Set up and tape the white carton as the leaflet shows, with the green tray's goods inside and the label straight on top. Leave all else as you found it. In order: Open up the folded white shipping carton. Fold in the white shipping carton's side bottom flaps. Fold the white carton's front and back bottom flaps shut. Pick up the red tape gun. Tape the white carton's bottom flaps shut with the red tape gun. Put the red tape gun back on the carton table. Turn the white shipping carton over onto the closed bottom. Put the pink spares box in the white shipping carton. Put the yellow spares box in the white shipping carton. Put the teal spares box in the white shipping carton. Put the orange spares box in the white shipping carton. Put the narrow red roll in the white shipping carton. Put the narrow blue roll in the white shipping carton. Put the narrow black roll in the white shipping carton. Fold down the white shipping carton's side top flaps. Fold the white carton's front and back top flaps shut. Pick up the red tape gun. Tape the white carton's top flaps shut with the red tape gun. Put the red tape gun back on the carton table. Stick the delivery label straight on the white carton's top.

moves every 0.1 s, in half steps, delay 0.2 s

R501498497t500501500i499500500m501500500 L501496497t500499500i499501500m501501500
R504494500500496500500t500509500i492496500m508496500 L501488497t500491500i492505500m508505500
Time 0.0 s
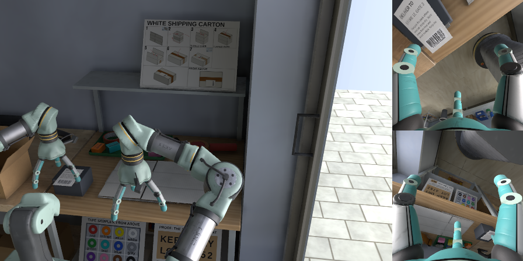C527 R456670465500600500403500524142t500418647i571541647m429541647e517635439 L373686523500600500597500476142t500582647i571459647m429459647e326645473

R512488506503488501500t500512500i490494500m510494500 L503474496t500488500i490506500m510506500
R523478515503474501500t500511500i491494500m509494500 L503448496t500489500i490505500m510505500
R535466527505458502500t500507499i491495499m509495499 L503420496t500492500i491505500m509505500
R550456538506442504500t500506500i491495500m509495500 L507398492502500499500t500494500i490505500m510505500
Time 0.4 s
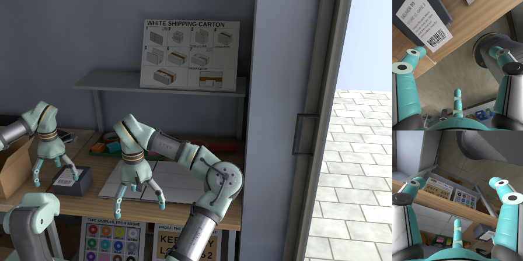C527 R457669466500600500402500518124t500430647i561535647m439535647e517634438 L373683523500600500597500476124t500570647i561465647m439465647e327643473

R558446545507428505500t500505500i491495500m509495500 L518384487503498496500t500495500i491506500m510506500
R566444548509420505500t500506500i490494500m510494500 L539392475504496494500t500495500i491506500m509506500
R568442549509416505500t500507500i490494500m510494500 L561408461506494490500t500493500i490506500m510506500
R569446546511414504500t500508500i490494500m510494500 L587436446510492484500t500492500i490505500m510506500
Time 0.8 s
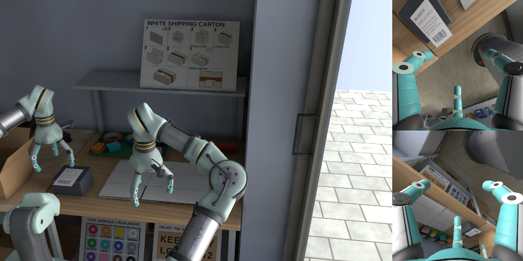C527 R466661473496600503402497481102t500437647i550529647m450529647e520629432 L376666522502600501597498477102t500563647i550472647m451472647e334632469

R570450544512414506500t500508500i490494500m510494500 L609458436513490480500t500492500i490505500m510506500
R568454540512414506500t500508500i490494500m510494500 L621476428514490478500t500492500i490506500m510506500e510524522
R568456536510414506500t500508500i490494500m510494500 L630484424515488475500t500492500i490506500m511506500
R564460531509418505500t500509500i489494500m511494500 L632486420514488473500t500492500i489506500m511506500
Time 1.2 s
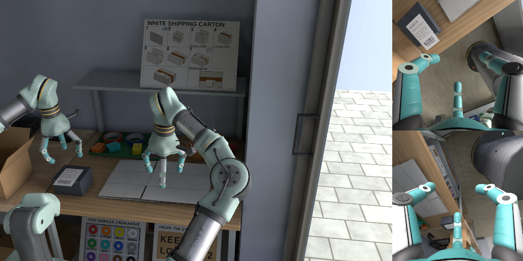C527 R477653481491599506423496436077t500447647i537522647m463522647e521624427 L392657512511599508598490481077t500553647i538478647m463479647e336630469

R560466527509426505500t500512500i490494500m510494500 L632486420514488473500t500489500i489506500m511506500
R549474518509438505500t500512500i495497500m505497500 L632486420514488473500t500488500i490506500m505503500
R537480511508454503500t500512500i496498500m504498500 L632486420514488473500t500487500i495503500m505503500
R523486507505470502500t500506500 L632488420514488473500t500487500i497502500
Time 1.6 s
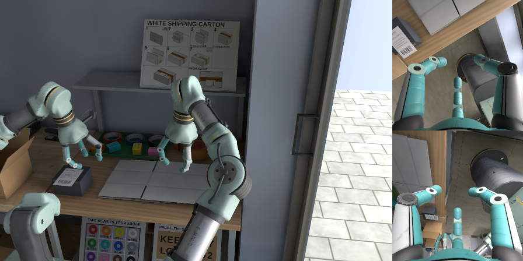C527 R488647487485599505458498409051t500461647i526515647m474515647e519621425 L415655500525595517597477487050t500540647i525485647m474485647e342634474

R511492504502484499500t500508498i487493496m513493496 L632488420514488473500t500496499i494504498m507504498e588512526
Rt500504500i499500500m501499500 L632488420514488473500t500488495i482510492m518510492
R499498498t500508498i492495497m508495497 L632488420514488473500t500495498i495503498m505503498
Rt500501500i505503501m495503501 L632488420514488473500t500487496i489506494m511506494
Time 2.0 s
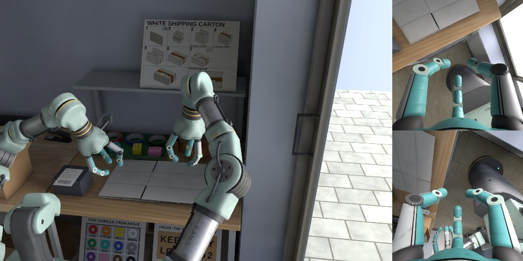C527 R491646488484599505471500404033t500471646i519511645m481511645e517620425 L438653487537589527593464491028t500528645i516491645m483490645e356635478

Rt500500501 L632488420514488473500t500502503i510494504m490495504
L623488425514488473500
L610488433513490476500
L586490447511492481500e582496485
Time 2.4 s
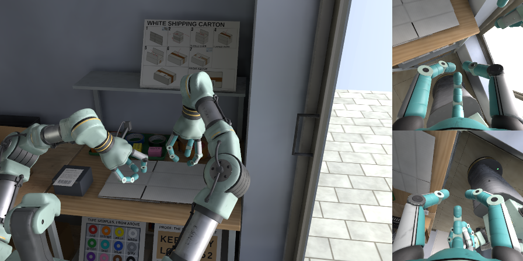C527 R491646488484599505471500404038t500472647i523513646m477513646e517620425 L461651474547580537587451494027t500523646i517490645m482490645e375633477

L561494461506494486500
L537496475
L516498488502498495500m500499500
hold
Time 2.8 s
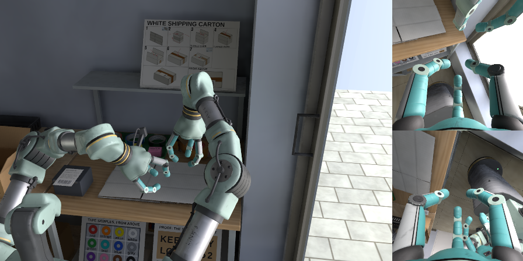C527 R491646488484599505471500404039t500472647i524514646m476514646e517620425 L474650467552573543583444495034t500525647i522487646m478488646e386631474

hold
hold
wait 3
R496496495 L495496498
R493496495 L495494498
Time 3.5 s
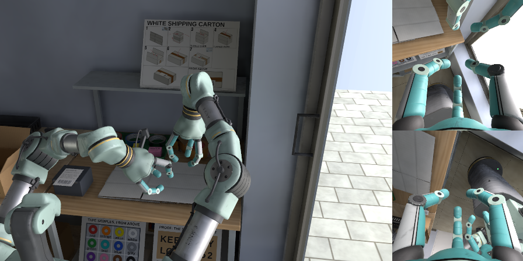C527 R491646488484599505471500404039t500472647i524514646m476514646e517620425 L475650466553573544582443495034t500525647i522487646m478487646e387631474

L494494496
hold
hold
hold
L497498499
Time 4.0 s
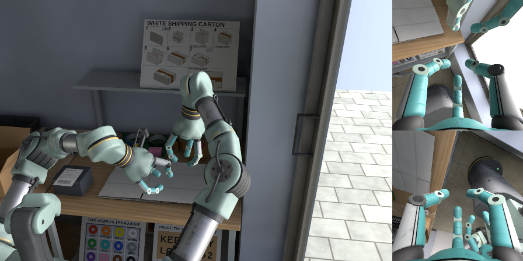C527 R490645487484599505471500404039t500472647i524514646m476514646e517620425 L474650466553573544582443495034t500525647i522487646m478487646e387631474

B506501503
B516502508
B528503514
R499504512500500500500 B538504519
R498502510 B545506523
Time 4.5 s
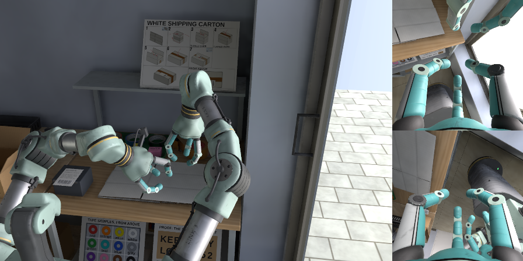C527 R489645491484599505472500404039t500472647i524514646m476514646e517620433 L473649470552572545582443496034t500525647i522487646m478487646e385631479

B550507525
B551507526
B549506525
B544505523
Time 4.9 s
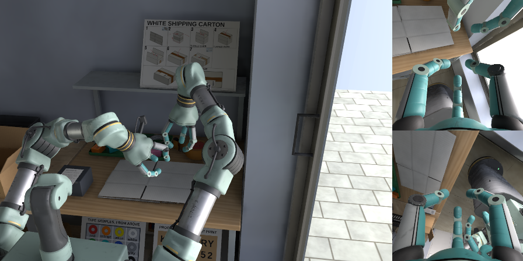C527 R484646517483598504478500402039t500472647i524514646m476514646e515620459 L469650494549573547582443502035t500525647i522487646m478487646e380631496

B536504519
B526503513
B515502507
hold
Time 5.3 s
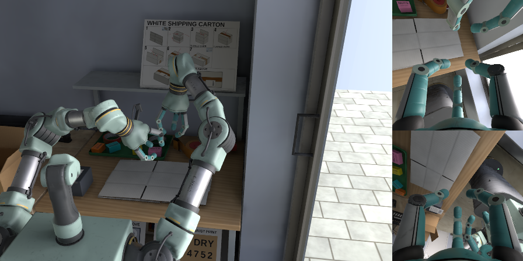C527 R477646537483599503485500401039t500472647i524514646m476514646e513620479 L464650514546573550582443507035t500525647i522487646m478487646e376631509

hold
hold
hold
hold
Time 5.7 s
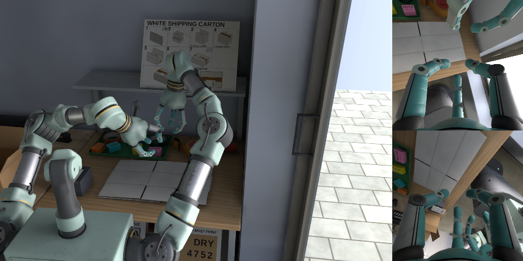C527 R476645538483598503485501401039t500472647i524514646m476514646e513620481 L463649515546573551582443507035t500525647i522487646m478487646e376631510

hold
hold
hold
hold
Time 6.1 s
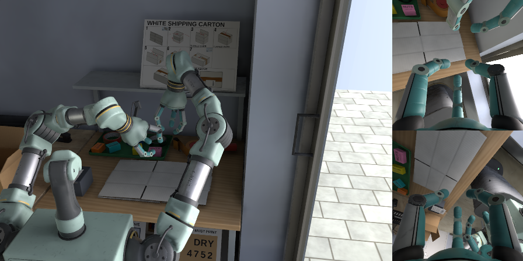C527 R476646540483598503485500401039t500472647i524514646m476514646e512620481 L463650517546573551582443507035t500525647i522487646m478487646e375631510

hold
hold
hold
hold
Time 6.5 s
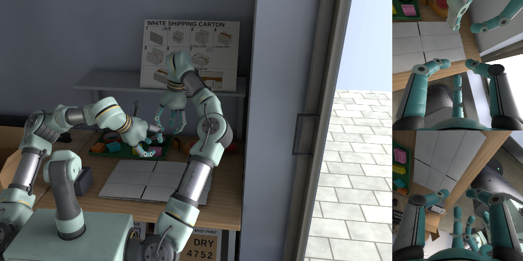C527 R476645539483598503485500401039t500472647i524514646m476514646e512620481 L463649516546573551582443507035t500525647i522487646m478487646e376631510

R498506496e495510504 L496506497e499512503
R497520495e495524504 L498520496e499526503
R498538496e497542504 L498538496e499544503
R496554497e501556506 L497554499e500558504
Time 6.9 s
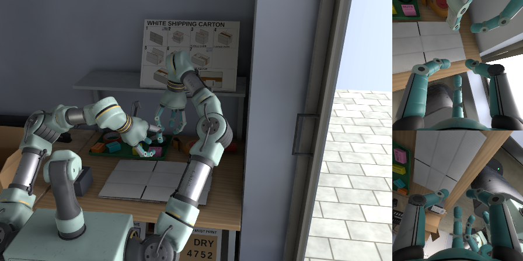C527 R476646539483599503485500401039t500472647i524514646m476514646e513621481 L463650516546573551582443507035t500525647i522487646m478487646e376632510

R497560499e503562507 L497560499e498562505
R496560497e503562507 L497560499e498562505
R496554497e498556505 L496552497e499558503
R497550495e497554504 L498550496e499556503
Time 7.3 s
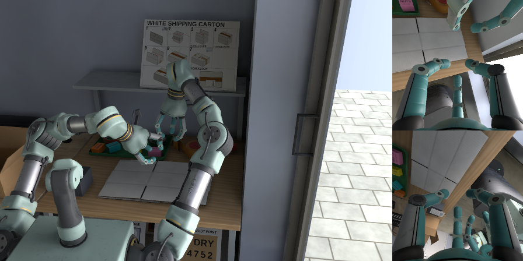C527 R476655539483598503485500401039t500472647i524514646m476514646e514631482 L463660516546573551582443507035t500525647i522487646m478487646e375642511

R498548496e495552503 L498546496e499556503
R498548496e495554504 L498548496e499556503
R497546499e493554503 L496546497e500554500
R496538497e486548503 L496538497e499550498
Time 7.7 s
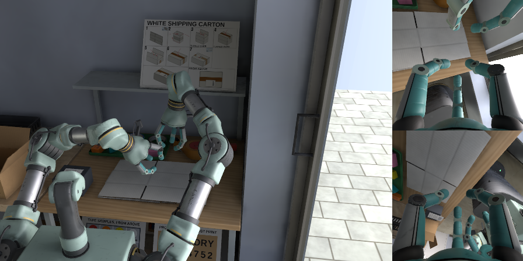C527 R476664539483598503485500401039t500472647i524514646m476514646e514640481 L463669516546573551582443507035t500525647i522487646m478487646e376650511

R496522497e486530503
L496506497
hold
hold
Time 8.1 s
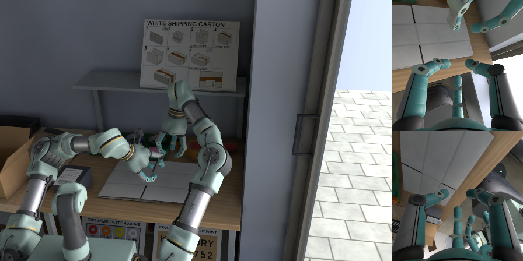C527 R476671539483598503485500401039t500472647i524514646m476514646e512646481 L463675516546573551582443507035t500525647i522487646m478487646e376656510

hold
hold
hold
Le495496498
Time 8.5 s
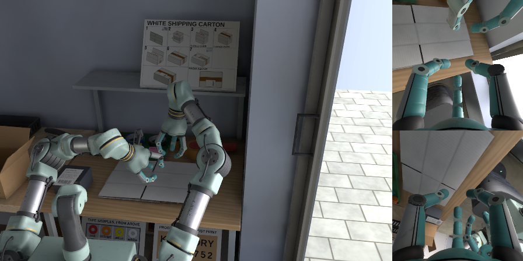C527 R476671539483598503485500401039t500472647i524514646m476514646e512646481 L463675516546573551582443507035t500525647i522487646m478487646e376656510

Le485480487
Le475464476
Le471454467
Le471450463
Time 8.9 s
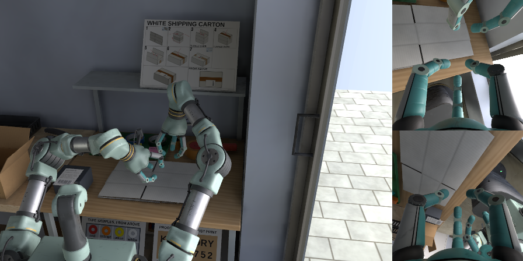C527 R476671539483598503485500401039t500472647i524514646m476514646e512646481 L463675516546573551582443507035t500525647i522487646m478487646e374653508

Le474450459
Le480462468
hold
hold
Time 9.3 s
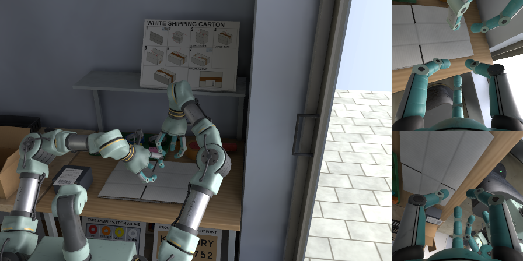C527 R476671539483598503485500401039t500472647i524514646m476514646e512646481 L463675516546573551582443507035t500525647i522487646m478487646e369645502

hold
hold
R490510512 L501510502
R482526527 L503526507
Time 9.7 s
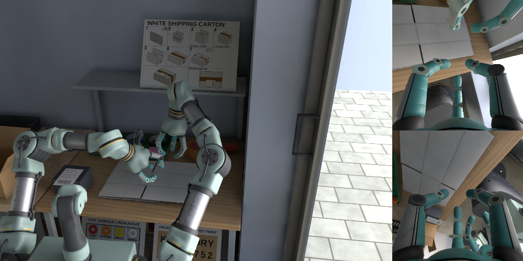C527 R476671539483598503485500401039t500472647i524514646m476514646e512646481 L463675516546573551582443507035t500525647i522487646m478487646e369644501

R468550553 L510552515
R459570576501500502500 L512570525
R451584591 L517584530
R448590594 L517588530
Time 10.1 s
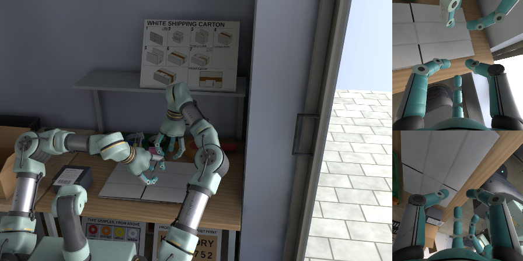C527 R473676545483599503485500401039t500472647i524514646m476514646e508650487 L464680518546573551582443507035t500525647i522487646m478487646e370647504

R448590594501500502500 L516590528
R450584589 L515586526
R458570574 L513570523
R468552553 L510552515
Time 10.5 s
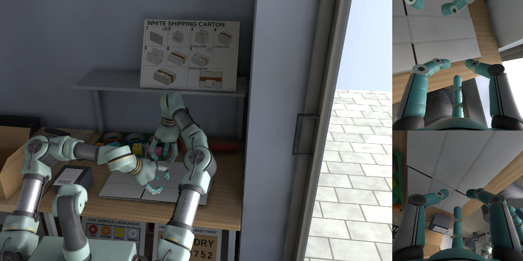C527 R465691561482598502486500401039t500472647i524514646m476514646e497660499 L467695523546573551582443507035t500525647i522487646m478487646e373656510

R481530529 L504528509
hold
hold
hold
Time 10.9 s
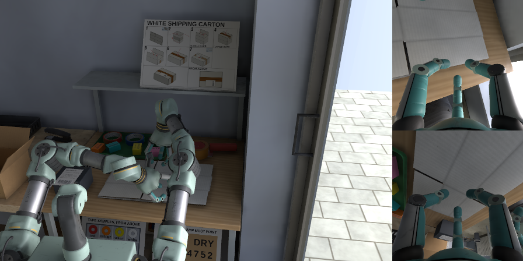C527 R460700571482598502486500401039t500472647i524514646m476514646e488665504 L469704526546573551582443507035t500525647i522487646m478487646e374660513

hold
L499498498
hold
R500498496
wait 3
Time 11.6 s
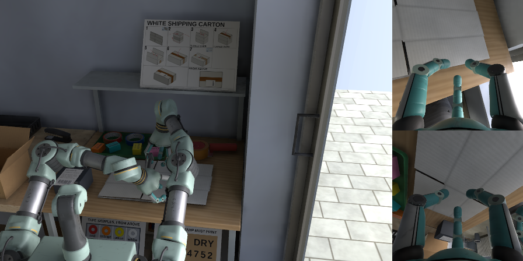C527 R460700571482598503486500401039t500472647i524514646m476514646e488665505 L469705526546573551582443507035t500525647i522487646m478487646e374660513

R499506494 L499502498
R499516494501500502500 L498508501
R499532494 L500518504503500501500
R500544496 L501526506
R498554496 L502532508503500501500
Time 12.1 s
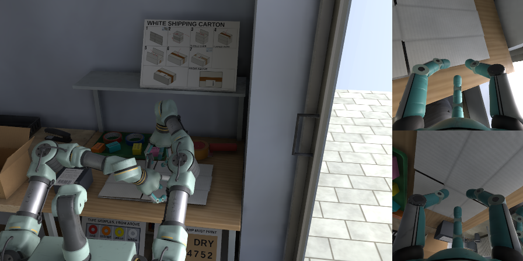C527 R460702571481598503485500401039t500472647i524514646m476514646e491666504 L469706526546573551582443507035t500525647i522487646m478487646e374661513

R498556496 L499536507
R498556496 L499536507504500498500
R498554496 L499534507
R500544496 L499526507
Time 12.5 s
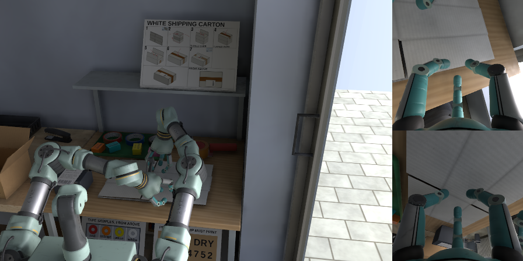C527 R460711571481598503486500401039t500472647i524514646m476514646e497671505 L469711528546572552582443506035t500525647i522487646m478487646e375664515

R498532496 L500518504503500501500
R498516496 L498510501
hold
R497512499i503501503
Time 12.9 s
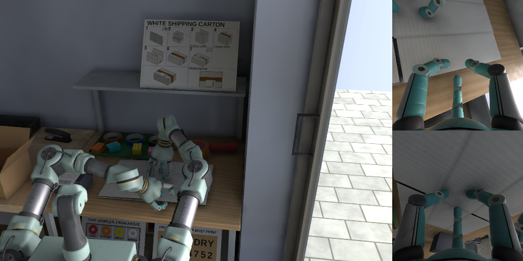C527 R460717570481598503485501401038t500472647i522513645m476514646e500674506 L470716529546571553582443505035t500525647i522487646m478487646e376666516

L498498501
Ri505502504
Ri506503504
hold
Ri507504505
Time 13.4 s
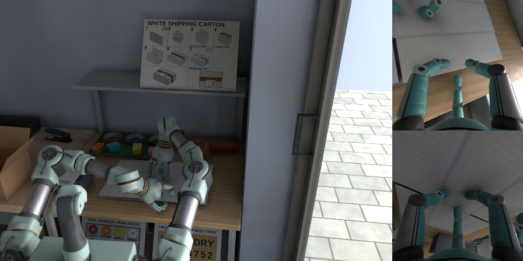C527 R461717570481598503485501401037t500472647i521512644m476514646e500674506 L470716529546571554582443505035t500525647i522487646m478487646e376666516

Ri508504505 L498498501
Ri509504505
R496512500
Ri510505505
hold
Ri511506505
hold
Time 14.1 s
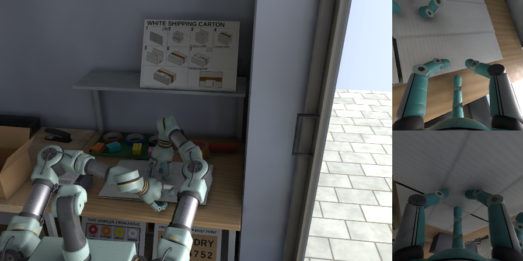C527 R460717570481598503485501401038t500472647i522512646m476514646e500674506 L469716530546571554582443505035t500525647i522487646m478487646e375667516

Ri511506505 L501500502
Ri512507505 L502504508
L504506513
Ri513507504 L503504516
Ri513508504 L502502517
L501500515499498498500
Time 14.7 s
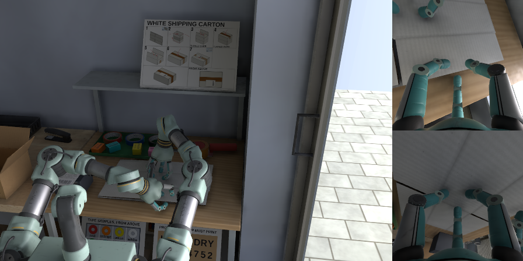C527 R460717570481598503485501401038t500472647i522513646m476514646e500674506 L470717531546571553582443505035t500525647i522487646m478487646e376668517

Ri514508504 L499498512
hold
L500496504503500501500
Ri514509505 L501492502506500499500m504501500
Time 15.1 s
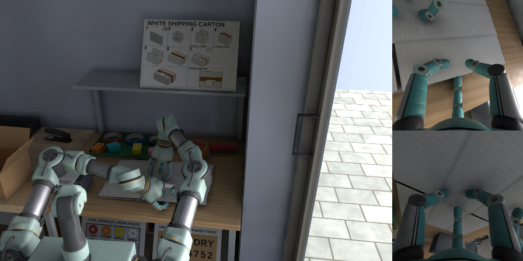C527 R460717570482598504485501401038t500472647i523512646m476514646e500674506 L470717533546571553582443506036t500525647i522487646m476486647e375669517

L501486502513500498500
Ri515510505 L500480500516500497500m505502499
L500474500521500497500m506503499
L499470503522500496500m508504498
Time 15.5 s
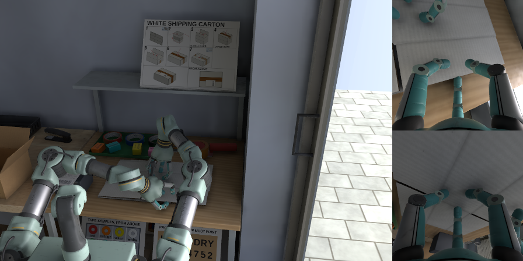C527 R460717570481598504486501401038t500472647i523513646m476514646e500674506 L470716533546569556582442504038t500525647i522487646m474485648e376667516

Ri516511505 L500468504523498498500
L501466506523498498500m510505497
L503468510521498497500m511504497
Ri516512505 L503470514519500498500m512504496
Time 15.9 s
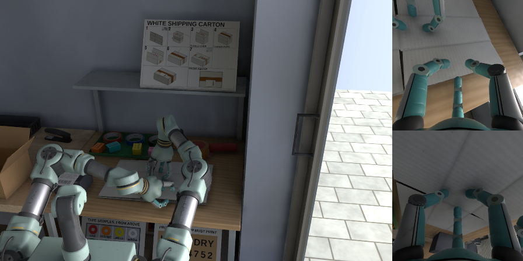C527 R460717570481598504486501401039t500472647i523512646m476514646e500674506 L470712533547562563581441497038t500525647i522487646m473486648e377663514

L501476520m514504496
Ri516514505 L500482522505500497500
L501484529497498499500m517504495
Ri516516505 L501484535489498501500m518503495
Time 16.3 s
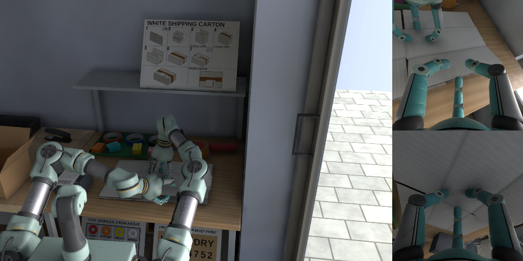C527 R460717570481598504486501401038t500472647i524511646m476514646e500674506 L471708534548556568580441492038t500525647i522487646m472487648e377661513

Ri517518505 L503476543481498502500m519503495
L502468550475498503500m519502495
Ri517519504 L501464548477498502500
Ri517520504 L500470540481498502500m518500495
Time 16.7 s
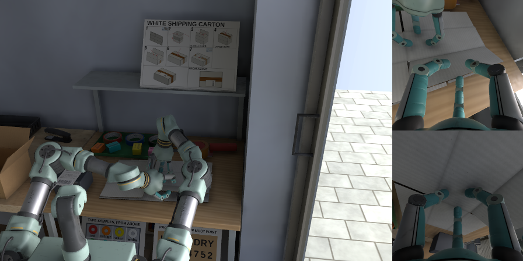C527 R460717571482598504486502401038t500472647i524510646m476514646e500674506 L472705538547561563581441497036t500525647i522487646m474491647e375662514

L498488519m516499495
Ri517519504 L494510496502498499500m515497496
L492528475512500497500m513495497
Ri518519504 L489538463516500497500m511493498
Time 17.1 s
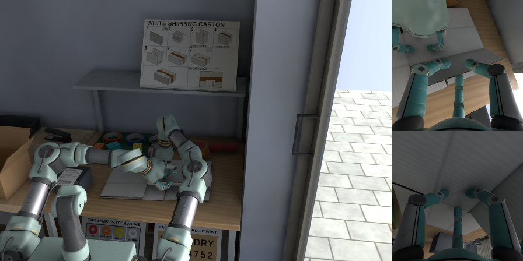C527 R460717571482598504486501401039t500472647i524512646m476514646e500674506 L472702543546569556582443503031t500525647i522487646m480494645e375663514

L486536458517498498500m508492499
Ri518520504 L481526456515498499500m506492499
Ri518520504 L473510453513498498500m503493500
L464500453511500499500m499497501
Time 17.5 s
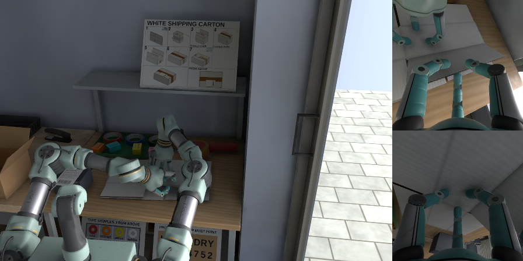C527 R460717571482598504486501401039t500472647i524513646m476514646e500674506 L471708537547563562581441499029t500525647i522487646m487488644e375662514

L447498459508500498500m491501502
L426500471506500499500m490503503
L415504481504500500500m491503502e424490495
L414504488504500500500
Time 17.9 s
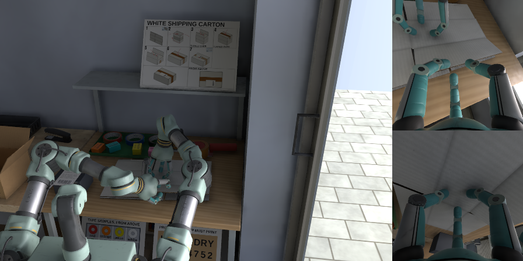C527 R460717571482598504486501401040t500472647i524514646m476514646e500674506 L464708530547559566580440495032t500525647i522487646m485485645e370659512

Ri518519505 L434502492
L462502494
hold
hold
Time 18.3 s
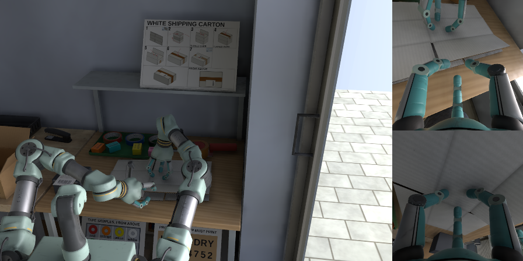C527 R460717571482598504486502401040t500472647i525514646m476514646e500674506 L451709528548557567580440494034t500525647i522487646m478487647e359658511

hold
hold
hold
Ri518520505
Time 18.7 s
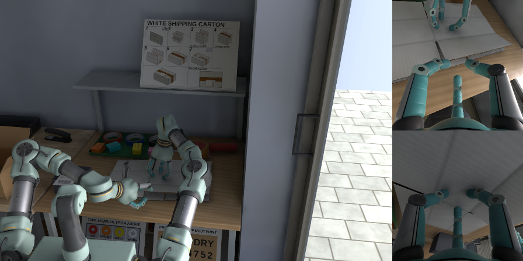C527 R460717571482598504486501401040t500472647i524514646m476514646e500674506 L450709528548557567580441494035t500525647i522487646m478487647e359658511

L504498498
Ri518520504
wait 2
L499498498
hold
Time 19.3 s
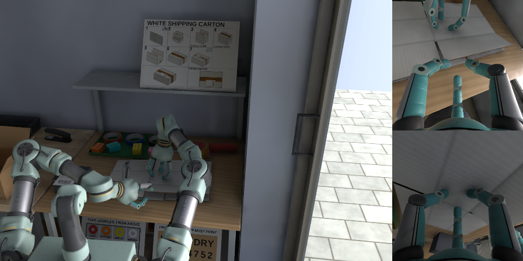C527 R460717571482598504486502401040t500472647i524514647m476514646e500674506 L450709528548557567580441494035t500525647i522487646m478487647e359658511

L500498500
L505502506500498500500
L511508514500494500500
L518516529500492500500
L519520540500490500500
L515520548
L510516548
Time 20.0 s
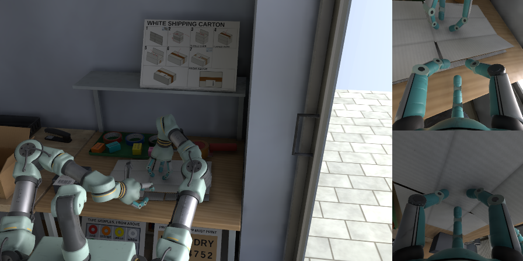C527 R460717571482598504486502401040t500472647i524514647m476514646e499674506 L452711531545557568580440497035t500525647i522487646m478487647e362660513

L505512542
L501508530
L502504517
hold
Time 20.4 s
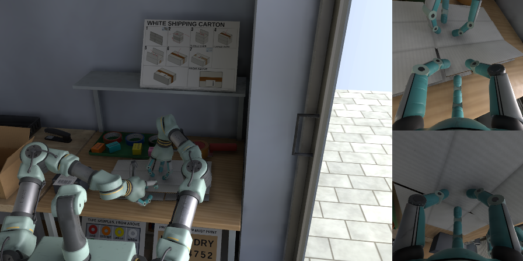C527 R460717571482598504486501401040t500472647i524514647m476514646e499674506 L454714539544557569580441499035t500525647i522487646m478487647e362664515

hold
Lt500495500i497502500m503502500
Ri518519503 L499498498t500494500i496503500m504503500
Lt500494500m504503500
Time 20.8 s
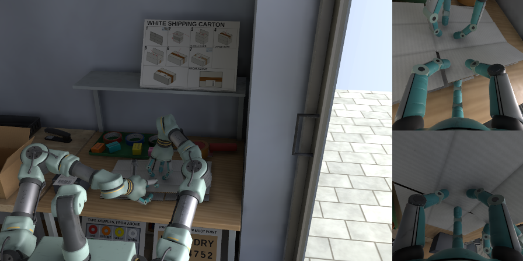C527 R460717571482598504486501401040t500472647i524514647m476514646e499674506 L454715541544557569580441498034t500525647i522487646m478487647e362664515

Lt500494500i496502500m504503500
Lt500494500i496502500m505502500
Lt500494500i496502500m505502500
Lt500494500i496503500m505503500
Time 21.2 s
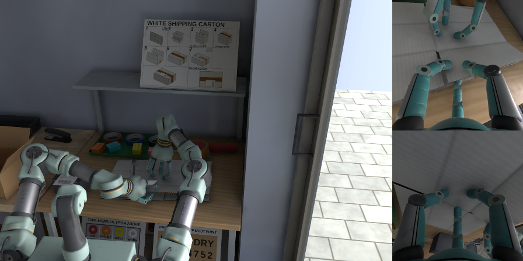C527 R460717571482598504486501401040t500472647i525514646m476514646e500674506 L454715541544557569580440498021t500517647i517490647m483490647e362664515

Ri518519504 Lt500494500i496503500m505503500
Lt500494500i496503500m505503500
Lt500494500i495502500m500500499
Li495502500
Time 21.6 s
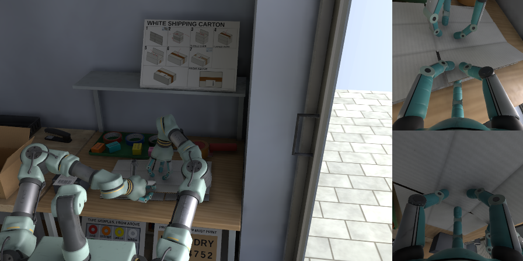C527 R460717571482598504486501401040t500472647i525514646m476514646e500674506 L454715541544557569580441498009t500510647i512493647m488493647e362664515

Lt500499499i495502500
Li495503500
Lt500493497i493504496m507504497
Lt500482490i481511485m520512487
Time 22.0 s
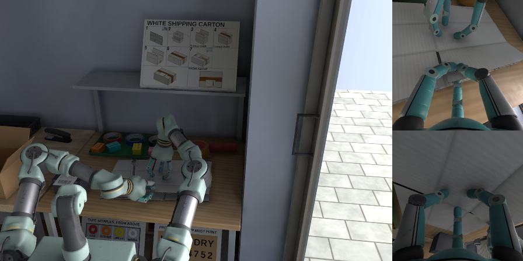C527 R460717571482598504486501401040t500472647i525514646m476514646e500674506 L454714541544557569580440498005t500507647i508495648m487492647e362664515

Lt500474483i471516474m530518477
Lt500473480i467518469m532519473
Lt500473480i467518469m532519472
Ri518518505
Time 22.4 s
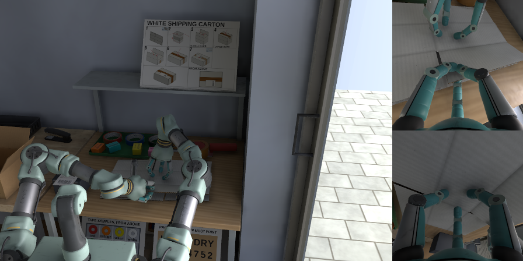C527 R460717571482598504486501401040t500472647i524515646m476514646e500674506 L454714541544557569580440498000t500503646i507497646m489493646e362664515

Lt500473480i467518469
hold
Ri518517504
hold
R505508497t500502499i503503501
R518494500498498501500t500509497i490494497m509494497
R540468505498496501500t500519492i478487489m522487489
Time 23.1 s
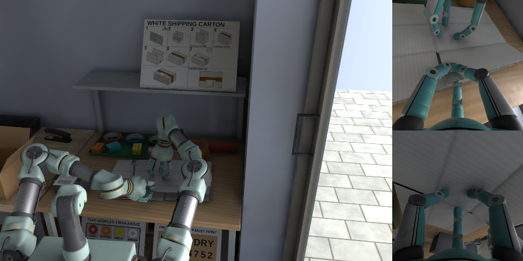C527 R460717571482598504486501401039t500472647i524514646m476514646e500674506 L454714541544557570580440498000t500503646i507497646m490493646e362664515

R565432506501492502500t500526487i469480479m531482479 L499496498
R579406493505490502500t500520490i475485483m524486484 L499492498
R584398466511488504500t500485507i515509509m485510509 L500484496496500502500
R583404437515490504500i516510510m484510510 L499476494496500500500m531520472
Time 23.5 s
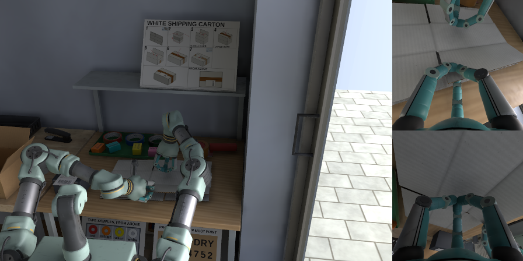C527 R469709572481598503489501401000t500492639i505502637m495502637e499669504 L454714541544557570580440498000t500503646i507496646m490493646e362664515

R583410415518490505500 L501470493494500501500
R579414402522492505500 L501464493494500501500
R571414394523492507500m498502501 L501460493494498501500
R558414390526492507500 L499450489
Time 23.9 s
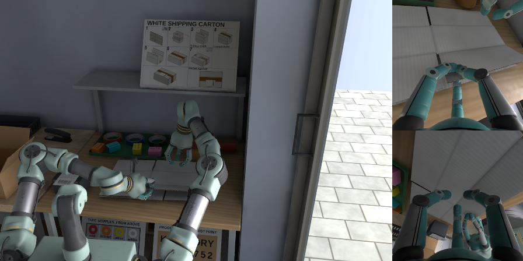C527 R483693560478597511495511401031t500476646i520511647m480511646e518662491 L454710540543559568581441500000t500502646i507496646m490493645e361662514

R539414383529492508500 L497438484
R521414379534490510500 L498426477498498501500
R505414378537490511500 L497418475496498500500
R486416380534492510500 L499416476491496500500m530519473
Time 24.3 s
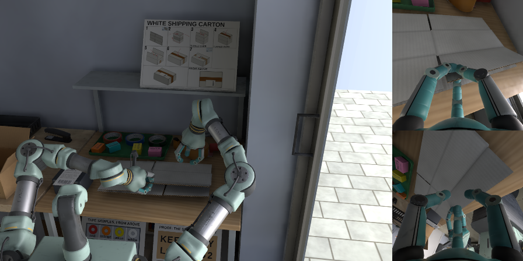C527 R491679542473592527499528404032t500476646i521512647m479512647e537660473 L454701538543560568581441502000t500502646i506495646m491493645e361657511

R461418388530494508500 L498420479483496502500
R438420395526494507500 L497424479476496501500m530519474
R421420401521496507500 L495428480470496501500
R416424405520496508500 L496428482467496501500
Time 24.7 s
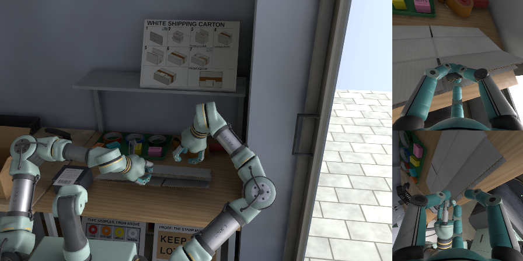C527 R487665523467584543501546411032t500476646i521512647m479512647e545659460 L455688534540566563581442509000t500502646i506495646m491493645e361650506

R415432412519496506500 L498426481462496500500
R426458434516496506500 L497422479456496501500
R438492463 L493416477447496501500
R456520492505498502500 L491418478446494499500
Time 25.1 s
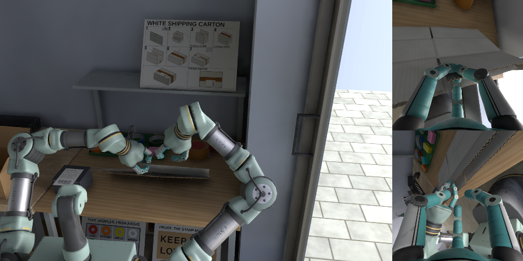C527 R473654509463577552501556417032t500476646i521512647m479512647e542654457 L454676531539578549581446523000t500502646i506495646m491493645e363646503

R469534510 L493430481453496499500
R482528513 L496452487468496498500
R490516507 L496474491482498500500
hold
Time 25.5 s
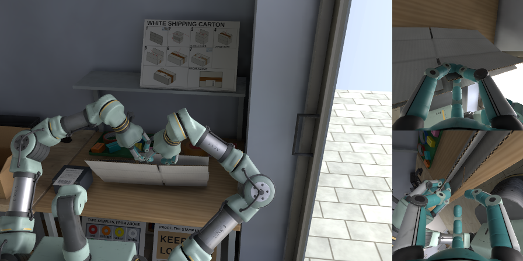C527 R467658509462576553501558418032t500476646i521512647m479512647e542655459 L453665527538589526580455539000t500502646i506495646m491493645e369642499

hold
hold
hold
hold
hold
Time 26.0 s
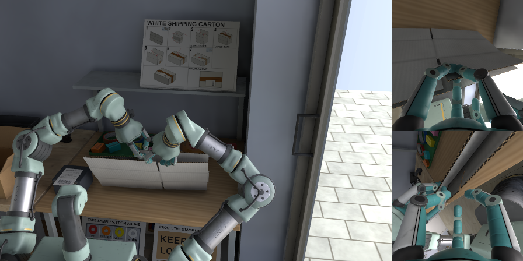C527 R467659509462576553501558418032t500476646i521512647m479512647e542655460 L453664527537590523580456541000t500502646i506495646m491493645e369642499

R497498499 L496498497
hold
L495498498
hold
L496496497
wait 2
R493504503
R488512508
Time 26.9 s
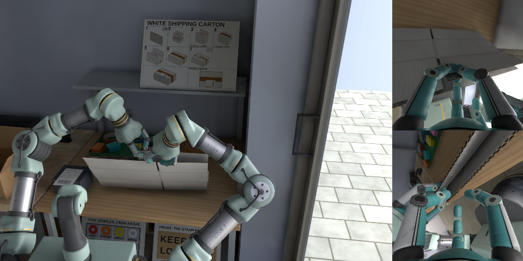C527 R467659510462576553501558418032t500476646i521512647m479512647e542655460 L453664527537590523580456541000t500502646i506495646m491493645e369642499

R482524518
R480532523
R477538527
R478538524
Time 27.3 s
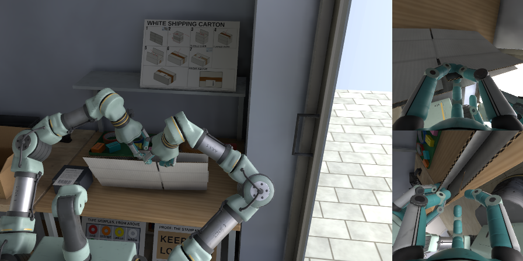C527 R465662512462576553501558418032t500476646i521512647m479512647e541657462 L453664527537590523580456541000t500502646i506495646m491493645e369641499

R481530520
R485522514
R490512507
hold
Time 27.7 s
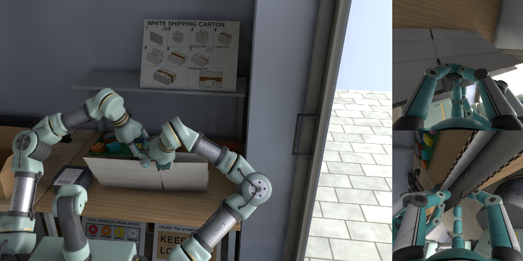C527 R462668516462576553501558418032t500476646i521512647m479512647e541659466 L453664527537590523580456541000t500502646i506495646m491493645e369641499

Rt500500501
Rt500503501i495498500m504498500
Rt500504501i495497500m505497500
Rt500505500i494497499 L496498497
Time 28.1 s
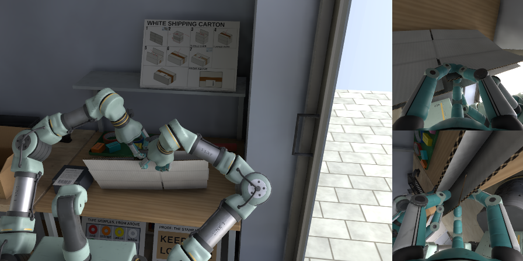C527 R461669517462576553501558418032t500477646i521512647m479512647e541659466 L453664527537590523580456541000t500502646i506495646m491493645e369641499

Rt500506500i494497500m505497500
Rt500506500i495497500m505497500
Rt500505500i495497500m505497500
Rt500506500i494496500m505497500
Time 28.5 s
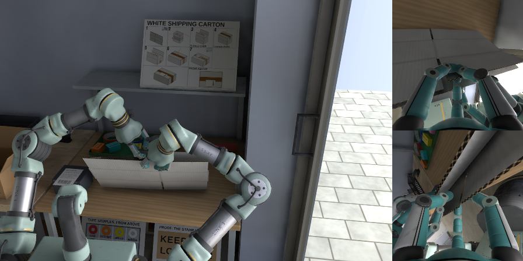C527 R461669517462576553501558418018t500483647i514509647m485509647e541659467 L453664527537590523580456541000t500502646i506495646m491493645e369642499

Rt500506500i494496500m505497500
Rt500506500i494496499m505497500
Rt500500499i494495498m505497499 Lm529519474
Rt500507496i490493494m508495495
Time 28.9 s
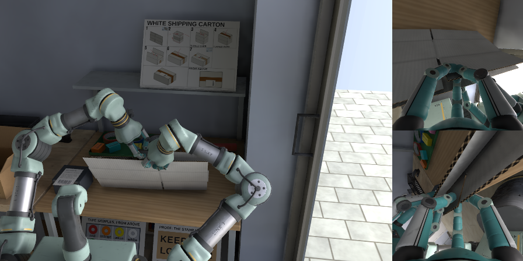C527 R461669517462576553501558418006t500489648i510507648m491506647e541659467 L453664527537590523580456541000t500502646i506495646m491493645e369642499

Rt500519489i478486484m520488485
Rt500529481i470481472m529483473
Rt500530478i468479468m531481470
Rt500529479m530481471
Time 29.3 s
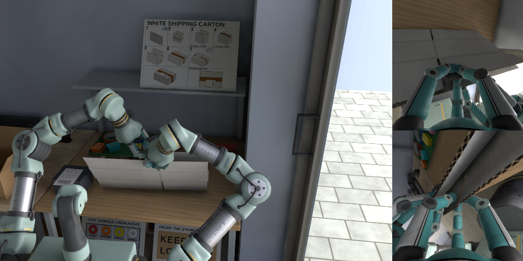C527 R461669517462576553501558418000t500491647i505505647m494504646e541659467 L453664527537590523580456541000t500502646i506495646m491493645e369641499

Rt500528480i468479468m531481470
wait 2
R496494497 L497496499
R496488497e500496504 L497490499e503492501
R496480497e500486504 L497480499e503482501
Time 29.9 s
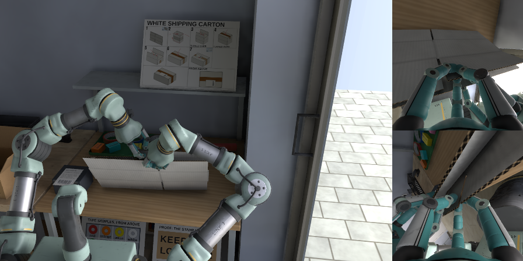C527 R461669517462576553501558418000t500492646i505505646m495504645e541659467 L453664527537590523580456541000t500502646i506495646m491493645e369641499

R499468498e500476504 L498470496e501472502
R499460498e502464504 L498458496e501462502
R499448498e501454502 L498450496e501454502
R496440497e499446503 L496440497e503446501
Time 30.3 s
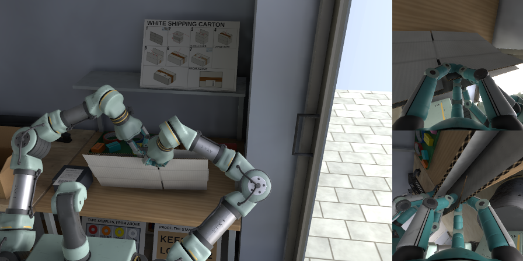C527 R461665517462576553501557418000t500492646i505505646m495504645e541656467 L453660527537590523580456541000t500502646i506495646m491493645e369637498

R496432497e496440502 L496432497e505442497
R496432497e496442502 L496432497e505442497
R497438499e498446501 L496438497e504446500
R499444498e499450503 L496444497e504450503
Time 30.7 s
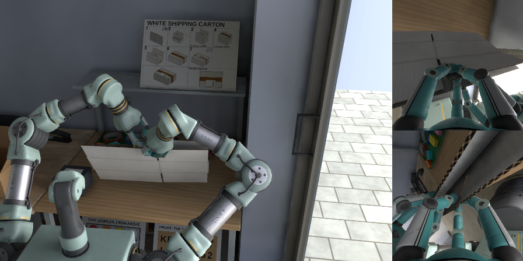C527 R461655517462576553501557418000t500492646i505505646m495504645e540646467 L453649527537590523580456541000t500502646i506495646m491493645e369627498

R499446498e499450503 L497446499e504450503
R498444496e499450503 L497444499e504450503
R496446497e501450502 L496446497e502450504
R496444497e499448503 L496444497e501450502
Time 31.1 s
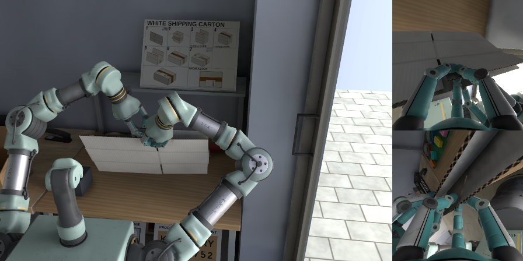C527 R461646517462576553501557418000t500492646i505505646m495504645e540637467 L453640527537590523580456541000t500502646i506495646m491493645e370618498

R496446497e501450502 L496446497e502450504
R496442497e499448503 L496444497e503448501
R498444496e501450502 L498446496e504450503
R498446496e501450502 L498446496e502450504
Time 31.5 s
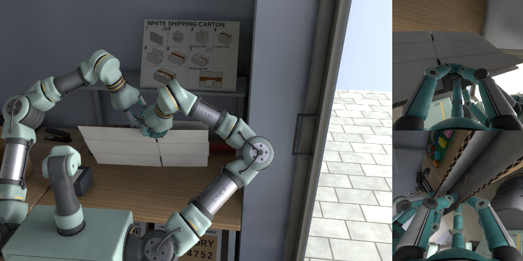C527 R461637517462576553501557418000t500492646i505505646m495504645e540628467 L453631527537590523580456541000t500502646i506495646m491493645e370609498

R498446496e501450502 L498444496e502450504
R496444497e499448503 L496442497e503448501
R496444497e499450503 L496444497e501450502
R496446497e499450503 L496448497e502450504
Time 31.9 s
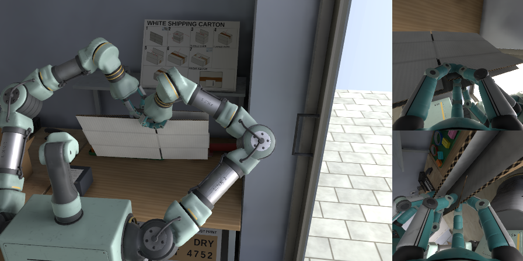C527 R461628517462576553501558418000t500492646i505505646m495504645e540619467 L453622527537590523580456541000t500502646i506495646m491493645e370600498

R496446497e501450502 L496448497e502450504
R497446499e501450502 L496446497e502450504
R497444499e499450503 L496444497e502450504
R496442497e499450503 L496442497e504448503
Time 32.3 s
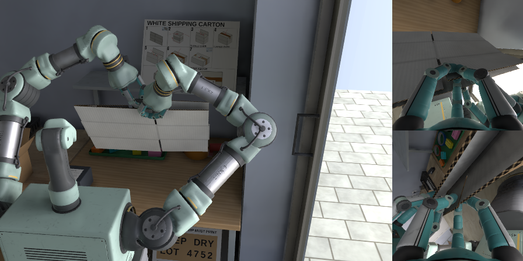C527 R461619517462576553501557418000t500492646i505505646m495504645e540610467 L453614527537590523580456541000t500502646i506495646m491493645e369592498

R496442497e499448503 L496442497e503448501
R496444497e499448503 L496442497e503448501
R498444496e501450502 L496444497e504448503
R498446496e502450504 L498446496e502450504
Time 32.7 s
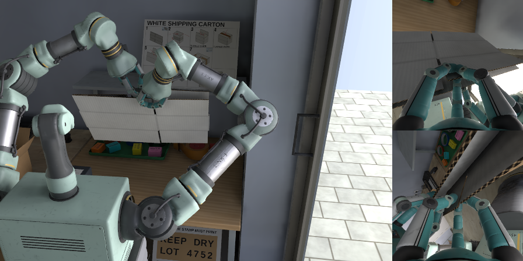C527 R461610517462576553501558418000t500492646i505505646m495504645e540601467 L453604527537590523580456541000t500502646i506495646m491493645e369583497

R498446496e502450504 L498446496e502450504
R496450497e502452504 L496450497e499452507
R496456497e504456503 L496456497e497456508
R496466497e504466503 L496466497e497466508
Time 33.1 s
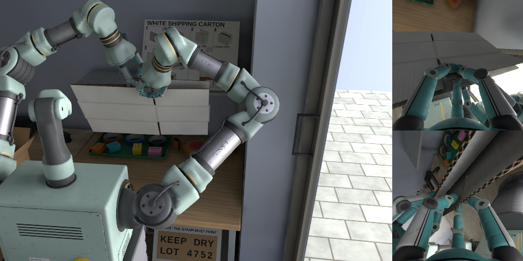C527 R461601517462576553501557418000t500492646i505505646m495504645e540592467 L453596527537590523580456541000t500502646i506495646m491493645e369574498

R496478497 L496478497e501480506
hold
hold
hold
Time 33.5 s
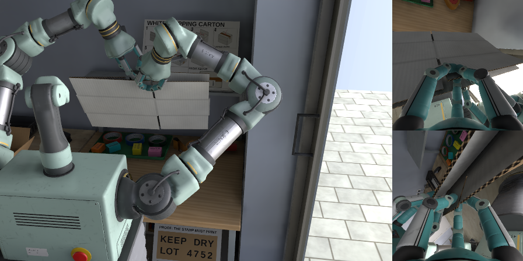C527 R461597517462576553501558418000t500492646i505505646m495504645e541587467 L453592527537590523580456541000t500502646i506495646m491493645e369569499

B500501497
B499506488
B499513472
B498520455
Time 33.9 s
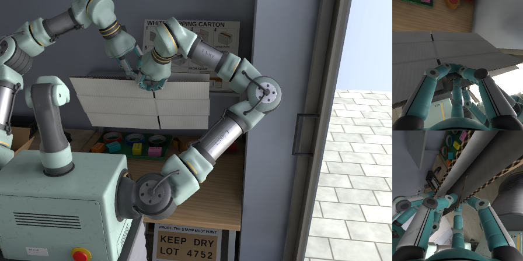C527 R462597517462576553500557418000t500492646i505505646m495504645e540587465 L454592527538590523581456540000t500502646i506495646m491493645e369569499

B498526442
B497531433
B498533428
B498533427
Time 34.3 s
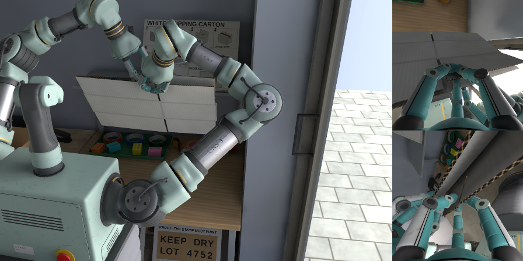C527 R466597510470576558489557419000t500492646i505505646m495504645e538587453 L459592522540590518585456530000t500502646i506495646m491493645e370569504

B498531431
B498527439
B498521452
B498514468
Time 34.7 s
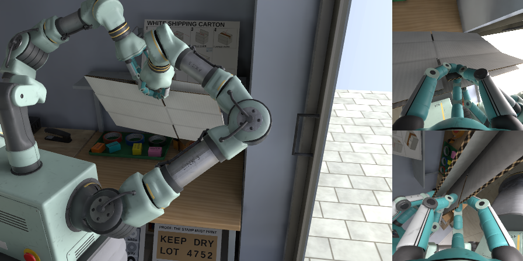C527 R470597499483576563472558423000t500492646i505505646m495504645e527587424 L465591512543590508589456510000t500502646i506495646m491493645e377569515

B499507485
R500496496
hold
hold
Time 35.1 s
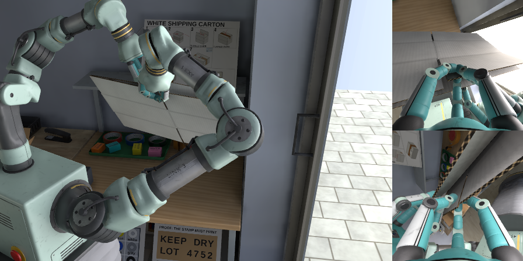C527 R470597496487576564467558425000t500492646i505505646m495504645e523587418 L467591509544590506590456505000t500502646i506495646m491493645e379569517

hold
hold
hold
R491502504496502502500 L496500515498502501500
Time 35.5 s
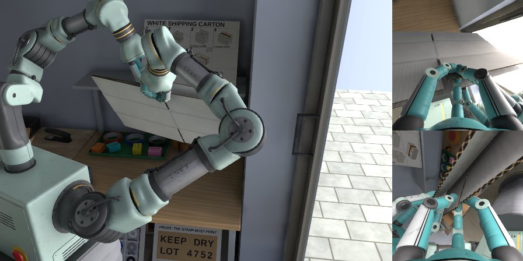C527 R471597496487576564467557425000t500492646i505505646m495504645e523587418 L468592509543590506590456505000t500502646i506495646m491493645e379569517

R493508512489504505500 L499504534495504503500
R490518525480506510500 L503512565489506505500
R486526536475508512500 L504518591485508505500
R482538540471510514500 L502530606485508505500
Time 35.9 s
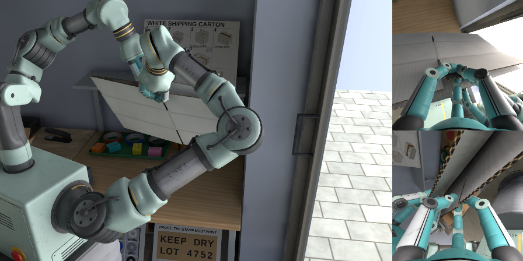C527 R470598498486579560465553423000t500492646i505505646m495504645e522587421 L468592513542590503590457504000t500503646i506495646m491494645e380570518

R481544538471510514500 L499540607489510505500
R480552532473512513500 L496550602495512503500
R481554525475512512500 L495558596500512500500m530518474
R484558521476512514500 L495564591502512499500
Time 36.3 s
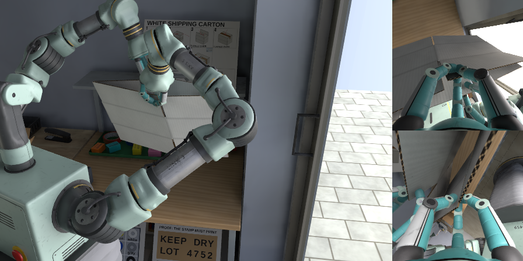C527 R468606505482586547457536417000t500492646i505505646m495504645e520587430 L469599531539592493592461502000t500503646i506495646m490494644e383577523

R486560522477512513500 L496570589502510499500
R490564520479512512500 L496576584502510499500
R491566518481512511500 L496584578502510499500
R494568514484510512500 L494590574502510499500
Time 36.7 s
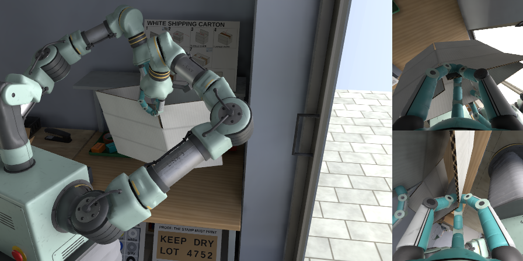C527 R466617508478591536448521417000t500492646i505505646m495505645e520591438 L469611546539592491592461496000t500503646i505495646m490494644e385585529

R494568512484510512500m530481470 L492592571503510501500
R494570512486510511500 L491592569503510501500
R495570509485510510500 L489592565502512499500
R489572501486512509500 L481590562502512499500
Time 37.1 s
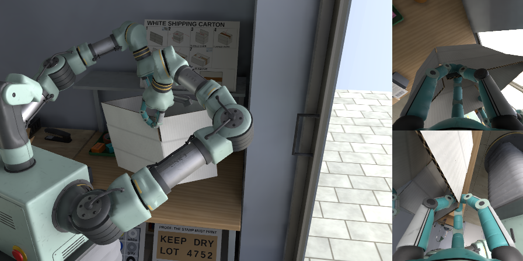C527 R465629511474592529442509419000t500492646i505505646m495505645e521598442 L468626559538592488592461491000t500503646i505495646m490494644e386595534

R482574491490514507500 L471590559502514499500
R473578477494516505500 L453586554504514498500
R468576467497516504500 L439582548504516498500
R470566457498518501500 L424568546504518498500
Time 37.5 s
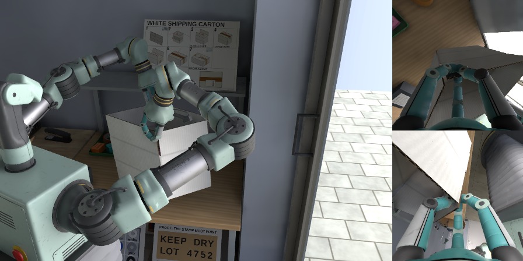C527 R463643511472593525436501423000t500492646i505505646m495505645e523606444 L465642570537592485591461484000t500503646i505495646m490495644e386604538

R475552454500518500500 L417552549502520499500
R493532453500518500500 L410532553502518499500
R513514454500516500500 L405516553502516499500
R536502460501512502500 L401504544502512499500
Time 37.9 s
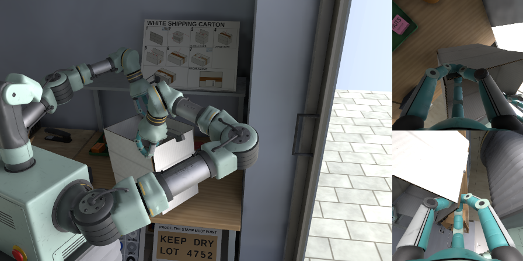C527 R459653504474593527428501430000t500492646i505504646m495505645e526611442 L452652578536592482588460474000t500503646i505495646m490495644e377611544

R550498469500508500500 L405498533502510499500
R543496479500506500500 L426496518
R521496488
R482498500 L502498490
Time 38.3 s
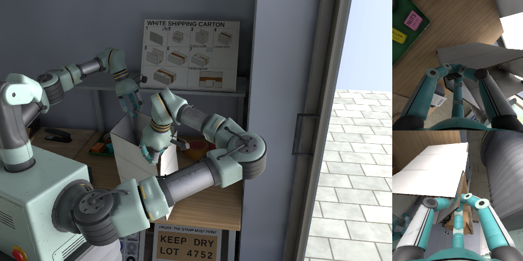C527 R466654498476593529425501434000t500492646i505504646m495505645e530613434 L437653585535591480586460469000t500503646i505495646m490495644e368611546

R448500512 L540502476
R421504525e467486574 L564504458505502497500
R415504535 L571506450506502495500
R425506534 L562506454
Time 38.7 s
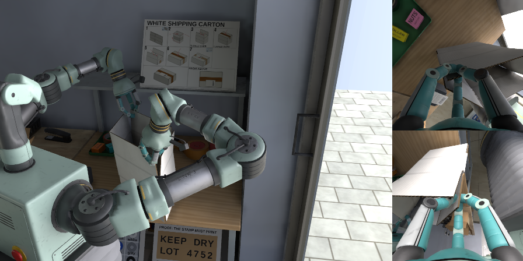C527 R460654500476593529424501435000t500492646i506504646m496505645e528612439 L440654583535592480586460468000t500503646i505495646m490495644e369611546

R445504529 L550506467501500497500
R470506517 L534506483498500501500
R487506506 L525504497497500504500
R497504499501500502500 L513502500497500504500
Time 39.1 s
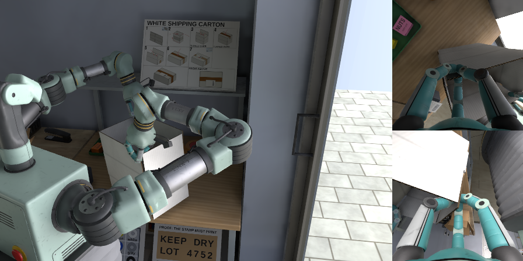C527 R450655506477593529424501435000t500492646i505504646m495505645e522610450 L450655578536591481585460468000t500503646i505495646m490495644e373612545

R499502498t500522486i474484477m524484479 L506502499t500479486i475516479m525514482
Rt500508496i490494494m509494494 L498500496498500501500t500492496i491506494m509505495
R496498497t500499500i501500500m499500500 Lt500501500i500499500m499500500
Rt500498500i502501500m499501500 L496498495t500502500i501499500m499499500
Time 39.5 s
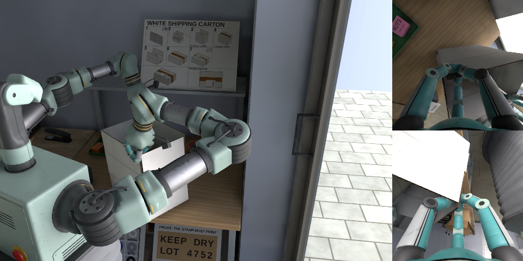C527 R450656506476593529424500435000t500491646i506505647m495505645e522611451 L452656578534592480586461468000t500504646i506495646m489495645e378613544

Rt500497499i502501499m498501499 Lt500503499i502498499m499498499
Rt500497499i503501499m497501499 Lt500503499i502498499m498498500
Rt500488499i511505499m488505500 Lt500516499i510495500m490492501
Rt500487500i512506500m486506501 Lt500521499i512495500m485489501
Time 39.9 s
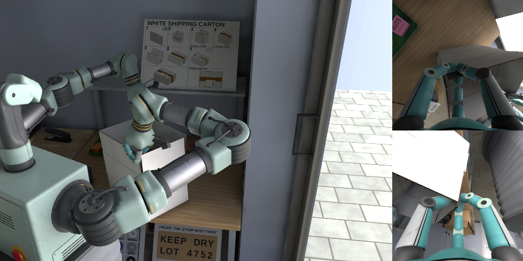C527 R450656506476593529424500435007t500487646i508507646m493507645e522611450 L452656578534592479586461468007t500507646i508493646m485493645e379613543

Rt500492501 Lt500516500i510496501m489492501
Ri505502501m495502501 Lt500505501m497498501
Lt500499501m504502500
Lm506504500
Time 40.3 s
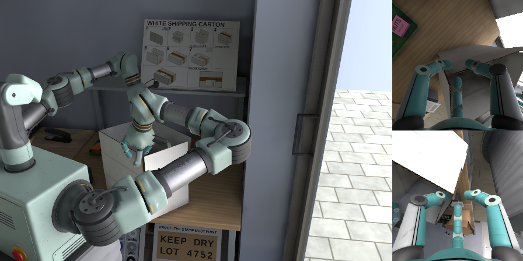C527 R450656506476593529424500435032t500476647i520512646m480512646e522611450 L452656578534592479586461468037t500526646i519488647m473484646e379613544

R499498498 Li501500500
Lt500499500
hold
hold
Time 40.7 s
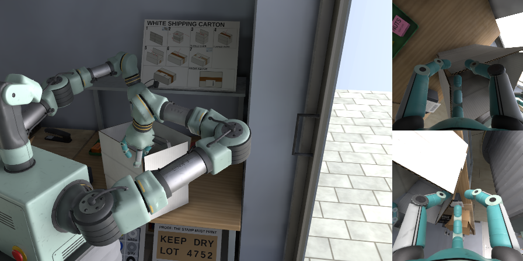C527 R450656506476593529424500435032t500476647i521512647m480512646e522611450 L452656578534592479586460468032t500524646i521488647m479488646e379613544

hold
hold
R498498496 L497498493
L497498490
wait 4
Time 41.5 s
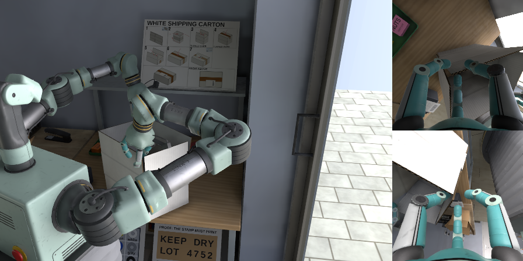C527 R450657506476593529424500435032t500476647i521512647m480512646e522611450 L452656578534592479586461468032t500524646i521488647m479488646e378613544

R503480492t500493500i506504500m494503500 L491480500t500504500i504498500m496498500
R510462488t500485500i514508500m486508500 L481462502500498500500
R520442490499500498500t500478500i520511500m480511500 L467444505497488504500m497498500
R528436498496498495500t500475500i523513500m477513500 L455442504490474507500
R536448518493498490500t500474500i524514500m476514500 L446456499484456512500
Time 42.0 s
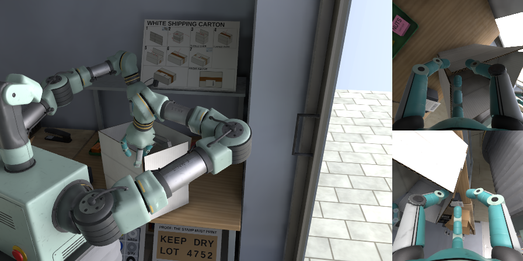C527 R451653505476593529424500435052t500465647i529517647m471517647e522608448 L451653578534592479586460469038t500527647i524486647m476487646e378610543

R541464538491496486500t500475500i524514500m476514500 L442476495475440517500
R541482553488496484500t500483499i516509499 L437492490472428520500
R542488560488496484500t500491499 L437500490468424522500
R542490560489496483500 L438502488469422524500
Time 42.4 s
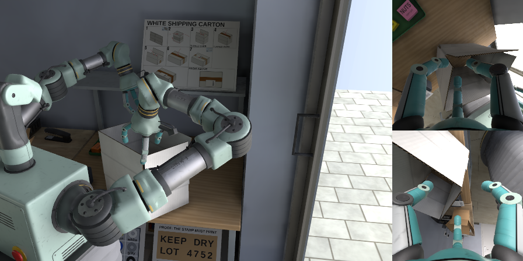C527 R458645508480595525425502434119t500432648i558534648m442534647e520602449 L442646579533592479594465496040t500528647i525486647m476486646e370606544

R542490560489496483500 L440502487468422522500
R543488557491496482500 L439500485469422524500
R543488557489496483500 L439500485468422522500
R543490557489496483500 L440500487469424524500
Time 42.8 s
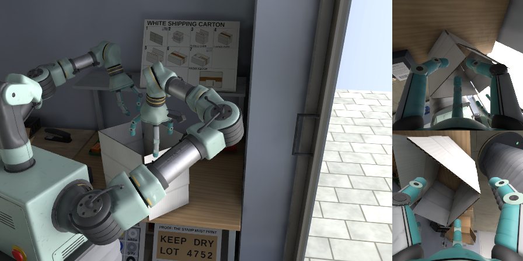C527 R465644519489598517427504432129t500427647i563536647m437536647e514597454 L432647578531592477588481544040t500528647i525486647m476486646e359606546

R544490559489496483500 L441502489468424522500
R544490559489496483500 L441502489471424523500
R542490555492496484500 L443502488470426521500
R534490543493496486500 L455500489476440519500
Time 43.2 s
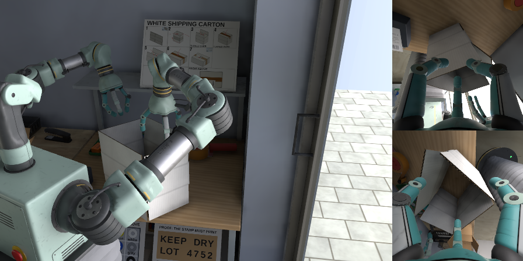C527 R473643529498599511429506430129t500427647i563536647m437536647e506593461 L422647576530592474561503579040t500528647i525486647m476486646e350607546

R526492530495498489500 L466498490482456513500
L482496491490474507500
R508496503 L492496493495488504500
hold
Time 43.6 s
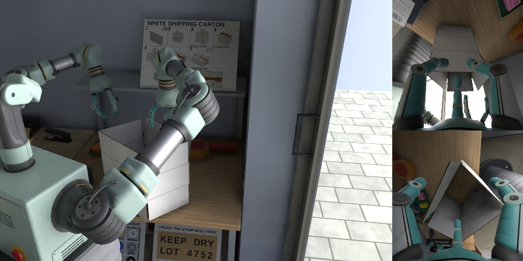C527 R479641536505600506431508428129t500427647i563536647m437536647e499591466 L414648575530591472530519593040t500528647i525486647m476486646e343608546

R503498496
hold
hold
hold
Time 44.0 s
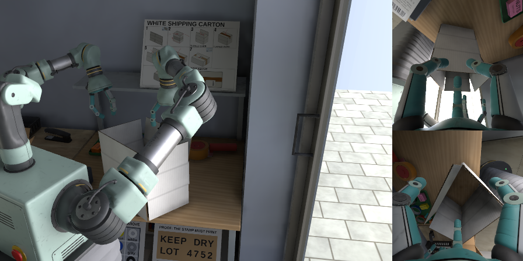C527 R480641537506600506431508428129t500427647i563536647m437536647e499591466 L414647575530591472527521594040t500528647i525486647m476486646e343607546

hold
R500500496 L503498496
R502500495
hold
hold
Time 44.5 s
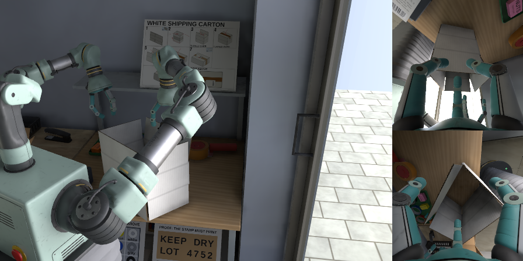C527 R479642537506600506431508428129t500427647i563536647m437536647e499591466 L414648575530591472527520594040t500528647i525486647m476486646e344607546

hold
hold
R500522496 L502520495
R499546498 L504546494
R493576503 L508574489
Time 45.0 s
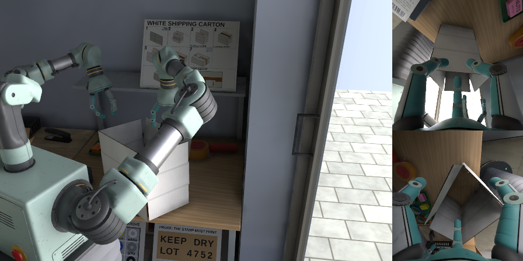C527 R480642537506600506431508428129t500427647i563536647m437536647e499591466 L414648575530591472527520594040t500528647i525486647m476486646e344608546

R486584511 L517582481
R471564523 L534560466504500505500
R459534535 L549530450511500508500
R449514542 L561510437519500517500
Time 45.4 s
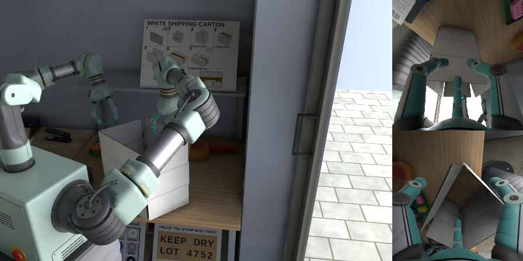C527 R478654538506600506431508428129t500427647i563536647m437536647e501599470 L416660574529591472527521594040t500528647i525486647m476486646e342615548

R444516545 L565512433525500524500
R442530546 L562530436527500529500
R448546548i492500502 L557546443528500531500m497499501
R454564542i490500503 L543556457525500528500m495498502
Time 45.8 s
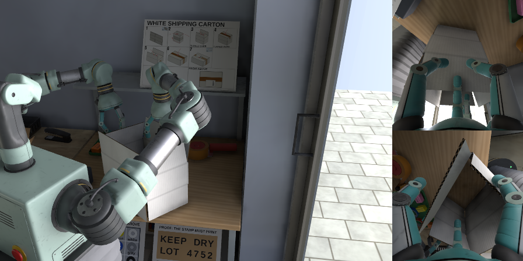C527 R470658546506600505431508428134t500427647i570536645m437536647e492601478 L425663565520596482525513596038t500528647i525486647m479488645e350612548

R464574535i489500503 L532560469520500523500m494497503
R474570524i490500503 L518548482514500515500m492496504
R481558516i493499502m488502498 L510534488m488494505
R490538507m490502498 Lm489494504
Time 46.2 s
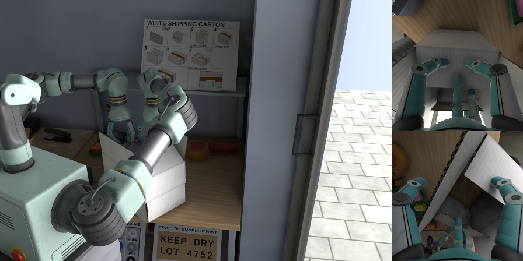C527 R463668552506600505431507428123t500427647i563538646m449535649e485609484 L432671558506600495524503597034t500528646i525486647m483490644e360612547

Rm497501499 Li499500500m495497501
Ri494497502 Lm502500499
Rm501500500 Lm504502498
Ri494496502 L500506500
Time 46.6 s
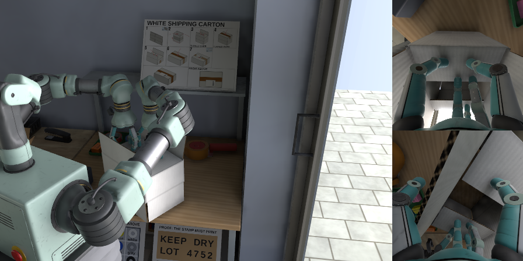C527 R462672554506600506431509428132t500426646i563539646m436537647e484611485 L432674558503600498524502597043t500528646i525486646m471484648e361612547

Rt500502501
Ri494496502 L500492500i498499501
Rt500503501i495495502 L500470500
Ri495495501 L499434498500502500500
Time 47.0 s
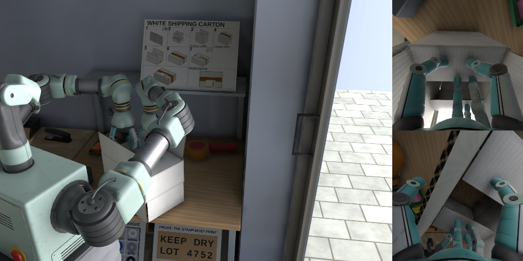C527 R462673554506600506431509428131t500426646i563538647m437537647e484611485 L432674558503600498524501597041t500528646i525486646m475486647e361612547

Rm500499500 L499396498500506500500
R497510495i496495501 L494382492501516497500i500501500
L489394481501528493500
L479424470502544490500
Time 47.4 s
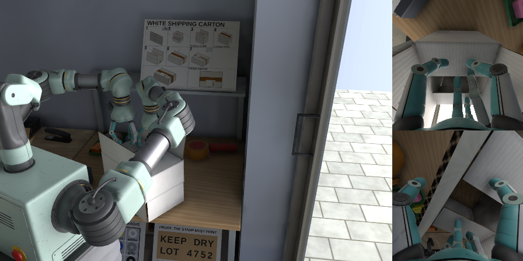C527 R462673555506600506431508428129t500427647i561537647m437537647e485611485 L432666558503600498525502597040t500528646i524485647m475486646e361607546

Ri498497501 L473452462503558488500
L468470453503564483500
Ri499498500m500499500 L468480442501562479500
L468484420499548476500
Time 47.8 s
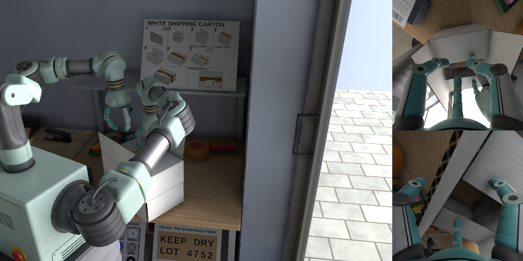C527 R461673554506600506431508428128t500428647i561535647m437537646e485611485 L429650553508600498550498587040t500528646i524486647m475486646e354599543

L466488394497528470500
Rt500500499i499498501 L467492372492512466500
Rt500500499 L466494361489504463500
Rt500500501i500498501 L468510371488502466500
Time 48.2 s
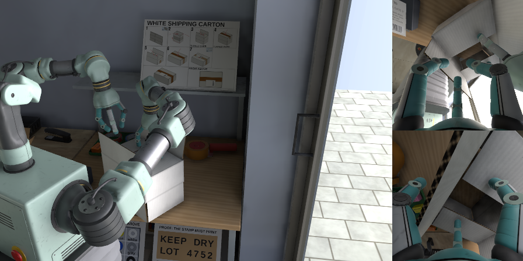C527 R461673554505600506431508428128t500428647i562536647m437537646e485611485 L424648539522597494569489571040t500528646i524486647m475486646e340603544

Rt500500501 L478534395489500472500
Ri500499500m499499501 L494554436491500482500
L515562481
Ri501500500 L539552521499500503500
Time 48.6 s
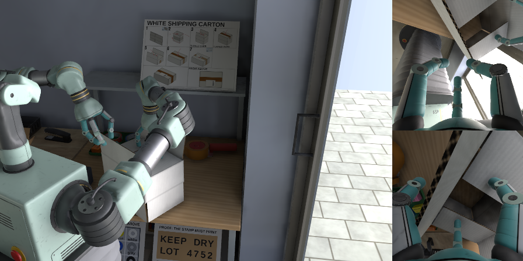C527 R461673554505600506431508428129t500426647i562535647m437536646e485611485 L420649520538592489568480571040t500528646i524486647m475486646e331609545

Rt500502500 L555534544503500514500
L565522555507500523500
Ri501500500 L566526557510498531500
Rm499500500 L563540552513500536500t500502501
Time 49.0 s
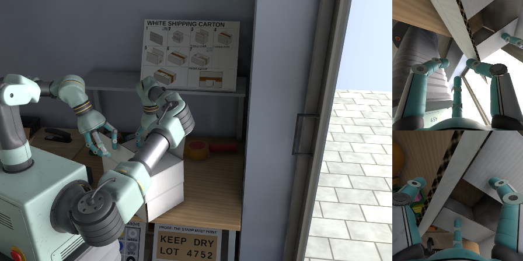C527 R461673555505600506431508428129t500427647i562535647m437536647e485612485 L425659522538592488568481571039t500527646i524486647m475486646e338614547

Ri501502499m499501499 L555558544513500540500t500504501
L543564534511500537500
Ri501503499m500502499 L529562524509500531500t500509503
L517548512506500522500t500510504
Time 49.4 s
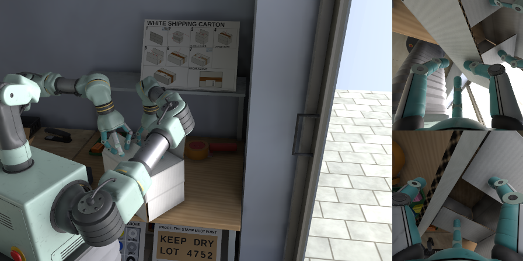C527 R462673555506600507431509428129t500427646i563535647m436535647e485612485 L434665531519598494571491570036t500522644i524486647m475486646e357609547

R497508495t500500501 L507528505t500511504
L503514501503500505500t500511504
Ri500500501 Lt500508502i501500500
hold
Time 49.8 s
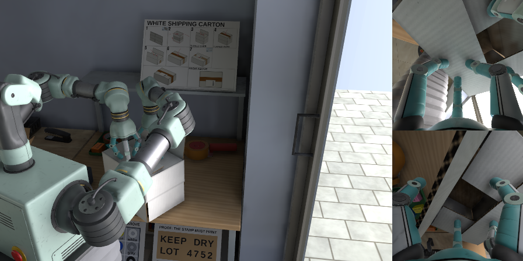C527 R462673555506600507431509428131t500427646i563537646m436537646e485612485 L437672533507600497571497570039t500528647i523486646m475486646e364609546

Rm501500500 Lt500503501
R500504496t500502500 Li502501501
R499490494498502501500 Lt500501500
R497472495496504502500t500501500i497498499m504497500 L499502498
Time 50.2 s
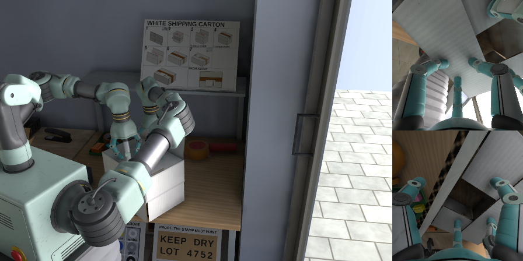C527 R461673555506600507431509428131t500426647i564537647m437537646e485612485 L437673533506600498571497570043t500532648i523485646m475486646e365609546

R497440495492504506500t500499500m505497500 L496500495499500498500t500499500
R495412494491504509500i497498500m505497501 L489494487497500493500
R494414492491502509500t500499500m501499500 L467482465494500478500t500495499i498503500m504502499
R493434490495502507500t500514502i483490502m517491502 L443472441490500465500t500489496i492505497m509505497
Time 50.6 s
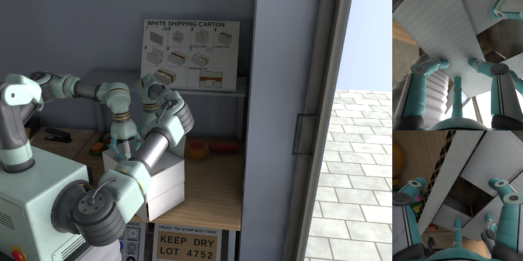C527 R461668554504600504429505429125t500427647i560535646m441534646e482607485 L437672533506600498571497570043t500532648i523486646m475486646e364609546

R494462492t500504500i497498500m501499500 L422472422486500453500t500497499i500499500m500499500
R494478492t500504499 L415484417483500446500i503498501m497498501
R494486492498500501500t500500499 L424516426481500447500
R495490489 L440550440482500449500
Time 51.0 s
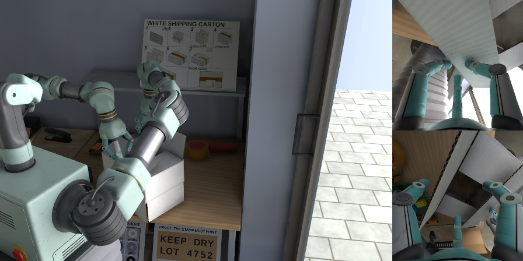C527 R460657553500600500429500430109t500434648i552531648m448530648e479603485 L429669524526596493570486570033t500526646i521488645m479488645e343616548

R493492486495500504500 L465568464486500462500
R489494481493500508500 L488568484490500476500
R484492477488500512500 L511546504
R479492470486500513500 L523526515
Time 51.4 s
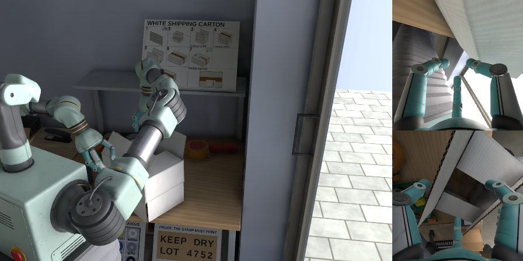C527 R458656552499600499429499430115t500435647i556533647m443532647e479602485 L420676515551585485564474572039t500528647i524486647m476486646e324633546

R467494460484500517500 L524508517
R456500450486500516500 L514502511
R448512443t500501500 L506500504
R445530442495500504500
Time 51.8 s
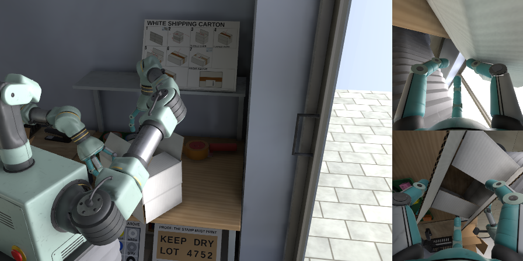C527 R454655548491599491429487431116t500433647i557533647m443532647e479602485 L423681518553583483564474572038t500526646i524486647m476486646e325636547

R451548446505500496500t500505500 L503500501500500500500t500504501
R458564454510500488500t500506500
R466576463513500485500t500507501 Lt500505501
R475578472515500486500t500507501
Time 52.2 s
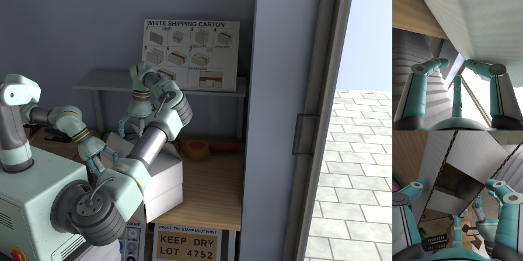C527 R446659539490599491429487431118t500431646i557533647m443532647e485604482 L423681518554583483564473572037t500525646i524486647m476486646e324636547

R487568482513500489500 Lt500505502
R494552487507500492500t500505501
R499534494i499499500m501499500 Lt500504501
R500522496t500505502 Lt500504501
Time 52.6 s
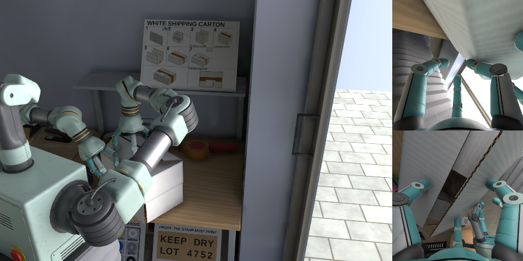C527 R442670535499600500429499430118t500434646i558534646m442533646e488608482 L423681518554583483564473572039t500528647i524486647m476486646e325636547

Rt500505502i498499501m502500501
Rm503500501
Rm503501501
hold
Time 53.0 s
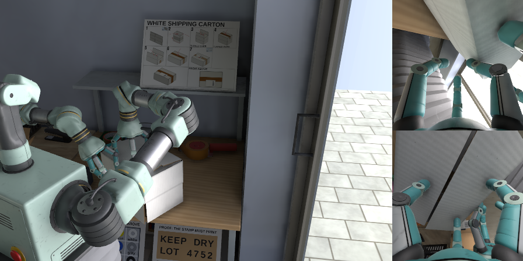C527 R441672535501600501429501430116t500435647i558533646m442532646e488608482 L423681518554583483564473572039t500528647i524486647m476486646e325636547

R503506496i497500501 L498496501
R504492500m503501501 L488494503
R508470503m504501501 L471490510
R512440506i497499500 L453484514t500503500
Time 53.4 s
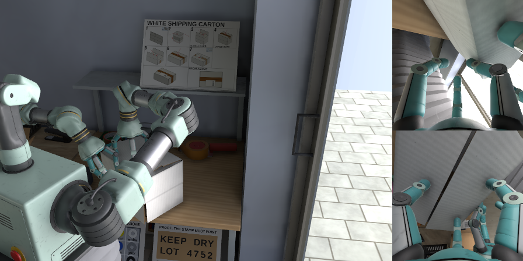C527 R442671535501600500429501430116t500435647i558533647m442533646e488608482 L423681518554583483564473572040t500529647i524486647m476486646e324636546

R515418508 L438474519t500500499
R514404506m502498500 L428462522t500497499
R513402500t500491500i509504500m492503500 L425444528t500502499i505497500m495497500e420468459
R513406494t500482500i516508500m484507500 L424424535t500503500
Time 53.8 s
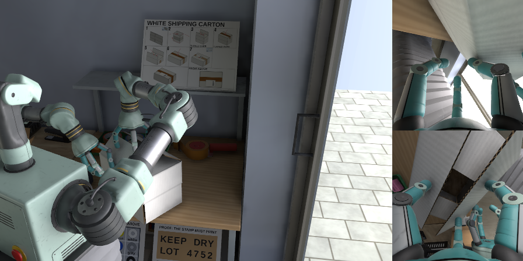C527 R444660537500600500429500430111t500438648i555533647m446534647e486601481 L414678522554583483564473572041t500530647i524486647m476486646e313634542

R513420489t500484499m485507499 L431404545m496498500
R513438489t500490498 L442394550
R509460491t500496499i502501500 L458400547
R506478495 L474418537
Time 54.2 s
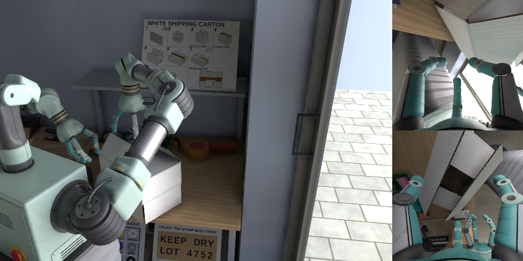C527 R445646536500600500429500430142t500420647i571541647m430541647e484592477 L401664530554583483563473573050t500533647i529484647m472483646e301628535

L487444524
L496468511
hold
hold
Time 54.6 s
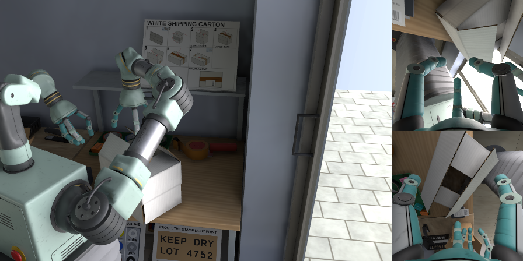C527 R446643536500600500429500430142t500418647i571541647m430541646e484591477 L398653535554583483564474572050t500533647i529483647m471483646e300624534

L500498496
hold
hold
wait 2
R503498496 L504498498
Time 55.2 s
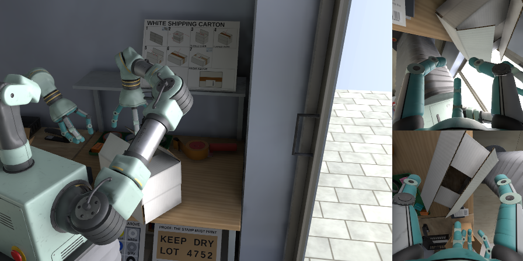C527 R446643536500600500429500430142t500418647i571541647m430541646e484591477 L398653535554583483564474572050t500533647i529483647m471483646e300624534

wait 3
L500498496
hold
R500498496 L498498496502500499500t500504500i503498500m496498500
R496500491 L489498496506502499500t500508500i507496500m493496500
R492504488 L476500496513504500500
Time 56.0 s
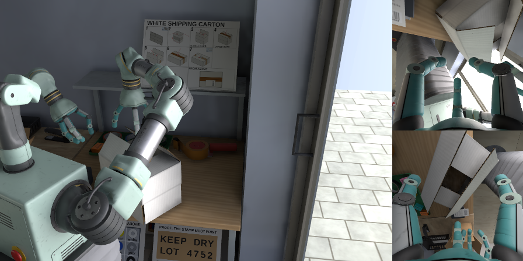C527 R446643536500600500429500430142t500418647i571541647m430541646e484591477 L398653535554583483564474572050t500533647i529483647m471483646e300624534

R489506487502500499500 L459494493521508501500
R490510489 L444488490528510502500
R492510493 L436482487532512502500
R494510496 L433478486532512502500
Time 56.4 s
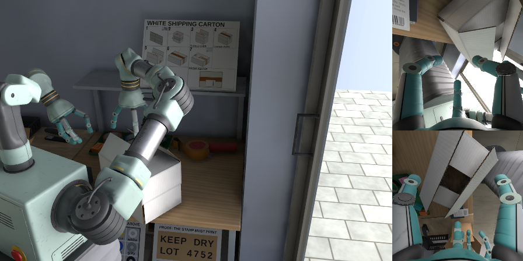C527 R445644535501600500429501430142t500418647i571541647m430541646e484591477 L393653535553584488566468568065t500541647i535480647m465480646e295624531

R498506501 L444476485526510503500
R503504501 L460478486519508502500
L480484490
R504500498 L492490493
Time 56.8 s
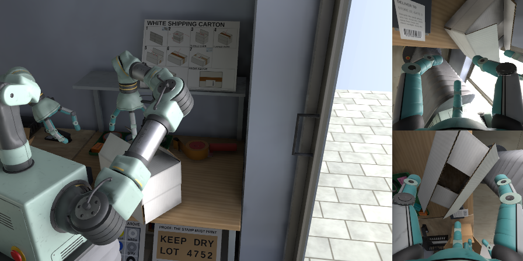C527 R444646535501600500429501430142t500418647i571541647m430541646e484592477 L383650534552585500570458557066t500541647i536480647m465480646e287624524

L500494496501502502500
hold
hold
L500498496
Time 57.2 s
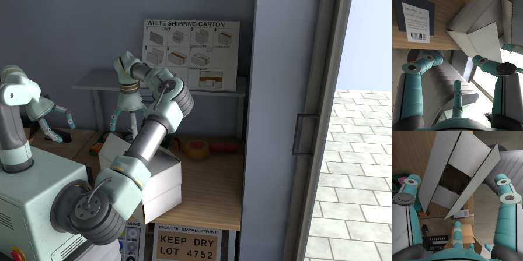C527 R444647536501600500429501430142t500418647i571541647m430541646e484593477 L381648533552586501571456555066t500541647i536480647m465480646e287624523

hold
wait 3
L500496496 B500500498
B502499492
B503498483
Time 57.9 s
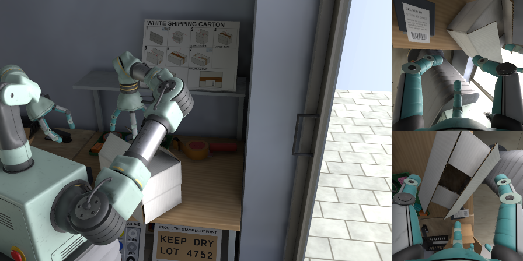C527 R444647536501600500428501430142t500418647i571541647m430541646e484593477 L381648533551586501572457555066t500541647i536480647m465480646e287624523

B505496474
B507495465
B509494456
B509493447
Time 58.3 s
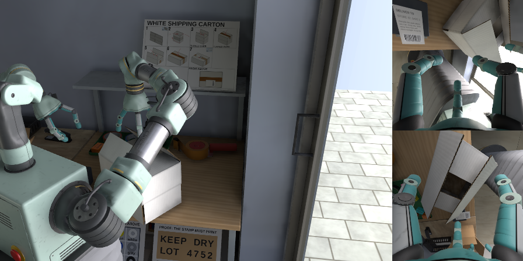C527 R453646533501600500424501435142t500418647i571541647m430541646e490593472 L390648535551586498575456550066t500541647i536480647m465480646e296624531

B510491440
B512490434
B513490429
B514489423
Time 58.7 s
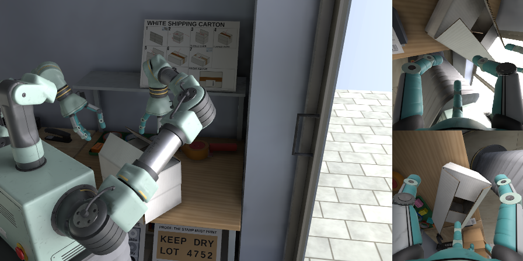C527 R476647523501600500414501449142t500418647i571541647m430541646e502593457 L414648536550586489582457537066t500541647i536480647m465480646e320624548

B515489419
B516488416
B515488414
B515487413
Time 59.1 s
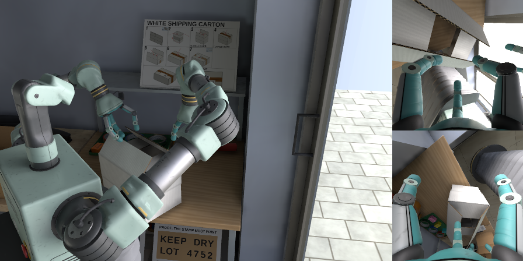C527 R504647505501600500405501469142t500418647i571541647m430541646e514593435 L446648531546586478588457517066t500541647i536480647m465480646e357624564

B516487413
B516487414
B515488416
B514489419
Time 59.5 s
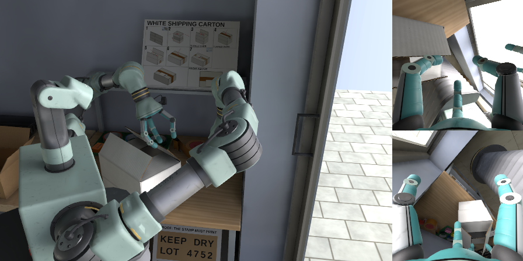C527 R528647478501600500400501494142t500418647i571541647m430541646e520592407 L478648517540586467590457495066t500541647i536480647m465480646e400624571

L496498497 B514489423
B513490428
B512491435
B511492441
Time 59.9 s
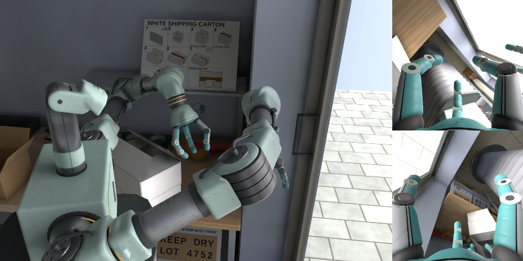C527 R543647449501600500401501516142t500418647i571541647m430541646e520592382 L504648499531586459587457475066t500541647i536480647m465480646e440624568

B510492448
B508494456
B506495465
B505496474
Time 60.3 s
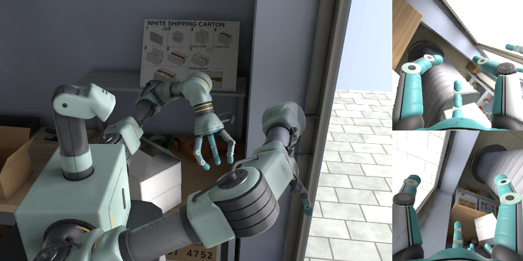C527 R550647428501600500405501531142t500418647i571541647m430541646e517592365 L519648483525586455582457462066t500541647i536480647m465480646e466624562

B503498483
hold
hold
hold
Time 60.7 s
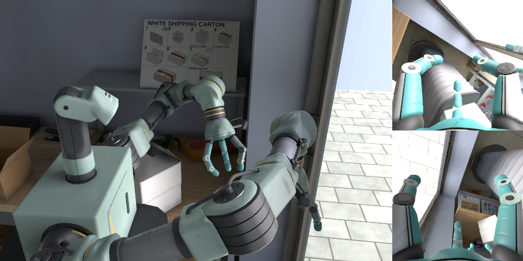C527 R552647420501600500407501536142t500418647i571541647m430541646e515592359 L523648476522586454580457458066t500541647i536480647m465480646e475624558

hold
hold
hold
R499496503 L496502511504502498500
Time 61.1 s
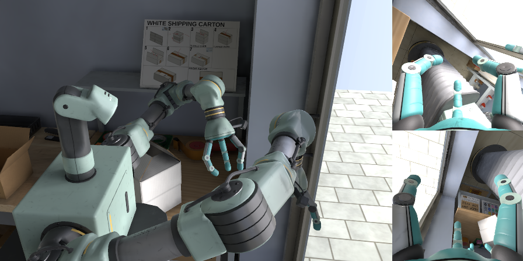C527 R552647421501600499407501536142t500418647i571541647m430541646e515593360 L523648477522586454580456458066t500541647i536480647m465480646e475624558

R499492507 L493508528508504494500
R502484504 L490520556515508490500
R502480490 L487530579522512485500
R503476474502500499500 L485540607529516482500
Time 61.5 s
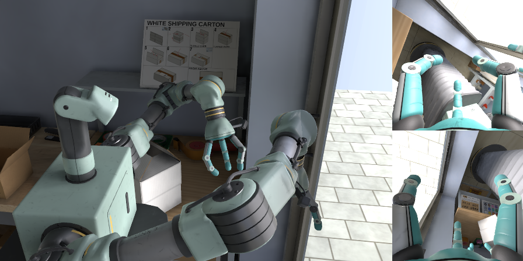C527 R552646421501600499407501536142t500418647i571541647m430541646e515592361 L523650481524587457578456455066t500541647i536480647m465480646e471625560

R501478466 L484546623534520479500
R499482467 L485552634539522479500
R498488477 L485554638540522483500
R497494486 L488556639542522486500
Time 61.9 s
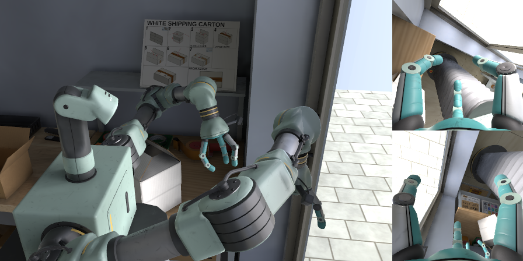C527 R553642417501600500407501536142t500418647i571541647m430541646e514590358 L521658501530590469567457439066t500541647i536480647m464480646e456631563

R497496495 L490556640542524491500
L492556639544524494500e437514497
L495554640546526498500e447510497
L497552640547526501500e464506495
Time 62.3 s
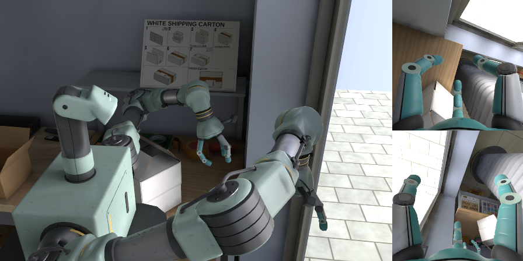C527 R553642416501600500407501536142t500418647i571541647m430541646e514590357 L520668526533593487555469422066t500541647i536480647m464480646e441635564

L499552640549526505500e475498499
L503550639549528510500e488492499
L504552640551528513500e500490500
L510548640551530518500e518490500
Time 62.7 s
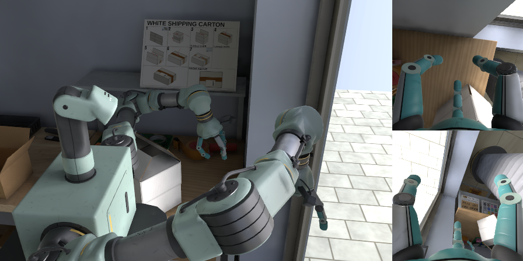C527 R553642416501600500407501536142t500418647i571541647m430541646e514590357 L520677550531595507542493410066t500541647i536480647m464480646e435635564

L515546642551530522500
L520544642552532528500
L522544641549530532500
L523544640543528530500
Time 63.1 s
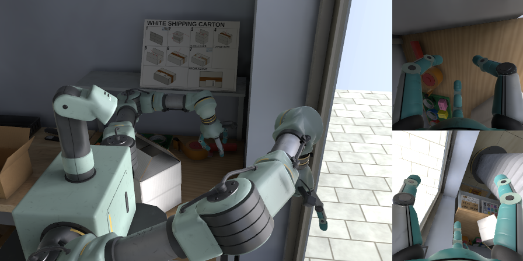C527 R553642416501600500407501536142t500418647i571541647m430541646e514590356 L522686576522593530525524406066t500541647i536480647m464480646e438633564

L523546640536522523500
L523550640526516516500
L523552638
L518548625508504503500
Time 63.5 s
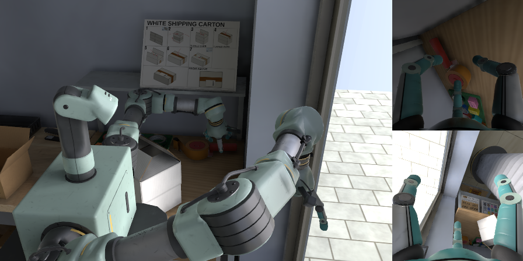C527 R553642416501600500407501536142t500418647i571541647m430541646e514590356 L526694600514587547506546412066t500541647i536480647m464480646e447633564

L517542608504502500500
L512530581
L511522555
L507510528
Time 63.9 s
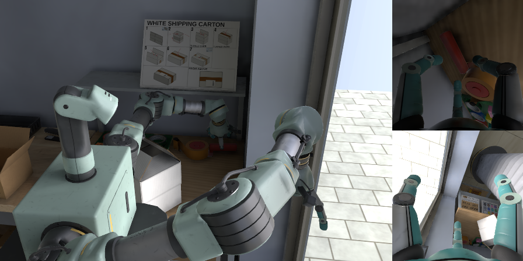C527 R553642416501600500407501536142t500418647i571541647m430541646e514590356 L528703620512586549503550413066t500541647i536480647m464480646e457636563

hold
hold
L499496498
hold
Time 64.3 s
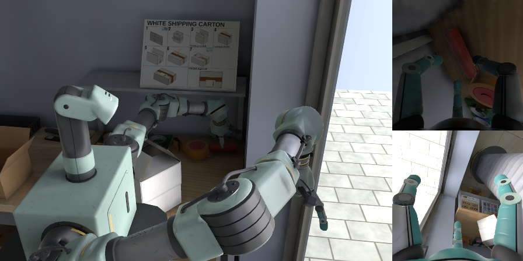C527 R553642416501600500407501536142t500418647i571541647m430541646e514590356 L529704624513586550503550413066t500541647i536480647m464480646e460637563

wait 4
L500494496
hold
hold
hold
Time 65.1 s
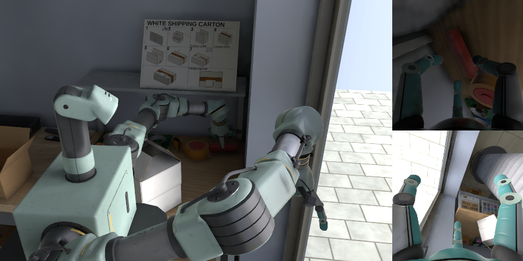C527 R553642416501600500407501536142t500418647i571541647m430541646e514590356 L530704624513586550503550413066t500541647i536480647m464480646e461637563

L497502499497500499500
L498512501496500500500
L498524505491500500500
L498534510489498501500
L498540514487498500500
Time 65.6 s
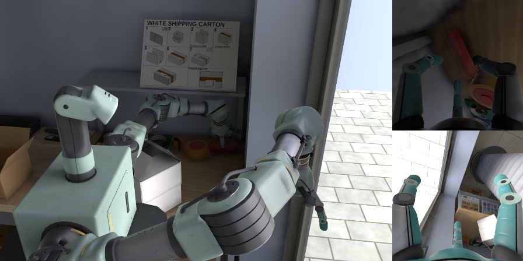C527 R553642416501600500407501536142t500418647i571541647m430541646e514590356 L530706625513587548503548413066t500541647i536480647m464480646e462638562

L499542512485498501500
L498536510
L498526505491500500500
hold
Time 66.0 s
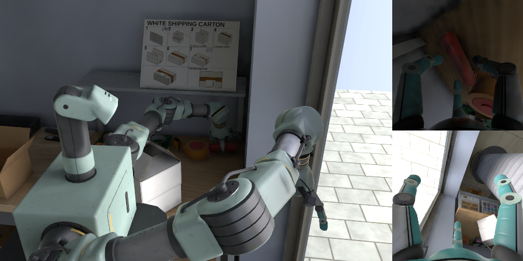C527 R553642416501600500407501536142t500418647i571541647m430541646e514590356 L530713627512590541504541409066t500541647i536480647m464480646e469641560

L497502499
hold
Lt500496500i496502500m503502500
Lt500495500m504502500
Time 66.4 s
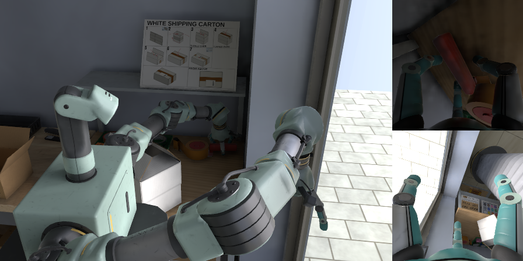C527 R553642416501600500407501536142t500418647i571541647m430541646e514590356 L530716628512591539504538408066t500541647i536480647m464480646e472643559

Lt500495500i495503500m504502500
Lt500495500i495503500m504502500
Lt500495500i495503500m504502500
Lt500495500i495503500m504503500
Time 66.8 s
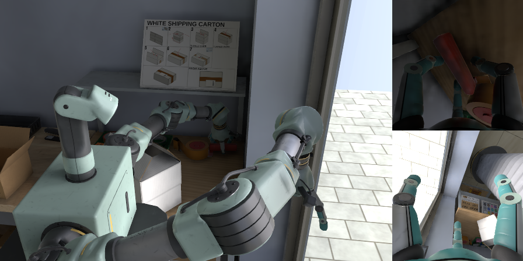C527 R553642416501600500407501536142t500418647i571541647m430541646e514590356 L530716628512591539504538408057t500536647i531482647m468481647e472643559

Lt500495500i495503500m504503500
Lt500495500i495503500m504502500
Lt500495500i495503500m504502500
L496496495t500495500i495503500m504502500
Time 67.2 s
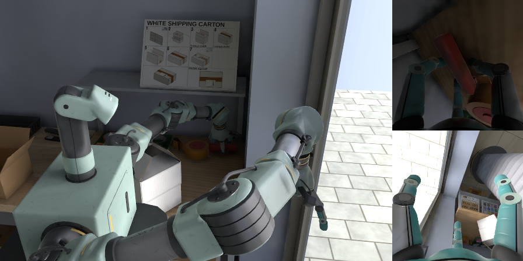C527 R553642416501600500407501536142t500418647i571541647m430541646e514590356 L530716628512591539504538408045t500529647i526485647m473484647e472643559

Lt500495500i495503500m504503500
Lt500497500i494504499m504503500
Lt500500499i494504499m505503500
Lt500500499i494504499
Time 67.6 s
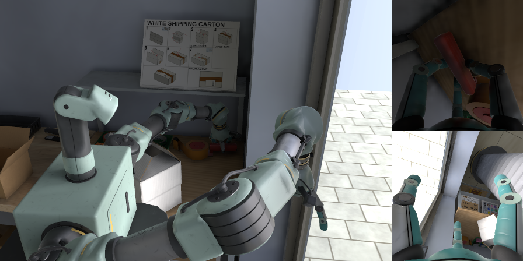C527 R553642416501600500407501536142t500418647i571541647m430541646e514590356 L530716628512591539504538408036t500525647i522487648m476486647e472643559

Li494504499m506504499
Lt500499500i494504499m506504499
Li494505499
Lt500499500i494505499m505504499
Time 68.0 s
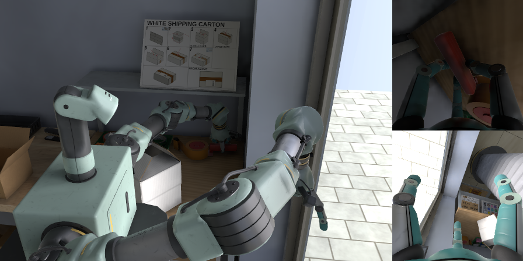C527 R553642416501600500407501536142t500418647i571541647m430541646e514590356 L530716628512591539504538408031t500526647i518489648m480487647e472643559

Li494505499m505504500
Li493505498m505504499
Li493506498m506505499
Li493506498m507505498
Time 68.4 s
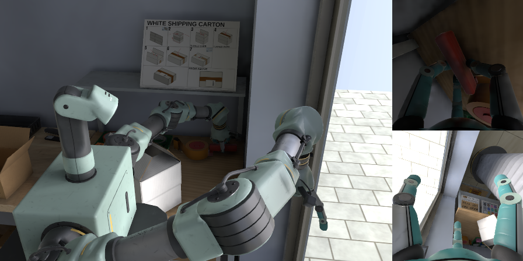C527 R553642416501600500407501536142t500418647i571541647m430541646e514590356 L530716628512591538504538408027t500527647i514490648m483489648e472643559

Li493506498
Li492506498m506506498
Li492506498m506506499
hold
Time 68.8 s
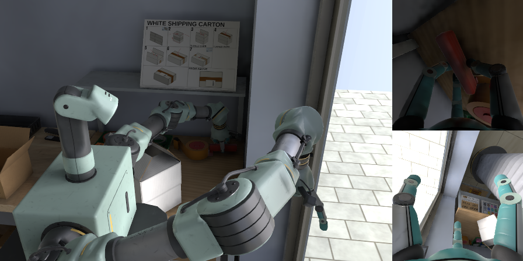C527 R553642416501600500407501536142t500418647i571541647m430541646e514590356 L530716628512592538504538408023t500528647i512492649m486490648e472643559

Li493506497m507506498
Lm508507498
hold
Lm504505497
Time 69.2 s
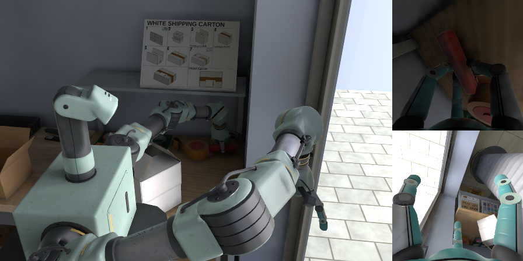C527 R553642416501600500407501536142t500418647i571541647m430541646e514590356 L530716628512592538504538408020t500528647i509492649m489491649e472643559

Lt500485495i481513487m517513488
Lt500474488i469520474m529520475
Lt500467482i464524463m534523466
Lt500469483i465524465m532523468
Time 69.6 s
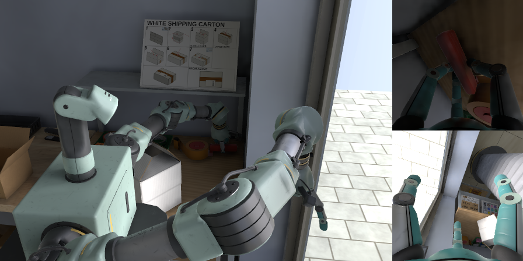C527 R553642416501600500407501536142t500418647i571541647m430541646e514590356 L530716628512592538504538408015t500528647i506493648m493492647e472643559

hold
Lt500470484m531522469
hold
hold
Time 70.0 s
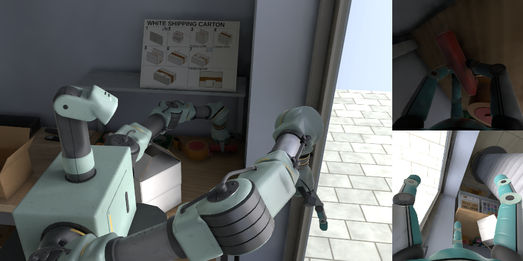C527 R553642416501600500407501536142t500418647i571541647m430541646e514590356 L530716628512592538504538408013t500526646i504493647m494492646e472643559

L497498488
L494498478
L491498462
L487498446500500500500
L486498434
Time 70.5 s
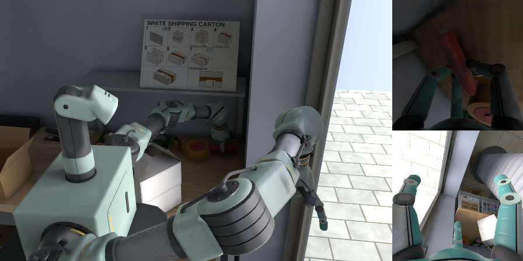C527 R553642416501600500407501536142t500418647i571541647m430541646e514590356 L530716626512592538504538408013t500526646i505493647m495492646e469641561

L483498424
L483500419500500500500
L483500419
L483500419500502500500
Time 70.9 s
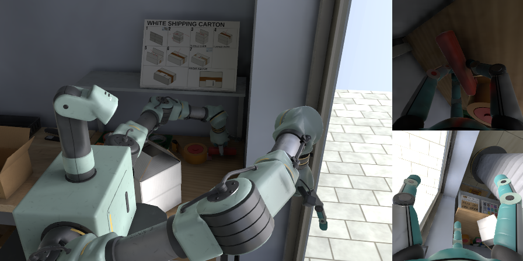C527 R553642416501600500407501536142t500418647i571541647m430541646e514590356 L528716616513592538503538408013t500526646i505493647m495492646e459638563

L483498419
L483498424
L486500429
L486500444
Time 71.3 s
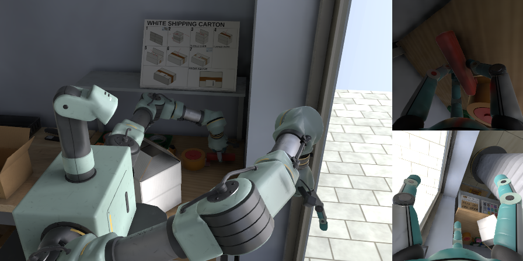C527 R553642416501600500407501536142t500418647i571541647m430541646e514590356 L525716603513592538502538408013t500526646i505493647m495492646e453635564

L491500458
hold
L496498487
hold
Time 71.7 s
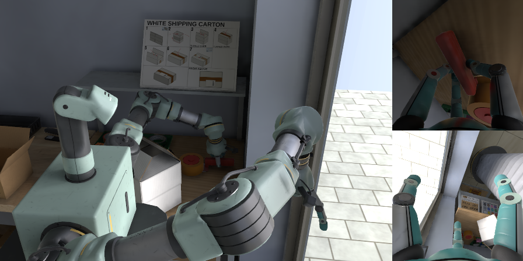C527 R553642416501600500407501536142t500418647i571541647m430541646e514590356 L524716594513592538502538407013t500526646i505493647m495492646e451634564

hold
hold
Lt500477490i472519476m525518479
Lt500492497i490507493m509507494
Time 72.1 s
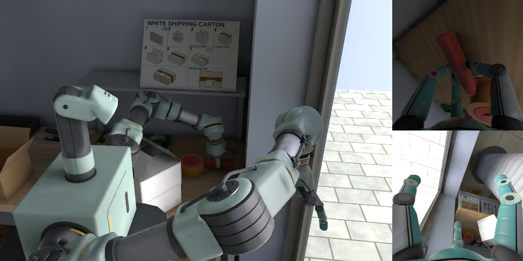C527 R553642416501600500407501536142t500418647i571541647m430541646e514590356 L524716594513592538502538407013t500526646i505493647m495492646e451634564

Lt500501500i501500500m499500500
Lt500502500i501499500m498499500
Lt500503500i502499500m497499500
Lt500503500i503499499m497499499
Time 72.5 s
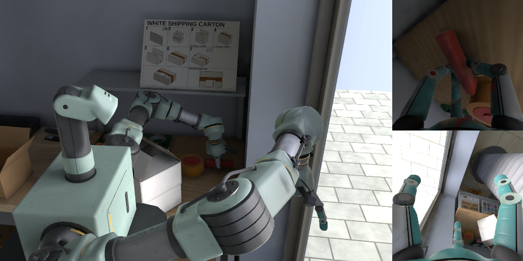C527 R553642416501600500407501536142t500418647i571541647m430541646e514590356 L524716593513592538502538407018t500528646i507492648m493490647e451634564

Lt500512500i518492498m480493499
Lt500519500i530487497m471488499
Lt500513500i523490499m476491500
Lt500503500i512495500m489496500
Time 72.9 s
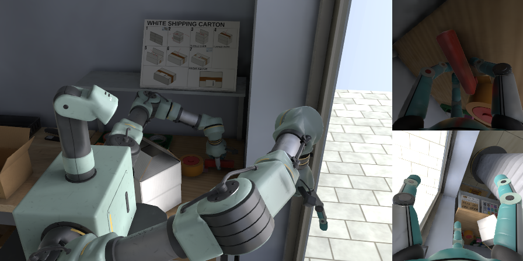C527 R553642416501600500407501536142t500418647i571541647m430541646e514590356 L524716593513592538502538407047t500541647i521485646m477484646e451634564

Lt500496500m499500501
Lt500494500
Lt500494500
hold
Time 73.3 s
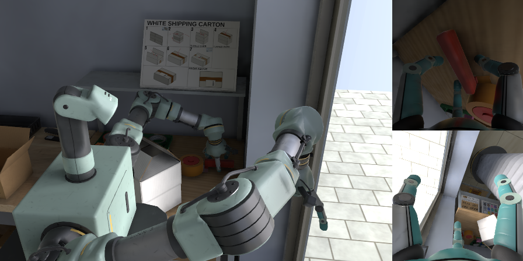C527 R553642416501600500407501536142t500418647i571541647m430541646e514590356 L524716593513592538502538408064t500542647i533480646m467480647e451634564

hold
L499498498500502500500
L499498498496504502500
L500502500489510505500
L501504502483516511500i499501500
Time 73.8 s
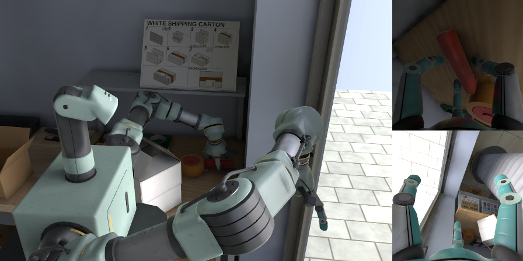C527 R553642416501600500407501536142t500418647i571541647m430541646e514590356 L524716593513592538502538407061t500538647i533480646m467481647e451634564

L501506502476520514500
L503506501471522514500t500496500i497502500m504503500
L503506501471524514500t500495500i496502500
L503506501471524514500t500499500i499500500m501501500
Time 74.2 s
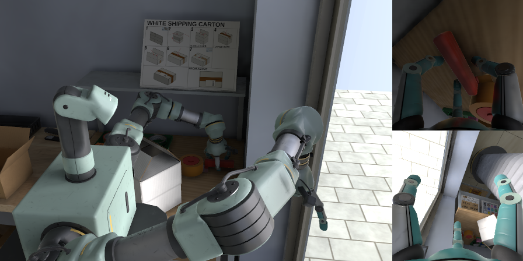C527 R553642416501600500407501536142t500418647i571541647m430541646e514590356 L524718594510596527491528404060t500538647i533481646m467481647e454635564

L504506500473524513500t500492498i490506498m510506497
L503506501475520512500t500499500i498501500m501501500
L503504501478518510500t500493498i492505498m509505497
L502502499484514508500t500502501i503499501m497498501
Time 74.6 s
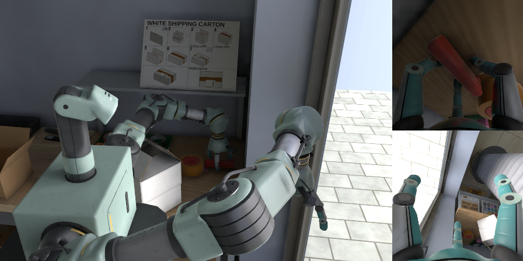C527 R553642416501600500407501536142t500418647i571541647m430541646e514590356 L525719594504599510476510403045t500531646i527484646m474485646e461638563

hold
L498498496496504502500
Li503499501
L496496497i501499500
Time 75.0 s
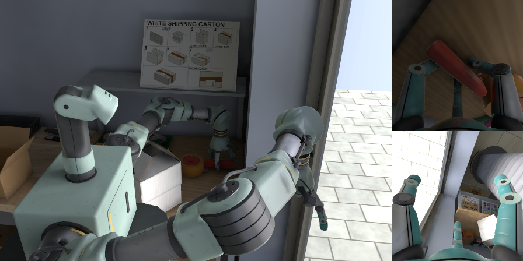C527 R553642416501600500407501536142t500418647i571541647m430541646e514590356 L525720594500600500469500405047t500532646i527484646m473484646e465640562

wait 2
Lt500497501i499500501m500500501
Lt500484502i495502503m506503502
Lt500463499i495500508m504503508
Lt500447488i488503507m510507507
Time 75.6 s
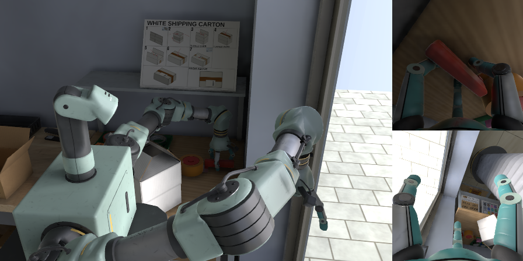C527 R553642416501600500407501536142t500418647i571541647m430541646e514590356 L525720594500600500469500405048t500531647i528483647m472484647e465640562

Lt500448481i489507505m509506505
Lt500457480i489511502m508506501
Lt500460478i489513500m507509500
Lt500468483i484515498m511511498
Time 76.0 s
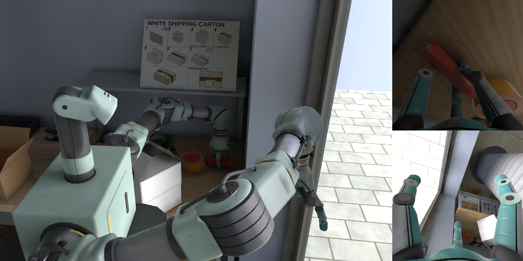C527 R553642415501600500407501536142t500418647i571541647m430541646e514590357 L525719593500600500469500405037t500507653i526470656m476478656e465640561

Lt500477487i446544468m550537467
Lt500484486i438555409m560546404
Lt500492485i475535372m526529368
Lt500488484i497515375m505512369
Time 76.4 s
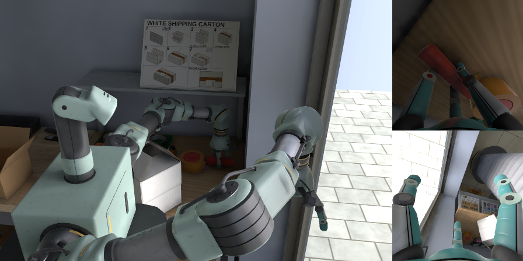C527 R553642415501600500407501536142t500418647i571541647m430541646e514590357 L525719593499600500470500405027t500505653i512472654m482477656e466640561

Lt500488485i503501384m509491379
Lt500483488i515497396m504481390
Lt500490490i521491412m477479432
Lt500497497i532481420m462475439
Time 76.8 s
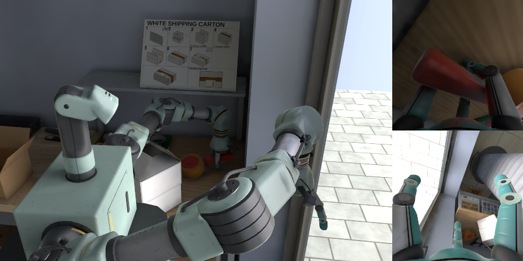C527 R553642416501600500407501536142t500418647i571541647m430541646e514590356 L525721594500600500469500405024t500505640i478511602m524519580e465640562

Lt500498499i537477422m458472440
Lt500499500i538476423m455471441
R494498496502496499500 L496490495t500500501m456471441
R487496495505490497500 L497482493t500499499i538475423m456473441
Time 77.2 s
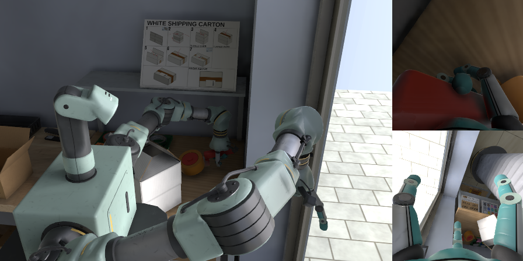C527 R553642416501600500407501536142t500418647i571541647m430541646e514590356 L525721594501600500469501405023t500500636i478512598m527520577e464640562

R474494493513478494500 L497466488m454472442
R462490490520464490500 L497446484499500498500m456473442
R452484488527448487500 L496420482498500492500t500499499i537475423m454472443
R446474484533436482500 L499392485494502483500m455474443
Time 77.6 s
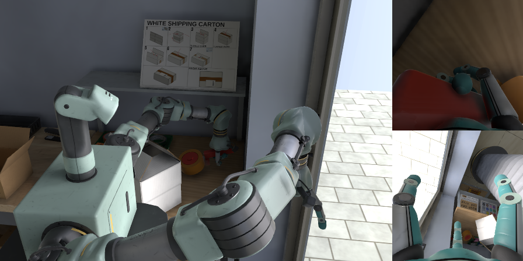C527 R551642416503600504404501528142t500418647i571541647m430541646e513591350 L525718593502600500469501405023t500499635i478512598m527520577e462638562

R447458483536430478500 L503372488493502472500m453474443
R456442479538428473500 L506360486491502462500t500501500m456475442
R472426478538430468500 L508356476489502459500t500501501m453474443
R487408473536432465500 L510358462488504461500m453475444
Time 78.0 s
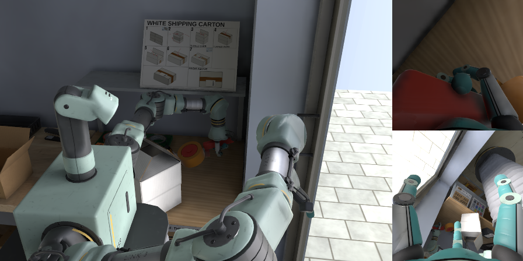C527 R543637414508597524401510493142t500418647i571541647m429541646e511594334 L526701591514599498468503405024t500498634i478512597m527520577e451633564

R503392470533436462500 L511360441490504465500t500501501i537474424m454476444e447496501
R517378465532440460500 L511366421490504469500m453476441e457500499
R525372464530446461500 L509370409489504472500t500501501i536474424m452476444
R531374463528452462500 L509372404488504475500t500500501
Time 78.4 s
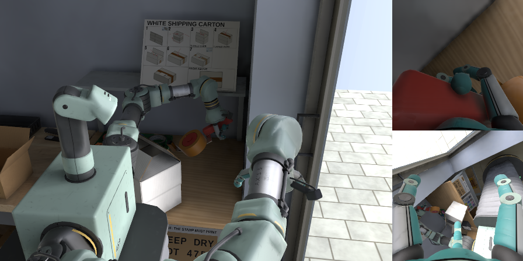C527 R542621411513587548415535461142t500418647i571541647m429541646e506596322 L529678584537592492467505406023t500500636i478512597m528519576e440631564

R528388466524460466500 L507374401489504477500m451477444
R524410473517470472500 L507376399490504478500
R515436481513480480500 L502380394490504478500t500499499i536473424m451478444
R506464490506488488500 L500384389490506480500
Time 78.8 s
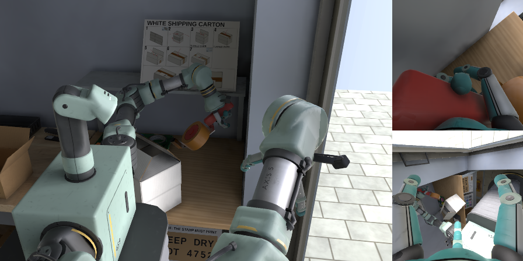C527 R547601406515575564438558447142t500418647i571541647m429541646e503594320 L532656568552584486466505406023t500500637i478512597m528519576e436630564

R502482495 L497390384489506481500m450478445e523504502
R498494496 L494394378489506483500e537502502
L493400375490506485500i535472425e548504503
L491400371490506485500t500501501
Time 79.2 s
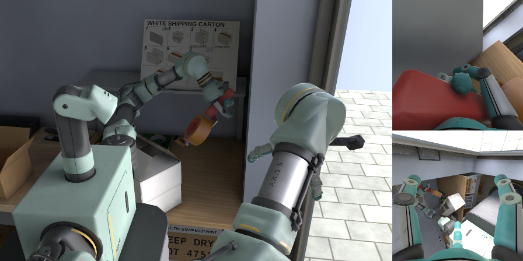C527 R549595404515572568446564445142t500418647i571541647m429541646e503593320 L532637550562576480464504407024t500499636i478512597m528520576e437631564

L491402371489506486500
L492402373489506486500
R496498497502500499500 L492402373489508486500i535471425
L492402373490508485500t500501501
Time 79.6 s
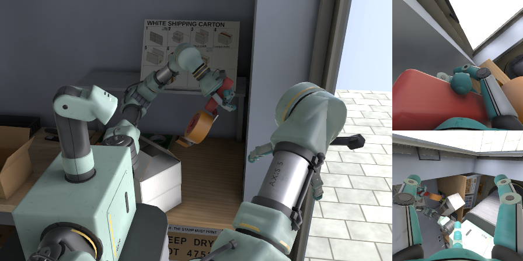C527 R549595404515572568446564445142t500418647i571541647m429541646e503594320 L532621528569568474462503407023t500500636i479513596m528520576e447630564

L491402371490508485500t500501500
L490406369491506486500i534470425
L488412366489506487500e621438457
L486418362489508487500m450477445
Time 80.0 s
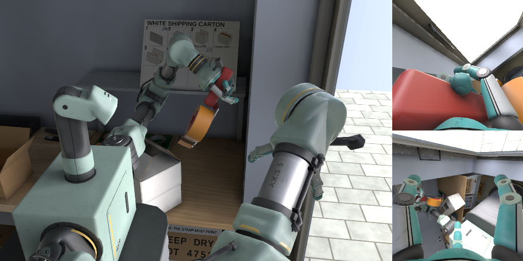C527 R549595404516571568446564445142t500418647i571541647m429541646e503594320 L531605507574559468459502409024t500501637i479513596m528520576e467624561

L485424358490508489500m450478445
L483430355490510489500t500499500i534469426m450477445
L484434352491510491500m450478445
L484436352491510491500i533469426m450477445
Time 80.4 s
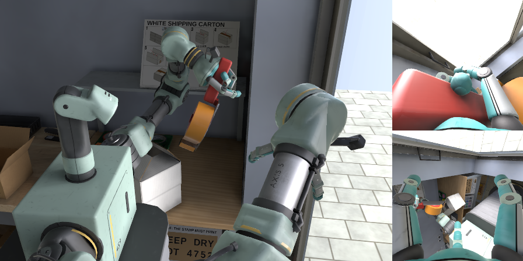C527 R549595404516571568446564445142t500418647i571541647m429541646e503594320 L529592484577551462455501410024t500501637i479513596m528520576e485611551

L484436352491510491500m452479444
L482438353491510491500i533468426m450478446
L482436353490510489500m450477445
L482438353493510490500m452479444
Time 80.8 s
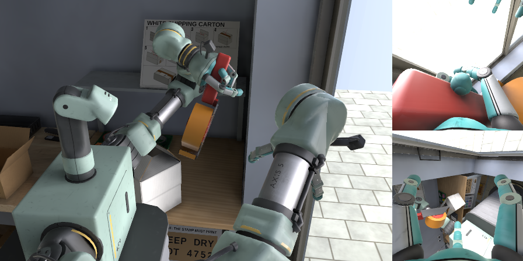C527 R549595404515571568446564445142t500418647i571541647m429541646e503594320 L527581459578544456451500413024t500500637i479513596m529520576e499596535

L482438353492510488500m450478446e547430377
L484438352491510491500t500499498m450477445e541438373
L484440361491508491500i533467427m451479443e532448378
L486446376492508493500m449478445e521456392
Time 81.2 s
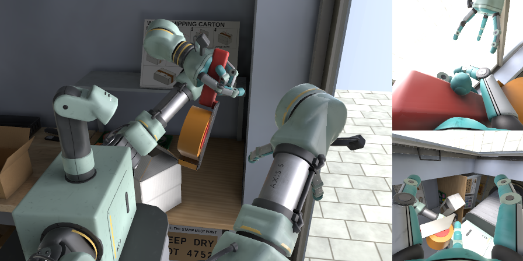C527 R549595404516571568446564445142t500418647i571541647m429541646e503594320 L525571434578536450446500416024t500500637i479513596m529520576e506583514

L487454400494506492500m450477445
L489466427495506494500m450478445
L492476455m450477445
Lm450478445
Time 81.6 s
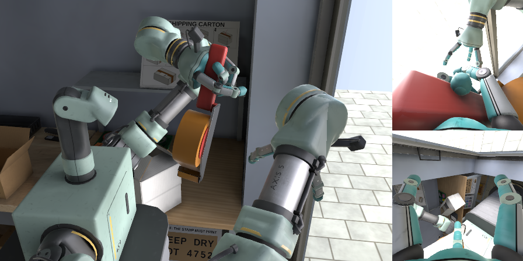C527 R549595404516571569446564446142t500418647i571541647m429541646e503594320 L523563413578530445443500418024t500499635i479513596m529520576e508575498

Lm450477445
Lt500500501m450478445
Lm450477445
L496496502499500503500m450478445
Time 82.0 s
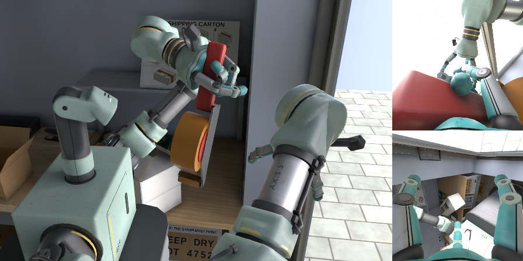C527 R549595404516571568446564446142t500418647i571541647m429541646e503594320 L523561409578528444442500419024t500499635i479513596m529520576e508574496

Lt500501501m450477445
Lm450478445
R495496503 L495498503m450477445
R495496504 L494498505t500501501m450478445
Lt500500501m450477445
Lm450478445
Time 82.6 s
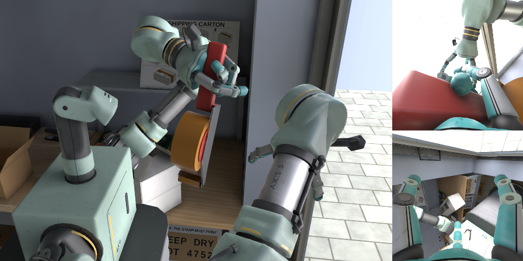C527 R549595404516571568446564446142t500418647i571541647m429541646e503594320 L523561409578528444442499419024t500500636i479513596m529520576e508574496

L495496503500500504500t500499499m450477445
Lt500500499m450478445
Lm450477445
L496496502499500503500m450478445
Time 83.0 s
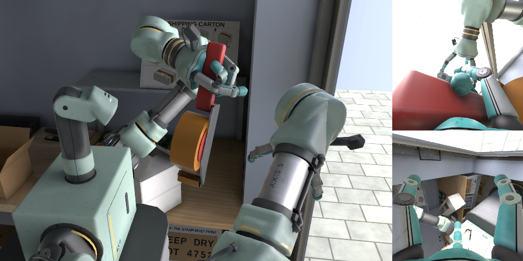C527 R549595404516571568446564446142t500418647i571541647m429541646e503594320 L522561410578529444442499419024t500500637i479513596m529520576e508574496

Lm450477445 B500500502
Lm450478445 B500500508
Lm450477445 B500500515
Lt500499499m450478445 B500500522
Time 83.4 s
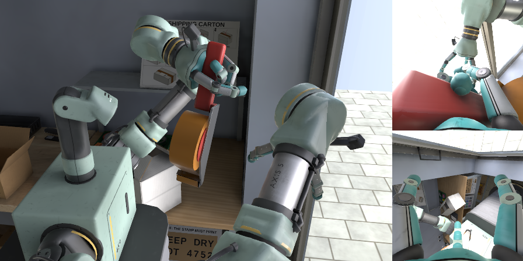C527 R549594405515571569446564445142t500418647i571541647m429541646e504594321 L523561410578529444442499418024t500500636i479513596m529520576e508574497

Lt500500501m450477445 B500499529
Lm450478445 B500499536
Lt500501500m450477445 B500499543
Lt500499499m450478445 B500500549
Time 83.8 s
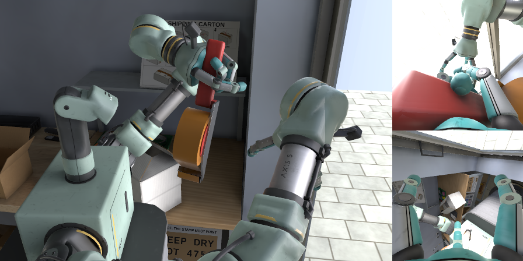C527 R550595414510571570451564441142t500418647i571541647m429541646e511594327 L523561418582529451449499414024t500500637i479513596m529520576e501574503

L496496502m450477445 B500500555
Lt500499499m450478445 B499499560
Lm450477445 B499499565
Lm450478445 B500499570
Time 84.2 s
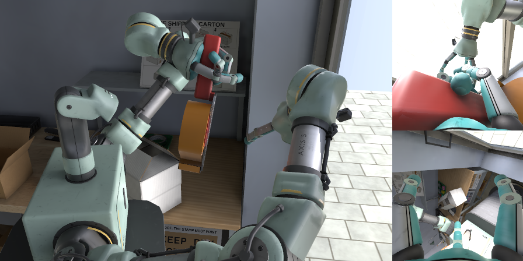C527 R549595433499571570460564434142t500418647i571541647m429541646e524594340 L522561432589529464462499407024t500499636i479513596m529520576e488574512

Lm450477445 B500499575
Lm450478445 B500499579
Lt500500501m450477445 B500499582
Lm450478445 B500499584
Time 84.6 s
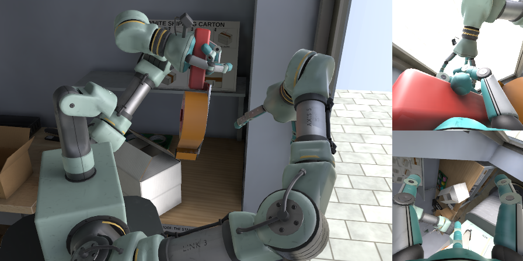C527 R543595457484571568475564427142t500418647i571541647m429541646e539594362 L518561450594529483483499402024t500499635i479513596m529520576e467574522

Lt500501501m450477445 B499499586
Lm450478445 B499499588
Lm450477445 B500499590
Lm450478445 B500499590
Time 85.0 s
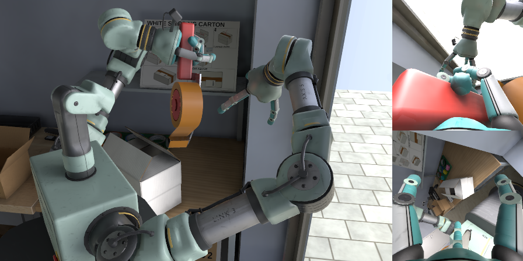C527 R531595484468571562493564424142t500418647i571541647m429541646e549594390 L507561471596529506507499400024t500500637i479513596m529520576e441574528

Lm450477445 B500499590
Lm450478445 B499498589
R496498497 Lm450477445 B500498588
Lm450478445 B500499586
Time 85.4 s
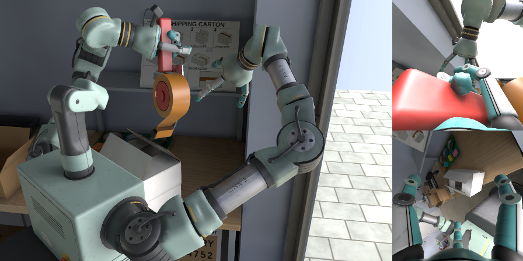C527 R511595507453571552513564424142t500418647i571541647m429541646e553594421 L491561489591529531532499405024t500500637i479513596m529520575e412574527

Lt500500499m450477445 B500499584
Lm450478445 B499499581
Lm450477445 B500499577
Lm450478445 B500499573
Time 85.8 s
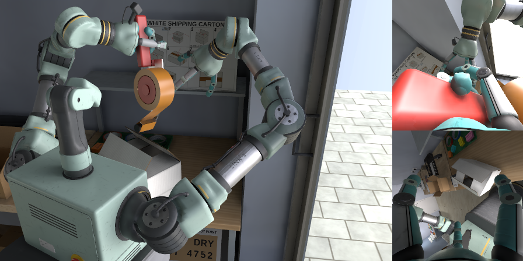C527 R487595524442571539531564430142t500418647i571541647m429541646e549594450 L473561501581529551554499416024t500500636i479513596m529520575e387574519

Lm450477445 B500499569
Lm450478445 B499499564
Lm450477445 B500499559
Lm450478445 B500499554
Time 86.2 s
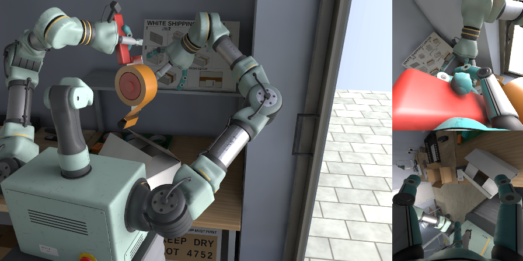C527 R465595533435571527544564437142t500418647i571541647m429541646e540594473 L456561508569529566570499428024t500500636i479513596m529520575e368574509

Lt500500501m450477445 B500500548
Lm450478445 B500500541
Lm450477445 B500500534
Lm450478445 B500499527
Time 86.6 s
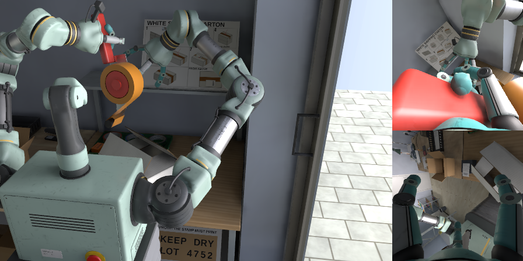C527 R449595537432571518553564444142t500418647i571541647m429541646e531594488 L443561511559529576579499439024t500500636i479513596m529520575e356574499

Lt500499499m450477445 B500499520
Lt500500499m450478445 B500500514
Lm450477445
Lm450478445
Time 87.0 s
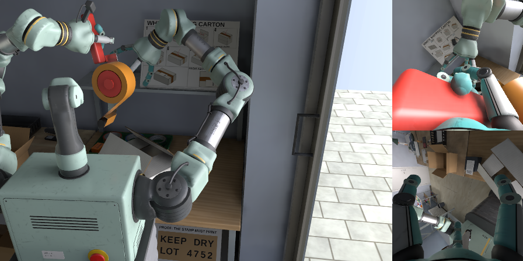C527 R442595538431571513556564448142t500418647i571541647m429541646e527594494 L437561511554529579583499444024t500500636i479513596m529520575e351574494

Lm450477445
Lm450478445
Lm450477445
Lm450478445
Lm450477445
Lm450478445
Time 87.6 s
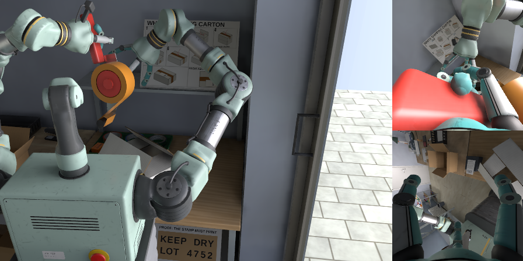C527 R441595538431571513556564448142t500418647i571541647m429541646e527594495 L437561511554529579583499444024t500500636i479513596m529520575e351574494

Lm450477445
Lm450478445
Lm450477445
Lm450478445
Lt500499500m450477445
R496496500 L502492495t500500501m450478445
R484496508503498501500 L507480492m450477445
R468492520506496504500 L519462489499502498500m450478445
R445490538512492506500 L532440482501504497500m450477445
R427484556515490508500 L547416477503506496500m450478445
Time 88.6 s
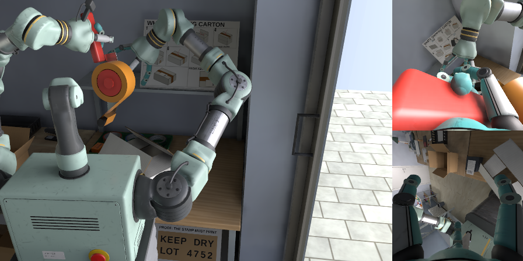C527 R439594539431571514556565449142t500418647i571541647m429541646e525593496 L438559511554529579583499444024t500500636i479513596m529520575e352573493

R412480570520486510500 L559394471505508496500m450477445
R412472571523484511500 L569384469505510493500m450478445
R434460556527482514500 L575388470505510493500m450477445e582460471
R468446535529482515500 L577410480505510493500t500499498m450478445
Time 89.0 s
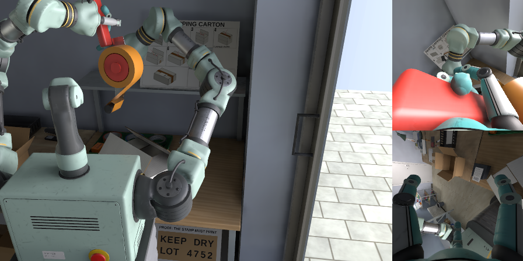C527 R426591550426566515556572460142t500418647i571541647m429541646e511593501 L447543507558526578580499441024t500500637i479513596m529520575e361565488

R512434510530482516500 L581448494506510495500t500500499m450477445
R541430493529484515500 L586492512506512495500t500500499m450478445
R552434484527486514500 L588540531506512495500t500501500m450477445
R545448483520490510500 L586570545506512495500m450478445
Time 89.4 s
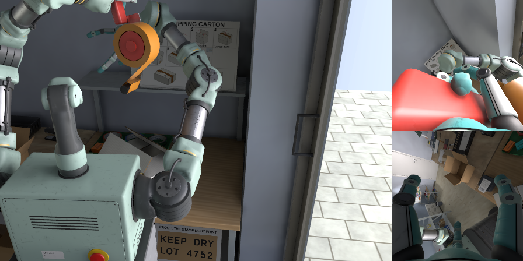C527 R424581555419557517553582479142t500418647i571541647m429541646e507591502 L461532506563521575577499436024t500500635i479513596m529520575e374561486

R527468487 L576582547505510496500m450477445e529562564
R512484492 L560574542504510494500m450478445
L543556528t500500501m450477445
L525536515501506497500m450478445e508528525
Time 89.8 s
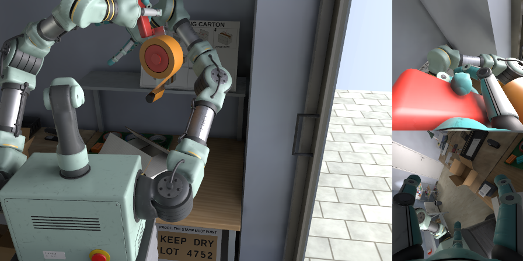C527 R431575553416551518550586489142t500418647i571541647m429541646e511591500 L475545514568516572573500431024t500500635i479513596m529520575e380570495

R497496493 L511516504m450477445
Lt500499500m450478445
Lt500500501m450477445
Lt500499500m450478445
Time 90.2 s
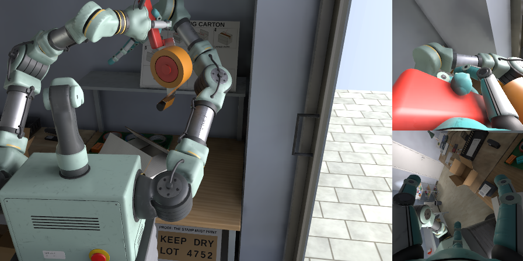C527 R431574553416551518550586489142t500418647i571541647m429541646e512590500 L479550516570514570571500429024t500500636i479513596m529520575e381573498

L497496499m450477445
Lm450478445
Lt500500499m450477445
R496498495 Lm450478445
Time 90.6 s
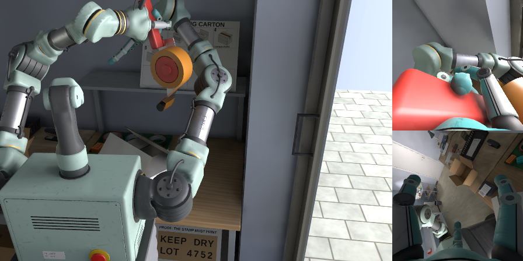C527 R431575553416551518550586489142t500418647i571541647m429541646e512590500 L479550516570515570571500429024t500499636i479513596m529520575e381574498

L496496495m450477445
R496498495 Lm450478445
Lm450477445
Lm450478445
Lm450477445
Lm450478445
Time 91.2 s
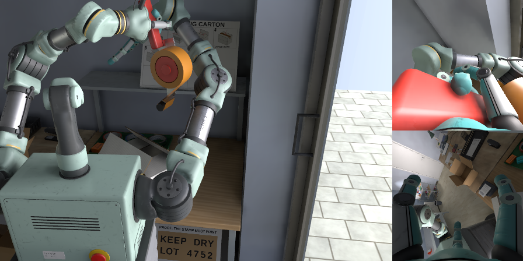C527 R430575553416551518550586489142t500418647i571541647m429541646e511590500 L479550516570515570571500429024t500500636i479513596m529520575e381574498

Lm450477445
R496502495 L496498495m450478445
R496508495e495514504 L496506495m450477445e499514503
R497520495e495526504 L496518495m450478445e499526503
R498532496e495538503 L496532497m450477445e501540502
R498544496e495548503 L496542497m450478445e502552504
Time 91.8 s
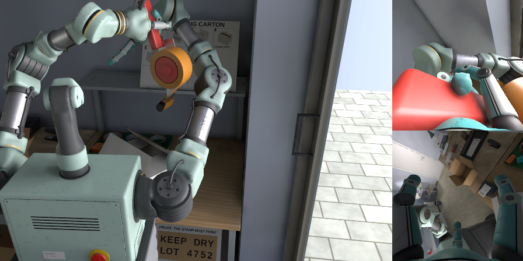C527 R430576553416551518550586489142t500418647i571541647m429541646e512592500 L479551516570515570571500429024t500499636i479513596m529520575e381575498

R498552496e497556504 L498550496m450477445e502558504
R496562495e502564504 L498560496m450478445e499562507
R497558495e502562504 L498558496m450477445e501560506
R497554495e499556503 L496552497m450478445e500558504
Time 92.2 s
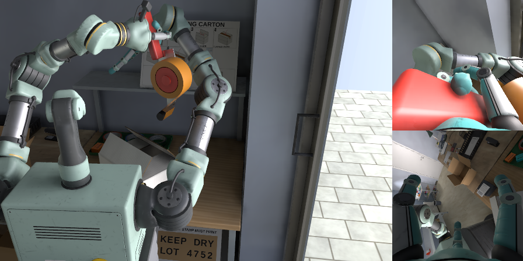C527 R430585553416551518550586489142t500418647i571541647m429541646e512601500 L479560516570515570571500429024t500499636i479513596m529520575e381583499

R498548496e495552503 L496546497m450477445e502556504
R496550495e495552503 L496548495t500501501m450478445e502556504
R496546495e495552503 L497546495t500500501m450477445e502556504
R496548495e496554502 L497548495m450478445e502556504
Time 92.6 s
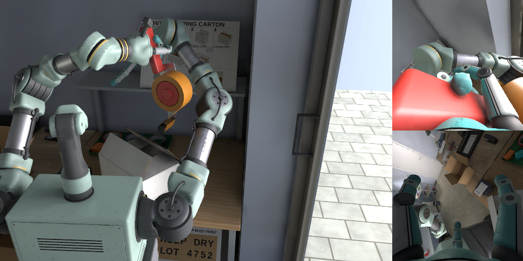C527 R431595553416551518550586489142t500418647i571541647m429541646e513610501 L479570516570515570571500429024t500500636i479513596m529520575e381592499

R496548497e495552503 L498546496m450477445e501554502
R498548496e495552503 L496546497t500499499m450478445e501554502
R498550496e496554502 L496548497t500500499m450477445e499556503
R498548496e495552503 L496546497t500501500m450478445e502556504
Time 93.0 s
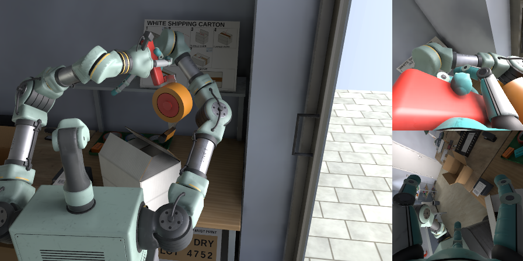C527 R430603553416551518550586489142t500418647i571541647m429541646e512619501 L479579516570515570571500429024t500499636i479513596m529520575e381601499

R496548497e495552503 L498546496m450477445e502556504
R496548497e496552502 L498546496m450478445e502554504
R497548495e496552502 L498546496t500501501m450477445e502554504
R497546495e496552502 L496546495t500499500m450478445e501554502
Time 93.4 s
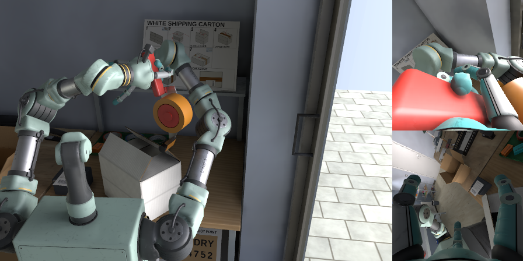C527 R430612553416551518550586489142t500418647i571541647m429541646e512627501 L479587516570515570571500429024t500500636i479513596m529520575e381610499

R498548496e496552502 L496546497m450477445e501556502
R496548497e495552503 L496546497t500500499m450478445e501556502
R496548497e495552503 L496546497t500501500m450477445e501556502
R498550496e496554502 L496548497m450478445e502556504
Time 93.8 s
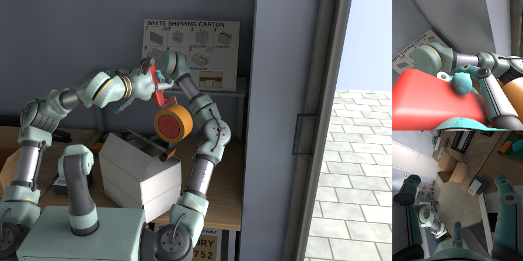C527 R430620553416551518550586489142t500418647i571541647m429541646e512636501 L479596516570515570571500429024t500500636i479513596m529520575e381618499

R498550496e496554502 L498548496m450477445e502556504
R498550496e497556504 L498550496t500499499m450478445e502556504
R498550496e496554502 L498548496t500500501m450477445e502554504
R496548497e496554502 L496548497t500499500m450478445e501554502
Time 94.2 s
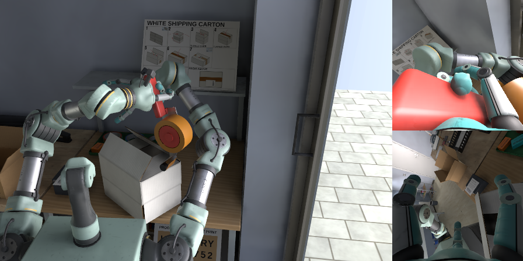C527 R430629553416551518550586489142t500418647i571541647m429541646e512645501 L479604516570515570571500429024t500500636i479513596m529520575e381627499

R496544497e494550501 L496544497m450477445e501554502
R498536496e488544499 L496536497m450478445e504550498
R498526496e488534499 L497524495m450477445e504540498
R498514496e493520499 L497512495m450478445e503526501
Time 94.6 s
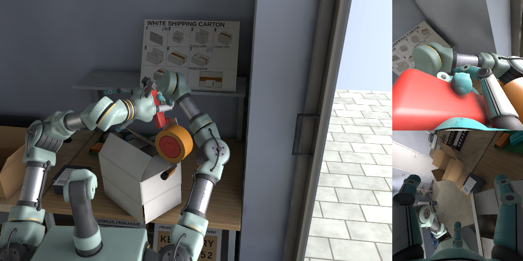C527 R430637553416551518550586489142t500418647i571541647m429541646e512653500 L479613516570515570571500429024t500499636i479513596m529520575e381636499

Lm450477445
Lm450478445
Lt500500499m450477445
Lm450478445
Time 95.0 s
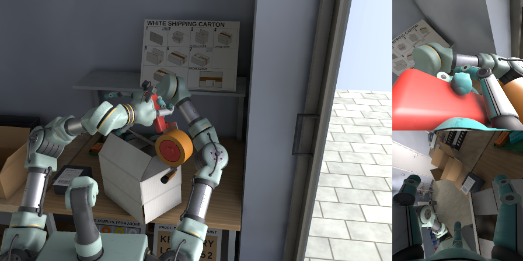C527 R430639553416551518550586489142t500418647i571541647m429541646e511655500 L479614516570515570571500429024t500500636i479513596m529520575e381638498

Lm450477445
Lt500501500m450478445
Lm450477445
Lt500501501m450478445e486488489
Lm450477445e474474475
Lm450478445e465462464
Lm450477445e467462460
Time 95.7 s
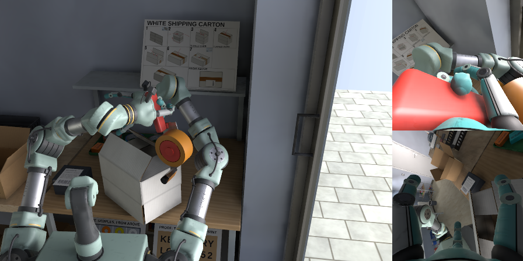C527 R430639553416551518550586489142t500418647i571541647m429541646e511655500 L479615516570515570571500429024t500500636i479513596m529520575e379636497

Lm450478445e474470470
Lt500499500m450477445
Lm450478445
Lm450477445
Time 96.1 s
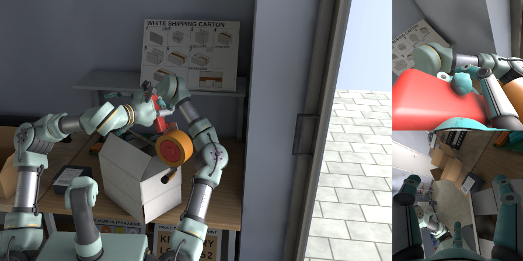C527 R430639553416551518550586489142t500418647i571541647m429541646e511655500 L479615516570514570571500430024t500500636i479513596m529520575e374630491

Lt500498497m450478445
Lm450477445
Lt500501500m450478445
R498502496 Lt500502502m450477445
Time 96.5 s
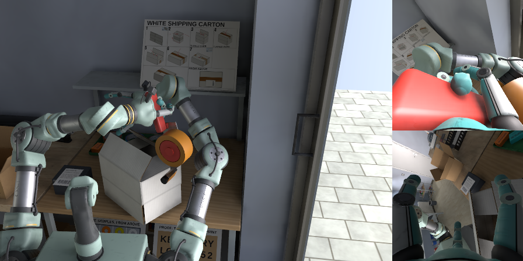C527 R430639553416551518550586489142t500418647i571541647m429541646e511655500 L479615516570515570571500429025t500498635i479513596m529520575e374630490

R498516496 Lm450478445
R497532499501500502500 Lm450477445
R498550501 L498500496499502503500m450478445
R498560501502500504500t500506500i495497500m505497500 L501504493503508505500m450477445
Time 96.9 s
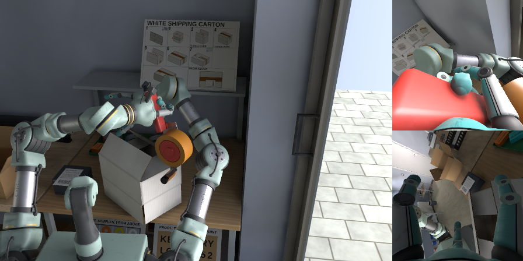C527 R430642553416551518550586489142t500418647i571541647m429541646e513657501 L479615516570515570571500429024t500500636i479513596m529520575e374630491

R503558501502500504500t500512500i489494500m511494500 L503514488508518512500t500498498m450478445
R503548501503500505500t500512500m510494500 L504522485511526514500t500499499m450477445
R504536500501498506500t500509500i491495500m510494500 L504526485511526517500t500499499m450478445
R504530498499498507500t500506500i491495500m510494500 L504526489509520514500m450477445
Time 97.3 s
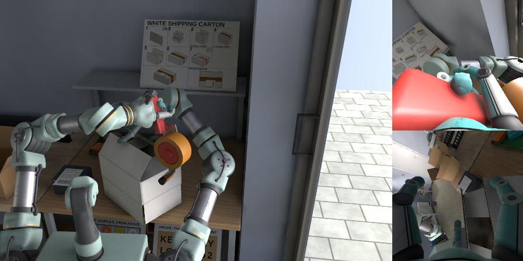C527 R431651554415549519548587490126t500429647i562535647m439535647e518666503 L480617515574516565565507424024t500499635i479513596m529520575e373632493

R504526498499498507500t500505500i491495500m510495500 L505522496m450478446
R504526500499498507500t500505500i490495500m509496500 L505520502m450477445
R504526500496496506500t500507500i492497500m505498500 L505516506498502501500t500501501m450478446
R503526501496496506500t500508500i495500500m504499500 L506516508m450477445
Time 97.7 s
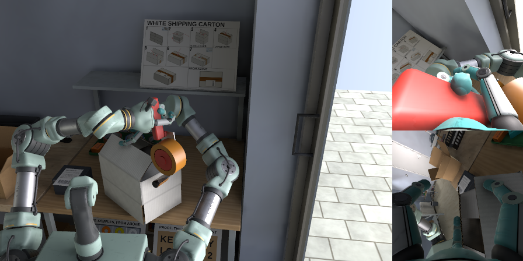C527 R432656554413546518545589490106t500437647i553529647m449528647e522671503 L481622514579517559557515419025t500499635i479513596m529520575e371636496

R503524501498496505500t500503500i498502500 L507518510t500501501m450478446
R502524499498498505500t500506500i486495499m515493499 L507520510498500501500m450477445
R502524499500498504500t500518499i471486495m529486495 L507520510t500500501m450478446
R502522499500498504500t500530495i460481488m538481489 L505522511m450477445
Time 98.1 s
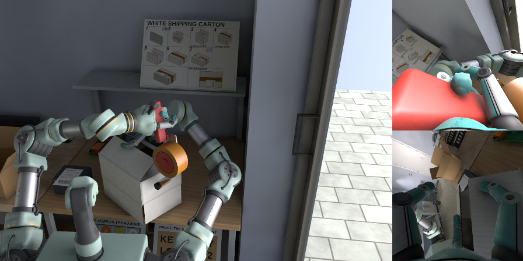C527 R433660554411543515542590490092t500443647i548524647m454524646e524676504 L483625516579517559557514419024t500500636i479513596m529520575e372638498

R500520500500498504500t500496500i508509501m490509501 L505520511m450478446
R500520500500498504500i525519504m474518504 L505520511m450477445
R502522499500498504500i534524504m466523503 L505520511m450478446
R502522499i523518499m477518498 L505520511m450477445
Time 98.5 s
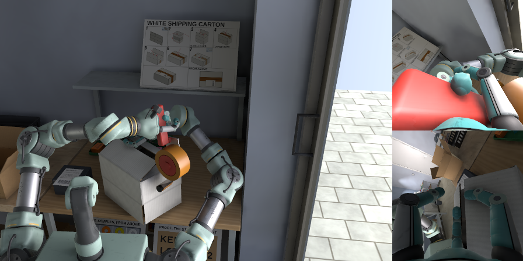C527 R434663555410540515539592490071t500451647i536518646m463519646e525680504 L484629518579517559557515419024t500500637i479513596m529520575e373640500

R502524499499498503500i516515498m485514498 L503516512t500501501m450478446
R500526500i510513498m491511498 L502508513t500500501m450477445
R499530498i506512499m495509499 L500502513m450478446
R497530499i504512499m497508499 L498498514t500499499m450477445
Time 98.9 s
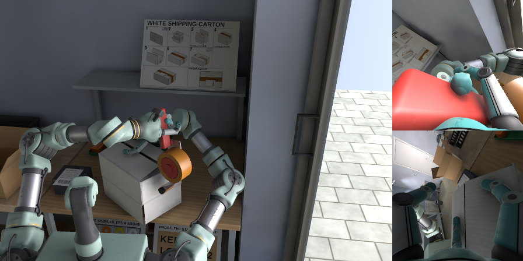C527 R434665554408538514537593491101t500446647i554526646m445529646e527684504 L485633520579517559557515419024t500500637i479513596m529520575e374642502

R497530499i503512499m499508499 L497498512t500500499m450478446
R497524499i503512499m500508499 Lt500501500m450477445
R497520499i501512499m501508500 L495496504m450478446
Rm502508500 L496496502m450477445
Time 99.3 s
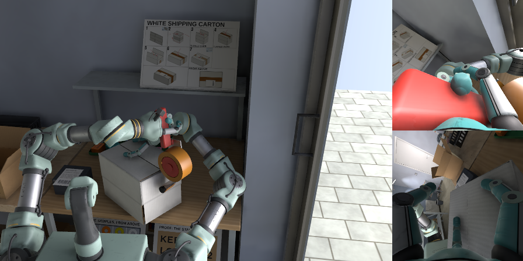C527 R434668554408537514536593492100t500446647i554524646m446528646e528686504 L485633522579517559557515419024t500500637i479513596m529520575e374643503

Ri499512499m504508500 Lm450478446
Ri498513500m505509501 Lt500500499m450477445
Ri496514500m506509501 Lm450478446
Ri495514500m507509501 Lm450477445
Ri494514500m508509500 Lm450478446
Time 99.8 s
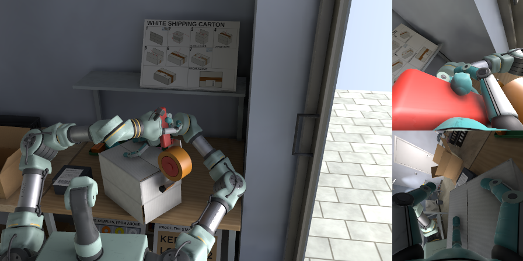C527 R435668554408537514536593492099t500446647i554524646m447527647e528686504 L485633523579517559557515419024t500500636i479513596m529520575e373643503

Ri492515500m510509500 Lm450477445
Ri491515500m510509500 Lm450478446
Ri491516500m509510500 L497496499t500499500m450477445
Ri490516499m509510499 Lm450478446
Ri489517499 Lm450477445
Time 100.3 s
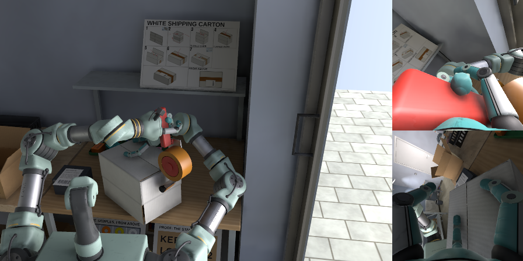C527 R435668554408537514536593492095t500446647i552524647m452526647e528686504 L485633523579517559557515419024t500500636i479513596m529520575e373643503

Ri489517499 Lm450478446
R496516500i489518499 L497498499t500500501m450477445
Ri490519499m505510500 Lt500500501m450478446
Ri490519498 L492498506497500499500t500499500m450477445
Ri491519498 L484498517494498496500m450478446
Ri492519498m504509500 L476498527489498492500t500498499m450477445
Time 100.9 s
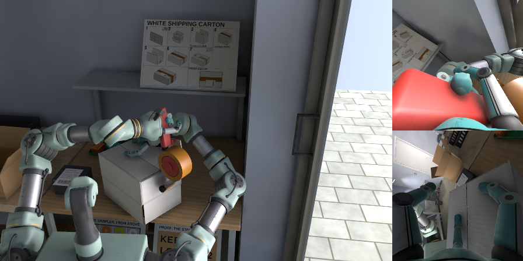C527 R435668554408537515536593492091t500445647i546525647m455527647e528686504 L485633523579517559557515419024t500499637i479513596m529520575e373644503

Ri493519498m503509500 L471498532488498490500m450478446
Ri493520498 L476498527m450477445
Lt500501501m450478446
Ri494520498m503509500 L492498506499500503500m450477445
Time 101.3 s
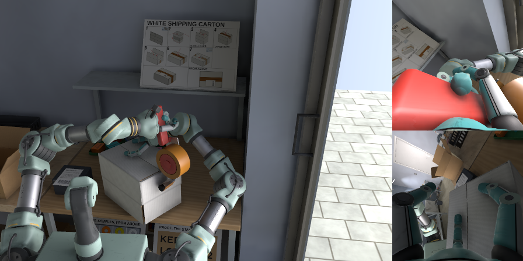C527 R435668554408537514536593492090t500445647i545526646m455527647e528686504 L481633528579516559558508419025t500498636i479513596m529520575e370647505

Rm502509500 L496496502503500505500t500502502m450478446
Ri495520498 Lm450477445
R496518500495500498500m502509499 L496496500503500505500m452479444
Ri496521498m501509499 L496498500503500505500t500501500m449478446
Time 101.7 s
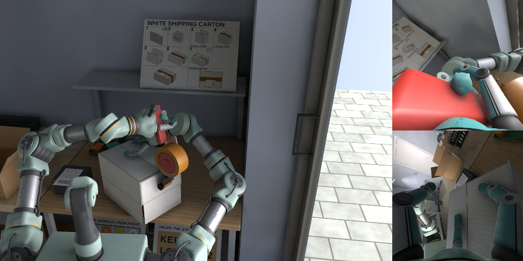C527 R435668554408537514536593493090t500445647i545526646m455527647e528686504 L481633529579516559558509419024t500499638i479513595m529520575e369647505

Lt500501500m450477446
Lm451478446
Ri497521498 Lm449478446
Rm500508500 Lm451479445
Ri498521498
Lt500499499m449478446
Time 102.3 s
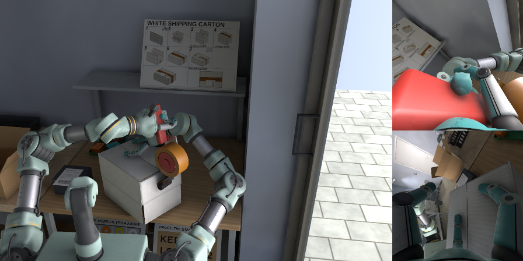C527 R435668554408537515536593493090t500445647i545526647m455527647e528686504 L481633529579517559559510420024t500500638i479513595m529520575e369647505

Ri499521498m499508499
L496498502504500505500m450478447
Ri499522498 L496496506509498505500t500499499m450477446
Ri500522498 L496494511517496503500t500498499m449478446
Rm498508500 L494490516526494503500t500499500m450479444
Ri500522498 L494490521531494505500t500499500m451479446
Ri501522498 L493490523532494507500m451477447
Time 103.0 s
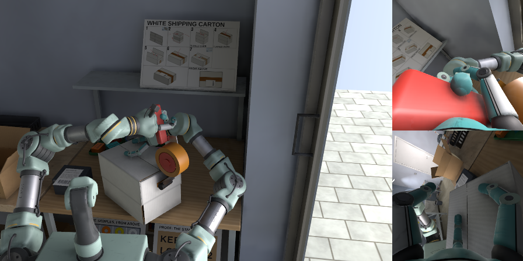C527 R435668554408537515536593493091t500445647i545527647m455527646e528686504 L481633530578514561560512421026t500498637i478514595m529520574e370647505

Rm497507500 L493492521530494508500t500499499m447477448
Ri501522497m496507499 Lt500500501m449477449
Rm495507499 Lt500501501m449477448
Rm494507500 Lt500502501m449478448
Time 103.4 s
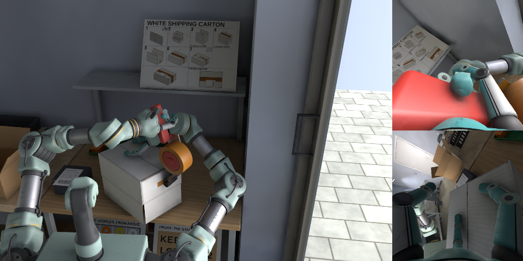C527 R435668554408537515536593494090t500445647i546527647m456527647e527686504 L481631532575504566564519426028t500498636i478514593m531521572e370647505

Lt500502501m450478447
Ri501522497m493507500 L490498507515502513500m449477449
Lm448476448
Rm493507500 L492500506511504514500m450479447
Ri502522497 L494502505507508514500m447477449
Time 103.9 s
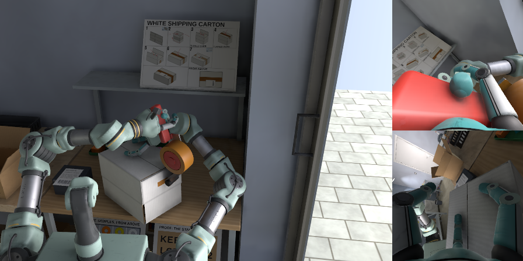C527 R435668554408537514536593494091t500445647i546527647m455527647e527686504 L481631532575503566565519426027t500500638i477514593m531521572e370648506

Rm493508500 L495504503501514515500
Ri502523497m493508499 L496506500495520513500t500501500m448477448
L498506496494522514500m448476448
Ri503523497 L498506496493520512500t500500499m449477449
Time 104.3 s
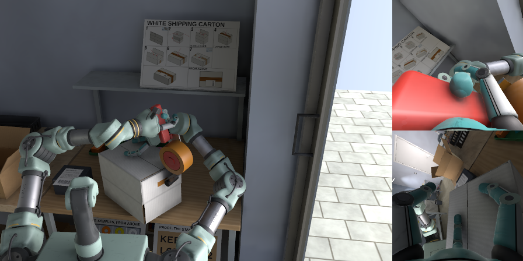C527 R434668554408537514536593494091t500445647i545526647m454527647e527686504 L481632533578506563561517423027t500500638i478514593m531521572e369649507

Rm493507499 L498504496494514512500t500499499m449478448
Ri504523497 Lm447477449
Lt500498499m448477448
Lm447477449
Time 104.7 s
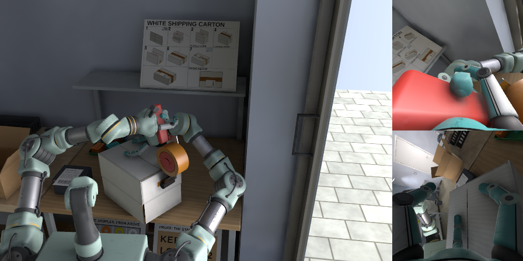C527 R434668554408537514536593494092t500445647i545526647m453527647e528686504 L482633532583512555553514416027t500500638i478514593m531521572e368651508

R497518499 Lm450478448
Ri505523497 Lt500498500m449478449
Rm495507500 Lm450478448
L493498503t500499499m449478448
Rm496507500 L491498504t500499498m449477449
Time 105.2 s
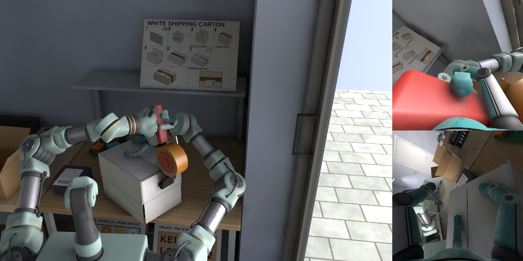C527 R434668554408537514536593494092t500445647i546527647m452527647e528686504 L482633532583513554552514416028t500498637i478514593m531521572e368651508

Ri505524496 L490498507t500501500m450479448
Rm496507499 L490498507t500501502m450478448
Ri506524496 Lt500502502m449478449
Lm450478448
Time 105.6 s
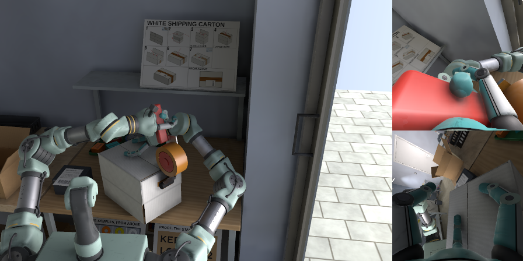C527 R434668554408537514536593494093t500445647i546527647m452527647e528686504 L481633532583512554552513416027t500498637i478514593m531521572e368652508

Lt500501501m449478448
Rm496507500 Lt500501501m449477449
Lm450479448
Lt500501500m450478448
L489492505503502505500m449478449
Rm497506500 L485486510502502504500t500501500m450478448
Ri505524497 L478478515498502501500m449478448
L476474519497502499500m449477449
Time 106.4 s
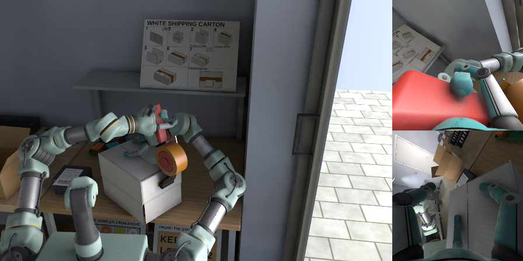C527 R434668554408537514536593494093t500445647i547527646m453527647e528686504 L481633533583512554553512416027t500501639i478514593m531521572e367652508

L473472522495502498500t500499499m450479448
L471472523494502496500t500498499m450478448
L469474524494502496500m449478449
Ri505523497 L469478524493502495500t500498499m450478448
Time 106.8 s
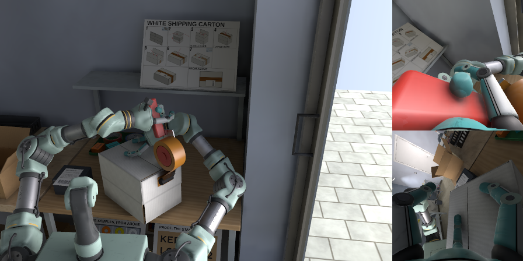C527 R434668554408537514536593494093t500445647i547527647m453527647e528686504 L478629536584511553553504415027t500500638i478514593m531521572e365653508

L468482526493502495500m449478448
L468484526493502495500m449477449
L468486526493502495500t500499498m450479448
L468486526493502495500t500499499m450478448
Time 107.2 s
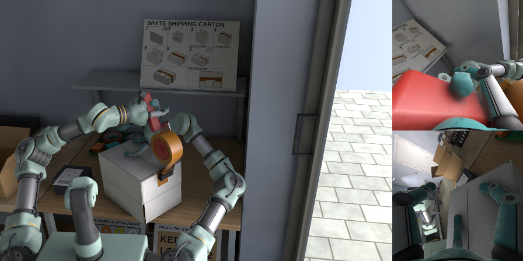C527 R434668554408537514536593494093t500445647i547527647m453527647e528686504 L474626540585508552553494415027t500499637i478514593m531521572e363656510

L467488527493500495500m449478449
L467492529494500496500t500499499m450478448
Ri504523497 L468494526496502495500t500501500m449478448
L470498526496502497500m449477449
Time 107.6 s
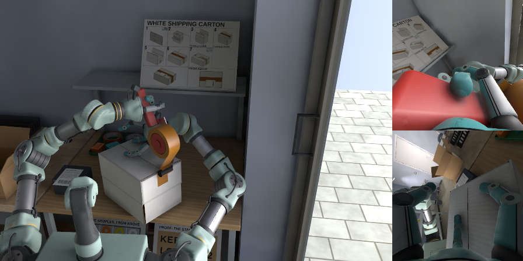C527 R434668554408537514536593494093t500445647i547527647m453527647e528686504 L469623544585506553553484416028t500498636i478514593m531521572e360658510

Rm497505499 L471498527497502499500m450479448
L471498527497502499500m450478448
L469498528m449478449
Rm497505500 L469502528501502502500t500499500m450478448
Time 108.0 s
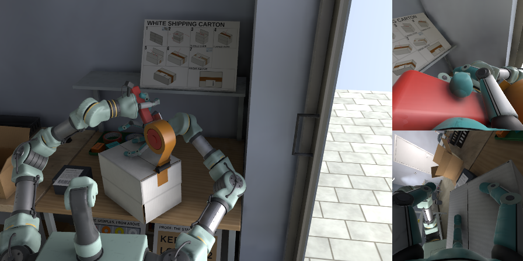C527 R434668554408537514536593494093t500445647i547527647m453528646e528686504 L464623548585505552552479417027t500499636i478514593m531521572e358661511

L469502528m449478448
L469502528m449477449
L472502525503500501500m449479448
L476502523m450478448
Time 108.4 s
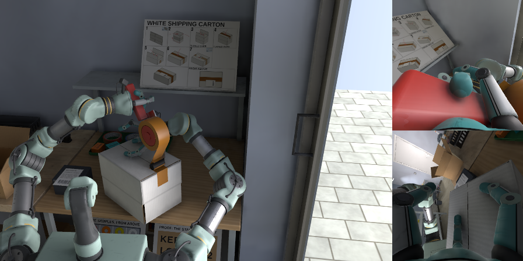C527 R434668554408537515537593494093t500445647i547527647m453528646e528686504 L459623553586505552551478417027t500498636i478514593m531521572e355663511

Rm497504500 L483502515t500500499m449478449
L491502509503500501500m450478448
Lt500501501m449478448
Rm497504501 Lt500501501m449477449
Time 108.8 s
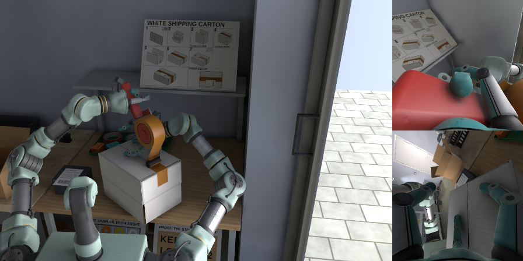C527 R434668554408537515537593494093t500446647i547527647m453527646e528686504 L456623556586505552551477417027t500498635i478514593m531521572e353664512

Lm449479448
Lm450478448
R498518501m498504500 Lt500499500m449478449
R498512501 Lm450478448
R496506502 Lt500498499m449478448
R497496504493500499500 Lm449477449
R497490504 Lt500499500m449479448
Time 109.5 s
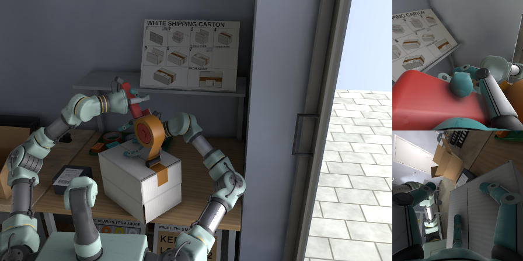C527 R434668554408537514537593494093t500446647i547528647m453528647e528686504 L456623556586505552551477417027t500498637i478514593m531521572e353664512

R499486503493498499500i504519498m500499500 Lt500501500m450478448
R498488501i503517498m502497500 Lt500501501m449478450
Ri503513498 Lt500502501m450478448
Ri503509498 Lm449478448
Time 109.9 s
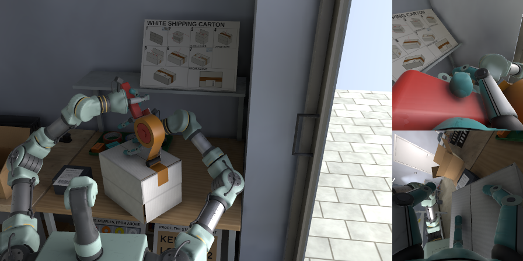C527 R434665555408538513537593493098t500446647i547537647m451529647e526683505 L456623557585505552551477417027t500498636i478514593m531521572e353664512

Ri502506499m501499500 Lm449477449
Ri502505499 Lm449479448
Ri501503499 Lm450478448
Ri501502499 Lt500500499m449478449
Ri500500499 Lt500499499m450478448
Ri500499500 Lm449478448
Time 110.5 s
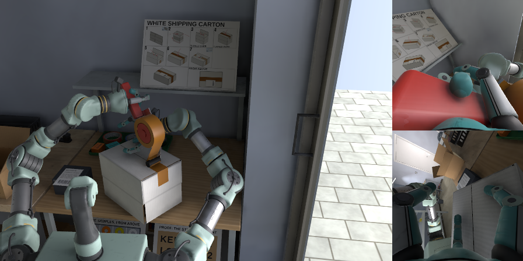C527 R434665555408538512537592492097t500446647i547537646m453528647e526683505 L456623557585505552551477417027t500499637i478514593m531521572e353664512

R507494510i500498500 L499502498t500499499m449477449
R517488525i500497501 L498502501t500500501m449479448
R533482550i500495501 L489504510m450478448
R548484572i500493501 L477504520503502501500t500500501m449478450
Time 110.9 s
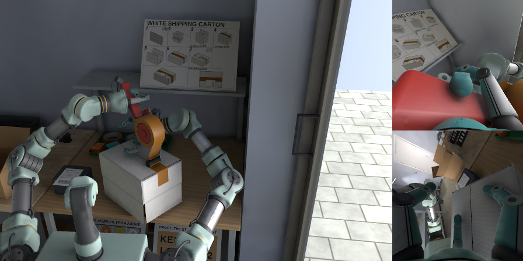C527 R435665557408538512537592491096t500446647i547535646m453528647e525682505 L456623557585505552551477417027t500499636i478514593m531521572e353664512

R558486583 L465504533t500499499m450478448
R558490583i499496500 L456506542502500499500m449478448
R546494562 L451506546502500499500m449477449
R531496536 L448506548m449479448
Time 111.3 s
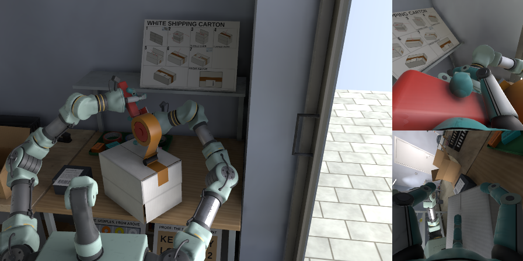C527 R444663570408538512537592491093t500445647i547528647m453528647e519677506 L451624562586504551551475417027t500498636i478514593m531521572e351666512

R517498516 L448504548503500501500t500499499m450478448
R510496506 L449504547t500499500m449478450
R513498494 L449504547503500501500m450478448
R517498481 L448506548t500501500m449478448
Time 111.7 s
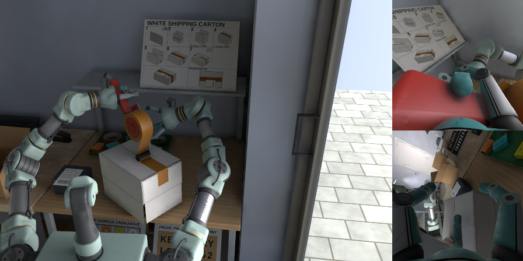C527 R448662575408538512537592491093t500445647i547527647m453528647e514673507 L442624570586504551550473418028t500498636i478514593m531521572e348669512

R524500466 L448506548502500499500t500501501m449477449
R528498457 L449506547502500499500m449479448
R524498444 L450508549501500497500t500501500m450478448
R512498432503500501500 L448508549501500497500t500501500m449478450
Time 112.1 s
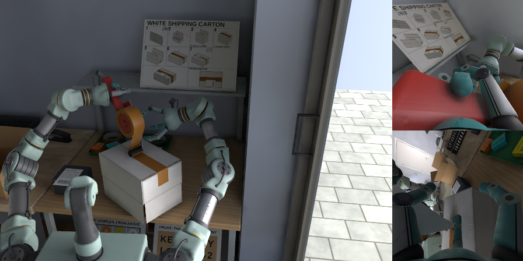C527 R452662572408538512537592491093t500445647i547527647m453528647e521676505 L433625579586504551550471418027t500499637i478514593m531521572e347671512

R492500415504500500500 L448510549501500497500m450478448
R472500400 L448510548499500498500m449478448
R461502397506500499500 L449512547499500498500t500499499m449477449
R457506403 L450510544499500498500m449479448
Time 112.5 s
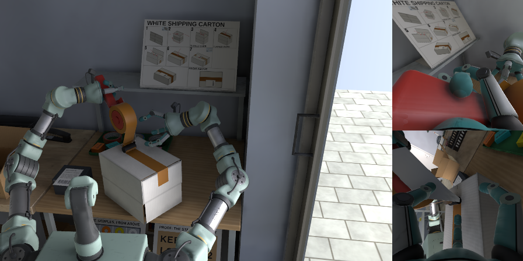C527 R452662559408538514537592493093t500445647i547527647m453528647e532681500 L425626587586502551549468419026t500500637i478514593m531521572e348672513

R465518428 L454510542501500497500t500498499m450478448
R476530456502498499500 L459508540t500500501m449478450
R487534477 L466506534503500501500m450478448
R492534488500498500500 L472506529503500501500m449478448
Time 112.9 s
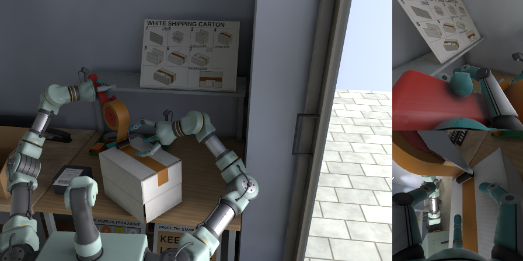C527 R446665546409538515538592494093t500445647i547527647m453528647e538685497 L417627595586501551548464420027t500498636i478514593m531521572e350672513

R494522492 L480504519m449477449
Lt500499499m449479448
Ri500503500 Lm450478448
Ri500505500m499506500 Lm449478450
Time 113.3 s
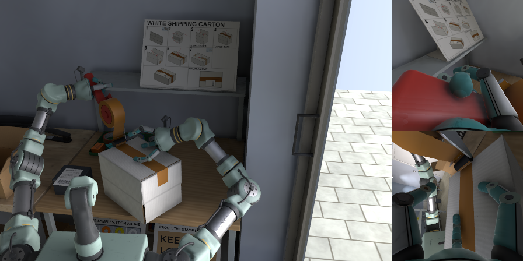C527 R445669544408538514537593495090t500445647i547523647m454522647e539688497 L413628599586501551547463420027t500499637i478514593m531521572e353669513

Lt500499499m450478448
Ri500506500m499507500 L503500496m449478448
Ri500507500m499508500 L503500496m449477449
R496508500i500508500m499509500 Lm449479448
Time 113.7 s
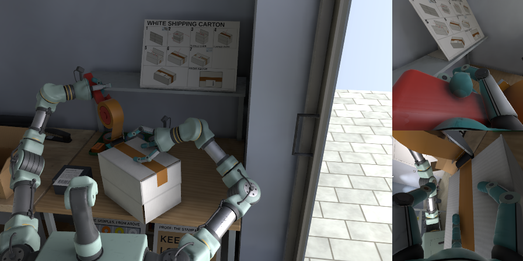C527 R445669544409538514538593495090t500445647i547523646m453522647e539688497 L412628599586501550548465419028t500498636i478514593m531521572e353669513

R496510500i500509500e499504503 Lt500501501m449478448e494510505
Ri500509500m499510500e501500502 L504502498m448478450e486510507
Ri501510500m499511500 Lm450478448e478512509
Ri501510500m500511500e508494498 Lm449478448e477510507
R497512499i501510500m500512499 Lm449477449e483510506
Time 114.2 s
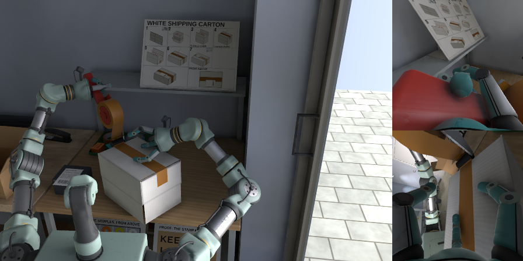C527 R445668544408538514537593495091t500445647i546524646m453523647e540687497 L412628599586501551548465419027t500498636i478514593m531521572e351669514

Ri501511500 Lt500501500m449479448e485506505
R497512499m500513499 Lm449478448e485502505
Ri501512500m500514500 Lm448478450e487502504
Lm450478448e487500504
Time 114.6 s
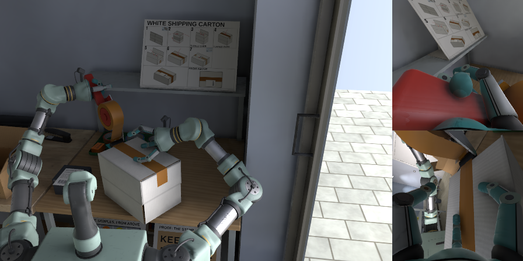C527 R445668544408538514537593495091t500445647i547525646m453524646e541686496 L413629599586501551548467419027t500499636i478514593m531521572e350670514

Rm499514500 Lm449478448e487500504
Ri500512499m499515499 Lm449477449e487500504
Lt500499500m449479448e487500504
Ri500513499m499516499e496512506 Li534467431m449477447e495498503
Re504500503 Lm448477449e478498504
Lt500499499i534467430m450478448e478498504
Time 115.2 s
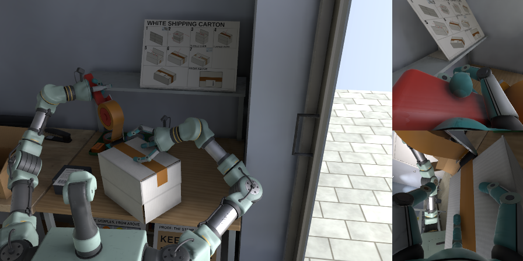C527 R445668544408537514537593495091t500445647i547526646m454525646e541686496 L413629599586501551548468418027t500499637i478514593m531521572e350670514

Rm498515499 Lt500498499m449478448e484500503
Re496512506 Lm449477449e497500504
Rm498516499e499506503 Lt500499500m449479448e487496502
Re504496500 L503494496t500501500m449478448e479494503
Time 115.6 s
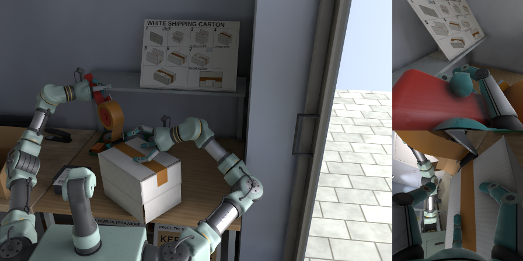C527 R445668544408537514537593495092t500445647i547527646m454526646e541685496 L412629599586501551548468419028t500497636i478514593m531521572e349670515

R499516498e507490497 Lt500501501m448478450e480492501
R499516498i500511500e505494497 Lt500502501m450478448e487496502
Re502498499 Lm449478448
Ri499511500 Lm449477449
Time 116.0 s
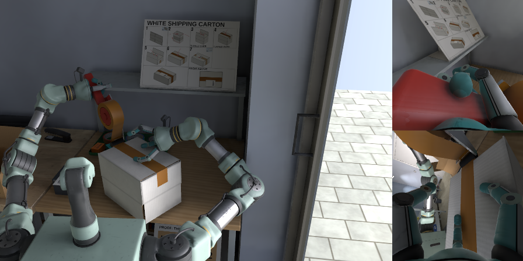C527 R445668544408537514537593495093t500445647i547528646m454527646e542682495 L412628599586501551548468419027t500498636i478514593m531521572e345669515

Ri499510500 Lm449479448
Rm497515499 Lm449478448
Lm448478450
Lm450478448
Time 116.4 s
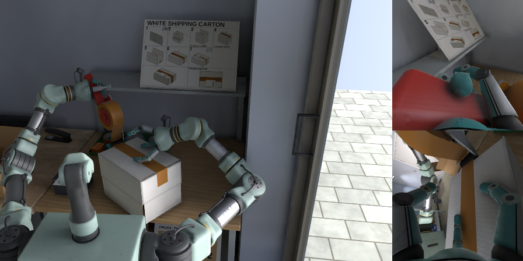C527 R445668544408537514537593495093t500446647i547528647m454527647e543682495 L412629599586501550548468418027t500499636i478514593m531521572e344669515

Lt500500499m449479448
Lt500499499m449477449
Ri499510499 Lt500500501m449479448
R499518498 Lt500500501m449478448
R501522497496498497500 Lm448478450
R503524496i499509500 Lm450478448
R503526496496496497500 L502496499494498496500m449479448
R503528496m496517499 L498500501493498495500t500499499m449477449
Ri498512500 L494510505488498490500m449479448
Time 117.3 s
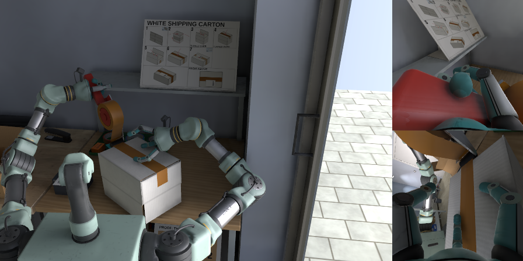C527 R445668544408538514537593495091t500446647i548525647m454525647e543682495 L412629599586501551548467419027t500499637i478514593m531521572e344669515

R501526497m495520499 L487520511484496486500m449478448
Ri497514500 L483530515481496483500m448478450
Ri497515500m495522498 L481534516479496479500t500501500m450478448
Ri497516499m495523497 L483532515477496480500m449478448
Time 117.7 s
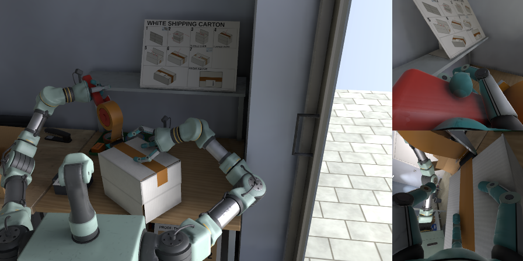C527 R445669544408537514537593496090t500445647i548524647m454523647e543682494 L410632601586499552547462421028t500498636i478514593m531521572e343672515

Rm495524497 L485530514477496480500m449477449
Ri497517499m495525497 L489522510480496481500m449479448
Ri497518499 L496514506m449478448
Rm494526497 Lt500500501m448478450
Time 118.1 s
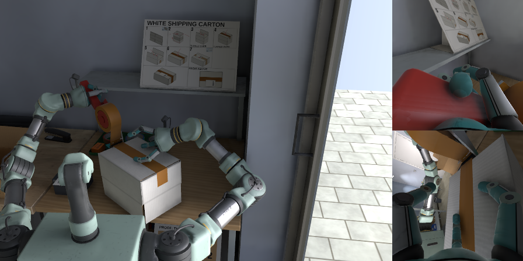C527 R445669544408537514537593495090t500445647i547524646m454523647e543682494 L406637604585496552544452424027t500499636i478514592m531521572e342677515

Ri497519499m494527497 L506498499489498492500m450478448
Lt500499499m449479448
Ri497519499m494528496 Lt500500499m449477449
R500526496496498495500i497520499 Lt500500499m449479448
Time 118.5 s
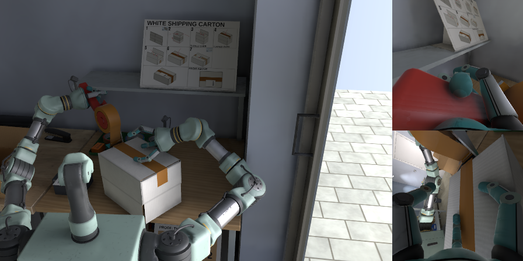C527 R445668544408537514537593496091t500445647i547525646m454524647e543682494 L405638604585495552543450425027t500499637i478514592m531521572e342678515

Rm494529496 Lt500501501m449478448
Rm494529495 Lm448478450
Ri496520498 Lm450478448
Rm493529495 L509492496t500499500m449478448
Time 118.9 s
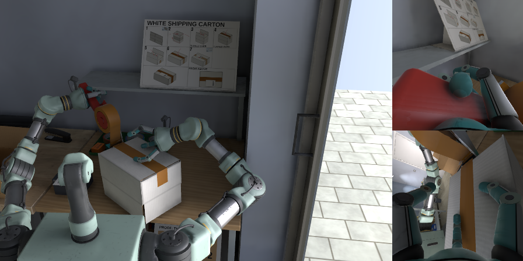C527 R445668544408538514538593495091t500445647i547526647m454525647e543682495 L405638604585495552543450425027t500499637i478514592m531521572e342678515

Ri496520498m493529495 L509490496m449477449
Rm493530495 L511486495m449479448
R503528496i496520498 L511484495t500499499m449478448
Ri496521498m493530495 L511492495m448478450
L509506496t500499499m450478448
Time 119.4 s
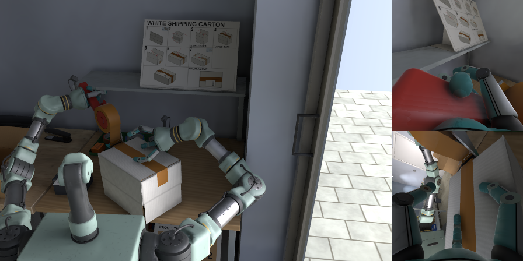C527 R445668544408538514538593495092t500445647i547526647m454525646e543682495 L406637604585495552543450425027t500498636i478514592m531521572e342678515

Rm493530495 L508520498m449479448
L508532498t500500501m449477449
L508536498t500501501m449479448
L510538497m449478448
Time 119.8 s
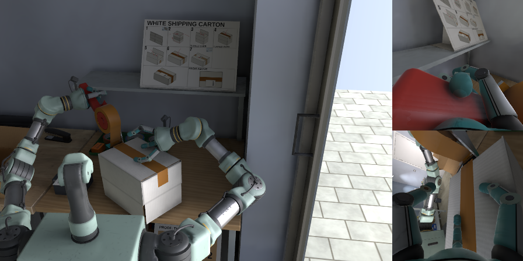C527 R445668544408538514538593495092t500445647i546527647m453526646e543682495 L406640604585495552543450425028t500497636i478513592m531521572e342680515

Rm494530495 L510534497t500502501m448478450
L508528498m450478448
L502514504492498497500t500501500m449479448
Ri498520498 L495498507496498500500m449477449
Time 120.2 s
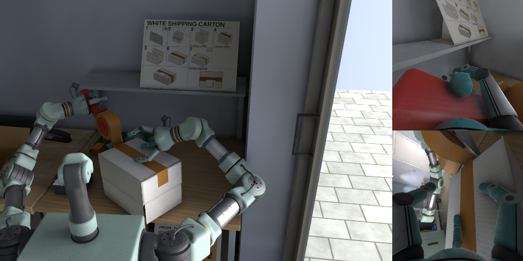C527 R445668544408538513538593495092t500445647i546527647m453527646e543682495 L406646604585495552543450425027t500499637i478513592m531521572e340685514

L488474497500498504500m449479448
L480454481506496508500m449478448
Rm494531495 L475438463508498512500t500499499m448478450
L476430450510498515500m450478448
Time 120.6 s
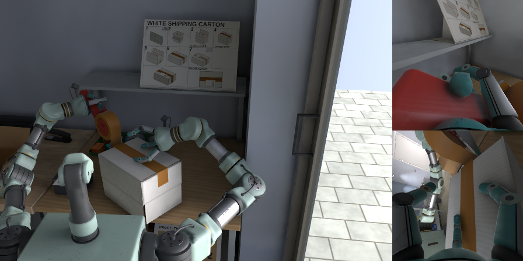C527 R445668544408538513537593495092t500445647i546527647m453526646e543682495 L404644604585496553545453424027t500499637i478513592m531521572e340683514

L479432448510500515500t500500501m449479448
L483442455509500514500t500500501m449477449
L490462469m449479448
Lm449478448
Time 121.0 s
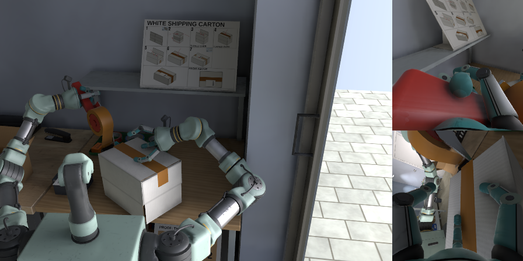C527 R445668544408538513537593495092t500445647i547527647m454527647e543682495 L400634596585499553549463421027t500499637i478513592m531521572e333676511

L502492495498500501500t500499499m448478450
Lm450478448
L504496498498500501500m449478448
L504496498t500499499m449477449
Lm449479448
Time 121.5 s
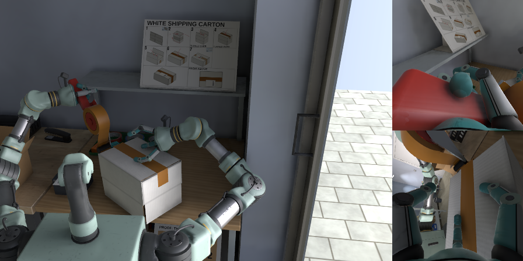C527 R445668544408538513537593495092t500445647i547527647m453527647e543682495 L399631594585500553550465421027t500498636i478513592m531521572e332675510

Rm493531494 L502494499t500500501m449478448
L500484500t500501501m448478450
L496470502m450478448
L490450503t500501500m449478448
L485436505t500501500m449477449
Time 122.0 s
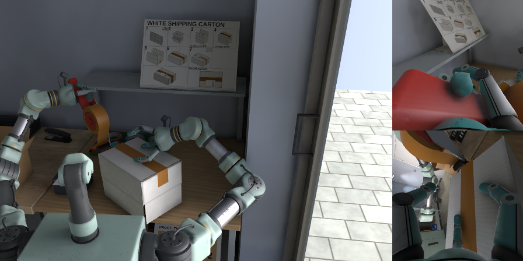C527 R445668544408538513537593495092t500445647i547527647m453527647e543682495 L398629594585500553550466420027t500498637i478513592m531521572e333673510

L482424504m449479448
L484428503m449478448
L487442502m448478450
L494460501t500499499m450478448
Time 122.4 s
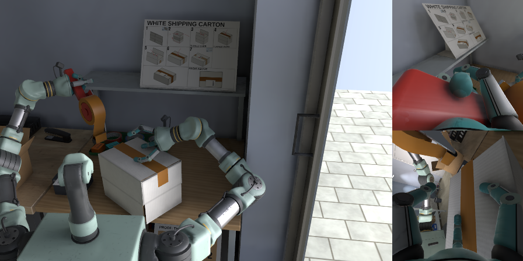C527 R445668544408538513537593495092t500445647i547527647m453527647e543682495 L395618595585500553550466420027t500499637i478513592m531521572e336663510

Ri497519498 L498478501m449478448
L502488499t500499499m449477449
Lt500500501m449479448
Lm449478448
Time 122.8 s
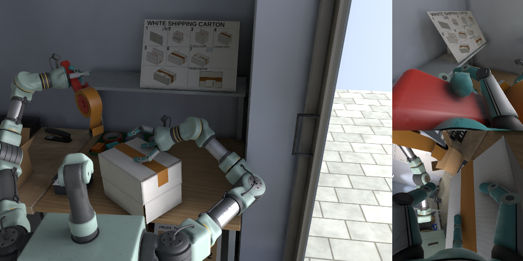C527 R445668544408538513537593495092t500445647i547527647m453527647e543682495 L393614595585500553550466420027t500498636i478513592m531521572e338658510

Lm448478450
Lm450478448
Lm449478448
Lt500499499m449477449
L509498500m449479448
Lm449478448
L509500500m448478450
Lt500501500m450478448
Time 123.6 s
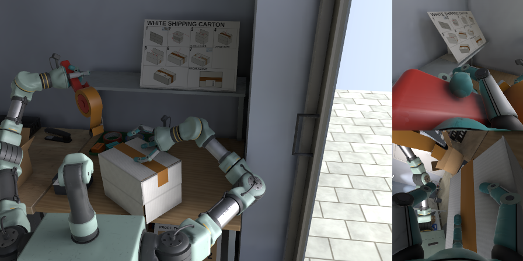C527 R445668544408538513537593495092t500445647i547527647m453527647e543682495 L394614596585500553550465420028t500498636i478513592m531521572e339658510

Lm449478448
Ri498518498 Lm449477449
Lm449479448
R502530499 L504496498m449478448
R502524499e498506501 L504490498t500500501m448478450e503490501
R502512499e498496501 L505478497m450478448e503478501
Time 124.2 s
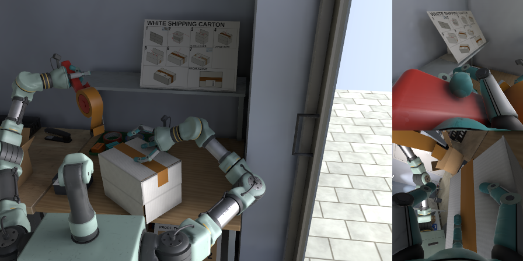C527 R445668544408538513537593495092t500445647i547527646m453527647e543682495 L394614596585500553550465420027t500499636i478513592m531521572e339658510

R501496497m493531494e498480501 L505464497m449478448e503464501
R503480496e498466501 L503452496t500500499m449477449e505452502
R505462496i497513499e498452501 L505438496m449479448e507440501
R505444496i497510499m493521495e496440502 L504426494t500499499m449478448e512428501
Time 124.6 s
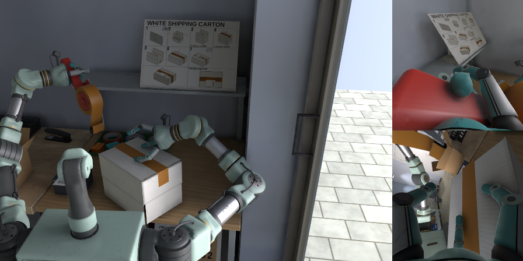C527 R444665544408538513538592494099t500445647i546536646m454537646e543678495 L394610596585500553550465421027t500499637i478513592m531521572e338654510

R505434496i499498501m495513497e495436504 L505422493t500500501m448478450e514424502
R502432495i501488502m501494502e495438504 L501430493m450478448e512430501
R500436496i502486501m506478504e495440504 L499436494m449479448e510434502
R498440496i501490500m507476504e495442504 L500440496m449477449e508438503
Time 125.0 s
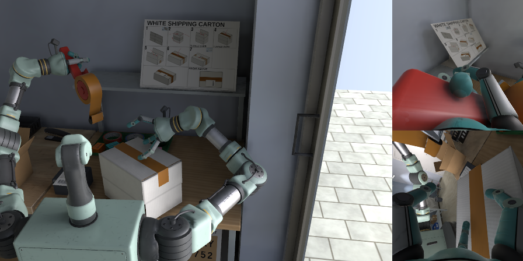C527 R445656544409539512539592494110t500446647i544540646m448554643e543668495 L395598596585500553550465420027t500499637i478513592m531521572e339642510

R499440498i502493500e495444504 L500440496t500499499m449479448e508438503
R499438498m501490501e495442504 L502438495m449478448e510436502
R501440497e495444504 L502438495m448478450e510438502
R501442497i500499500e496446502 L502440495m450478448e508440503
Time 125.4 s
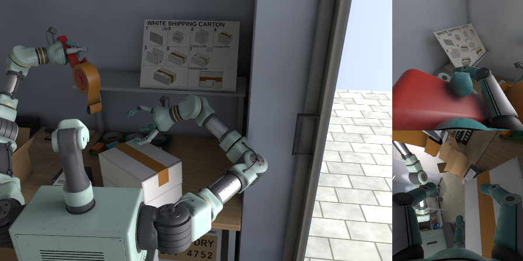C527 R445646544409539512539592494094t500446647i547528647m454530647e543658495 L394588596585500553550465421027t500498636i478513592m531521572e339632510

R500442496e496446502 L502440495m449478448e508440503
R500440496e497444504 L502440495t500501500m449477449e508438503
R500438496e497442504 L500438496m449479448e508436503
R501438497e497442504 L499436494m449478448e510436502
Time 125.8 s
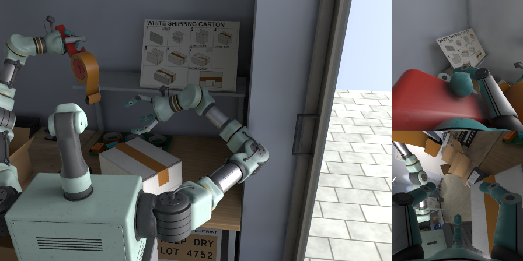C527 R445636544409539512539592494093t500445647i547527647m453527647e543648495 L394578596585500553550465421027t500498636i478513592m531521572e339623510

R501440497e497444504 L499440494m448478450e508440503
R501450497e498450501 L501448493m450478448e504448503
R500462496e498462501 L502462495t500500501m449479448e502460504
R500478496e498478501 Lm449477449e505476502
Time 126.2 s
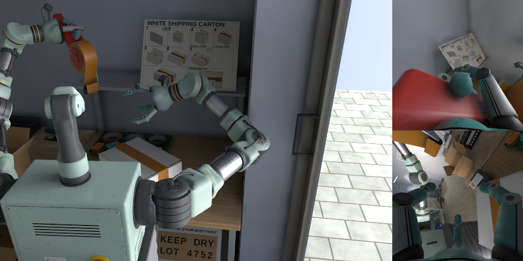C527 R445626544409539512539592494093t500445647i547527647m453527647e543638495 L394568596585500553550466421027t500499636i478513592m531521572e339613510

Lt500499499m449479448
L502496495t500499499m449478448
Lm448478450
Lt500501501m450478448
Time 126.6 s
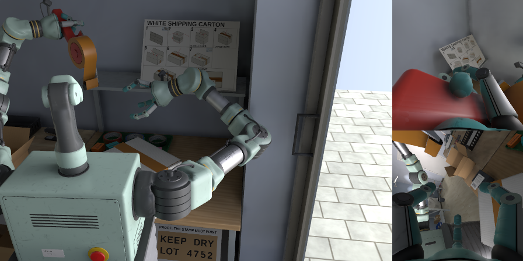C527 R445624544409539512539592494093t500445647i547527647m453527647e543635494 L394567596585500553550465421027t500498636i478513592m531521572e338611510

Lm449479448
Lm449477449
R497494495t500505500i495497500m505497500 L504496494498500501500m449479448
R486492489501500502500t500511500i490494500m510494500 L515502490497502504500m449478448
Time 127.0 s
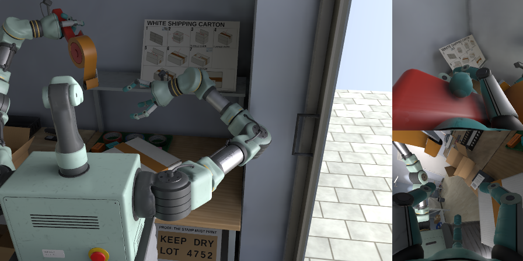C527 R445624544409539512539592494093t500445647i547527647m453527647e543635494 L394566596585500553550465420027t500499637i478513592m531521572e338611510

R469486477500502504500t500511500i490494500m510494500 L533510486498506510500t500499500m448478450
R446480462502504508500t500511500i490494500m510494500 L561524479497510517500t500499499m450478448
R425480450503506512500t500505499i493496499m507496499 L583536475497514526500m449479448
R405486437503508514500i499500500m501499500 L604550472496518533500t500499499m449477449
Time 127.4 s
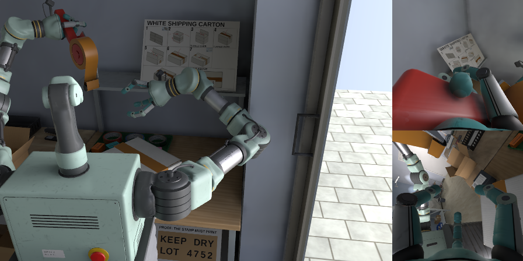C527 R441623542408538513537593494069t500458647i537521647m463521647e542635495 L399568595586504551549468419027t500498637i478513592m531521572e339610511

R394498433503508514500t500505499i495497499m505497499 L611558473497518535500m449479448
R397510434500508513500t500516497i482490495m518490495 L609562476497518535500m449478448
R409518442501506511500t500501500i498499500m502499500 L595556481497516530500m448478450
R431518454500504509500t500496501i505503501m495503501 L571544486496512524500t500501500m450478448
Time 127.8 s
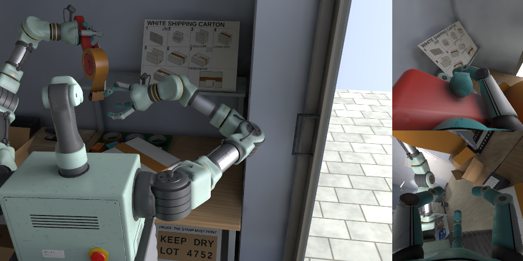C527 R424622532406531518530595494050t500466646i528516645m472516645e537636499 L417578591588521542546477414028t500498636i478513593m531521572e346609513

R453516467501502506500 L548530488497510517500m449479448
R475508481500502504500i505502501 L524516490m449477449
Lt500501501m449479448
L501498493496500502500m449478448
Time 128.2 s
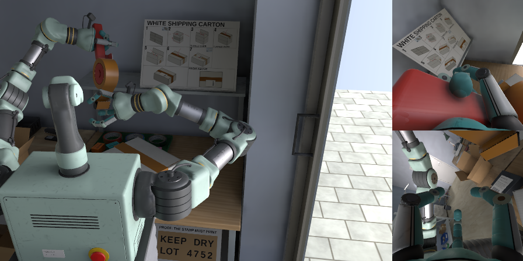C527 R414625526406526520526596493059t500463646i532519646m468519646e532638502 L427585589588531537543483411027t500499636i478513593m531521572e352608514

R499498494 Lm448478450
Lm450478448
L502496495496500502500t500499499m449479448
Lt500498498m449477449
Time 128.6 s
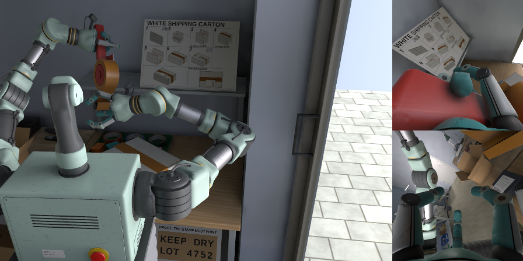C527 R414625526406526520525597493060t500462646i533519646m467519646e532638502 L427586589588531536543483411027t500499637i478513593m531521572e352608514

Lt500499500m449479448
Lm449478448
Lm448478450
L498496492m450478448
R503496496 L497496490m449479448
L497496488m449477449
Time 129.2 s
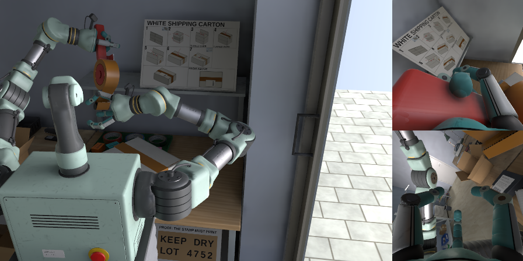C527 R414625526406526520525597493060t500462646i533519646m467519646e532638502 L427586589588531536543482411027t500498636i478513593m531521572e352607514

Lm449479448
Lt500499499m449478448
Lt500500499m448478450
Lt500501500m450478448
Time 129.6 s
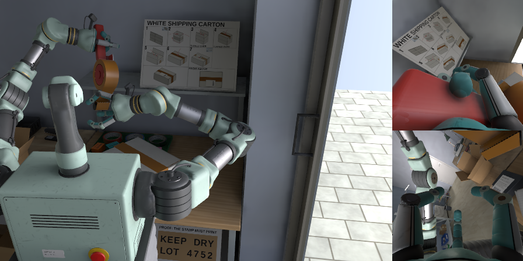C527 R414625526406526520525597493060t500462646i533519646m467519646e533638502 L426585589588531536543482411027t500498636i478513593m531521572e351608514

Lm449479448
L499496494m449477449
L497496495m449479448
L496496495t500499500m449478448 B500500499
L495496494t500500501m448478450 B500500498
L492496493496498502500m450478448 B500500497
L490496494m449479448 B500500496
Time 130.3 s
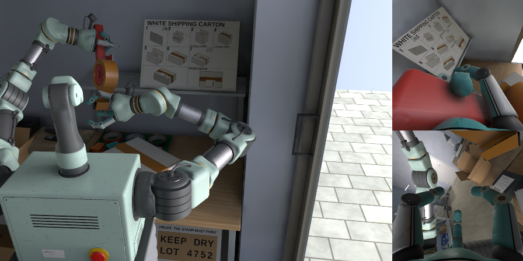C527 R415625526406526520525596493060t500462646i533519646m467519646e533638502 L426585589588531536543482411027t500499636i478513593m531521572e351608514

L488496494498496501500t500500499m449477449 B500500495
L486496494m449479448 B500500495
L483498493498496501500t500499499m449478448 B500500494
L481498494t500500501m448478450 B500500493
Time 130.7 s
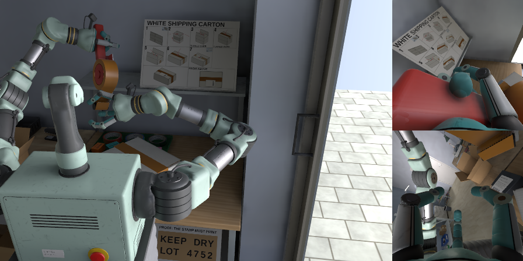C527 R416625526406526521525597493060t500462646i533519646m467519646e534638501 L427585589588531536543483411027t500499637i478513593m531521572e351608515

L479498493496496502500m450478448 B500500492
L479496493m449479448 B500500492
L476496492496496502500t500499499m449477449 B500500491
L474496493498496501500t500498497m449479448 B500500490
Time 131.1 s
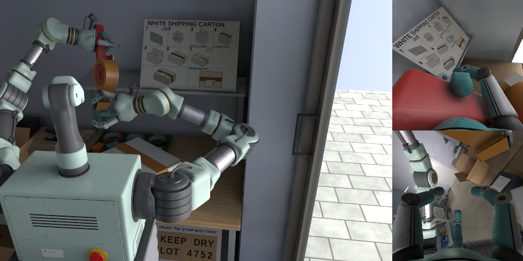C527 R418625527406526523525596492060t500462646i533519646m467519646e536638498 L427586589588532536543483411027t500499637i478513593m531521572e350609516

L470496492498494501500t500500499m449478448 B500500489
L468496493498494501500m448478450 B500501489
L466496494496494500500t500500501m450478448 B500501488
L463496493496494500500m449479448 B500500487
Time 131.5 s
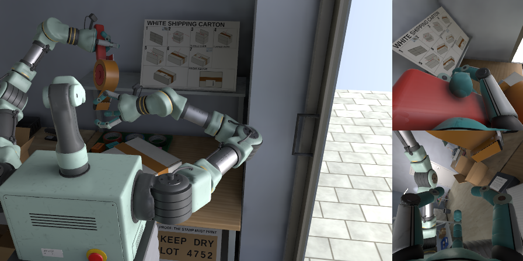C527 R421625527407526525525597492060t500462646i533519646m467519646e537638496 L427586589588532536543483411028t500498635i478513593m531521572e349609517

L463496492496494500500m449477449 B500500487
L463496492498494501500t500501500m449479448 B500500486
L463496492498494501500m449478448 B500500485
L457496494498492501500m448478450 B500500484
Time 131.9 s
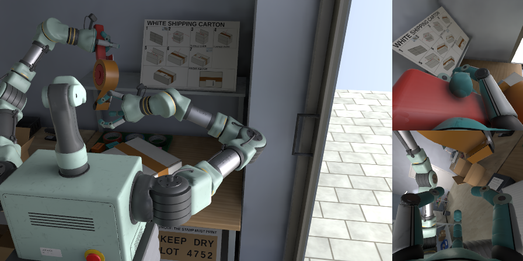C527 R425625527408526529524596491060t500462646i533519646m467519646e541638491 L427585589588531536543482411028t500498636i478513593m531521572e347610519

L456496492496492502500m450478448 B500500484
L452496492496492502500m449479448 B500500483
L451496490496492502500m449477449 B500500483
L449496491498492501500m449479448 B500501482
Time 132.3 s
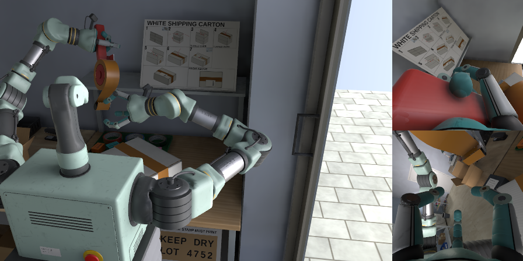C527 R430625527409526533524596489060t500462646i533519646m467519646e544638486 L427586589588531536543482411027t500499636i478513593m531521572e346611521

L449496491498490501500t500499499m449478448 B500501482
L447496492498490501500m448478450 B500500481
L446496493496490502500t500500501m450478448 B500500480
L445496491496490502500m449479448 B500500479
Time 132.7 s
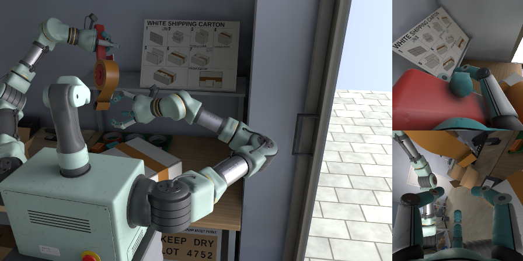C527 R435625527411526538523596488060t500462646i533519646m467519646e547638480 L427586589588531536543483411027t500498636i478513593m531521572e345612522

L445496491496490502500t500500501m449477449 B500500479
L440496491496490502500m449479448 B500500479
L440496491496490502500m449478448 B500501478
L437494490498490501500m448478450 B500501478
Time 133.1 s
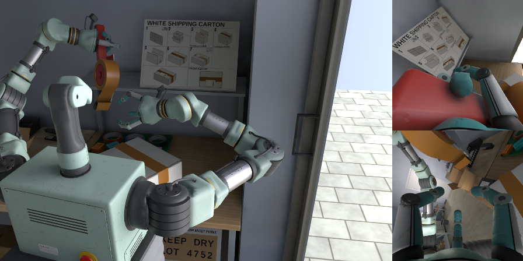C527 R442625527414526543523596487060t500462646i533519646m467519646e551638473 L427586589588532536543483411027t500499637i478513593m531521572e344613525

L436496491498490501500t500500499m450478448 B500500478
L436496491497490499500t500497497m449479448 B500500477
L437496490496488502500t500499499m449477449 B500500476
L436494491496488502500m449479448 B500500476
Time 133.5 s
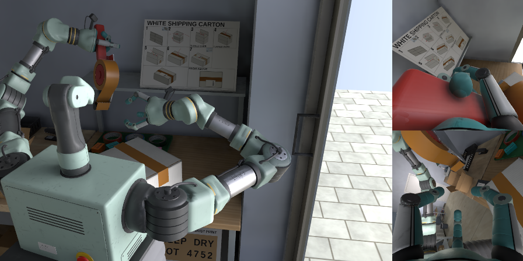C527 R448625526417526548522596485060t500462646i533519646m467519646e554638465 L427586589588532536543483411027t500498636i478513593m531521572e343615527

L433494490496488502500t500501501m449478448 B500500476
L431496491496488502500t500501501m448478450 B500501475
L430496489498488501500t500501501m450478448 B500501475
L427496491498488501500t500502501m449479448 B500500475
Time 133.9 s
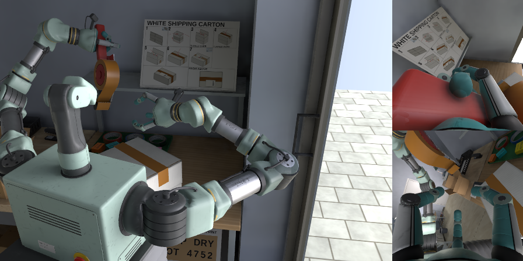C527 R456625524420526554521596484060t500462646i533519646m467519646e557638456 L428585589588532536543483411028t500497636i478513593m531521572e342616529

L427496491498488501500m449477449 B500500475
L430496489496488502500m449479448 B500500474
L430494489496488502500m449478448 B500501474
L429496490496488500500m448478450 B500500474
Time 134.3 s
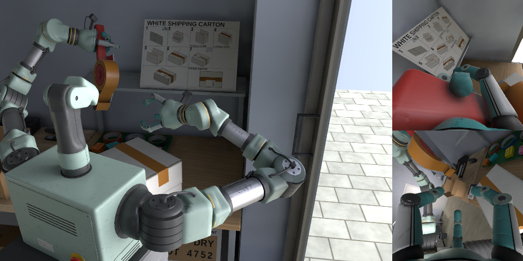C527 R463625522424526560520596482060t500462646i533519646m467519646e559638447 L427586589588531536543483411027t500499637i478513593m531521572e342617531

L425496492496488500500t500499499m450478448 B500500473
L424496490496486502500m449479448 B500500473
L426494489496486502500t500500501m449477449 B500501473
L424494490498486501500t500500501m449479448 B500501473
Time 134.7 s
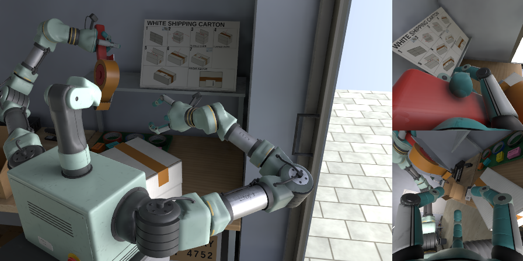C527 R471625519429526565518596481060t500462646i533519646m467519646e561638437 L428586589588531535542482411027t500499636i478513593m531521572e343619533

L424496490498488501500m449478448 B500500473
L424496490498488501500m448478450 B500500473
L426496489496488502500t500499499m450478448 B500500473
L426496489496486502500m449479448 B500501473
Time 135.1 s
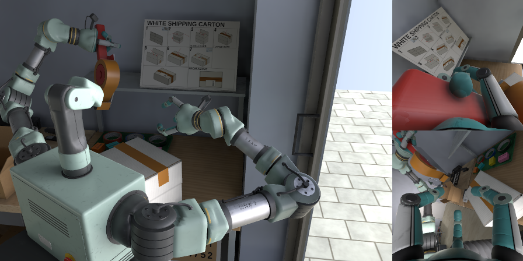C527 R478625516434526571517596480060t500462646i533519646m467519646e562638426 L427586589588531536542483411027t500499637i478513593m531521572e344620535

L422496491496486502500t500497497m449477449 B500501473
L422496491498486501500t500499499m449479448 B500500473
L422496491496488502500m449478448 B500500473
L424494490496488502500t500501501m448478450 B500500473
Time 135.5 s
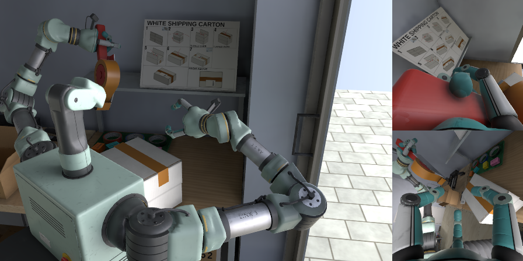C527 R486625512440526576515596478060t500462646i533519646m467519646e562638416 L428586589588532536543483411028t500497635i478513593m531521572e345622537

L426494489496488502500t500501501m450478448 B500501473
L424496490498486501500t500502501m449479448 B500500474
L424496490498486501500m449477449 B500500474
L424496490496486502500m449479448 B500500474
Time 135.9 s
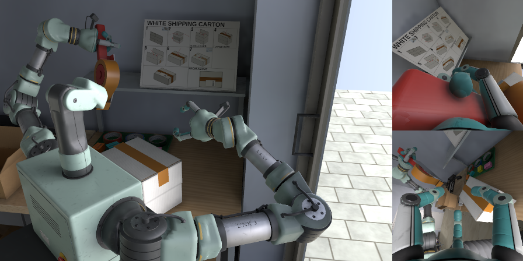C527 R493625507446526580513596477060t500462646i533519646m467519646e561638406 L428585589588532535542483411028t500498636i478513593m531521572e347624539

L426494489496488502500m449478448 B500501473
L427496491496488502500m448478450 B500501474
L427496491498488501500m450478448 B500501474
L427496491497488499500t500499499m449479448 B500500475
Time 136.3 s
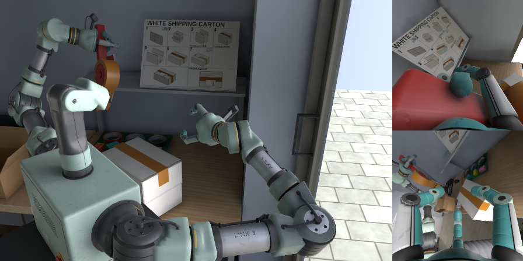C527 R499625502452526584512596476060t500462646i533519646m467519646e560638396 L428585588588532536542483411027t500499636i478513593m531521572e350626542

L429496490497488499500m449477449 B501500475
L429496490496488502500t500500501m449479448 B501500475
L433496490496488502500t500500501m449478448 B500500475
L432496493496488502500m448478450 B499500476
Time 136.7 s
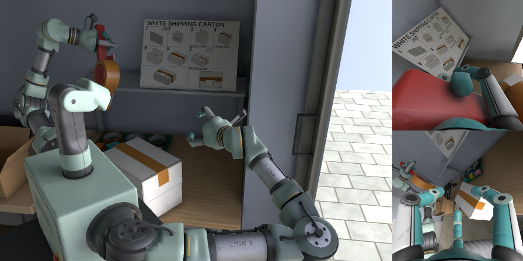C527 R504625498458526587510596476060t500462646i533519646m467519646e559638389 L427585589588531536542483411027t500499636i478513593m531521572e353628543

L430496489496488502500m450478448 B500501476
L429496490498488501500m449479448 B500501476
L432496493496488502500t500499499m449477449 B500500477
L435496494496488502500m449479448 B500500478
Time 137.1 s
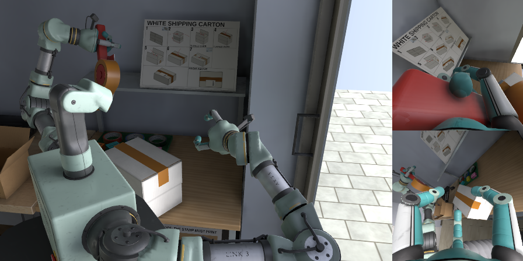C527 R510625491465526590508597475060t500462646i533519646m467519646e555638378 L428585588588532536542483411027t500499637i478513593m531521572e358631546

L437494490496490502500m449478448 B500500478
L440496491498490501500t500499499m448478450e483512488 B500500478
L438496492498490501500m450478448e483512488 B500500479
L438496492498490501500m449479448e486514489 B500501479
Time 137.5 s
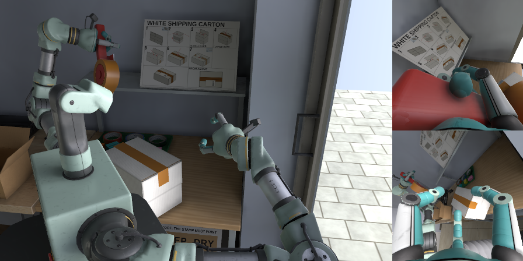C527 R515625486470526592507596474060t500462646i533519646m467519646e553638370 L428585589588532536542483411028t500498636i478513593m531521572e363632548

L441496493496490502500m449477449e487510491 B500501480
L442498495496490502500t500501501m449479448e483506493 B500500480
L446496493496490502500t500502501m449478448e483506493 B500500481
L448494490496490502500m448478450e482504491 B500500481
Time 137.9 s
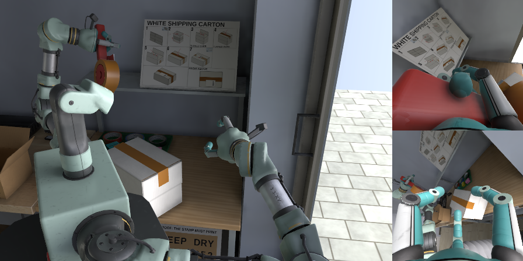C527 R519625481476526593505596474060t500462646i533519646m467519646e550638363 L427586589588531536542483411028t500497635i478513593m531521572e367634550

L449496491496490502500m450478448e481506489 B500500482
L450496493496492502500m449479448e484506490 B500500483
L450496493496492502500t500499500m449477449 B500501484
L453496494496492502500t500499499m449479448 B500501484
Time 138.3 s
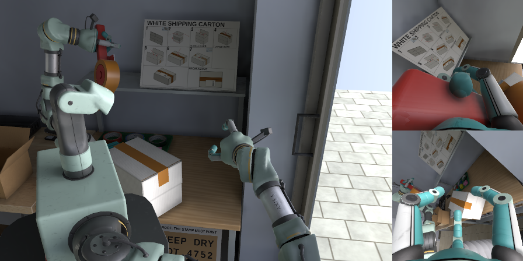C527 R522625476481526595504596474060t500462646i533519646m467519646e546638357 L428586588588532536543483411027t500499636i478513593m531521572e371634551

L454496496496492502500t500500501m449478448 B500500484
L457496494498492501500m448478450 B500500485
L458494491497494499500t500500501m450478448 B500500486
L460496491497494499500t500498498m449479448 B500500487
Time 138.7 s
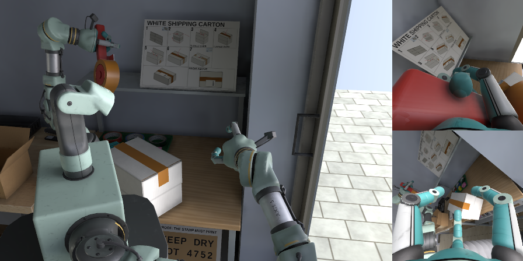C527 R524625472485526595503596474060t500462646i533519646m467519646e544638352 L427586589588532536543483411027t500499636i478513593m531521572e373634551

L462496494497494499500t500500499m449477449 B500500487
L463496493496494502500m449479448e487502491 B500500488
L466496494496494502500t500500501m449478448 B500500489
L469496495m448478450 B500500490
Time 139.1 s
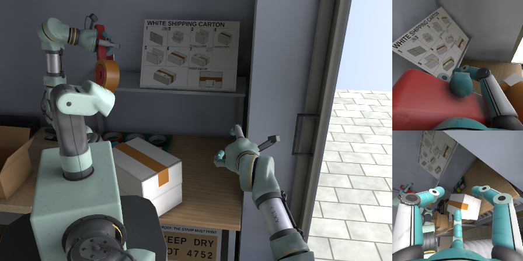C527 R526625468489526596501596474060t500462646i533519646m467519646e541638348 L428586588588531536543483411028t500498636i478513593m531521572e374635551

L471496494498496501500t500498499m450478448 B500500490
L471496494498496501500t500501500m449479448 B500500491
L474496493498494501500m449477449 B500500492
L477496493m449479448 B500501493
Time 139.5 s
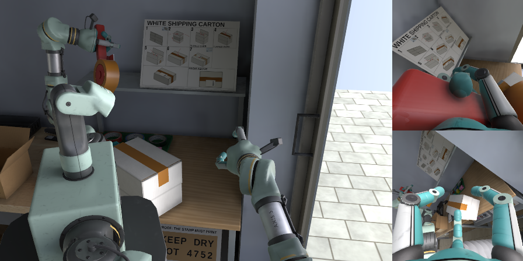C527 R528625465492526596501596474060t500462646i533519646m467519646e539638344 L427586589588532536542483411028t500497636i478513593m531521572e376634551

L478496495m449478448 B500500493
L480496496496498500500m448478450 B500500494
L483496497m450478448 B500500495
L486494494498498501500m449479448 B500500496
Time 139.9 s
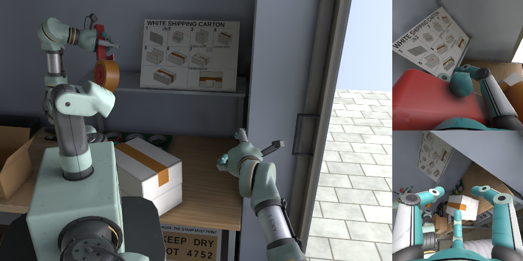C527 R528625464493526596500596474060t500462646i533519646m467519646e538638343 L427586588588532536543483411027t500499637i478513593m531521572e376634551

L487496495498498501500m449477449 B500500496
Lm449479448
L493496495t500499499m449478448 B500500498
L494496496m448478450
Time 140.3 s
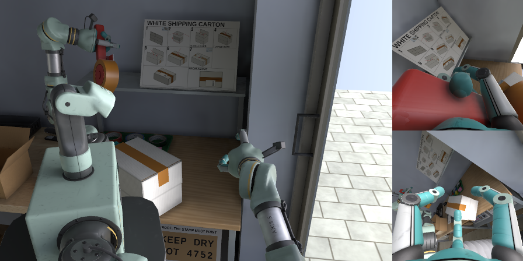C527 R529625462495526596500596474060t500462646i533519646m467519646e537638341 L427585588588532536543483411027t500499637i478513593m531521572e376634550

L494496496t500499499m450478448
Lt500500501m449479448
Lm449477449
Lm449479448
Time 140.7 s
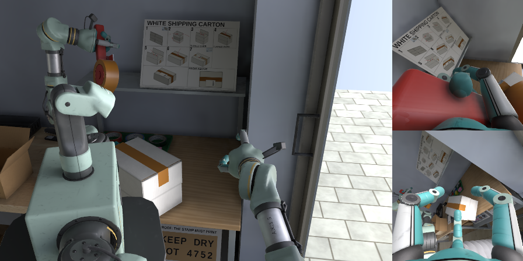C527 R529625462495526596500596474060t500462646i533519646m467519646e537638341 L427585588588532536542483411028t500498635i478513593m531521572e376634550

Lm449478448
Lm448478450
Lm450478448
Lm449479448
Lt500499499m449477449
Lt500501500m449479448
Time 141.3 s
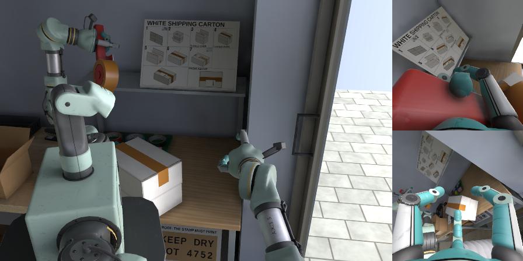C527 R529625462495526596500596474060t500462646i533519646m467519646e537638341 L427586588588532536543483411027t500499637i478513593m531521572e376634550

Lm449478448
Lm448478450
Lm450478448
L504506500498502505500m449479448
R498498496 L516520506500504509500m449477449
R499500498 L535546517502508519500t500499499m449479448
R499502498 L552570526505512529500m449478448
R498502501 L570592535508516539500m448478450e515516508
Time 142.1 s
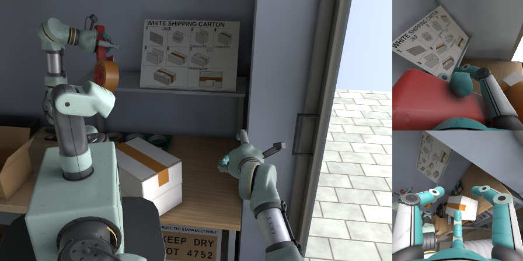C527 R529625462495526596500596474060t500462646i533519646m467519646e537638341 L428588589587534535542485410027t500499637i478513593m531521572e376635550

R497504499e501504506 L580606541510518544500m450478448e519516511
R497504499 L587614542509520547500t500499499m449479448e524512513
R499504498 L591616540509518547500t500500501m449477449e524506513
R499504498502502499500 L593616531505518547500m449479448e530498516
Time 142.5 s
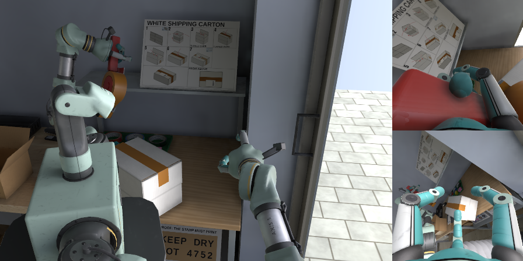C527 R529626462495526596500596474060t500462646i533519646m467519646e537639341 L440604596582549530535499407027t500498636i478513593m531521572e379639552

R498506496 L594618523505518547500m449478448
R496508497 L598616515500518547500m448478450
R496510497501500502500 L602616508499516545500m450478448
R496512497501500502500 L604616503497516544500m449479448
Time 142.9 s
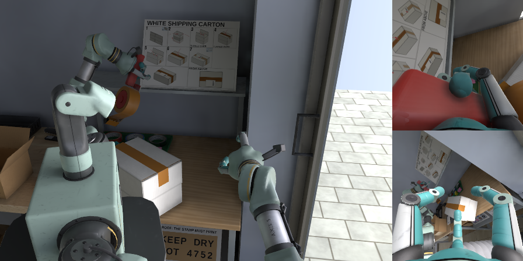C527 R529627463496526597500597474060t500462646i533519646m467519646e536640341 L456626602569568525524511404027t500498637i478513593m531521572e384638554

R496512497e499508503 L603618501497516544500t500500499m449477449e571482532
R496510497e500512504 L603616501497516544500t500497497m449479448e587482538
R496510497e500512504 L603616501499516543500t500499499m449478448
R497512499e500512504 L605614496496516542500m448478450
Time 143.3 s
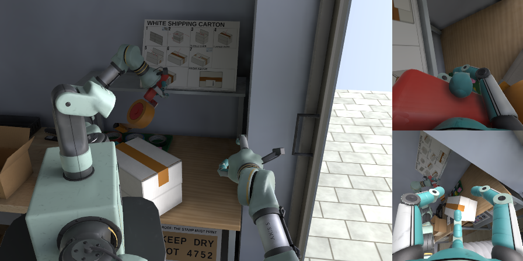C527 R529630463496526597499597474060t500462646i533519646m467519646e536642341 L474647603553583519511515402027t500498636i478513593m531521572e394635559

R499512498 L605614491495516540500m450478448
R498514496 L608610483492516539500t500501501m449479448
R498516496502500499500 L607610477491514536500m449477449
R496518497 L610608471488514535500t500501500m449479448
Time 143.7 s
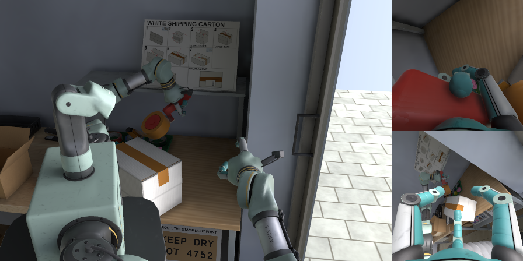C527 R529632463496526597499597474060t500462646i533519646m467519646e536644341 L491668603534593514498515401028t500498636i478513593m531521572e413632564

R496518497 L609608467488514535500t500501500m449478448
R496518497 L607606468487516533500m448478450
R496516497 L599604470489514532500m450478448
R496512497 L581598474491512527500m449479448
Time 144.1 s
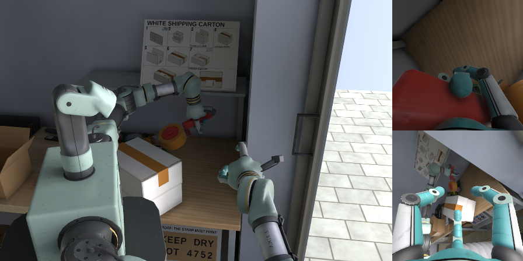C527 R529635463496525597499597475060t500462646i533519646m467519646e536646341 L510687598516599505487508401027t500499636i478513593m531521572e440633564

R496508497 L560590477493510521500t500499499m449477449
L535580485m449479448
R494500496 L514572489t500500501m449478448
R494498496500502500500 L501562493m448478450
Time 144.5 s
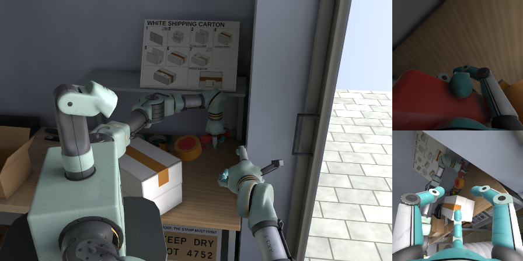C527 R530638463496525597499597475060t500462646i533519646m467519646e535648340 L523705595502600500479500402027t500499636i478513593m531521572e462640558

L496556495499500503500m450478448
L496544495m449479448
L497530495t500499499m449477449
L497514493m449479448
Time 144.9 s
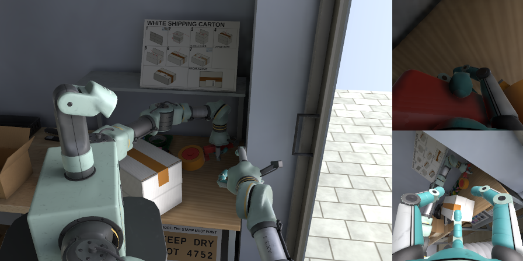C527 R529638463497525597499597475060t500462646i533519646m467519646e535648340 L524717594501600499479499402027t500499637i478513593m531521572e466645555

L497502493m449478448
Lt500499499m448478450
Lm450478448
L495494494500500504500t500500501m449479448
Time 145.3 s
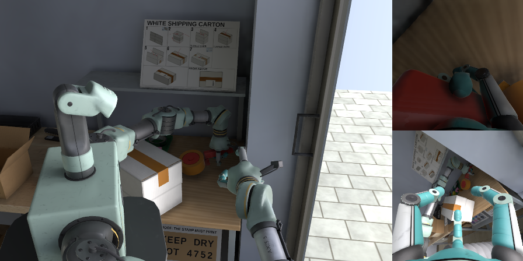C527 R529638463497525597499597475060t500462646i533519646m467519646e535648340 L525721594501600499479499402027t500498636i478513593m531521572e467647555

Lm449477449
Lt500501500m449479448
Lt500501500m449478448
Lm448478450
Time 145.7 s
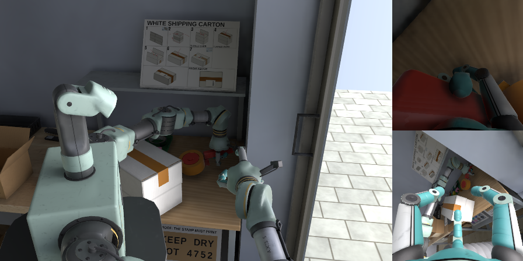C527 R529638463497525597499597475060t500462646i533519646m467519646e535648340 L525721594500600500479500402027t500498637i478513593m531521572e467647555

L494490492m450478448
R497496495 L496490491m449479448
Lm449477449
Lt500500499m449479448
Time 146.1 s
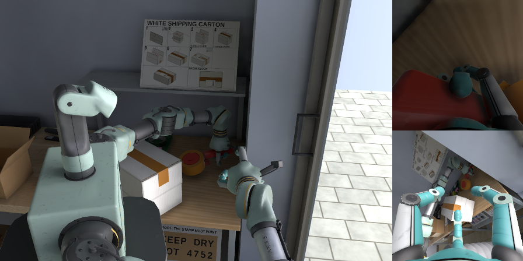C527 R529638463497525597499597475060t500462646i533519646m467519646e535648340 L525720594500600500479500402027t500499637i478513593m531521572e467647555

Lt500499499m449478448
Lt500500501m448478450
Lt500500501m450478448
L495494494500500500500t500502501i519487431m476482454
Lt500512506i509494444m490491467
Lt500538514i493505482m499499510
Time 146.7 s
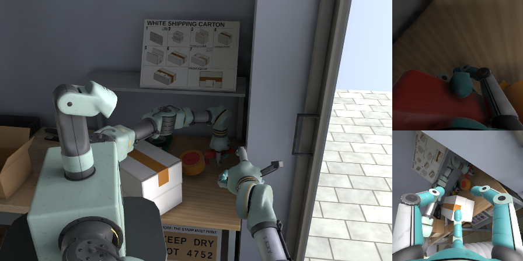C527 R530638463497525597499597475060t500462646i533519646m467519646e535648340 L525720594500600500479500402027t500499637i478513593m531521572e467647555

Lt500561512i510497531m478488557
Lt500564503i556470558m429459577
Li588450547m399440561
Lt500523495i576459519m411446529
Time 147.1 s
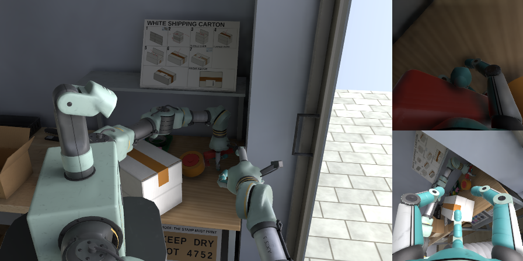C527 R529638463497525597499597475060t500462646i533519646m467519646e535648340 L525720594501600500479500402054t500547652i479509614m528521601e466647555

Li545477498m450467497
Li523489494m479485493
Lm492493497
R497500499 L496494495
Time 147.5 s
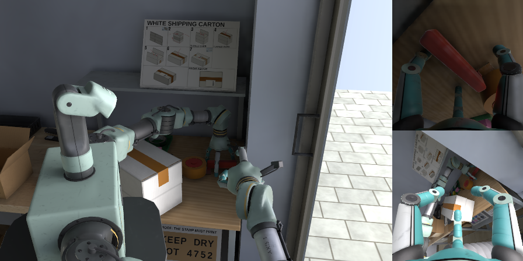C527 R529638463497525597499597475060t500462646i533519646m467519646e535648340 L525720594500600500479500402137t500581647i562463650m434463649e467647555

R502512499 L497478495t500501500
R507530501 L496458495m501500500
R513560500502498499500 L495428494
R517586498 L488406490496496497500t500499500
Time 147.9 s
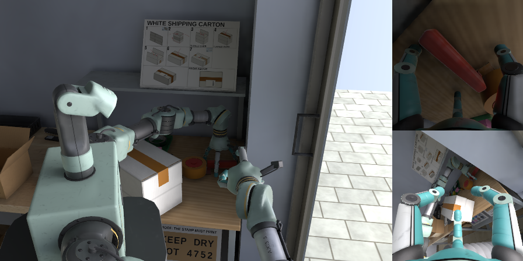C527 R530639463497525597499597475060t500462646i533519646m467519646e535649340 L525719594500600499479499402142t500582647i570459647m428459647e466645556

R518608491 L472392478488492490500
R513610485 L452392461479486484500t500495500i496502500m504503500
R507594483 L425404441464478475500t500488500i490506500m510506500
R501568484499500498500e483530484 L405416428452470470500t500488500m510506500
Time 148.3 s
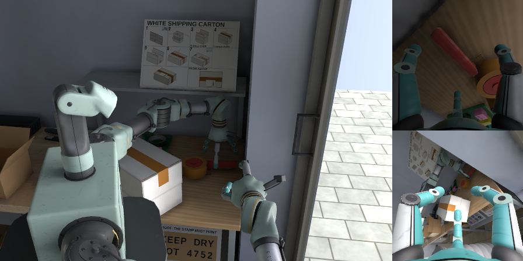C527 R533654463496524597499597476060t500462646i533519646m467519646e531660338 L523704592503600496481497402142t500581647i570459647m430459647e456637560

R499538489 L393420421440462467500t500491499i492505499m509505499
L393420421434458465500t500494499i491505499m509505499
L405418428434460470500t500495500i491505500m510506500
L422422440441464475500t500494500i490506500m511506500
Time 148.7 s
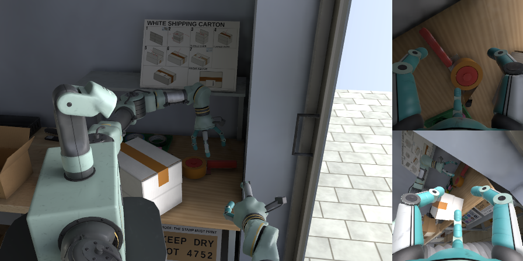C527 R534665461496525597500597475060t500462646i533519646m467519646e529664335 L508690580522593472496472404118t500568646i559466647m442467647e427635565

L445434456454472482500t500493500i490506500m511506500
L463452469466480490500t500492500i490506500m510506500
L479472484479490494500t500492500i490506500m510506500
L489488492t500492500i490506500m510506500
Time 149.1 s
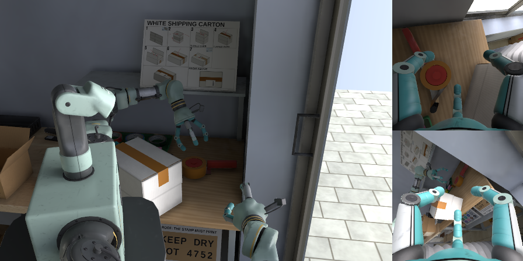C527 R534666461496525597500597475060t500462646i533519646m467519646e529664335 L496678570542577452508444418094t500560646i546473647m455474646e408632563

Lt500492500i491505500m504503500
Lt500491500i496502500m504503500
Lt500488500i497502500m503502500
Lt500497500i494503499m506503499
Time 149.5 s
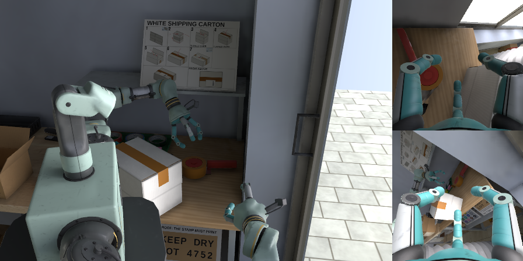C527 R534666461496525597500597475060t500462646i533519646m467519646e529664335 L494675569545573448510438422071t500549646i535480647m464479647e407632563

Lt500488497i481511494m519511494
Lt500498500i497502500m503501500
L502498499t500487498i490506497m511506497
Lt500501502i510494503m490494503
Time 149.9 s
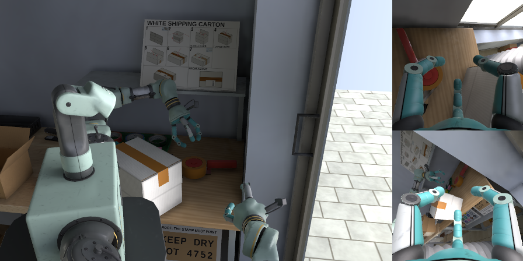C527 R534666461496525597500597475060t500462646i533519646m467519646e529664335 L494675569545573448510438422046t500538645i524486644m476486644e407632563

L502498499t500502501
hold
Li504498500
hold
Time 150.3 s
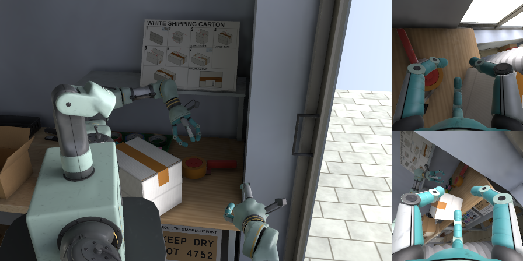C527 R534666461496525597500597475060t500462646i533519646m467519646e529664335 L495676569545573448510438422056t500537646i531482647m469482647e407632563

hold
B498501503
B493505515
B485510532
B477515549
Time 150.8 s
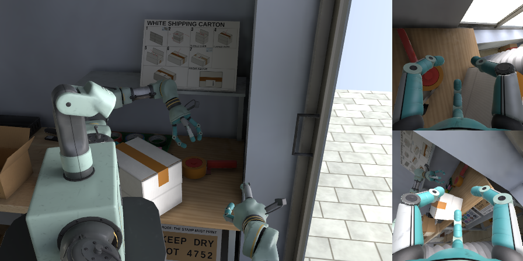C527 R534666462495525597500597475060t500462646i533519646m467519646e529664337 L494676569545573448510438422060t500538646i533481646m467481647e404632563

B470519562
B467522569
B466522570
B468520565
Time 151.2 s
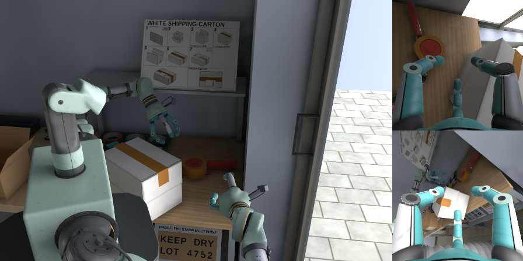C527 R515666480481525595504597475060t500462646i533519646m467519646e529664359 L459676581552573456522438424060t500538646i533481646m467481647e368632562

B473517555
B481512540
B490506522
hold
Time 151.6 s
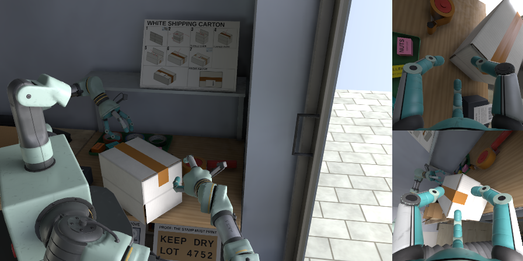C527 R488665500465525590508597476060t500462646i533519646m467519646e524664379 L416676589559572465534438429060t500538646i533481646m467481647e334632555

hold
hold
hold
hold
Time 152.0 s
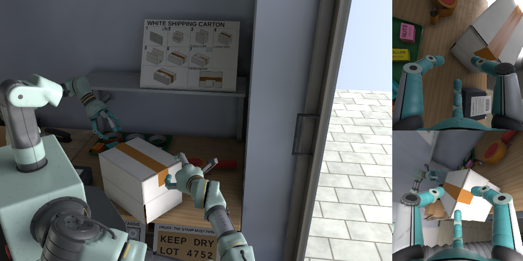C527 R486666501463525589508597477060t500462646i533519646m467519646e524664381 L413676589560573467536438430060t500538646i533481646m467481647e332632554

hold
hold
hold
hold
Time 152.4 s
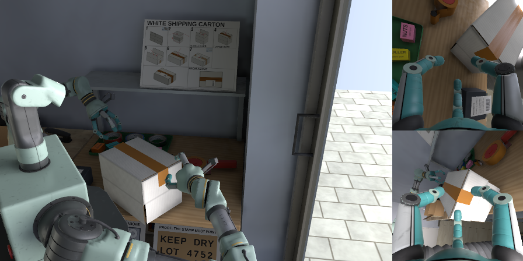C527 R485666502463525589509597477060t500462646i533519646m467519646e524664382 L411676590560573467536438430060t500538646i533481646m467481647e331632554

hold
hold
hold
R496498497 L498498496
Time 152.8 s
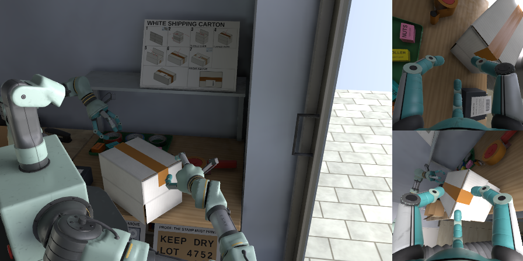C527 R486666501463525589509597477060t500462646i533519646m467519646e524664381 L412676589560573466536438430060t500538646i533481646m467481647e332632554

R498508496e499510503 L500506496e506512504
R500520496e499522503 L500518496e506524504
R500528496e501530502 L501526497e506532504
R501520497 L501520497e506526504
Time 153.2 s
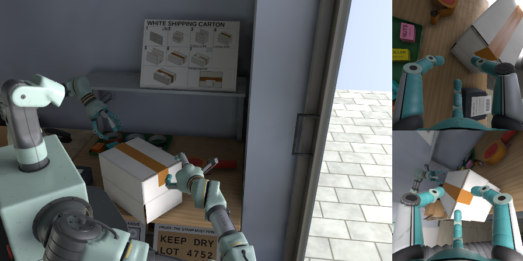C527 R485666501463525589509597477060t500462646i533519646m467519646e524665381 L412676589560573467536438430060t500538646i533481646m467481647e332633554

hold
L498498496
hold
hold
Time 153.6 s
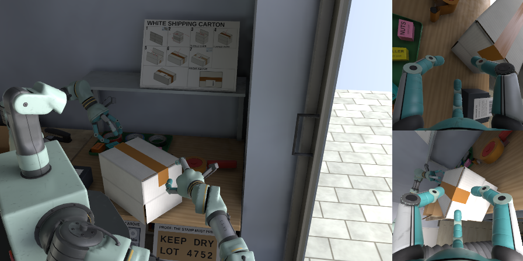C527 R486670502463525589509597477060t500462646i533519646m467519646e524668381 L412680590560573466536438430060t500538646i533481646m467481647e332636554

hold
hold
R492508506 L501496493494496496500
R485522514 L502494486487490491500
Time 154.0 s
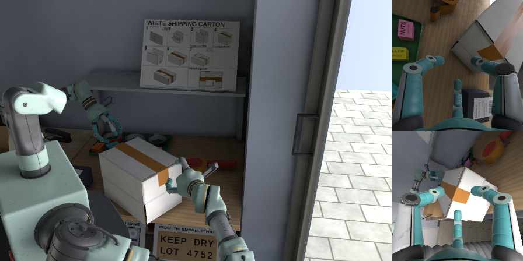C527 R486670501463525589509597477060t500462646i533519646m467519646e524668381 L412680589560573467536438430060t500538646i533481646m467481647e332636554

R477542520500498500500 L500492473474480484500
R475554521 L499494461464472477500
R477558518499498498500 L496502446452466470500
R480554514 L495510436443460465500
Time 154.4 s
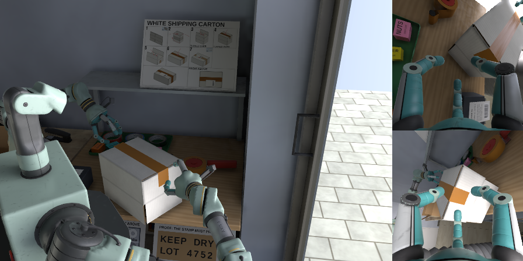C527 R483676505462525589509597477060t500462646i533519646m467519646e522672385 L412679586568564464537428442060t500538646i533481646m467481647e328636552

R490538507 L493520435441460466500
R494520501 L490524438445464469500
L492524451457472476500e470512475
R500502496 L493518463470480484500
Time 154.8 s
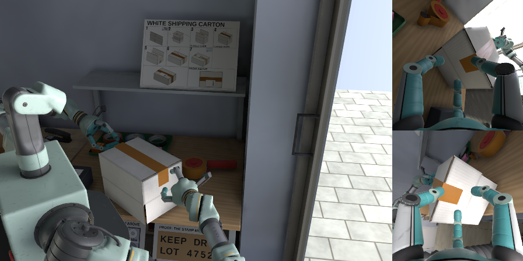C527 R481684507462526589510597476060t500462646i533519646m467519646e520677387 L412682576586537465530408476060t500538646i533481646m467481647e319635545

L497508479484488490500
hold
L499498494
hold
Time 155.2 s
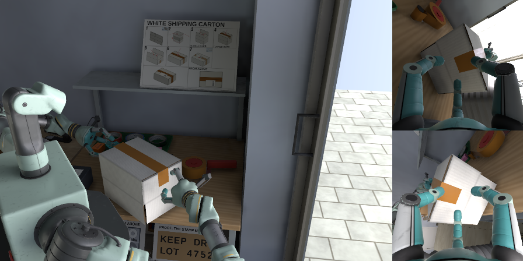C527 R481684507462526589510597476060t500462646i533519646m467519646e520677387 L411684572591526469525403492060t500538646i533481646m467481647e316636542

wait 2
R495506507 L506506495
R491518518499502498500 L516516492501498502500
R486530531 L528530489503496501500
R483536539500502496500 L533534486503494501500
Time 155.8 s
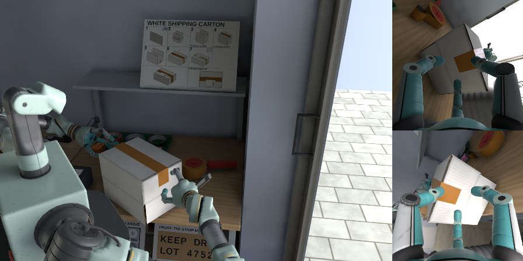C527 R480685508462526589510597476060t500462646i533519646m467519646e520678388 L412685571591526469525403492060t500538646i533481646m467481647e317636543

R482528536 L532528484
R480516527501502497500 L527516482503496501500
R484504517 L520504481
R485496510 L514498482
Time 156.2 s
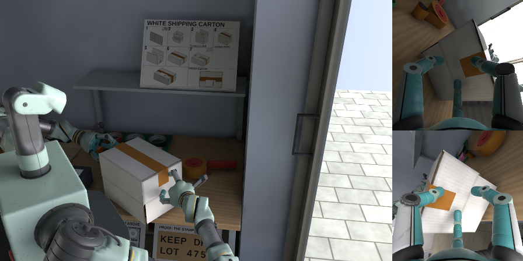C527 R478691514463527589511596476060t500462646i533519646m467519646e517683394 L417691570592527472525404492060t500538646i533481646m467481647e319638545

R490490503498500501500 L507490488500500500500
R489484501495500504500 L506482490496500502500
R490470503486498511500t500497501 L507468492487502511500
R489458501477498520500 L507456492475502521500t500503501m498503500
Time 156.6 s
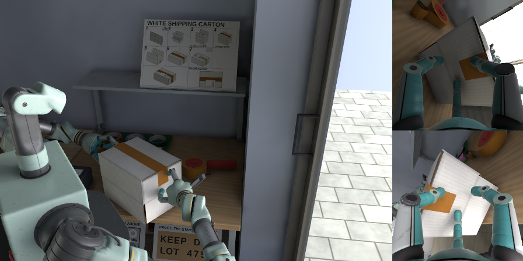C527 R477690515464527589510596475058t500465646i533519646m468520646e516684395 L418690568592527472526404491058t500536646i533481646m469479646e319637544

R490454498464498531500t500495502m499499501e525438537 L506452490465502533500
R489458496457500539500e523436538 L506458488457500539500t500504501m497504500
R489468496452500543500t500494502m499498501 L506468488452500543500m496505501
R488478497450498544500t500493501 L506478488450502544500t500505502
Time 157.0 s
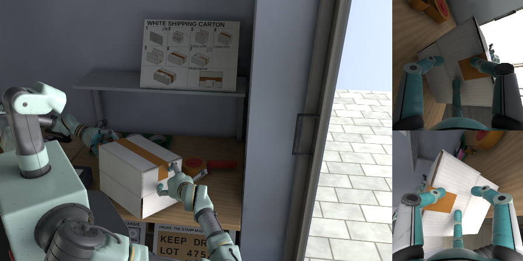C527 R477684515459536584495591459058t500465646i533519646m468520647e520676399 L418684568587536467541409507058t500535646i533481646m469479646e319633544

R488490497450498544500t500493501 L506490488449502547500t500505502m495505501
R488496497450498544500m498499500 L506498488451502546500
R486504498450498544500t500493502 L506508488451502546500t500505501m494504501
R486512498450498544500 L505514487451502546500
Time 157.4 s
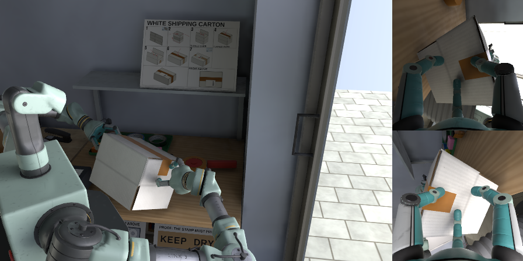C527 R476683514449546573473572436058t500463646i533519646m468518647e521670404 L418682568576546455562428531058t500537647i533481646m469481646e324632548

R486522498450498544500t500493502m497500500 L505524487449502547500t500505501m494503501
R485530496452498543500 L505532487449502547500m493503501
R485540496452498543500m497502501 L506540486450502544500m493502501
R485548496453496545500 L506548486452502543500
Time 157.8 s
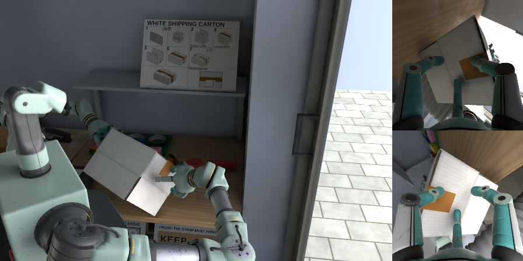C527 R475687513437549560457542420059t500462647i533519646m468517646e520669409 L417686567563550441577457547058t500538647i533481646m468482646e331636554

R486556498455496544500 L506558486452502543500
R486562498456496542500m497502501 L505564487455502544500t500505501
R486558498464498535500 L505562487460502537500m492501501
R484550499471498527500 L505552487470502530500
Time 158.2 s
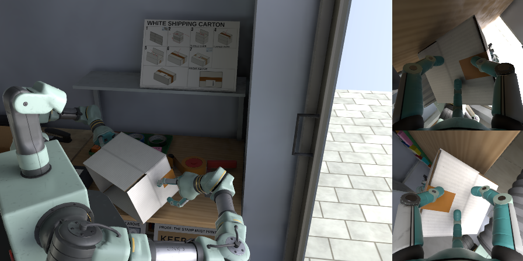C527 R475696512425546547451508413060t500462647i533519646m467518647e517673414 L417696566551546427584491554059t500538647i533481646m468482646e342643559

R486534498482498518500m497502500 L505536487482502518500m492500501
R486520498 L507520488
R487508500m497503501 L507510488m491499502
hold
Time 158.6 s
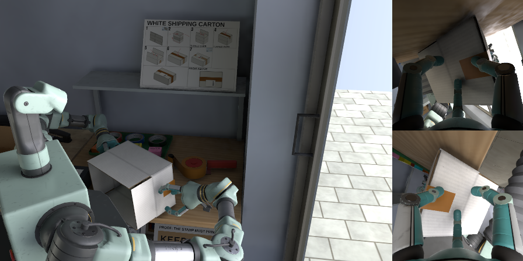C527 R474704512419542542450489414060t500461647i533519646m467519646e514676416 L416703566546542422584509554059t500538647i533481646m468483646e348649562

hold
Rt500495501 Lm492498502
Lm492498502
Lt500504501
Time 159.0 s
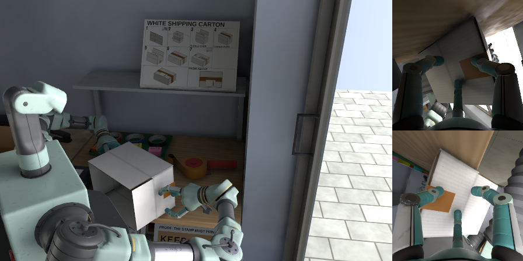C527 R474705512419542541450489414060t500461647i533519646m468520646e514676417 L417704566546542421584510554060t500538647i533481646m467482646e349649562

Rt500496501 L506500488
hold
R488494499t500490501i504503500m491504501 L503500492t500510501i504497500m487495501
R495494494t500489501m490504501 L496500497t500511501m487494501
R502492486505496497500m489505501 L488498503502502499500t500511501m486494501
R512492479510496493500t500492500m490504501 L482496509506502495500t500510500m489494500
R515490477522498481500t500504499i496498500m503498500 L478492510521500483500t500497500i497502500m503500500
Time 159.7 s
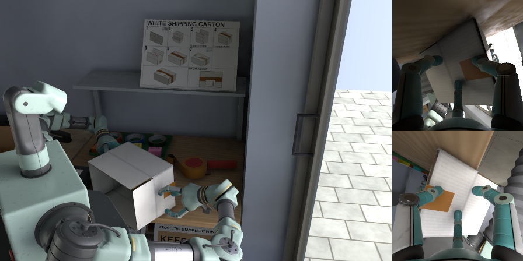C527 R474704511419542541451489414069t500455647i536521646m464521647e514676416 L416704566545542421584510553070t500543647i536479646m461479647e349649562

R515490481537500466500t500510499i496498500m504498499 L482490509537500466500t500491499m510504499
R506488488551500453500t500503499i499499500m502500499 L490486503551500453500t500490499m510504499
R500488491558500445500t500512498i484490496m516491496 L495486498558500445500i498501500
R499486494561500443500t500504500i499499500m503498500 L496486497561500443500t500499500m501500500
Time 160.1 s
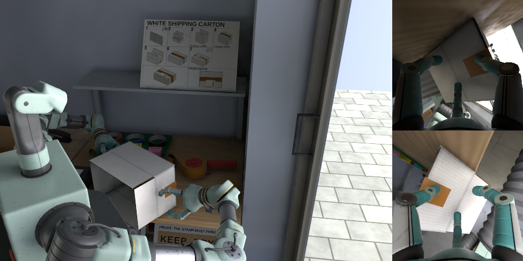C527 R477704509424546546451507413067t500458647i534520646m463521647e517676409 L413704568550546427584493553068t500542647i534480646m462479647e343645560

R500486496561500443500t500502500i499499500m502499500 L497486499561498443500t500489498i485509496m514508497
R499486498561500443500t500498501i506504502 L499486498561498443500t500499500i500501500m503501500e448462472
R496486497563500443500 L500486496561498443500t500492499i492505498m510506498e453470472
R495486498563500443500m500500501 L501488493562500441500t500505501i507496502m496497501e457480472
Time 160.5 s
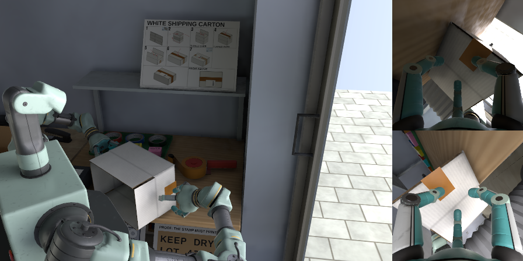C527 R477702509440549563462551423057t500462646i530517646m468519646e518678400 L413702569566549443575449542050t500534646i527485645m470483645e333637555

R494484496563500443500 L500486491562500441500t500504501m496498501
R492486497561500443500 L500488491561500443500
R493488499558500445500 L501488493560500444500
R490490503549500454500 L505490491551500453500
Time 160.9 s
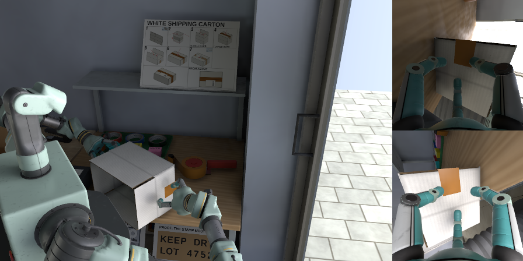C527 R477700509456541580486584448060t500462647i532519647m467519647e517683393 L414700569582541460551416518057t500537646i531482647m469482646e326634550

R489492505535500467500 L508492489537500466500
R486496509521500483500 L511494486520500481500
R486496511510500493500 L514496484509500491500
R486496511 L514496482
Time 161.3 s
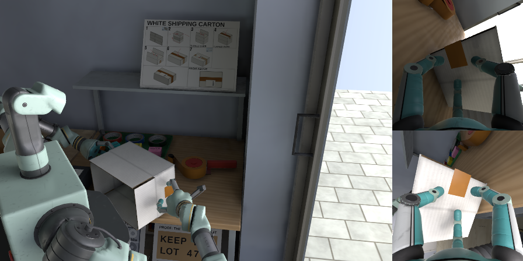C527 R476698510465529589509596473059t500462647i532519647m467519647e513689390 L415698568591528470528404493059t500538647i533481647m468481646e324634549

R486496509 L511496486
L507496488
R490498503m498499500
R490500503500500500500
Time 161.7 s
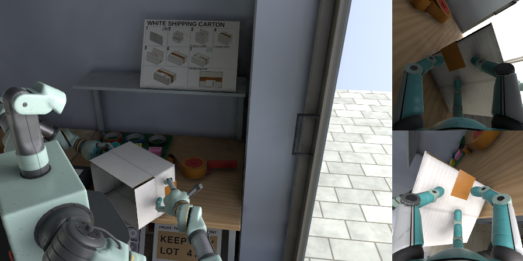C527 R474698512465527590511596475059t500463646i532519647m469520647e512691391 L417698566592527471525404491058t500537646i533481647m468481646e324634548

Lt500502501
Lt500503501m499500500
Rm497498501
hold
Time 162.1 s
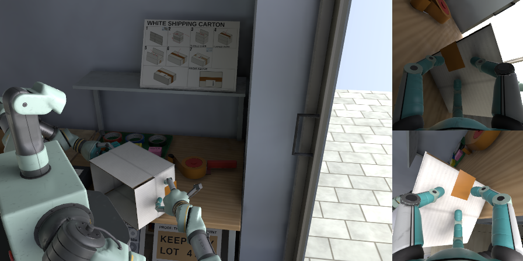C527 R474698512466527590511596476059t500463646i532519647m469520646e512691391 L417698566592526471525403491058t500536646i533481647m468481646e324634548

Rt500499501 Lt500504502
R492498502m496498501
R492490502498500501500 L507490492499502503500m498500501
R493480503494500505500t500498501 L509480491496502506500t500505501m499500500
R495468507483500515500m495497501 L513468494486502516500
R498462510472500525500 L514462497474502528500t500506501
R499464512463498534500m495496501 L518466500464502535500
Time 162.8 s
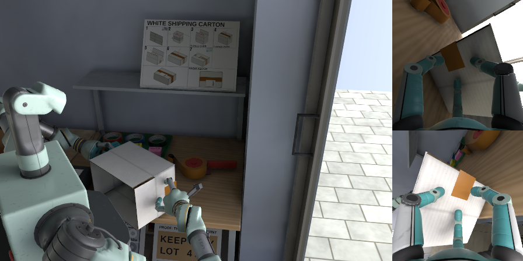C527 R475697512466528590509596474058t500463647i532519647m468520646e513690392 L417696566592527471526404493058t500536646i533481647m467481646e323633548

R502472513457498541500t500496501 L519472502458502542500t500507502m499500501
R503480514455500544500 L520482504457502543500
R503488514453500545500m495495501 L520488504455502544500
R502494513452500543500 L519498502455502544500t500507501
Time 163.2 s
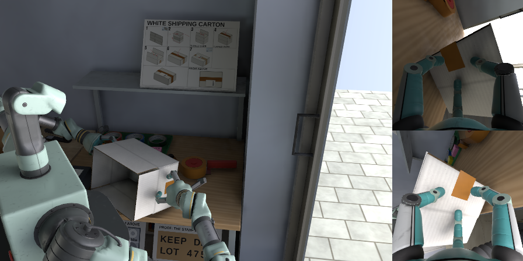C527 R476692513459538583491589455058t500464647i532519647m468520647e517682398 L419692568585538463545411512058t500537646i533481647m467481646e325631549

R500500513452500543500t500496501 L518504500453502545500
R500506513453500545500t500496500m494495500 L518510500453504545500
R500510513453500545500 L520514499453504545500m498499501
R502516513453500545500t500496501m493496500 L521522501455504544500
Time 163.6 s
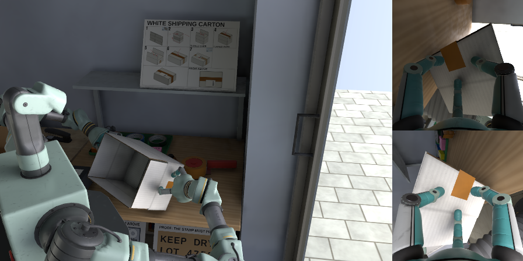C527 R478693515449547572470569434059t500463647i532519647m468519647e518677405 L420692570574546452564431533059t500538646i533481647m468482646e331635554

R502522513455500544500 L520528499456502546500m498498501
R502532513455500544500 L520534499456502546500
R499538512455498544500m493497501 L518540500454504547500
R499544512453498545500 L518548500453504545500
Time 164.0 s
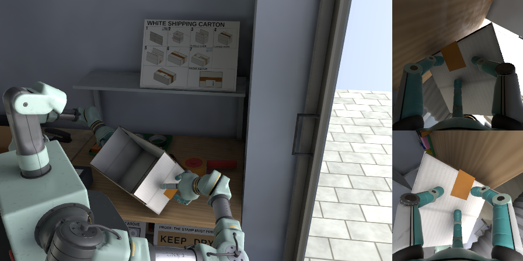C527 R479696517437549559456540420059t500461647i532519647m468518646e517676412 L422696571562549439579460547060t500538646i533481647m468481647e341644559

R500550513455498544500m493498501 L518552500455504544500m498499500e610564529
R499550512460500537500m493498501 L519552498460504537500
R497542508468500531500t500498501 L516544497468504531500m498499500
R494530505480500519500 L514532491480504519500t500504502
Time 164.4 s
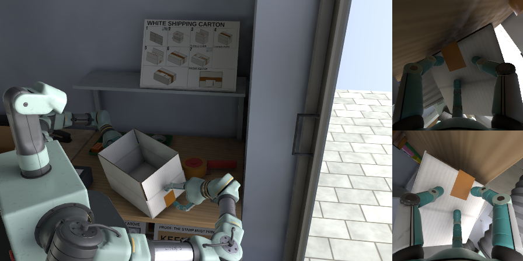C527 R481705518424545547450505414059t500461647i532519647m467518646e512676422 L424704573549545426585495553060t500539646i533481647m467481647e356654564

R490518503489498510500m493499502 L508518489
R492508497 L502508490t500503501m498500500
R497504490t500494500i504502500m491501501 L496500495t500508501i504498500m494498500
R506498481501500497500t500492500i505503500m491502501 L486496503502504499500t500509500i504497500m492497500
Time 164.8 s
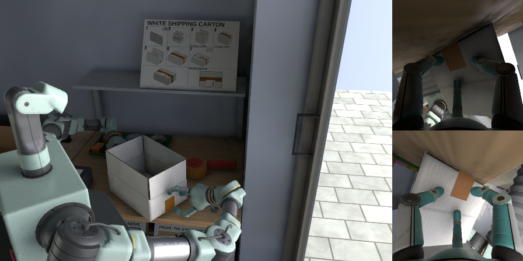C527 R482710519419541542450490414061t500462647i532519647m465518647e510677426 L425710574545542421584510553061t500539647i533481647m467480647e364658564

R517490472505500493500t500493500m492503500 L475490512506502495500t500508500
R523474464518500482500t500498500m498503500 L466476517519500484500t500501499m497498500
R518460460530500470500t500502500m504502499 L462460514531500472500t500496499m501500500
R512446461543500459500m506501500 L461448508543500459500i501500500m502501500
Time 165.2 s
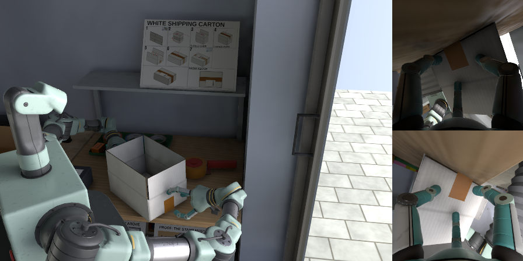C527 R483710516420543542450493414075t500454647i536521647m456520647e512677421 L422710576544542421585507552074t500548647i536479647m460478647e363657564

R508444461547500455500m505500500 L463444502547500455500t500497500m502501500
R506450466543500459500m503500500 L470448501543500459500
R506460475533500468500 L479458502533500468500
R504476485520500481500 L487474502520500481500
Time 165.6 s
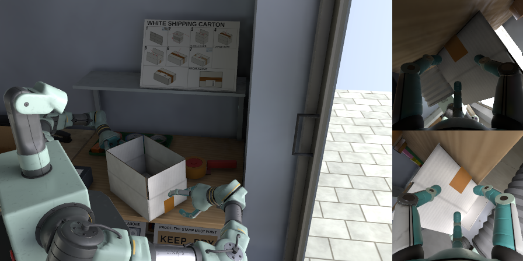C527 R486702510431549553452524416071t500456647i537521647m462522647e518676407 L416702578555549432583476550071t500544647i537479647m462478647e347648561

hold
L499496498503500496500
hold
R498496496
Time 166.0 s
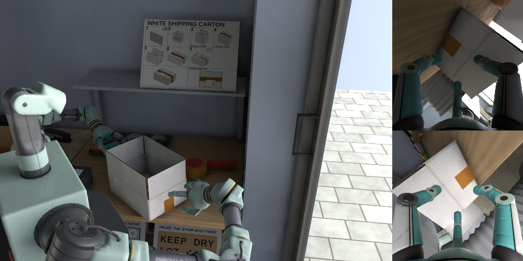C527 R487699508436550559456539419071t500456647i537521647m463522647e519675403 L414698579560550438580461546070t500543647i537479647m462478647e342645560

hold
hold
R500480496i501501500m499500500 L496482495503502501500t500499500i499500500
R502460495 L493464495505504502500t500494499i493504499m508504499
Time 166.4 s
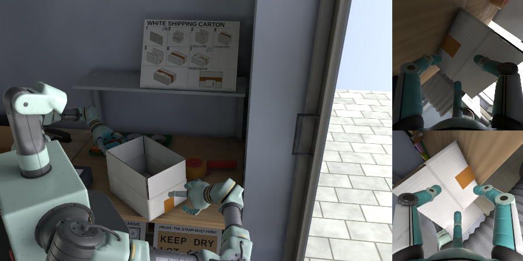C527 R487699508436550559456539419071t500456647i537521647m463522647e519675403 L414698579560550438580461546070t500543647i537479647m462478647e342645560

R505424491 L487432491510508502500t500498500i499501500m502501500
R506396488i501500500 L482406486514512502500t500492499i491505498m509505498
R507368488 L477384485520516504500t500501500i502499500m498499500
R505352487499502498500 L478374482522520505500
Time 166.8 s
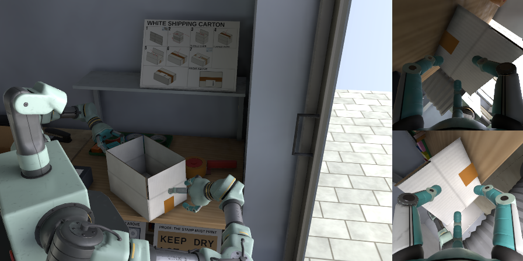C527 R487691508436550559456539419072t500456647i538522647m462522647e522670403 L413692578558552438581460542062t500540646i534481646m466480646e339641558

R497342486494508496500 L487382477526524507500
R487340486487516491500i499500500m501500500 L500400473531528509500
R472342487478528486500 L521432465538534510500
R456344488468540480500 L540458458545540511500
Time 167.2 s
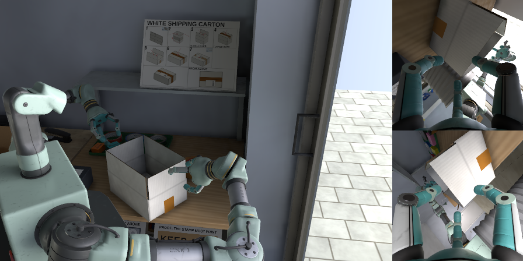C527 R488667506439552560454538420072t500456647i538522647m462522647e526654403 L410673576549562439587458527064t500540646i535480646m465480646e336636557

R443346488462548476500 L554480451550544511500
R437346489456554474500e460290555 L562492450553546512500
R435346489456556473500e430282563 L564498449553546512500
R433346490456558473500e398276565 L564498449553546512500
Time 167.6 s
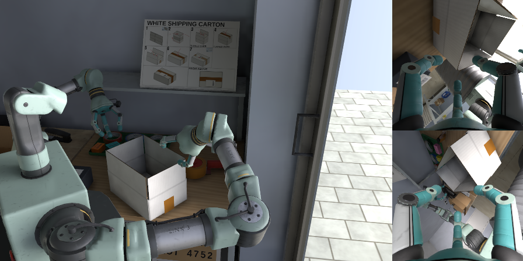C527 R482642504459569560440530425071t500456647i537522647m463522647e525623408 L416667569531580449592461495065t500540646i535480646m465480646e343638560

R433346490455558471500e365280561 L563498447553546512500
R436348491456556473500e337294557 L563500447553546512500
R437356490458552474500e317324553 L560500449550544511500
R445370491464548475500e312360549 L553500454545540511500
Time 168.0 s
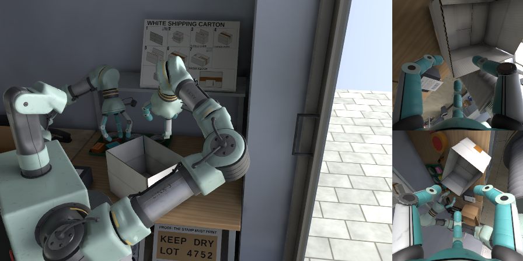C527 R472617503490587547422523442071t500456647i537522647m463522647e505586418 L426667562513594470588475460065t500540646i535480646m465480646e357639565

R454398493471538481500e336404542 L542498464537532508500
R468426493480528485500e374440534 L531498472528522507500
R482458495 L518498482515512504500
R493480495496506495500 L508498489505506502500
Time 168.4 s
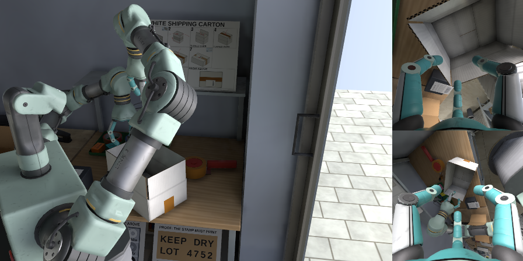C527 R463596502512595527412523459071t500456647i537522647m463522647e477566425 L434668556503600493578493437065t500540646i535480646m465480646e370637568

hold
hold
hold
hold
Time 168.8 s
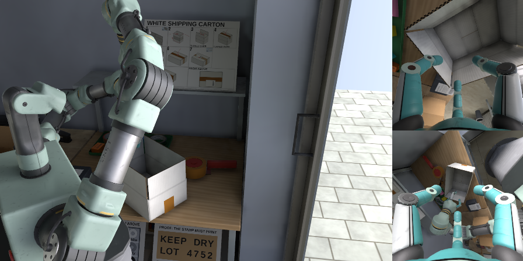C527 R462593502516596524411524462071t500456647i537522647m463522647e473564426 L436668554502600498575497434065t500540646i535480646m465480646e372636568

hold
R498496496 L499496498
R500486496e498492505 L499486498e498484501
R500470496e498476505 L501470497e498468501
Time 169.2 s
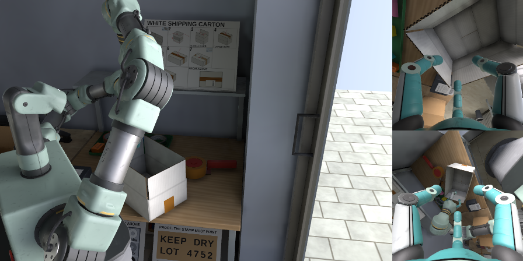C527 R462593502516596524411524462071t500456647i537522647m463522647e473564426 L436668554502600497575497434065t500540646i535480646m465480646e372636568

R500452496e496458506 L500450496e500452500
R497444495e496450506 L500442496e500446500
R497448495e501450506 L498446496e500450500
R497464495e503464507 L498462496e500464500
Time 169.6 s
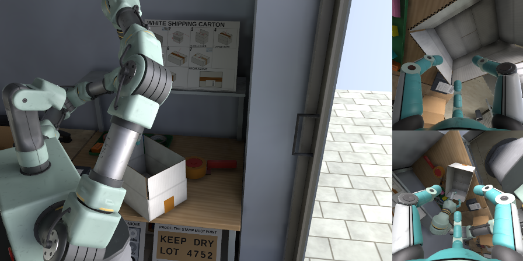C527 R462588502516596524411524462071t500456647i537522647m463522647e472558426 L436663555502600497575497434065t500540646i535480646m465480646e372630568

hold
hold
hold
hold
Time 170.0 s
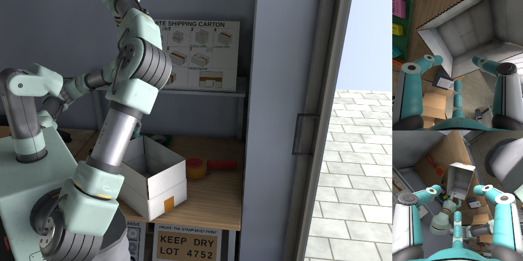C527 R462582502516596524411524462071t500456647i537522647m463522647e473553426 L436657555502600497575497434065t500540646i535480646m465480646e371625568

hold
hold
B499504502
B496514509
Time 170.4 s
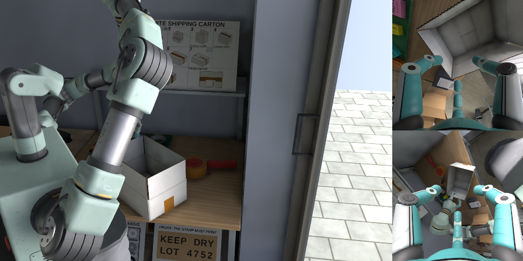C527 R462582502516596524411524462071t500456647i537522647m463522647e473554426 L436657555502600497575497434065t500540646i535480646m465480646e371625568

R497498499 B492527517
B489537524
B488541526
B489537524
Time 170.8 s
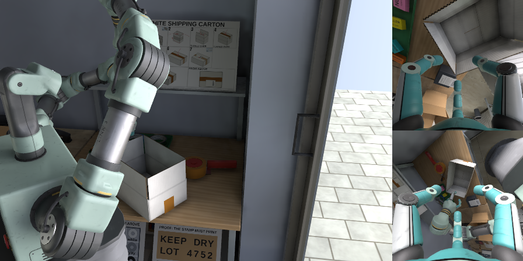C527 R456582507514596525412523460071t500456647i537522647m463522647e468554432 L428657559501600498577498436065t500540646i535480646m465480646e364625571

B492526517
B496512508
hold
hold
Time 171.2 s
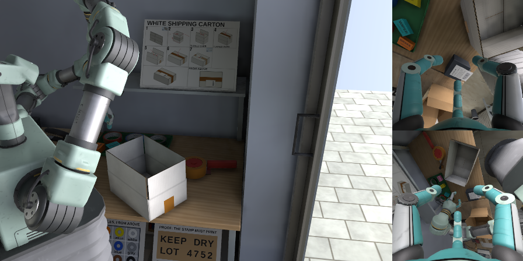C527 R435582524515596524415525454071t500456647i537522647m463522647e457554446 L405658573503600497581495442065t500540646i535480646m465480646e343625578

L507496492
hold
hold
hold
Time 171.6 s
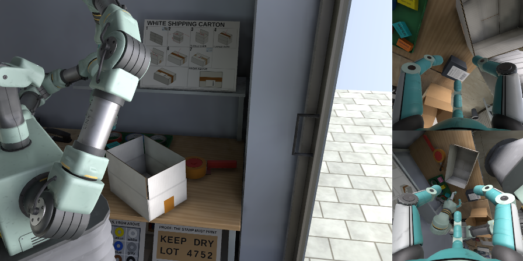C527 R442582519513596525414523454071t500456647i537522647m463522647e457554446 L410657569502600498581498441065t500540646i535480646m465480646e343625578

hold
hold
hold
hold
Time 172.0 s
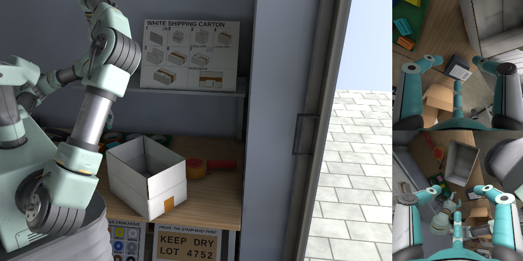C527 R437582522514596525415524454071t500456647i537522647m463522647e456554446 L407658572503600497581496441065t500540646i535480646m465480646e342625578

hold
R493498499
L494498501
Le499484498
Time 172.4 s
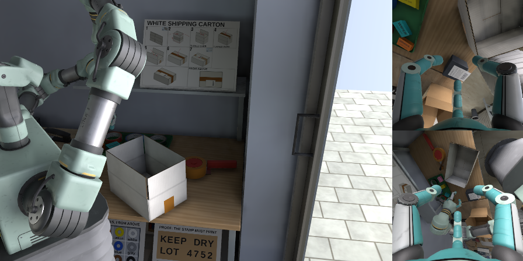C527 R439582520513596525414524454071t500456647i537522647m463522647e456554446 L408657571502600498581497441065t500540646i535480646m465480646e342625578

Le492472497
Le491462495
Le491466495
Le491470495
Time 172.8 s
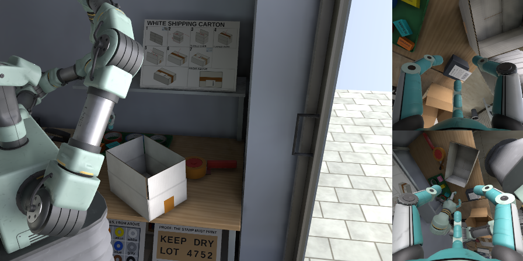C527 R439582521513596525414524454071t500456647i537522647m463522647e456554446 L408658571502600498581497441065t500540646i535480646m465480646e341621578

Le488470494
Le490468494
L498498496e493472495
Le498480496
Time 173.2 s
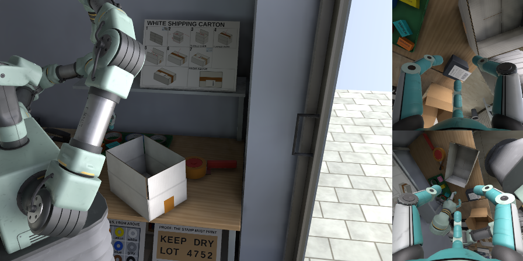C527 R439582521513596525414524454071t500456647i537522647m463522647e456554446 L408658571502600498581497441065t500540646i535480646m465480646e339616577

hold
hold
hold
hold
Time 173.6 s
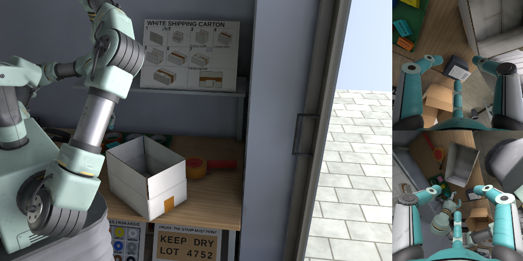C527 R439582520513596525414524454071t500456647i537522647m463522647e456554446 L408657571502600498581497441065t500540646i535480646m465480646e338613576

hold
L510490506504496498500
L525482519506490499500
L553468541512480497500
L574458557516474497500
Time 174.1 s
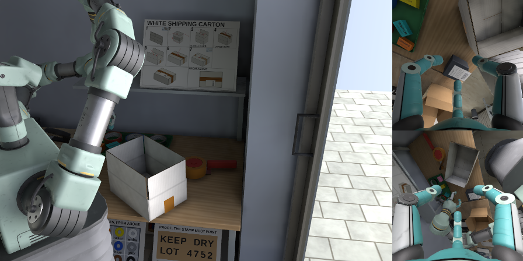C527 R439582521513596525414524454071t500456647i537522647m463522647e456554446 L409657572503600498581497442065t500540646i535480646m465480646e340613576

L591456574522468494500
L597464580523464493500
L592494580522466494500
L581532574520470495500
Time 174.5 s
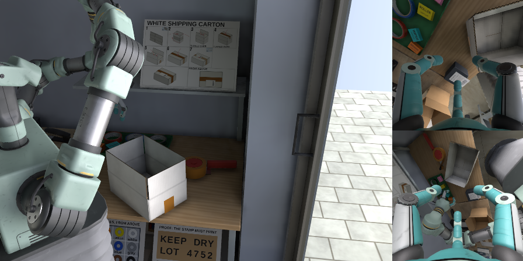C527 R439582521513596525414524454071t500456647i537522647m463522647e456554446 L421651582504600508589500455065t500540646i535480646m465480646e352608577

L564578569515476495500
L553612563513480496500
L546634558512482497500
L545642556512484497500
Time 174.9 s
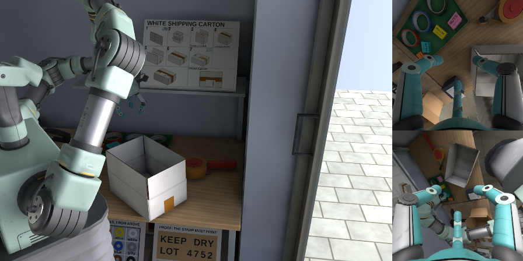C527 R439582520513596525414524454071t500456647i537522647m463522647e456554446 L435657595505598518596501471065t500540646i535480646m464480646e364612578

L545644556512484497500
L544642554512484497500
L542636551512484497500
L538624546511486495500
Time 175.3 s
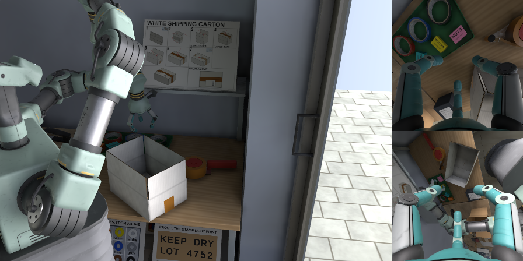C527 R439582521513596525414524454071t500456647i537522647m463522647e456554446 L443681606504597525598501481065t500540646i535480646m464480646e373625579

L528598535509490496500
L519568524507492497500
L511536513
hold
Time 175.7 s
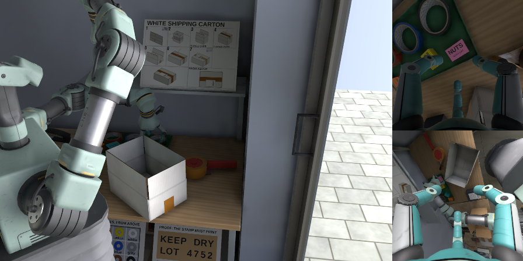C527 R439582521513596525414524454071t500456647i537522647m463522647e456554446 L449700613503596529599500488065t500540646i535480646m464480646e379634577

L501502497
hold
hold
hold
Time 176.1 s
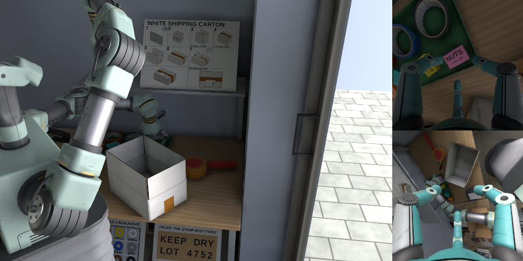C527 R439582520513596525414524454071t500456647i537522647m463522647e456554446 L450705615503595531600500490065t500540646i535480646m464480646e381637576

L502508504496498500500
L504520513491496500500
L507534523485494501500
L507542528483492502500
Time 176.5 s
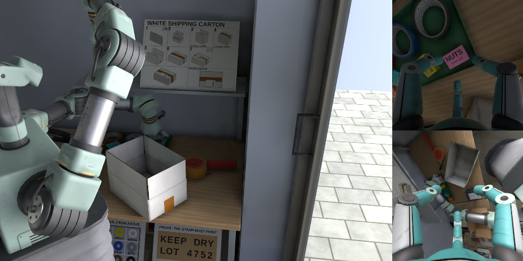C527 R439582520513596525414524454071t500456647i537522647m463522647e456554446 L451706616503596529600500491065t500540646i535480646m464480646e383638576

L504542522483494502500
L503534514487496500500t500496500i497502500m503502500
L500520504i496502500m504502500
Lt500496500
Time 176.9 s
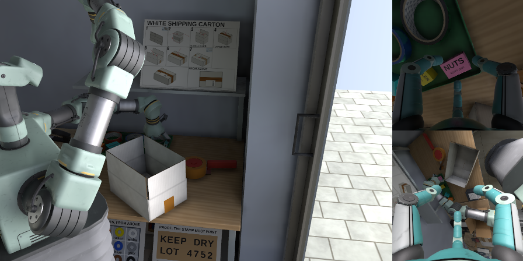C527 R439582521513596525414524454071t500456647i537522647m463522647e456554446 L452714621501598519600500495064t500540646i535480646m465480646e391642573

L498500496t500497499i496502499m504503499
Lt500489497i486508496m514508496
L498504496t500498500i497502500m503502500
L498508496t500491498i489506497m511506497
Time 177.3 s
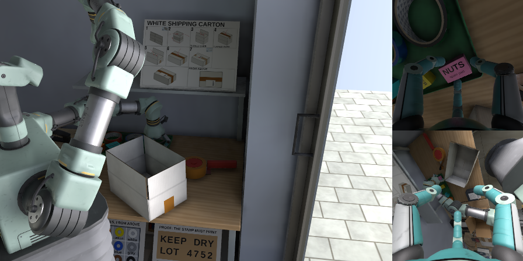C527 R439582520513596525414524454071t500456647i537522647m463522647e456553446 L452715621501598518600499495049t500533645i528484645m472484645e392643572

L498512496t500505502i506496502m495497502
L498512496i507496503m494496502
L497512495t500506502i508495503m493495502
L498504496t500502500i503498501m497498501
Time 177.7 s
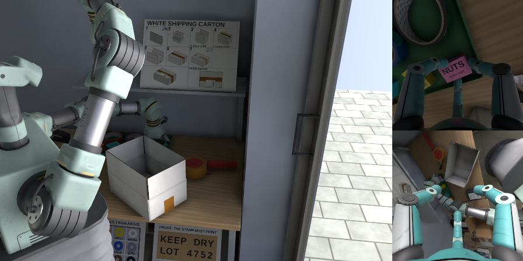C527 R439582520513596525414524454071t500456647i537522647m463522647e456554446 L452717621501598519600500495051t500534646i529484646m471484646e393644572

Li499500500m501500500
Lt500495500i495503499m504503500
Lt500488500i489506499m510506500
Lt500493498i490506497m510506497
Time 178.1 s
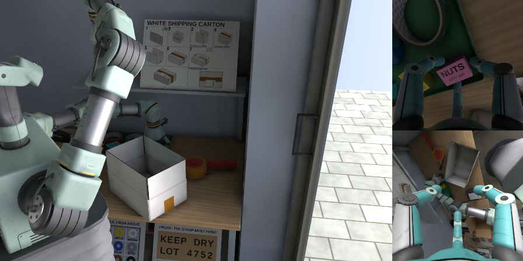C527 R439582521513596525414524454071t500456647i537522647m463522647e456554446 L452718621501598518600500495054t500535647i531482647m470482647e393645572

Lt500484494i478513490m522513490
Lt500474487i467519480m533519479
Lt500472486i465519478m535519477
hold
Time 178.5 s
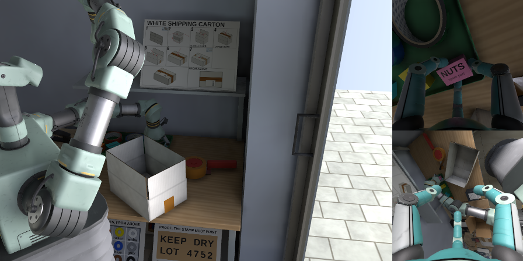C527 R439582520513596525414524454071t500456647i537522647m463522647e456554446 L452718621501598518600499495041t500528646i525486646m475486646e393645571

hold
Lm534519478
Lt500475488
L497494495
hold
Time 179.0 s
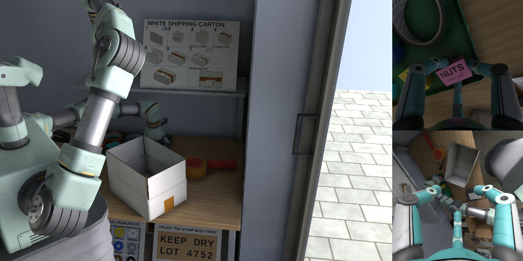C527 R439582520513596525414524454071t500456647i537522647m463522647e456554446 L452718621501598518600499495040t500527645i525486645m475486646e393645572

hold
hold
L498484492503500501500
L498470487506500499500
L498442477512502501500
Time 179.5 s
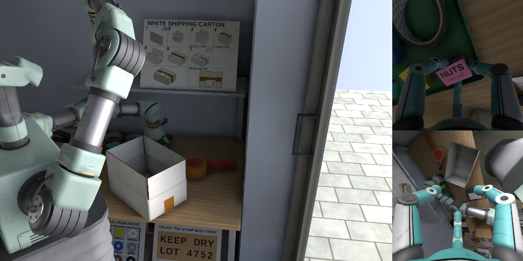C527 R439582521513596525414524454071t500456647i537522647m463522647e456554446 L452718621501598518600499495040t500527645i525486645m475486646e393644572

L496418464517502498500
L493390450518506500500
L490374443513510500500
L489360441506514504500
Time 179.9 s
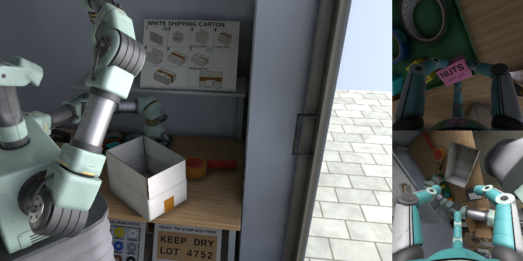C527 R439582521513596525414524454071t500456647i537522647m463522647e456554446 L451708618502597525600500494040t500527645i525486645m475486646e385637576

L488354444500516504500
L489352445495518504500
L487352446494520505500
L487354446492520506500
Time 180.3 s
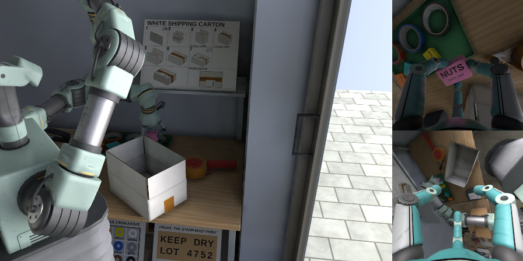C527 R439582520513596525414524454071t500456647i537522647m463522647e456554446 L450686609503596529599501486040t500527645i525486645m475486646e378623578

L487358442492522506500
L486380431492524506500
L484410417490528507500
L480456394488534508500e486480498
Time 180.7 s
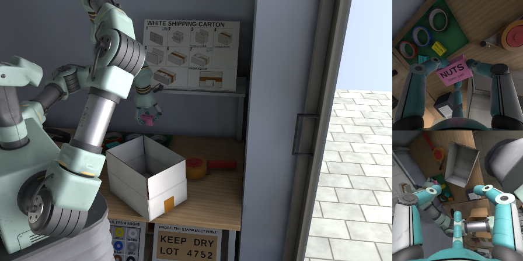C527 R439582521513596525414524454071t500456647i537522647m463522647e456554446 L448662600504597525597503474040t500527645i525486645m475486646e375609576

L476494378486538509500
L474522364485542510500
L472536360485544510500
L471546363485544510500
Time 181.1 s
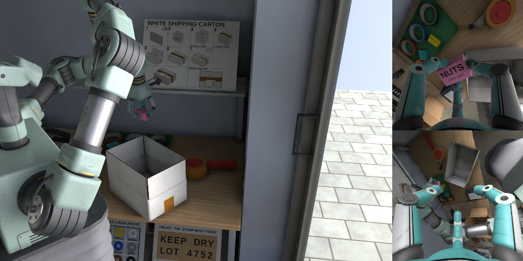C527 R439582520513596525414524454071t500456647i537522647m463522647e456553446 L444655582504598518589505455040t500527645i525486645m475486646e372607576

L473554371486540509500
L475574399488532508500
L477596429491524504500i466518479m535519477
L476620465
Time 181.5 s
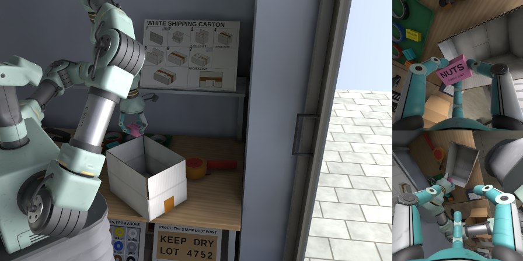C527 R439582520513596525414524454071t500456647i537522647m463522647e456553446 L439663560502599510575505435040t500527645i525486645m475486646e373611577

L477636489496506502500
L477646502
L478646506
L480638505
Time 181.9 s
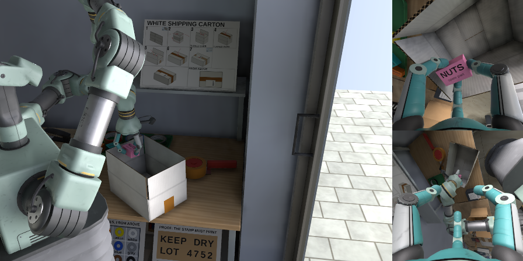C527 R439582520513596525414524454071t500456647i537522647m463522647e456554446 L436681554501600507570504429040t500527645i525486645m475486646e372621579

L483622502
L487598502
L493572499
L496546500
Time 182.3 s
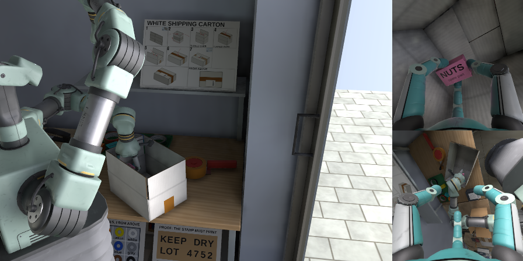C527 R439582521513596525414524454071t500456647i537522647m463522647e456553446 L433707556500600506570504428040t500527645i525486645m475486646e369637579

L498528496t500481492i473514486m528514485
L499512498t500493498i490505497m510505497
Lt500501500i501500500m499500500
Lt500502500i501499500m499499500
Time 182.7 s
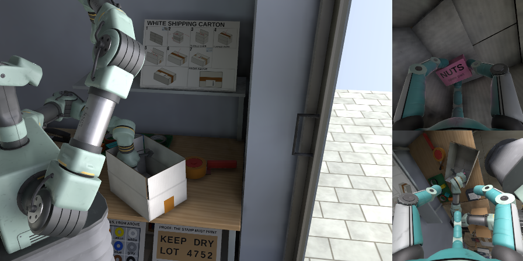C527 R439582521513596525414524454071t500456647i537522647m463522647e456553446 L432716556500600506570504429040t500527645i525486646m475486646e369641578

Lt500503500i502499500m498499500
Lt500503500i502498500m498498500
Lt500508501i506496500m494496500
hold
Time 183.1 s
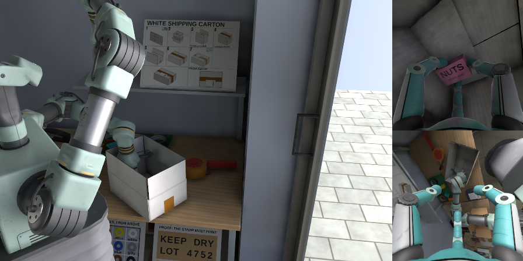C527 R439582520513596525414524454071t500456647i537522647m463522647e456553446 L432716556501600506570504428047t500531646i528484646m472484647e369641578

hold
Lt500502500
hold
Lt500501500
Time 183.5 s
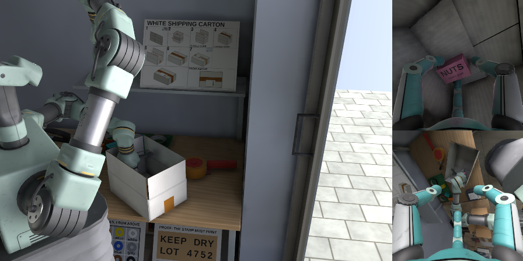C527 R439582521513596525414524454071t500456647i537522647m463522647e456553446 L432716556501600506570504428061t500539646i533481646m466481647e369641578

hold
hold
hold
hold
L501500497
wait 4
L499488498
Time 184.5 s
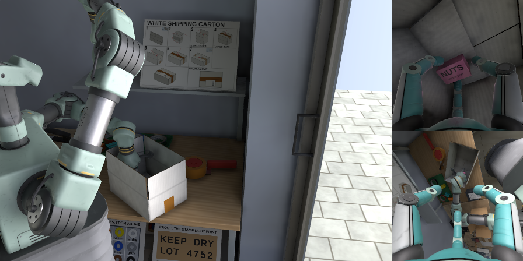C527 R439582521513596525414524454071t500456647i537522647m463522647e456553446 L432716556501600506570504428061t500539646i533481646m466481647e369641578

L499474498
L503448496
L505424493
L509396491
L513374489
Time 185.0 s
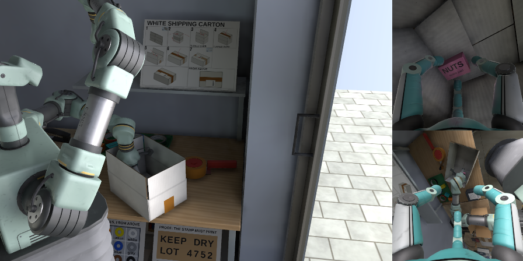C527 R439582521513596525414524454071t500456647i537522647m463522647e456553446 L433710556501600506570504428061t500539646i533481646m466481647e369637579

L517356489
L520350490
L518358500503504501500
L513372518504508503500
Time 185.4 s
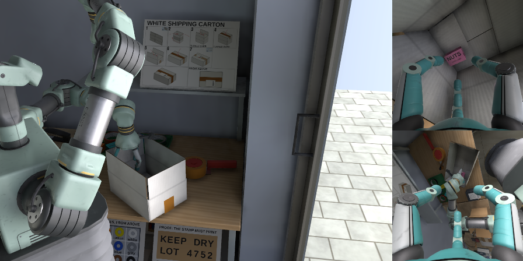C527 R439582520513596525414524454071t500456647i537522647m463522647e456553446 L435688555501600507570504428061t500539646i533480646m466481647e370625579

L504400549507518505500
L495426580510526506500
L485454612513536509500
L480472632515542508500
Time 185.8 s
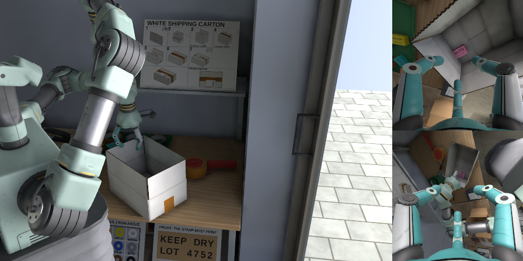C527 R439582520513596525414524454071t500456647i537522647m463522647e456553446 L437670562500600510563508423061t500539646i533480646m466481647e370613578

L476484643516546510500
L476492643518546509500
L479510635518544509500
L479532621518540509500
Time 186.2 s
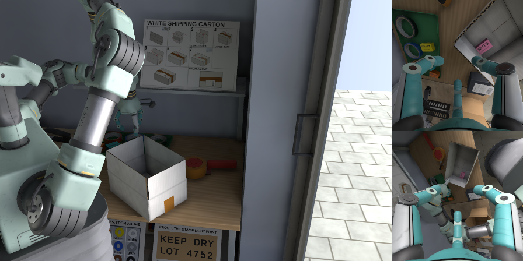C527 R439582521513596525414524454071t500456647i537522647m463522647e456553446 L433666585498598518542517411061t500539646i533480646m466481647e364608578

L481566603515536508500
L483594588512532507500
L484616577512528506500
L485626570512526506500
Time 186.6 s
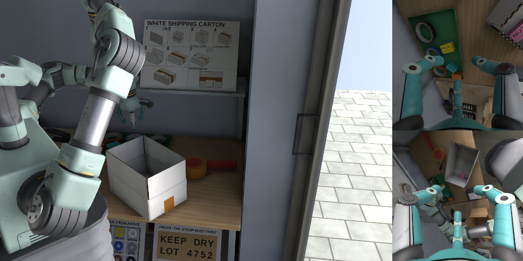C527 R439582520513596525414524454071t500456647i537522647m463522647e456553446 L430675605498596526520526406061t500539646i533480646m466481647e362613578

L486622562512524506500
L489612554509522505500
L491586540508518503500
L493560528505512502500
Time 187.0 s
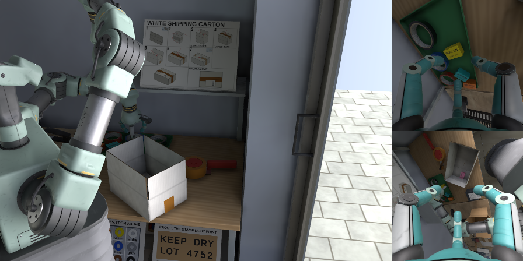C527 R439582521513596525414524454071t500456647i537522647m463522647e456553446 L428696617499595532505532405061t500539646i533480646m466481647e362623580

L495532513
hold
hold
L500496496
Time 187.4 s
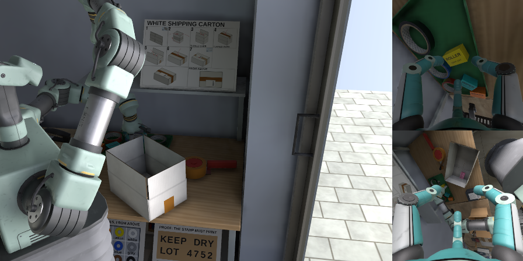C527 R439582521513596525414524454071t500456647i537522647m463522647e457553446 L427705621500594534500534406061t500539646i533480646m466481647e363628580

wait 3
L500510504488498499500
L502524513478496500500
L503540521469494500500
L506548522466496499500
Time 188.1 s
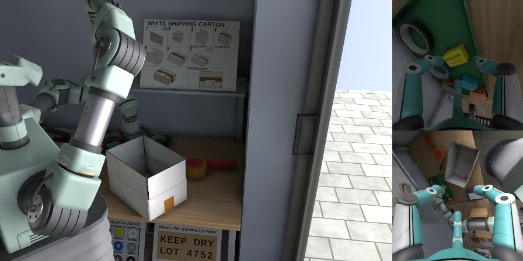C527 R439582520513596525414524454071t500456647i537522647m463522647e456553446 L427706622500595531501531405061t500539646i533480646m466481647e365629579

L504544518472496498500
L501532511481498498500
L499516503
hold
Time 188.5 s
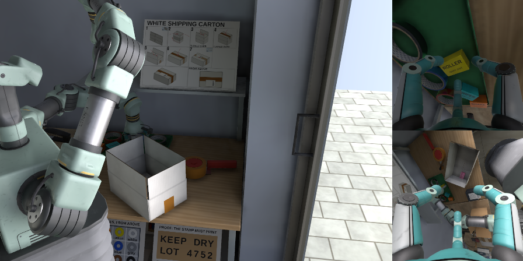C527 R439582521513596525414524454071t500456647i537522647m463522647e456553446 L428714625499599513504513401061t500539646i533480646m466481647e373635578

hold
Lt500496500i497502500m504502500
Lt500489500i490506500m511506500
Lt500489500
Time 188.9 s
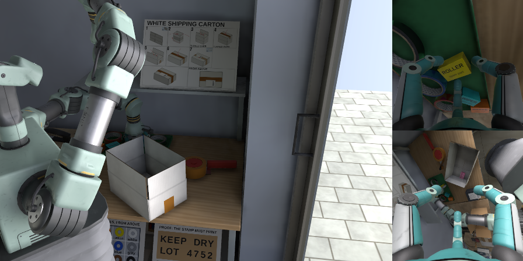C527 R439582520513596525414524454071t500456647i537522647m463522647e456553446 L428716626500599511504511401061t500539646i533481646m466481647e374636578

Lt500490500i491506500m509505500
Lt500495498i492504497m509505496
Lt500484493i479512489m522513488
Lt500474487i467518479m534519478
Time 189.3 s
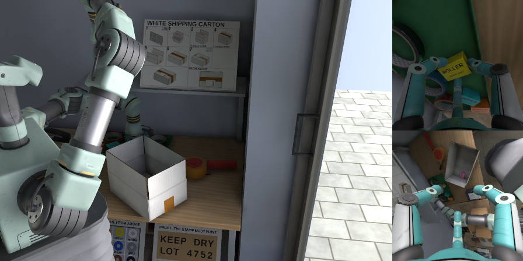C527 R439582521513596525414524454071t500456647i537522647m463522647e456553446 L428716626500599511504511401043t500528647i526485647m474485648e374636578

Lt500473486i466518478m534519477
Lm534518478
Lt500475487i467518480
hold
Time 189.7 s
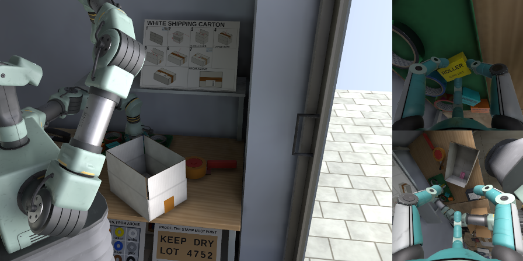C527 R439582521513596525414524454071t500456647i537522647m463522647e456553446 L428716626500599511504511401038t500526645i525487645m476487645e374636578

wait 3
L498494496
hold
hold
L497484490504500500500
L498470483511500499500
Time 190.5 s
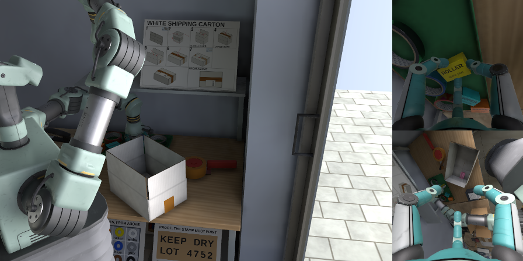C527 R439582521513596525414524454071t500456647i537522647m463522647e456553446 L428716626500599511504511401038t500526645i525486645m476487645e374636578

L502440468521498501500
L505414451527496500500i467517480m534518479
L511388435524490499500
L514372424515484499500
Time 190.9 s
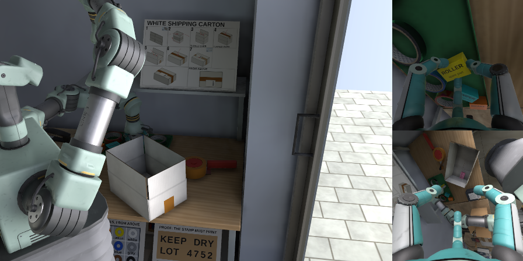C527 R439582521513596525414524454071t500456647i537522647m463522647e456553446 L428712624500599516504516401038t500526645i525486645m476487645e370633579

L519364420504480500500
L522362418497478499500
L524362417492476497500
L523366415489474496500
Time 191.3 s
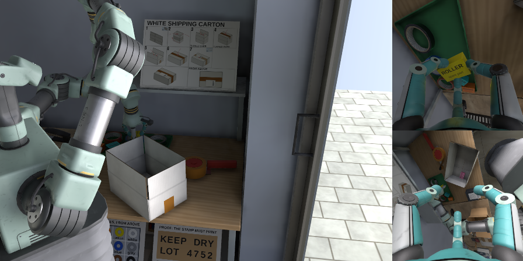C527 R439582520513596525414524454071t500456647i537522647m463522647e457553446 L430689612498596527513527405038t500526645i525486645m476486646e364618579

L524380408489472496500
L527402396488470497500
L531436376488468497500i466517479m534517479
L533466362487464495500
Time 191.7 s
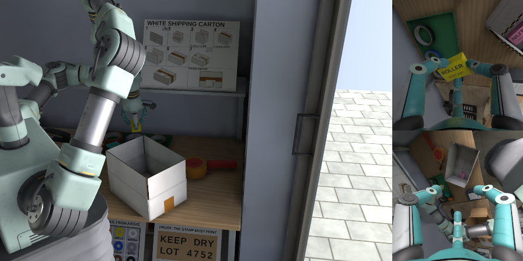C527 R439582521513596525414524454071t500456647i537522647m463522647e456553446 L434668597497598522528522406038t500526645i525486645m476486646e367607577

L534488350485462496500e549510496
L535498347484460494500
L535504347484460494500
L532510351486460494500
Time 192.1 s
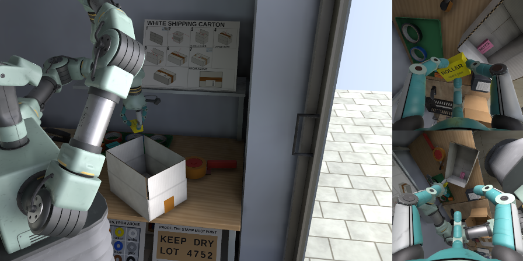C527 R439582520513596525414524454071t500456647i537522647m463522647e456553446 L440663574496599513547514413038t500526645i525486645m476486646e374606576

L526530370487466495500
L518556396489472496500
L507594432492482497500
L498622463
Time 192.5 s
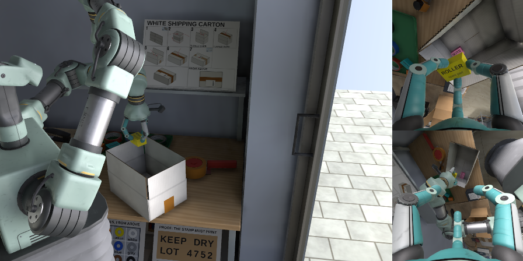C527 R439582520513596525414524454071t500456647i537522647m463522647e456553446 L445666551497600505565505424038t500526645i525486645m476486646e383612575

L490644485
L488650493
L490644494
L492630493
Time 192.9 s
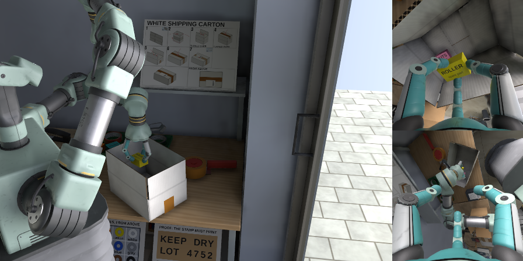C527 R439582521513596525414524454071t500456647i537522647m463522647e456554446 L445687544498600502570503428038t500526645i525486645m476486646e385627576

L495606494
L496580495
L497552499
L499530498t500482492i473513486m527513486
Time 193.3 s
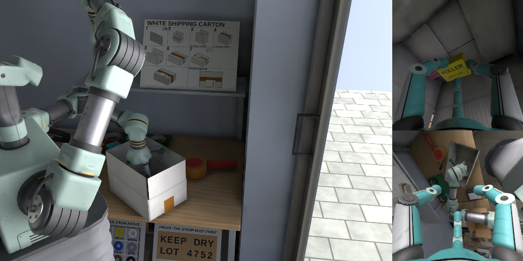C527 R439582521513596525414524454071t500456647i537522647m463522647e456553446 L444709544498600502570503428038t500526645i525486645m476486646e385639575

L499514498t500494498i490505497m510505497
Lt500501500i501500500m499500500
Lt500502500i501499500m499499500
Lt500503500i502499500m498499500
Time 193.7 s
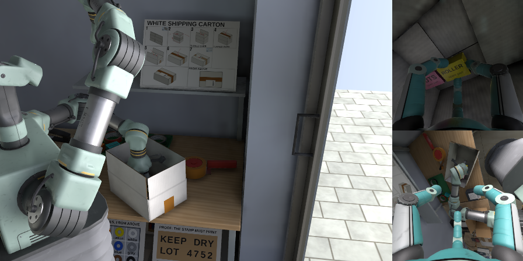C527 R439582521513596525414524454071t500456647i537522647m463522647e456553446 L444714544498600502570503428040t500527645i526486646m475486646e385641575

Lt500503500i502498500m498498500
Lt500508501i507496500m493496500
Lt500508501m494496500
Li504497500
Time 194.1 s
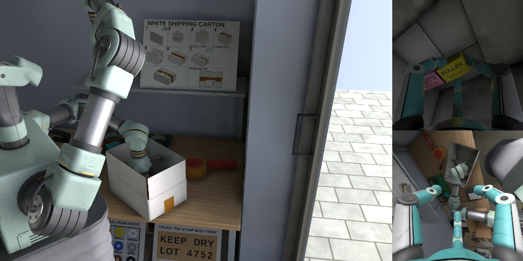C527 R439582520513596525414524454071t500456647i537522647m463522647e456553446 L444714544498600502570503428048t500531645i528484646m472484646e385641575

Lt500503500
Lt500502500
hold
hold
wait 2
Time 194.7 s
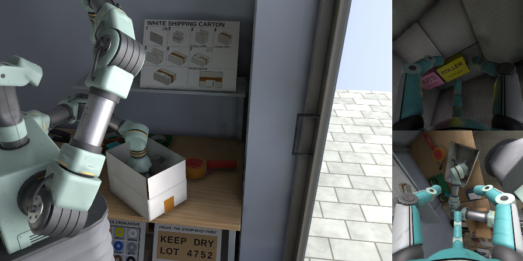C527 R439582521513596525414524454071t500456647i537522647m463522647e456553446 L444715544498600502570503428061t500539646i533480646m466481646e384641575

hold
L501498497
hold
hold
L498498496
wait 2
L499488498
L499474498
L501446497
L503420496
L505390497
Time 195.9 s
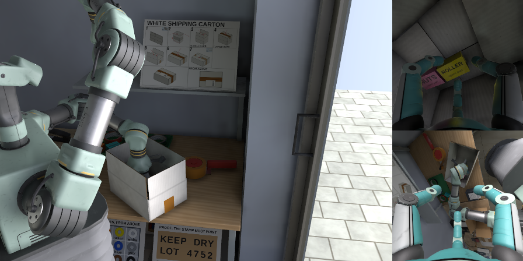C527 R439582521513596525414524454071t500456647i537522647m463522647e456553446 L444713544498600502570503428061t500539646i533480646m466481646e384639575

L506368499
L508352498
L505348502502498499500e501414497
Re500504504 L496360515504490498500e488424499
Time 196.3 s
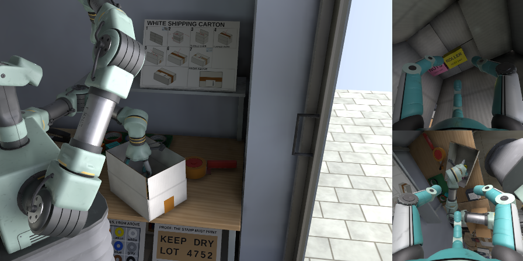C527 R439582521513596525414524454071t500456647i537522647m463522647e456553446 L445695544498600502570503428062t500539646i533480646m466481646e384627576

L483380535505480497500
L463408565511464495500
L443438590514450491500
L427462611519438489500
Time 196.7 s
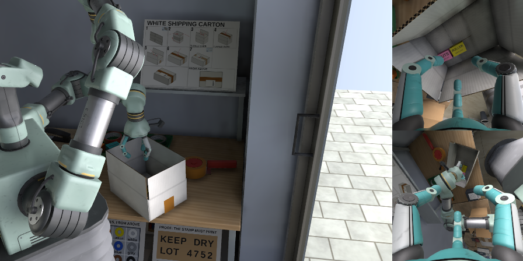C527 R439582520513596525414524454071t500456647i537522647m463522647e456553446 L444672548500600504574503433062t500539646i533480646m466481646e380615576

L419474622521432488500
L416480625523430487500
L419486626521430488500
L423502622521432488500
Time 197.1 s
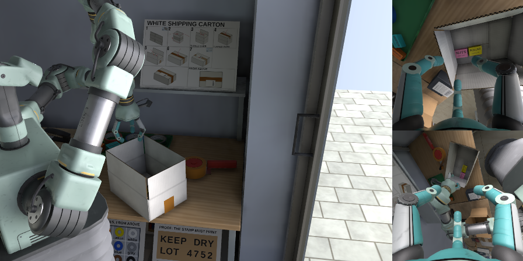C527 R439582521513596525414524454071t500456647i537522647m463522647e456554446 L432665567503599514593503464062t500539646i533480646m466481646e361613579

L430524616519438489500
L438552610518444491500
L442576606518448491500
L447594601516452492500
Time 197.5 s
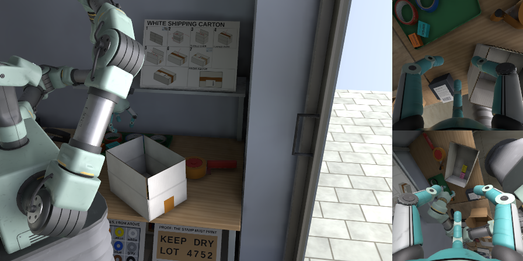C527 R439582520513596525414524454071t500456647i537522647m463522647e456554446 L420667589502596526600497502062t500539646i533480646m466481646e348617578

L448602599516454492500
L450606598515456490500
L451606597515456490500
L455600591514458491500
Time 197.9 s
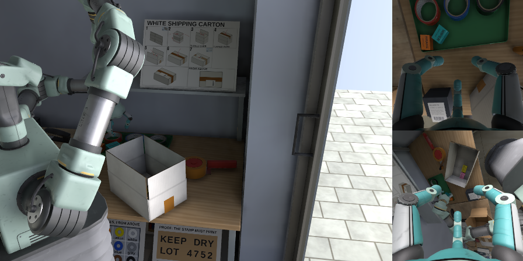C527 R439582521513596525414524454071t500456647i537522647m463522647e456554446 L411683607498594535595491530062t500539646i533480646m466480646e342626578

L460590582512462492500
L468568562511470495500
L477548544509480496500
L488524521505488497500
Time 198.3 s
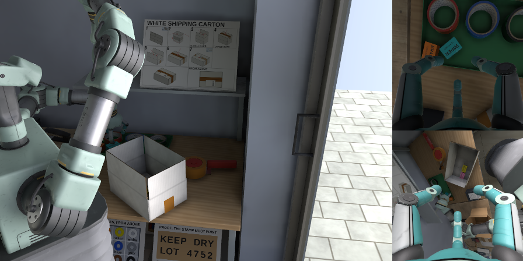C527 R439582521513596525414524454071t500456647i537522647m463522647e456554446 L403700623493591540585484551062t500539646i533480646m466480646e341633578

hold
hold
hold
hold
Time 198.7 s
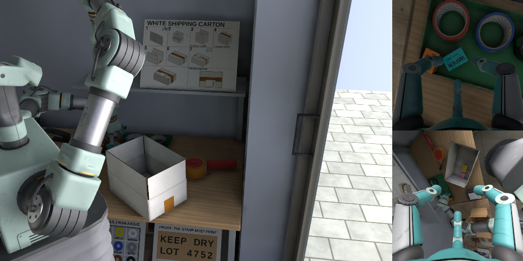C527 R439582521513596525414524454071t500456647i537522647m463522647e457554446 L401705628491590542580482556062t500539646i533480646m466480646e342635578

hold
L497506504495500498500
L493518512489500496500
L489534523482500495500
L486542527479500494500
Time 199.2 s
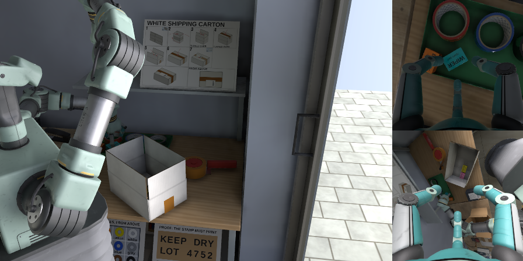C527 R439582521513596525414524454071t500456647i537522647m463522647e456554446 L401706628492591541580482557062t500539646i533480646m466480646e342635578

L489546523479500494500
L493544517482500495500
L496534511488500497500
L496524506
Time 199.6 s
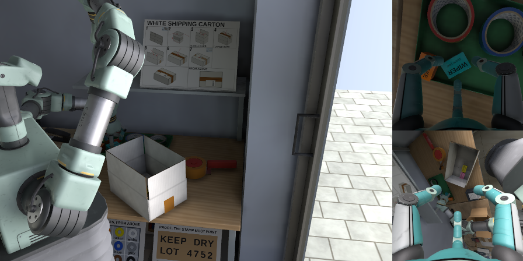C527 R439582521513596525414524454071t500456647i537522647m463522647e456554446 L399713632494595530580487559062t500539646i533480646m466480646e345639578

L498510501497500499500
hold
hold
Lt500497500i497502500m503502500
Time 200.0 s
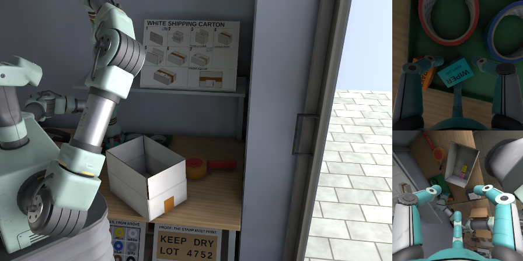C527 R439582521513596525414524454071t500456647i537522647m463522647e457554446 L399718634495597525580489559062t500539646i533480646m466481646e347641578

Lt500489500i491506500m510506500
Lt500489500i491506500m510506500
Lt500489500i490506500m510506500
L500496496t500494498i491505497m509505496
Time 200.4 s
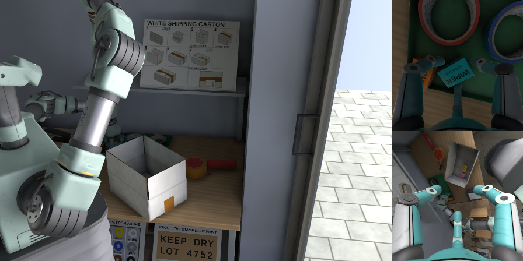C527 R439582521513596525414524454071t500456647i537522647m463522647e456554446 L399718634495597525580489559049t500532646i529484646m472484647e347641578

Lt500484493i478512489m523513488
Lt500473486i466519478m534520477
Lt500473486m534519478
hold
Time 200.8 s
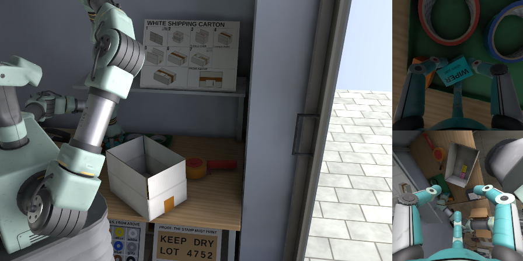C527 R439582521513596525414524454071t500456647i537522647m463522647e456554446 L399718634495597525580489559042t500529646i525486646m474486646e347641578

Li469518481
Lt500476488m534519478
hold
hold
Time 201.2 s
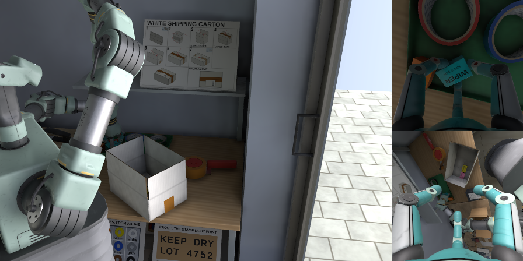C527 R439582521513596525414524454071t500456647i537522647m463522647e456554446 L399718634495597525580489559040t500527645i524486645m474486646e347640578

L499486494503500501500
L501470488507500501500
L505442473517502503500
L510418457525506506500
L520396435524516508500
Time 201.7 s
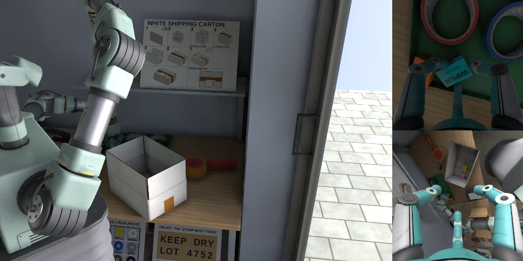C527 R439582521513596525414524454071t500456647i537522647m463522647e456554446 L399714633494596529580487559040t500527645i525486645m474486646e345639578

L528384420518524509500
L535378407506534508500
L540378403497542508500
L541378402491546509500
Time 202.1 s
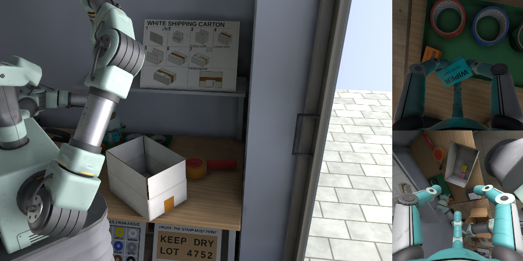C527 R439582520513596525414524454071t500456647i537522647m463522647e457554446 L403696621495591540587484547040t500527645i525486645m474486646e339631577

L543378401487548511500
L542380399486548509500
L544384399485550510500
L550400391485554510500
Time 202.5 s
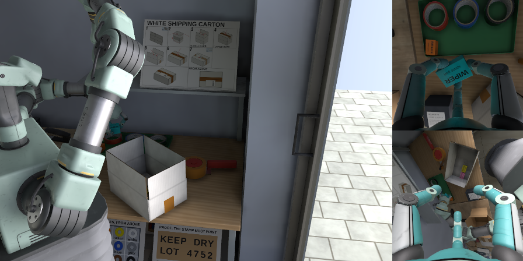C527 R439582521513596525414524454071t500456647i537522647m463522647e456554446 L410676605501593536597490523040t500527645i524486645m474486646e340623577

L556422386484560512500
L567452376482568513500e567460505
L573478371480574514500
L578496367478578515500i468517481m535518477
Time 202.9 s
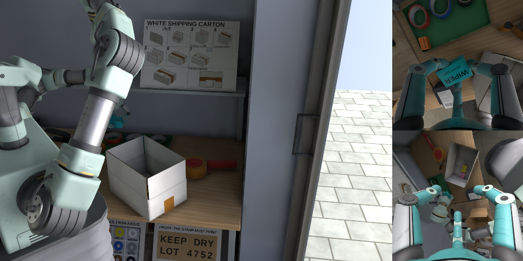C527 R439582520513596525414524454071t500456647i537522647m463522647e456554446 L419663586505596527599497490040t500527645i524486645m474486646e347616578

L577506365480580514500
L570520375480576514500
L558536390483566511500
L536568423486548509500
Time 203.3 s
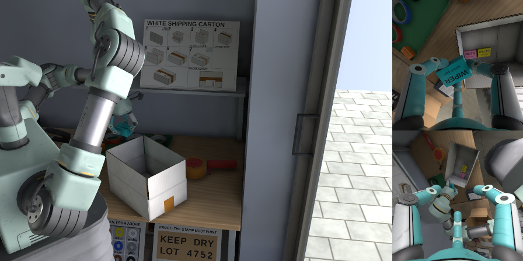C527 R439582521513596525414524454071t500456647i537522647m463522647e456554446 L431663567506599515587502451040t500527645i524485645m474486646e358613578

L513598454491530504500
L492626484
L479640499497506499500
L476640505
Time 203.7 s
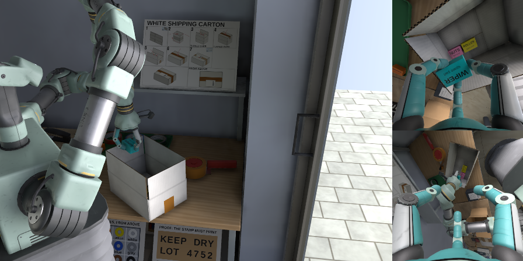C527 R439582520513596525414524454071t500456647i537522647m463522647e456554446 L436678554504600506570502429040t500527645i524485645m474486646e370620579

L478630506
L486604503
L491580500
L495550498
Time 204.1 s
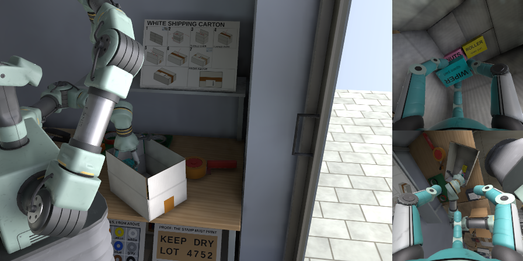C527 R439582521513596525414524454071t500456647i537522647m463522647e456554446 L433701556504600505570501428040t500527645i524485645m474486646e366633579

L496532497t500482492i475514487m528514484
Lt500494498i491505497m510505496
L499504498t500501500i501500500m499500500
Lt500502500i501499500m498499500
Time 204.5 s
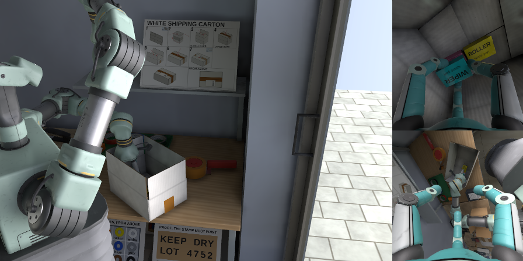C527 R439582520513596525414524454071t500456647i537522647m463522647e456554446 L432709556504600505570501428042t500528645i525485645m474485646e366637579

Lt500503500i502499500m498499500
Lt500503500i502498500m498498500
Lt500507501i506497501m495496500
Lt500507501
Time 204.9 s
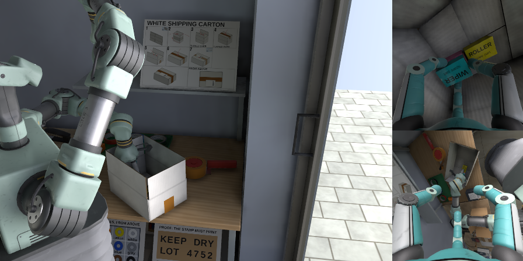C527 R439582521513596525414524454071t500456647i537522647m463522647e456554446 L432709556504600505570501428048t500531645i528484646m471484646e366637579

hold
Li502499500
Lt500501500
hold
hold
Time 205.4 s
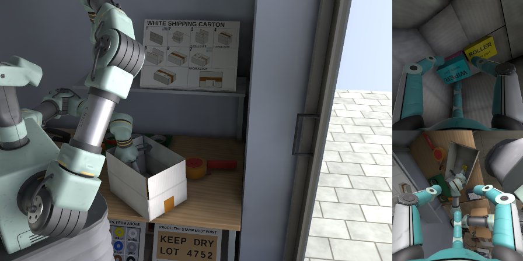C527 R439582521513596525414524454071t500456647i537522647m463522647e456554446 L432709556504600505570501428061t500538646i533481646m466480646e366637579

L499486498
L501472497
L503444496
L505418493
L513388489
L516366488
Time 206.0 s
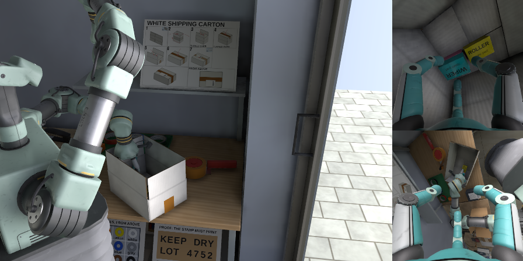C527 R439582521513596525414524454071t500456647i537522647m463522647e456554446 L433704556504600505570501428061t500538646i533481646m466480646e366635579

L517356489501504502500
L507358497504508503500t500505500i504498500m496498500
L484378517509516505500t500506500i505497500
L454400538514526506500m496498500
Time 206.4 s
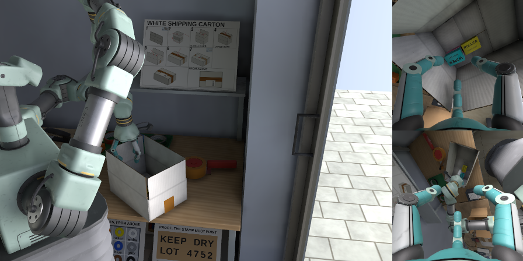C527 R439582520513596525414524454071t500456647i537522647m463522647e456554446 L435679555504600506568501427063t500540646i534480646m466480646e368621579

L419430562520538508500
L396450579524548508500
L382464591528554511500
L376468593528558511500
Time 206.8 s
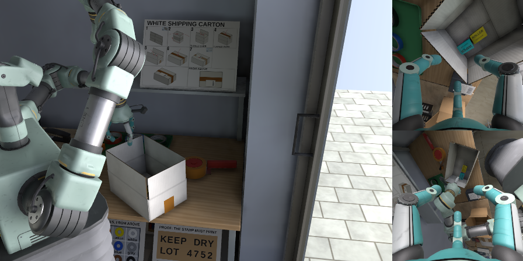C527 R439582520513596525414524454071t500456647i537522647m463522647e456554446 L425666564503599515553511416072t500544646i538478646m462478646e357611578

L376470593528558513500
L378472593528558513500
L384484592528554511500
L393502592526550512500
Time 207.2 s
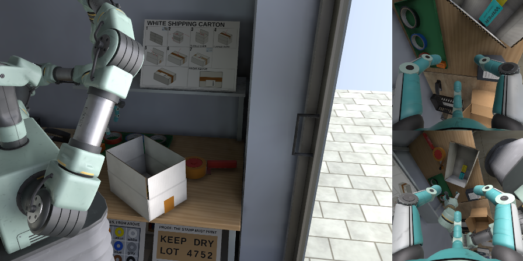C527 R439582521513596525414524454071t500456647i537522647m463522647e456554446 L406661579504596528526526407072t500544646i538478646m462478646e338610576

L412536589522542509500
L431568587520534508500
L449598583514526506500
L461618581513522505500
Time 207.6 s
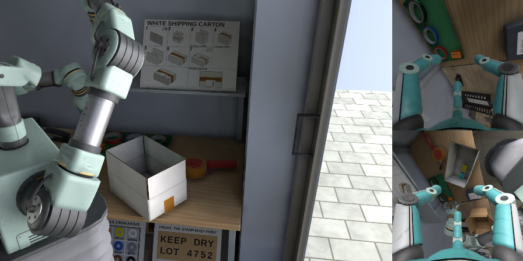C527 R439582520513596525414524454071t500456647i537522647m463522647e457554446 L388665597509591540495540409072t500544646i538478646m462478646e314623567

L467628578511520504500
L469632577511520504500
L471624572510518502500
L472614565510516502500
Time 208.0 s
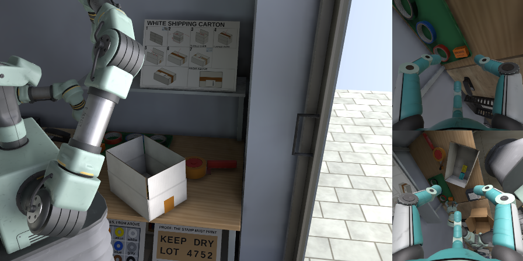C527 R439582521513596525414524454071t500456647i537522647m463522647e457554446 L382686612512589544483546413072t500544646i538478646m462478646e308629564

L480588550507512501500
L486562536504508500500
L494532519
L498512505502502499500
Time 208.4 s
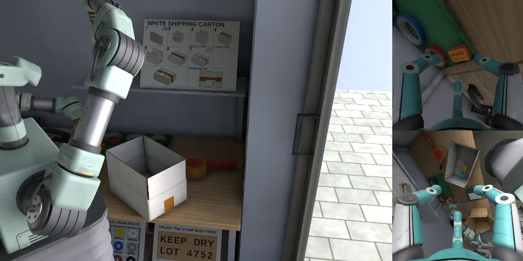C527 R439582521513596525414524454071t500456647i537522647m463522647e457554446 L378703622514587547475549416072t500544646i538478646m462478646e309630565

hold
hold
hold
hold
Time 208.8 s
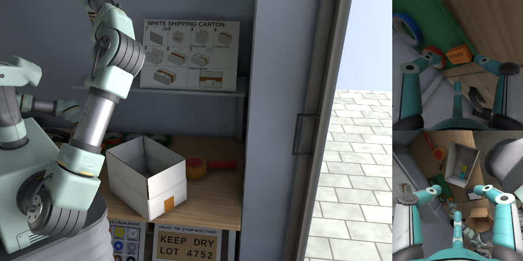C527 R439582520513596525414524454071t500456647i537522647m463522647e457554446 L378705623515587547475550417072t500544646i538478646m462478646e310630565

hold
L501504502493502503500
L503514507483502506500
L506526513469502510500
L510536515460500513500
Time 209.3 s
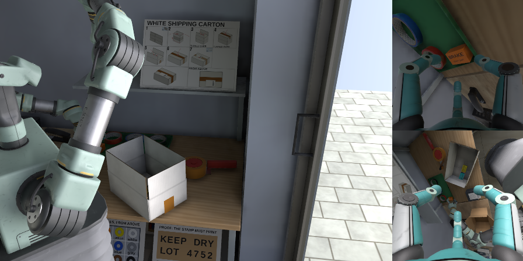C527 R439582520513596525414524454071t500456647i537522647m463522647e457554446 L378706623514589544473546415072t500544646i538478646m462478646e311629566

L510540515460500513500
L508536512465500510500
L506528508477500507500
L502518504486500503500t500496500i497502500m503502500
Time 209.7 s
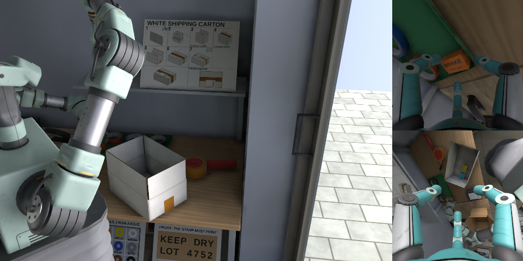C527 R439582521513596525414524454071t500456647i537522647m463522647e457554446 L380713626507597523471524408072t500544646i538478646m462478646e324628572

L500508500492500502500t500488500i490506500m510506500
Li490506500m510506500
Lt500489500i490506500m510506500
Lt500489500i490506500m510506500
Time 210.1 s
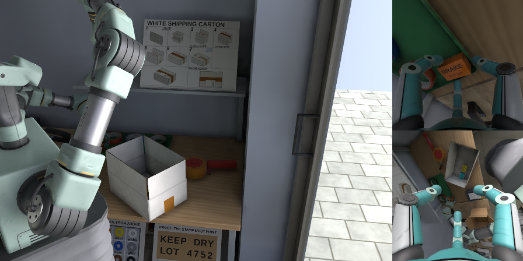C527 R439582520513596525414524454071t500456647i537522647m463522647e457554446 L380716627506599516470517406054t500535646i531482646m469482647e328628574

Lt500493498i492505497m509505497
Lt500485494i480511491m520511491
Lt500475487i468517480m532517480
Lt500472486i466518479m534517478
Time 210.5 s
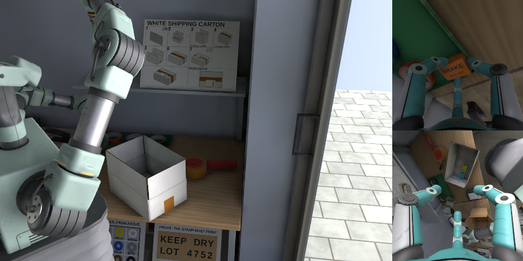C527 R439582520513596525414524454071t500456647i537522647m463522647e457554446 L380716627505599516470517406041t500529646i525487646m475487646e329628574

Li468517480
Lt500474487
hold
Lm535515479
hold
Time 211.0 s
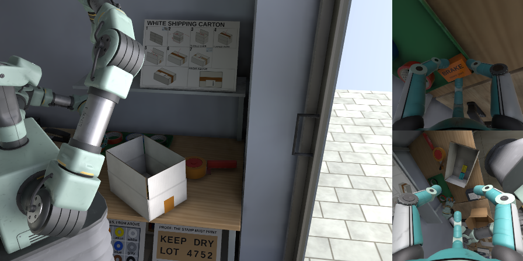C527 R439582521513596525414524454071t500456647i537522647m463522647e457554446 L380716627505599516471517406038t500527645i523487645m475488645e329628574

hold
L498486492508502498500
L497472486516502497500
L495450471531500491500i469518480m535514479
L497428457540498487500
L506408439541492484500
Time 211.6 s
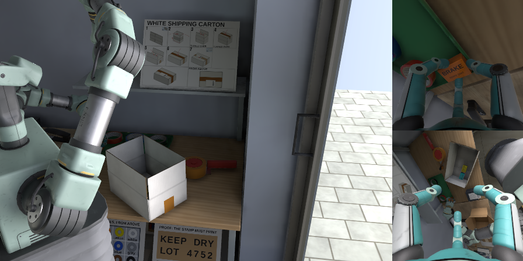C527 R439582521513596525414524454071t500456647i537522647m463522647e457554446 L380713626507597524471525408038t500527645i523487645m475488645e323628572

L520392426533488486500
L536386418515482490500
L548382415502478495500
L556380413492476497500
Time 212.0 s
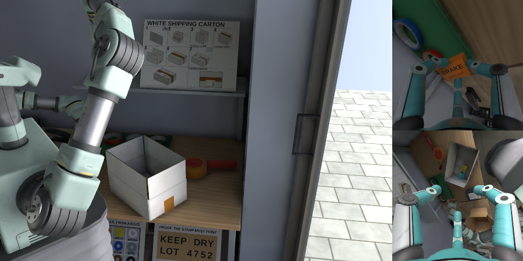C527 R438582520513596525414524454071t500456647i537522647m463522647e457554446 L382697615513589543479545413038t500526645i524487645m476487645e310629565

L557378412488474499500
L557378410488474499500
L556376409486474498500
L557376406486474498500e575432530
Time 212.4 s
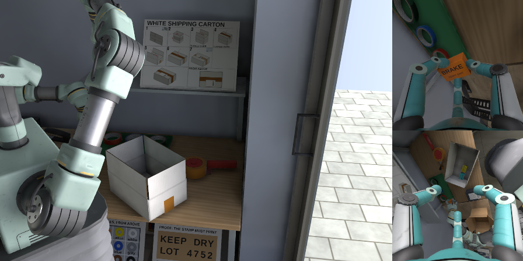C527 R439582521513596525414524454071t500456647i537522647m463522647e457554446 L391677601508591541493541409038t500526645i524487645m476487645e316624569

L557378408486474498500t500476488i467516480m534515479e588420526
L564394407486472498500
L573416407484468499500
L589456404481462498500
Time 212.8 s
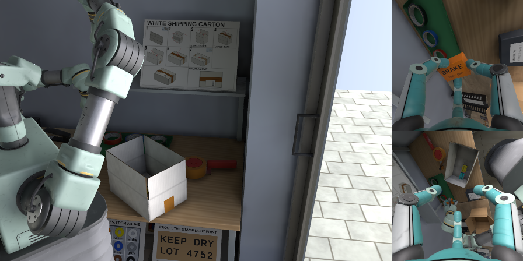C527 R439582520513596525414524454071t500456647i537522647m463522647e456554446 L400657586504594535508535407038t500526645i524487645m476487645e329612573

L602488404480456496500
L610518402478454495500
L615530402478452495500
L617538401477450493500
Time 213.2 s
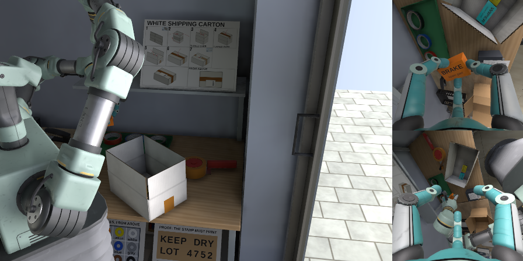C527 R439582520513596525414524454071t500456647i537522647m463522647e456554446 L416653570498597525531524408038t500526645i524487645m476486645e351604576

L617540403477450493500
L610548406479452493500
L597556415481456494500i466515479
L570580433485466496500
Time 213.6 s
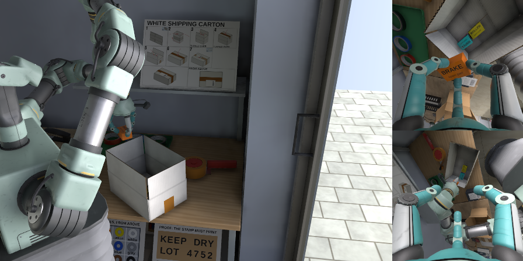C527 R439582521513596525414524454071t500456647i537522647m463522647e456554446 L436660554496599511557512418038t500526645i524487645m476486645e375609576

L544604454489478496500
L516628474495488498500
L500642487e502602504
Re502502504 L489640492e494600501
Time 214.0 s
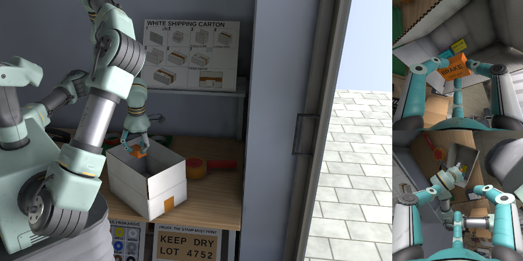C527 R439582520513596525414524454071t500456647i537522647m463522647e456554446 L446677545496600504569505428038t500525645i524486645m476486645e386622576

L488632494
L491604495
L496580495
L498552496
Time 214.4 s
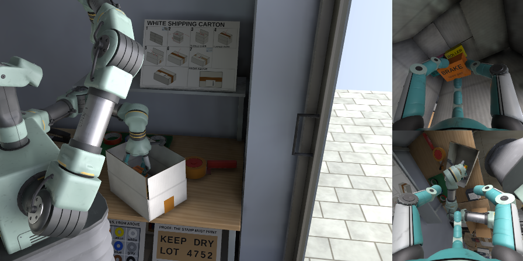C527 R439582521513596525414524454071t500456647i537522647m463522647e456553446 L444700544496600503570505429038t500525645i524486645m476486645e385637575

L498530496t500482492i473512486m527513486
L499514498t500494498i490504497m510504497
Lt500501500i501500500m499500500
Lt500502500i501499500m499499500
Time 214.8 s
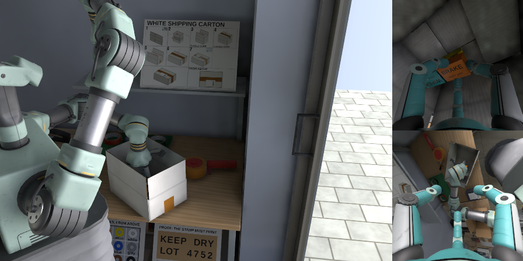C527 R439582520513596525414524454071t500456647i537522647m463522647e456553446 L444707544496600503570505429038t500526645i525486645m475486645e385642575

Lt500503500i502499500m498499500
Lt500504500i502498500m498498500
Lt500508501i507496500m494495500
Lt500508501
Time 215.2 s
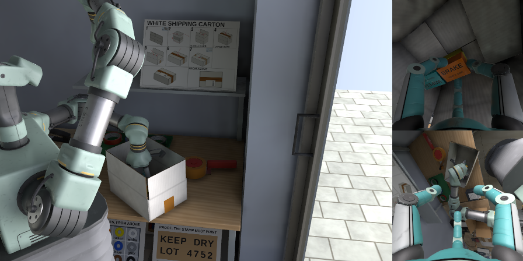C527 R439582521513596525414524454071t500456647i537522647m463522647e456553446 L444707544497600503570505429046t500530645i528484646m472485646e385642575

Lt500506501
Lt500504501i502499501
hold
hold
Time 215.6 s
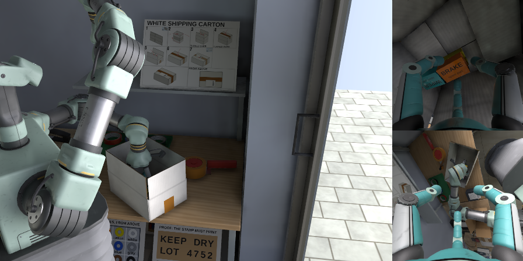C527 R439582521513596525414524454071t500456647i537522647m463522647e456553446 L444707544497600503570505429061t500539647i534481647m467480646e385642575

L498488496m500500501
L498474496
L501446497
L504420498
L505390497
L508368498
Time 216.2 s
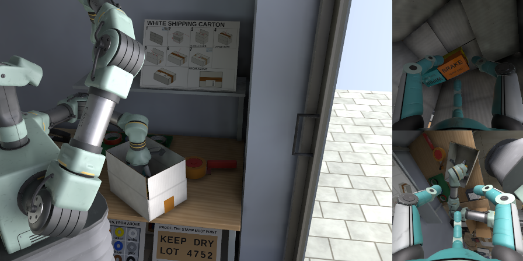C527 R439582521513596525414524454071t500456647i537522647m463522647e456553446 L444702544497600503570505429062t500539647i534481647m467480647e385638575

L504360503501496497500
L496364511502488495500t500496500i496502500m504503500
L476388529504472489500t500488500i489506500m510506500
L457414548505456482500t500492498i490505497m510506497
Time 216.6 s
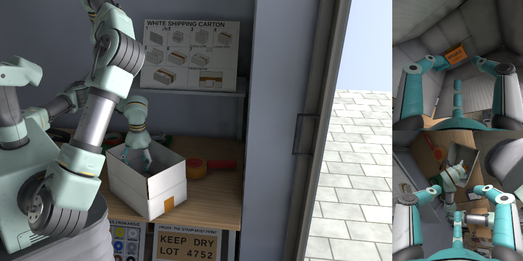C527 R439582520513596525414524454071t500456647i537522647m463522647e456553446 L445681545498600504571504429061t500539647i534481647m467480647e385624576

L431446569506438475500t500498500i498501500m503501500e385502520
L416468583508424470500t500497499i496502499m504502499
L404484591508416467500t500485496i484509494m516510494
L403488594510412466500t500498501i499501501m501501501
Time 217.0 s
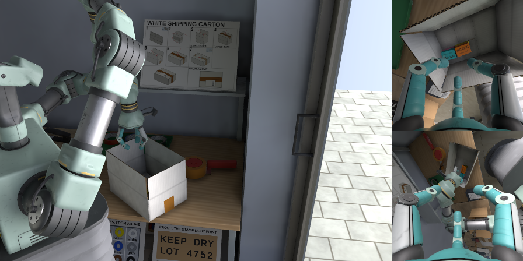C527 R439582520513596525414524454071t500456647i537522647m463522647e456553446 L438668554507599507587497451043t500531646i526485646m475485646e368621579

L405490593510412466500t500496499i494504498m506504498
L409494593511414468500t500506502i507496503m493496503
L414506597511418468500t500503501
L421522603510424471500
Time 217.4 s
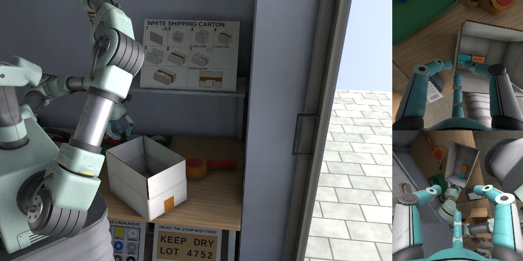C527 R439582521513596525414524454071t500456647i537522647m463522647e456553446 L422666571521596519598479498027t500523645i518490644m482490645e342625578

L431544609509430473500
L437562613508436476500
L443574617508440476500
L446580617508444476500
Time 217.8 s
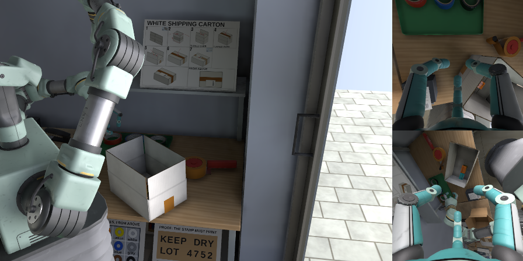C527 R439582520513596525414524454071t500456647i537522647m463522647e456554446 L409671589525591534584462538037t500527646i523487646m477487646e324629573

L448582617508444476500
L449584616509444478500
L450584617507444479500
L450584617507446479500
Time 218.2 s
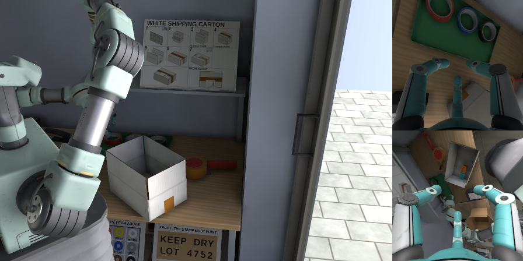C527 R439582521513596525414524454071t500456647i537522647m463522647e456554446 L400684610523586546561450562037t500527646i523487646m477487646e317631569

L454580611507448479500
L457572599508452480500
L468556576506462484500
L477538553504474489500
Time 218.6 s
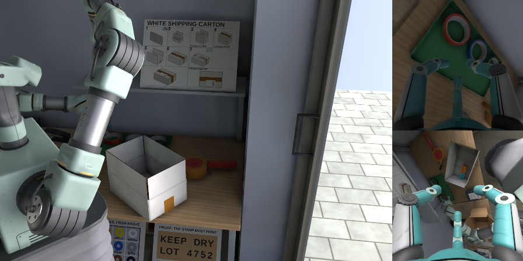C527 R439582521513596525414524454071t500456647i537522647m463522647e457554446 L392699630517581556533442575037t500527646i524487646m477487646e319635570

L489520528504486494500
L496508511
L500500500502498499500
hold
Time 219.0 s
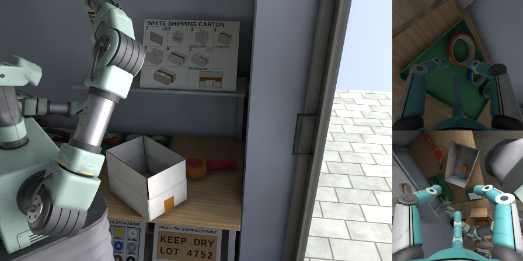C527 R439582521513596525414524454071t500456647i537522647m463522647e457554446 L388706640513579560517439577037t500527646i524487646m477487646e321638571

hold
L499506503492500502500
L500516509484500503500
L502530517476500505500e544514517
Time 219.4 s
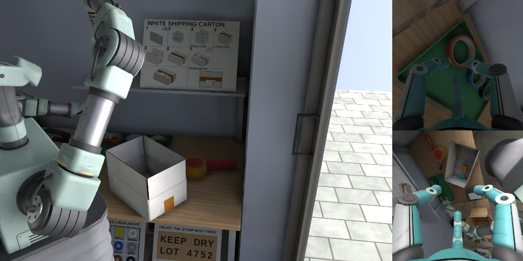C527 R439582520513596525414524454071t500456647i537522647m463522647e456554446 L388706640513579559517439578037t500527646i523487646m477487646e322638571

L503540521471500505500e553518519
L502544519476500505500e553520517
L503540514484500503500
L502530508492500502500
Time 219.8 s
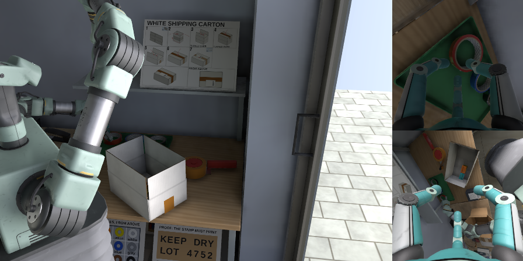C527 R439582521513596525414524454071t500456647i537522647m463522647e457553446 L388713643510588547518452586037t500527646i524487646m477487646e329640573

L500520504
L500510500
L499502498
hold
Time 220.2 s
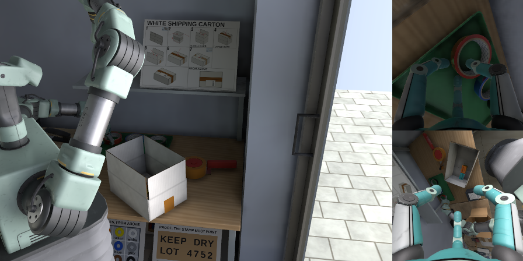C527 R439582521513596525414524454071t500456647i537522647m463522647e456554446 L388718645510590543519456588037t500527646i524487646m477487646e332643574

Lt500496500i497502500m503502500
Li496502500m504502500
Lt500495500m504502500
Lt500496500i496502500m504502500
Lt500496500i496502500m504502500
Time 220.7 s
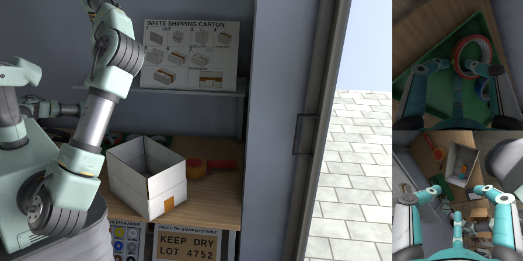C527 R439582521513596525414524454071t500456647i537522647m463522647e456554446 L388718645510589544519455587031t500523646i521488646m480488647e332643574

Lt500496500m504503500
Lt500496500i496502500m504503500
Lt500496500i496502500m505503500
Lt500496500i496502500m505503500
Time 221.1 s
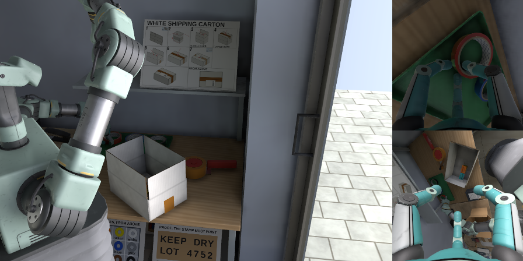C527 R439582521513596525414524454071t500456647i537522647m463522647e456554446 L388718645510589544519455587021t500518646i517490646m484491647e332643574

Lt500501500i496502500m500500499
Lt500501500i496502500m500500499
Li496503500
Li496503500
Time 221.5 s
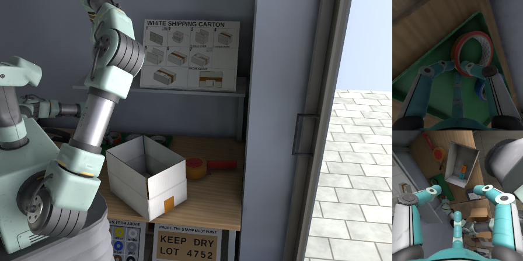C527 R439582520513596525414524454071t500456647i537522647m463522647e456554446 L388718645510589544519455587016t500517647i513492646m486492647e332643574

Lt500489495i489507493m512507493
Lt500482490i481511486m521512487
Lt500483492i485510489m516510490
Lt500484492i486512488m514510490
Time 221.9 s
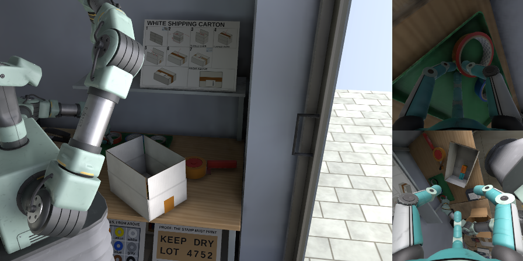C527 R439582521513596525414524454071t500456647i537522647m463522647e456554446 L388718645510590544519455588007t500516646i507494645m491494644e332643574

Lt500482490i483514485m517512487
Lt500481489i482515484
Lm518513486
Lt500481489i481515483m518513485
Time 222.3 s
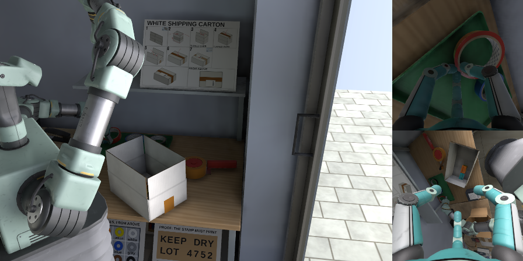C527 R439582521513596525414524454071t500456647i537522647m463522647e456554446 L388718645510590543519455588004t500513645i506494644m494494643e332643574

Li481516483m519514485
Lt500480488i480516482m519514484
L499490494t500479487i479517481m520514483
L499480489504500500500t500478487
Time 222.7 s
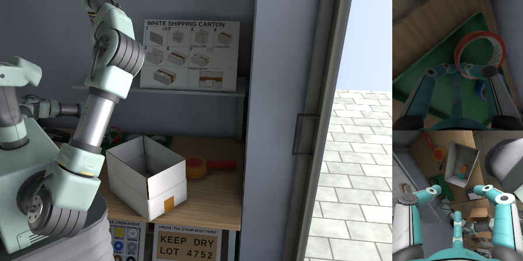C527 R439582521513596525414524454071t500456647i537522647m463522647e456554446 L388718645510590543519455588003t500513645i506495644m495494643e332643574

L498458479511500499500i478518480m521515482
L499434461521502497500t500478486i477518479m521515481
L504414436524504495500t500477486i477518478m522516480
L516406410522508496500
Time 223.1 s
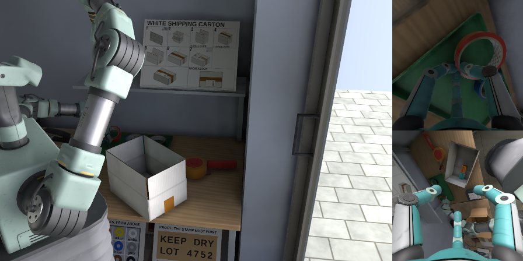C527 R439582521513596525414524454071t500456647i537522647m463522647e456554446 L388715643510588546519453586003t500513645i506495644m495494643e328640573

L532404391513512500500t500475484i475520475m524517478
L544408381500516504500
L552412377491518509500
L554414374485520510500
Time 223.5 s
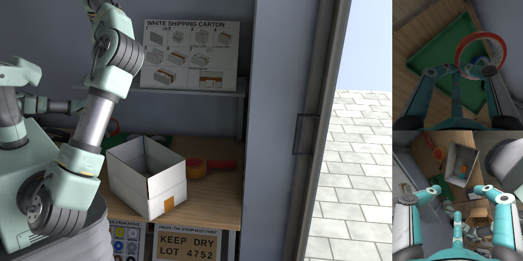C527 R439582520513596525414524454071t500456647i537522647m463522647e456554446 L391700629514582556522443579003t500513645i506495644m496494643e319634570

L556416373485520510500
L557414370483520511500
L557414370483520511500
L557412370483520511500e568478529
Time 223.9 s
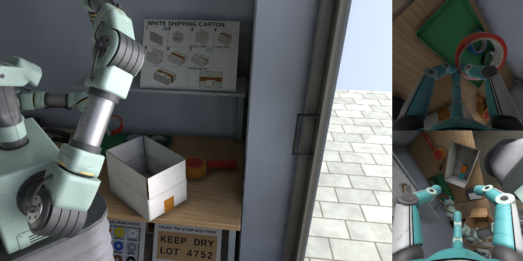C527 R439582521513596525414524454071t500456647i537522647m463522647e456554446 L399687611515586549532449580003t500513645i506495644m496494642e321633571

L557414370483520511500
L558416372484520512500
L562424372484522512500
L572438374482524513500
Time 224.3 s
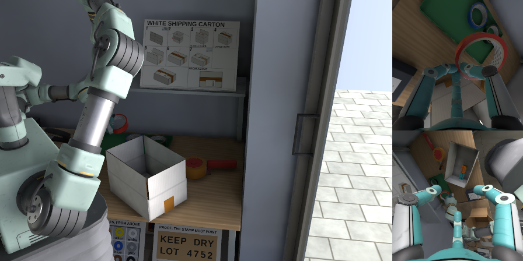C527 R439582520513596525414524454071t500456647i537522647m463522647e456554446 L409672587515591539545459579003t500513645i506495644m496494642e334628576

L584458375478528515500
L595478376477530516500
L603492377475532517500
L606500380475532517500
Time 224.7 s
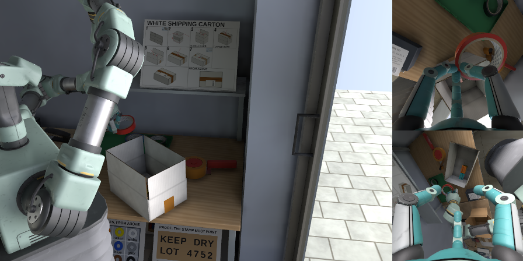C527 R439582521513596525414524454071t500456647i537522647m463522647e456554446 L422663566513595527558471576003t500513645i506495644m496494642e357623580

L606504380475532517500
L603510383475532517500
L595526394477528513500
L581550414483524511500
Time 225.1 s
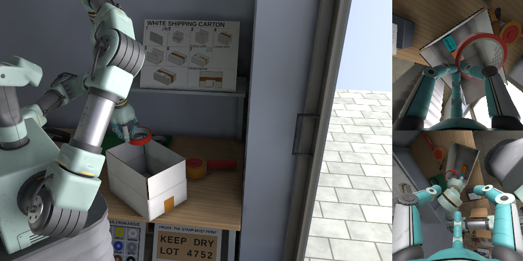C527 R439582521513596525414524454071t500456647i537522647m463522647e456554446 L439663546506599511574488566003t500513645i506495644m496494642e383623576

L564584440487516506500
L546616467t499475484i475521475e542592477
L534640483
L527650491
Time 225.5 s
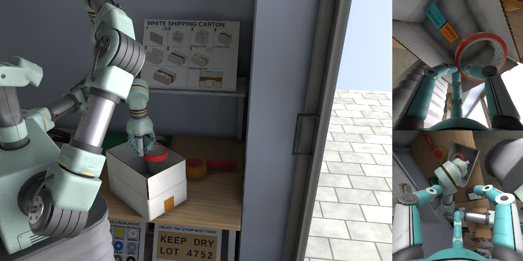C527 R439582520513596525414524454071t500456647i537522647m463522647e456553446 L453673532500600501582500557003t500513645i506495644m496494642e398632571

L524648495
L520640495
L515620495
L511594495
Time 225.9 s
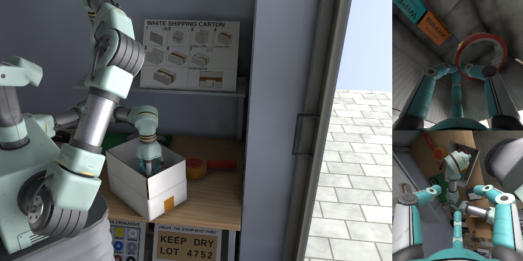C527 R439582521513596525414524454071t500456647i537522647m463522647e456553446 L458698531500600499583501556003t500513645i507495644m496494642e399649568

L505566497
L501542497
L499522498t500487493i486511489m513509490
L500508496t500501500i499500500m501500500
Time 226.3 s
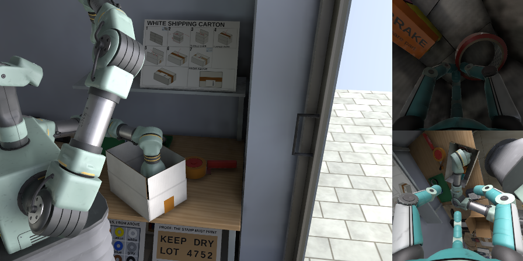C527 R439582520513596525414524454071t500456647i537522647m463522647e456553446 L460714531500600500583500556003t500513645i507495644m496494642e399658565

Lt500502500i501499500m499499500
Lt500502500i502499500m498499500
Lt500503499i503499499m497499499
Lt500503500m497499500
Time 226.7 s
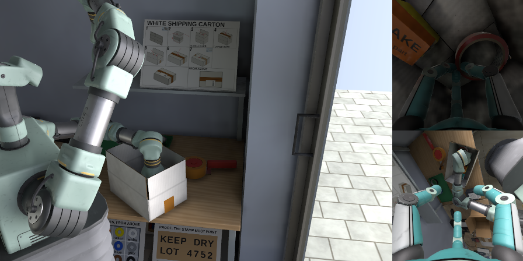C527 R439582521513596525414524454071t500456647i537522647m463522647e456553446 L460717530500600500583500556007t500516645i508494645m495493643e398659565

Li502499500m497499500
Lt500500501i505497501m496498501
Lt500501501i506497501m494498502
Lt500502501i506498502m493499503
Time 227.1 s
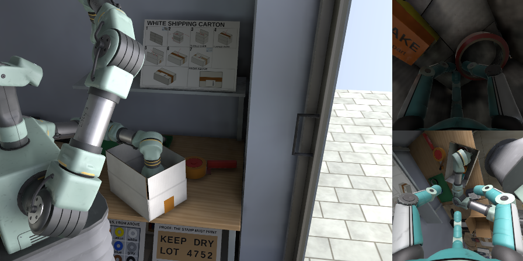C527 R439582521513596525414524454071t500456647i537522647m463522647e456553446 L460717530500600500583500556013t500519645i511493645m491492643e398659565

Lm494499503
Li502499501m496499502
Lm497499501
hold
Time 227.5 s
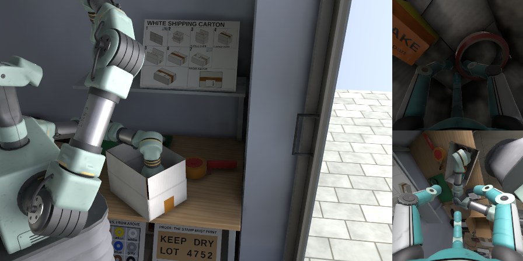C527 R439582521513596525414524454071t500456647i537522647m463522647e456553446 L460717530500600500583500556023t500520646i517490647m484490646e398659565

L499496498
L499486498
L499472498
L496446497
L492420497e504456513
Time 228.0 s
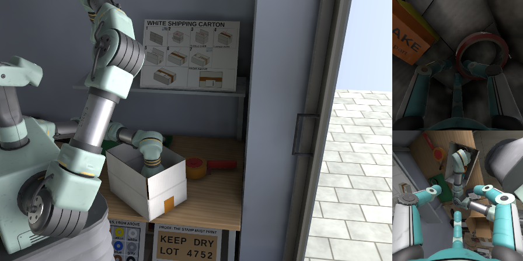C527 R439582521513596525414524454071t500456647i537522647m463522647e456553446 L460715530500600500583500556025t500520646i518490647m482489647e398658565

L486388498e504438518
L481366498e502422521
L476350501e502410519
L472346502
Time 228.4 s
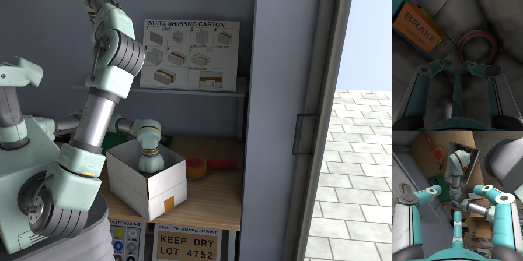C527 R439582521513596525414524454071t500456647i537522647m463522647e456554446 L458699531501600500583499556025t500520646i518490647m482489647e399648568

L468356516504496498500
L461376534507492497500t500505500i504498500m496498500
L451408564512486492500t500507500i506497500m494497500
L442438591517480489500m495498500
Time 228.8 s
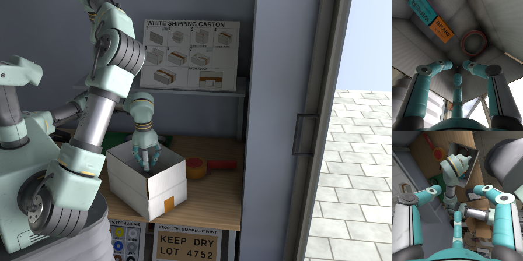C527 R439582520513596525414524454071t500456647i537522647m463522647e456553446 L453675533502600502582497558027t500522646i518489647m481489647e396632572

L433464615522474485500
L430478630524470481500
L426486636526468481500
L429488637528468480500
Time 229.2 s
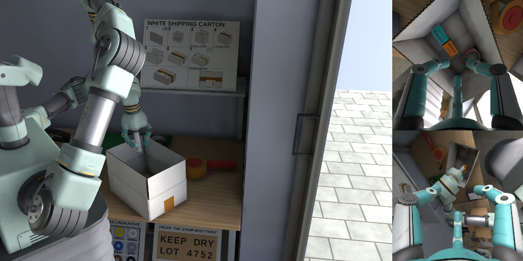C527 R439582521513596525414524454071t500456647i537522647m463522647e456553446 L443667552509599513572484567038t500527646i523487647m477487647e379625578

L430492636529468482500
L434498634527470482500
L439516632525472483500
L448538630522476485500
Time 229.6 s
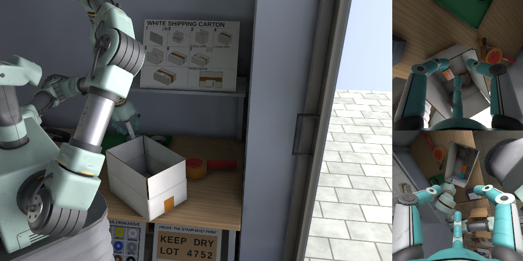C527 R439582521513596525414524454071t500456647i537522647m463522647e456553446 L431666576516594530556466575038t500527646i524487647m477487647e357625580

L456562626520480486500
L465580624517482489500
L469590620515484490500
L473596618515484490500
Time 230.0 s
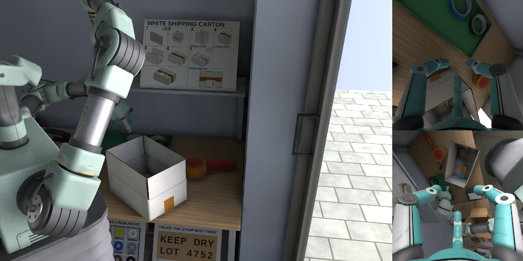C527 R439582521513596525414524454071t500456647i537522647m463522647e457553446 L424675599519588543543453577038t500527646i524487647m476487647e343632578

L473598618514484489500
L474598617514484489500
L476592612513486489500
L477584600512488492500
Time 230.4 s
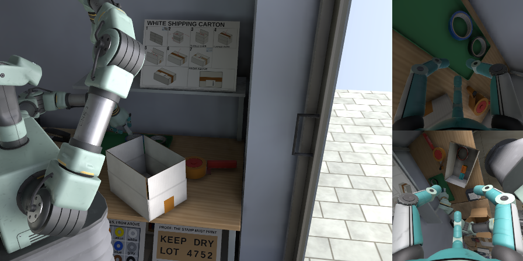C527 R439582521513596525414524454071t500456647i537522647m463522647e457553446 L419691620519584552533445577038t500527646i524487647m476487647e338639576

L482566578510490493500
L488546553508492494500
L495524527
hold
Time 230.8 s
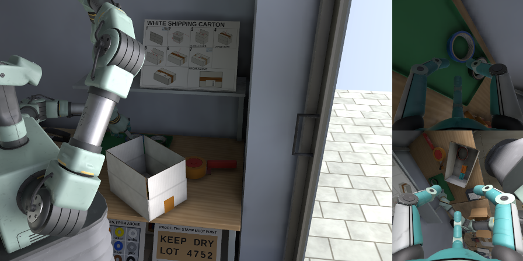C527 R439582521513596525414524454071t500456647i537522647m463522647e457553446 L416703634519580557526440576038t500527646i524487647m476487647e339644576

hold
hold
hold
hold
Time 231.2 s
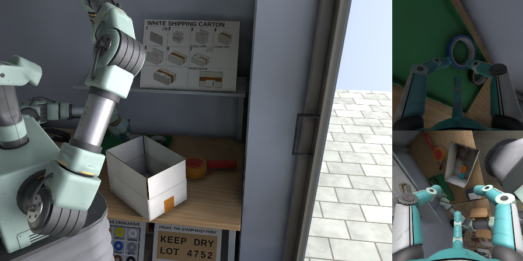C527 R439582520513596525414524454071t500456647i537522647m463522647e457553446 L415706637519579558524439575038t500527646i524487647m476487647e340646575

L502506504493500503500
L502518508485500505500
L503532516475500508500
L504542518471500510500
L503542516477500507500
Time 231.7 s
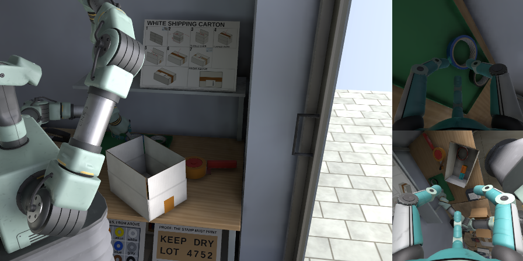C527 R439582520513596525414524454071t500456647i537522647m463522647e457553446 L416709638517583552526445579038t500527646i524487647m476487647e343647576

L503540512485500505500
L501530506
L502522504496500502500
hold
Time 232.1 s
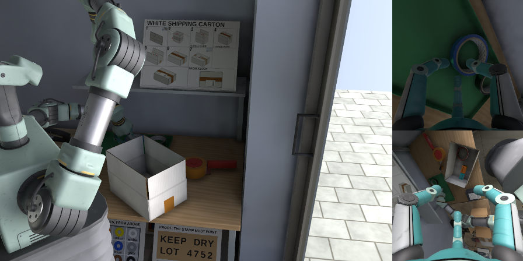C527 R439582521513596525414524454071t500456647i537522647m463522647e457553446 L416716641514589542527455585038t500527646i524487647m476487647e350650576

hold
hold
Lt500496500i496502500m504502500
Li495503500m505502500
Lt500496500m505502500
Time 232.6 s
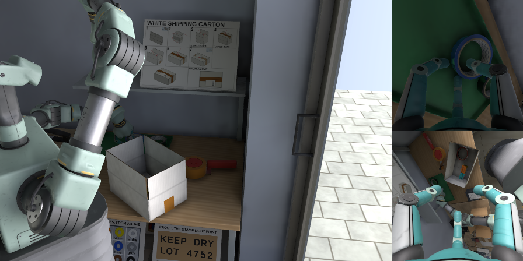C527 R439582520513596525414524454071t500456647i537522647m463522647e457553446 L416718641514590542528456585038t500527646i524487647m477487647e352650576

Lt500496500i495503500m505503500
L498496496t500496500i495503500m505503500
Lt500496500i495503500m505503500
Lt500496501i495503500m505503500
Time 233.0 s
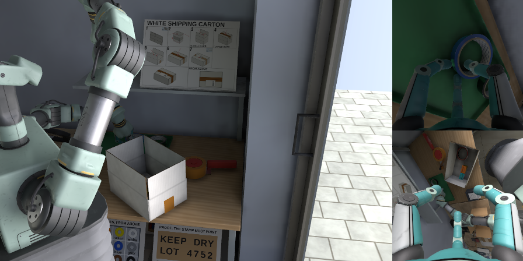C527 R439582521513596525414524454071t500456647i537522647m463522647e457553446 L416718641514590542528456585025t500522646i518490647m482490647e352650576

Lt500496501i495503500m505503500
Lt500495500i495503500m505503500
Lt500499499i495503499m501501499
Lt500493497i493504496m507505496
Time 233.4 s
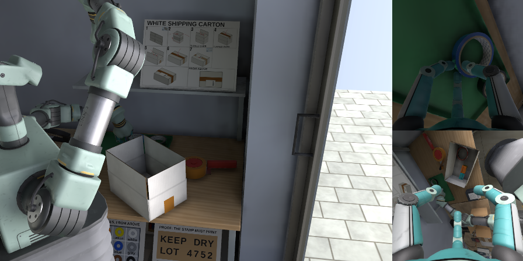C527 R439582521513596525414524454071t500456647i537522647m463522647e457553446 L416718641514590542528456585014t500517647i512493647m488492647e352650576

Lt500482491i481512486m520513486
Lt500472483i472518475m530518475
Lt500471481i473519474m529519474
Li472519473
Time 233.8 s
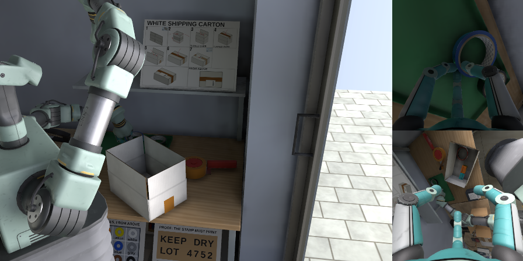C527 R439582521513596525414524454071t500456647i537522647m463522647e457553446 L416718641514590542528456585004t500514646i505494644m493495645e352650576

Lt500474483m528519473
hold
hold
hold
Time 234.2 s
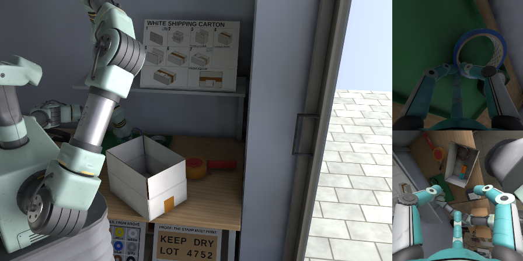C527 R439582521513596525414524454071t500456647i537522647m463522647e457553446 L416718641514590542528456585003t500513645i505494644m494494644e352650576

hold
L500494496
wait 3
L498484492502500499500
L496470487505500497500
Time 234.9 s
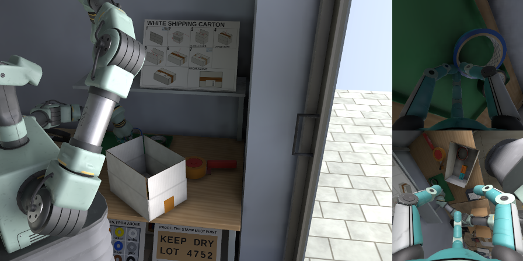C527 R439582521513596525414524454071t500456647i537522647m463522647e457553446 L416718641514590542528456585003t500513645i505494644m494494644e352650576

L493446472515502495500
L493426454523502493500
L498408428526506494500
L506398406520508495500
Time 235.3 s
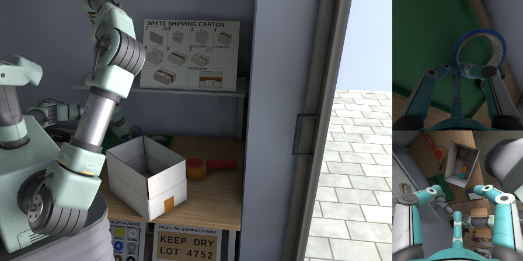C527 R439582521513596525414524454071t500456647i537522647m463522647e457553446 L416711638516586548527450582003t500513645i505494644m494494644e345647576

L514396391507512501500
L521398383496514506500
L528400380489516510500
L530400379487516511500
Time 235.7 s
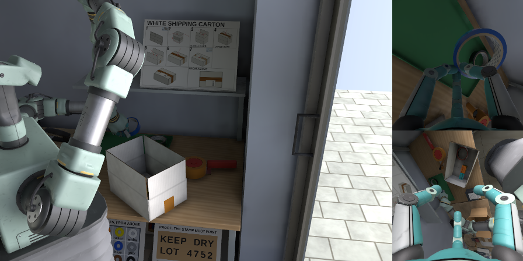C527 R439582520513596525414524454071t500456647i537522647m463522647e457553446 L417695622520582553531443576003t500513645i504494644m494494644e337641576

L529400377486516511500
L529398377486516511500
L528398375485516510500
L531402376485516510500
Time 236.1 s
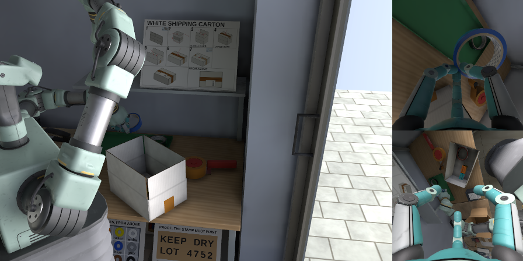C527 R439582521513596525414524454071t500456647i537522647m463522647e457553446 L422678602519587545541451577003t500513645i504494644m494494644e341634577

L536414373484518512500
L544430372481522516500
L555454366477526518500
L563476365474528519500
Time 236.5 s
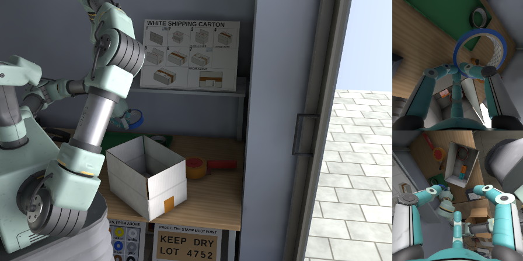C527 R439582520513596525414524454071t500456647i537522647m463522647e457553446 L428664581518592536552460576003t500513645i504494644m494494644e352626579

L569492362474530519500
L572500360472532520500
L572504360472532520500
L572508360472532520500
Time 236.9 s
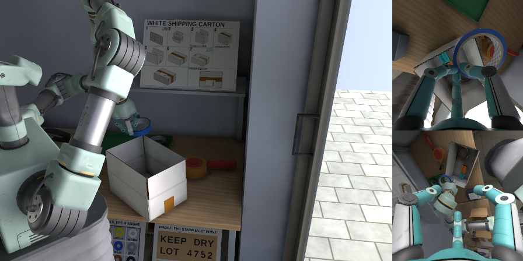C527 R439582521513596525414524454071t500456647i537522647m463522647e456553446 L438662558512597519568478570003t500513645i504494644m494494644e373623579

L567524376476528519500
L560546395480524514500
L549580427486516509500
L541610456491510504500
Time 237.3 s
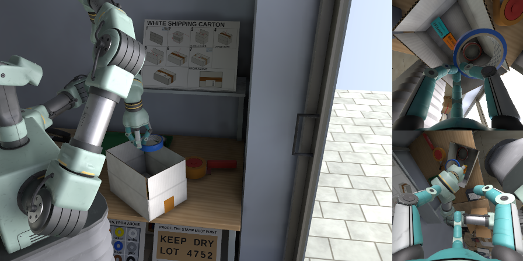C527 R439582520513596525414524454071t500456647i537522647m463522647e456553446 L450666536502600504580496560003t500513645i504494644m494494644e394625573

L532634480
L529644490
L526638494e506600479
L522626494
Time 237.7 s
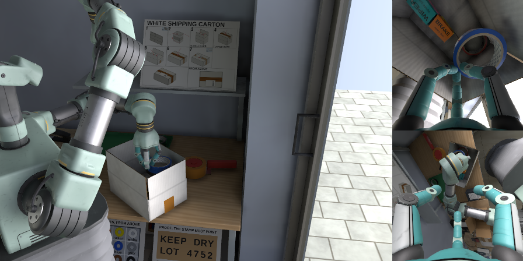C527 R439582521513596525414524454071t500456647i537522647m463522647e456553446 L456687531499600499583501556003t500513645i504494644m494494644e399640570

L514602493
L508578494
L503550496
L501530497t500480488i478515481m523515481
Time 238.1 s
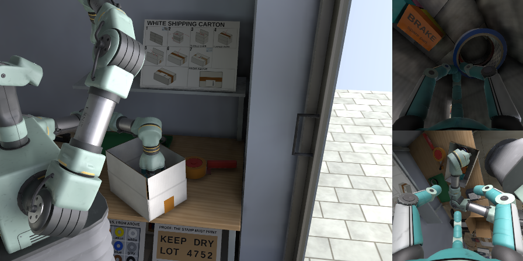C527 R439582520513596525414524454071t500456647i537522647m463522647e456553446 L459706530500600499583501556003t500513645i504494644m494494644e400653566

Lt500493497i492506495m509506495
Lt500501500i501500500m499500500
Lt500502500i502499500m498499500
Lt500503499i502499499m498499499
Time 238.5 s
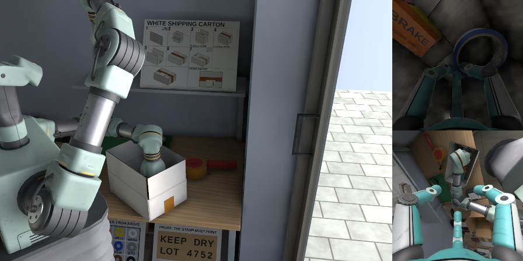C527 R439582521513596525414524454071t500456647i537522647m463522647e456553446 L460710530500600500583500556005t500514646i505493645m493494645e399655566

Lt500503499i503498499m497499499
Lt500507501i510496501m493497501
Lt500505501i510497502m492497501
Lt500502501m493498501
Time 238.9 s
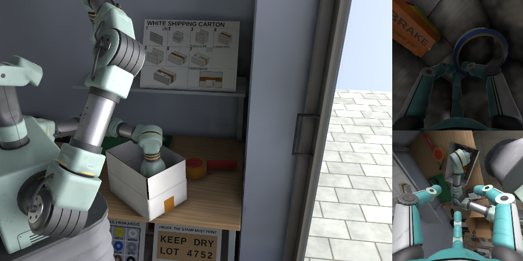C527 R439582521513596525414524454071t500456647i537522647m463522647e456553446 L460710530500600500583500556014t500519645i510491644m489492645e399655566

Lm496499501
Li502500501
hold
hold
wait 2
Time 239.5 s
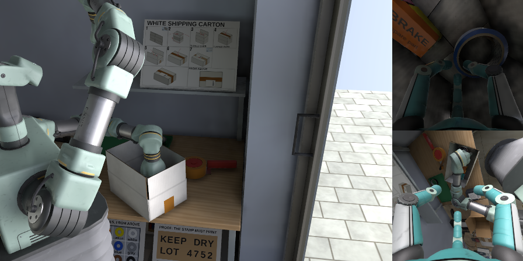C527 R439582521513596525414524454071t500456647i537522647m463522647e456553446 L460710531500600500583500556025t500521646i518490647m482490646e399655566

L498500496
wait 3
L499486498
L499472498
L496444497
L492418497
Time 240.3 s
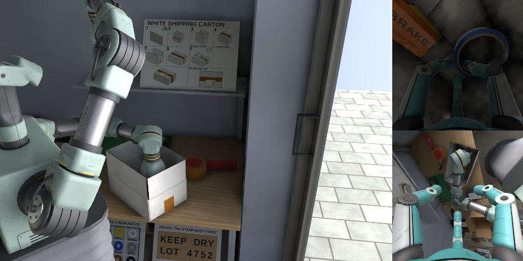C527 R439582521513596525414524454071t500456647i537522647m463522647e456553446 L459710530500600500583500556025t500521646i518490647m482490646e399655566

L484388499
L479366502
L473354504502498499500
L472356511e487406520
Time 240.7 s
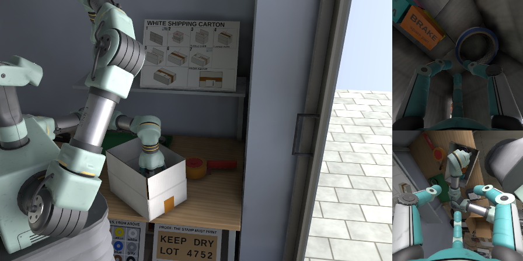C527 R439582521513596525414524454071t500456647i537522647m463522647e456553446 L458696531501600500583500556025t500521646i518490647m482490646e399644569

L473376535505492497500e474420519
L476404565511486495500t500505500i504498500m496497500
L482436600515478490500t500506500i505497500m494497500
L485464630520474486500
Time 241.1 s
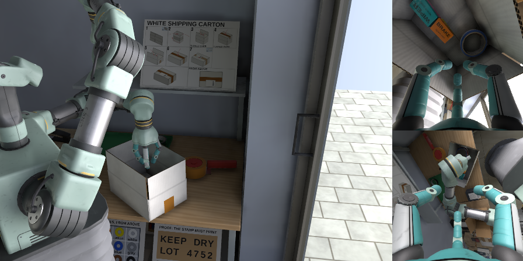C527 R439582520513596525414524454071t500456647i537522647m463522647e456554446 L454674535502600502581497558025t500521646i518489647m482490646e395630572

L487482647523470484500
L488490655524468481500
L488490655526468481500
L488494655526468481500
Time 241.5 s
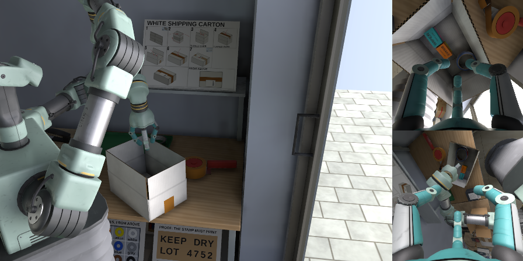C527 R439582521513596525414524454071t500456647i537522647m463522647e456554446 L452668553508599511572487568037t500527646i523487647m477487646e386626576

L489498652525468483500
L489510647523468484500e459510507
L488532639522472485500e465518506
L486556631520476486500e469526504
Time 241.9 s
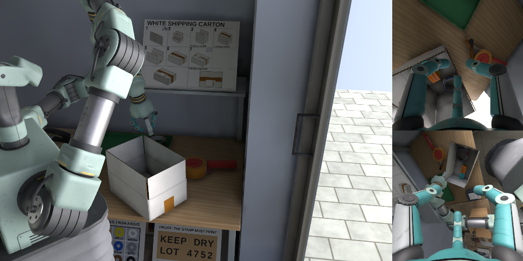C527 R439582520513596525414524454071t500456647i537522647m463522647e456553446 L450667584515594529554468577037t500527646i523487647m477487646e373626579

L485582621519480489500
L485600612515482490500
L485612607515484490500
L484614604513484489500
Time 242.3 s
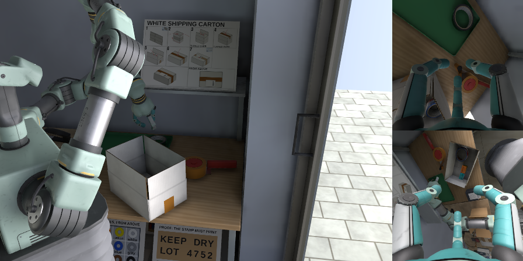C527 R439582521513596525414524454071t500456647i537522647m463522647e456554446 L448677607517590541540456580037t500527646i523487647m477487646e368632579

L485610596513486489500
L486600587512486492500
L490578567510490493500
L492556548506492495500
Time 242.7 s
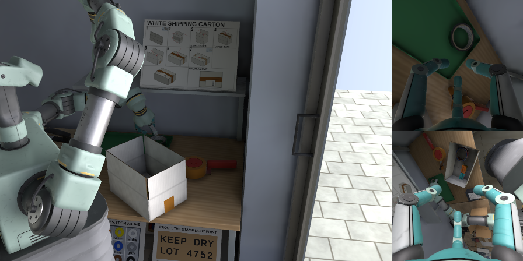C527 R439582521513596525414524454071t500456647i537522647m463522647e456554446 L445696625517586549530448580037t500527646i523487647m477487646e367643578

L496530524
L499512507
L499502498502500499500
hold
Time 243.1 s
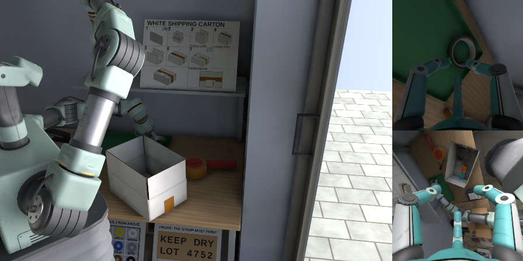C527 R439582521513596525414524454071t500456647i537522647m463522647e456554446 L444705634517584552525445580037t500527646i523487647m477487646e369648577

L500496496
hold
hold
hold
L500494496
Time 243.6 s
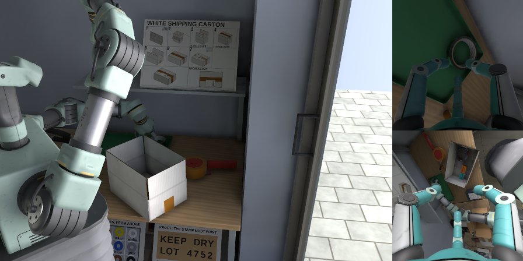C527 R439582521513596525414524454071t500456647i537522647m463522647e456554446 L444706634517583553525445579037t500527646i523487647m477487646e369648577

hold
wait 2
L500506500495500503500
L502516504487500504500
L504532509478500506500
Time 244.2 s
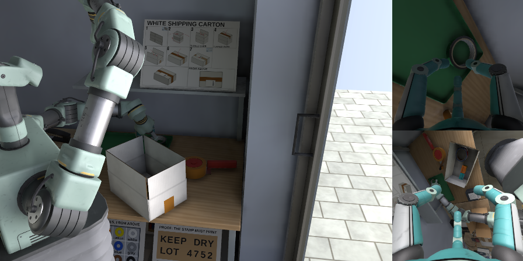C527 R439582520513596525414524454071t500456647i537522647m463522647e456554446 L444706634517584552525445580037t500527646i523487647m477487646e369648577

L505542511475500508500
L504546509478500506500
L503540507485500505500
L502530504
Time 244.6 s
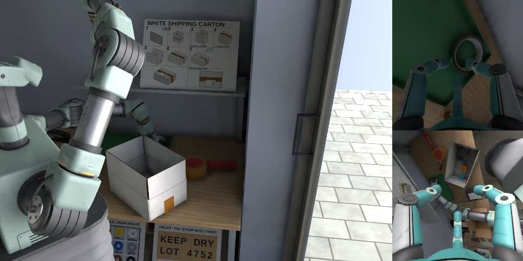C527 R439582521513596525414524454071t500456647i537522647m463522647e456554446 L445713636513590541527457586037t500527646i523487647m477487646e377649575

L501520502
hold
hold
hold
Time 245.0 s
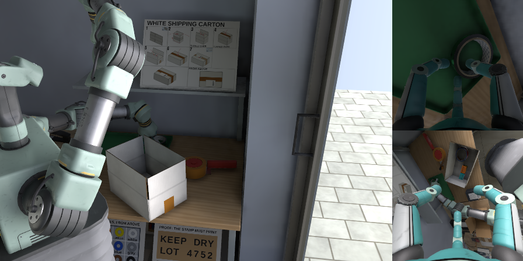C527 R439582521513596525414524454071t500456647i537522647m463522647e456553446 L445718637512592538528460587037t500527646i523487647m477487646e381651574

Lt500497500i496502500m503502500
Lt500496500i496503500m504502500
Lt500496500i496503500m504502500
L498496496t500496500i495503500m504502500
Lt500496500i495502500m504502500
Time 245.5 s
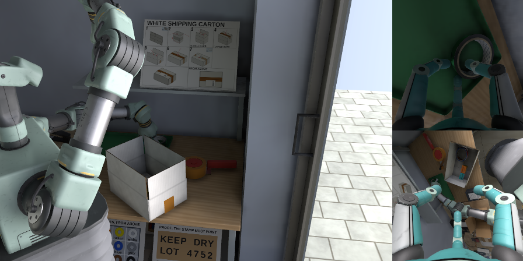C527 R439582521513596525414524454071t500456647i537522647m463522647e456554446 L446718637512592538528460587031t500524646i520489647m479488646e382651574

Lt500496500i495502500m504502500
Lt500496500i495503500m504502500
Lt500496500i495503500m504503500
Lt500496501i495503500m504503500
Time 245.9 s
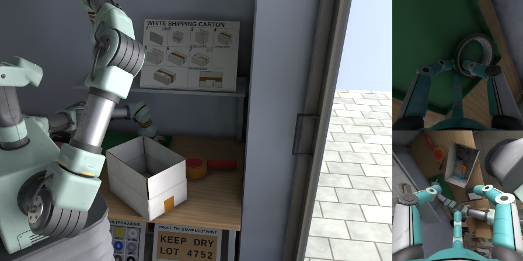C527 R439582521513596525414524454071t500456647i537522647m463522647e456554446 L446718637512592538528460587021t500519646i515491647m483490647e382651574

Lt500496501i495503500m505503500
Lt500496498i493504496m506504497
Lt500484491i481512486m519511487
Lt500474483i471518474m528517476
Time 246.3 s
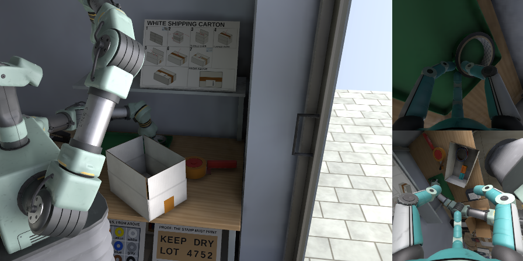C527 R439582520513596525414524454071t500456647i537522647m463522647e456554446 L445718637512592538528460587013t500516648i510493648m487492647e382651574

Lt500472481i473519474m526517476
L500496496i474520475m527517475
Lt500475484i473519474
Lt500475484i478519477m527517476
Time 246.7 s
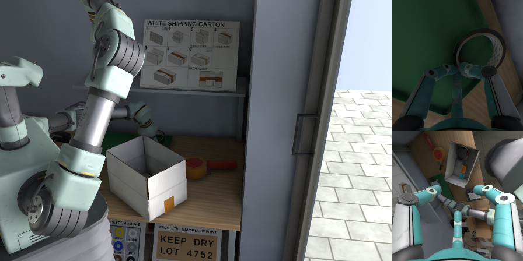C527 R439582521513596525414524454071t500456647i537522647m463522647e456554446 L445718637512592538528460587002t500512645i501494643m494494643e382651574

hold
hold
L498484492502500499500
L496470487505500497500
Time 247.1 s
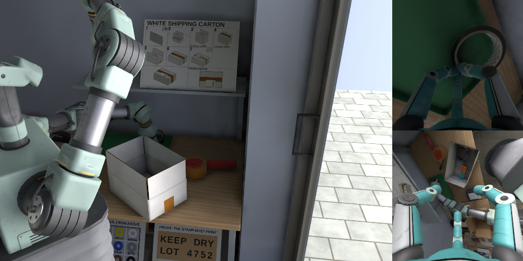C527 R439582520513596525414524454071t500456647i537522647m463522647e456554446 L446718637512592538528460587002t500512645i499493642m493495644e382651574

L493444472513500496500
L489424454520502495500
L491402431522506494500
L492392410516510497500
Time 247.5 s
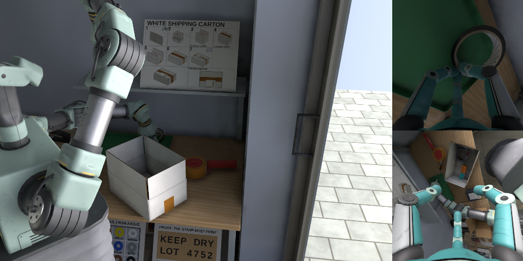C527 R439582521513596525414524454071t500456647i537522647m463522647e456554446 L445713635514590542527456586002t500512645i499493642m493495644e374649576

L496386395507512501500
L501386388496514506500
L505386386489516510500
L507386386486518511500
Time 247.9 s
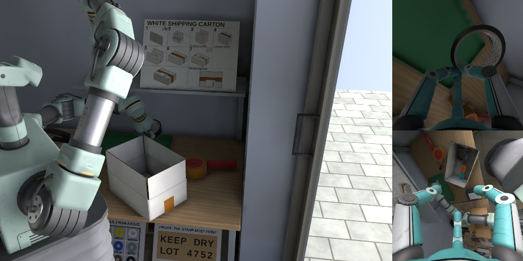C527 R439582520513596525414524454071t500456647i537522647m463522647e456554446 L444695621518586549531448580002t500512645i499494642m493495644e364640579

L506386384486518511500
L506384384486518511500
L505388382486518511500
L506392379486518511500
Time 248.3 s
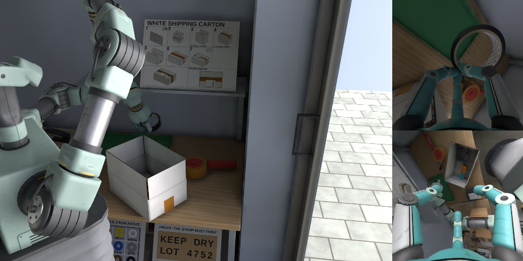C527 R439582521513596525414524454071t500456647i537522647m463522647e456554446 L445677602517590541541456580002t500512645i499494642m492495644e365629579

L508412374484522512500
L513436367482524513500
L519468360477528516500
L521492352476532519500
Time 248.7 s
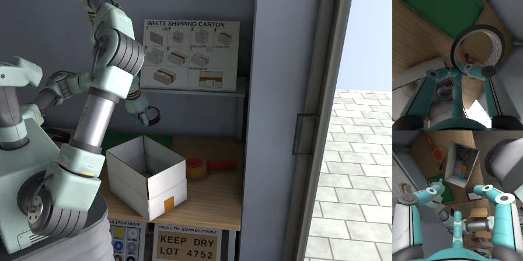C527 R439582520513596525414524454071t500456647i537522647m463522647e456554446 L446661582515594532553465578002t500512645i499494642m492495644e370618579

L521510347474534519500
L521516345474534519500
L521524350476532519500
L521532361477530518500
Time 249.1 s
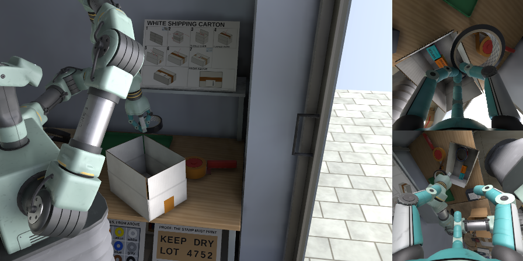C527 R439582521513596525414524454071t500456647i537522647m463522647e456554446 L448660561511598518567479571002t500512645i499494642m492495644e379617577

L525556386480526514500
L528582415485518510500
L529612450491510504500
L530632474
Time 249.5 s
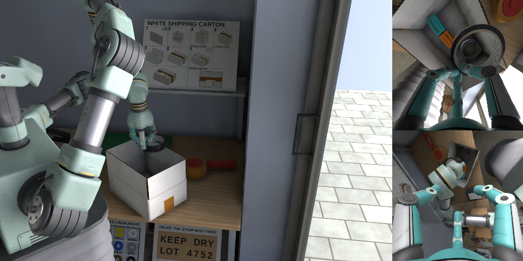C527 R439582520513596525414524454071t500456647i537522647m463522647e456554446 L452667535502600503581497559002t500512645i499494642m492495644e396623572

L528638489
L525628492
L518606496
L513580494e505560487
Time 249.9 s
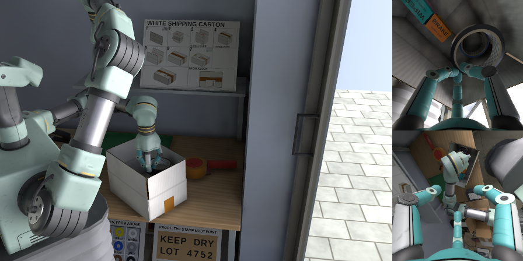C527 R439582521513596525414524454071t500456647i537522647m463522647e456554446 L457689531500600500583500556003t500512645i499494642m492495644e400638569

L505552496e500542491
L501532497t500480488i482515482m524514481e499528494
L499514498t500492496i493507494m510506494e500516496
L499506498500500500500t500501500i501500500m500499500e501508497
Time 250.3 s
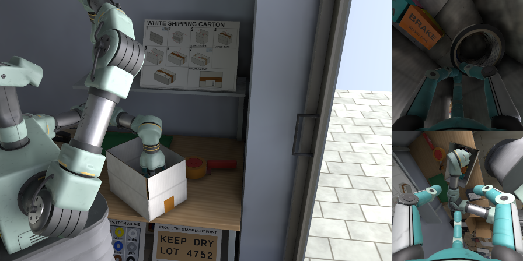C527 R439582520513596525414524454071t500456647i537522647m463522647e456553446 L460702530500600500583500556003t500512645i499494642m492495644e401645568

Lt500502500i502499500m499499500
Lt500503500i503499500m498499500
Lt500503499i503499500m497499499
Lt500506500i511497502m495497500
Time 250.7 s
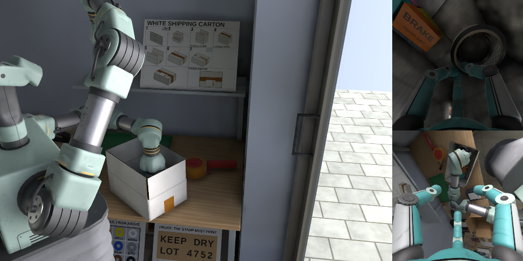C527 R439582521513596525414524454071t500456647i537522647m463522647e456553446 L460705530500600500583500556007t500515645i501492642m490494645e400647568

Lt500505501i512496503m495496501
Lt500502501i512498503m495497502
L499496498t500500501i508500502
Lm498499501
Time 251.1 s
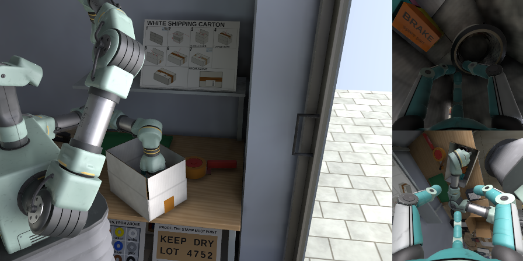C527 R439582520513596525414524454071t500456647i537522647m463522647e456553446 L460705530500600500583500556020t500521646i511489645m485491645e400647568

Li503500501
hold
hold
hold
hold
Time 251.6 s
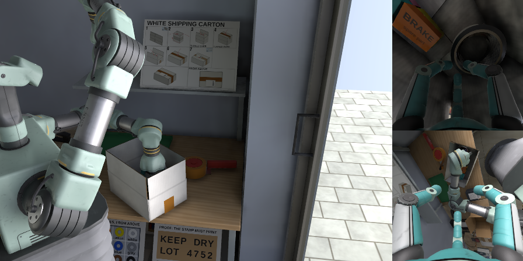C527 R439582521513596525414524454071t500456647i537522647m463522647e456553446 L460704530500600500583500556025t500521646i518489646m483490646e400647568

L498500496
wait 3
L499484498
Rt500497500i504502500m497502500 L499466498
Rt500488500i511506500m489506500 L495434498
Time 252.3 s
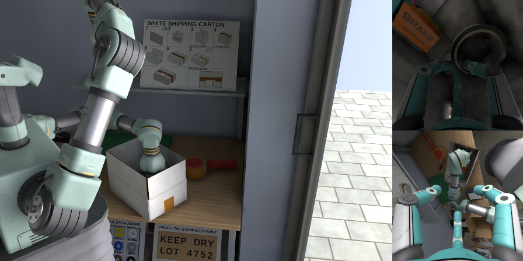C527 R439582521513596525414524454071t500456647i537522647m463522647e456553446 L459705530500600500583500556025t500521646i518489646m483490646e400647568

Rt500480500i518510500m482510500 L488408497
Rt500479499i522512499m478512499 L479378499
Rt500483499i516509499m484509499 L472360498
L470350499
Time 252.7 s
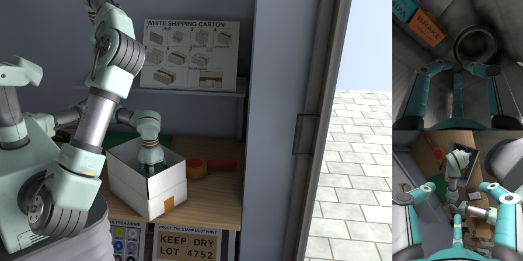C527 R439582521513596525414524454109t500437647i554531647m446531647e456553446 L458691531500600500583500556025t500521646i518489646m483490646e400639569

Rt500495500 L470354499t500505500i504498500m496497500
L479376499t500507500i507497500m493496500
L488406497i506497500
L496444497
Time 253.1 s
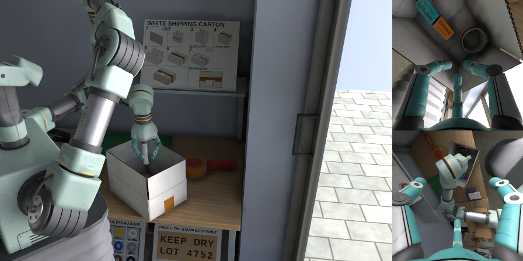C527 R439582520513596525414524454129t500427647i563536646m437536647e456553446 L453667531501600500583499556032t500525646i521488646m479488646e397622571

hold
hold
L498498496
hold
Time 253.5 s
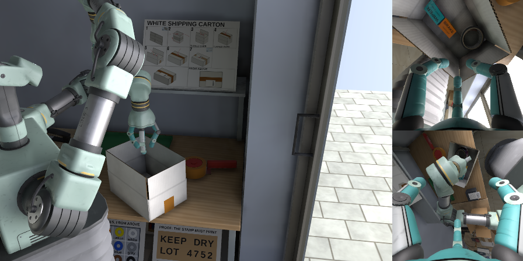C527 R439582520513596525414524454129t500427647i563536646m437536647e456553446 L453661531500600500583500556039t500527646i524486646m476486646e397617571

hold
B498500504
B494499517
B489497535
B484495552
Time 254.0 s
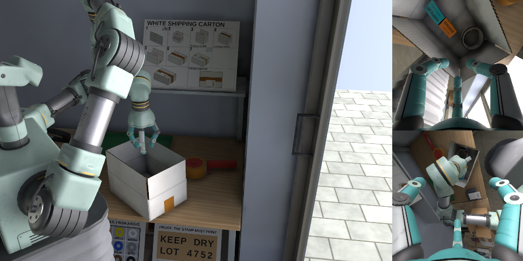C527 R438582521513596525415524453129t500427647i563536646m437536647e455553447 L452661532500600500582500557040t500527646i524486646m476486646e394617570

B480495563
B478494567
B479495563
B482495554
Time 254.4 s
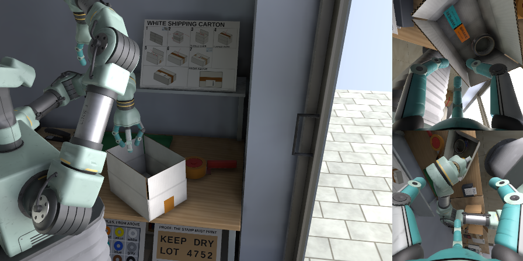C527 R421582522509596527423524441129t500427647i563536646m437536647e448553452 L433661535500600500573500569040t500527646i524486646m476486646e368617564

B488497538
B494498520
hold
hold
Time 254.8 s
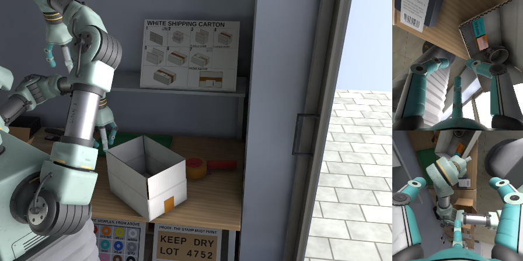C527 R405582520506596528431524432129t500427647i563536646m437536647e444553455 L415660535501600500563500578040t500527646i524486646m476486646e352617557

hold
hold
hold
hold
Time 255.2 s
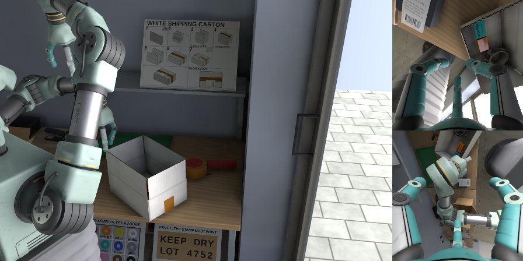C527 R406582522505596527432523431129t500427647i563536646m437536647e443553455 L416661536500600500562500578040t500527646i524486646m476486646e350617557

hold
hold
hold
hold
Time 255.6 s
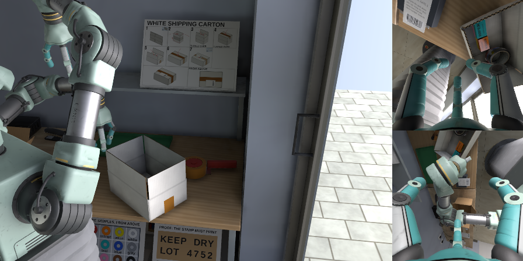C527 R404582521506596528432524431129t500427647i563536646m437536647e443553455 L415661535500600500562500578040t500527646i524486646m476486646e350617557

hold
hold
R499498494
Le495478498
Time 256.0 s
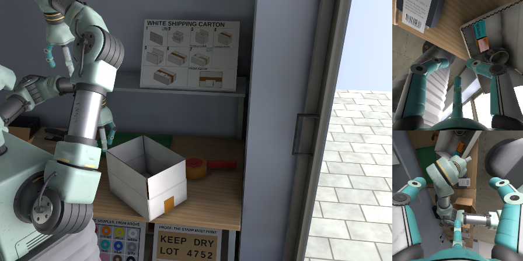C527 R405582521505596528432524431129t500427647i563536646m437536647e443553455 L415661535500600500562500578040t500527646i524486646m476486646e350617557

R503498496 Le491460495
Le492448493
Le491446491
hold
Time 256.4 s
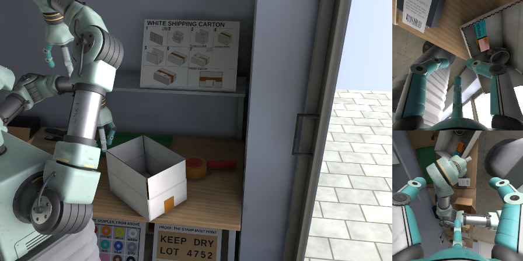C527 R405582521505596528432524431129t500427647i563536646m437536647e443554455 L415661535500600500563500578040t500527646i524486646m476486646e349612556

Le496474495
hold
hold
hold
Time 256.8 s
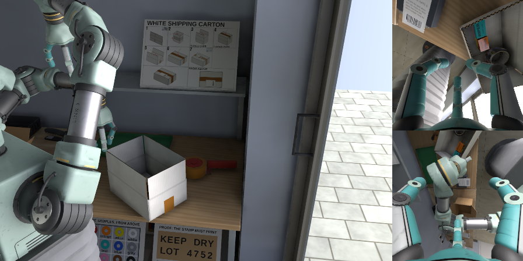C527 R405582521505596528432524431129t500427647i563536646m437536647e443553455 L415661535500600500562500578040t500527646i524486646m476486646e348607555

R505500496 L501498497
R514508497 L500492504499498498500
R530522503498500501500 L500484513496496497500
R556542510494500501500 L499472530493492495500
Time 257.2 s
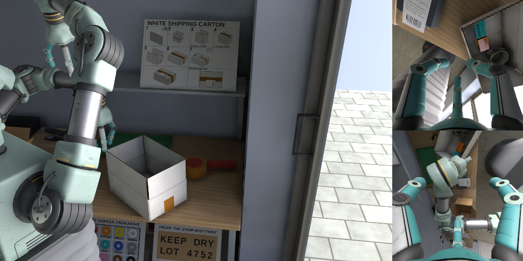C527 R405583521505596528432524431129t500427647i563536646m437536647e444553455 L415661536500600500562500578040t500527646i524486646m476486646e348607555

R579562517492502502500 L501464544490488494500
R602582522489502501500 L501460557487484491500
R612594525489502501500 L502460564485484492500
R616604524489502501500 L501470566484482490500
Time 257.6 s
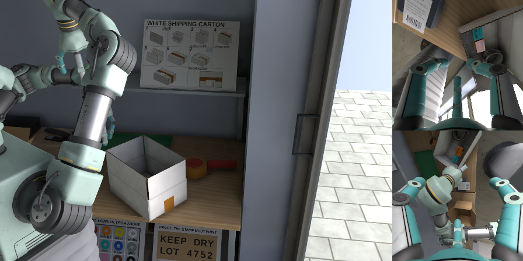C527 R417592524505597524431521431129t500427647i563536646m437536647e454558457 L415656542504600494557502582040t500527646i524486646m476486646e344606555

R613608523489502501500 L500480564486484489500
R611610522489502501500 L497494563486482489500
R608612521491502500500 L498504561487484491500
R606614522491502500500 L498512561487484491500
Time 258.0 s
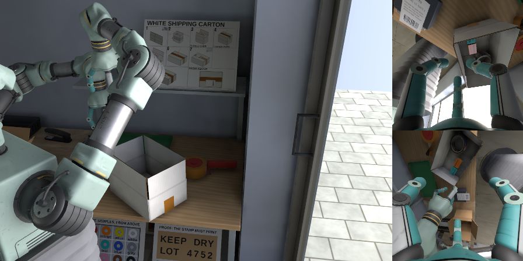C527 R436610528504598517430515430129t500427647i563536646m437536647e469569460 L415652554511598486549507587040t500527646i524486646m476486646e340607556

R606616522491502500500 L500516560487484491500
R606618522489500501500 L499522558487484491500
R604620521492500502500 L498532556487484491500
R599622521492500502500 L500544555488484490500
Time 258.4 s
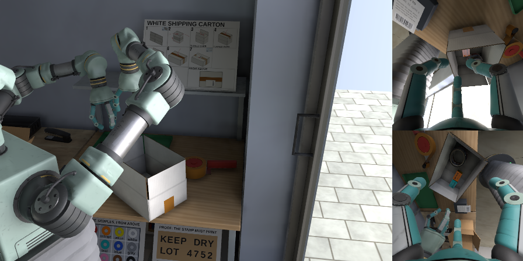C527 R454630533504599511429511430129t500427647i563536646m437536647e480581462 L415655564518596479541512590040t500527646i524486646m476486646e338611557

R596622520492502502500 L499552554489486492500
R588618517491502500500 L499552549489486492500
R581608516493502499500 L499550543490488494500
R563584511 L499540534493490495500
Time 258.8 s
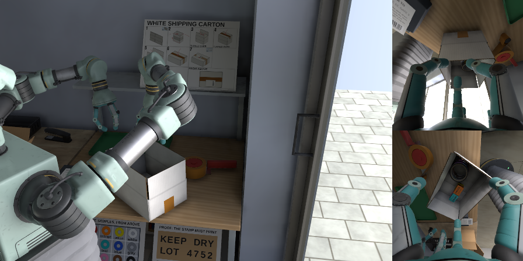C527 R471651537503600506429506430129t500427647i563536646m437536647e487594464 L416663574524593474534517592040t500527646i524486646m476486646e338618558

R546558507497502499500 L500528522496494495500
R525530501
L500504500499498498500
hold
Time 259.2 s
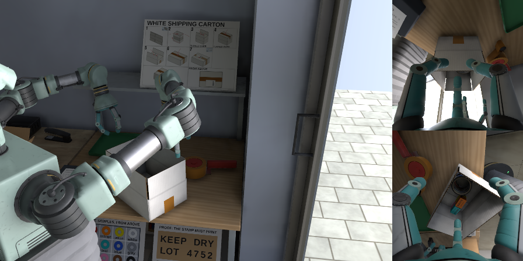C527 R480664539503600503428504430129t500427647i563536646m437536647e488602466 L416669579528591471531520593040t500527646i524486646m476486646e339622558

hold
hold
R498522496 L501520497
R497548499 L504546494
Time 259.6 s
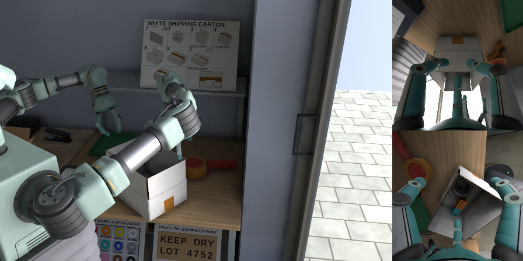C527 R480664539504600503428505430129t500427647i563536646m437536647e488602466 L416669579529591471530520593040t500527646i524486646m476486646e339622558

R493576503 L507574488
R487584511 L516582479501500502500
R471564523 L532560465504500505500
R459534535 L548530448511500508500
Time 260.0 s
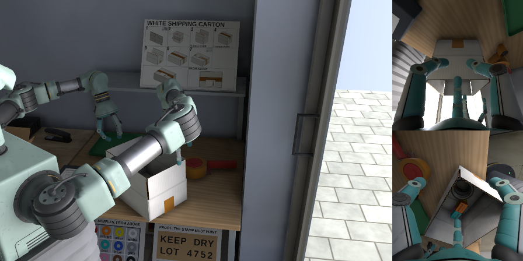C527 R479674540503600503428505430129t500427647i563536646m437536647e489609468 L417680578528591471530520593040t500527646i524486646m476486646e339628558

R448514545 L558510436519500517500
R446514549 L563512432525500524500
R446530549i497500501 L559528434529500528500m499499501
R448544548i494500502 L553546441530500530500
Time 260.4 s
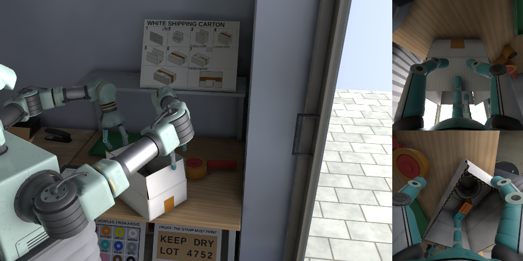C527 R472680547504600503428505430133t500427647i568536645m437536647e481613475 L425685570521595479529514595038t500527646i524486646m477488646e346628558

R454562542i492500503 L541556456527500527500
R461572534i490500503 L529560468522500523500m497497502
R473572522i490500503 L515548481514500515500m495496502
R478562515503500501500i493500502m488502498 L506534490
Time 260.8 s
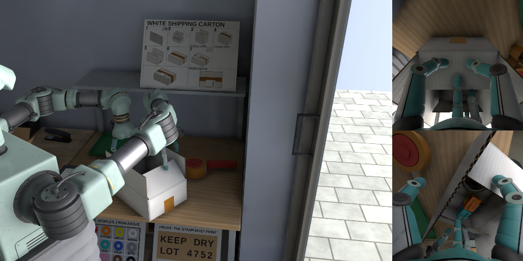C527 R465688555504600502429504430125t500427647i565537646m449536648e470620483 L432692563506600494527504596036t500527646i524486646m480488645e359628556

R490540507m492501499 Lm492495503
R496518500m498500500 Lm493496502
Ri493499502 L496504497m497499501
Rm500499500 Lt500501501i500501501m501501500
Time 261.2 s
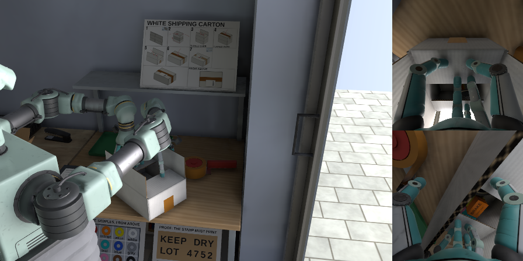C527 R462696557504600502429504430131t500427647i564538647m437537647e466626486 L433696562503600497527502596041t500527646i524485646m474484647e362629555

Ri494498501 Lm503502499
hold
hold
Ri496498501 L497480499
L497452499t500501500
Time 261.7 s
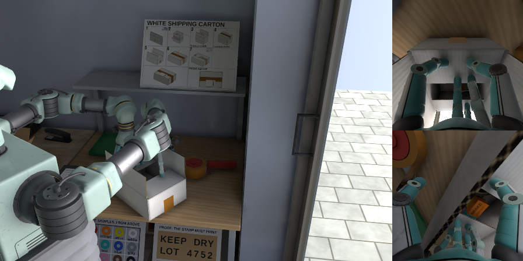C527 R462696557503600502429504430130t500427647i562537647m437537647e467626486 L433696562503600498527501596040t500528647i524486646m475486647e362629555

Ri497497501 L499410498500500500500
L497382495502504499500
Ri498497501 L492386484503516496500t500499500
Rm500499500 L486408471503532492500
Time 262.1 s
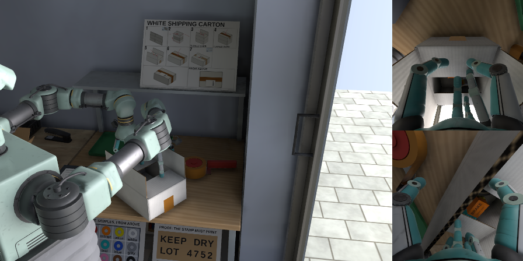C527 R462696557503600502429504430130t500427647i562537647m437537646e467626486 L433685562503600498528501596041t500529647i524486647m475486647e361622555

Ri498497501 L481440460504550489500
L476462451504562485500
Ri499497500m499499500 L473476440503562483500
L470482425503556479500
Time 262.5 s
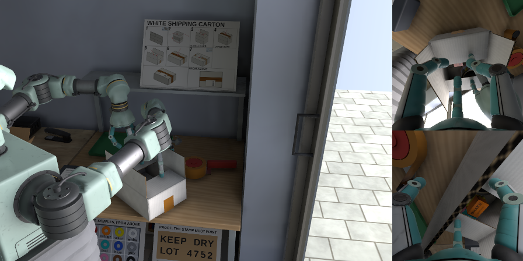C527 R462696557503600503429504430129t500427647i562537647m437537646e467626486 L430672556508600499550497587040t500528647i524486647m475486647e355614556

L470486401500538473500
Ri499497501 L468492380496522469500
Rm499499501 L468494365491508464500
L467500363491502464500
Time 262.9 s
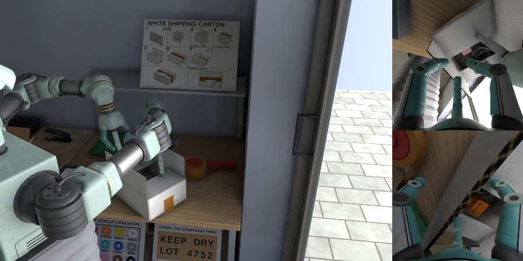C527 R462696557503600503429504430129t500427647i562536647m437537646e467626486 L426670542522597496569487571040t500528647i524486647m475486647e344617557

Ri500498501 L474522382491500469500
L483546410493500477500
Ri500498500m498499500 L504560458
L526558499498500496500
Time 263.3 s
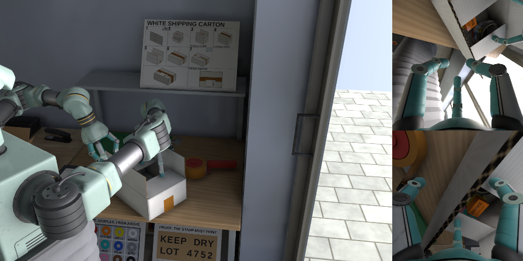C527 R462696557503600503429504430129t500427647i562536647m437536647e467626486 L421673522540591492567477571040t500528647i524486647m475486647e336626558

Rm498499499 L548542535502500508500
Ri500499500 L558526552504500518500
Ri500499500 L564520558506500526500
L563528556508500534500
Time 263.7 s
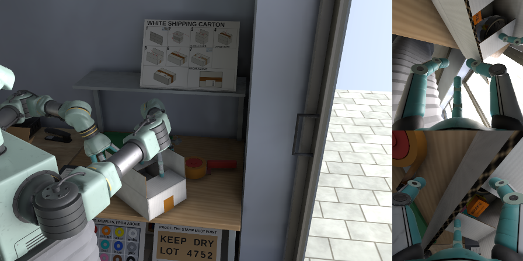C527 R462696557503600503429504430130t500427647i563536647m437536647e467626486 L427681524538592492567478571039t500527647i524486647m475486647e341631558

Ri501499500 L558548547508500539500t500503500
L551562542508500540500t500507502
L538564528509500536500t500509503
Rm500501500 L524558517507500528500t500511504
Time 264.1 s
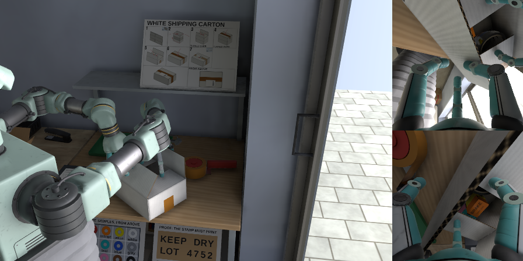C527 R462696557503600503429504430130t500427647i562535647m436536646e467626486 L436687533519598496571489570035t500521644i524486647m475486647e358627556

Ri501500500 L511538508504500518500t500512504
Lt500513504
Ri501500500m501500500 Lt500510502
L499504498500500500500
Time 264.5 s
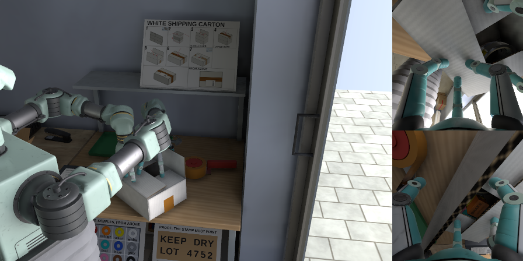C527 R462696557503600503429504430130t500427647i563536647m436536646e467626486 L439694536506600499571497570040t500529647i523486646m475486647e368627553

Ri501500500m501500501 Lt500504501i502500500
Ri501500500 Lt500501500i500501500m502501500
R502494495 Lt500492497i494505497m508505497
R502478495500500500500m501500500 Lt500487495i487509494m514508494
R503452492498500501500t500505500i496498500m504498500 L497500495t500484495i484510493m516509493
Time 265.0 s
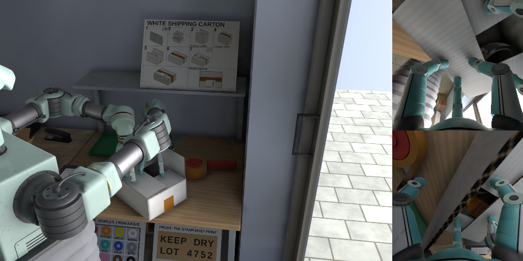C527 R462696557503600503429504430130t500427647i563536647m436536647e467626486 L439695536506600499571496570041t500532647i523486646m476486647e368627553

R503418488497500504500 L492496488498500496500t500502502i507496503m493496503
R500408487495500504500t500504500i495498500m504498500 L476486474497500488500t500508504m488493505
R497420486495500504500t500502500i496498500m504498500 L454476451494500474500t500512505
R497448488 L434472432492500460500t500509503
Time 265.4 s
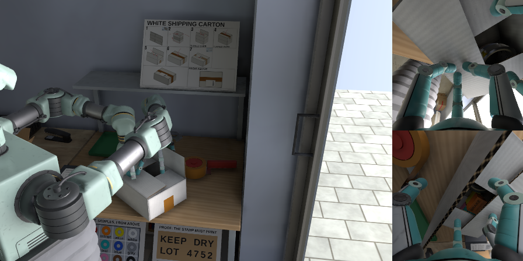C527 R463688557502600502429503430122t500431647i560534647m440535647e468619485 L439694536507600499571496570022t500521644i516491644m484491644e366627554

R497470490t500502500 L420478419488500448500t500505502
R496482491i494497501m505497501 L420502421486500444500t500502501
R495488489t500511501i483490501m516490501 L428534430486500444500t500499500
R491490486497500504500t500502500i496498500m503498500 L449560449487500455500t500496499
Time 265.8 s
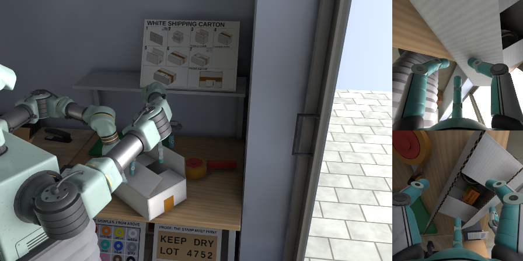C527 R462679556500600500429500430116t500434647i557533647m443533647e467615485 L429691525530595495569482570042t500532648i524486647m476486647e345635558

R489492483495500507500t500498499i506503499m495503499 L474570470491500467500
R485492478490500512500t500495499i510506499 L499558494
R481492474488500512500 L517536512498502492500t500499499
R472494465486500516500 L525516519
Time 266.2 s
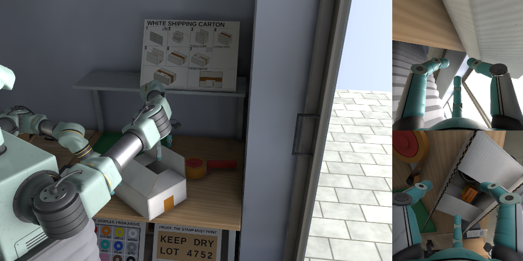C527 R460678554498600498429497430108t500436647i553530647m447531647e467614484 L422700518553584488563470572040t500529647i524486647m476486647e327651554

R460496455484500517500 L520504515
R451504446486500513500
R445518442 L503496501
R447538441502500499500e546524480
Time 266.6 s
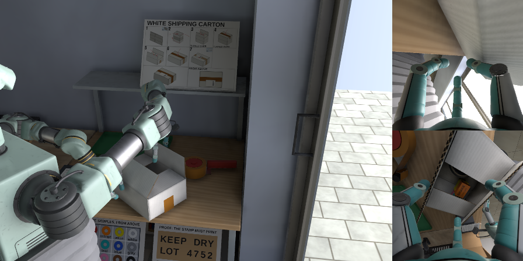C527 R455677549490599490429485431116t500433646i556533647m444532647e469614484 L425704521554583488563470572040t500528646i524486647m476486647e328652554

R451558446507500492500t500506501e545540478
R459572453512500488500t500508502e538544482 L502498499
R469580464514500487500t500509502e527546487 Lt500502501
R479574475512500488500t500508502e513544496
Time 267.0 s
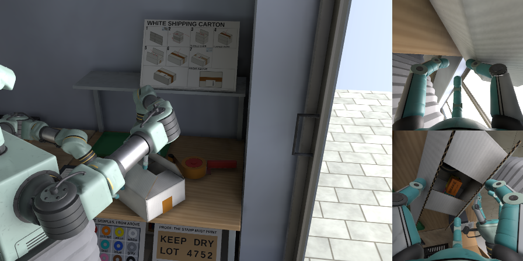C527 R447682541492599492429489430118t500430645i556533647m444533647e477617479 L425703521554583488563469572039t500527646i524486647m476486647e328652554

R488562484509500491500t500507502e506538499
R495544489505500496500
hold
R500518496i499499501 Lt500503501
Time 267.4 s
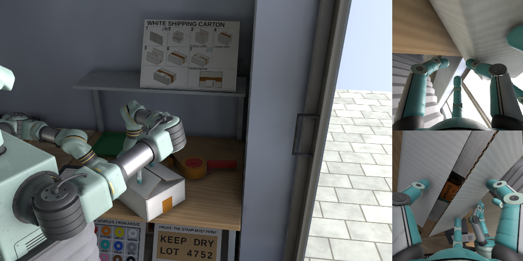C527 R444692538500600500429500430116t500435647i558534646m443534646e479622478 L425703521555583488563469572039t500527646i524486647m476486647e328652554

hold
hold
Ri498499501
R500510496t500503500
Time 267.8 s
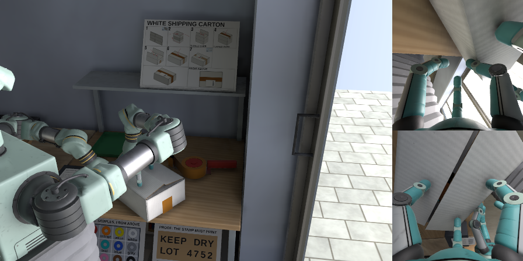C527 R444694537501600500429501430115t500436647i558533646m443533646e479622478 L425703521555583488563469572039t500527646i524486647m476486647e328652554

R503500496i498500501 L492496502t500504501
R504482500m502500501 L480494505
R509454505t500503500 L461488510
R512428507i498498500 L445480515e437476495
R514410506t500502500m502498500 L432468520t500499500e423462493
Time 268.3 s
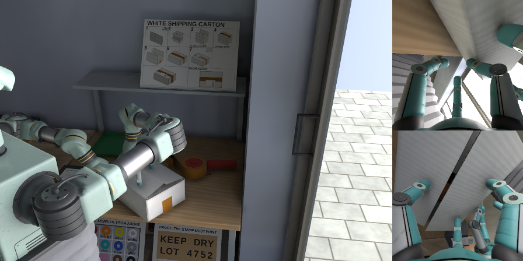C527 R444692538500600500429500430116t500436647i557534647m443534647e479620478 L423703522554583488563469572041t500530647i524486647m476486647e325652554

R515402504t500497500i503501500m496501500 L425454525t500502499i504498500m496498500e417452489
R513404496t500488501i512507500m488506500 L424434532500500500500i504497500m495497500e409442486
R514412491t500483500i515508500m485508500 L426414540i504498500
R511428490 L436398547t500501500m498499500
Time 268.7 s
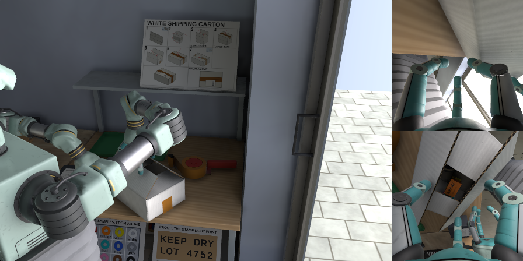C527 R446678539500600500429500430117t500434647i558534647m442534647e479610477 L412698526555583488563469572044t500531647i526485647m474485647e311644552

R509446491t500494499 L448394549
R505468493 L466408541
Rt500499500 L480430532
L492458515
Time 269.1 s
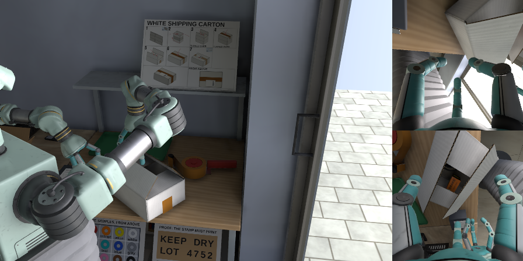C527 R448666538500600500429500430142t500419647i571541647m429541647e479604475 L401681534555583488562469572050t500533647i529484647m471484647e299634549

hold
hold
L501496497
hold
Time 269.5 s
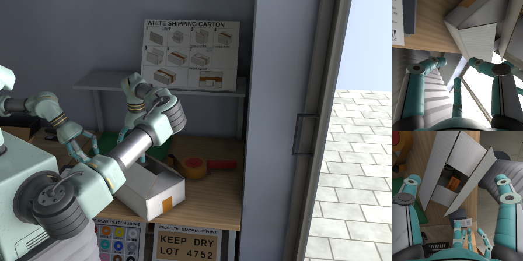C527 R448666538500600500429500430142t500418647i571541647m429541647e479603474 L400675538555583488563469572050t500533647i529484647m471484647e298632548

hold
R502492486 L501488506504502500500
R501488475502500499500 L502478517512506501500
R500484464 L489470532519512502500
R501484462 L474470539524518504500
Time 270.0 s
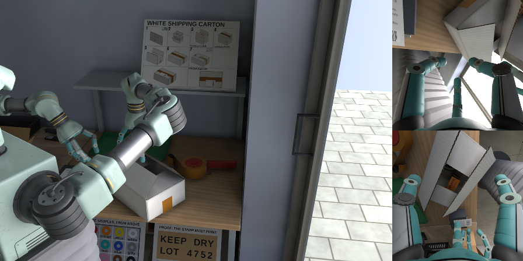C527 R448665537500600500429500430142t500418647i571541647m429541647e480603474 L400673539554583489563468570050t500533647i529484647m471484647e298631549

R499484467 L454478542527520505500
R497486475 L443488539527522505500
L442498531521518503500
L449504518516512501500
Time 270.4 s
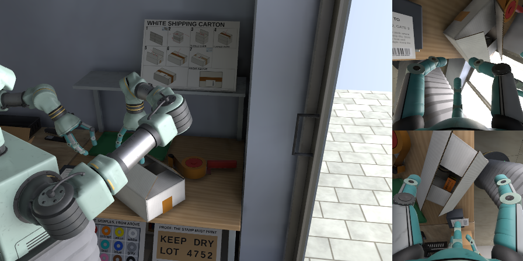C527 R448663532500600501429501430142t500418647i571541647m429541647e483601470 L394670546552585495571460558050t500533647i529484647m471484647e293628546

L469504509510506502500
R503498496
hold
hold
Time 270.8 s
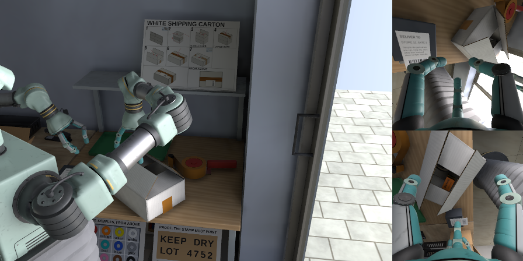C527 R447662531500600500429500430142t500418647i571541647m429541647e483601470 L387671550551586499575457551050t500533647i529484647m471484647e288628543

hold
hold
B501499497
B504497490
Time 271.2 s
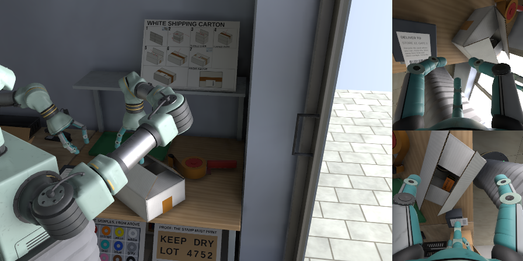C527 R448662531500600500429500430142t500418647i571541647m429541647e483601470 L387671550550586499575457551050t500533647i529484647m471484647e288628543

B508494478
B512490465
B516486454
B520482444
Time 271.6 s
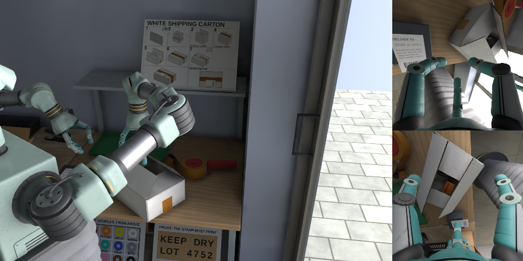C527 R456662528501600500425501434142t500418647i571541647m429541647e489601465 L396671550551586496577457546050t500533647i529484647m471484647e299628549

L504496494500500500500 B523479435
L499496494 B525477428
L497496495 B527476422
B528475419
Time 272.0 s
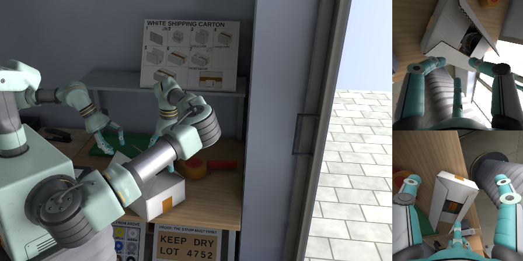C527 R486663515500600500414500449142t500418647i571541647m429541647e506601446 L431671546549586487584457532050t500533647i529484647m471484647e333628563

B529474417
B529474417
B528474419
B526476423
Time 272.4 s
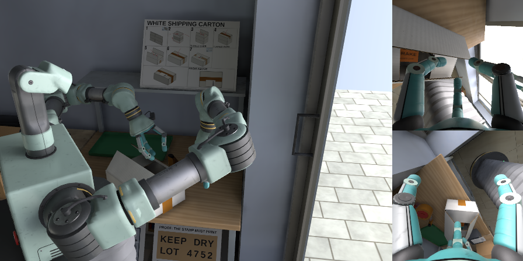C527 R518662490500600500405500470142t500418647i571541647m429541647e523601418 L473671533545586476589457511050t500533647i529484647m471484647e381628572

B524478430
B522480437
B519483446
B515487456
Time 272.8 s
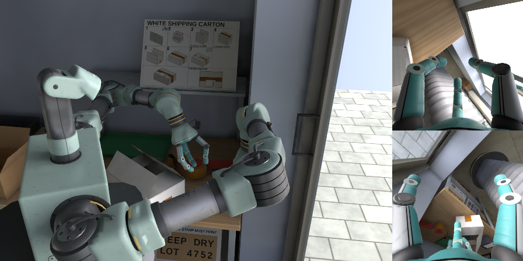C527 R540663464500600500401500488142t500418647i571541647m429541647e530601397 L503671516539586468590457495050t500533647i529484647m471484647e415628572

B511491468
B508494480
hold
hold
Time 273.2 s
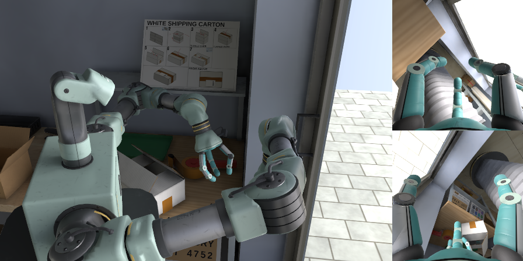C527 R551662446500600501400500500142t500418647i571541647m429541647e533601378 L520671501535586464589457484050t500533647i529484647m471484647e444628567

hold
hold
hold
hold
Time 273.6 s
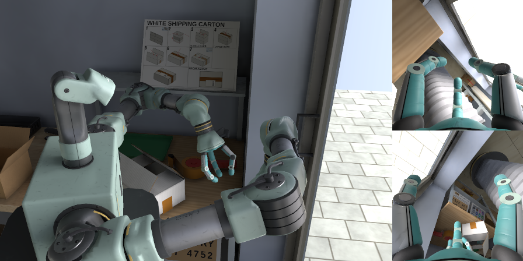C527 R550662447501600500400501500142t500418647i571541647m429541647e534601377 L520671502535586463589457484050t500533647i529484647m471484647e445628567

R508500498 L502494508505506497500
R514502502500502500500 L502490528513512494500
R521502506 L503486556522524491500
R521504506500502500500 L504484582532534489500
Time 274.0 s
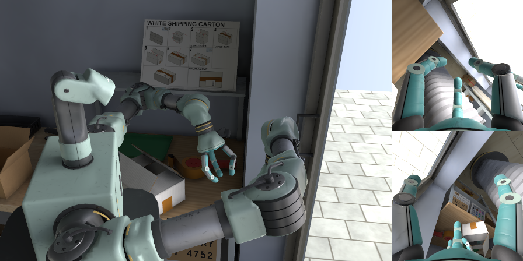C527 R552663446500600500400500500142t500418647i571541647m429541647e534601378 L521670503535587465588456480050t500533647i529484647m471484647e444627567

R520502504500502500500 L507484610541546489500
R515502499 L506486631548554488500
R510500497 L505492644551560491500
L502502650551562495500
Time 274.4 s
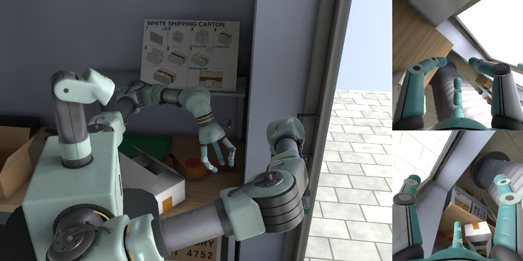C527 R556663448500600500400500501142t500418647i571541647m429541647e534602380 L522668521534591475577458452050t500533647i529484647m471484647e440626567

L500512651548564503500
L500522651546566507500
L501534648542570513500
L505546644536574516500
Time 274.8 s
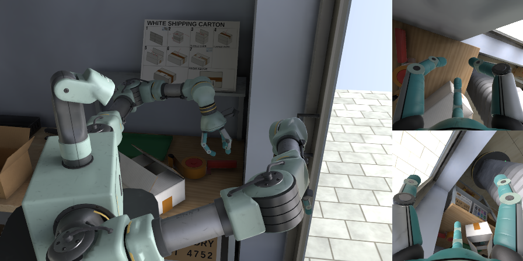C527 R557664448500600500400500502142t500418647i571541647m429541647e534602380 L523670547528595489552475418050t500533647i529484647m471484647e438625568

L508558636530576521500e557494490
L514568629525578524500
L517580618519574524500
L519590604514570524500
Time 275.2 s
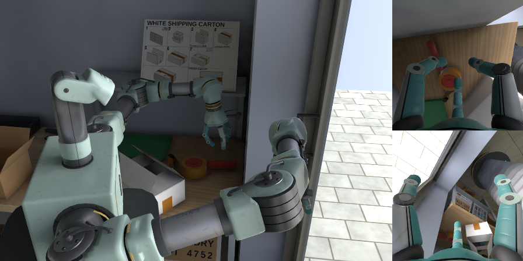C527 R557664448500600500400500502142t500418647i571541647m429541647e534602380 L524680571515599497514495401050t500533647i529484647m471484647e444624567

L518594587508556521500
L515590568505542515500
L510572548502526508500
L505554529
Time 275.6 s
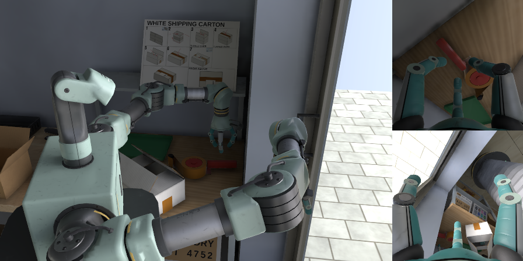C527 R557664448500600500400500502142t500418647i571541647m429541647e534602380 L527696588501600499479500402050t500533647i529484647m471484647e460628562

L502528513
L499512503
L499500498502500499500
hold
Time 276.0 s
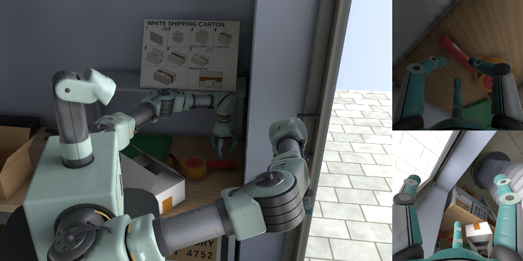C527 R557664448500600500400500502142t500418647i571541647m429541647e534602380 L528703592500600499473499404050t500533647i529484647m471484647e466631560

hold
hold
hold
L496496495
L495494494
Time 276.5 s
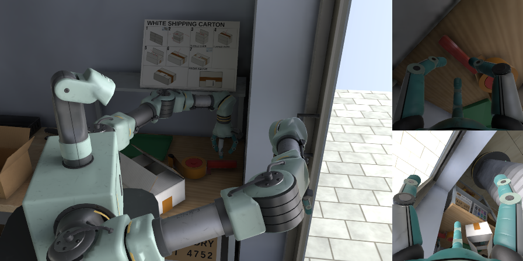C527 R557664448500600500400500502142t500418647i571541647m429541647e534602380 L528703592500600500473500404050t500533647i529484647m471484647e466631560

hold
hold
hold
L498508496
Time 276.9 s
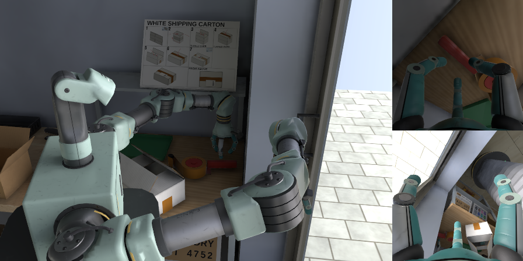C527 R557664448500600500400500502142t500418647i571541647m429541647e534602380 L528703592500600500473500404050t500533647i529484647m471484647e465631560

L498520496
L497540495
L497552495
L497562493
L497562495
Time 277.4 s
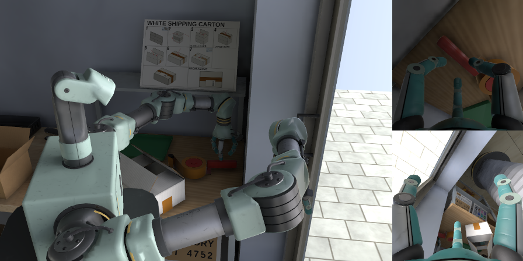C527 R557664448500600500400500502142t500418647i571541647m429541647e534602380 L528708592500600500473500404050t500533647i529484647m471484647e467634559

L497552493
L497540495
L497522495
hold
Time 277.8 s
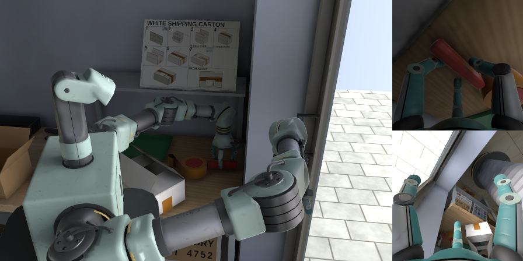C527 R557664448500600500400500502142t500418647i571541647m429541647e534602380 L528718592500600500473500404050t500533647i529483647m471484647e468640558

L496500495
hold
hold
hold
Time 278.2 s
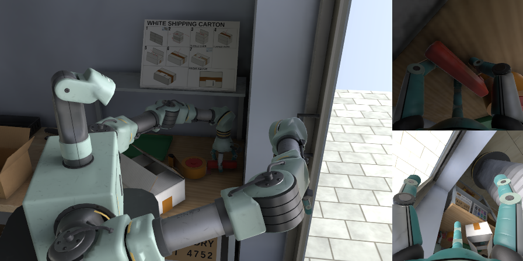C527 R557664448500600500400500502142t500418647i571541647m429541647e534602380 L528721592500600500473500404050t500533647i529483647m471484647e469641557

Lt500497501i499501501m501500501
Lt500481502i497501503m500500505
Lt500460498i490503507m509505507
Lt500445487i486504507m513508507
Lt500449480i486509504m513508504
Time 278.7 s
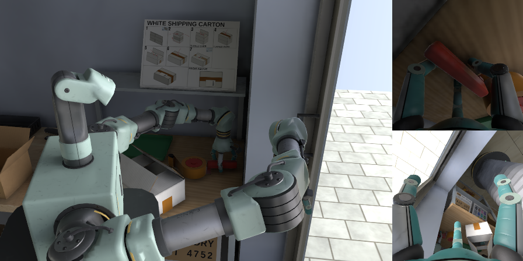C527 R557664448500600500400500502142t500418647i571541647m429541647e534602380 L528721592500600500473500404044t500524650i527482649m471483650e469641557

L498506496500500500500t500457478i486512501
L498508501t500463480i483515498m513512498
Lt500472487i481516496m517514496
Lt500477488i446543464m556539461
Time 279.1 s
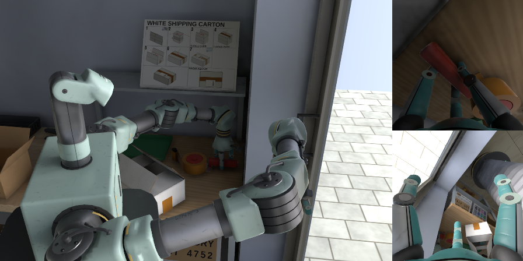C527 R556663447500600500400500502142t500418647i571541647m429541647e534602381 L528719591499600500474500403037t500505652i524468656m475476657e470640557

Lt500484486i443552405m561545400
Lt500492484i479534373m525527367
Lt500484482i498516375m509512371
Lt500484485m510494377
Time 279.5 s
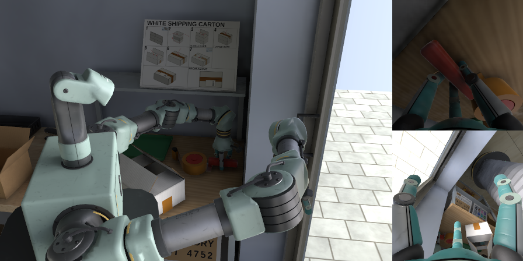C527 R557664448500600500400500502142t500418647i571541647m429541647e534602381 L528719592500600500474500403007t500517655i497492645m491496650e470641557

Lt500479485i514498394m505481388
Lt500481488i514496398m505482396
Lt500494494i524487412m479481428
Lt500501499i530480416m468479430
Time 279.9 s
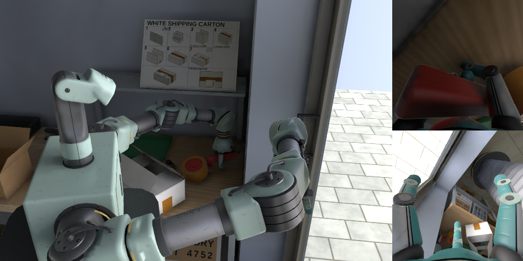C527 R557664448500600500400500502142t500418647i571541647m429541647e534602380 L528721592500600500474500404021t500503638i478512605m521517588e469641557

Lt500497498i535476418m462475429
Lt500499499i532478418m458475430
Lt500498499i524483420m457474430
Lt500498499i521484422m455475429
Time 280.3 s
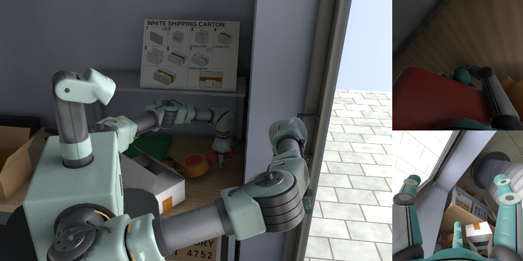C527 R557664448500600500400500502142t500418647i571541647m429541647e534602380 L528721592501600500474501403021t500501635i480513602m525519588e468641558

L497488493t500498500i520485423m456475430
L493478490t500498500i519486423
L488462484i518486423
L481444476t500499501
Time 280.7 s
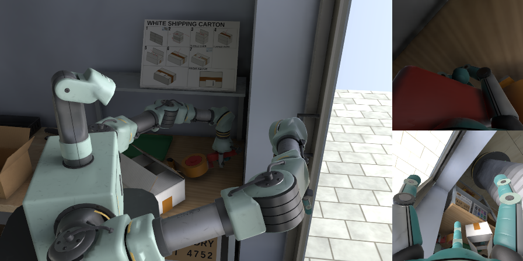C527 R557664448500600500400500502142t500418647i571541647m429541647e534602380 L528720592501600500474501403021t500499635i481512601m526518588e468640558

L478432473i517487423
L481434474t500500501m455476431
L485448478t500500501
hold
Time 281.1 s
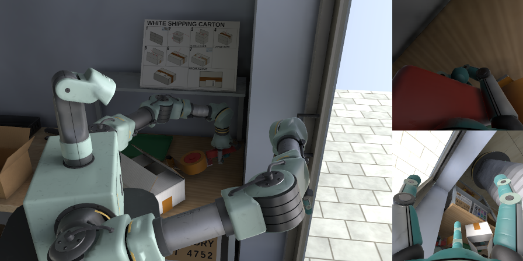C527 R557664448500600500400500502142t500418647i571541647m429541647e534602380 L526712589502600501474501403021t500498636i482512601m527518588e460634562

Li515488423
Lm455477431
L498494496498500505500
Lt500499499
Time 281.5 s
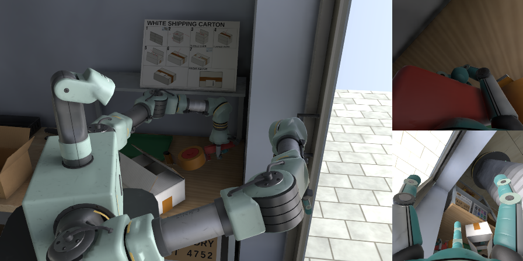C527 R557664448500600500400500502142t500418647i571541647m429541647e534602380 L525708587501600501474501403021t500499637i482512601m527518588e459633562

L496492495t500499500
hold
L496492495i515488423m454478432
R492492488502500499500 L496484491t500499499
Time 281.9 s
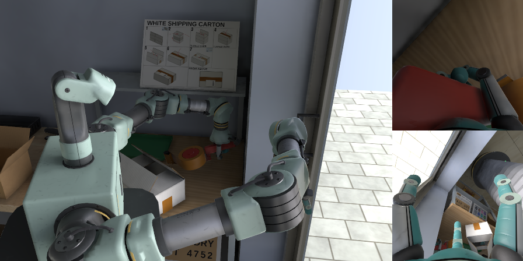C527 R557664448500600500400500502142t500418647i571541647m429541647e534602380 L525708587500600500474500403021t500498637i482512601m528518588e459633562

R484486477502498499500 L495470485500500500500t500501500
R477476453504494500500 L494446474500500496500t500501501
R471466432505490502500 L491422462500500491500t500502502
R471460416508488503500 L489394450499500485500m453479432
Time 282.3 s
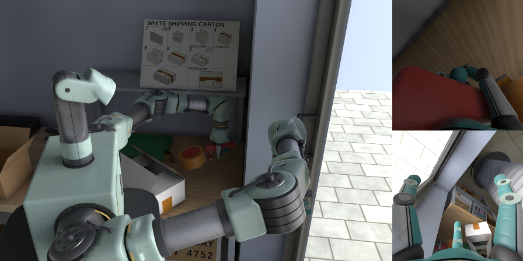C527 R555662445500600501400500500142t500418647i571541647m429541647e534601376 L525705586502600501474501403020t500499637i482511601m528517588e457631563

R474458410508486503500 L488374439500500482500
R484464421507488501500 L486362435501500479500
R495472436505490502500 L488358435501500479500
R501484462 L488358435501500479500
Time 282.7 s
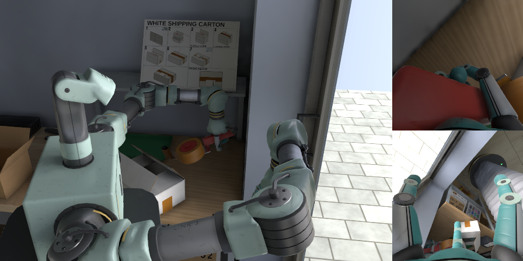C527 R551656431499600506400500493142t500418647i571541647m429541647e532598360 L524686577513599502474505404020t500500639i483511600m528517588e445625566

R501492479501496502500 L488358435499500480500t500501500
L490360434499500480500
L493360430499502480500
L497362426500502478500t500499500
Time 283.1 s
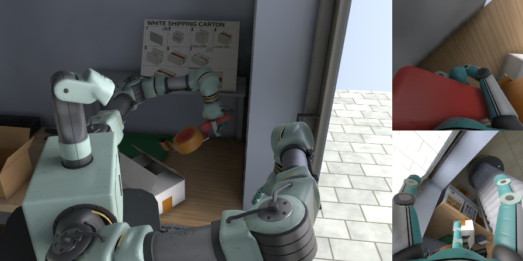C527 R551654427498600507400499490142t500418647i571541647m429541647e532597355 L523663566527596503475510404020t500501639i483511600m528517588e437621567

L502364421498502479500t500499499
L508368416498502479500t500498499
L514370413497502479500
L517372412496502478500t500498499
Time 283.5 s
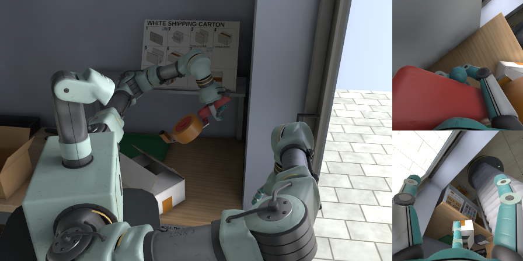C527 R551654427498600507400499490142t500418647i571541647m429541647e531597355 L523640554541591503476514404020t500500638i483511600m528517588e437616567

L517372412496502478500t500499499
L516374410496504478500t500498499
L516374410496504478500t500499500e543440479
L519378406496504478500e546440475
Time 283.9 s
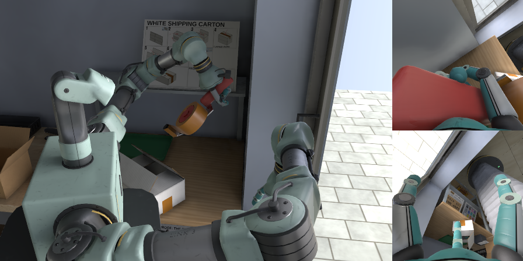C527 R551654427498600507400499490142t500418647i571541647m429541647e531597355 L527619540554584501477516404021t500498637i483511600m528517588e443609565

L523382405496504478500
R498496496 L529388399494506478500t500501500
L535396394493506477500
L542402389493508477500t500502501
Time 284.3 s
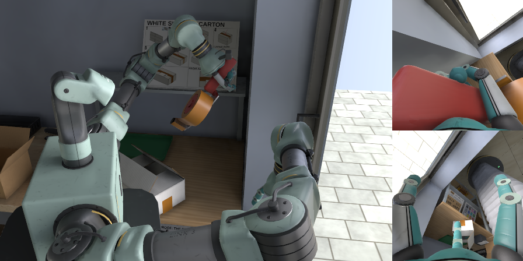C527 R551654427498600507400499490142t500418647i571541647m429541647e531597355 L531600524566575498477517404021t500498637i483511600m529517588e451599560

L544406385493508477500
L544408385493508477500
L544412385491508478500t500501500
L540418394491508478500t500501500
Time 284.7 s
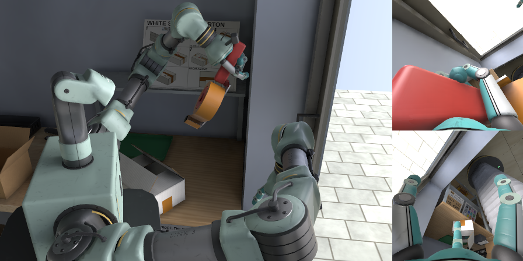C527 R552654427498600507400499490142t500418647i571541647m429541647e531597355 L540584505576565493476518405020t500500638i483511600m529517588e462590553

L534428406493508481500
L527442427495506485500
L519458447496504491500t500499500
L509474469497502495500
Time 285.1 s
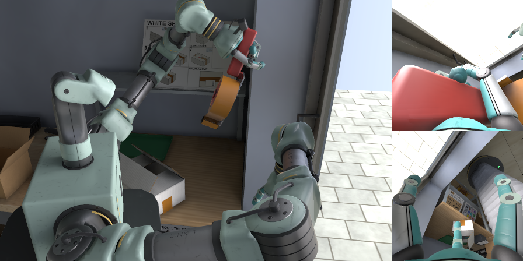C527 R552654427498600507400499490142t500418647i571541647m429541647e531597355 L546572489583555487474517405020t500501638i483511600m529517587e471583544

Lt500499499
Lt500499499
hold
hold
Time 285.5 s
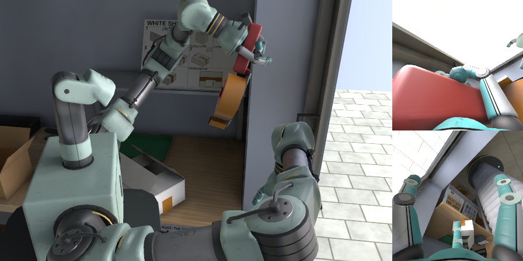C527 R552654427498600507400499490142t500418647i571541647m429541647e531597355 L548569485584552486474517405020t500500637i483511599m529517587e473582542

Lt500499499
hold
Lt500498499
Lt500499500 B500500503
B500499510
B501499519
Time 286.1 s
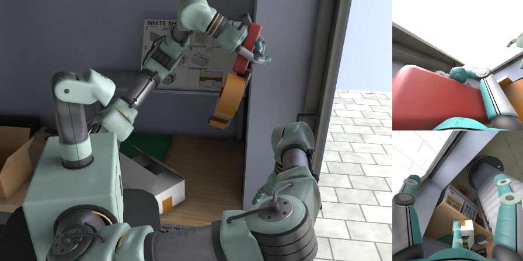C527 R552654427498600507400499490142t500418647i571541647m429541647e532597355 L548569485584552486473517405021t500498636i483511599m529517587e473582542

L495494498 B501498529
Lt500501501 B502498537
B502497545
Lt500502501 B502496553
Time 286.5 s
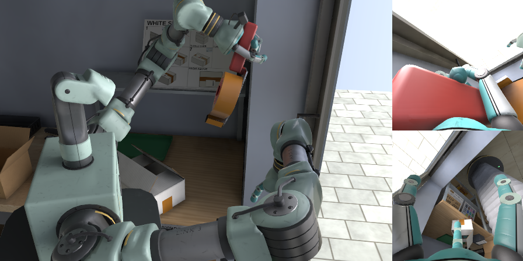C527 R551654434498600507401499484142t500418647i571541647m429541647e537597363 L544569492585552491479517404021t500498637i483511599m529517587e464582544

B502496561
B503496567
B503495572
B503494577
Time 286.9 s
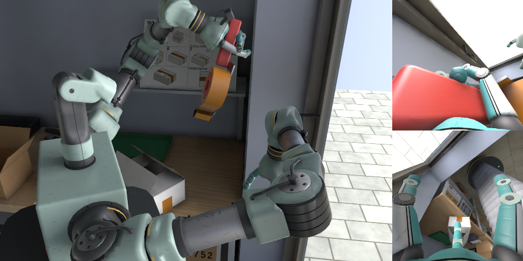C527 R549654452497600506405499469142t500418647i571541647m429541647e546597381 L533569508585552505495517402020t500500638i483511599m529517587e445582547

B503495581
B504495584
B504494586
Lt500499500 B503494588
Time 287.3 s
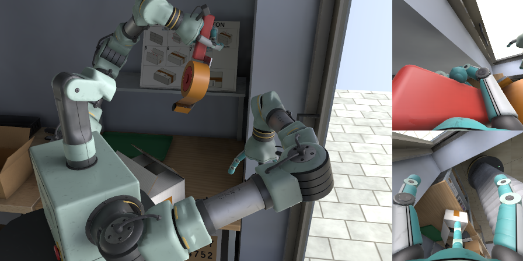C527 R541654476496600505414499449142t500418647i571541647m429541647e554597407 L513569528582552523517517403020t500500638i483511599m529517587e417582546

Lt500499499 B503495588
B504495586
B504494584
Lt500499500 B503494582
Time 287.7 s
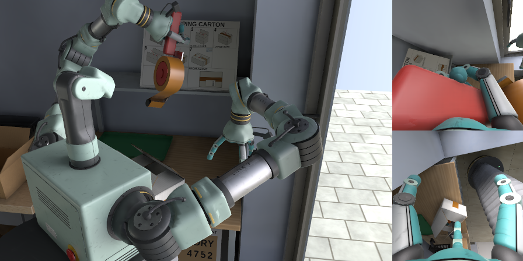C527 R526654501494600504430499429142t500418647i571541647m429541647e556597437 L486569544574552543540517410020t500499637i483511599m529517587e389582538

L502496495499500503500t500499499 B503495579
Lt500499500 B503495574
B503496568
B502496562
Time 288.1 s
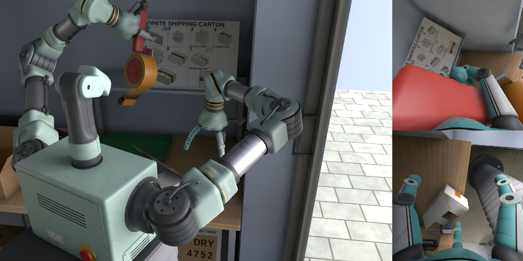C527 R507654520494600503448499415142t500418647i571541647m429541647e551597463 L458569552562552559560517422021t500498636i483511599m529517587e365582524

B502497555
B502497547
Lt500501501 B502497539
Lt500502501 B501497531
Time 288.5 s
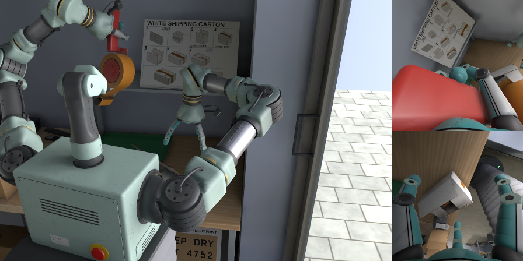C527 R490654530493600501463499407142t500418647i571541647m429541647e544597482 L436569554551552569572518433021t500498637i483511599m529517587e351582512

L505496496 B501498522
Lt500502501 B501499513
hold
L501496497497500499500
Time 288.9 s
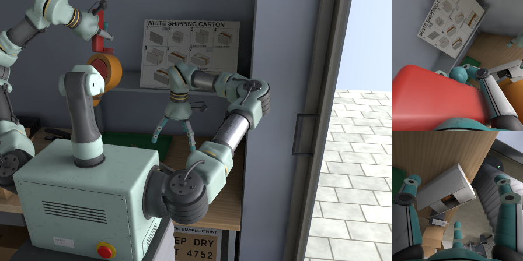C527 R482654534493600501471499404142t500418647i571541647m429541647e540597489 L426569554545552573577518439020t500500638i483511599m529517587e345582506

hold
hold
hold
R505488506502494504500 L508486489499502498500
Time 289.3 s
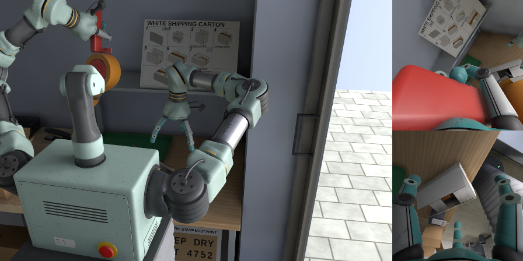C527 R481654535493600501471499404142t500418647i571541647m429541647e540597489 L426569554545552573578518439020t500501639i483511599m529517587e345582506

R511476519503488507500 L518472482501504497500
R519454540506476513500 L536450469505506493500t500499499
R525436557507464519500 L551432458511510490500
R528416575511452523500 L569412444514512487500t500499499
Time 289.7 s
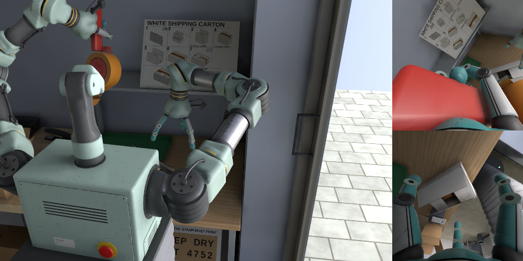C527 R482651538490599502477499403142t500418647i571541647m429541647e540596489 L428565552547550573577517438020t500501638i483511599m529517587e347580506

R529400586517444530500 L579402437516514483500t500499499
R519388589523438533500 L589404432516516483500
R507380583526434536500 L597420429516518483500t500499499
R488380571534434537500 L603446428515520486500t500499500
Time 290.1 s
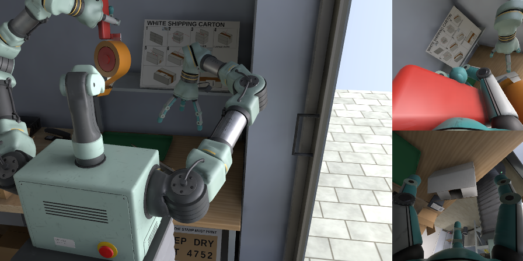C527 R486635552473596504507506400142t500418647i571541647m429541647e536593489 L440550543557538573573517434020t500499637i483511599m529517587e354573505

R471380559538436537500 L609470427514520487500t500499500
R451380541544438536500 L617494425513520489500t500499500e578498527
R433382526548440535500 L623510425511520490500i514489425
R416386510550444534500 L620518426509520491500t500501501
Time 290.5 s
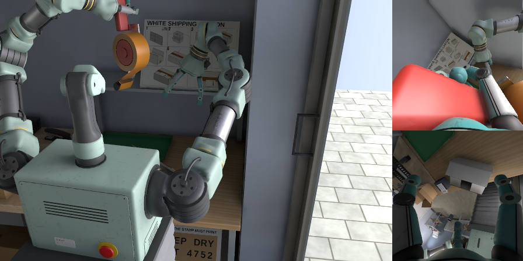C527 R482615564451587508539530413142t500418647i571541647m429541647e523589494 L459544531567526569567518428021t500498637i483511599m529517587e366569506

R405392497551450533500 L610518433509518491500
R395398484552454530500 L585514446505514493500t500502501
R387404473552460528500 L560510460505510496500
R381408462551464527500 L534504474
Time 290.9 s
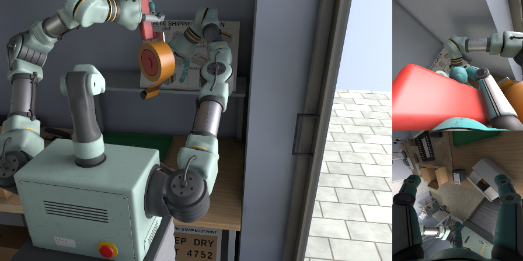C527 R467596566433573513554560441142t500418647i571541647m429541647e514585495 L478547520575519563560520423020t500499638i483511598m529517587e379569509

R381412456548470526500 L516500488t500501501
R390422456544474523500
R400432459539478521500
R422448467530484516500 L496498497498502501500
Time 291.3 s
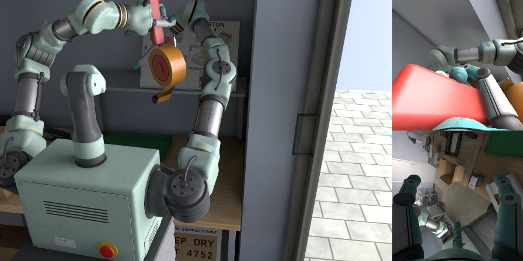C527 R447581560421558518553580472142t500418647i571541647m429541647e515584494 L483548517577517562559520422020t500500639i484511598m529518587e383569509

R443464474521488512500 L498498496
R470478484
R487490491506496504500
Lt500499499
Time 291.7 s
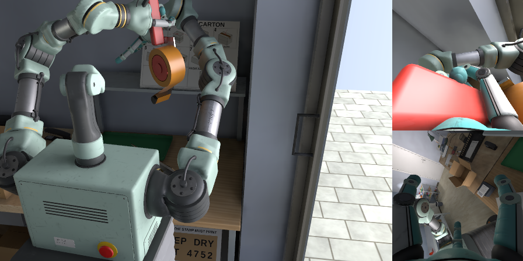C527 R435574556415549519548587489142t500418647i571541647m429541647e514584494 L482548518577517561558520421020t500501639i484511598m529518587e382569510

R502498495
hold
Lt500499499
hold
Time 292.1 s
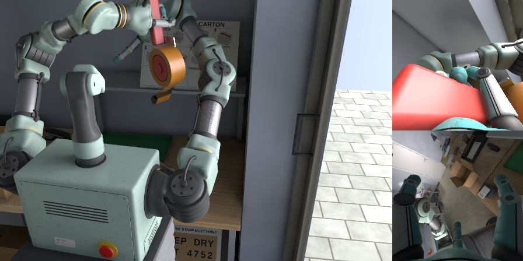C527 R435574556415549519548587490142t500418647i571541647m429541647e514584494 L483548518577517561558520421020t500500638i484511598m529518587e382569510

hold
R497498495 L496496495
Lt500499500
R497500495
Lt500501501
hold
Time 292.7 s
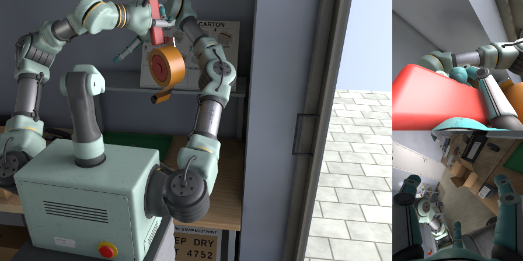C527 R435574556415549519548587490142t500418647i571541647m429541647e514584494 L482548518577517561558520421021t500499637i484511598m529518587e382569510

Lt500502501
Lm452479433
L498498496
R499502494e492508502 L498502496e503514505
R499510494e492514502 L498510496t500501500e503522505
R497520495e492524502 L500520496e504530505
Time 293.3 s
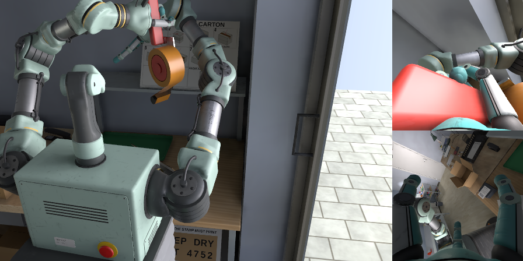C527 R435574556415549519548587490142t500418647i571541647m429541647e514585494 L482548518577517561558520421020t500500638i484511598m529518587e382569510

R498530496e492534502 L501528497e502538504
R500538496e493542503 L501536497e502546504
R500548496e495552503 L500546496t500499500e502554504
R500556496e497558504 L500554496t500498499e500560504
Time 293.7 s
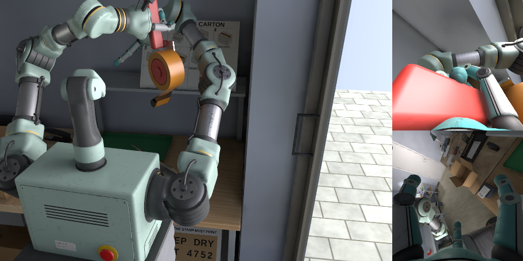C527 R435578556415549519548587490142t500418647i571541647m429541647e514590494 L482552518577517561558520421021t500501638i484511598m529518587e382575510

R500562496e500564504 L500560496e501564506
R500564496e502566504 L498562496e499564507
R500558496e497562504 L498556496t500499499e501562506
R500552496e495556503 L498550496e502558504
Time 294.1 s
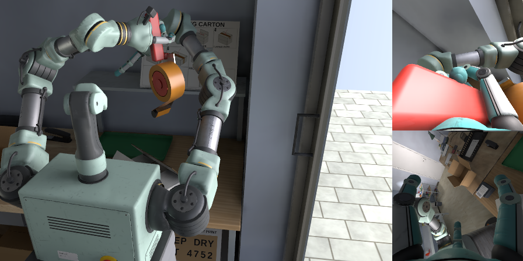C527 R435588556415549519548587490142t500418647i571541647m429541647e515600494 L482562518577517561558520421020t500500638i484511598m529518587e382584511

R499550494e493554503 L500546496t500499500e502556504
R499550494e495554503 L500548496t500499500e502556504
R499548494e493554503 L500546496e502556504
R500550496e495554503 L500548496e502556504
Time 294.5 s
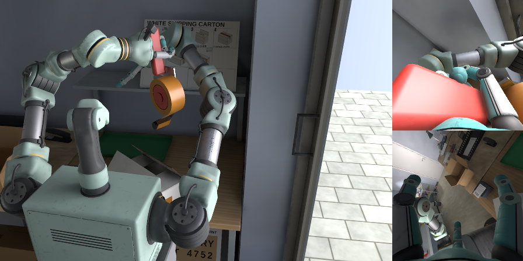C527 R435597556415549519548587490142t500418647i571541647m429541647e515609495 L482572518577517561558520421021t500498637i484511598m529518587e382594511

R500548496e492552502 L501548497e502556504
R500552496e495554503 L501550497t500501501e502558504
R500550496e494554501 L500548496t500502501e501558502
R500552496e495556503 L498550496e502558504
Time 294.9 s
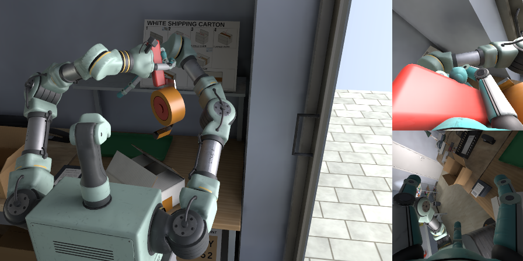C527 R435606556415549519548587490142t500418647i571541647m429541647e515618495 L482581518577517561558520421021t500498637i484511598m529518587e382602511

R500550496e495554503 L498548496t500502501e502556504
R500550496e495554503 L498548496e500556504
R498552496e495556503 L500550496e500556504
R500552496e495556503 L500550496e502556504
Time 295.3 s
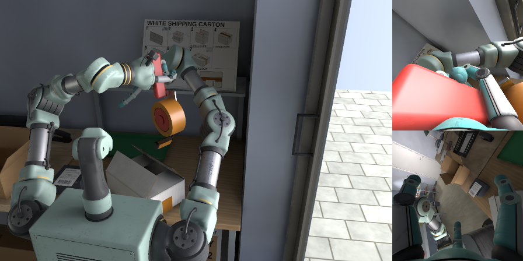C527 R435615556415549519548587490142t500418647i571541647m429541647e515627495 L482589518577517561558520421020t500500638i484511598m529518587e382612511

R500550496e493554503 L500548496e502556504
R500550496e495554503 L501550497e502558504
R500550496e494554501 L500548496e502556504
R498552496e495556503 L498550496t500499500e502558504
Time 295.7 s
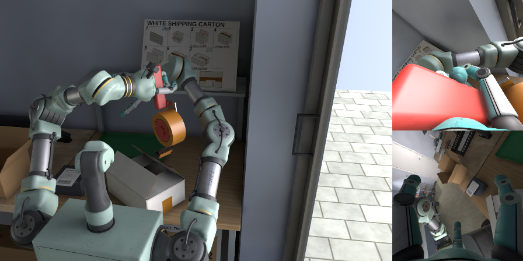C527 R435624556415549519548587490142t500418647i571541647m429541647e515636495 L482598517577517561558520421020t500501639i484511598m529518587e382620511

R500550496e494554501 L498548496t500499499e501556502
R500552496e495558503 L499552498e500558504
R500554496e495556503 L499552498t500499499e500558504
R500554496e495558503 L501552497e502558504
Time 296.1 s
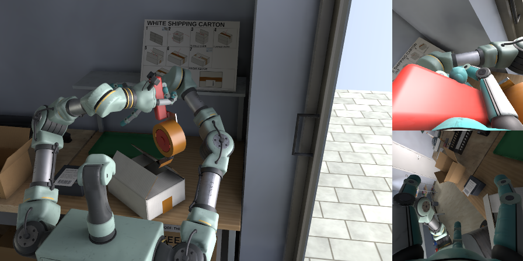C527 R435633556415549519548587490142t500418647i571541647m429541647e515645495 L482607517577517561558520421020t500500638i484511598m529518587e382630510

R501554497e495558503 L500552496e502560504
R501552497e495558503 L500552496t500499499e502560504
R500552496e495556503 L500550496e502558504
R498552496e495556503 L498550496e502558504
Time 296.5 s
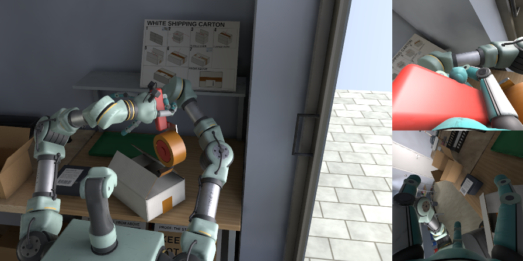C527 R435642556415549519548587490142t500418647i571541647m429541647e515652495 L482616518577517561558520421020t500499637i484511598m529518587e382637511

R498552496e495556503 L499550498t500499500e502558504
R500550496e495554503 L499550498e502558504
R500550496e494554501 L501548497t500500501e501556502
R500546496e491550500 L501544497t500501501e502556499
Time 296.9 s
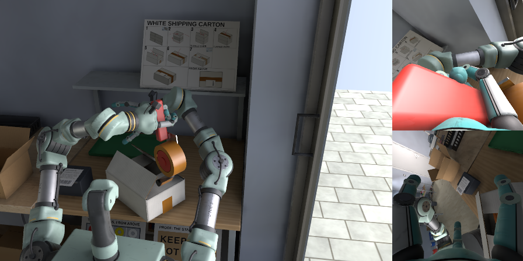C527 R435652556415549519548587490142t500418647i571541647m429541647e515663495 L482626517577517561558520421021t500498637i484511598m529518587e382648511

R501538497e487546500 L500536496t500502501e504550498
R500528496e487536500 L500528496t500502501e503540501
R498518496e492526502 L498518496e501528502
R500510496 Lt500501501e500516504
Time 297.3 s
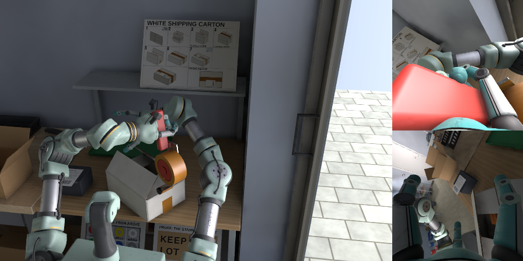C527 R435660556415549519548587490142t500418647i571541647m429541647e514671494 L482634518577517561558520421020t500499638i484511598m529518587e382656510

hold
hold
hold
hold
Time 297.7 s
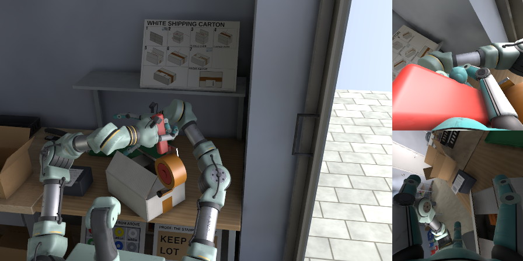C527 R435661555415549519548587490142t500418647i571541647m429541647e514673494 L482636518577517561558520421020t500501639i484511598m529518587e382658510

L500498496e488492490
Le473476476
Lt500500499e460462459
Le457456452
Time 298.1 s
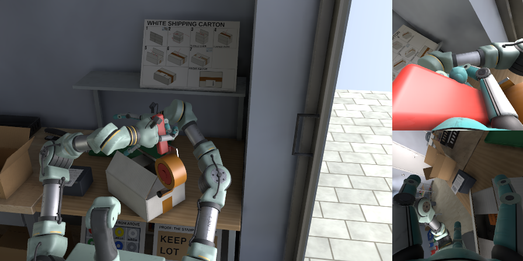C527 R435662556415549519548587490142t500418647i571541647m429541647e514673494 L482636518577517561558520421020t500501639i484511598m529518587e380656508

R498498496 Lt500499499e459456447
Le462456445
L499498498t500498499e467456441
Le472456438
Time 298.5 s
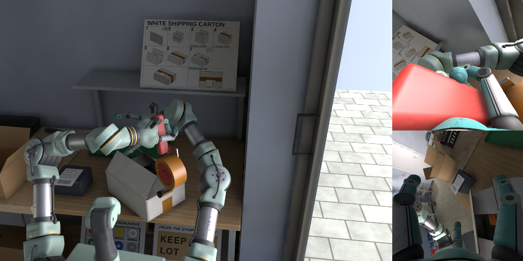C527 R435662556415549519548587490142t500418647i571541647m429541647e514673494 L482636517577517561558521421020t500500638i484511598m529518587e375650502

Lt500499498e475458434
Lt500498497e484468448
Lt500499499
hold
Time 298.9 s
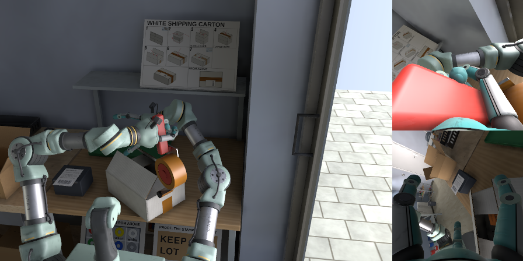C527 R435662556415549519548587490142t500418647i571541647m429541647e514673494 L482636517577517561558520421021t500498636i484511598m529518587e369641488

hold
Lt500501500
hold
hold
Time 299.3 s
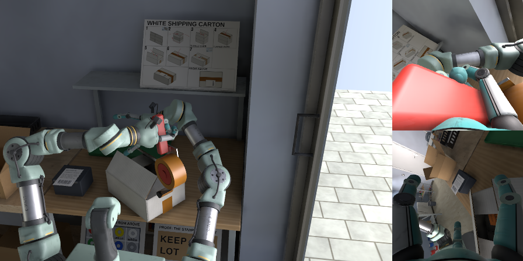C527 R435662556415549519548587490142t500418647i571541647m429541647e514673494 L482636518577517561558520421021t500498636i484511598m529518587e368640487

R500498496
Re501488493
Re503480488
Re503472483 Lt500499500
Re501474484 Lt500499499
Re499474485 Lt500501501
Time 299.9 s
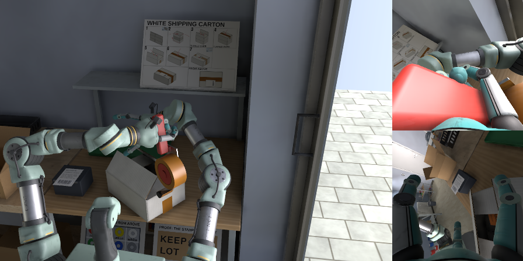C527 R434662556415549519548587490142t500418647i571541647m429541647e514671493 L482636518577517561558520421021t500499636i484511598m529518587e368640487

Lt500501501m453478433
Re497488493
hold
hold
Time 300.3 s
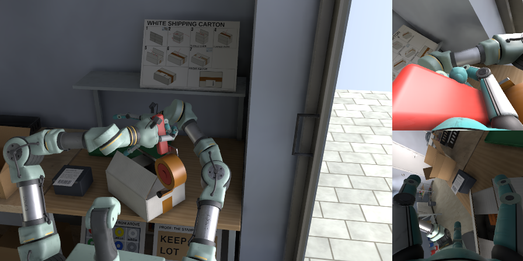C527 R435662556415549519548587490142t500418647i571541647m429541647e515666490 L482636517577517561558520421021t500499636i484511598m529518587e368640487

Lt500499500
hold
hold
R503512496 Lt500498499
R505528496500502500500 Lt500499499
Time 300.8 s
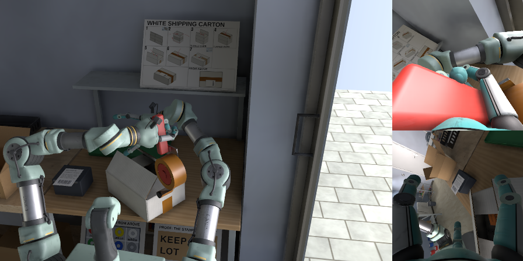C527 R435662556415549519548587490142t500418647i571541647m429541647e515665490 L482636518577517561558520421021t500498636i484511598m529518587e368640487

R506548495 L501500497
R509558496498504501500t500504500i496498500m504498500 L501504497499498498500t500501500
R509558496t500512500i490494500m511494500 L500516500498496496500
R510550497500502504500t500512500 L500526500499494494500
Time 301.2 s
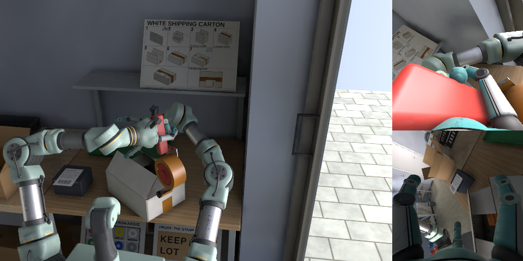C527 R435667555415549519547587489142t500418647i571541647m429541647e520669490 L482636517577517561558520421022t500497636i484511598m529518587e368640487

R508538498501500506500t500510499i491495499m508495499 L502532504497494495500
R508532498501498506500t500506499i491495499m508495499 L504530503498494496500t500501501
R506526499499498507500t500505500i491495500m509495500 L505526506t500501500
R505526497497496508500t500505500i489495500m510495500 L505522506
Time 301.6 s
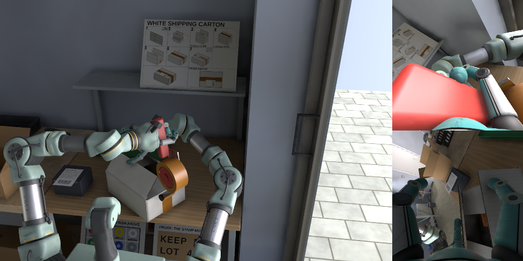C527 R437675556414546520545589489119t500432647i559533647m441533647e527674491 L482641518576514564561519423021t500498636i484511598m529518586e369641488

R504524498497496508500t500507500i494499500m505499500 L506520508t500500499
R504526498496494506500t500508500i495499500m505499500 L506518508t500501501
R504524498498494505500t500503500i498501500m502501500 L506516508t500500501
R504524498498496505500t500504501i487496500m513494500 L506518508
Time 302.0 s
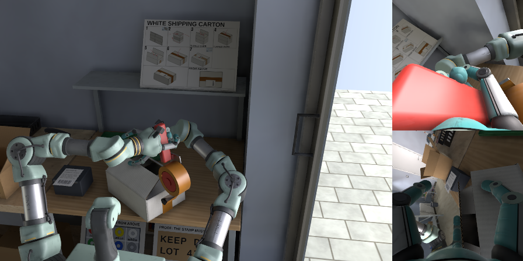C527 R438680556411543518541590488100t500440646i551526646m450527647e529679492 L483645520575514565562518424021t500499636i484511598m529518586e370641490

R504524498500496504500t500517499i472488495m527486495 L507520510
R502522499500496504500t500530495i459481488m539479488 L510522511t500499499
R502520499500496504500t500498500i506508501m492507501 L510520511
R502520499500496504500i523518504m476517503 L510520511
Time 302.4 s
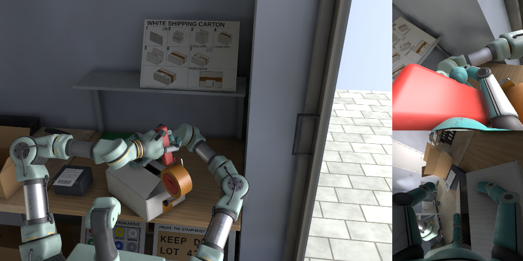C527 R439683556410540516539591489065t500453646i535516645m467517645e531683493 L485649522575514565562518424021t500499637i484511598m529518586e371643492

R504520498500496504500i533524505m467523504 L508520512t500499500
R504524498500496504500i523519500m478517499 L508520512t500498499
R504524498i515515498m486513498 L506516513
R502528499i510513498 L504512513t500499500
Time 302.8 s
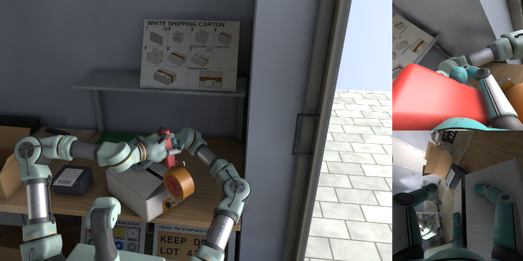C527 R439686556408538514537593490091t500447647i547524647m451525647e532686494 L486653524575514565562519424021t500498636i484511598m529518586e373644495

R500528500500498500500i507512498m495509498 L502506513t500501500
R500530500i505512498m498508498 L500500513m452479433
R500528500i504512499m499507499 L499496512t500501501
R500526500i503513499m501507500 L498496510t500501500
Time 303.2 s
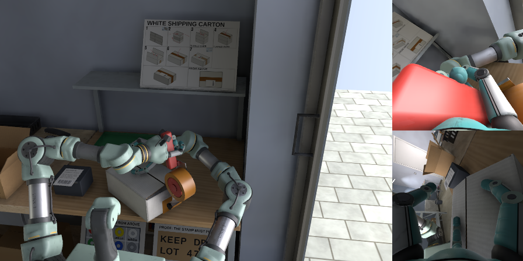C527 R440689556408536513535593491100t500446647i553525646m446529646e534689494 L487655526575514565562519424022t500497635i484511598m529518586e373646497

Rm502507500 Lt500501500
R500518500i502513499m503507500
Ri501513499m504507500
Ri500513499m505507500 Lt500499499
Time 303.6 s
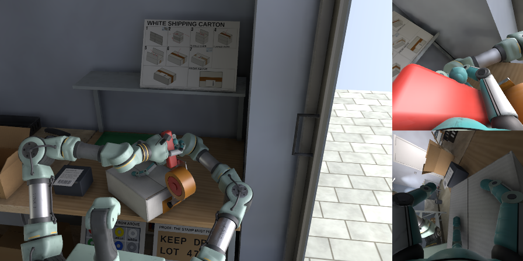C527 R440690555407536513535593492099t500446647i553524646m447528646e534690494 L487655528575514565562519424021t500499635i484511598m529518586e373646497

Ri499514500m507507501 Lt500500501
Ri498514500m508508501
Ri497514500m509508501
Ri496515500m509508500
Ri496515500m509508500 L498498501
Ri495515499 Lt500499500
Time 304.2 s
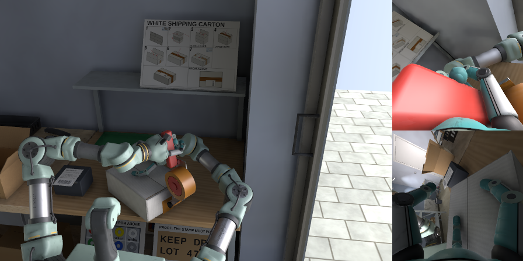C527 R440690556407536513535593492096t500446647i552523646m450527647e534690494 L487655528575514565562519424021t500499636i484511598m529518586e373646497

Ri494516499m507509499 L499498503
Ri493516499m507509499 Lt500499499
Lt500499499
Ri492517500
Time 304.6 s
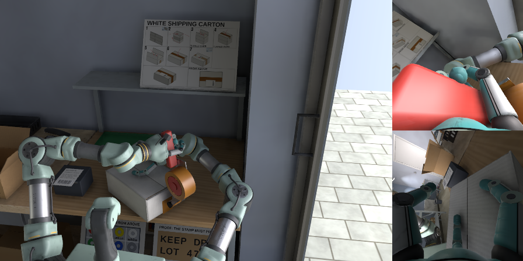C527 R440690556408536513535593492094t500446647i552523646m453526647e534690494 L487655529575514565562519424021t500498637i484511598m529518586e373647498

Lt500501500
Ri491518499 L495496503497500499500
Ri491518499m504510500 L488498508494498496500
Ri490519499 L478498519490498494500
Ri490519498 L469500528488496493500t500501501e472518511
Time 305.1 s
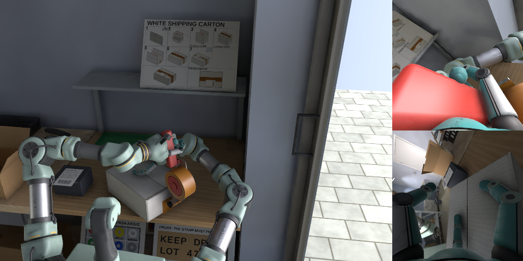C527 R440690556408536514535593493092t500446647i550524647m455527646e534690494 L487655529575514565562518424021t500498636i484511598m529518586e373647498

Ri490520498 L468500531490496494500t500499500e471518510
L473500527e478512506
Ri491520498m503509500 L484498517498498501500t500500499
Ri491520498 L491496509503500505500
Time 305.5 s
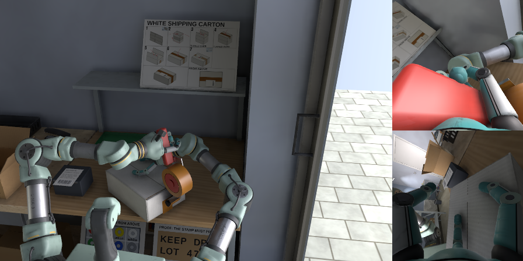C527 R440690556408536514535593493091t500446647i547525646m454527647e534690494 L482655534574514566564512424021t500498636i484511598m529518586e368650499

Ri491520498 L495496503505500511500t500500499
Ri492520498m503508499 L496496502508500512500t500501501
L496496502508500512500t500500501
L498496501506500508500
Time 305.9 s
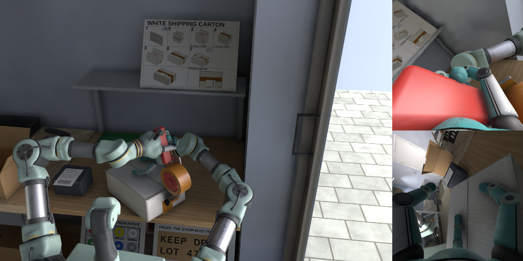C527 R440690556408536514535593493091t500446647i546526647m454528647e534690494 L481655535573515566564517425021t500499636i484511597m530518586e367649499

Ri492521498 L498496501505500506500
Rm502508500 Lt500498499m452478433
hold
Rm501508500 Lt500497499
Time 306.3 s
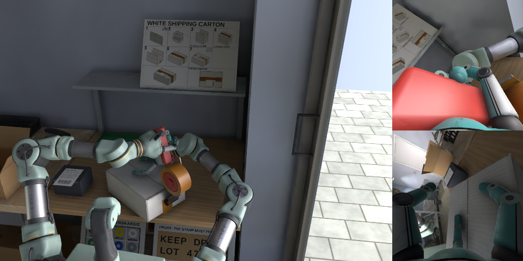C527 R440690556408535514535593493091t500446647i546526647m454528647e534690494 L481655535573515567564520426020t500499637i484511597m530518586e368648498

hold
Ri493521497 L496498500503502505500t500495497
Ri493522497 Lt500496498
Rm501507499
Rm500507499 Lt500496498
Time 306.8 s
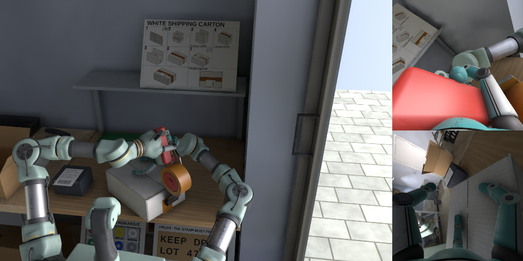C527 R440690556408535514535594494091t500446647i546526647m454528647e534690494 L481655535573515567564519426020t500499637i484511597m530518586e368648498

L495498503
L492498506
Ri494522498 L487496511503502507500
L486496513506502508500
Rm499507500 L485496514t500496498
Ri495522497 L486496511i519486424
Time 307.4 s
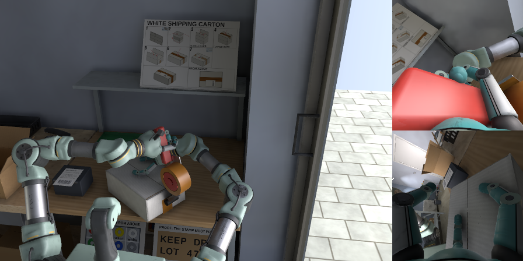C527 R440690556408535514535594494091t500446647i546526647m454528646e534690494 L480655536573515567564519426020t500499636i484511597m530518586e367649498

Lt500495497i524482422
Ri495523497 L492498506t500496498i528480422
Li530479424
Rm498506500 Lm452478433
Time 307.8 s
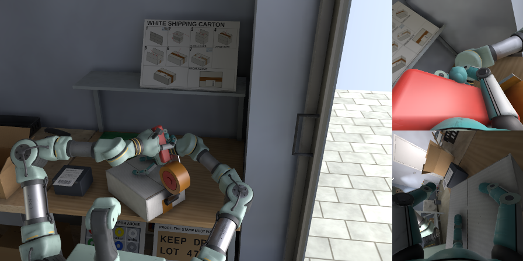C527 R440690556407535514535594494091t500446647i546526647m454527646e534690494 L479655537573515567565518426020t500499636i484511597m530518586e366650499

Lt500495498
hold
Ri496523497 L494494505507504510500i529478424
Rm497506500 L492488506505504506500t500495497
L488478508504504503500t500494497
L486470511499504498500t500492496
L483466515498504496500t500493496
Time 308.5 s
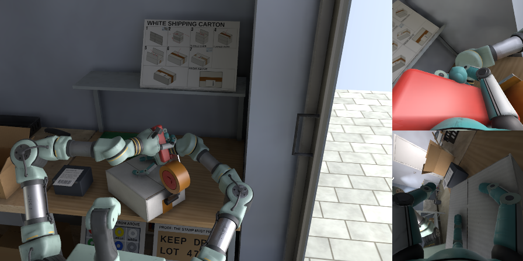C527 R440690556407535514535594494091t500446647i546526647m454527647e534690494 L478654538573515567565517426020t500500637i485511597m530518586e365650499

Ri497524497 L479468517496504495500
Rm497506500 L477474520496504495500
Rm496506500 L475478521496502495500
L476482523496502495500
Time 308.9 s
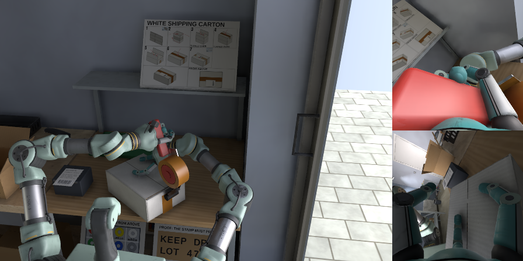C527 R440690556408535514535594494091t500446647i546527647m454527647e534690494 L476649540574513565565509424021t500498636i485511596m530518586e363652500

L474482524493502495500m452477433
Ri498524497 L474486524493502495500i528477424
L472488525493502495500t500495497
L472492525494502496500t500497499
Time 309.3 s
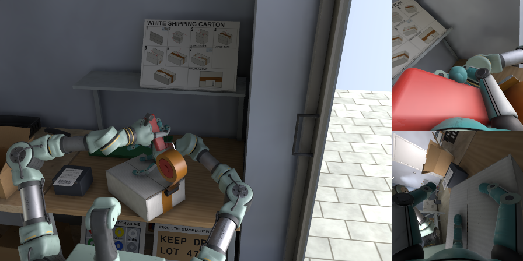C527 R440690556408535514535594494091t500446647i546527647m454527647e534690494 L473646543575513565565500424022t500497635i485511596m530518586e360654501

L472494525496502495500
Ri499524497 L474498524496502497500i526478424m452477433e480518505
Rm495505500 L475498526496502497500i517486425e480516505
L475496526497502499500i514488427e482516504
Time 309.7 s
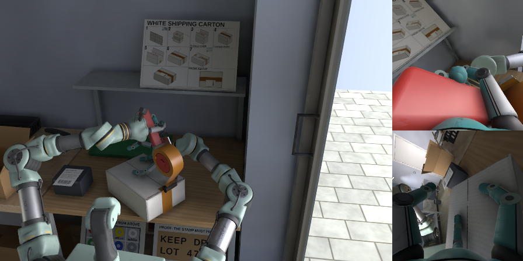C527 R440690556408536514535593494091t500446647i546527647m454527647e534690494 L469645547576512564565493424022t500497635i485511596m531518586e357656502

L475498526497502499500i513489427e483516506
Ri500524497 L475502526e481518507
L475502526e480518505
L473502527e482518504
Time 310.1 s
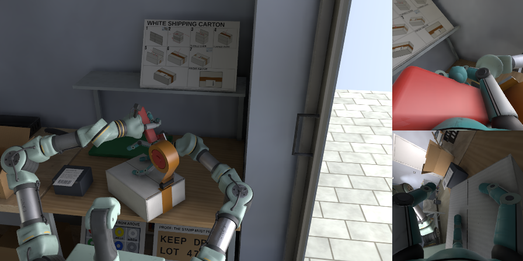C527 R440690556408536514535593494092t500446647i546527647m453527647e534690494 L464644552577512563564488424022t500496635i485510596m531518586e353659502

L473502527500500500500t500497498m452477433e482518504
L475502526t500497498e485518505
Ri501525497 L479502521t500498499e487516506
L485502514e491512504
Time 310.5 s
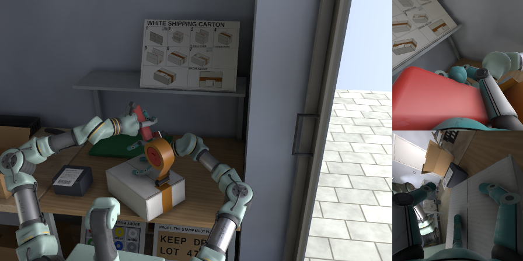C527 R440690556408536514535593494092t500446647i546527647m453527647e534690494 L460645556577512563564487424021t500497636i485510596m531518586e350662503

Rm497505500 Le495508503
L497498504m453476433
Lt500499500
Ri501525497
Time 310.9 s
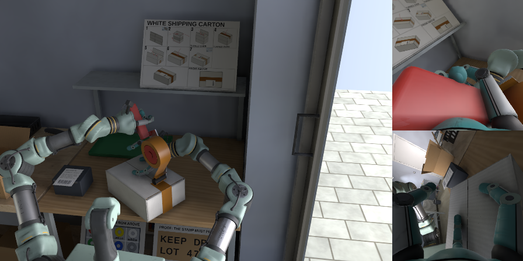C527 R440690556408536514535593494092t500446647i546527647m453527647e534690494 L457645559577512563564486424021t500498636i485510596m531518586e349663503

Ri502525497 Lt500498499
R499518498m497504499
R499514498 Lt500498498
R499508498m498504499 Lt500498498
R496498497 Lt500499500
R498490496491498500500i502524497
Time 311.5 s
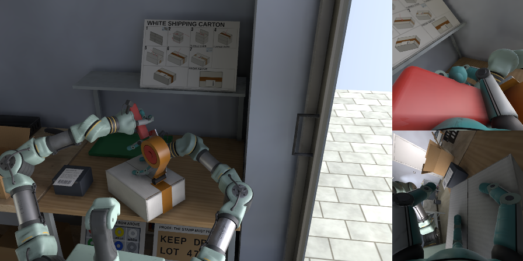C527 R440690556408536514535593494093t500446647i546527647m452528646e534690494 L457645559577512563564486424021t500498636i485510596m531518586e349663503

R498488496m501499500 Lt500499500
R500488496493498499500m502497501
R500492496i501518497m502496501
Ri500515497 Lt500498499
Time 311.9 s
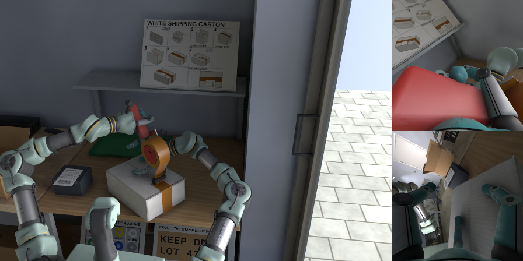C527 R439688556407536512535593493097t500446647i546535647m451530646e532689494 L457645559577512563564486424021t500498636i485511596m531518586e349663503

Ri500512497 Lt500497498
Ri500510498
Ri499508498
Ri499507499
R509498505i499505499 L498500501m453475433
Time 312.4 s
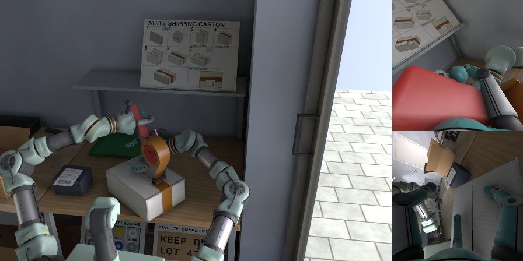C527 R439687556407536511535593492096t500446647i546538646m453527647e532688495 L457645559577512563564486424021t500499636i485511596m531518586e349663503

R518492518i499504499 L496502502
R529488537i499502500 L491502509
R540486556i500499500 L482504518502502499500
R545486565i502492501 L471504527t500497498
R547490569i500491501 L460506537502500499500
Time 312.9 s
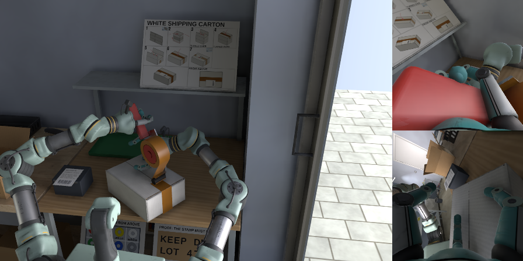C527 R442686560408537511536593491096t500446647i545540646m453527647e530688495 L456645560577512563564486425021t500498636i485511596m531518586e349663503

R540492554i501490501 L456506542502500499500t500498500
R527494533 L453504545
R519496515 L454504547
R512498507 L452502548503500501500e484526508
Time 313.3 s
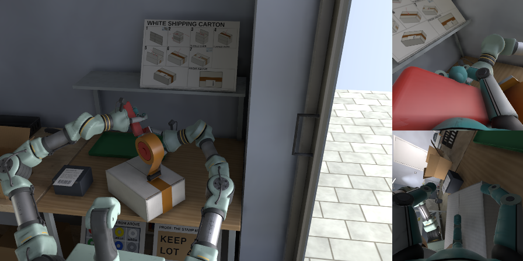C527 R450685572408537511536593491093t500446647i547528647m453527647e517686499 L449646567577512562564483425021t500498636i485511596m531518586e345668504

R512500501 L454504547t500496496e486526509
R512498492 L454504547502500499500t500498499e486528509
R516498479 L452504548e487532511
R522498467 L454504547502500499500t500499500e491532513
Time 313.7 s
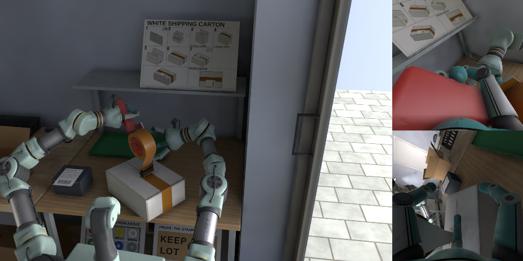C527 R452685573408537511536593491092t500446647i547527647m453527647e515686500 L441647575577512562564482425022t500497635i485511596m531518586e342671505

R524498457 L454506547502500499500e494532514
R521498452 L456506546502500499500t500496498e496532515
R510498442 L452508548501500497500t500496498e499532516
R493498430504500500500e573502467 L452508548501500497500e499530516
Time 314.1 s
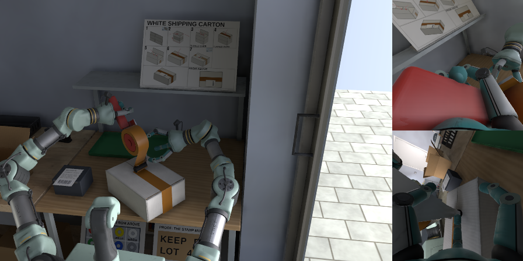C527 R455685567408537511536593491092t500446647i547527647m453527647e527687496 L433647584577512562563479425021t500499636i485511596m531518586e341676507

R477498420 L452510548501500497500e501532515
R468498416506500499500 L454510547499500498500e505528515
R468504424 L455510544499502498500e508528516
R473514440504498500500 L458510542501500497500t500497499e511524519
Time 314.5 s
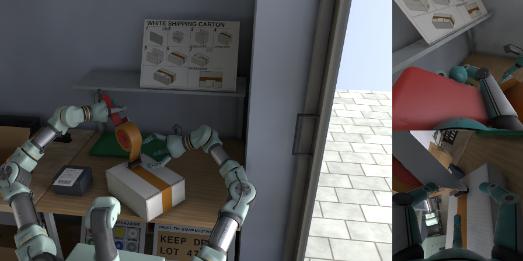C527 R453685556408537513536593493092t500446647i547527647m453527647e539687490 L424648592578511562562475426021t500498636i485511596m531518586e341680509

R482522462 L462510541501500497500t500497498e509524514
R490530478 L465510537501500497500e511520514
R491530486 L467510534501500497500m453474433e511518514
R493528490 L474508528t500498500e510516511
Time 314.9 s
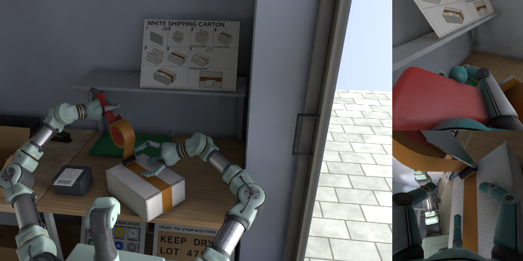C527 R449688548408537513536593495093t500446647i547527647m453527647e544688488 L417650599578511561561471427021t500498636i485511596m531518586e343682511

R496518491 L481506520502500499500
hold
Rm499504500 Lt500496497
R496508497i498504500 Lt500498499
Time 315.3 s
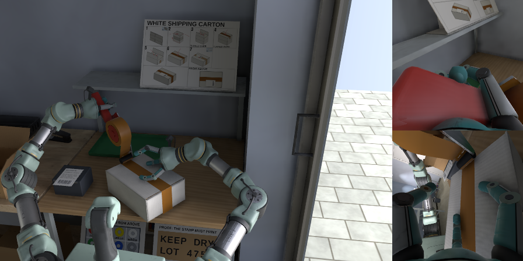C527 R448691547408536513536593495090t500446647i548523647m454523647e545690487 L413651603579511561561468427021t500498637i485511596m531518586e344683513

Ri498505500m498507500 L502494495504500500500t500501499
Ri499506500 Lt500504501
Ri498507500m498508500
Rm498509500 L500494496497500499500t500503501
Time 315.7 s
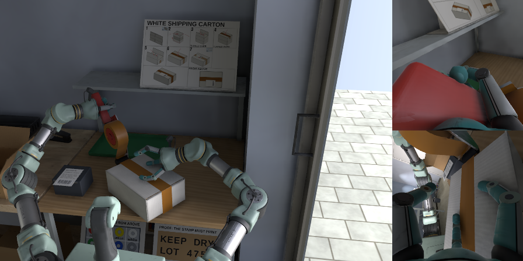C527 R448691547408536513536593495090t500446647i548523647m454523647e546690487 L413652603578509561561471426022t500497635i485511596m531519586e343684513

Ri498508500m498510500 L499496498495500498500
Rm497511499 L494504505490500494500
Ri497509499m497511499 L487516515483500488500
Ri497509499m497512499 L477530527475500481500
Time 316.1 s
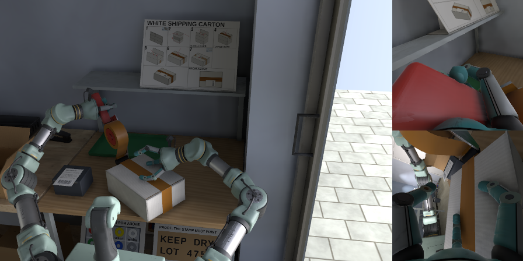C527 R448691547408536513536593495090t500446647i548524647m454523647e545690487 L413652604579509561561470426021t500500636i485511596m531519586e343685513

Ri496510500 L470538535468500475500m453474433
Rm497512500 L471540532468500475500
Ri496510500m497512500 L476534525472500478500
Ri496510500m497513500 L488524512479498484500t500500501
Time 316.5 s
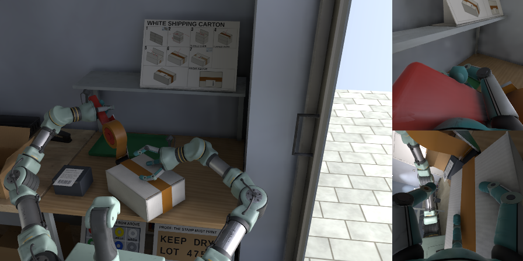C527 R448690547408536513536593495091t500446647i548525646m454525646e545690487 L409658609580508560556453432021t500500636i485511596m531519586e344688515

Ri496510500m497513500 L498514501485498487500
Ri496510500 L505506493488498490500
Ri496511500m496513500 L506504490489500492500
Rm496514499 L507502492
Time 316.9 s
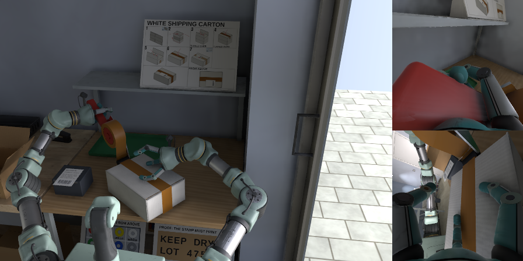C527 R448690547408536513536593496092t500446647i548526646m454525647e545690487 L407662611580507560552443437021t500500637i485511596m531519586e344691515

hold
L505496496495500498500
Ri495511500m496514499 L503496496t500500499
hold
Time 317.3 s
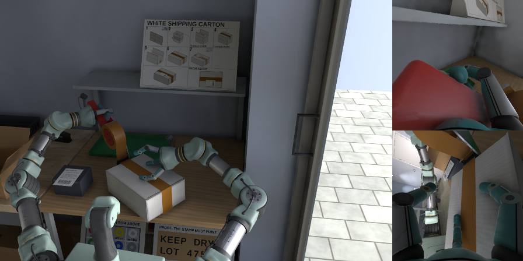C527 R448690547408536514536593496092t500446647i547527647m454526647e545690487 L408663610580507559551440439020t500500636i485511596m531519586e343692515

hold
Rm496514499
Rm496515499
Ri495511499 L504496494t500500501
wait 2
L503494496
Ri495510499m495515499
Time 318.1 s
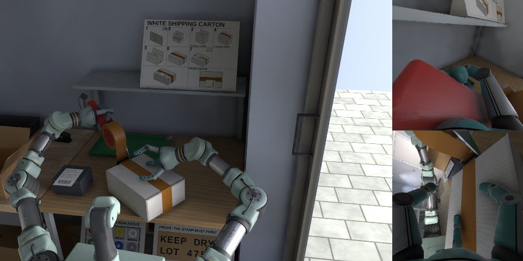C527 R448690547408536514536593496092t500446647i547527647m454526647e545690487 L408663610580507559551440439021t500500637i485511596m531519586e343692515

Lm453475433
hold
L503496496495500498500
L504496494491498495500
Rm495516498 L504496494487498491500
L505496491482496491500
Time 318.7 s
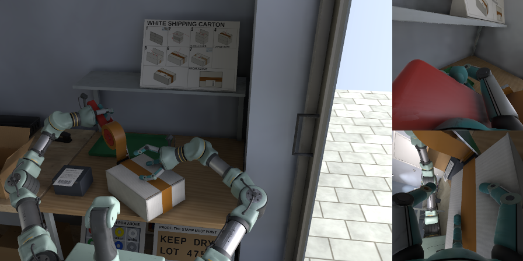C527 R448690547408536513536593496092t500446647i546527646m453526647e545690487 L408663610580507559550439439020t500500637i485511596m531519586e343692515

L503496492479496488500
L505494491479496488500
L503494492481496489500
hold
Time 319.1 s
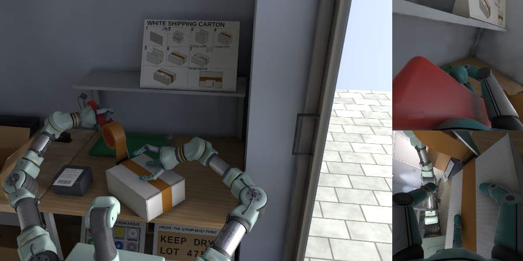C527 R448690547408536514536593496092t500446647i546527646m454527646e545690487 L408663609579508560548431446020t500500637i485511595m531519586e342691514

Ri496510500 L504496494491498495500t500500499
hold
hold
Lt500499499
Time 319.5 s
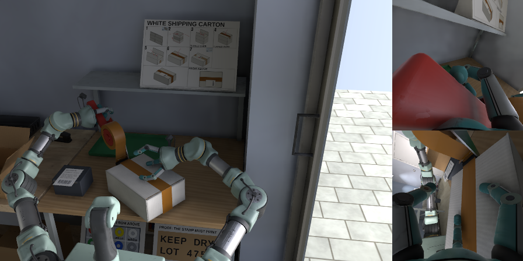C527 R448690547408536514535593496092t500446647i546527647m454527646e545690487 L408663609579508561546427450021t500500636i485511595m531519586e341691514

Lt500499500
Lt500500501
Rm494516499 Lt500501501
L503494496495500498500
L503494496491500495500
L504494494489500492500
L505494493487500491500
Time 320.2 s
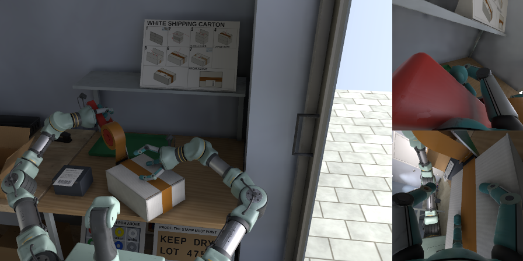C527 R448690547408536514536593496092t500446647i546527647m453527647e545690487 L408663609579508561546426451021t500500636i486511595m531519586e341691514

Ri497509499 L505494493486500489500
L505494493486500489500
Rm494517498 L507494492488500490500
Ri497509500 L507494492489500492500
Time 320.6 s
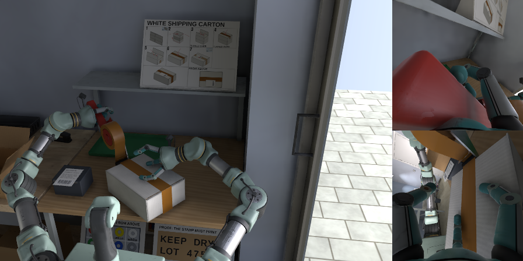C527 R448690547408536514536593495092t500446647i546527646m453527647e545690487 L408662609579507561543422454021t500500636i486511595m532519586e341691514

hold
Ri498509500
Lt500500499
hold
Rm495516498
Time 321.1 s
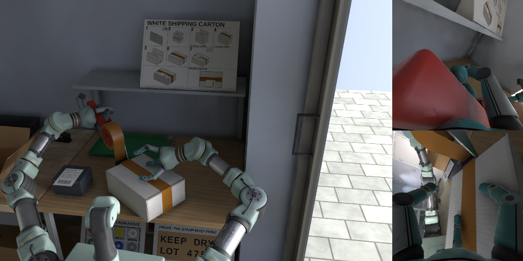C527 R448690547408536514536593495092t500446647i546527647m453527647e545690487 L408662608580507560541421454021t500500635i486511594m532519586e341691514

Lt500498498
Ri499509500 L506494495t500500501
L507490497
L509486496m449473435
L510482497490498494500m449473434
L509488496
L509498496
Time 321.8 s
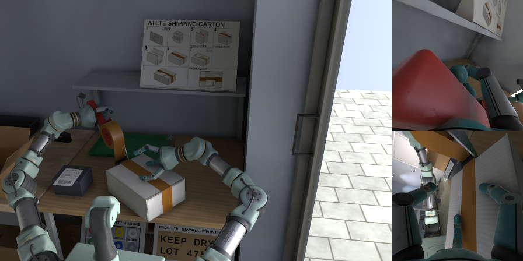C527 R448690547408536514536593495092t500446647i546527647m453527647e546690487 L409661609580507560541421454021t500500636i486511594m532519586e342691514

Ri500509500 L507512497
L509524496
L509532496
L508534494
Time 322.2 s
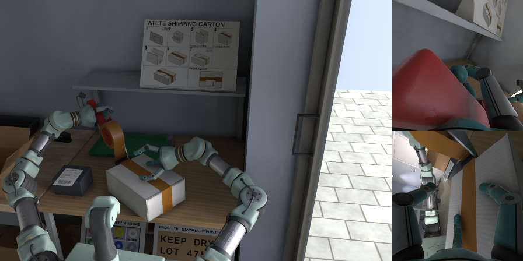C527 R448690547408536514536593495092t500446647i546527647m453527647e546690487 L409663609579507560541421455021t500500636i486511594m532519585e341691514

Rm495516498 L506534495
L506532495
L505524497
Ri500508500 L503514501492500497500
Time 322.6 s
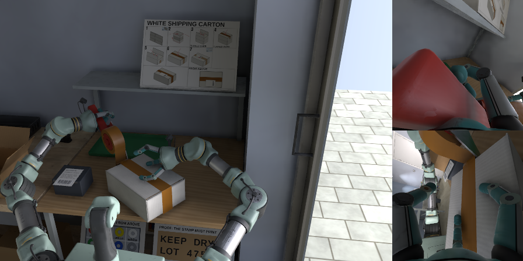C527 R448690547408536514536593495092t500446647i546527647m453527647e546690487 L409669609579507560541421454021t500500636i486511594m532519585e339695514

L496496502496500502500m450472434
Ri501508500 L488482499503498505500t500501501
L480464487506498508500
L475448472510498511500
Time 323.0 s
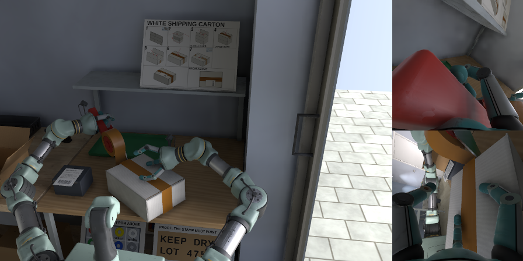C527 R448690547408536514536593495092t500446647i546527647m453527646e546690487 L408671609580508560542422454021t500500636i486511594m532519585e339697514

L475436457508498512500t500499499
L475430448509500514500
L476424451508500512500
L476418465507500510500
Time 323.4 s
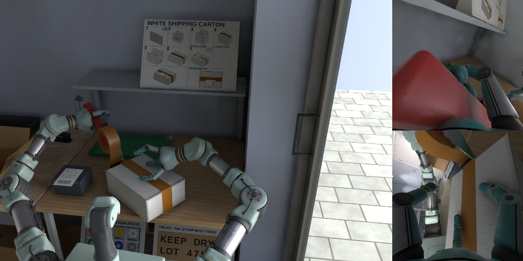C527 R448690547408536514535593495092t500446647i547527647m454527646e546690487 L404661604578509561548429448021t500500636i486511594m532519585e336691510

L475412481
L475406494
Rm494516499 L477408502498500501500t500501500
Ri501508499 L481418502
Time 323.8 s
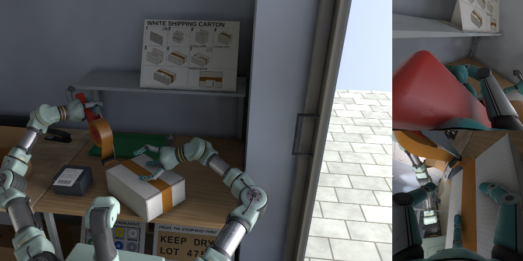C527 R448690547408536514536593495092t500446647i547527647m454527646e545690487 L399648600578509562551434445021t500500636i486511594m532519585e338683508

L487440502
Lm449472434
L499484498
hold
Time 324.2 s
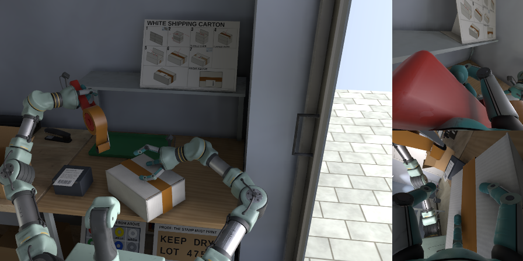C527 R448690547408536513535593495092t500446647i547527646m454527647e545690487 L396637601578509562551434445022t500501636i486511594m532519585e345675509

hold
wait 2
R498508496i501508500 L503492496e508490498
R498500496e495494504 L503482496t500499500e509480500
R498484496m493516498e495480504 L502468495e509466500
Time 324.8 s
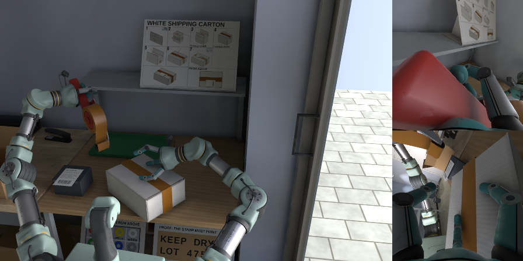C527 R448690547408536513536593495092t500446647i547527646m454527647e545690487 L396636601578509562551434445022t500501636i486511594m532519585e346674509

R500468496e495466504 L502452495t500499499e510454502
R501450497i501504500m494511498e495454504 L502440495e511442504
R503434496i500496500m498507498e495442504 L504430494e518432505
R503428496i500493500m503491501e493438503 L504428494t500499498e518430505
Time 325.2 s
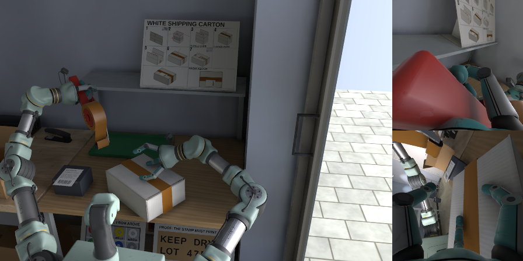C527 R448687547408537513536593494102t500446647i547534646m450539646e545684487 L396631601578509562551434445021t500500636i486511594m532519585e346668509

R500430496m505487502e493440503 L502430495t500501501e518432505
R500438496m504487501e495444504 L502436495e513438505
R501438497e495444504 L502438495e513438505
R503442496i499499500m501497500e497446504 L504442494t500498498e509442505
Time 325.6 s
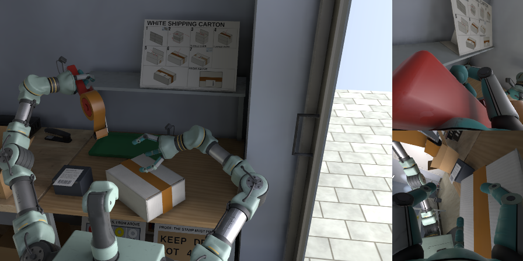C527 R448675547408537513536593495096t500446647i548528646m451532646e545673487 L396620601578509562551434445021t500500635i486511594m532519585e347657509

R503438496e495444504 L504440494t500500501e511440504
R502440495e495446504 L504440494t500500501e511440504
R501440497e495446504 L502440495t500501501e511440504
R501442497e495448504 L502440495m449473434e511442504
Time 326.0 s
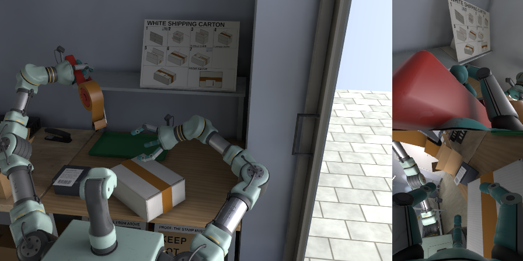C527 R448666547408537513536593495093t500446647i547527646m453528646e545664487 L396610601578509562551434445021t500500636i486511594m532519585e347647509

R501442497e495446504 L502440495e512440506
R503440496e495446504 L504440494e512440506
R502442495e495446504 L504440494e511440504
R502440495e497446504 L504440494e511440504
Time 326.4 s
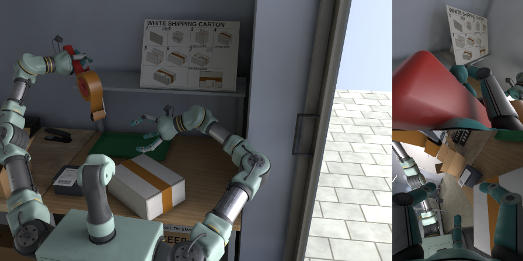C527 R448656547408537513536593495093t500446647i547527646m453527646e545654487 L396600601578509562551434445021t500500636i486511594m532519585e347637509

R502442495e495448504 L504440494e511440504
R503444496e495448504 L502442495e509442505
R503450496e497452504 L502448495e503448505
R503458496e498460505 L502458495e500458504
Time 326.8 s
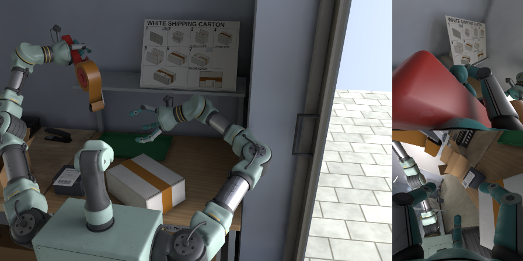C527 R448646547408537513536593495093t500446647i547527646m453527646e545644487 L396591601578509562551434445021t500500636i486511594m532519585e347627509

R500472496e497474504 L504472494t500500499e502472504
Lt500499499e508486503
Lt500499499
R503496496 Lt500498498
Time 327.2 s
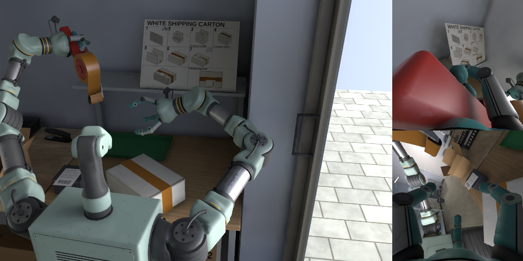C527 R448640547408537513536593495093t500446647i547527646m453527646e545638487 L396585601578509562551434445021t500500636i486511594m532519585e345622509

Lt500501501
hold
hold
hold
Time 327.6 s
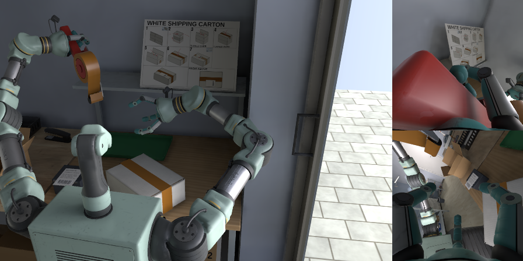C527 R448640547408537513536593495093t500446647i547527646m453527646e545638487 L396584601578509562551434445021t500500635i486511594m532519585e345622509

B500501497
B500502489
B501504478
B502507467
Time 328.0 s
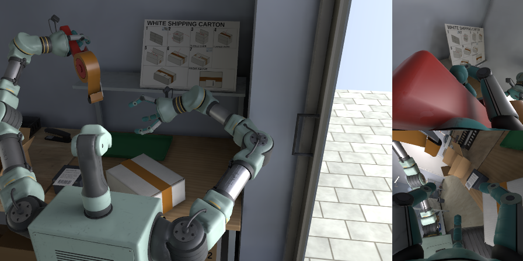C527 R448640547408537513536593495093t500446647i547527646m453527646e546638486 L397584601578509561551434445021t500501636i486511594m532519585e346622510

B502509457
B502511448
B503512440
B503514432
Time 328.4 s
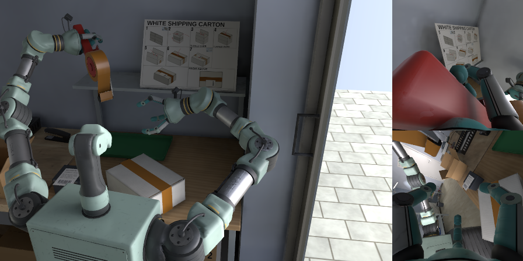C527 R459640547410537523535593491093t500446647i547527646m453527646e550638475 L413584606584509553545434440021t500501636i486511594m532519585e354622522

B503515425
B504516421
B504516418
B504516416
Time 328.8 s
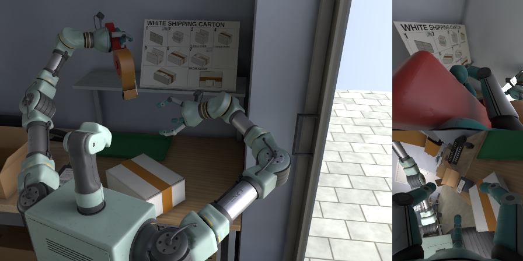C527 R475640544415537537533593485093t500446647i547527646m453527646e553638460 L440584610592510538534434433021t500501636i486511594m532519585e367622535

Lt500499499 B504517415
B504517416
Lt500499499 B504516418
Lt500499498 B504515422
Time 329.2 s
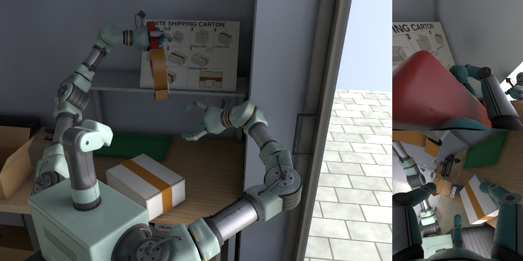C527 R501640534428537559528593477093t500446647i547527646m453527646e553638429 L485584607599510512516434426021t500500636i486511594m532519585e397622555

Lt500501501 B504515428
B503513435
B502512442
Lt500498498 B502510450
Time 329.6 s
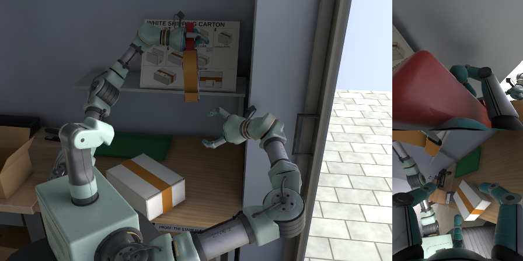C527 R519640521442537573523593471093t500446647i547527646m453527646e547638407 L519584595599510491499434425021t500500635i486511594m532519585e421622564

Lt500500501 B502508460
Lt500500501 B501506471
Lt500501501 B500504481
hold
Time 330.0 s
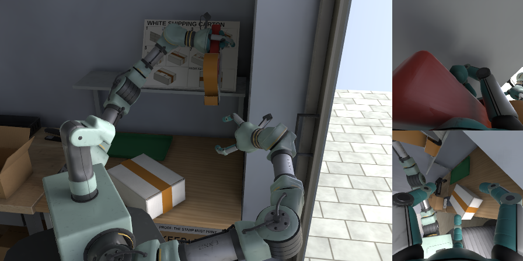C527 R528640511452537580519593468093t500446647i547527646m453527646e542638396 L538584585597509478489434426021t500500636i486511594m532519585e436622567

hold
hold
hold
hold
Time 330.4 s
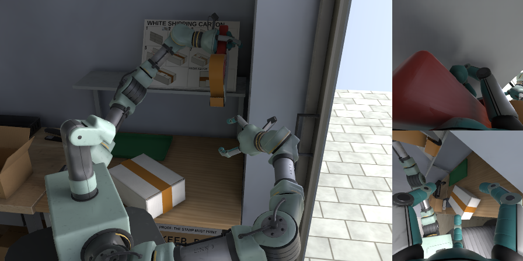C527 R530640509454537581518593468093t500446647i547527646m453527646e541638395 L541584583596509475487434426021t500500636i486511594m532519585e437622567

R497496488496506502500t500503500i496498500m504498500 L494510492503504507500
R497494479491516504500t500511500i489494500m511494500 L490528489513508514500
R493490463484530508500i489494500m510494500 L483556484527516527500t500500501
R493486450477542511500t500511499i490494500m510494500 L479580479538522537500
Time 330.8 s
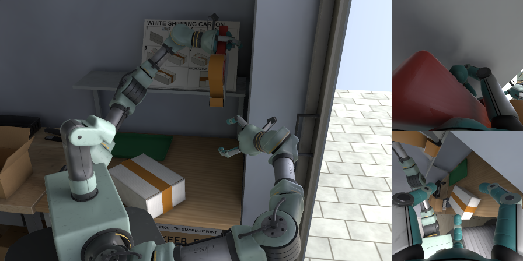C527 R530640508456538582516593466084t500450647i543525646m457525646e541637393 L541586582596512474488436424021t500500636i486511594m532519585e437622567

R490486438469552515500t500512499i490494500m510494500 L474602475549528545500
R491484431464560517500t500512500i490494500m510494500 L472618474554532552500
R490486429463564520500t500511500i490494500m510494500 L471630476555530553500
R491486431463566520500t500511500i490494500m510494500 L471636481551526555500t500500499
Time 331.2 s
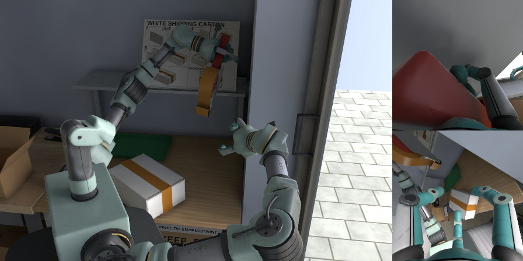C527 R529639499476548584497586450054t500465646i530518647m469518647e535624381 L537603580586540468488455411021t500500637i486511594m532519585e439620565

R490490434461566521500t500503499i497498499m503498499 L471644492546520553500
R489492436460564519500t500512496i485491494m515491494e408390485 L473648500541516553500t500499499
R487496437460564519500t500503500i498499500m503498500 L472650507537512553500
R490496438460564519500t500510497i488493495m512493495 L473650509536510551500
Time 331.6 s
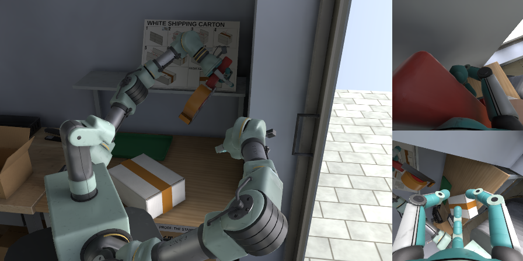C527 R528638488500565576466572439032t500476645i520512645m479512645e521604373 L533628579566571474485479403021t500500636i486511594m532519585e439621566

R490498438460566519500t500498502i503502503m497502503e425430519 L475650512533508550500t500501501
R491496440461564521500t500504499i493496498m507496498e448454525 L478650515531508550500t500501500
R491498440463564520500t500513494i484491491m516491491e466468530 L481650520526506550500
R492502442463560520500t500497502i504502502m496502502e479480535 L484648526521502548500
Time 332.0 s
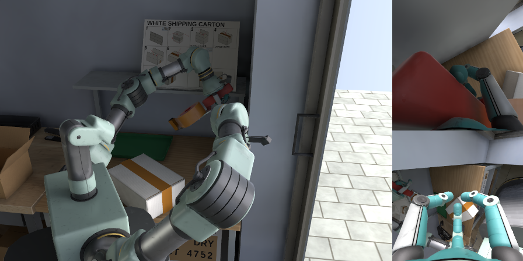C527 R527638478516581557436552444020t500481645i515509645m485509645e507591374 L528655582543589488484495401021t500500637i486511594m532519585e440625568

R493504444464560517500e483480539 L486648531513500545500
R492506446464558517500e489486541 L486646536508496543500
R493506450468554516500t500497501e493488541 L487642537504496540500
R493506453469548515500e501496539 L488636535504496536500
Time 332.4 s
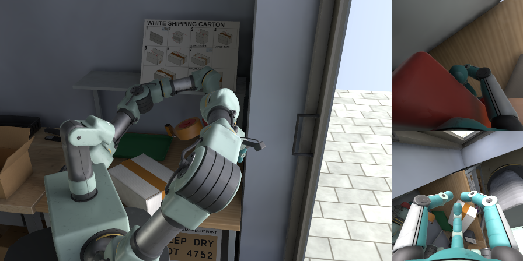C527 R526639468522592532414534462024t500479647i517509646m483510646e503588379 L526681588519598497484500401021t500500636i486511594m532519585e447632567

R494504461475540512500i501501500e503498534 L491622527503496530500
R496504469480530510500e501498529 L493606517504498522500t500500501
L495588507503498514500
R497500488495508503500 L494576501
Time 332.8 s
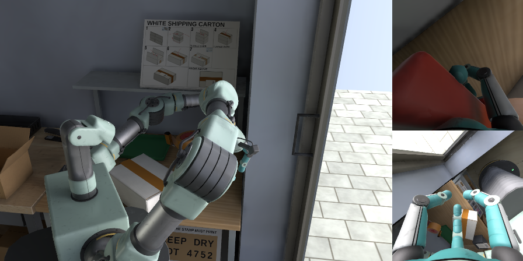C527 R526641461520597511404522481027t500478647i519511646m481510647e503587384 L524704594503600499486499401021t500500636i486511594m532519585e458643564

L495564498
L494554496
L496542495
L495528494t500500499
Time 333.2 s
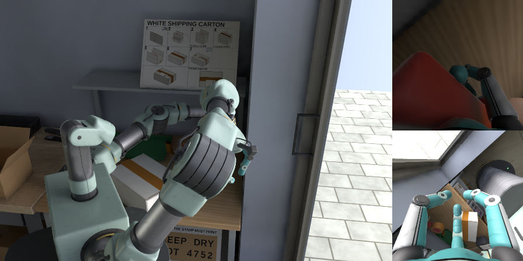C527 R525641460519598508403520484028t500478647i519511646m481510647e502586385 L524716595500600499486499401021t500500637i486511594m532519585e460650565

L495514494
hold
Lt500499499
Lt500499500
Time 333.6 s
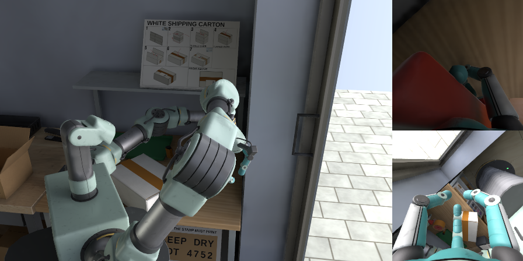C527 R525641460519598508403520484028t500478647i519511646m481510647e502586385 L524721595500600499486499401021t500500636i486511594m532519585e459653566

Lt500500501
L497494495502500504500t500501500
Lt500501500
hold
hold
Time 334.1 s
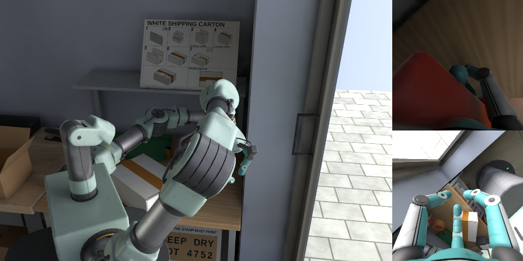C527 R525641460519598508403520484028t500478647i519511646m481510647e502586385 L524721595500600500486500401021t500500636i486511594m532519585e459653565

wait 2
R500496496 L494492492
R502496495
Lt500500501
Lt500499500
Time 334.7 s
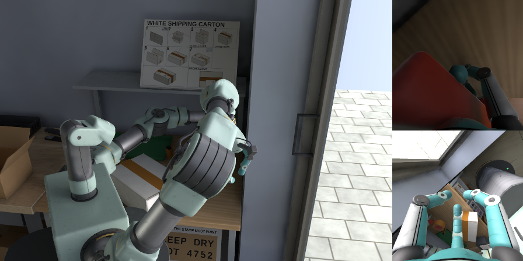C527 R526641460519598508403520484028t500478647i519511646m481510647e502586385 L524721595500600500486500401021t500500636i486511594m532519585e459652566

hold
Lt500500499
Lt500500499
L496496495500500500500t500504502i503494434m477485440
Lt500519511i492501458m499499472
Lt500549517i489505507m494496518
Lt500560511i526487548m462477558
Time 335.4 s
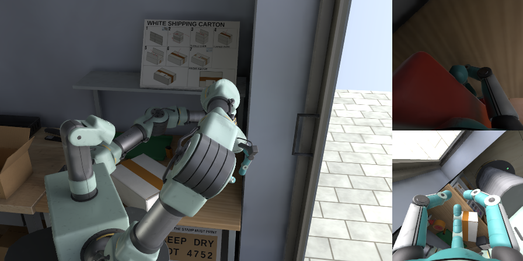C527 R526641460519598508403520484028t500478647i519511646m481510647e502586385 L524721594501600500486500401023t500502637i485512595m532520585e458652566

Lt500553501i583455549m408447563
L495502494t500531497i582454533m401442546
Lt500520495i562467504m425454510
Li533484493m464478492
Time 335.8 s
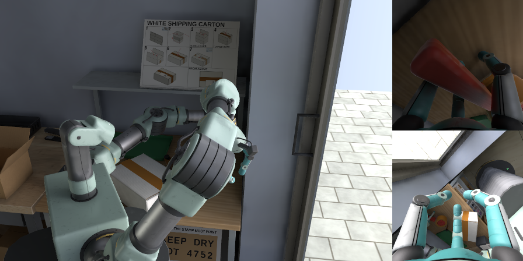C527 R526641459519598508403520484028t500478647i519511646m481510647e502586385 L524720594501600500486500401061t500568651i524483651m483491650e458652566

Li515494495
hold
L497494495t500490500i495504499m506504500
L498494492502500499500t500484499i490506499m511506500
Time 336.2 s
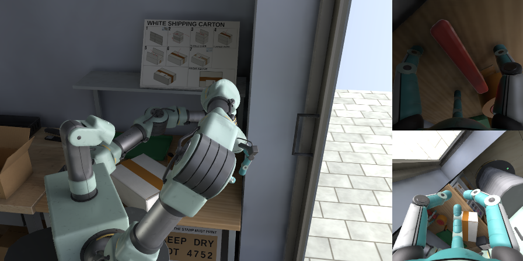C527 R526641460519598508403520484028t500478647i519511646m481510647e502586385 L523721594500600500486500401142t500581647i570459647m429459647e458652566

L499492489504498498500t500488499m510506500
R498498496 L498490487505496496500t500493499i491505499m509505499
L499488485506496495500t500496500i490506500m510506500
L499488485508496494500t500496500i489506500m510506500
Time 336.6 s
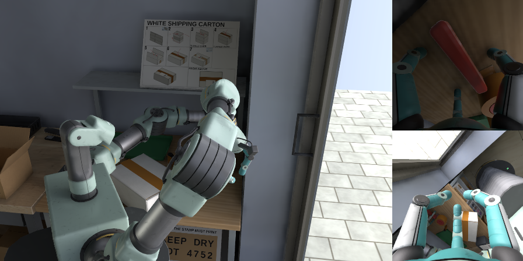C527 R526641460519598508403520484028t500478647i519511646m481510647e502586385 L524720594501600501487501401121t500567646i560465646m440465647e457651567

L498488483508496494500t500496500i489506500m511506500
L498486483508494494500t500494500i489506500m511506500
L500486482508496494500t500493500i489506500m511506500
L501486484508496494500t500492500i489506500m510506500
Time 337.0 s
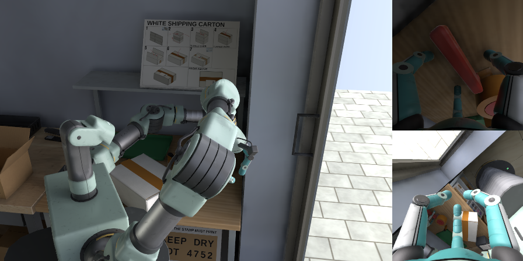C527 R526641460519598508403520484028t500478647i519511646m481510647e502586385 L524719592504600505490506401098t500561647i547472646m453473646e453649569

L501488484508496494500t500491500i490506500m510506500
L500490487508496494500t500491500i490506500m510506500
L498492487509496496500t500490500i490506500m510506500
L498494492510498497500t500488500i490506500m510506500
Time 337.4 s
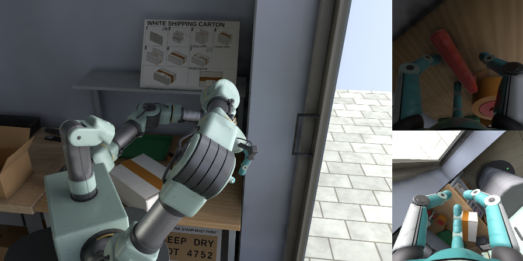C527 R526641460519598508403520484028t500478647i519511646m481510647e502586385 L524717590507599510493511401072t500551647i535480646m465480647e451648570

L497494495510498497500t500488500i496503500m504503500
L498496496510500497500t500488500i496503500m504503500
L498496496510500497500t500488500i497502500m504502500
L497496495511500499500t500494498i490506497m511506497
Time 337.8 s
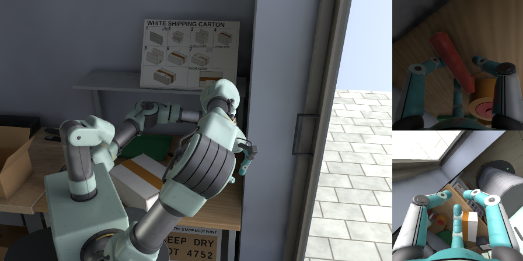C527 R526641460519598508403520484028t500478647i519511646m481510647e502586385 L524717589509598516494517402048t500536647i526485647m474485647e449647570

L499496494511500499500t500485494i477513489m524514489e508490494
L499496494511498499500t500477489i468518480m531518480
L499496494510498497500t500481492i478513487m522514486
L498496496510498497500t500488496i495508498m505509497
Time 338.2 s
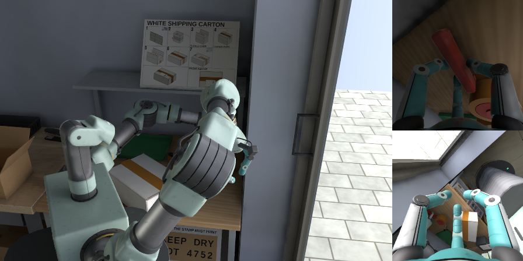C527 R526641460519598508403520484028t500478647i519511646m481510647e502586385 L524717589510597522494522403020t500526644i512492642m488491643e449645570

L498498496511500499500t500495499i506504503m494505503
L498500496511500499500t500497500i509503504m491504504
L498498496511500499500t500498500i509503503m490503503
L497498495511498499500t500499500i508502502m491502502
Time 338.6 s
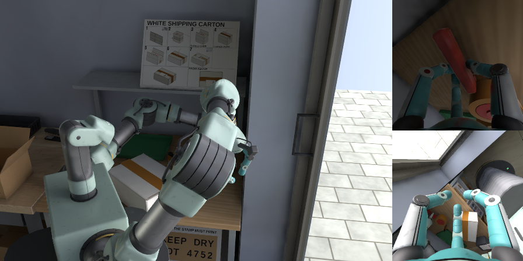C527 R526641460519598508403520484028t500478647i519511646m481510647e502586385 L524716589511596527495528404018t500526645i509491643m492491643e449644570

L497498495511498499500t500499500i505501501m494502501
L497498495511498499500t500500501i504500501m496501501
L498498496510498497500t500501501
L498498496510500497500t500501500i503500500m497501500
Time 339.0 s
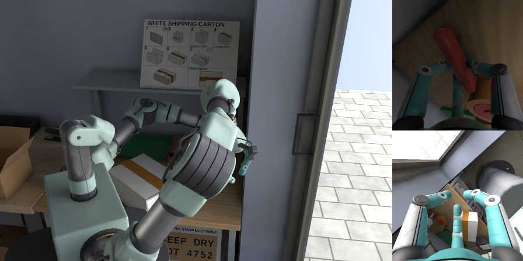C527 R526641459519598508403520484028t500478647i519511646m481510647e502586385 L524716588511594533496533406027t500527645i516490646m485490646e449643570

L498498496510500497500t500501500i501500500m498500500
L498496496508500498500
Lt500501500
hold
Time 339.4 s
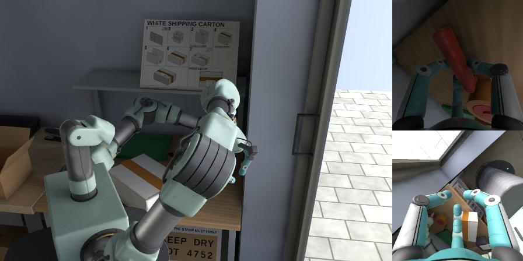C527 R526641460519598508403520484028t500478647i519511646m481510647e502586385 L524716588512592538497538408031t500529646i518490646m483489646e449642570

hold
Lt500497500i497502499m503503499
Lt500488496i486508493m514509493
Lt500478490i475515483m525516483
Lt500472486i470518476m530519476
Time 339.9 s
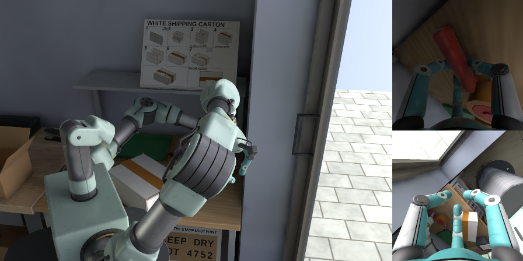C527 R526641460519598508403520484028t500478647i519511646m481510647e502586385 L524716588512591539497540408029t500529646i517490646m483489646e449642570

Li476517480m524517480
Lt500473487i480517483m519517483
L499500498503498501500
hold
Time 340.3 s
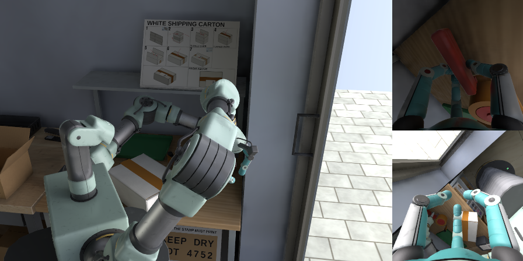C527 R526641459519598508403520484028t500478647i519511646m481510647e502586385 L524716588512591538497539408014t500525645i506492641m495492641e449642570

Li479517482m520517482
hold
L500500500502500499500
hold
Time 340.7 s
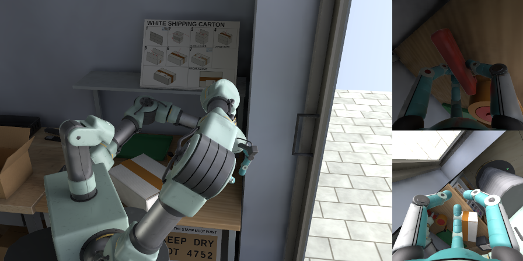C527 R526641459519598508403520484028t500478647i519511646m481510647e502586385 L524716588512591539497539408014t500525645i506492641m495491641e449642569

hold
L499500507
L501500515
L501500530
L504500545
L504500558503502501500
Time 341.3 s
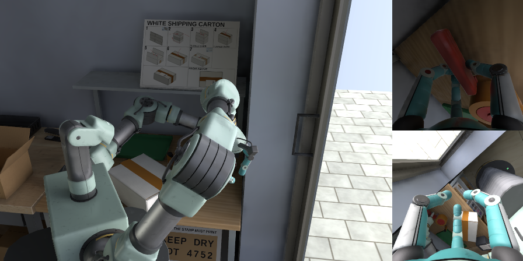C527 R526641459519598508403520484028t500478647i519511646m481510647e502586385 L524716589512591539497539408014t500525645i505492641m494492641e449643570

L504500567
L505500573
L505500573
L507498574502502499500
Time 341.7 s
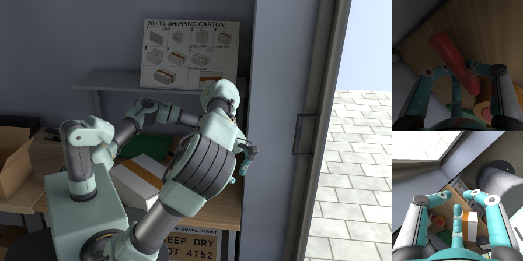C527 R526641459519598508403520484028t500478647i519511646m481510647e502586385 L525716599512591539497539408014t500525645i504491641m494492641e450645570

L506500573
L506500573
L506500573504502500500i482518482m522516481
L504498567
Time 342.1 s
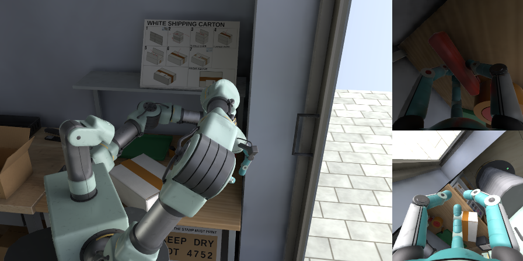C527 R526641459519598508403520484028t500478647i519511646m481510647e502586385 L527716611513592538496539408014t500525645i504491641m494492641e453649569

L505498560
L503498547503502501500
L502500532t500479491i485513488m517512487
L500500518t500493497i495505496m506504496
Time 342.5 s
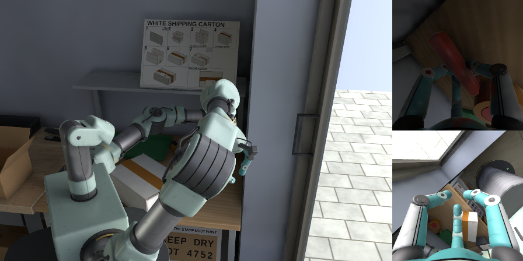C527 R526641459519598508403520484028t500478647i519511646m481510647e502586385 L528716622513591538496539408014t500525645i504491641m494492641e459654565

Lt500501500i501500500m499500500
Lt500502500i502500500m499500500
Lt500502500i503499500m498499500
Lt500503500i503499500m498499500
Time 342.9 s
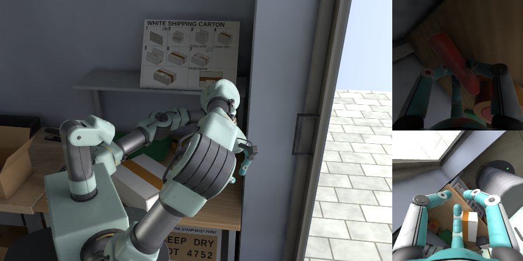C527 R526641459519598508403520484028t500478647i519511646m481510647e502586385 L528716626512592538495539408018t500528645i505490642m492491642e462656564

Lt500514501i522491503m480491502
Lt500519501i530488503m475489503
Lt500513501i526491503m480491503
Lt500502501i512497502m490496502
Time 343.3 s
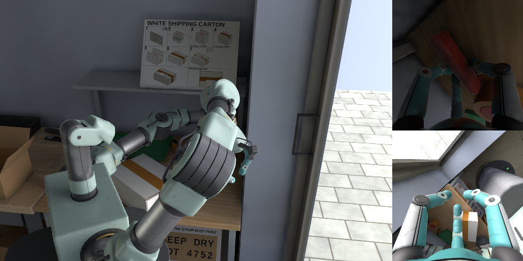C527 R526641460519598508403520484028t500478647i519511646m481510647e502586385 L529716626513591539495540408040t500537646i518485644m481486644e462656564

Lt500494500i502501501m496499501
hold
Li499501500
Lt500499500
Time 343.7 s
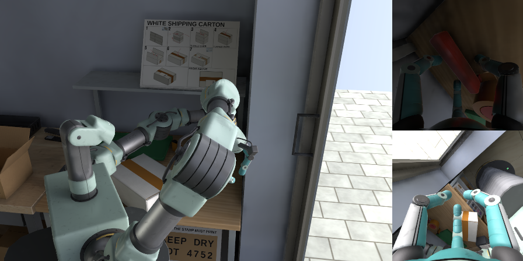C527 R526641460519598508403520484028t500478647i519511646m481510647e502586385 L529716626513591539495540408065t500542647i535479647m466480646e462656564

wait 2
R499498494500498500500 L496488491501498497500t500501500i501500500m498499500
R503498492497496499500 L496478487503494496500
R506498488 L493460477506490495500
R509498487496496497500 L491444464508486494500
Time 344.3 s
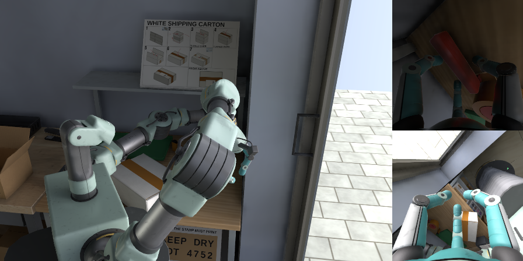C527 R526641459519598508404520483028t500478647i519511646m481510647e502586385 L529715626513591539497540408065t500541646i535480647m465480646e461655565

R512500488496496497500 L490432443507484492500
R512500488 L488424421507484492500t500496500i496502500m503502500
L486420398505488493500t500488500i490506500m510506500
R504500494 L483420382505492496500i490506500m510506500
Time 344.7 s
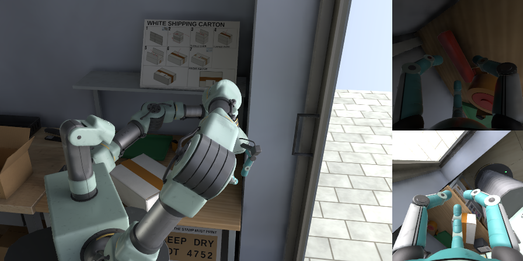C527 R528641458520598506404521480028t500478647i519511646m481510647e502586384 L528706618513589544506544410064t500540646i535480647m465480646e453644568

L481416369506498495500t500488500i489506500m510506500
L480412367507504492500t500497499i495502499m504502499
L484404370512510488500t500488496i484509494m516509494
L489396376514514484500t500499500i499501500m502501500
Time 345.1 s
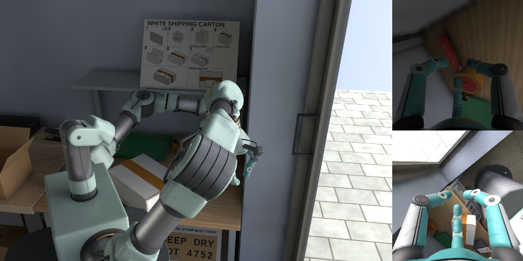C527 R528641457520598506404521480028t500478647i519511646m481510647e503587384 L525692598516586548510547413038t500527646i523487646m476486646e445631568

L498390381517518481500t500490497i488507495m512507495
L509388387518520478500t500503502i505497503m496498503
L517396398517520476500t500496499i493504498m506504498
L522406412514520478500t500505502i507496503m494497503
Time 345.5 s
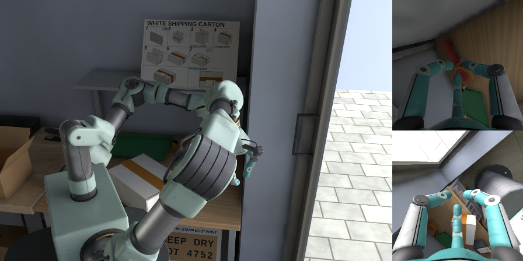C527 R528641457520598506404521480028t500478647i519511646m481510647e503587384 L524674578530579554507555417019t500519644i514492643m485491643e439619564

L520428432510516484500i505497502
L515448453507512488500
L509472473t500501501
hold
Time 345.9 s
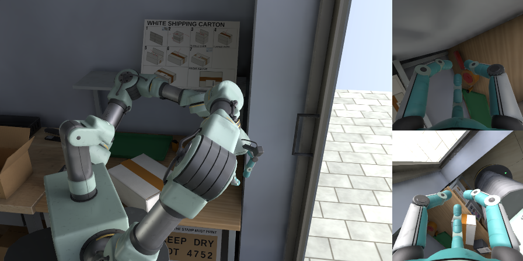C527 R528641457520598506404521480028t500478647i519511646m481510647e503587384 L528661566543571556506560420030t500524646i520489646m480489646e438612560

L500494496
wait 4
L500498500
L501498502
hold
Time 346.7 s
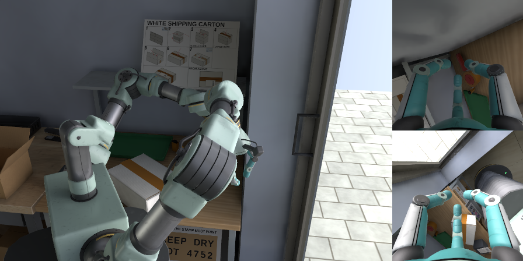C527 R528641457520598506404521480028t500478647i519511646m481510647e503587384 L529659564545570556506560420031t500524647i520488647m480489646e438612560

hold
hold
hold
B499500503
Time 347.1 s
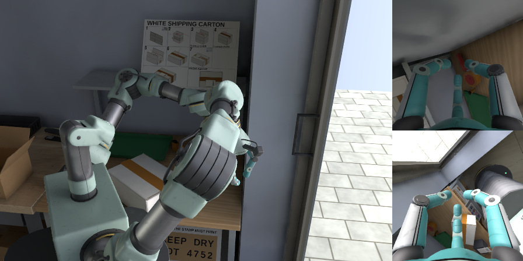C527 R528641457520598506404521480028t500478647i519511646m481510647e503587384 L529660565545570556505560420031t500524647i520488647m480489646e438612560

B498499508
B497498515
B496496523
B494495530
B493494537
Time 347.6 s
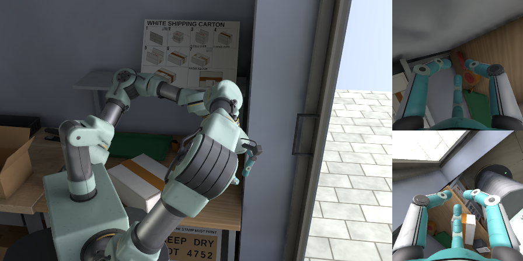C527 R527641460520598507405521477028t500478647i519511646m481510647e504587386 L525660567543570557508560421031t500524647i520488647m480489646e433612559

B492494543
B491493549
B489492554
B488491560
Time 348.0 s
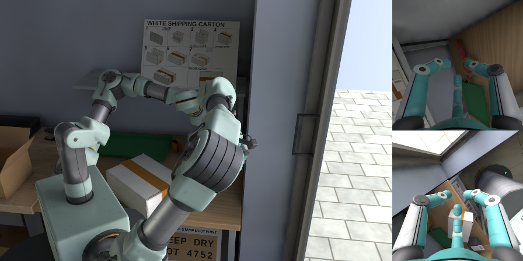C527 R523641467519598509408521467028t500478647i519511646m481510647e508587393 L509660574537570562517560422031t500524647i520488647m480489646e416612556

B487490566
B487489570
B486488574
B485488578
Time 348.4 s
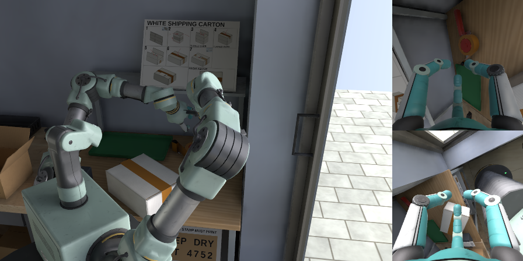C527 R513641479517598512415521451028t500478647i519511646m481510647e511587403 L480660582526570567530560426031t500524647i520488647m480489646e392612547

B484488582
B484487585
B484486587
B483486588
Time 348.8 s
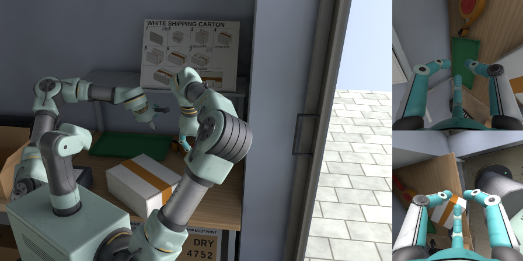C527 R498641491514598516428521433028t500478647i519511646m481510647e514587417 L443660584510570571546560434031t500524647i520488647m480489646e364612530

B483486589
B483486590
B483486590
B483486590
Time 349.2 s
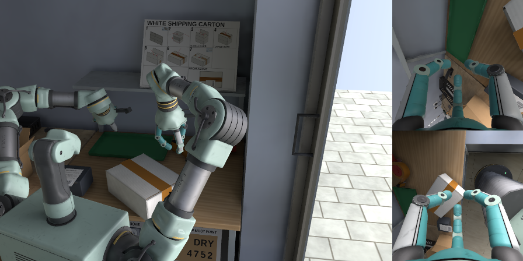C527 R478641501510598519447521418028t500478647i519511646m481510647e512587433 L402660577492570571561560448031t500524647i520488647m480489646e339612505

B483486589
B483486587
B484487584
B485487581
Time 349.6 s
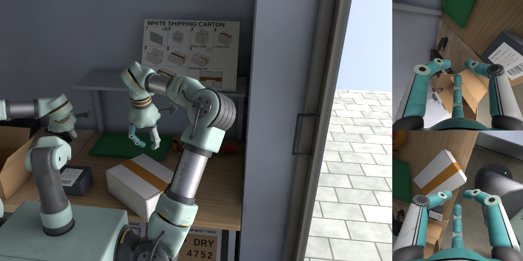C527 R457641505505598520470521407028t500478647i519511646m481510647e507587448 L364660559474570567572560465031t500524647i520488647m480489646e321612473

B485487578
B486488575
B487489571
B487490566
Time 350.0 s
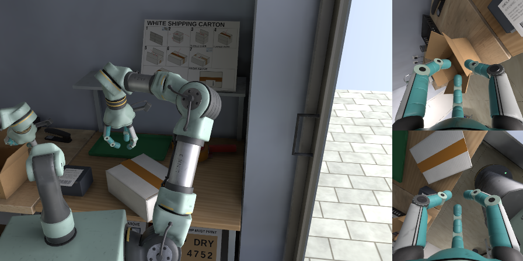C527 R437641504500598521492521403028t500478647i519511646m481510647e499587459 L335660535460570559578560483031t500524647i520488647m480489646e313612443

B488491561
B489492555
B491493549
B492494543
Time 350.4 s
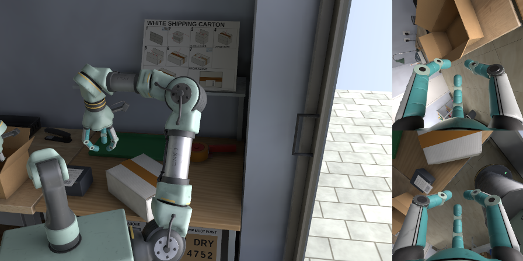C527 R424641500496598521508521403028t500478647i519511646m481510647e493587466 L317660514450570552580560496031t500524647i520488647m480489646e311612423

B493494537
B494495530
B495497523
B497498516
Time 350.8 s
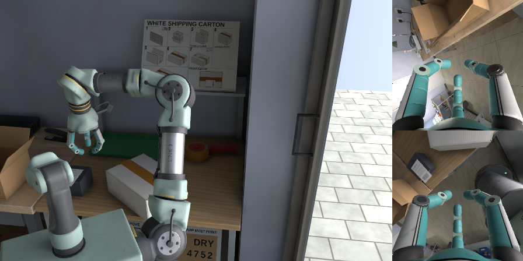C527 R413641496494598520522521405028t500478647i519511646m481510647e486587471 L305660495444570544580560507031t500524647i520488647m479489646e312612402

B498499509
hold
hold
hold
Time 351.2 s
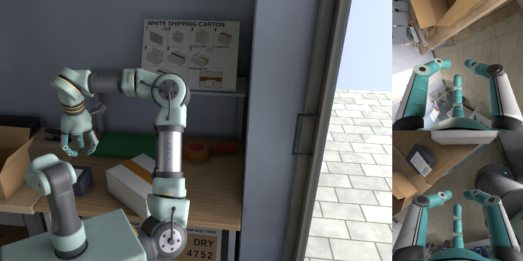C527 R410641494493598520526521406028t500478647i519511646m481510647e484587472 L302660488442570542579560510031t500524647i520488647m479489646e312612398

hold
hold
hold
R504506498e495510504 L502504499e500510504
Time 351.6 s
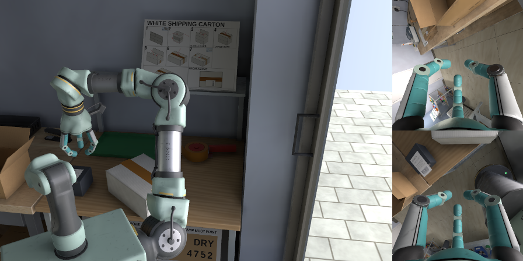C527 R410641494493598520526521406028t500478647i519511646m481510647e484587472 L302660489442570542579560510031t500524647i520488647m479489646e312612398

R502520499e495524504 L502518499e500524504
R502538499e495540504 L502538499e500542504
R502554499e496552506 L502554499e498554505
R502560499e496556506 L502560499e498558505
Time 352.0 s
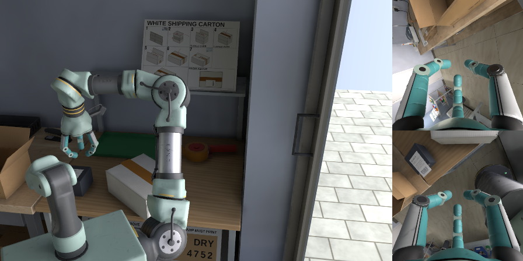C527 R410644494493598520526521406028t500478647i519511646m481510647e484589472 L302663489442570542579560510031t500524647i520488647m480489646e312615398

R504558498e496556506 L503558496e498558505
R504550498e495554504 L503550496e500556504
R503548496e495554504 L503548496e500554504
R503546496e495554503 L504544498e500554504
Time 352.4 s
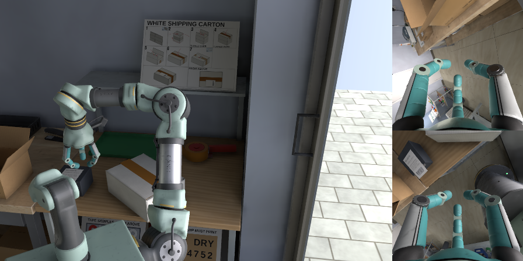C527 R410654494493598520526521406028t500478647i519511646m481510647e484598473 L302673489442570542579560510031t500524647i520488647m479489646e312624398

R502550499e495554504 L502548499e501554506
R502548499e495552503 L502546499e501552506
R502536499e495548498 L502536499e504548503
Re494532496
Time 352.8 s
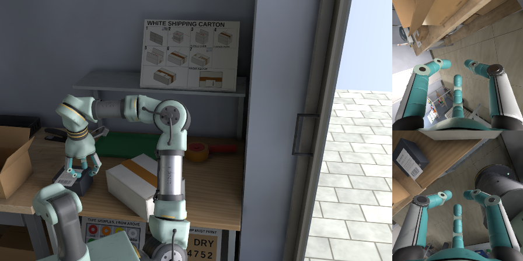C527 R410663494493598520526521406028t500478647i519511646m481510647e484607473 L302682489442570542579560510031t500524647i520488647m479489646e312633398

hold
hold
hold
hold
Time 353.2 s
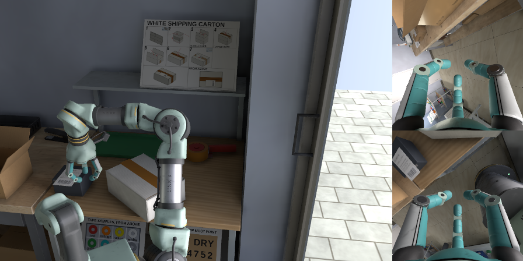C527 R410665494493598520525521406028t500478647i519511646m481510647e484611472 L302684489442570542579560510031t500524647i520488647m479489646e312637398

hold
R501500497 L504498500
R502502490 L514498506503502501500
R499504480 L530496516504506500500
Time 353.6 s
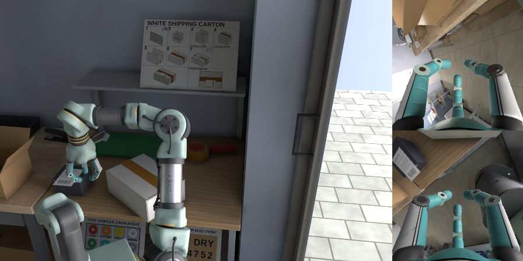C527 R410666494493598520526521406028t500478647i519511646m481510647e484611472 L302684489442570542579560510031t500524647i520488647m479489646e312637398

R496504478 L556494533507510501500
R491498482499500503500 L581492547510514502500
R491494491497502504500 L607492564513518505500
R491490500496502506500 L623492574515520504500
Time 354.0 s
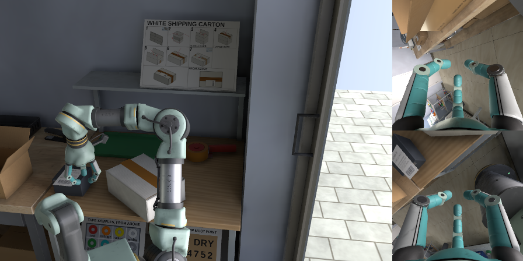C527 R409666491492598520526521406028t500478647i519511646m481510647e483611472 L310683493444568547579560508031t500524647i520488647m479489646e315636402

R495490503 L632496580517524503500
L634500579517526503500
L632516574516528501500
L628532567518530500500
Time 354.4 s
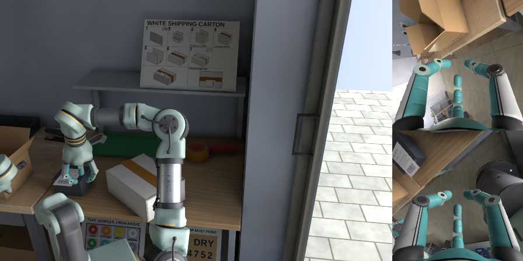C527 R407665491490598518524520405028t500478647i519511646m481510647e483611472 L331683507449562560579561504031t500524647i520488647m479489646e322635414

L621558557516532497500
L617574548515534495500
L603582539513534494500
L591578531511532495500
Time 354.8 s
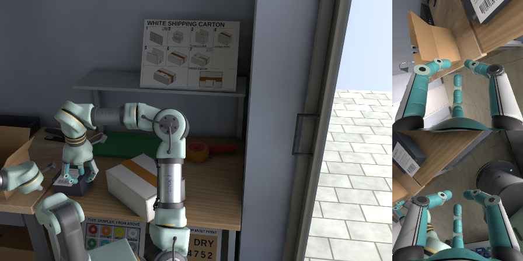C527 R407665491490598518524520405028t500478647i519511646m481510647e483611472 L352691518461556573579561496031t500524647i520488647m479489646e328640426

L569560524509524496500
L550542516505518497500
L528522507504510498500
hold
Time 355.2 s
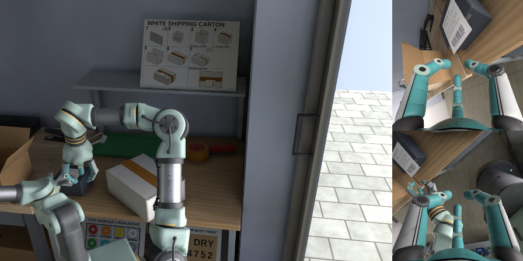C527 R407665491490598518524520405028t500478647i519511646m481510647e483611472 L366702523474553581580559486031t500524647i520488647m479489646e329649434

L504500498
hold
hold
hold
hold
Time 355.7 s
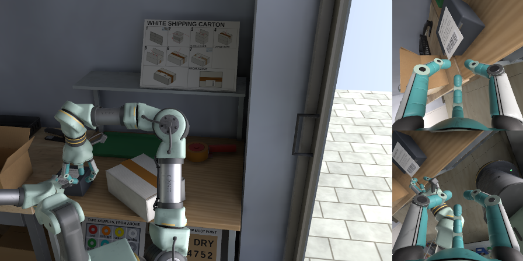C527 R407665491490598518524520405028t500478647i519511646m481510647e483611472 L367704524477553582579559485031t500524647i520488647m479489646e329650434

R496498497 L496498497
hold
hold
hold
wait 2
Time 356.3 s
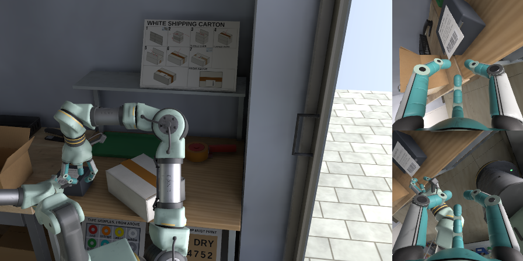C527 R407665491490598518524520405028t500478647i519511646m481510647e483611472 L367704524477553582579559485031t500524647i520488647m479489646e328650434

Le511482499
Le527458496
Le541440493
Le547436493
Le552436493
L501496497e553442494
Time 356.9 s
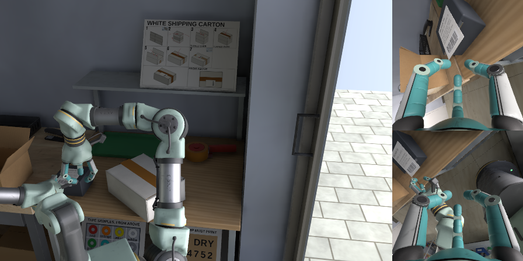C527 R407665491490598518524520405028t500478647i519511646m481510647e483611472 L367704524477552582579559485031t500524647i520488647m479489646e334642433

Le538462497
hold
hold
hold
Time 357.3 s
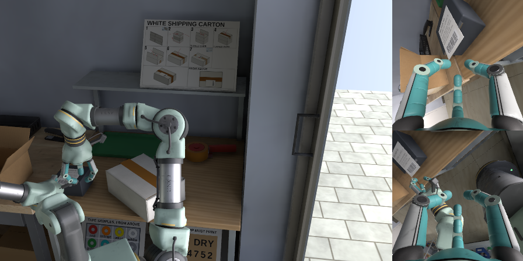C527 R407665491490598518524520405028t500478647i519511646m481510647e483611472 L367704524477553582579559485031t500524647i520488647m479489646e341634432

hold
hold
L504500505
L509504514500498500500
L514508524
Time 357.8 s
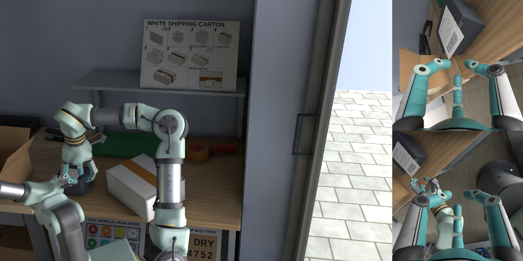C527 R407665491490598518524520405028t500478647i519511646m481510647e483611472 L367704524477553582580559485031t500524647i520488647m479489646e341634432

L518508533
L517506539502498499500
L514502538
L509500536
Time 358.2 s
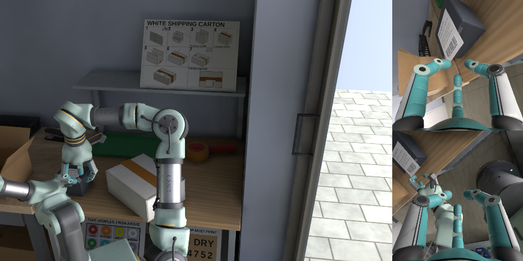C527 R407665491490598518524520405028t500478647i519511646m481510647e483611472 L369705528476553581580559486031t500524647i520488647m479489646e345636436

L507498532
L504498527
L502496519
hold
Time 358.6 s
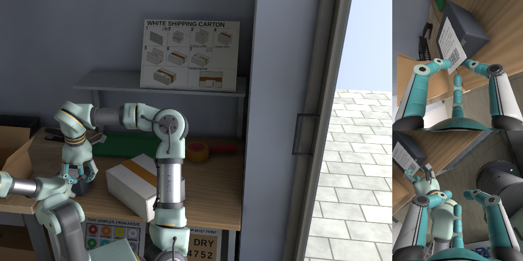C527 R407665491490598518524520405028t500478647i519511646m481510647e483611472 L371706535475552581580559486031t500524647i520488647m479489646e347639440

hold
hold
Lt500496500i496502500m503501500
Lt500495500m504502500
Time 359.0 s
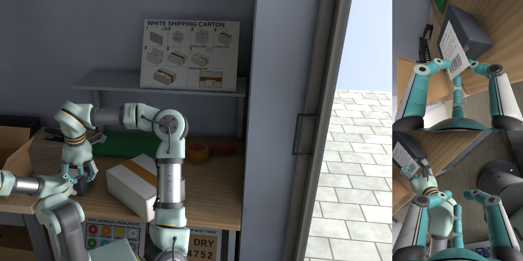C527 R407665491490598518524520405028t500478647i519511646m481510647e483611472 L371706537475552582580559486031t500524647i520488647m479489646e348640440

Lt500495500i496503500
Lt500495500i495503500m504502500
Lt500495500m504502500
Lt500495500i495503500
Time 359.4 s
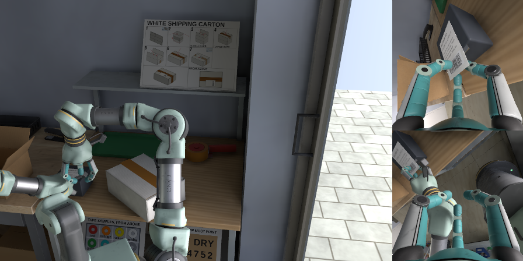C527 R407665491490598518524520405028t500478647i519511646m481510647e483611472 L371706537475552582580559486022t500519647i517491647m483490646e348640440

Lt500495500i495503500m504502500
Lt500495500i495503500m504502500
Lt500495500i495503500m504502500
Lt500495500i499500499m504502500
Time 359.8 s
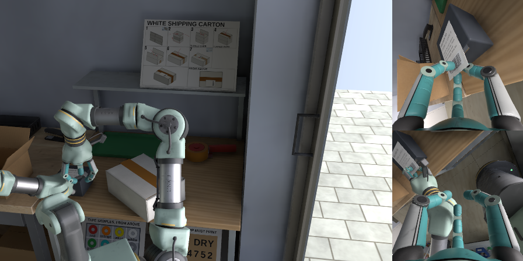C527 R407665491490598518524520405028t500478647i519511646m481510647e483611472 L371706537475552582580559486011t500512647i511494647m487492646e348640440

Lt500495500m505503500
Lt500495500m506503500
Lt500500499m506503499
Lt500498499i498501499m503501499
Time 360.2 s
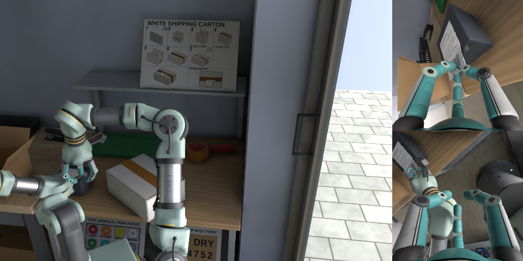C527 R407665491490598518524520405028t500478647i519511646m481510647e483611472 L371706537475552582580559487004t500506647i511493647m490495647e348640440

Lt500489493i486509491m514508490
Lt500482489i478513485m522512483
L501498497t500485491i480511487m519511486
Lt500483490i478513485m521513484
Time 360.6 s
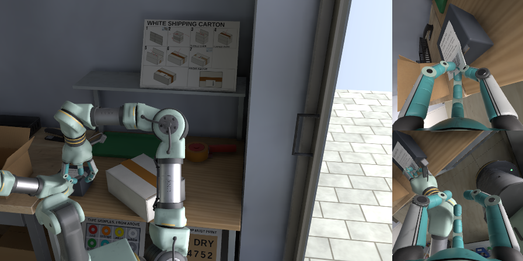C527 R407665491490598518524520405028t500478647i519511646m481510647e483611472 L371706537475552582580559487001t500505646i510494646m493495647e348640440

Lt500481487i475515481m524515480
Lt500479486i472517478m527517477
Lt500476483i470519474m529519473
Lt500474481i468520471m532520469
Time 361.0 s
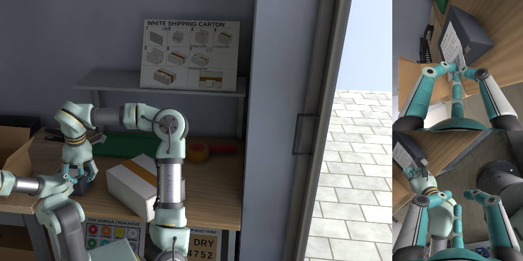C527 R407665491490598518524520405028t500478647i519511646m481510647e483611472 L371705537475552582580559487000t500503645i509494646m494495646e348640440

Lt500475481
L498502492
L497502486
L498502477
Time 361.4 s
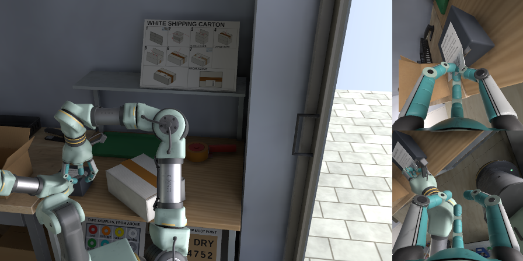C527 R407665491490598518524520405028t500478647i519511646m481510647e483611472 L371705537476552582580559487000t500502645i508494646m495494646e348640440

L496500464
L494498452
L492496451
L493496459i468520470
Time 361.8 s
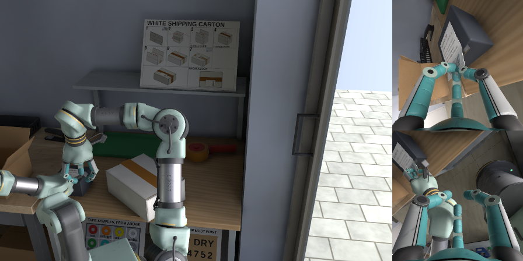C527 R407665491490598518524520405028t500478647i519511646m481510647e483611472 L371705534476552582580559487000t500502645i509494646m495494646e346638439

L494496470
L497496479t500479485i468518473m528521473
Lt500485490i474514480m521519481
hold
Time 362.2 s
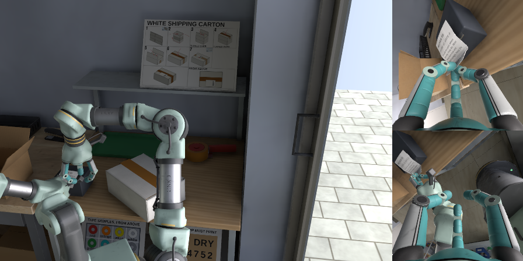C527 R407665491490598518524520405028t500478647i519511646m481510647e483611472 L370705528476552582580558486000t500500643i510495647m497492645e344636436

hold
L501498497
hold
hold
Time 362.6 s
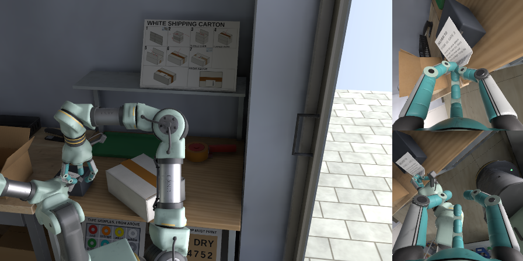C527 R407665491490598518524520405028t500478647i519511646m481510647e483611472 L370705527475552582580559487000t500501644i510496646m496492645e344636435

L501490497
L501482497
L501466497e508482489
L501454497
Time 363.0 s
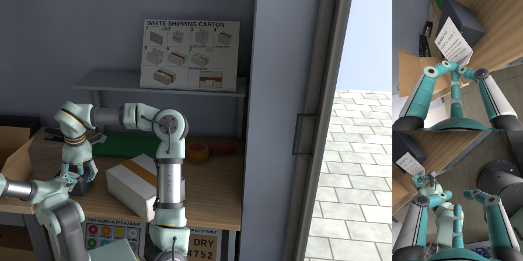C527 R407665491490598518524520405028t500478647i519511646m481510647e483611472 L370704527475552582580559486000t500501644i510496646m496492645e344635435

L500440500503500501500
L500430500506500499500
L499420503511500499500
L500414504513500498500
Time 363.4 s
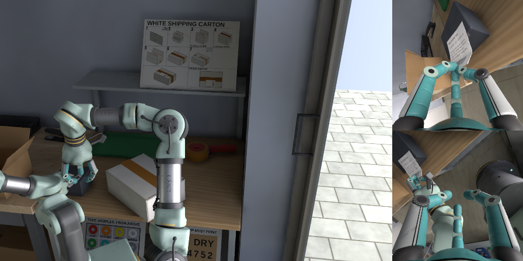C527 R407665491490598518524520405028t500478647i519511646m481510647e483611472 L370698527475552582580559487000t500501644i510496646m496492645e345632433

L502412504514500497500
L502416504514500497500
L501432502514500497500
L501450502511500499500
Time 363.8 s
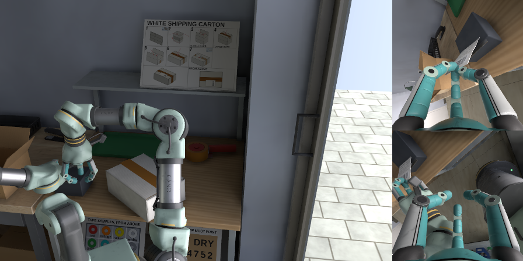C527 R407665491490598518524520405028t500478647i519511646m481510647e483611472 L370683528476546585581559491000t500501644i510496646m496492645e345626427

L500472500
L500484500
hold
hold
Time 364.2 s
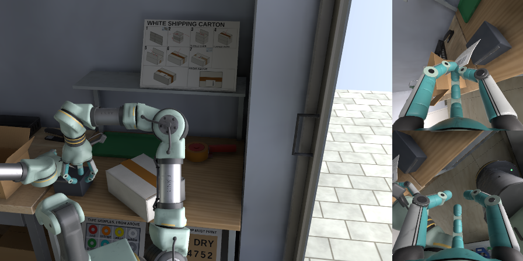C527 R407665491490598518524520405028t500478647i519511646m481510647e483611472 L370675529476541588581559494000t500501644i510496646m496492645e345624425

hold
L502498495503506496500
L503498492505512496500
L504496485506524490500
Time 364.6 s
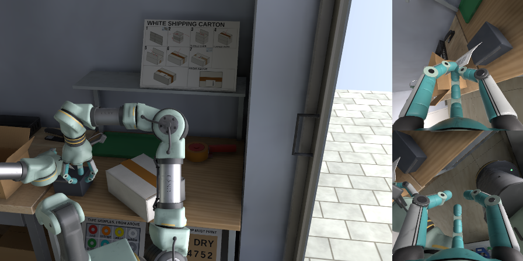C527 R407665491490598518524520405028t500478647i519511646m481510647e483611472 L370675529476541588581559494000t500501644i510496646m496492645e345624425

L506494481509534487500
L507492477512542483500
L507494474513548480500e395566462
L507494474513552480500t500482487i472514477m524520477e398572460
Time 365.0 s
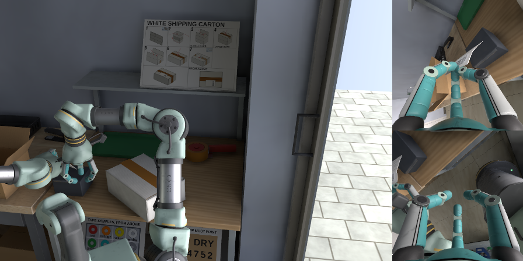C527 R407665491490598518524520405028t500478647i519511646m481510647e483611472 L371674528491539592583554485000t500501644i510496646m496492645e333630420

L508494476514556482500t500479485i469516473m527521473e408574462
L507494479511558486500t500477483i467517470m529523470e424572468
L505492482510558488500
L504490485509558491500
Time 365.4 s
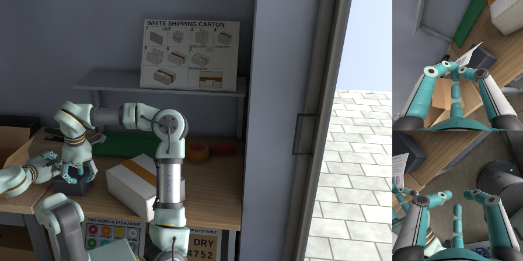C527 R407665491490598518524520405028t500478647i519511646m481510647e483611472 L373674524519532593581548467000t500500644i510496646m497492645e320638415

R502496499500502500500 L502488486511558495500
R503496505498506501500 L502488486508558498500t500480485i469516473m527522473e521472506
R503496516495512503500 L503488488506558499500t500479484i468516472m528522472e528478522
R504494536488526508500 L502490490501556502500t500483489i473513479m523519479e531488536
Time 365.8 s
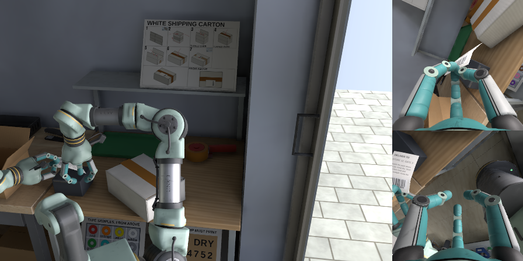C527 R407665491490598518524520405028t500478647i519511646m481510647e482611472 L375672521554525581567546441000t500500643i510497646m497492645e315642411

R503492556481540511500 L501494493496552506500t500485490i475512481m521518481
R504490581474554515500 L501492497494548510500
R503488594469564519500 L499494498493544512500
R504488596469566519500 L497494499491540513500
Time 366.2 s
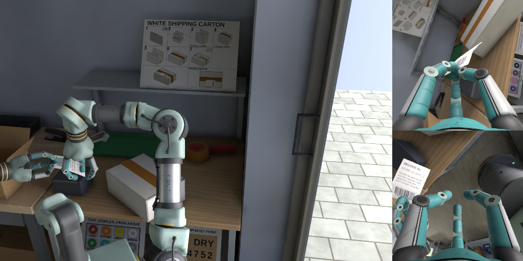C527 R407664498488599513507513401028t500478647i519511646m481510647e482614476 L375671519576525560545547424000t500501644i510497646m497492645e320639417

R503488589471562518500 L497494499493536512500
R505490569477550513500 L499494498494528510500
R503492547485536510500 L501494497496520506500
R501496524491520504500 L500494496497512504500
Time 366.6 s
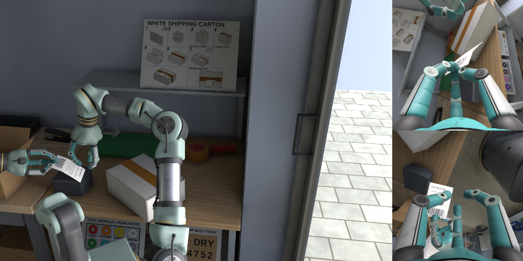C527 R407663512481598502474497403028t500478647i519511646m481510647e481618482 L375670519584533543525546415000t500501644i510497646m497492645e325641424

L500496496
hold
hold
hold
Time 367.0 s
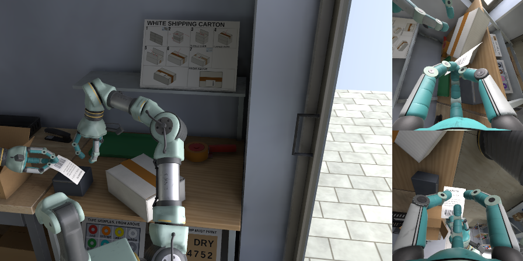C527 R407662518477597497459488410028t500478647i519511646m481510647e480620484 L374670519587536534516545412000t500501644i510497646m497492645e327643428

hold
hold
L503498496
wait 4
B502501494
B505503483
B509505469
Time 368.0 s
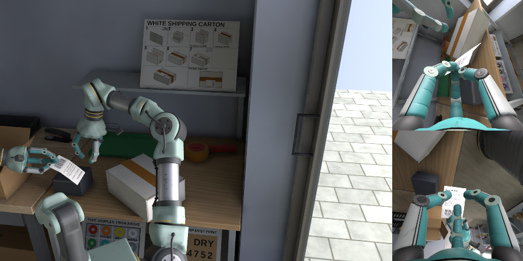C527 R407662518477597497459488409028t500478647i519511646m481510647e480620484 L375670519587536534516545412000t500501644i510497646m497492645e327643429

B513507457
B517509446
R502498499 B520511437
B522512429
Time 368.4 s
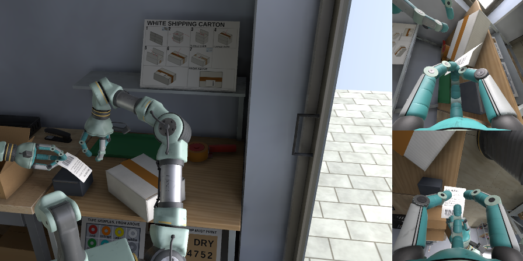C527 R416662523477597500451488414028t500478647i519511646m481510647e486620482 L384670527590536525507545411000t500501644i510497646m497492645e328643444

B524512423
B525512419
B526513418
B526513419
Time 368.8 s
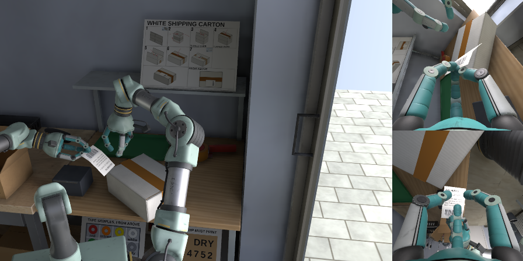C527 R435662530477597504434488426028t500478647i519511646m481510647e496620475 L404670541593536506489545411000t500501644i510497646m497492645e334643472

B525513422
B523511427
B520510434
B517509443
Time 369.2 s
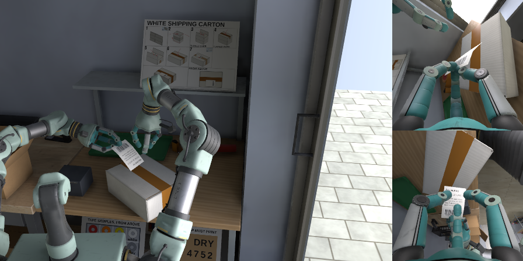C527 R458662534479597509419488443028t500478647i519511646m481510647e505620467 L431670551592536485469544416000t500501644i510497646m497492645e346643500

B514508454
B511506466
B507504479
hold
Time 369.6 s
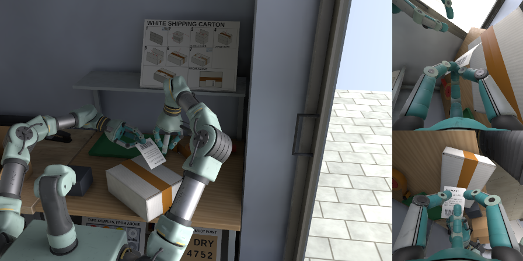C527 R475662533480597513411488456028t500478647i519511646m481510647e510620460 L450670554589536471456545422000t500501644i510497646m497492645e357643515

hold
hold
hold
hold
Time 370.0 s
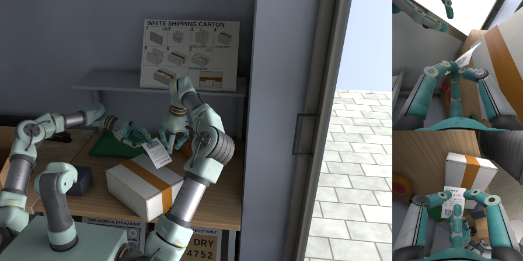C527 R477662533481597513410488458028t500478647i519511646m481510647e510620460 L453670555588536469454545423000t500501644i510497646m497492645e358643517

hold
R498502501 L497508499
R495508503499500498500 L497520499498498501500
R492516506498500496500 L495540503497498504500
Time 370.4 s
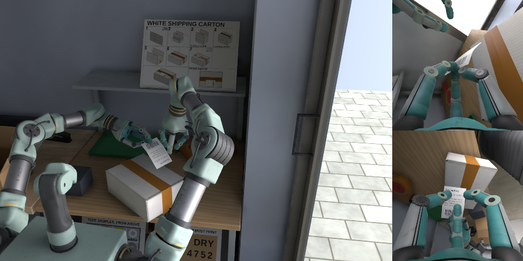C527 R477662533481597513410488458028t500478647i519511646m481510647e510620460 L453670555588536469454545423000t500501644i510497646m497492645e358643517

R487526511 L495556507495496504500
R486532516497500495500 L490562512
R482538518497500495500 L486560513499498503500
R480540519497498493500 L483552515502500504500
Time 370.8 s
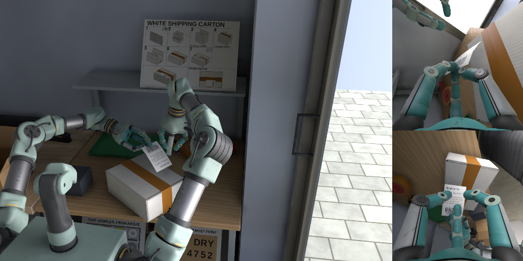C527 R476665535482598512410489458028t500478647i519511646m481510647e509621462 L452677556588537469455542422000t500501644i510497646m497492645e357647518

R477540518497500495500 L480548514504500505500
R477540518497500495500 L482544513504500505500
R479538517497500495500 L483542511504500505500
R482532513497500495500 L488534508
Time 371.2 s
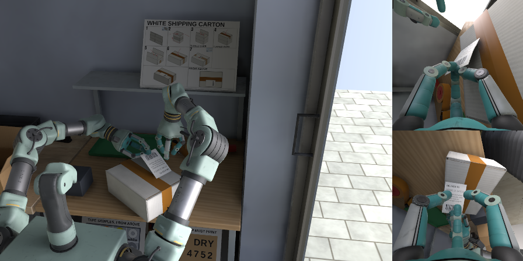C527 R473672538486598510410491458028t500478647i519511646m481510647e506624467 L450687559587539470454542422000t500501644i510497646m497492645e357651520

R486522509 L493526503504500503500
R493512503
L499504498
R499498498500500500500
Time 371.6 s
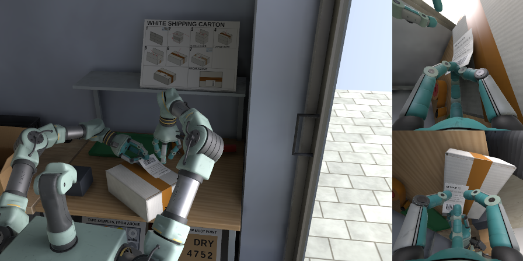C527 R470678541489599508409493458028t500478647i519511646m481510647e504625471 L448693561586541471453543422000t500501644i510497646m497492645e356653521

hold
hold
hold
R495514503496500497500 L500498496
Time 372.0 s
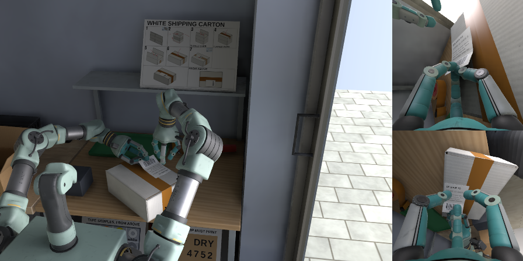C527 R469678541489599508409493458028t500478647i519511646m481510647e503625471 L448694561586542471453543423000t500501644i510497646m497492645e356653521

R486530509494500492500
R479552517491500486500 L499498494
R473560522489500483500
R477562520490500485500e458540556 L499496494
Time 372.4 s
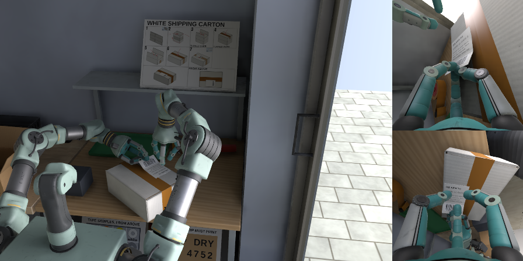C527 R468681542491599506409494458028t500478647i519511646m481510647e500627474 L448694561586542471453543423000t500501644i510497646m497492645e356653521

R480556514492500488500e470542548
R488546508
R496538500
R499524498
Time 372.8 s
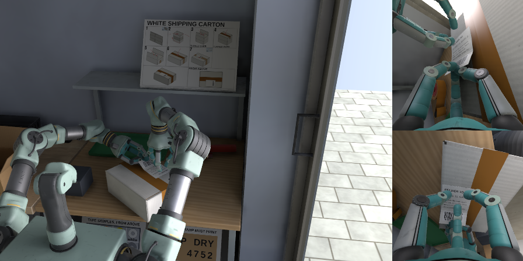C527 R465692546499600500409499458028t500478647i519511646m481510647e495632481 L448694561586541471453543423000t500501644i510497646m497492645e356653521

R500514496
R501510497m499501501
Lt500482487i472514477m524520477
Lt500480486i469516474m527522474
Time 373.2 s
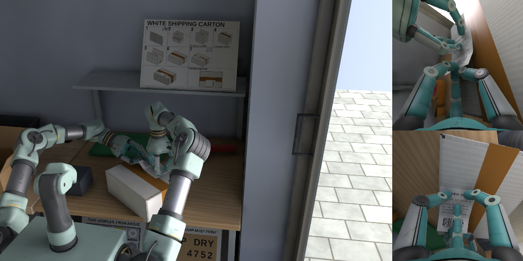C527 R464695546500600501409500458027t500478646i519511646m482510646e496633482 L448693560586542471454543423000t500501644i510496646m497492645e356653521

Ri500500501m498502501 Lt500477483i467517470m529523470
Rt500499501
hold
Lt500482487i472514477m524521477
Rm497502502 Lt500485490i475512481m521519481
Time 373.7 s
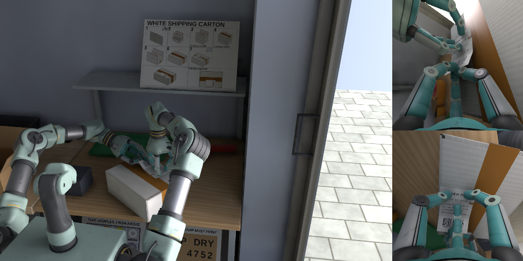C527 R464695546500600500409500458027t500479646i519511646m482510646e495633482 L448693560586542471453543423000t500500643i510496646m497491645e356653521

Lt500487491i477511483m520516483
Rm497503502 L502498499t500496497i485507491m511510492
Rt500498501i501500501 L504496500t500509502i498499498m498502499
L505494502t500513503i502497500m493500501
Rm496503502 L506494504t500514503i504494500m490498501
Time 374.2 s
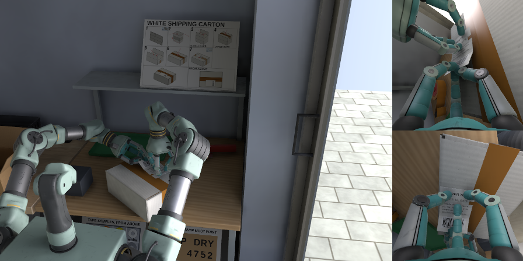C527 R464695546500600500409500458027t500479647i519511647m482510646e495633482 L448693561586542471453543423000t500502644i510497646m496492646e356653521

L504494505t500514504i504494501m491498502
L505496502t500516503i505496500m491497501
L505496502t500514503i503498500
Ri500501501m495503502 L504496500t500516502i504498500m494498500
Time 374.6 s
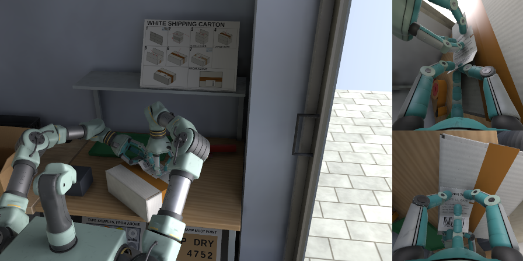C527 R464695546500600500409500458027t500479647i519511647m482511646e495633482 L448693562586541471454543423013t500512645i514491647m488492646e358654522

L503496501t500516503m496498500
L503496501t500518502i505498500m495497500
Rt500497501 L502498499t500516503
Rm494502502 L504498498t500518503i505497500m495497500
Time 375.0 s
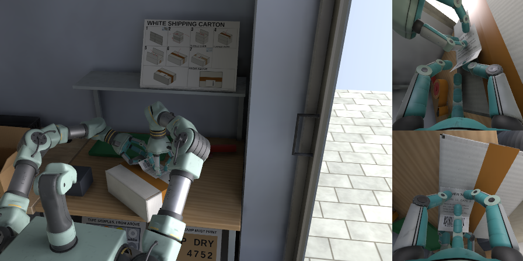C527 R464695546500600500409500458027t500479647i519511647m482511647e495633482 L449692563586541471454543423026t500521645i518489647m482489646e359654522

L504498498t500516503
L504498500t500518502i505497500m496498500
L503498501t500516502m497498500
Ri501501500 L503498501t500518502i505497500m495497500
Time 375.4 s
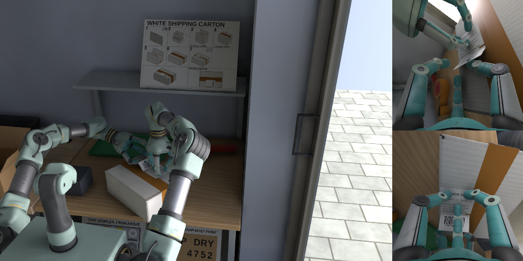C527 R464695546500600500409500458028t500479647i519511647m481511647e495633482 L450691564586541471454543423039t500529646i523487646m477486646e361655522

L502498499i503498500
L504498498t500517501i505498500m495497500
Rt500496501 L504498498i503498500
Rm494501502 L497500499t500513501
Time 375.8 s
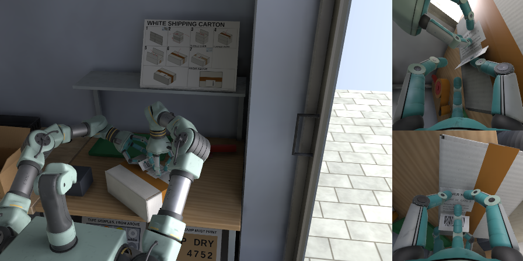C527 R464695546500600500409500458028t500479646i519511646m481512647e496633482 L450690565587541471454543423052t500537646i528484647m472484646e362655523

L488500497t500510501
L476500496
L467500496t500507501
L470498497t500501501
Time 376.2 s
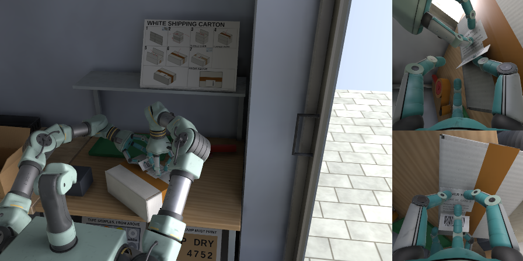C527 R464695546499600500409500458028t500478646i519511646m481512646e496633482 L450690566586541471454543423059t500542647i530482647m469482646e362656523

Rm494500502 Lt500490500
Rm494500502 L495498498t500489499
Ri500501501 Lt500492499
Rm494499502
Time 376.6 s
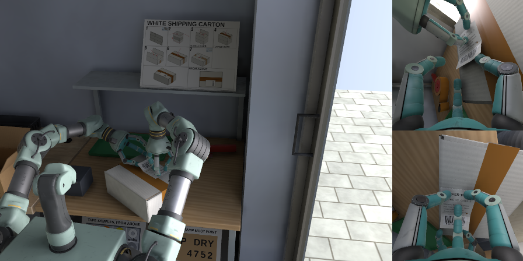C527 R464695546500600501409500458029t500477646i519511646m481512646e496633482 L445690566586541471453543423059t500542647i530482647m469482646e359655522

Lt500498500
Rt500498501i501500501
hold
L504500498
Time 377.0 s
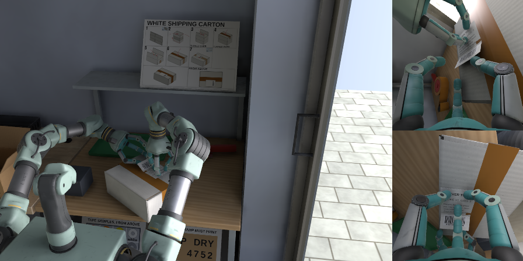C527 R464695546500600500409500458029t500477646i519511647m481512647e496633482 L445690566586541471453543423055t500536647i530482647m469482646e359655522

hold
hold
Rt500499501
Rm495499501
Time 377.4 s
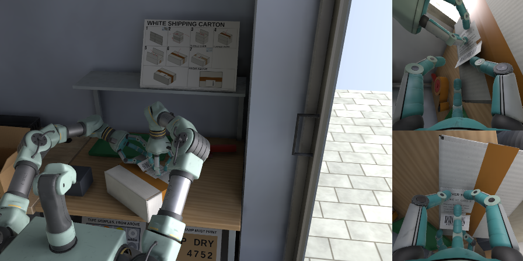C527 R464695546500600500409500458029t500477647i519511647m480511647e495633482 L446691566586541471453543423055t500536647i530482647m469482646e359656523

hold
hold
L486496507
L468492516
Rm497500501 L448482525502498504500
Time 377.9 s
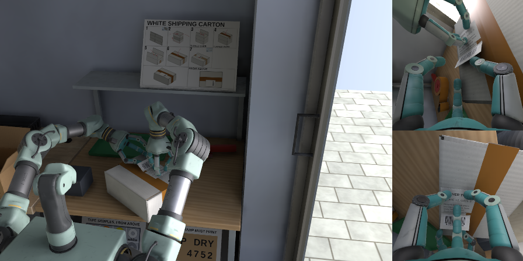C527 R464695546500600500409500458029t500478647i519511647m479511647e495633482 L445691566586542471453543423055t500536647i530482647m469482646e359656523

Rm498500501 L435470527505500506500
L431450522513500514500
R502506499 L433438517517500516500
R498494501m499500501 L452446510514500515500
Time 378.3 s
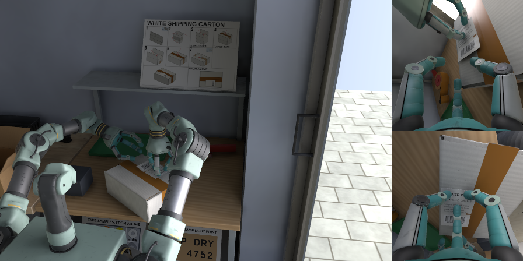C527 R464695546500600500409500458029t500478647i519511647m479511647e495633482 L435687571585545472452544424055t500536647i530482647m469482646e356656522

R495484507 L473468504509500509500
R478482524 L491488500
R460486537t500501500m502500500 L498494496
R454498538t500501499i499500499m503500499
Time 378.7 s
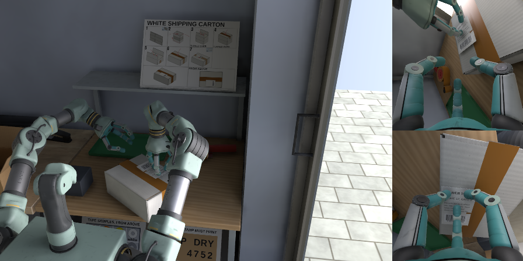C527 R464694547500600500409500458031t500477647i520511647m478511648e494633483 L429680573582552476449545427055t500536647i530482647m469482646e356651521

R460508533
R477516520
R487516511
R495504504
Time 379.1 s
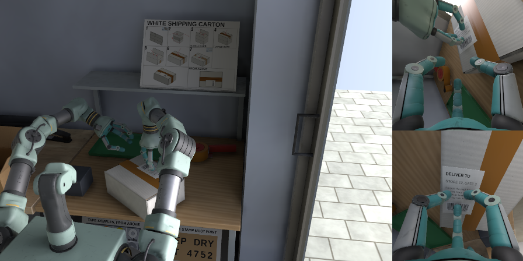C527 R456694554500600500409500458028t500478647i519511646m481511647e484637488 L429680573582552476449546427055t500536647i530482647m469482646e355651520

R496492502
R491490509
R485490514
R486502511
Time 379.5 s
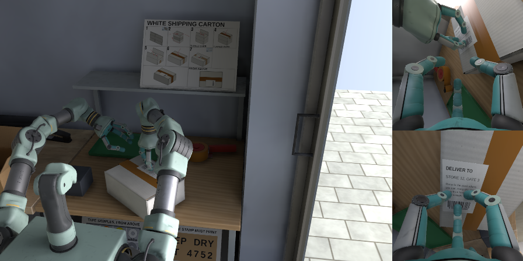C527 R455694555500600500409500458028t500478646i519511646m482511646e481639490 L429680573582552476449546427055t500536647i530482647m469482646e355651520

R487512506
R496514500
R499508498
hold
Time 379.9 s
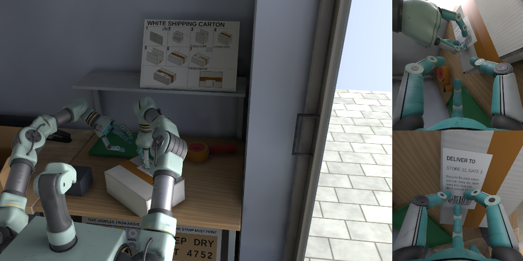C527 R453695558500600500409500459027t500478646i519511646m482510646e478640491 L429680573582552476449546427055t500536647i530482647m469482646e355651520

hold
Rm498501501
Rt500500501
Ri500500501 L502498495
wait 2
L500498496
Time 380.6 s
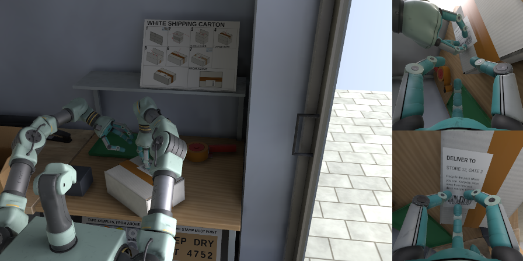C527 R453695558500600500409500459027t500478647i519511647m482511647e478641491 L429680572582552476449546427055t500536647i530482647m469482646e356651520

hold
Ri501500500
Rm498501500
hold
R501498497
R502486495m498501501
R506464490m500500501 L498496496
R514440482502500504500t500495500i504502500m497502500e506486490 L496492495t500502500i502499500m498499500
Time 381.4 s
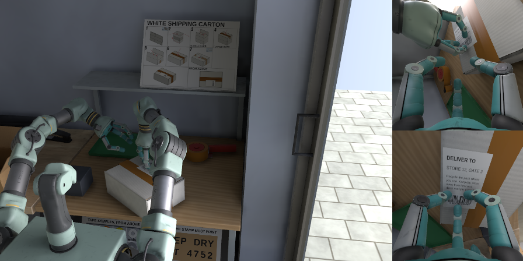C527 R453695558500600500409500459028t500478647i519511646m480511646e478641491 L429680572582552476449546427055t500536647i530482647m469482646e355651520

R527420469505500506500t500487499i511506500m491505499e535470476 L488484494
R541408456508500512500t500485499i513508500m488507499e560456460 L483476497t500502500i502499500
R555402444512500516500 L478470500
R563400438513500518500 L473466500
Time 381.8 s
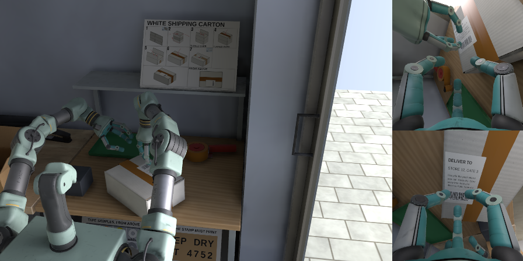C527 R455685555498600501409499458044t500469647i526514647m475515646e483635487 L427679573582552476449546427058t500537647i532481647m468481646e355650520

R564400435514500520500i502501500 L471466501
R561404437511500519500 L471464501
R548420448510500515500 L476472501
R536442460506500513500 L483478497
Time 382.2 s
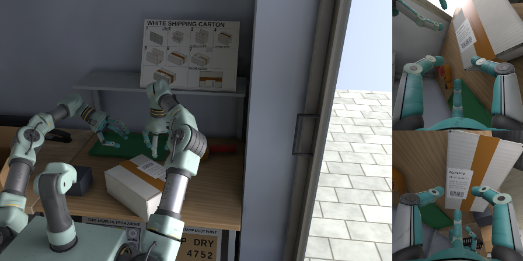C527 R465669546488599509409493458060t500462646i533519647m467519646e498626474 L423673574582552476449546427059t500538647i533481647m467481646e355650520

R520466477 L491488495
hold
hold
hold
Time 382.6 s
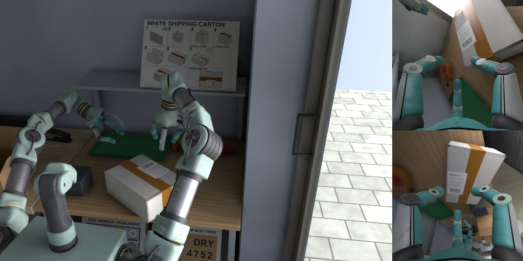C527 R471659540481597513410488458060t500462646i533519647m467519646e504623468 L420670574582552476449546427060t500538647i533481647m467481646e356651520

hold
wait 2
R503498496 L498498492
hold
L498498492
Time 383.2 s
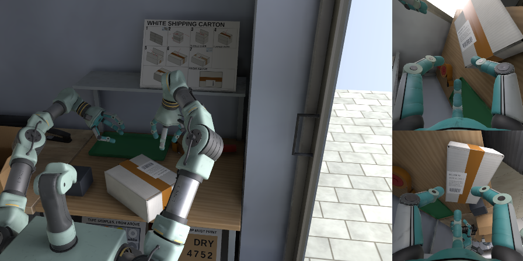C527 R470659540481597513410488458060t500462646i533519647m467519646e504623468 L420670574582552476449546427060t500538647i533481647m467481646e355651520

hold
R500500496 L501498493
hold
hold
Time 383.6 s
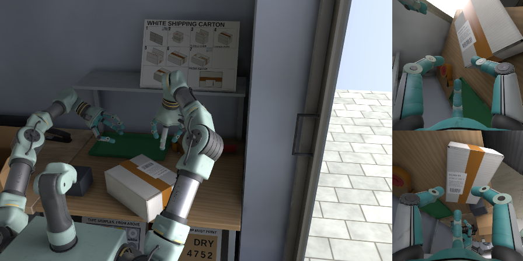C527 R471659540481597513410488458060t500462646i533519647m467519646e504623468 L420670574582552476449546427060t500538647i533481647m467481646e355650520

hold
hold
hold
hold
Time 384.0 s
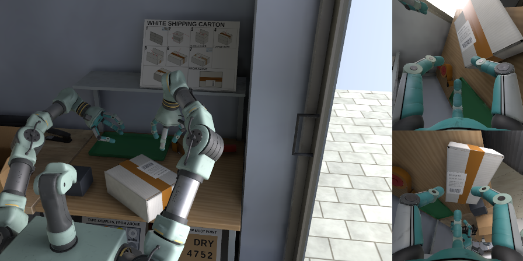C527 R471659540481597513410488458060t500462646i533519647m467519646e504623468 L420670574582552476449546427060t500538647i533481647m467481646e355650520

hold
hold
hold
hold
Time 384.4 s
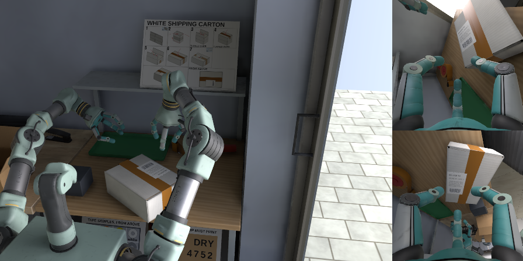C527 R471659540481597513410488458060t500462646i533519647m467519646e504623468 L420670574582552476449546427060t500538647i533481647m467481646e355650520

hold
hold
hold
hold
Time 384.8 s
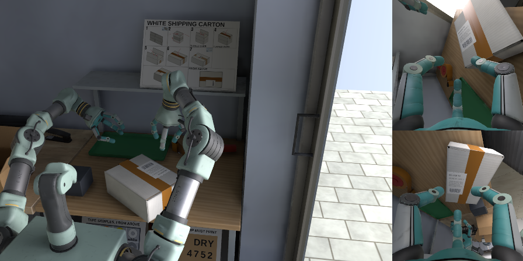C527 R471659540481597513410488458060t500462646i533519647m467519646e504623468 L420670574582552476449546427060t500538647i533481647m467481646e355650520

done
